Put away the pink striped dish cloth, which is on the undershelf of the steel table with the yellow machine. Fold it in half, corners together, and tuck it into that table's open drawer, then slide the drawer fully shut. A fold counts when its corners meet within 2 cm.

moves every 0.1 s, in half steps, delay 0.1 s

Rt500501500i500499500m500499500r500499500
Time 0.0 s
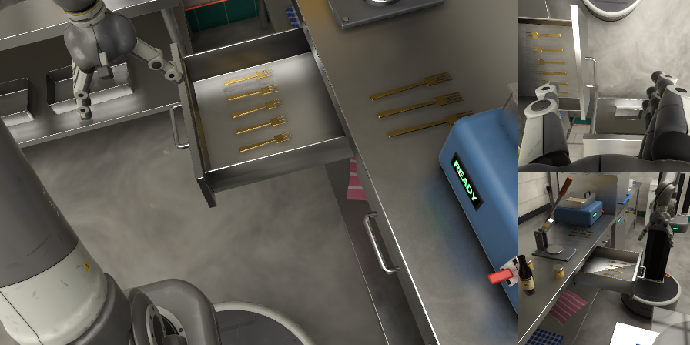C561 R417662394500600500403500478152t500408676i530590678m500590678r470590678e428548307

R507490495t500509500i500491500m500491500r500491500
R518474486498502501500t500512500i500488500m500488500r500488500
R539458473498506501500t500511499i500489499m500489499r500489499
R559450460498508501500t500508499i500490499m500490499r500490499
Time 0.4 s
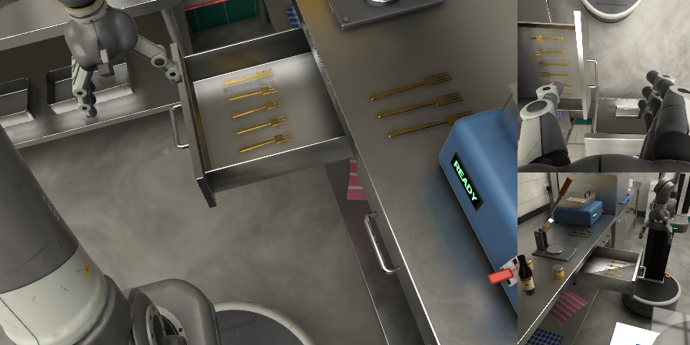C561 R421656391500600499402500480136t500419676i530578678m500578678r470578678e430546302

R572446450496510502500t500507500i500489500m500489500r500489500
R574446445494512502500t500506500i500488500m500488500r500488500
R575448447494510502500t500507500i500488500m500488500r500488500
R573448447494510502500t500507499i500488500m500488500r500488500
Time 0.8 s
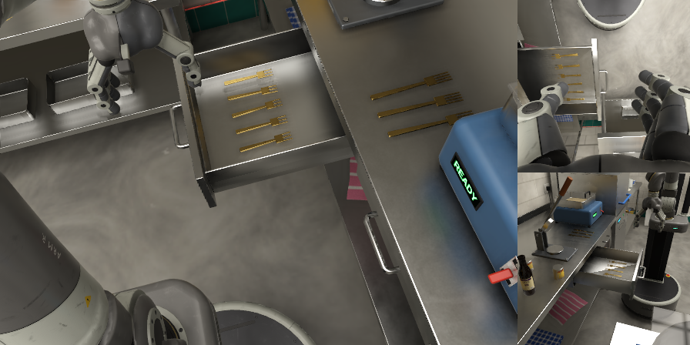C561 R437644379497600498401497487114t500427676i530564678m500564678r470564678e435543288

R575450447494512502500t500508499i500488500m500488500r500488500
R577454446494512500500t500509499i500488500m500488500r500488500
R581460444494512500500t500510500i500488500m500488500r500488500
R583468444493512503500t500511500i500488500m500488500r500488500
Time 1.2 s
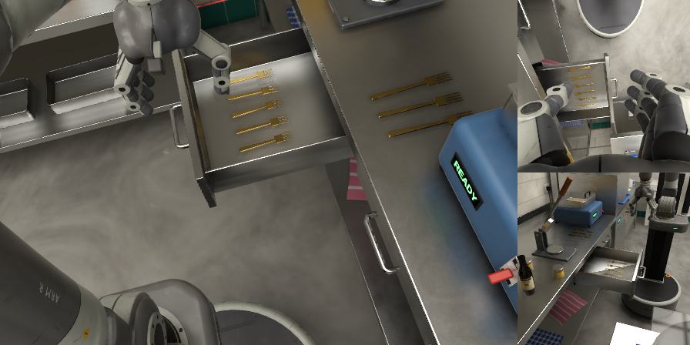C561 R452635369496600495400495495093t500435676i530551678m500551678r470551678e437543279

R584480441493512503500t500511500i500489500m500489500r500489500
R585490440492514501500t500511500i500495500m500495500r500495500
R585496440492516501500t500510500i500496500m500496500r500496500
R587500439493514503500t500512500
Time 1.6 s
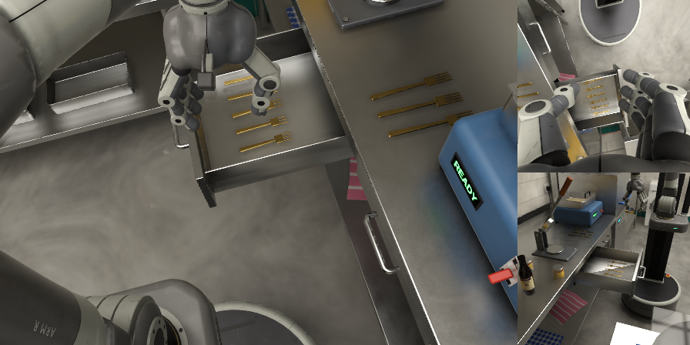C561 R473631354492599491401493507069t500448676i530540678m500540678r470540678e439543271

R587500439494514502500t500501500i500499500m500499500r500499500
R587500439494514500500t500508499i500494499m500494499r500494499
R575500447494512500500t500504500i500499500m500499500r500499500
R557502461494510500500t500505500
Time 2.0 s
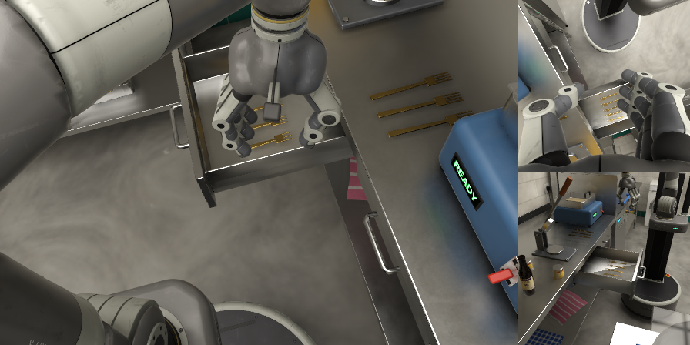C561 R490631342489599489402491516059t500454676i530537678m500537678r470537678e440543271

R534500477496506500500t500503500i500500501m500500501r500500501
R512500493t500512498i500495499m500495499r500495499
Rt500502500i500501500m500501500r500501500
R500500500
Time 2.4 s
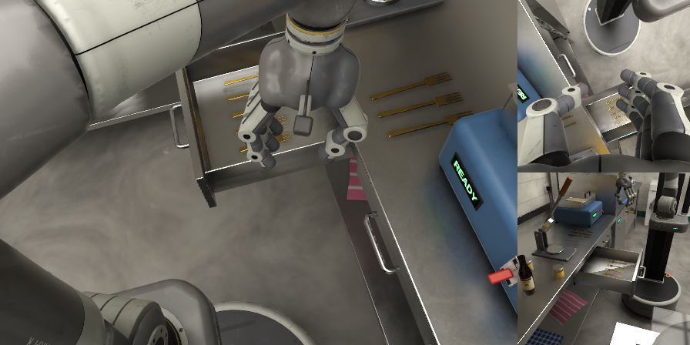C561 R496631337488598488402491520050t500462675i530535678m500535678r470535678e440543273

hold
R500502500
R500506500e500506500
R500514500e500514500
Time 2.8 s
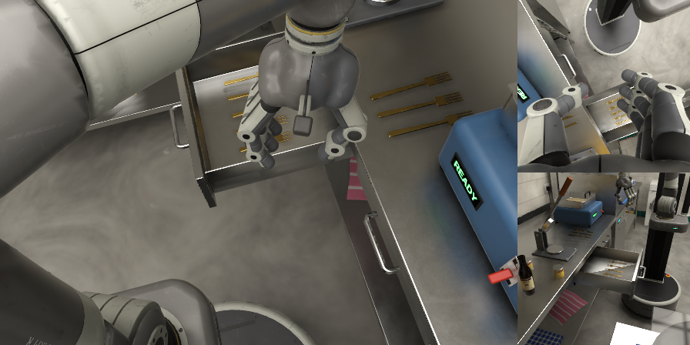C561 R496631337488599487402491520055t500460675i530538678m500538678r470538678e440543273

R500520500e499522498
R500524500e499526498
R500530500e499532498
R500536500e500538500
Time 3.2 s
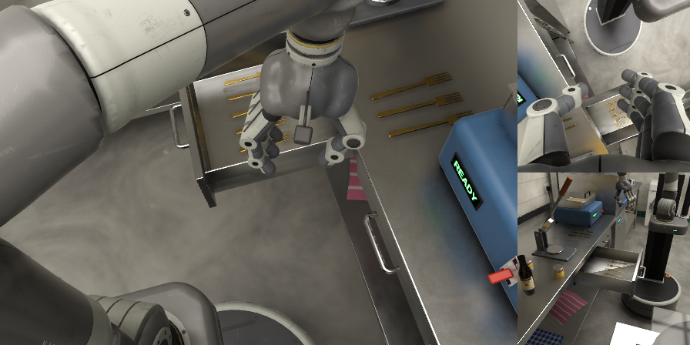C561 R496636337488599487402491520055t500460676i530538678m500538678r470538678e440547273

R500542500e500540500
R500548500e501540502
R500552500e501540502
R500544500e500540500
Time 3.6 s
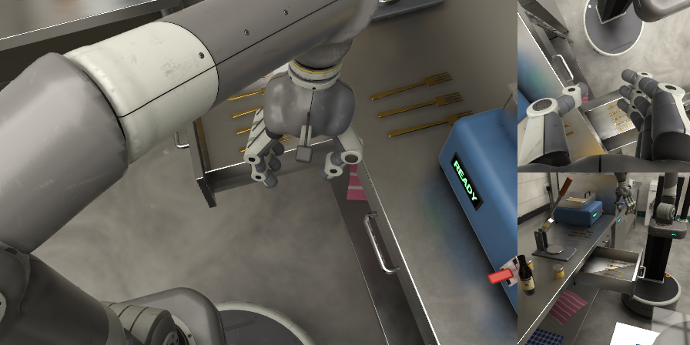C561 R496648337488598487402491520055t500460676i530538678m500538678r470538678e441558274

R498538501e499540498
R500538500e499540498
R500540500e500540500
R500540500e500540500
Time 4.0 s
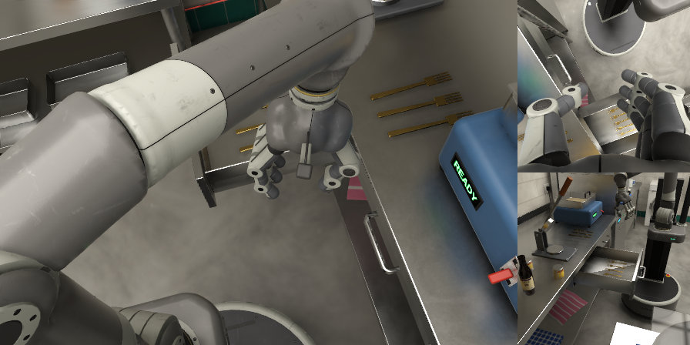C561 R496657337488598487402491520055t500460676i530538678m500538678r470538678e440567274

R500540500e500540500
R500538500e500540500
R500540500e500540500
R500538500e500540500
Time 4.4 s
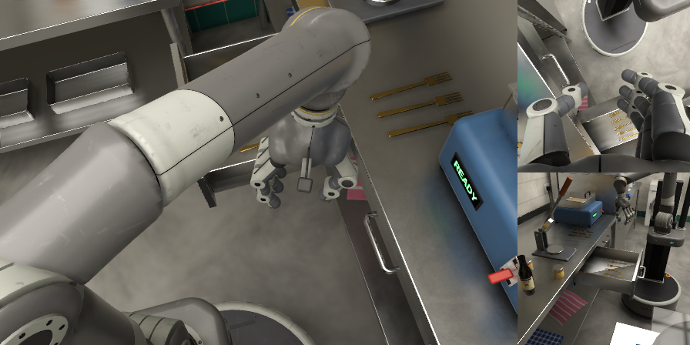C561 R496665337488598487402491520055t500460676i530538678m500538678r470538678e440574274

R500538500e500540500
R500540500e500540500
R500540500e500540500
R500538500e500540500
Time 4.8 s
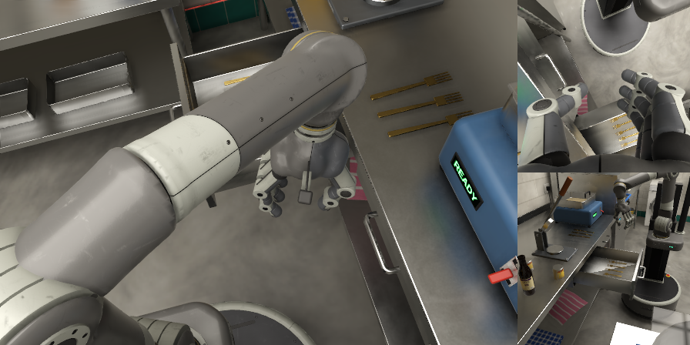C561 R496674337488598487402491520055t500460676i530538678m500538678r470538678e440583274

R500538500e500540500
R500542500e500540500
R500542500e500540500
R500538500e500540500
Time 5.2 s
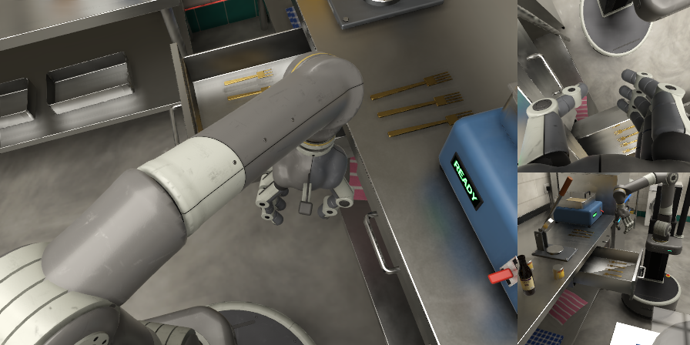C561 R496683337488598487402491520055t500460676i530538678m500538678r470538678e440592274

R500536500e499540498
R500540500e500540500
R500542500e500540500
R500538500e500540500
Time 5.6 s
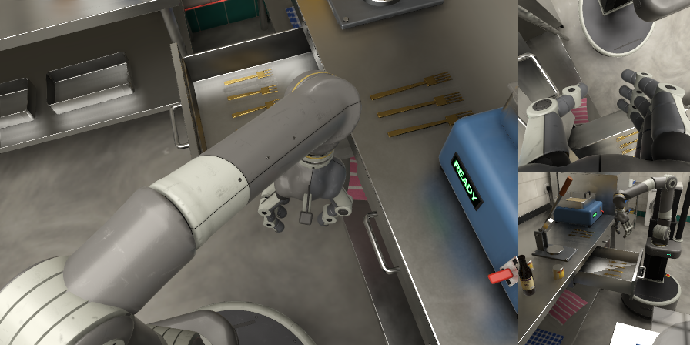C561 R496692337488598487402491520055t500460676i530538678m500538678r470538678e440601274

R500540500e500540500
R500540500e500540500
R500540500e500540500
R500540500e500540500
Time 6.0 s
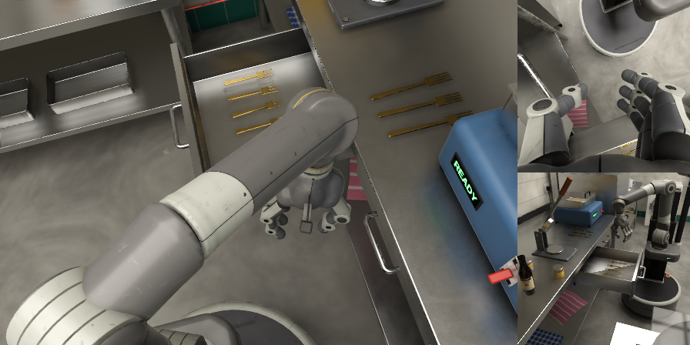C561 R496701337488598487402491520055t500460676i530538678m500538678r470538678e440610274

R500540500e500540500
R500538500e500540500
R500538500e499540498
R500540500e501540497
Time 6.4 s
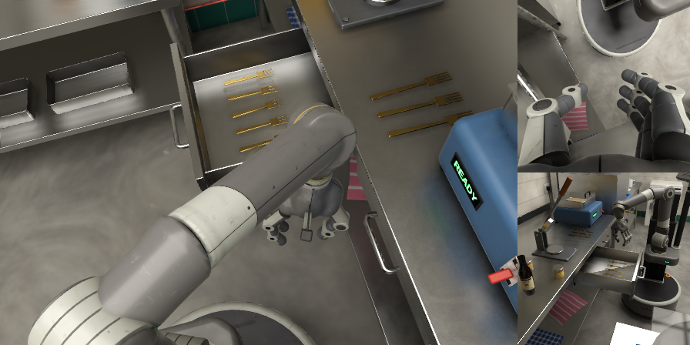C561 R496710337488598487402491520055t500460676i530538678m500538678r470538678e440619274

R500540500e500540500
R500540500e500540500
R500540500e500540500
R500540500e500540500
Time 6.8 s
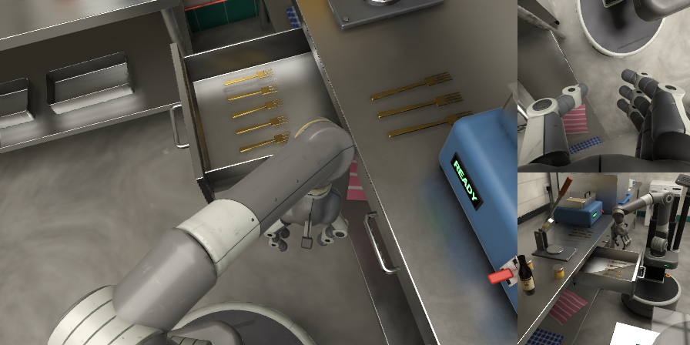C561 R496719337488598487402491520055t500460676i530538678m500538678r470538678e440628274

R500540500e500540500
R500536500e499540498
R500530500e499540498
R500524500e498536496
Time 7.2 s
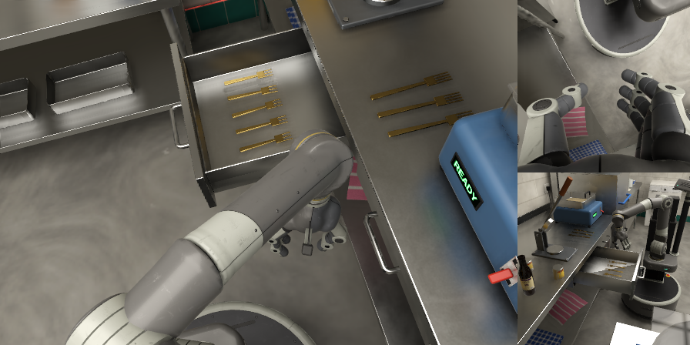C561 R496727337488599487402491520055t500460676i530538678m500538678r470538678e440637274

R500520500e499524498
R500512500e500512500
R500506500
hold
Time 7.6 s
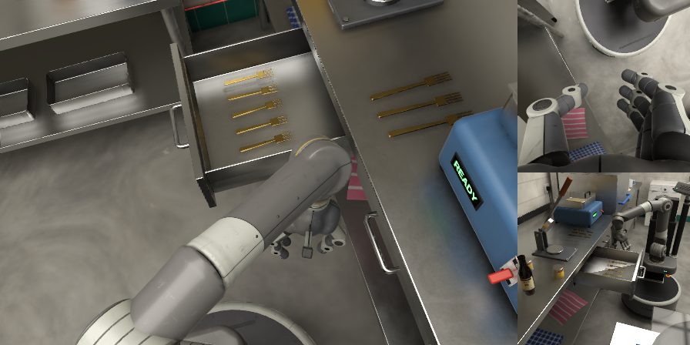C561 R496731337488599487402491520055t500460676i530538678m500538678r470538678e440642273

hold
hold
R500502500
R500508500e500508500
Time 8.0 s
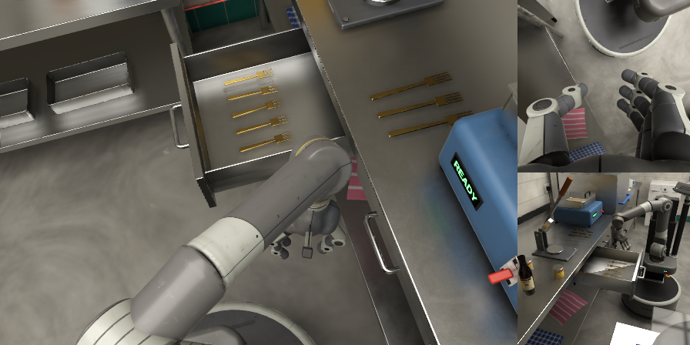C561 R496731337488599487402491520055t500460676i530538678m500538678r470538678e440642273

R499516498e499516498
R499522498e499524498
R500530500e500532500
R501538502e500538500
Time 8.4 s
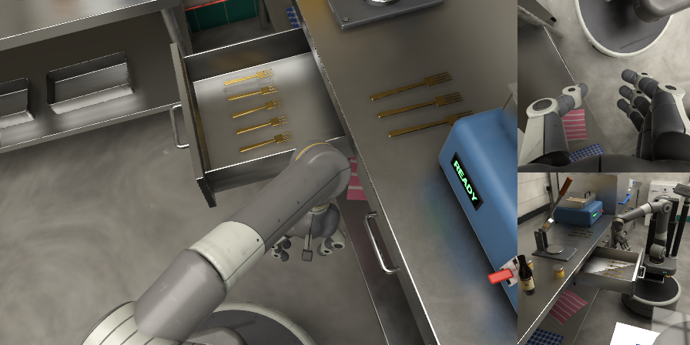C561 R496735337488599487402491520055t500460676i530538678m500538678r470538678e440646273

R500544500e501540502
R500552500e501540502
R500550500e501540502
R500542500e500540500
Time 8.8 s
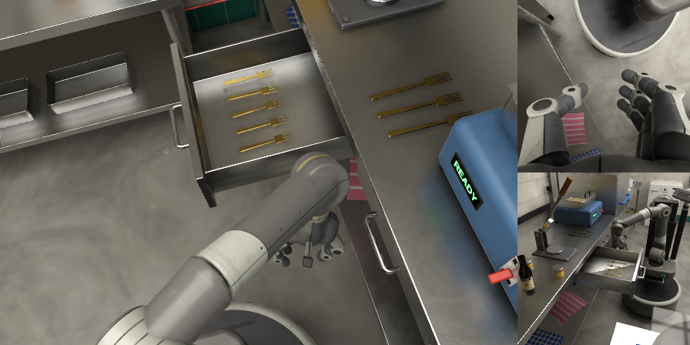C561 R496747337488598487402491520055t500460676i530538678m500538678r470538678e441657274

R500538500e499540498
R500538500e500540500
R500536500e500540500
R500538500e500540500
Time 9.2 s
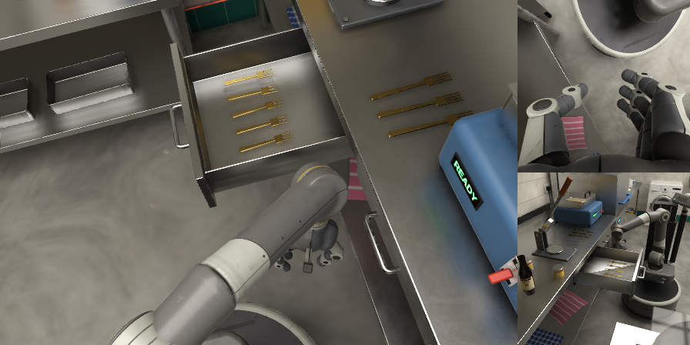C561 R496755337488598487402491520055t500460676i530538678m500538678r470538678e440666274

R500542500e500540500
R500542500e500540500
R500538500e500540500
R500540500e500540500
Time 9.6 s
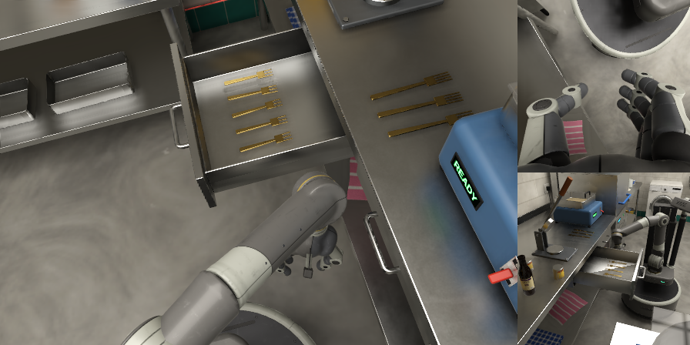C561 R496764337488598487402491520055t500460676i530538678m500538678r470538678e440672274

R500540500e500540500
R500540500e500540500
R500538500e500540500
R500540500e500540500
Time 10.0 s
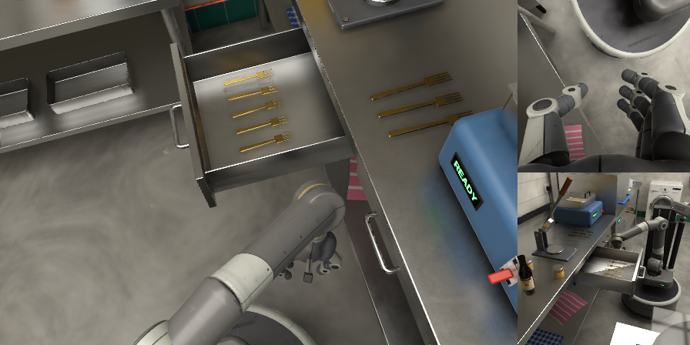C561 R496773337488598487402491520055t500460676i530538678m500538678r470538678e440681274

R500538500e500540500
R500538500e500540500
R500540500e500540500
R500540500e500540500
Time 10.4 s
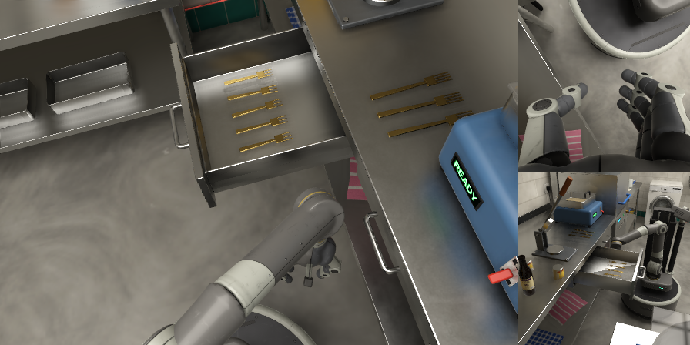C561 R496781337488598487402491520055t500460676i530538678m500538678r470538678e440690274

R500540500e500540500
R500540500e500540500
R500540500e500540500
R500538500e500540500
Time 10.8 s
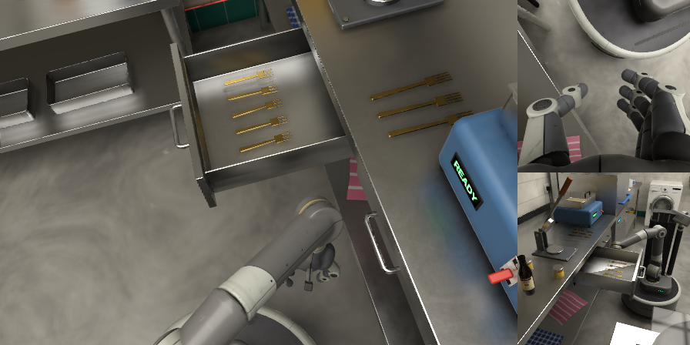C561 R496790337488598487402491520055t500460676i530538678m500538678r470538678e440699274

R500538500e500540500
R500538500e501540497
R500532500e501540497
R500524500e499536498
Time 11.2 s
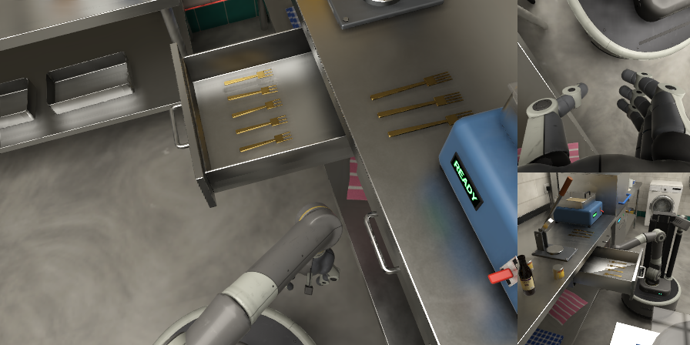C561 R496799337488598487402491520055t500460676i530538678m500538678r470538678e440708274

R500516500e499524498
R500508500
hold
hold
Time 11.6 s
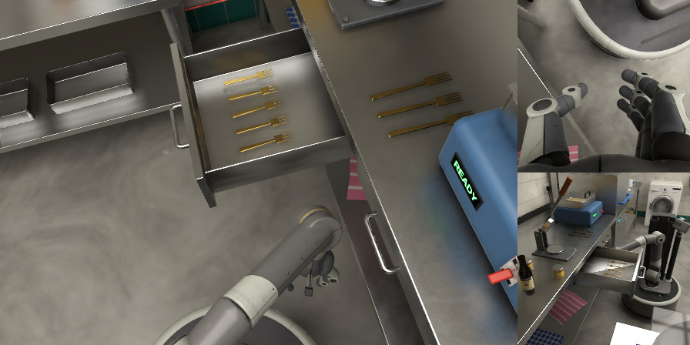C561 R496802337488599487402491520055t500460676i530538678m500538678r470538678e440714273

hold
hold
R500502500
hold
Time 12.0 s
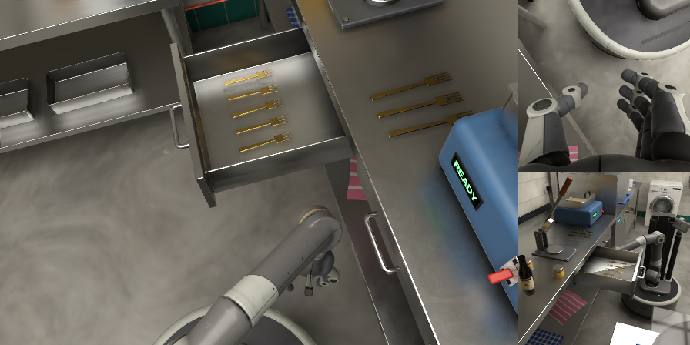C561 R496802337488599487402491520055t500460676i530538678m500538678r470538678e440713273

R503502503499502498500
R506502504498502496500
R507504506498500494500
R509504507497500493500
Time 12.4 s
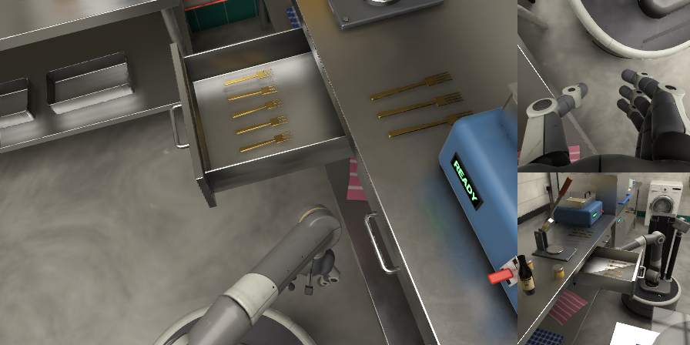C561 R497802338491599486402494521055t500460676i530538678m500538678r470538678e440713274

R511506511496500491500
R512506512496502491500
R514506513497502488500
R518508516497500488500
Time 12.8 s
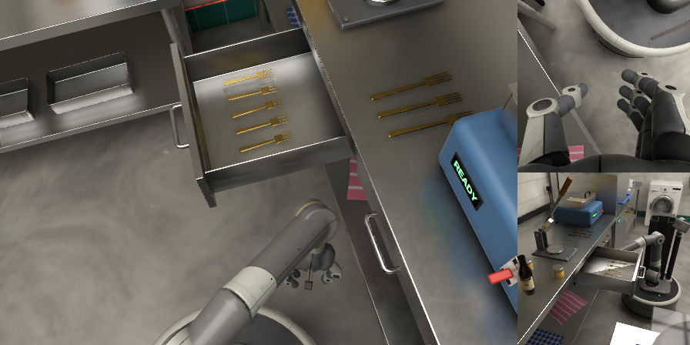C561 R500804341498599484402502522055t500460676i530538678m500538678r470538678e441714277

R517510519497500488500
R517510521496500486500
R520510522496500486500
R522514526496500486500
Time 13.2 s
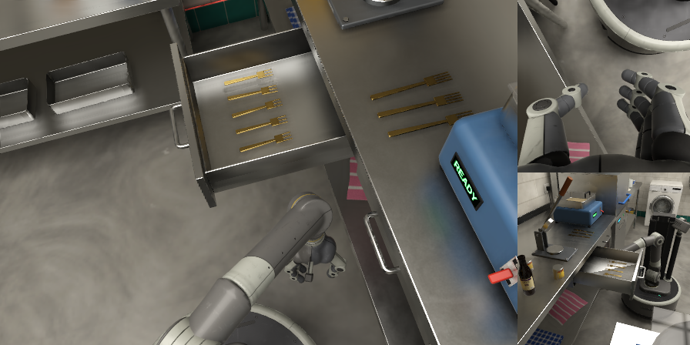C561 R504805345506598481403510522055t500460676i530538678m500538678r470538678e441714281

R521514528498500486500e511504521
R520514533500500485500e515504515
R527516539501500482500e521504519
R530524550503500481500e526506526
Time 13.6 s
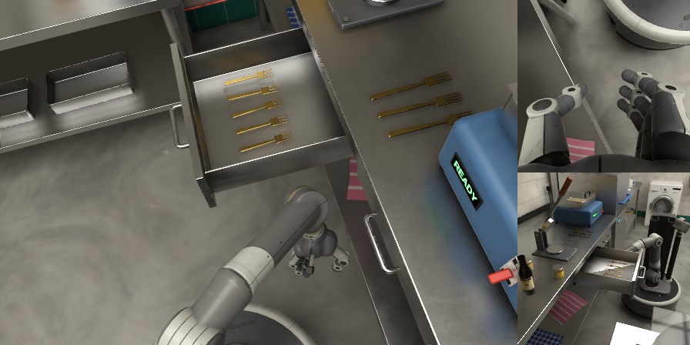C561 R508808349514597479404518522055t500460676i530538678m500538678r470538678e442714286

R530526557505500481500e529508529
R525524555506498484500e528508525
R518520547508498488500e525506518
R515518546509498490500e525506513
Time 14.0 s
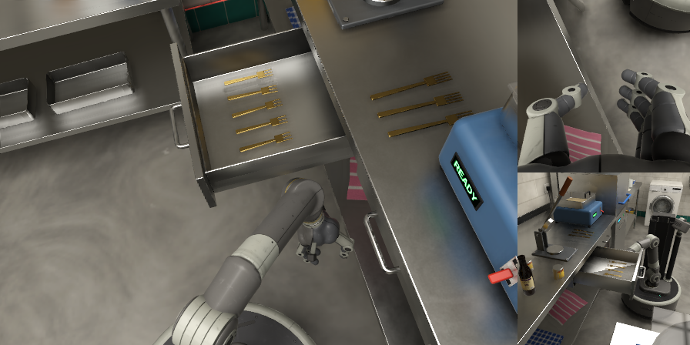C561 R514813361526595483407530523055t500460676i530538678m500538678r470538678e449716292

R516518548510498492500e526506511
R514516548512498493500e527506508
R512512549514498492500e529506503
R511510552517496493500e530508500
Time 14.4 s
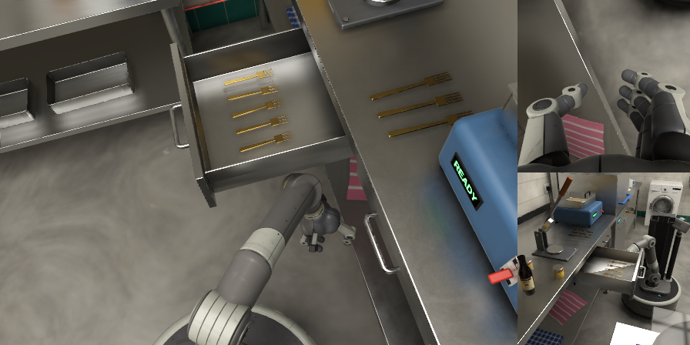C561 R517817371531594489409533524055t500460676i530538678m500538678r470538678e454717295

R508508551517496495500e532508498
R508504551518498497500e532508498
R508502551518496497500e533508495
R506498550519496499500e533508491
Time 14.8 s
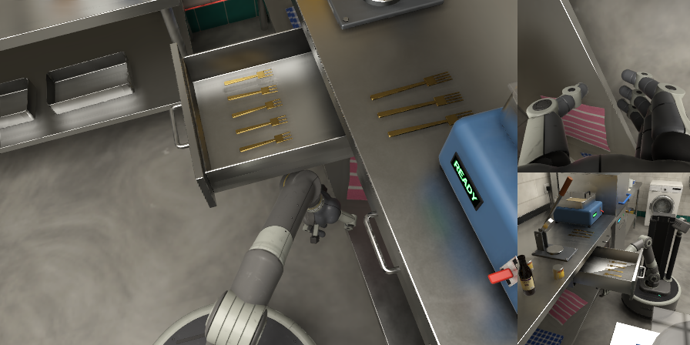C561 R520818384535594503409533526055t500460676i530538678m500538678r470538678e464720294

R507494547521496498500e531508487
R507492547521494498500e533510486
R508490544519492499500e535510485
R509490542518488497500e536512483
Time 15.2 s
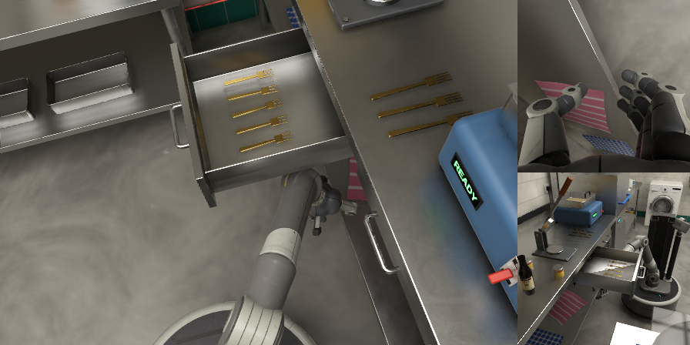C561 R522816395536592518409530528055t500460676i530538678m500538678r470538678e472722292

R510490539517486495500e537514480
R510488535516484496500e537514480
R509486533515484494500e536514478
R509486531515484494500e535514479
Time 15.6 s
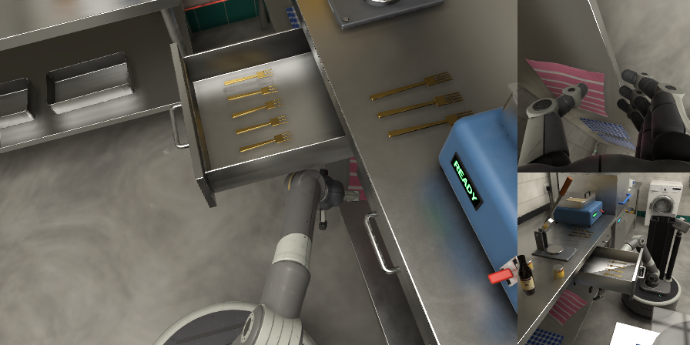C561 R524814403536588531407530521055t500460676i530538678m500538678r470538678e478725289

R508486529514482492500e533516480
R508484525514482492500e530516479
R507484521512484493500e526514480
R506484519510486494500e523512484
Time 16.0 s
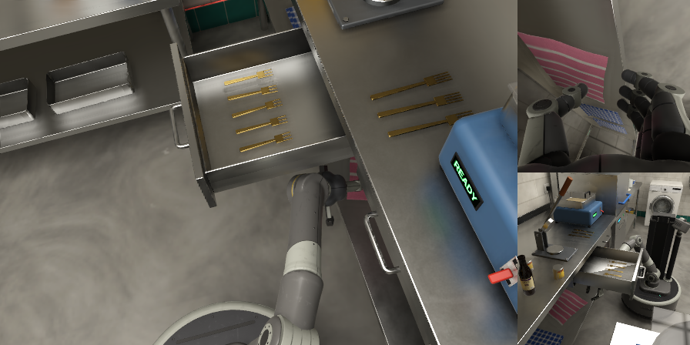C561 R525810409536582544407534513055t500460676i530538678m500538678r470538678e486728284

R504486516508488494500e520512485
R503488512507492495500e516510487
R501488508507494495500e511506489
R502494506506496498500
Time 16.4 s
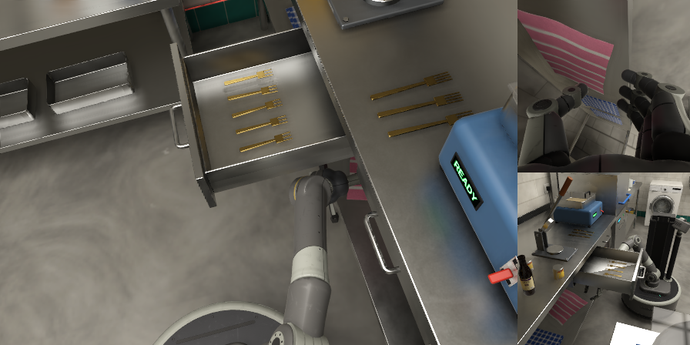C561 R526807413536577553408538507055t500460676i530538678m500538678r470538678e491731281

R501498502502498499500
R500498500
R500498500
hold
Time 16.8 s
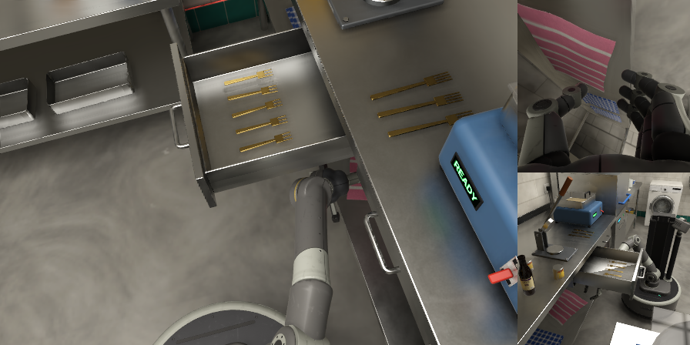C561 R526806413535577553408538506055t500460676i530538678m500538678r470538678e491731280

hold
R514504507494502500500
R528510514486506502500
R542516522477512503500
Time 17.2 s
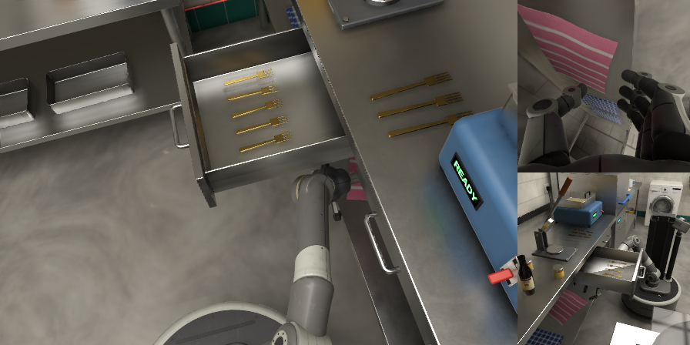C561 R529807414536579550408538506055t500460676i530538678m500538678r470538678e492732282

R552520526473514503500
R557522528470516502500
R560522529468516502500
R555522529470516502500e506558608
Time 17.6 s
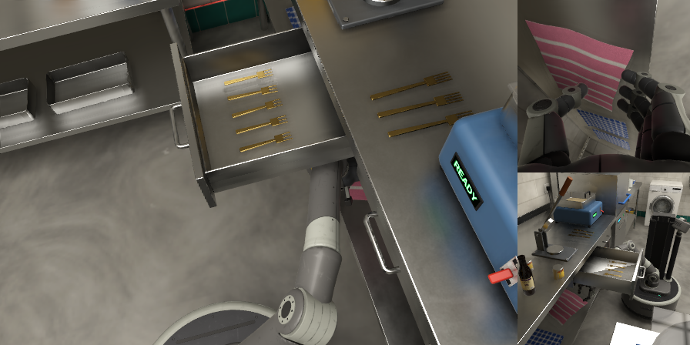C561 R540812419538588528407537508055t500460676i530538678m500538678r470538678e495739300

R552522526472516501500e501564606
R547520524476512499500
R541520520480510500500
R540522518482510499500
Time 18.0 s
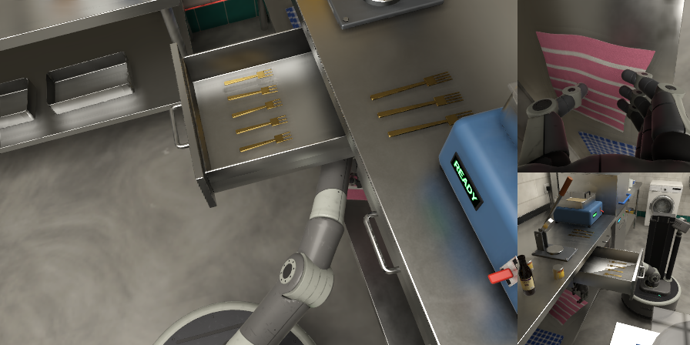C561 R551817424537593507407536509055t500460676i530538678m500538678r470538678e496752323

R535528516485508500500
R527536513491504499500
R522534506497502497500
R514528503
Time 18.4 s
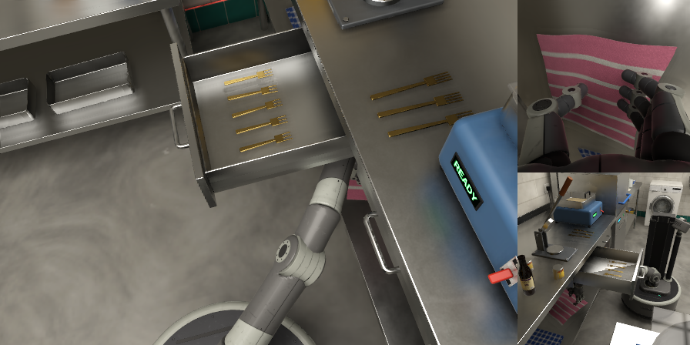C561 R559824427537593496408537510055t500460676i530538678m500538678r470538678e493768340

R508516503
hold
hold
hold
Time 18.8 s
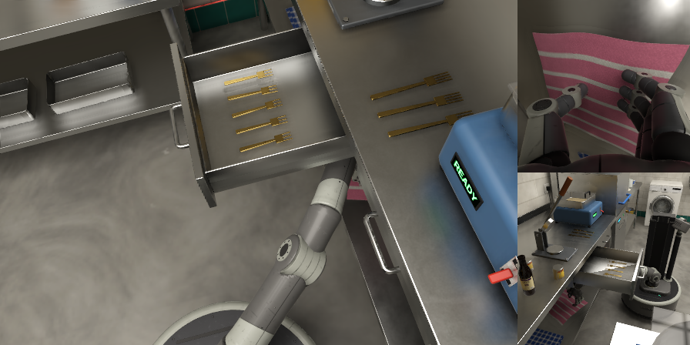C561 R560827427537593496408537511055t500460676i530538678m500538678r470538678e493769340

R500502500
R500504500
R500506500
R500506500
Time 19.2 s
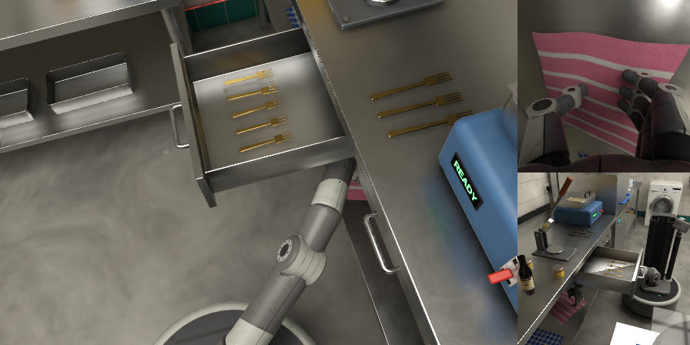C561 R560827427537593496408537511055t500460676i530538678m500538678r470538678e493769340

R500506500
R500506500
R500508500
R500508500
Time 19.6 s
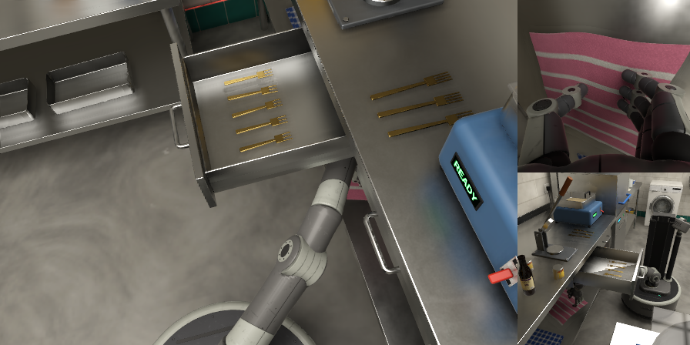C561 R560828427537593496408537511055t500460676i530538678m500538678r470538678e494769340

R500510500
hold
hold
R501508497i500502501m500502501
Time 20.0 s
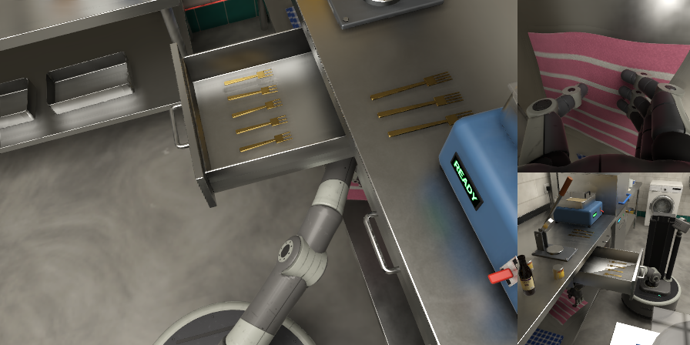C561 R559829427537593496408537511054t500460676i530537678m500537678r470537678e494769340

R496508486499496498500i500503501
R490508472499492498500m500503501r500502501
R485508454497490499500i500504501r500503501
R480508443498486501500i500505501m500504501
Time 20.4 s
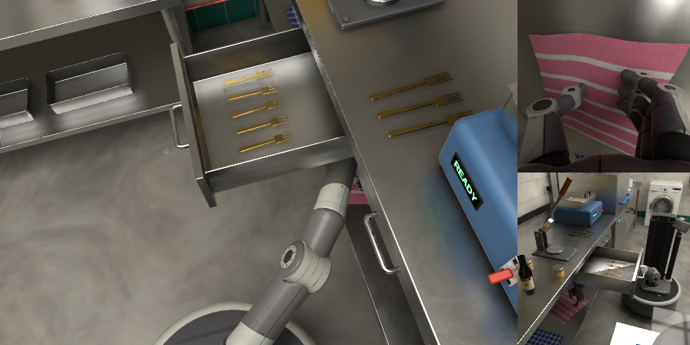C561 R558829423538593498408538507053t500460676i530536678m500536678r470537678e496764334

R479506439500486500500m500505501r500504501
R478506438498486501500i500505501
R478506438498484501500i500505501r500504500
R478508438498484501500i500505501
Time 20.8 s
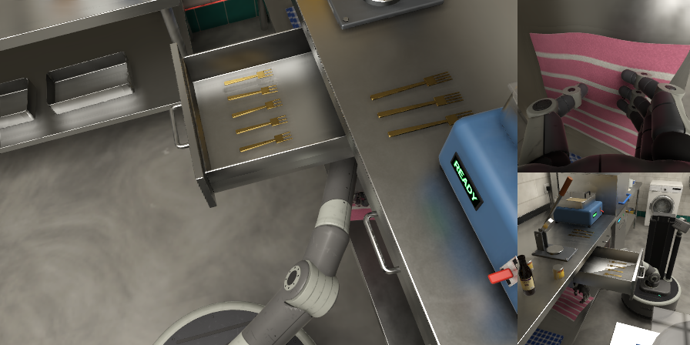C561 R553829410538593502408538497054t500460676i530538678m500538678r470538678e498751318

R478506438498486501500m500505500r500504500
R478506438498486501500
R479506439498486501500i500505501m500504501
R480508441498486501500
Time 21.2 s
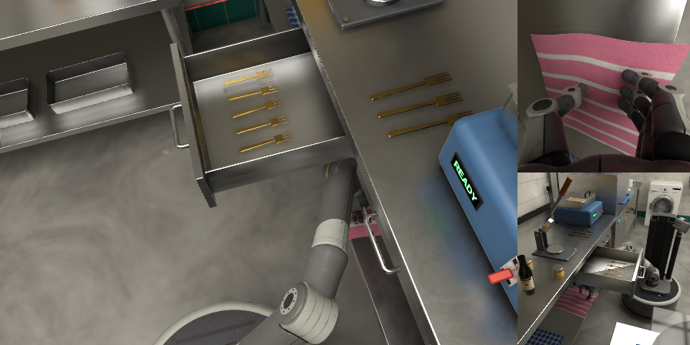C561 R548828396538592506409538485056t500460676i530539678m500540678r470540678e495739300

R484508452498488501500r500502501
R490506465498492501500
R494506481r500501501
hold
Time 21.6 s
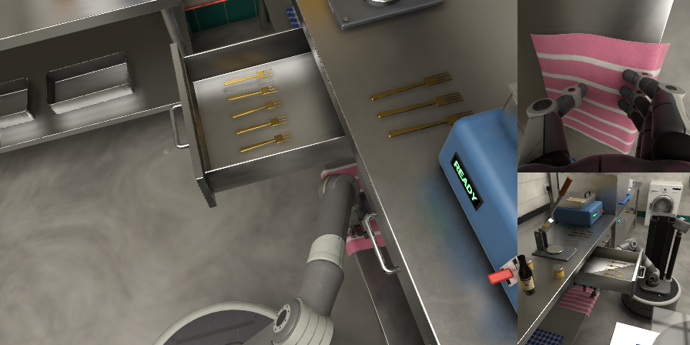C561 R546828389537593508410538479056t500460676i530539678m500539678r470540678e493735293

hold
Ri500503500
Rm500502500
Rr500501500
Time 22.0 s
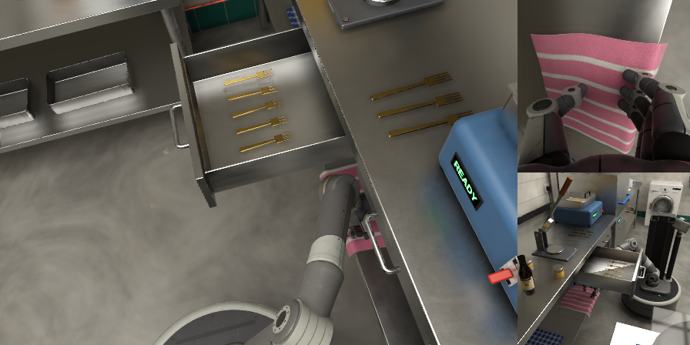C561 R545828388536593508410537479056t500460676i530540678m500539678r470539678e493734293

hold
Ri500502500
Ri500502500
R500500500500500500500i500501501
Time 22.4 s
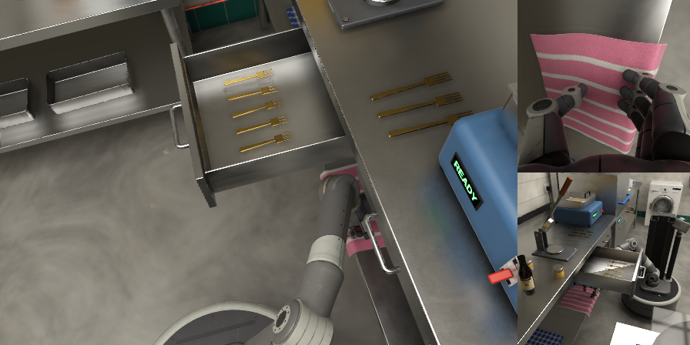C561 R545828388536593508410537479056t500460676i530540678m500539678r470539678e493734293

R500490500499500498500
R496478500r500501500
R474476505502498488500i500499500m500499500r500499500
R449482513506498478500i500498500m500498500
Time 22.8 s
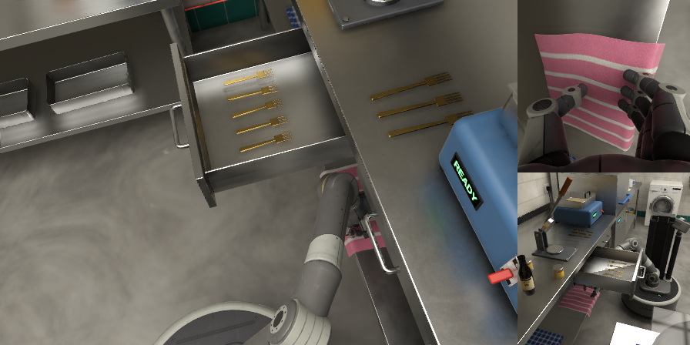C561 R545825388538592508410539479058t500460676i530541679m500541678r470540678e491733292

R432494520506500474500i500498499
R429506521507500471500e446474521
R425512523507500469500e453482526
R426514520507500469500e458488535
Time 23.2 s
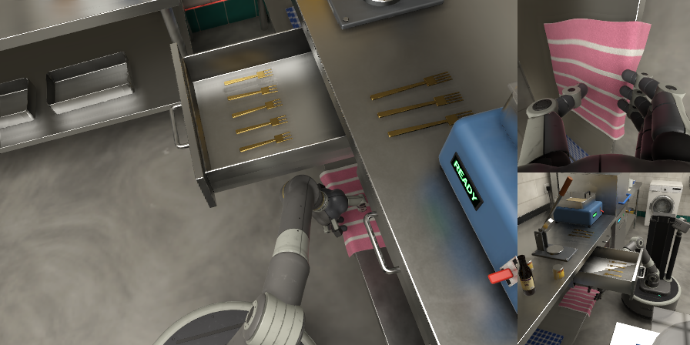C561 R528825394559580513422560481056t500460676i530539678m500539678r470539678e477726296

R438526517507500469500
R454538515508500468500
R471548512508500466500
R485552511508500466500
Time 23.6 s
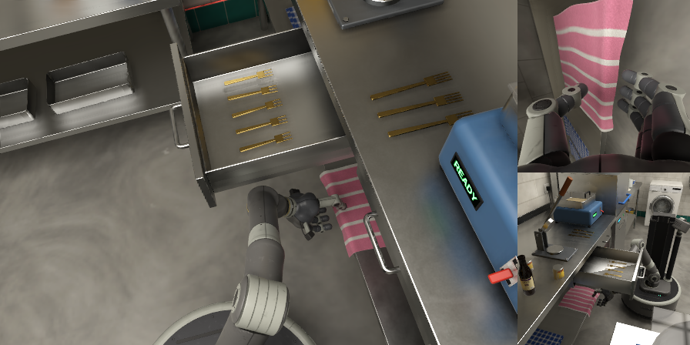C561 R518831397575564517437577485056t500460676i530539678m500539678r470539678e473726304

R505544511506500474500
R527528513505500485500
R534514509501500493500
R528506505e518512501
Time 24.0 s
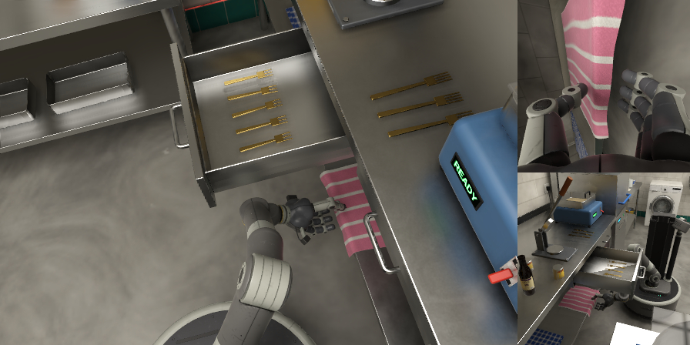C561 R521839399584550519451586488056t500460676i530539678m500539678r470539678e474733317

R515500505e514506496
hold
hold
hold
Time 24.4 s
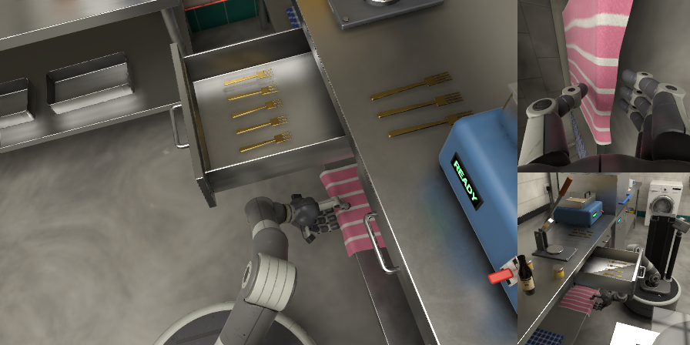C561 R524839400584550519451587488056t500460676i530539678m500539678r470539678e477734318

R500496500t500505500i500495500m500495500r500495500
R499494503
R498494501m500495500r500495500
R497496499t500504500i500496500m500494500r500495500
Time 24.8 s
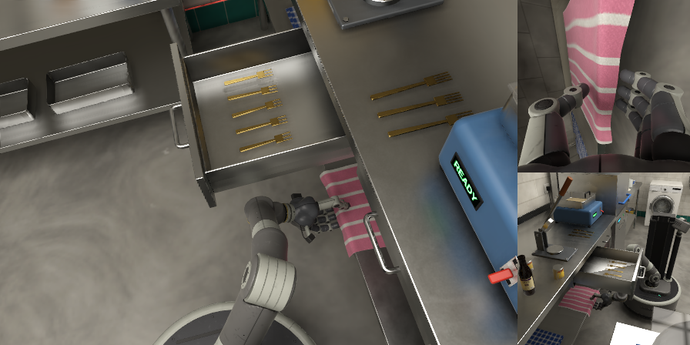C561 R524838400584550519452587488048t500464676i530534678m500535678r470534678e476734318

R496496500t500504500i500496500m500494500r500495500
R496496500t500504500i500496500m500494500r500495500
R497496499t500504500i500496500m500494500r500495500
R497496499t500504500i500496500m500494500r500495500
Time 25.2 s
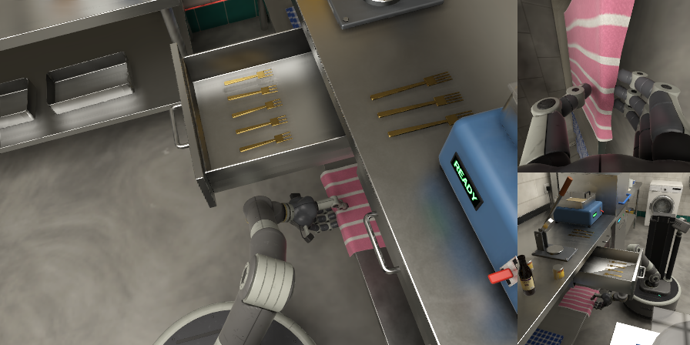C561 R523837400584550519451587488036t500468676i530530678m500528678r470528678e476733317

R496496500t500504500i500496500m500494500r500495500
R496496500t500504500i500496500m500494500r500495500
R497496499t500504501i500496501m500494500r500495500
R497496499t500504501i500496501m500494500r500495500
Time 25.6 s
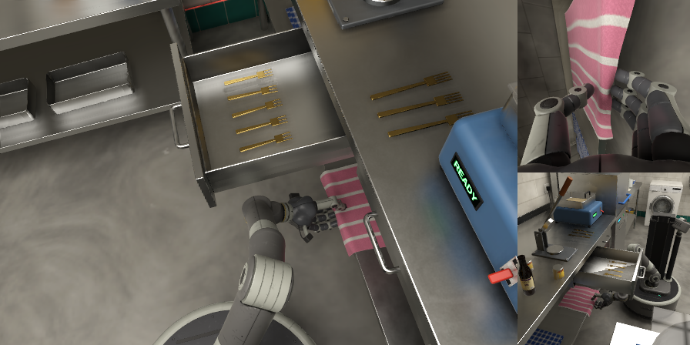C561 R522836400584550519452587488025t500472676i530525678m500521678r470523678e475733317

R496498500t500505500i500495500m500494500r500495500
R496498500t500506500i500494500m500494500r500495500
R496496500t500506500i500494500m500494500r500495500
R495496498t500505500i500494500m500494500r500495500
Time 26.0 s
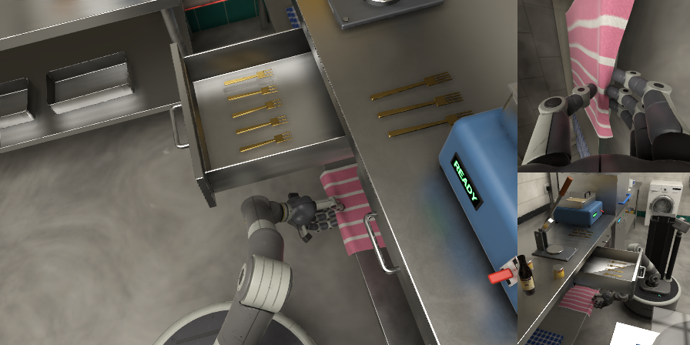C561 R522836400584550519452587488014t500477676i530520678m500514678r470517678e474732317

R495496498t500506500i500494500m500494500r500495500
Rt500506500i500494500m500494500r500494500
R497498499t500506500i500494500m500494500r500494500
R496496500t500506500i500494500m500494500r500494500
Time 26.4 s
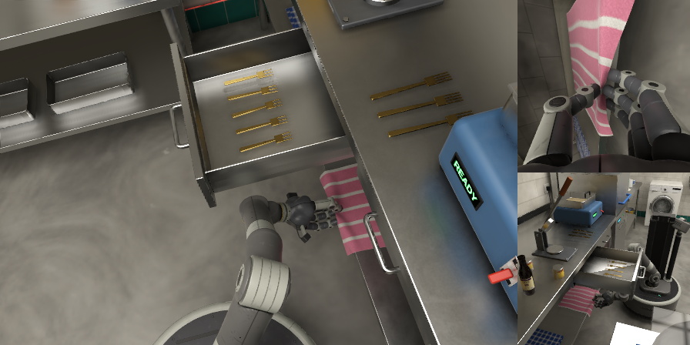C561 R521835400584550519452587488001t500483676i530513679m500508679r470511678e474732316

R496496500t500506499i500494499m500495499r500494499
R497498499t500502499i500494499m500496498r500494499
Ri500494500m500496498r500496500
Rt500509496i500498499m500493497r500498499
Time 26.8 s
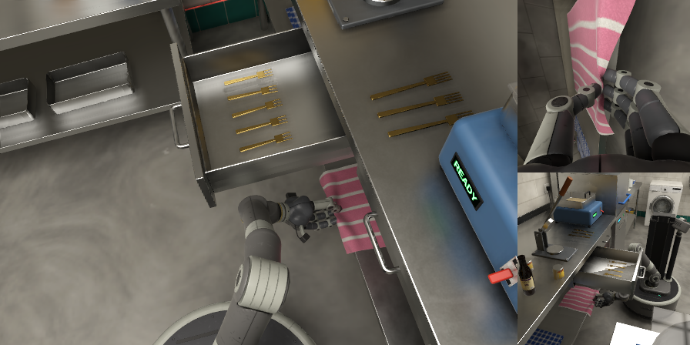C561 R520835399584550519451587488000t500484677i530506678m500508680r470504678e473731316

Rt500520491i500494496m500487494r500494496
Rt500530484i500489493m500481491r500489493
Rt500532483i500489494m500479490r500489494
Rt500529484
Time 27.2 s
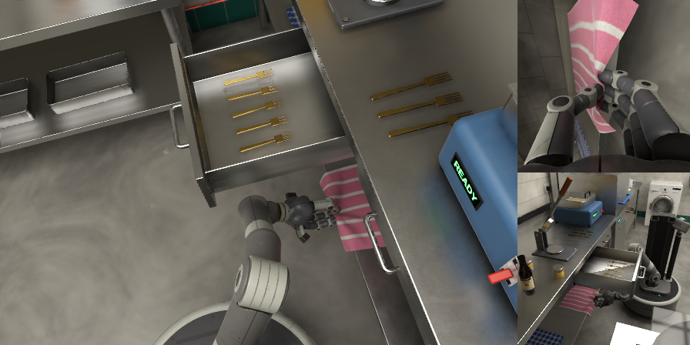C561 R520835399584550519451587488000t500490675i530497673m500511680r470496673e473731316

Rt500525486i500497499r500497499
Rt500523486r500498500
Ri500499500
hold
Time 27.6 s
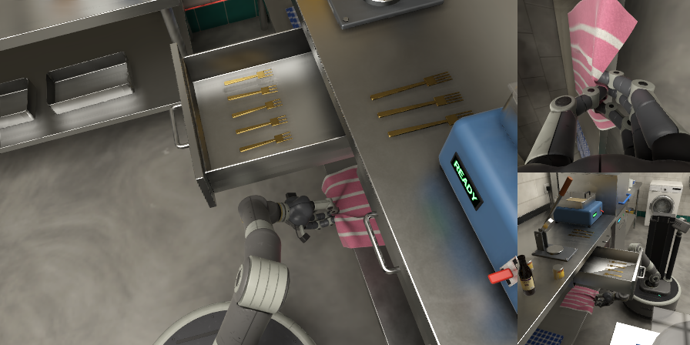C561 R520835399584550519451587488000t500494674i530493671m500513681r470491671e473731316

Rt500523486
hold
hold
hold
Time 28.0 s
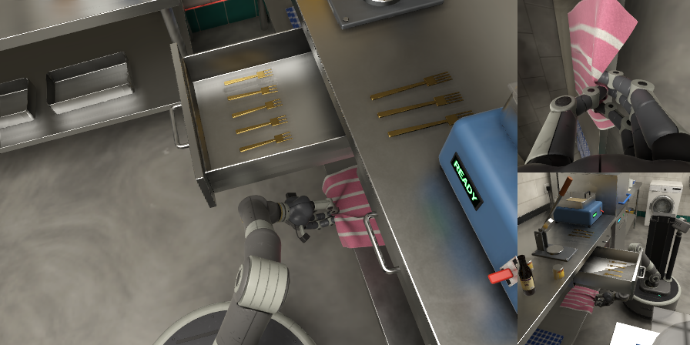C561 R520835399584550519451587488000t500494674i530492671m500513681r470491671e473731316

hold
Rt500506495i500513505m500493496r500512504
hold
Ri500513505r500512504
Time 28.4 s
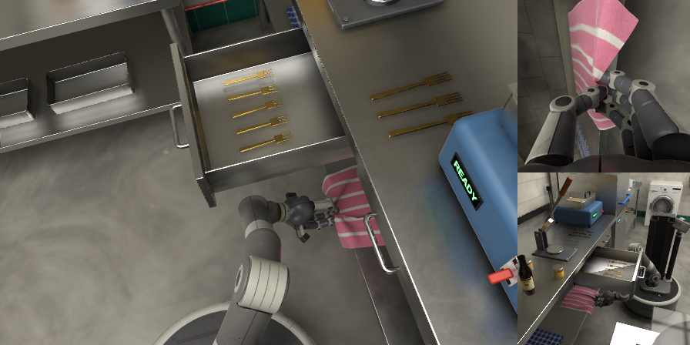C561 R520835399584550519451587488000t500494673i530498674m500514681r470496673e473731316

Ri500512503m500490495r500512503
Rt500506497r500511503
Rm500489495
hold
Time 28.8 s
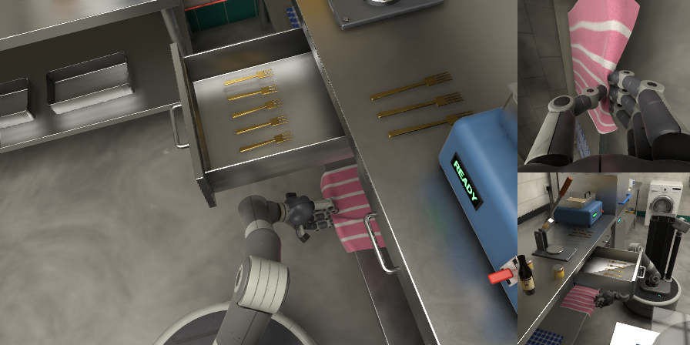C561 R520835399584550519451587488000t500494672i530511678m500514679r470510677e473731316

hold
Rm500488494
hold
hold
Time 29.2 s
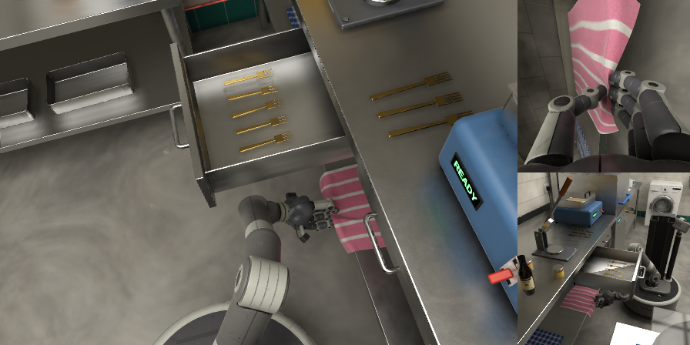C561 R520835399584550519451587488000t500494672i530513678m500514679r470512678e473731316

hold
Rm500487494
R500500500501500502500
R500498500499500507500
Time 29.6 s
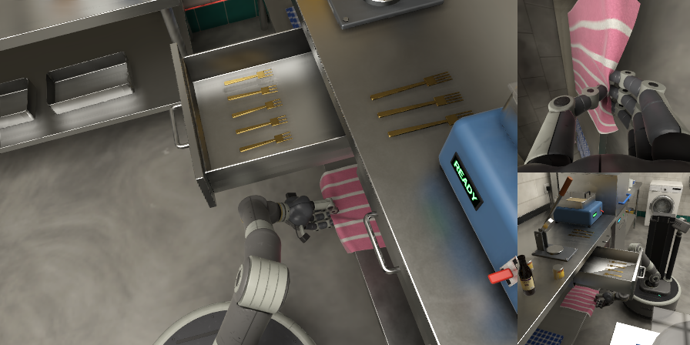C561 R520835399584550519451587488000t500494672i530513678m500515679r470512678e473731316

R502494499495500515500
R504490500494500526500
R504488500492500534500
R505488502491500534500e520494461
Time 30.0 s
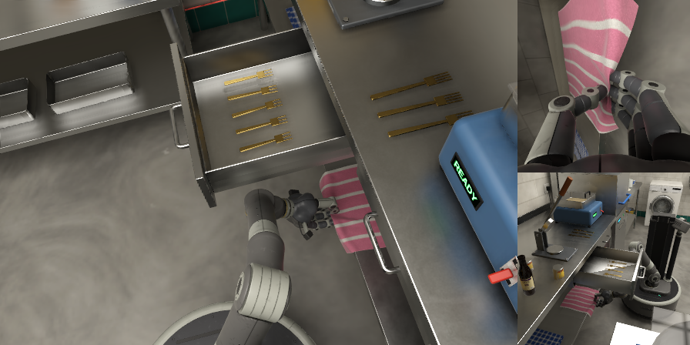C561 R520834399576563517439578485000t500494672i530513678m500515679r470513678e474729311

R503488503493500535500e527500467
R505490502493500535500
R505488502491500536500
R507490501491500536500
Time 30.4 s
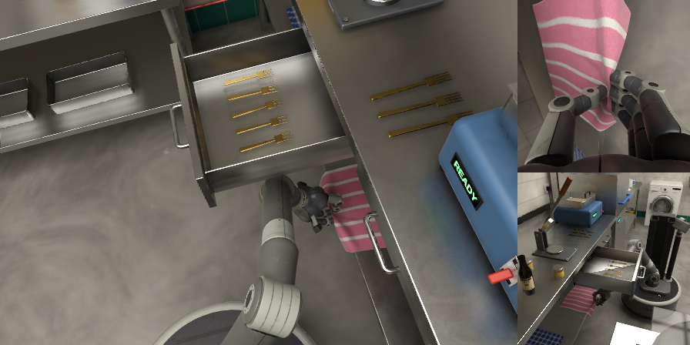C561 R521832400557581513421558481000t500494672i530513678m500515679r470513678e479729304

R507490501492500534500
R507492501492500534500
R507492501491500536500
R507492501491500536500
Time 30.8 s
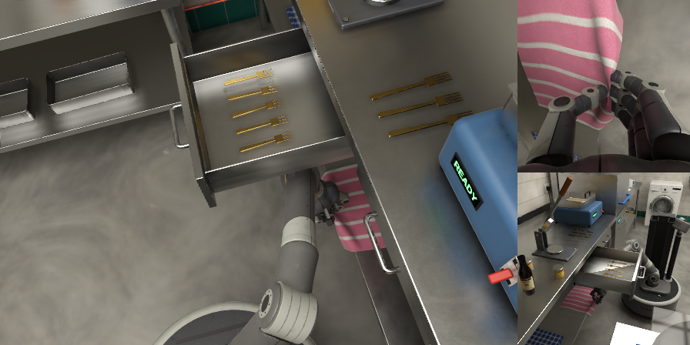C561 R522829400530595506407531478000t500494672i530513678m500515679r470513678e488734302

R510492502492500534500e547540508
R514494503492500534500
R519496503491500536500
R519496505491500534500
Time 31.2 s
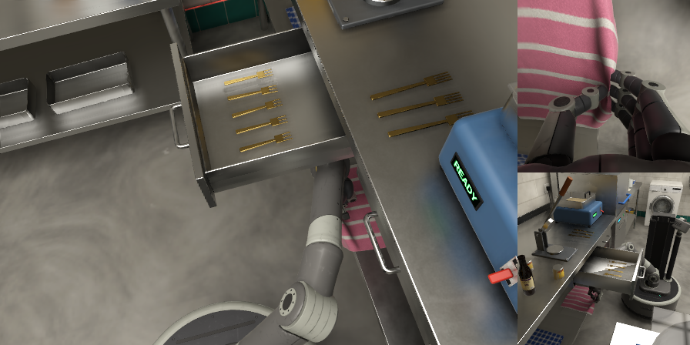C561 R523828400507600501403507477000t500494672i530513678m500515679r470513678e496741304

R524496505492500532500
R532494508493500529500
R543494510493502520500
R556490514500502500500
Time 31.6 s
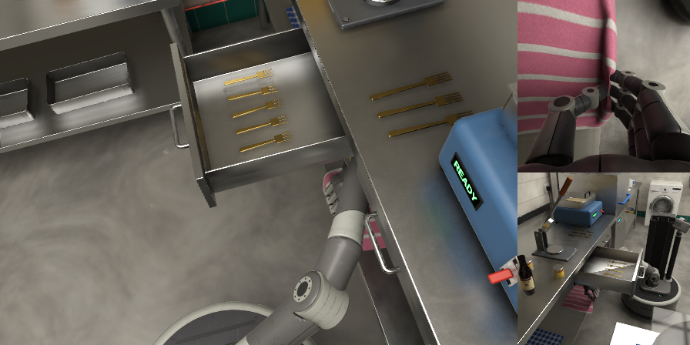C561 R529826402483598496404483477000t500494672i530513678m500515679r470513678e503752312

R567486515505500481500
R574488517505500472500
R571492518505500472500
R556494514505500476500e502502499
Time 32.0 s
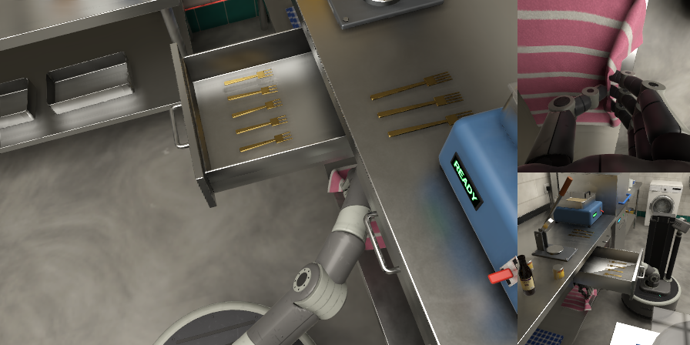C561 R544824405496600498403495477000t500494672i530513678m500515679r470513678e503756318

R539496510505500481500
R521498504503500488500
R505498502
hold
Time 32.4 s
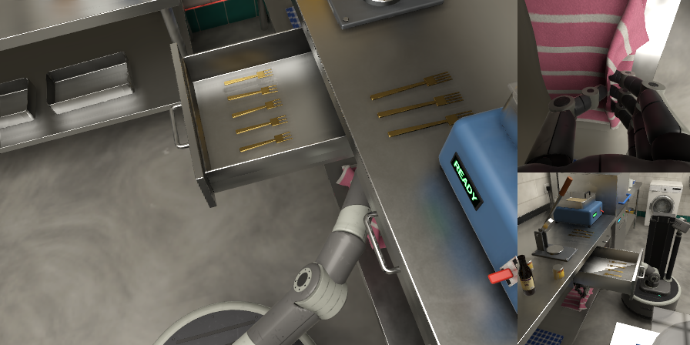C561 R552823407507600501403507477000t500494672i530513678m500515679r470513678e503756318

hold
hold
hold
R515498505502500495500
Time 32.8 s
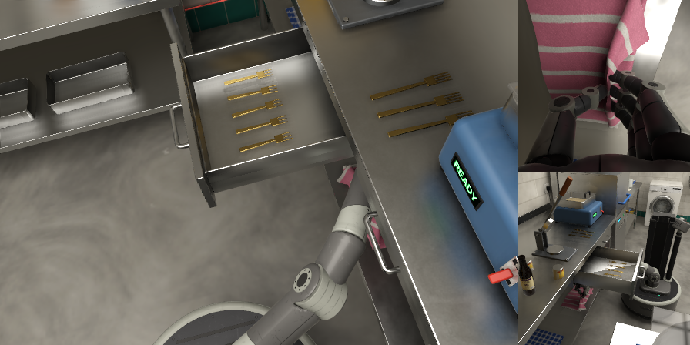C561 R552823407507600501403507477000t500494672i530513678m500515679r470513678e503756318

R532496508502500490500
R548496510504500483500
R560496514504500479500
R567502515505500476500
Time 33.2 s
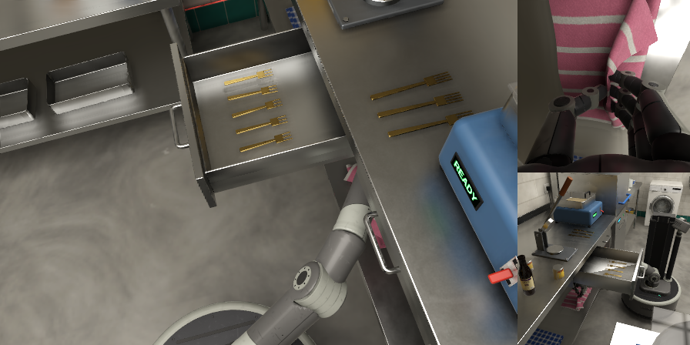C561 R560822409516599503404517477000t500494672i530513678m500515679r470513678e503757319

R563510517507500475500
R551510513505500481500
R536508509505500485500
R519504505
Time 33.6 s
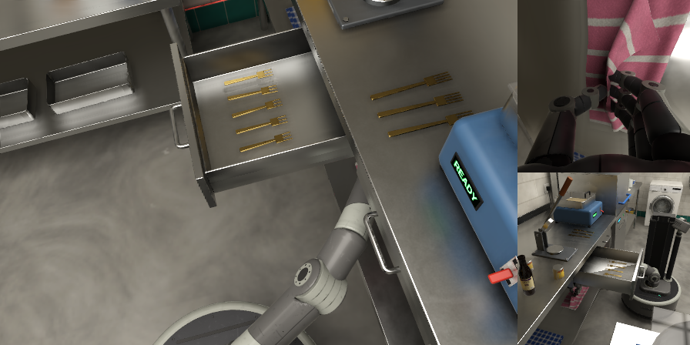C561 R573824412531595506408532478000t500494672i530513678m500515679r470513678e503759321

hold
hold
hold
hold
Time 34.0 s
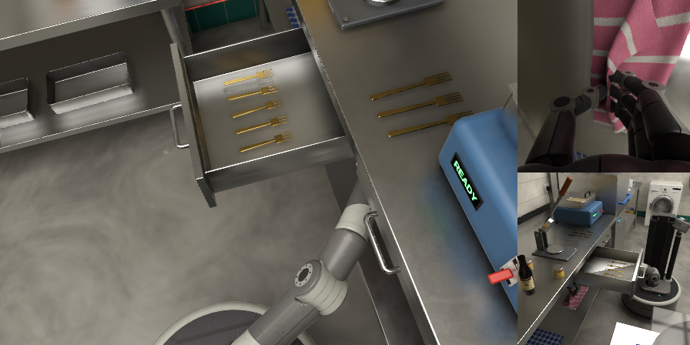C561 R575824412533594507409534478000t500494672i530513678m500515679r470513678e504759321

hold
hold
hold
hold
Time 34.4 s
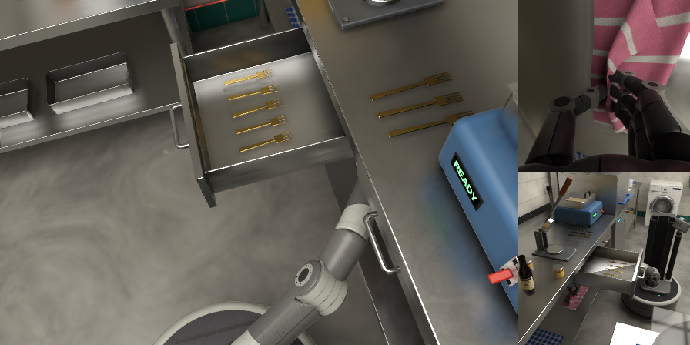C561 R575824412533594507409534478000t500494672i530513678m500515679r470513678e504759321

R500514500
R502526499
R502520499
hold
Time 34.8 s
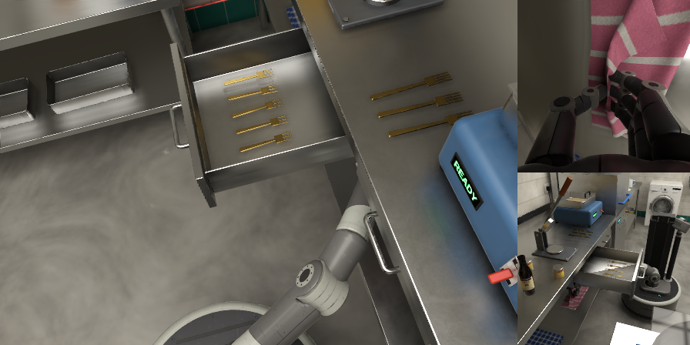C561 R575828412533594507409534478000t500494672i530513678m500515679r470513678e504760321

hold
R505500502t500486504i500504500m500502499r500504500
R508500503t500477505i500509500m500508499r500509500
R507500501t500475505m500510499
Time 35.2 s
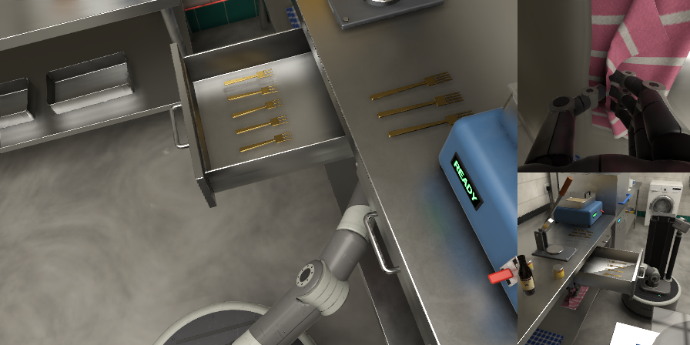C561 R576828413533594508409534478002t500489673i530515678m500514678r470514678e504761321

R507496501t500488502m500507500
R507496501t500498500m500502500
R508498503t500503499
R512500503499500498500
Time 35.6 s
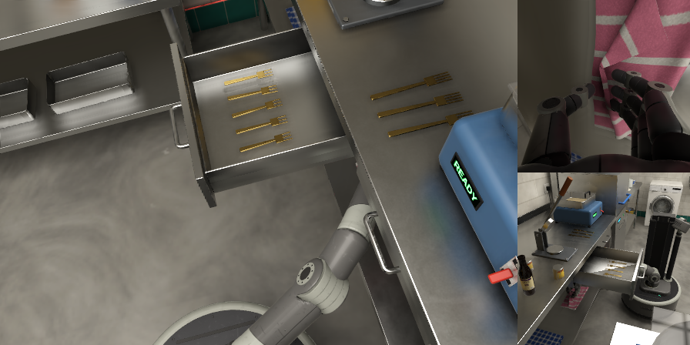C561 R577828413533594507409534478026t500473676i530522678m500523678r470521678e504762322

R519500503500500496500e506514504
R526500506501500493500
R534498508503500492500
R534496509503500492500
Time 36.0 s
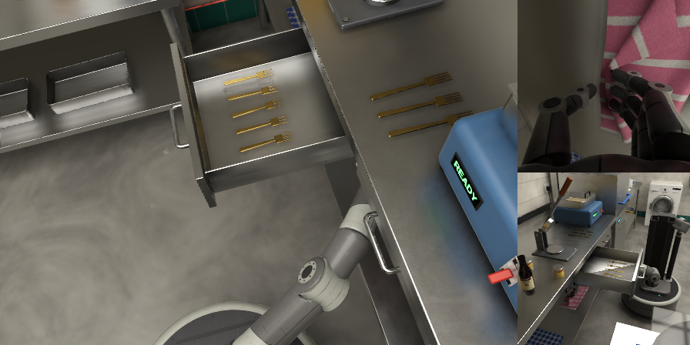C561 R582828414537593508410537478024t500475676i530522678m500522678r470521678e505765324

R534496508502500490500
R529486507502500490500
R524472505502500490500
R512466503502500490500
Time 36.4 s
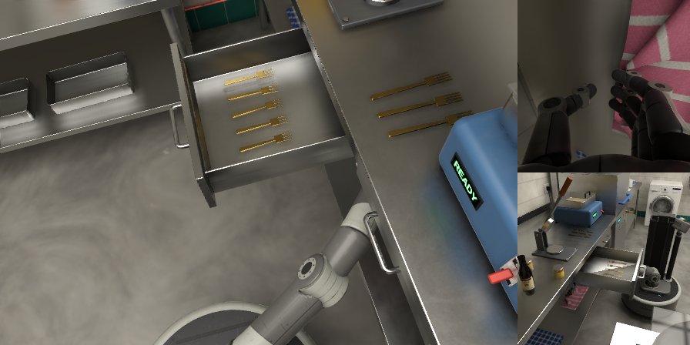C561 R589825416542590510412543479024t500475676i530522678m500522678r470522678e505769327

R503464501502500490500
R497462499501500493500
R493464499500500496500
R493472499501500497500
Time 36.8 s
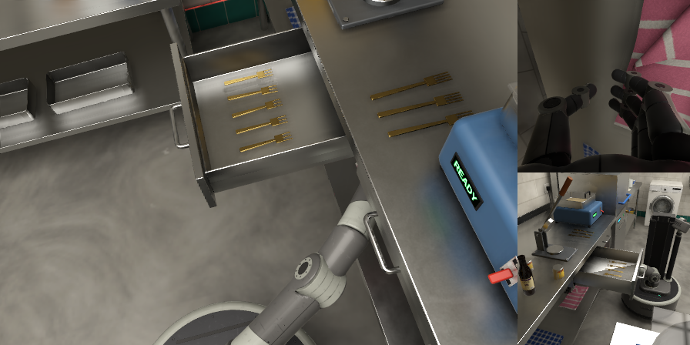C561 R590816416548587511415549480024t500475676i530522678m500522678r470522678e503764326

R496478500501500497500
R498488501
R498496501
hold
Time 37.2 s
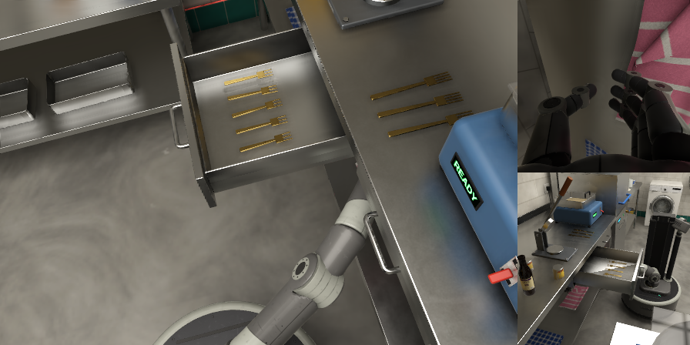C561 R589813416549587511416550480024t500475676i530522678m500522678r470522678e502762325

hold
R489502489
R480504478500504500500
R470506465499506503500e502462454
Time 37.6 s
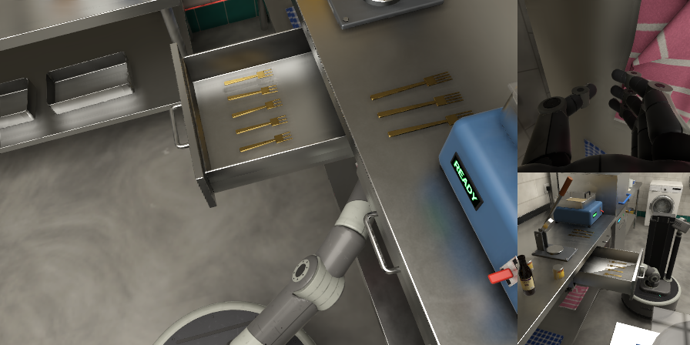C561 R588814414549586511416550480024t500475676i530522678m500522678r470522678e502760324

R460512456500506504500e500456444
R458510451499508503500e494454444
R455512450499508503500e488456451
R458512451500508504500
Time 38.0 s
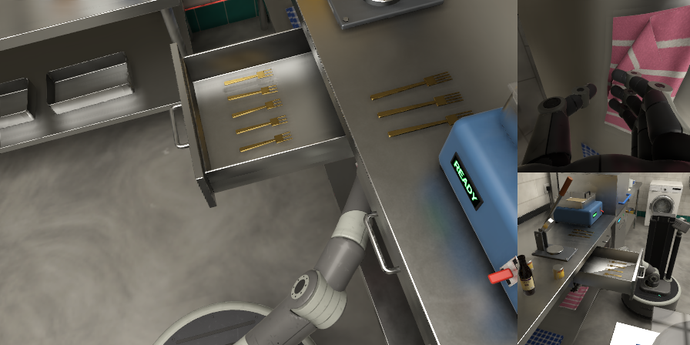C561 R578816403549587508414549486024t500475676i530522678m500522678r470522678e501748309

R458514451498508505500
R463524453499510507500
R474534454499512507500
R500538459498510505500
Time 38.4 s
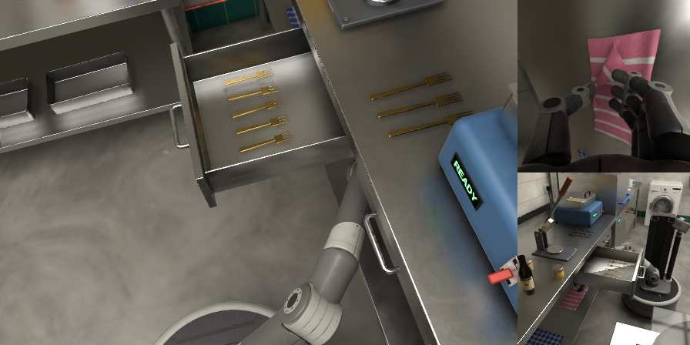C561 R570822392546589504412546492024t500475676i530522678m500522678r470522678e498741301

R520534465498506505500
R533524475
R537508484
R538500486e519516494
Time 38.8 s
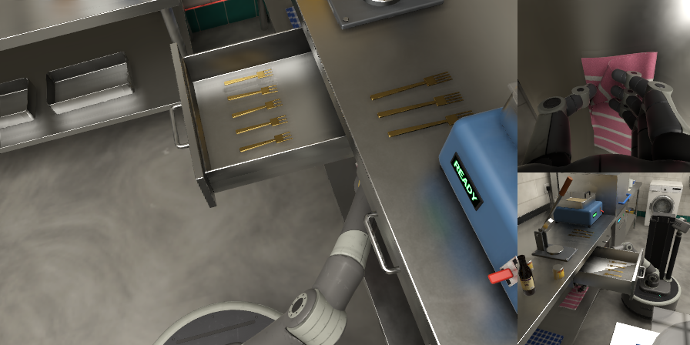C561 R575827387544590502410544494024t500475676i530522678m500522678r470522678e500743300

R536500487
R537502489
R538500488
R538500486
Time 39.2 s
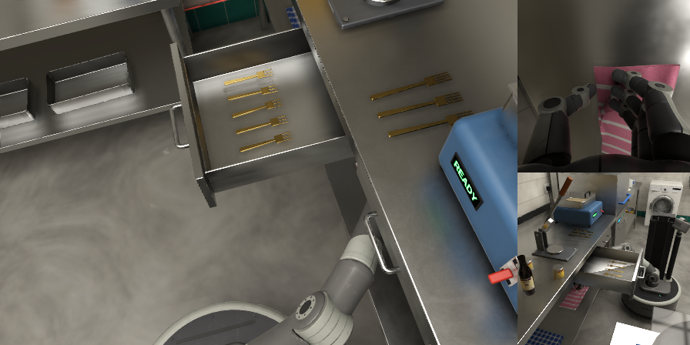C561 R584827384544590502410544494024t500475676i530522678m500522678r470522678e504747299

R538498488501500497500
R538500488
R538500486
R536498487
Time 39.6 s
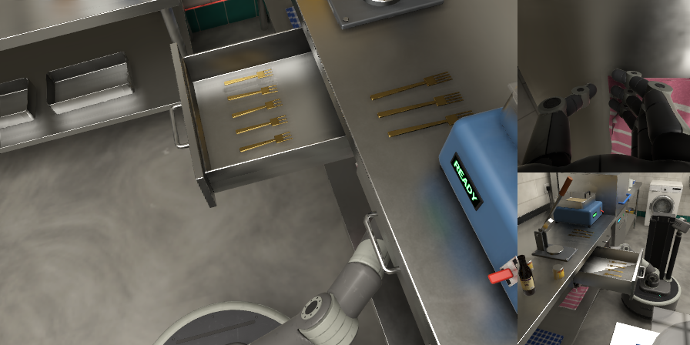C561 R592827381544590502411544494024t500475676i530522678m500522678r470522678e506749299

R537498489
R537500489501500497500
R535498490
R524480494500492494500
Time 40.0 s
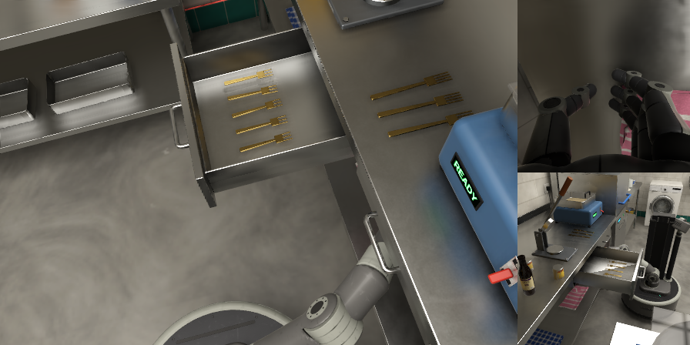C561 R601827378545589502411545494024t500475676i530522678m500522678r470522678e509753299

R507466501501482491500e496486476
R488464512501478491500e492478471
R475472519501480493500
R467478525502480495500
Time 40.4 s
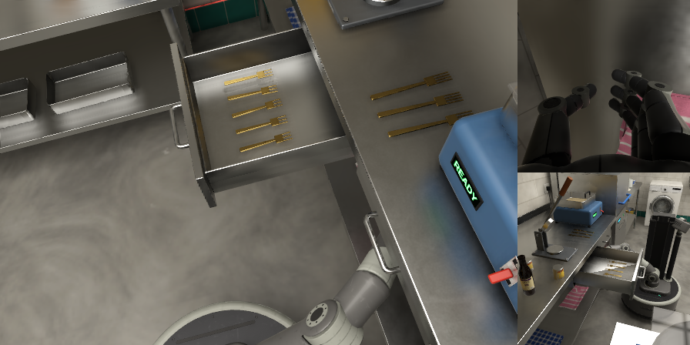C561 R600821380549587509415550483024t500475676i530522678m500522678r470522678e508750295

R468482522503480497500
R474484520501484497500
R483488511501490497500
R490494506
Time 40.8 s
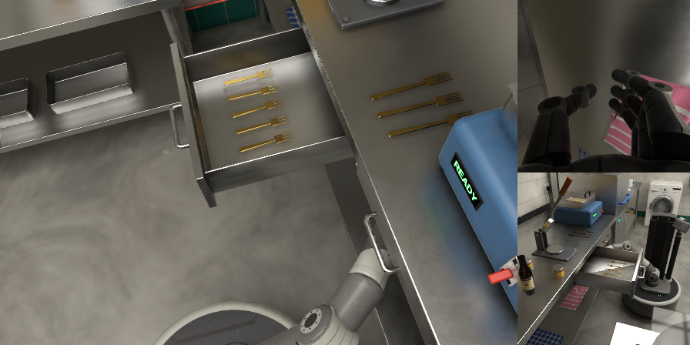C561 R594816385550585517420553472024t500475676i530522678m500522678r470522678e505745291

R498498501500498500500
hold
R500500500
R499500503t500496500i500505500m500504500r500505500
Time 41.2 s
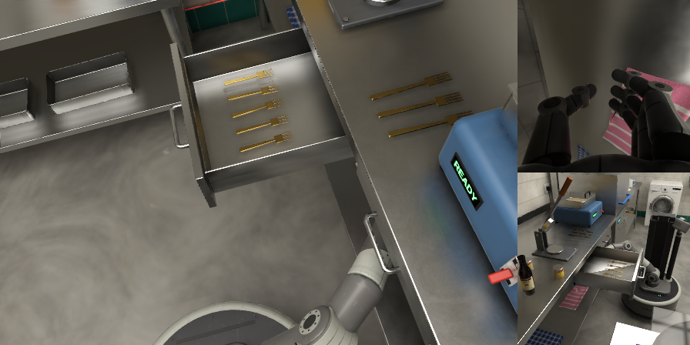C561 R594816385550585517420553472024t500475676i530522678m500522678r470522678e505745291

R493502514499500503500t500487500i500514500m500513500r500514500
R486504528498502505500t500484500i500516500m500516500r500516500
R476504545499502507500
R469504556497502508500t500493500
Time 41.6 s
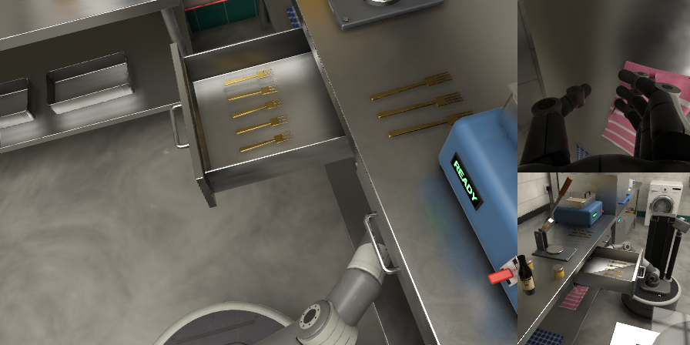C561 R591817390548586516418551472048t500464676i530535678m500535678r470535678e505746294

R465506560497502508500
R465508560498502510500e501528558
R467506561498504510500e500536561
R467512560496504510500e497538564
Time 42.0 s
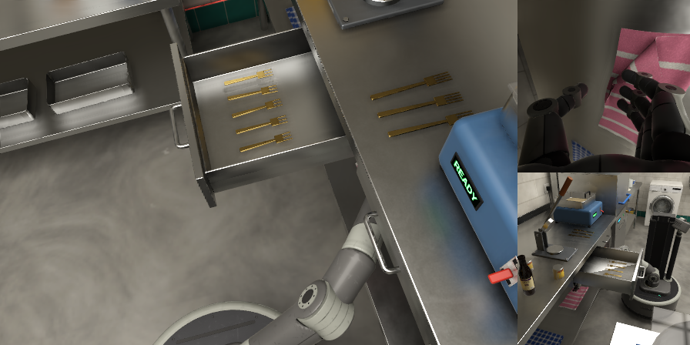C561 R582818405541590513414543473056t500460676i530538678m500539678r470538678e505753310

R467522555496502510500
R472532547497500508500
R481536532498500505500
R491530515
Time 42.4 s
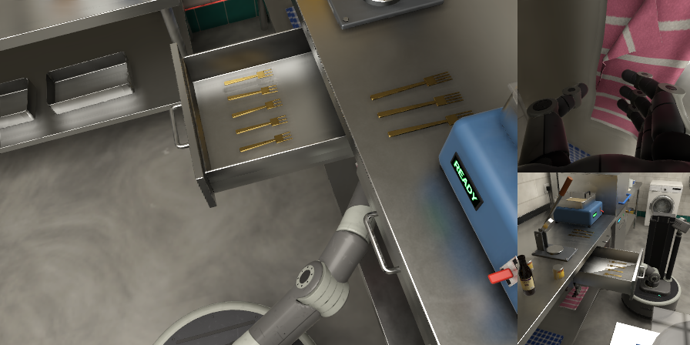C561 R576825415535593510411536472056t500459676i530538678m500539678r470538678e504761321

R497518503
hold
R500498500
hold
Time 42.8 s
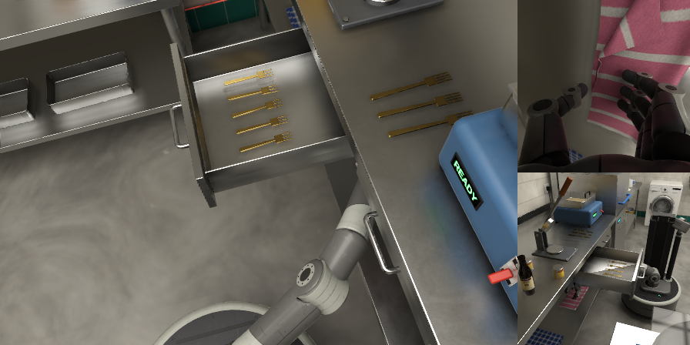C561 R576827415535593510411536472056t500459676i530538678m500539678r470538678e504761322

hold
R500502500
R500506500
R500508500
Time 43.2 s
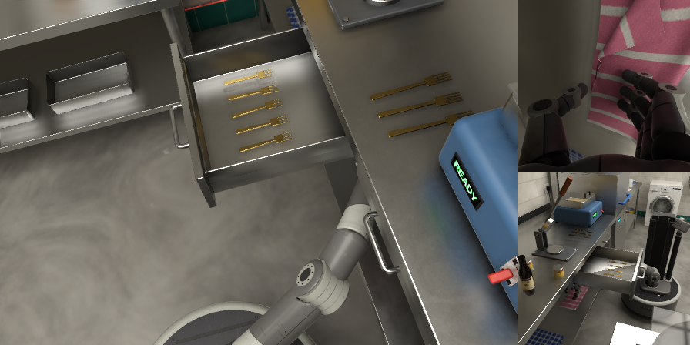C561 R576828415535593510411536472056t500459676i530538678m500539678r470538678e504761321

R500508500
R500508500
R500510500
R500510500m500500501
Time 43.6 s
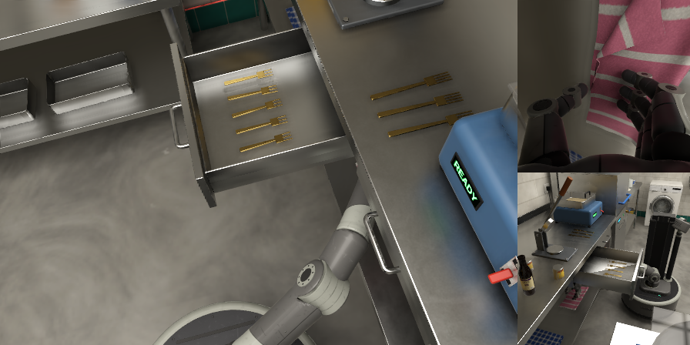C561 R576829415535593510411536472055t500459676i530538678m500538677r470537678e505762321

Rr500502501
hold
R503510501500500500500i500502501m500502501r500503501
hold
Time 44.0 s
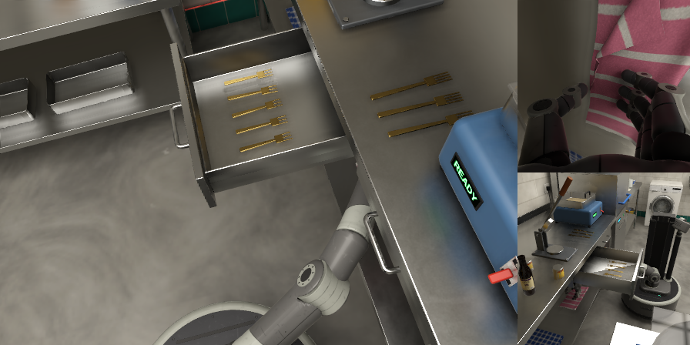C561 R576829415534593510411536472054t500459676i530537677m500537678r470537678e505762321

Rm500503501r500504501
R502510499
R500508496499508498500i500503501m500503501r500504501
R502508488499516498500r500505501
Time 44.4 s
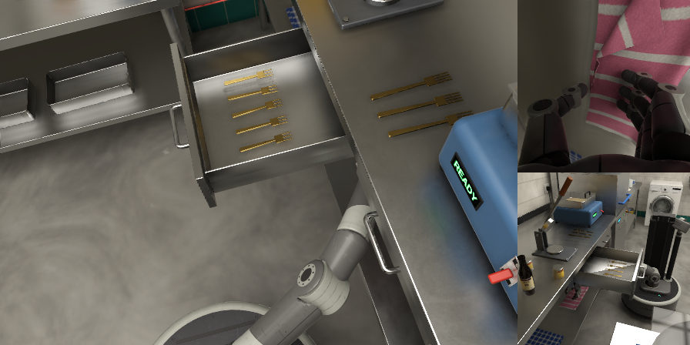C561 R576829415534594510410535473054t500459676i530537678m500537678r470537678e505762321

R501508482499524498500m500504501
R499508477499532498500
R494510474499536498500i500503501m500504501
R493510473500538500500
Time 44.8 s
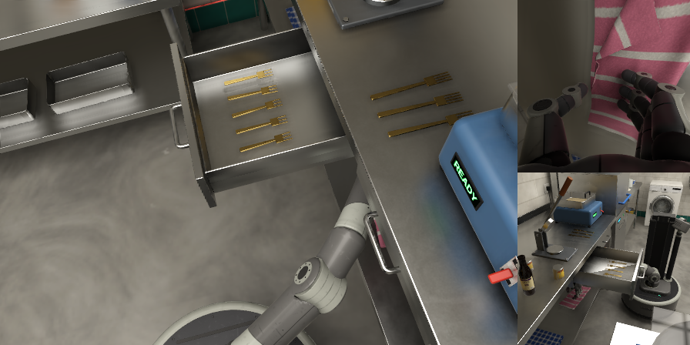C561 R575829411536593503407536492055t500459676i530538678m500538678r470538678e503760322

R489508474500538500500i500504501
R487508473497536499500m500504501
R483508475497536499500
R484508477498534501500
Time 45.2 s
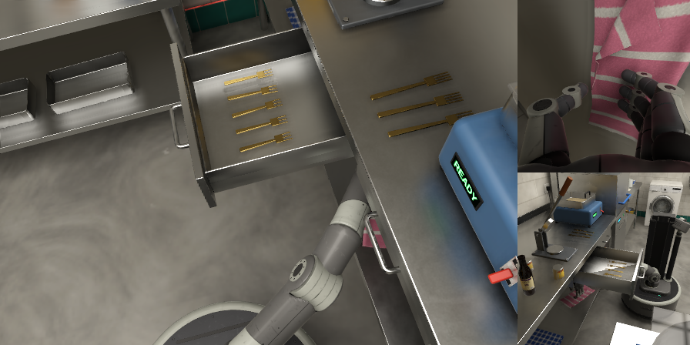C561 R573828405536593494409536518055t500459676i530538678m500538678r470539678e501758323

R489508485498522501500
Ri500504500m500504500
hold
Ri500504500r500502500
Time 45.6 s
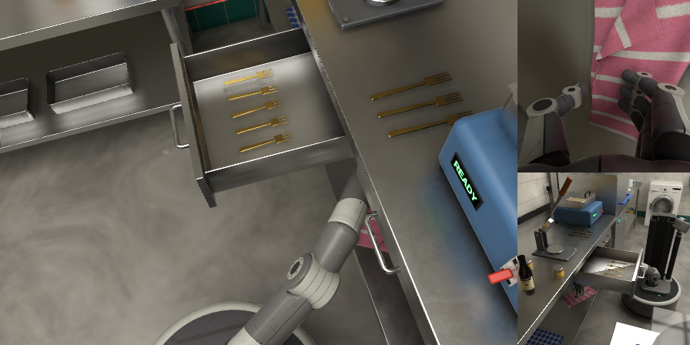C561 R571828403534593489412536530056t500459676i530539678m500539678r470540678e500757324

hold
hold
R497508497497502499500
R491508493497510499500r500501500
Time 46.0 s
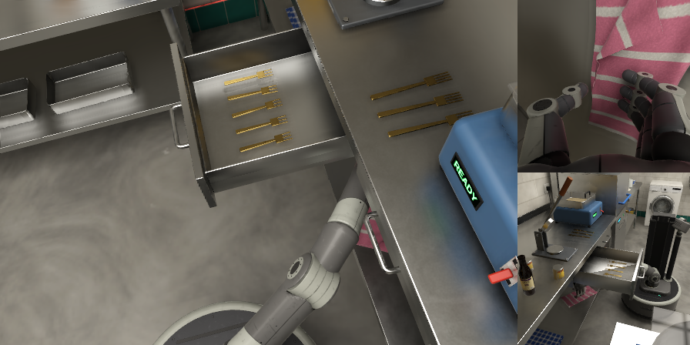C561 R571828403534593489412536530056t500459676i530539678m500539678r470540678e500758324

R486508488498518501500i500503501
R481508482498526501500
R476508480497532499500m500502501
R474508479497532499500i500503501
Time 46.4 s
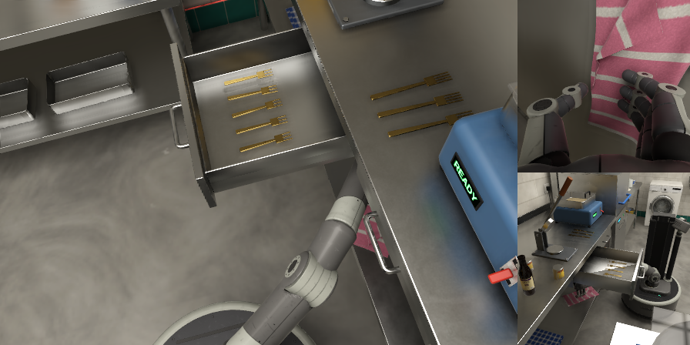C561 R567828399531593482419536546056t500459676i530539678m500539678r470539678e498756325

R474508479498532501500r500501501
R472508479498534501500
R470508480497534499500
R470506480497532499500
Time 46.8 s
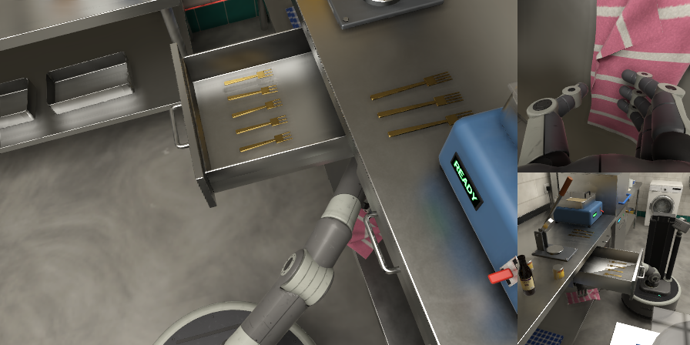C561 R561828395526593475433536565056t500459676i530539678m500538678r470538678e496754326

R466506482498532501500
R466508482498534501500
R465506484498534501500
R463506485498532501500
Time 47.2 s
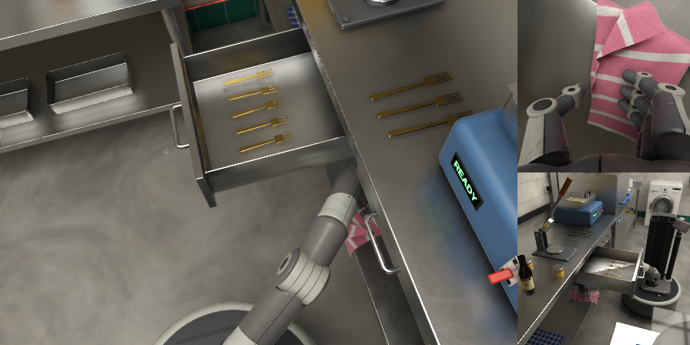C561 R553828391519593469452536580056t500459676i530539678m500539678r470539678e494752326

R463506483498532501500
R461506484498534501500r500501500
R469506489498528501500i500502500
R484506494m500502500
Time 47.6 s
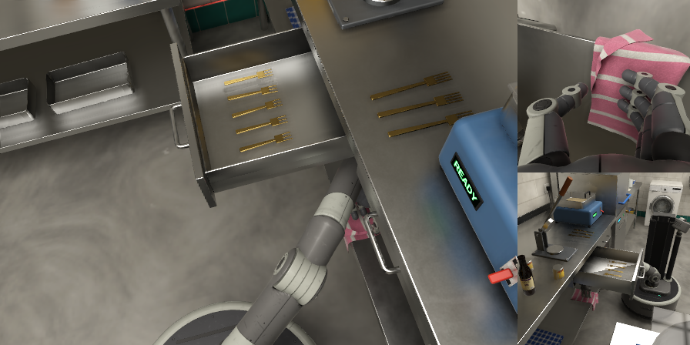C561 R546828388512593466470536588056t500459676i530539678m500539678r470539678e492751325

hold
hold
hold
hold
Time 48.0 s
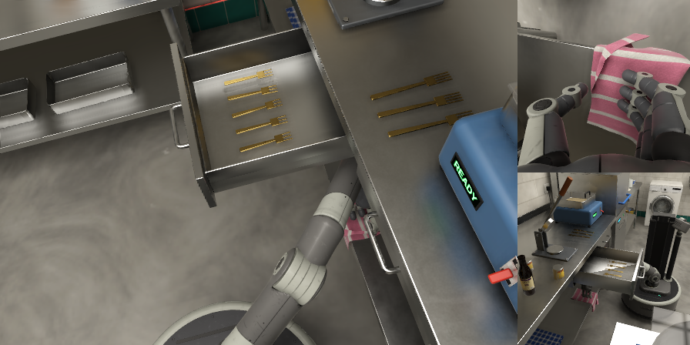C561 R545828388511593466472536589056t500459676i530539678m500539678r470539678e492750325

Rr500501500
hold
hold
hold
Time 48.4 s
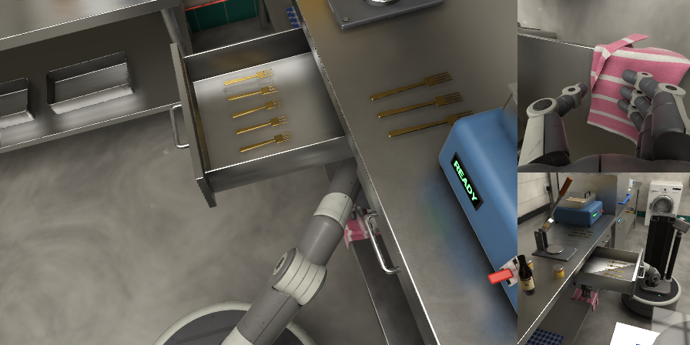C561 R545828388511593466472536589056t500459676i530539678m500539678r470539678e492750325

R504506500
R512506503
R526506504
R537506506i500501500
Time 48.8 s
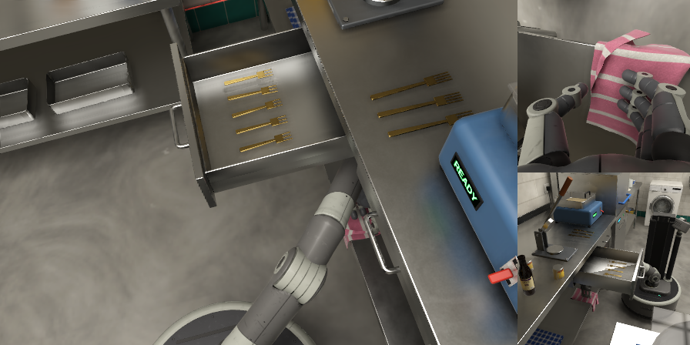C561 R547828389510593466472536589056t500459676i530539678m500539678r470538678e493751326

R545506509m500501500
R548506510i500501501m500501501
R547506508
R545506509
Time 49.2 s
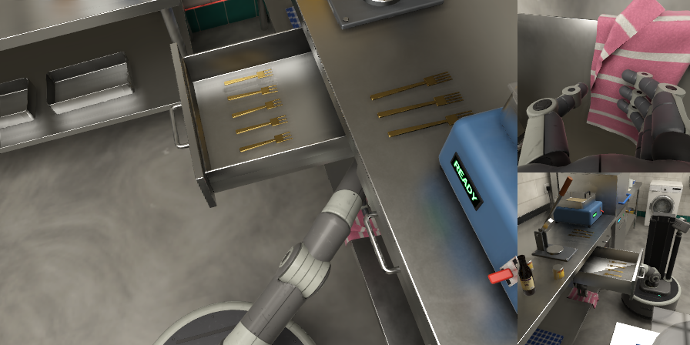C561 R557828391510593466472536589055t500459676i530539678m500538678r470538678e495759331

R542508508
R533508506
R520508502i500502500
Rm500503500
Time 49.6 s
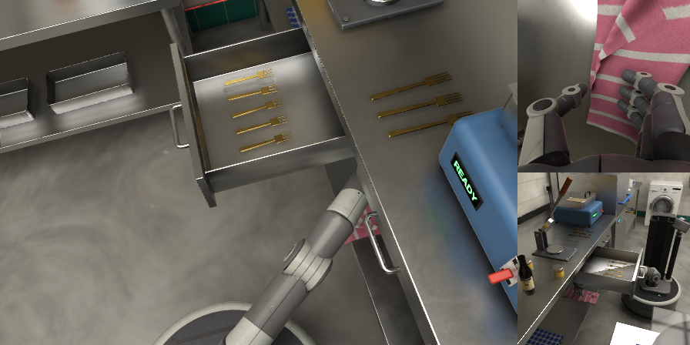C561 R565828392510594466472535589055t500459676i530538678m500538678r470538678e497771338

hold
Rr500502501
R502506499
Rm500503501
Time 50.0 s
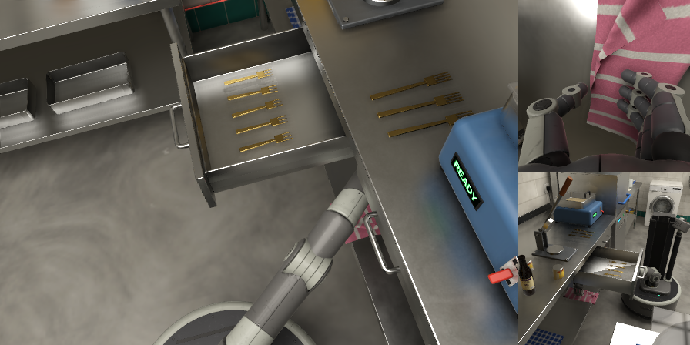C561 R565828392511593466472536589055t500459676i530538678m500538678r470538678e497771338

hold
Ri500503501m500503501
R490506498r500503501
R476506495
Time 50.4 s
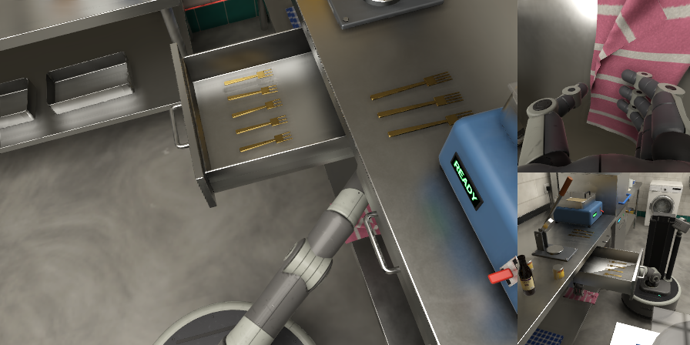C561 R565828392511593466472536589055t500459676i530538678m500538678r470538678e497771338

R472506495
R476506495i500502500
R485508495
Rr500502500
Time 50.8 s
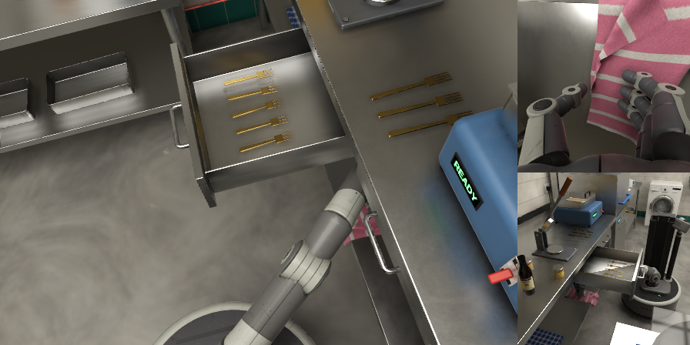C561 R560828391511593466472536589056t500459676i530539678m500539678r470539678e496764334

hold
hold
hold
R497488499
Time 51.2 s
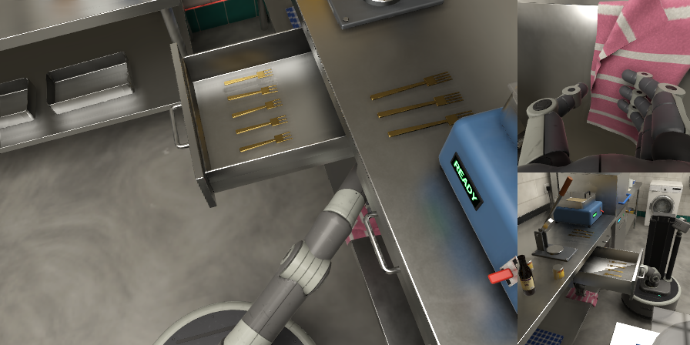C561 R560828391511593466472536589056t500459676i530539678m500539678r470539678e496763334

R491474499
R470464502i500499500m500500499r500499500
R446466501498502501500m500498499
R432472503
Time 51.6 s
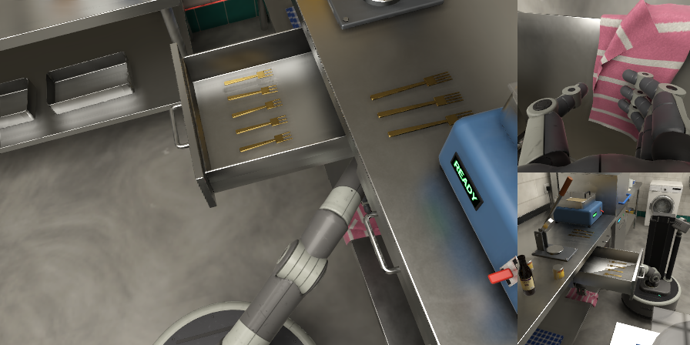C561 R555823391511593465472536589057t500459676i530540678m500540678r470540678e494760333

R425484503
R424490504
R425494503e476462480
R425496503e479468481
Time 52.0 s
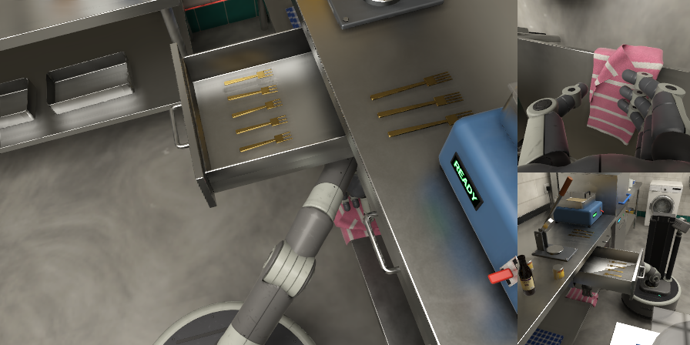C561 R538819392511593465473537589056t500459676i530539678m500539678r470539678e487749329

R425498501e478470483
R424504499
R429510497
R445514497
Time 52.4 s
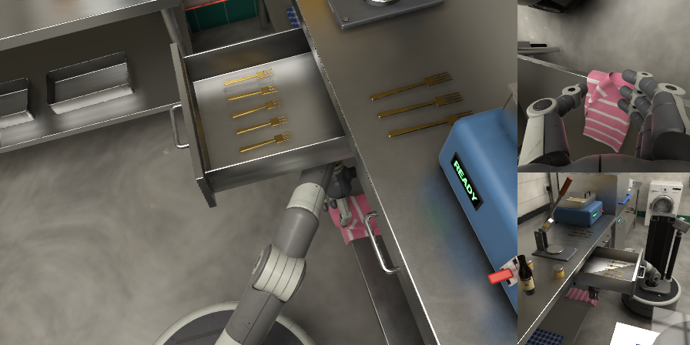C561 R521820392511593465473537589056t500459676i530539678m500539678r470539678e481742325

R462514497
R481508497
hold
hold
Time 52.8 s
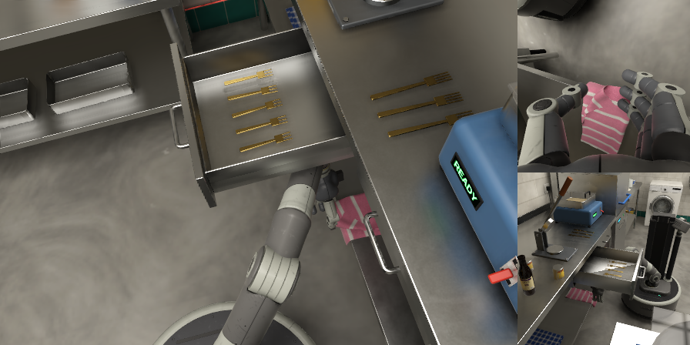C561 R514822392510593465473537589056t500459676i530539678m500539678r470539678e478739323

hold
R498518496
R497536493
R503538486
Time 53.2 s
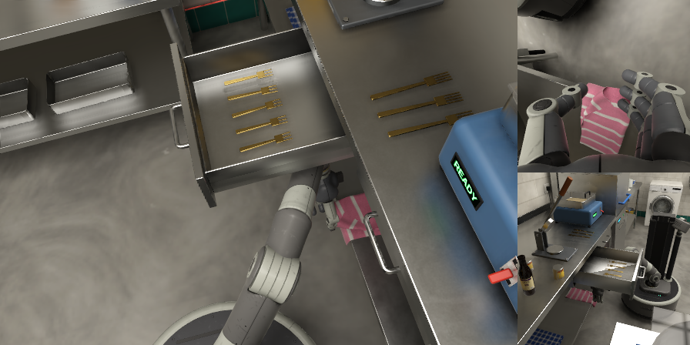C561 R514826391510593465473537589056t500459676i530539678m500539678r470539678e479739323

R508530477
R514520470
R516508465e508488473
R516500461e507484469
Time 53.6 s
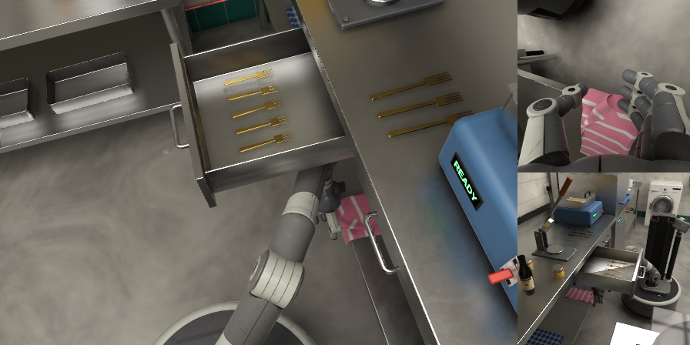C561 R516831386510593465473537589056t500459676i530539678m500539678r470539678e480738321

R513498460e500482470
R512496462
R512494460
R512492460
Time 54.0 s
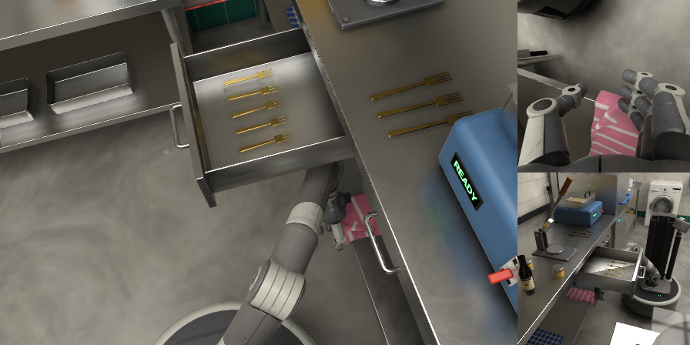C561 R519830377510593465473536589056t500459676i530539678m500539678r470539678e481734314

R512494460
R511498459
R511498459
R509498459
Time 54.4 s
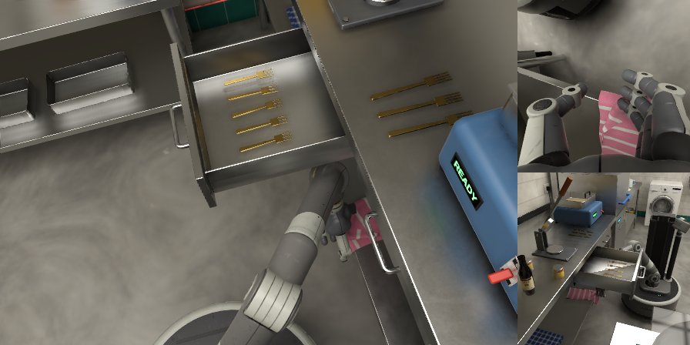C561 R522829366510593465473536589056t500459676i530539678m500539678r470539678e478729306

R507498460
R501500461
R491498463
R480496467
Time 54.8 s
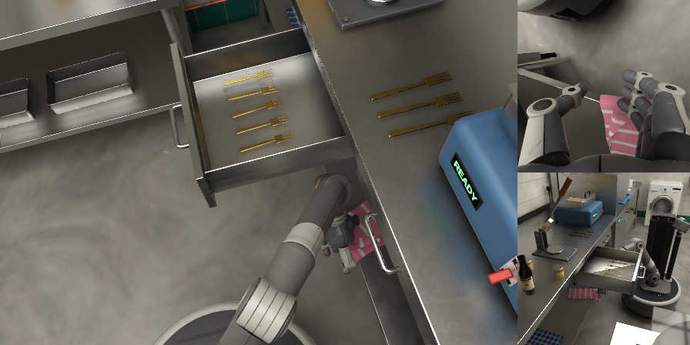C561 R522829359510593465473536589056t500459676i530539678m500539678r470539678e475726302

R473496472
R481498486
hold
hold
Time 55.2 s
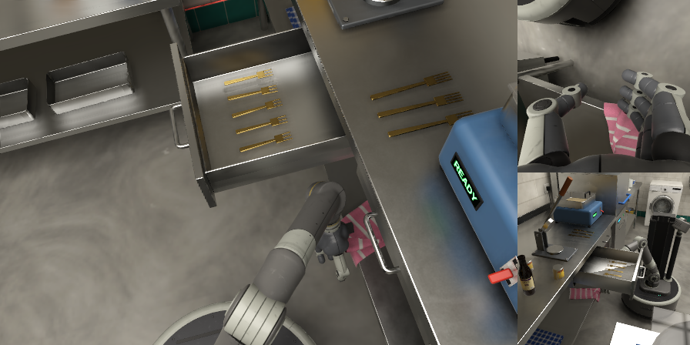C561 R518829354510593465473536589056t500459676i530539678m500539678r470539678e470723298

hold
hold
hold
hold
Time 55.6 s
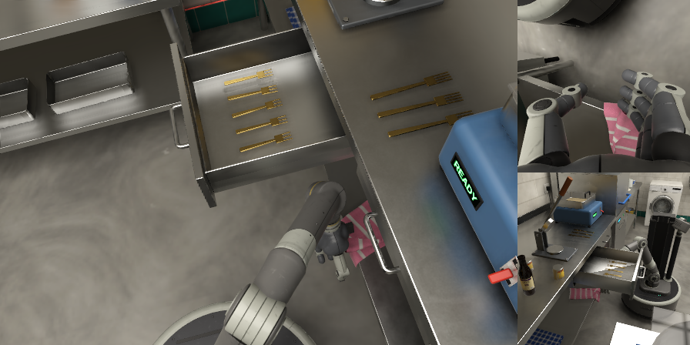C561 R518829354510593465473537589056t500459676i530539678m500539678r470539678e471723298

R500484500t500498500i500501500m500501500r500501500
R503470501501498497500t500490500i500510500m500510500r500510500e490494487
R510470504508496488500t500481500i500518500m500518500r500518500
R518478507515492479500t500475500i500524500m500524500r500524500
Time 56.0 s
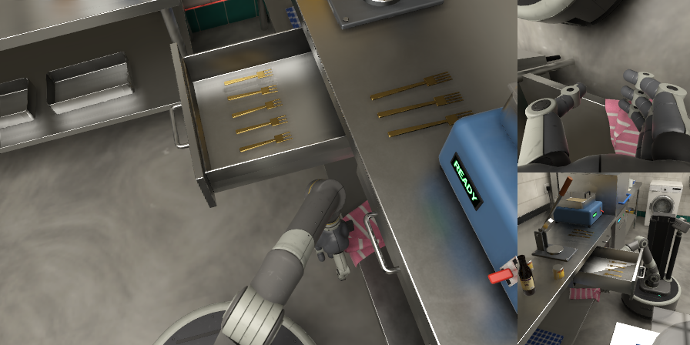C561 R519825354512593466472536589066t500455676i530544678m500544678r470544679e469722297

R520484511517490473500t500474500i500526500m500526500r500526500
R522492510517490473500t500473500i500525500m500522500r500525500
R522496510517490473500t500471500i500524500m500522501r500524500
R524496510519490473500t500478499i500514500m500514501r500514500
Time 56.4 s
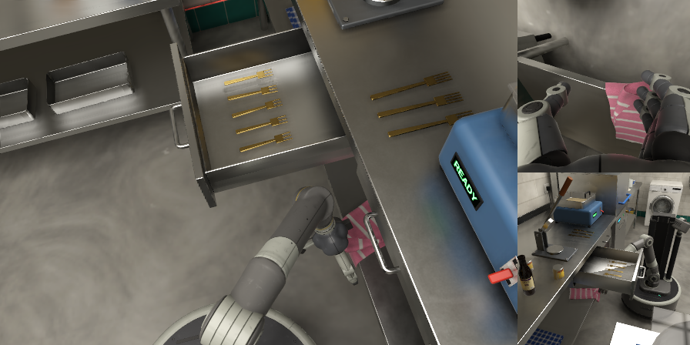C561 R524822357532592479472530591127t500424677i530576679m500574679r470576679e460718292

R524496510519488473500t500489499i500510499m500509500r500510499
R522498510517490473500t500496499m500506499
R516498508515492479500
R509498507511492485500
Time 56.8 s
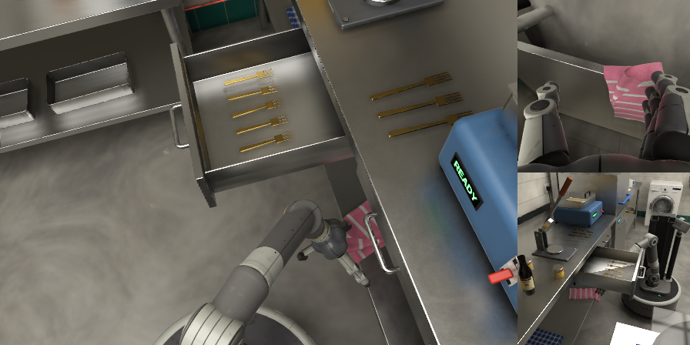C561 R530821359551586494471524593152t500408676i530590678m500589679r470590678e452716288

R506498504
hold
R500500500
hold
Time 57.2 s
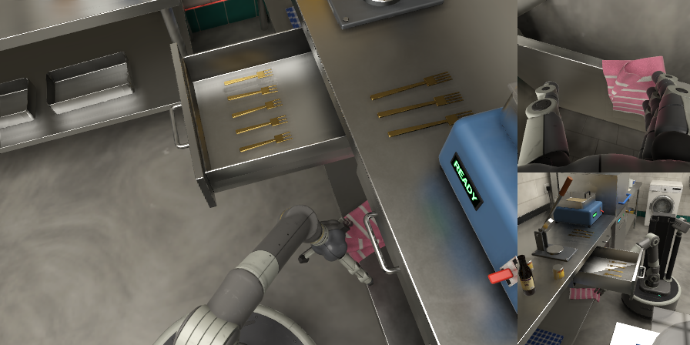C561 R531821360556583498470522593152t500407676i530590678m500590678r470590678e449715287

hold
hold
hold
hold
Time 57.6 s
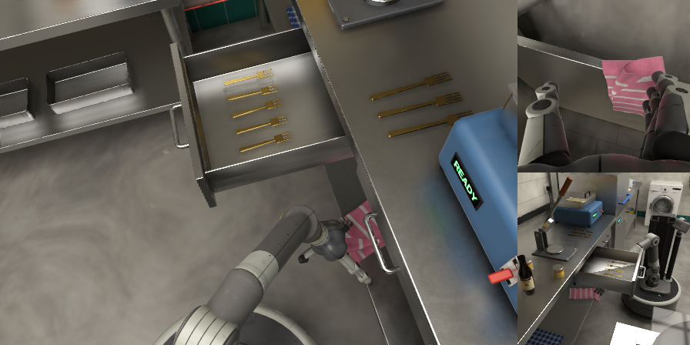C561 R531821360556583498470522593152t500407676i530590678m500590678r470590678e449715287

hold
hold
hold
hold
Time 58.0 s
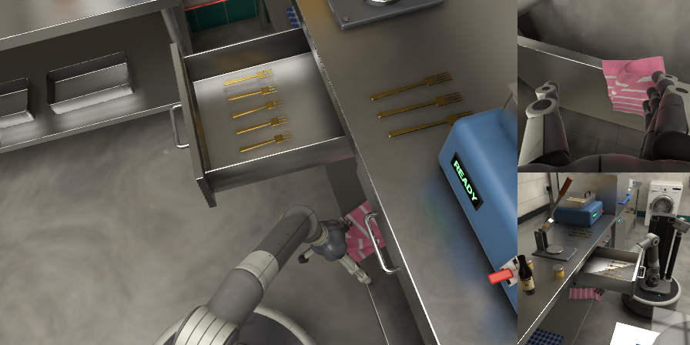C561 R531821360556583498470522593152t500407676i530590678m500590678r470590678e449715287

hold
hold
R497508499504502494500
R496518500507502486500
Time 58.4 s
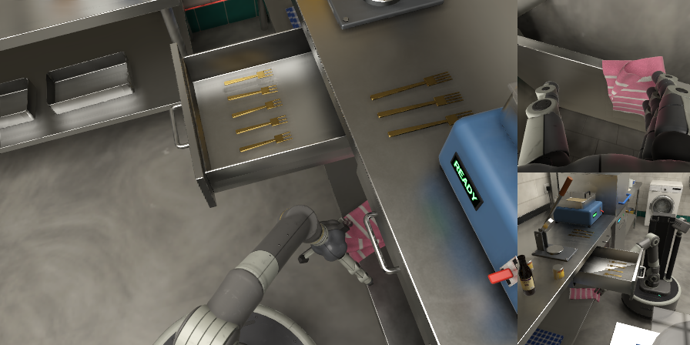C561 R531822360557582499471521593152t500407676i530590678m500590678r470590678e449715287

R491528499511502480500
R488534498516504476500
R490540498514504477500
R494544500511502480500
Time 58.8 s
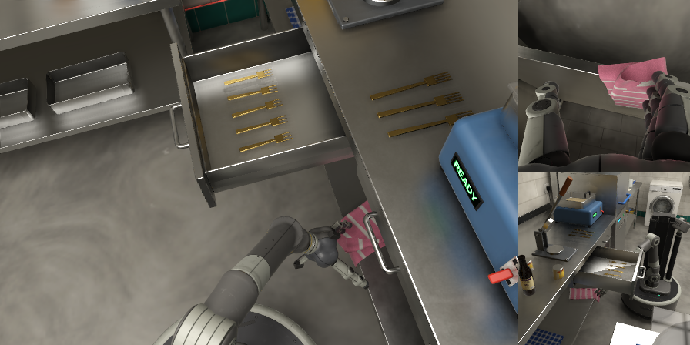C561 R529827360568573504476517596152t500407676i530590678m500590678r470590678e448715287

R499538503
R503526501
R503512501
R500504500
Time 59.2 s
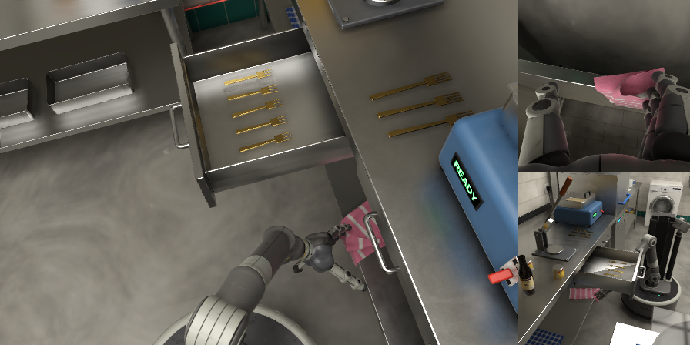C561 R529834360573568506478515596152t500407676i530590678m500590678r470591678e453717292

R500502500500500500500
hold
hold
hold
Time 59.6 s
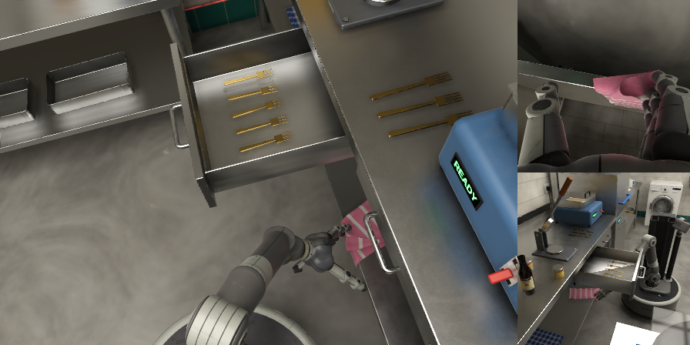C561 R529835361573568507478515596152t500407676i530590678m500590678r470590678e454717292

hold
hold
R500502500
hold
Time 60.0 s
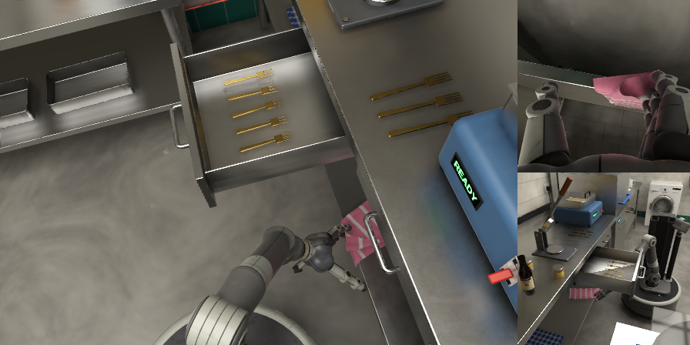C561 R529835361573568507478515596152t500407676i530590678m500590678r470590678e454717292

hold
R499502498
hold
R502504499
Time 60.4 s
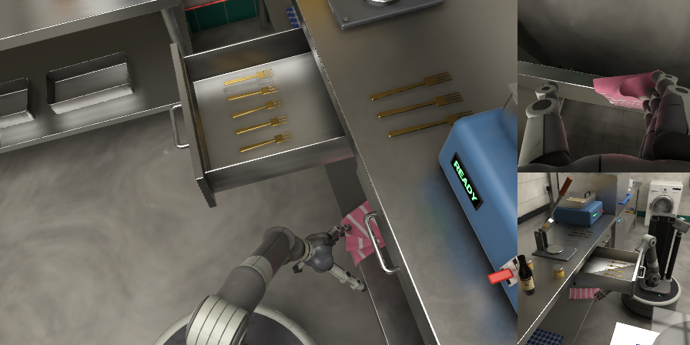C561 R529835360573568507478514596152t500407676i530590678m500590678r470591678e454717292

hold
R500502500
hold
hold
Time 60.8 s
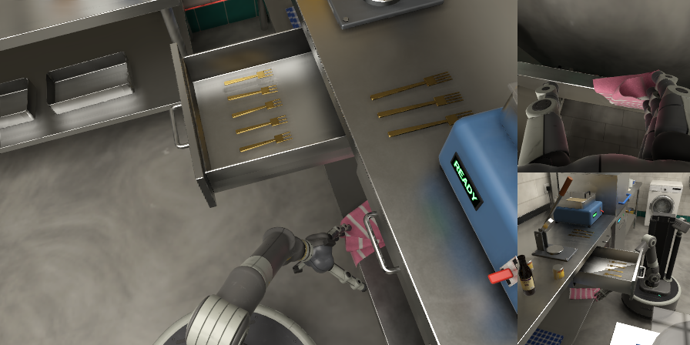C561 R529835361573568507478514597152t500407676i530590678m500590678r470591678e454717292

Rm500500499r500499501
Rm500487504
Rm500481506
Rm500481505r500499500
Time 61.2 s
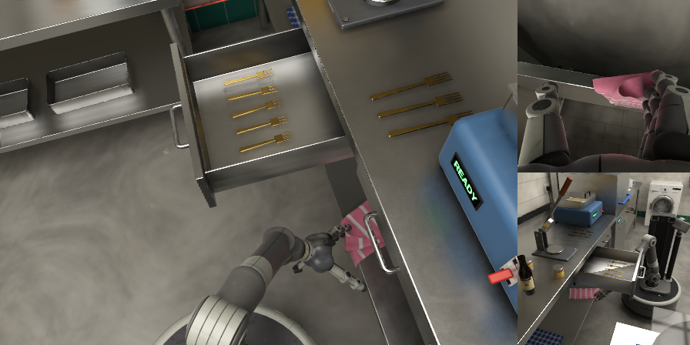C561 R529835361573568507478514596152t500407676i530590678m500584680r470590679e454717292

Rm500481504
Rm500481503r500499499
Rm500481502
Rm500481502r500501499
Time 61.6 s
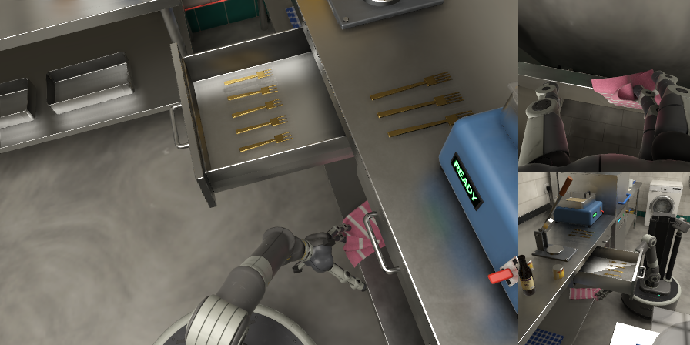C561 R529835361573568507477514596134t500407676i530590678m500564685r470589678e454717292

Rm500481501r500503499
Rm500481500r500503500
Rm500481500r500501501
Rm500483499r500499501
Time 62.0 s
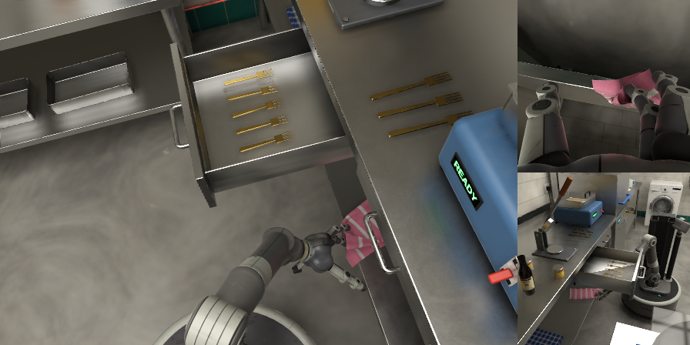C561 R529835361573568508477514596118t500407676i530590678m500548686r470590678e453717292

hold
Rr500501499
Rm500495499r500502499
Rm500496499r500503498
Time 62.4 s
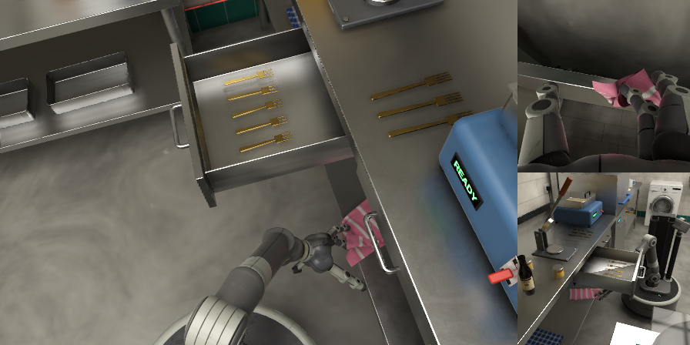C561 R529835361573568508477514596109t500407676i530590678m500539685r470590678e453717292

Rm500497499
Rm500498499
R502498499498502505500r500502500
R504496500495502513500
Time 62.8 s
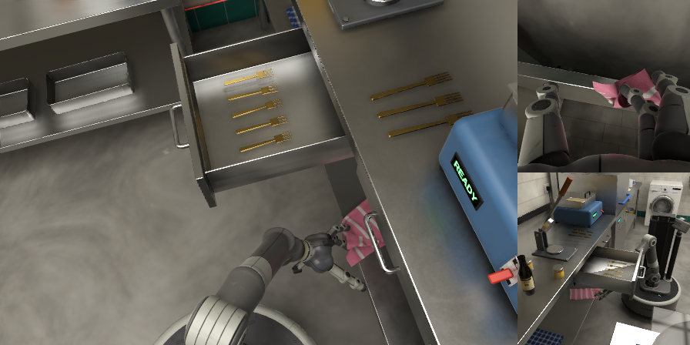C561 R529835361572569507477514596108t500407676i530590678m500539684r470591677e453717292

R507494501492504523500r500498501
R506492500491504530500r500497501
R505490502490504532500
R505490502490504532500m500499499r500497502
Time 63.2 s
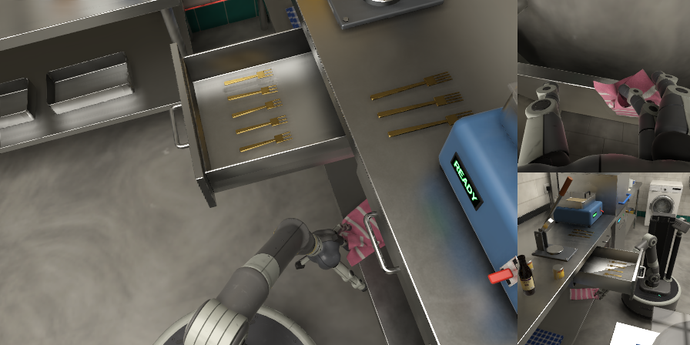C561 R530833360559581502476514596107t500407676i530590678m500538684r470592677e453716290

R503492503492502527500r500497502
R501498502495500515500r500498501
Rr500499500
Rr500500499
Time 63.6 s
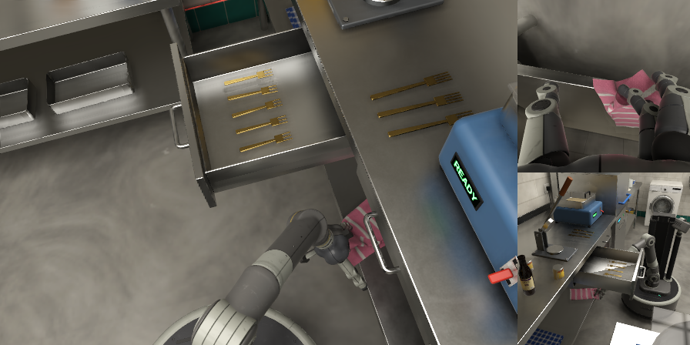C561 R530832361545589499475514596106t500407676i530590678m500537683r470590679e457717290

R500500500500500500500
hold
hold
hold
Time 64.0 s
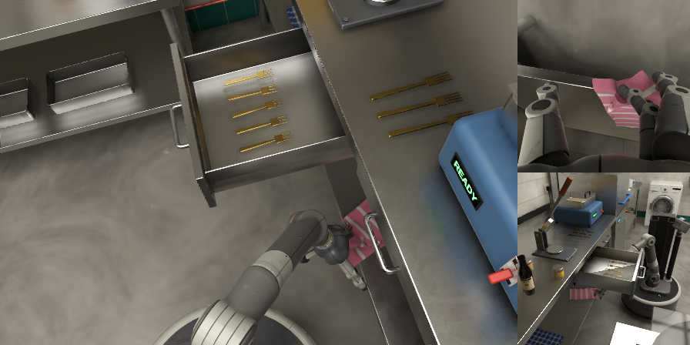C561 R530832361545589499475514596106t500407676i530590678m500537683r470590678e457717289

hold
hold
hold
hold
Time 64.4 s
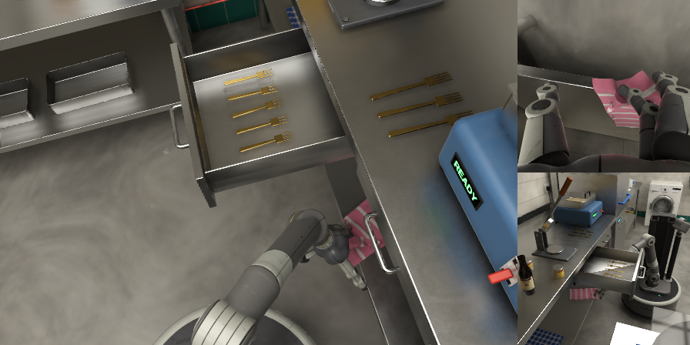C561 R530832361545589499475514596106t500407676i530590678m500537683r470590678e457717290

R498502501503500492500
R497502499506498482500
R495502498509498479500
R494504500510500476500
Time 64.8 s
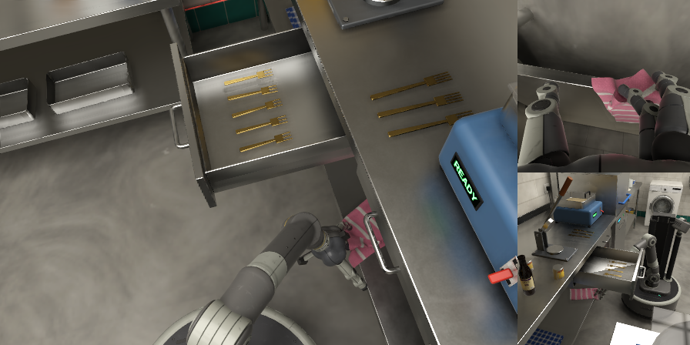C561 R530832361553585502476513596106t500407676i530590678m500537683r470590678e455717289

R496506500511500476500
R498506501510498476500
R500504500507498480500
R503502501505500487500
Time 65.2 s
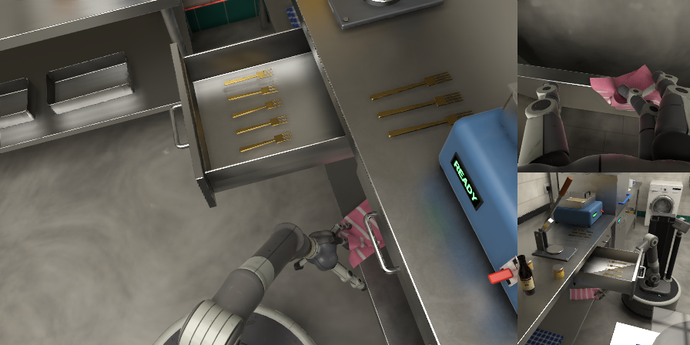C561 R529833361567574508477510597106t500407676i530590678m500537683r470590678e451716289

R503500501503500492500
Rm500500499
Rm500500499
Rm500499499
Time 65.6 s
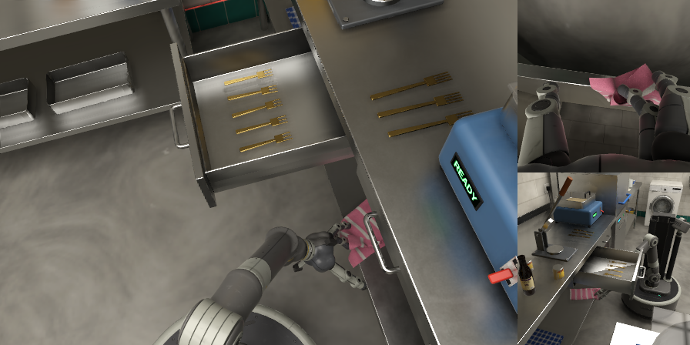C561 R529833362570570510477509597106t500407676i530590678m500536682r470590678e451716290

Rm500499499
Rm500499499
Rm500499499r500498500
Rr500490503
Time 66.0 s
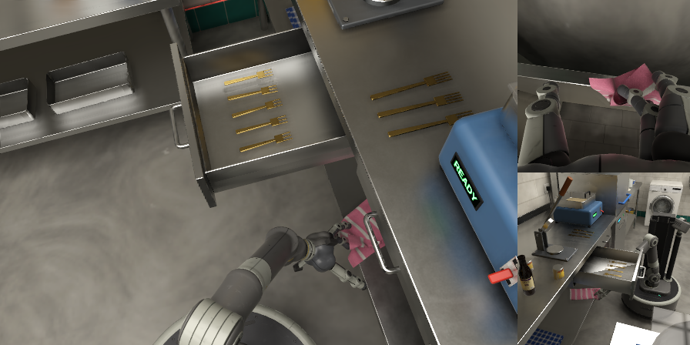C561 R529833362570570510477509597105t500407676i530590678m500535681r470590678e451716290

Rr500481505
Rr500481505
Rr500481504
Rr500481503
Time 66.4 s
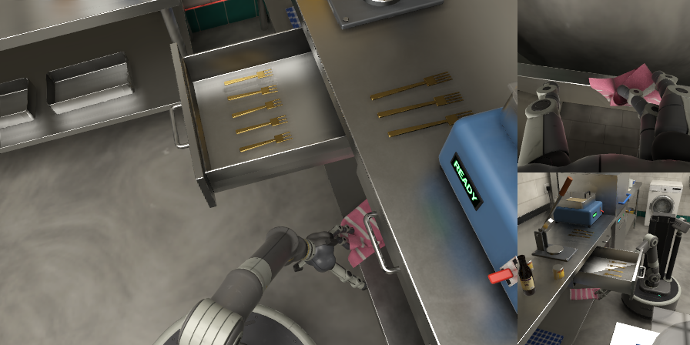C561 R529833361570570510477509597105t500407676i530590678m500535681r470569683e451716290

Rr500481502
Rr500481501
Rr500481500
Rr500481499
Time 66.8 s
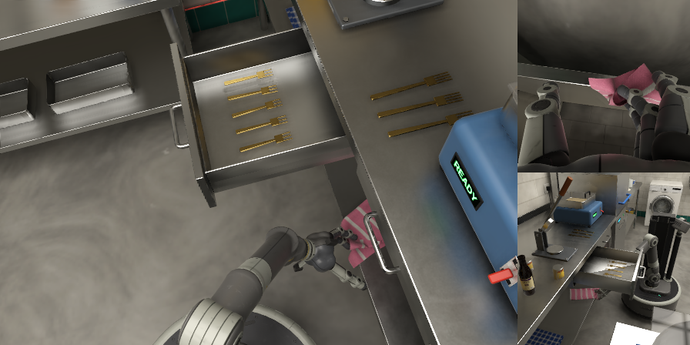C561 R529833361570570510477509597105t500407676i530590678m500535681r470545685e451716290

Rr500481498
Rr500482497
Rr500482496
Rr500482495
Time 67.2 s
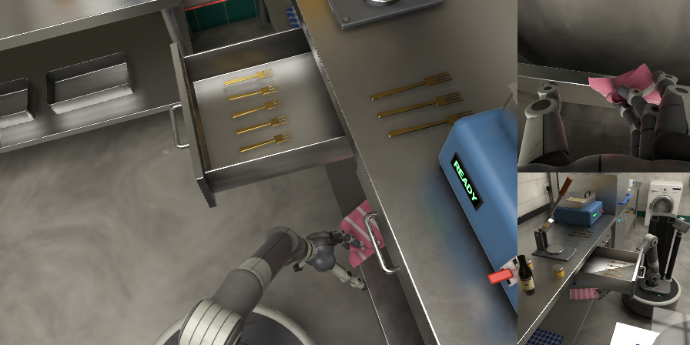C561 R529833361570570510477509597105t500407676i530590678m500535681r470526683e451716290

Rt500499500r500483494
Rr500483493
Rr500485493
Rt500501500r500489494
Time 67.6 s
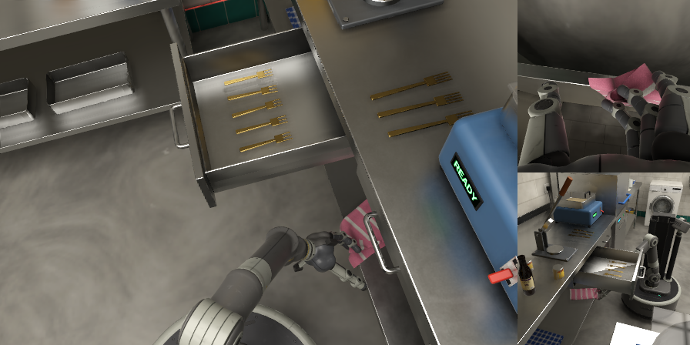C561 R529833361570570510477509597106t500406676i530590678m500535681r470502674e451716290

Rr500492494
Rt500500499r500495495
Rt500498499i500514493r500513505
Ri500518491
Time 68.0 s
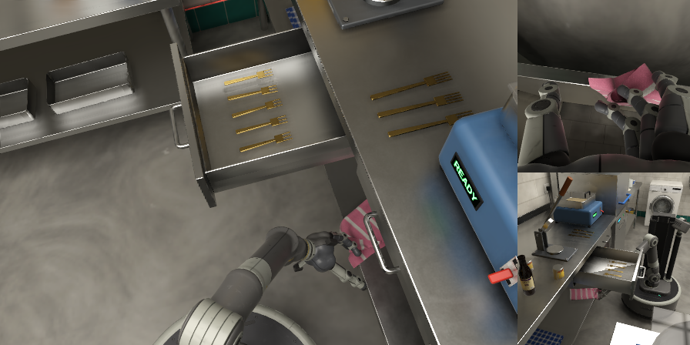C561 R529833361570570510477509597105t500407676i530591678m500535681r470495668e451716290

Ri500517491r500516508
Ri500511494r500517506
Ri500507496r500517506
Rr500518505
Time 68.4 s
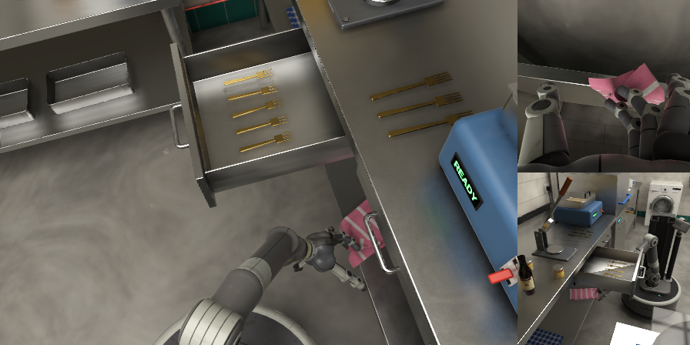C561 R529833361570570510477509597107t500405675i530612667m500535681r470519679e451716290

Rt500501500r500518504
Rr500518503
Rt500501500r500519502
Rr500519501
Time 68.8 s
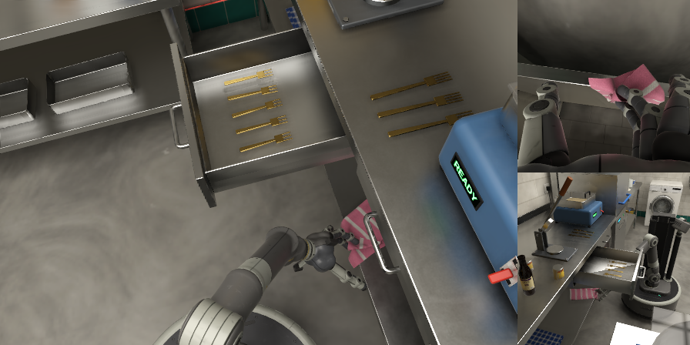C561 R529833361570570510477509597106t500406675i530613666m500535681r470538684e451716290

Rr500519500
Rt500501501r500519499
Rr500519498
Rr500519497
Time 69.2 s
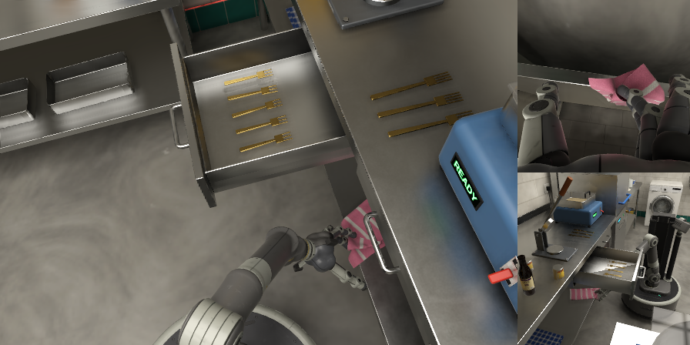C561 R529833361570570510477509597105t500407676i530613666m500535681r470564684e451716290

Rt500501500r500519496
Rr500519495
Rr500518494
Rr500518493
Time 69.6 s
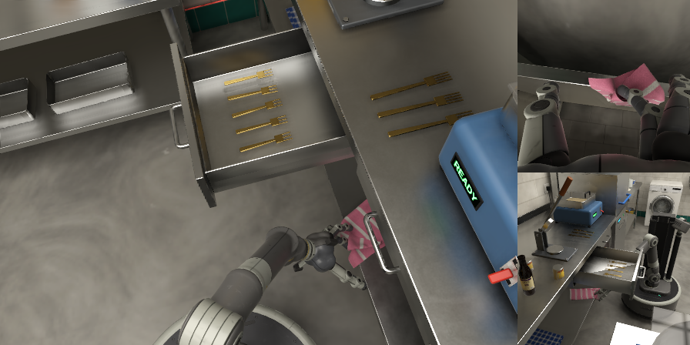C561 R529833361570570510477509597104t500408676i530613666m500535681r470585679e451716290

Rr500518492
R502498499496494495500r500515493
R501494502489486489500r500512494
R502492504485482485500r500509495
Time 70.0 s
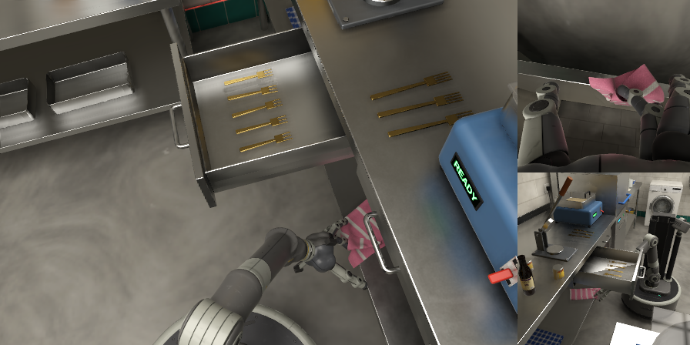C561 R530833361572569511474512596104t500407676i530613666m500535681r470606670e451716290

R500490506484478483500
R503488507485476480500t500499500
R507486506485474480500r500501499
R510486509485474480500
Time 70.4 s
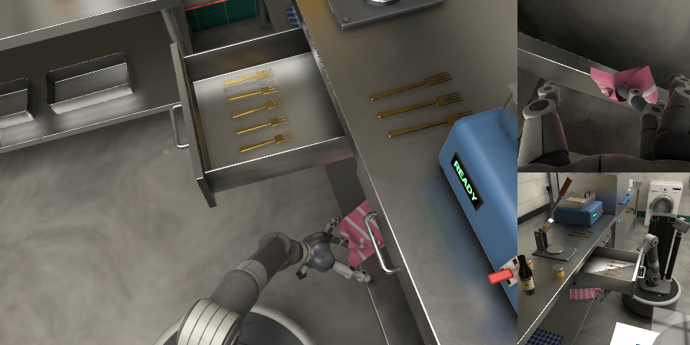C561 R531830363578560516460528587105t500407676i530613666m500535681r470613667e450716290

R510488509487474479500
R512490508490480482500
R513492510495488489500
R515496509
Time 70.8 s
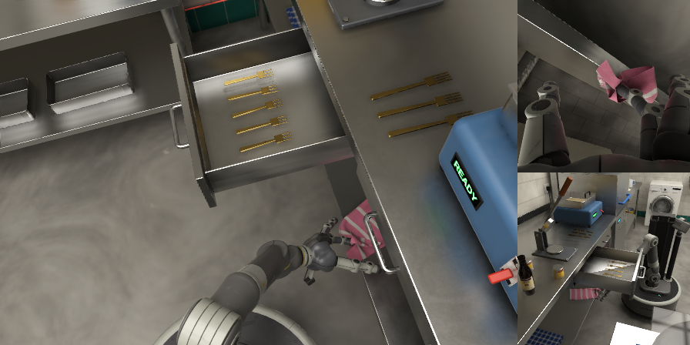C561 R534827365582551525451542576105t500406676i530613666m500535681r470613666e451716290

R515496505
R510494502
R505490502
R503486501
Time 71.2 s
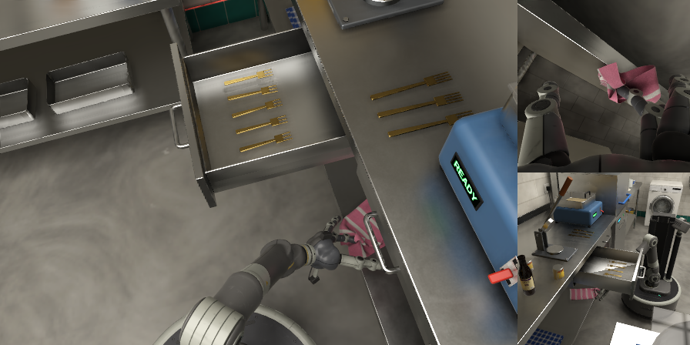C561 R536826366582551526450542576105t500406676i530613666m500535681r470613666e451716290

R500486500
R500490500
hold
hold
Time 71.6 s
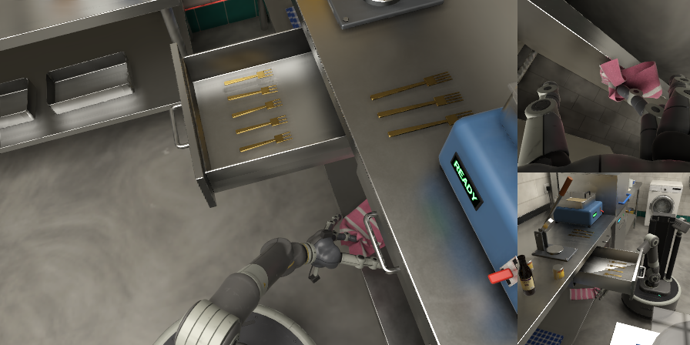C561 R536824366582551526451542576105t500406676i530613666m500535681r470613666e449716289

hold
hold
R492502497500504504500
R485504495502512510500
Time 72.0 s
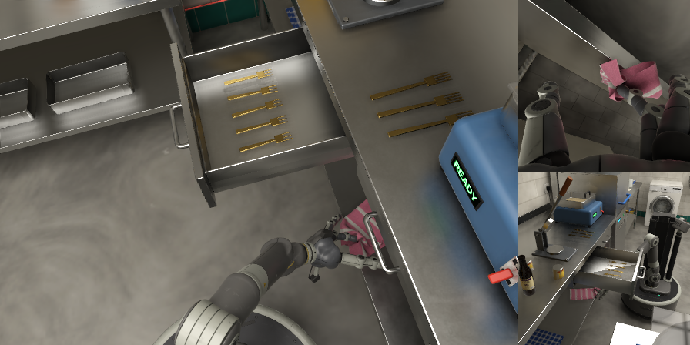C561 R536824366582551525451542576105t500406676i530613666m500535681r470613666e449716289

R477504492506518515500
R470508491508522518500
R466508492509524520500
R468510496509524522500
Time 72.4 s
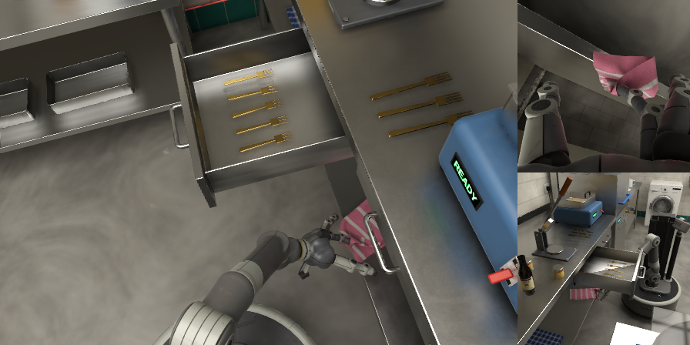C561 R529826364578561515459531586105t500406676i530613666m500535681r470613666e446715288

R467510499509524522500
R468510502509524522500
R470510511509520522500
R472510521510516520500
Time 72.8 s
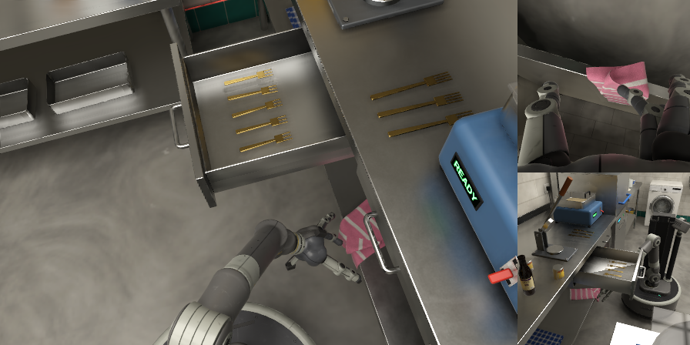C561 R523828364570571508470519593105t500406676i530613666m500535681r470613666e446715289

R475508528509512516500
R479508533508510514500
R483506533505506511500
R486504534501502508500
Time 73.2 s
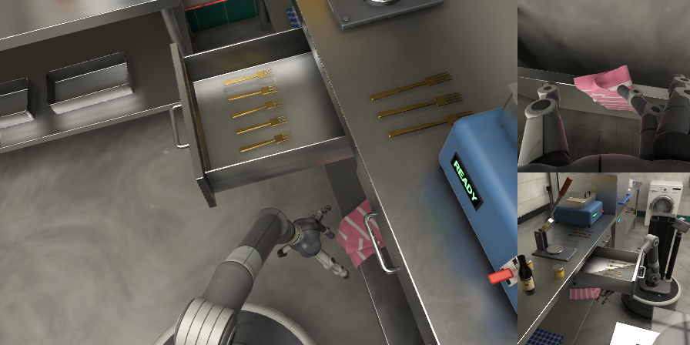C561 R517830371562579507477510597105t500406676i530613666m500535681r470613666e449716292

R488502529500500506500e523506514
R493502520500500504500
R498500510
hold
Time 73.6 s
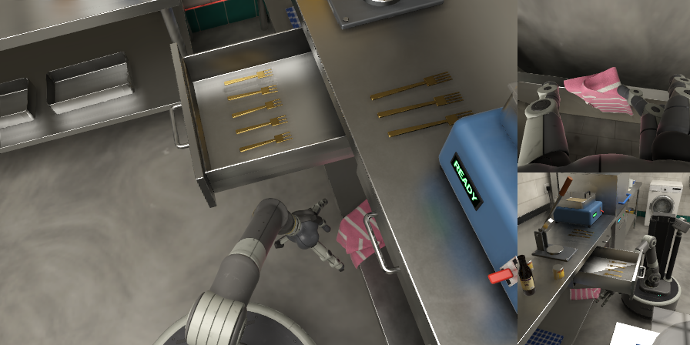C561 R515831376559581506477509597105t500406676i530613666m500535681r470613666e453717294

R500500500
hold
R500500500t500502499
Rt500500499
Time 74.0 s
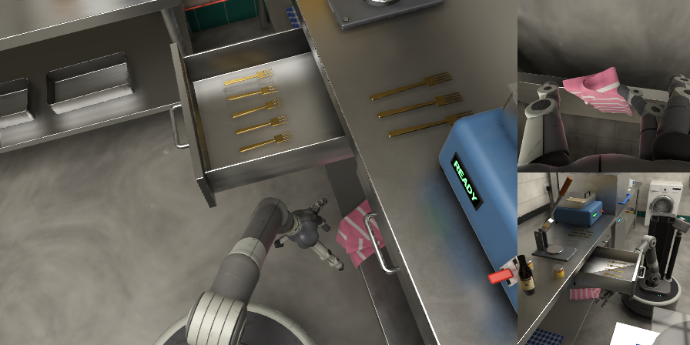C561 R515831376559581506477509597105t500406676i530613666m500535681r470613666e453717294

Rt500504501
Rt500509502
Rt500510503
Rt500509502
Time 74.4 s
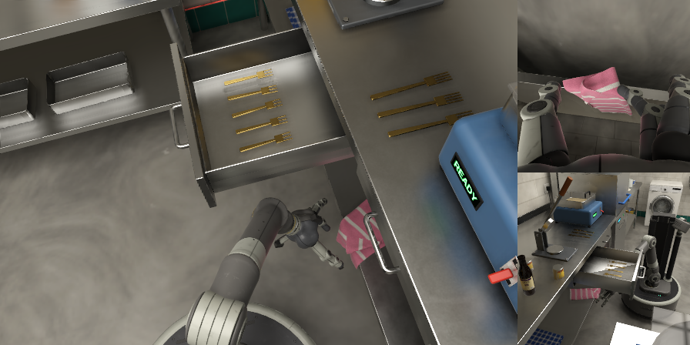C561 R515831376559581507477509597099t500413677i530613666m500535681r470613666e453717294

Rt500510501
Rt500510501
Rt500510501
Rt500511500
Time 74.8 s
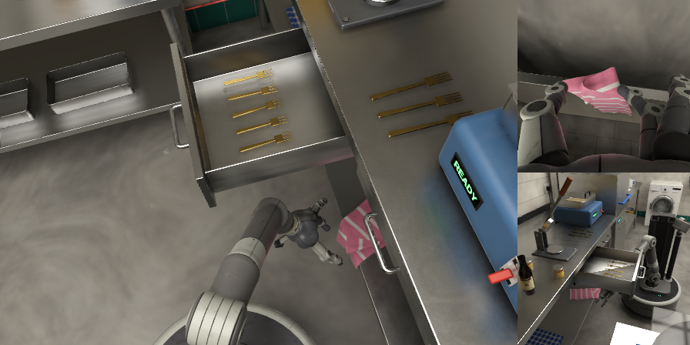C561 R515831376559581507477509597087t500425679i530613666m500535681r470613666e453717294

Rt500511500
Rt500511499
Rt500511498
Rt500511498
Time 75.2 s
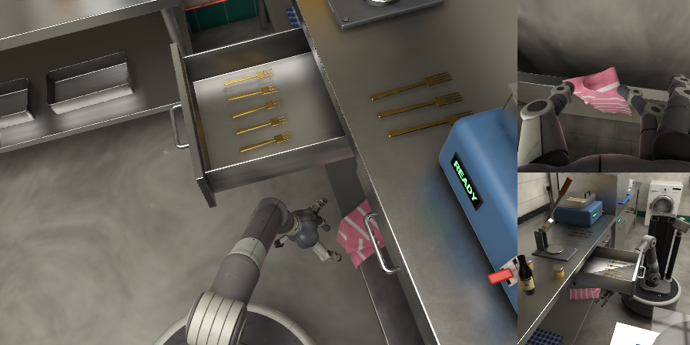C561 R515831376559581507477509597075t500437678i530613666m500535681r470613666e453717294

R503500497495496498500t500509498
R506498493490488496500
R506498489484482492500t500503499
R507496486478478490500
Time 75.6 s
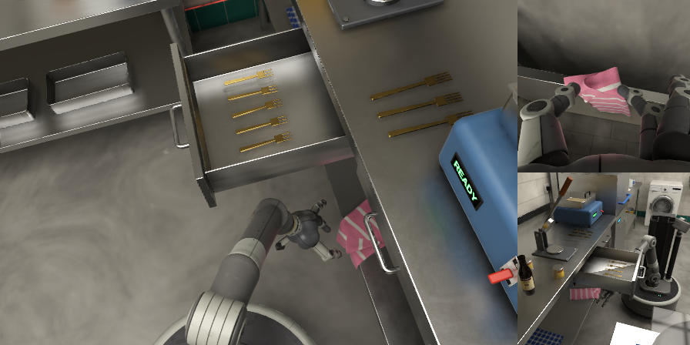C561 R516830375560580506471515595065t500446676i530613666m500535681r470613666e453717294

R509496485476476490500
R510498483476476490500
R510498483477476488500
R509498485477476488500
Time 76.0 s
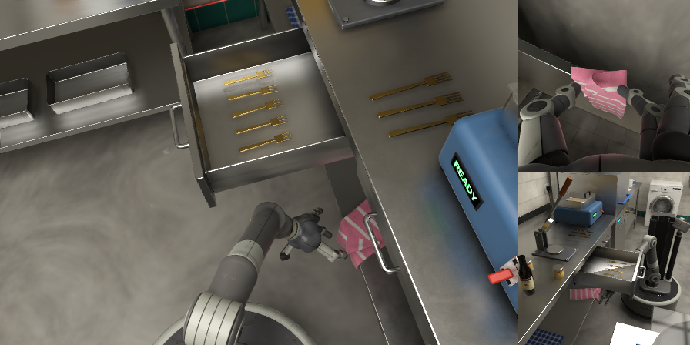C561 R518830371566575503456534583064t500447676i530613666m500535681r470613666e452717294

R508498488477476488500
R509500490479474485500
R509502490480474484500
R509502490482476484500
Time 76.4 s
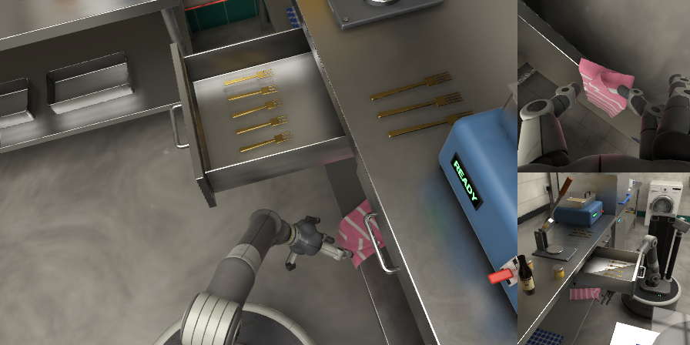C561 R520830369572569505446552566064t500447676i530613666m500535681r470613666e451716294

R509502490481476482500
R507502491481478482500
R506502493486482487500
R504502494490486491500
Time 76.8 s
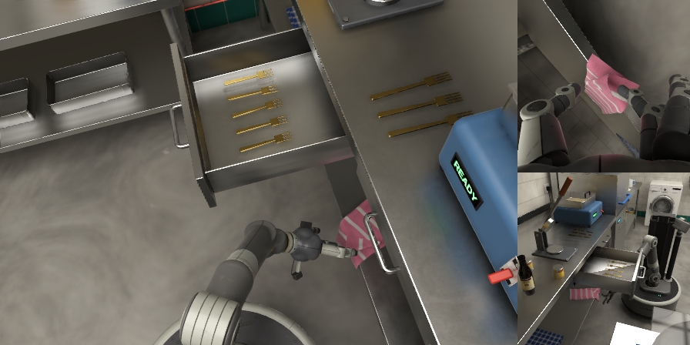C561 R522830367579560509443567547064t500447676i530613666m500535681r470613666e450716294

R503500497495492493500
hold
R500500500500500500500
hold
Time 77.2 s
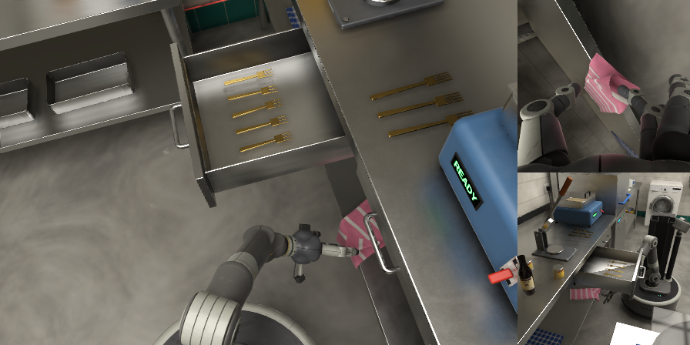C561 R522830366581558511443571542064t500447676i530613666m500535681r470613666e450716294

hold
R504504500
R513508501
R522508501
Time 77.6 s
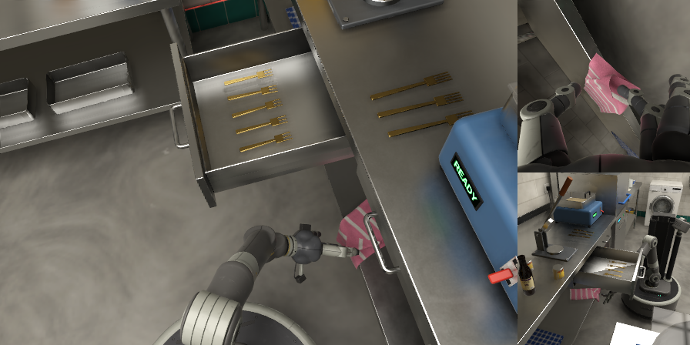C561 R523830366581558511443571542064t500447676i530613666m500535681r470613666e451717294

R527504502
R528502504
R525500507
R516494508
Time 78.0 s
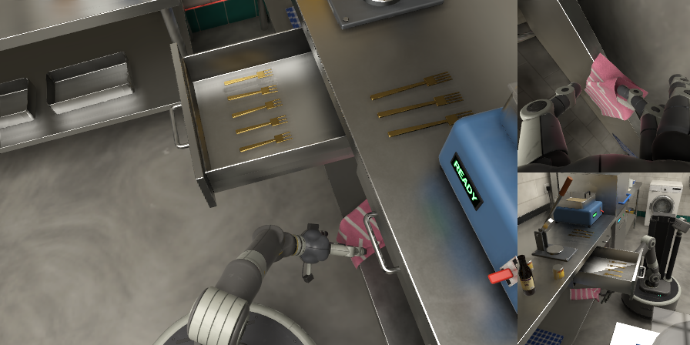C561 R529831367581558511443571542064t500447676i530613666m500535681r470613666e454718296

R508490508
R502486506
R500484504
R502484504
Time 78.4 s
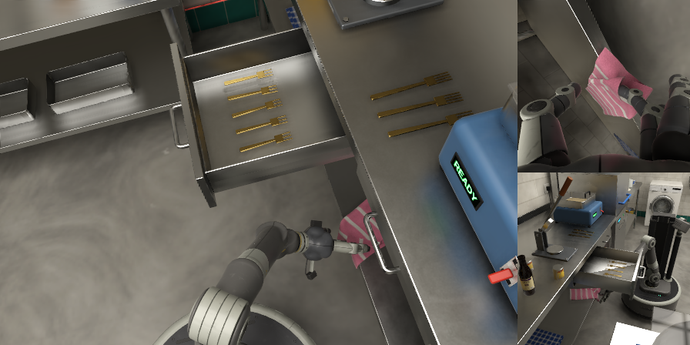C561 R531829369581558511443571542064t500447676i530613666m500535681r470613666e454718296

R503488503
R503492501
hold
hold
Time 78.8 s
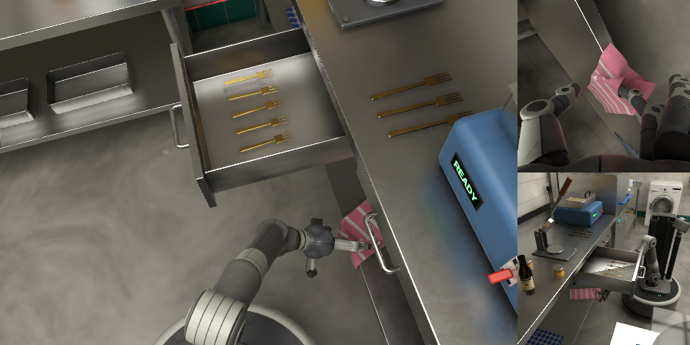C561 R531827369581558511443571542064t500447676i530613666m500535681r470613666e453717295

hold
Rm500498498
Rm500487499
Rm500486498
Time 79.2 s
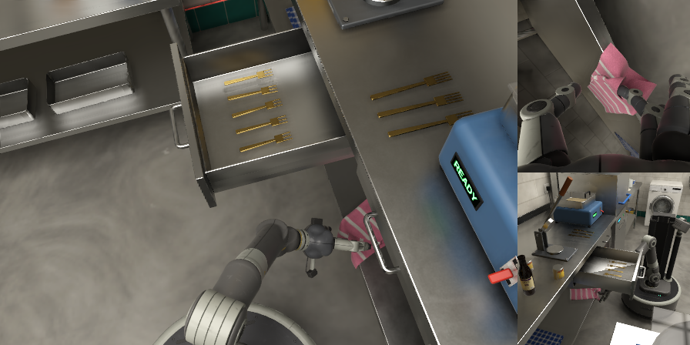C561 R531827369581558511443571542062t500447676i530613666m500533680r470613666e453717295

Rm500487499
Rm500487498
Rm500487497
Rm500487497
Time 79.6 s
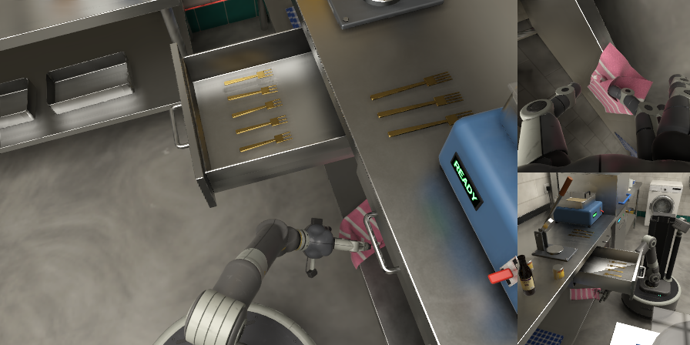C561 R531827369581558511443571542046t500447676i530613666m500516678r470613666e453717295

Rm500492498
hold
hold
hold
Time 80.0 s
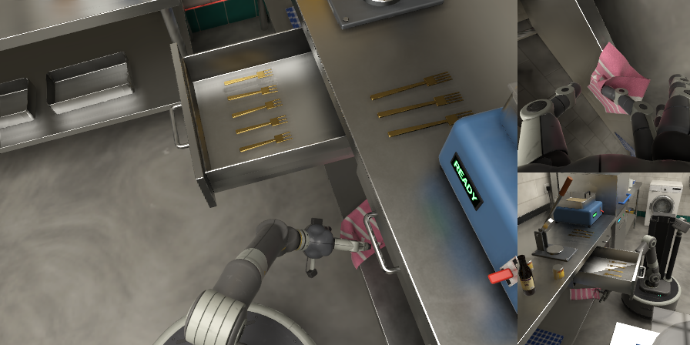C561 R531827369581558511443571542036t500447676i530613666m500507675r470613666e453717295

Rt500504500m500495497
Rt500521500m500493495
Rt500524499
Rt500523499
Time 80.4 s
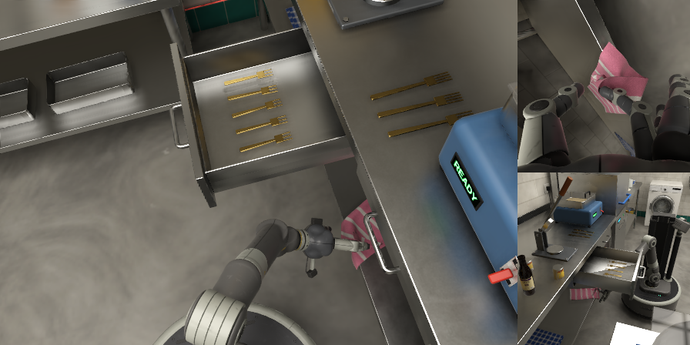C561 R531827369581558511443571542021t500457676i530613666m500501672r470613666e453717295

Rt500522497
Rt500521497
Rt500521496
Rt500521495
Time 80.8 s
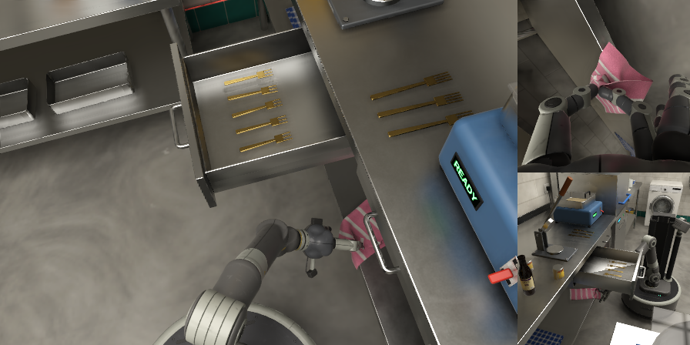C561 R531827369581558511443571542000t500480675i530613666m500502671r470613666e453717295

Rt500518494
hold
hold
hold
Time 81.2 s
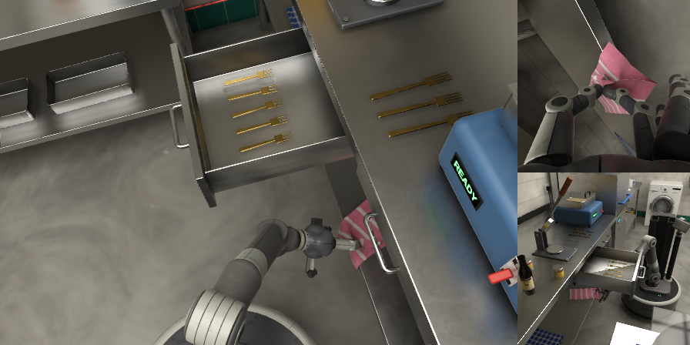C561 R531827369581558511443571542000t500487675i530613666m500507673r470613666e453717295

hold
hold
hold
hold
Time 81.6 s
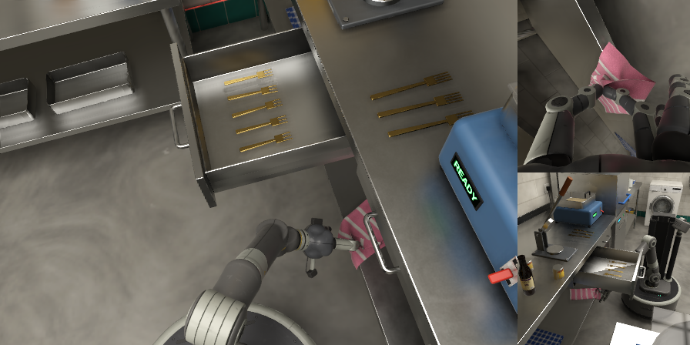C561 R531827369581558511443571542000t500487675i530613666m500507673r470613666e453717295

hold
hold
hold
hold
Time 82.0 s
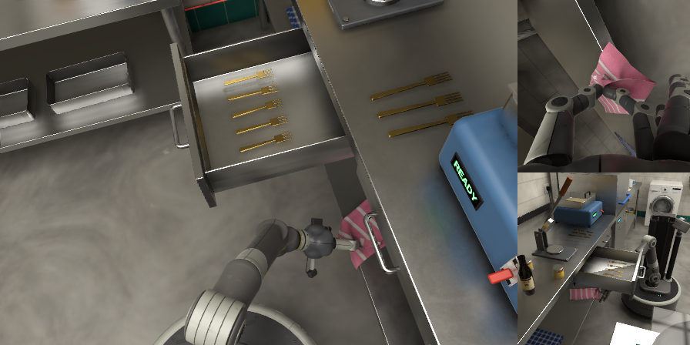C561 R531827369581558511443571542000t500487675i530613666m500507673r470613666e453717295

hold
hold
hold
hold
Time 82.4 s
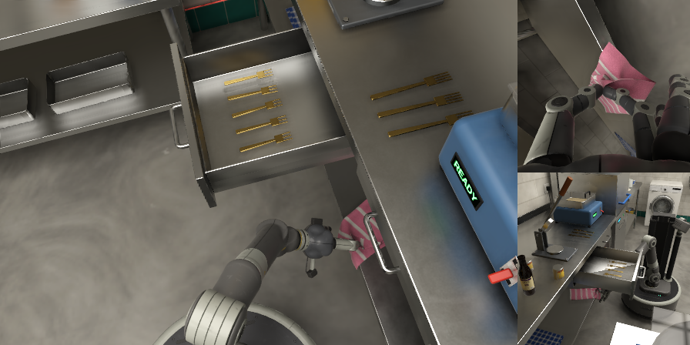C561 R531827369581558511443571542000t500487675i530613666m500507673r470613666e453717295

hold
hold
hold
hold
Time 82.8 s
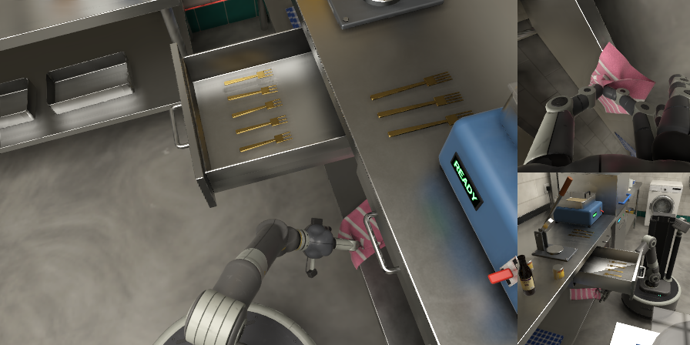C561 R531827369581558511443571542000t500487675i530613666m500507673r470613666e453717295

hold
hold
hold
hold
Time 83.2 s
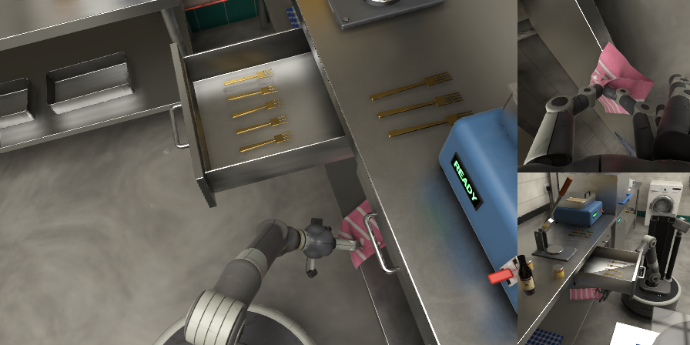C561 R531827369581558511443571542000t500487675i530613666m500508674r470613666e453717295

hold
hold
hold
hold
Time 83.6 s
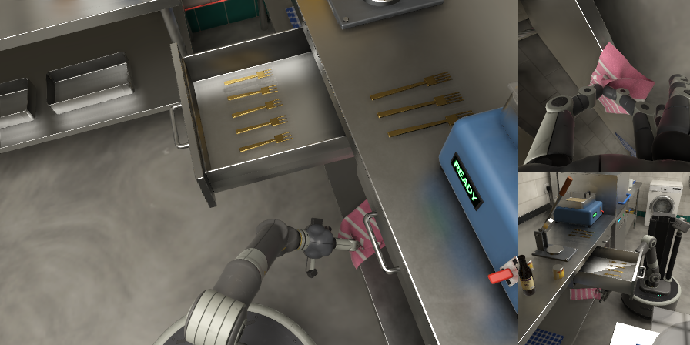C561 R531827369581558511443571542000t500487675i530613666m500508674r470613666e453717295

hold
hold
hold
hold
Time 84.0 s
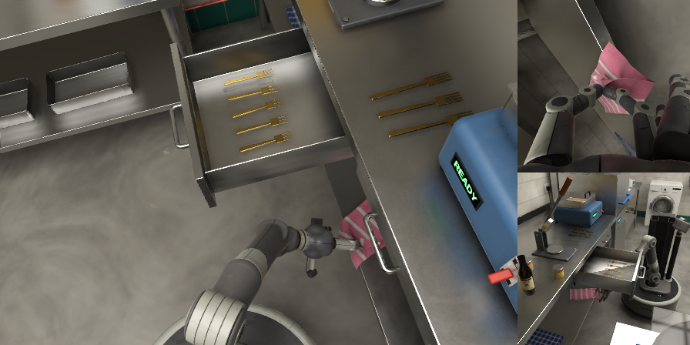C561 R531827369581558511443571542000t500487675i530613666m500508674r470613666e453717295

hold
hold
hold
hold
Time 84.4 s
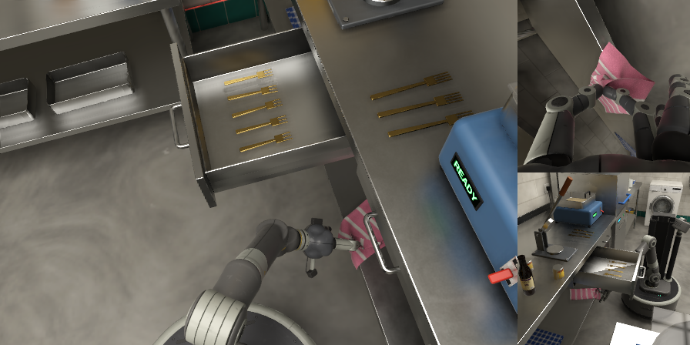C561 R531827369581558511443571542000t500487675i530613666m500508674r470613666e453717295

hold
hold
hold
hold
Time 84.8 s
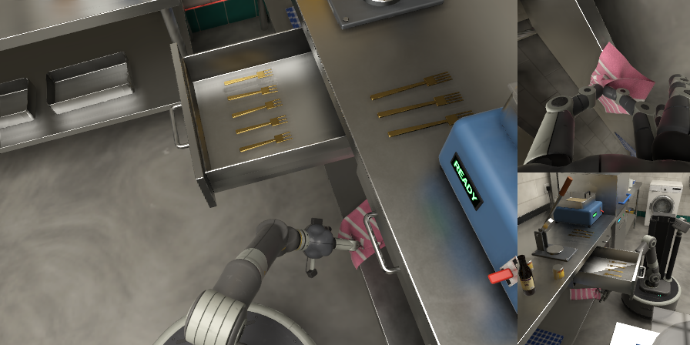C561 R531827369581558511443571542000t500487675i530613666m500508674r470613666e453717295

hold
hold
hold
hold
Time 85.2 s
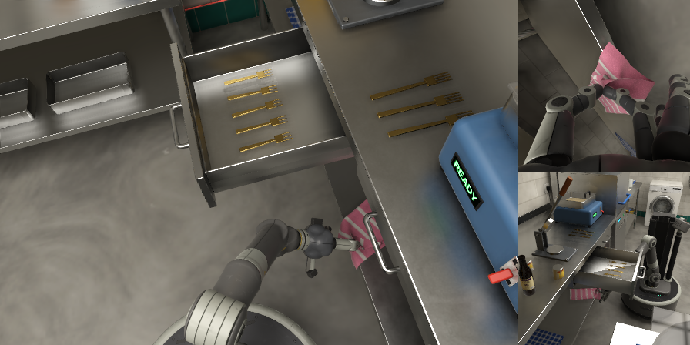C561 R531827369581558511443571542000t500487675i530613666m500508674r470613666e453717295

hold
hold
hold
hold
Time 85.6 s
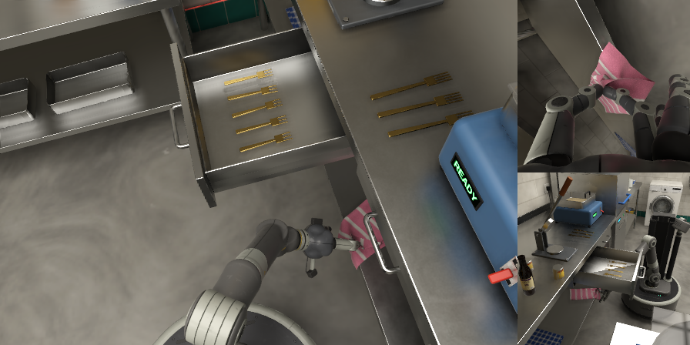C561 R531827369581558511443571542000t500487675i530613666m500508674r470613666e453717295

hold
hold
R499500498505504502500
R497500497514510503500
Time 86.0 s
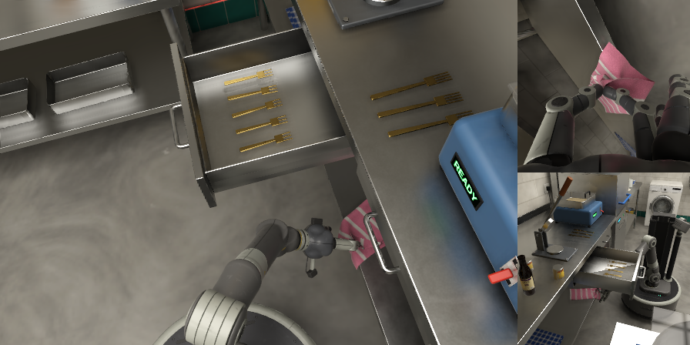C561 R531827369581558511443570544000t500487675i530613666m500508674r470613666e452717295

R497500497521514504500
R496502495526518504500
R495502493528520505500
R493502494528520505500
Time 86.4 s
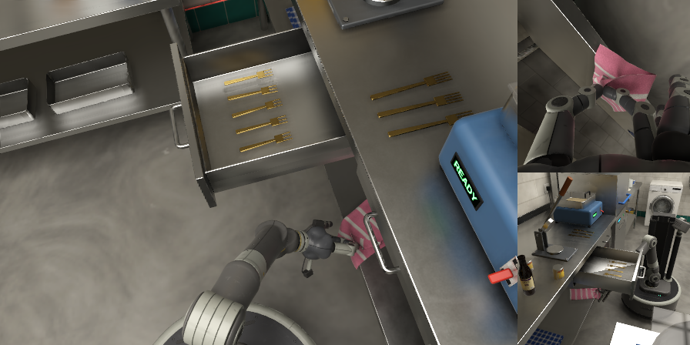C561 R530827368580558512448560561000t500488675i530613666m500508674r470613666e452717294

R493502494528520505500
R496502495528518505500
R496500495528518505500
R495502493528520505500
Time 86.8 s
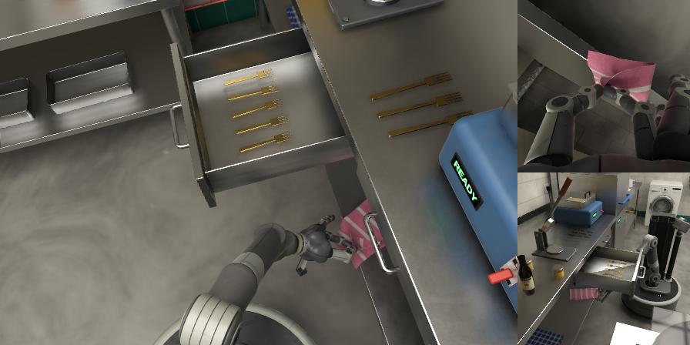C561 R529827367580559513458539582000t500488675i530613666m500508674r470613666e450716292

R497504493528520505500
R497504493528520505500
R498504494528520505500
R498506494528518505500
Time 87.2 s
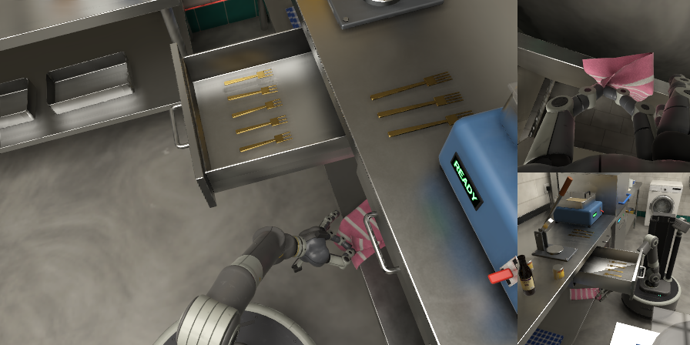C561 R528828366580559514469520593000t500488675i530613666m500508674r470613666e449716292

R499506492528518505500
R499504492528520505500
R498504494528520505500e503500492
R498504494528518505500
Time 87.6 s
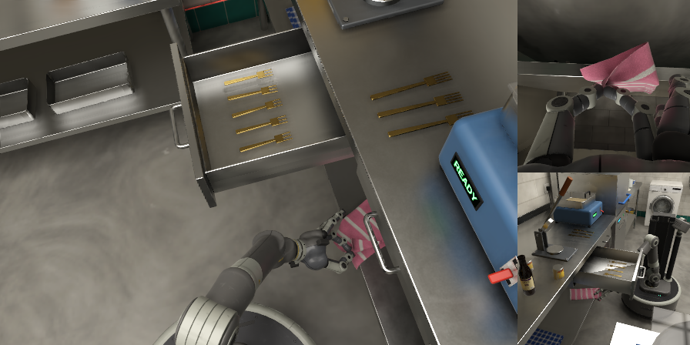C561 R528829364579559515483498599000t500488675i530613666m500509674r470613666e449716291

R500504494522514506500
R498504496515510505500
R498502496507506501500
R499500498
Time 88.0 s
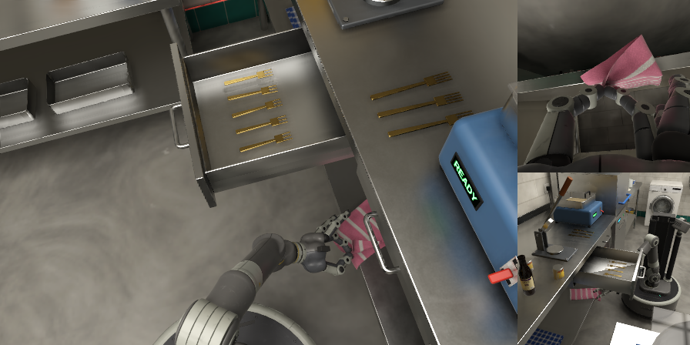C561 R527830363579559516494482598000t500490674i530613666m500509675r470613666e449716290

hold
hold
R501498502496498506500
R503496501490498513500
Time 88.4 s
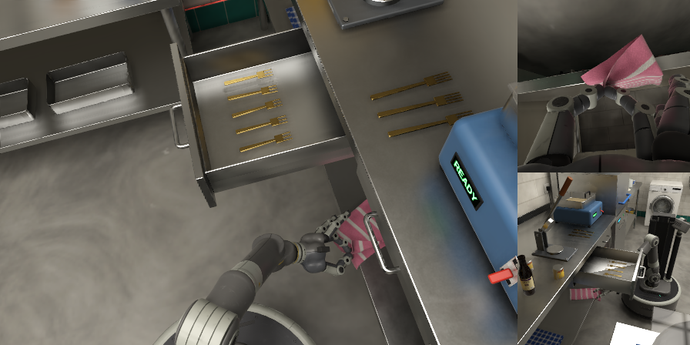C561 R527830363578561516494483598000t500490674i530613666m500509675r470613666e449716290

R503492501483496520500
R503490503479496526500
R504490505477496529500
R504490505477494529500
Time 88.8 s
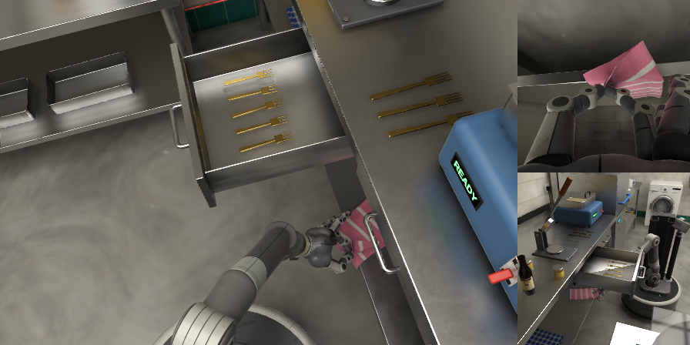C561 R528828363565576507492497600000t500490674i530613666m500509675r470613666e448715288

R504490505477494529500
R504492505477496529500
R504494505477496529500
R504494505478494531500
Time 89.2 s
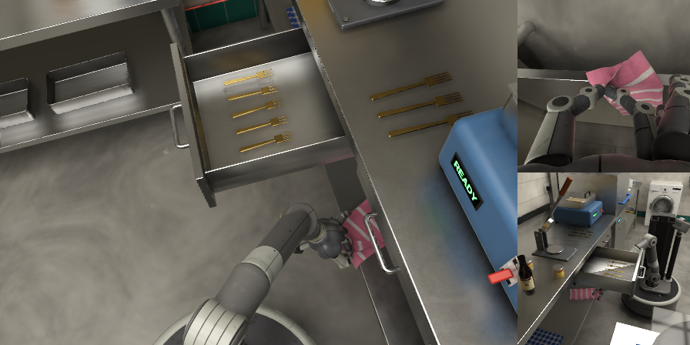C561 R528827364549587497488510599000t500490673i530613666m500509675r470613666e453716290

R504492505476494532500e559518523
R503492503477496527500e563522526
R503496503481496521500e549522523
R503498503487498516500
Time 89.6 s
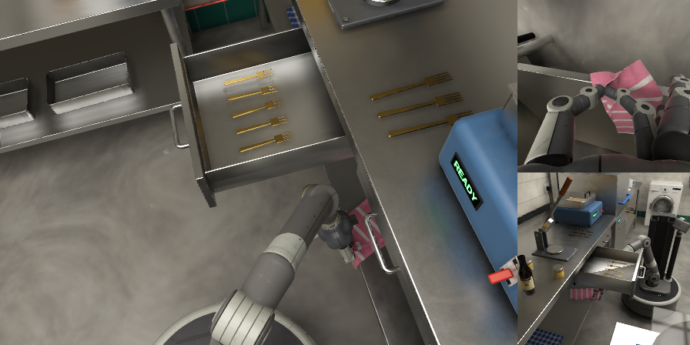C561 R528825365530594484480523595000t500491673i530613666m500509675r470613666e465720295

R503498501493500509500
hold
hold
hold
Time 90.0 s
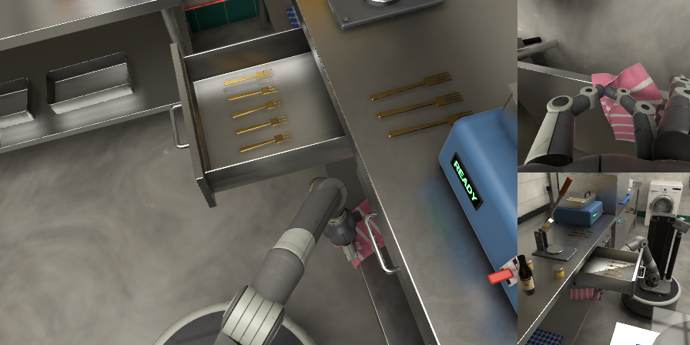C561 R528825365524595480478526594000t500491673i530613666m500509675r470613666e469723297

hold
hold
hold
hold
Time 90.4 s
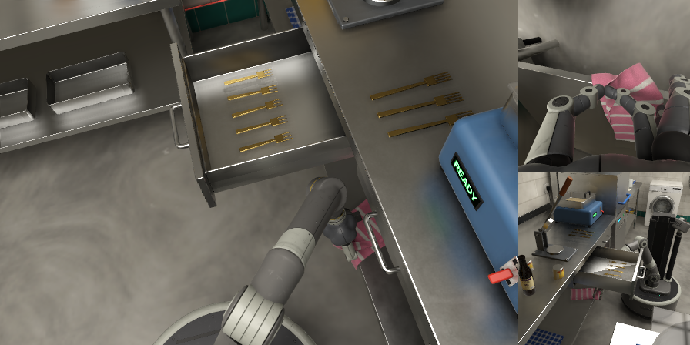C561 R528825365524595480478526594000t500491673i530613666m500509675r470613666e469723297

hold
hold
hold
hold
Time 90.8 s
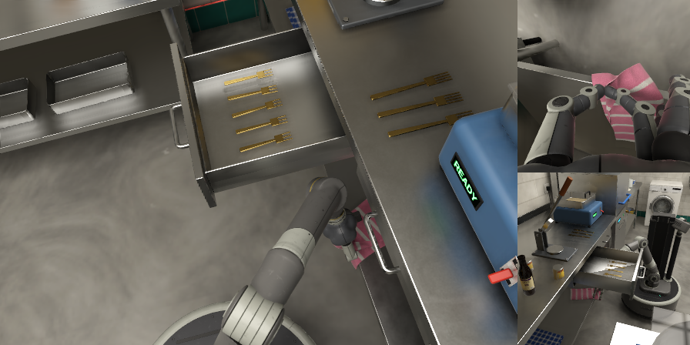C561 R528825365524595480478526594000t500491673i530613666m500509675r470613666e469723297

hold
hold
hold
hold
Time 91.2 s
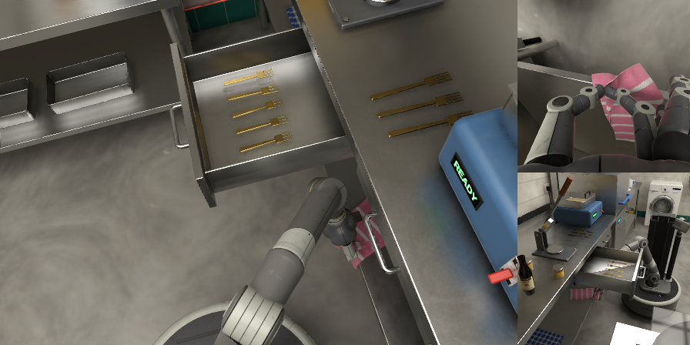C561 R528825365524595480478526594000t500491673i530613666m500509675r470613666e469723297

hold
hold
hold
hold
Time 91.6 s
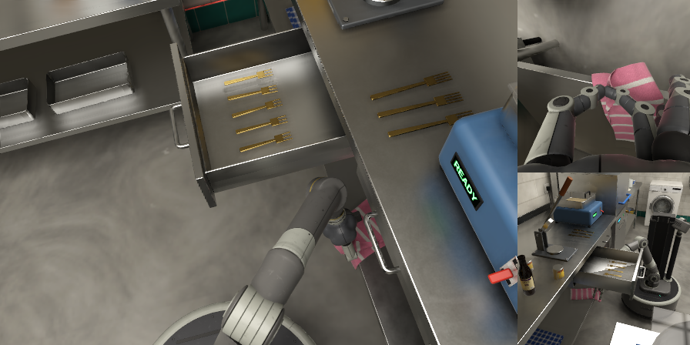C561 R528825365524595480478526594000t500492673i530613666m500509674r470613666e469723297

hold
hold
hold
hold
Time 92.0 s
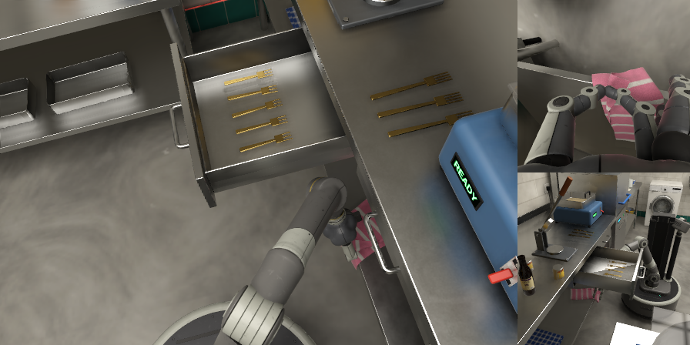C561 R528825365524595480478526594000t500492673i530613666m500510675r470613666e469723297

hold
hold
hold
hold
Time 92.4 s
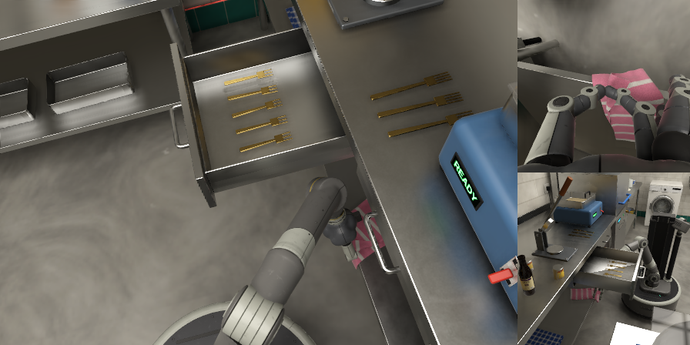C561 R528825365524595480478526594000t500492673i530613666m500510675r470613666e469723297

hold
hold
hold
hold
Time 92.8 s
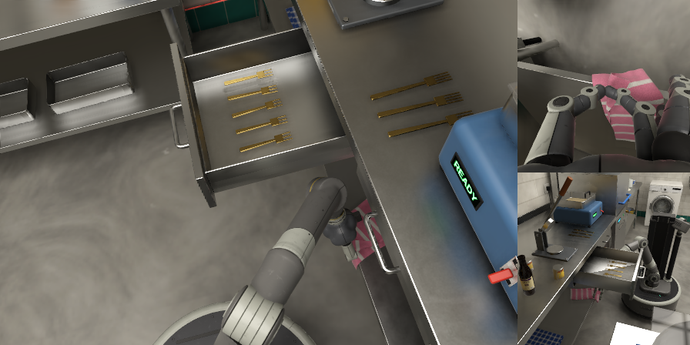C561 R528825365524595480478526594000t500492673i530613666m500510675r470613666e469723297

hold
hold
hold
hold
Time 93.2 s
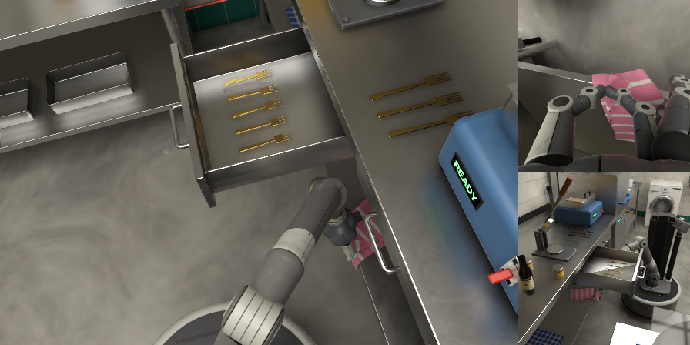C561 R528825365524595480478526594000t500492673i530613666m500510675r470613666e469723297

Rt500481503m500500503
Rt500478505
Rt500477505
Rt500477503m500501501
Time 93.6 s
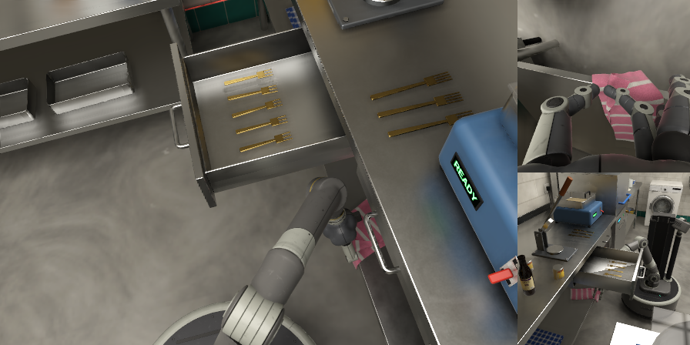C561 R528825365524595480478526594010t500477676i530613666m500510678r470613666e469723297

Rt500479500
Rt500480499
Rt500481498
hold
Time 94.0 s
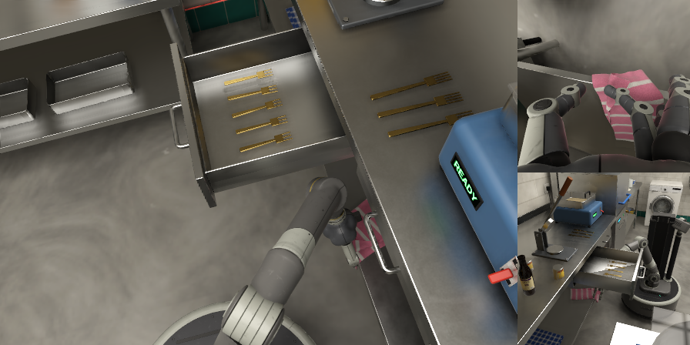C561 R528825365524595480478526594034t500453677i530613666m500510678r470613666e469723297

hold
hold
Rt500499500
hold
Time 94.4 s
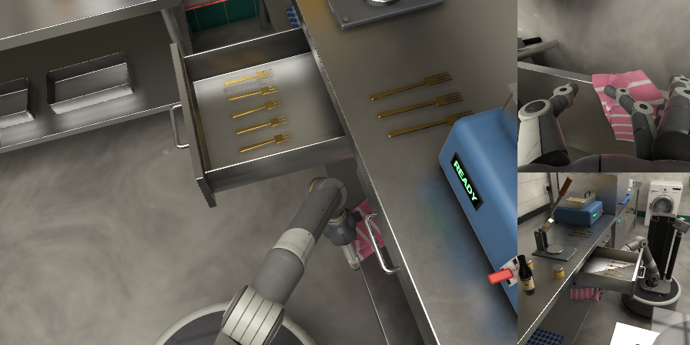C561 R528825365524595480478526594043t500444676i530613666m500510678r470613666e469723297

R497500499499498498500
R492500501497492497500
R484498503493486494500
R475496502492478490500
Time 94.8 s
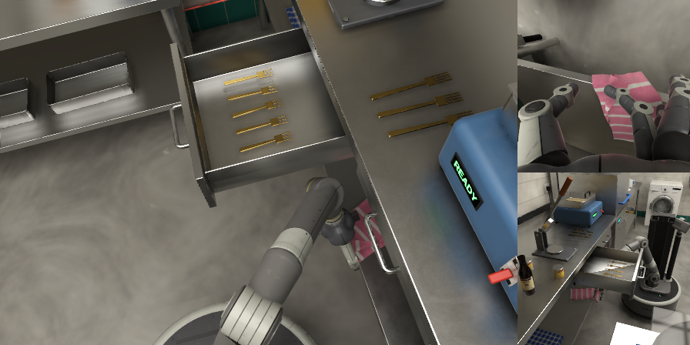C561 R527825365527594479474528593044t500443676i530613666m500510678r470613666e469722297

R467496505490472487500
R470500506487470486500
R474504506485470485500
R481510506485470485500
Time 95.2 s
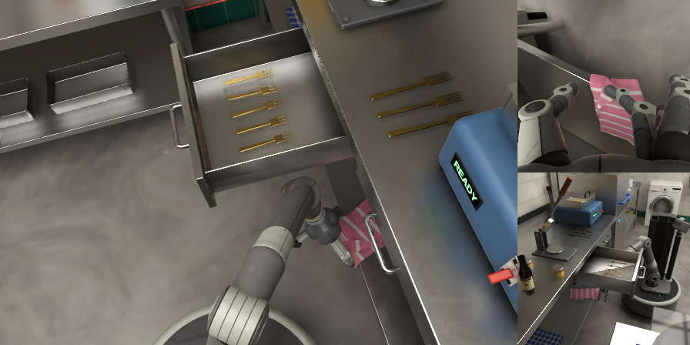C561 R521825366540589478459539582044t500443676i530613666m500510678r470613666e463720297

R485512506485470485500
R485512506485472485500
R485512506485472485500
R487514505485472485500
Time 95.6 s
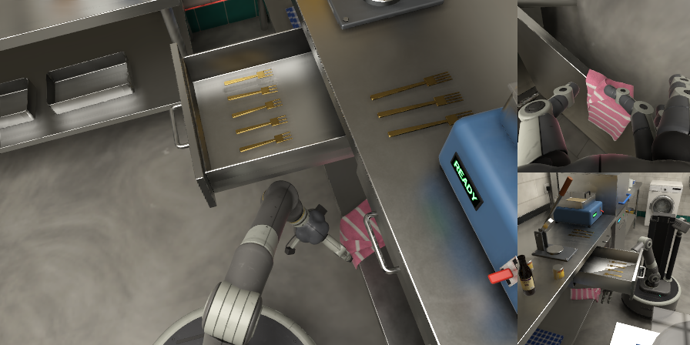C561 R518828367557579479446555564044t500443676i530613666m500510678r470613666e459720300

R487514505485470485500
R489514505487470484500
R492516506489470483500
R495520504489470483500
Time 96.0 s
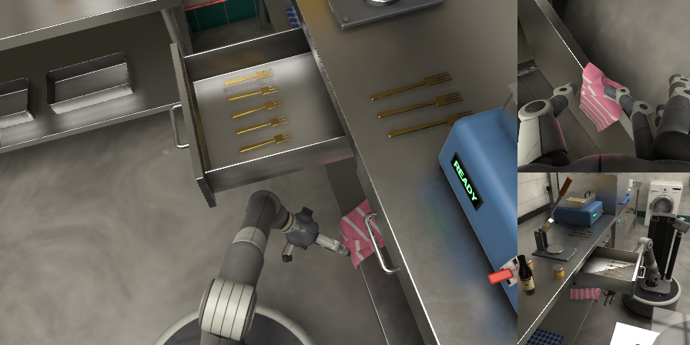C561 R516830369569571485442567546044t500443676i530613666m500510678r470613666e458720302

R497522503490470482500
R498522505490470482500e505504511
R498520505490470482500e507506512
R499516503492476486500
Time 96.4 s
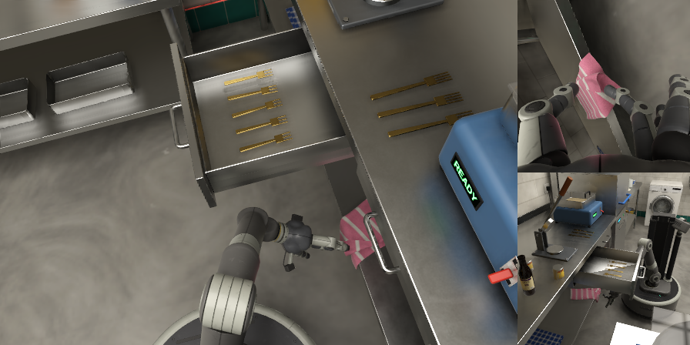C561 R516835370580560497443578527044t500443676i530613666m500510678r470613666e457721304

R499512503496484491500
R500506500498490494500
hold
R500500500
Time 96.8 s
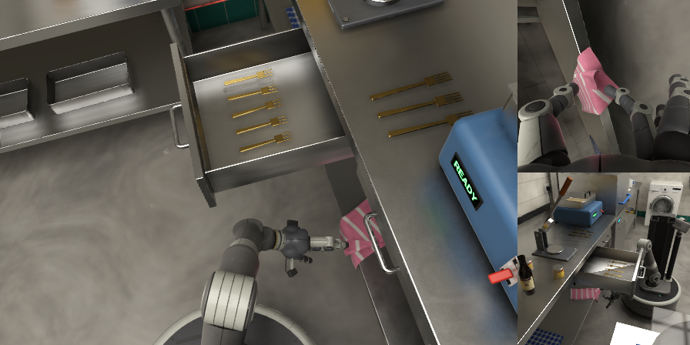C561 R516837370584554504446582518044t500443676i530613666m500510678r470613666e458722306

hold
R503502501
R511506500
R522510500
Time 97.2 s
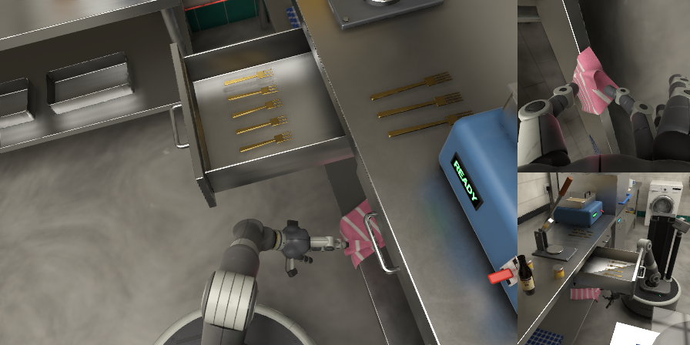C561 R516837371584554504446582518044t500443676i530613666m500510678r470613666e458722306

R530510500
R536508502
R536504504
R533498506
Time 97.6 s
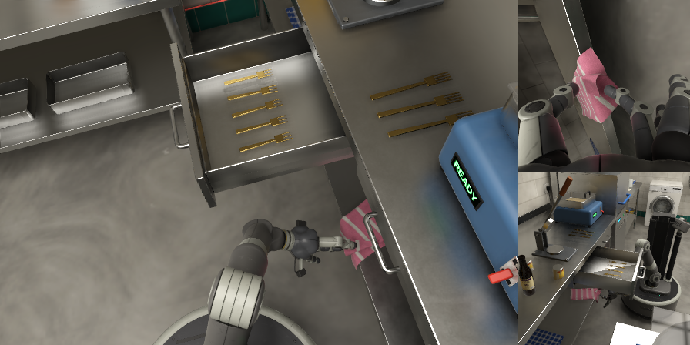C561 R523839371584554504446582518044t500443676i530613666m500510678r470613666e461723308

R522490506
R511484506
R506480504
R502482504
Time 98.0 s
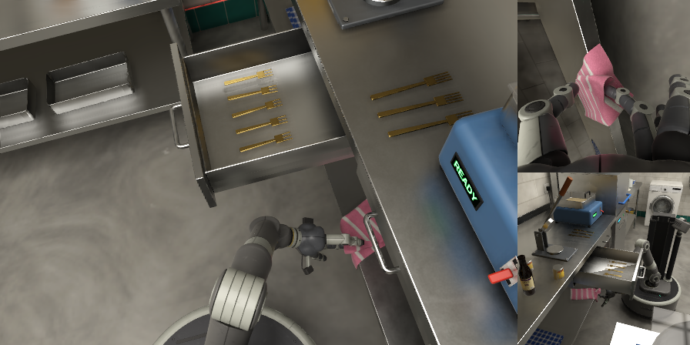C561 R528837372584554504446582518044t500443676i530613666m500510678r470613666e462723307

R499484503
R499488503
R501492502
R500498500
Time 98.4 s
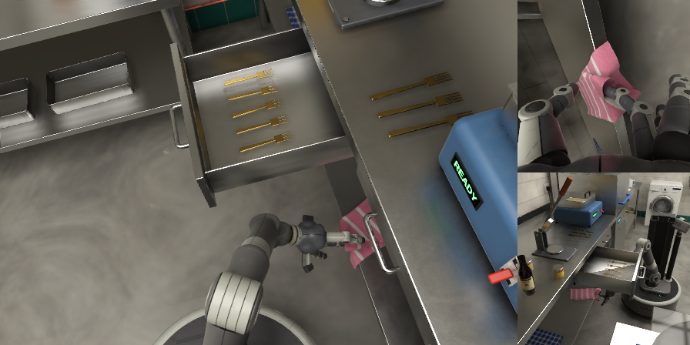C561 R528834373584554504446582518044t500443676i530613666m500510678r470613666e460722305

hold
hold
hold
hold
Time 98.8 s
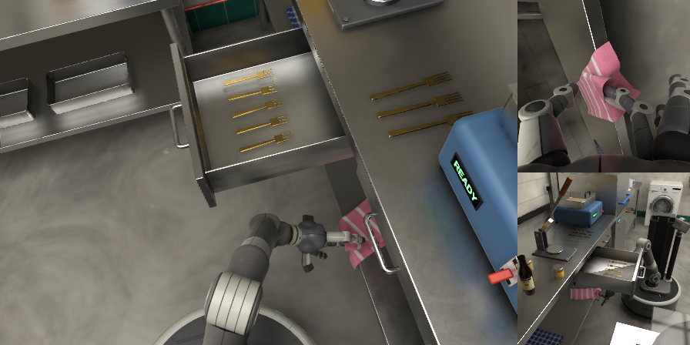C561 R528834373584554504446582518044t500443676i530613666m500510678r470613666e460722305

Rt500524500m500496497
Rt500521501
Rt500525499
Rt500524497
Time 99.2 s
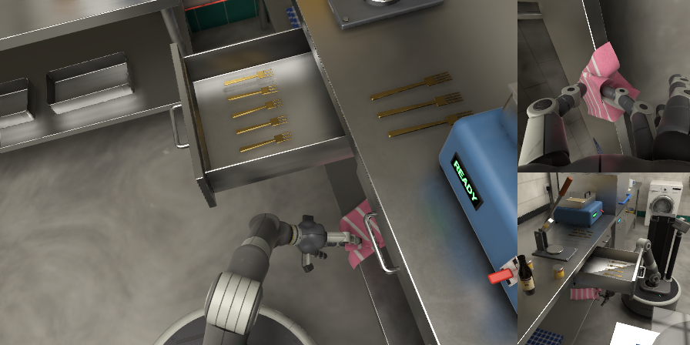C561 R528834373584554504446582518021t500463677i530613666m500507675r470613666e460722305

Rt500523496m500499500
Rt500522496
Rt500520495
Rt500517496
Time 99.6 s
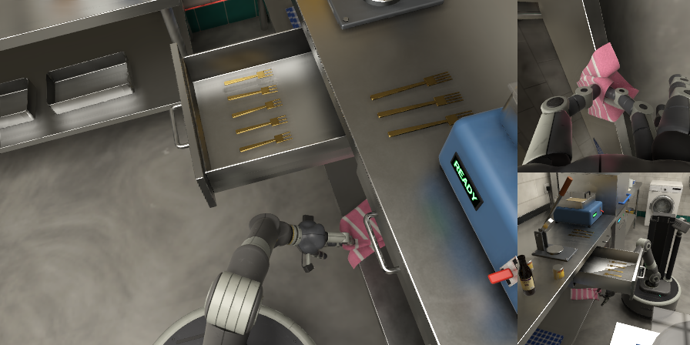C561 R528834373584554504446582518000t500486674i530613666m500510677r470613666e460722305

hold
Rt500511496
hold
hold
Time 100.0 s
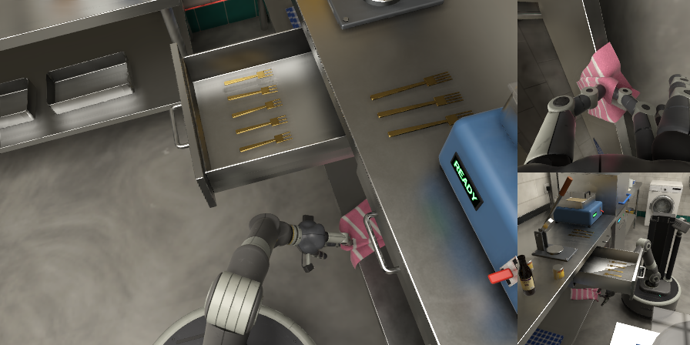C561 R528834373584554504446582518000t500492673i530613666m500515678r470613666e460722305

hold
hold
hold
hold
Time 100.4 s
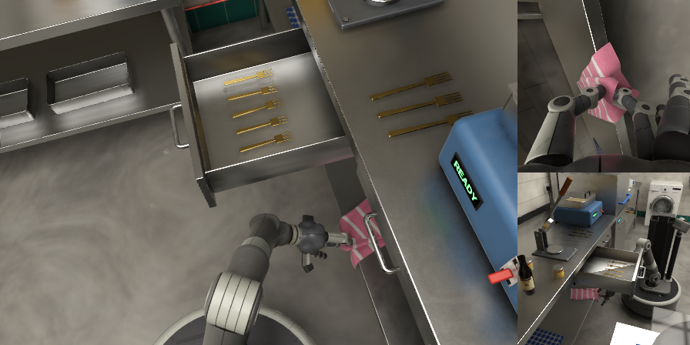C561 R528834373584554504446582518000t500493673i530613666m500515678r470613666e460722305

hold
hold
hold
hold
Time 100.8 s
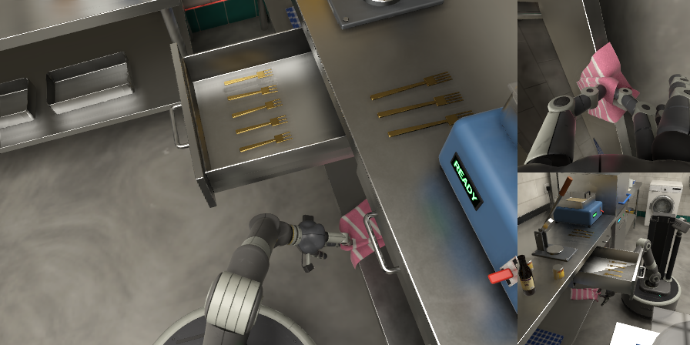C561 R528834373584554504446582518000t500493673i530613666m500515679r470613666e460722305

hold
hold
hold
hold
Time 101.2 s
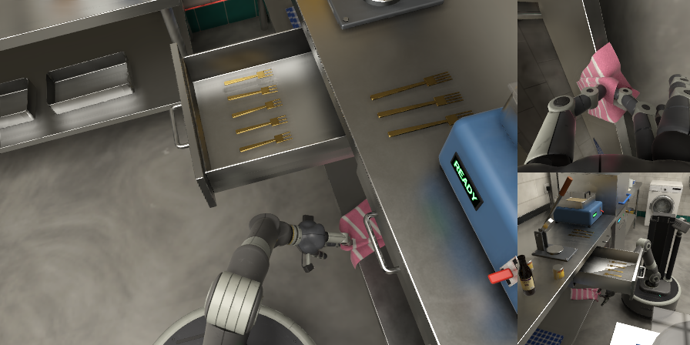C561 R528834373584554504446582518000t500493673i530613666m500515679r470613666e460722305

hold
hold
hold
hold
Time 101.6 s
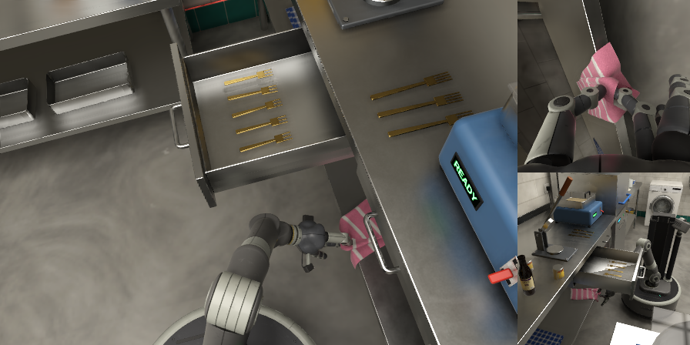C561 R528834373584554504446582518000t500493673i530613666m500515679r470613666e460722305

hold
hold
hold
hold
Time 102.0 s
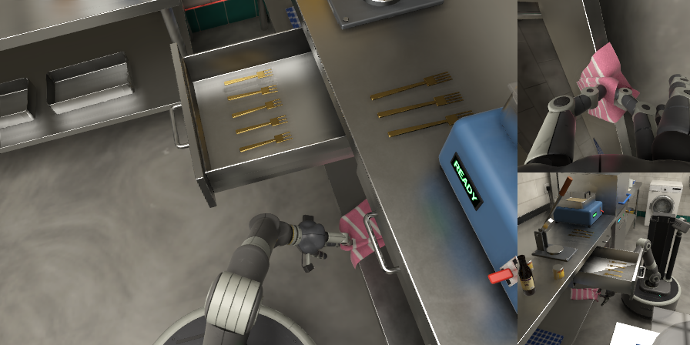C561 R528834373584554504446582518000t500493673i530613666m500515679r470613666e460722305

hold
hold
hold
hold
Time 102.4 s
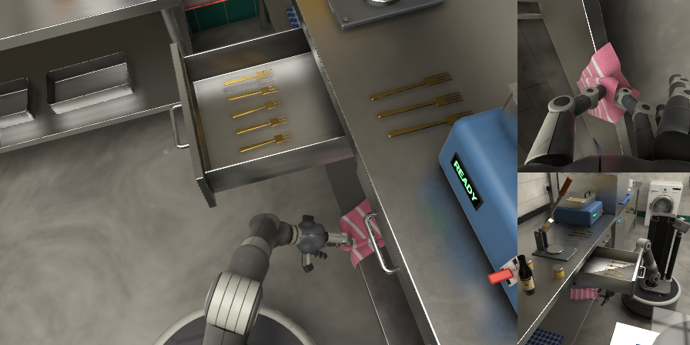C561 R528834373584554504446582518000t500493673i530613666m500515679r470613666e460722305

hold
hold
hold
hold
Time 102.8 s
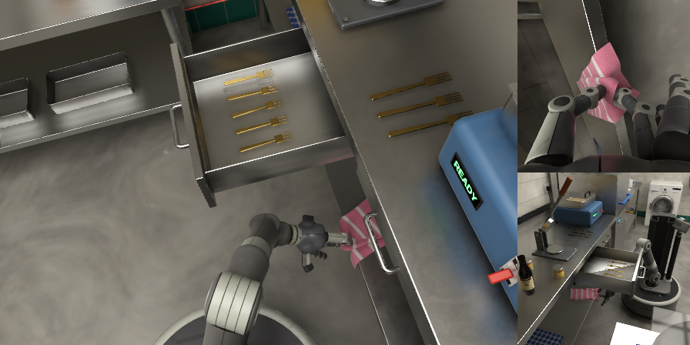C561 R528834373584554504446582518000t500493673i530613666m500515679r470613666e460722305

hold
hold
hold
hold
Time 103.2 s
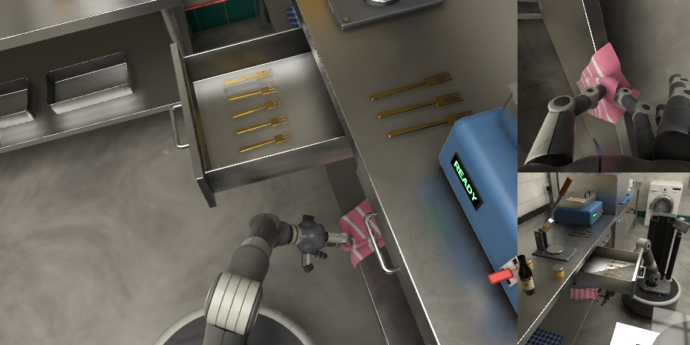C561 R528834373584554504446582518000t500493673i530613666m500515679r470613666e460722305

hold
hold
hold
hold
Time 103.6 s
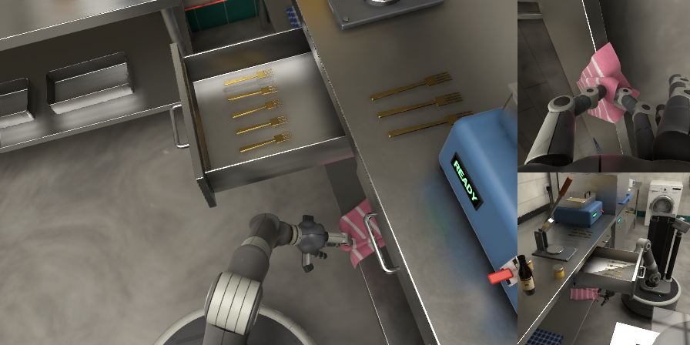C561 R528834373584554504446582518000t500493673i530613666m500515679r470613666e460722305

hold
hold
R500496500507504501500
R499492498514510503500
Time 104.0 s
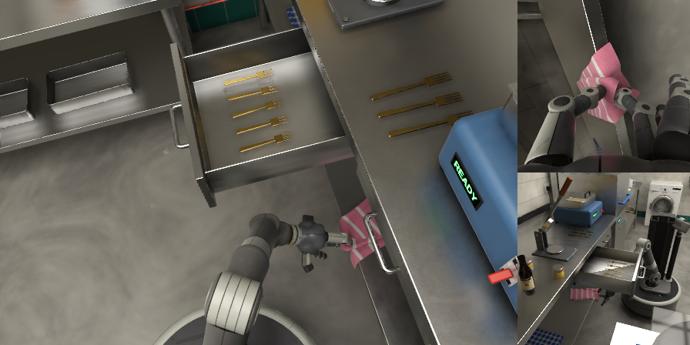C561 R528834373584555504446582519000t500493673i530613666m500515679r470613666e460722305

R496488495521514504500
R496484495528516504500
R499484492529518503500
R501488491528518505500e496492480
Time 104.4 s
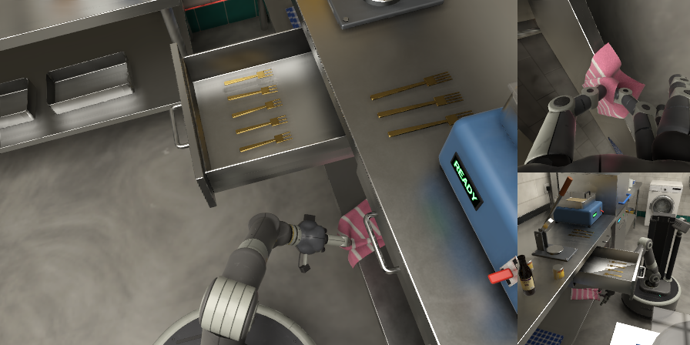C561 R527831372583556505447575539000t500493672i530613666m500515679r470613666e458720302

R502490490528518505500
R502492490528518505500
R501492493528518505500
R502492490528518505500
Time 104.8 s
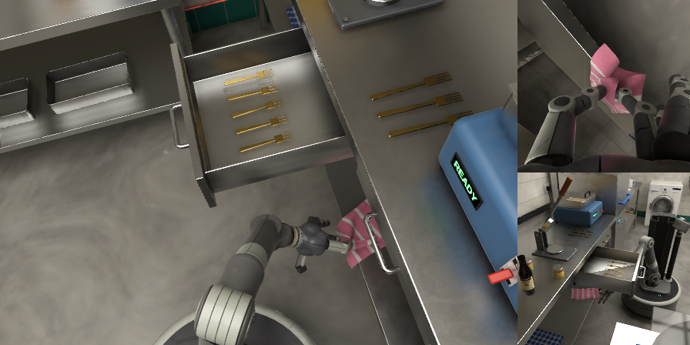C561 R527829370581558506452562562000t500493672i530613666m500515679r470613666e456719298

R502494490528518505500
R502492490529518503500
R501492491529518503500
R502494490528518505500
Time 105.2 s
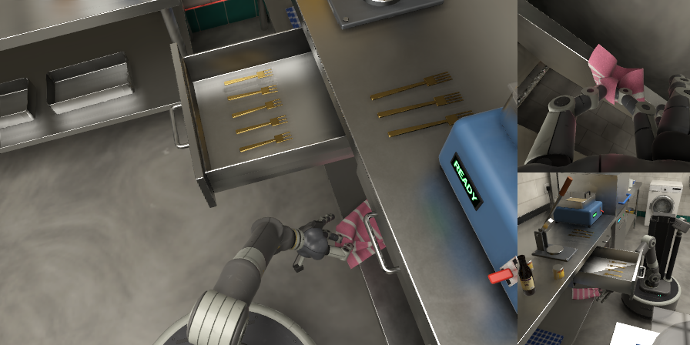C561 R528827367581559508461541582000t500494672i530613666m500515679r470613666e453717294

R502498490528518505500
R502502490528518505500
R502502490528518505500
R502502490528518505500
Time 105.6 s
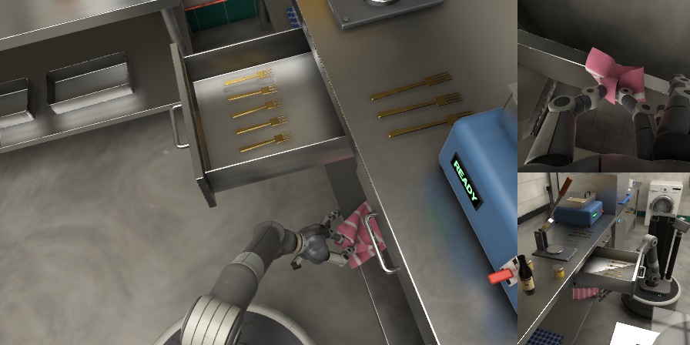C561 R528827365579560510473520594000t500494672i530613666m500515679r470613666e451716292

R502502490528518505500
R502504490528518505500
R502504490529518503500
R502502490529518503500
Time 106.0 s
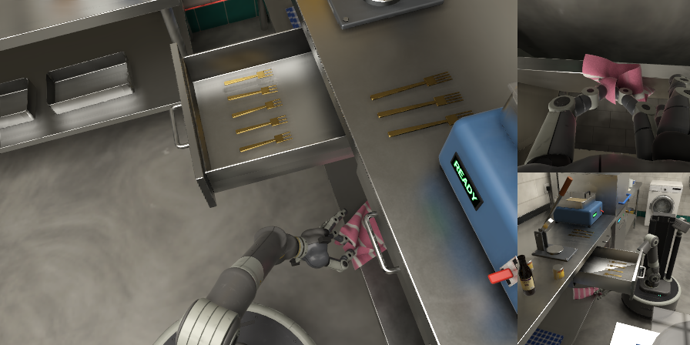C561 R529828363579560513486497599000t500494672i530613666m500515679r470613666e449716290

R502502490528518505500
R502504490528518505500
R503508492528518505500
R501508493528518505500
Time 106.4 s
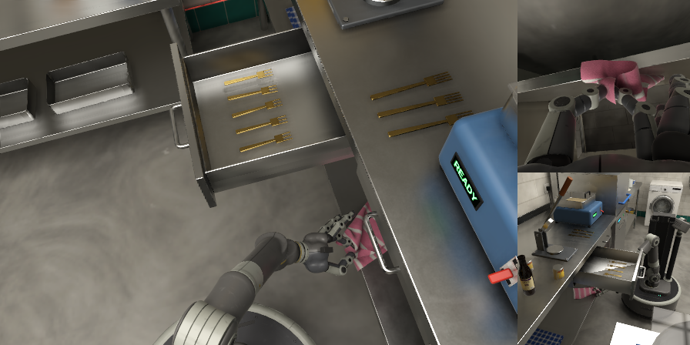C561 R529828362579560515500477597000t500494672i530613666m500515679r470613666e448715289

R500508494528518505500
R502508495529518503500
R501510493529518503500
R501510493528516504500
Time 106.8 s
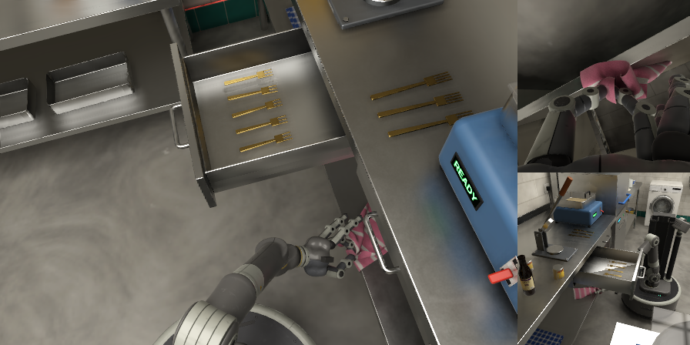C561 R530830360579559517514456589000t500494672i530613666m500515679r470613666e449715289

R502506495521514504500
R500504496517510504500
hold
hold
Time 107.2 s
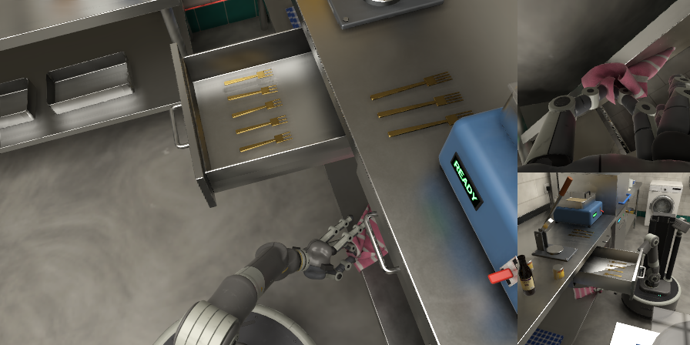C561 R530831359579558519523443579000t500494672i530613666m500515679r470613666e449715289

R500502500500502500500
hold
R500500500
hold
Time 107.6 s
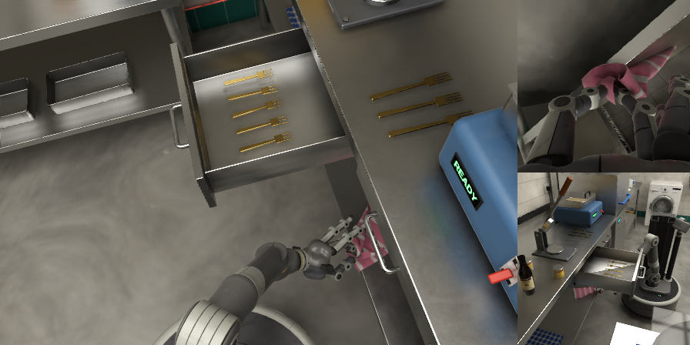C561 R530832359579558518524443579000t500494672i530613666m500515679r470613666e449715289

hold
hold
hold
hold
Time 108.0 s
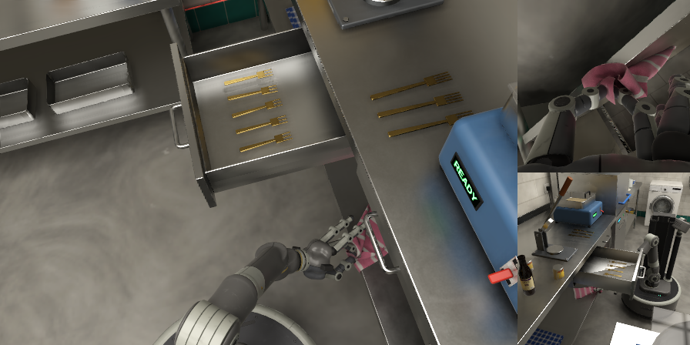C561 R530832359579558518524443579000t500494672i530613666m500515679r470613666e449715289

hold
hold
hold
hold
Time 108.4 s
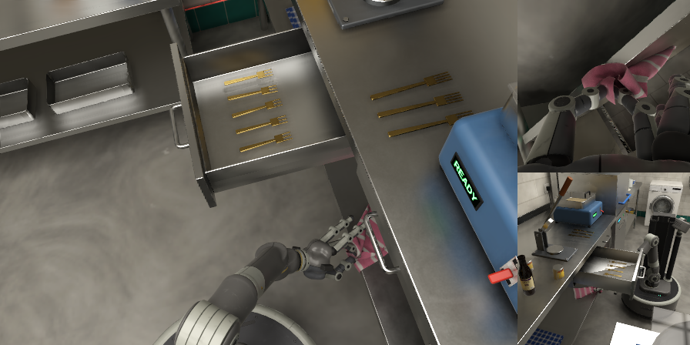C561 R530832359579558518524443579000t500494672i530613666m500515679r470613666e449715289

hold
hold
hold
hold
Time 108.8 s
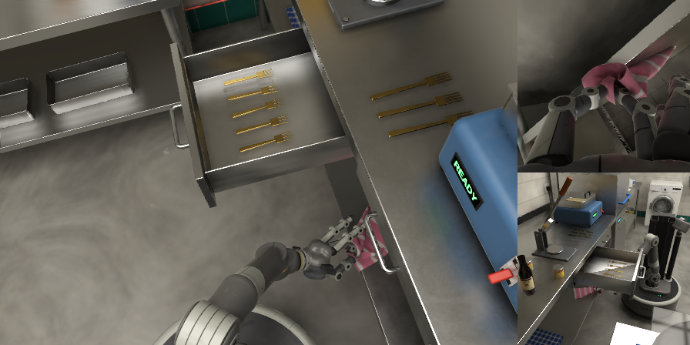C561 R530832359579558518524443579000t500494672i530613666m500515679r470613666e449715289

hold
hold
hold
hold
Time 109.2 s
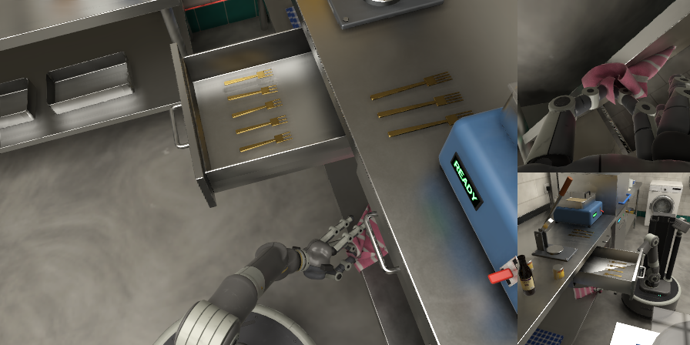C561 R530832359579558518524443579000t500494672i530613666m500515679r470613666e449715289

hold
hold
hold
hold
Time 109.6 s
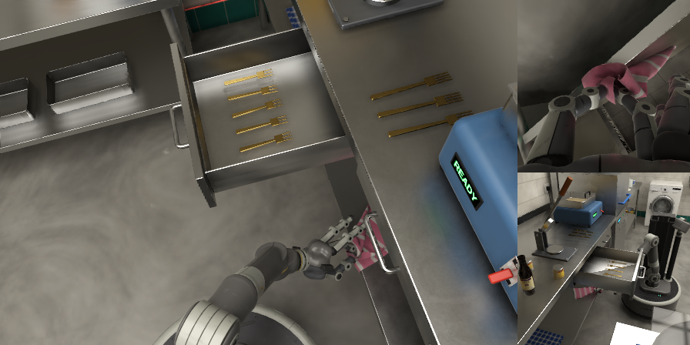C561 R530832359579558518524443579000t500494672i530613666m500515679r470613666e449715289

hold
hold
hold
hold
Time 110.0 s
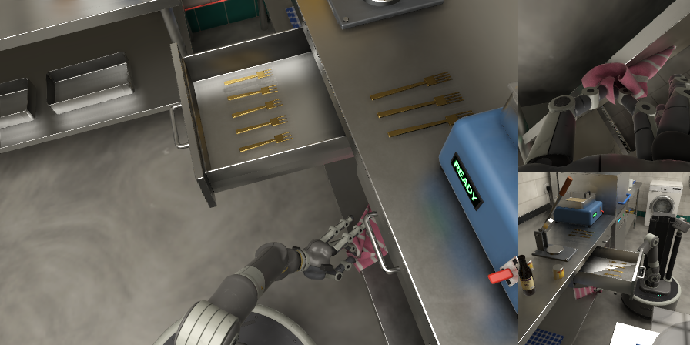C561 R530832359579558518524443579000t500494672i530613666m500515679r470613666e449715289

hold
hold
hold
hold
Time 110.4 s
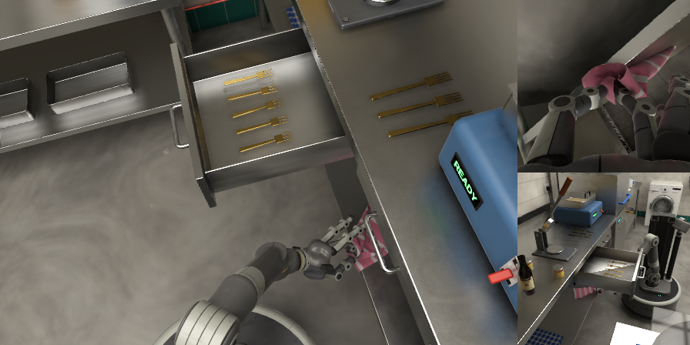C561 R530832359579558518524443579000t500494672i530613666m500515679r470613666e449715289

hold
hold
hold
hold
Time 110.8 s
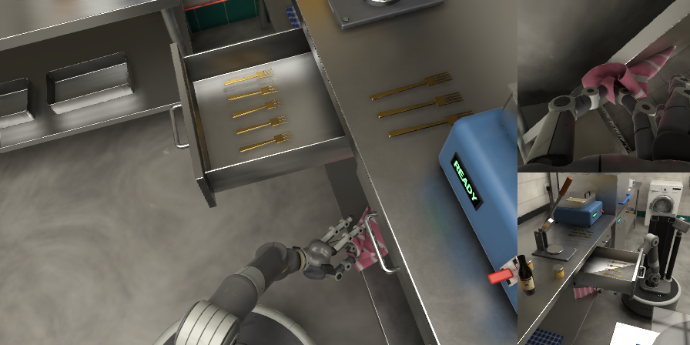C561 R530832359579558518524443579000t500494672i530613666m500515679r470613666e449715289

hold
hold
hold
hold
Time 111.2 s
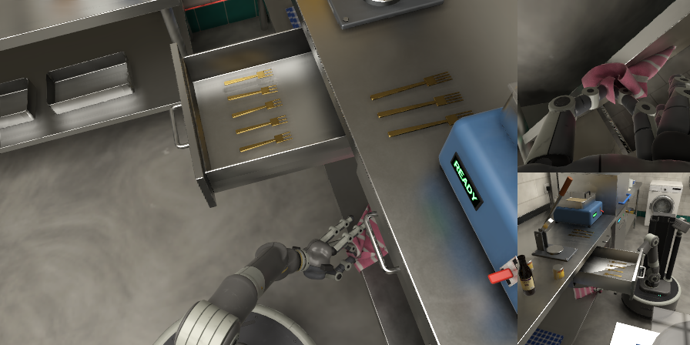C561 R530832359579558518524443579000t500494672i530613666m500515679r470613666e449715289

hold
hold
hold
hold
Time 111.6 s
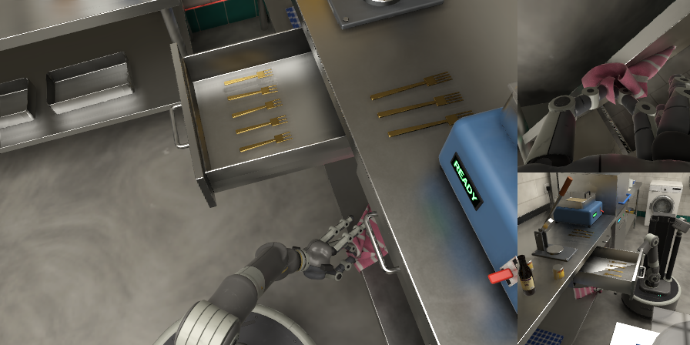C561 R530832359579558518524443579000t500494672i530613666m500515679r470613666e449715289

hold
hold
hold
hold
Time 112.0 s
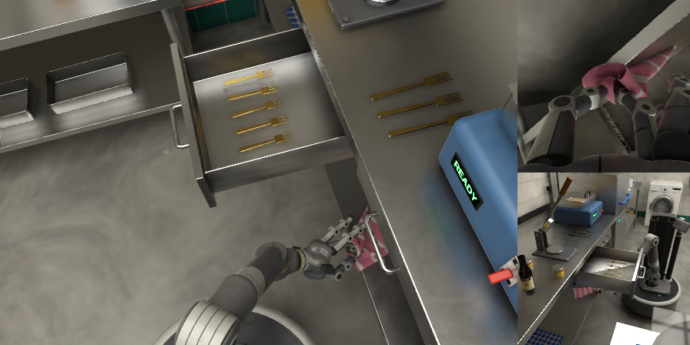C561 R530832359579558518524443579000t500494672i530613666m500515679r470613666e449715289

hold
hold
hold
hold
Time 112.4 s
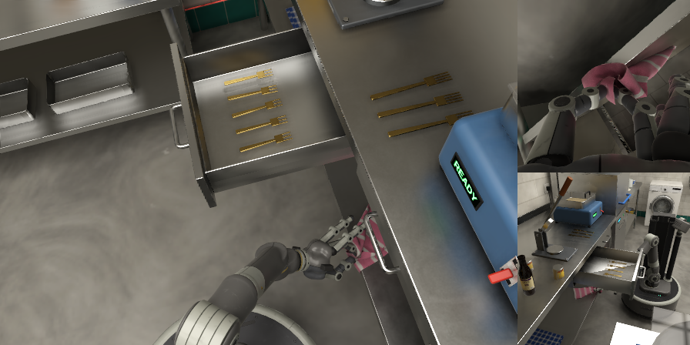C561 R530832359579558518524443579000t500494672i530613666m500515679r470613666e449715289

hold
hold
hold
hold
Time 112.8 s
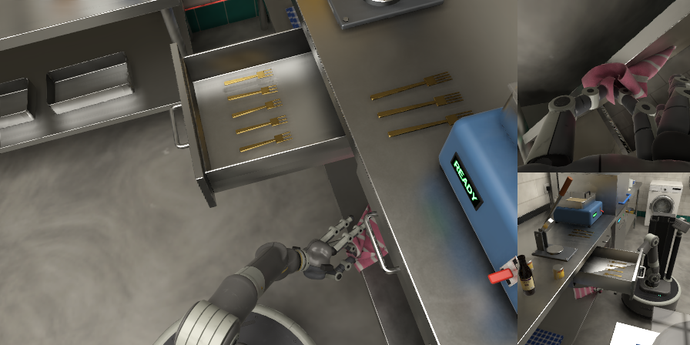C561 R530832359579558518524443579000t500494672i530613666m500515679r470613666e449715289

Rt500494503m500501499
Rt500485504
hold
hold
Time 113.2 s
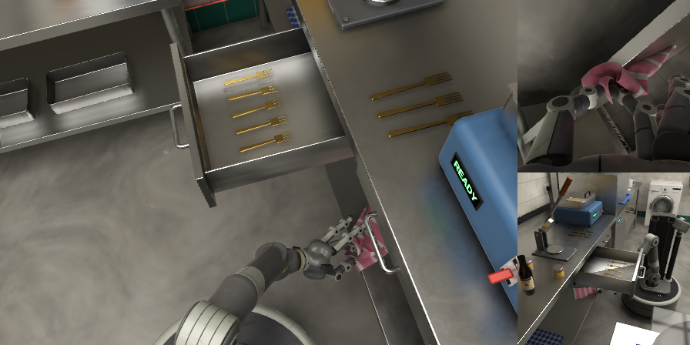C561 R530832359579558518524443579006t500487675i530613666m500516678r470613666e449715289

hold
hold
hold
hold
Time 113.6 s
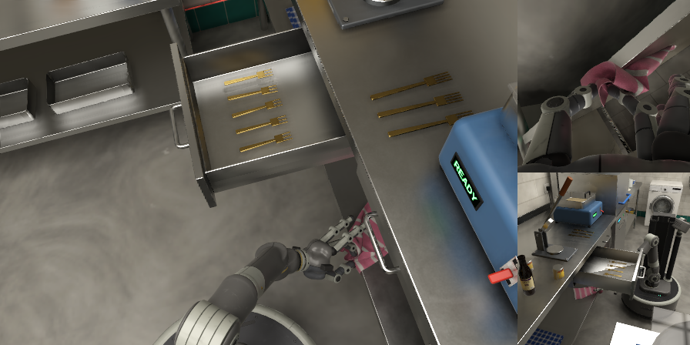C561 R530832359579558518524443579013t500480676i530613666m500516678r470613666e449715289

hold
R500498500495496498500
R502498499488492498500
R502498499481486497500
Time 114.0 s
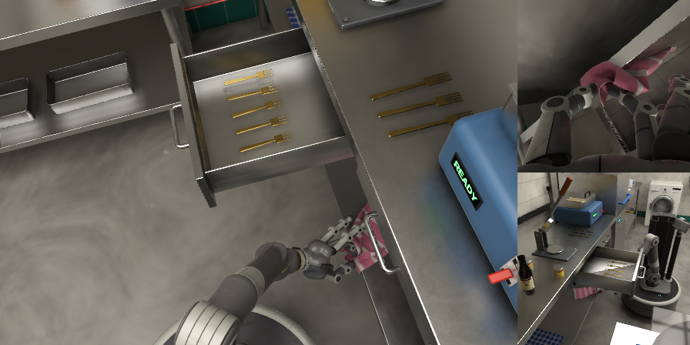C561 R530831359580558518522445581013t500479676i530613666m500516678r470613666e449715289

R504498498478482494500
R502496499475482493500
R502496499476482495500
R502496499476482495500
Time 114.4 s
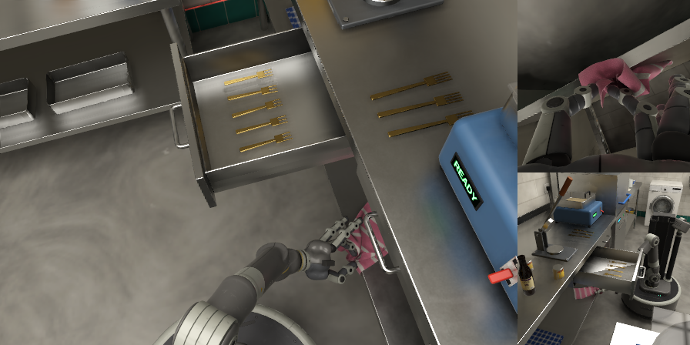C561 R531831359579558519507462592013t500479676i530613666m500516678r470613666e448715288

R504498498475482493500
R504498498475482493500
R501498497476484495500
R502496499481486495500
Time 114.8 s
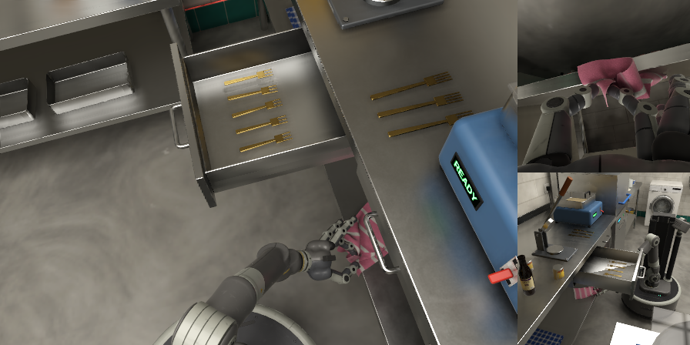C561 R531830359579558519493478597013t500479676i530613666m500516678r470613666e448715288

R502496499488490497500
R500498500493496499500
R500500500
hold
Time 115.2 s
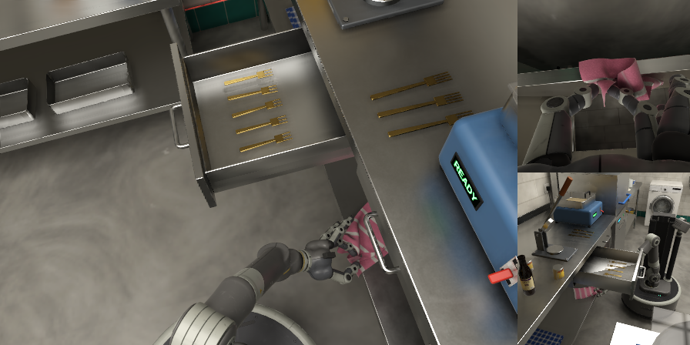C561 R531830358579558518487487598013t500479676i530613666m500516678r470613666e447715288

R500500500500500500500
Rt500488500
Rt500478502
Rt500472503
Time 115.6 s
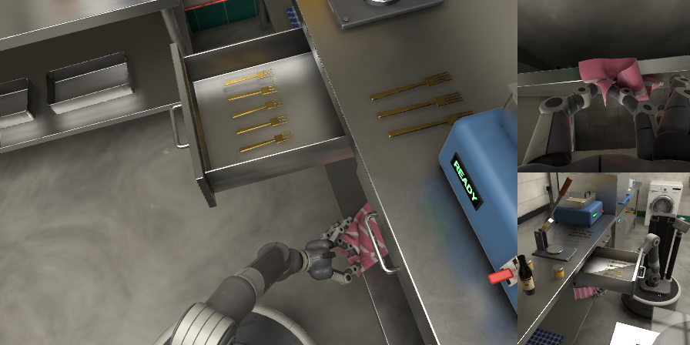C561 R531830358579558518487487598022t500471677i530613666m500516678r470613666e448715288

Rt500472502
Rt500472499
Rt500473498
Rt500479498
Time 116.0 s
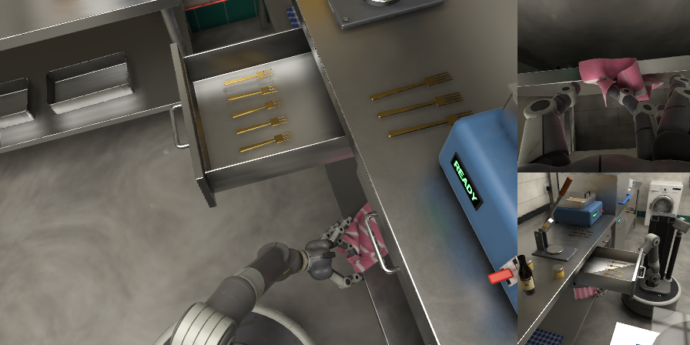C561 R531830358579558518487487598055t500438678i530613666m500516678r470613666e448715288

Rt500485498
Rt500488499
Rt500490499
Rt500491499
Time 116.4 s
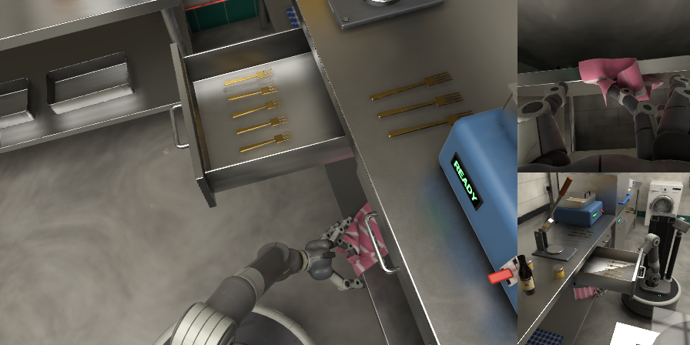C561 R531830358579558518487487598070t500423677i530613666m500516678r470613666e448715288

hold
hold
R500500496507504501500
R502502490512510503500
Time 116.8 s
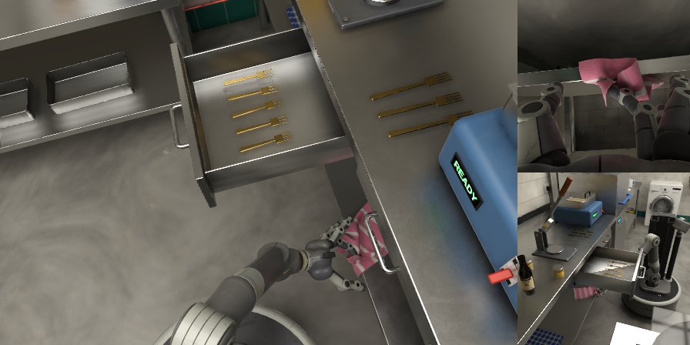C561 R531830358579558518488486598077t500416676i530613666m500516678r470613666e448715288

R502504484519514505500
R503506481526518506500
R504506479529520507500
R504506479529522507500
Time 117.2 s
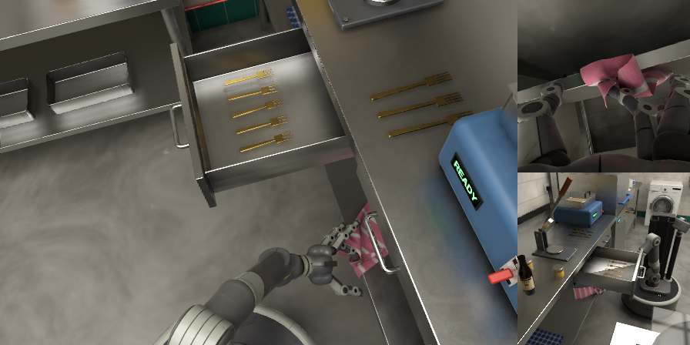C561 R532831354579558519502466594077t500416676i530613666m500516678r470613666e446715286

R502506480528522505500
R503506481526520506500
R503506481527520508500
R502506484526520506500
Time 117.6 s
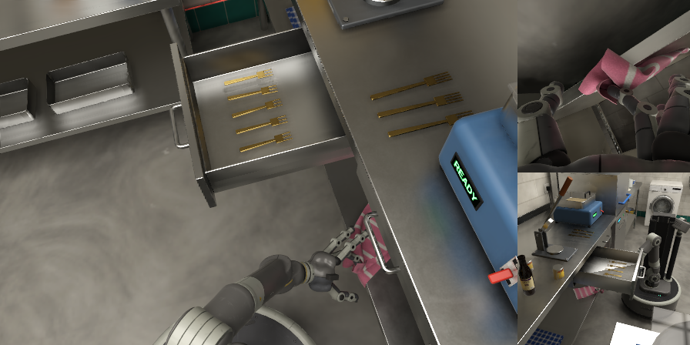C561 R533832350579558518520447583077t500416676i530613666m500516678r470613666e445714285

R501504487521516504500
R502504490517512504500
hold
hold
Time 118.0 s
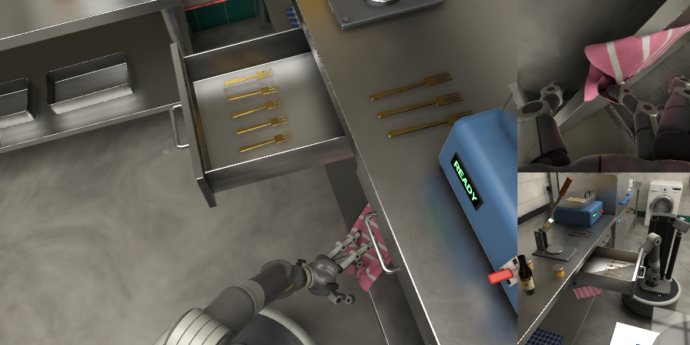C561 R533833348579558518528438573077t500416676i530613666m500516678r470613666e445714285

R500500500500500500500
hold
hold
hold
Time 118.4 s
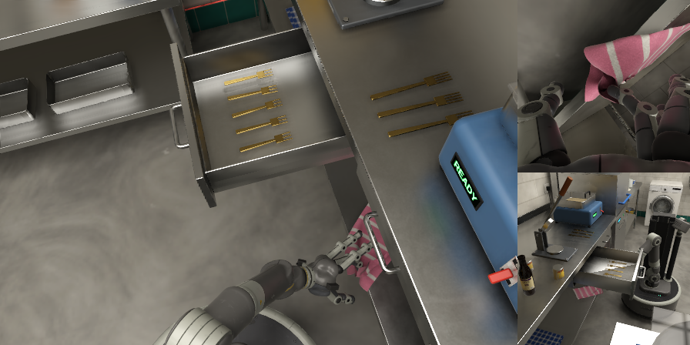C561 R533833348579558518529438573077t500416676i530613666m500516678r470613666e445714285

hold
hold
hold
hold
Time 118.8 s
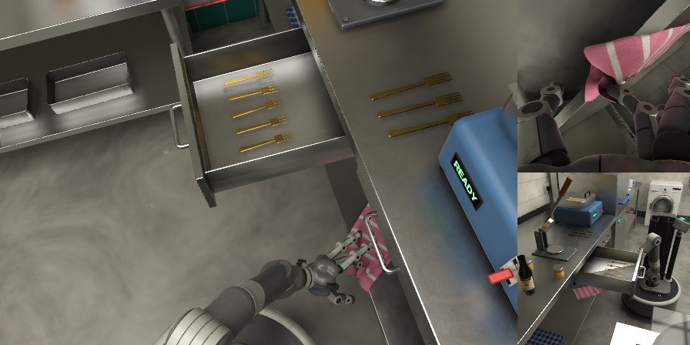C561 R533833348579558518528438573077t500416676i530613666m500516678r470613666e445714285

hold
hold
hold
R502498499494496500500
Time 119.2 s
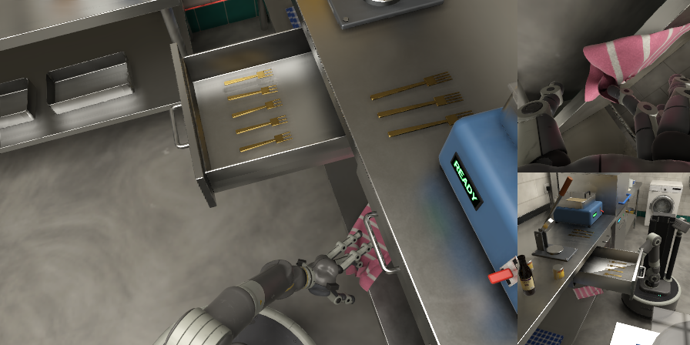C561 R533833348579558518528438573077t500416676i530613666m500516678r470613666e445714285

R502498499487490501500
R502496499483486501500
R503494501478482500500
R503494501475480502500
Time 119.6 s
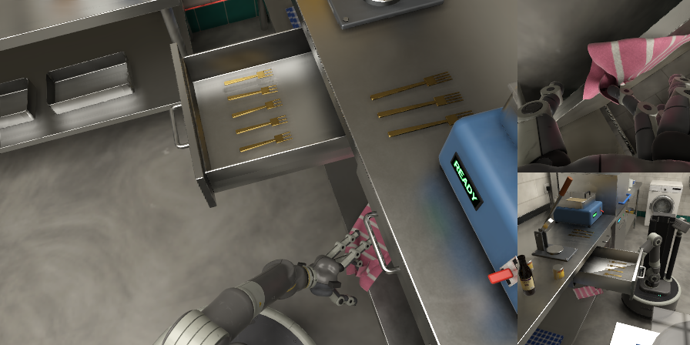C561 R533833348578560519522446581077t500416676i530613666m500516678r470613666e444714284

R504496500475482502500
R504496500475482502500
R504496500477482501500
R503496501481484501500
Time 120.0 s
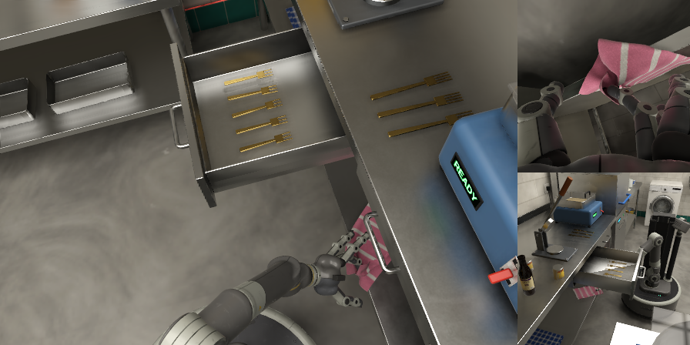C561 R534832348574565517508466594077t500416676i530613666m500516678r470613666e442714283

R503496501486488502500
R501498502
hold
hold
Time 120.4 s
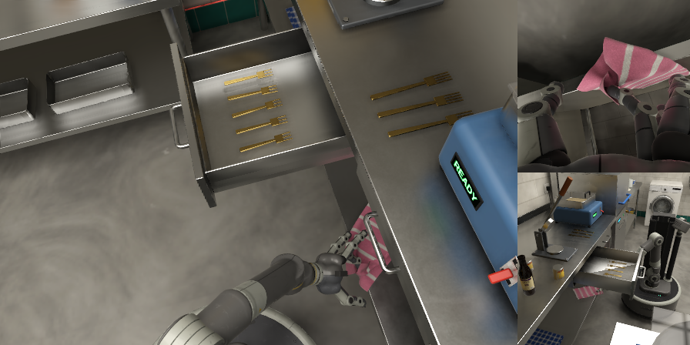C561 R535831348572567517503472596077t500416676i530613666m500516678r470613666e442714282

hold
Rm500508500
Rm500511500
Rm500518504
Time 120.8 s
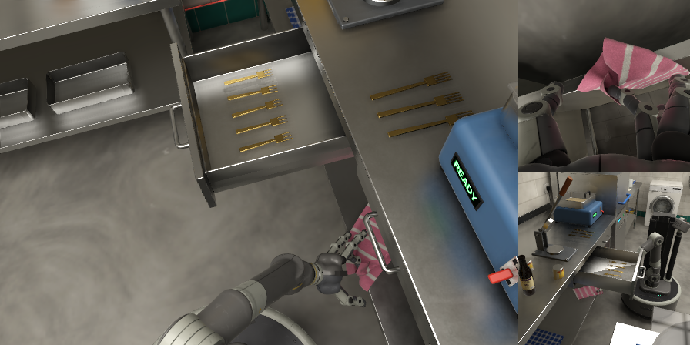C561 R534831348572567517503472596081t500416676i530613666m500520678r470613666e442714282

Rm500518503
Rm500518503
Rm500518501
Rm500518501
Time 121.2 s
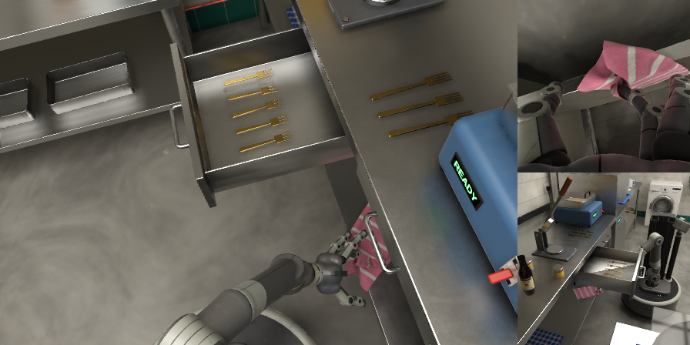C561 R534831348572567517503472596102t500416676i530613666m500541682r470613666e442714282

Rm500519500
Rm500517498
Rm500514497
Rt500501500m500513497
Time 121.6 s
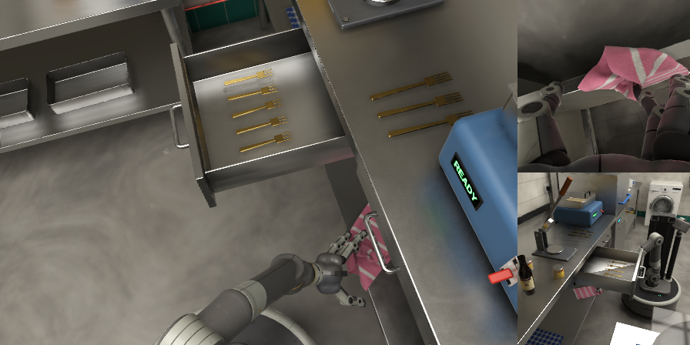C561 R534831348572567517503472596125t500416676i530613666m500565681r470613666e442714282

Rm500510497
Rt500502500
Rt500502500m500503499
hold
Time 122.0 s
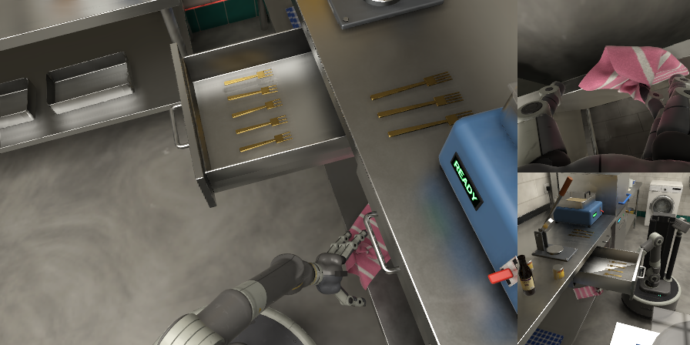C561 R534831348572567517503472596132t500418676i530613666m500574678r470613666e442714282

R503500501
R504500505498500501500
R509500511496500502500
R513502516497500503500
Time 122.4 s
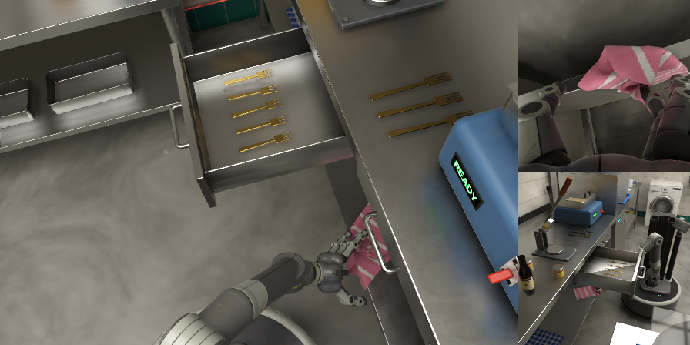C561 R535831349572567517503473596131t500420676i530613666m500574678r470613666e442714283

R516504517497500503500
R516502517496500502500
R516500517496500502500
R516500517497500503500
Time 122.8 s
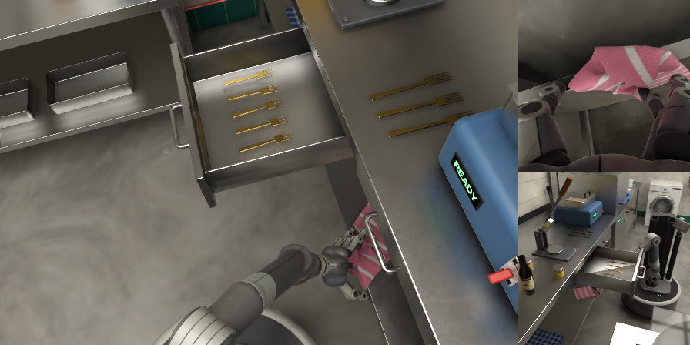C561 R539832353570570514505476597134t500417675i530613666m500574678r470613666e448715286

R519500518496500502500t500503501
R518498516t500508502
R515498511499494498500t500515505
Rt500522506
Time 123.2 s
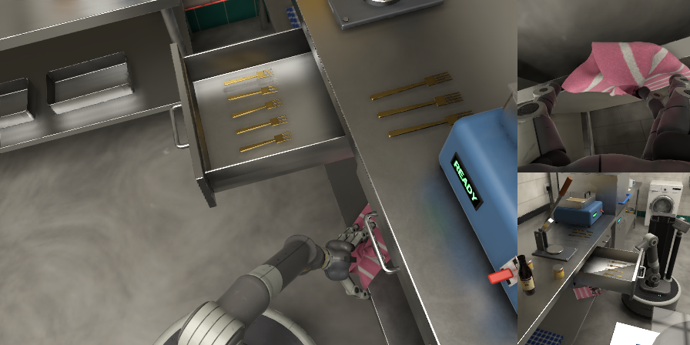C561 R540833355569572510509479597140t500411673i530613666m500574678r470613666e452716289

R512496508501492497500t500526507
Rt500529506
Rt500532505
Rt500535505
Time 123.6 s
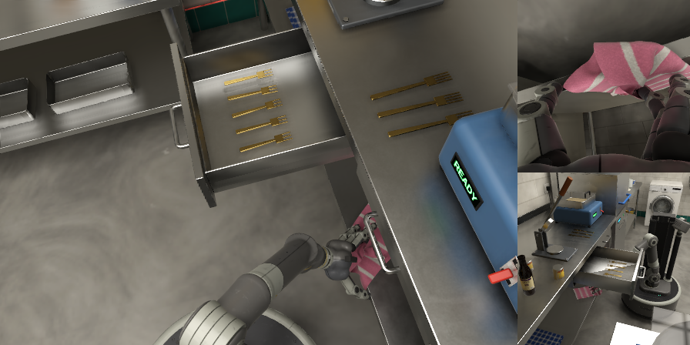C561 R540833354569572508510480597137t500414675i530613666m500574678r470613666e452716289

R512496512t500536504
Rt500536503
Rt500535503
Rt500532503
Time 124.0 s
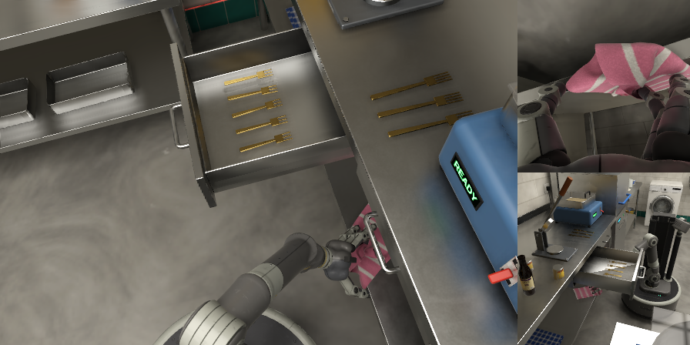C561 R540833354569572507512480597130t500421676i530613666m500574678r470613666e452716289

Rt500527504
Rt500522505
Rt500517505
Rt500513506
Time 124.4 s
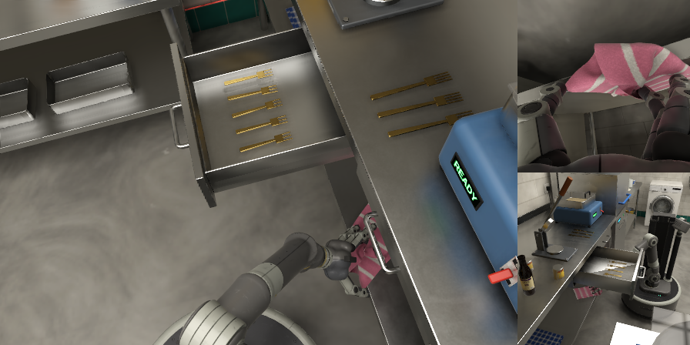C561 R540833354569572507511480597131t500420676i530613666m500574678r470613666e452716289

Rt500511505
Rt500509504
Rt500509503
Rt500509502
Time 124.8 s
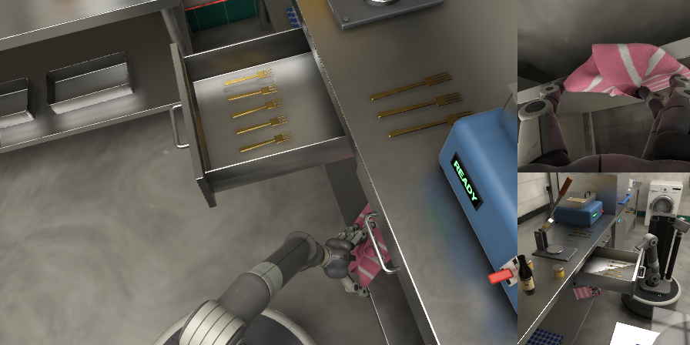C561 R539833355569572508511480597135t500416677i530613666m500574678r470613666e452716289

R513496501t500510501
R502490495502486495500t500512499
R494482492498484494500t500511498
R497474493491480495500t500511498
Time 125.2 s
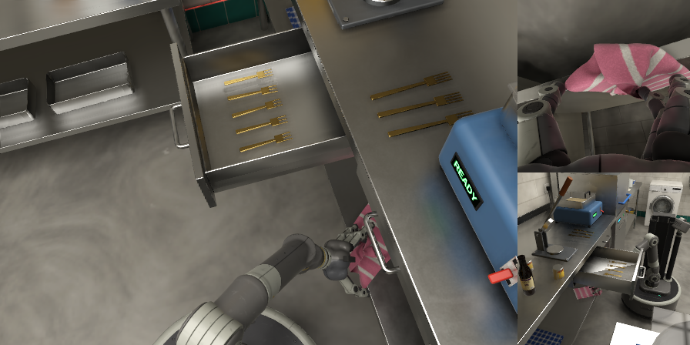C561 R539832354569572510508479598131t500420676i530613666m500574678r470613666e450715288

R505474496485476495500
R514480498483478496500t500498500
R520484502485482495500t500493501
R514492503t500492501
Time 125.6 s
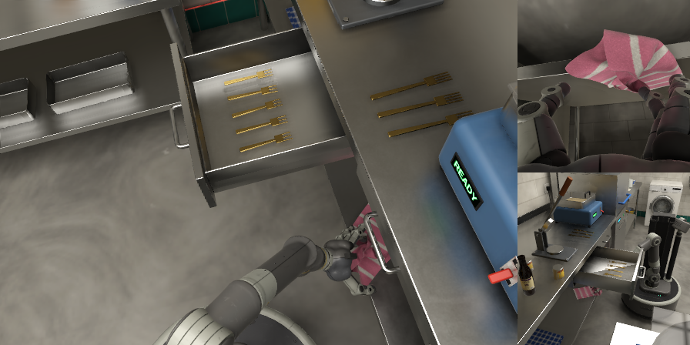C561 R541827354569571512493490599125t500426675i530613666m500574678r470613666e446714285

Rt500495501
R500500500500500500500
hold
hold
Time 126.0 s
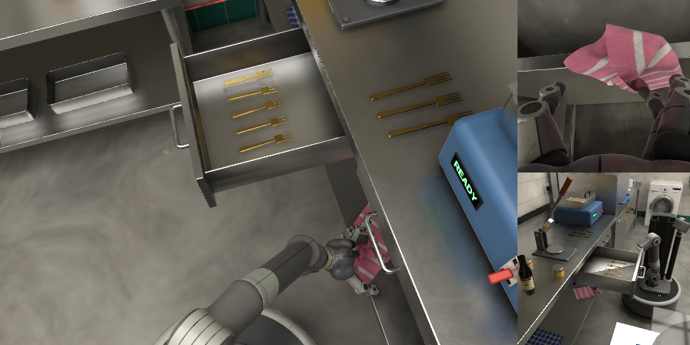C561 R542826354570571512490492599131t500420676i530613666m500574678r470613666e447715285

R504498500496502500500
R506496500491506499500
R506498500484510498500
R506500500482512499500
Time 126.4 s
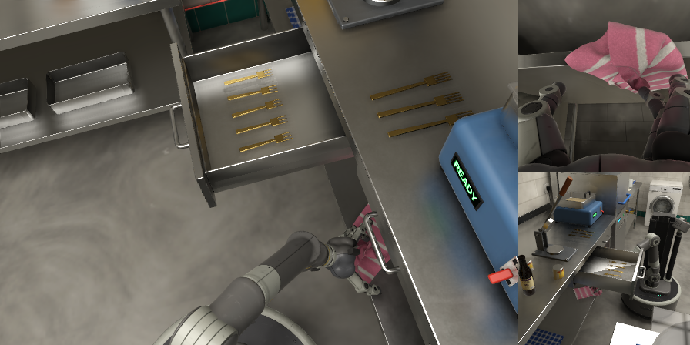C561 R543826354570571507493497600132t500420676i530613666m500574678r470613666e448715286

R502504499488510498500
R497508499496508500500
R498506501
hold
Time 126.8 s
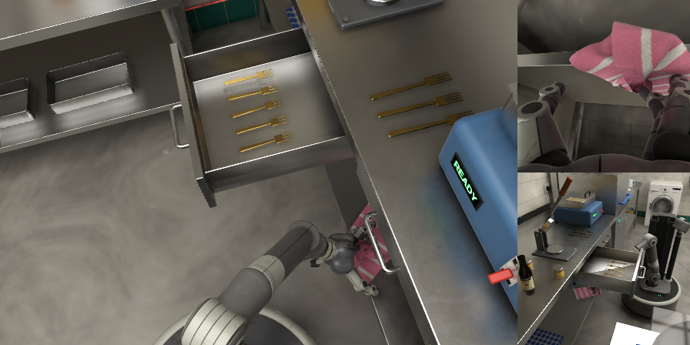C561 R543827353570571497500505600132t500420676i530613666m500575678r470613666e452716290

hold
hold
R500502500
hold
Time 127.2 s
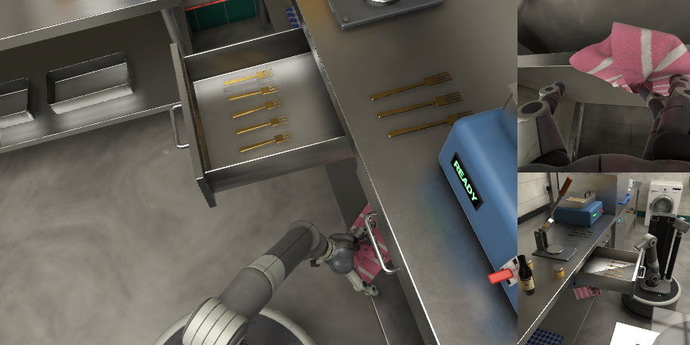C561 R543827353570571497500505600132t500420676i530613666m500575678r470613666e453716290

R500502500
R500502500
R500504500
R499502503
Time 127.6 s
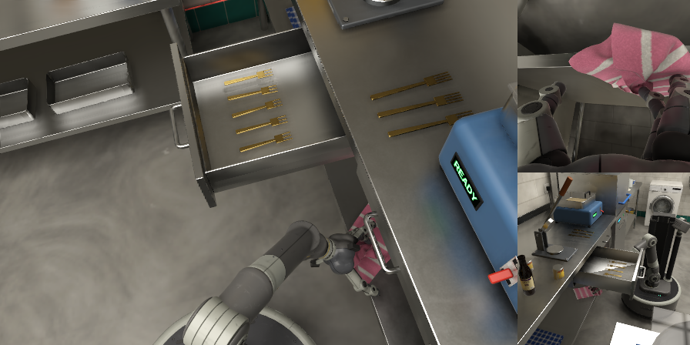C561 R543828353570571497500505600132t500420676i530613666m500575678r470613666e453716291

R493502514500508500500
R486504530500518500500
R487506536500520500500
R487506536499520498500
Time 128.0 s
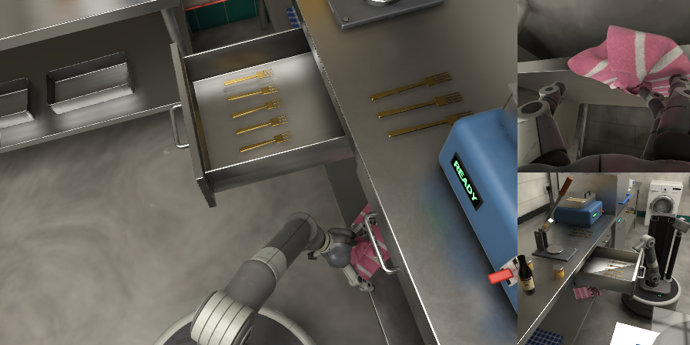C561 R541828358570571490510504599132t500420676i530614666m500575678r470613666e457718296

R489506535497522499500
R491504536498522501500
R495504535498520501500
R496504536496520500500
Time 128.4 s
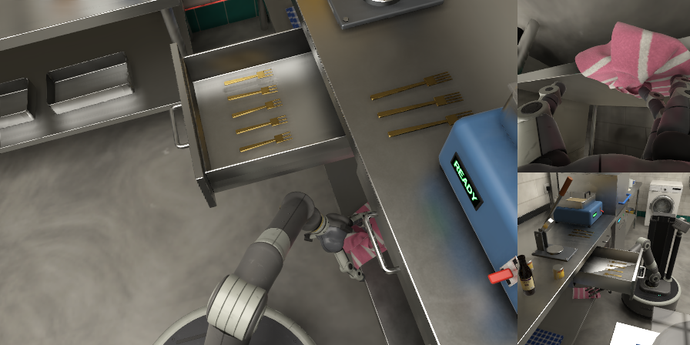C561 R539829365567571480525503597132t500420676i530614665m500575678r470613666e462721303

R496504536496520500500
R498506538497520499500
R502506536498520501500
R502504536496520502500
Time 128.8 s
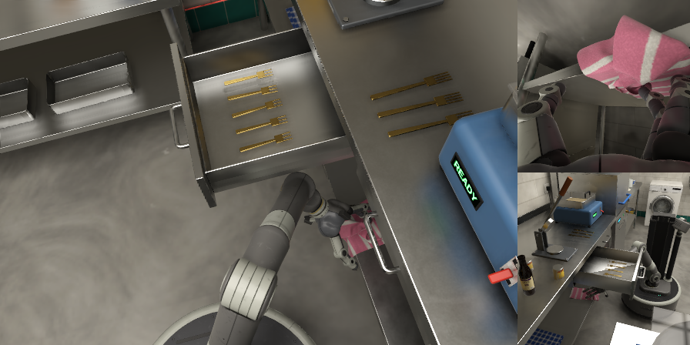C561 R538829374564571470540503592132t500420676i530615665m500575678r470613666e467727313

R504504535496520500500
R505506533496520500500
R503506518
hold
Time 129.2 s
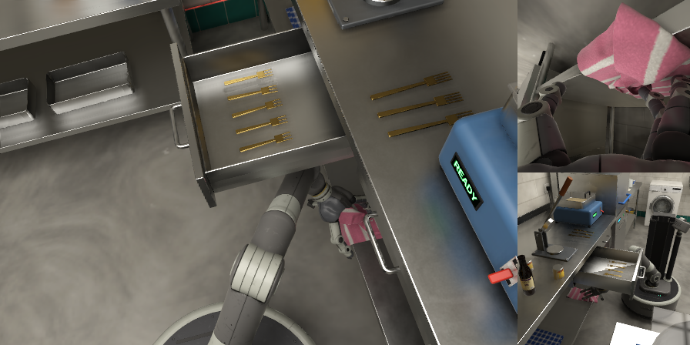C561 R538829381559571461553503585132t500420676i530615665m500575678r470613666e470734323

R502504499496500502500
hold
hold
hold
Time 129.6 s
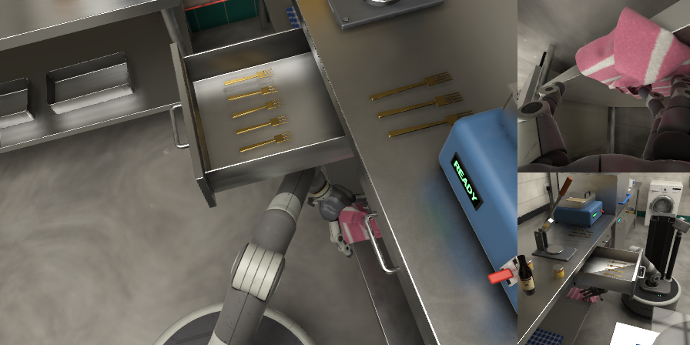C561 R538829381558571461553503585132t500420676i530615665m500575678r470613666e471735324

hold
hold
hold
hold
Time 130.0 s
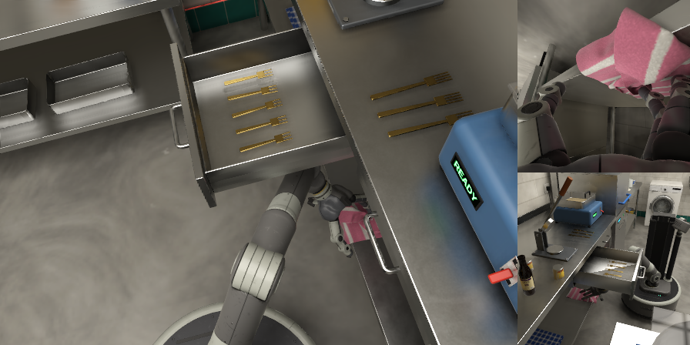C561 R538829381558571461553503585132t500420676i530615665m500575678r470613666e471735324

hold
hold
R500492500498500501500
R499482498496500502500
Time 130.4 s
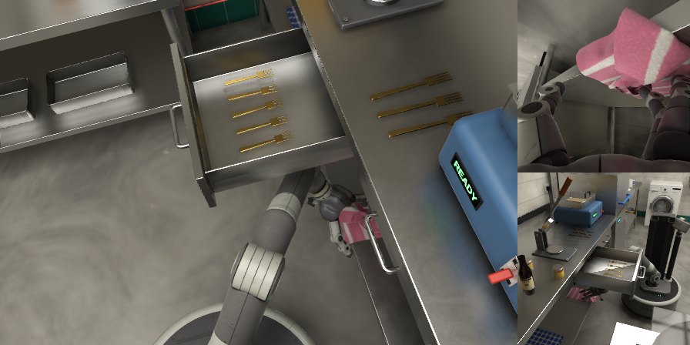C561 R538828381558571461553503585132t500420676i530614665m500575678r470613666e470735324

R498468496
R497460499
R498462501
R498474501
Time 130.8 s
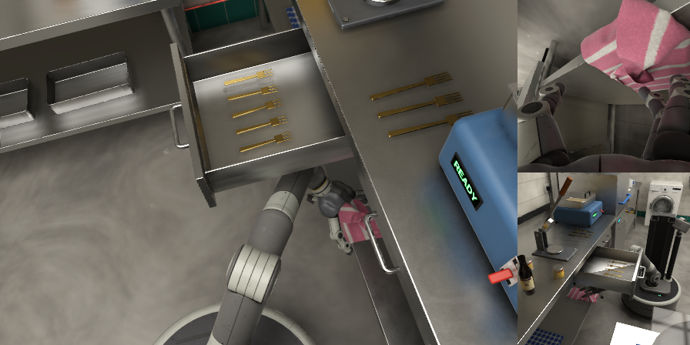C561 R538821381558571460553504585132t500420676i530614666m500575678r470613666e469733323

R499488498
R499496498
R500500500
hold
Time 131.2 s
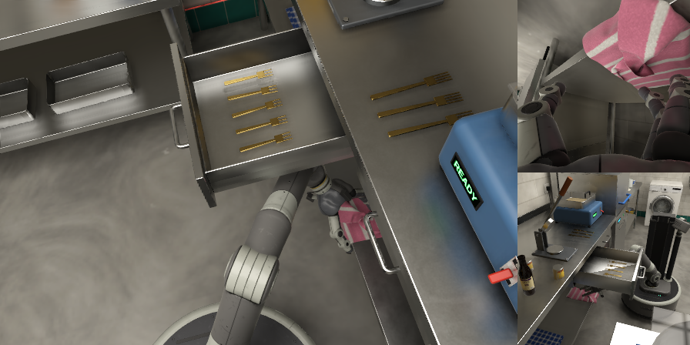C561 R537819381558571460553505585132t500420676i530614666m500575678r470613666e468732322

Rt500507500m500490500
Rt500515502m500482502
Rt500515502m500482502
Rt500514501m500485502
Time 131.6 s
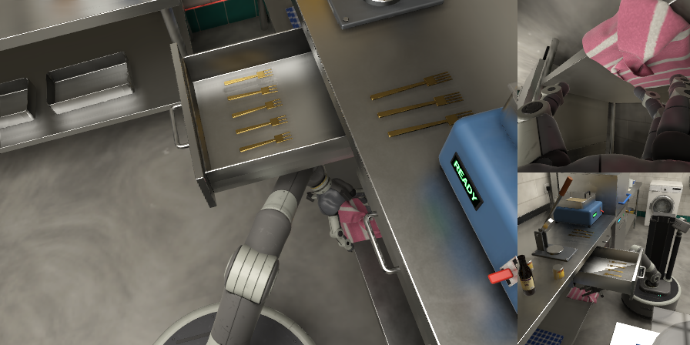C561 R537819381558571460553505585111t500428677i530614666m500562679r470613666e467732322

Rt500511500m500486501
Rt500510499m500486501
Rt500509499m500487501
Rt500508498m500487500
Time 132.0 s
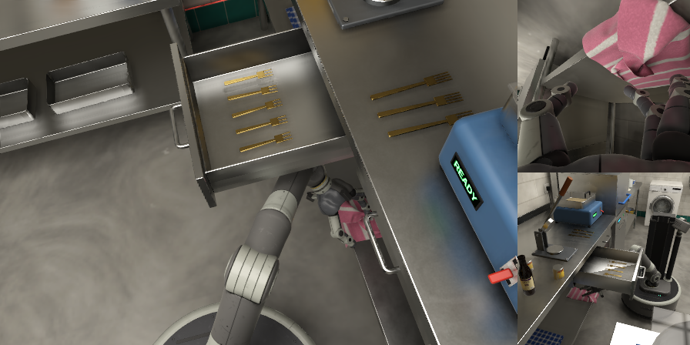C561 R537819381558571460553505585078t500442677i530614666m500543681r470613666e468732322

Rm500487500
Rt500503499m500487500
Rm500488499
Rm500487499
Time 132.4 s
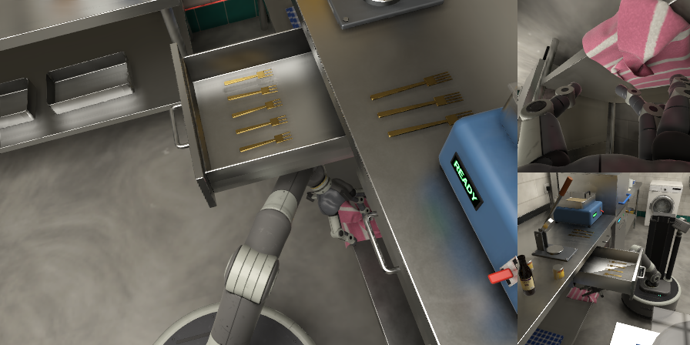C561 R537819381558571460553505585059t500447676i530614666m500530681r470613666e468732322

Rm500487498
Rm500487498
R501500502500492500500m500490498
R503500503501482502500m500494499
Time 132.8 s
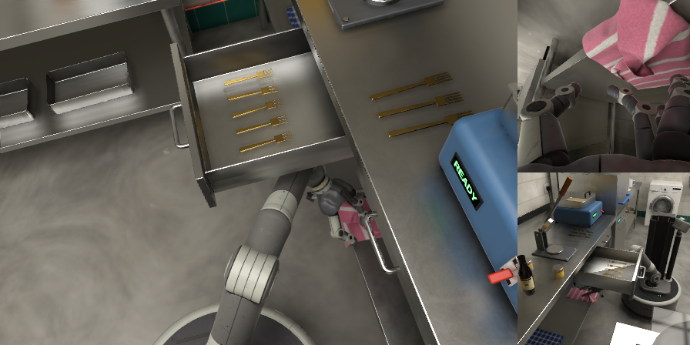C561 R538819381559571461551505586042t500447676i530614666m500513679r470613666e467732322

R507498506502474506500
R508500508501466508500
R508500508501464508500
R509498507503464507500
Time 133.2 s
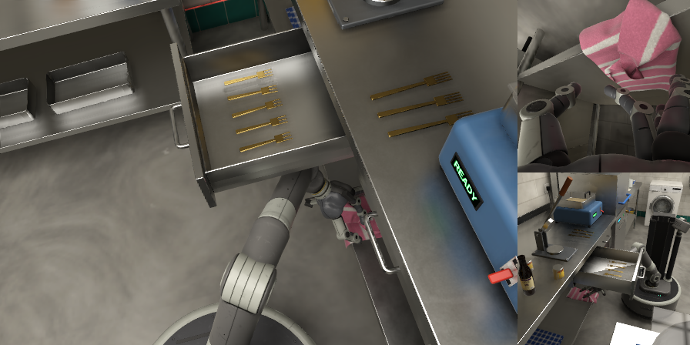C561 R539819383562574474532506595040t500447676i530614666m500511678r470613666e466729316

R509498507503462507500
R509498507503462507500e498480453
R509500507503462507500
R509500507503464507500
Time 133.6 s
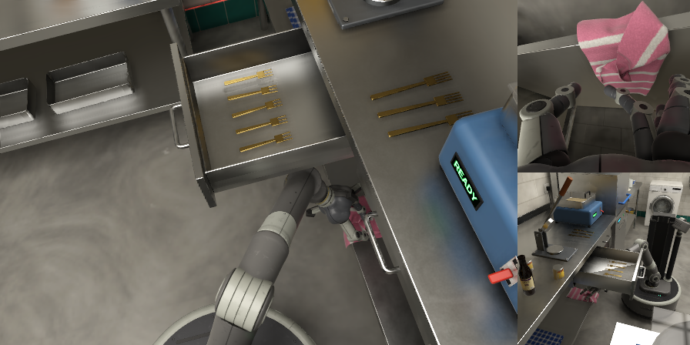C561 R541819385563577494503506600040t500447676i530614666m500510678r470613666e465724307

R508500508504464509500
R511500506504464509500
R511500506503462507500
R512498508503462507500
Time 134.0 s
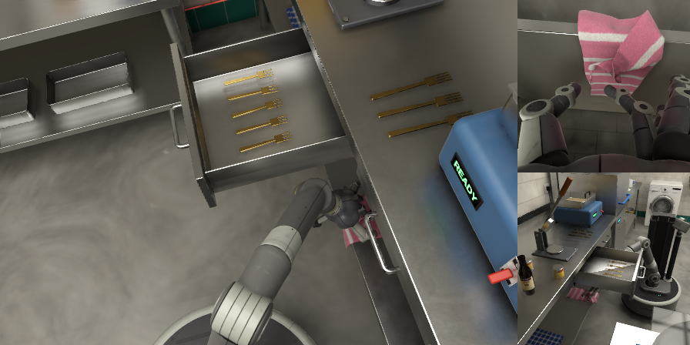C561 R543820387556581515471503596040t500447676i530614666m500510678r470613666e464721297

R512498508501464508500
R511502506501464508500
R509502507504462509500
R512500508504462509500
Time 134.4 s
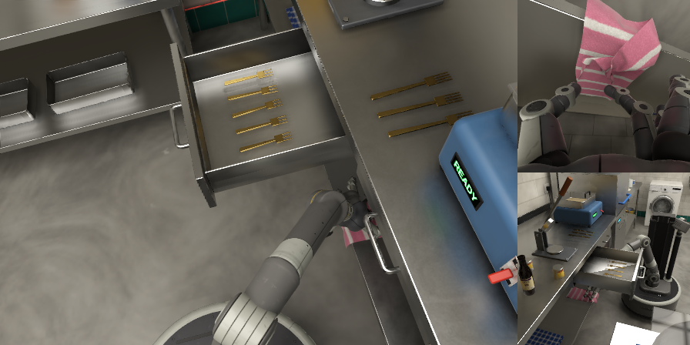C561 R545820389547584528448500585040t500447676i530614666m500510678r470613666e466720293

R515500509503464507500e551514466
R512502508503464507500e556518463
R511500506503472507500e542516476
R507500506502480506500e526512489
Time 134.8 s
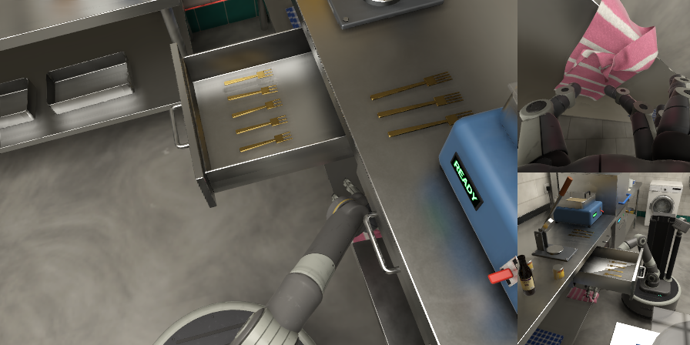C561 R548820391532585541427495568040t500447676i530614666m500510678r470613666e475723286

R503500503501488502500e513506495
R500500500
hold
hold
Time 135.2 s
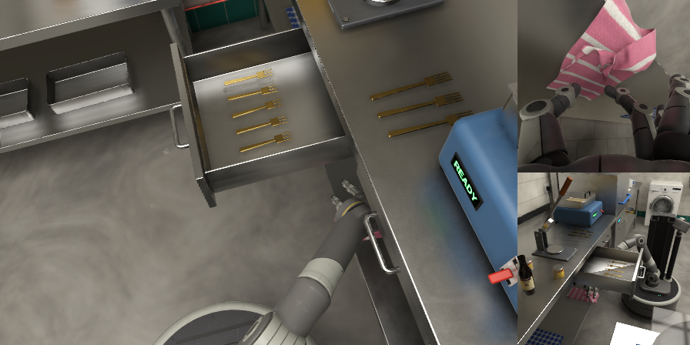C561 R548820392528586543422494562040t500447676i530614666m500510678r470613666e479724284

R498504505498504501500
R497508512494510500500
R494514518491514499500
R496516521489516500500
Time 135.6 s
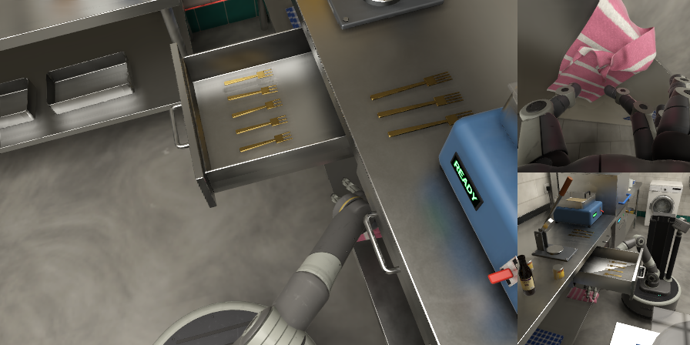C561 R548821394530587539425496566040t500447676i530614666m500510678r470613666e479724287

R496520517491512499500
R498524510493508499500
R503528501
R507526495
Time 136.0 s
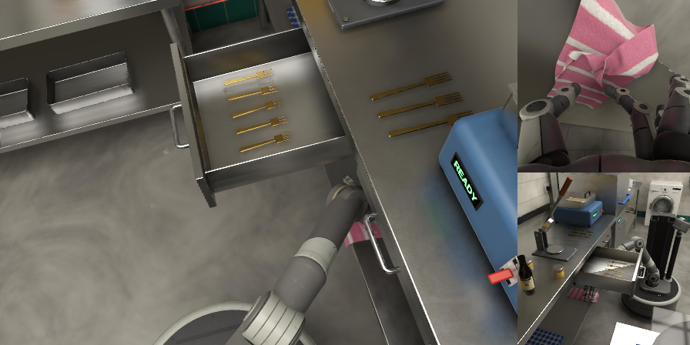C561 R547827396533589531431500572040t500447676i530614666m500510678r470613666e479727296

R507518491500498500500
R505512491
R504506494
hold
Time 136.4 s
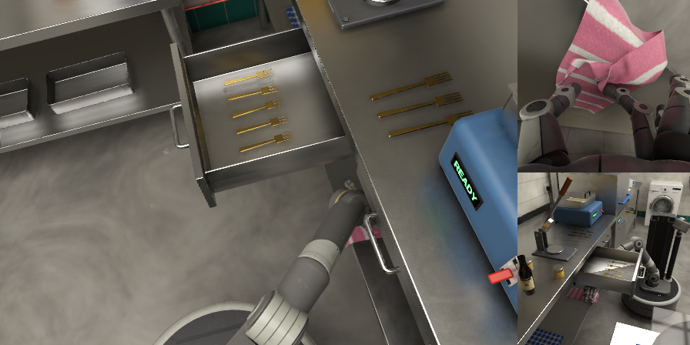C561 R549830395532589531430500572040t500447676i530614666m500510678r470613666e481727295

hold
hold
Rt500522500m500494496
hold
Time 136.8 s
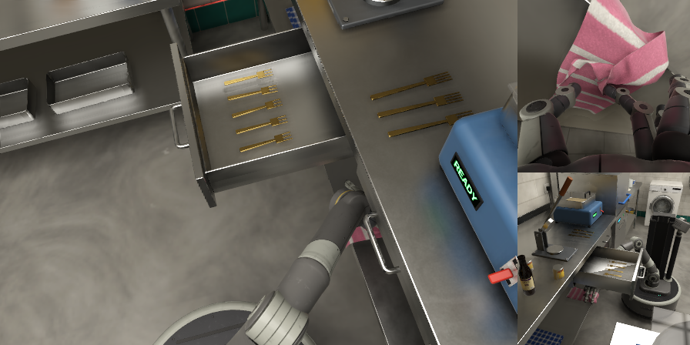C561 R549830395532589531430500572035t500451676i530614666m500509677r470613666e481727295

Rt500523499m500495496
Rt500522497
Rt500522496
Rt500521496
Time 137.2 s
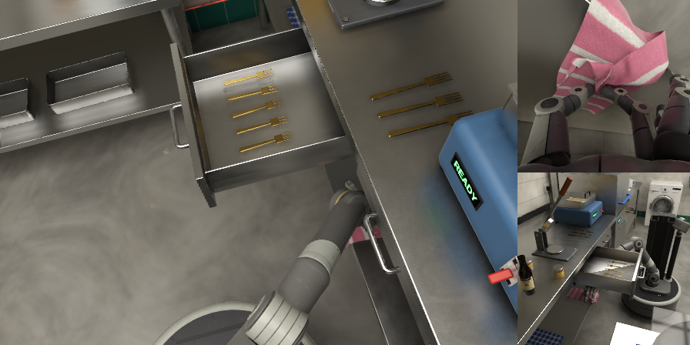C561 R549830395532589531430500572005t500475675i530614666m500504674r470613666e481727295

Rt500520495
Rt500517495
hold
hold
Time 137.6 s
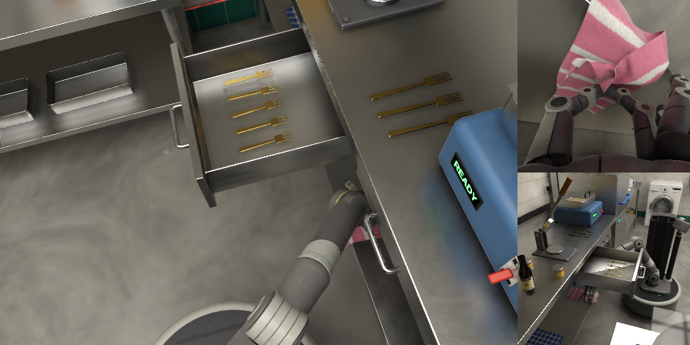C561 R549830395532589531430500572000t500488674i530614666m500511675r470613666e481727295

hold
Rt500511495
hold
hold
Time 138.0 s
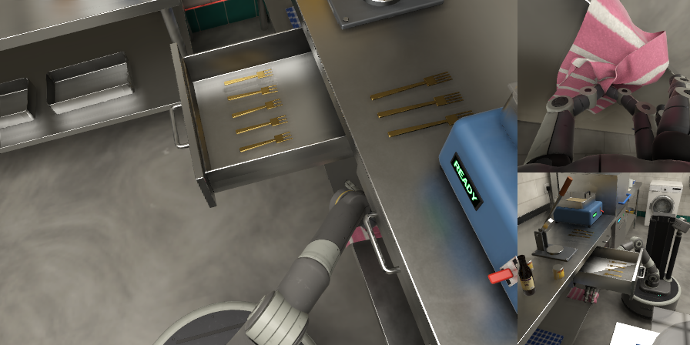C561 R549830395532589531430500572000t500489674i530614666m500511676r470613666e481727295

hold
hold
hold
hold
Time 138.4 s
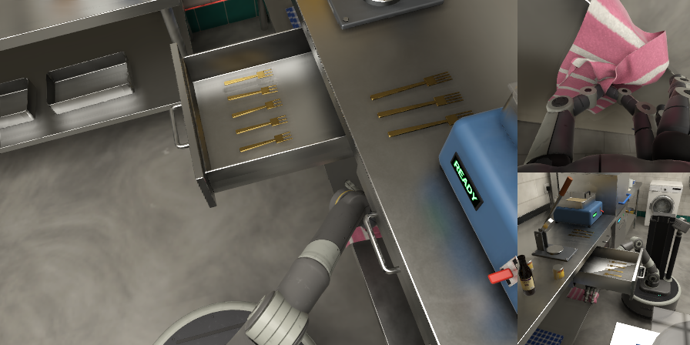C561 R549830395532589531430500572000t500489674i530614666m500512676r470613666e481727295

hold
hold
hold
R497492499502504499500
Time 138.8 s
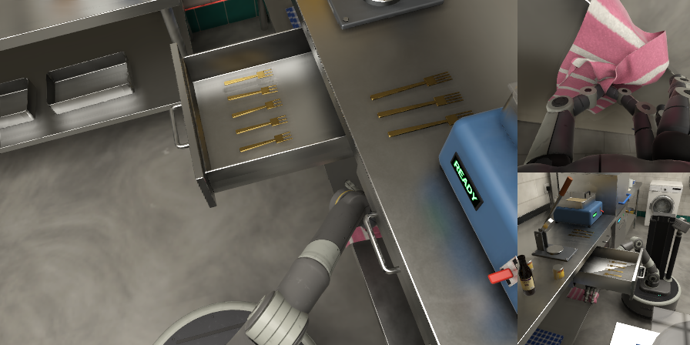C561 R549830395532589531430500572000t500489674i530614666m500512676r470613666e481727295

R497484497504510498500
R496476495504518500500
R493472494506522500500
R491472493506524500500
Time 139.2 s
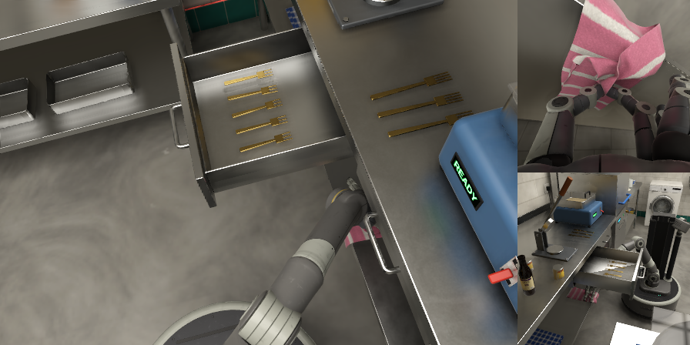C561 R548826394536588531438498578000t500489674i530614666m500512676r470613666e477725295

R490476491506524498500
R487482490506524498500
R486484488506524498500
R486486487504524498500
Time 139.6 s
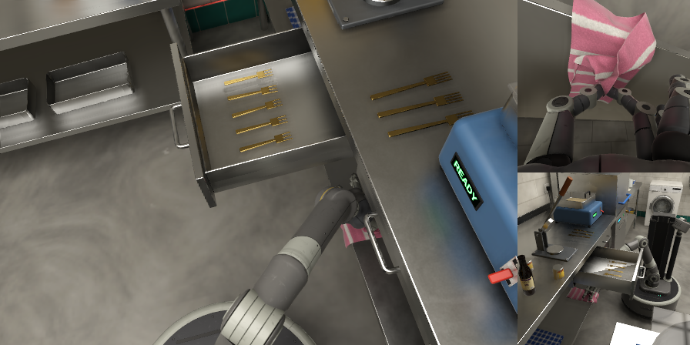C561 R546821391543586528454494589000t500489674i530614666m500512676r470613666e470722295

R484488487504524498500
R484488487505524496500
R485488489505524496500
R485486489506524498500
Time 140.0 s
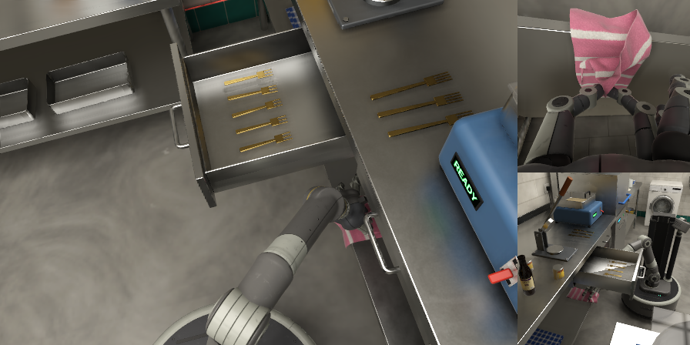C561 R542818389549584523471491595000t500489674i530614666m500512676r470613666e463720295

R484490487504524498500
R487490490504520498500
R492494492502514499500
R497496497
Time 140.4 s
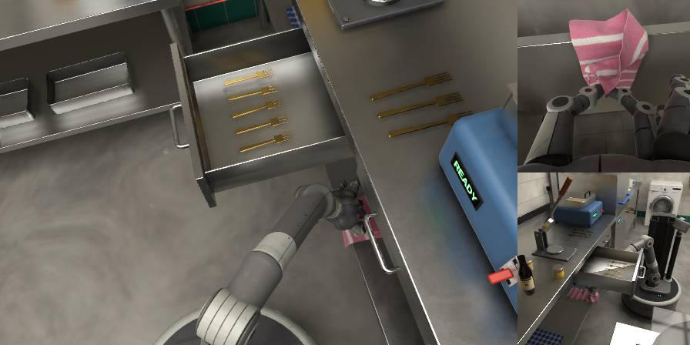C561 R539816386554583517488488599000t500489674i530614666m500512676r470613666e458718295

R498498501500502500500
hold
hold
hold
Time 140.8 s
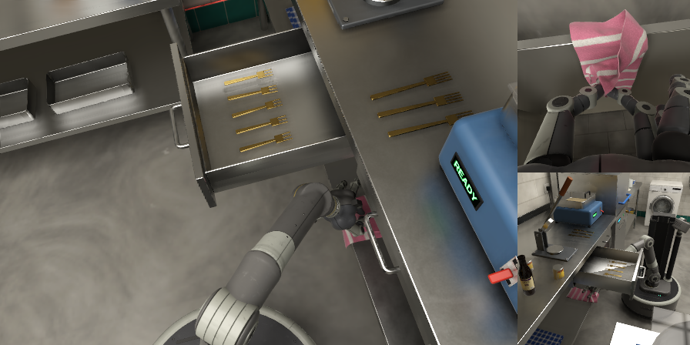C561 R539815386554583516489488599000t500489674i530614666m500512676r470613666e458718295

hold
R496502495502506499500
R492504492504512498500
R488506488505516496500
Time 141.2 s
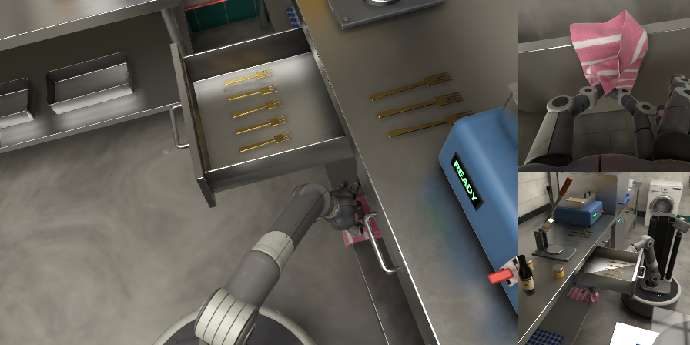C561 R538816385555582515493486599000t500489674i530614666m500512676r470613666e457718296

R485506485505522496500
R482506484507524497500
R480508484507524497500
R482508484507524497500
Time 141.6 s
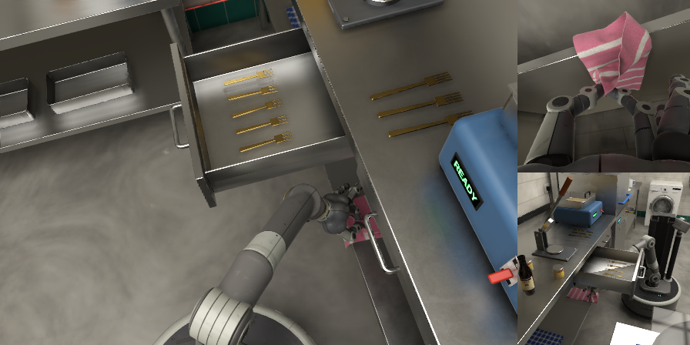C561 R535817382559580510508482598000t500489674i530613666m500512676r470613666e455718296

R483508485506524498500
R482510488506524498500
R483510490507524495500
R482512493507524495500
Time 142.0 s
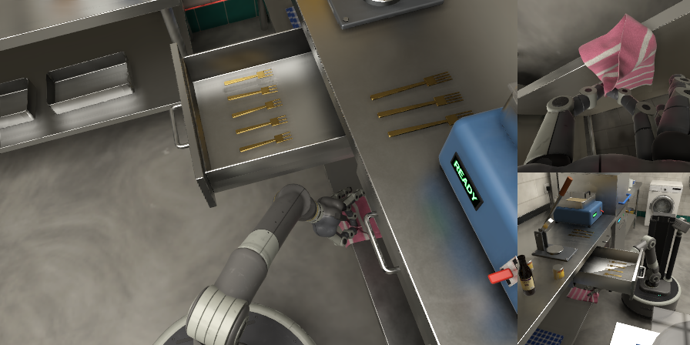C561 R531819378563578502528475593000t500489674i530614666m500512676r470613666e453718297

R482516494507524497500
R484518498507524497500
R483518501507524495500
R481518501507524495500
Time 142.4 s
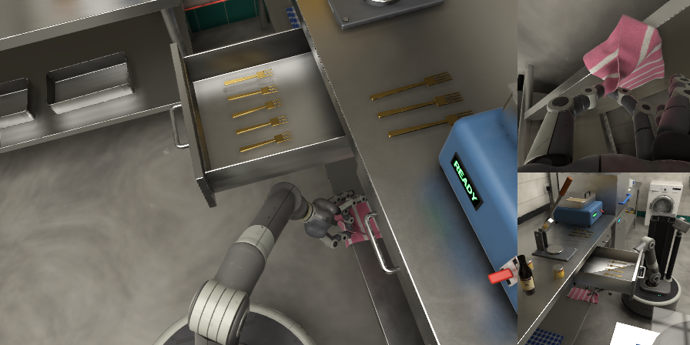C561 R528822378565576496542469586000t500490674i530614666m500512676r470613666e454719300

R481518501507522495500e513510521
R485514500505518496500
R491510499504514498500
hold
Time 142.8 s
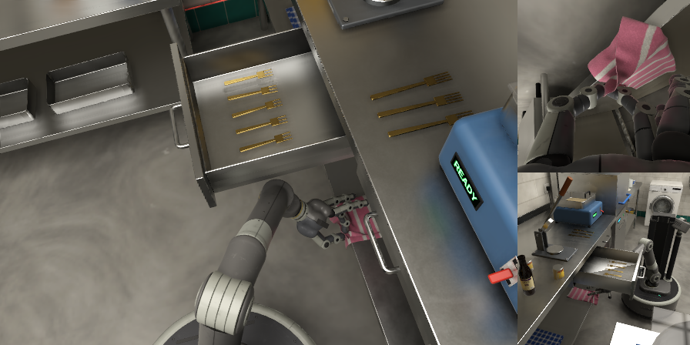C561 R524826377566574489553464576000t500490674i530614666m500512676r470613666e456721305

R498502501500502500500
hold
hold
hold
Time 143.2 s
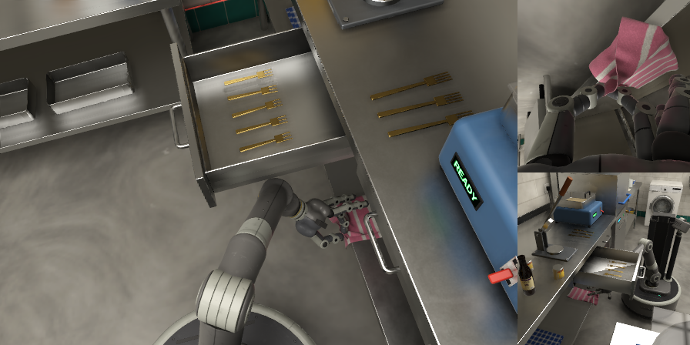C561 R524826378566574488555464575000t500490674i530614666m500512676r470613666e456721306

R500500500503506497500
R497502499506512493500
R496504500507518491500
R495504498509524490500
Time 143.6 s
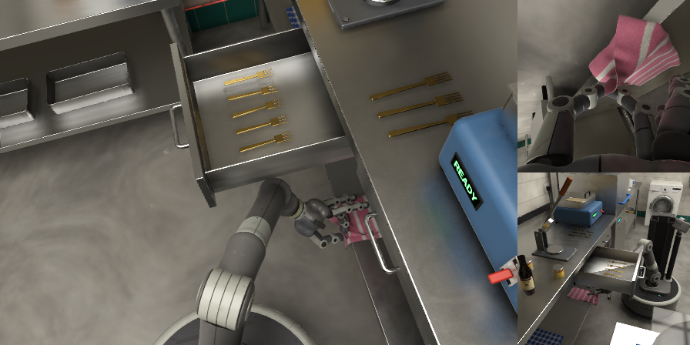C561 R523827377568572485560458569000t500490674i530614666m500512676r470613666e456722308

R495504498510524487500
R497506497510526487500
R495504498510526487500
R495504498510526487500
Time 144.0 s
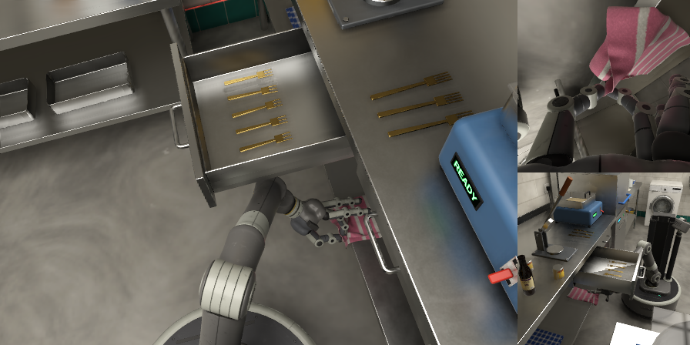C561 R522827377570568478567449554000t500490674i530614666m500512676r470613666e457724312

R497504497510526487500
R495506498508526488500
R496504500509524485500
R496506500509524485500
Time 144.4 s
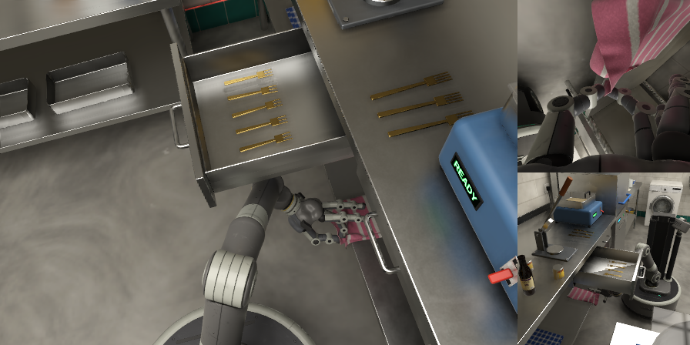C561 R521828376571562468570438536000t500490674i530614666m500512676r470613666e457727318

R494508502508524484500
R494510502506524482500
R494508502506522482500
R494508502507522482500
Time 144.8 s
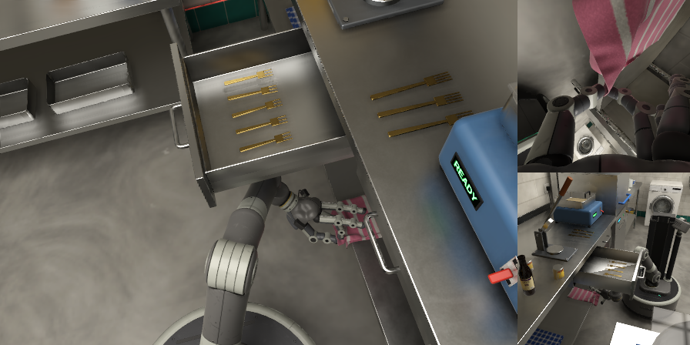C561 R520830376572556458566428519000t500490674i530614666m500513676r470613666e457731326

R495508504507524482500e505528537
R495510504506524482500
R494510502506522482500
R494508502507522482500
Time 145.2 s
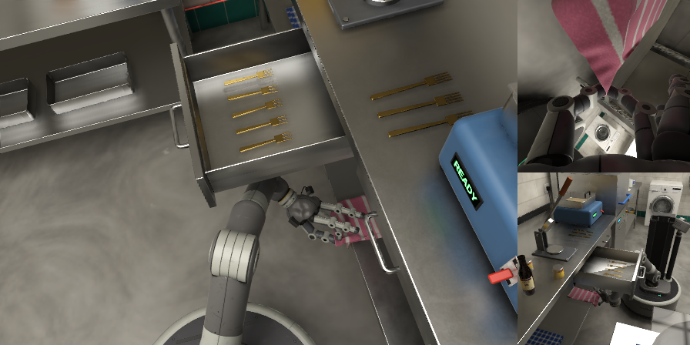C561 R519832377571548448558418503000t500490674i530614666m500513676r470613666e457737334

R497506503505518485500
R499504503502512490500
R498502501502506495500
hold
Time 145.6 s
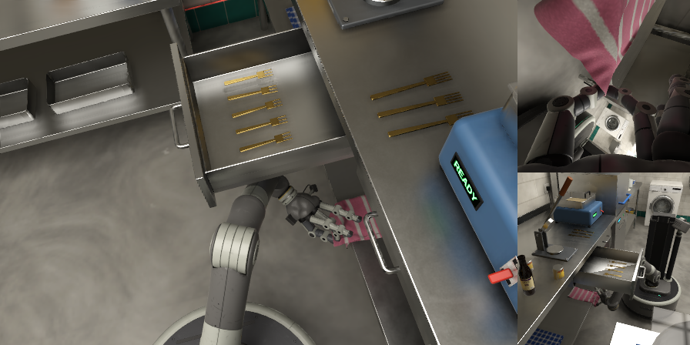C561 R518833377569543442549413493000t500490674i530614666m500513676r470613666e456742340

hold
hold
hold
Rt500482502m500510502
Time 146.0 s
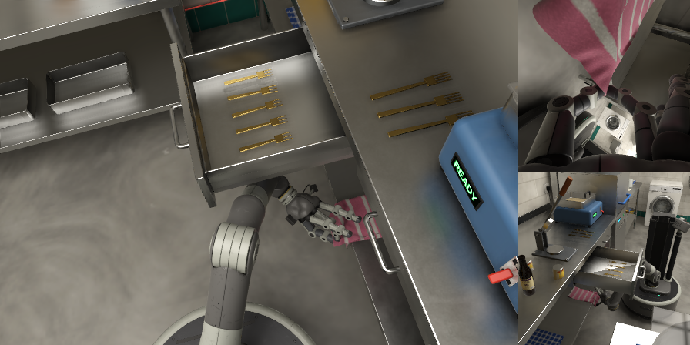C561 R518833377569543442549413493000t500490674i530614666m500513676r470613666e456742340

hold
Rt500481502
Rt500487501
hold
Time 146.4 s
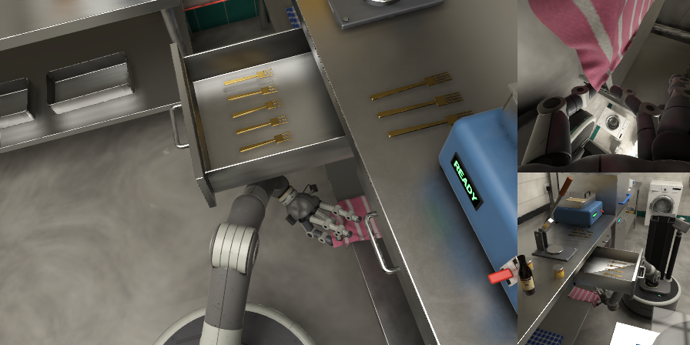C561 R518833377569543442549413493027t500472676i530614666m500522678r470613666e456742340

hold
hold
hold
hold
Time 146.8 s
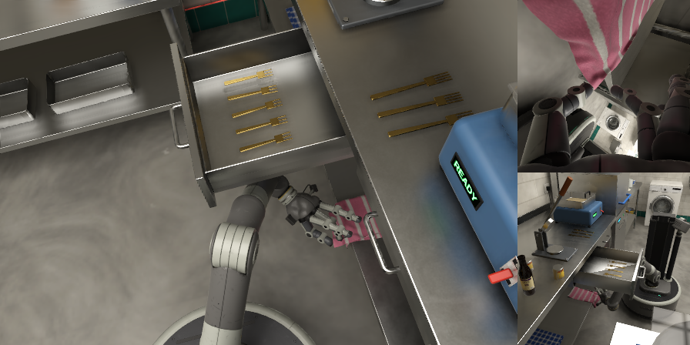C561 R518833377569543442549413493031t500468676i530614666m500522678r470613666e456742340

R493500499
R483502496501498502500
R474502496499496503500
R469500493499496503500
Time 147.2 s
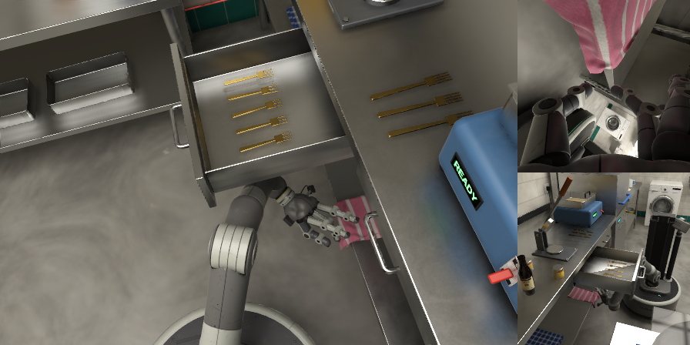C561 R515833376569544443550413494031t500468676i530614666m500522678r470613666e455741339

R466502492500496504500
R467502494500496504500
R474502494500498504500
R481500495
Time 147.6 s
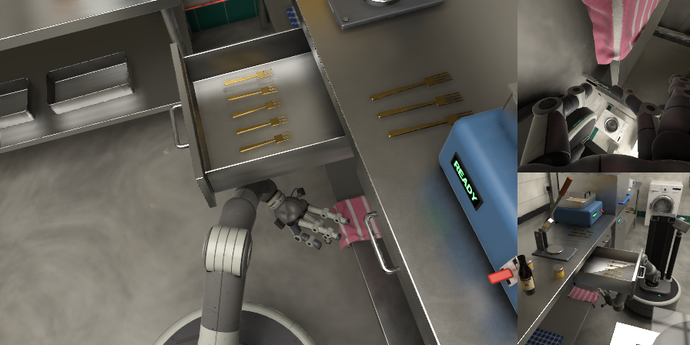C561 R508833375570546445552415496031t500468676i530614666m500522678r470613666e453739337

R490500498
R496500502500500500500
R500500500
hold
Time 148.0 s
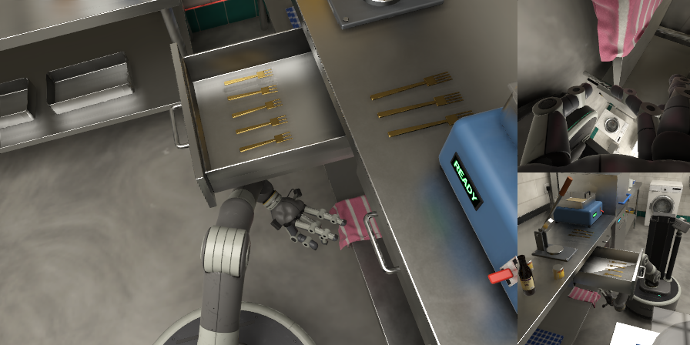C561 R506833375569546445553415496031t500468676i530614666m500522678r470613666e452738337

hold
hold
R500496500492490506500t500480500i500448514m500524501r500449514e506496493
R498492501483480511500i500437512m500524500r500437512
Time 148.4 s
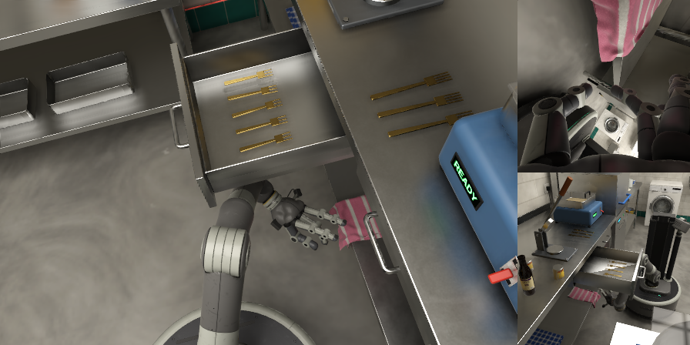C561 R507833375570546445553415497033t500467676i530612667m500523678r470611667e452738337

R496488500477472518500m500524499
R494486500468466522500m500512499
R494484500466462523500r500494499
R494484500467460525500
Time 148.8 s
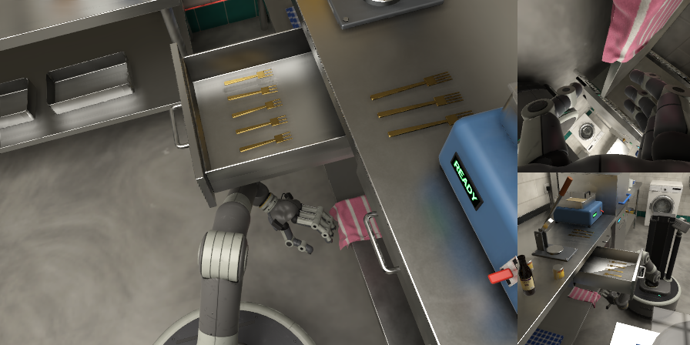C561 R506830375576546454563429532078t500449676i530551678m500550678r470551678e451734332

R494482500465462526500
R493482499464462524500t500499500
R496482500466462523500
R496484500467462525500
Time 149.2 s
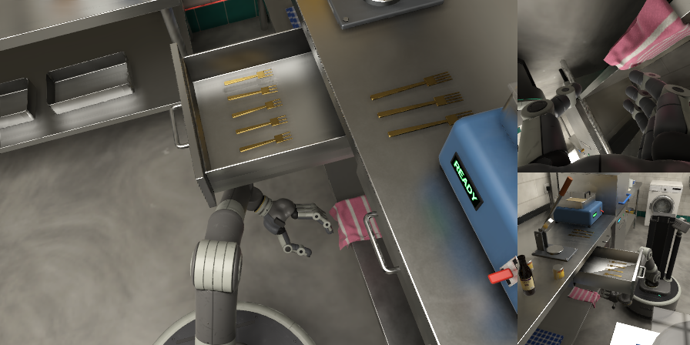C561 R504827375579549463560451564079t500448676i530551678m500550678r470550678e449729326

R498484501466462523500
R502482504465460519500
R505484507463460516500
R508486508462460514500
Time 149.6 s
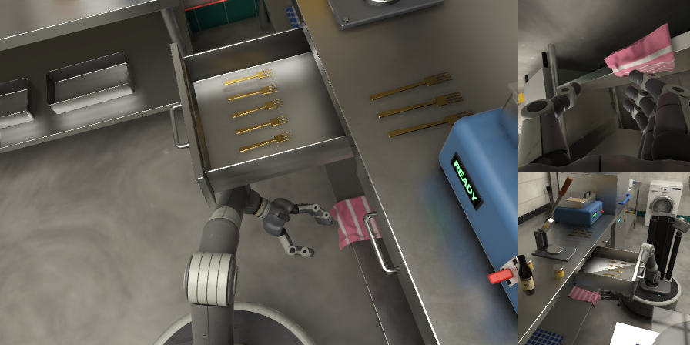C561 R504823376580554473542482589079t500448676i530551678m500550678r470550678e448725318

R508486510462460512500
R508484510463460511500e503488475
R510484509463458511500
R512486508462458512500
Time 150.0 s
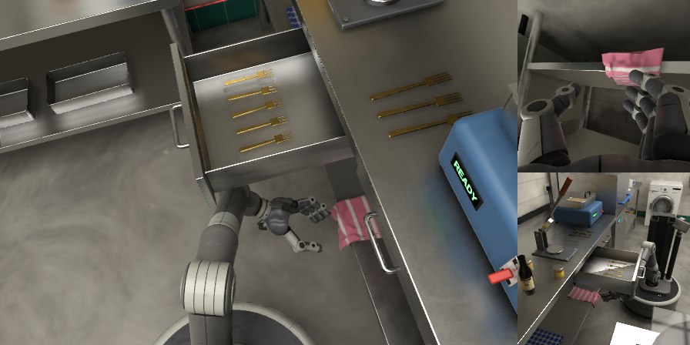C561 R506820378582555483512513598079t500448676i530551678m500550678r470550678e447722313

R510484509462460512500
R510484509463460511500
R510484509463460511500
R513486510462460512500
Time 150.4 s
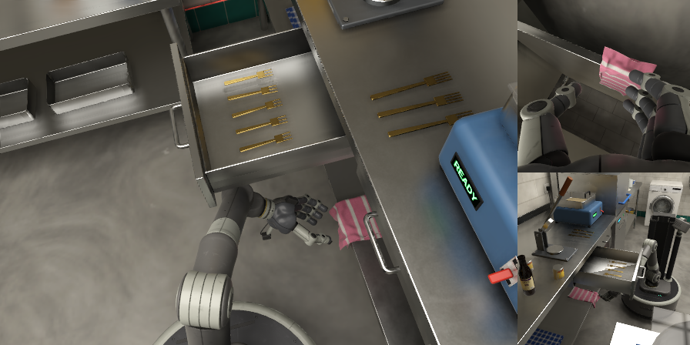C561 R509817380581559492479541589079t500448676i530551678m500550678r470550678e446719306

R518488512463458509500
R525492513461458506500
R529496516460458504500
R530496515462458503500
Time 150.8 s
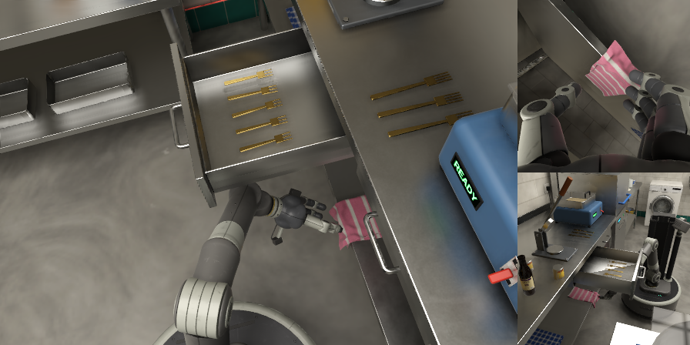C561 R513815383578562499451562561079t500448676i530551678m500550678r470550678e446718302

R532496515462458503500
R531496517462458503500
R531496517462458503500
R530496515464460502500
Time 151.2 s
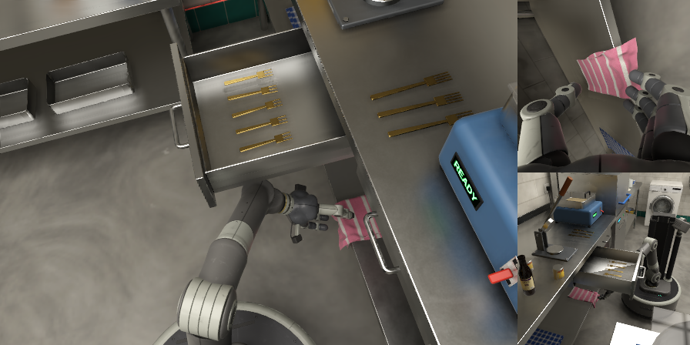C561 R520814387576565505435573521079t500448676i530551678m500550678r470550678e448718302

R525496513470468502500
R516498508478476500500
R509498505489488500500
hold
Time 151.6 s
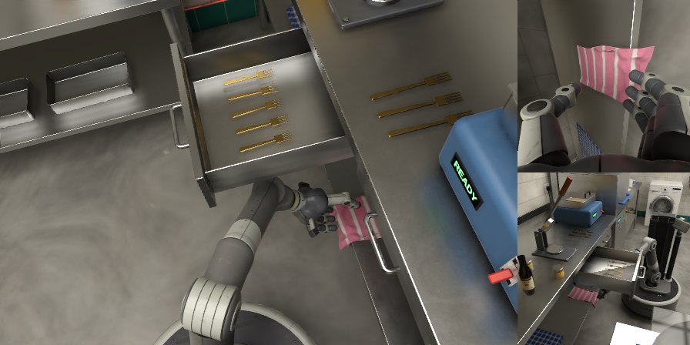C561 R525814390573567508433574491079t500448676i530551678m500550678r470550678e450718302

hold
hold
R515504505500496504500
R534506508498494512500
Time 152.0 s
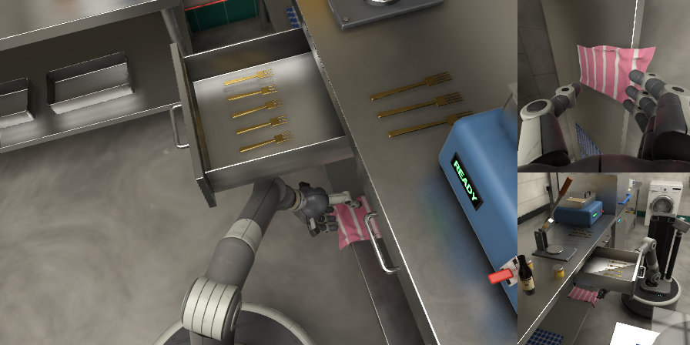C561 R527814390572568508432573489079t500448676i530551678m500550678r470550678e451718302

R553510512497492519500
R568512517495490524500e551514509
R574514517496488526500
R573514515496488526500
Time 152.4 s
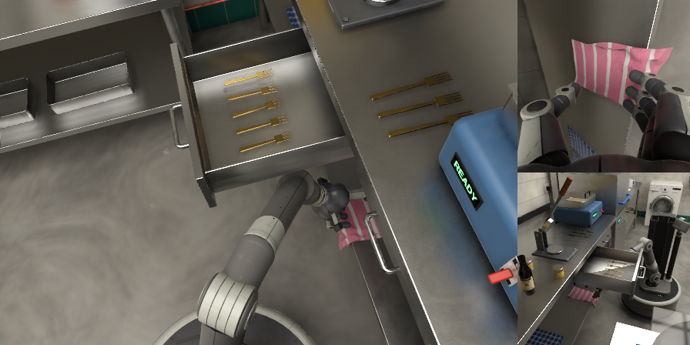C561 R538816393561578509423562483079t500448676i530551678m500550678r470550678e457720304

R568522517497490525500
R563532515497494523500
R547534508496496517500
R526530506498498512500
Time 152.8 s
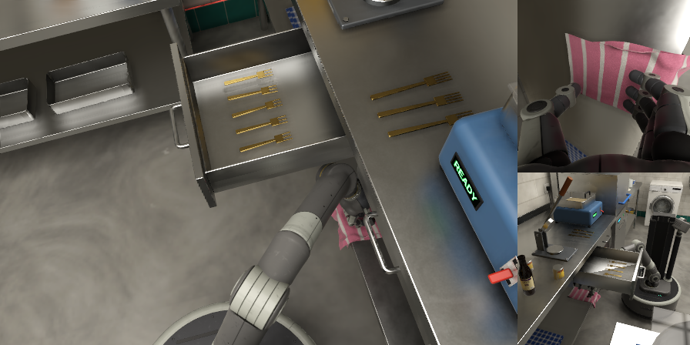C561 R552823396545589510414546476079t500448676i530551678m500550678r470550678e472727309

R510516504
hold
hold
hold
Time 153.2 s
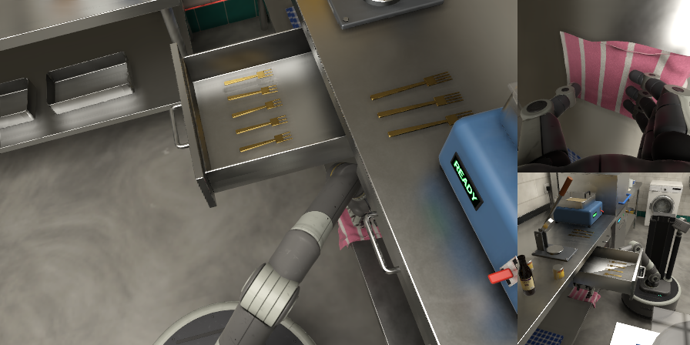C561 R554826397542590509413543476079t500448676i530551678m500550678r470550678e477731311

R500500500
R503502501
R503504501
R501504502
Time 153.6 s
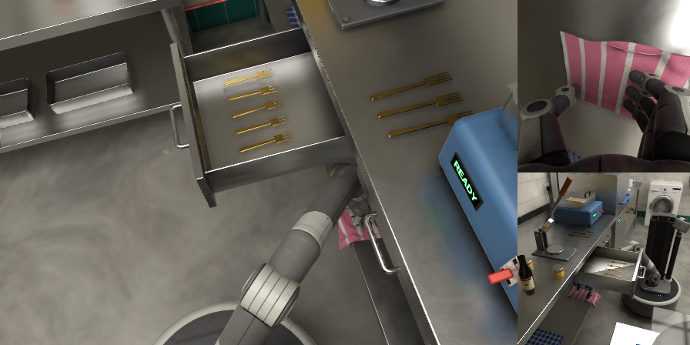C561 R555826397542590510413543476079t500448676i530551678m500550678r470550678e477731311

R500506500
R500506500
R500508500
R504508500
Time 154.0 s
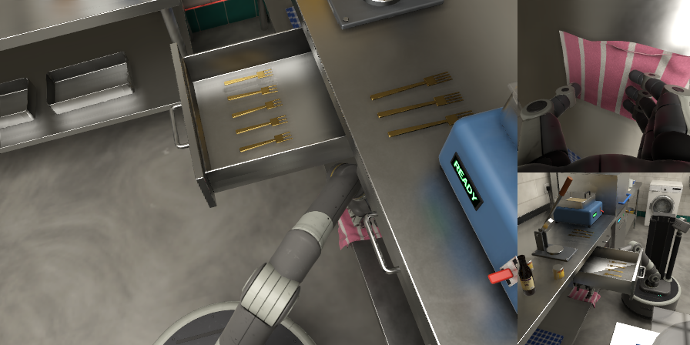C561 R555827397542590510413543476078t500448676i530550678m500550678r470549678e477731311

R509508501r500502501
R514506503
R517506504m500502500
R519508503
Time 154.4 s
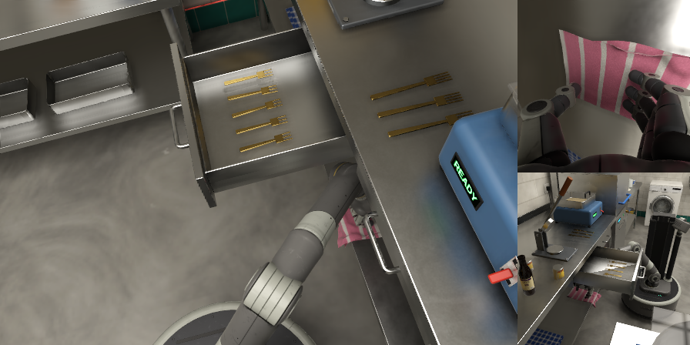C561 R557827398541591510413542476078t500448676i530550678m500550678r470549678e479732311

R521508504r500503501
R521508504m500502500
R519508503
R516508502r500504500
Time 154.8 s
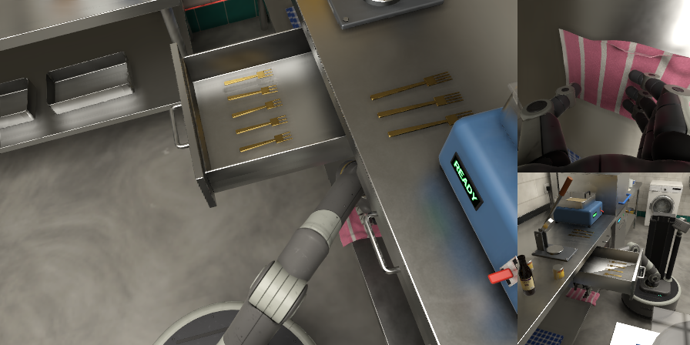C561 R561827399541591510413542476079t500448676i530550678m500550678r470549678e482734313

R512508502
hold
R502508499r500504501
hold
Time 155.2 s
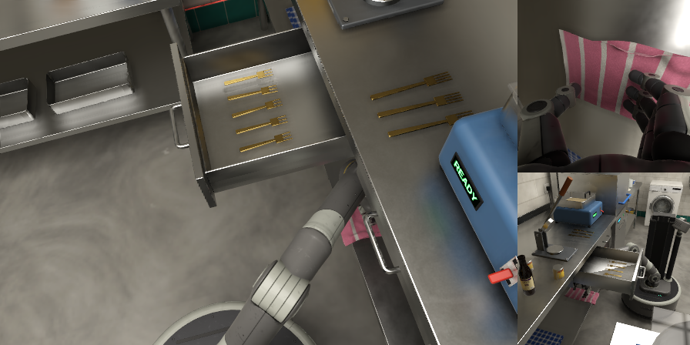C561 R563827399541591510413542476080t500448676i530550678m500551678r470550678e482735313

hold
R500500500500500500500
R500500500499500498500m500501501
R500498500500500496500
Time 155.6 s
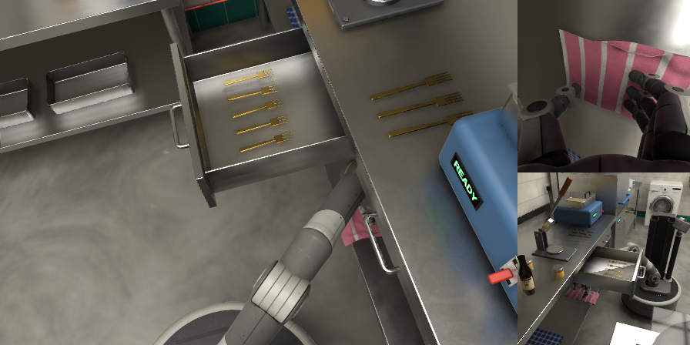C561 R563826399541591510413542476081t500448676i530550678m500552678r470552679e482735313

R497490499500500494500m500499500
R497480497500500496500r500502500
R497472499502500495500r500499499
R499474498502500495500r500498499
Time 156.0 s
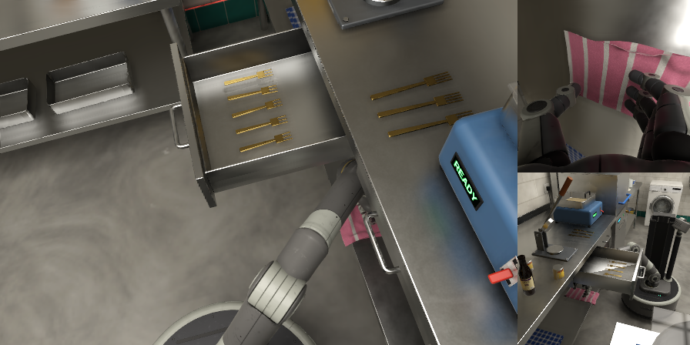C561 R563823399544589511414545476080t500448676i530550678m500551678r470553679e481733312

R496480500r500498500
R499486498501500497500
R500492500r500499500
hold
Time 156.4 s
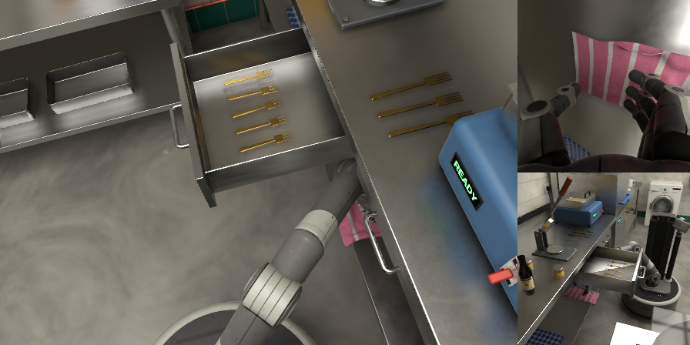C561 R562819399546588512415548477080t500448676i530550678m500551678r470551678e478731311

hold
hold
R490500498
R478502494500502500500
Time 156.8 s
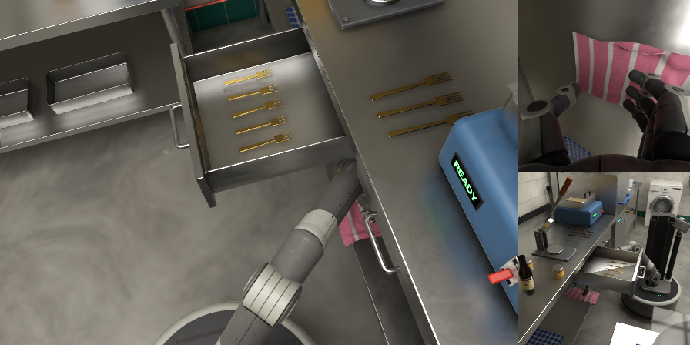C561 R561819399546588512415548477080t500448676i530550678m500551678r470551678e478731311

R466504492
R459508489500502500500
R457514490500504500500
R459522491
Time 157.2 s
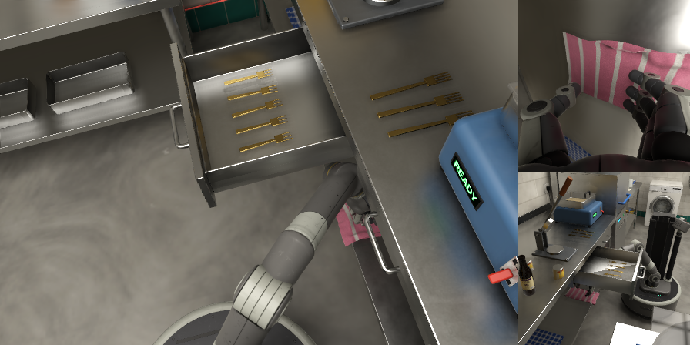C561 R554821397547588511415548478080t500448676i530550678m500551678r470551678e474728309

R470524491
R481518495500502500500
R491510499
hold
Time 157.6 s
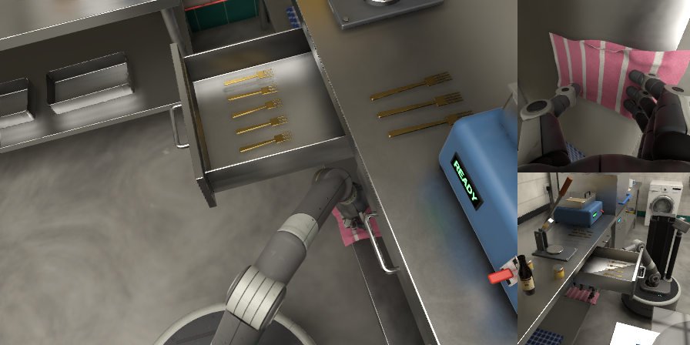C561 R548825395547588511415548480080t500448676i530550678m500551678r470551678e470727308

hold
hold
R499500498
R499502498
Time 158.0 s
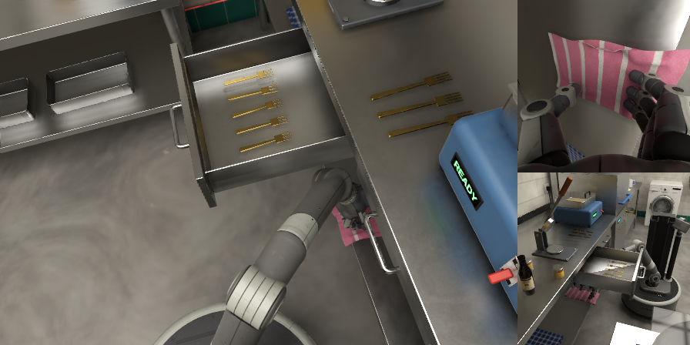C561 R548825395547588511415548480080t500448676i530550678m500551678r470551678e470727309

R500506500
hold
R500506500
R500506500
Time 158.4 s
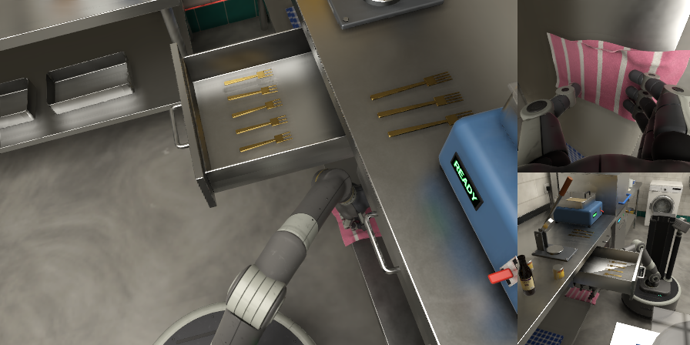C561 R548826395547588511415548480079t500448676i530550678m500550678r470550678e471727309

R498506501
R496506500
R490506498r500502500
R488506497
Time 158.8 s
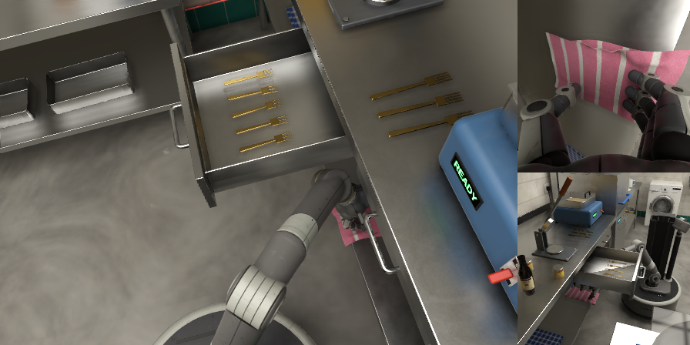C561 R547826395547588511415548480078t500448676i530549678m500549678r470549678e470726309

R488506497i500502501m500503501
R488506498i500503501r500504501
R491506499
R495508498i500504500m500504500
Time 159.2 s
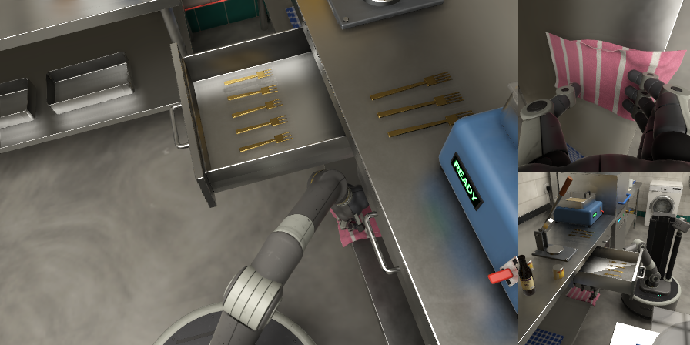C561 R545826395547588511415548480077t500448676i530549678m500549678r470549678e469726308

Ri500504500m500505500r500504500
Rr500505500
Ri500505500
Rm500505500r500505500
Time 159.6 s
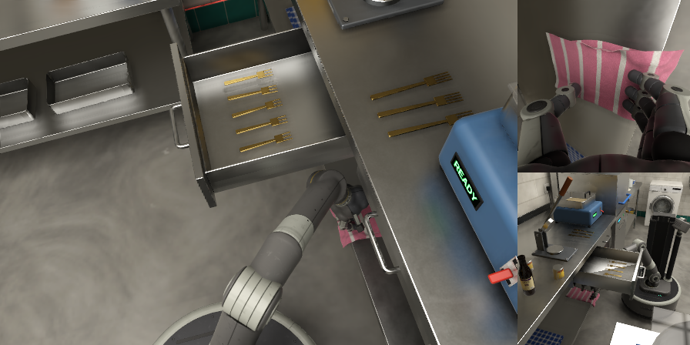C561 R545826395547588511415548480078t500448676i530549678m500549678r470549678e469726308

Ri500505500m500505500
R500500500500500500500m500505500r500505501
Rm500505500
R497500499501500497500m500504500r500504500
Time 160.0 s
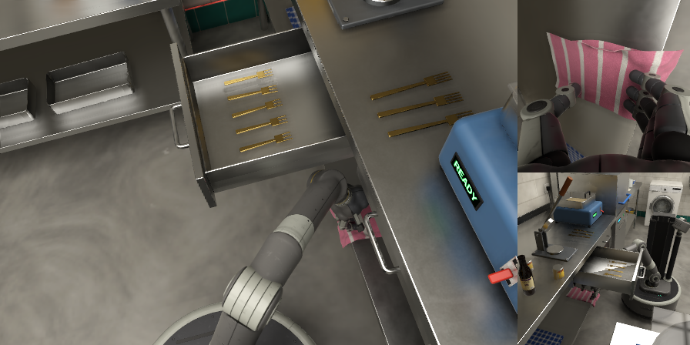C561 R545826395546588511414548480081t500448676i530552678m500552678r470552678e469726308

R497494499500500496500
R496484500500500496500m500501500
R495476498502500495500i500498500m500498500r500499500
R495474498502500495500i500497500m500497500r500497500
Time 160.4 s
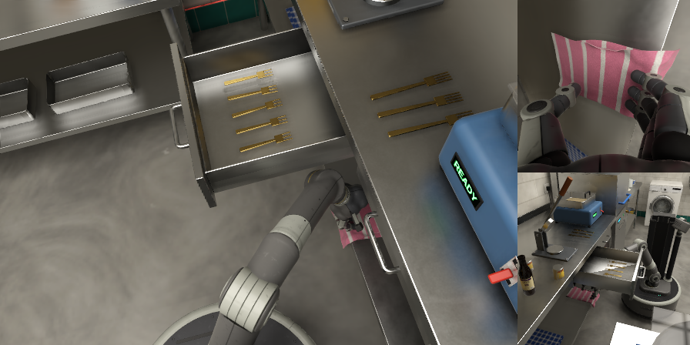C561 R544822394549586512416550480083t500448676i530554678m500554678r470554678e466724306

R497480499500502496500m500497500r500496500
R498484501500502496500
R500490500
Rm500499500
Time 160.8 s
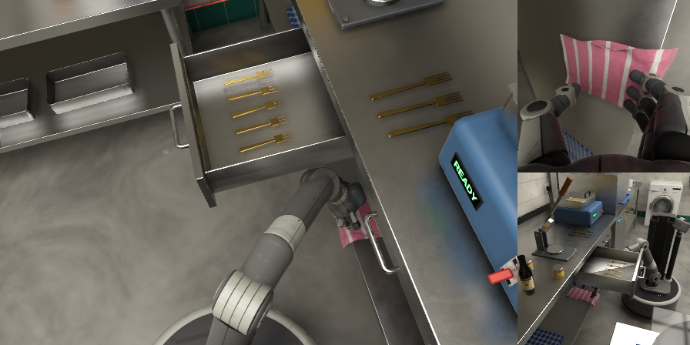C561 R543819394552585512417553481080t500448676i530551678m500551678r470551678e464723306

R500500500
hold
hold
hold
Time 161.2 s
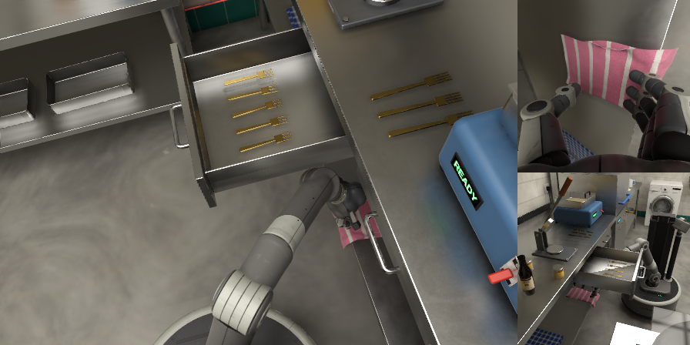C561 R544819394552585512417553481080t500448676i530551678m500551678r470551678e464723305

hold
R483496496501500493500
R464490491503500486500
R443486487504498479500
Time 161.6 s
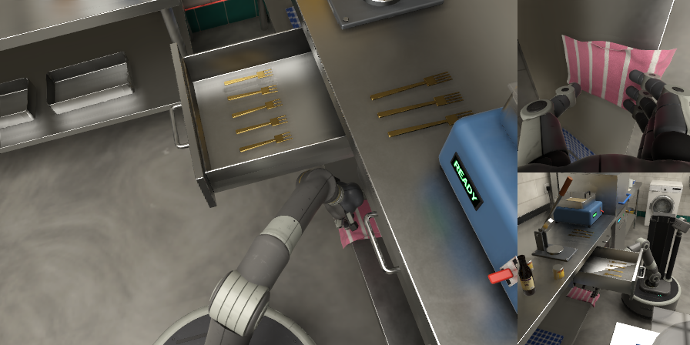C561 R541818394555583512419556482080t500448676i530551678m500551678r470551678e463722305

R430490484506500474500
R426506483507502469500
R428528483506500467500
R439548484507500469500
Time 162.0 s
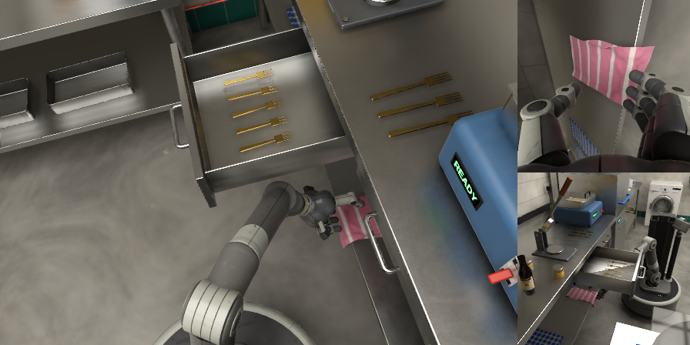C561 R526818390571569516433573484080t500448676i530551678m500551678r470551678e451718300

R452560490506500474500
R474572496504500479500
R493574499505500485500e526530567
R501562502502500490500
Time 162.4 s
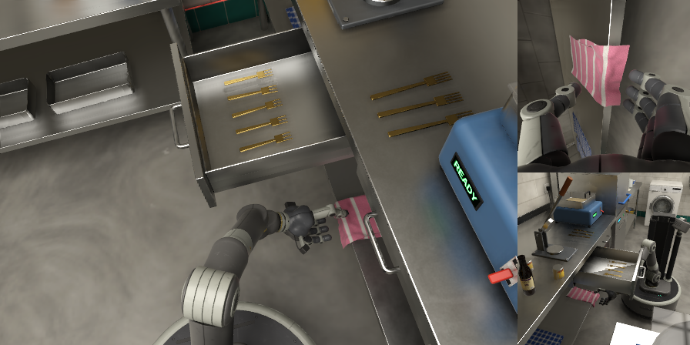C561 R518831388582553519448585488080t500448676i530551678m500551678r470551678e449720308

R503544501502500495500
R502524499501500497500
hold
hold
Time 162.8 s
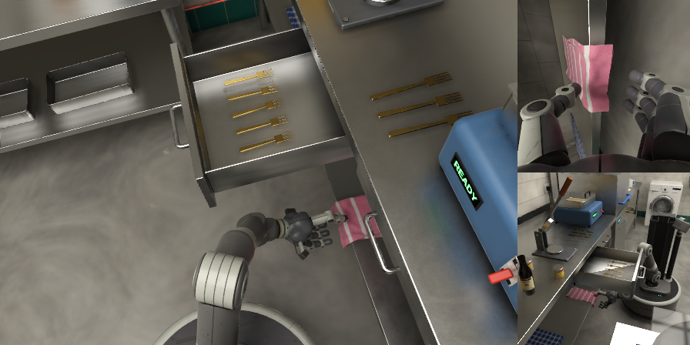C561 R519840389584550520451587489080t500448676i530551678m500551678r470551678e453725317

hold
R507502501499500498500t500505500i500495500m500495500r500495500
R512504502500500496500
R514504503502500495500i500495500m500495500r500495500
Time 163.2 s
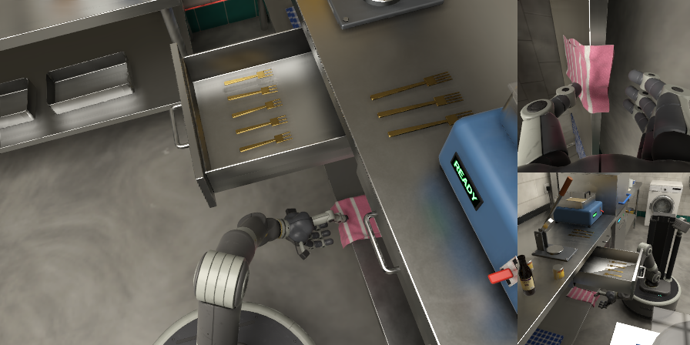C561 R520840389585549520452587488076t500449676i530549678m500549678r470548678e453725318

R517502504503500492500t500505500i500495500m500495500r500495500
R519502505502500490500i500498500m500498500r500498500
R521500504501500491500t500512498i500494499m500494499r500494499
R519496505501500493500t500504500i500498500m500498500r500498500
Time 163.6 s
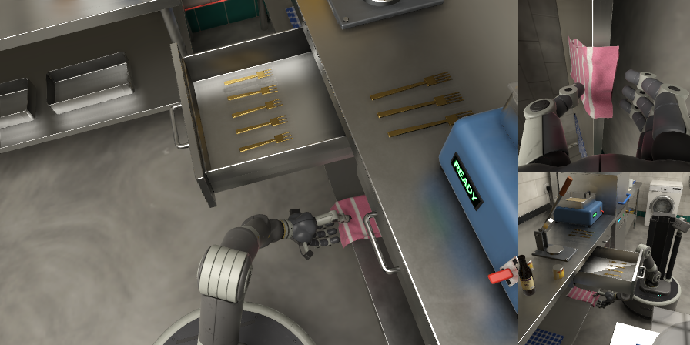C561 R524840390588544520458590490066t500454676i530544678m500544678r470544678e454727321

R517496504t500499500r500499500
R513494501501500497500
R509490501r500501500
R503488501
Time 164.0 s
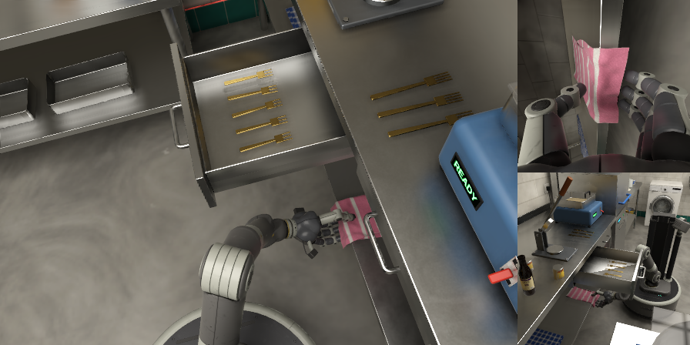C561 R527839390589541521460591491063t500456676i530543678m500542678r470542678e455728322

R497486499
R493484499
R488482498
R488482498499500503500
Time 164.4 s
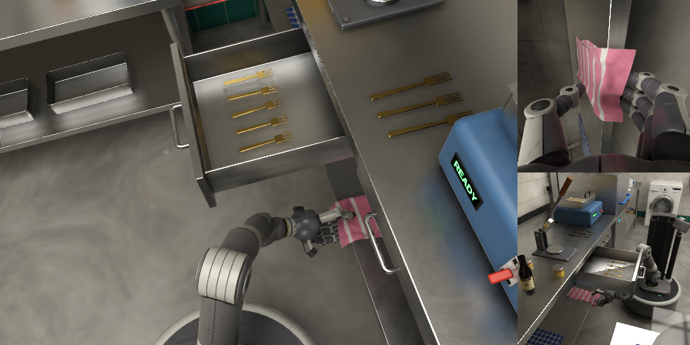C561 R526836390589541521460591491063t500456676i530543678m500542678r470542678e454727320

R492482497
R497480499498500505500
R503482501498500510500
R510486502498500510500
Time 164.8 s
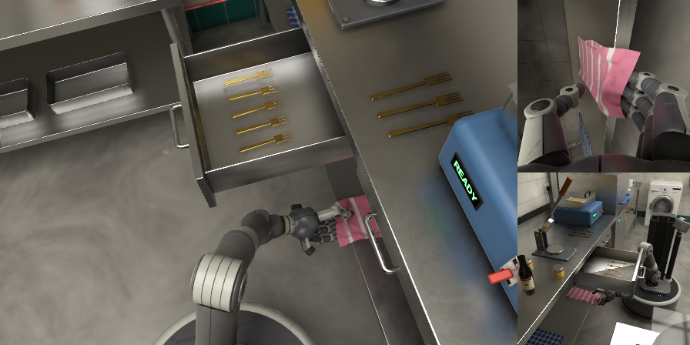C561 R525831390587544520457590490063t500455676i530543678m500542678r470542678e452724316

R512488503499500507500
R510492502499500507500
R507496501
R503498501499500503500
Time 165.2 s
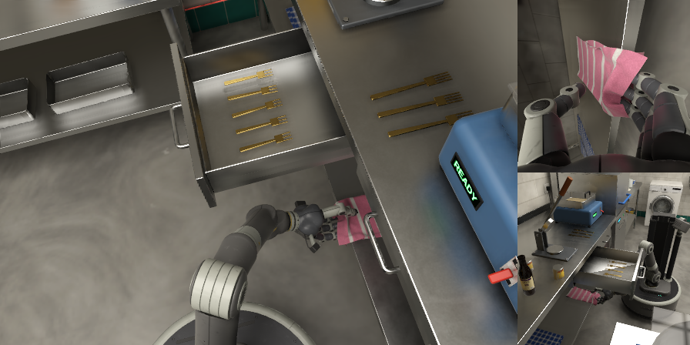C561 R527830390585549519452587489063t500455676i530543678m500542678r470542678e452722312

R501500502
hold
hold
hold
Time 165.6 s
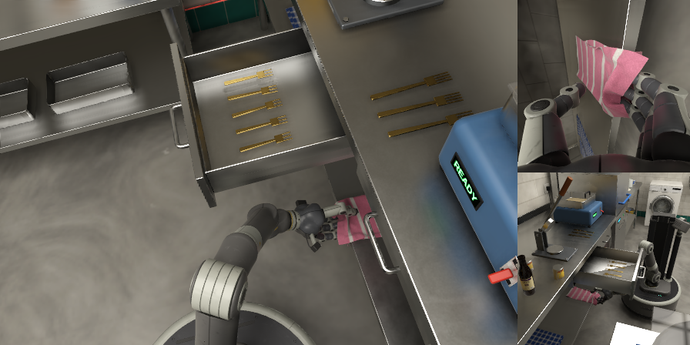C561 R527830390584550519451587488063t500455676i530543678m500542678r470542678e452722312

hold
R497500499
R495504498
R490508498
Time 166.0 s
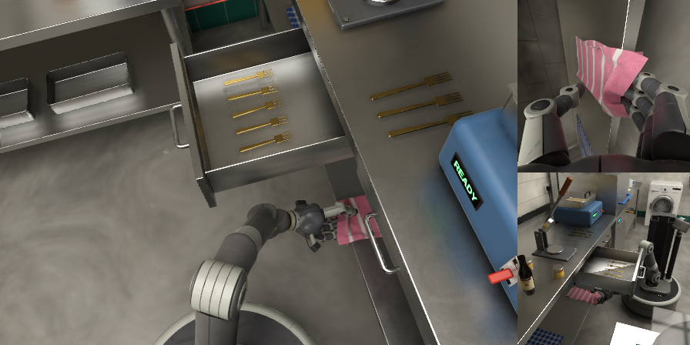C561 R527830390584550519451587488063t500455676i530543678m500542678r470542678e452722312

R490514498
R493518499
R496522500
R497524499
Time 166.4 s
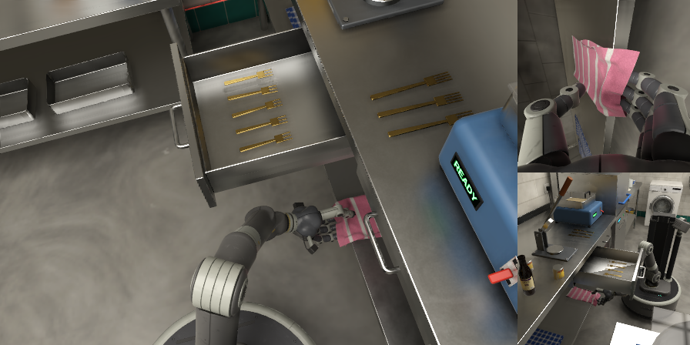C561 R525833390584550519451587488063t500455676i530543678m500542678r470542678e452723314

R499526498
R500526500
R500524500
R502520499
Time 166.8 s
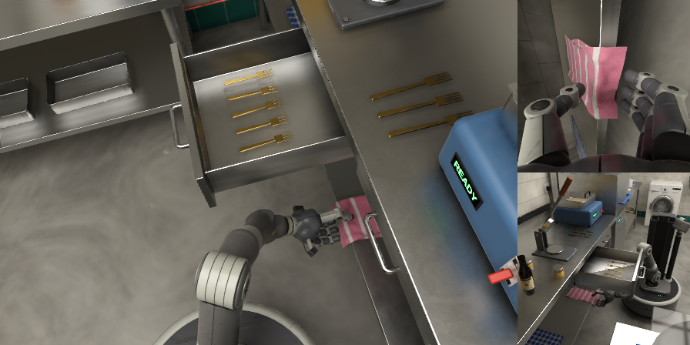C561 R525840390584550519451587488063t500455676i530543678m500542678r470542678e454726318

R503516501e512508508
hold
R500502500
hold
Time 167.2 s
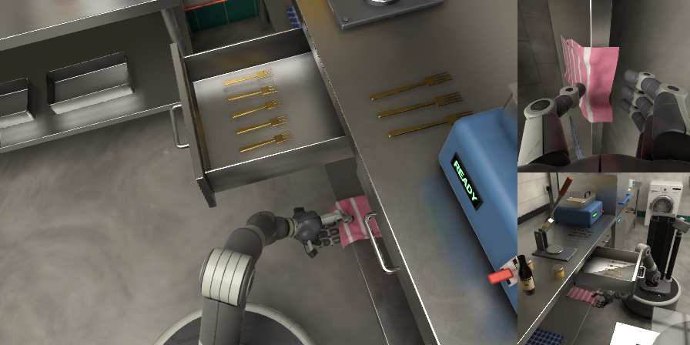C561 R525842390584550519451587488063t500455676i530543678m500542678r470542678e456727320

hold
hold
hold
hold
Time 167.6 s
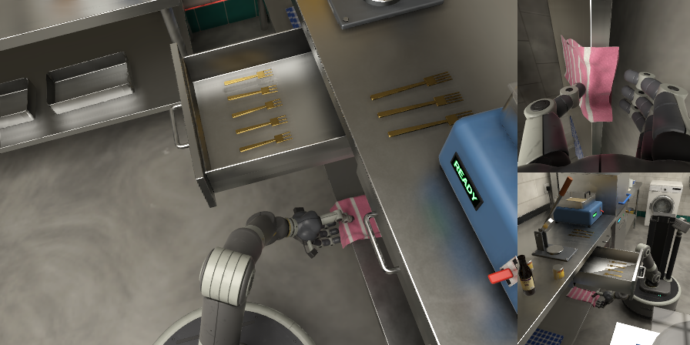C561 R525842390584550519451587488063t500455676i530543678m500542678r470542678e456727320

hold
R500502500
hold
hold
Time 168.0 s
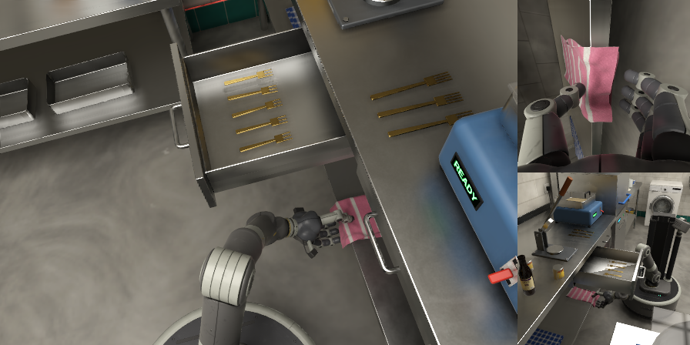C561 R525842390584550519451587488063t500455676i530543678m500542678r470542678e456727320

R500502500
hold
R503502501
R505502502
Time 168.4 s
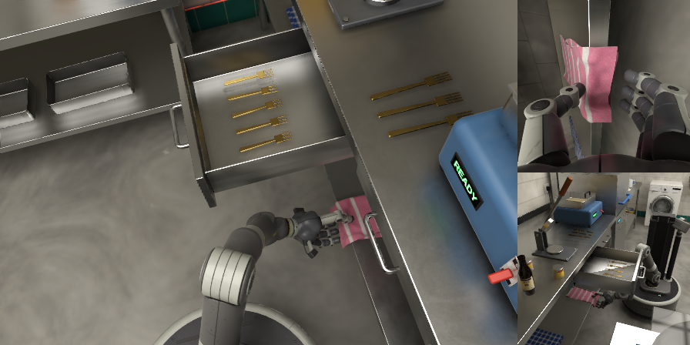C561 R525842390584550519451587488063t500455676i530543678m500542678r470542678e456727320

R509502501
R512502502
R512504502
R510504502
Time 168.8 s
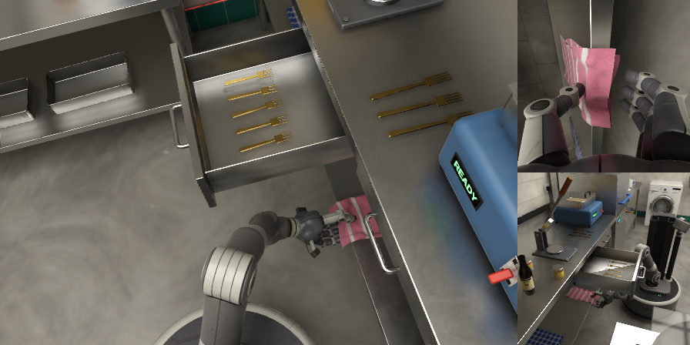C561 R528843390584550519451587488064t500455676i530543678m500542678r470542678e456728321

R507504501t500501500
hold
R500504500t500502500
Rt500503500
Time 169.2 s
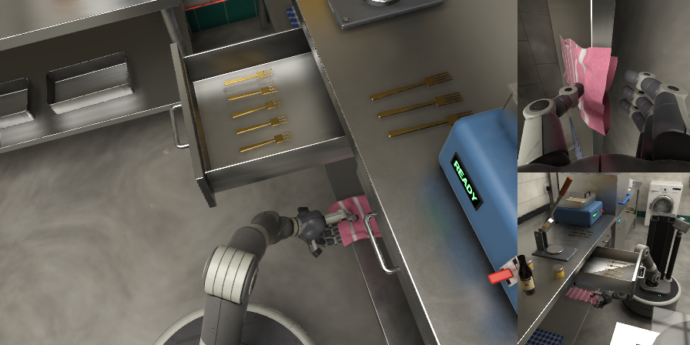C561 R529843391585550519452587488065t500454676i530543678m500542678r470542678e457728321

hold
Rt500504500
hold
R500500500500500500500t500505500
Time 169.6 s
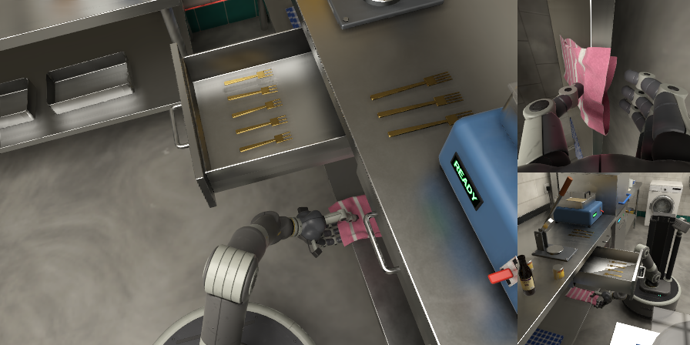C561 R529843391585550519452587489066t500453676i530543678m500542678r470542678e457728321

R497496499501500497500
R495488498502500495500t500505500
R494484496504500490500
R494486496504500483500t500500499
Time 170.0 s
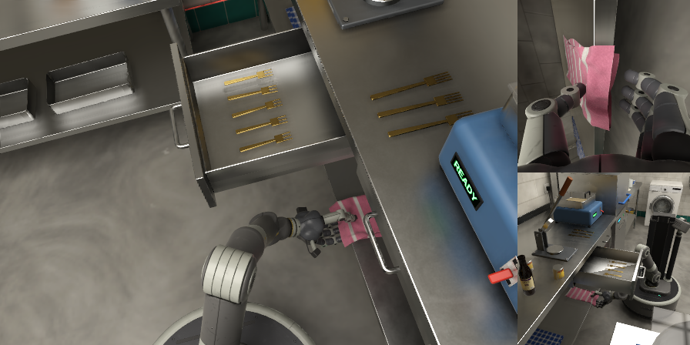C561 R528841390586547520455589490062t500457676i530543678m500542678r470542678e456728321

R492490497504500483500t500498500
R490492498505500485500
R494496500502500490500t500498500
R498500501500500496500
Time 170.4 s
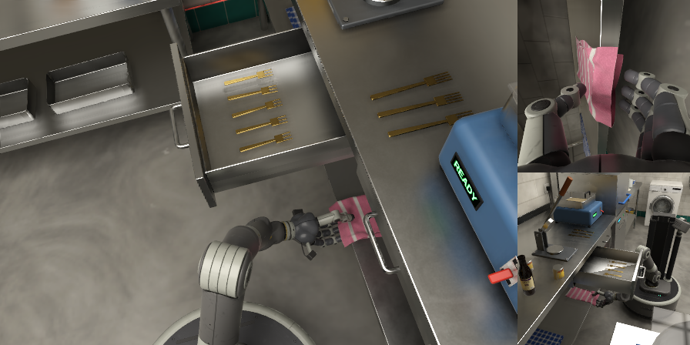C561 R526839390591536522465593492063t500456676i530543678m500542678r470542678e454729325

hold
hold
R500500500499500498500t500501500i500499500m500499500r500499500
R497500499501500493500t500505500i500495500m500495500r500495500
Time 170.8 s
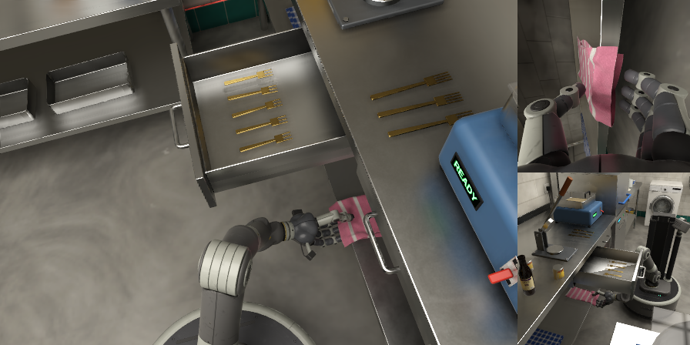C561 R526839390591535522466594492063t500455676i530543678m500542678r470542678e454730325

R495502498505500485500
R493506499506500482500t500505500i500495500m500495500r500495500
R493506499504502483500t500506499i500497499
R496502500503502486500t500502500i500498500m500499500
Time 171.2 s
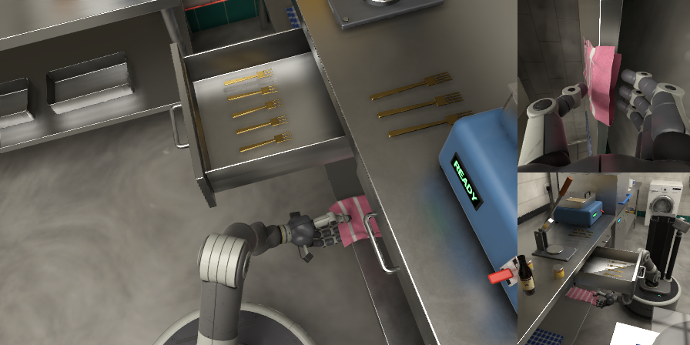C561 R525839390594525522476597495054t500460676i530538678m500537678r470538678e452733330

R497500499502500488500
hold
hold
hold
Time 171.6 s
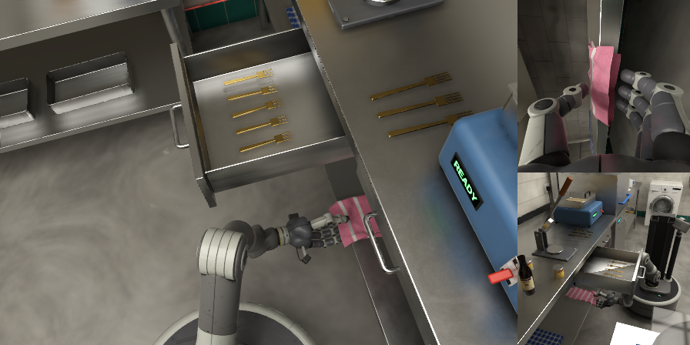C561 R525839389596518522482598496052t500462676i530536678m500537678r470537678e451736335

hold
R510502502t500495500i500505500m500505500r500505500
R519506505
R517514504
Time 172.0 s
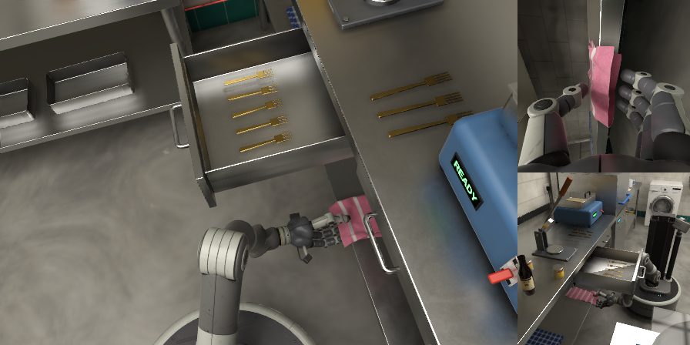C561 R526840390596518522482598496056t500460676i530538678m500539678r470539678e451736335

R508518503
R503512501
hold
hold
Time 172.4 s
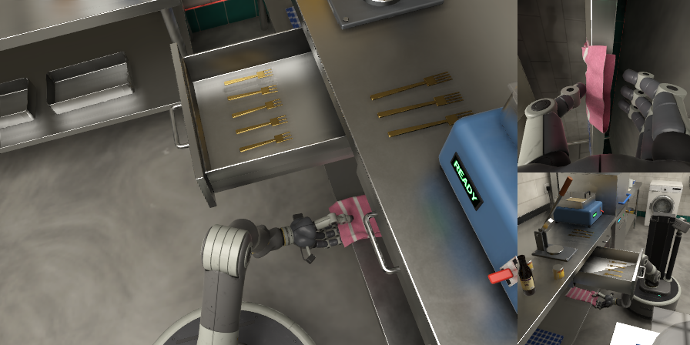C561 R528842390596518522482598496061t500457676i530541678m500541678r470541678e453739338

hold
R500502500
hold
R500502500
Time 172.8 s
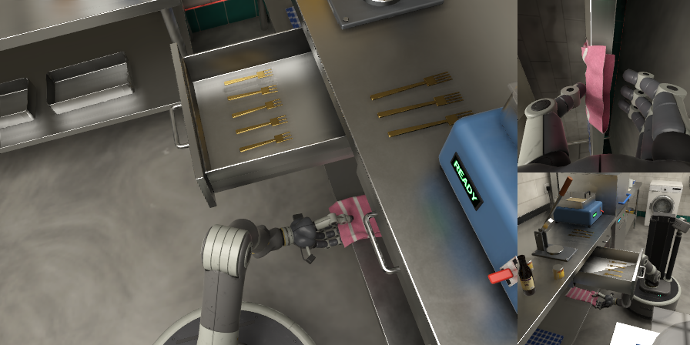C561 R528843390596518522482598496061t500457676i530541678m500541678r470541678e453739338

R500504500
hold
R500502500
R502504499
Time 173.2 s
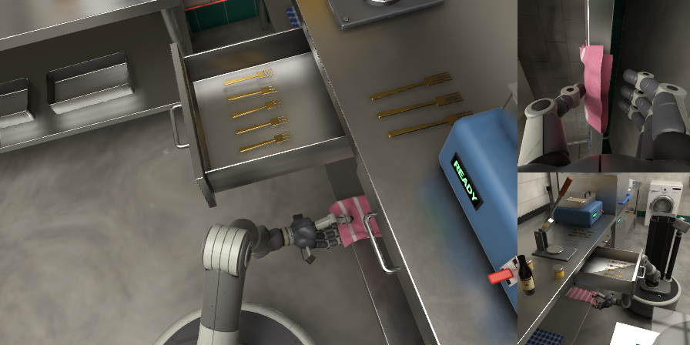C561 R528843390596518522482598496061t500457676i530541678m500541678r470541678e453739338

R504504500
R507502501
R507502501
R505504502
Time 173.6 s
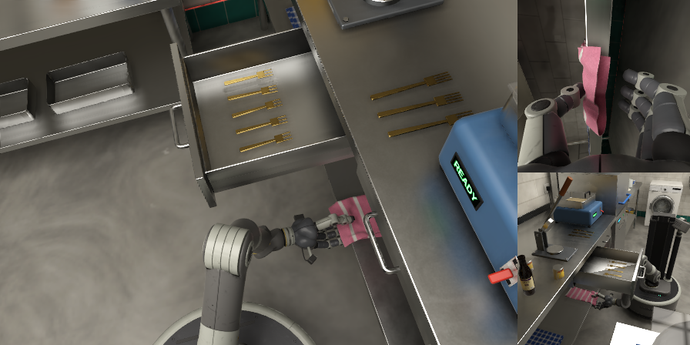C561 R529844390596518522482598496061t500457676i530541678m500541678r470541678e453740339

R505504502
R505502502
R503502501
hold
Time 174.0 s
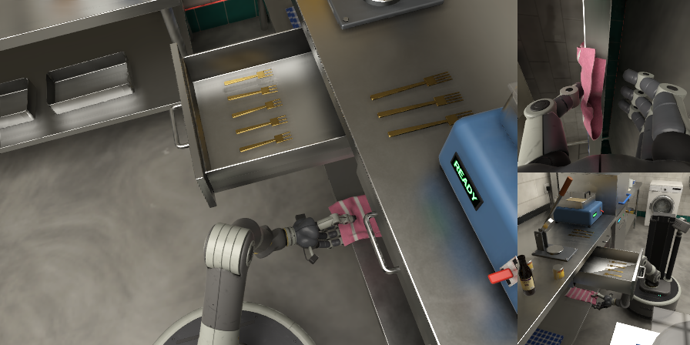C561 R530844391596518522483598496063t500455676i530541678m500541678r470541678e454741339

hold
Rt500502500
hold
R500498500t500496500i500507500m500507500r500507500
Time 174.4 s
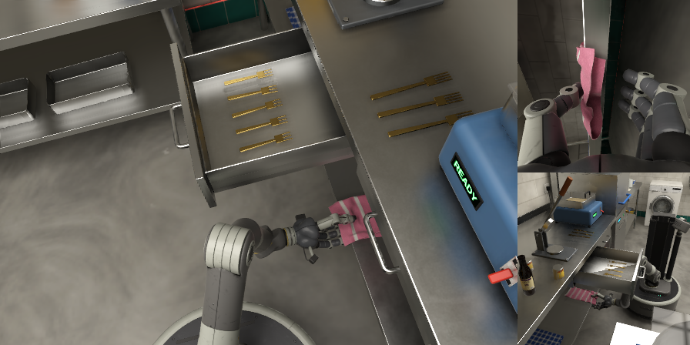C561 R530845391596518522483598496063t500455676i530541678m500541678r470541678e454741339

R499488498500500504500t500486500i500515500m500515500r500515500
R497480497498500512500t500481500i500516500m500516500r500516500
R495474498494500522500t500487500
R494470496493500529500t500494500
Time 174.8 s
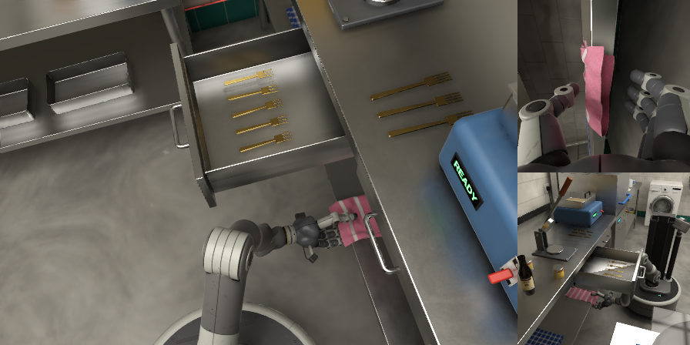C561 R529842390595524522476597495090t500442676i530555678m500556678r470555678e454737335

R492468497492500534500t500499500
R493470499492500534500i500501500
R493468499492500534500
R494468500493500531500
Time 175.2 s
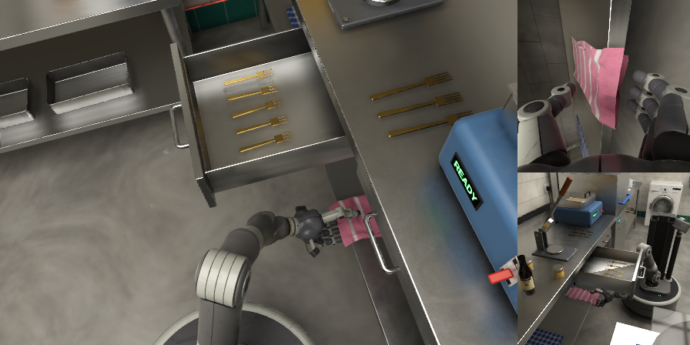C561 R528836390586548520454588489096t500439676i530558678m500558678r470558678e454726319

R496480502497500519500
hold
hold
hold
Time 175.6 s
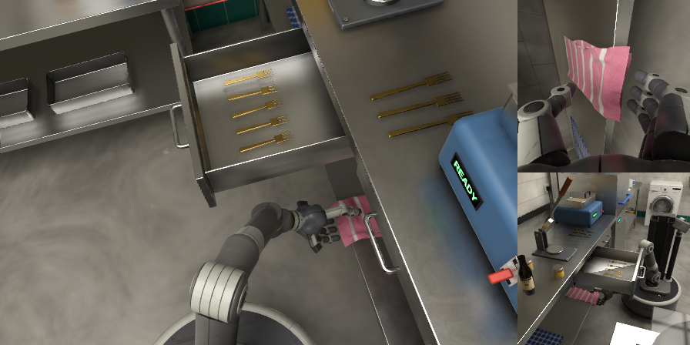C561 R527833390580557519444582487096t500439676i530558678m500558678r470558678e452722311

R500500500t500516500
Rt500524501
Rt500520502
Rt500518502
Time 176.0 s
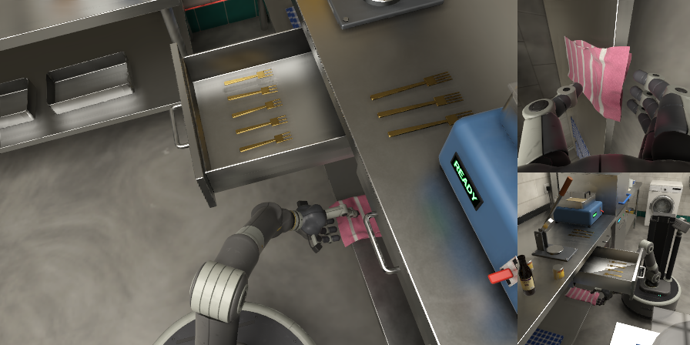C561 R527833390580557518444582487081t500454677i530558678m500558678r470558678e452722311

Rt500518501
Rt500520499
Rt500521498
Rt500515498
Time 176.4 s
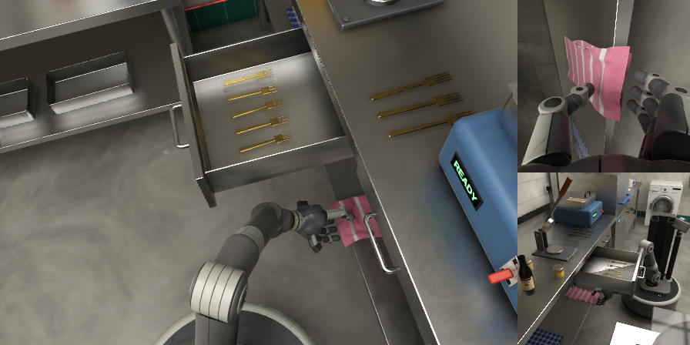C561 R527833390580557518444582487057t500478678i530558678m500558678r470558678e452722311

hold
hold
hold
R500506500
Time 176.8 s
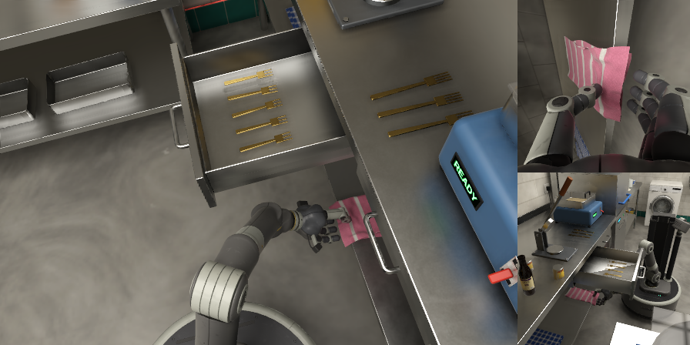C561 R527833390580557518444582487049t500486676i530558678m500558678r470558678e452722311

R503512501
R503512501
R503508501
R502506499
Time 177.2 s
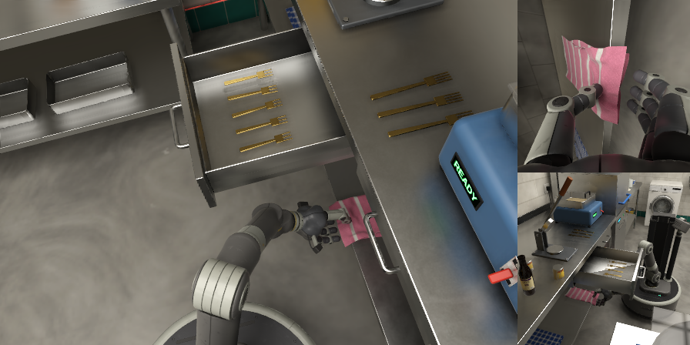C561 R527835390580557518444582487048t500487676i530558678m500558678r470558678e453723313

R502504499
hold
R500502500
hold
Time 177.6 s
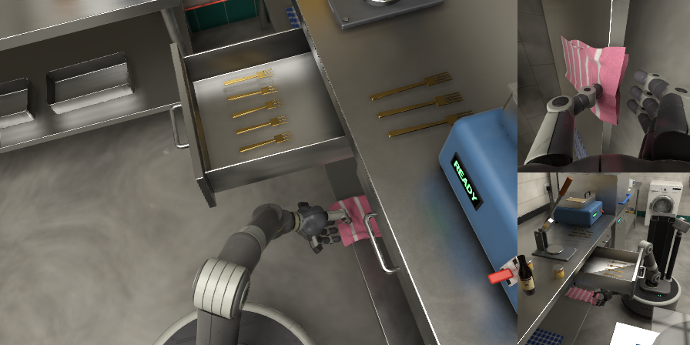C561 R527835390580557518444582488049t500486676i530558678m500558678r470558678e453723313

hold
hold
R502504499
hold
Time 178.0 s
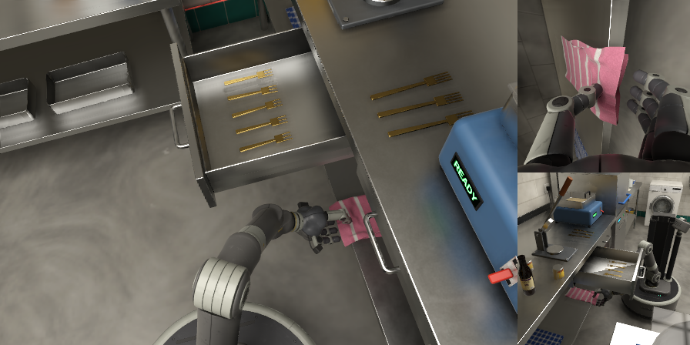C561 R527836390580557518444582488049t500486676i530558678m500558678r470558678e453723313

R500504500
hold
Rt500502499
hold
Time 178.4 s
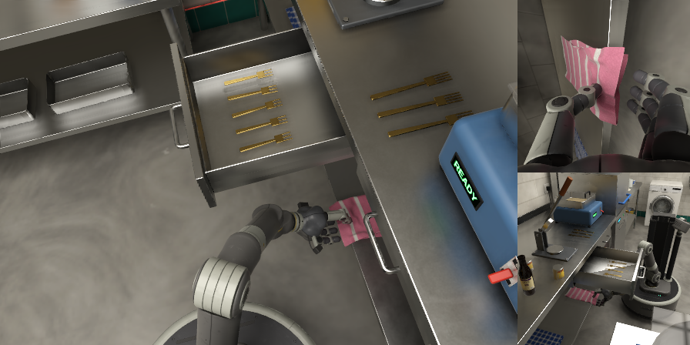C561 R527836390580557518444582488050t500485677i530558678m500558678r470558678e453723313

hold
R500504500
hold
hold
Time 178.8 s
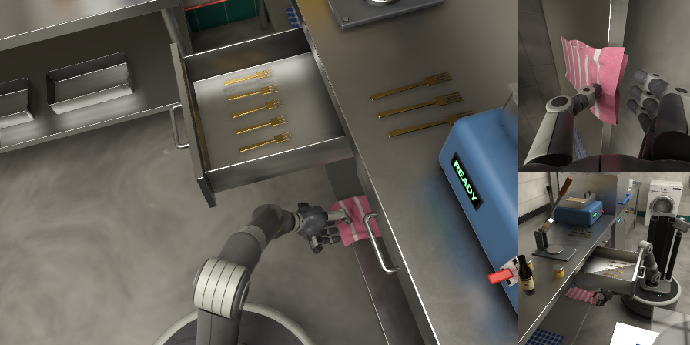C561 R527836390580557518444582488050t500485676i530558678m500558678r470558678e454723313

Rt500485499
hold
Rt500484500
Rt500483500
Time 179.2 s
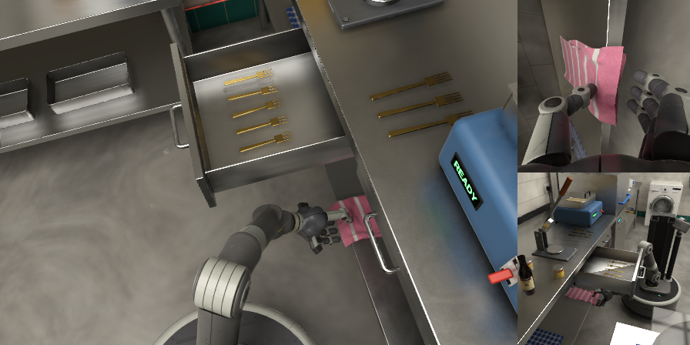C561 R527836390580557518444582487061t500474676i530558678m500558678r470558678e454723313

hold
hold
hold
hold
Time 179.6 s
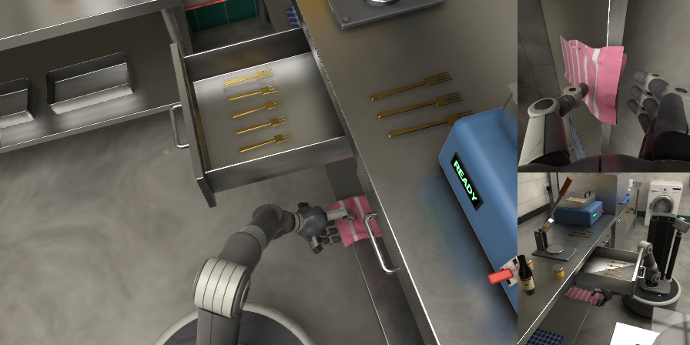C561 R527836390580557518444582487074t500461676i530558678m500558678r470558678e454723313

hold
R498508490502498488500t500504500i500496500m500496500r500496500
R497516482504498479500i500488500m500488500r500488500
R497514482504500474500t500504500i500488500m500488500r500488500
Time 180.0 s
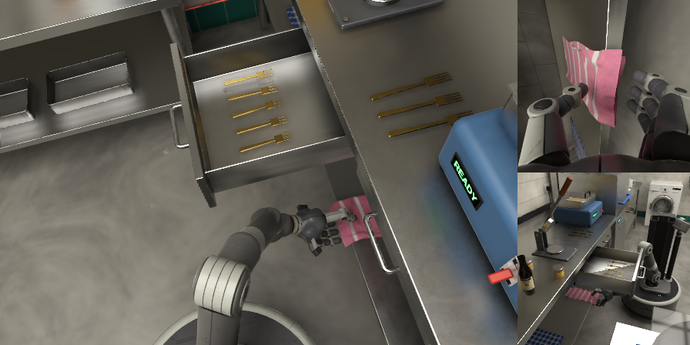C561 R527837388583553519449585488072t500461676i530556678m500556678r470556678e453724314

R498506486506500474500i500488500m500488500r500488500
R499504492506500478500i500488500m500488500r500488500
R498502494505500485500i500488500m500488500r500488500
R498500496501500491500t500504499i500499500m500499500r500499500
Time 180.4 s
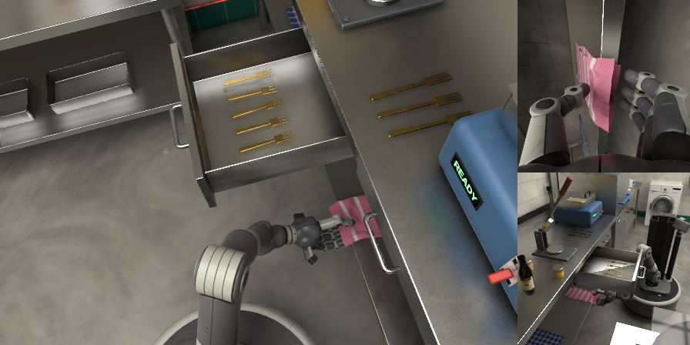C561 R527838386591536522465593492052t500464676i530539678m500539678r470539678e452728323

Rt500513497i500497499m500497499r500497499
Rt500502500i500499500m500499500r500499500
Rt500506498i500493499m500493499r500494499
Rt500494501i500496500m500496500r500496500
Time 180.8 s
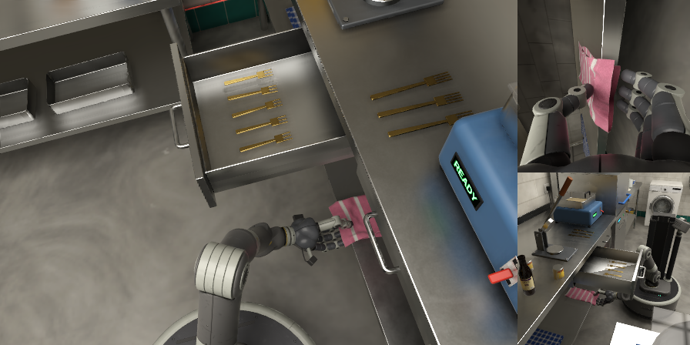C561 R527838386591535522467594491044t500470675i530537678m500537678r470537678e452728323

hold
hold
R502494499
R502488499
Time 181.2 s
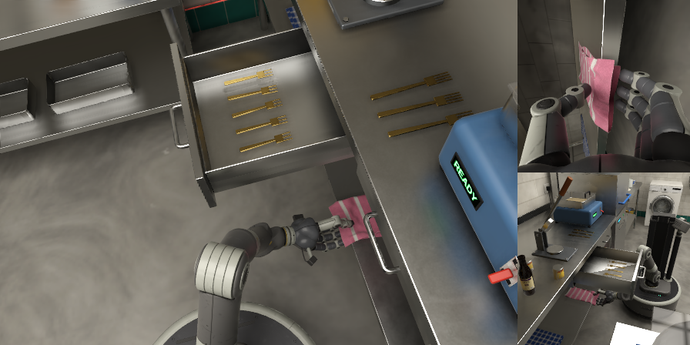C561 R527838386591535522467594491045t500466675i530533678m500534678r470534678e452728323

R500488500
R498488501
R498486501501500502500
R497486499500500504500
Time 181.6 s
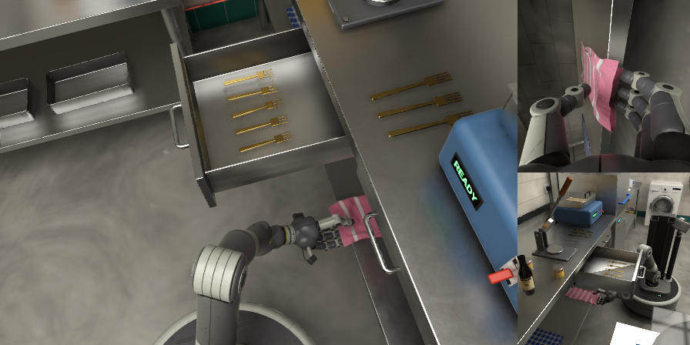C561 R527835386591535521466594491045t500465675i530533678m500534678r470534678e452727321

R497486499500500504500
R498484501500500504500
R501486502500500504500
R504488500500500504500
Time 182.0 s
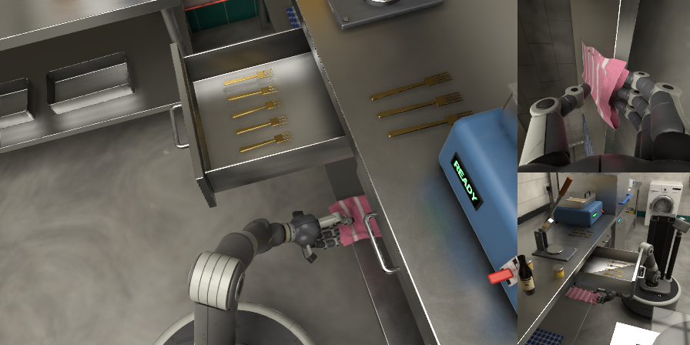C561 R526832386590538521463593491045t500465675i530533678m500534678r470534678e450724317

R504492500498500505500
R505494502
hold
hold
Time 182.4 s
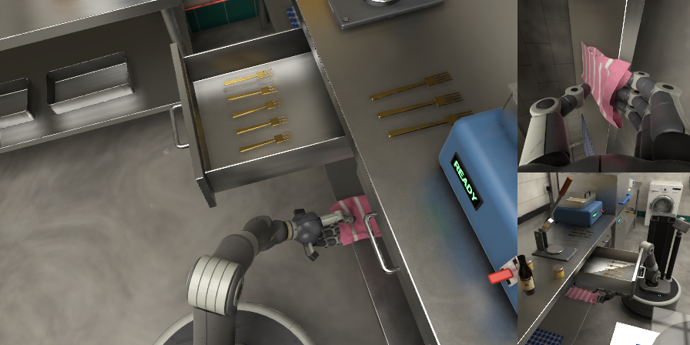C561 R527831386589541521461591490045t500465675i530533678m500534678r470534678e450723314

hold
R497500499
R495498498
R490498498
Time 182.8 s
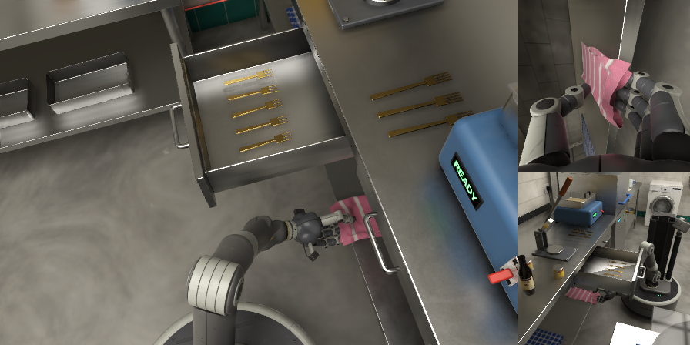C561 R527831386589541521461591490045t500465675i530533678m500534678r470534678e450723314

R490498498
R493498499
hold
hold
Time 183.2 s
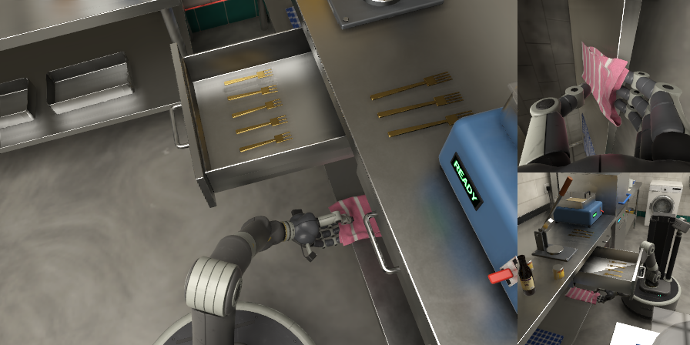C561 R525830385589541521461591490045t500465675i530533678m500534678r470534678e449723314

hold
R500504500499500507500t500508500i500492500m500492500r500493500
R502508499497500512500t500511500i500489500m500489500r500489500
R502508499497500512500t500511500i500489500m500489500r500489500
R500510500498500512500t500503500i500499500m500499500r500499500
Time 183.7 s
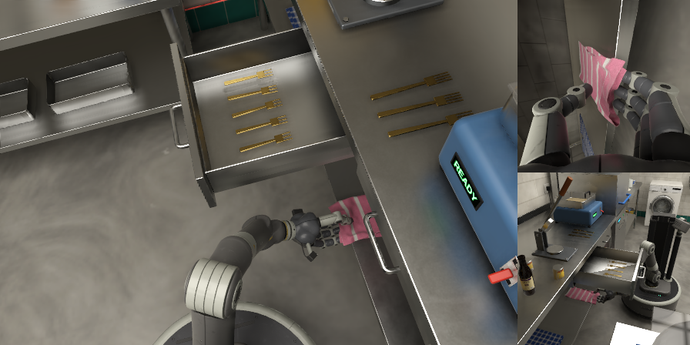C561 R525831385587545520457589489034t500470676i530527678m500528678r470528678e450722312

R500508500497500512500t500512496i500494498m500494498r500495498
R500508500497500514500t500501500i500499500m500499500r500499500
R500508500497500514500t500510497i500494499m500494499r500494499
R500510500497500512500t500498502i500500501m500500501r500500501
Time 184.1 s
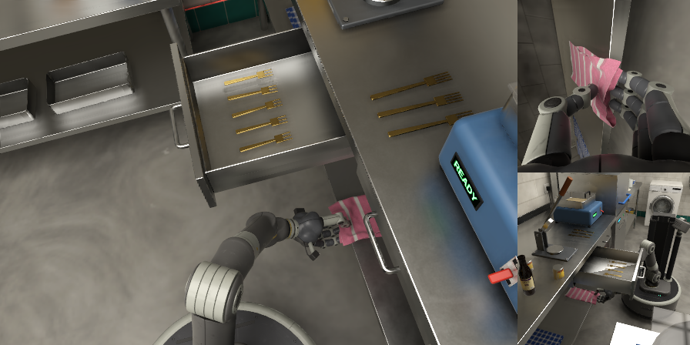C561 R525833385582553519448585487018t500480674i530521677m500521677r470522677e450721310

R500508500497500512500t500502500i500499500m500499500r500499500
R500508500497500512500t500507498i500496499m500496499r500496499
R500506500498500512500t500510496i500494498m500494498r500495498
R503504501498500512500t500508497i500496499m500496499r500496499
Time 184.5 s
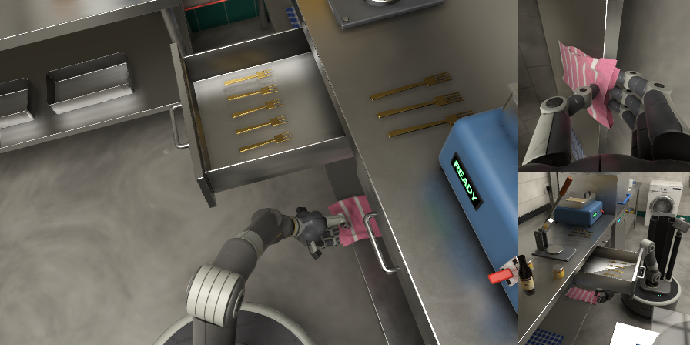C561 R525836385577561518441579485014t500482674i530519677m500520677r470520677e451721309

R503502501499500509500t500502500r500499500
Rt500498502i500501501m500501501r500501501
Rt500496502m500502501
Rt500496502i500502501m500502501r500502501
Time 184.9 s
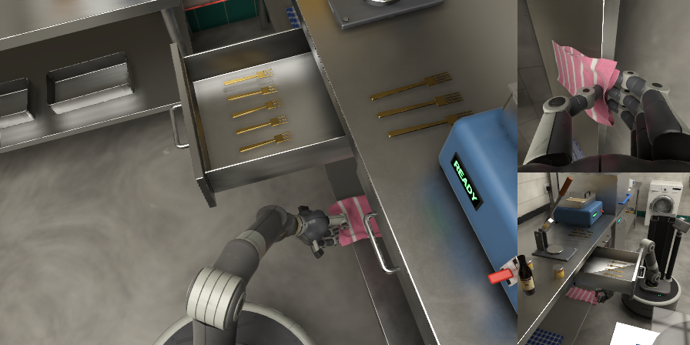C561 R525836385573566518436575485006t500487672i530516676m500516676r470517676e451720307

hold
Rt500497502m500501501
Rr500501501
Ri500501501
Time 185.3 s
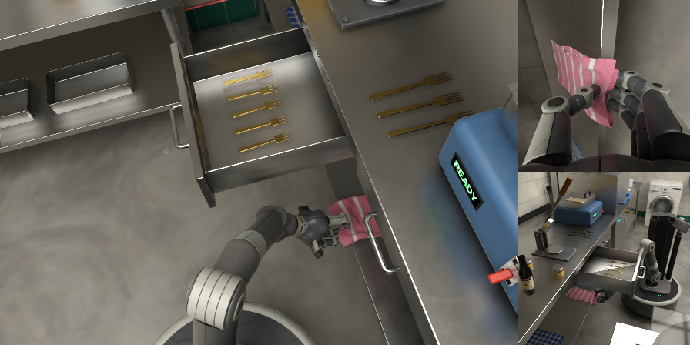C561 R525836385573566518436575485013t500482675i530517677m500518678r470519677e452721307

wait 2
R500500500499500503500
R502500499498500505500t500503499i500498499m500499499r500498499
R503500501498500505500t500504498m500498499
R503502501i500498499
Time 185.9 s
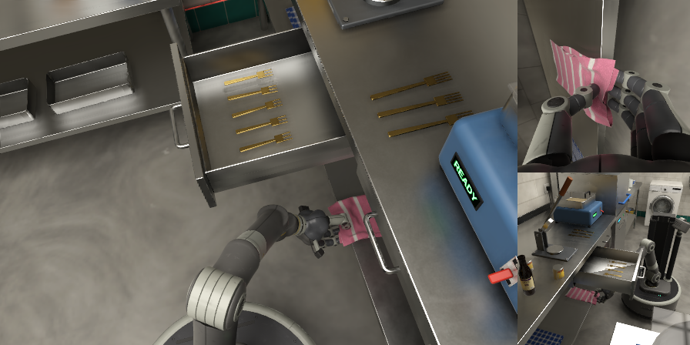C561 R526836385572567517434574484013t500482675i530518678m500518677r470519678e452720307

Rt500505499i500498500m500498500r500498500
Rt500506499i500498500m500498500r500498500
Rt500506498i500498499r500498499
Rr500498500
Rt500504499i500499500r500499500
Rt500502500i500501501r500501501
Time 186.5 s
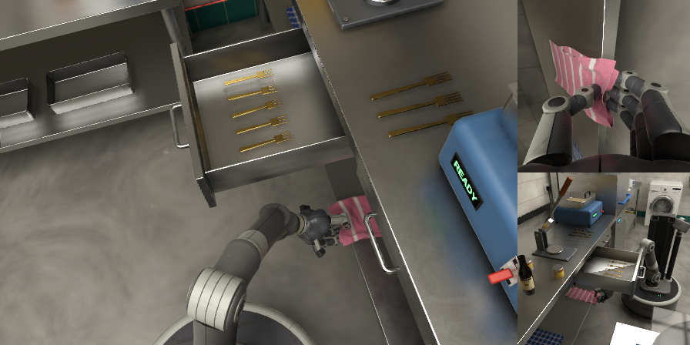C561 R526836385572568517434573484009t500483675i530515677m500515677r470516677e452720307

Rt500501500m500501500
Rt500501500i500496501m500487495r500495501
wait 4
Rm500495498
hold
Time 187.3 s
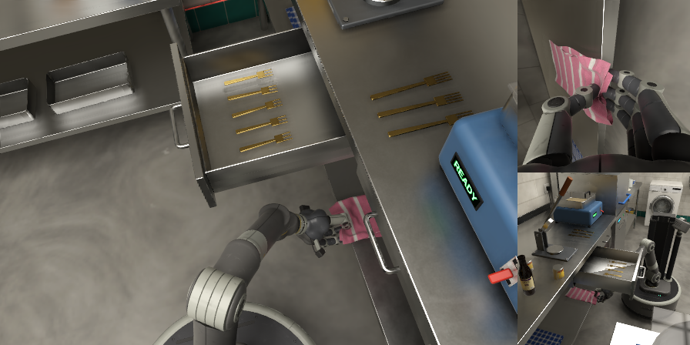C561 R526836385572568517434573484002t500482675i530511678m500507674r470511678e452720307

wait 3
R497498499
R495494498
hold
R498498501
hold
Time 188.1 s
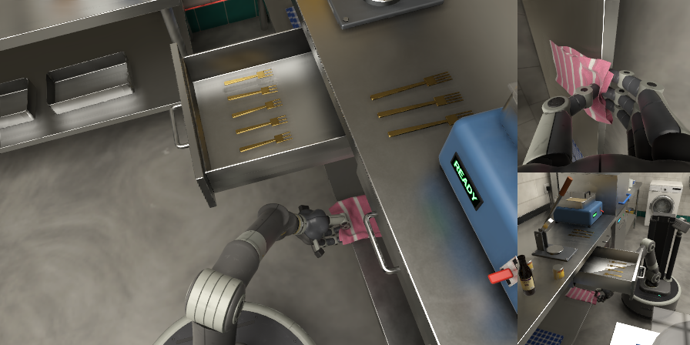C561 R525835385571568517434573484001t500482675i530511678m500506674r470511678e451720306

hold
Rt500512497m500491494
Rt500514496
hold
Rm500488493
hold
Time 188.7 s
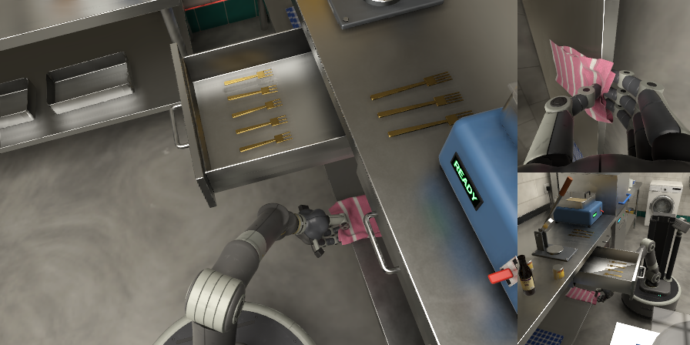C561 R525835385571568517434573484000t500486675i530511678m500509674r470511678e451720306

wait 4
R500492500501500497500
R497484499502500495500
R495476498501500491500
R493468499502500488500
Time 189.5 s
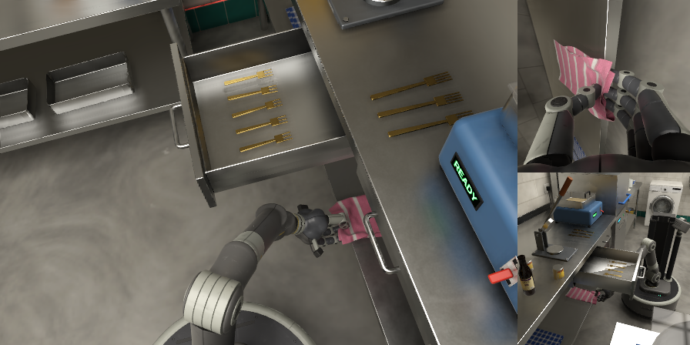C561 R525833385573566517436575485000t500486675i530511678m500509674r470511678e450719305

R488458498505500485500
R488452497506500482500
R484450498503500481500
R481452497502500484500
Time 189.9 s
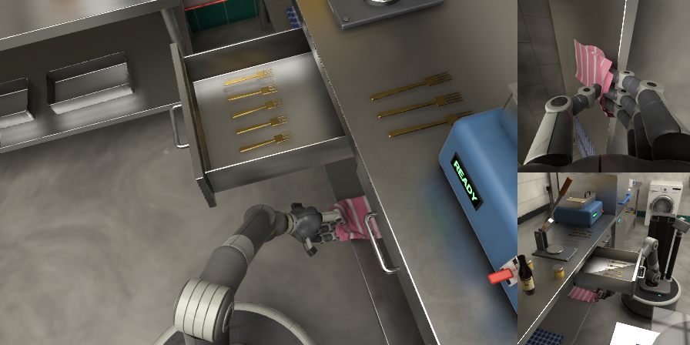C561 R522823384580556519445583487000t500486675i530511678m500509674r470511678e446718301

R478452499505500485500
R478456499505500485500
R480464500502500488500
R487474499501502493500
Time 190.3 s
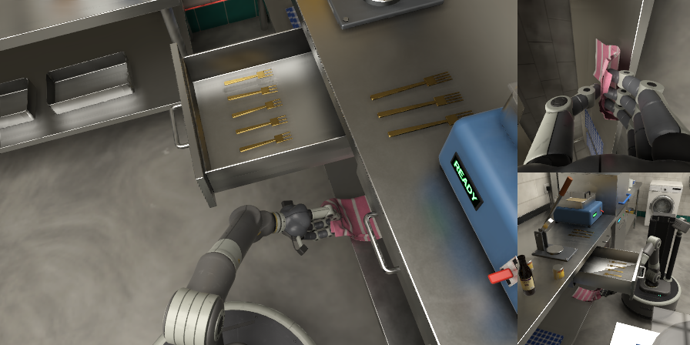C561 R517812384586547521455588489000t500486675i530511678m500509674r470511678e442716296

R494486500500502496500
hold
hold
hold
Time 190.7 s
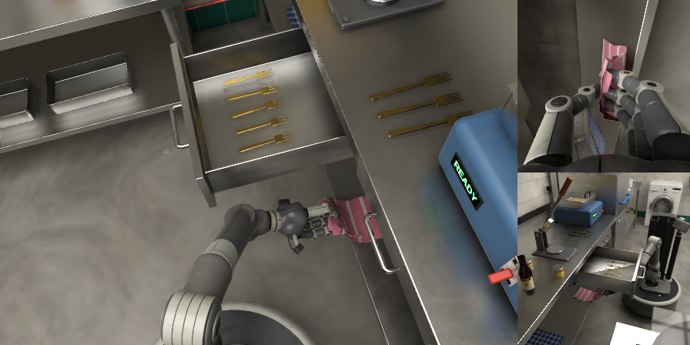C561 R516810384587544520457590489000t500486675i530511678m500509674r470511678e441716295

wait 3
R495484498
R488466497501500497500
R479446496
R472434495501500497500
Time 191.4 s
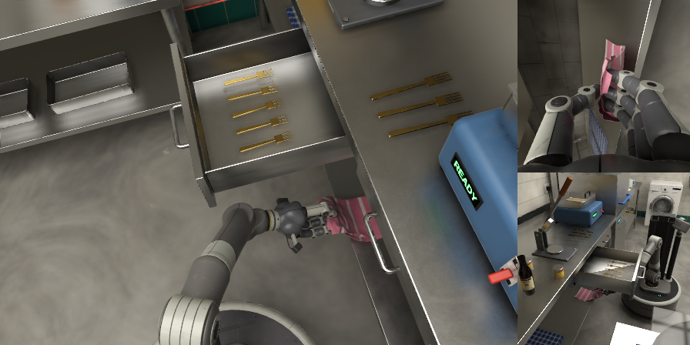C561 R515806384588543521458590490000t500486675i530511678m500509674r470511678e440715293

R462430492
R453438492499500498500
R445446493
R440454491
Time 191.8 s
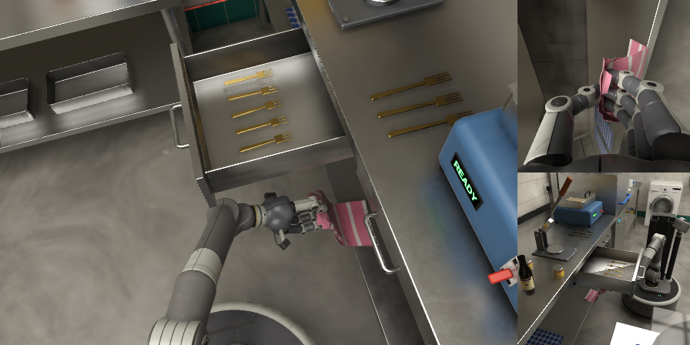C561 R506791382588542521459591490000t500486675i530511678m500509674r470511678e435714282

R433462489
R429468491499500503500
R427472492
R427476492499502503500
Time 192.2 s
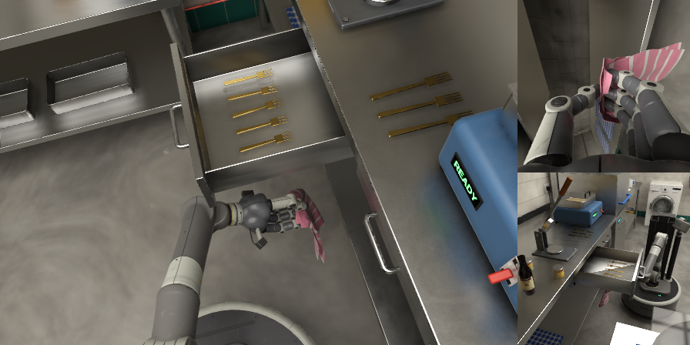C561 R492782380588543522458590489000t500486675i530511678m500509674r470511678e433713274

R423482493498502505500
R423488493499502507500
R422494494499502507500
R422500496499500507500
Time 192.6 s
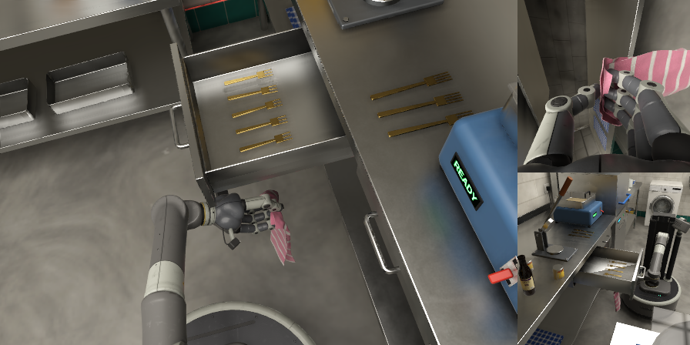C561 R475778378586546521455589489000t500486675i530511678m500509674r470511678e431713272

R422502496497500508500
R420504497498502510500
R420506497498502510500
R422506494498500510500
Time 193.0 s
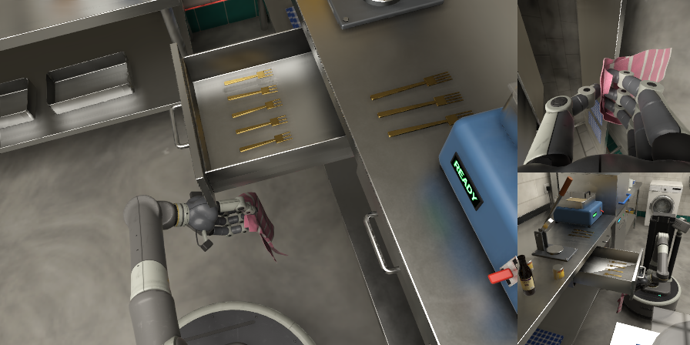C561 R457778377583552520450586488000t500486675i530511678m500509674r470511678e431713274

R423504491498500510500
R424502489498500510500
R423502487496500510500
R424500484496502510500
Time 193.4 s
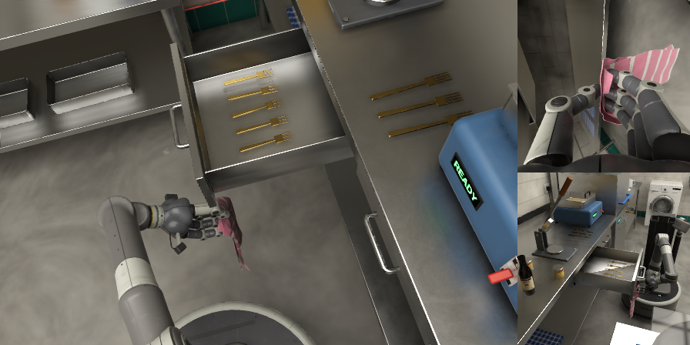C561 R437779374579559519443581486000t500486675i530511678m500509674r470511678e430713278

R431500486498502510500
R443500487498500510500
R452500490497500508500
R459500491498500505500
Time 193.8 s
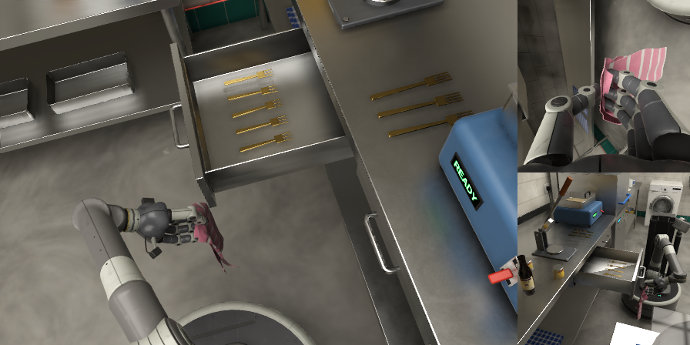C561 R424779371575564518438577485000t500486675i530511678m500509674r470511678e429714281

R471500493500500504500
R481500495
R490500498499500503500
hold
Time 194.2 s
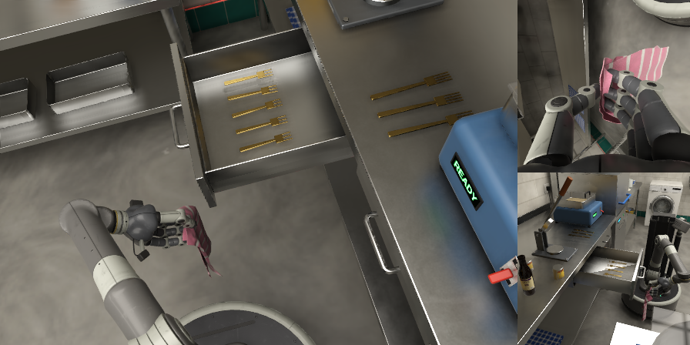C561 R417779369573567518435575484000t500486675i530511678m500509674r470511678e429714283

hold
hold
hold
hold
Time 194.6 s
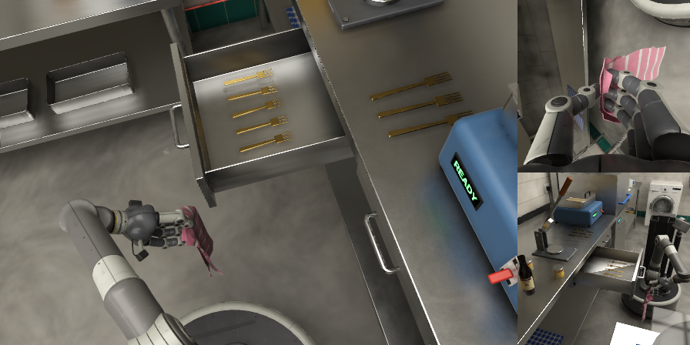C561 R416779369572567517435574484000t500486675i530511678m500509674r470511678e429714283

hold
hold
hold
hold
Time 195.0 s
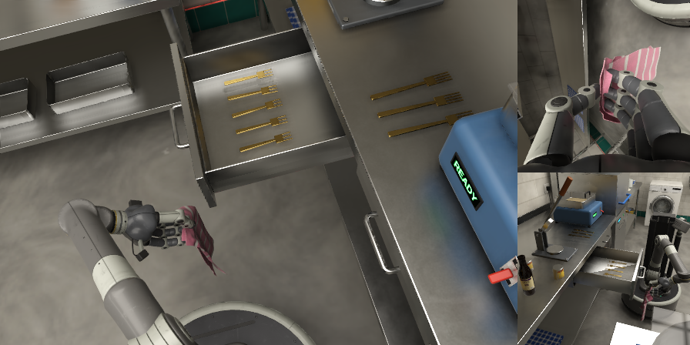C561 R416779369572567517435574484000t500486675i530511678m500509674r470511678e429714283

hold
hold
hold
hold
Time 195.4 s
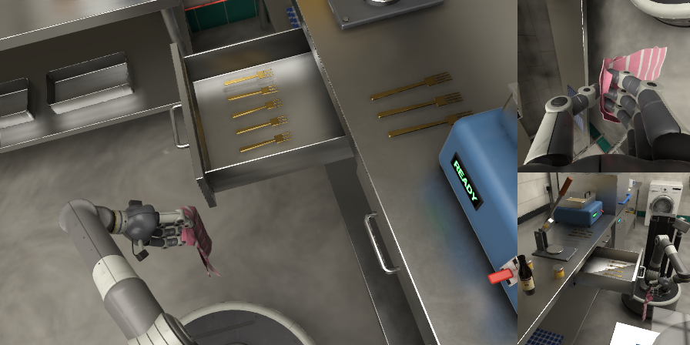C561 R416779369572567517435574484000t500486675i530511678m500509674r470511678e429714283

hold
hold
hold
hold
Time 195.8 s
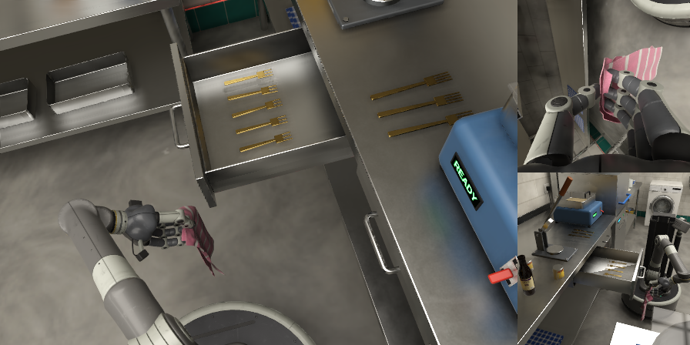C561 R416779369572567517435574484000t500486675i530511678m500509674r470511678e429714283

hold
hold
R500496500
R500490500e502490504
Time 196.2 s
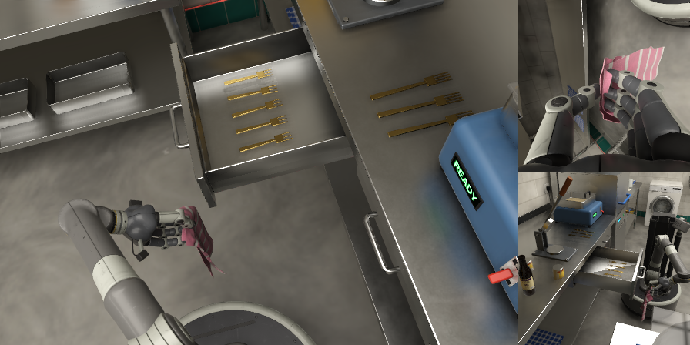C561 R416779369572567517435574484000t500486675i530511678m500509674r470511678e429714283

R500482500e500480504
R501478502e499476503
R498474501e499472503
R499466498e500464500
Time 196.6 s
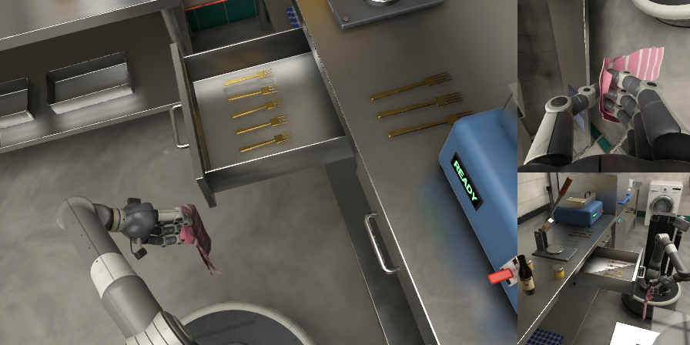C561 R416775370572567517435574484000t500486675i530511678m500509674r470511678e429710283

R502460499e500460500
R500454500e500460500
R500450500e499460498
R500452500e500460500
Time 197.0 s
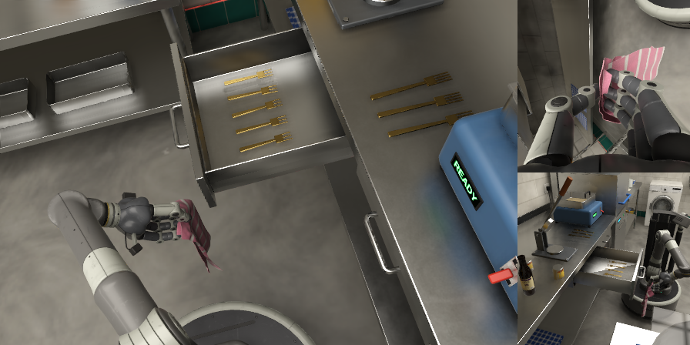C561 R416767369572567517435574484000t500486675i530511678m500509674r470511678e429702283

R498456501e500460500
R501460502e499460503
R500462500e498460501
R502462499e500460500
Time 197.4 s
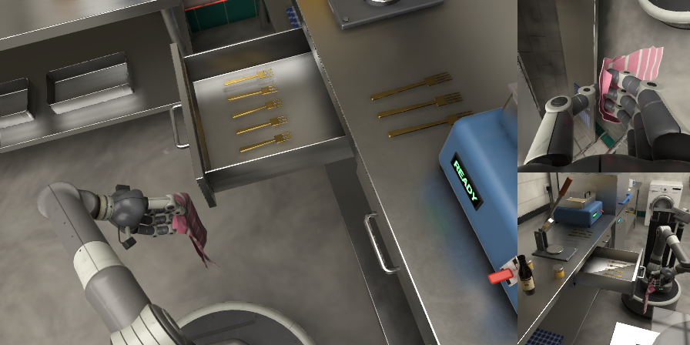C561 R416756370572567517435574484000t500486675i530511678m500509674r470511678e429693283

R500460500e500460500
R500458500e500460500
R500460500e500460500
R500458500e500460500
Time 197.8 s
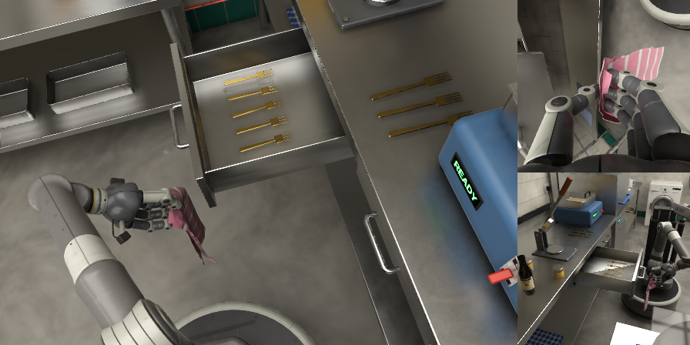C561 R416746369572567517435574484000t500486675i530511678m500509674r470511678e429682283

R500460500e501460502
R500462500e501460502
R503460501e500460500
R500458500e498460501
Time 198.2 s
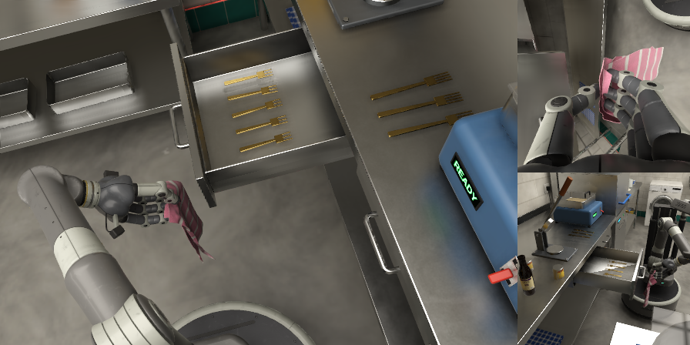C561 R416737370572567517435574484000t500486675i530511678m500509674r470511678e429672283

R499460498e498460501
R500462500e498460501
R500460500e500460500
R500458500e501460502
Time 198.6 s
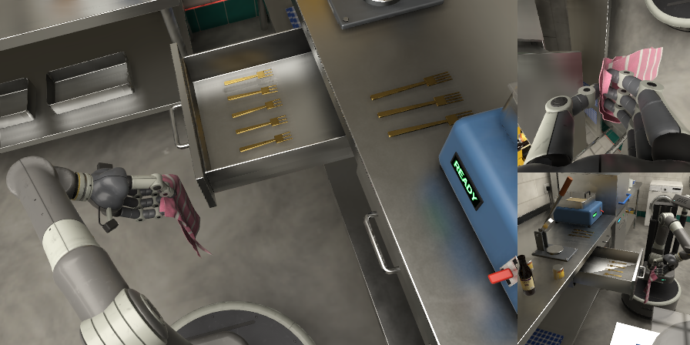C561 R416728370572567517435574484000t500486675i530511678m500509674r470511678e429663283

R502460499e501460502
R500462500e499460503
R498460501e498460501
R500460500e498460501
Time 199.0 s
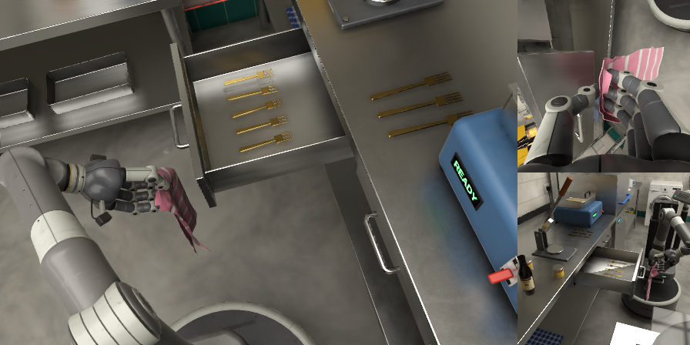C561 R416720369572567517435574484000t500486675i530511678m500509674r470511678e429657283

R500458500e500460500
R502460499e500460500
R500460500e500460500
R500462500e499460503
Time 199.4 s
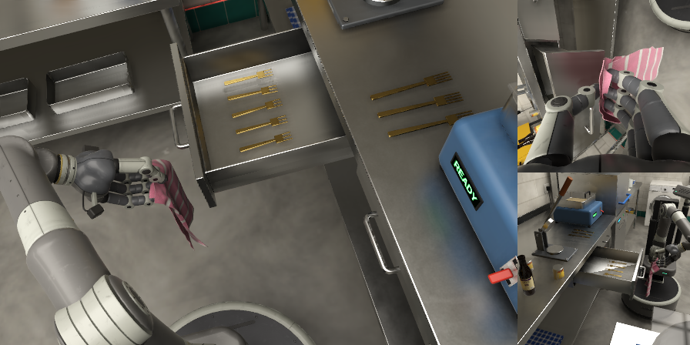C561 R416711369572567517435574484000t500486675i530511678m500509674r470511678e429648283

R500458500e498460501
R500458500e500460500
R500460500e500460500
R501460502e501460502
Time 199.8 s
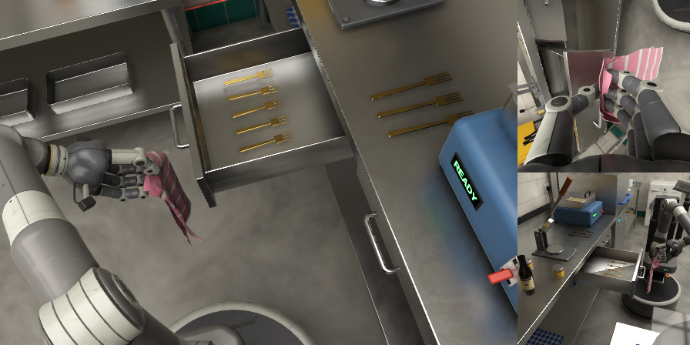C561 R416702369572567517435574484000t500486675i530511678m500509674r470511678e429639283

R500458500e500460500
R500460500e500460500
R500462500e500460500
R500462500e498460501
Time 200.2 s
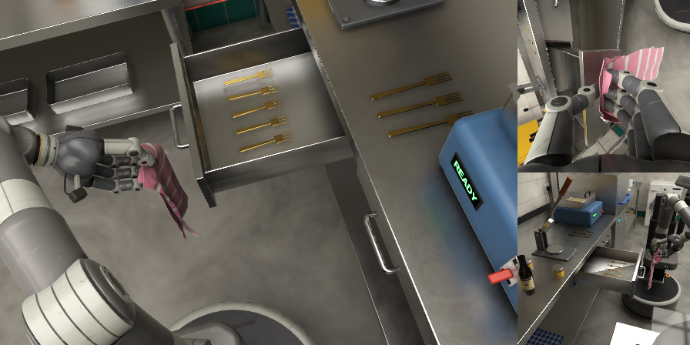C561 R416693370572567517435574484000t500486675i530511678m500509674r470511678e429630283

R502460499e500460500
R500462500e500460500
R502466499e499460503
R500472500e500462504
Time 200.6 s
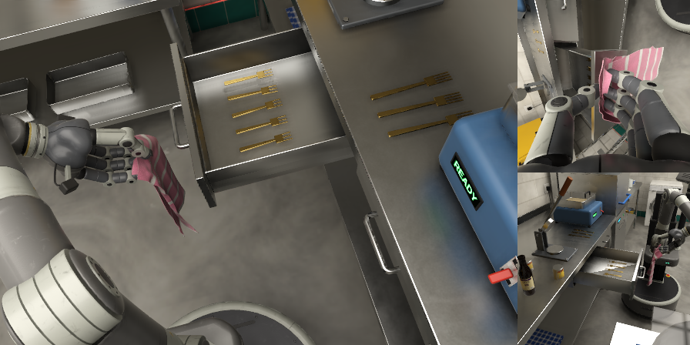C561 R416684370572567517435574484000t500486675i530511678m500509674r470511678e429618283

R500478500e499472503
R500486500e498484501
R497492499e500492500
hold
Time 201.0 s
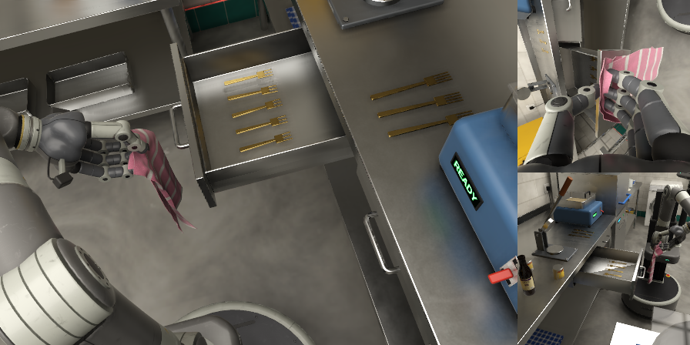C561 R416680370572567517435574484000t500486675i530511678m500509674r470511678e429614283

hold
hold
hold
hold
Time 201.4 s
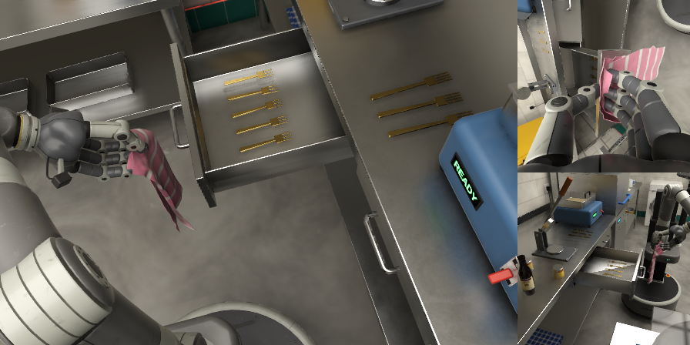C561 R416679369572567517435574484000t500486675i530511678m500509674r470511678e429614283

R502496499
R502488499e500490500
R500480500e499480503
R500472500e499472503
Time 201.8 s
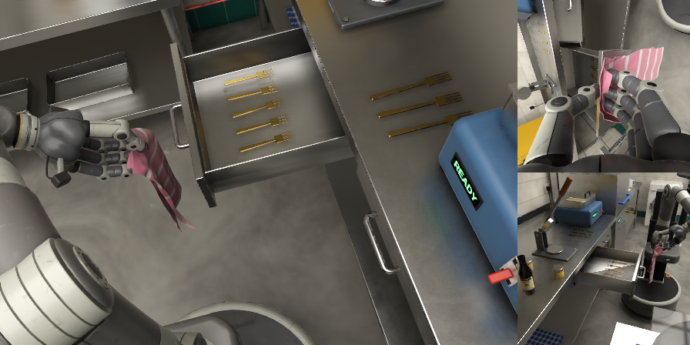C561 R416677369572567517435574484000t500486675i530511678m500509674r470511678e429612283

R498464501e500464500
R500456500e500460500
R500450500e499460498
R502450499e499460498
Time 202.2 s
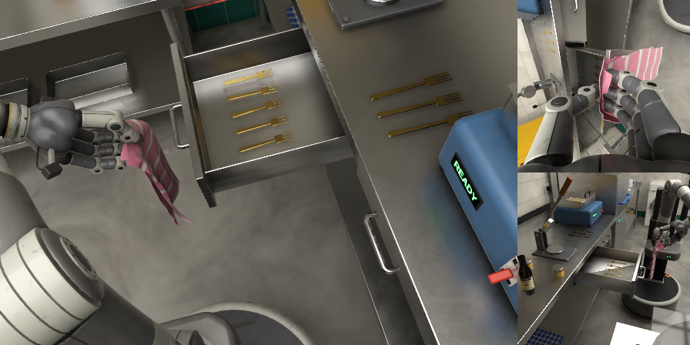C561 R416670369572567517435574484000t500486675i530511678m500509674r470511678e429605283

R500454500e500460500
R500462500e499460503
R500460500e499460503
R500460500e498460501
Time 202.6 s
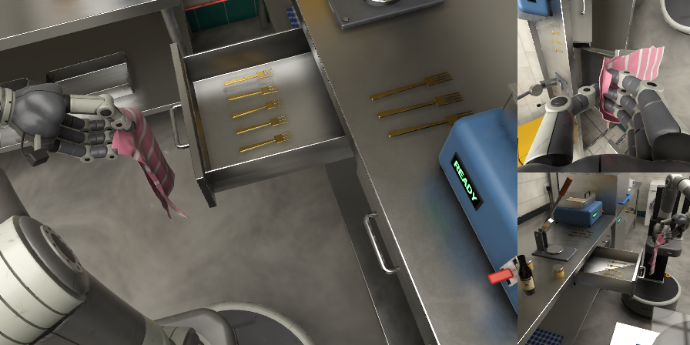C561 R416660369572567517435574484000t500486675i530511678m500509674r470511678e429596283

R500460500e500460500
R500462500e501460502
R503458501e500460500
R501460502e498460501
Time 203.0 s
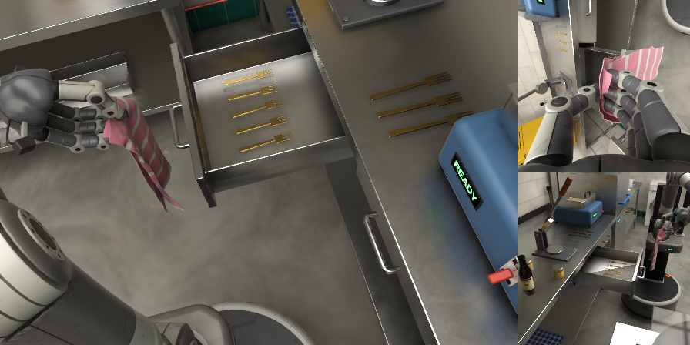C561 R416651369572567517435574484000t500486675i530511678m500509674r470511678e429587283

R497460499e498460501
R499460498e500460500
R502458499e500460500
R503462501e501460502
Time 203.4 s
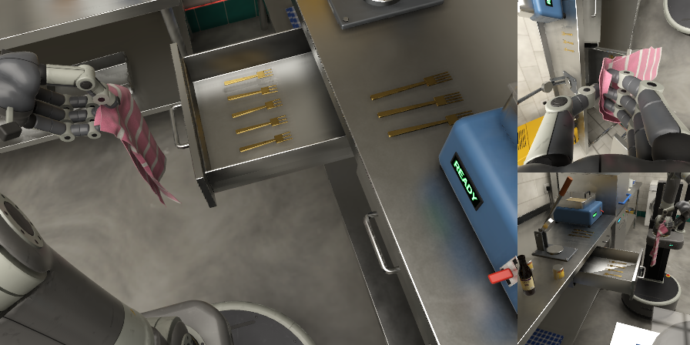C561 R416642369572567517435574484000t500486675i530511678m500509674r470511678e429578283

R500462500e501460502
R500460500e498460501
R500460500e498460501
R497458499e500460500
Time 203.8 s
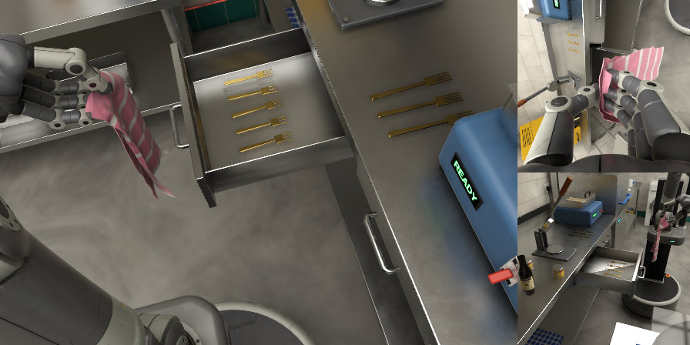C561 R416632370572567517435574484000t500486675i530511678m500509674r470511678e429567283

R500458500e500460500
R503460501e500460500
R500462500e501460502
R500460500e500460500
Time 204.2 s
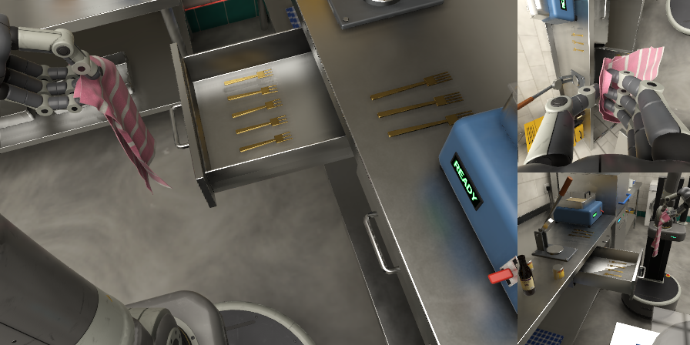C561 R416623370572567517435574484000t500486675i530511678m500509674r470511678e429558283

R502462499e498460501
R500468500e499460503
R500478500e500468504
R500488500e499482503
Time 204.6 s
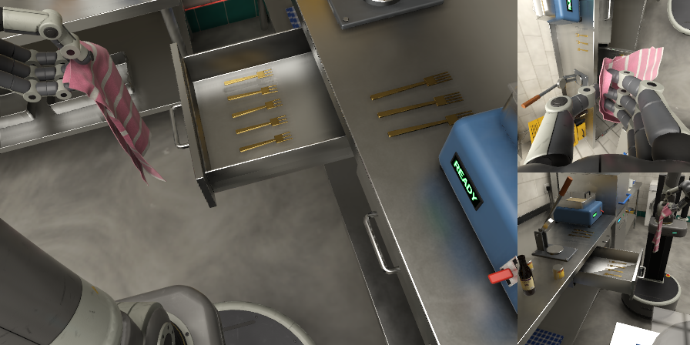C561 R416615369572567517435574484000t500486675i530511678m500509674r470511678e429550283

R500494500
hold
hold
hold
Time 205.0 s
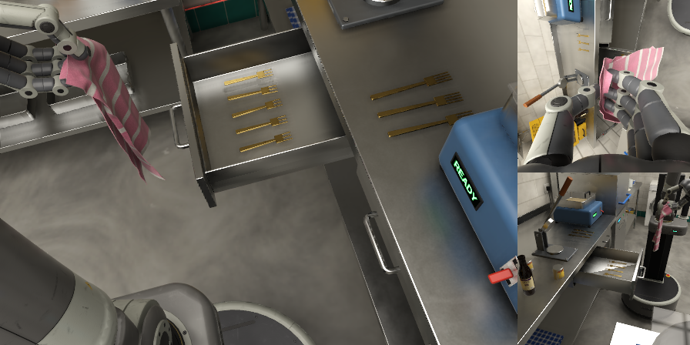C561 R416614369572567517435574484000t500486675i530511678m500509674r470511678e429549283

hold
hold
hold
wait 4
R504500505
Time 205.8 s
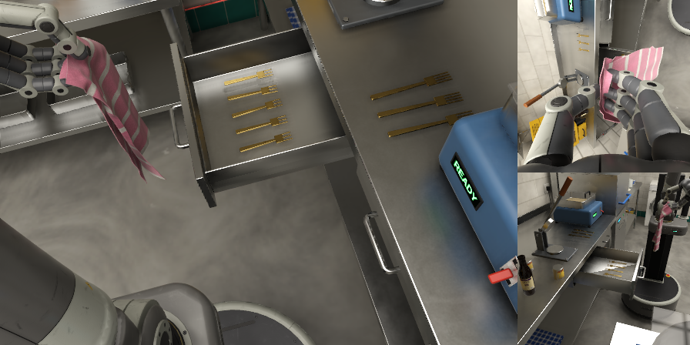C561 R416614370572567517435574484000t500486675i530511678m500509674r470511678e429549283

R511500511
R518500516
R522498521500498500500
R527498528
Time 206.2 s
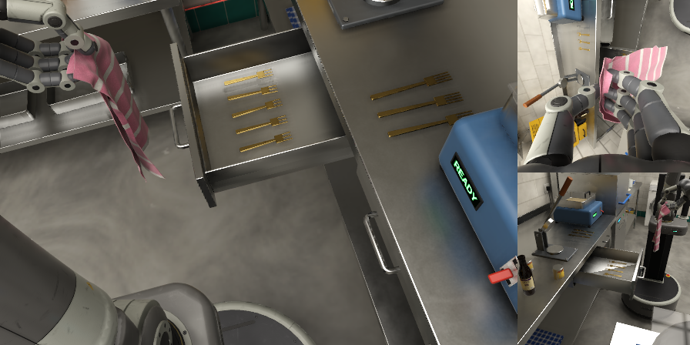C561 R419614372572567517435574484000t500486675i530511678m500509674r470511678e429549284

R532498534501496502500
R539498540
R544498542501496502500
R545500544500494500500
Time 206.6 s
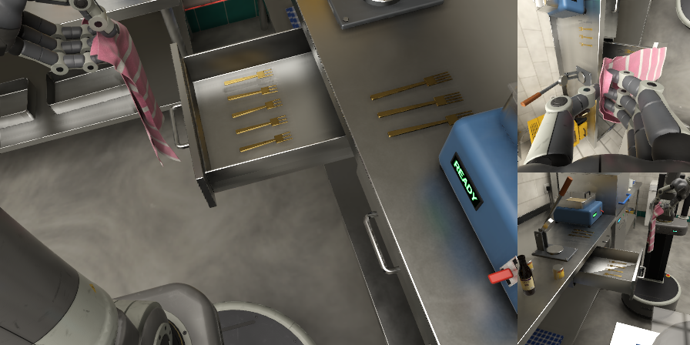C561 R427614380571568519434573482000t500486675i530511678m500509674r470511678e430549285

R544502542500494500500
R546506542
R547512539501496502500
R549516538
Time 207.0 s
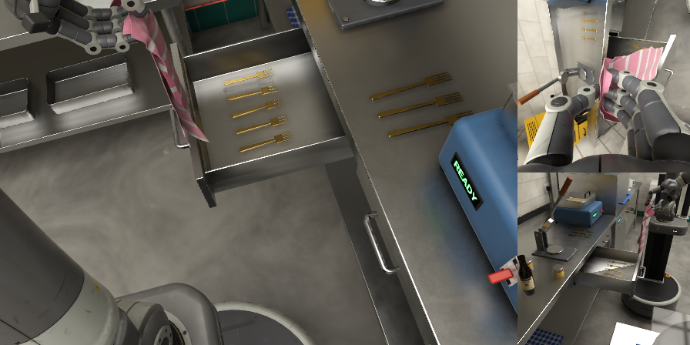C561 R437615390570568520435573480000t500486675i530511678m500509674r470511678e431549288

R549520534503496501500
R545528529501496502500
R541538524501496502500
R529548518501496502500
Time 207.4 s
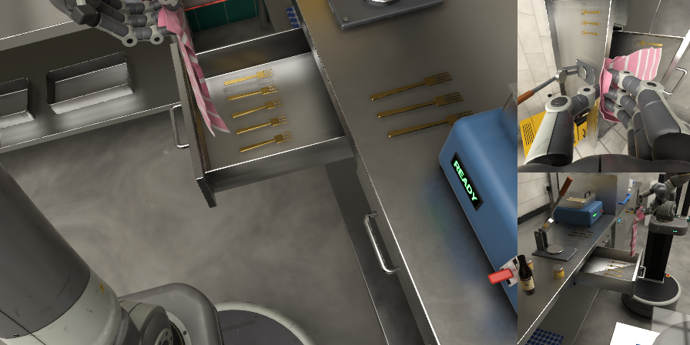C561 R447621397569569522434572478000t500486675i530511678m500509674r470511678e433550291

R515556511
R502560504501498502500
R493562499499498503500
R490560496
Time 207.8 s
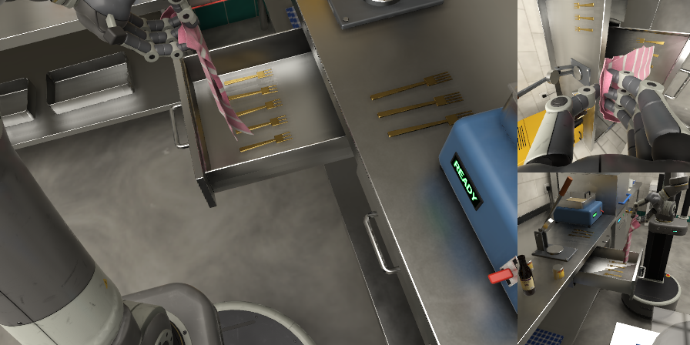C561 R450636399567570523434571477000t500486675i530511678m500509674r470511678e434551297

R487560495
R485554495
R485546495
R488538497
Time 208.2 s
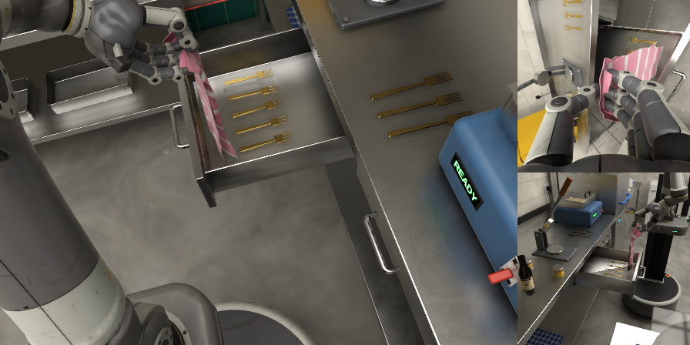C561 R447647399567570523434571477000t500486675i530511678m500509674r470511678e434552301

R490532496
R492524497
R495514498
R497506499
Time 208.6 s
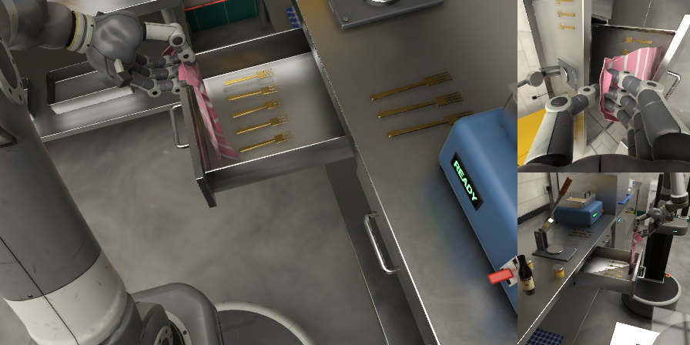C561 R445653398567570523434571477000t500486675i530511678m500509674r470511678e434553305

R500502500
hold
hold
R500500500
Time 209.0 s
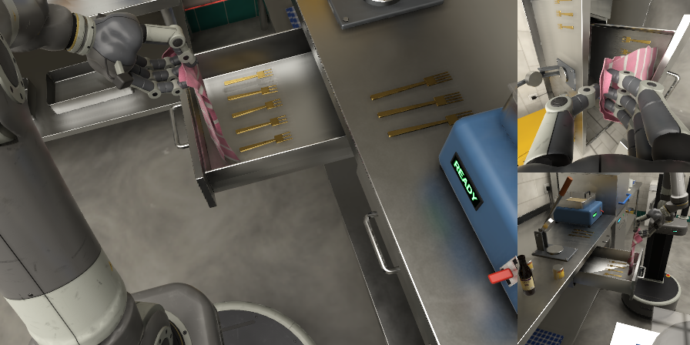C561 R445654398567570523433571477000t500486675i530511678m500509674r470511678e434553305

hold
hold
hold
hold
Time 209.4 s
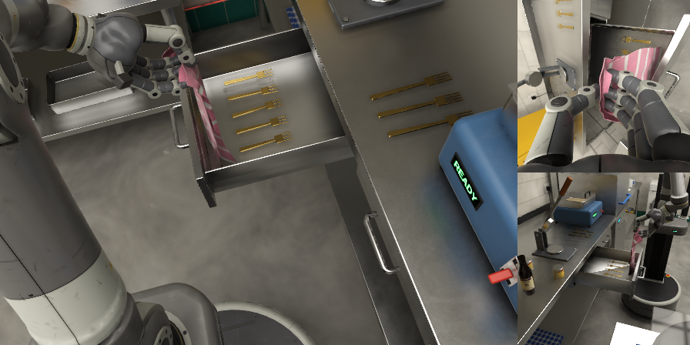C561 R445654398567570523433571477000t500486675i530511678m500509674r470511678e434553305

hold
hold
hold
hold
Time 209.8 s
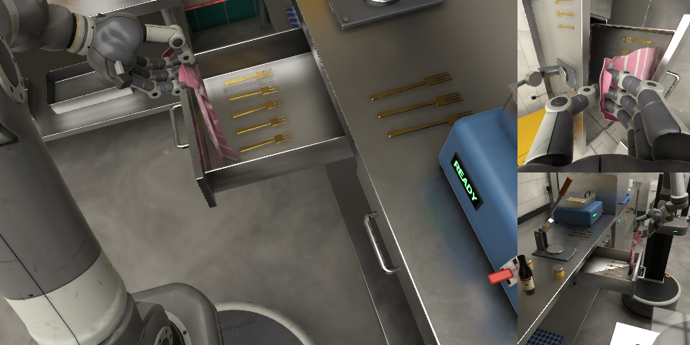C561 R445654398567570523433571477000t500486675i530511678m500509674r470511678e434553305

hold
hold
hold
hold
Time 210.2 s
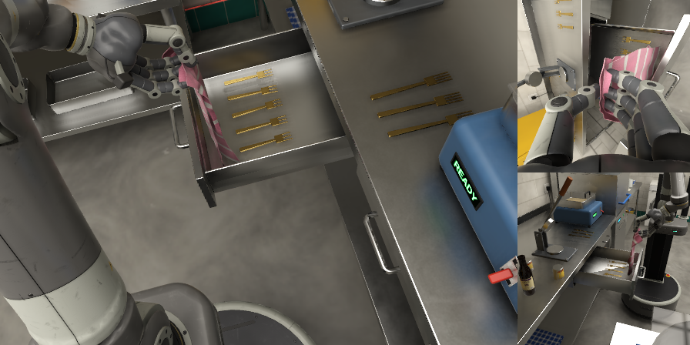C561 R445654398567570523433571477000t500486675i530511678m500509674r470511678e434553305

hold
hold
hold
hold
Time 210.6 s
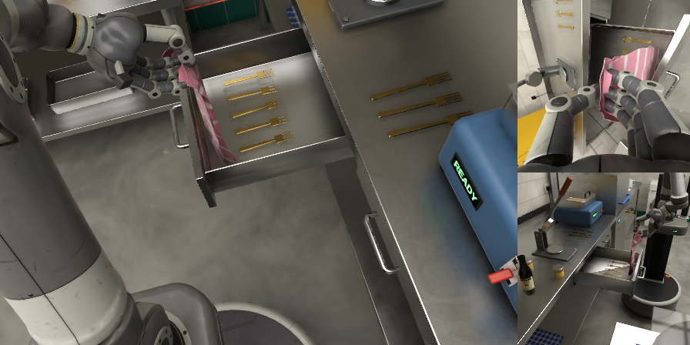C561 R445654398567570523433571477000t500486675i530511678m500509674r470511678e434553305

hold
hold
hold
R503510501
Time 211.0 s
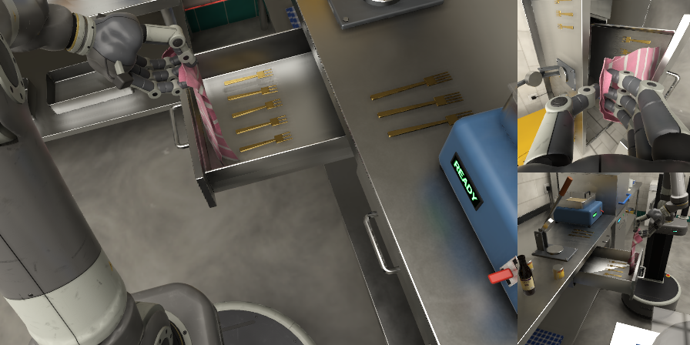C561 R445654398567570523433571477000t500486675i530511678m500509674r470511678e434553305

R506520504
R516524513500496500500
R526524521500492500500
R534520525501490502500
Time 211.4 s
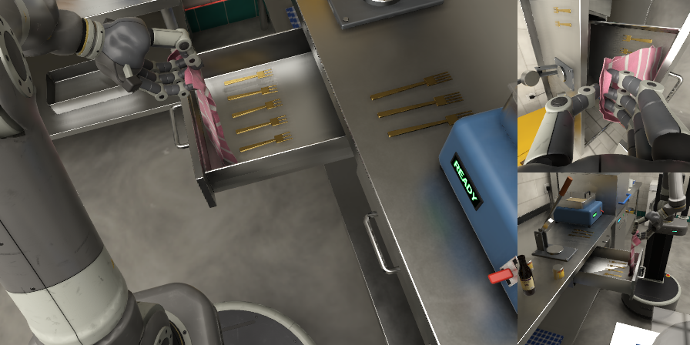C561 R448659401567570525434571475000t500486675i530511678m500509674r470511678e435554308

R535518526501490502500
R534518525500490500500
R534520525500490500500
R534522525500490500500
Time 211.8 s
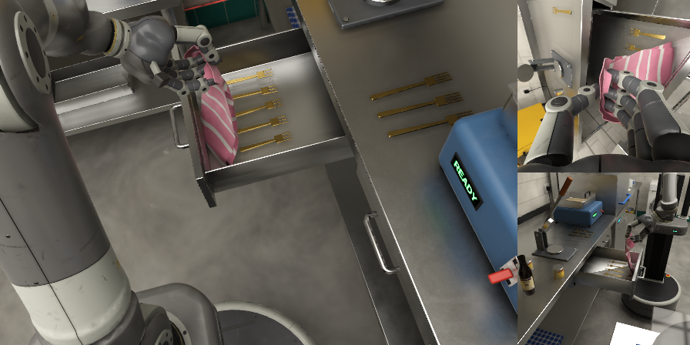C561 R455662406564571529436571471000t500486675i530511678m500509674r470511678e437555310

R532524524500490500500
R531528522500490500500e520508517
R531528522502490499500
R531528522503492501500
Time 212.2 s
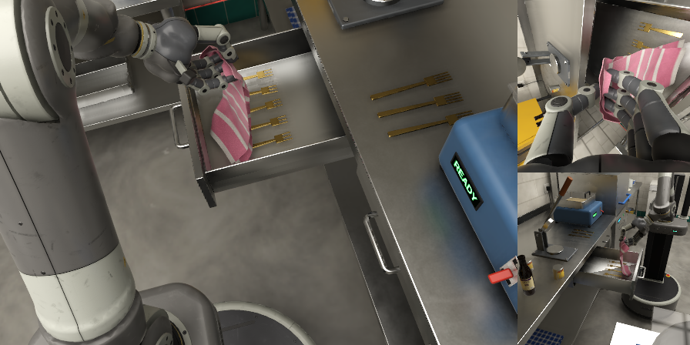C561 R463668411562571533438571466000t500486675i530511678m500509674r470511678e441557314

R529526523501492502500
R529528523500492500500
R528532521500492500500
R526532521500490500500
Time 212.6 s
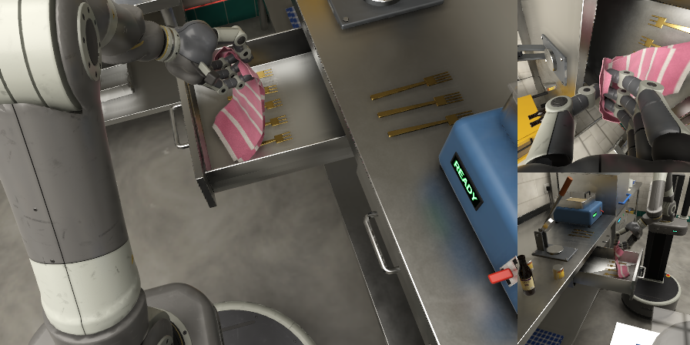C561 R469675417560571537440571462000t500486675i530511678m500509674r470511678e444559319

R528530521502490499500
R525526518
R519522514500494500500
R513516510
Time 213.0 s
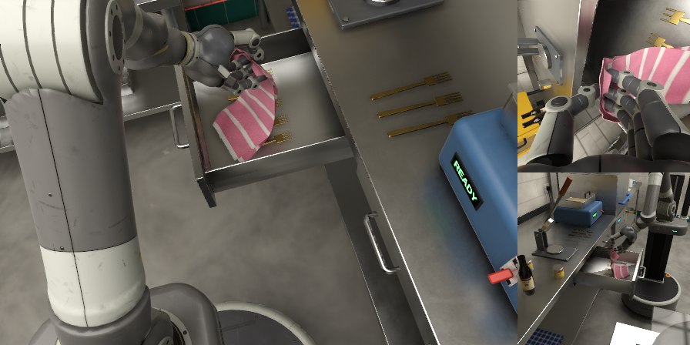C561 R475682421558571541443571459000t500486675i530511678m500509674r470511678e448563324

R511510506501496502500
R506504504
hold
R498500501
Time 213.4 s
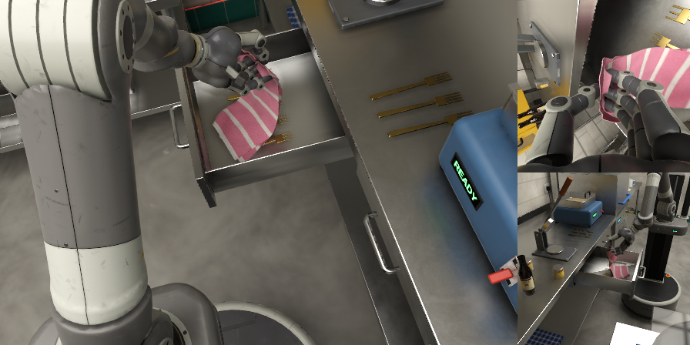C561 R477684422556571542443570458000t500486675i530511678m500509674r470511678e449564325

hold
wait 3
R510500487494502507500
R519498477489502515500
R524498475486502519500
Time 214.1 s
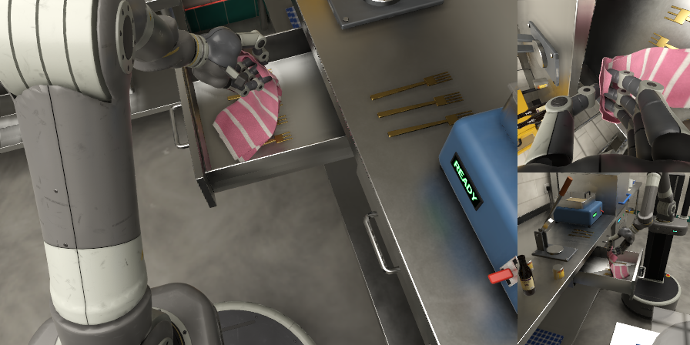C561 R478684420554574539440567456000t500486675i530511678m500509674r470511678e451562322

R520500476486502519500
R516500482489502515500
R512498486492502512500
hold
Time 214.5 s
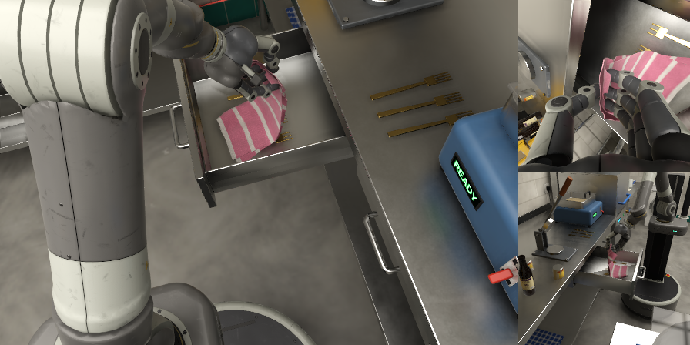C561 R481684416546583533432556452000t500486675i530511678m500509674r470511678e454561319

hold
hold
hold
hold
hold
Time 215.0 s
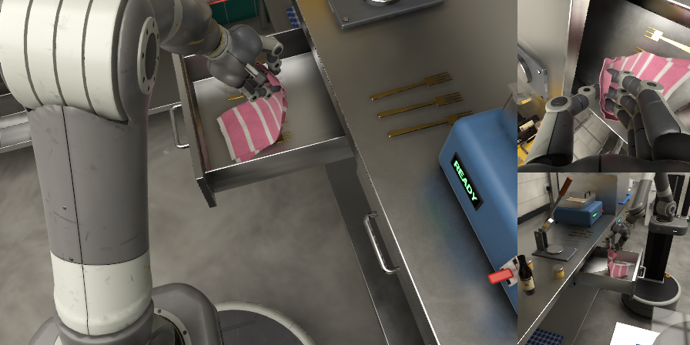C561 R482684415544585531431553452000t500486675i530511678m500509674r470511678e456561318

R488500512503494497500
R476500525507488491500
R468500527508486488500
R466500523509486490500
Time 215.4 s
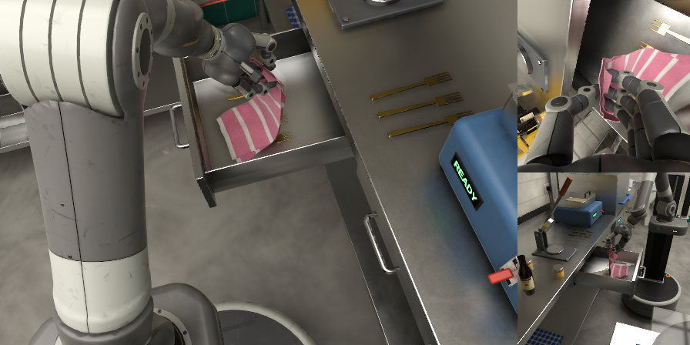C561 R478684420546581537437559449000t500486675i530511678m500509674r470511678e453562320

R463500516509488490500e485502506
R460502508509488490500e486500504
R467500505508490492500
R477500501505494496500
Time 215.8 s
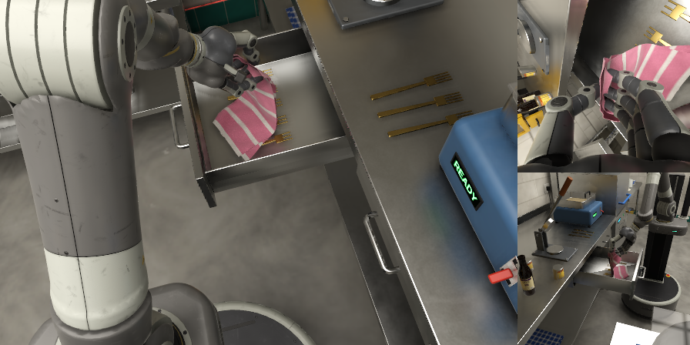C561 R470684422547576545446565447000t500486675i530511678m500509674r470511678e450562322

R489500500
hold
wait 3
R499498498
R496494495
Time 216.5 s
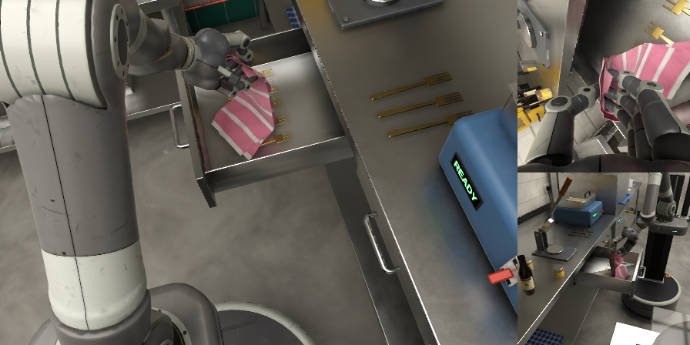C561 R468684422547574547447567448000t500486675i530511678m500509674r470511678e449562322

R491488489502502499500
R486482482502504499500
R482476477501506497500
R481472475501506497500
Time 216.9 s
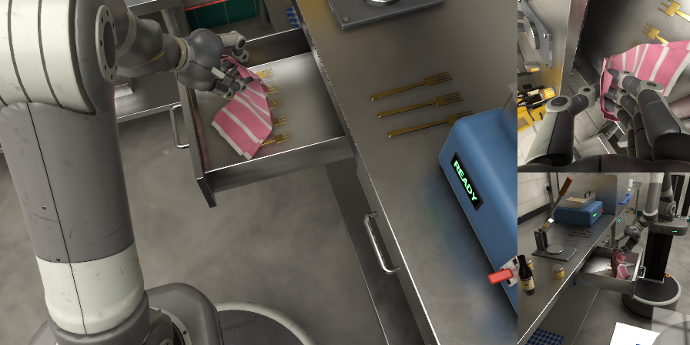C561 R466680419549574547447568449000t500486675i530511678m500509674r470511678e447560319

R480474474501506497500
R480476474501506497500
R478478474501504497500
R478480473
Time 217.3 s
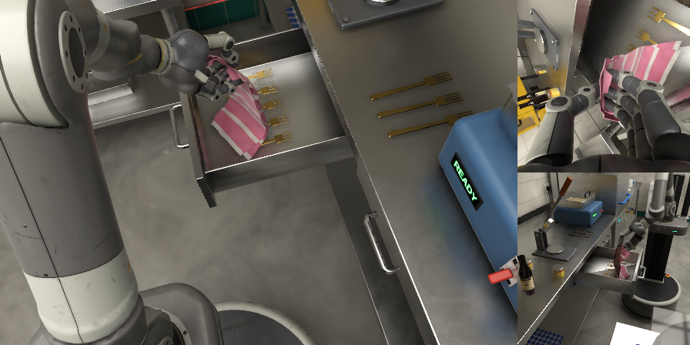C561 R461674413552572546446570453000t500486675i530511678m500509674r470511678e442556312

R477484471502502499500
R476490469
R477492471501500497500
R481498475
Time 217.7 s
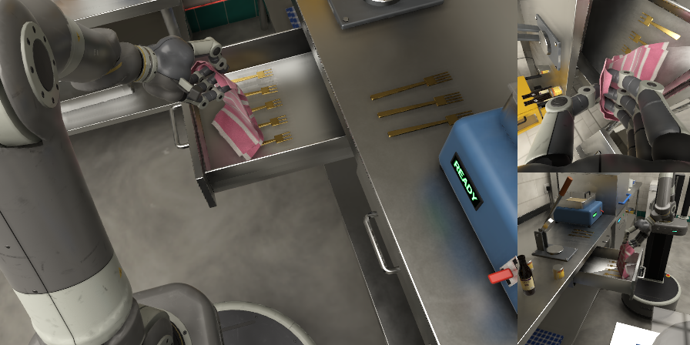C561 R456672407553571546446571454000t500486675i530511678m500509674r470511678e440554307

R485504485
R492504492
hold
hold
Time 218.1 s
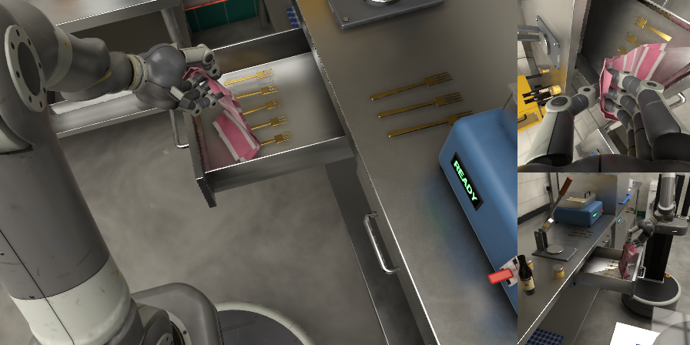C561 R453672404554570547447571454000t500486675i530511678m500509674r470511678e438553305

hold
hold
hold
hold
hold
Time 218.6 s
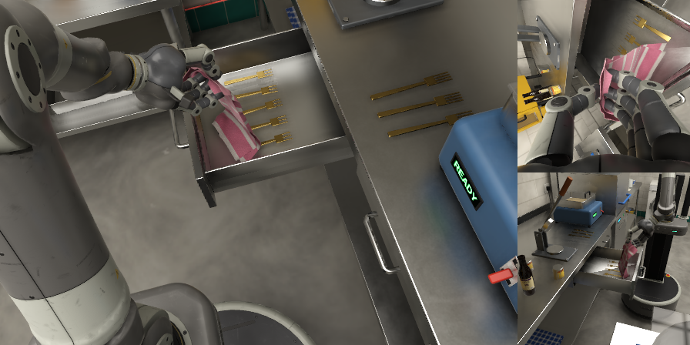C561 R453672404554570547447571454000t500486675i530511678m500509674r470511678e438553305

R496490491500496500500
R490480482500492500500
R488476477500490500500
R488480477500490500500
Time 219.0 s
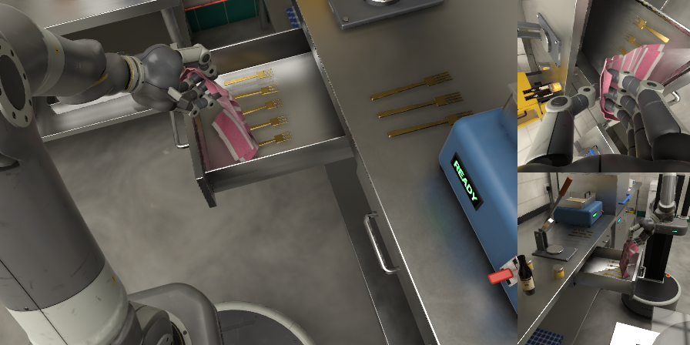C561 R452669401552570549449571452000t500486675i530511678m500509674r470511678e437552301

R486484478500490500500
R483484479500490500500
R484490483498492501500
R488496488498494501500
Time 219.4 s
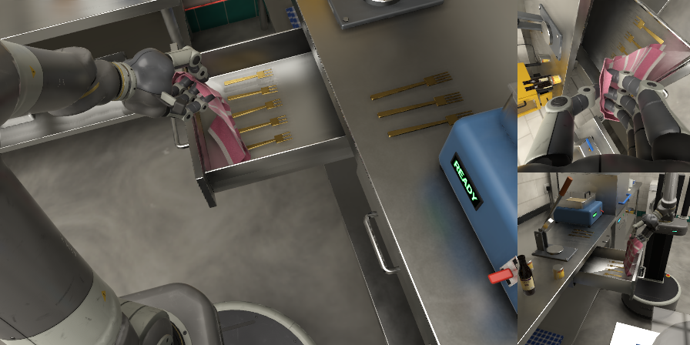C561 R449665397548570553453571448000t500486675i530511678m500509674r470511678e435550291

R493498494
hold
hold
hold
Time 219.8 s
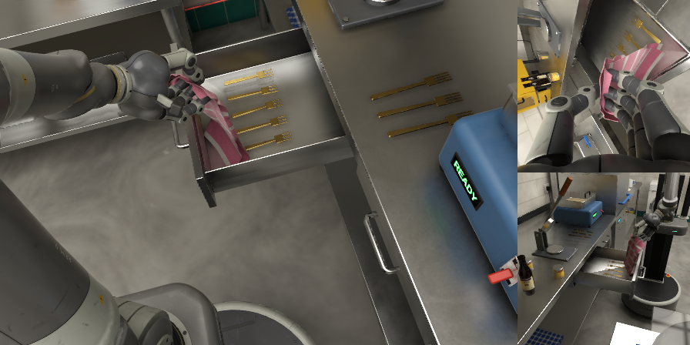C561 R447665395547571553454571447000t500486675i530511678m500509674r470511678e434549288

hold
hold
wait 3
R509504507
R520508516
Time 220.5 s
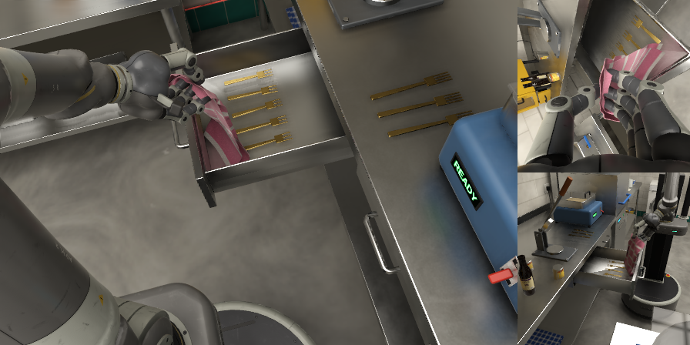C561 R447665396547571553454571447000t500486675i530511678m500509674r470511678e434549288

R528514525
R535518533
R538522534
R534526534
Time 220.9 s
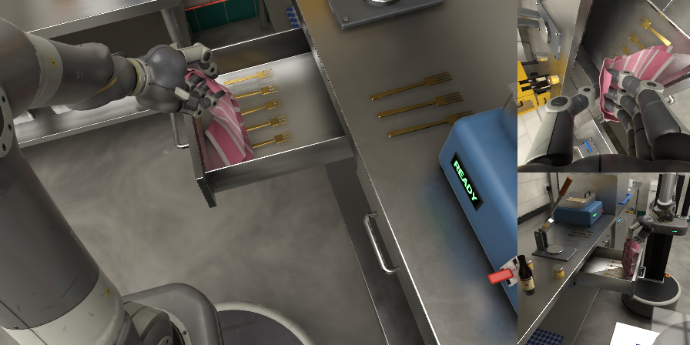C561 R454669402547571553453571447000t500486675i530511678m500509674r470511678e437550294

R531530533502502499500
R531532533
R530534531501502502500
R530532531499502503500
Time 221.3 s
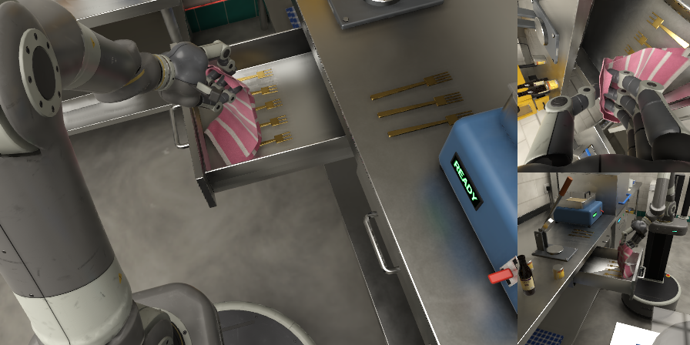C561 R462676409547571552453571447000t500486675i530511678m500509674r470511678e441554305

R531534528e529520544
R533534527497502503500
R532536525497502503500
R531536526497502503500
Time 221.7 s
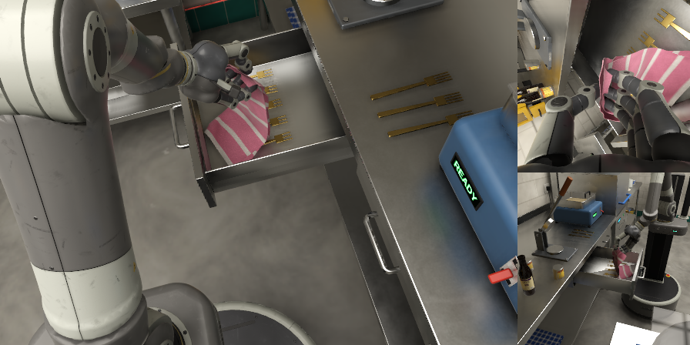C561 R469683415547573550450568447000t500486675i530511678m500509674r470511678e447558315

R531538526496502506500
R532536524494502507500
R527532519493502505500
R520526516495502504500
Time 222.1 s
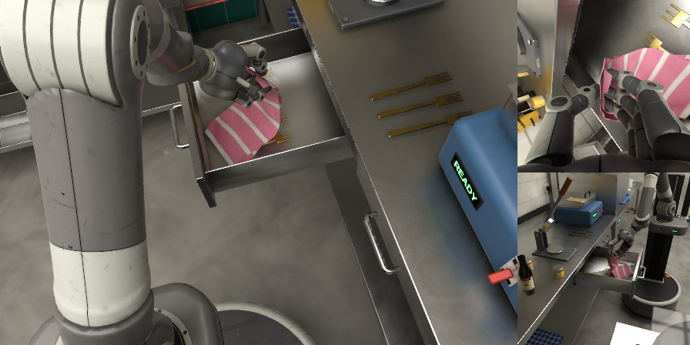C561 R476692421545577546446564445000t500486675i530511678m500509674r470511678e452564324

R515520511497502503500
R512514508499502503500
R506508504
hold
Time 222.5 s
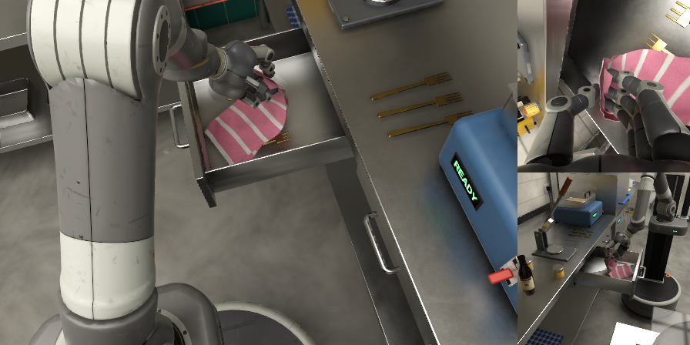C561 R479696423544579544444562445000t500486675i530511678m500509674r470511678e456567328

hold
hold
R506508504
R512516508
R518526512502502499500
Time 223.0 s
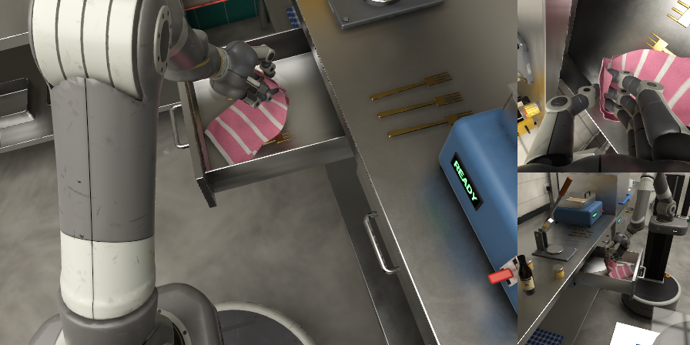C561 R479697424544579544444562445000t500486675i530511678m500509674r470511678e456568329

R524534516503504497500
R527538517503504497500
R527536517503504497500
R524536516505502496500
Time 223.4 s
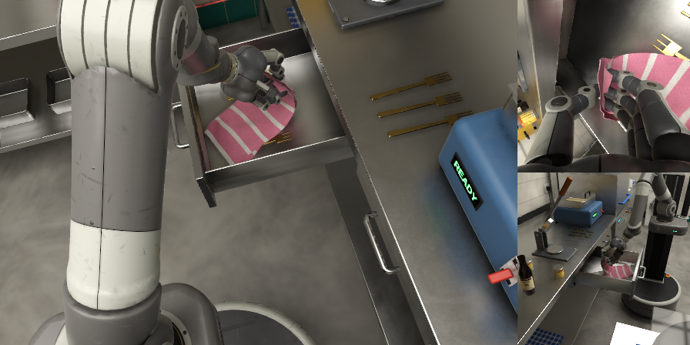C561 R485704427546577544444563447000t500486675i530511678m500509674r470511678e458573335

R525536518505502496500
R526536515507502495500e516534528
R526536515506502493500e516536528
R523532514506502493500
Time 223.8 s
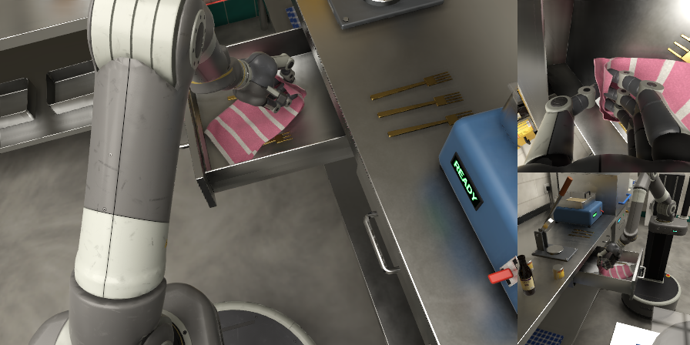C561 R491712431549574545445567450000t500486675i530511678m500509674r470511678e461580342

R518526512505504496500
R512518508
R509512505501502497500
hold
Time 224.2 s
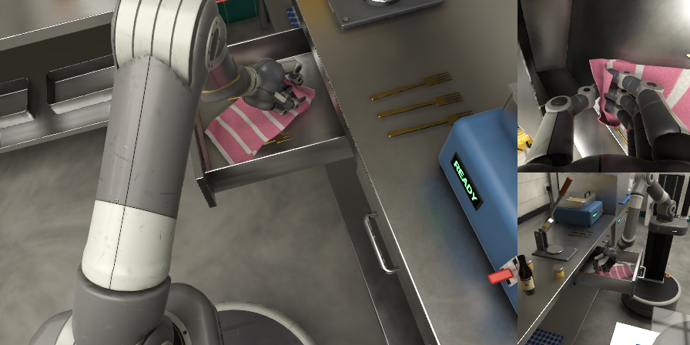C561 R495718433553571546446570453000t500486675i530511678m500509674r470511678e462587347

R500502500
hold
hold
hold
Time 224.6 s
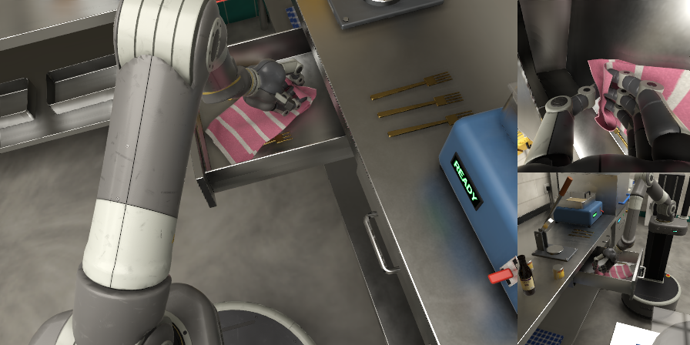C561 R495719434554571546447571454000t500486675i530511678m500509674r470511678e462588348

R500500500
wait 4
Rt500490500
Rt500483500
Rt500483501
Rt500483500
hold
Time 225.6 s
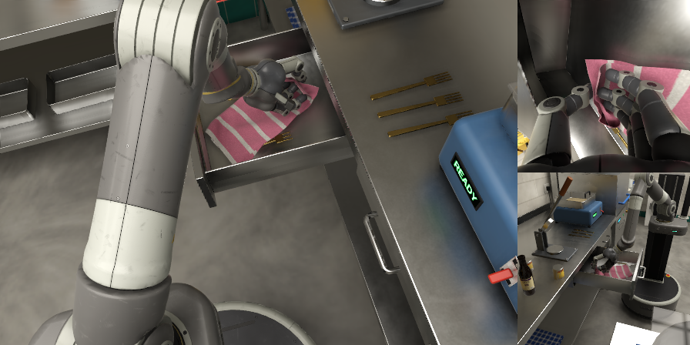C561 R495719434554571546447571454003t500471676i530511678m500497668r470511678e462588348

hold
hold
hold
hold
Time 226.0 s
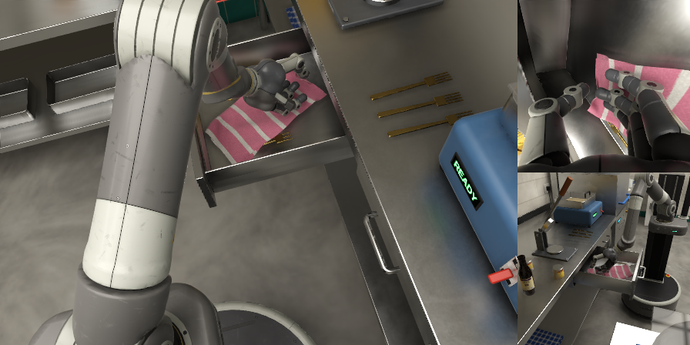C561 R495719434554571546447571454011t500462676i530511678m500496667r470511678e462588348

hold
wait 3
R508500503504500498500
R516500506507500495500
R518500507506500493500
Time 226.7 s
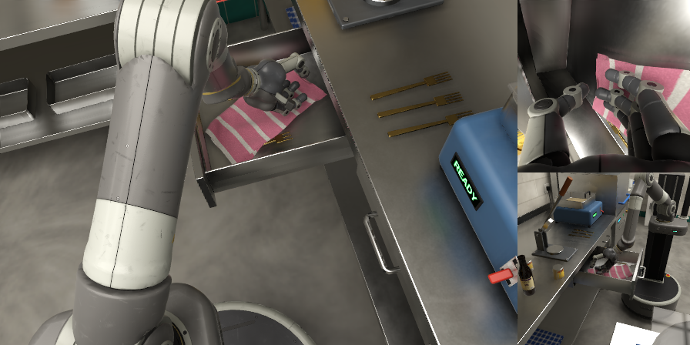C561 R496719434554570547447572455011t500462676i530511678m500496667r470511678e462588348

R518500506506500493500
R518498506506500493500
R516500506506498493500
R509500505
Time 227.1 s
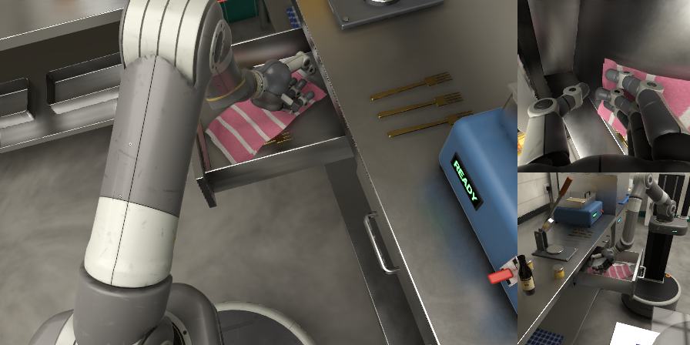C561 R500719436558565550451576458011t500462676i530511678m500496667r470511678e463590349

R503500501501500497500
hold
hold
R485492489497502503500
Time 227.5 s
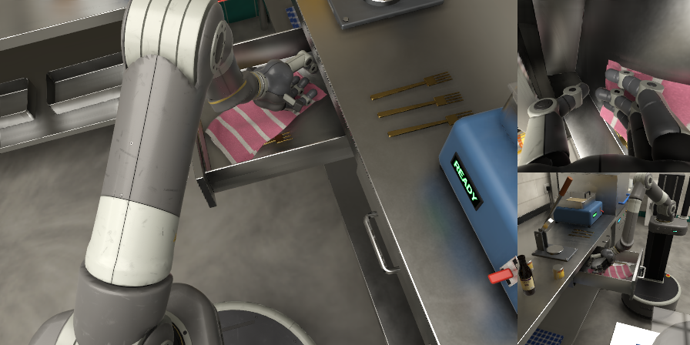C561 R501719436559563551453578459011t500462676i530511678m500496667r470511678e463591350

R469482478493504509500
R454468467489510515500
R446460460485516521500e487448460
R446458460481518523500e496452458
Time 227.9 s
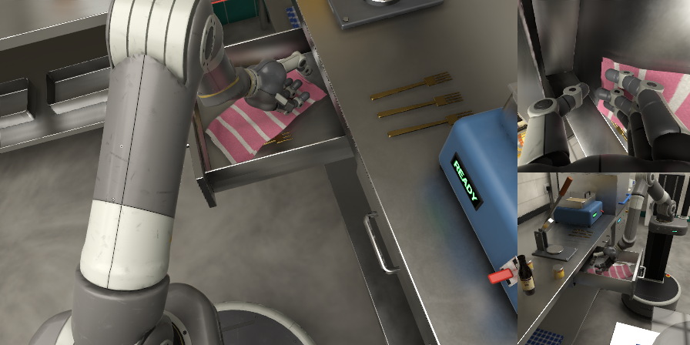C561 R495715432556569546446572457011t500462676i530511678m500496667r470511678e460585346

R451460462482520525500
R452470457483522527500
R451478451485522526500
R453490444487524525500
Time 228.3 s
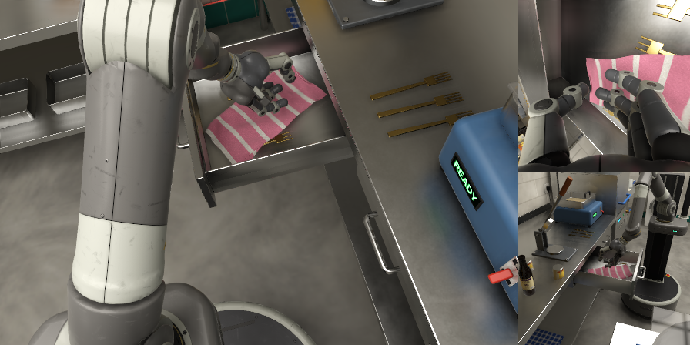C561 R484707422548583529428556459011t500462676i530511678m500496667r470511678e460575337

R450500438487524525500
R451506436487524527500
R452506438489524526500
R461506449491520521500
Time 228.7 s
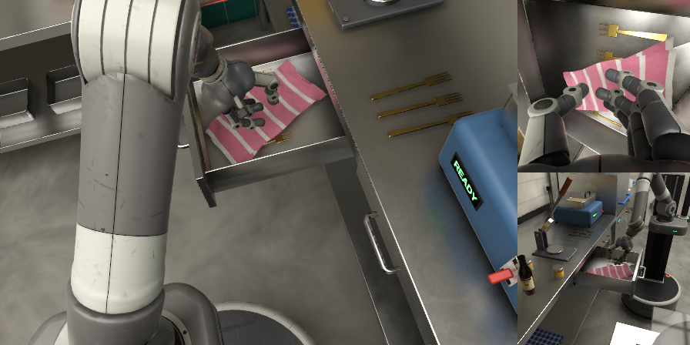C561 R473707408535593514413538470011t500462676i530511678m500496667r470511678e462571331

R472504464493514514500e518498486
R488502481495508509500
R498500494
hold
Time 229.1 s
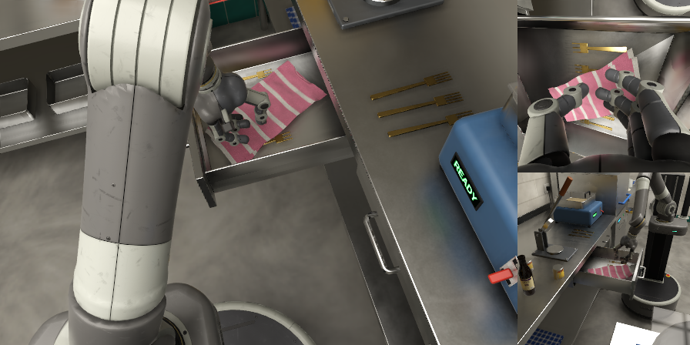C561 R466707400526596506406527478011t500462676i530511678m500496667r470511678e465570328

hold
R500500500i500509499r500492495
Rr500490494
Ri500513502r500491494
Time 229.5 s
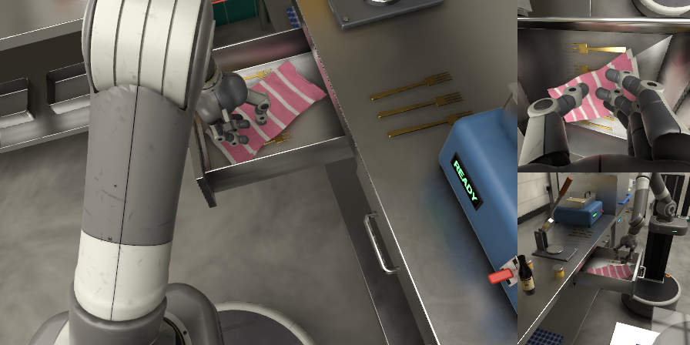C561 R466707400525597506406526478011t500462676i530512678m500496667r470509677e465570328

Ri500516503r500493495
Ri500516503r500494495
Ri500514501r500496496
Ri500514500
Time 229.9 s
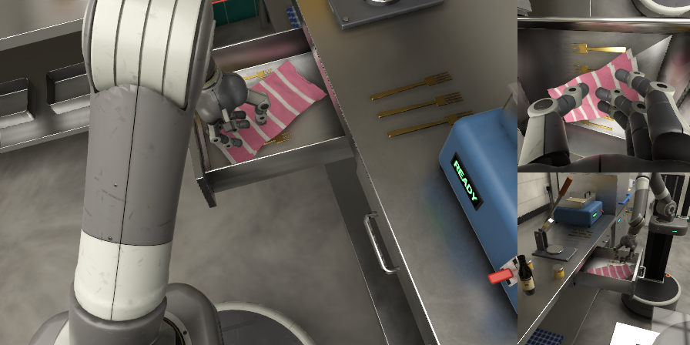C561 R466707400525597506406526478011t500462676i530530680m500496667r470498670e465570328

Ri500513500
Ri500513499
Ri500513499
Ri500513498
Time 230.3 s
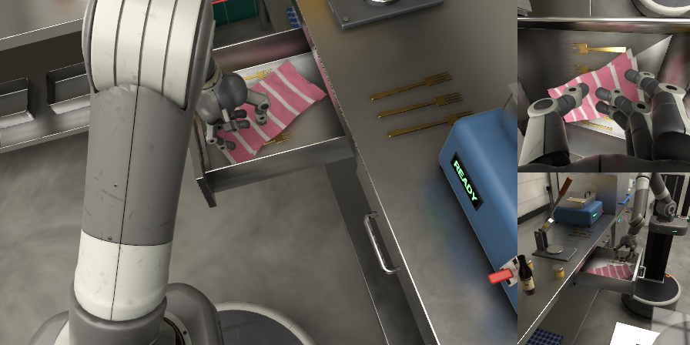C561 R466707400525597506406526478011t500462676i530548680m500496667r470496667e465570328

Ri500511498
R500500500500502500500i500483499m500526509r500526509
R502500504500508500500t500491500i500488500m500547511r500547511
R504502509500516500500t500483501i500499500m500553509r500552509
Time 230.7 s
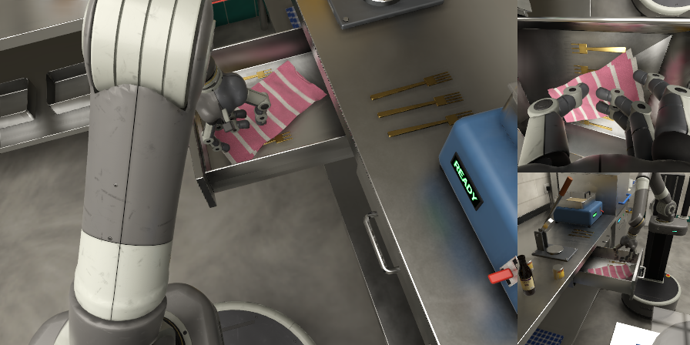C561 R466707400525597506406526479016t500461676i530555678m500501669r470501670e465570328

R504502516500526500500t500477500i500515500m500537504r500537504
R505502517500534500500m500525500r500525500
R506502519500536500500r500513499
R506502519500536500500
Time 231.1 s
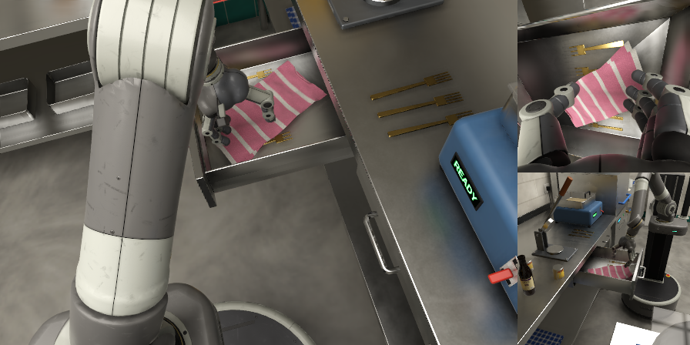C561 R467708403526597501403526497088t500442676i530557679m500554679r470554679e465573332

R508504518500538500500
R508504518500536500500
R506502519500536500500
R507502521500536500500
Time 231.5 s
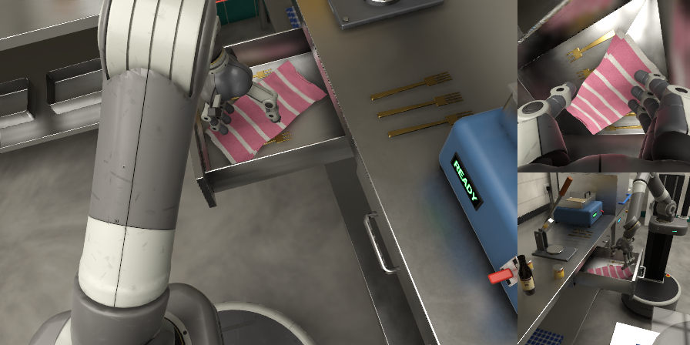C561 R469709407525597494407526525099t500438676i530560679m500560678r470560678e464577337

R509502520500536500500
R508502518500536500500
R508502518500536500500
R506502519500536500500
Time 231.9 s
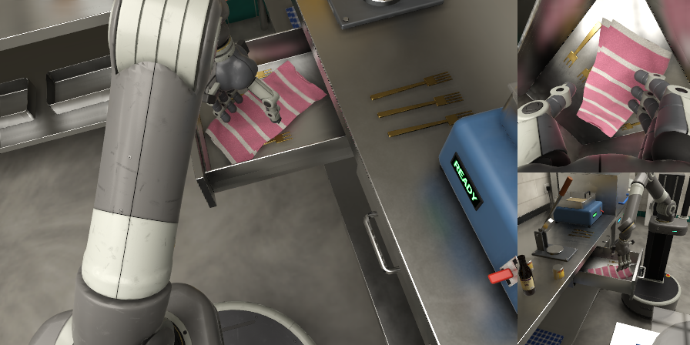C561 R470709412521597486419526553099t500438676i530560678m500560678r470561678e464583343

R506504515500528500500e509520516
R505502511500520500500
hold
R501500502500502500500
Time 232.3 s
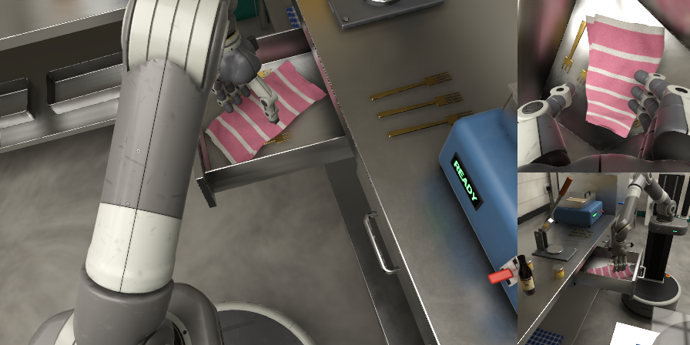C561 R471709414518597482431526568099t500438676i530560678m500560678r470561678e465586346

hold
hold
R483510505
R469518509
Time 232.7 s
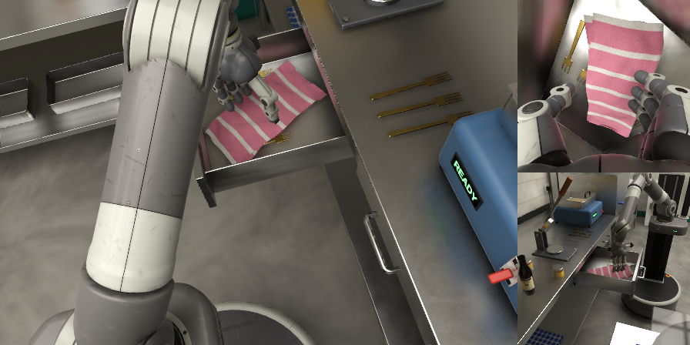C561 R471710415518597482432526568099t500438676i530560678m500560678r470561678e464587347

R471522508
R483522505
R494518500
R497514499
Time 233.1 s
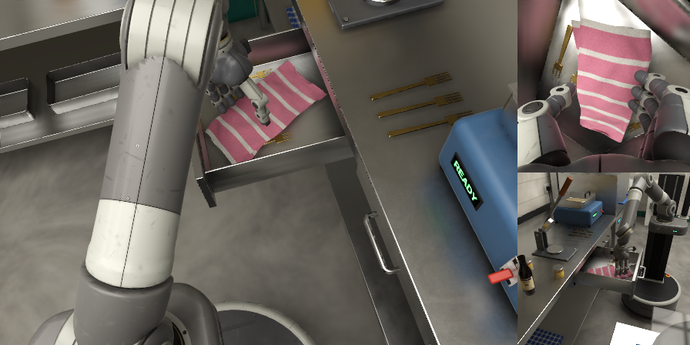C561 R466714416518597482432526568099t500438676i530560678m500560678r470561678e463590349

R499506498
hold
hold
R503500497
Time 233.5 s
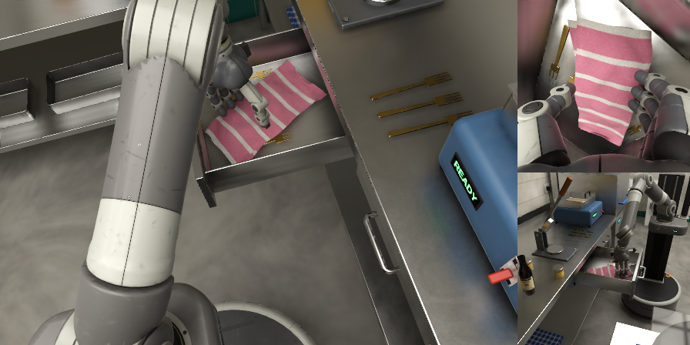C561 R466716416518597482432526568099t500438676i530560678m500560678r470561678e463590350

R506500493
R506500493
R507500495
R507502495
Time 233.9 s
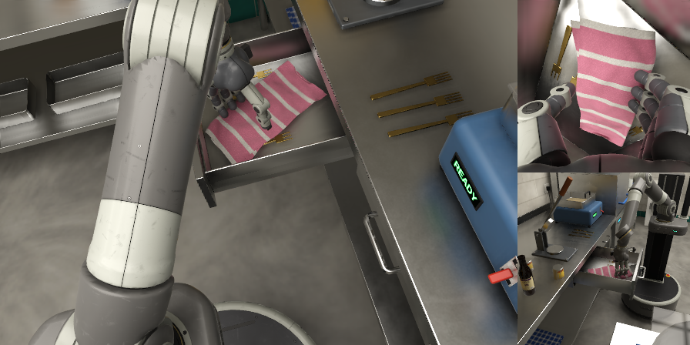C561 R467716415518597482431526568099t500438676i530560678m500560678r470561678e463590349

R506502493
hold
hold
hold
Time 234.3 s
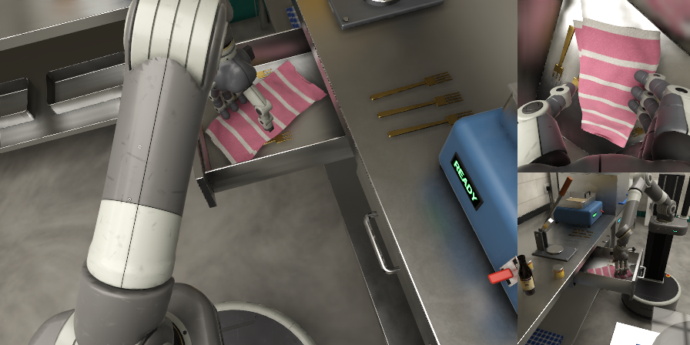C561 R468716414518597482431526568099t500438676i530560678m500560678r470561678e464589348

R483496496
R466492491
R463496490
R472502490
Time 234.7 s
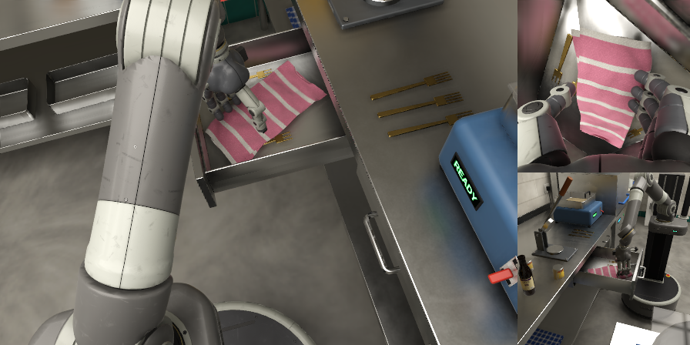C561 R463715413518597482431526568099t500438676i530560678m500560678r470561678e462588348

R485508491
R495510493
R498508496
R500504500
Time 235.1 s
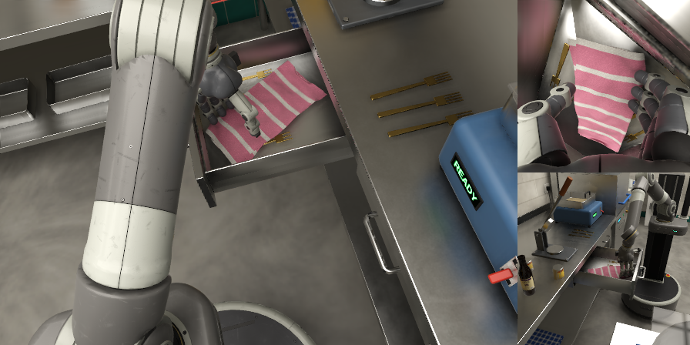C561 R460717411518597482432526568099t500438676i530560678m500560678r470561678e461587348

hold
hold
R503500497
R506500493
R508500492
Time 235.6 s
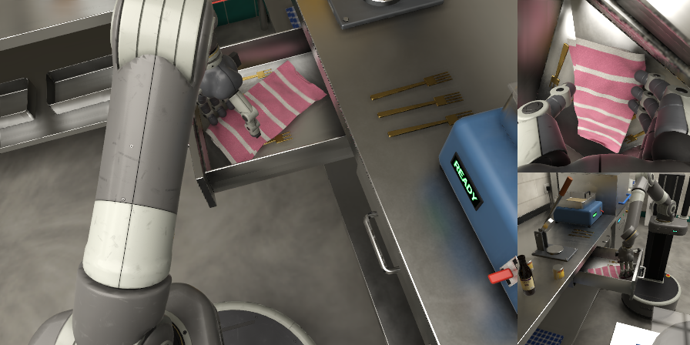C561 R460717411518597482431526568099t500438676i530560678m500560678r470561678e461587348

R507500495
R507500495
R506500493
hold
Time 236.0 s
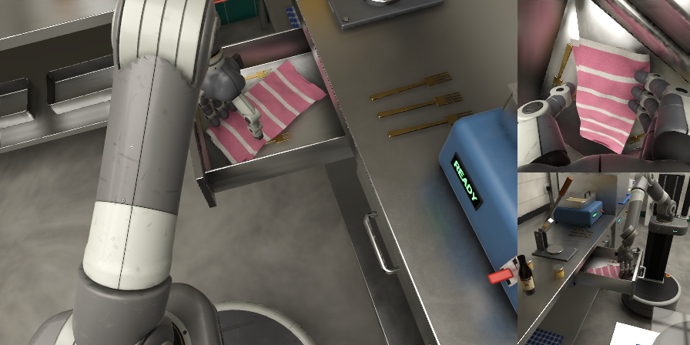C561 R462717409518597482432526568099t500438676i530560678m500560678r470561678e462587347

hold
hold
R511490506504500505500
R523482512510500509500
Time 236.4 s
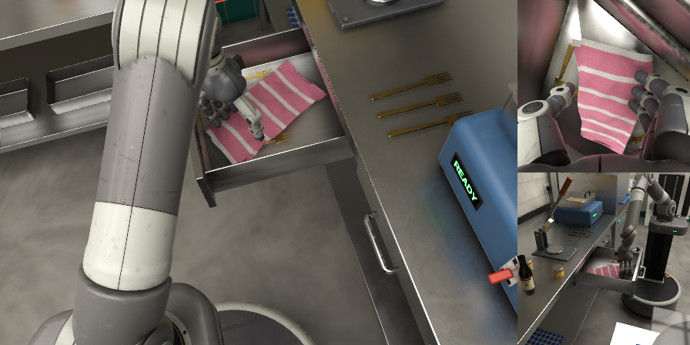C561 R462717409518597482432526568099t500438676i530560678m500560678r470561678e462586347

R535480520514500513500
R540484529519500518500e558496467
R543492534519500520500
R544500533520500522500
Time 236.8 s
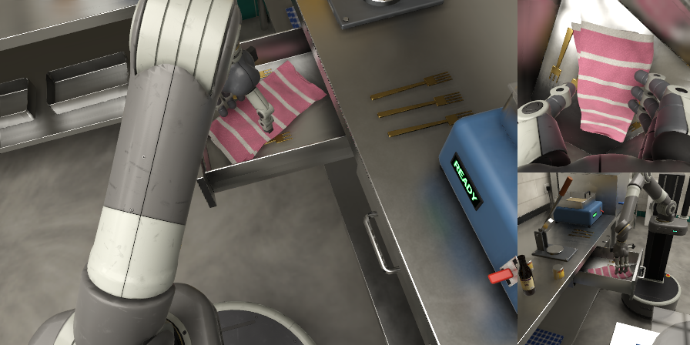C561 R470714415507600494429509570099t500438676i530560678m500561678r470561678e474585340

R543504536522500521500
R545504535521502519500
R539508527516502517500
R529510518512500512500
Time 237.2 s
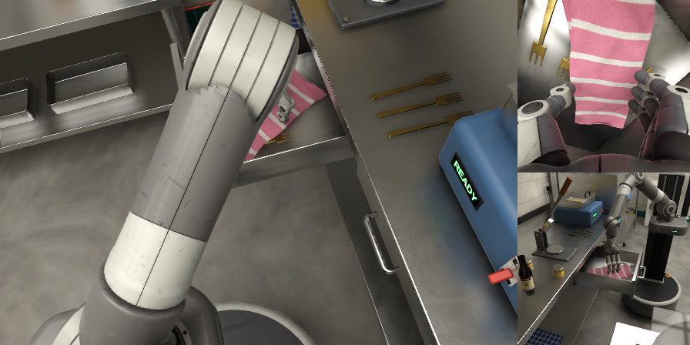C561 R478714422494600507430490570100t500438676i530560678m500561678r470561678e484588336

R517506510
R505502502503500501500
hold
hold
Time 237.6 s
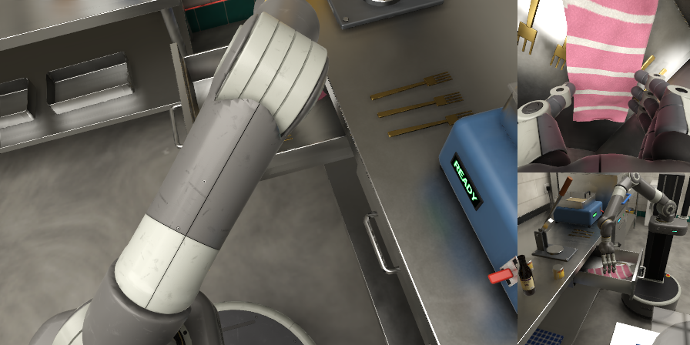C561 R482716424488599512430483570100t500438676i530560678m500561678r470561678e489591334

R497510503497500497500
R493520505492500492500
R495522504
R498516501
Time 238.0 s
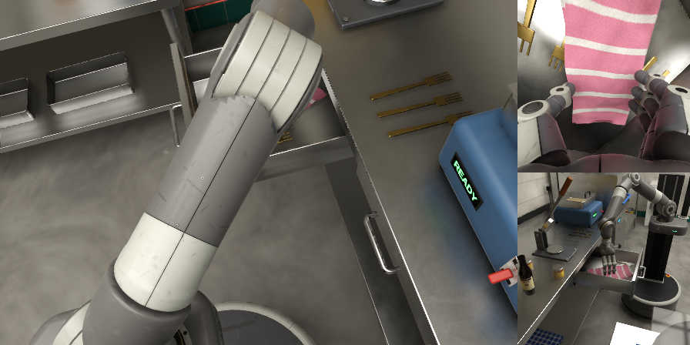C561 R482718425490599510430486570100t500438676i530560678m500561678r470561678e487593337

R502510499
R500508500
hold
R499502498
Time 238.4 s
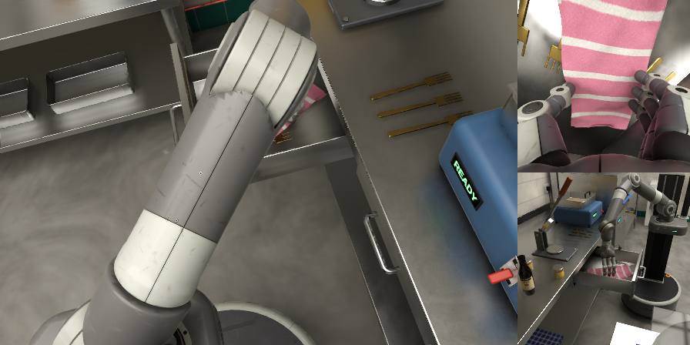C561 R482721425491599509430487570100t500438676i530560678m500561678r470561678e487594339

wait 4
R500502500
R500504500
R500506500
R498508501
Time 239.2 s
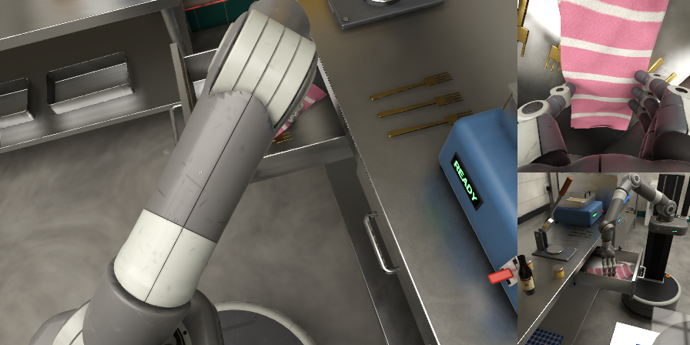C561 R482721425492599509430488570100t500438676i530560678m500561678r470561678e487594339

hold
R500506500t500499501
R500504500
hold
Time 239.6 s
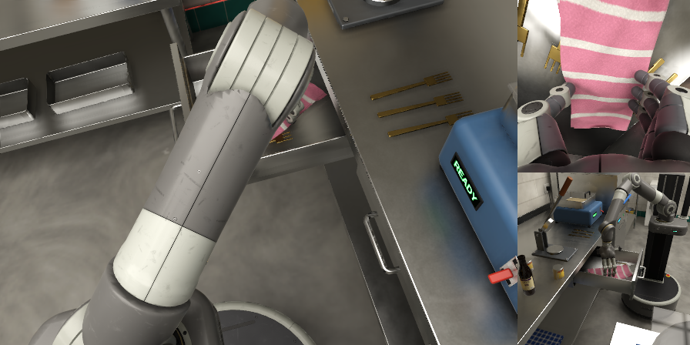C561 R481721425492599508430489570100t500437676i530560678m500561678r470561678e486594339

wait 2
R501506497
R505504496502500504500
R507504495
R506506493
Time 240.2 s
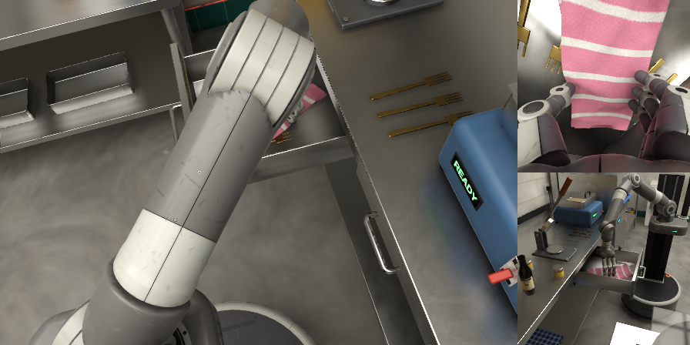C561 R482721425492599508430488570099t500438676i530560678m500561678r470561678e487594339

R504506494t500499500
R506506493
R506506493
R506506493
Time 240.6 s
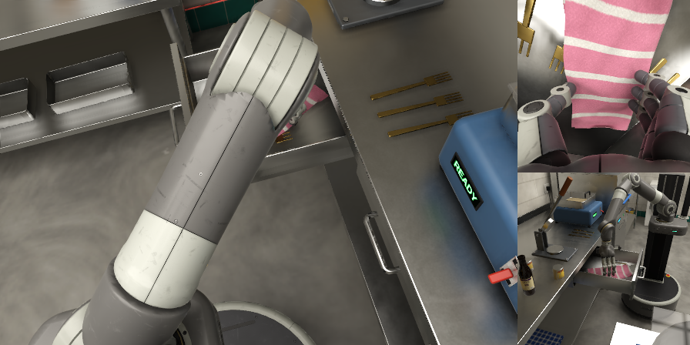C561 R483721424492599509430488570098t500439676i530560678m500561678r470561678e487594338

R505504496
Rt500497500
hold
hold
R500484496500498500500t500496499
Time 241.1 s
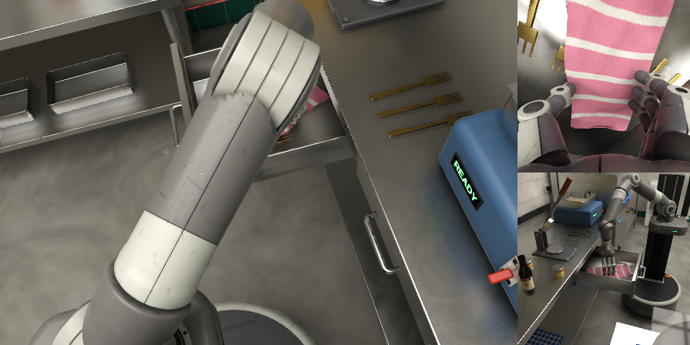C561 R483721423491599509430488570099t500439676i530560678m500561678r470561678e488594337

R502468490500492500500
R501468478498482496500t500499500
R499478468497472493500t500501500
R496484465496468491500
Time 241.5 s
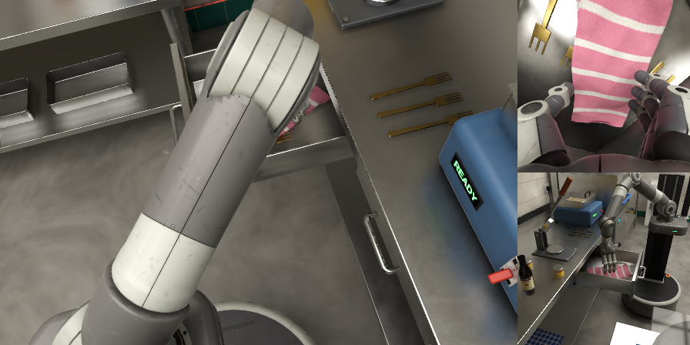C561 R484716420492599507425489565102t500435676i530560678m500561678r470561678e487590335

R497488462494468490500
R499490461494466490500t500501500
R497490462494466490500
R497488462495468489500
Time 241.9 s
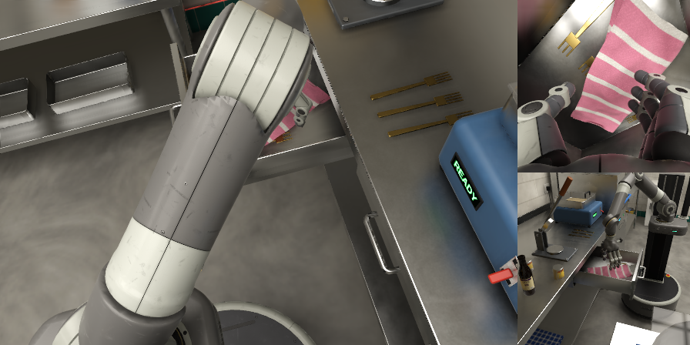C561 R483713411499600502409499540101t500436676i530560678m500561678r470561678e484583330

R493490464495468489500
R484498468496468491500
R472506475497466493500
R463510479498466494500
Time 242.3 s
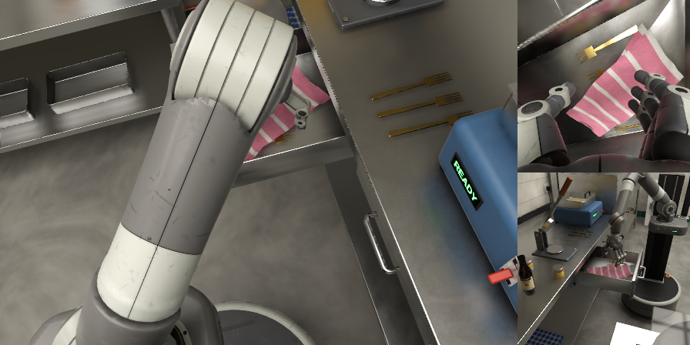C561 R481712403507600500401507516101t500437676i530560678m500561678r470561678e480578328

R457512481500466494500
R455514482500466494500e484494504
R458514483500468494500e486496504
R467510488500474496500
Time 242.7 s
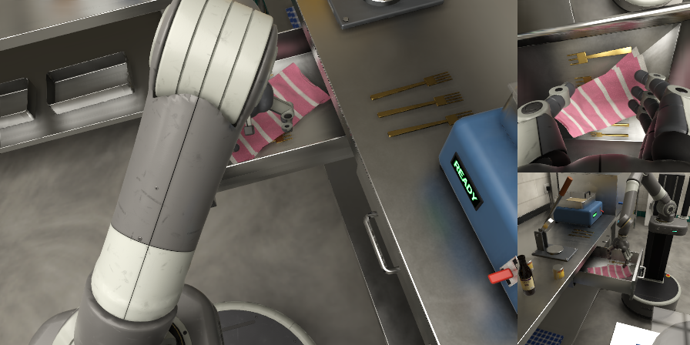C561 R472715399511599502401511489100t500437676i530560678m500561678r470561678e477576328

R475506491501482497500
R487504495499490498500
hold
hold
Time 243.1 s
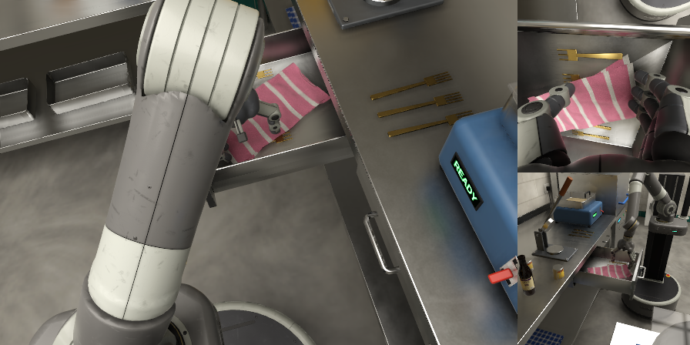C561 R467716397513599504404514477100t500437676i530560678m500561678r470561678e475576329

hold
Rm500490500r500490500
Rm500483500r500483500
Rm500482499r500482499
Rm500482498r500482498
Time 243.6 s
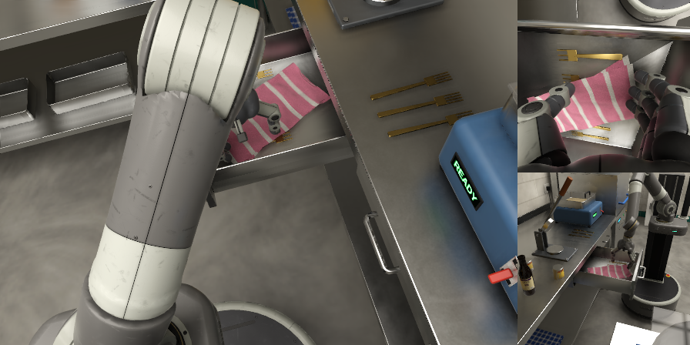C561 R467716397513599503404514477089t500437676i530560678m500549678r470549678e475576329

Rm500483497r500483497
Rm500483497r500483497
Rm500485497r500485497
Rm500487498r500487498
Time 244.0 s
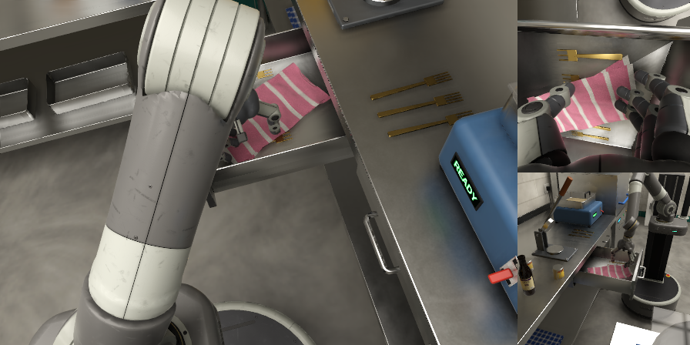C561 R467716397513599503404514477071t500437676i530560678m500531675r470531675e475576329

Rm500488498r500488498
Rm500488498r500488498
Rm500488497r500488497
Rm500488497r500488497
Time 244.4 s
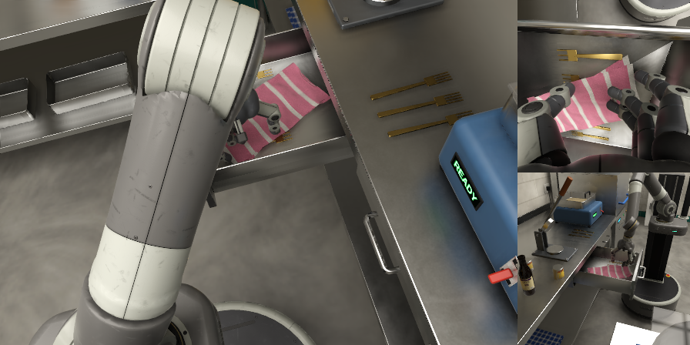C561 R467716397513599503404514477055t500437676i530560678m500515673r470515673e475576329

Rm500488496r500488496
R503506501m500489496r500489496
R504512500m500492497r500492497
R504514498
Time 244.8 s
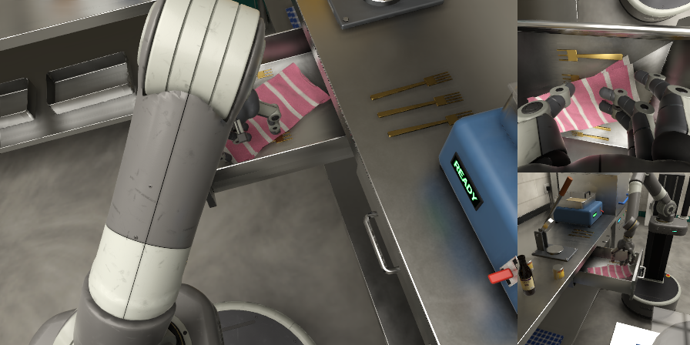C561 R467716397513599503404514477041t500437676i530560678m500501669r470501669e475576329

R504512498
R504508498
hold
hold
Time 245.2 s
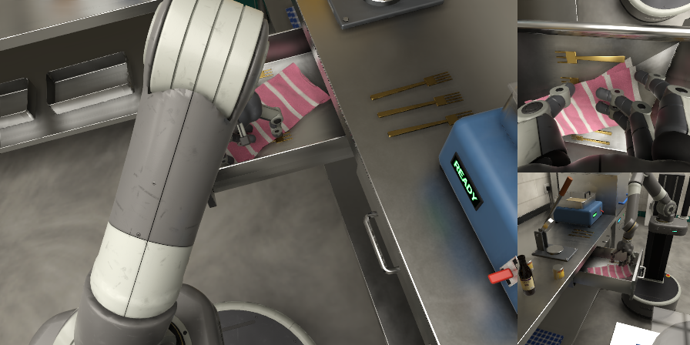C561 R468719397513599503404513477036t500437676i530560678m500496667r470496667e476577330

R500500500
hold
R500506500
R500510500
R500508500
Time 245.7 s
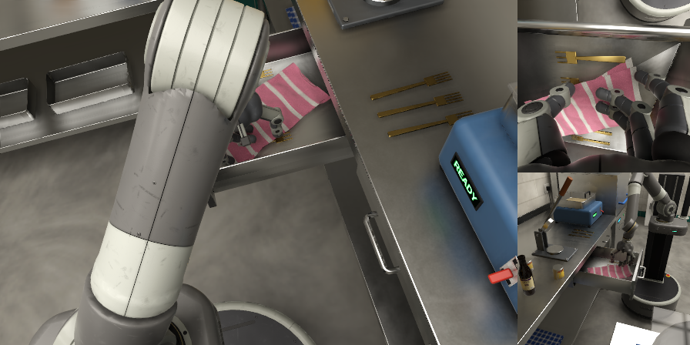C561 R468720397513599503404514477036t500437676i530560678m500496667r470496667e476578331

R500504500
R500504500
R500506500
hold
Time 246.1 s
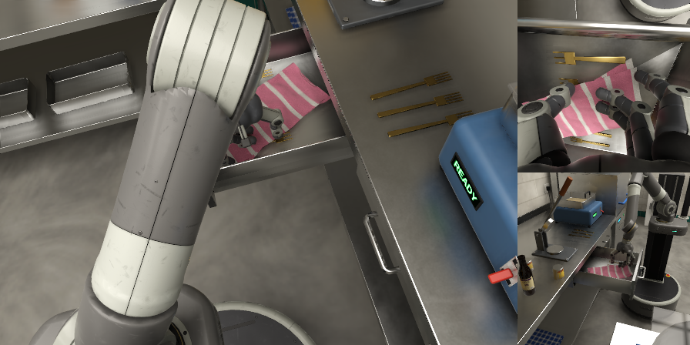C561 R468721397513599503404513477036t500437676i530560678m500496667r470496667e476578331

R502504499502500499500i500501500
R502502499
R503502497
R504502494
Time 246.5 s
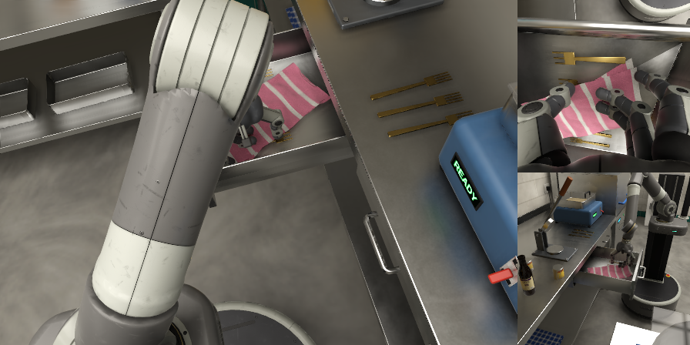C561 R469721397512599503403513477036t500437676i530560678m500496667r470496667e477578331

R506504493
R506504493
R506504493
R504504494
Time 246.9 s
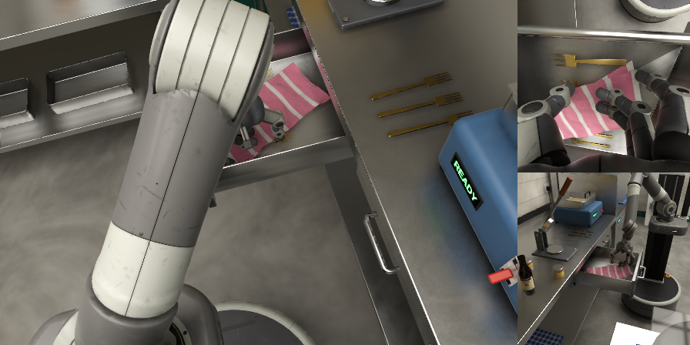C561 R469721396512599503403512478036t500437676i530561678m500496667r470496667e477578330

R504504494
R504504494
R505504496
hold
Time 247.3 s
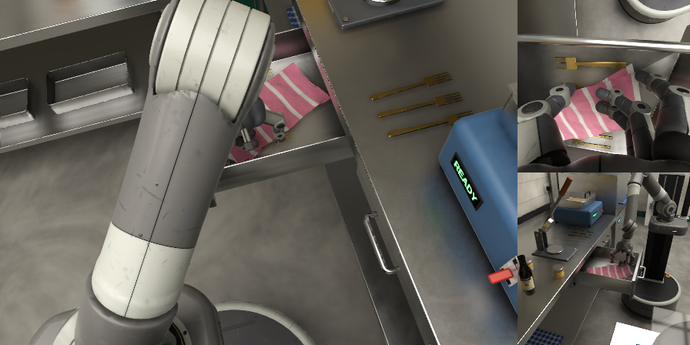C561 R470721395512599503403512478036t500437676i530561678m500496667r470496667e477578330

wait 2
R502498499
R502496499
R503494501
R504494505
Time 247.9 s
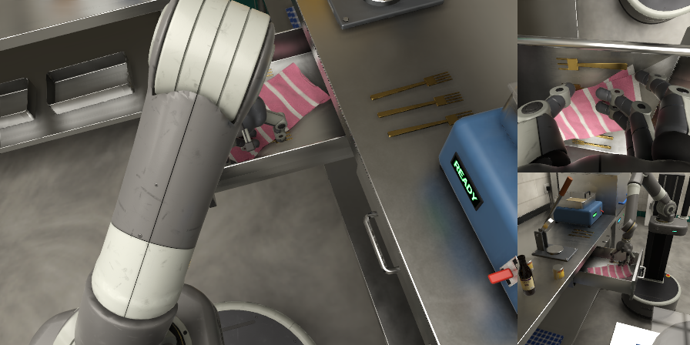C561 R470721395512599503403513478036t500437676i530561678m500496667r470496667e477577329

hold
hold
hold
R500502500
R502506499
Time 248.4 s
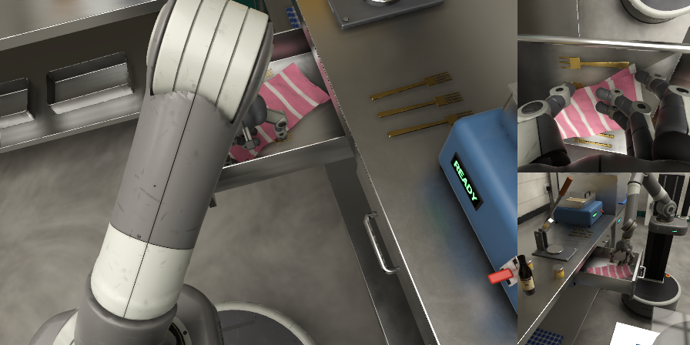C561 R471720396513599504404513477036t500437676i530561678m500496667r470496667e477577329

R502510499
R500508500
R500508500
R500506500
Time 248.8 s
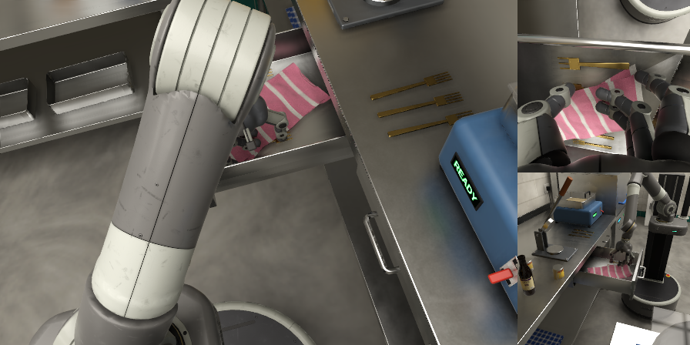C561 R471721395512599503403513477036t500437676i530560678m500496667r470496667e477578330

R502504499
R503502497
R505502496
R504504494
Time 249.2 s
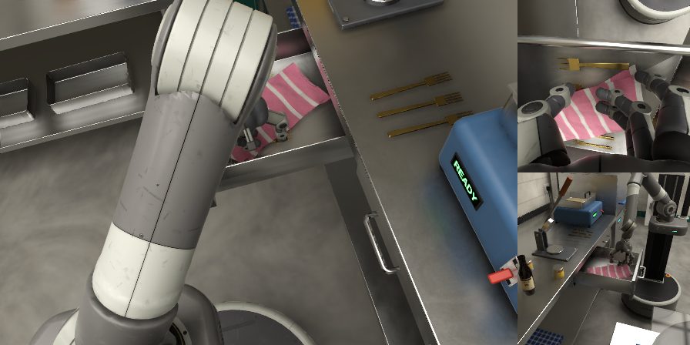C561 R471721395512599503403512477036t500437676i530560678m500496667r470496667e478578330

R504504494
R506504493
R505504491
R505504491
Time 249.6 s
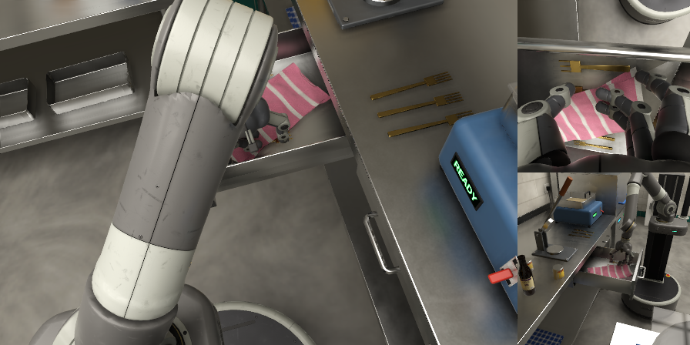C561 R472721394512599503403512478036t500437676i530561678m500496667r470496667e478577329

R504504494
R504504494
hold
hold
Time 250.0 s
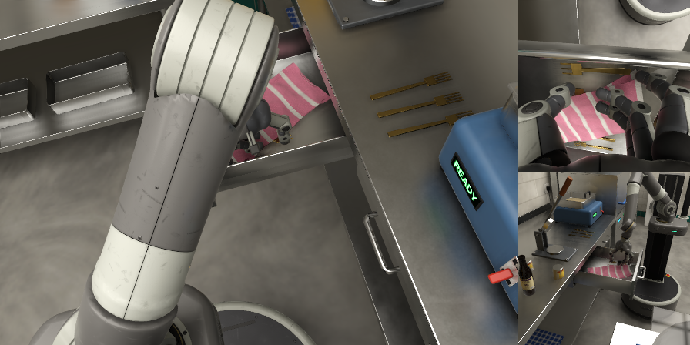C561 R472721393512599503403512478036t500437676i530561678m500496667r470496667e478577328

hold
R500496500
R499492498
R496488500
R494484502
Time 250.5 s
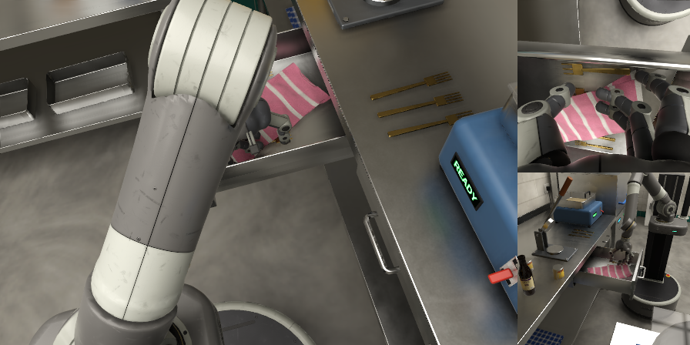C561 R472719393513599504403513477036t500437676i530561678m500496667r470496667e477576327

R490484506
R488486507
R492492506
hold
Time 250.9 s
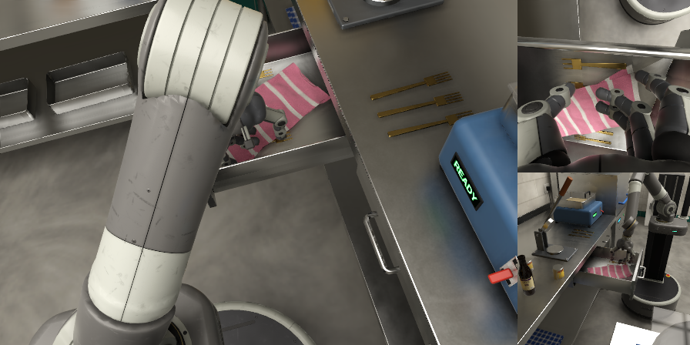C561 R470717394513599504404513477036t500437676i530561678m500496667r470496667e476575327

hold
hold
R502502510
R503504518
R503508518
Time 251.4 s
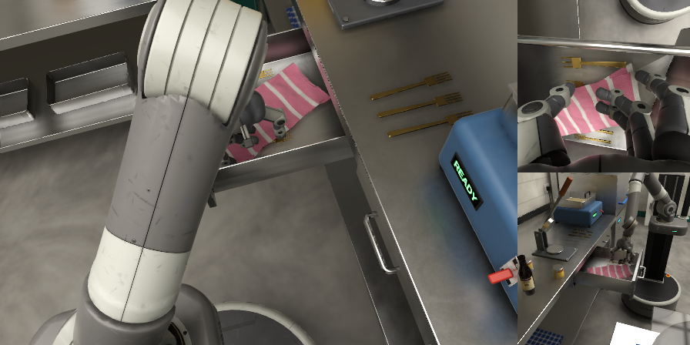C561 R470717395513599504404513477036t500437676i530561678m500496667r470496667e476575327

R504510514
R503508507
R501506502
R500504500
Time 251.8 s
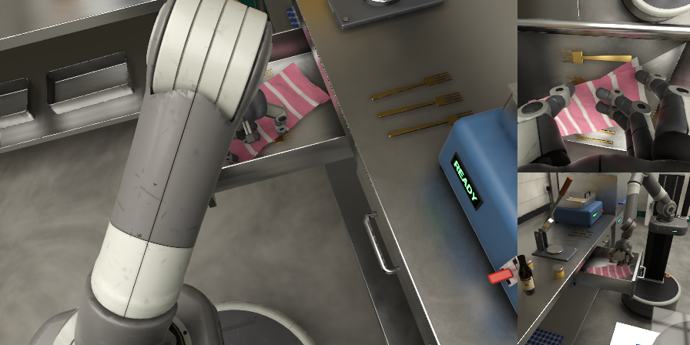C561 R471719398513599503404513477036t500437676i530561678m500496667r470496667e476578330

hold
hold
hold
R500502500
R500506500
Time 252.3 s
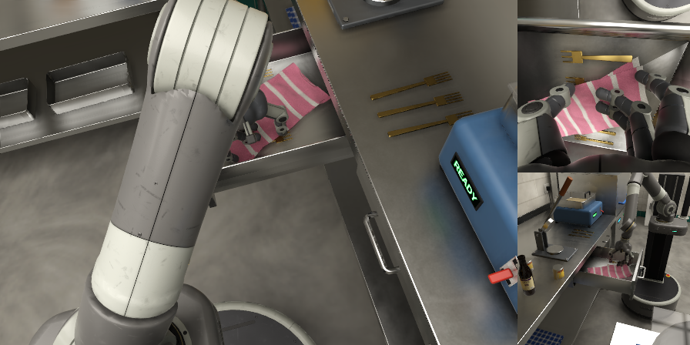C561 R471719398513599504404513477036t500437676i530561678m500496667r470496667e477578330

R500510500
R500510500
R500508500
hold
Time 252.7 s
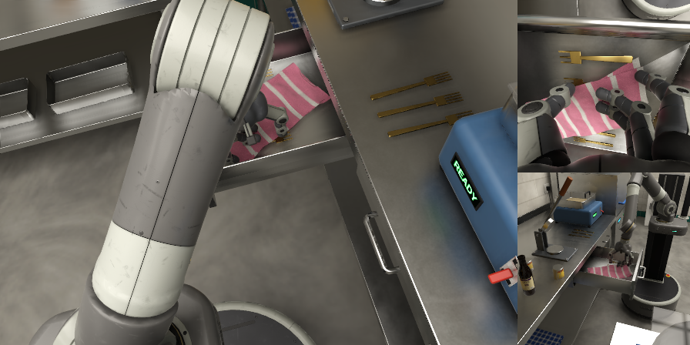C561 R471721398512599503403513477036t500437676i530560678m500496667r470496667e477579331

R500504500
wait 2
R501504497
R505504496
R506504493
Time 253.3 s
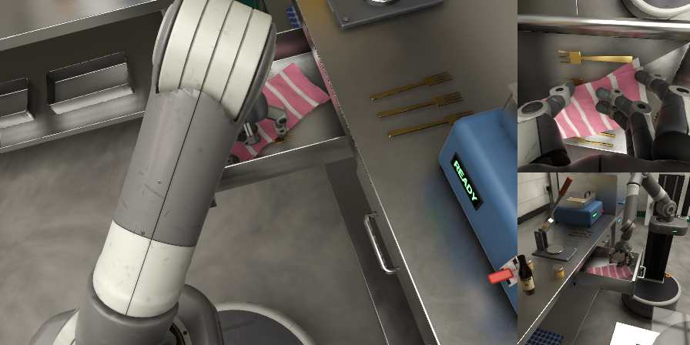C561 R471721398512599503403512477036t500437676i530560678m500496667r470496667e477579331

R506504493
R506504493
R506504493
R506504493
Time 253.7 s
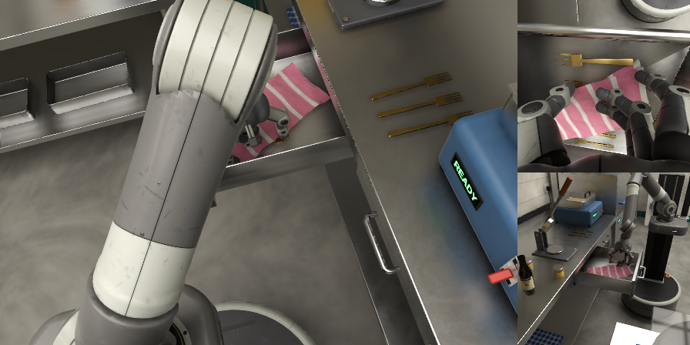C561 R472721397512599503403512477036t500437676i530561678m500496667r470496667e478579330

R506504493
hold
hold
hold
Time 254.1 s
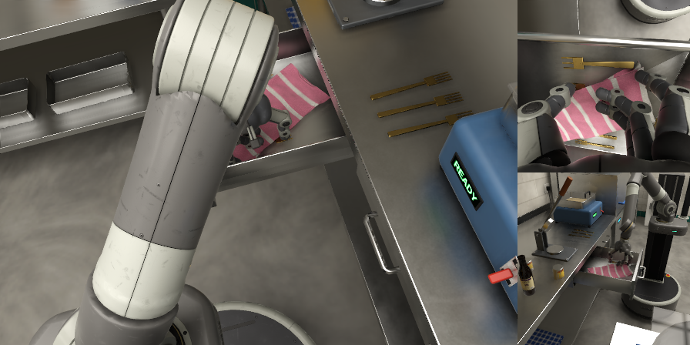C561 R473721396512599503403512477036t500437676i530561678m500496667r470496667e478578330

R502498499
R501496497
R499492498
R496484502
R493476505
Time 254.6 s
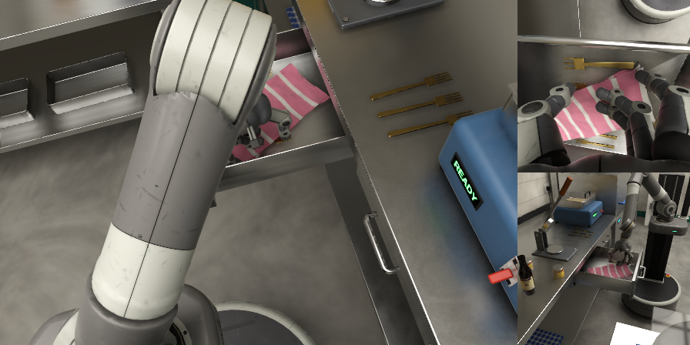C561 R473719396513599504403513477036t500437676i530561678m500496667r470496667e477577328

R493468509
R495458519
R497456525
R499470518
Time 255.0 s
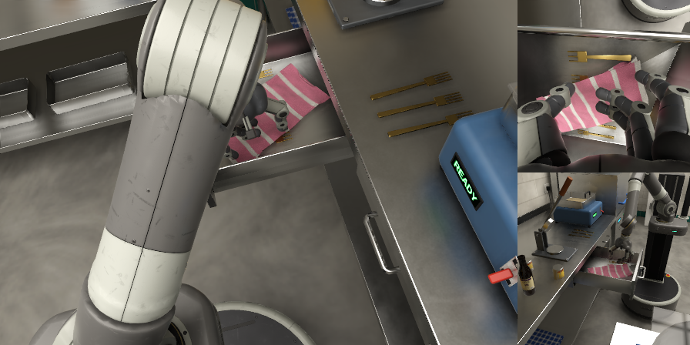C561 R471712398513599504404513477036t500437676i530561678m500496667r470496667e475574327

R498490505
hold
hold
Rt500501501
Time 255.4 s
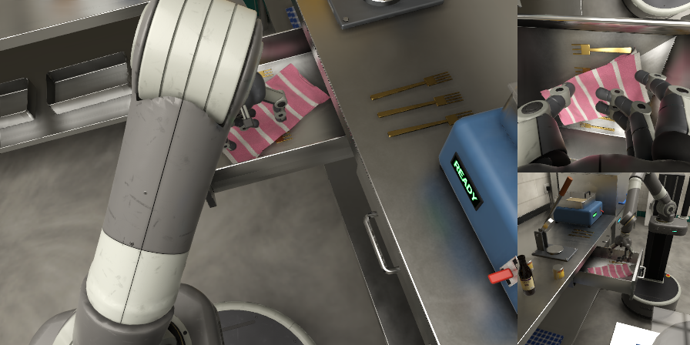C561 R471709401513599504404513477036t500437676i530561678m500496667r470496667e475574326

Rt500517505i500494504m500501505r500501505
Rt500546508i500478509m500506513r500506513
Rt500573501i500464510m500508516r500508516
Rt500589483i500462507m500520516r500519516
Rt500574474m500506508r500506508
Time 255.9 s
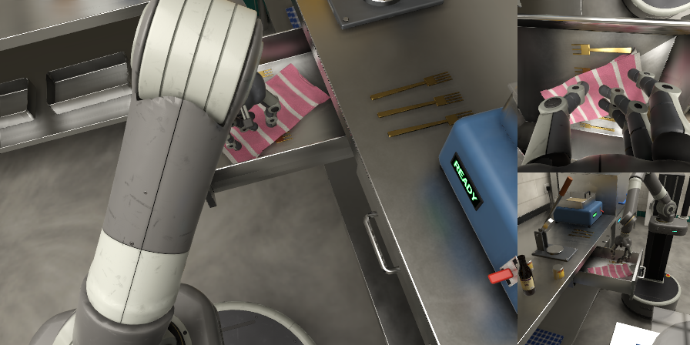C561 R471709401513599504404513477000t500485684i530537688m500506683r470505683e475574326

Rt500550476m500499503r500500502
Rt500527484i500492500m500492499r500494500
Rt500518487i500459484m500453486r500463483
Rt500506490i500419416m500404420r500426413
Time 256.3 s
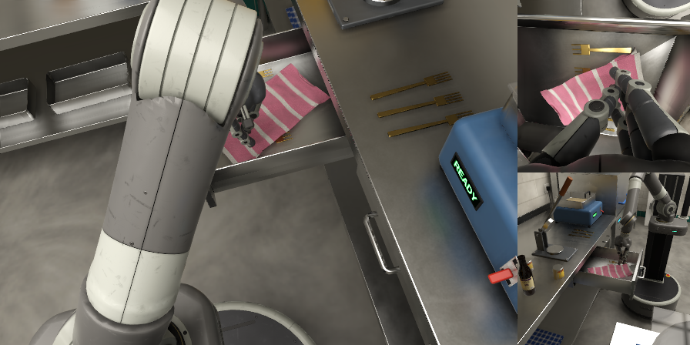C561 R471709401513599504404513477000t500521676i530518690m500536692r470510688e475574326

Rt500493491i500450355m500424354r500459352
Rt500492487i500514359m500460338r500521359
Rt500495487i500551416m500476339r500555418
Rt500501491m500485342
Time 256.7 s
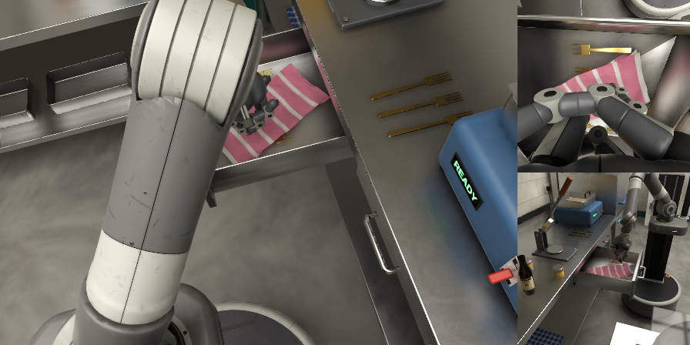C561 R471709401513599504404513477000t500500676i530450558m500512685r470449555e475573326

Rt500506493m500493344r500543471
Rt500511492
R500496500m500500347
R495478498498496496500t500513494m500503349
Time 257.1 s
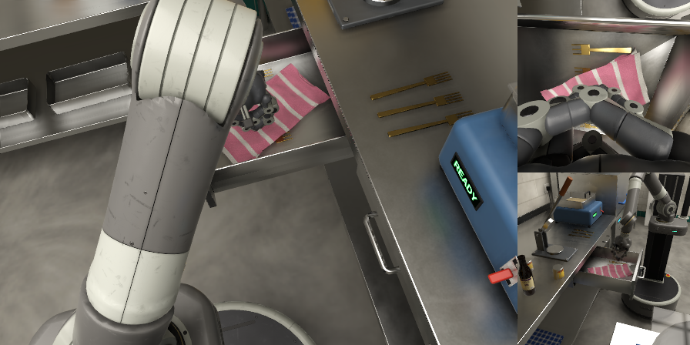C561 R471709401513599504404513477000t500483670i530451555m500496678r470450553e475573326

R489456494495492493500t500516492
R480430489492488490500t500514496
R475410487490484487500t500515496
R465406484486482482500m500507351
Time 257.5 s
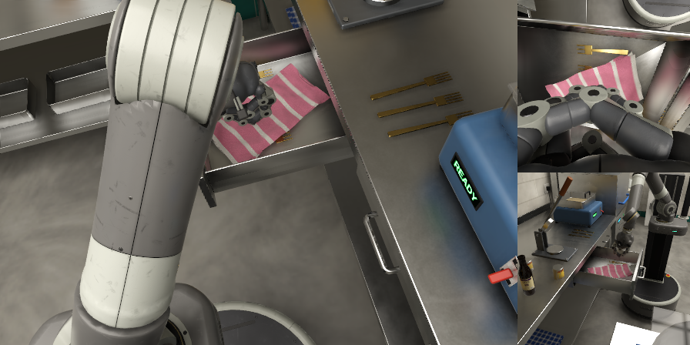C561 R469699399517599501406517472000t500481668i530451555m500494676r470450553e470569322

R453416481485480480500e449472482
R439438478483476479500
R430460473483476479500t500516497
R420474475483476479500
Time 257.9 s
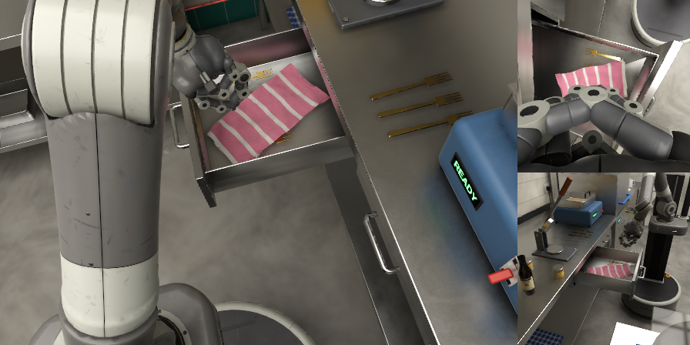C561 R459681395531595496415526455000t500480668i530451555m500493676r470450553e458562317

R419482473482476477500m500507351
R416494470482476477500
R413506467483474479500
R413524463484476478500e456526549
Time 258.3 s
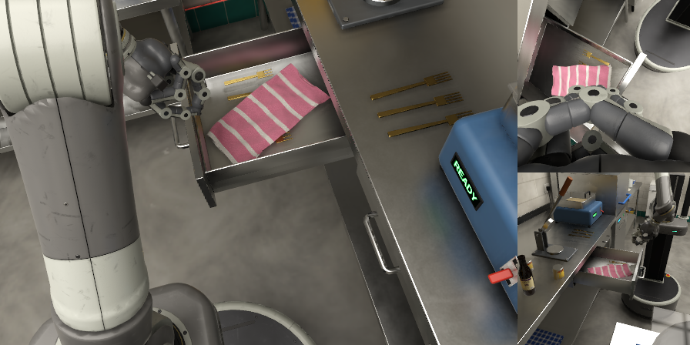C561 R439677388549587491432532434000t500480668i530451555m500493676r470450553e445562323

R414540460484478478500
R424546465483476481500
R437544468483476481500
R461540475484476478500
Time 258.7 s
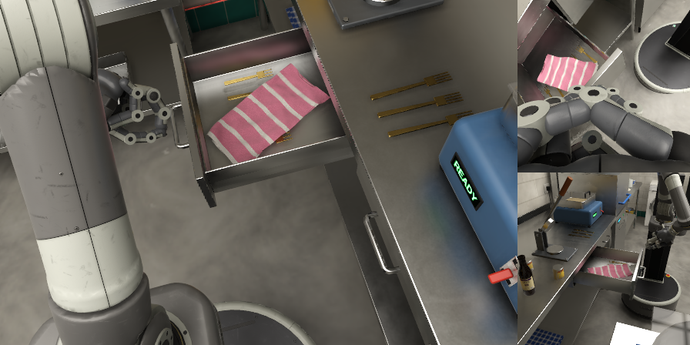C561 R423684381562578492448533421000t500480668i530451555m500493676r470450553e436568333

R480536484484476478500
R493532488484476478500
R498532490484476478500
R501532491483474481500
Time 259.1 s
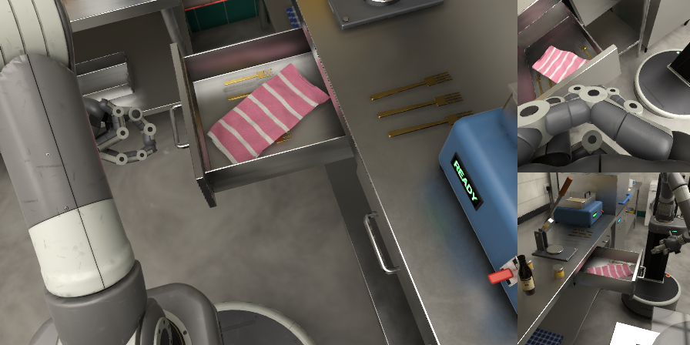C561 R418692376575566496470529409000t500480668i530451555m500493676r470450553e424576342

R501530491483474481500
R500530489484476478500
R500532489486476478500e455540521
R501532491485474480500
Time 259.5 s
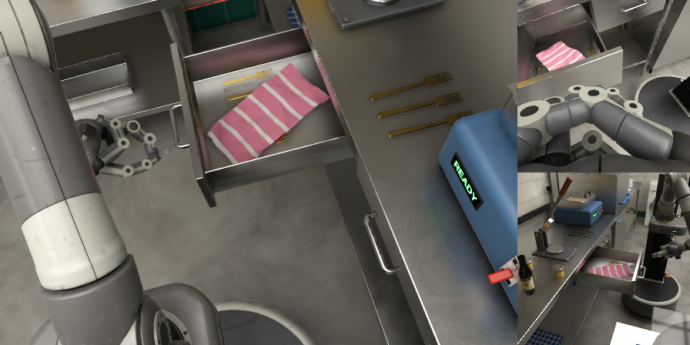C561 R418698374585553504492520402000t500480668i530451555m500493676r470450553e414584346

R502532490485474480500
R504534490484476478500
R512542493485476480500
R537556500489482485500t500516498
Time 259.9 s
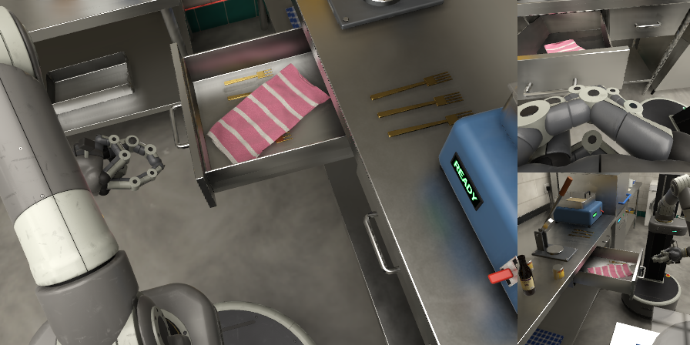C561 R418706373591539515513507401000t500480668i530451555m500493676r470450553e404593350

R559564506494490492500e505552533
R560550509t500516497e523536529
R550526510498498501500e525514518
R526508504
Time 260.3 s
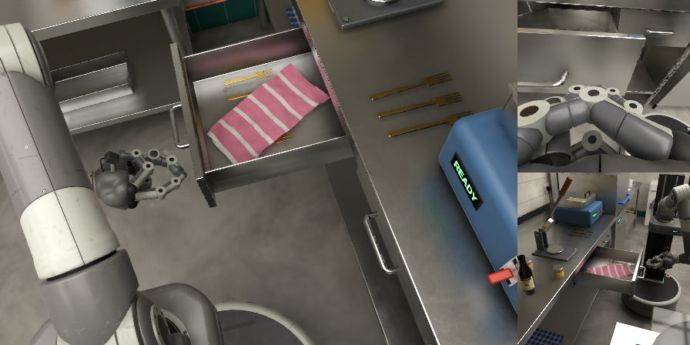C561 R429718374592533521522500402000t500480668i530451555m500493676r470450553e402603355

hold
hold
R500498500
hold
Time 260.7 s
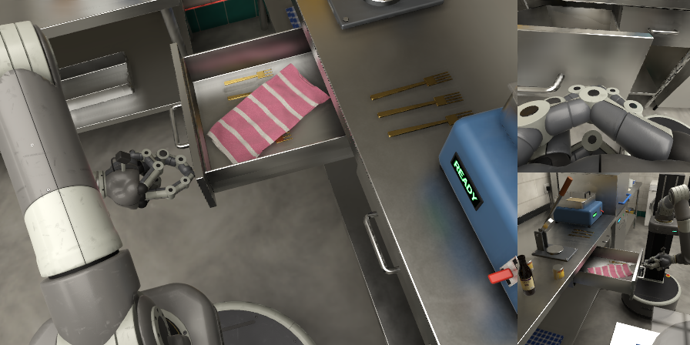C561 R432719374592533521523500403000t500480668i530451555m500493676r470450553e404603356

hold
R505500502
R512500503m500507350
R517500504
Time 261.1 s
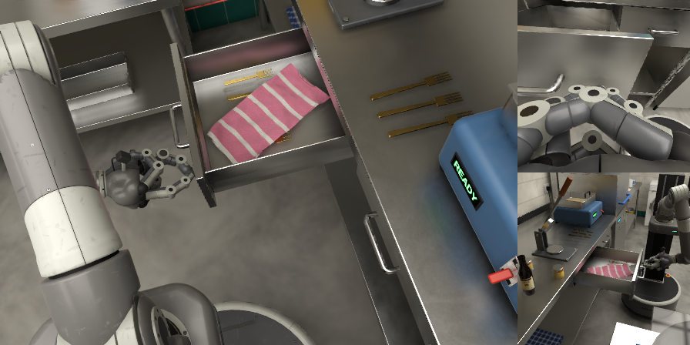C561 R433719375592533521523500403000t500480668i530451555m500493676r470450553e405603356

R519500503
R526500506
R534500508
R542500508
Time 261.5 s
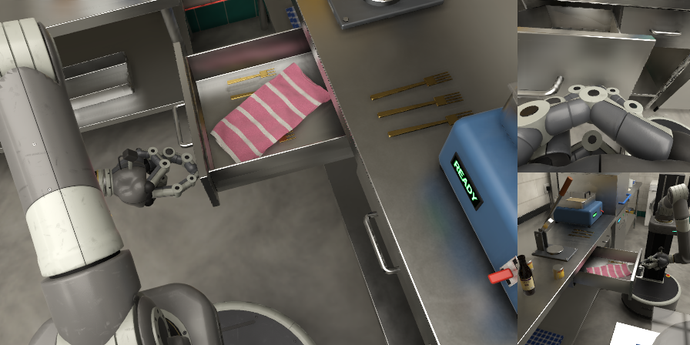C561 R437719376592533522523500403000t500480668i530451555m500493676r470450553e407602357

R548498510e531494507
R557498513e538494508
R565498516e539490505
R574498517e544492506
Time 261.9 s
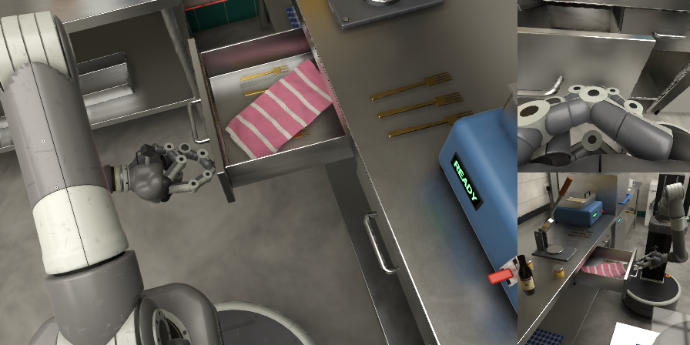C561 R447719378592533522523500403000t500480668i530451555m500493676r470450553e413601358

R581498518e545492505
R586500518e547492504
R587498520e549492503
R587498520e548492501
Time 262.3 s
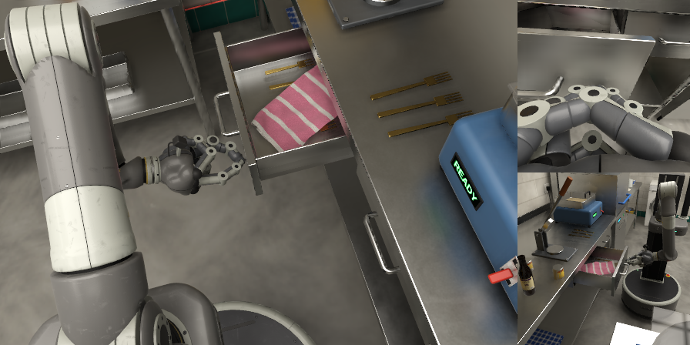C561 R466718382592533521523500403000t500480668i530451555m500493676r470450553e425599359

R587498520e548494500
R587498520e548494500
R586498518e545496498
R586498518e545498498
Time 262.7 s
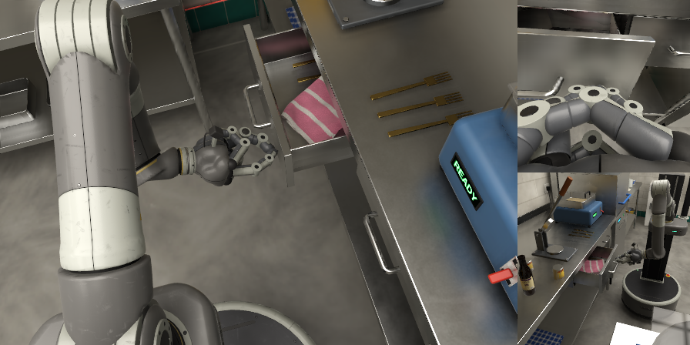C561 R482718386592533521523500403000t500480668i530451555m500493676r470450553e433598359

R581498518e544498497
R577498518e540496496
R572498515e538500497
R562498513502500499500e532500498
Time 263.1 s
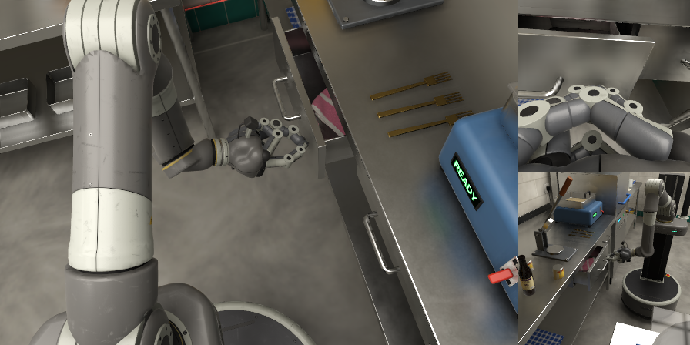C561 R501718391592533521523500403000t500480668i530451555m500493676r470450553e444598358

R552498511e527502497
R543500510
R538500508
R529500507
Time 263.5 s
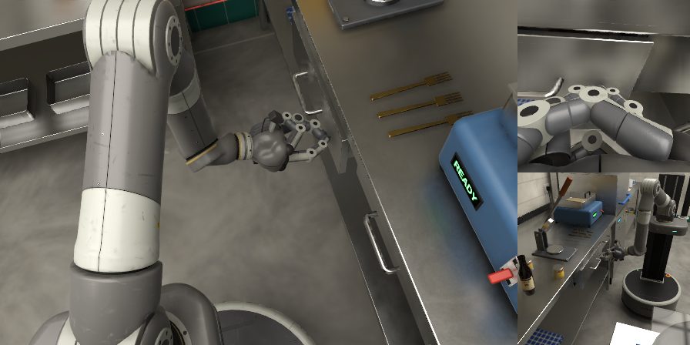C561 R511718393592533521523500403000t500480668i530451555m500493676r470450553e448598358

R521498504
R512498503
hold
hold
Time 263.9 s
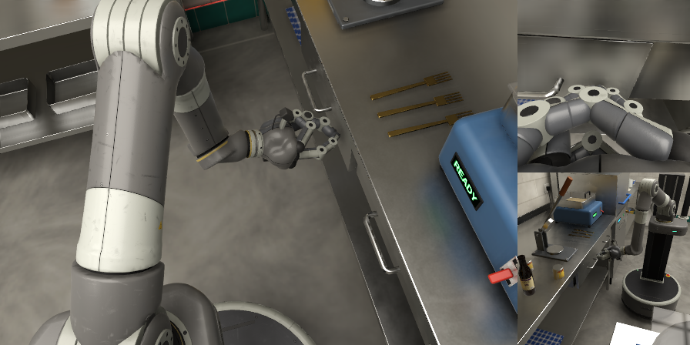C561 R515718394592533521523500403000t500480668i530451555m500493676r470450553e450598358

hold
R504500500
R507500501
R512500502
R512500503
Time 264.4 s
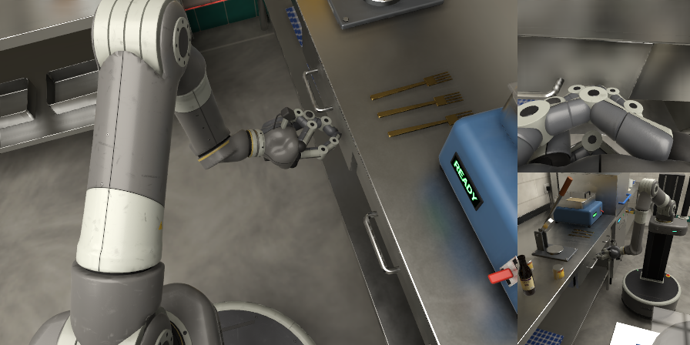C561 R516718394592533522523500403000t500480668i530451555m500493676r470450553e450598358

R512500503
R512500503
R512500503
R510500502
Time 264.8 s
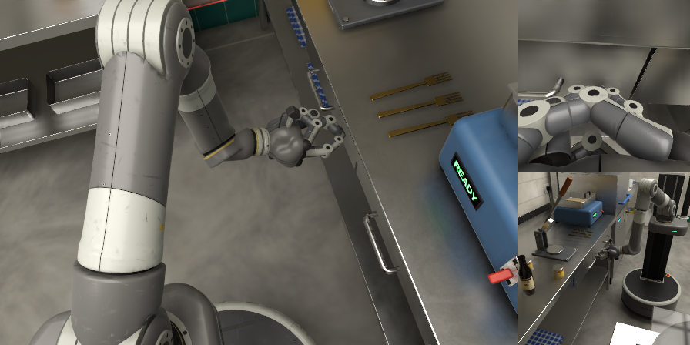C561 R519718395592533521523500403000t500480668i530451555m500493676r470450553e451599358

R509500501
R514500503
R500500500
R500500500
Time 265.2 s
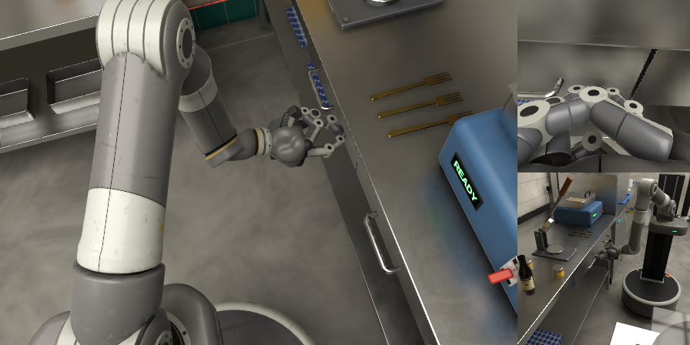C561 R519718395592533522523500403000t500480668i530451555m500493676r470450553e452598358

hold
hold
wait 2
R499500498
R486494497
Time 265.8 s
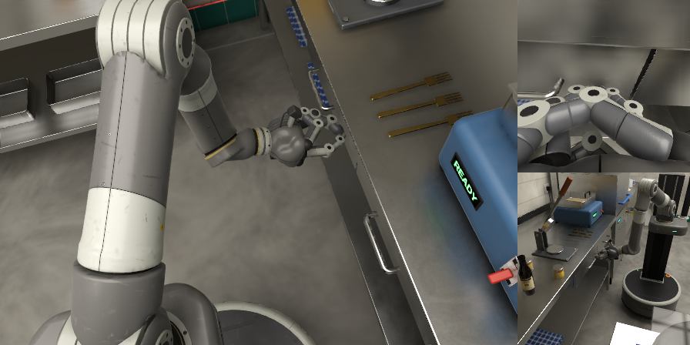C561 R519718395592533522523500403000t500480668i530451555m500493676r470450553e451598358

R469484493
R448474489
R435468484e470468485
R430468484
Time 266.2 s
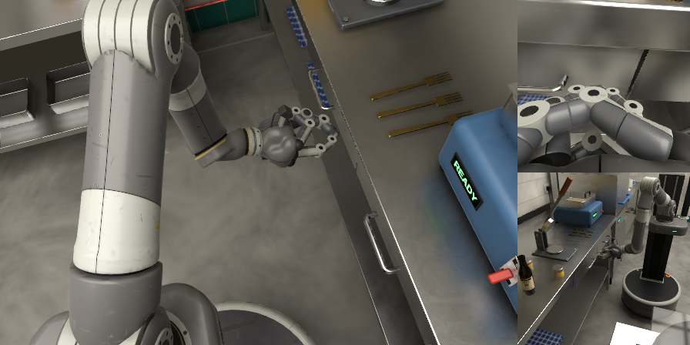C561 R513714393592533522523500403000t500480668i530451555m500493676r470450553e447595356

R432466483
R428466485
R432468483e468472481
R447474488
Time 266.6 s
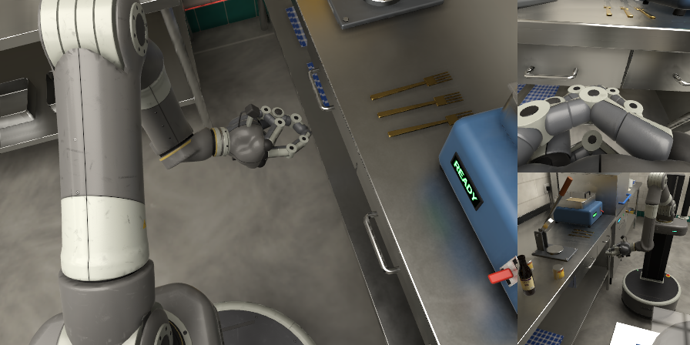C561 R495706389592533522523500403000t500480668i530451555m500493676r470450553e437586351

R462482492
R481490495
hold
hold
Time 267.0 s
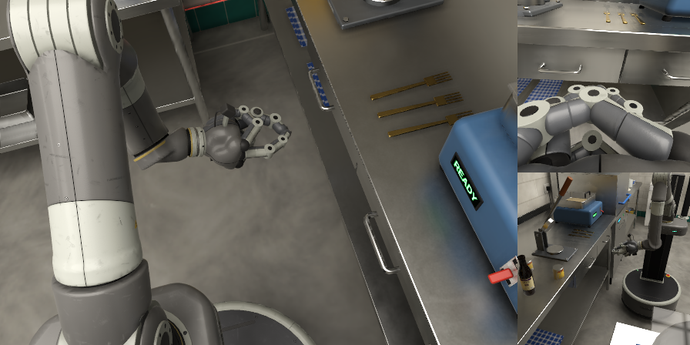C561 R488703387592533522523500403000t500480668i530451555m500493676r470450553e435584349

hold
Rt500510499i500530474m500499353r500533473
Rt500504503i500512491m500476374r500513490
Rt500479513i500496542m500454426r500496539
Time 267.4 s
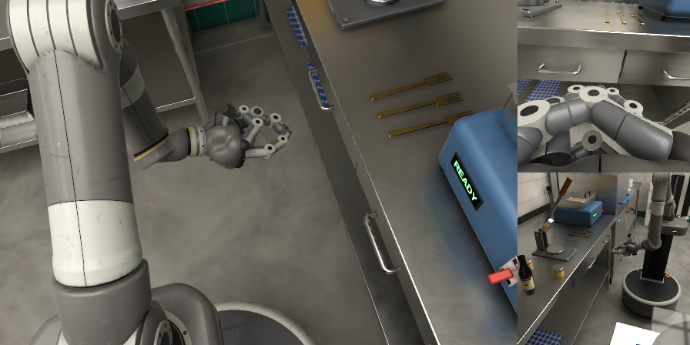C561 R488703387592533521523500403000t500478668i530450556m500491675r470449554e435584349

R498500501t500446514i500524599m500483478r500519597
Rt500431506i500591624m500543511r500583626
R500500500t500451496i500642583m500621531r500647587
Rt500470492m500610523
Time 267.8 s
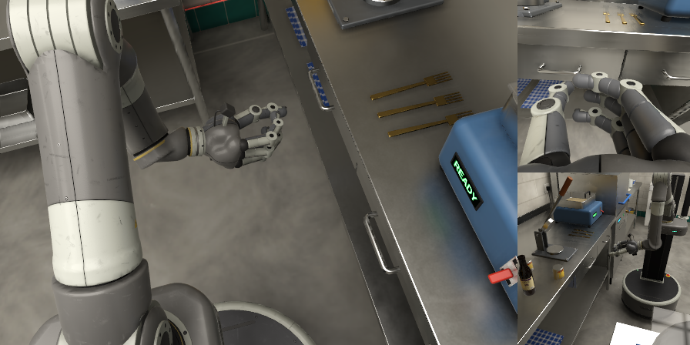C561 R488703387592533521523500403050t500424681i530492672m500497674r470485668e435584349

Ri500566496m500566497
Rt500495498i500525493m500527492
hold
Rt500501501m500508496
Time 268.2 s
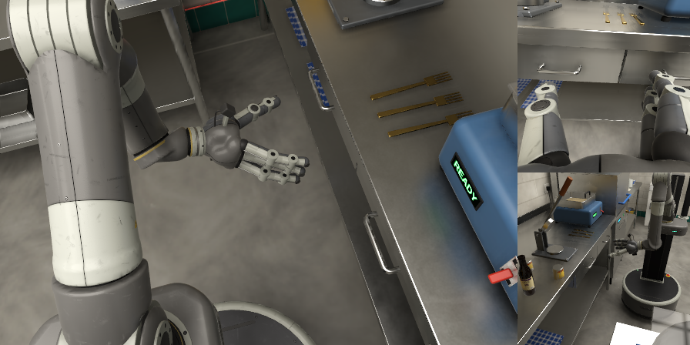C561 R488703387592533521523500403152t500404675i530589679m500591680r470590678e435584349

Rt500501501m500505497
Rt500502501
hold
Rm500504497
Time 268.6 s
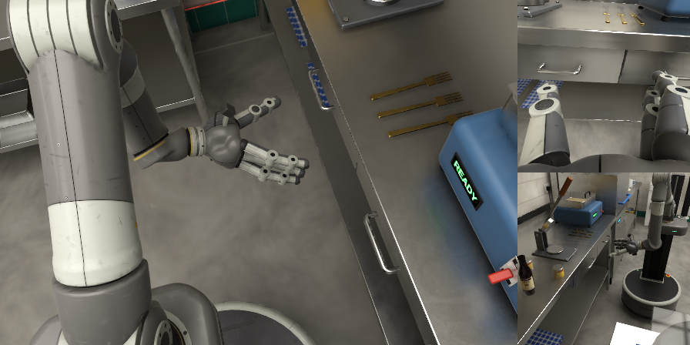C561 R488703387592533521523500403152t500406676i530590678m500590680r470590678e435584349

Rm500505497
hold
Rt500501500m500505496
Rm500506496
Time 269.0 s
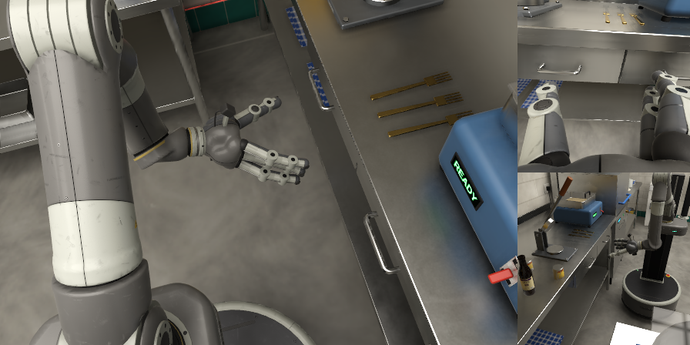C561 R488703387592533521523500403152t500406676i530590678m500589681r470590678e435584349

Rm500506496
Rm500506496
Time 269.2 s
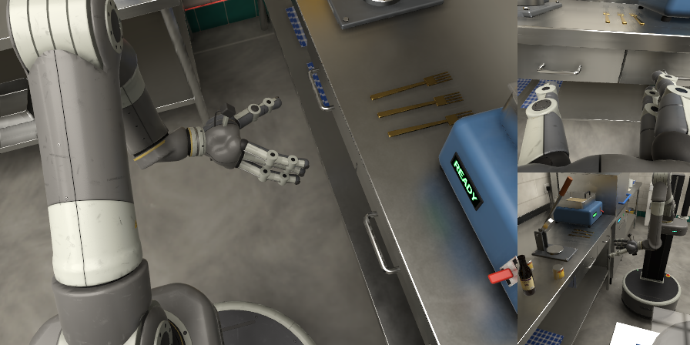C561 R488703387592533521523500403152t500407676i530590678m500589681r470590678e435584349

Rm500506496
Rm500506496
Rm500506496
Rm500506496
Rm500506496
Rm500506496
Rm500506496
Rm500506496
Rm500506496
Rm500506496
Rm500506496
Rm500506496
Rm500506496
Rm500506496
Rm500506496
Rm500506496
Rm500506496
Rm500506496
Rm500506496
Rm500506496
Rm500506496
Rm500506496
Rm500506496
Rm500506496
Rm500506496
Rm500506496
Rm500506496
Rm500506496
Rm500506496
Rm500506496
Rm500506496
Rm500506496
Rm500506496
Rm500506496
Rm500506496
Rm500506496
Rm500506496
Rm500506496
Rm500506496
Rm500506496
Rm500506496
Rm500506496
Rm500506496
Rm500506496
Rm500506496
Rm500506496
Rm500506496
Rm500506496
Rm500506496
Rm500506496
Rm500506496
Rm500506496
Rm500506496
Rm500506496
Rm500506496
Rm500506496
Rm500506496
Rm500506496
Rm500506496
Rm500506496
Rm500506496
Rm500506496
Rm500506496
Rm500506496
Rm500506496
Rm500506496
Rm500506496
Rm500506496
Rm500506496
Rm500506496
Rm500506496
Rm500506496
Rm500506496
Rm500506496
Rm500506496
Rm500507496
Rm500507495
hold
Rm500507495
Rm500502498
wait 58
done
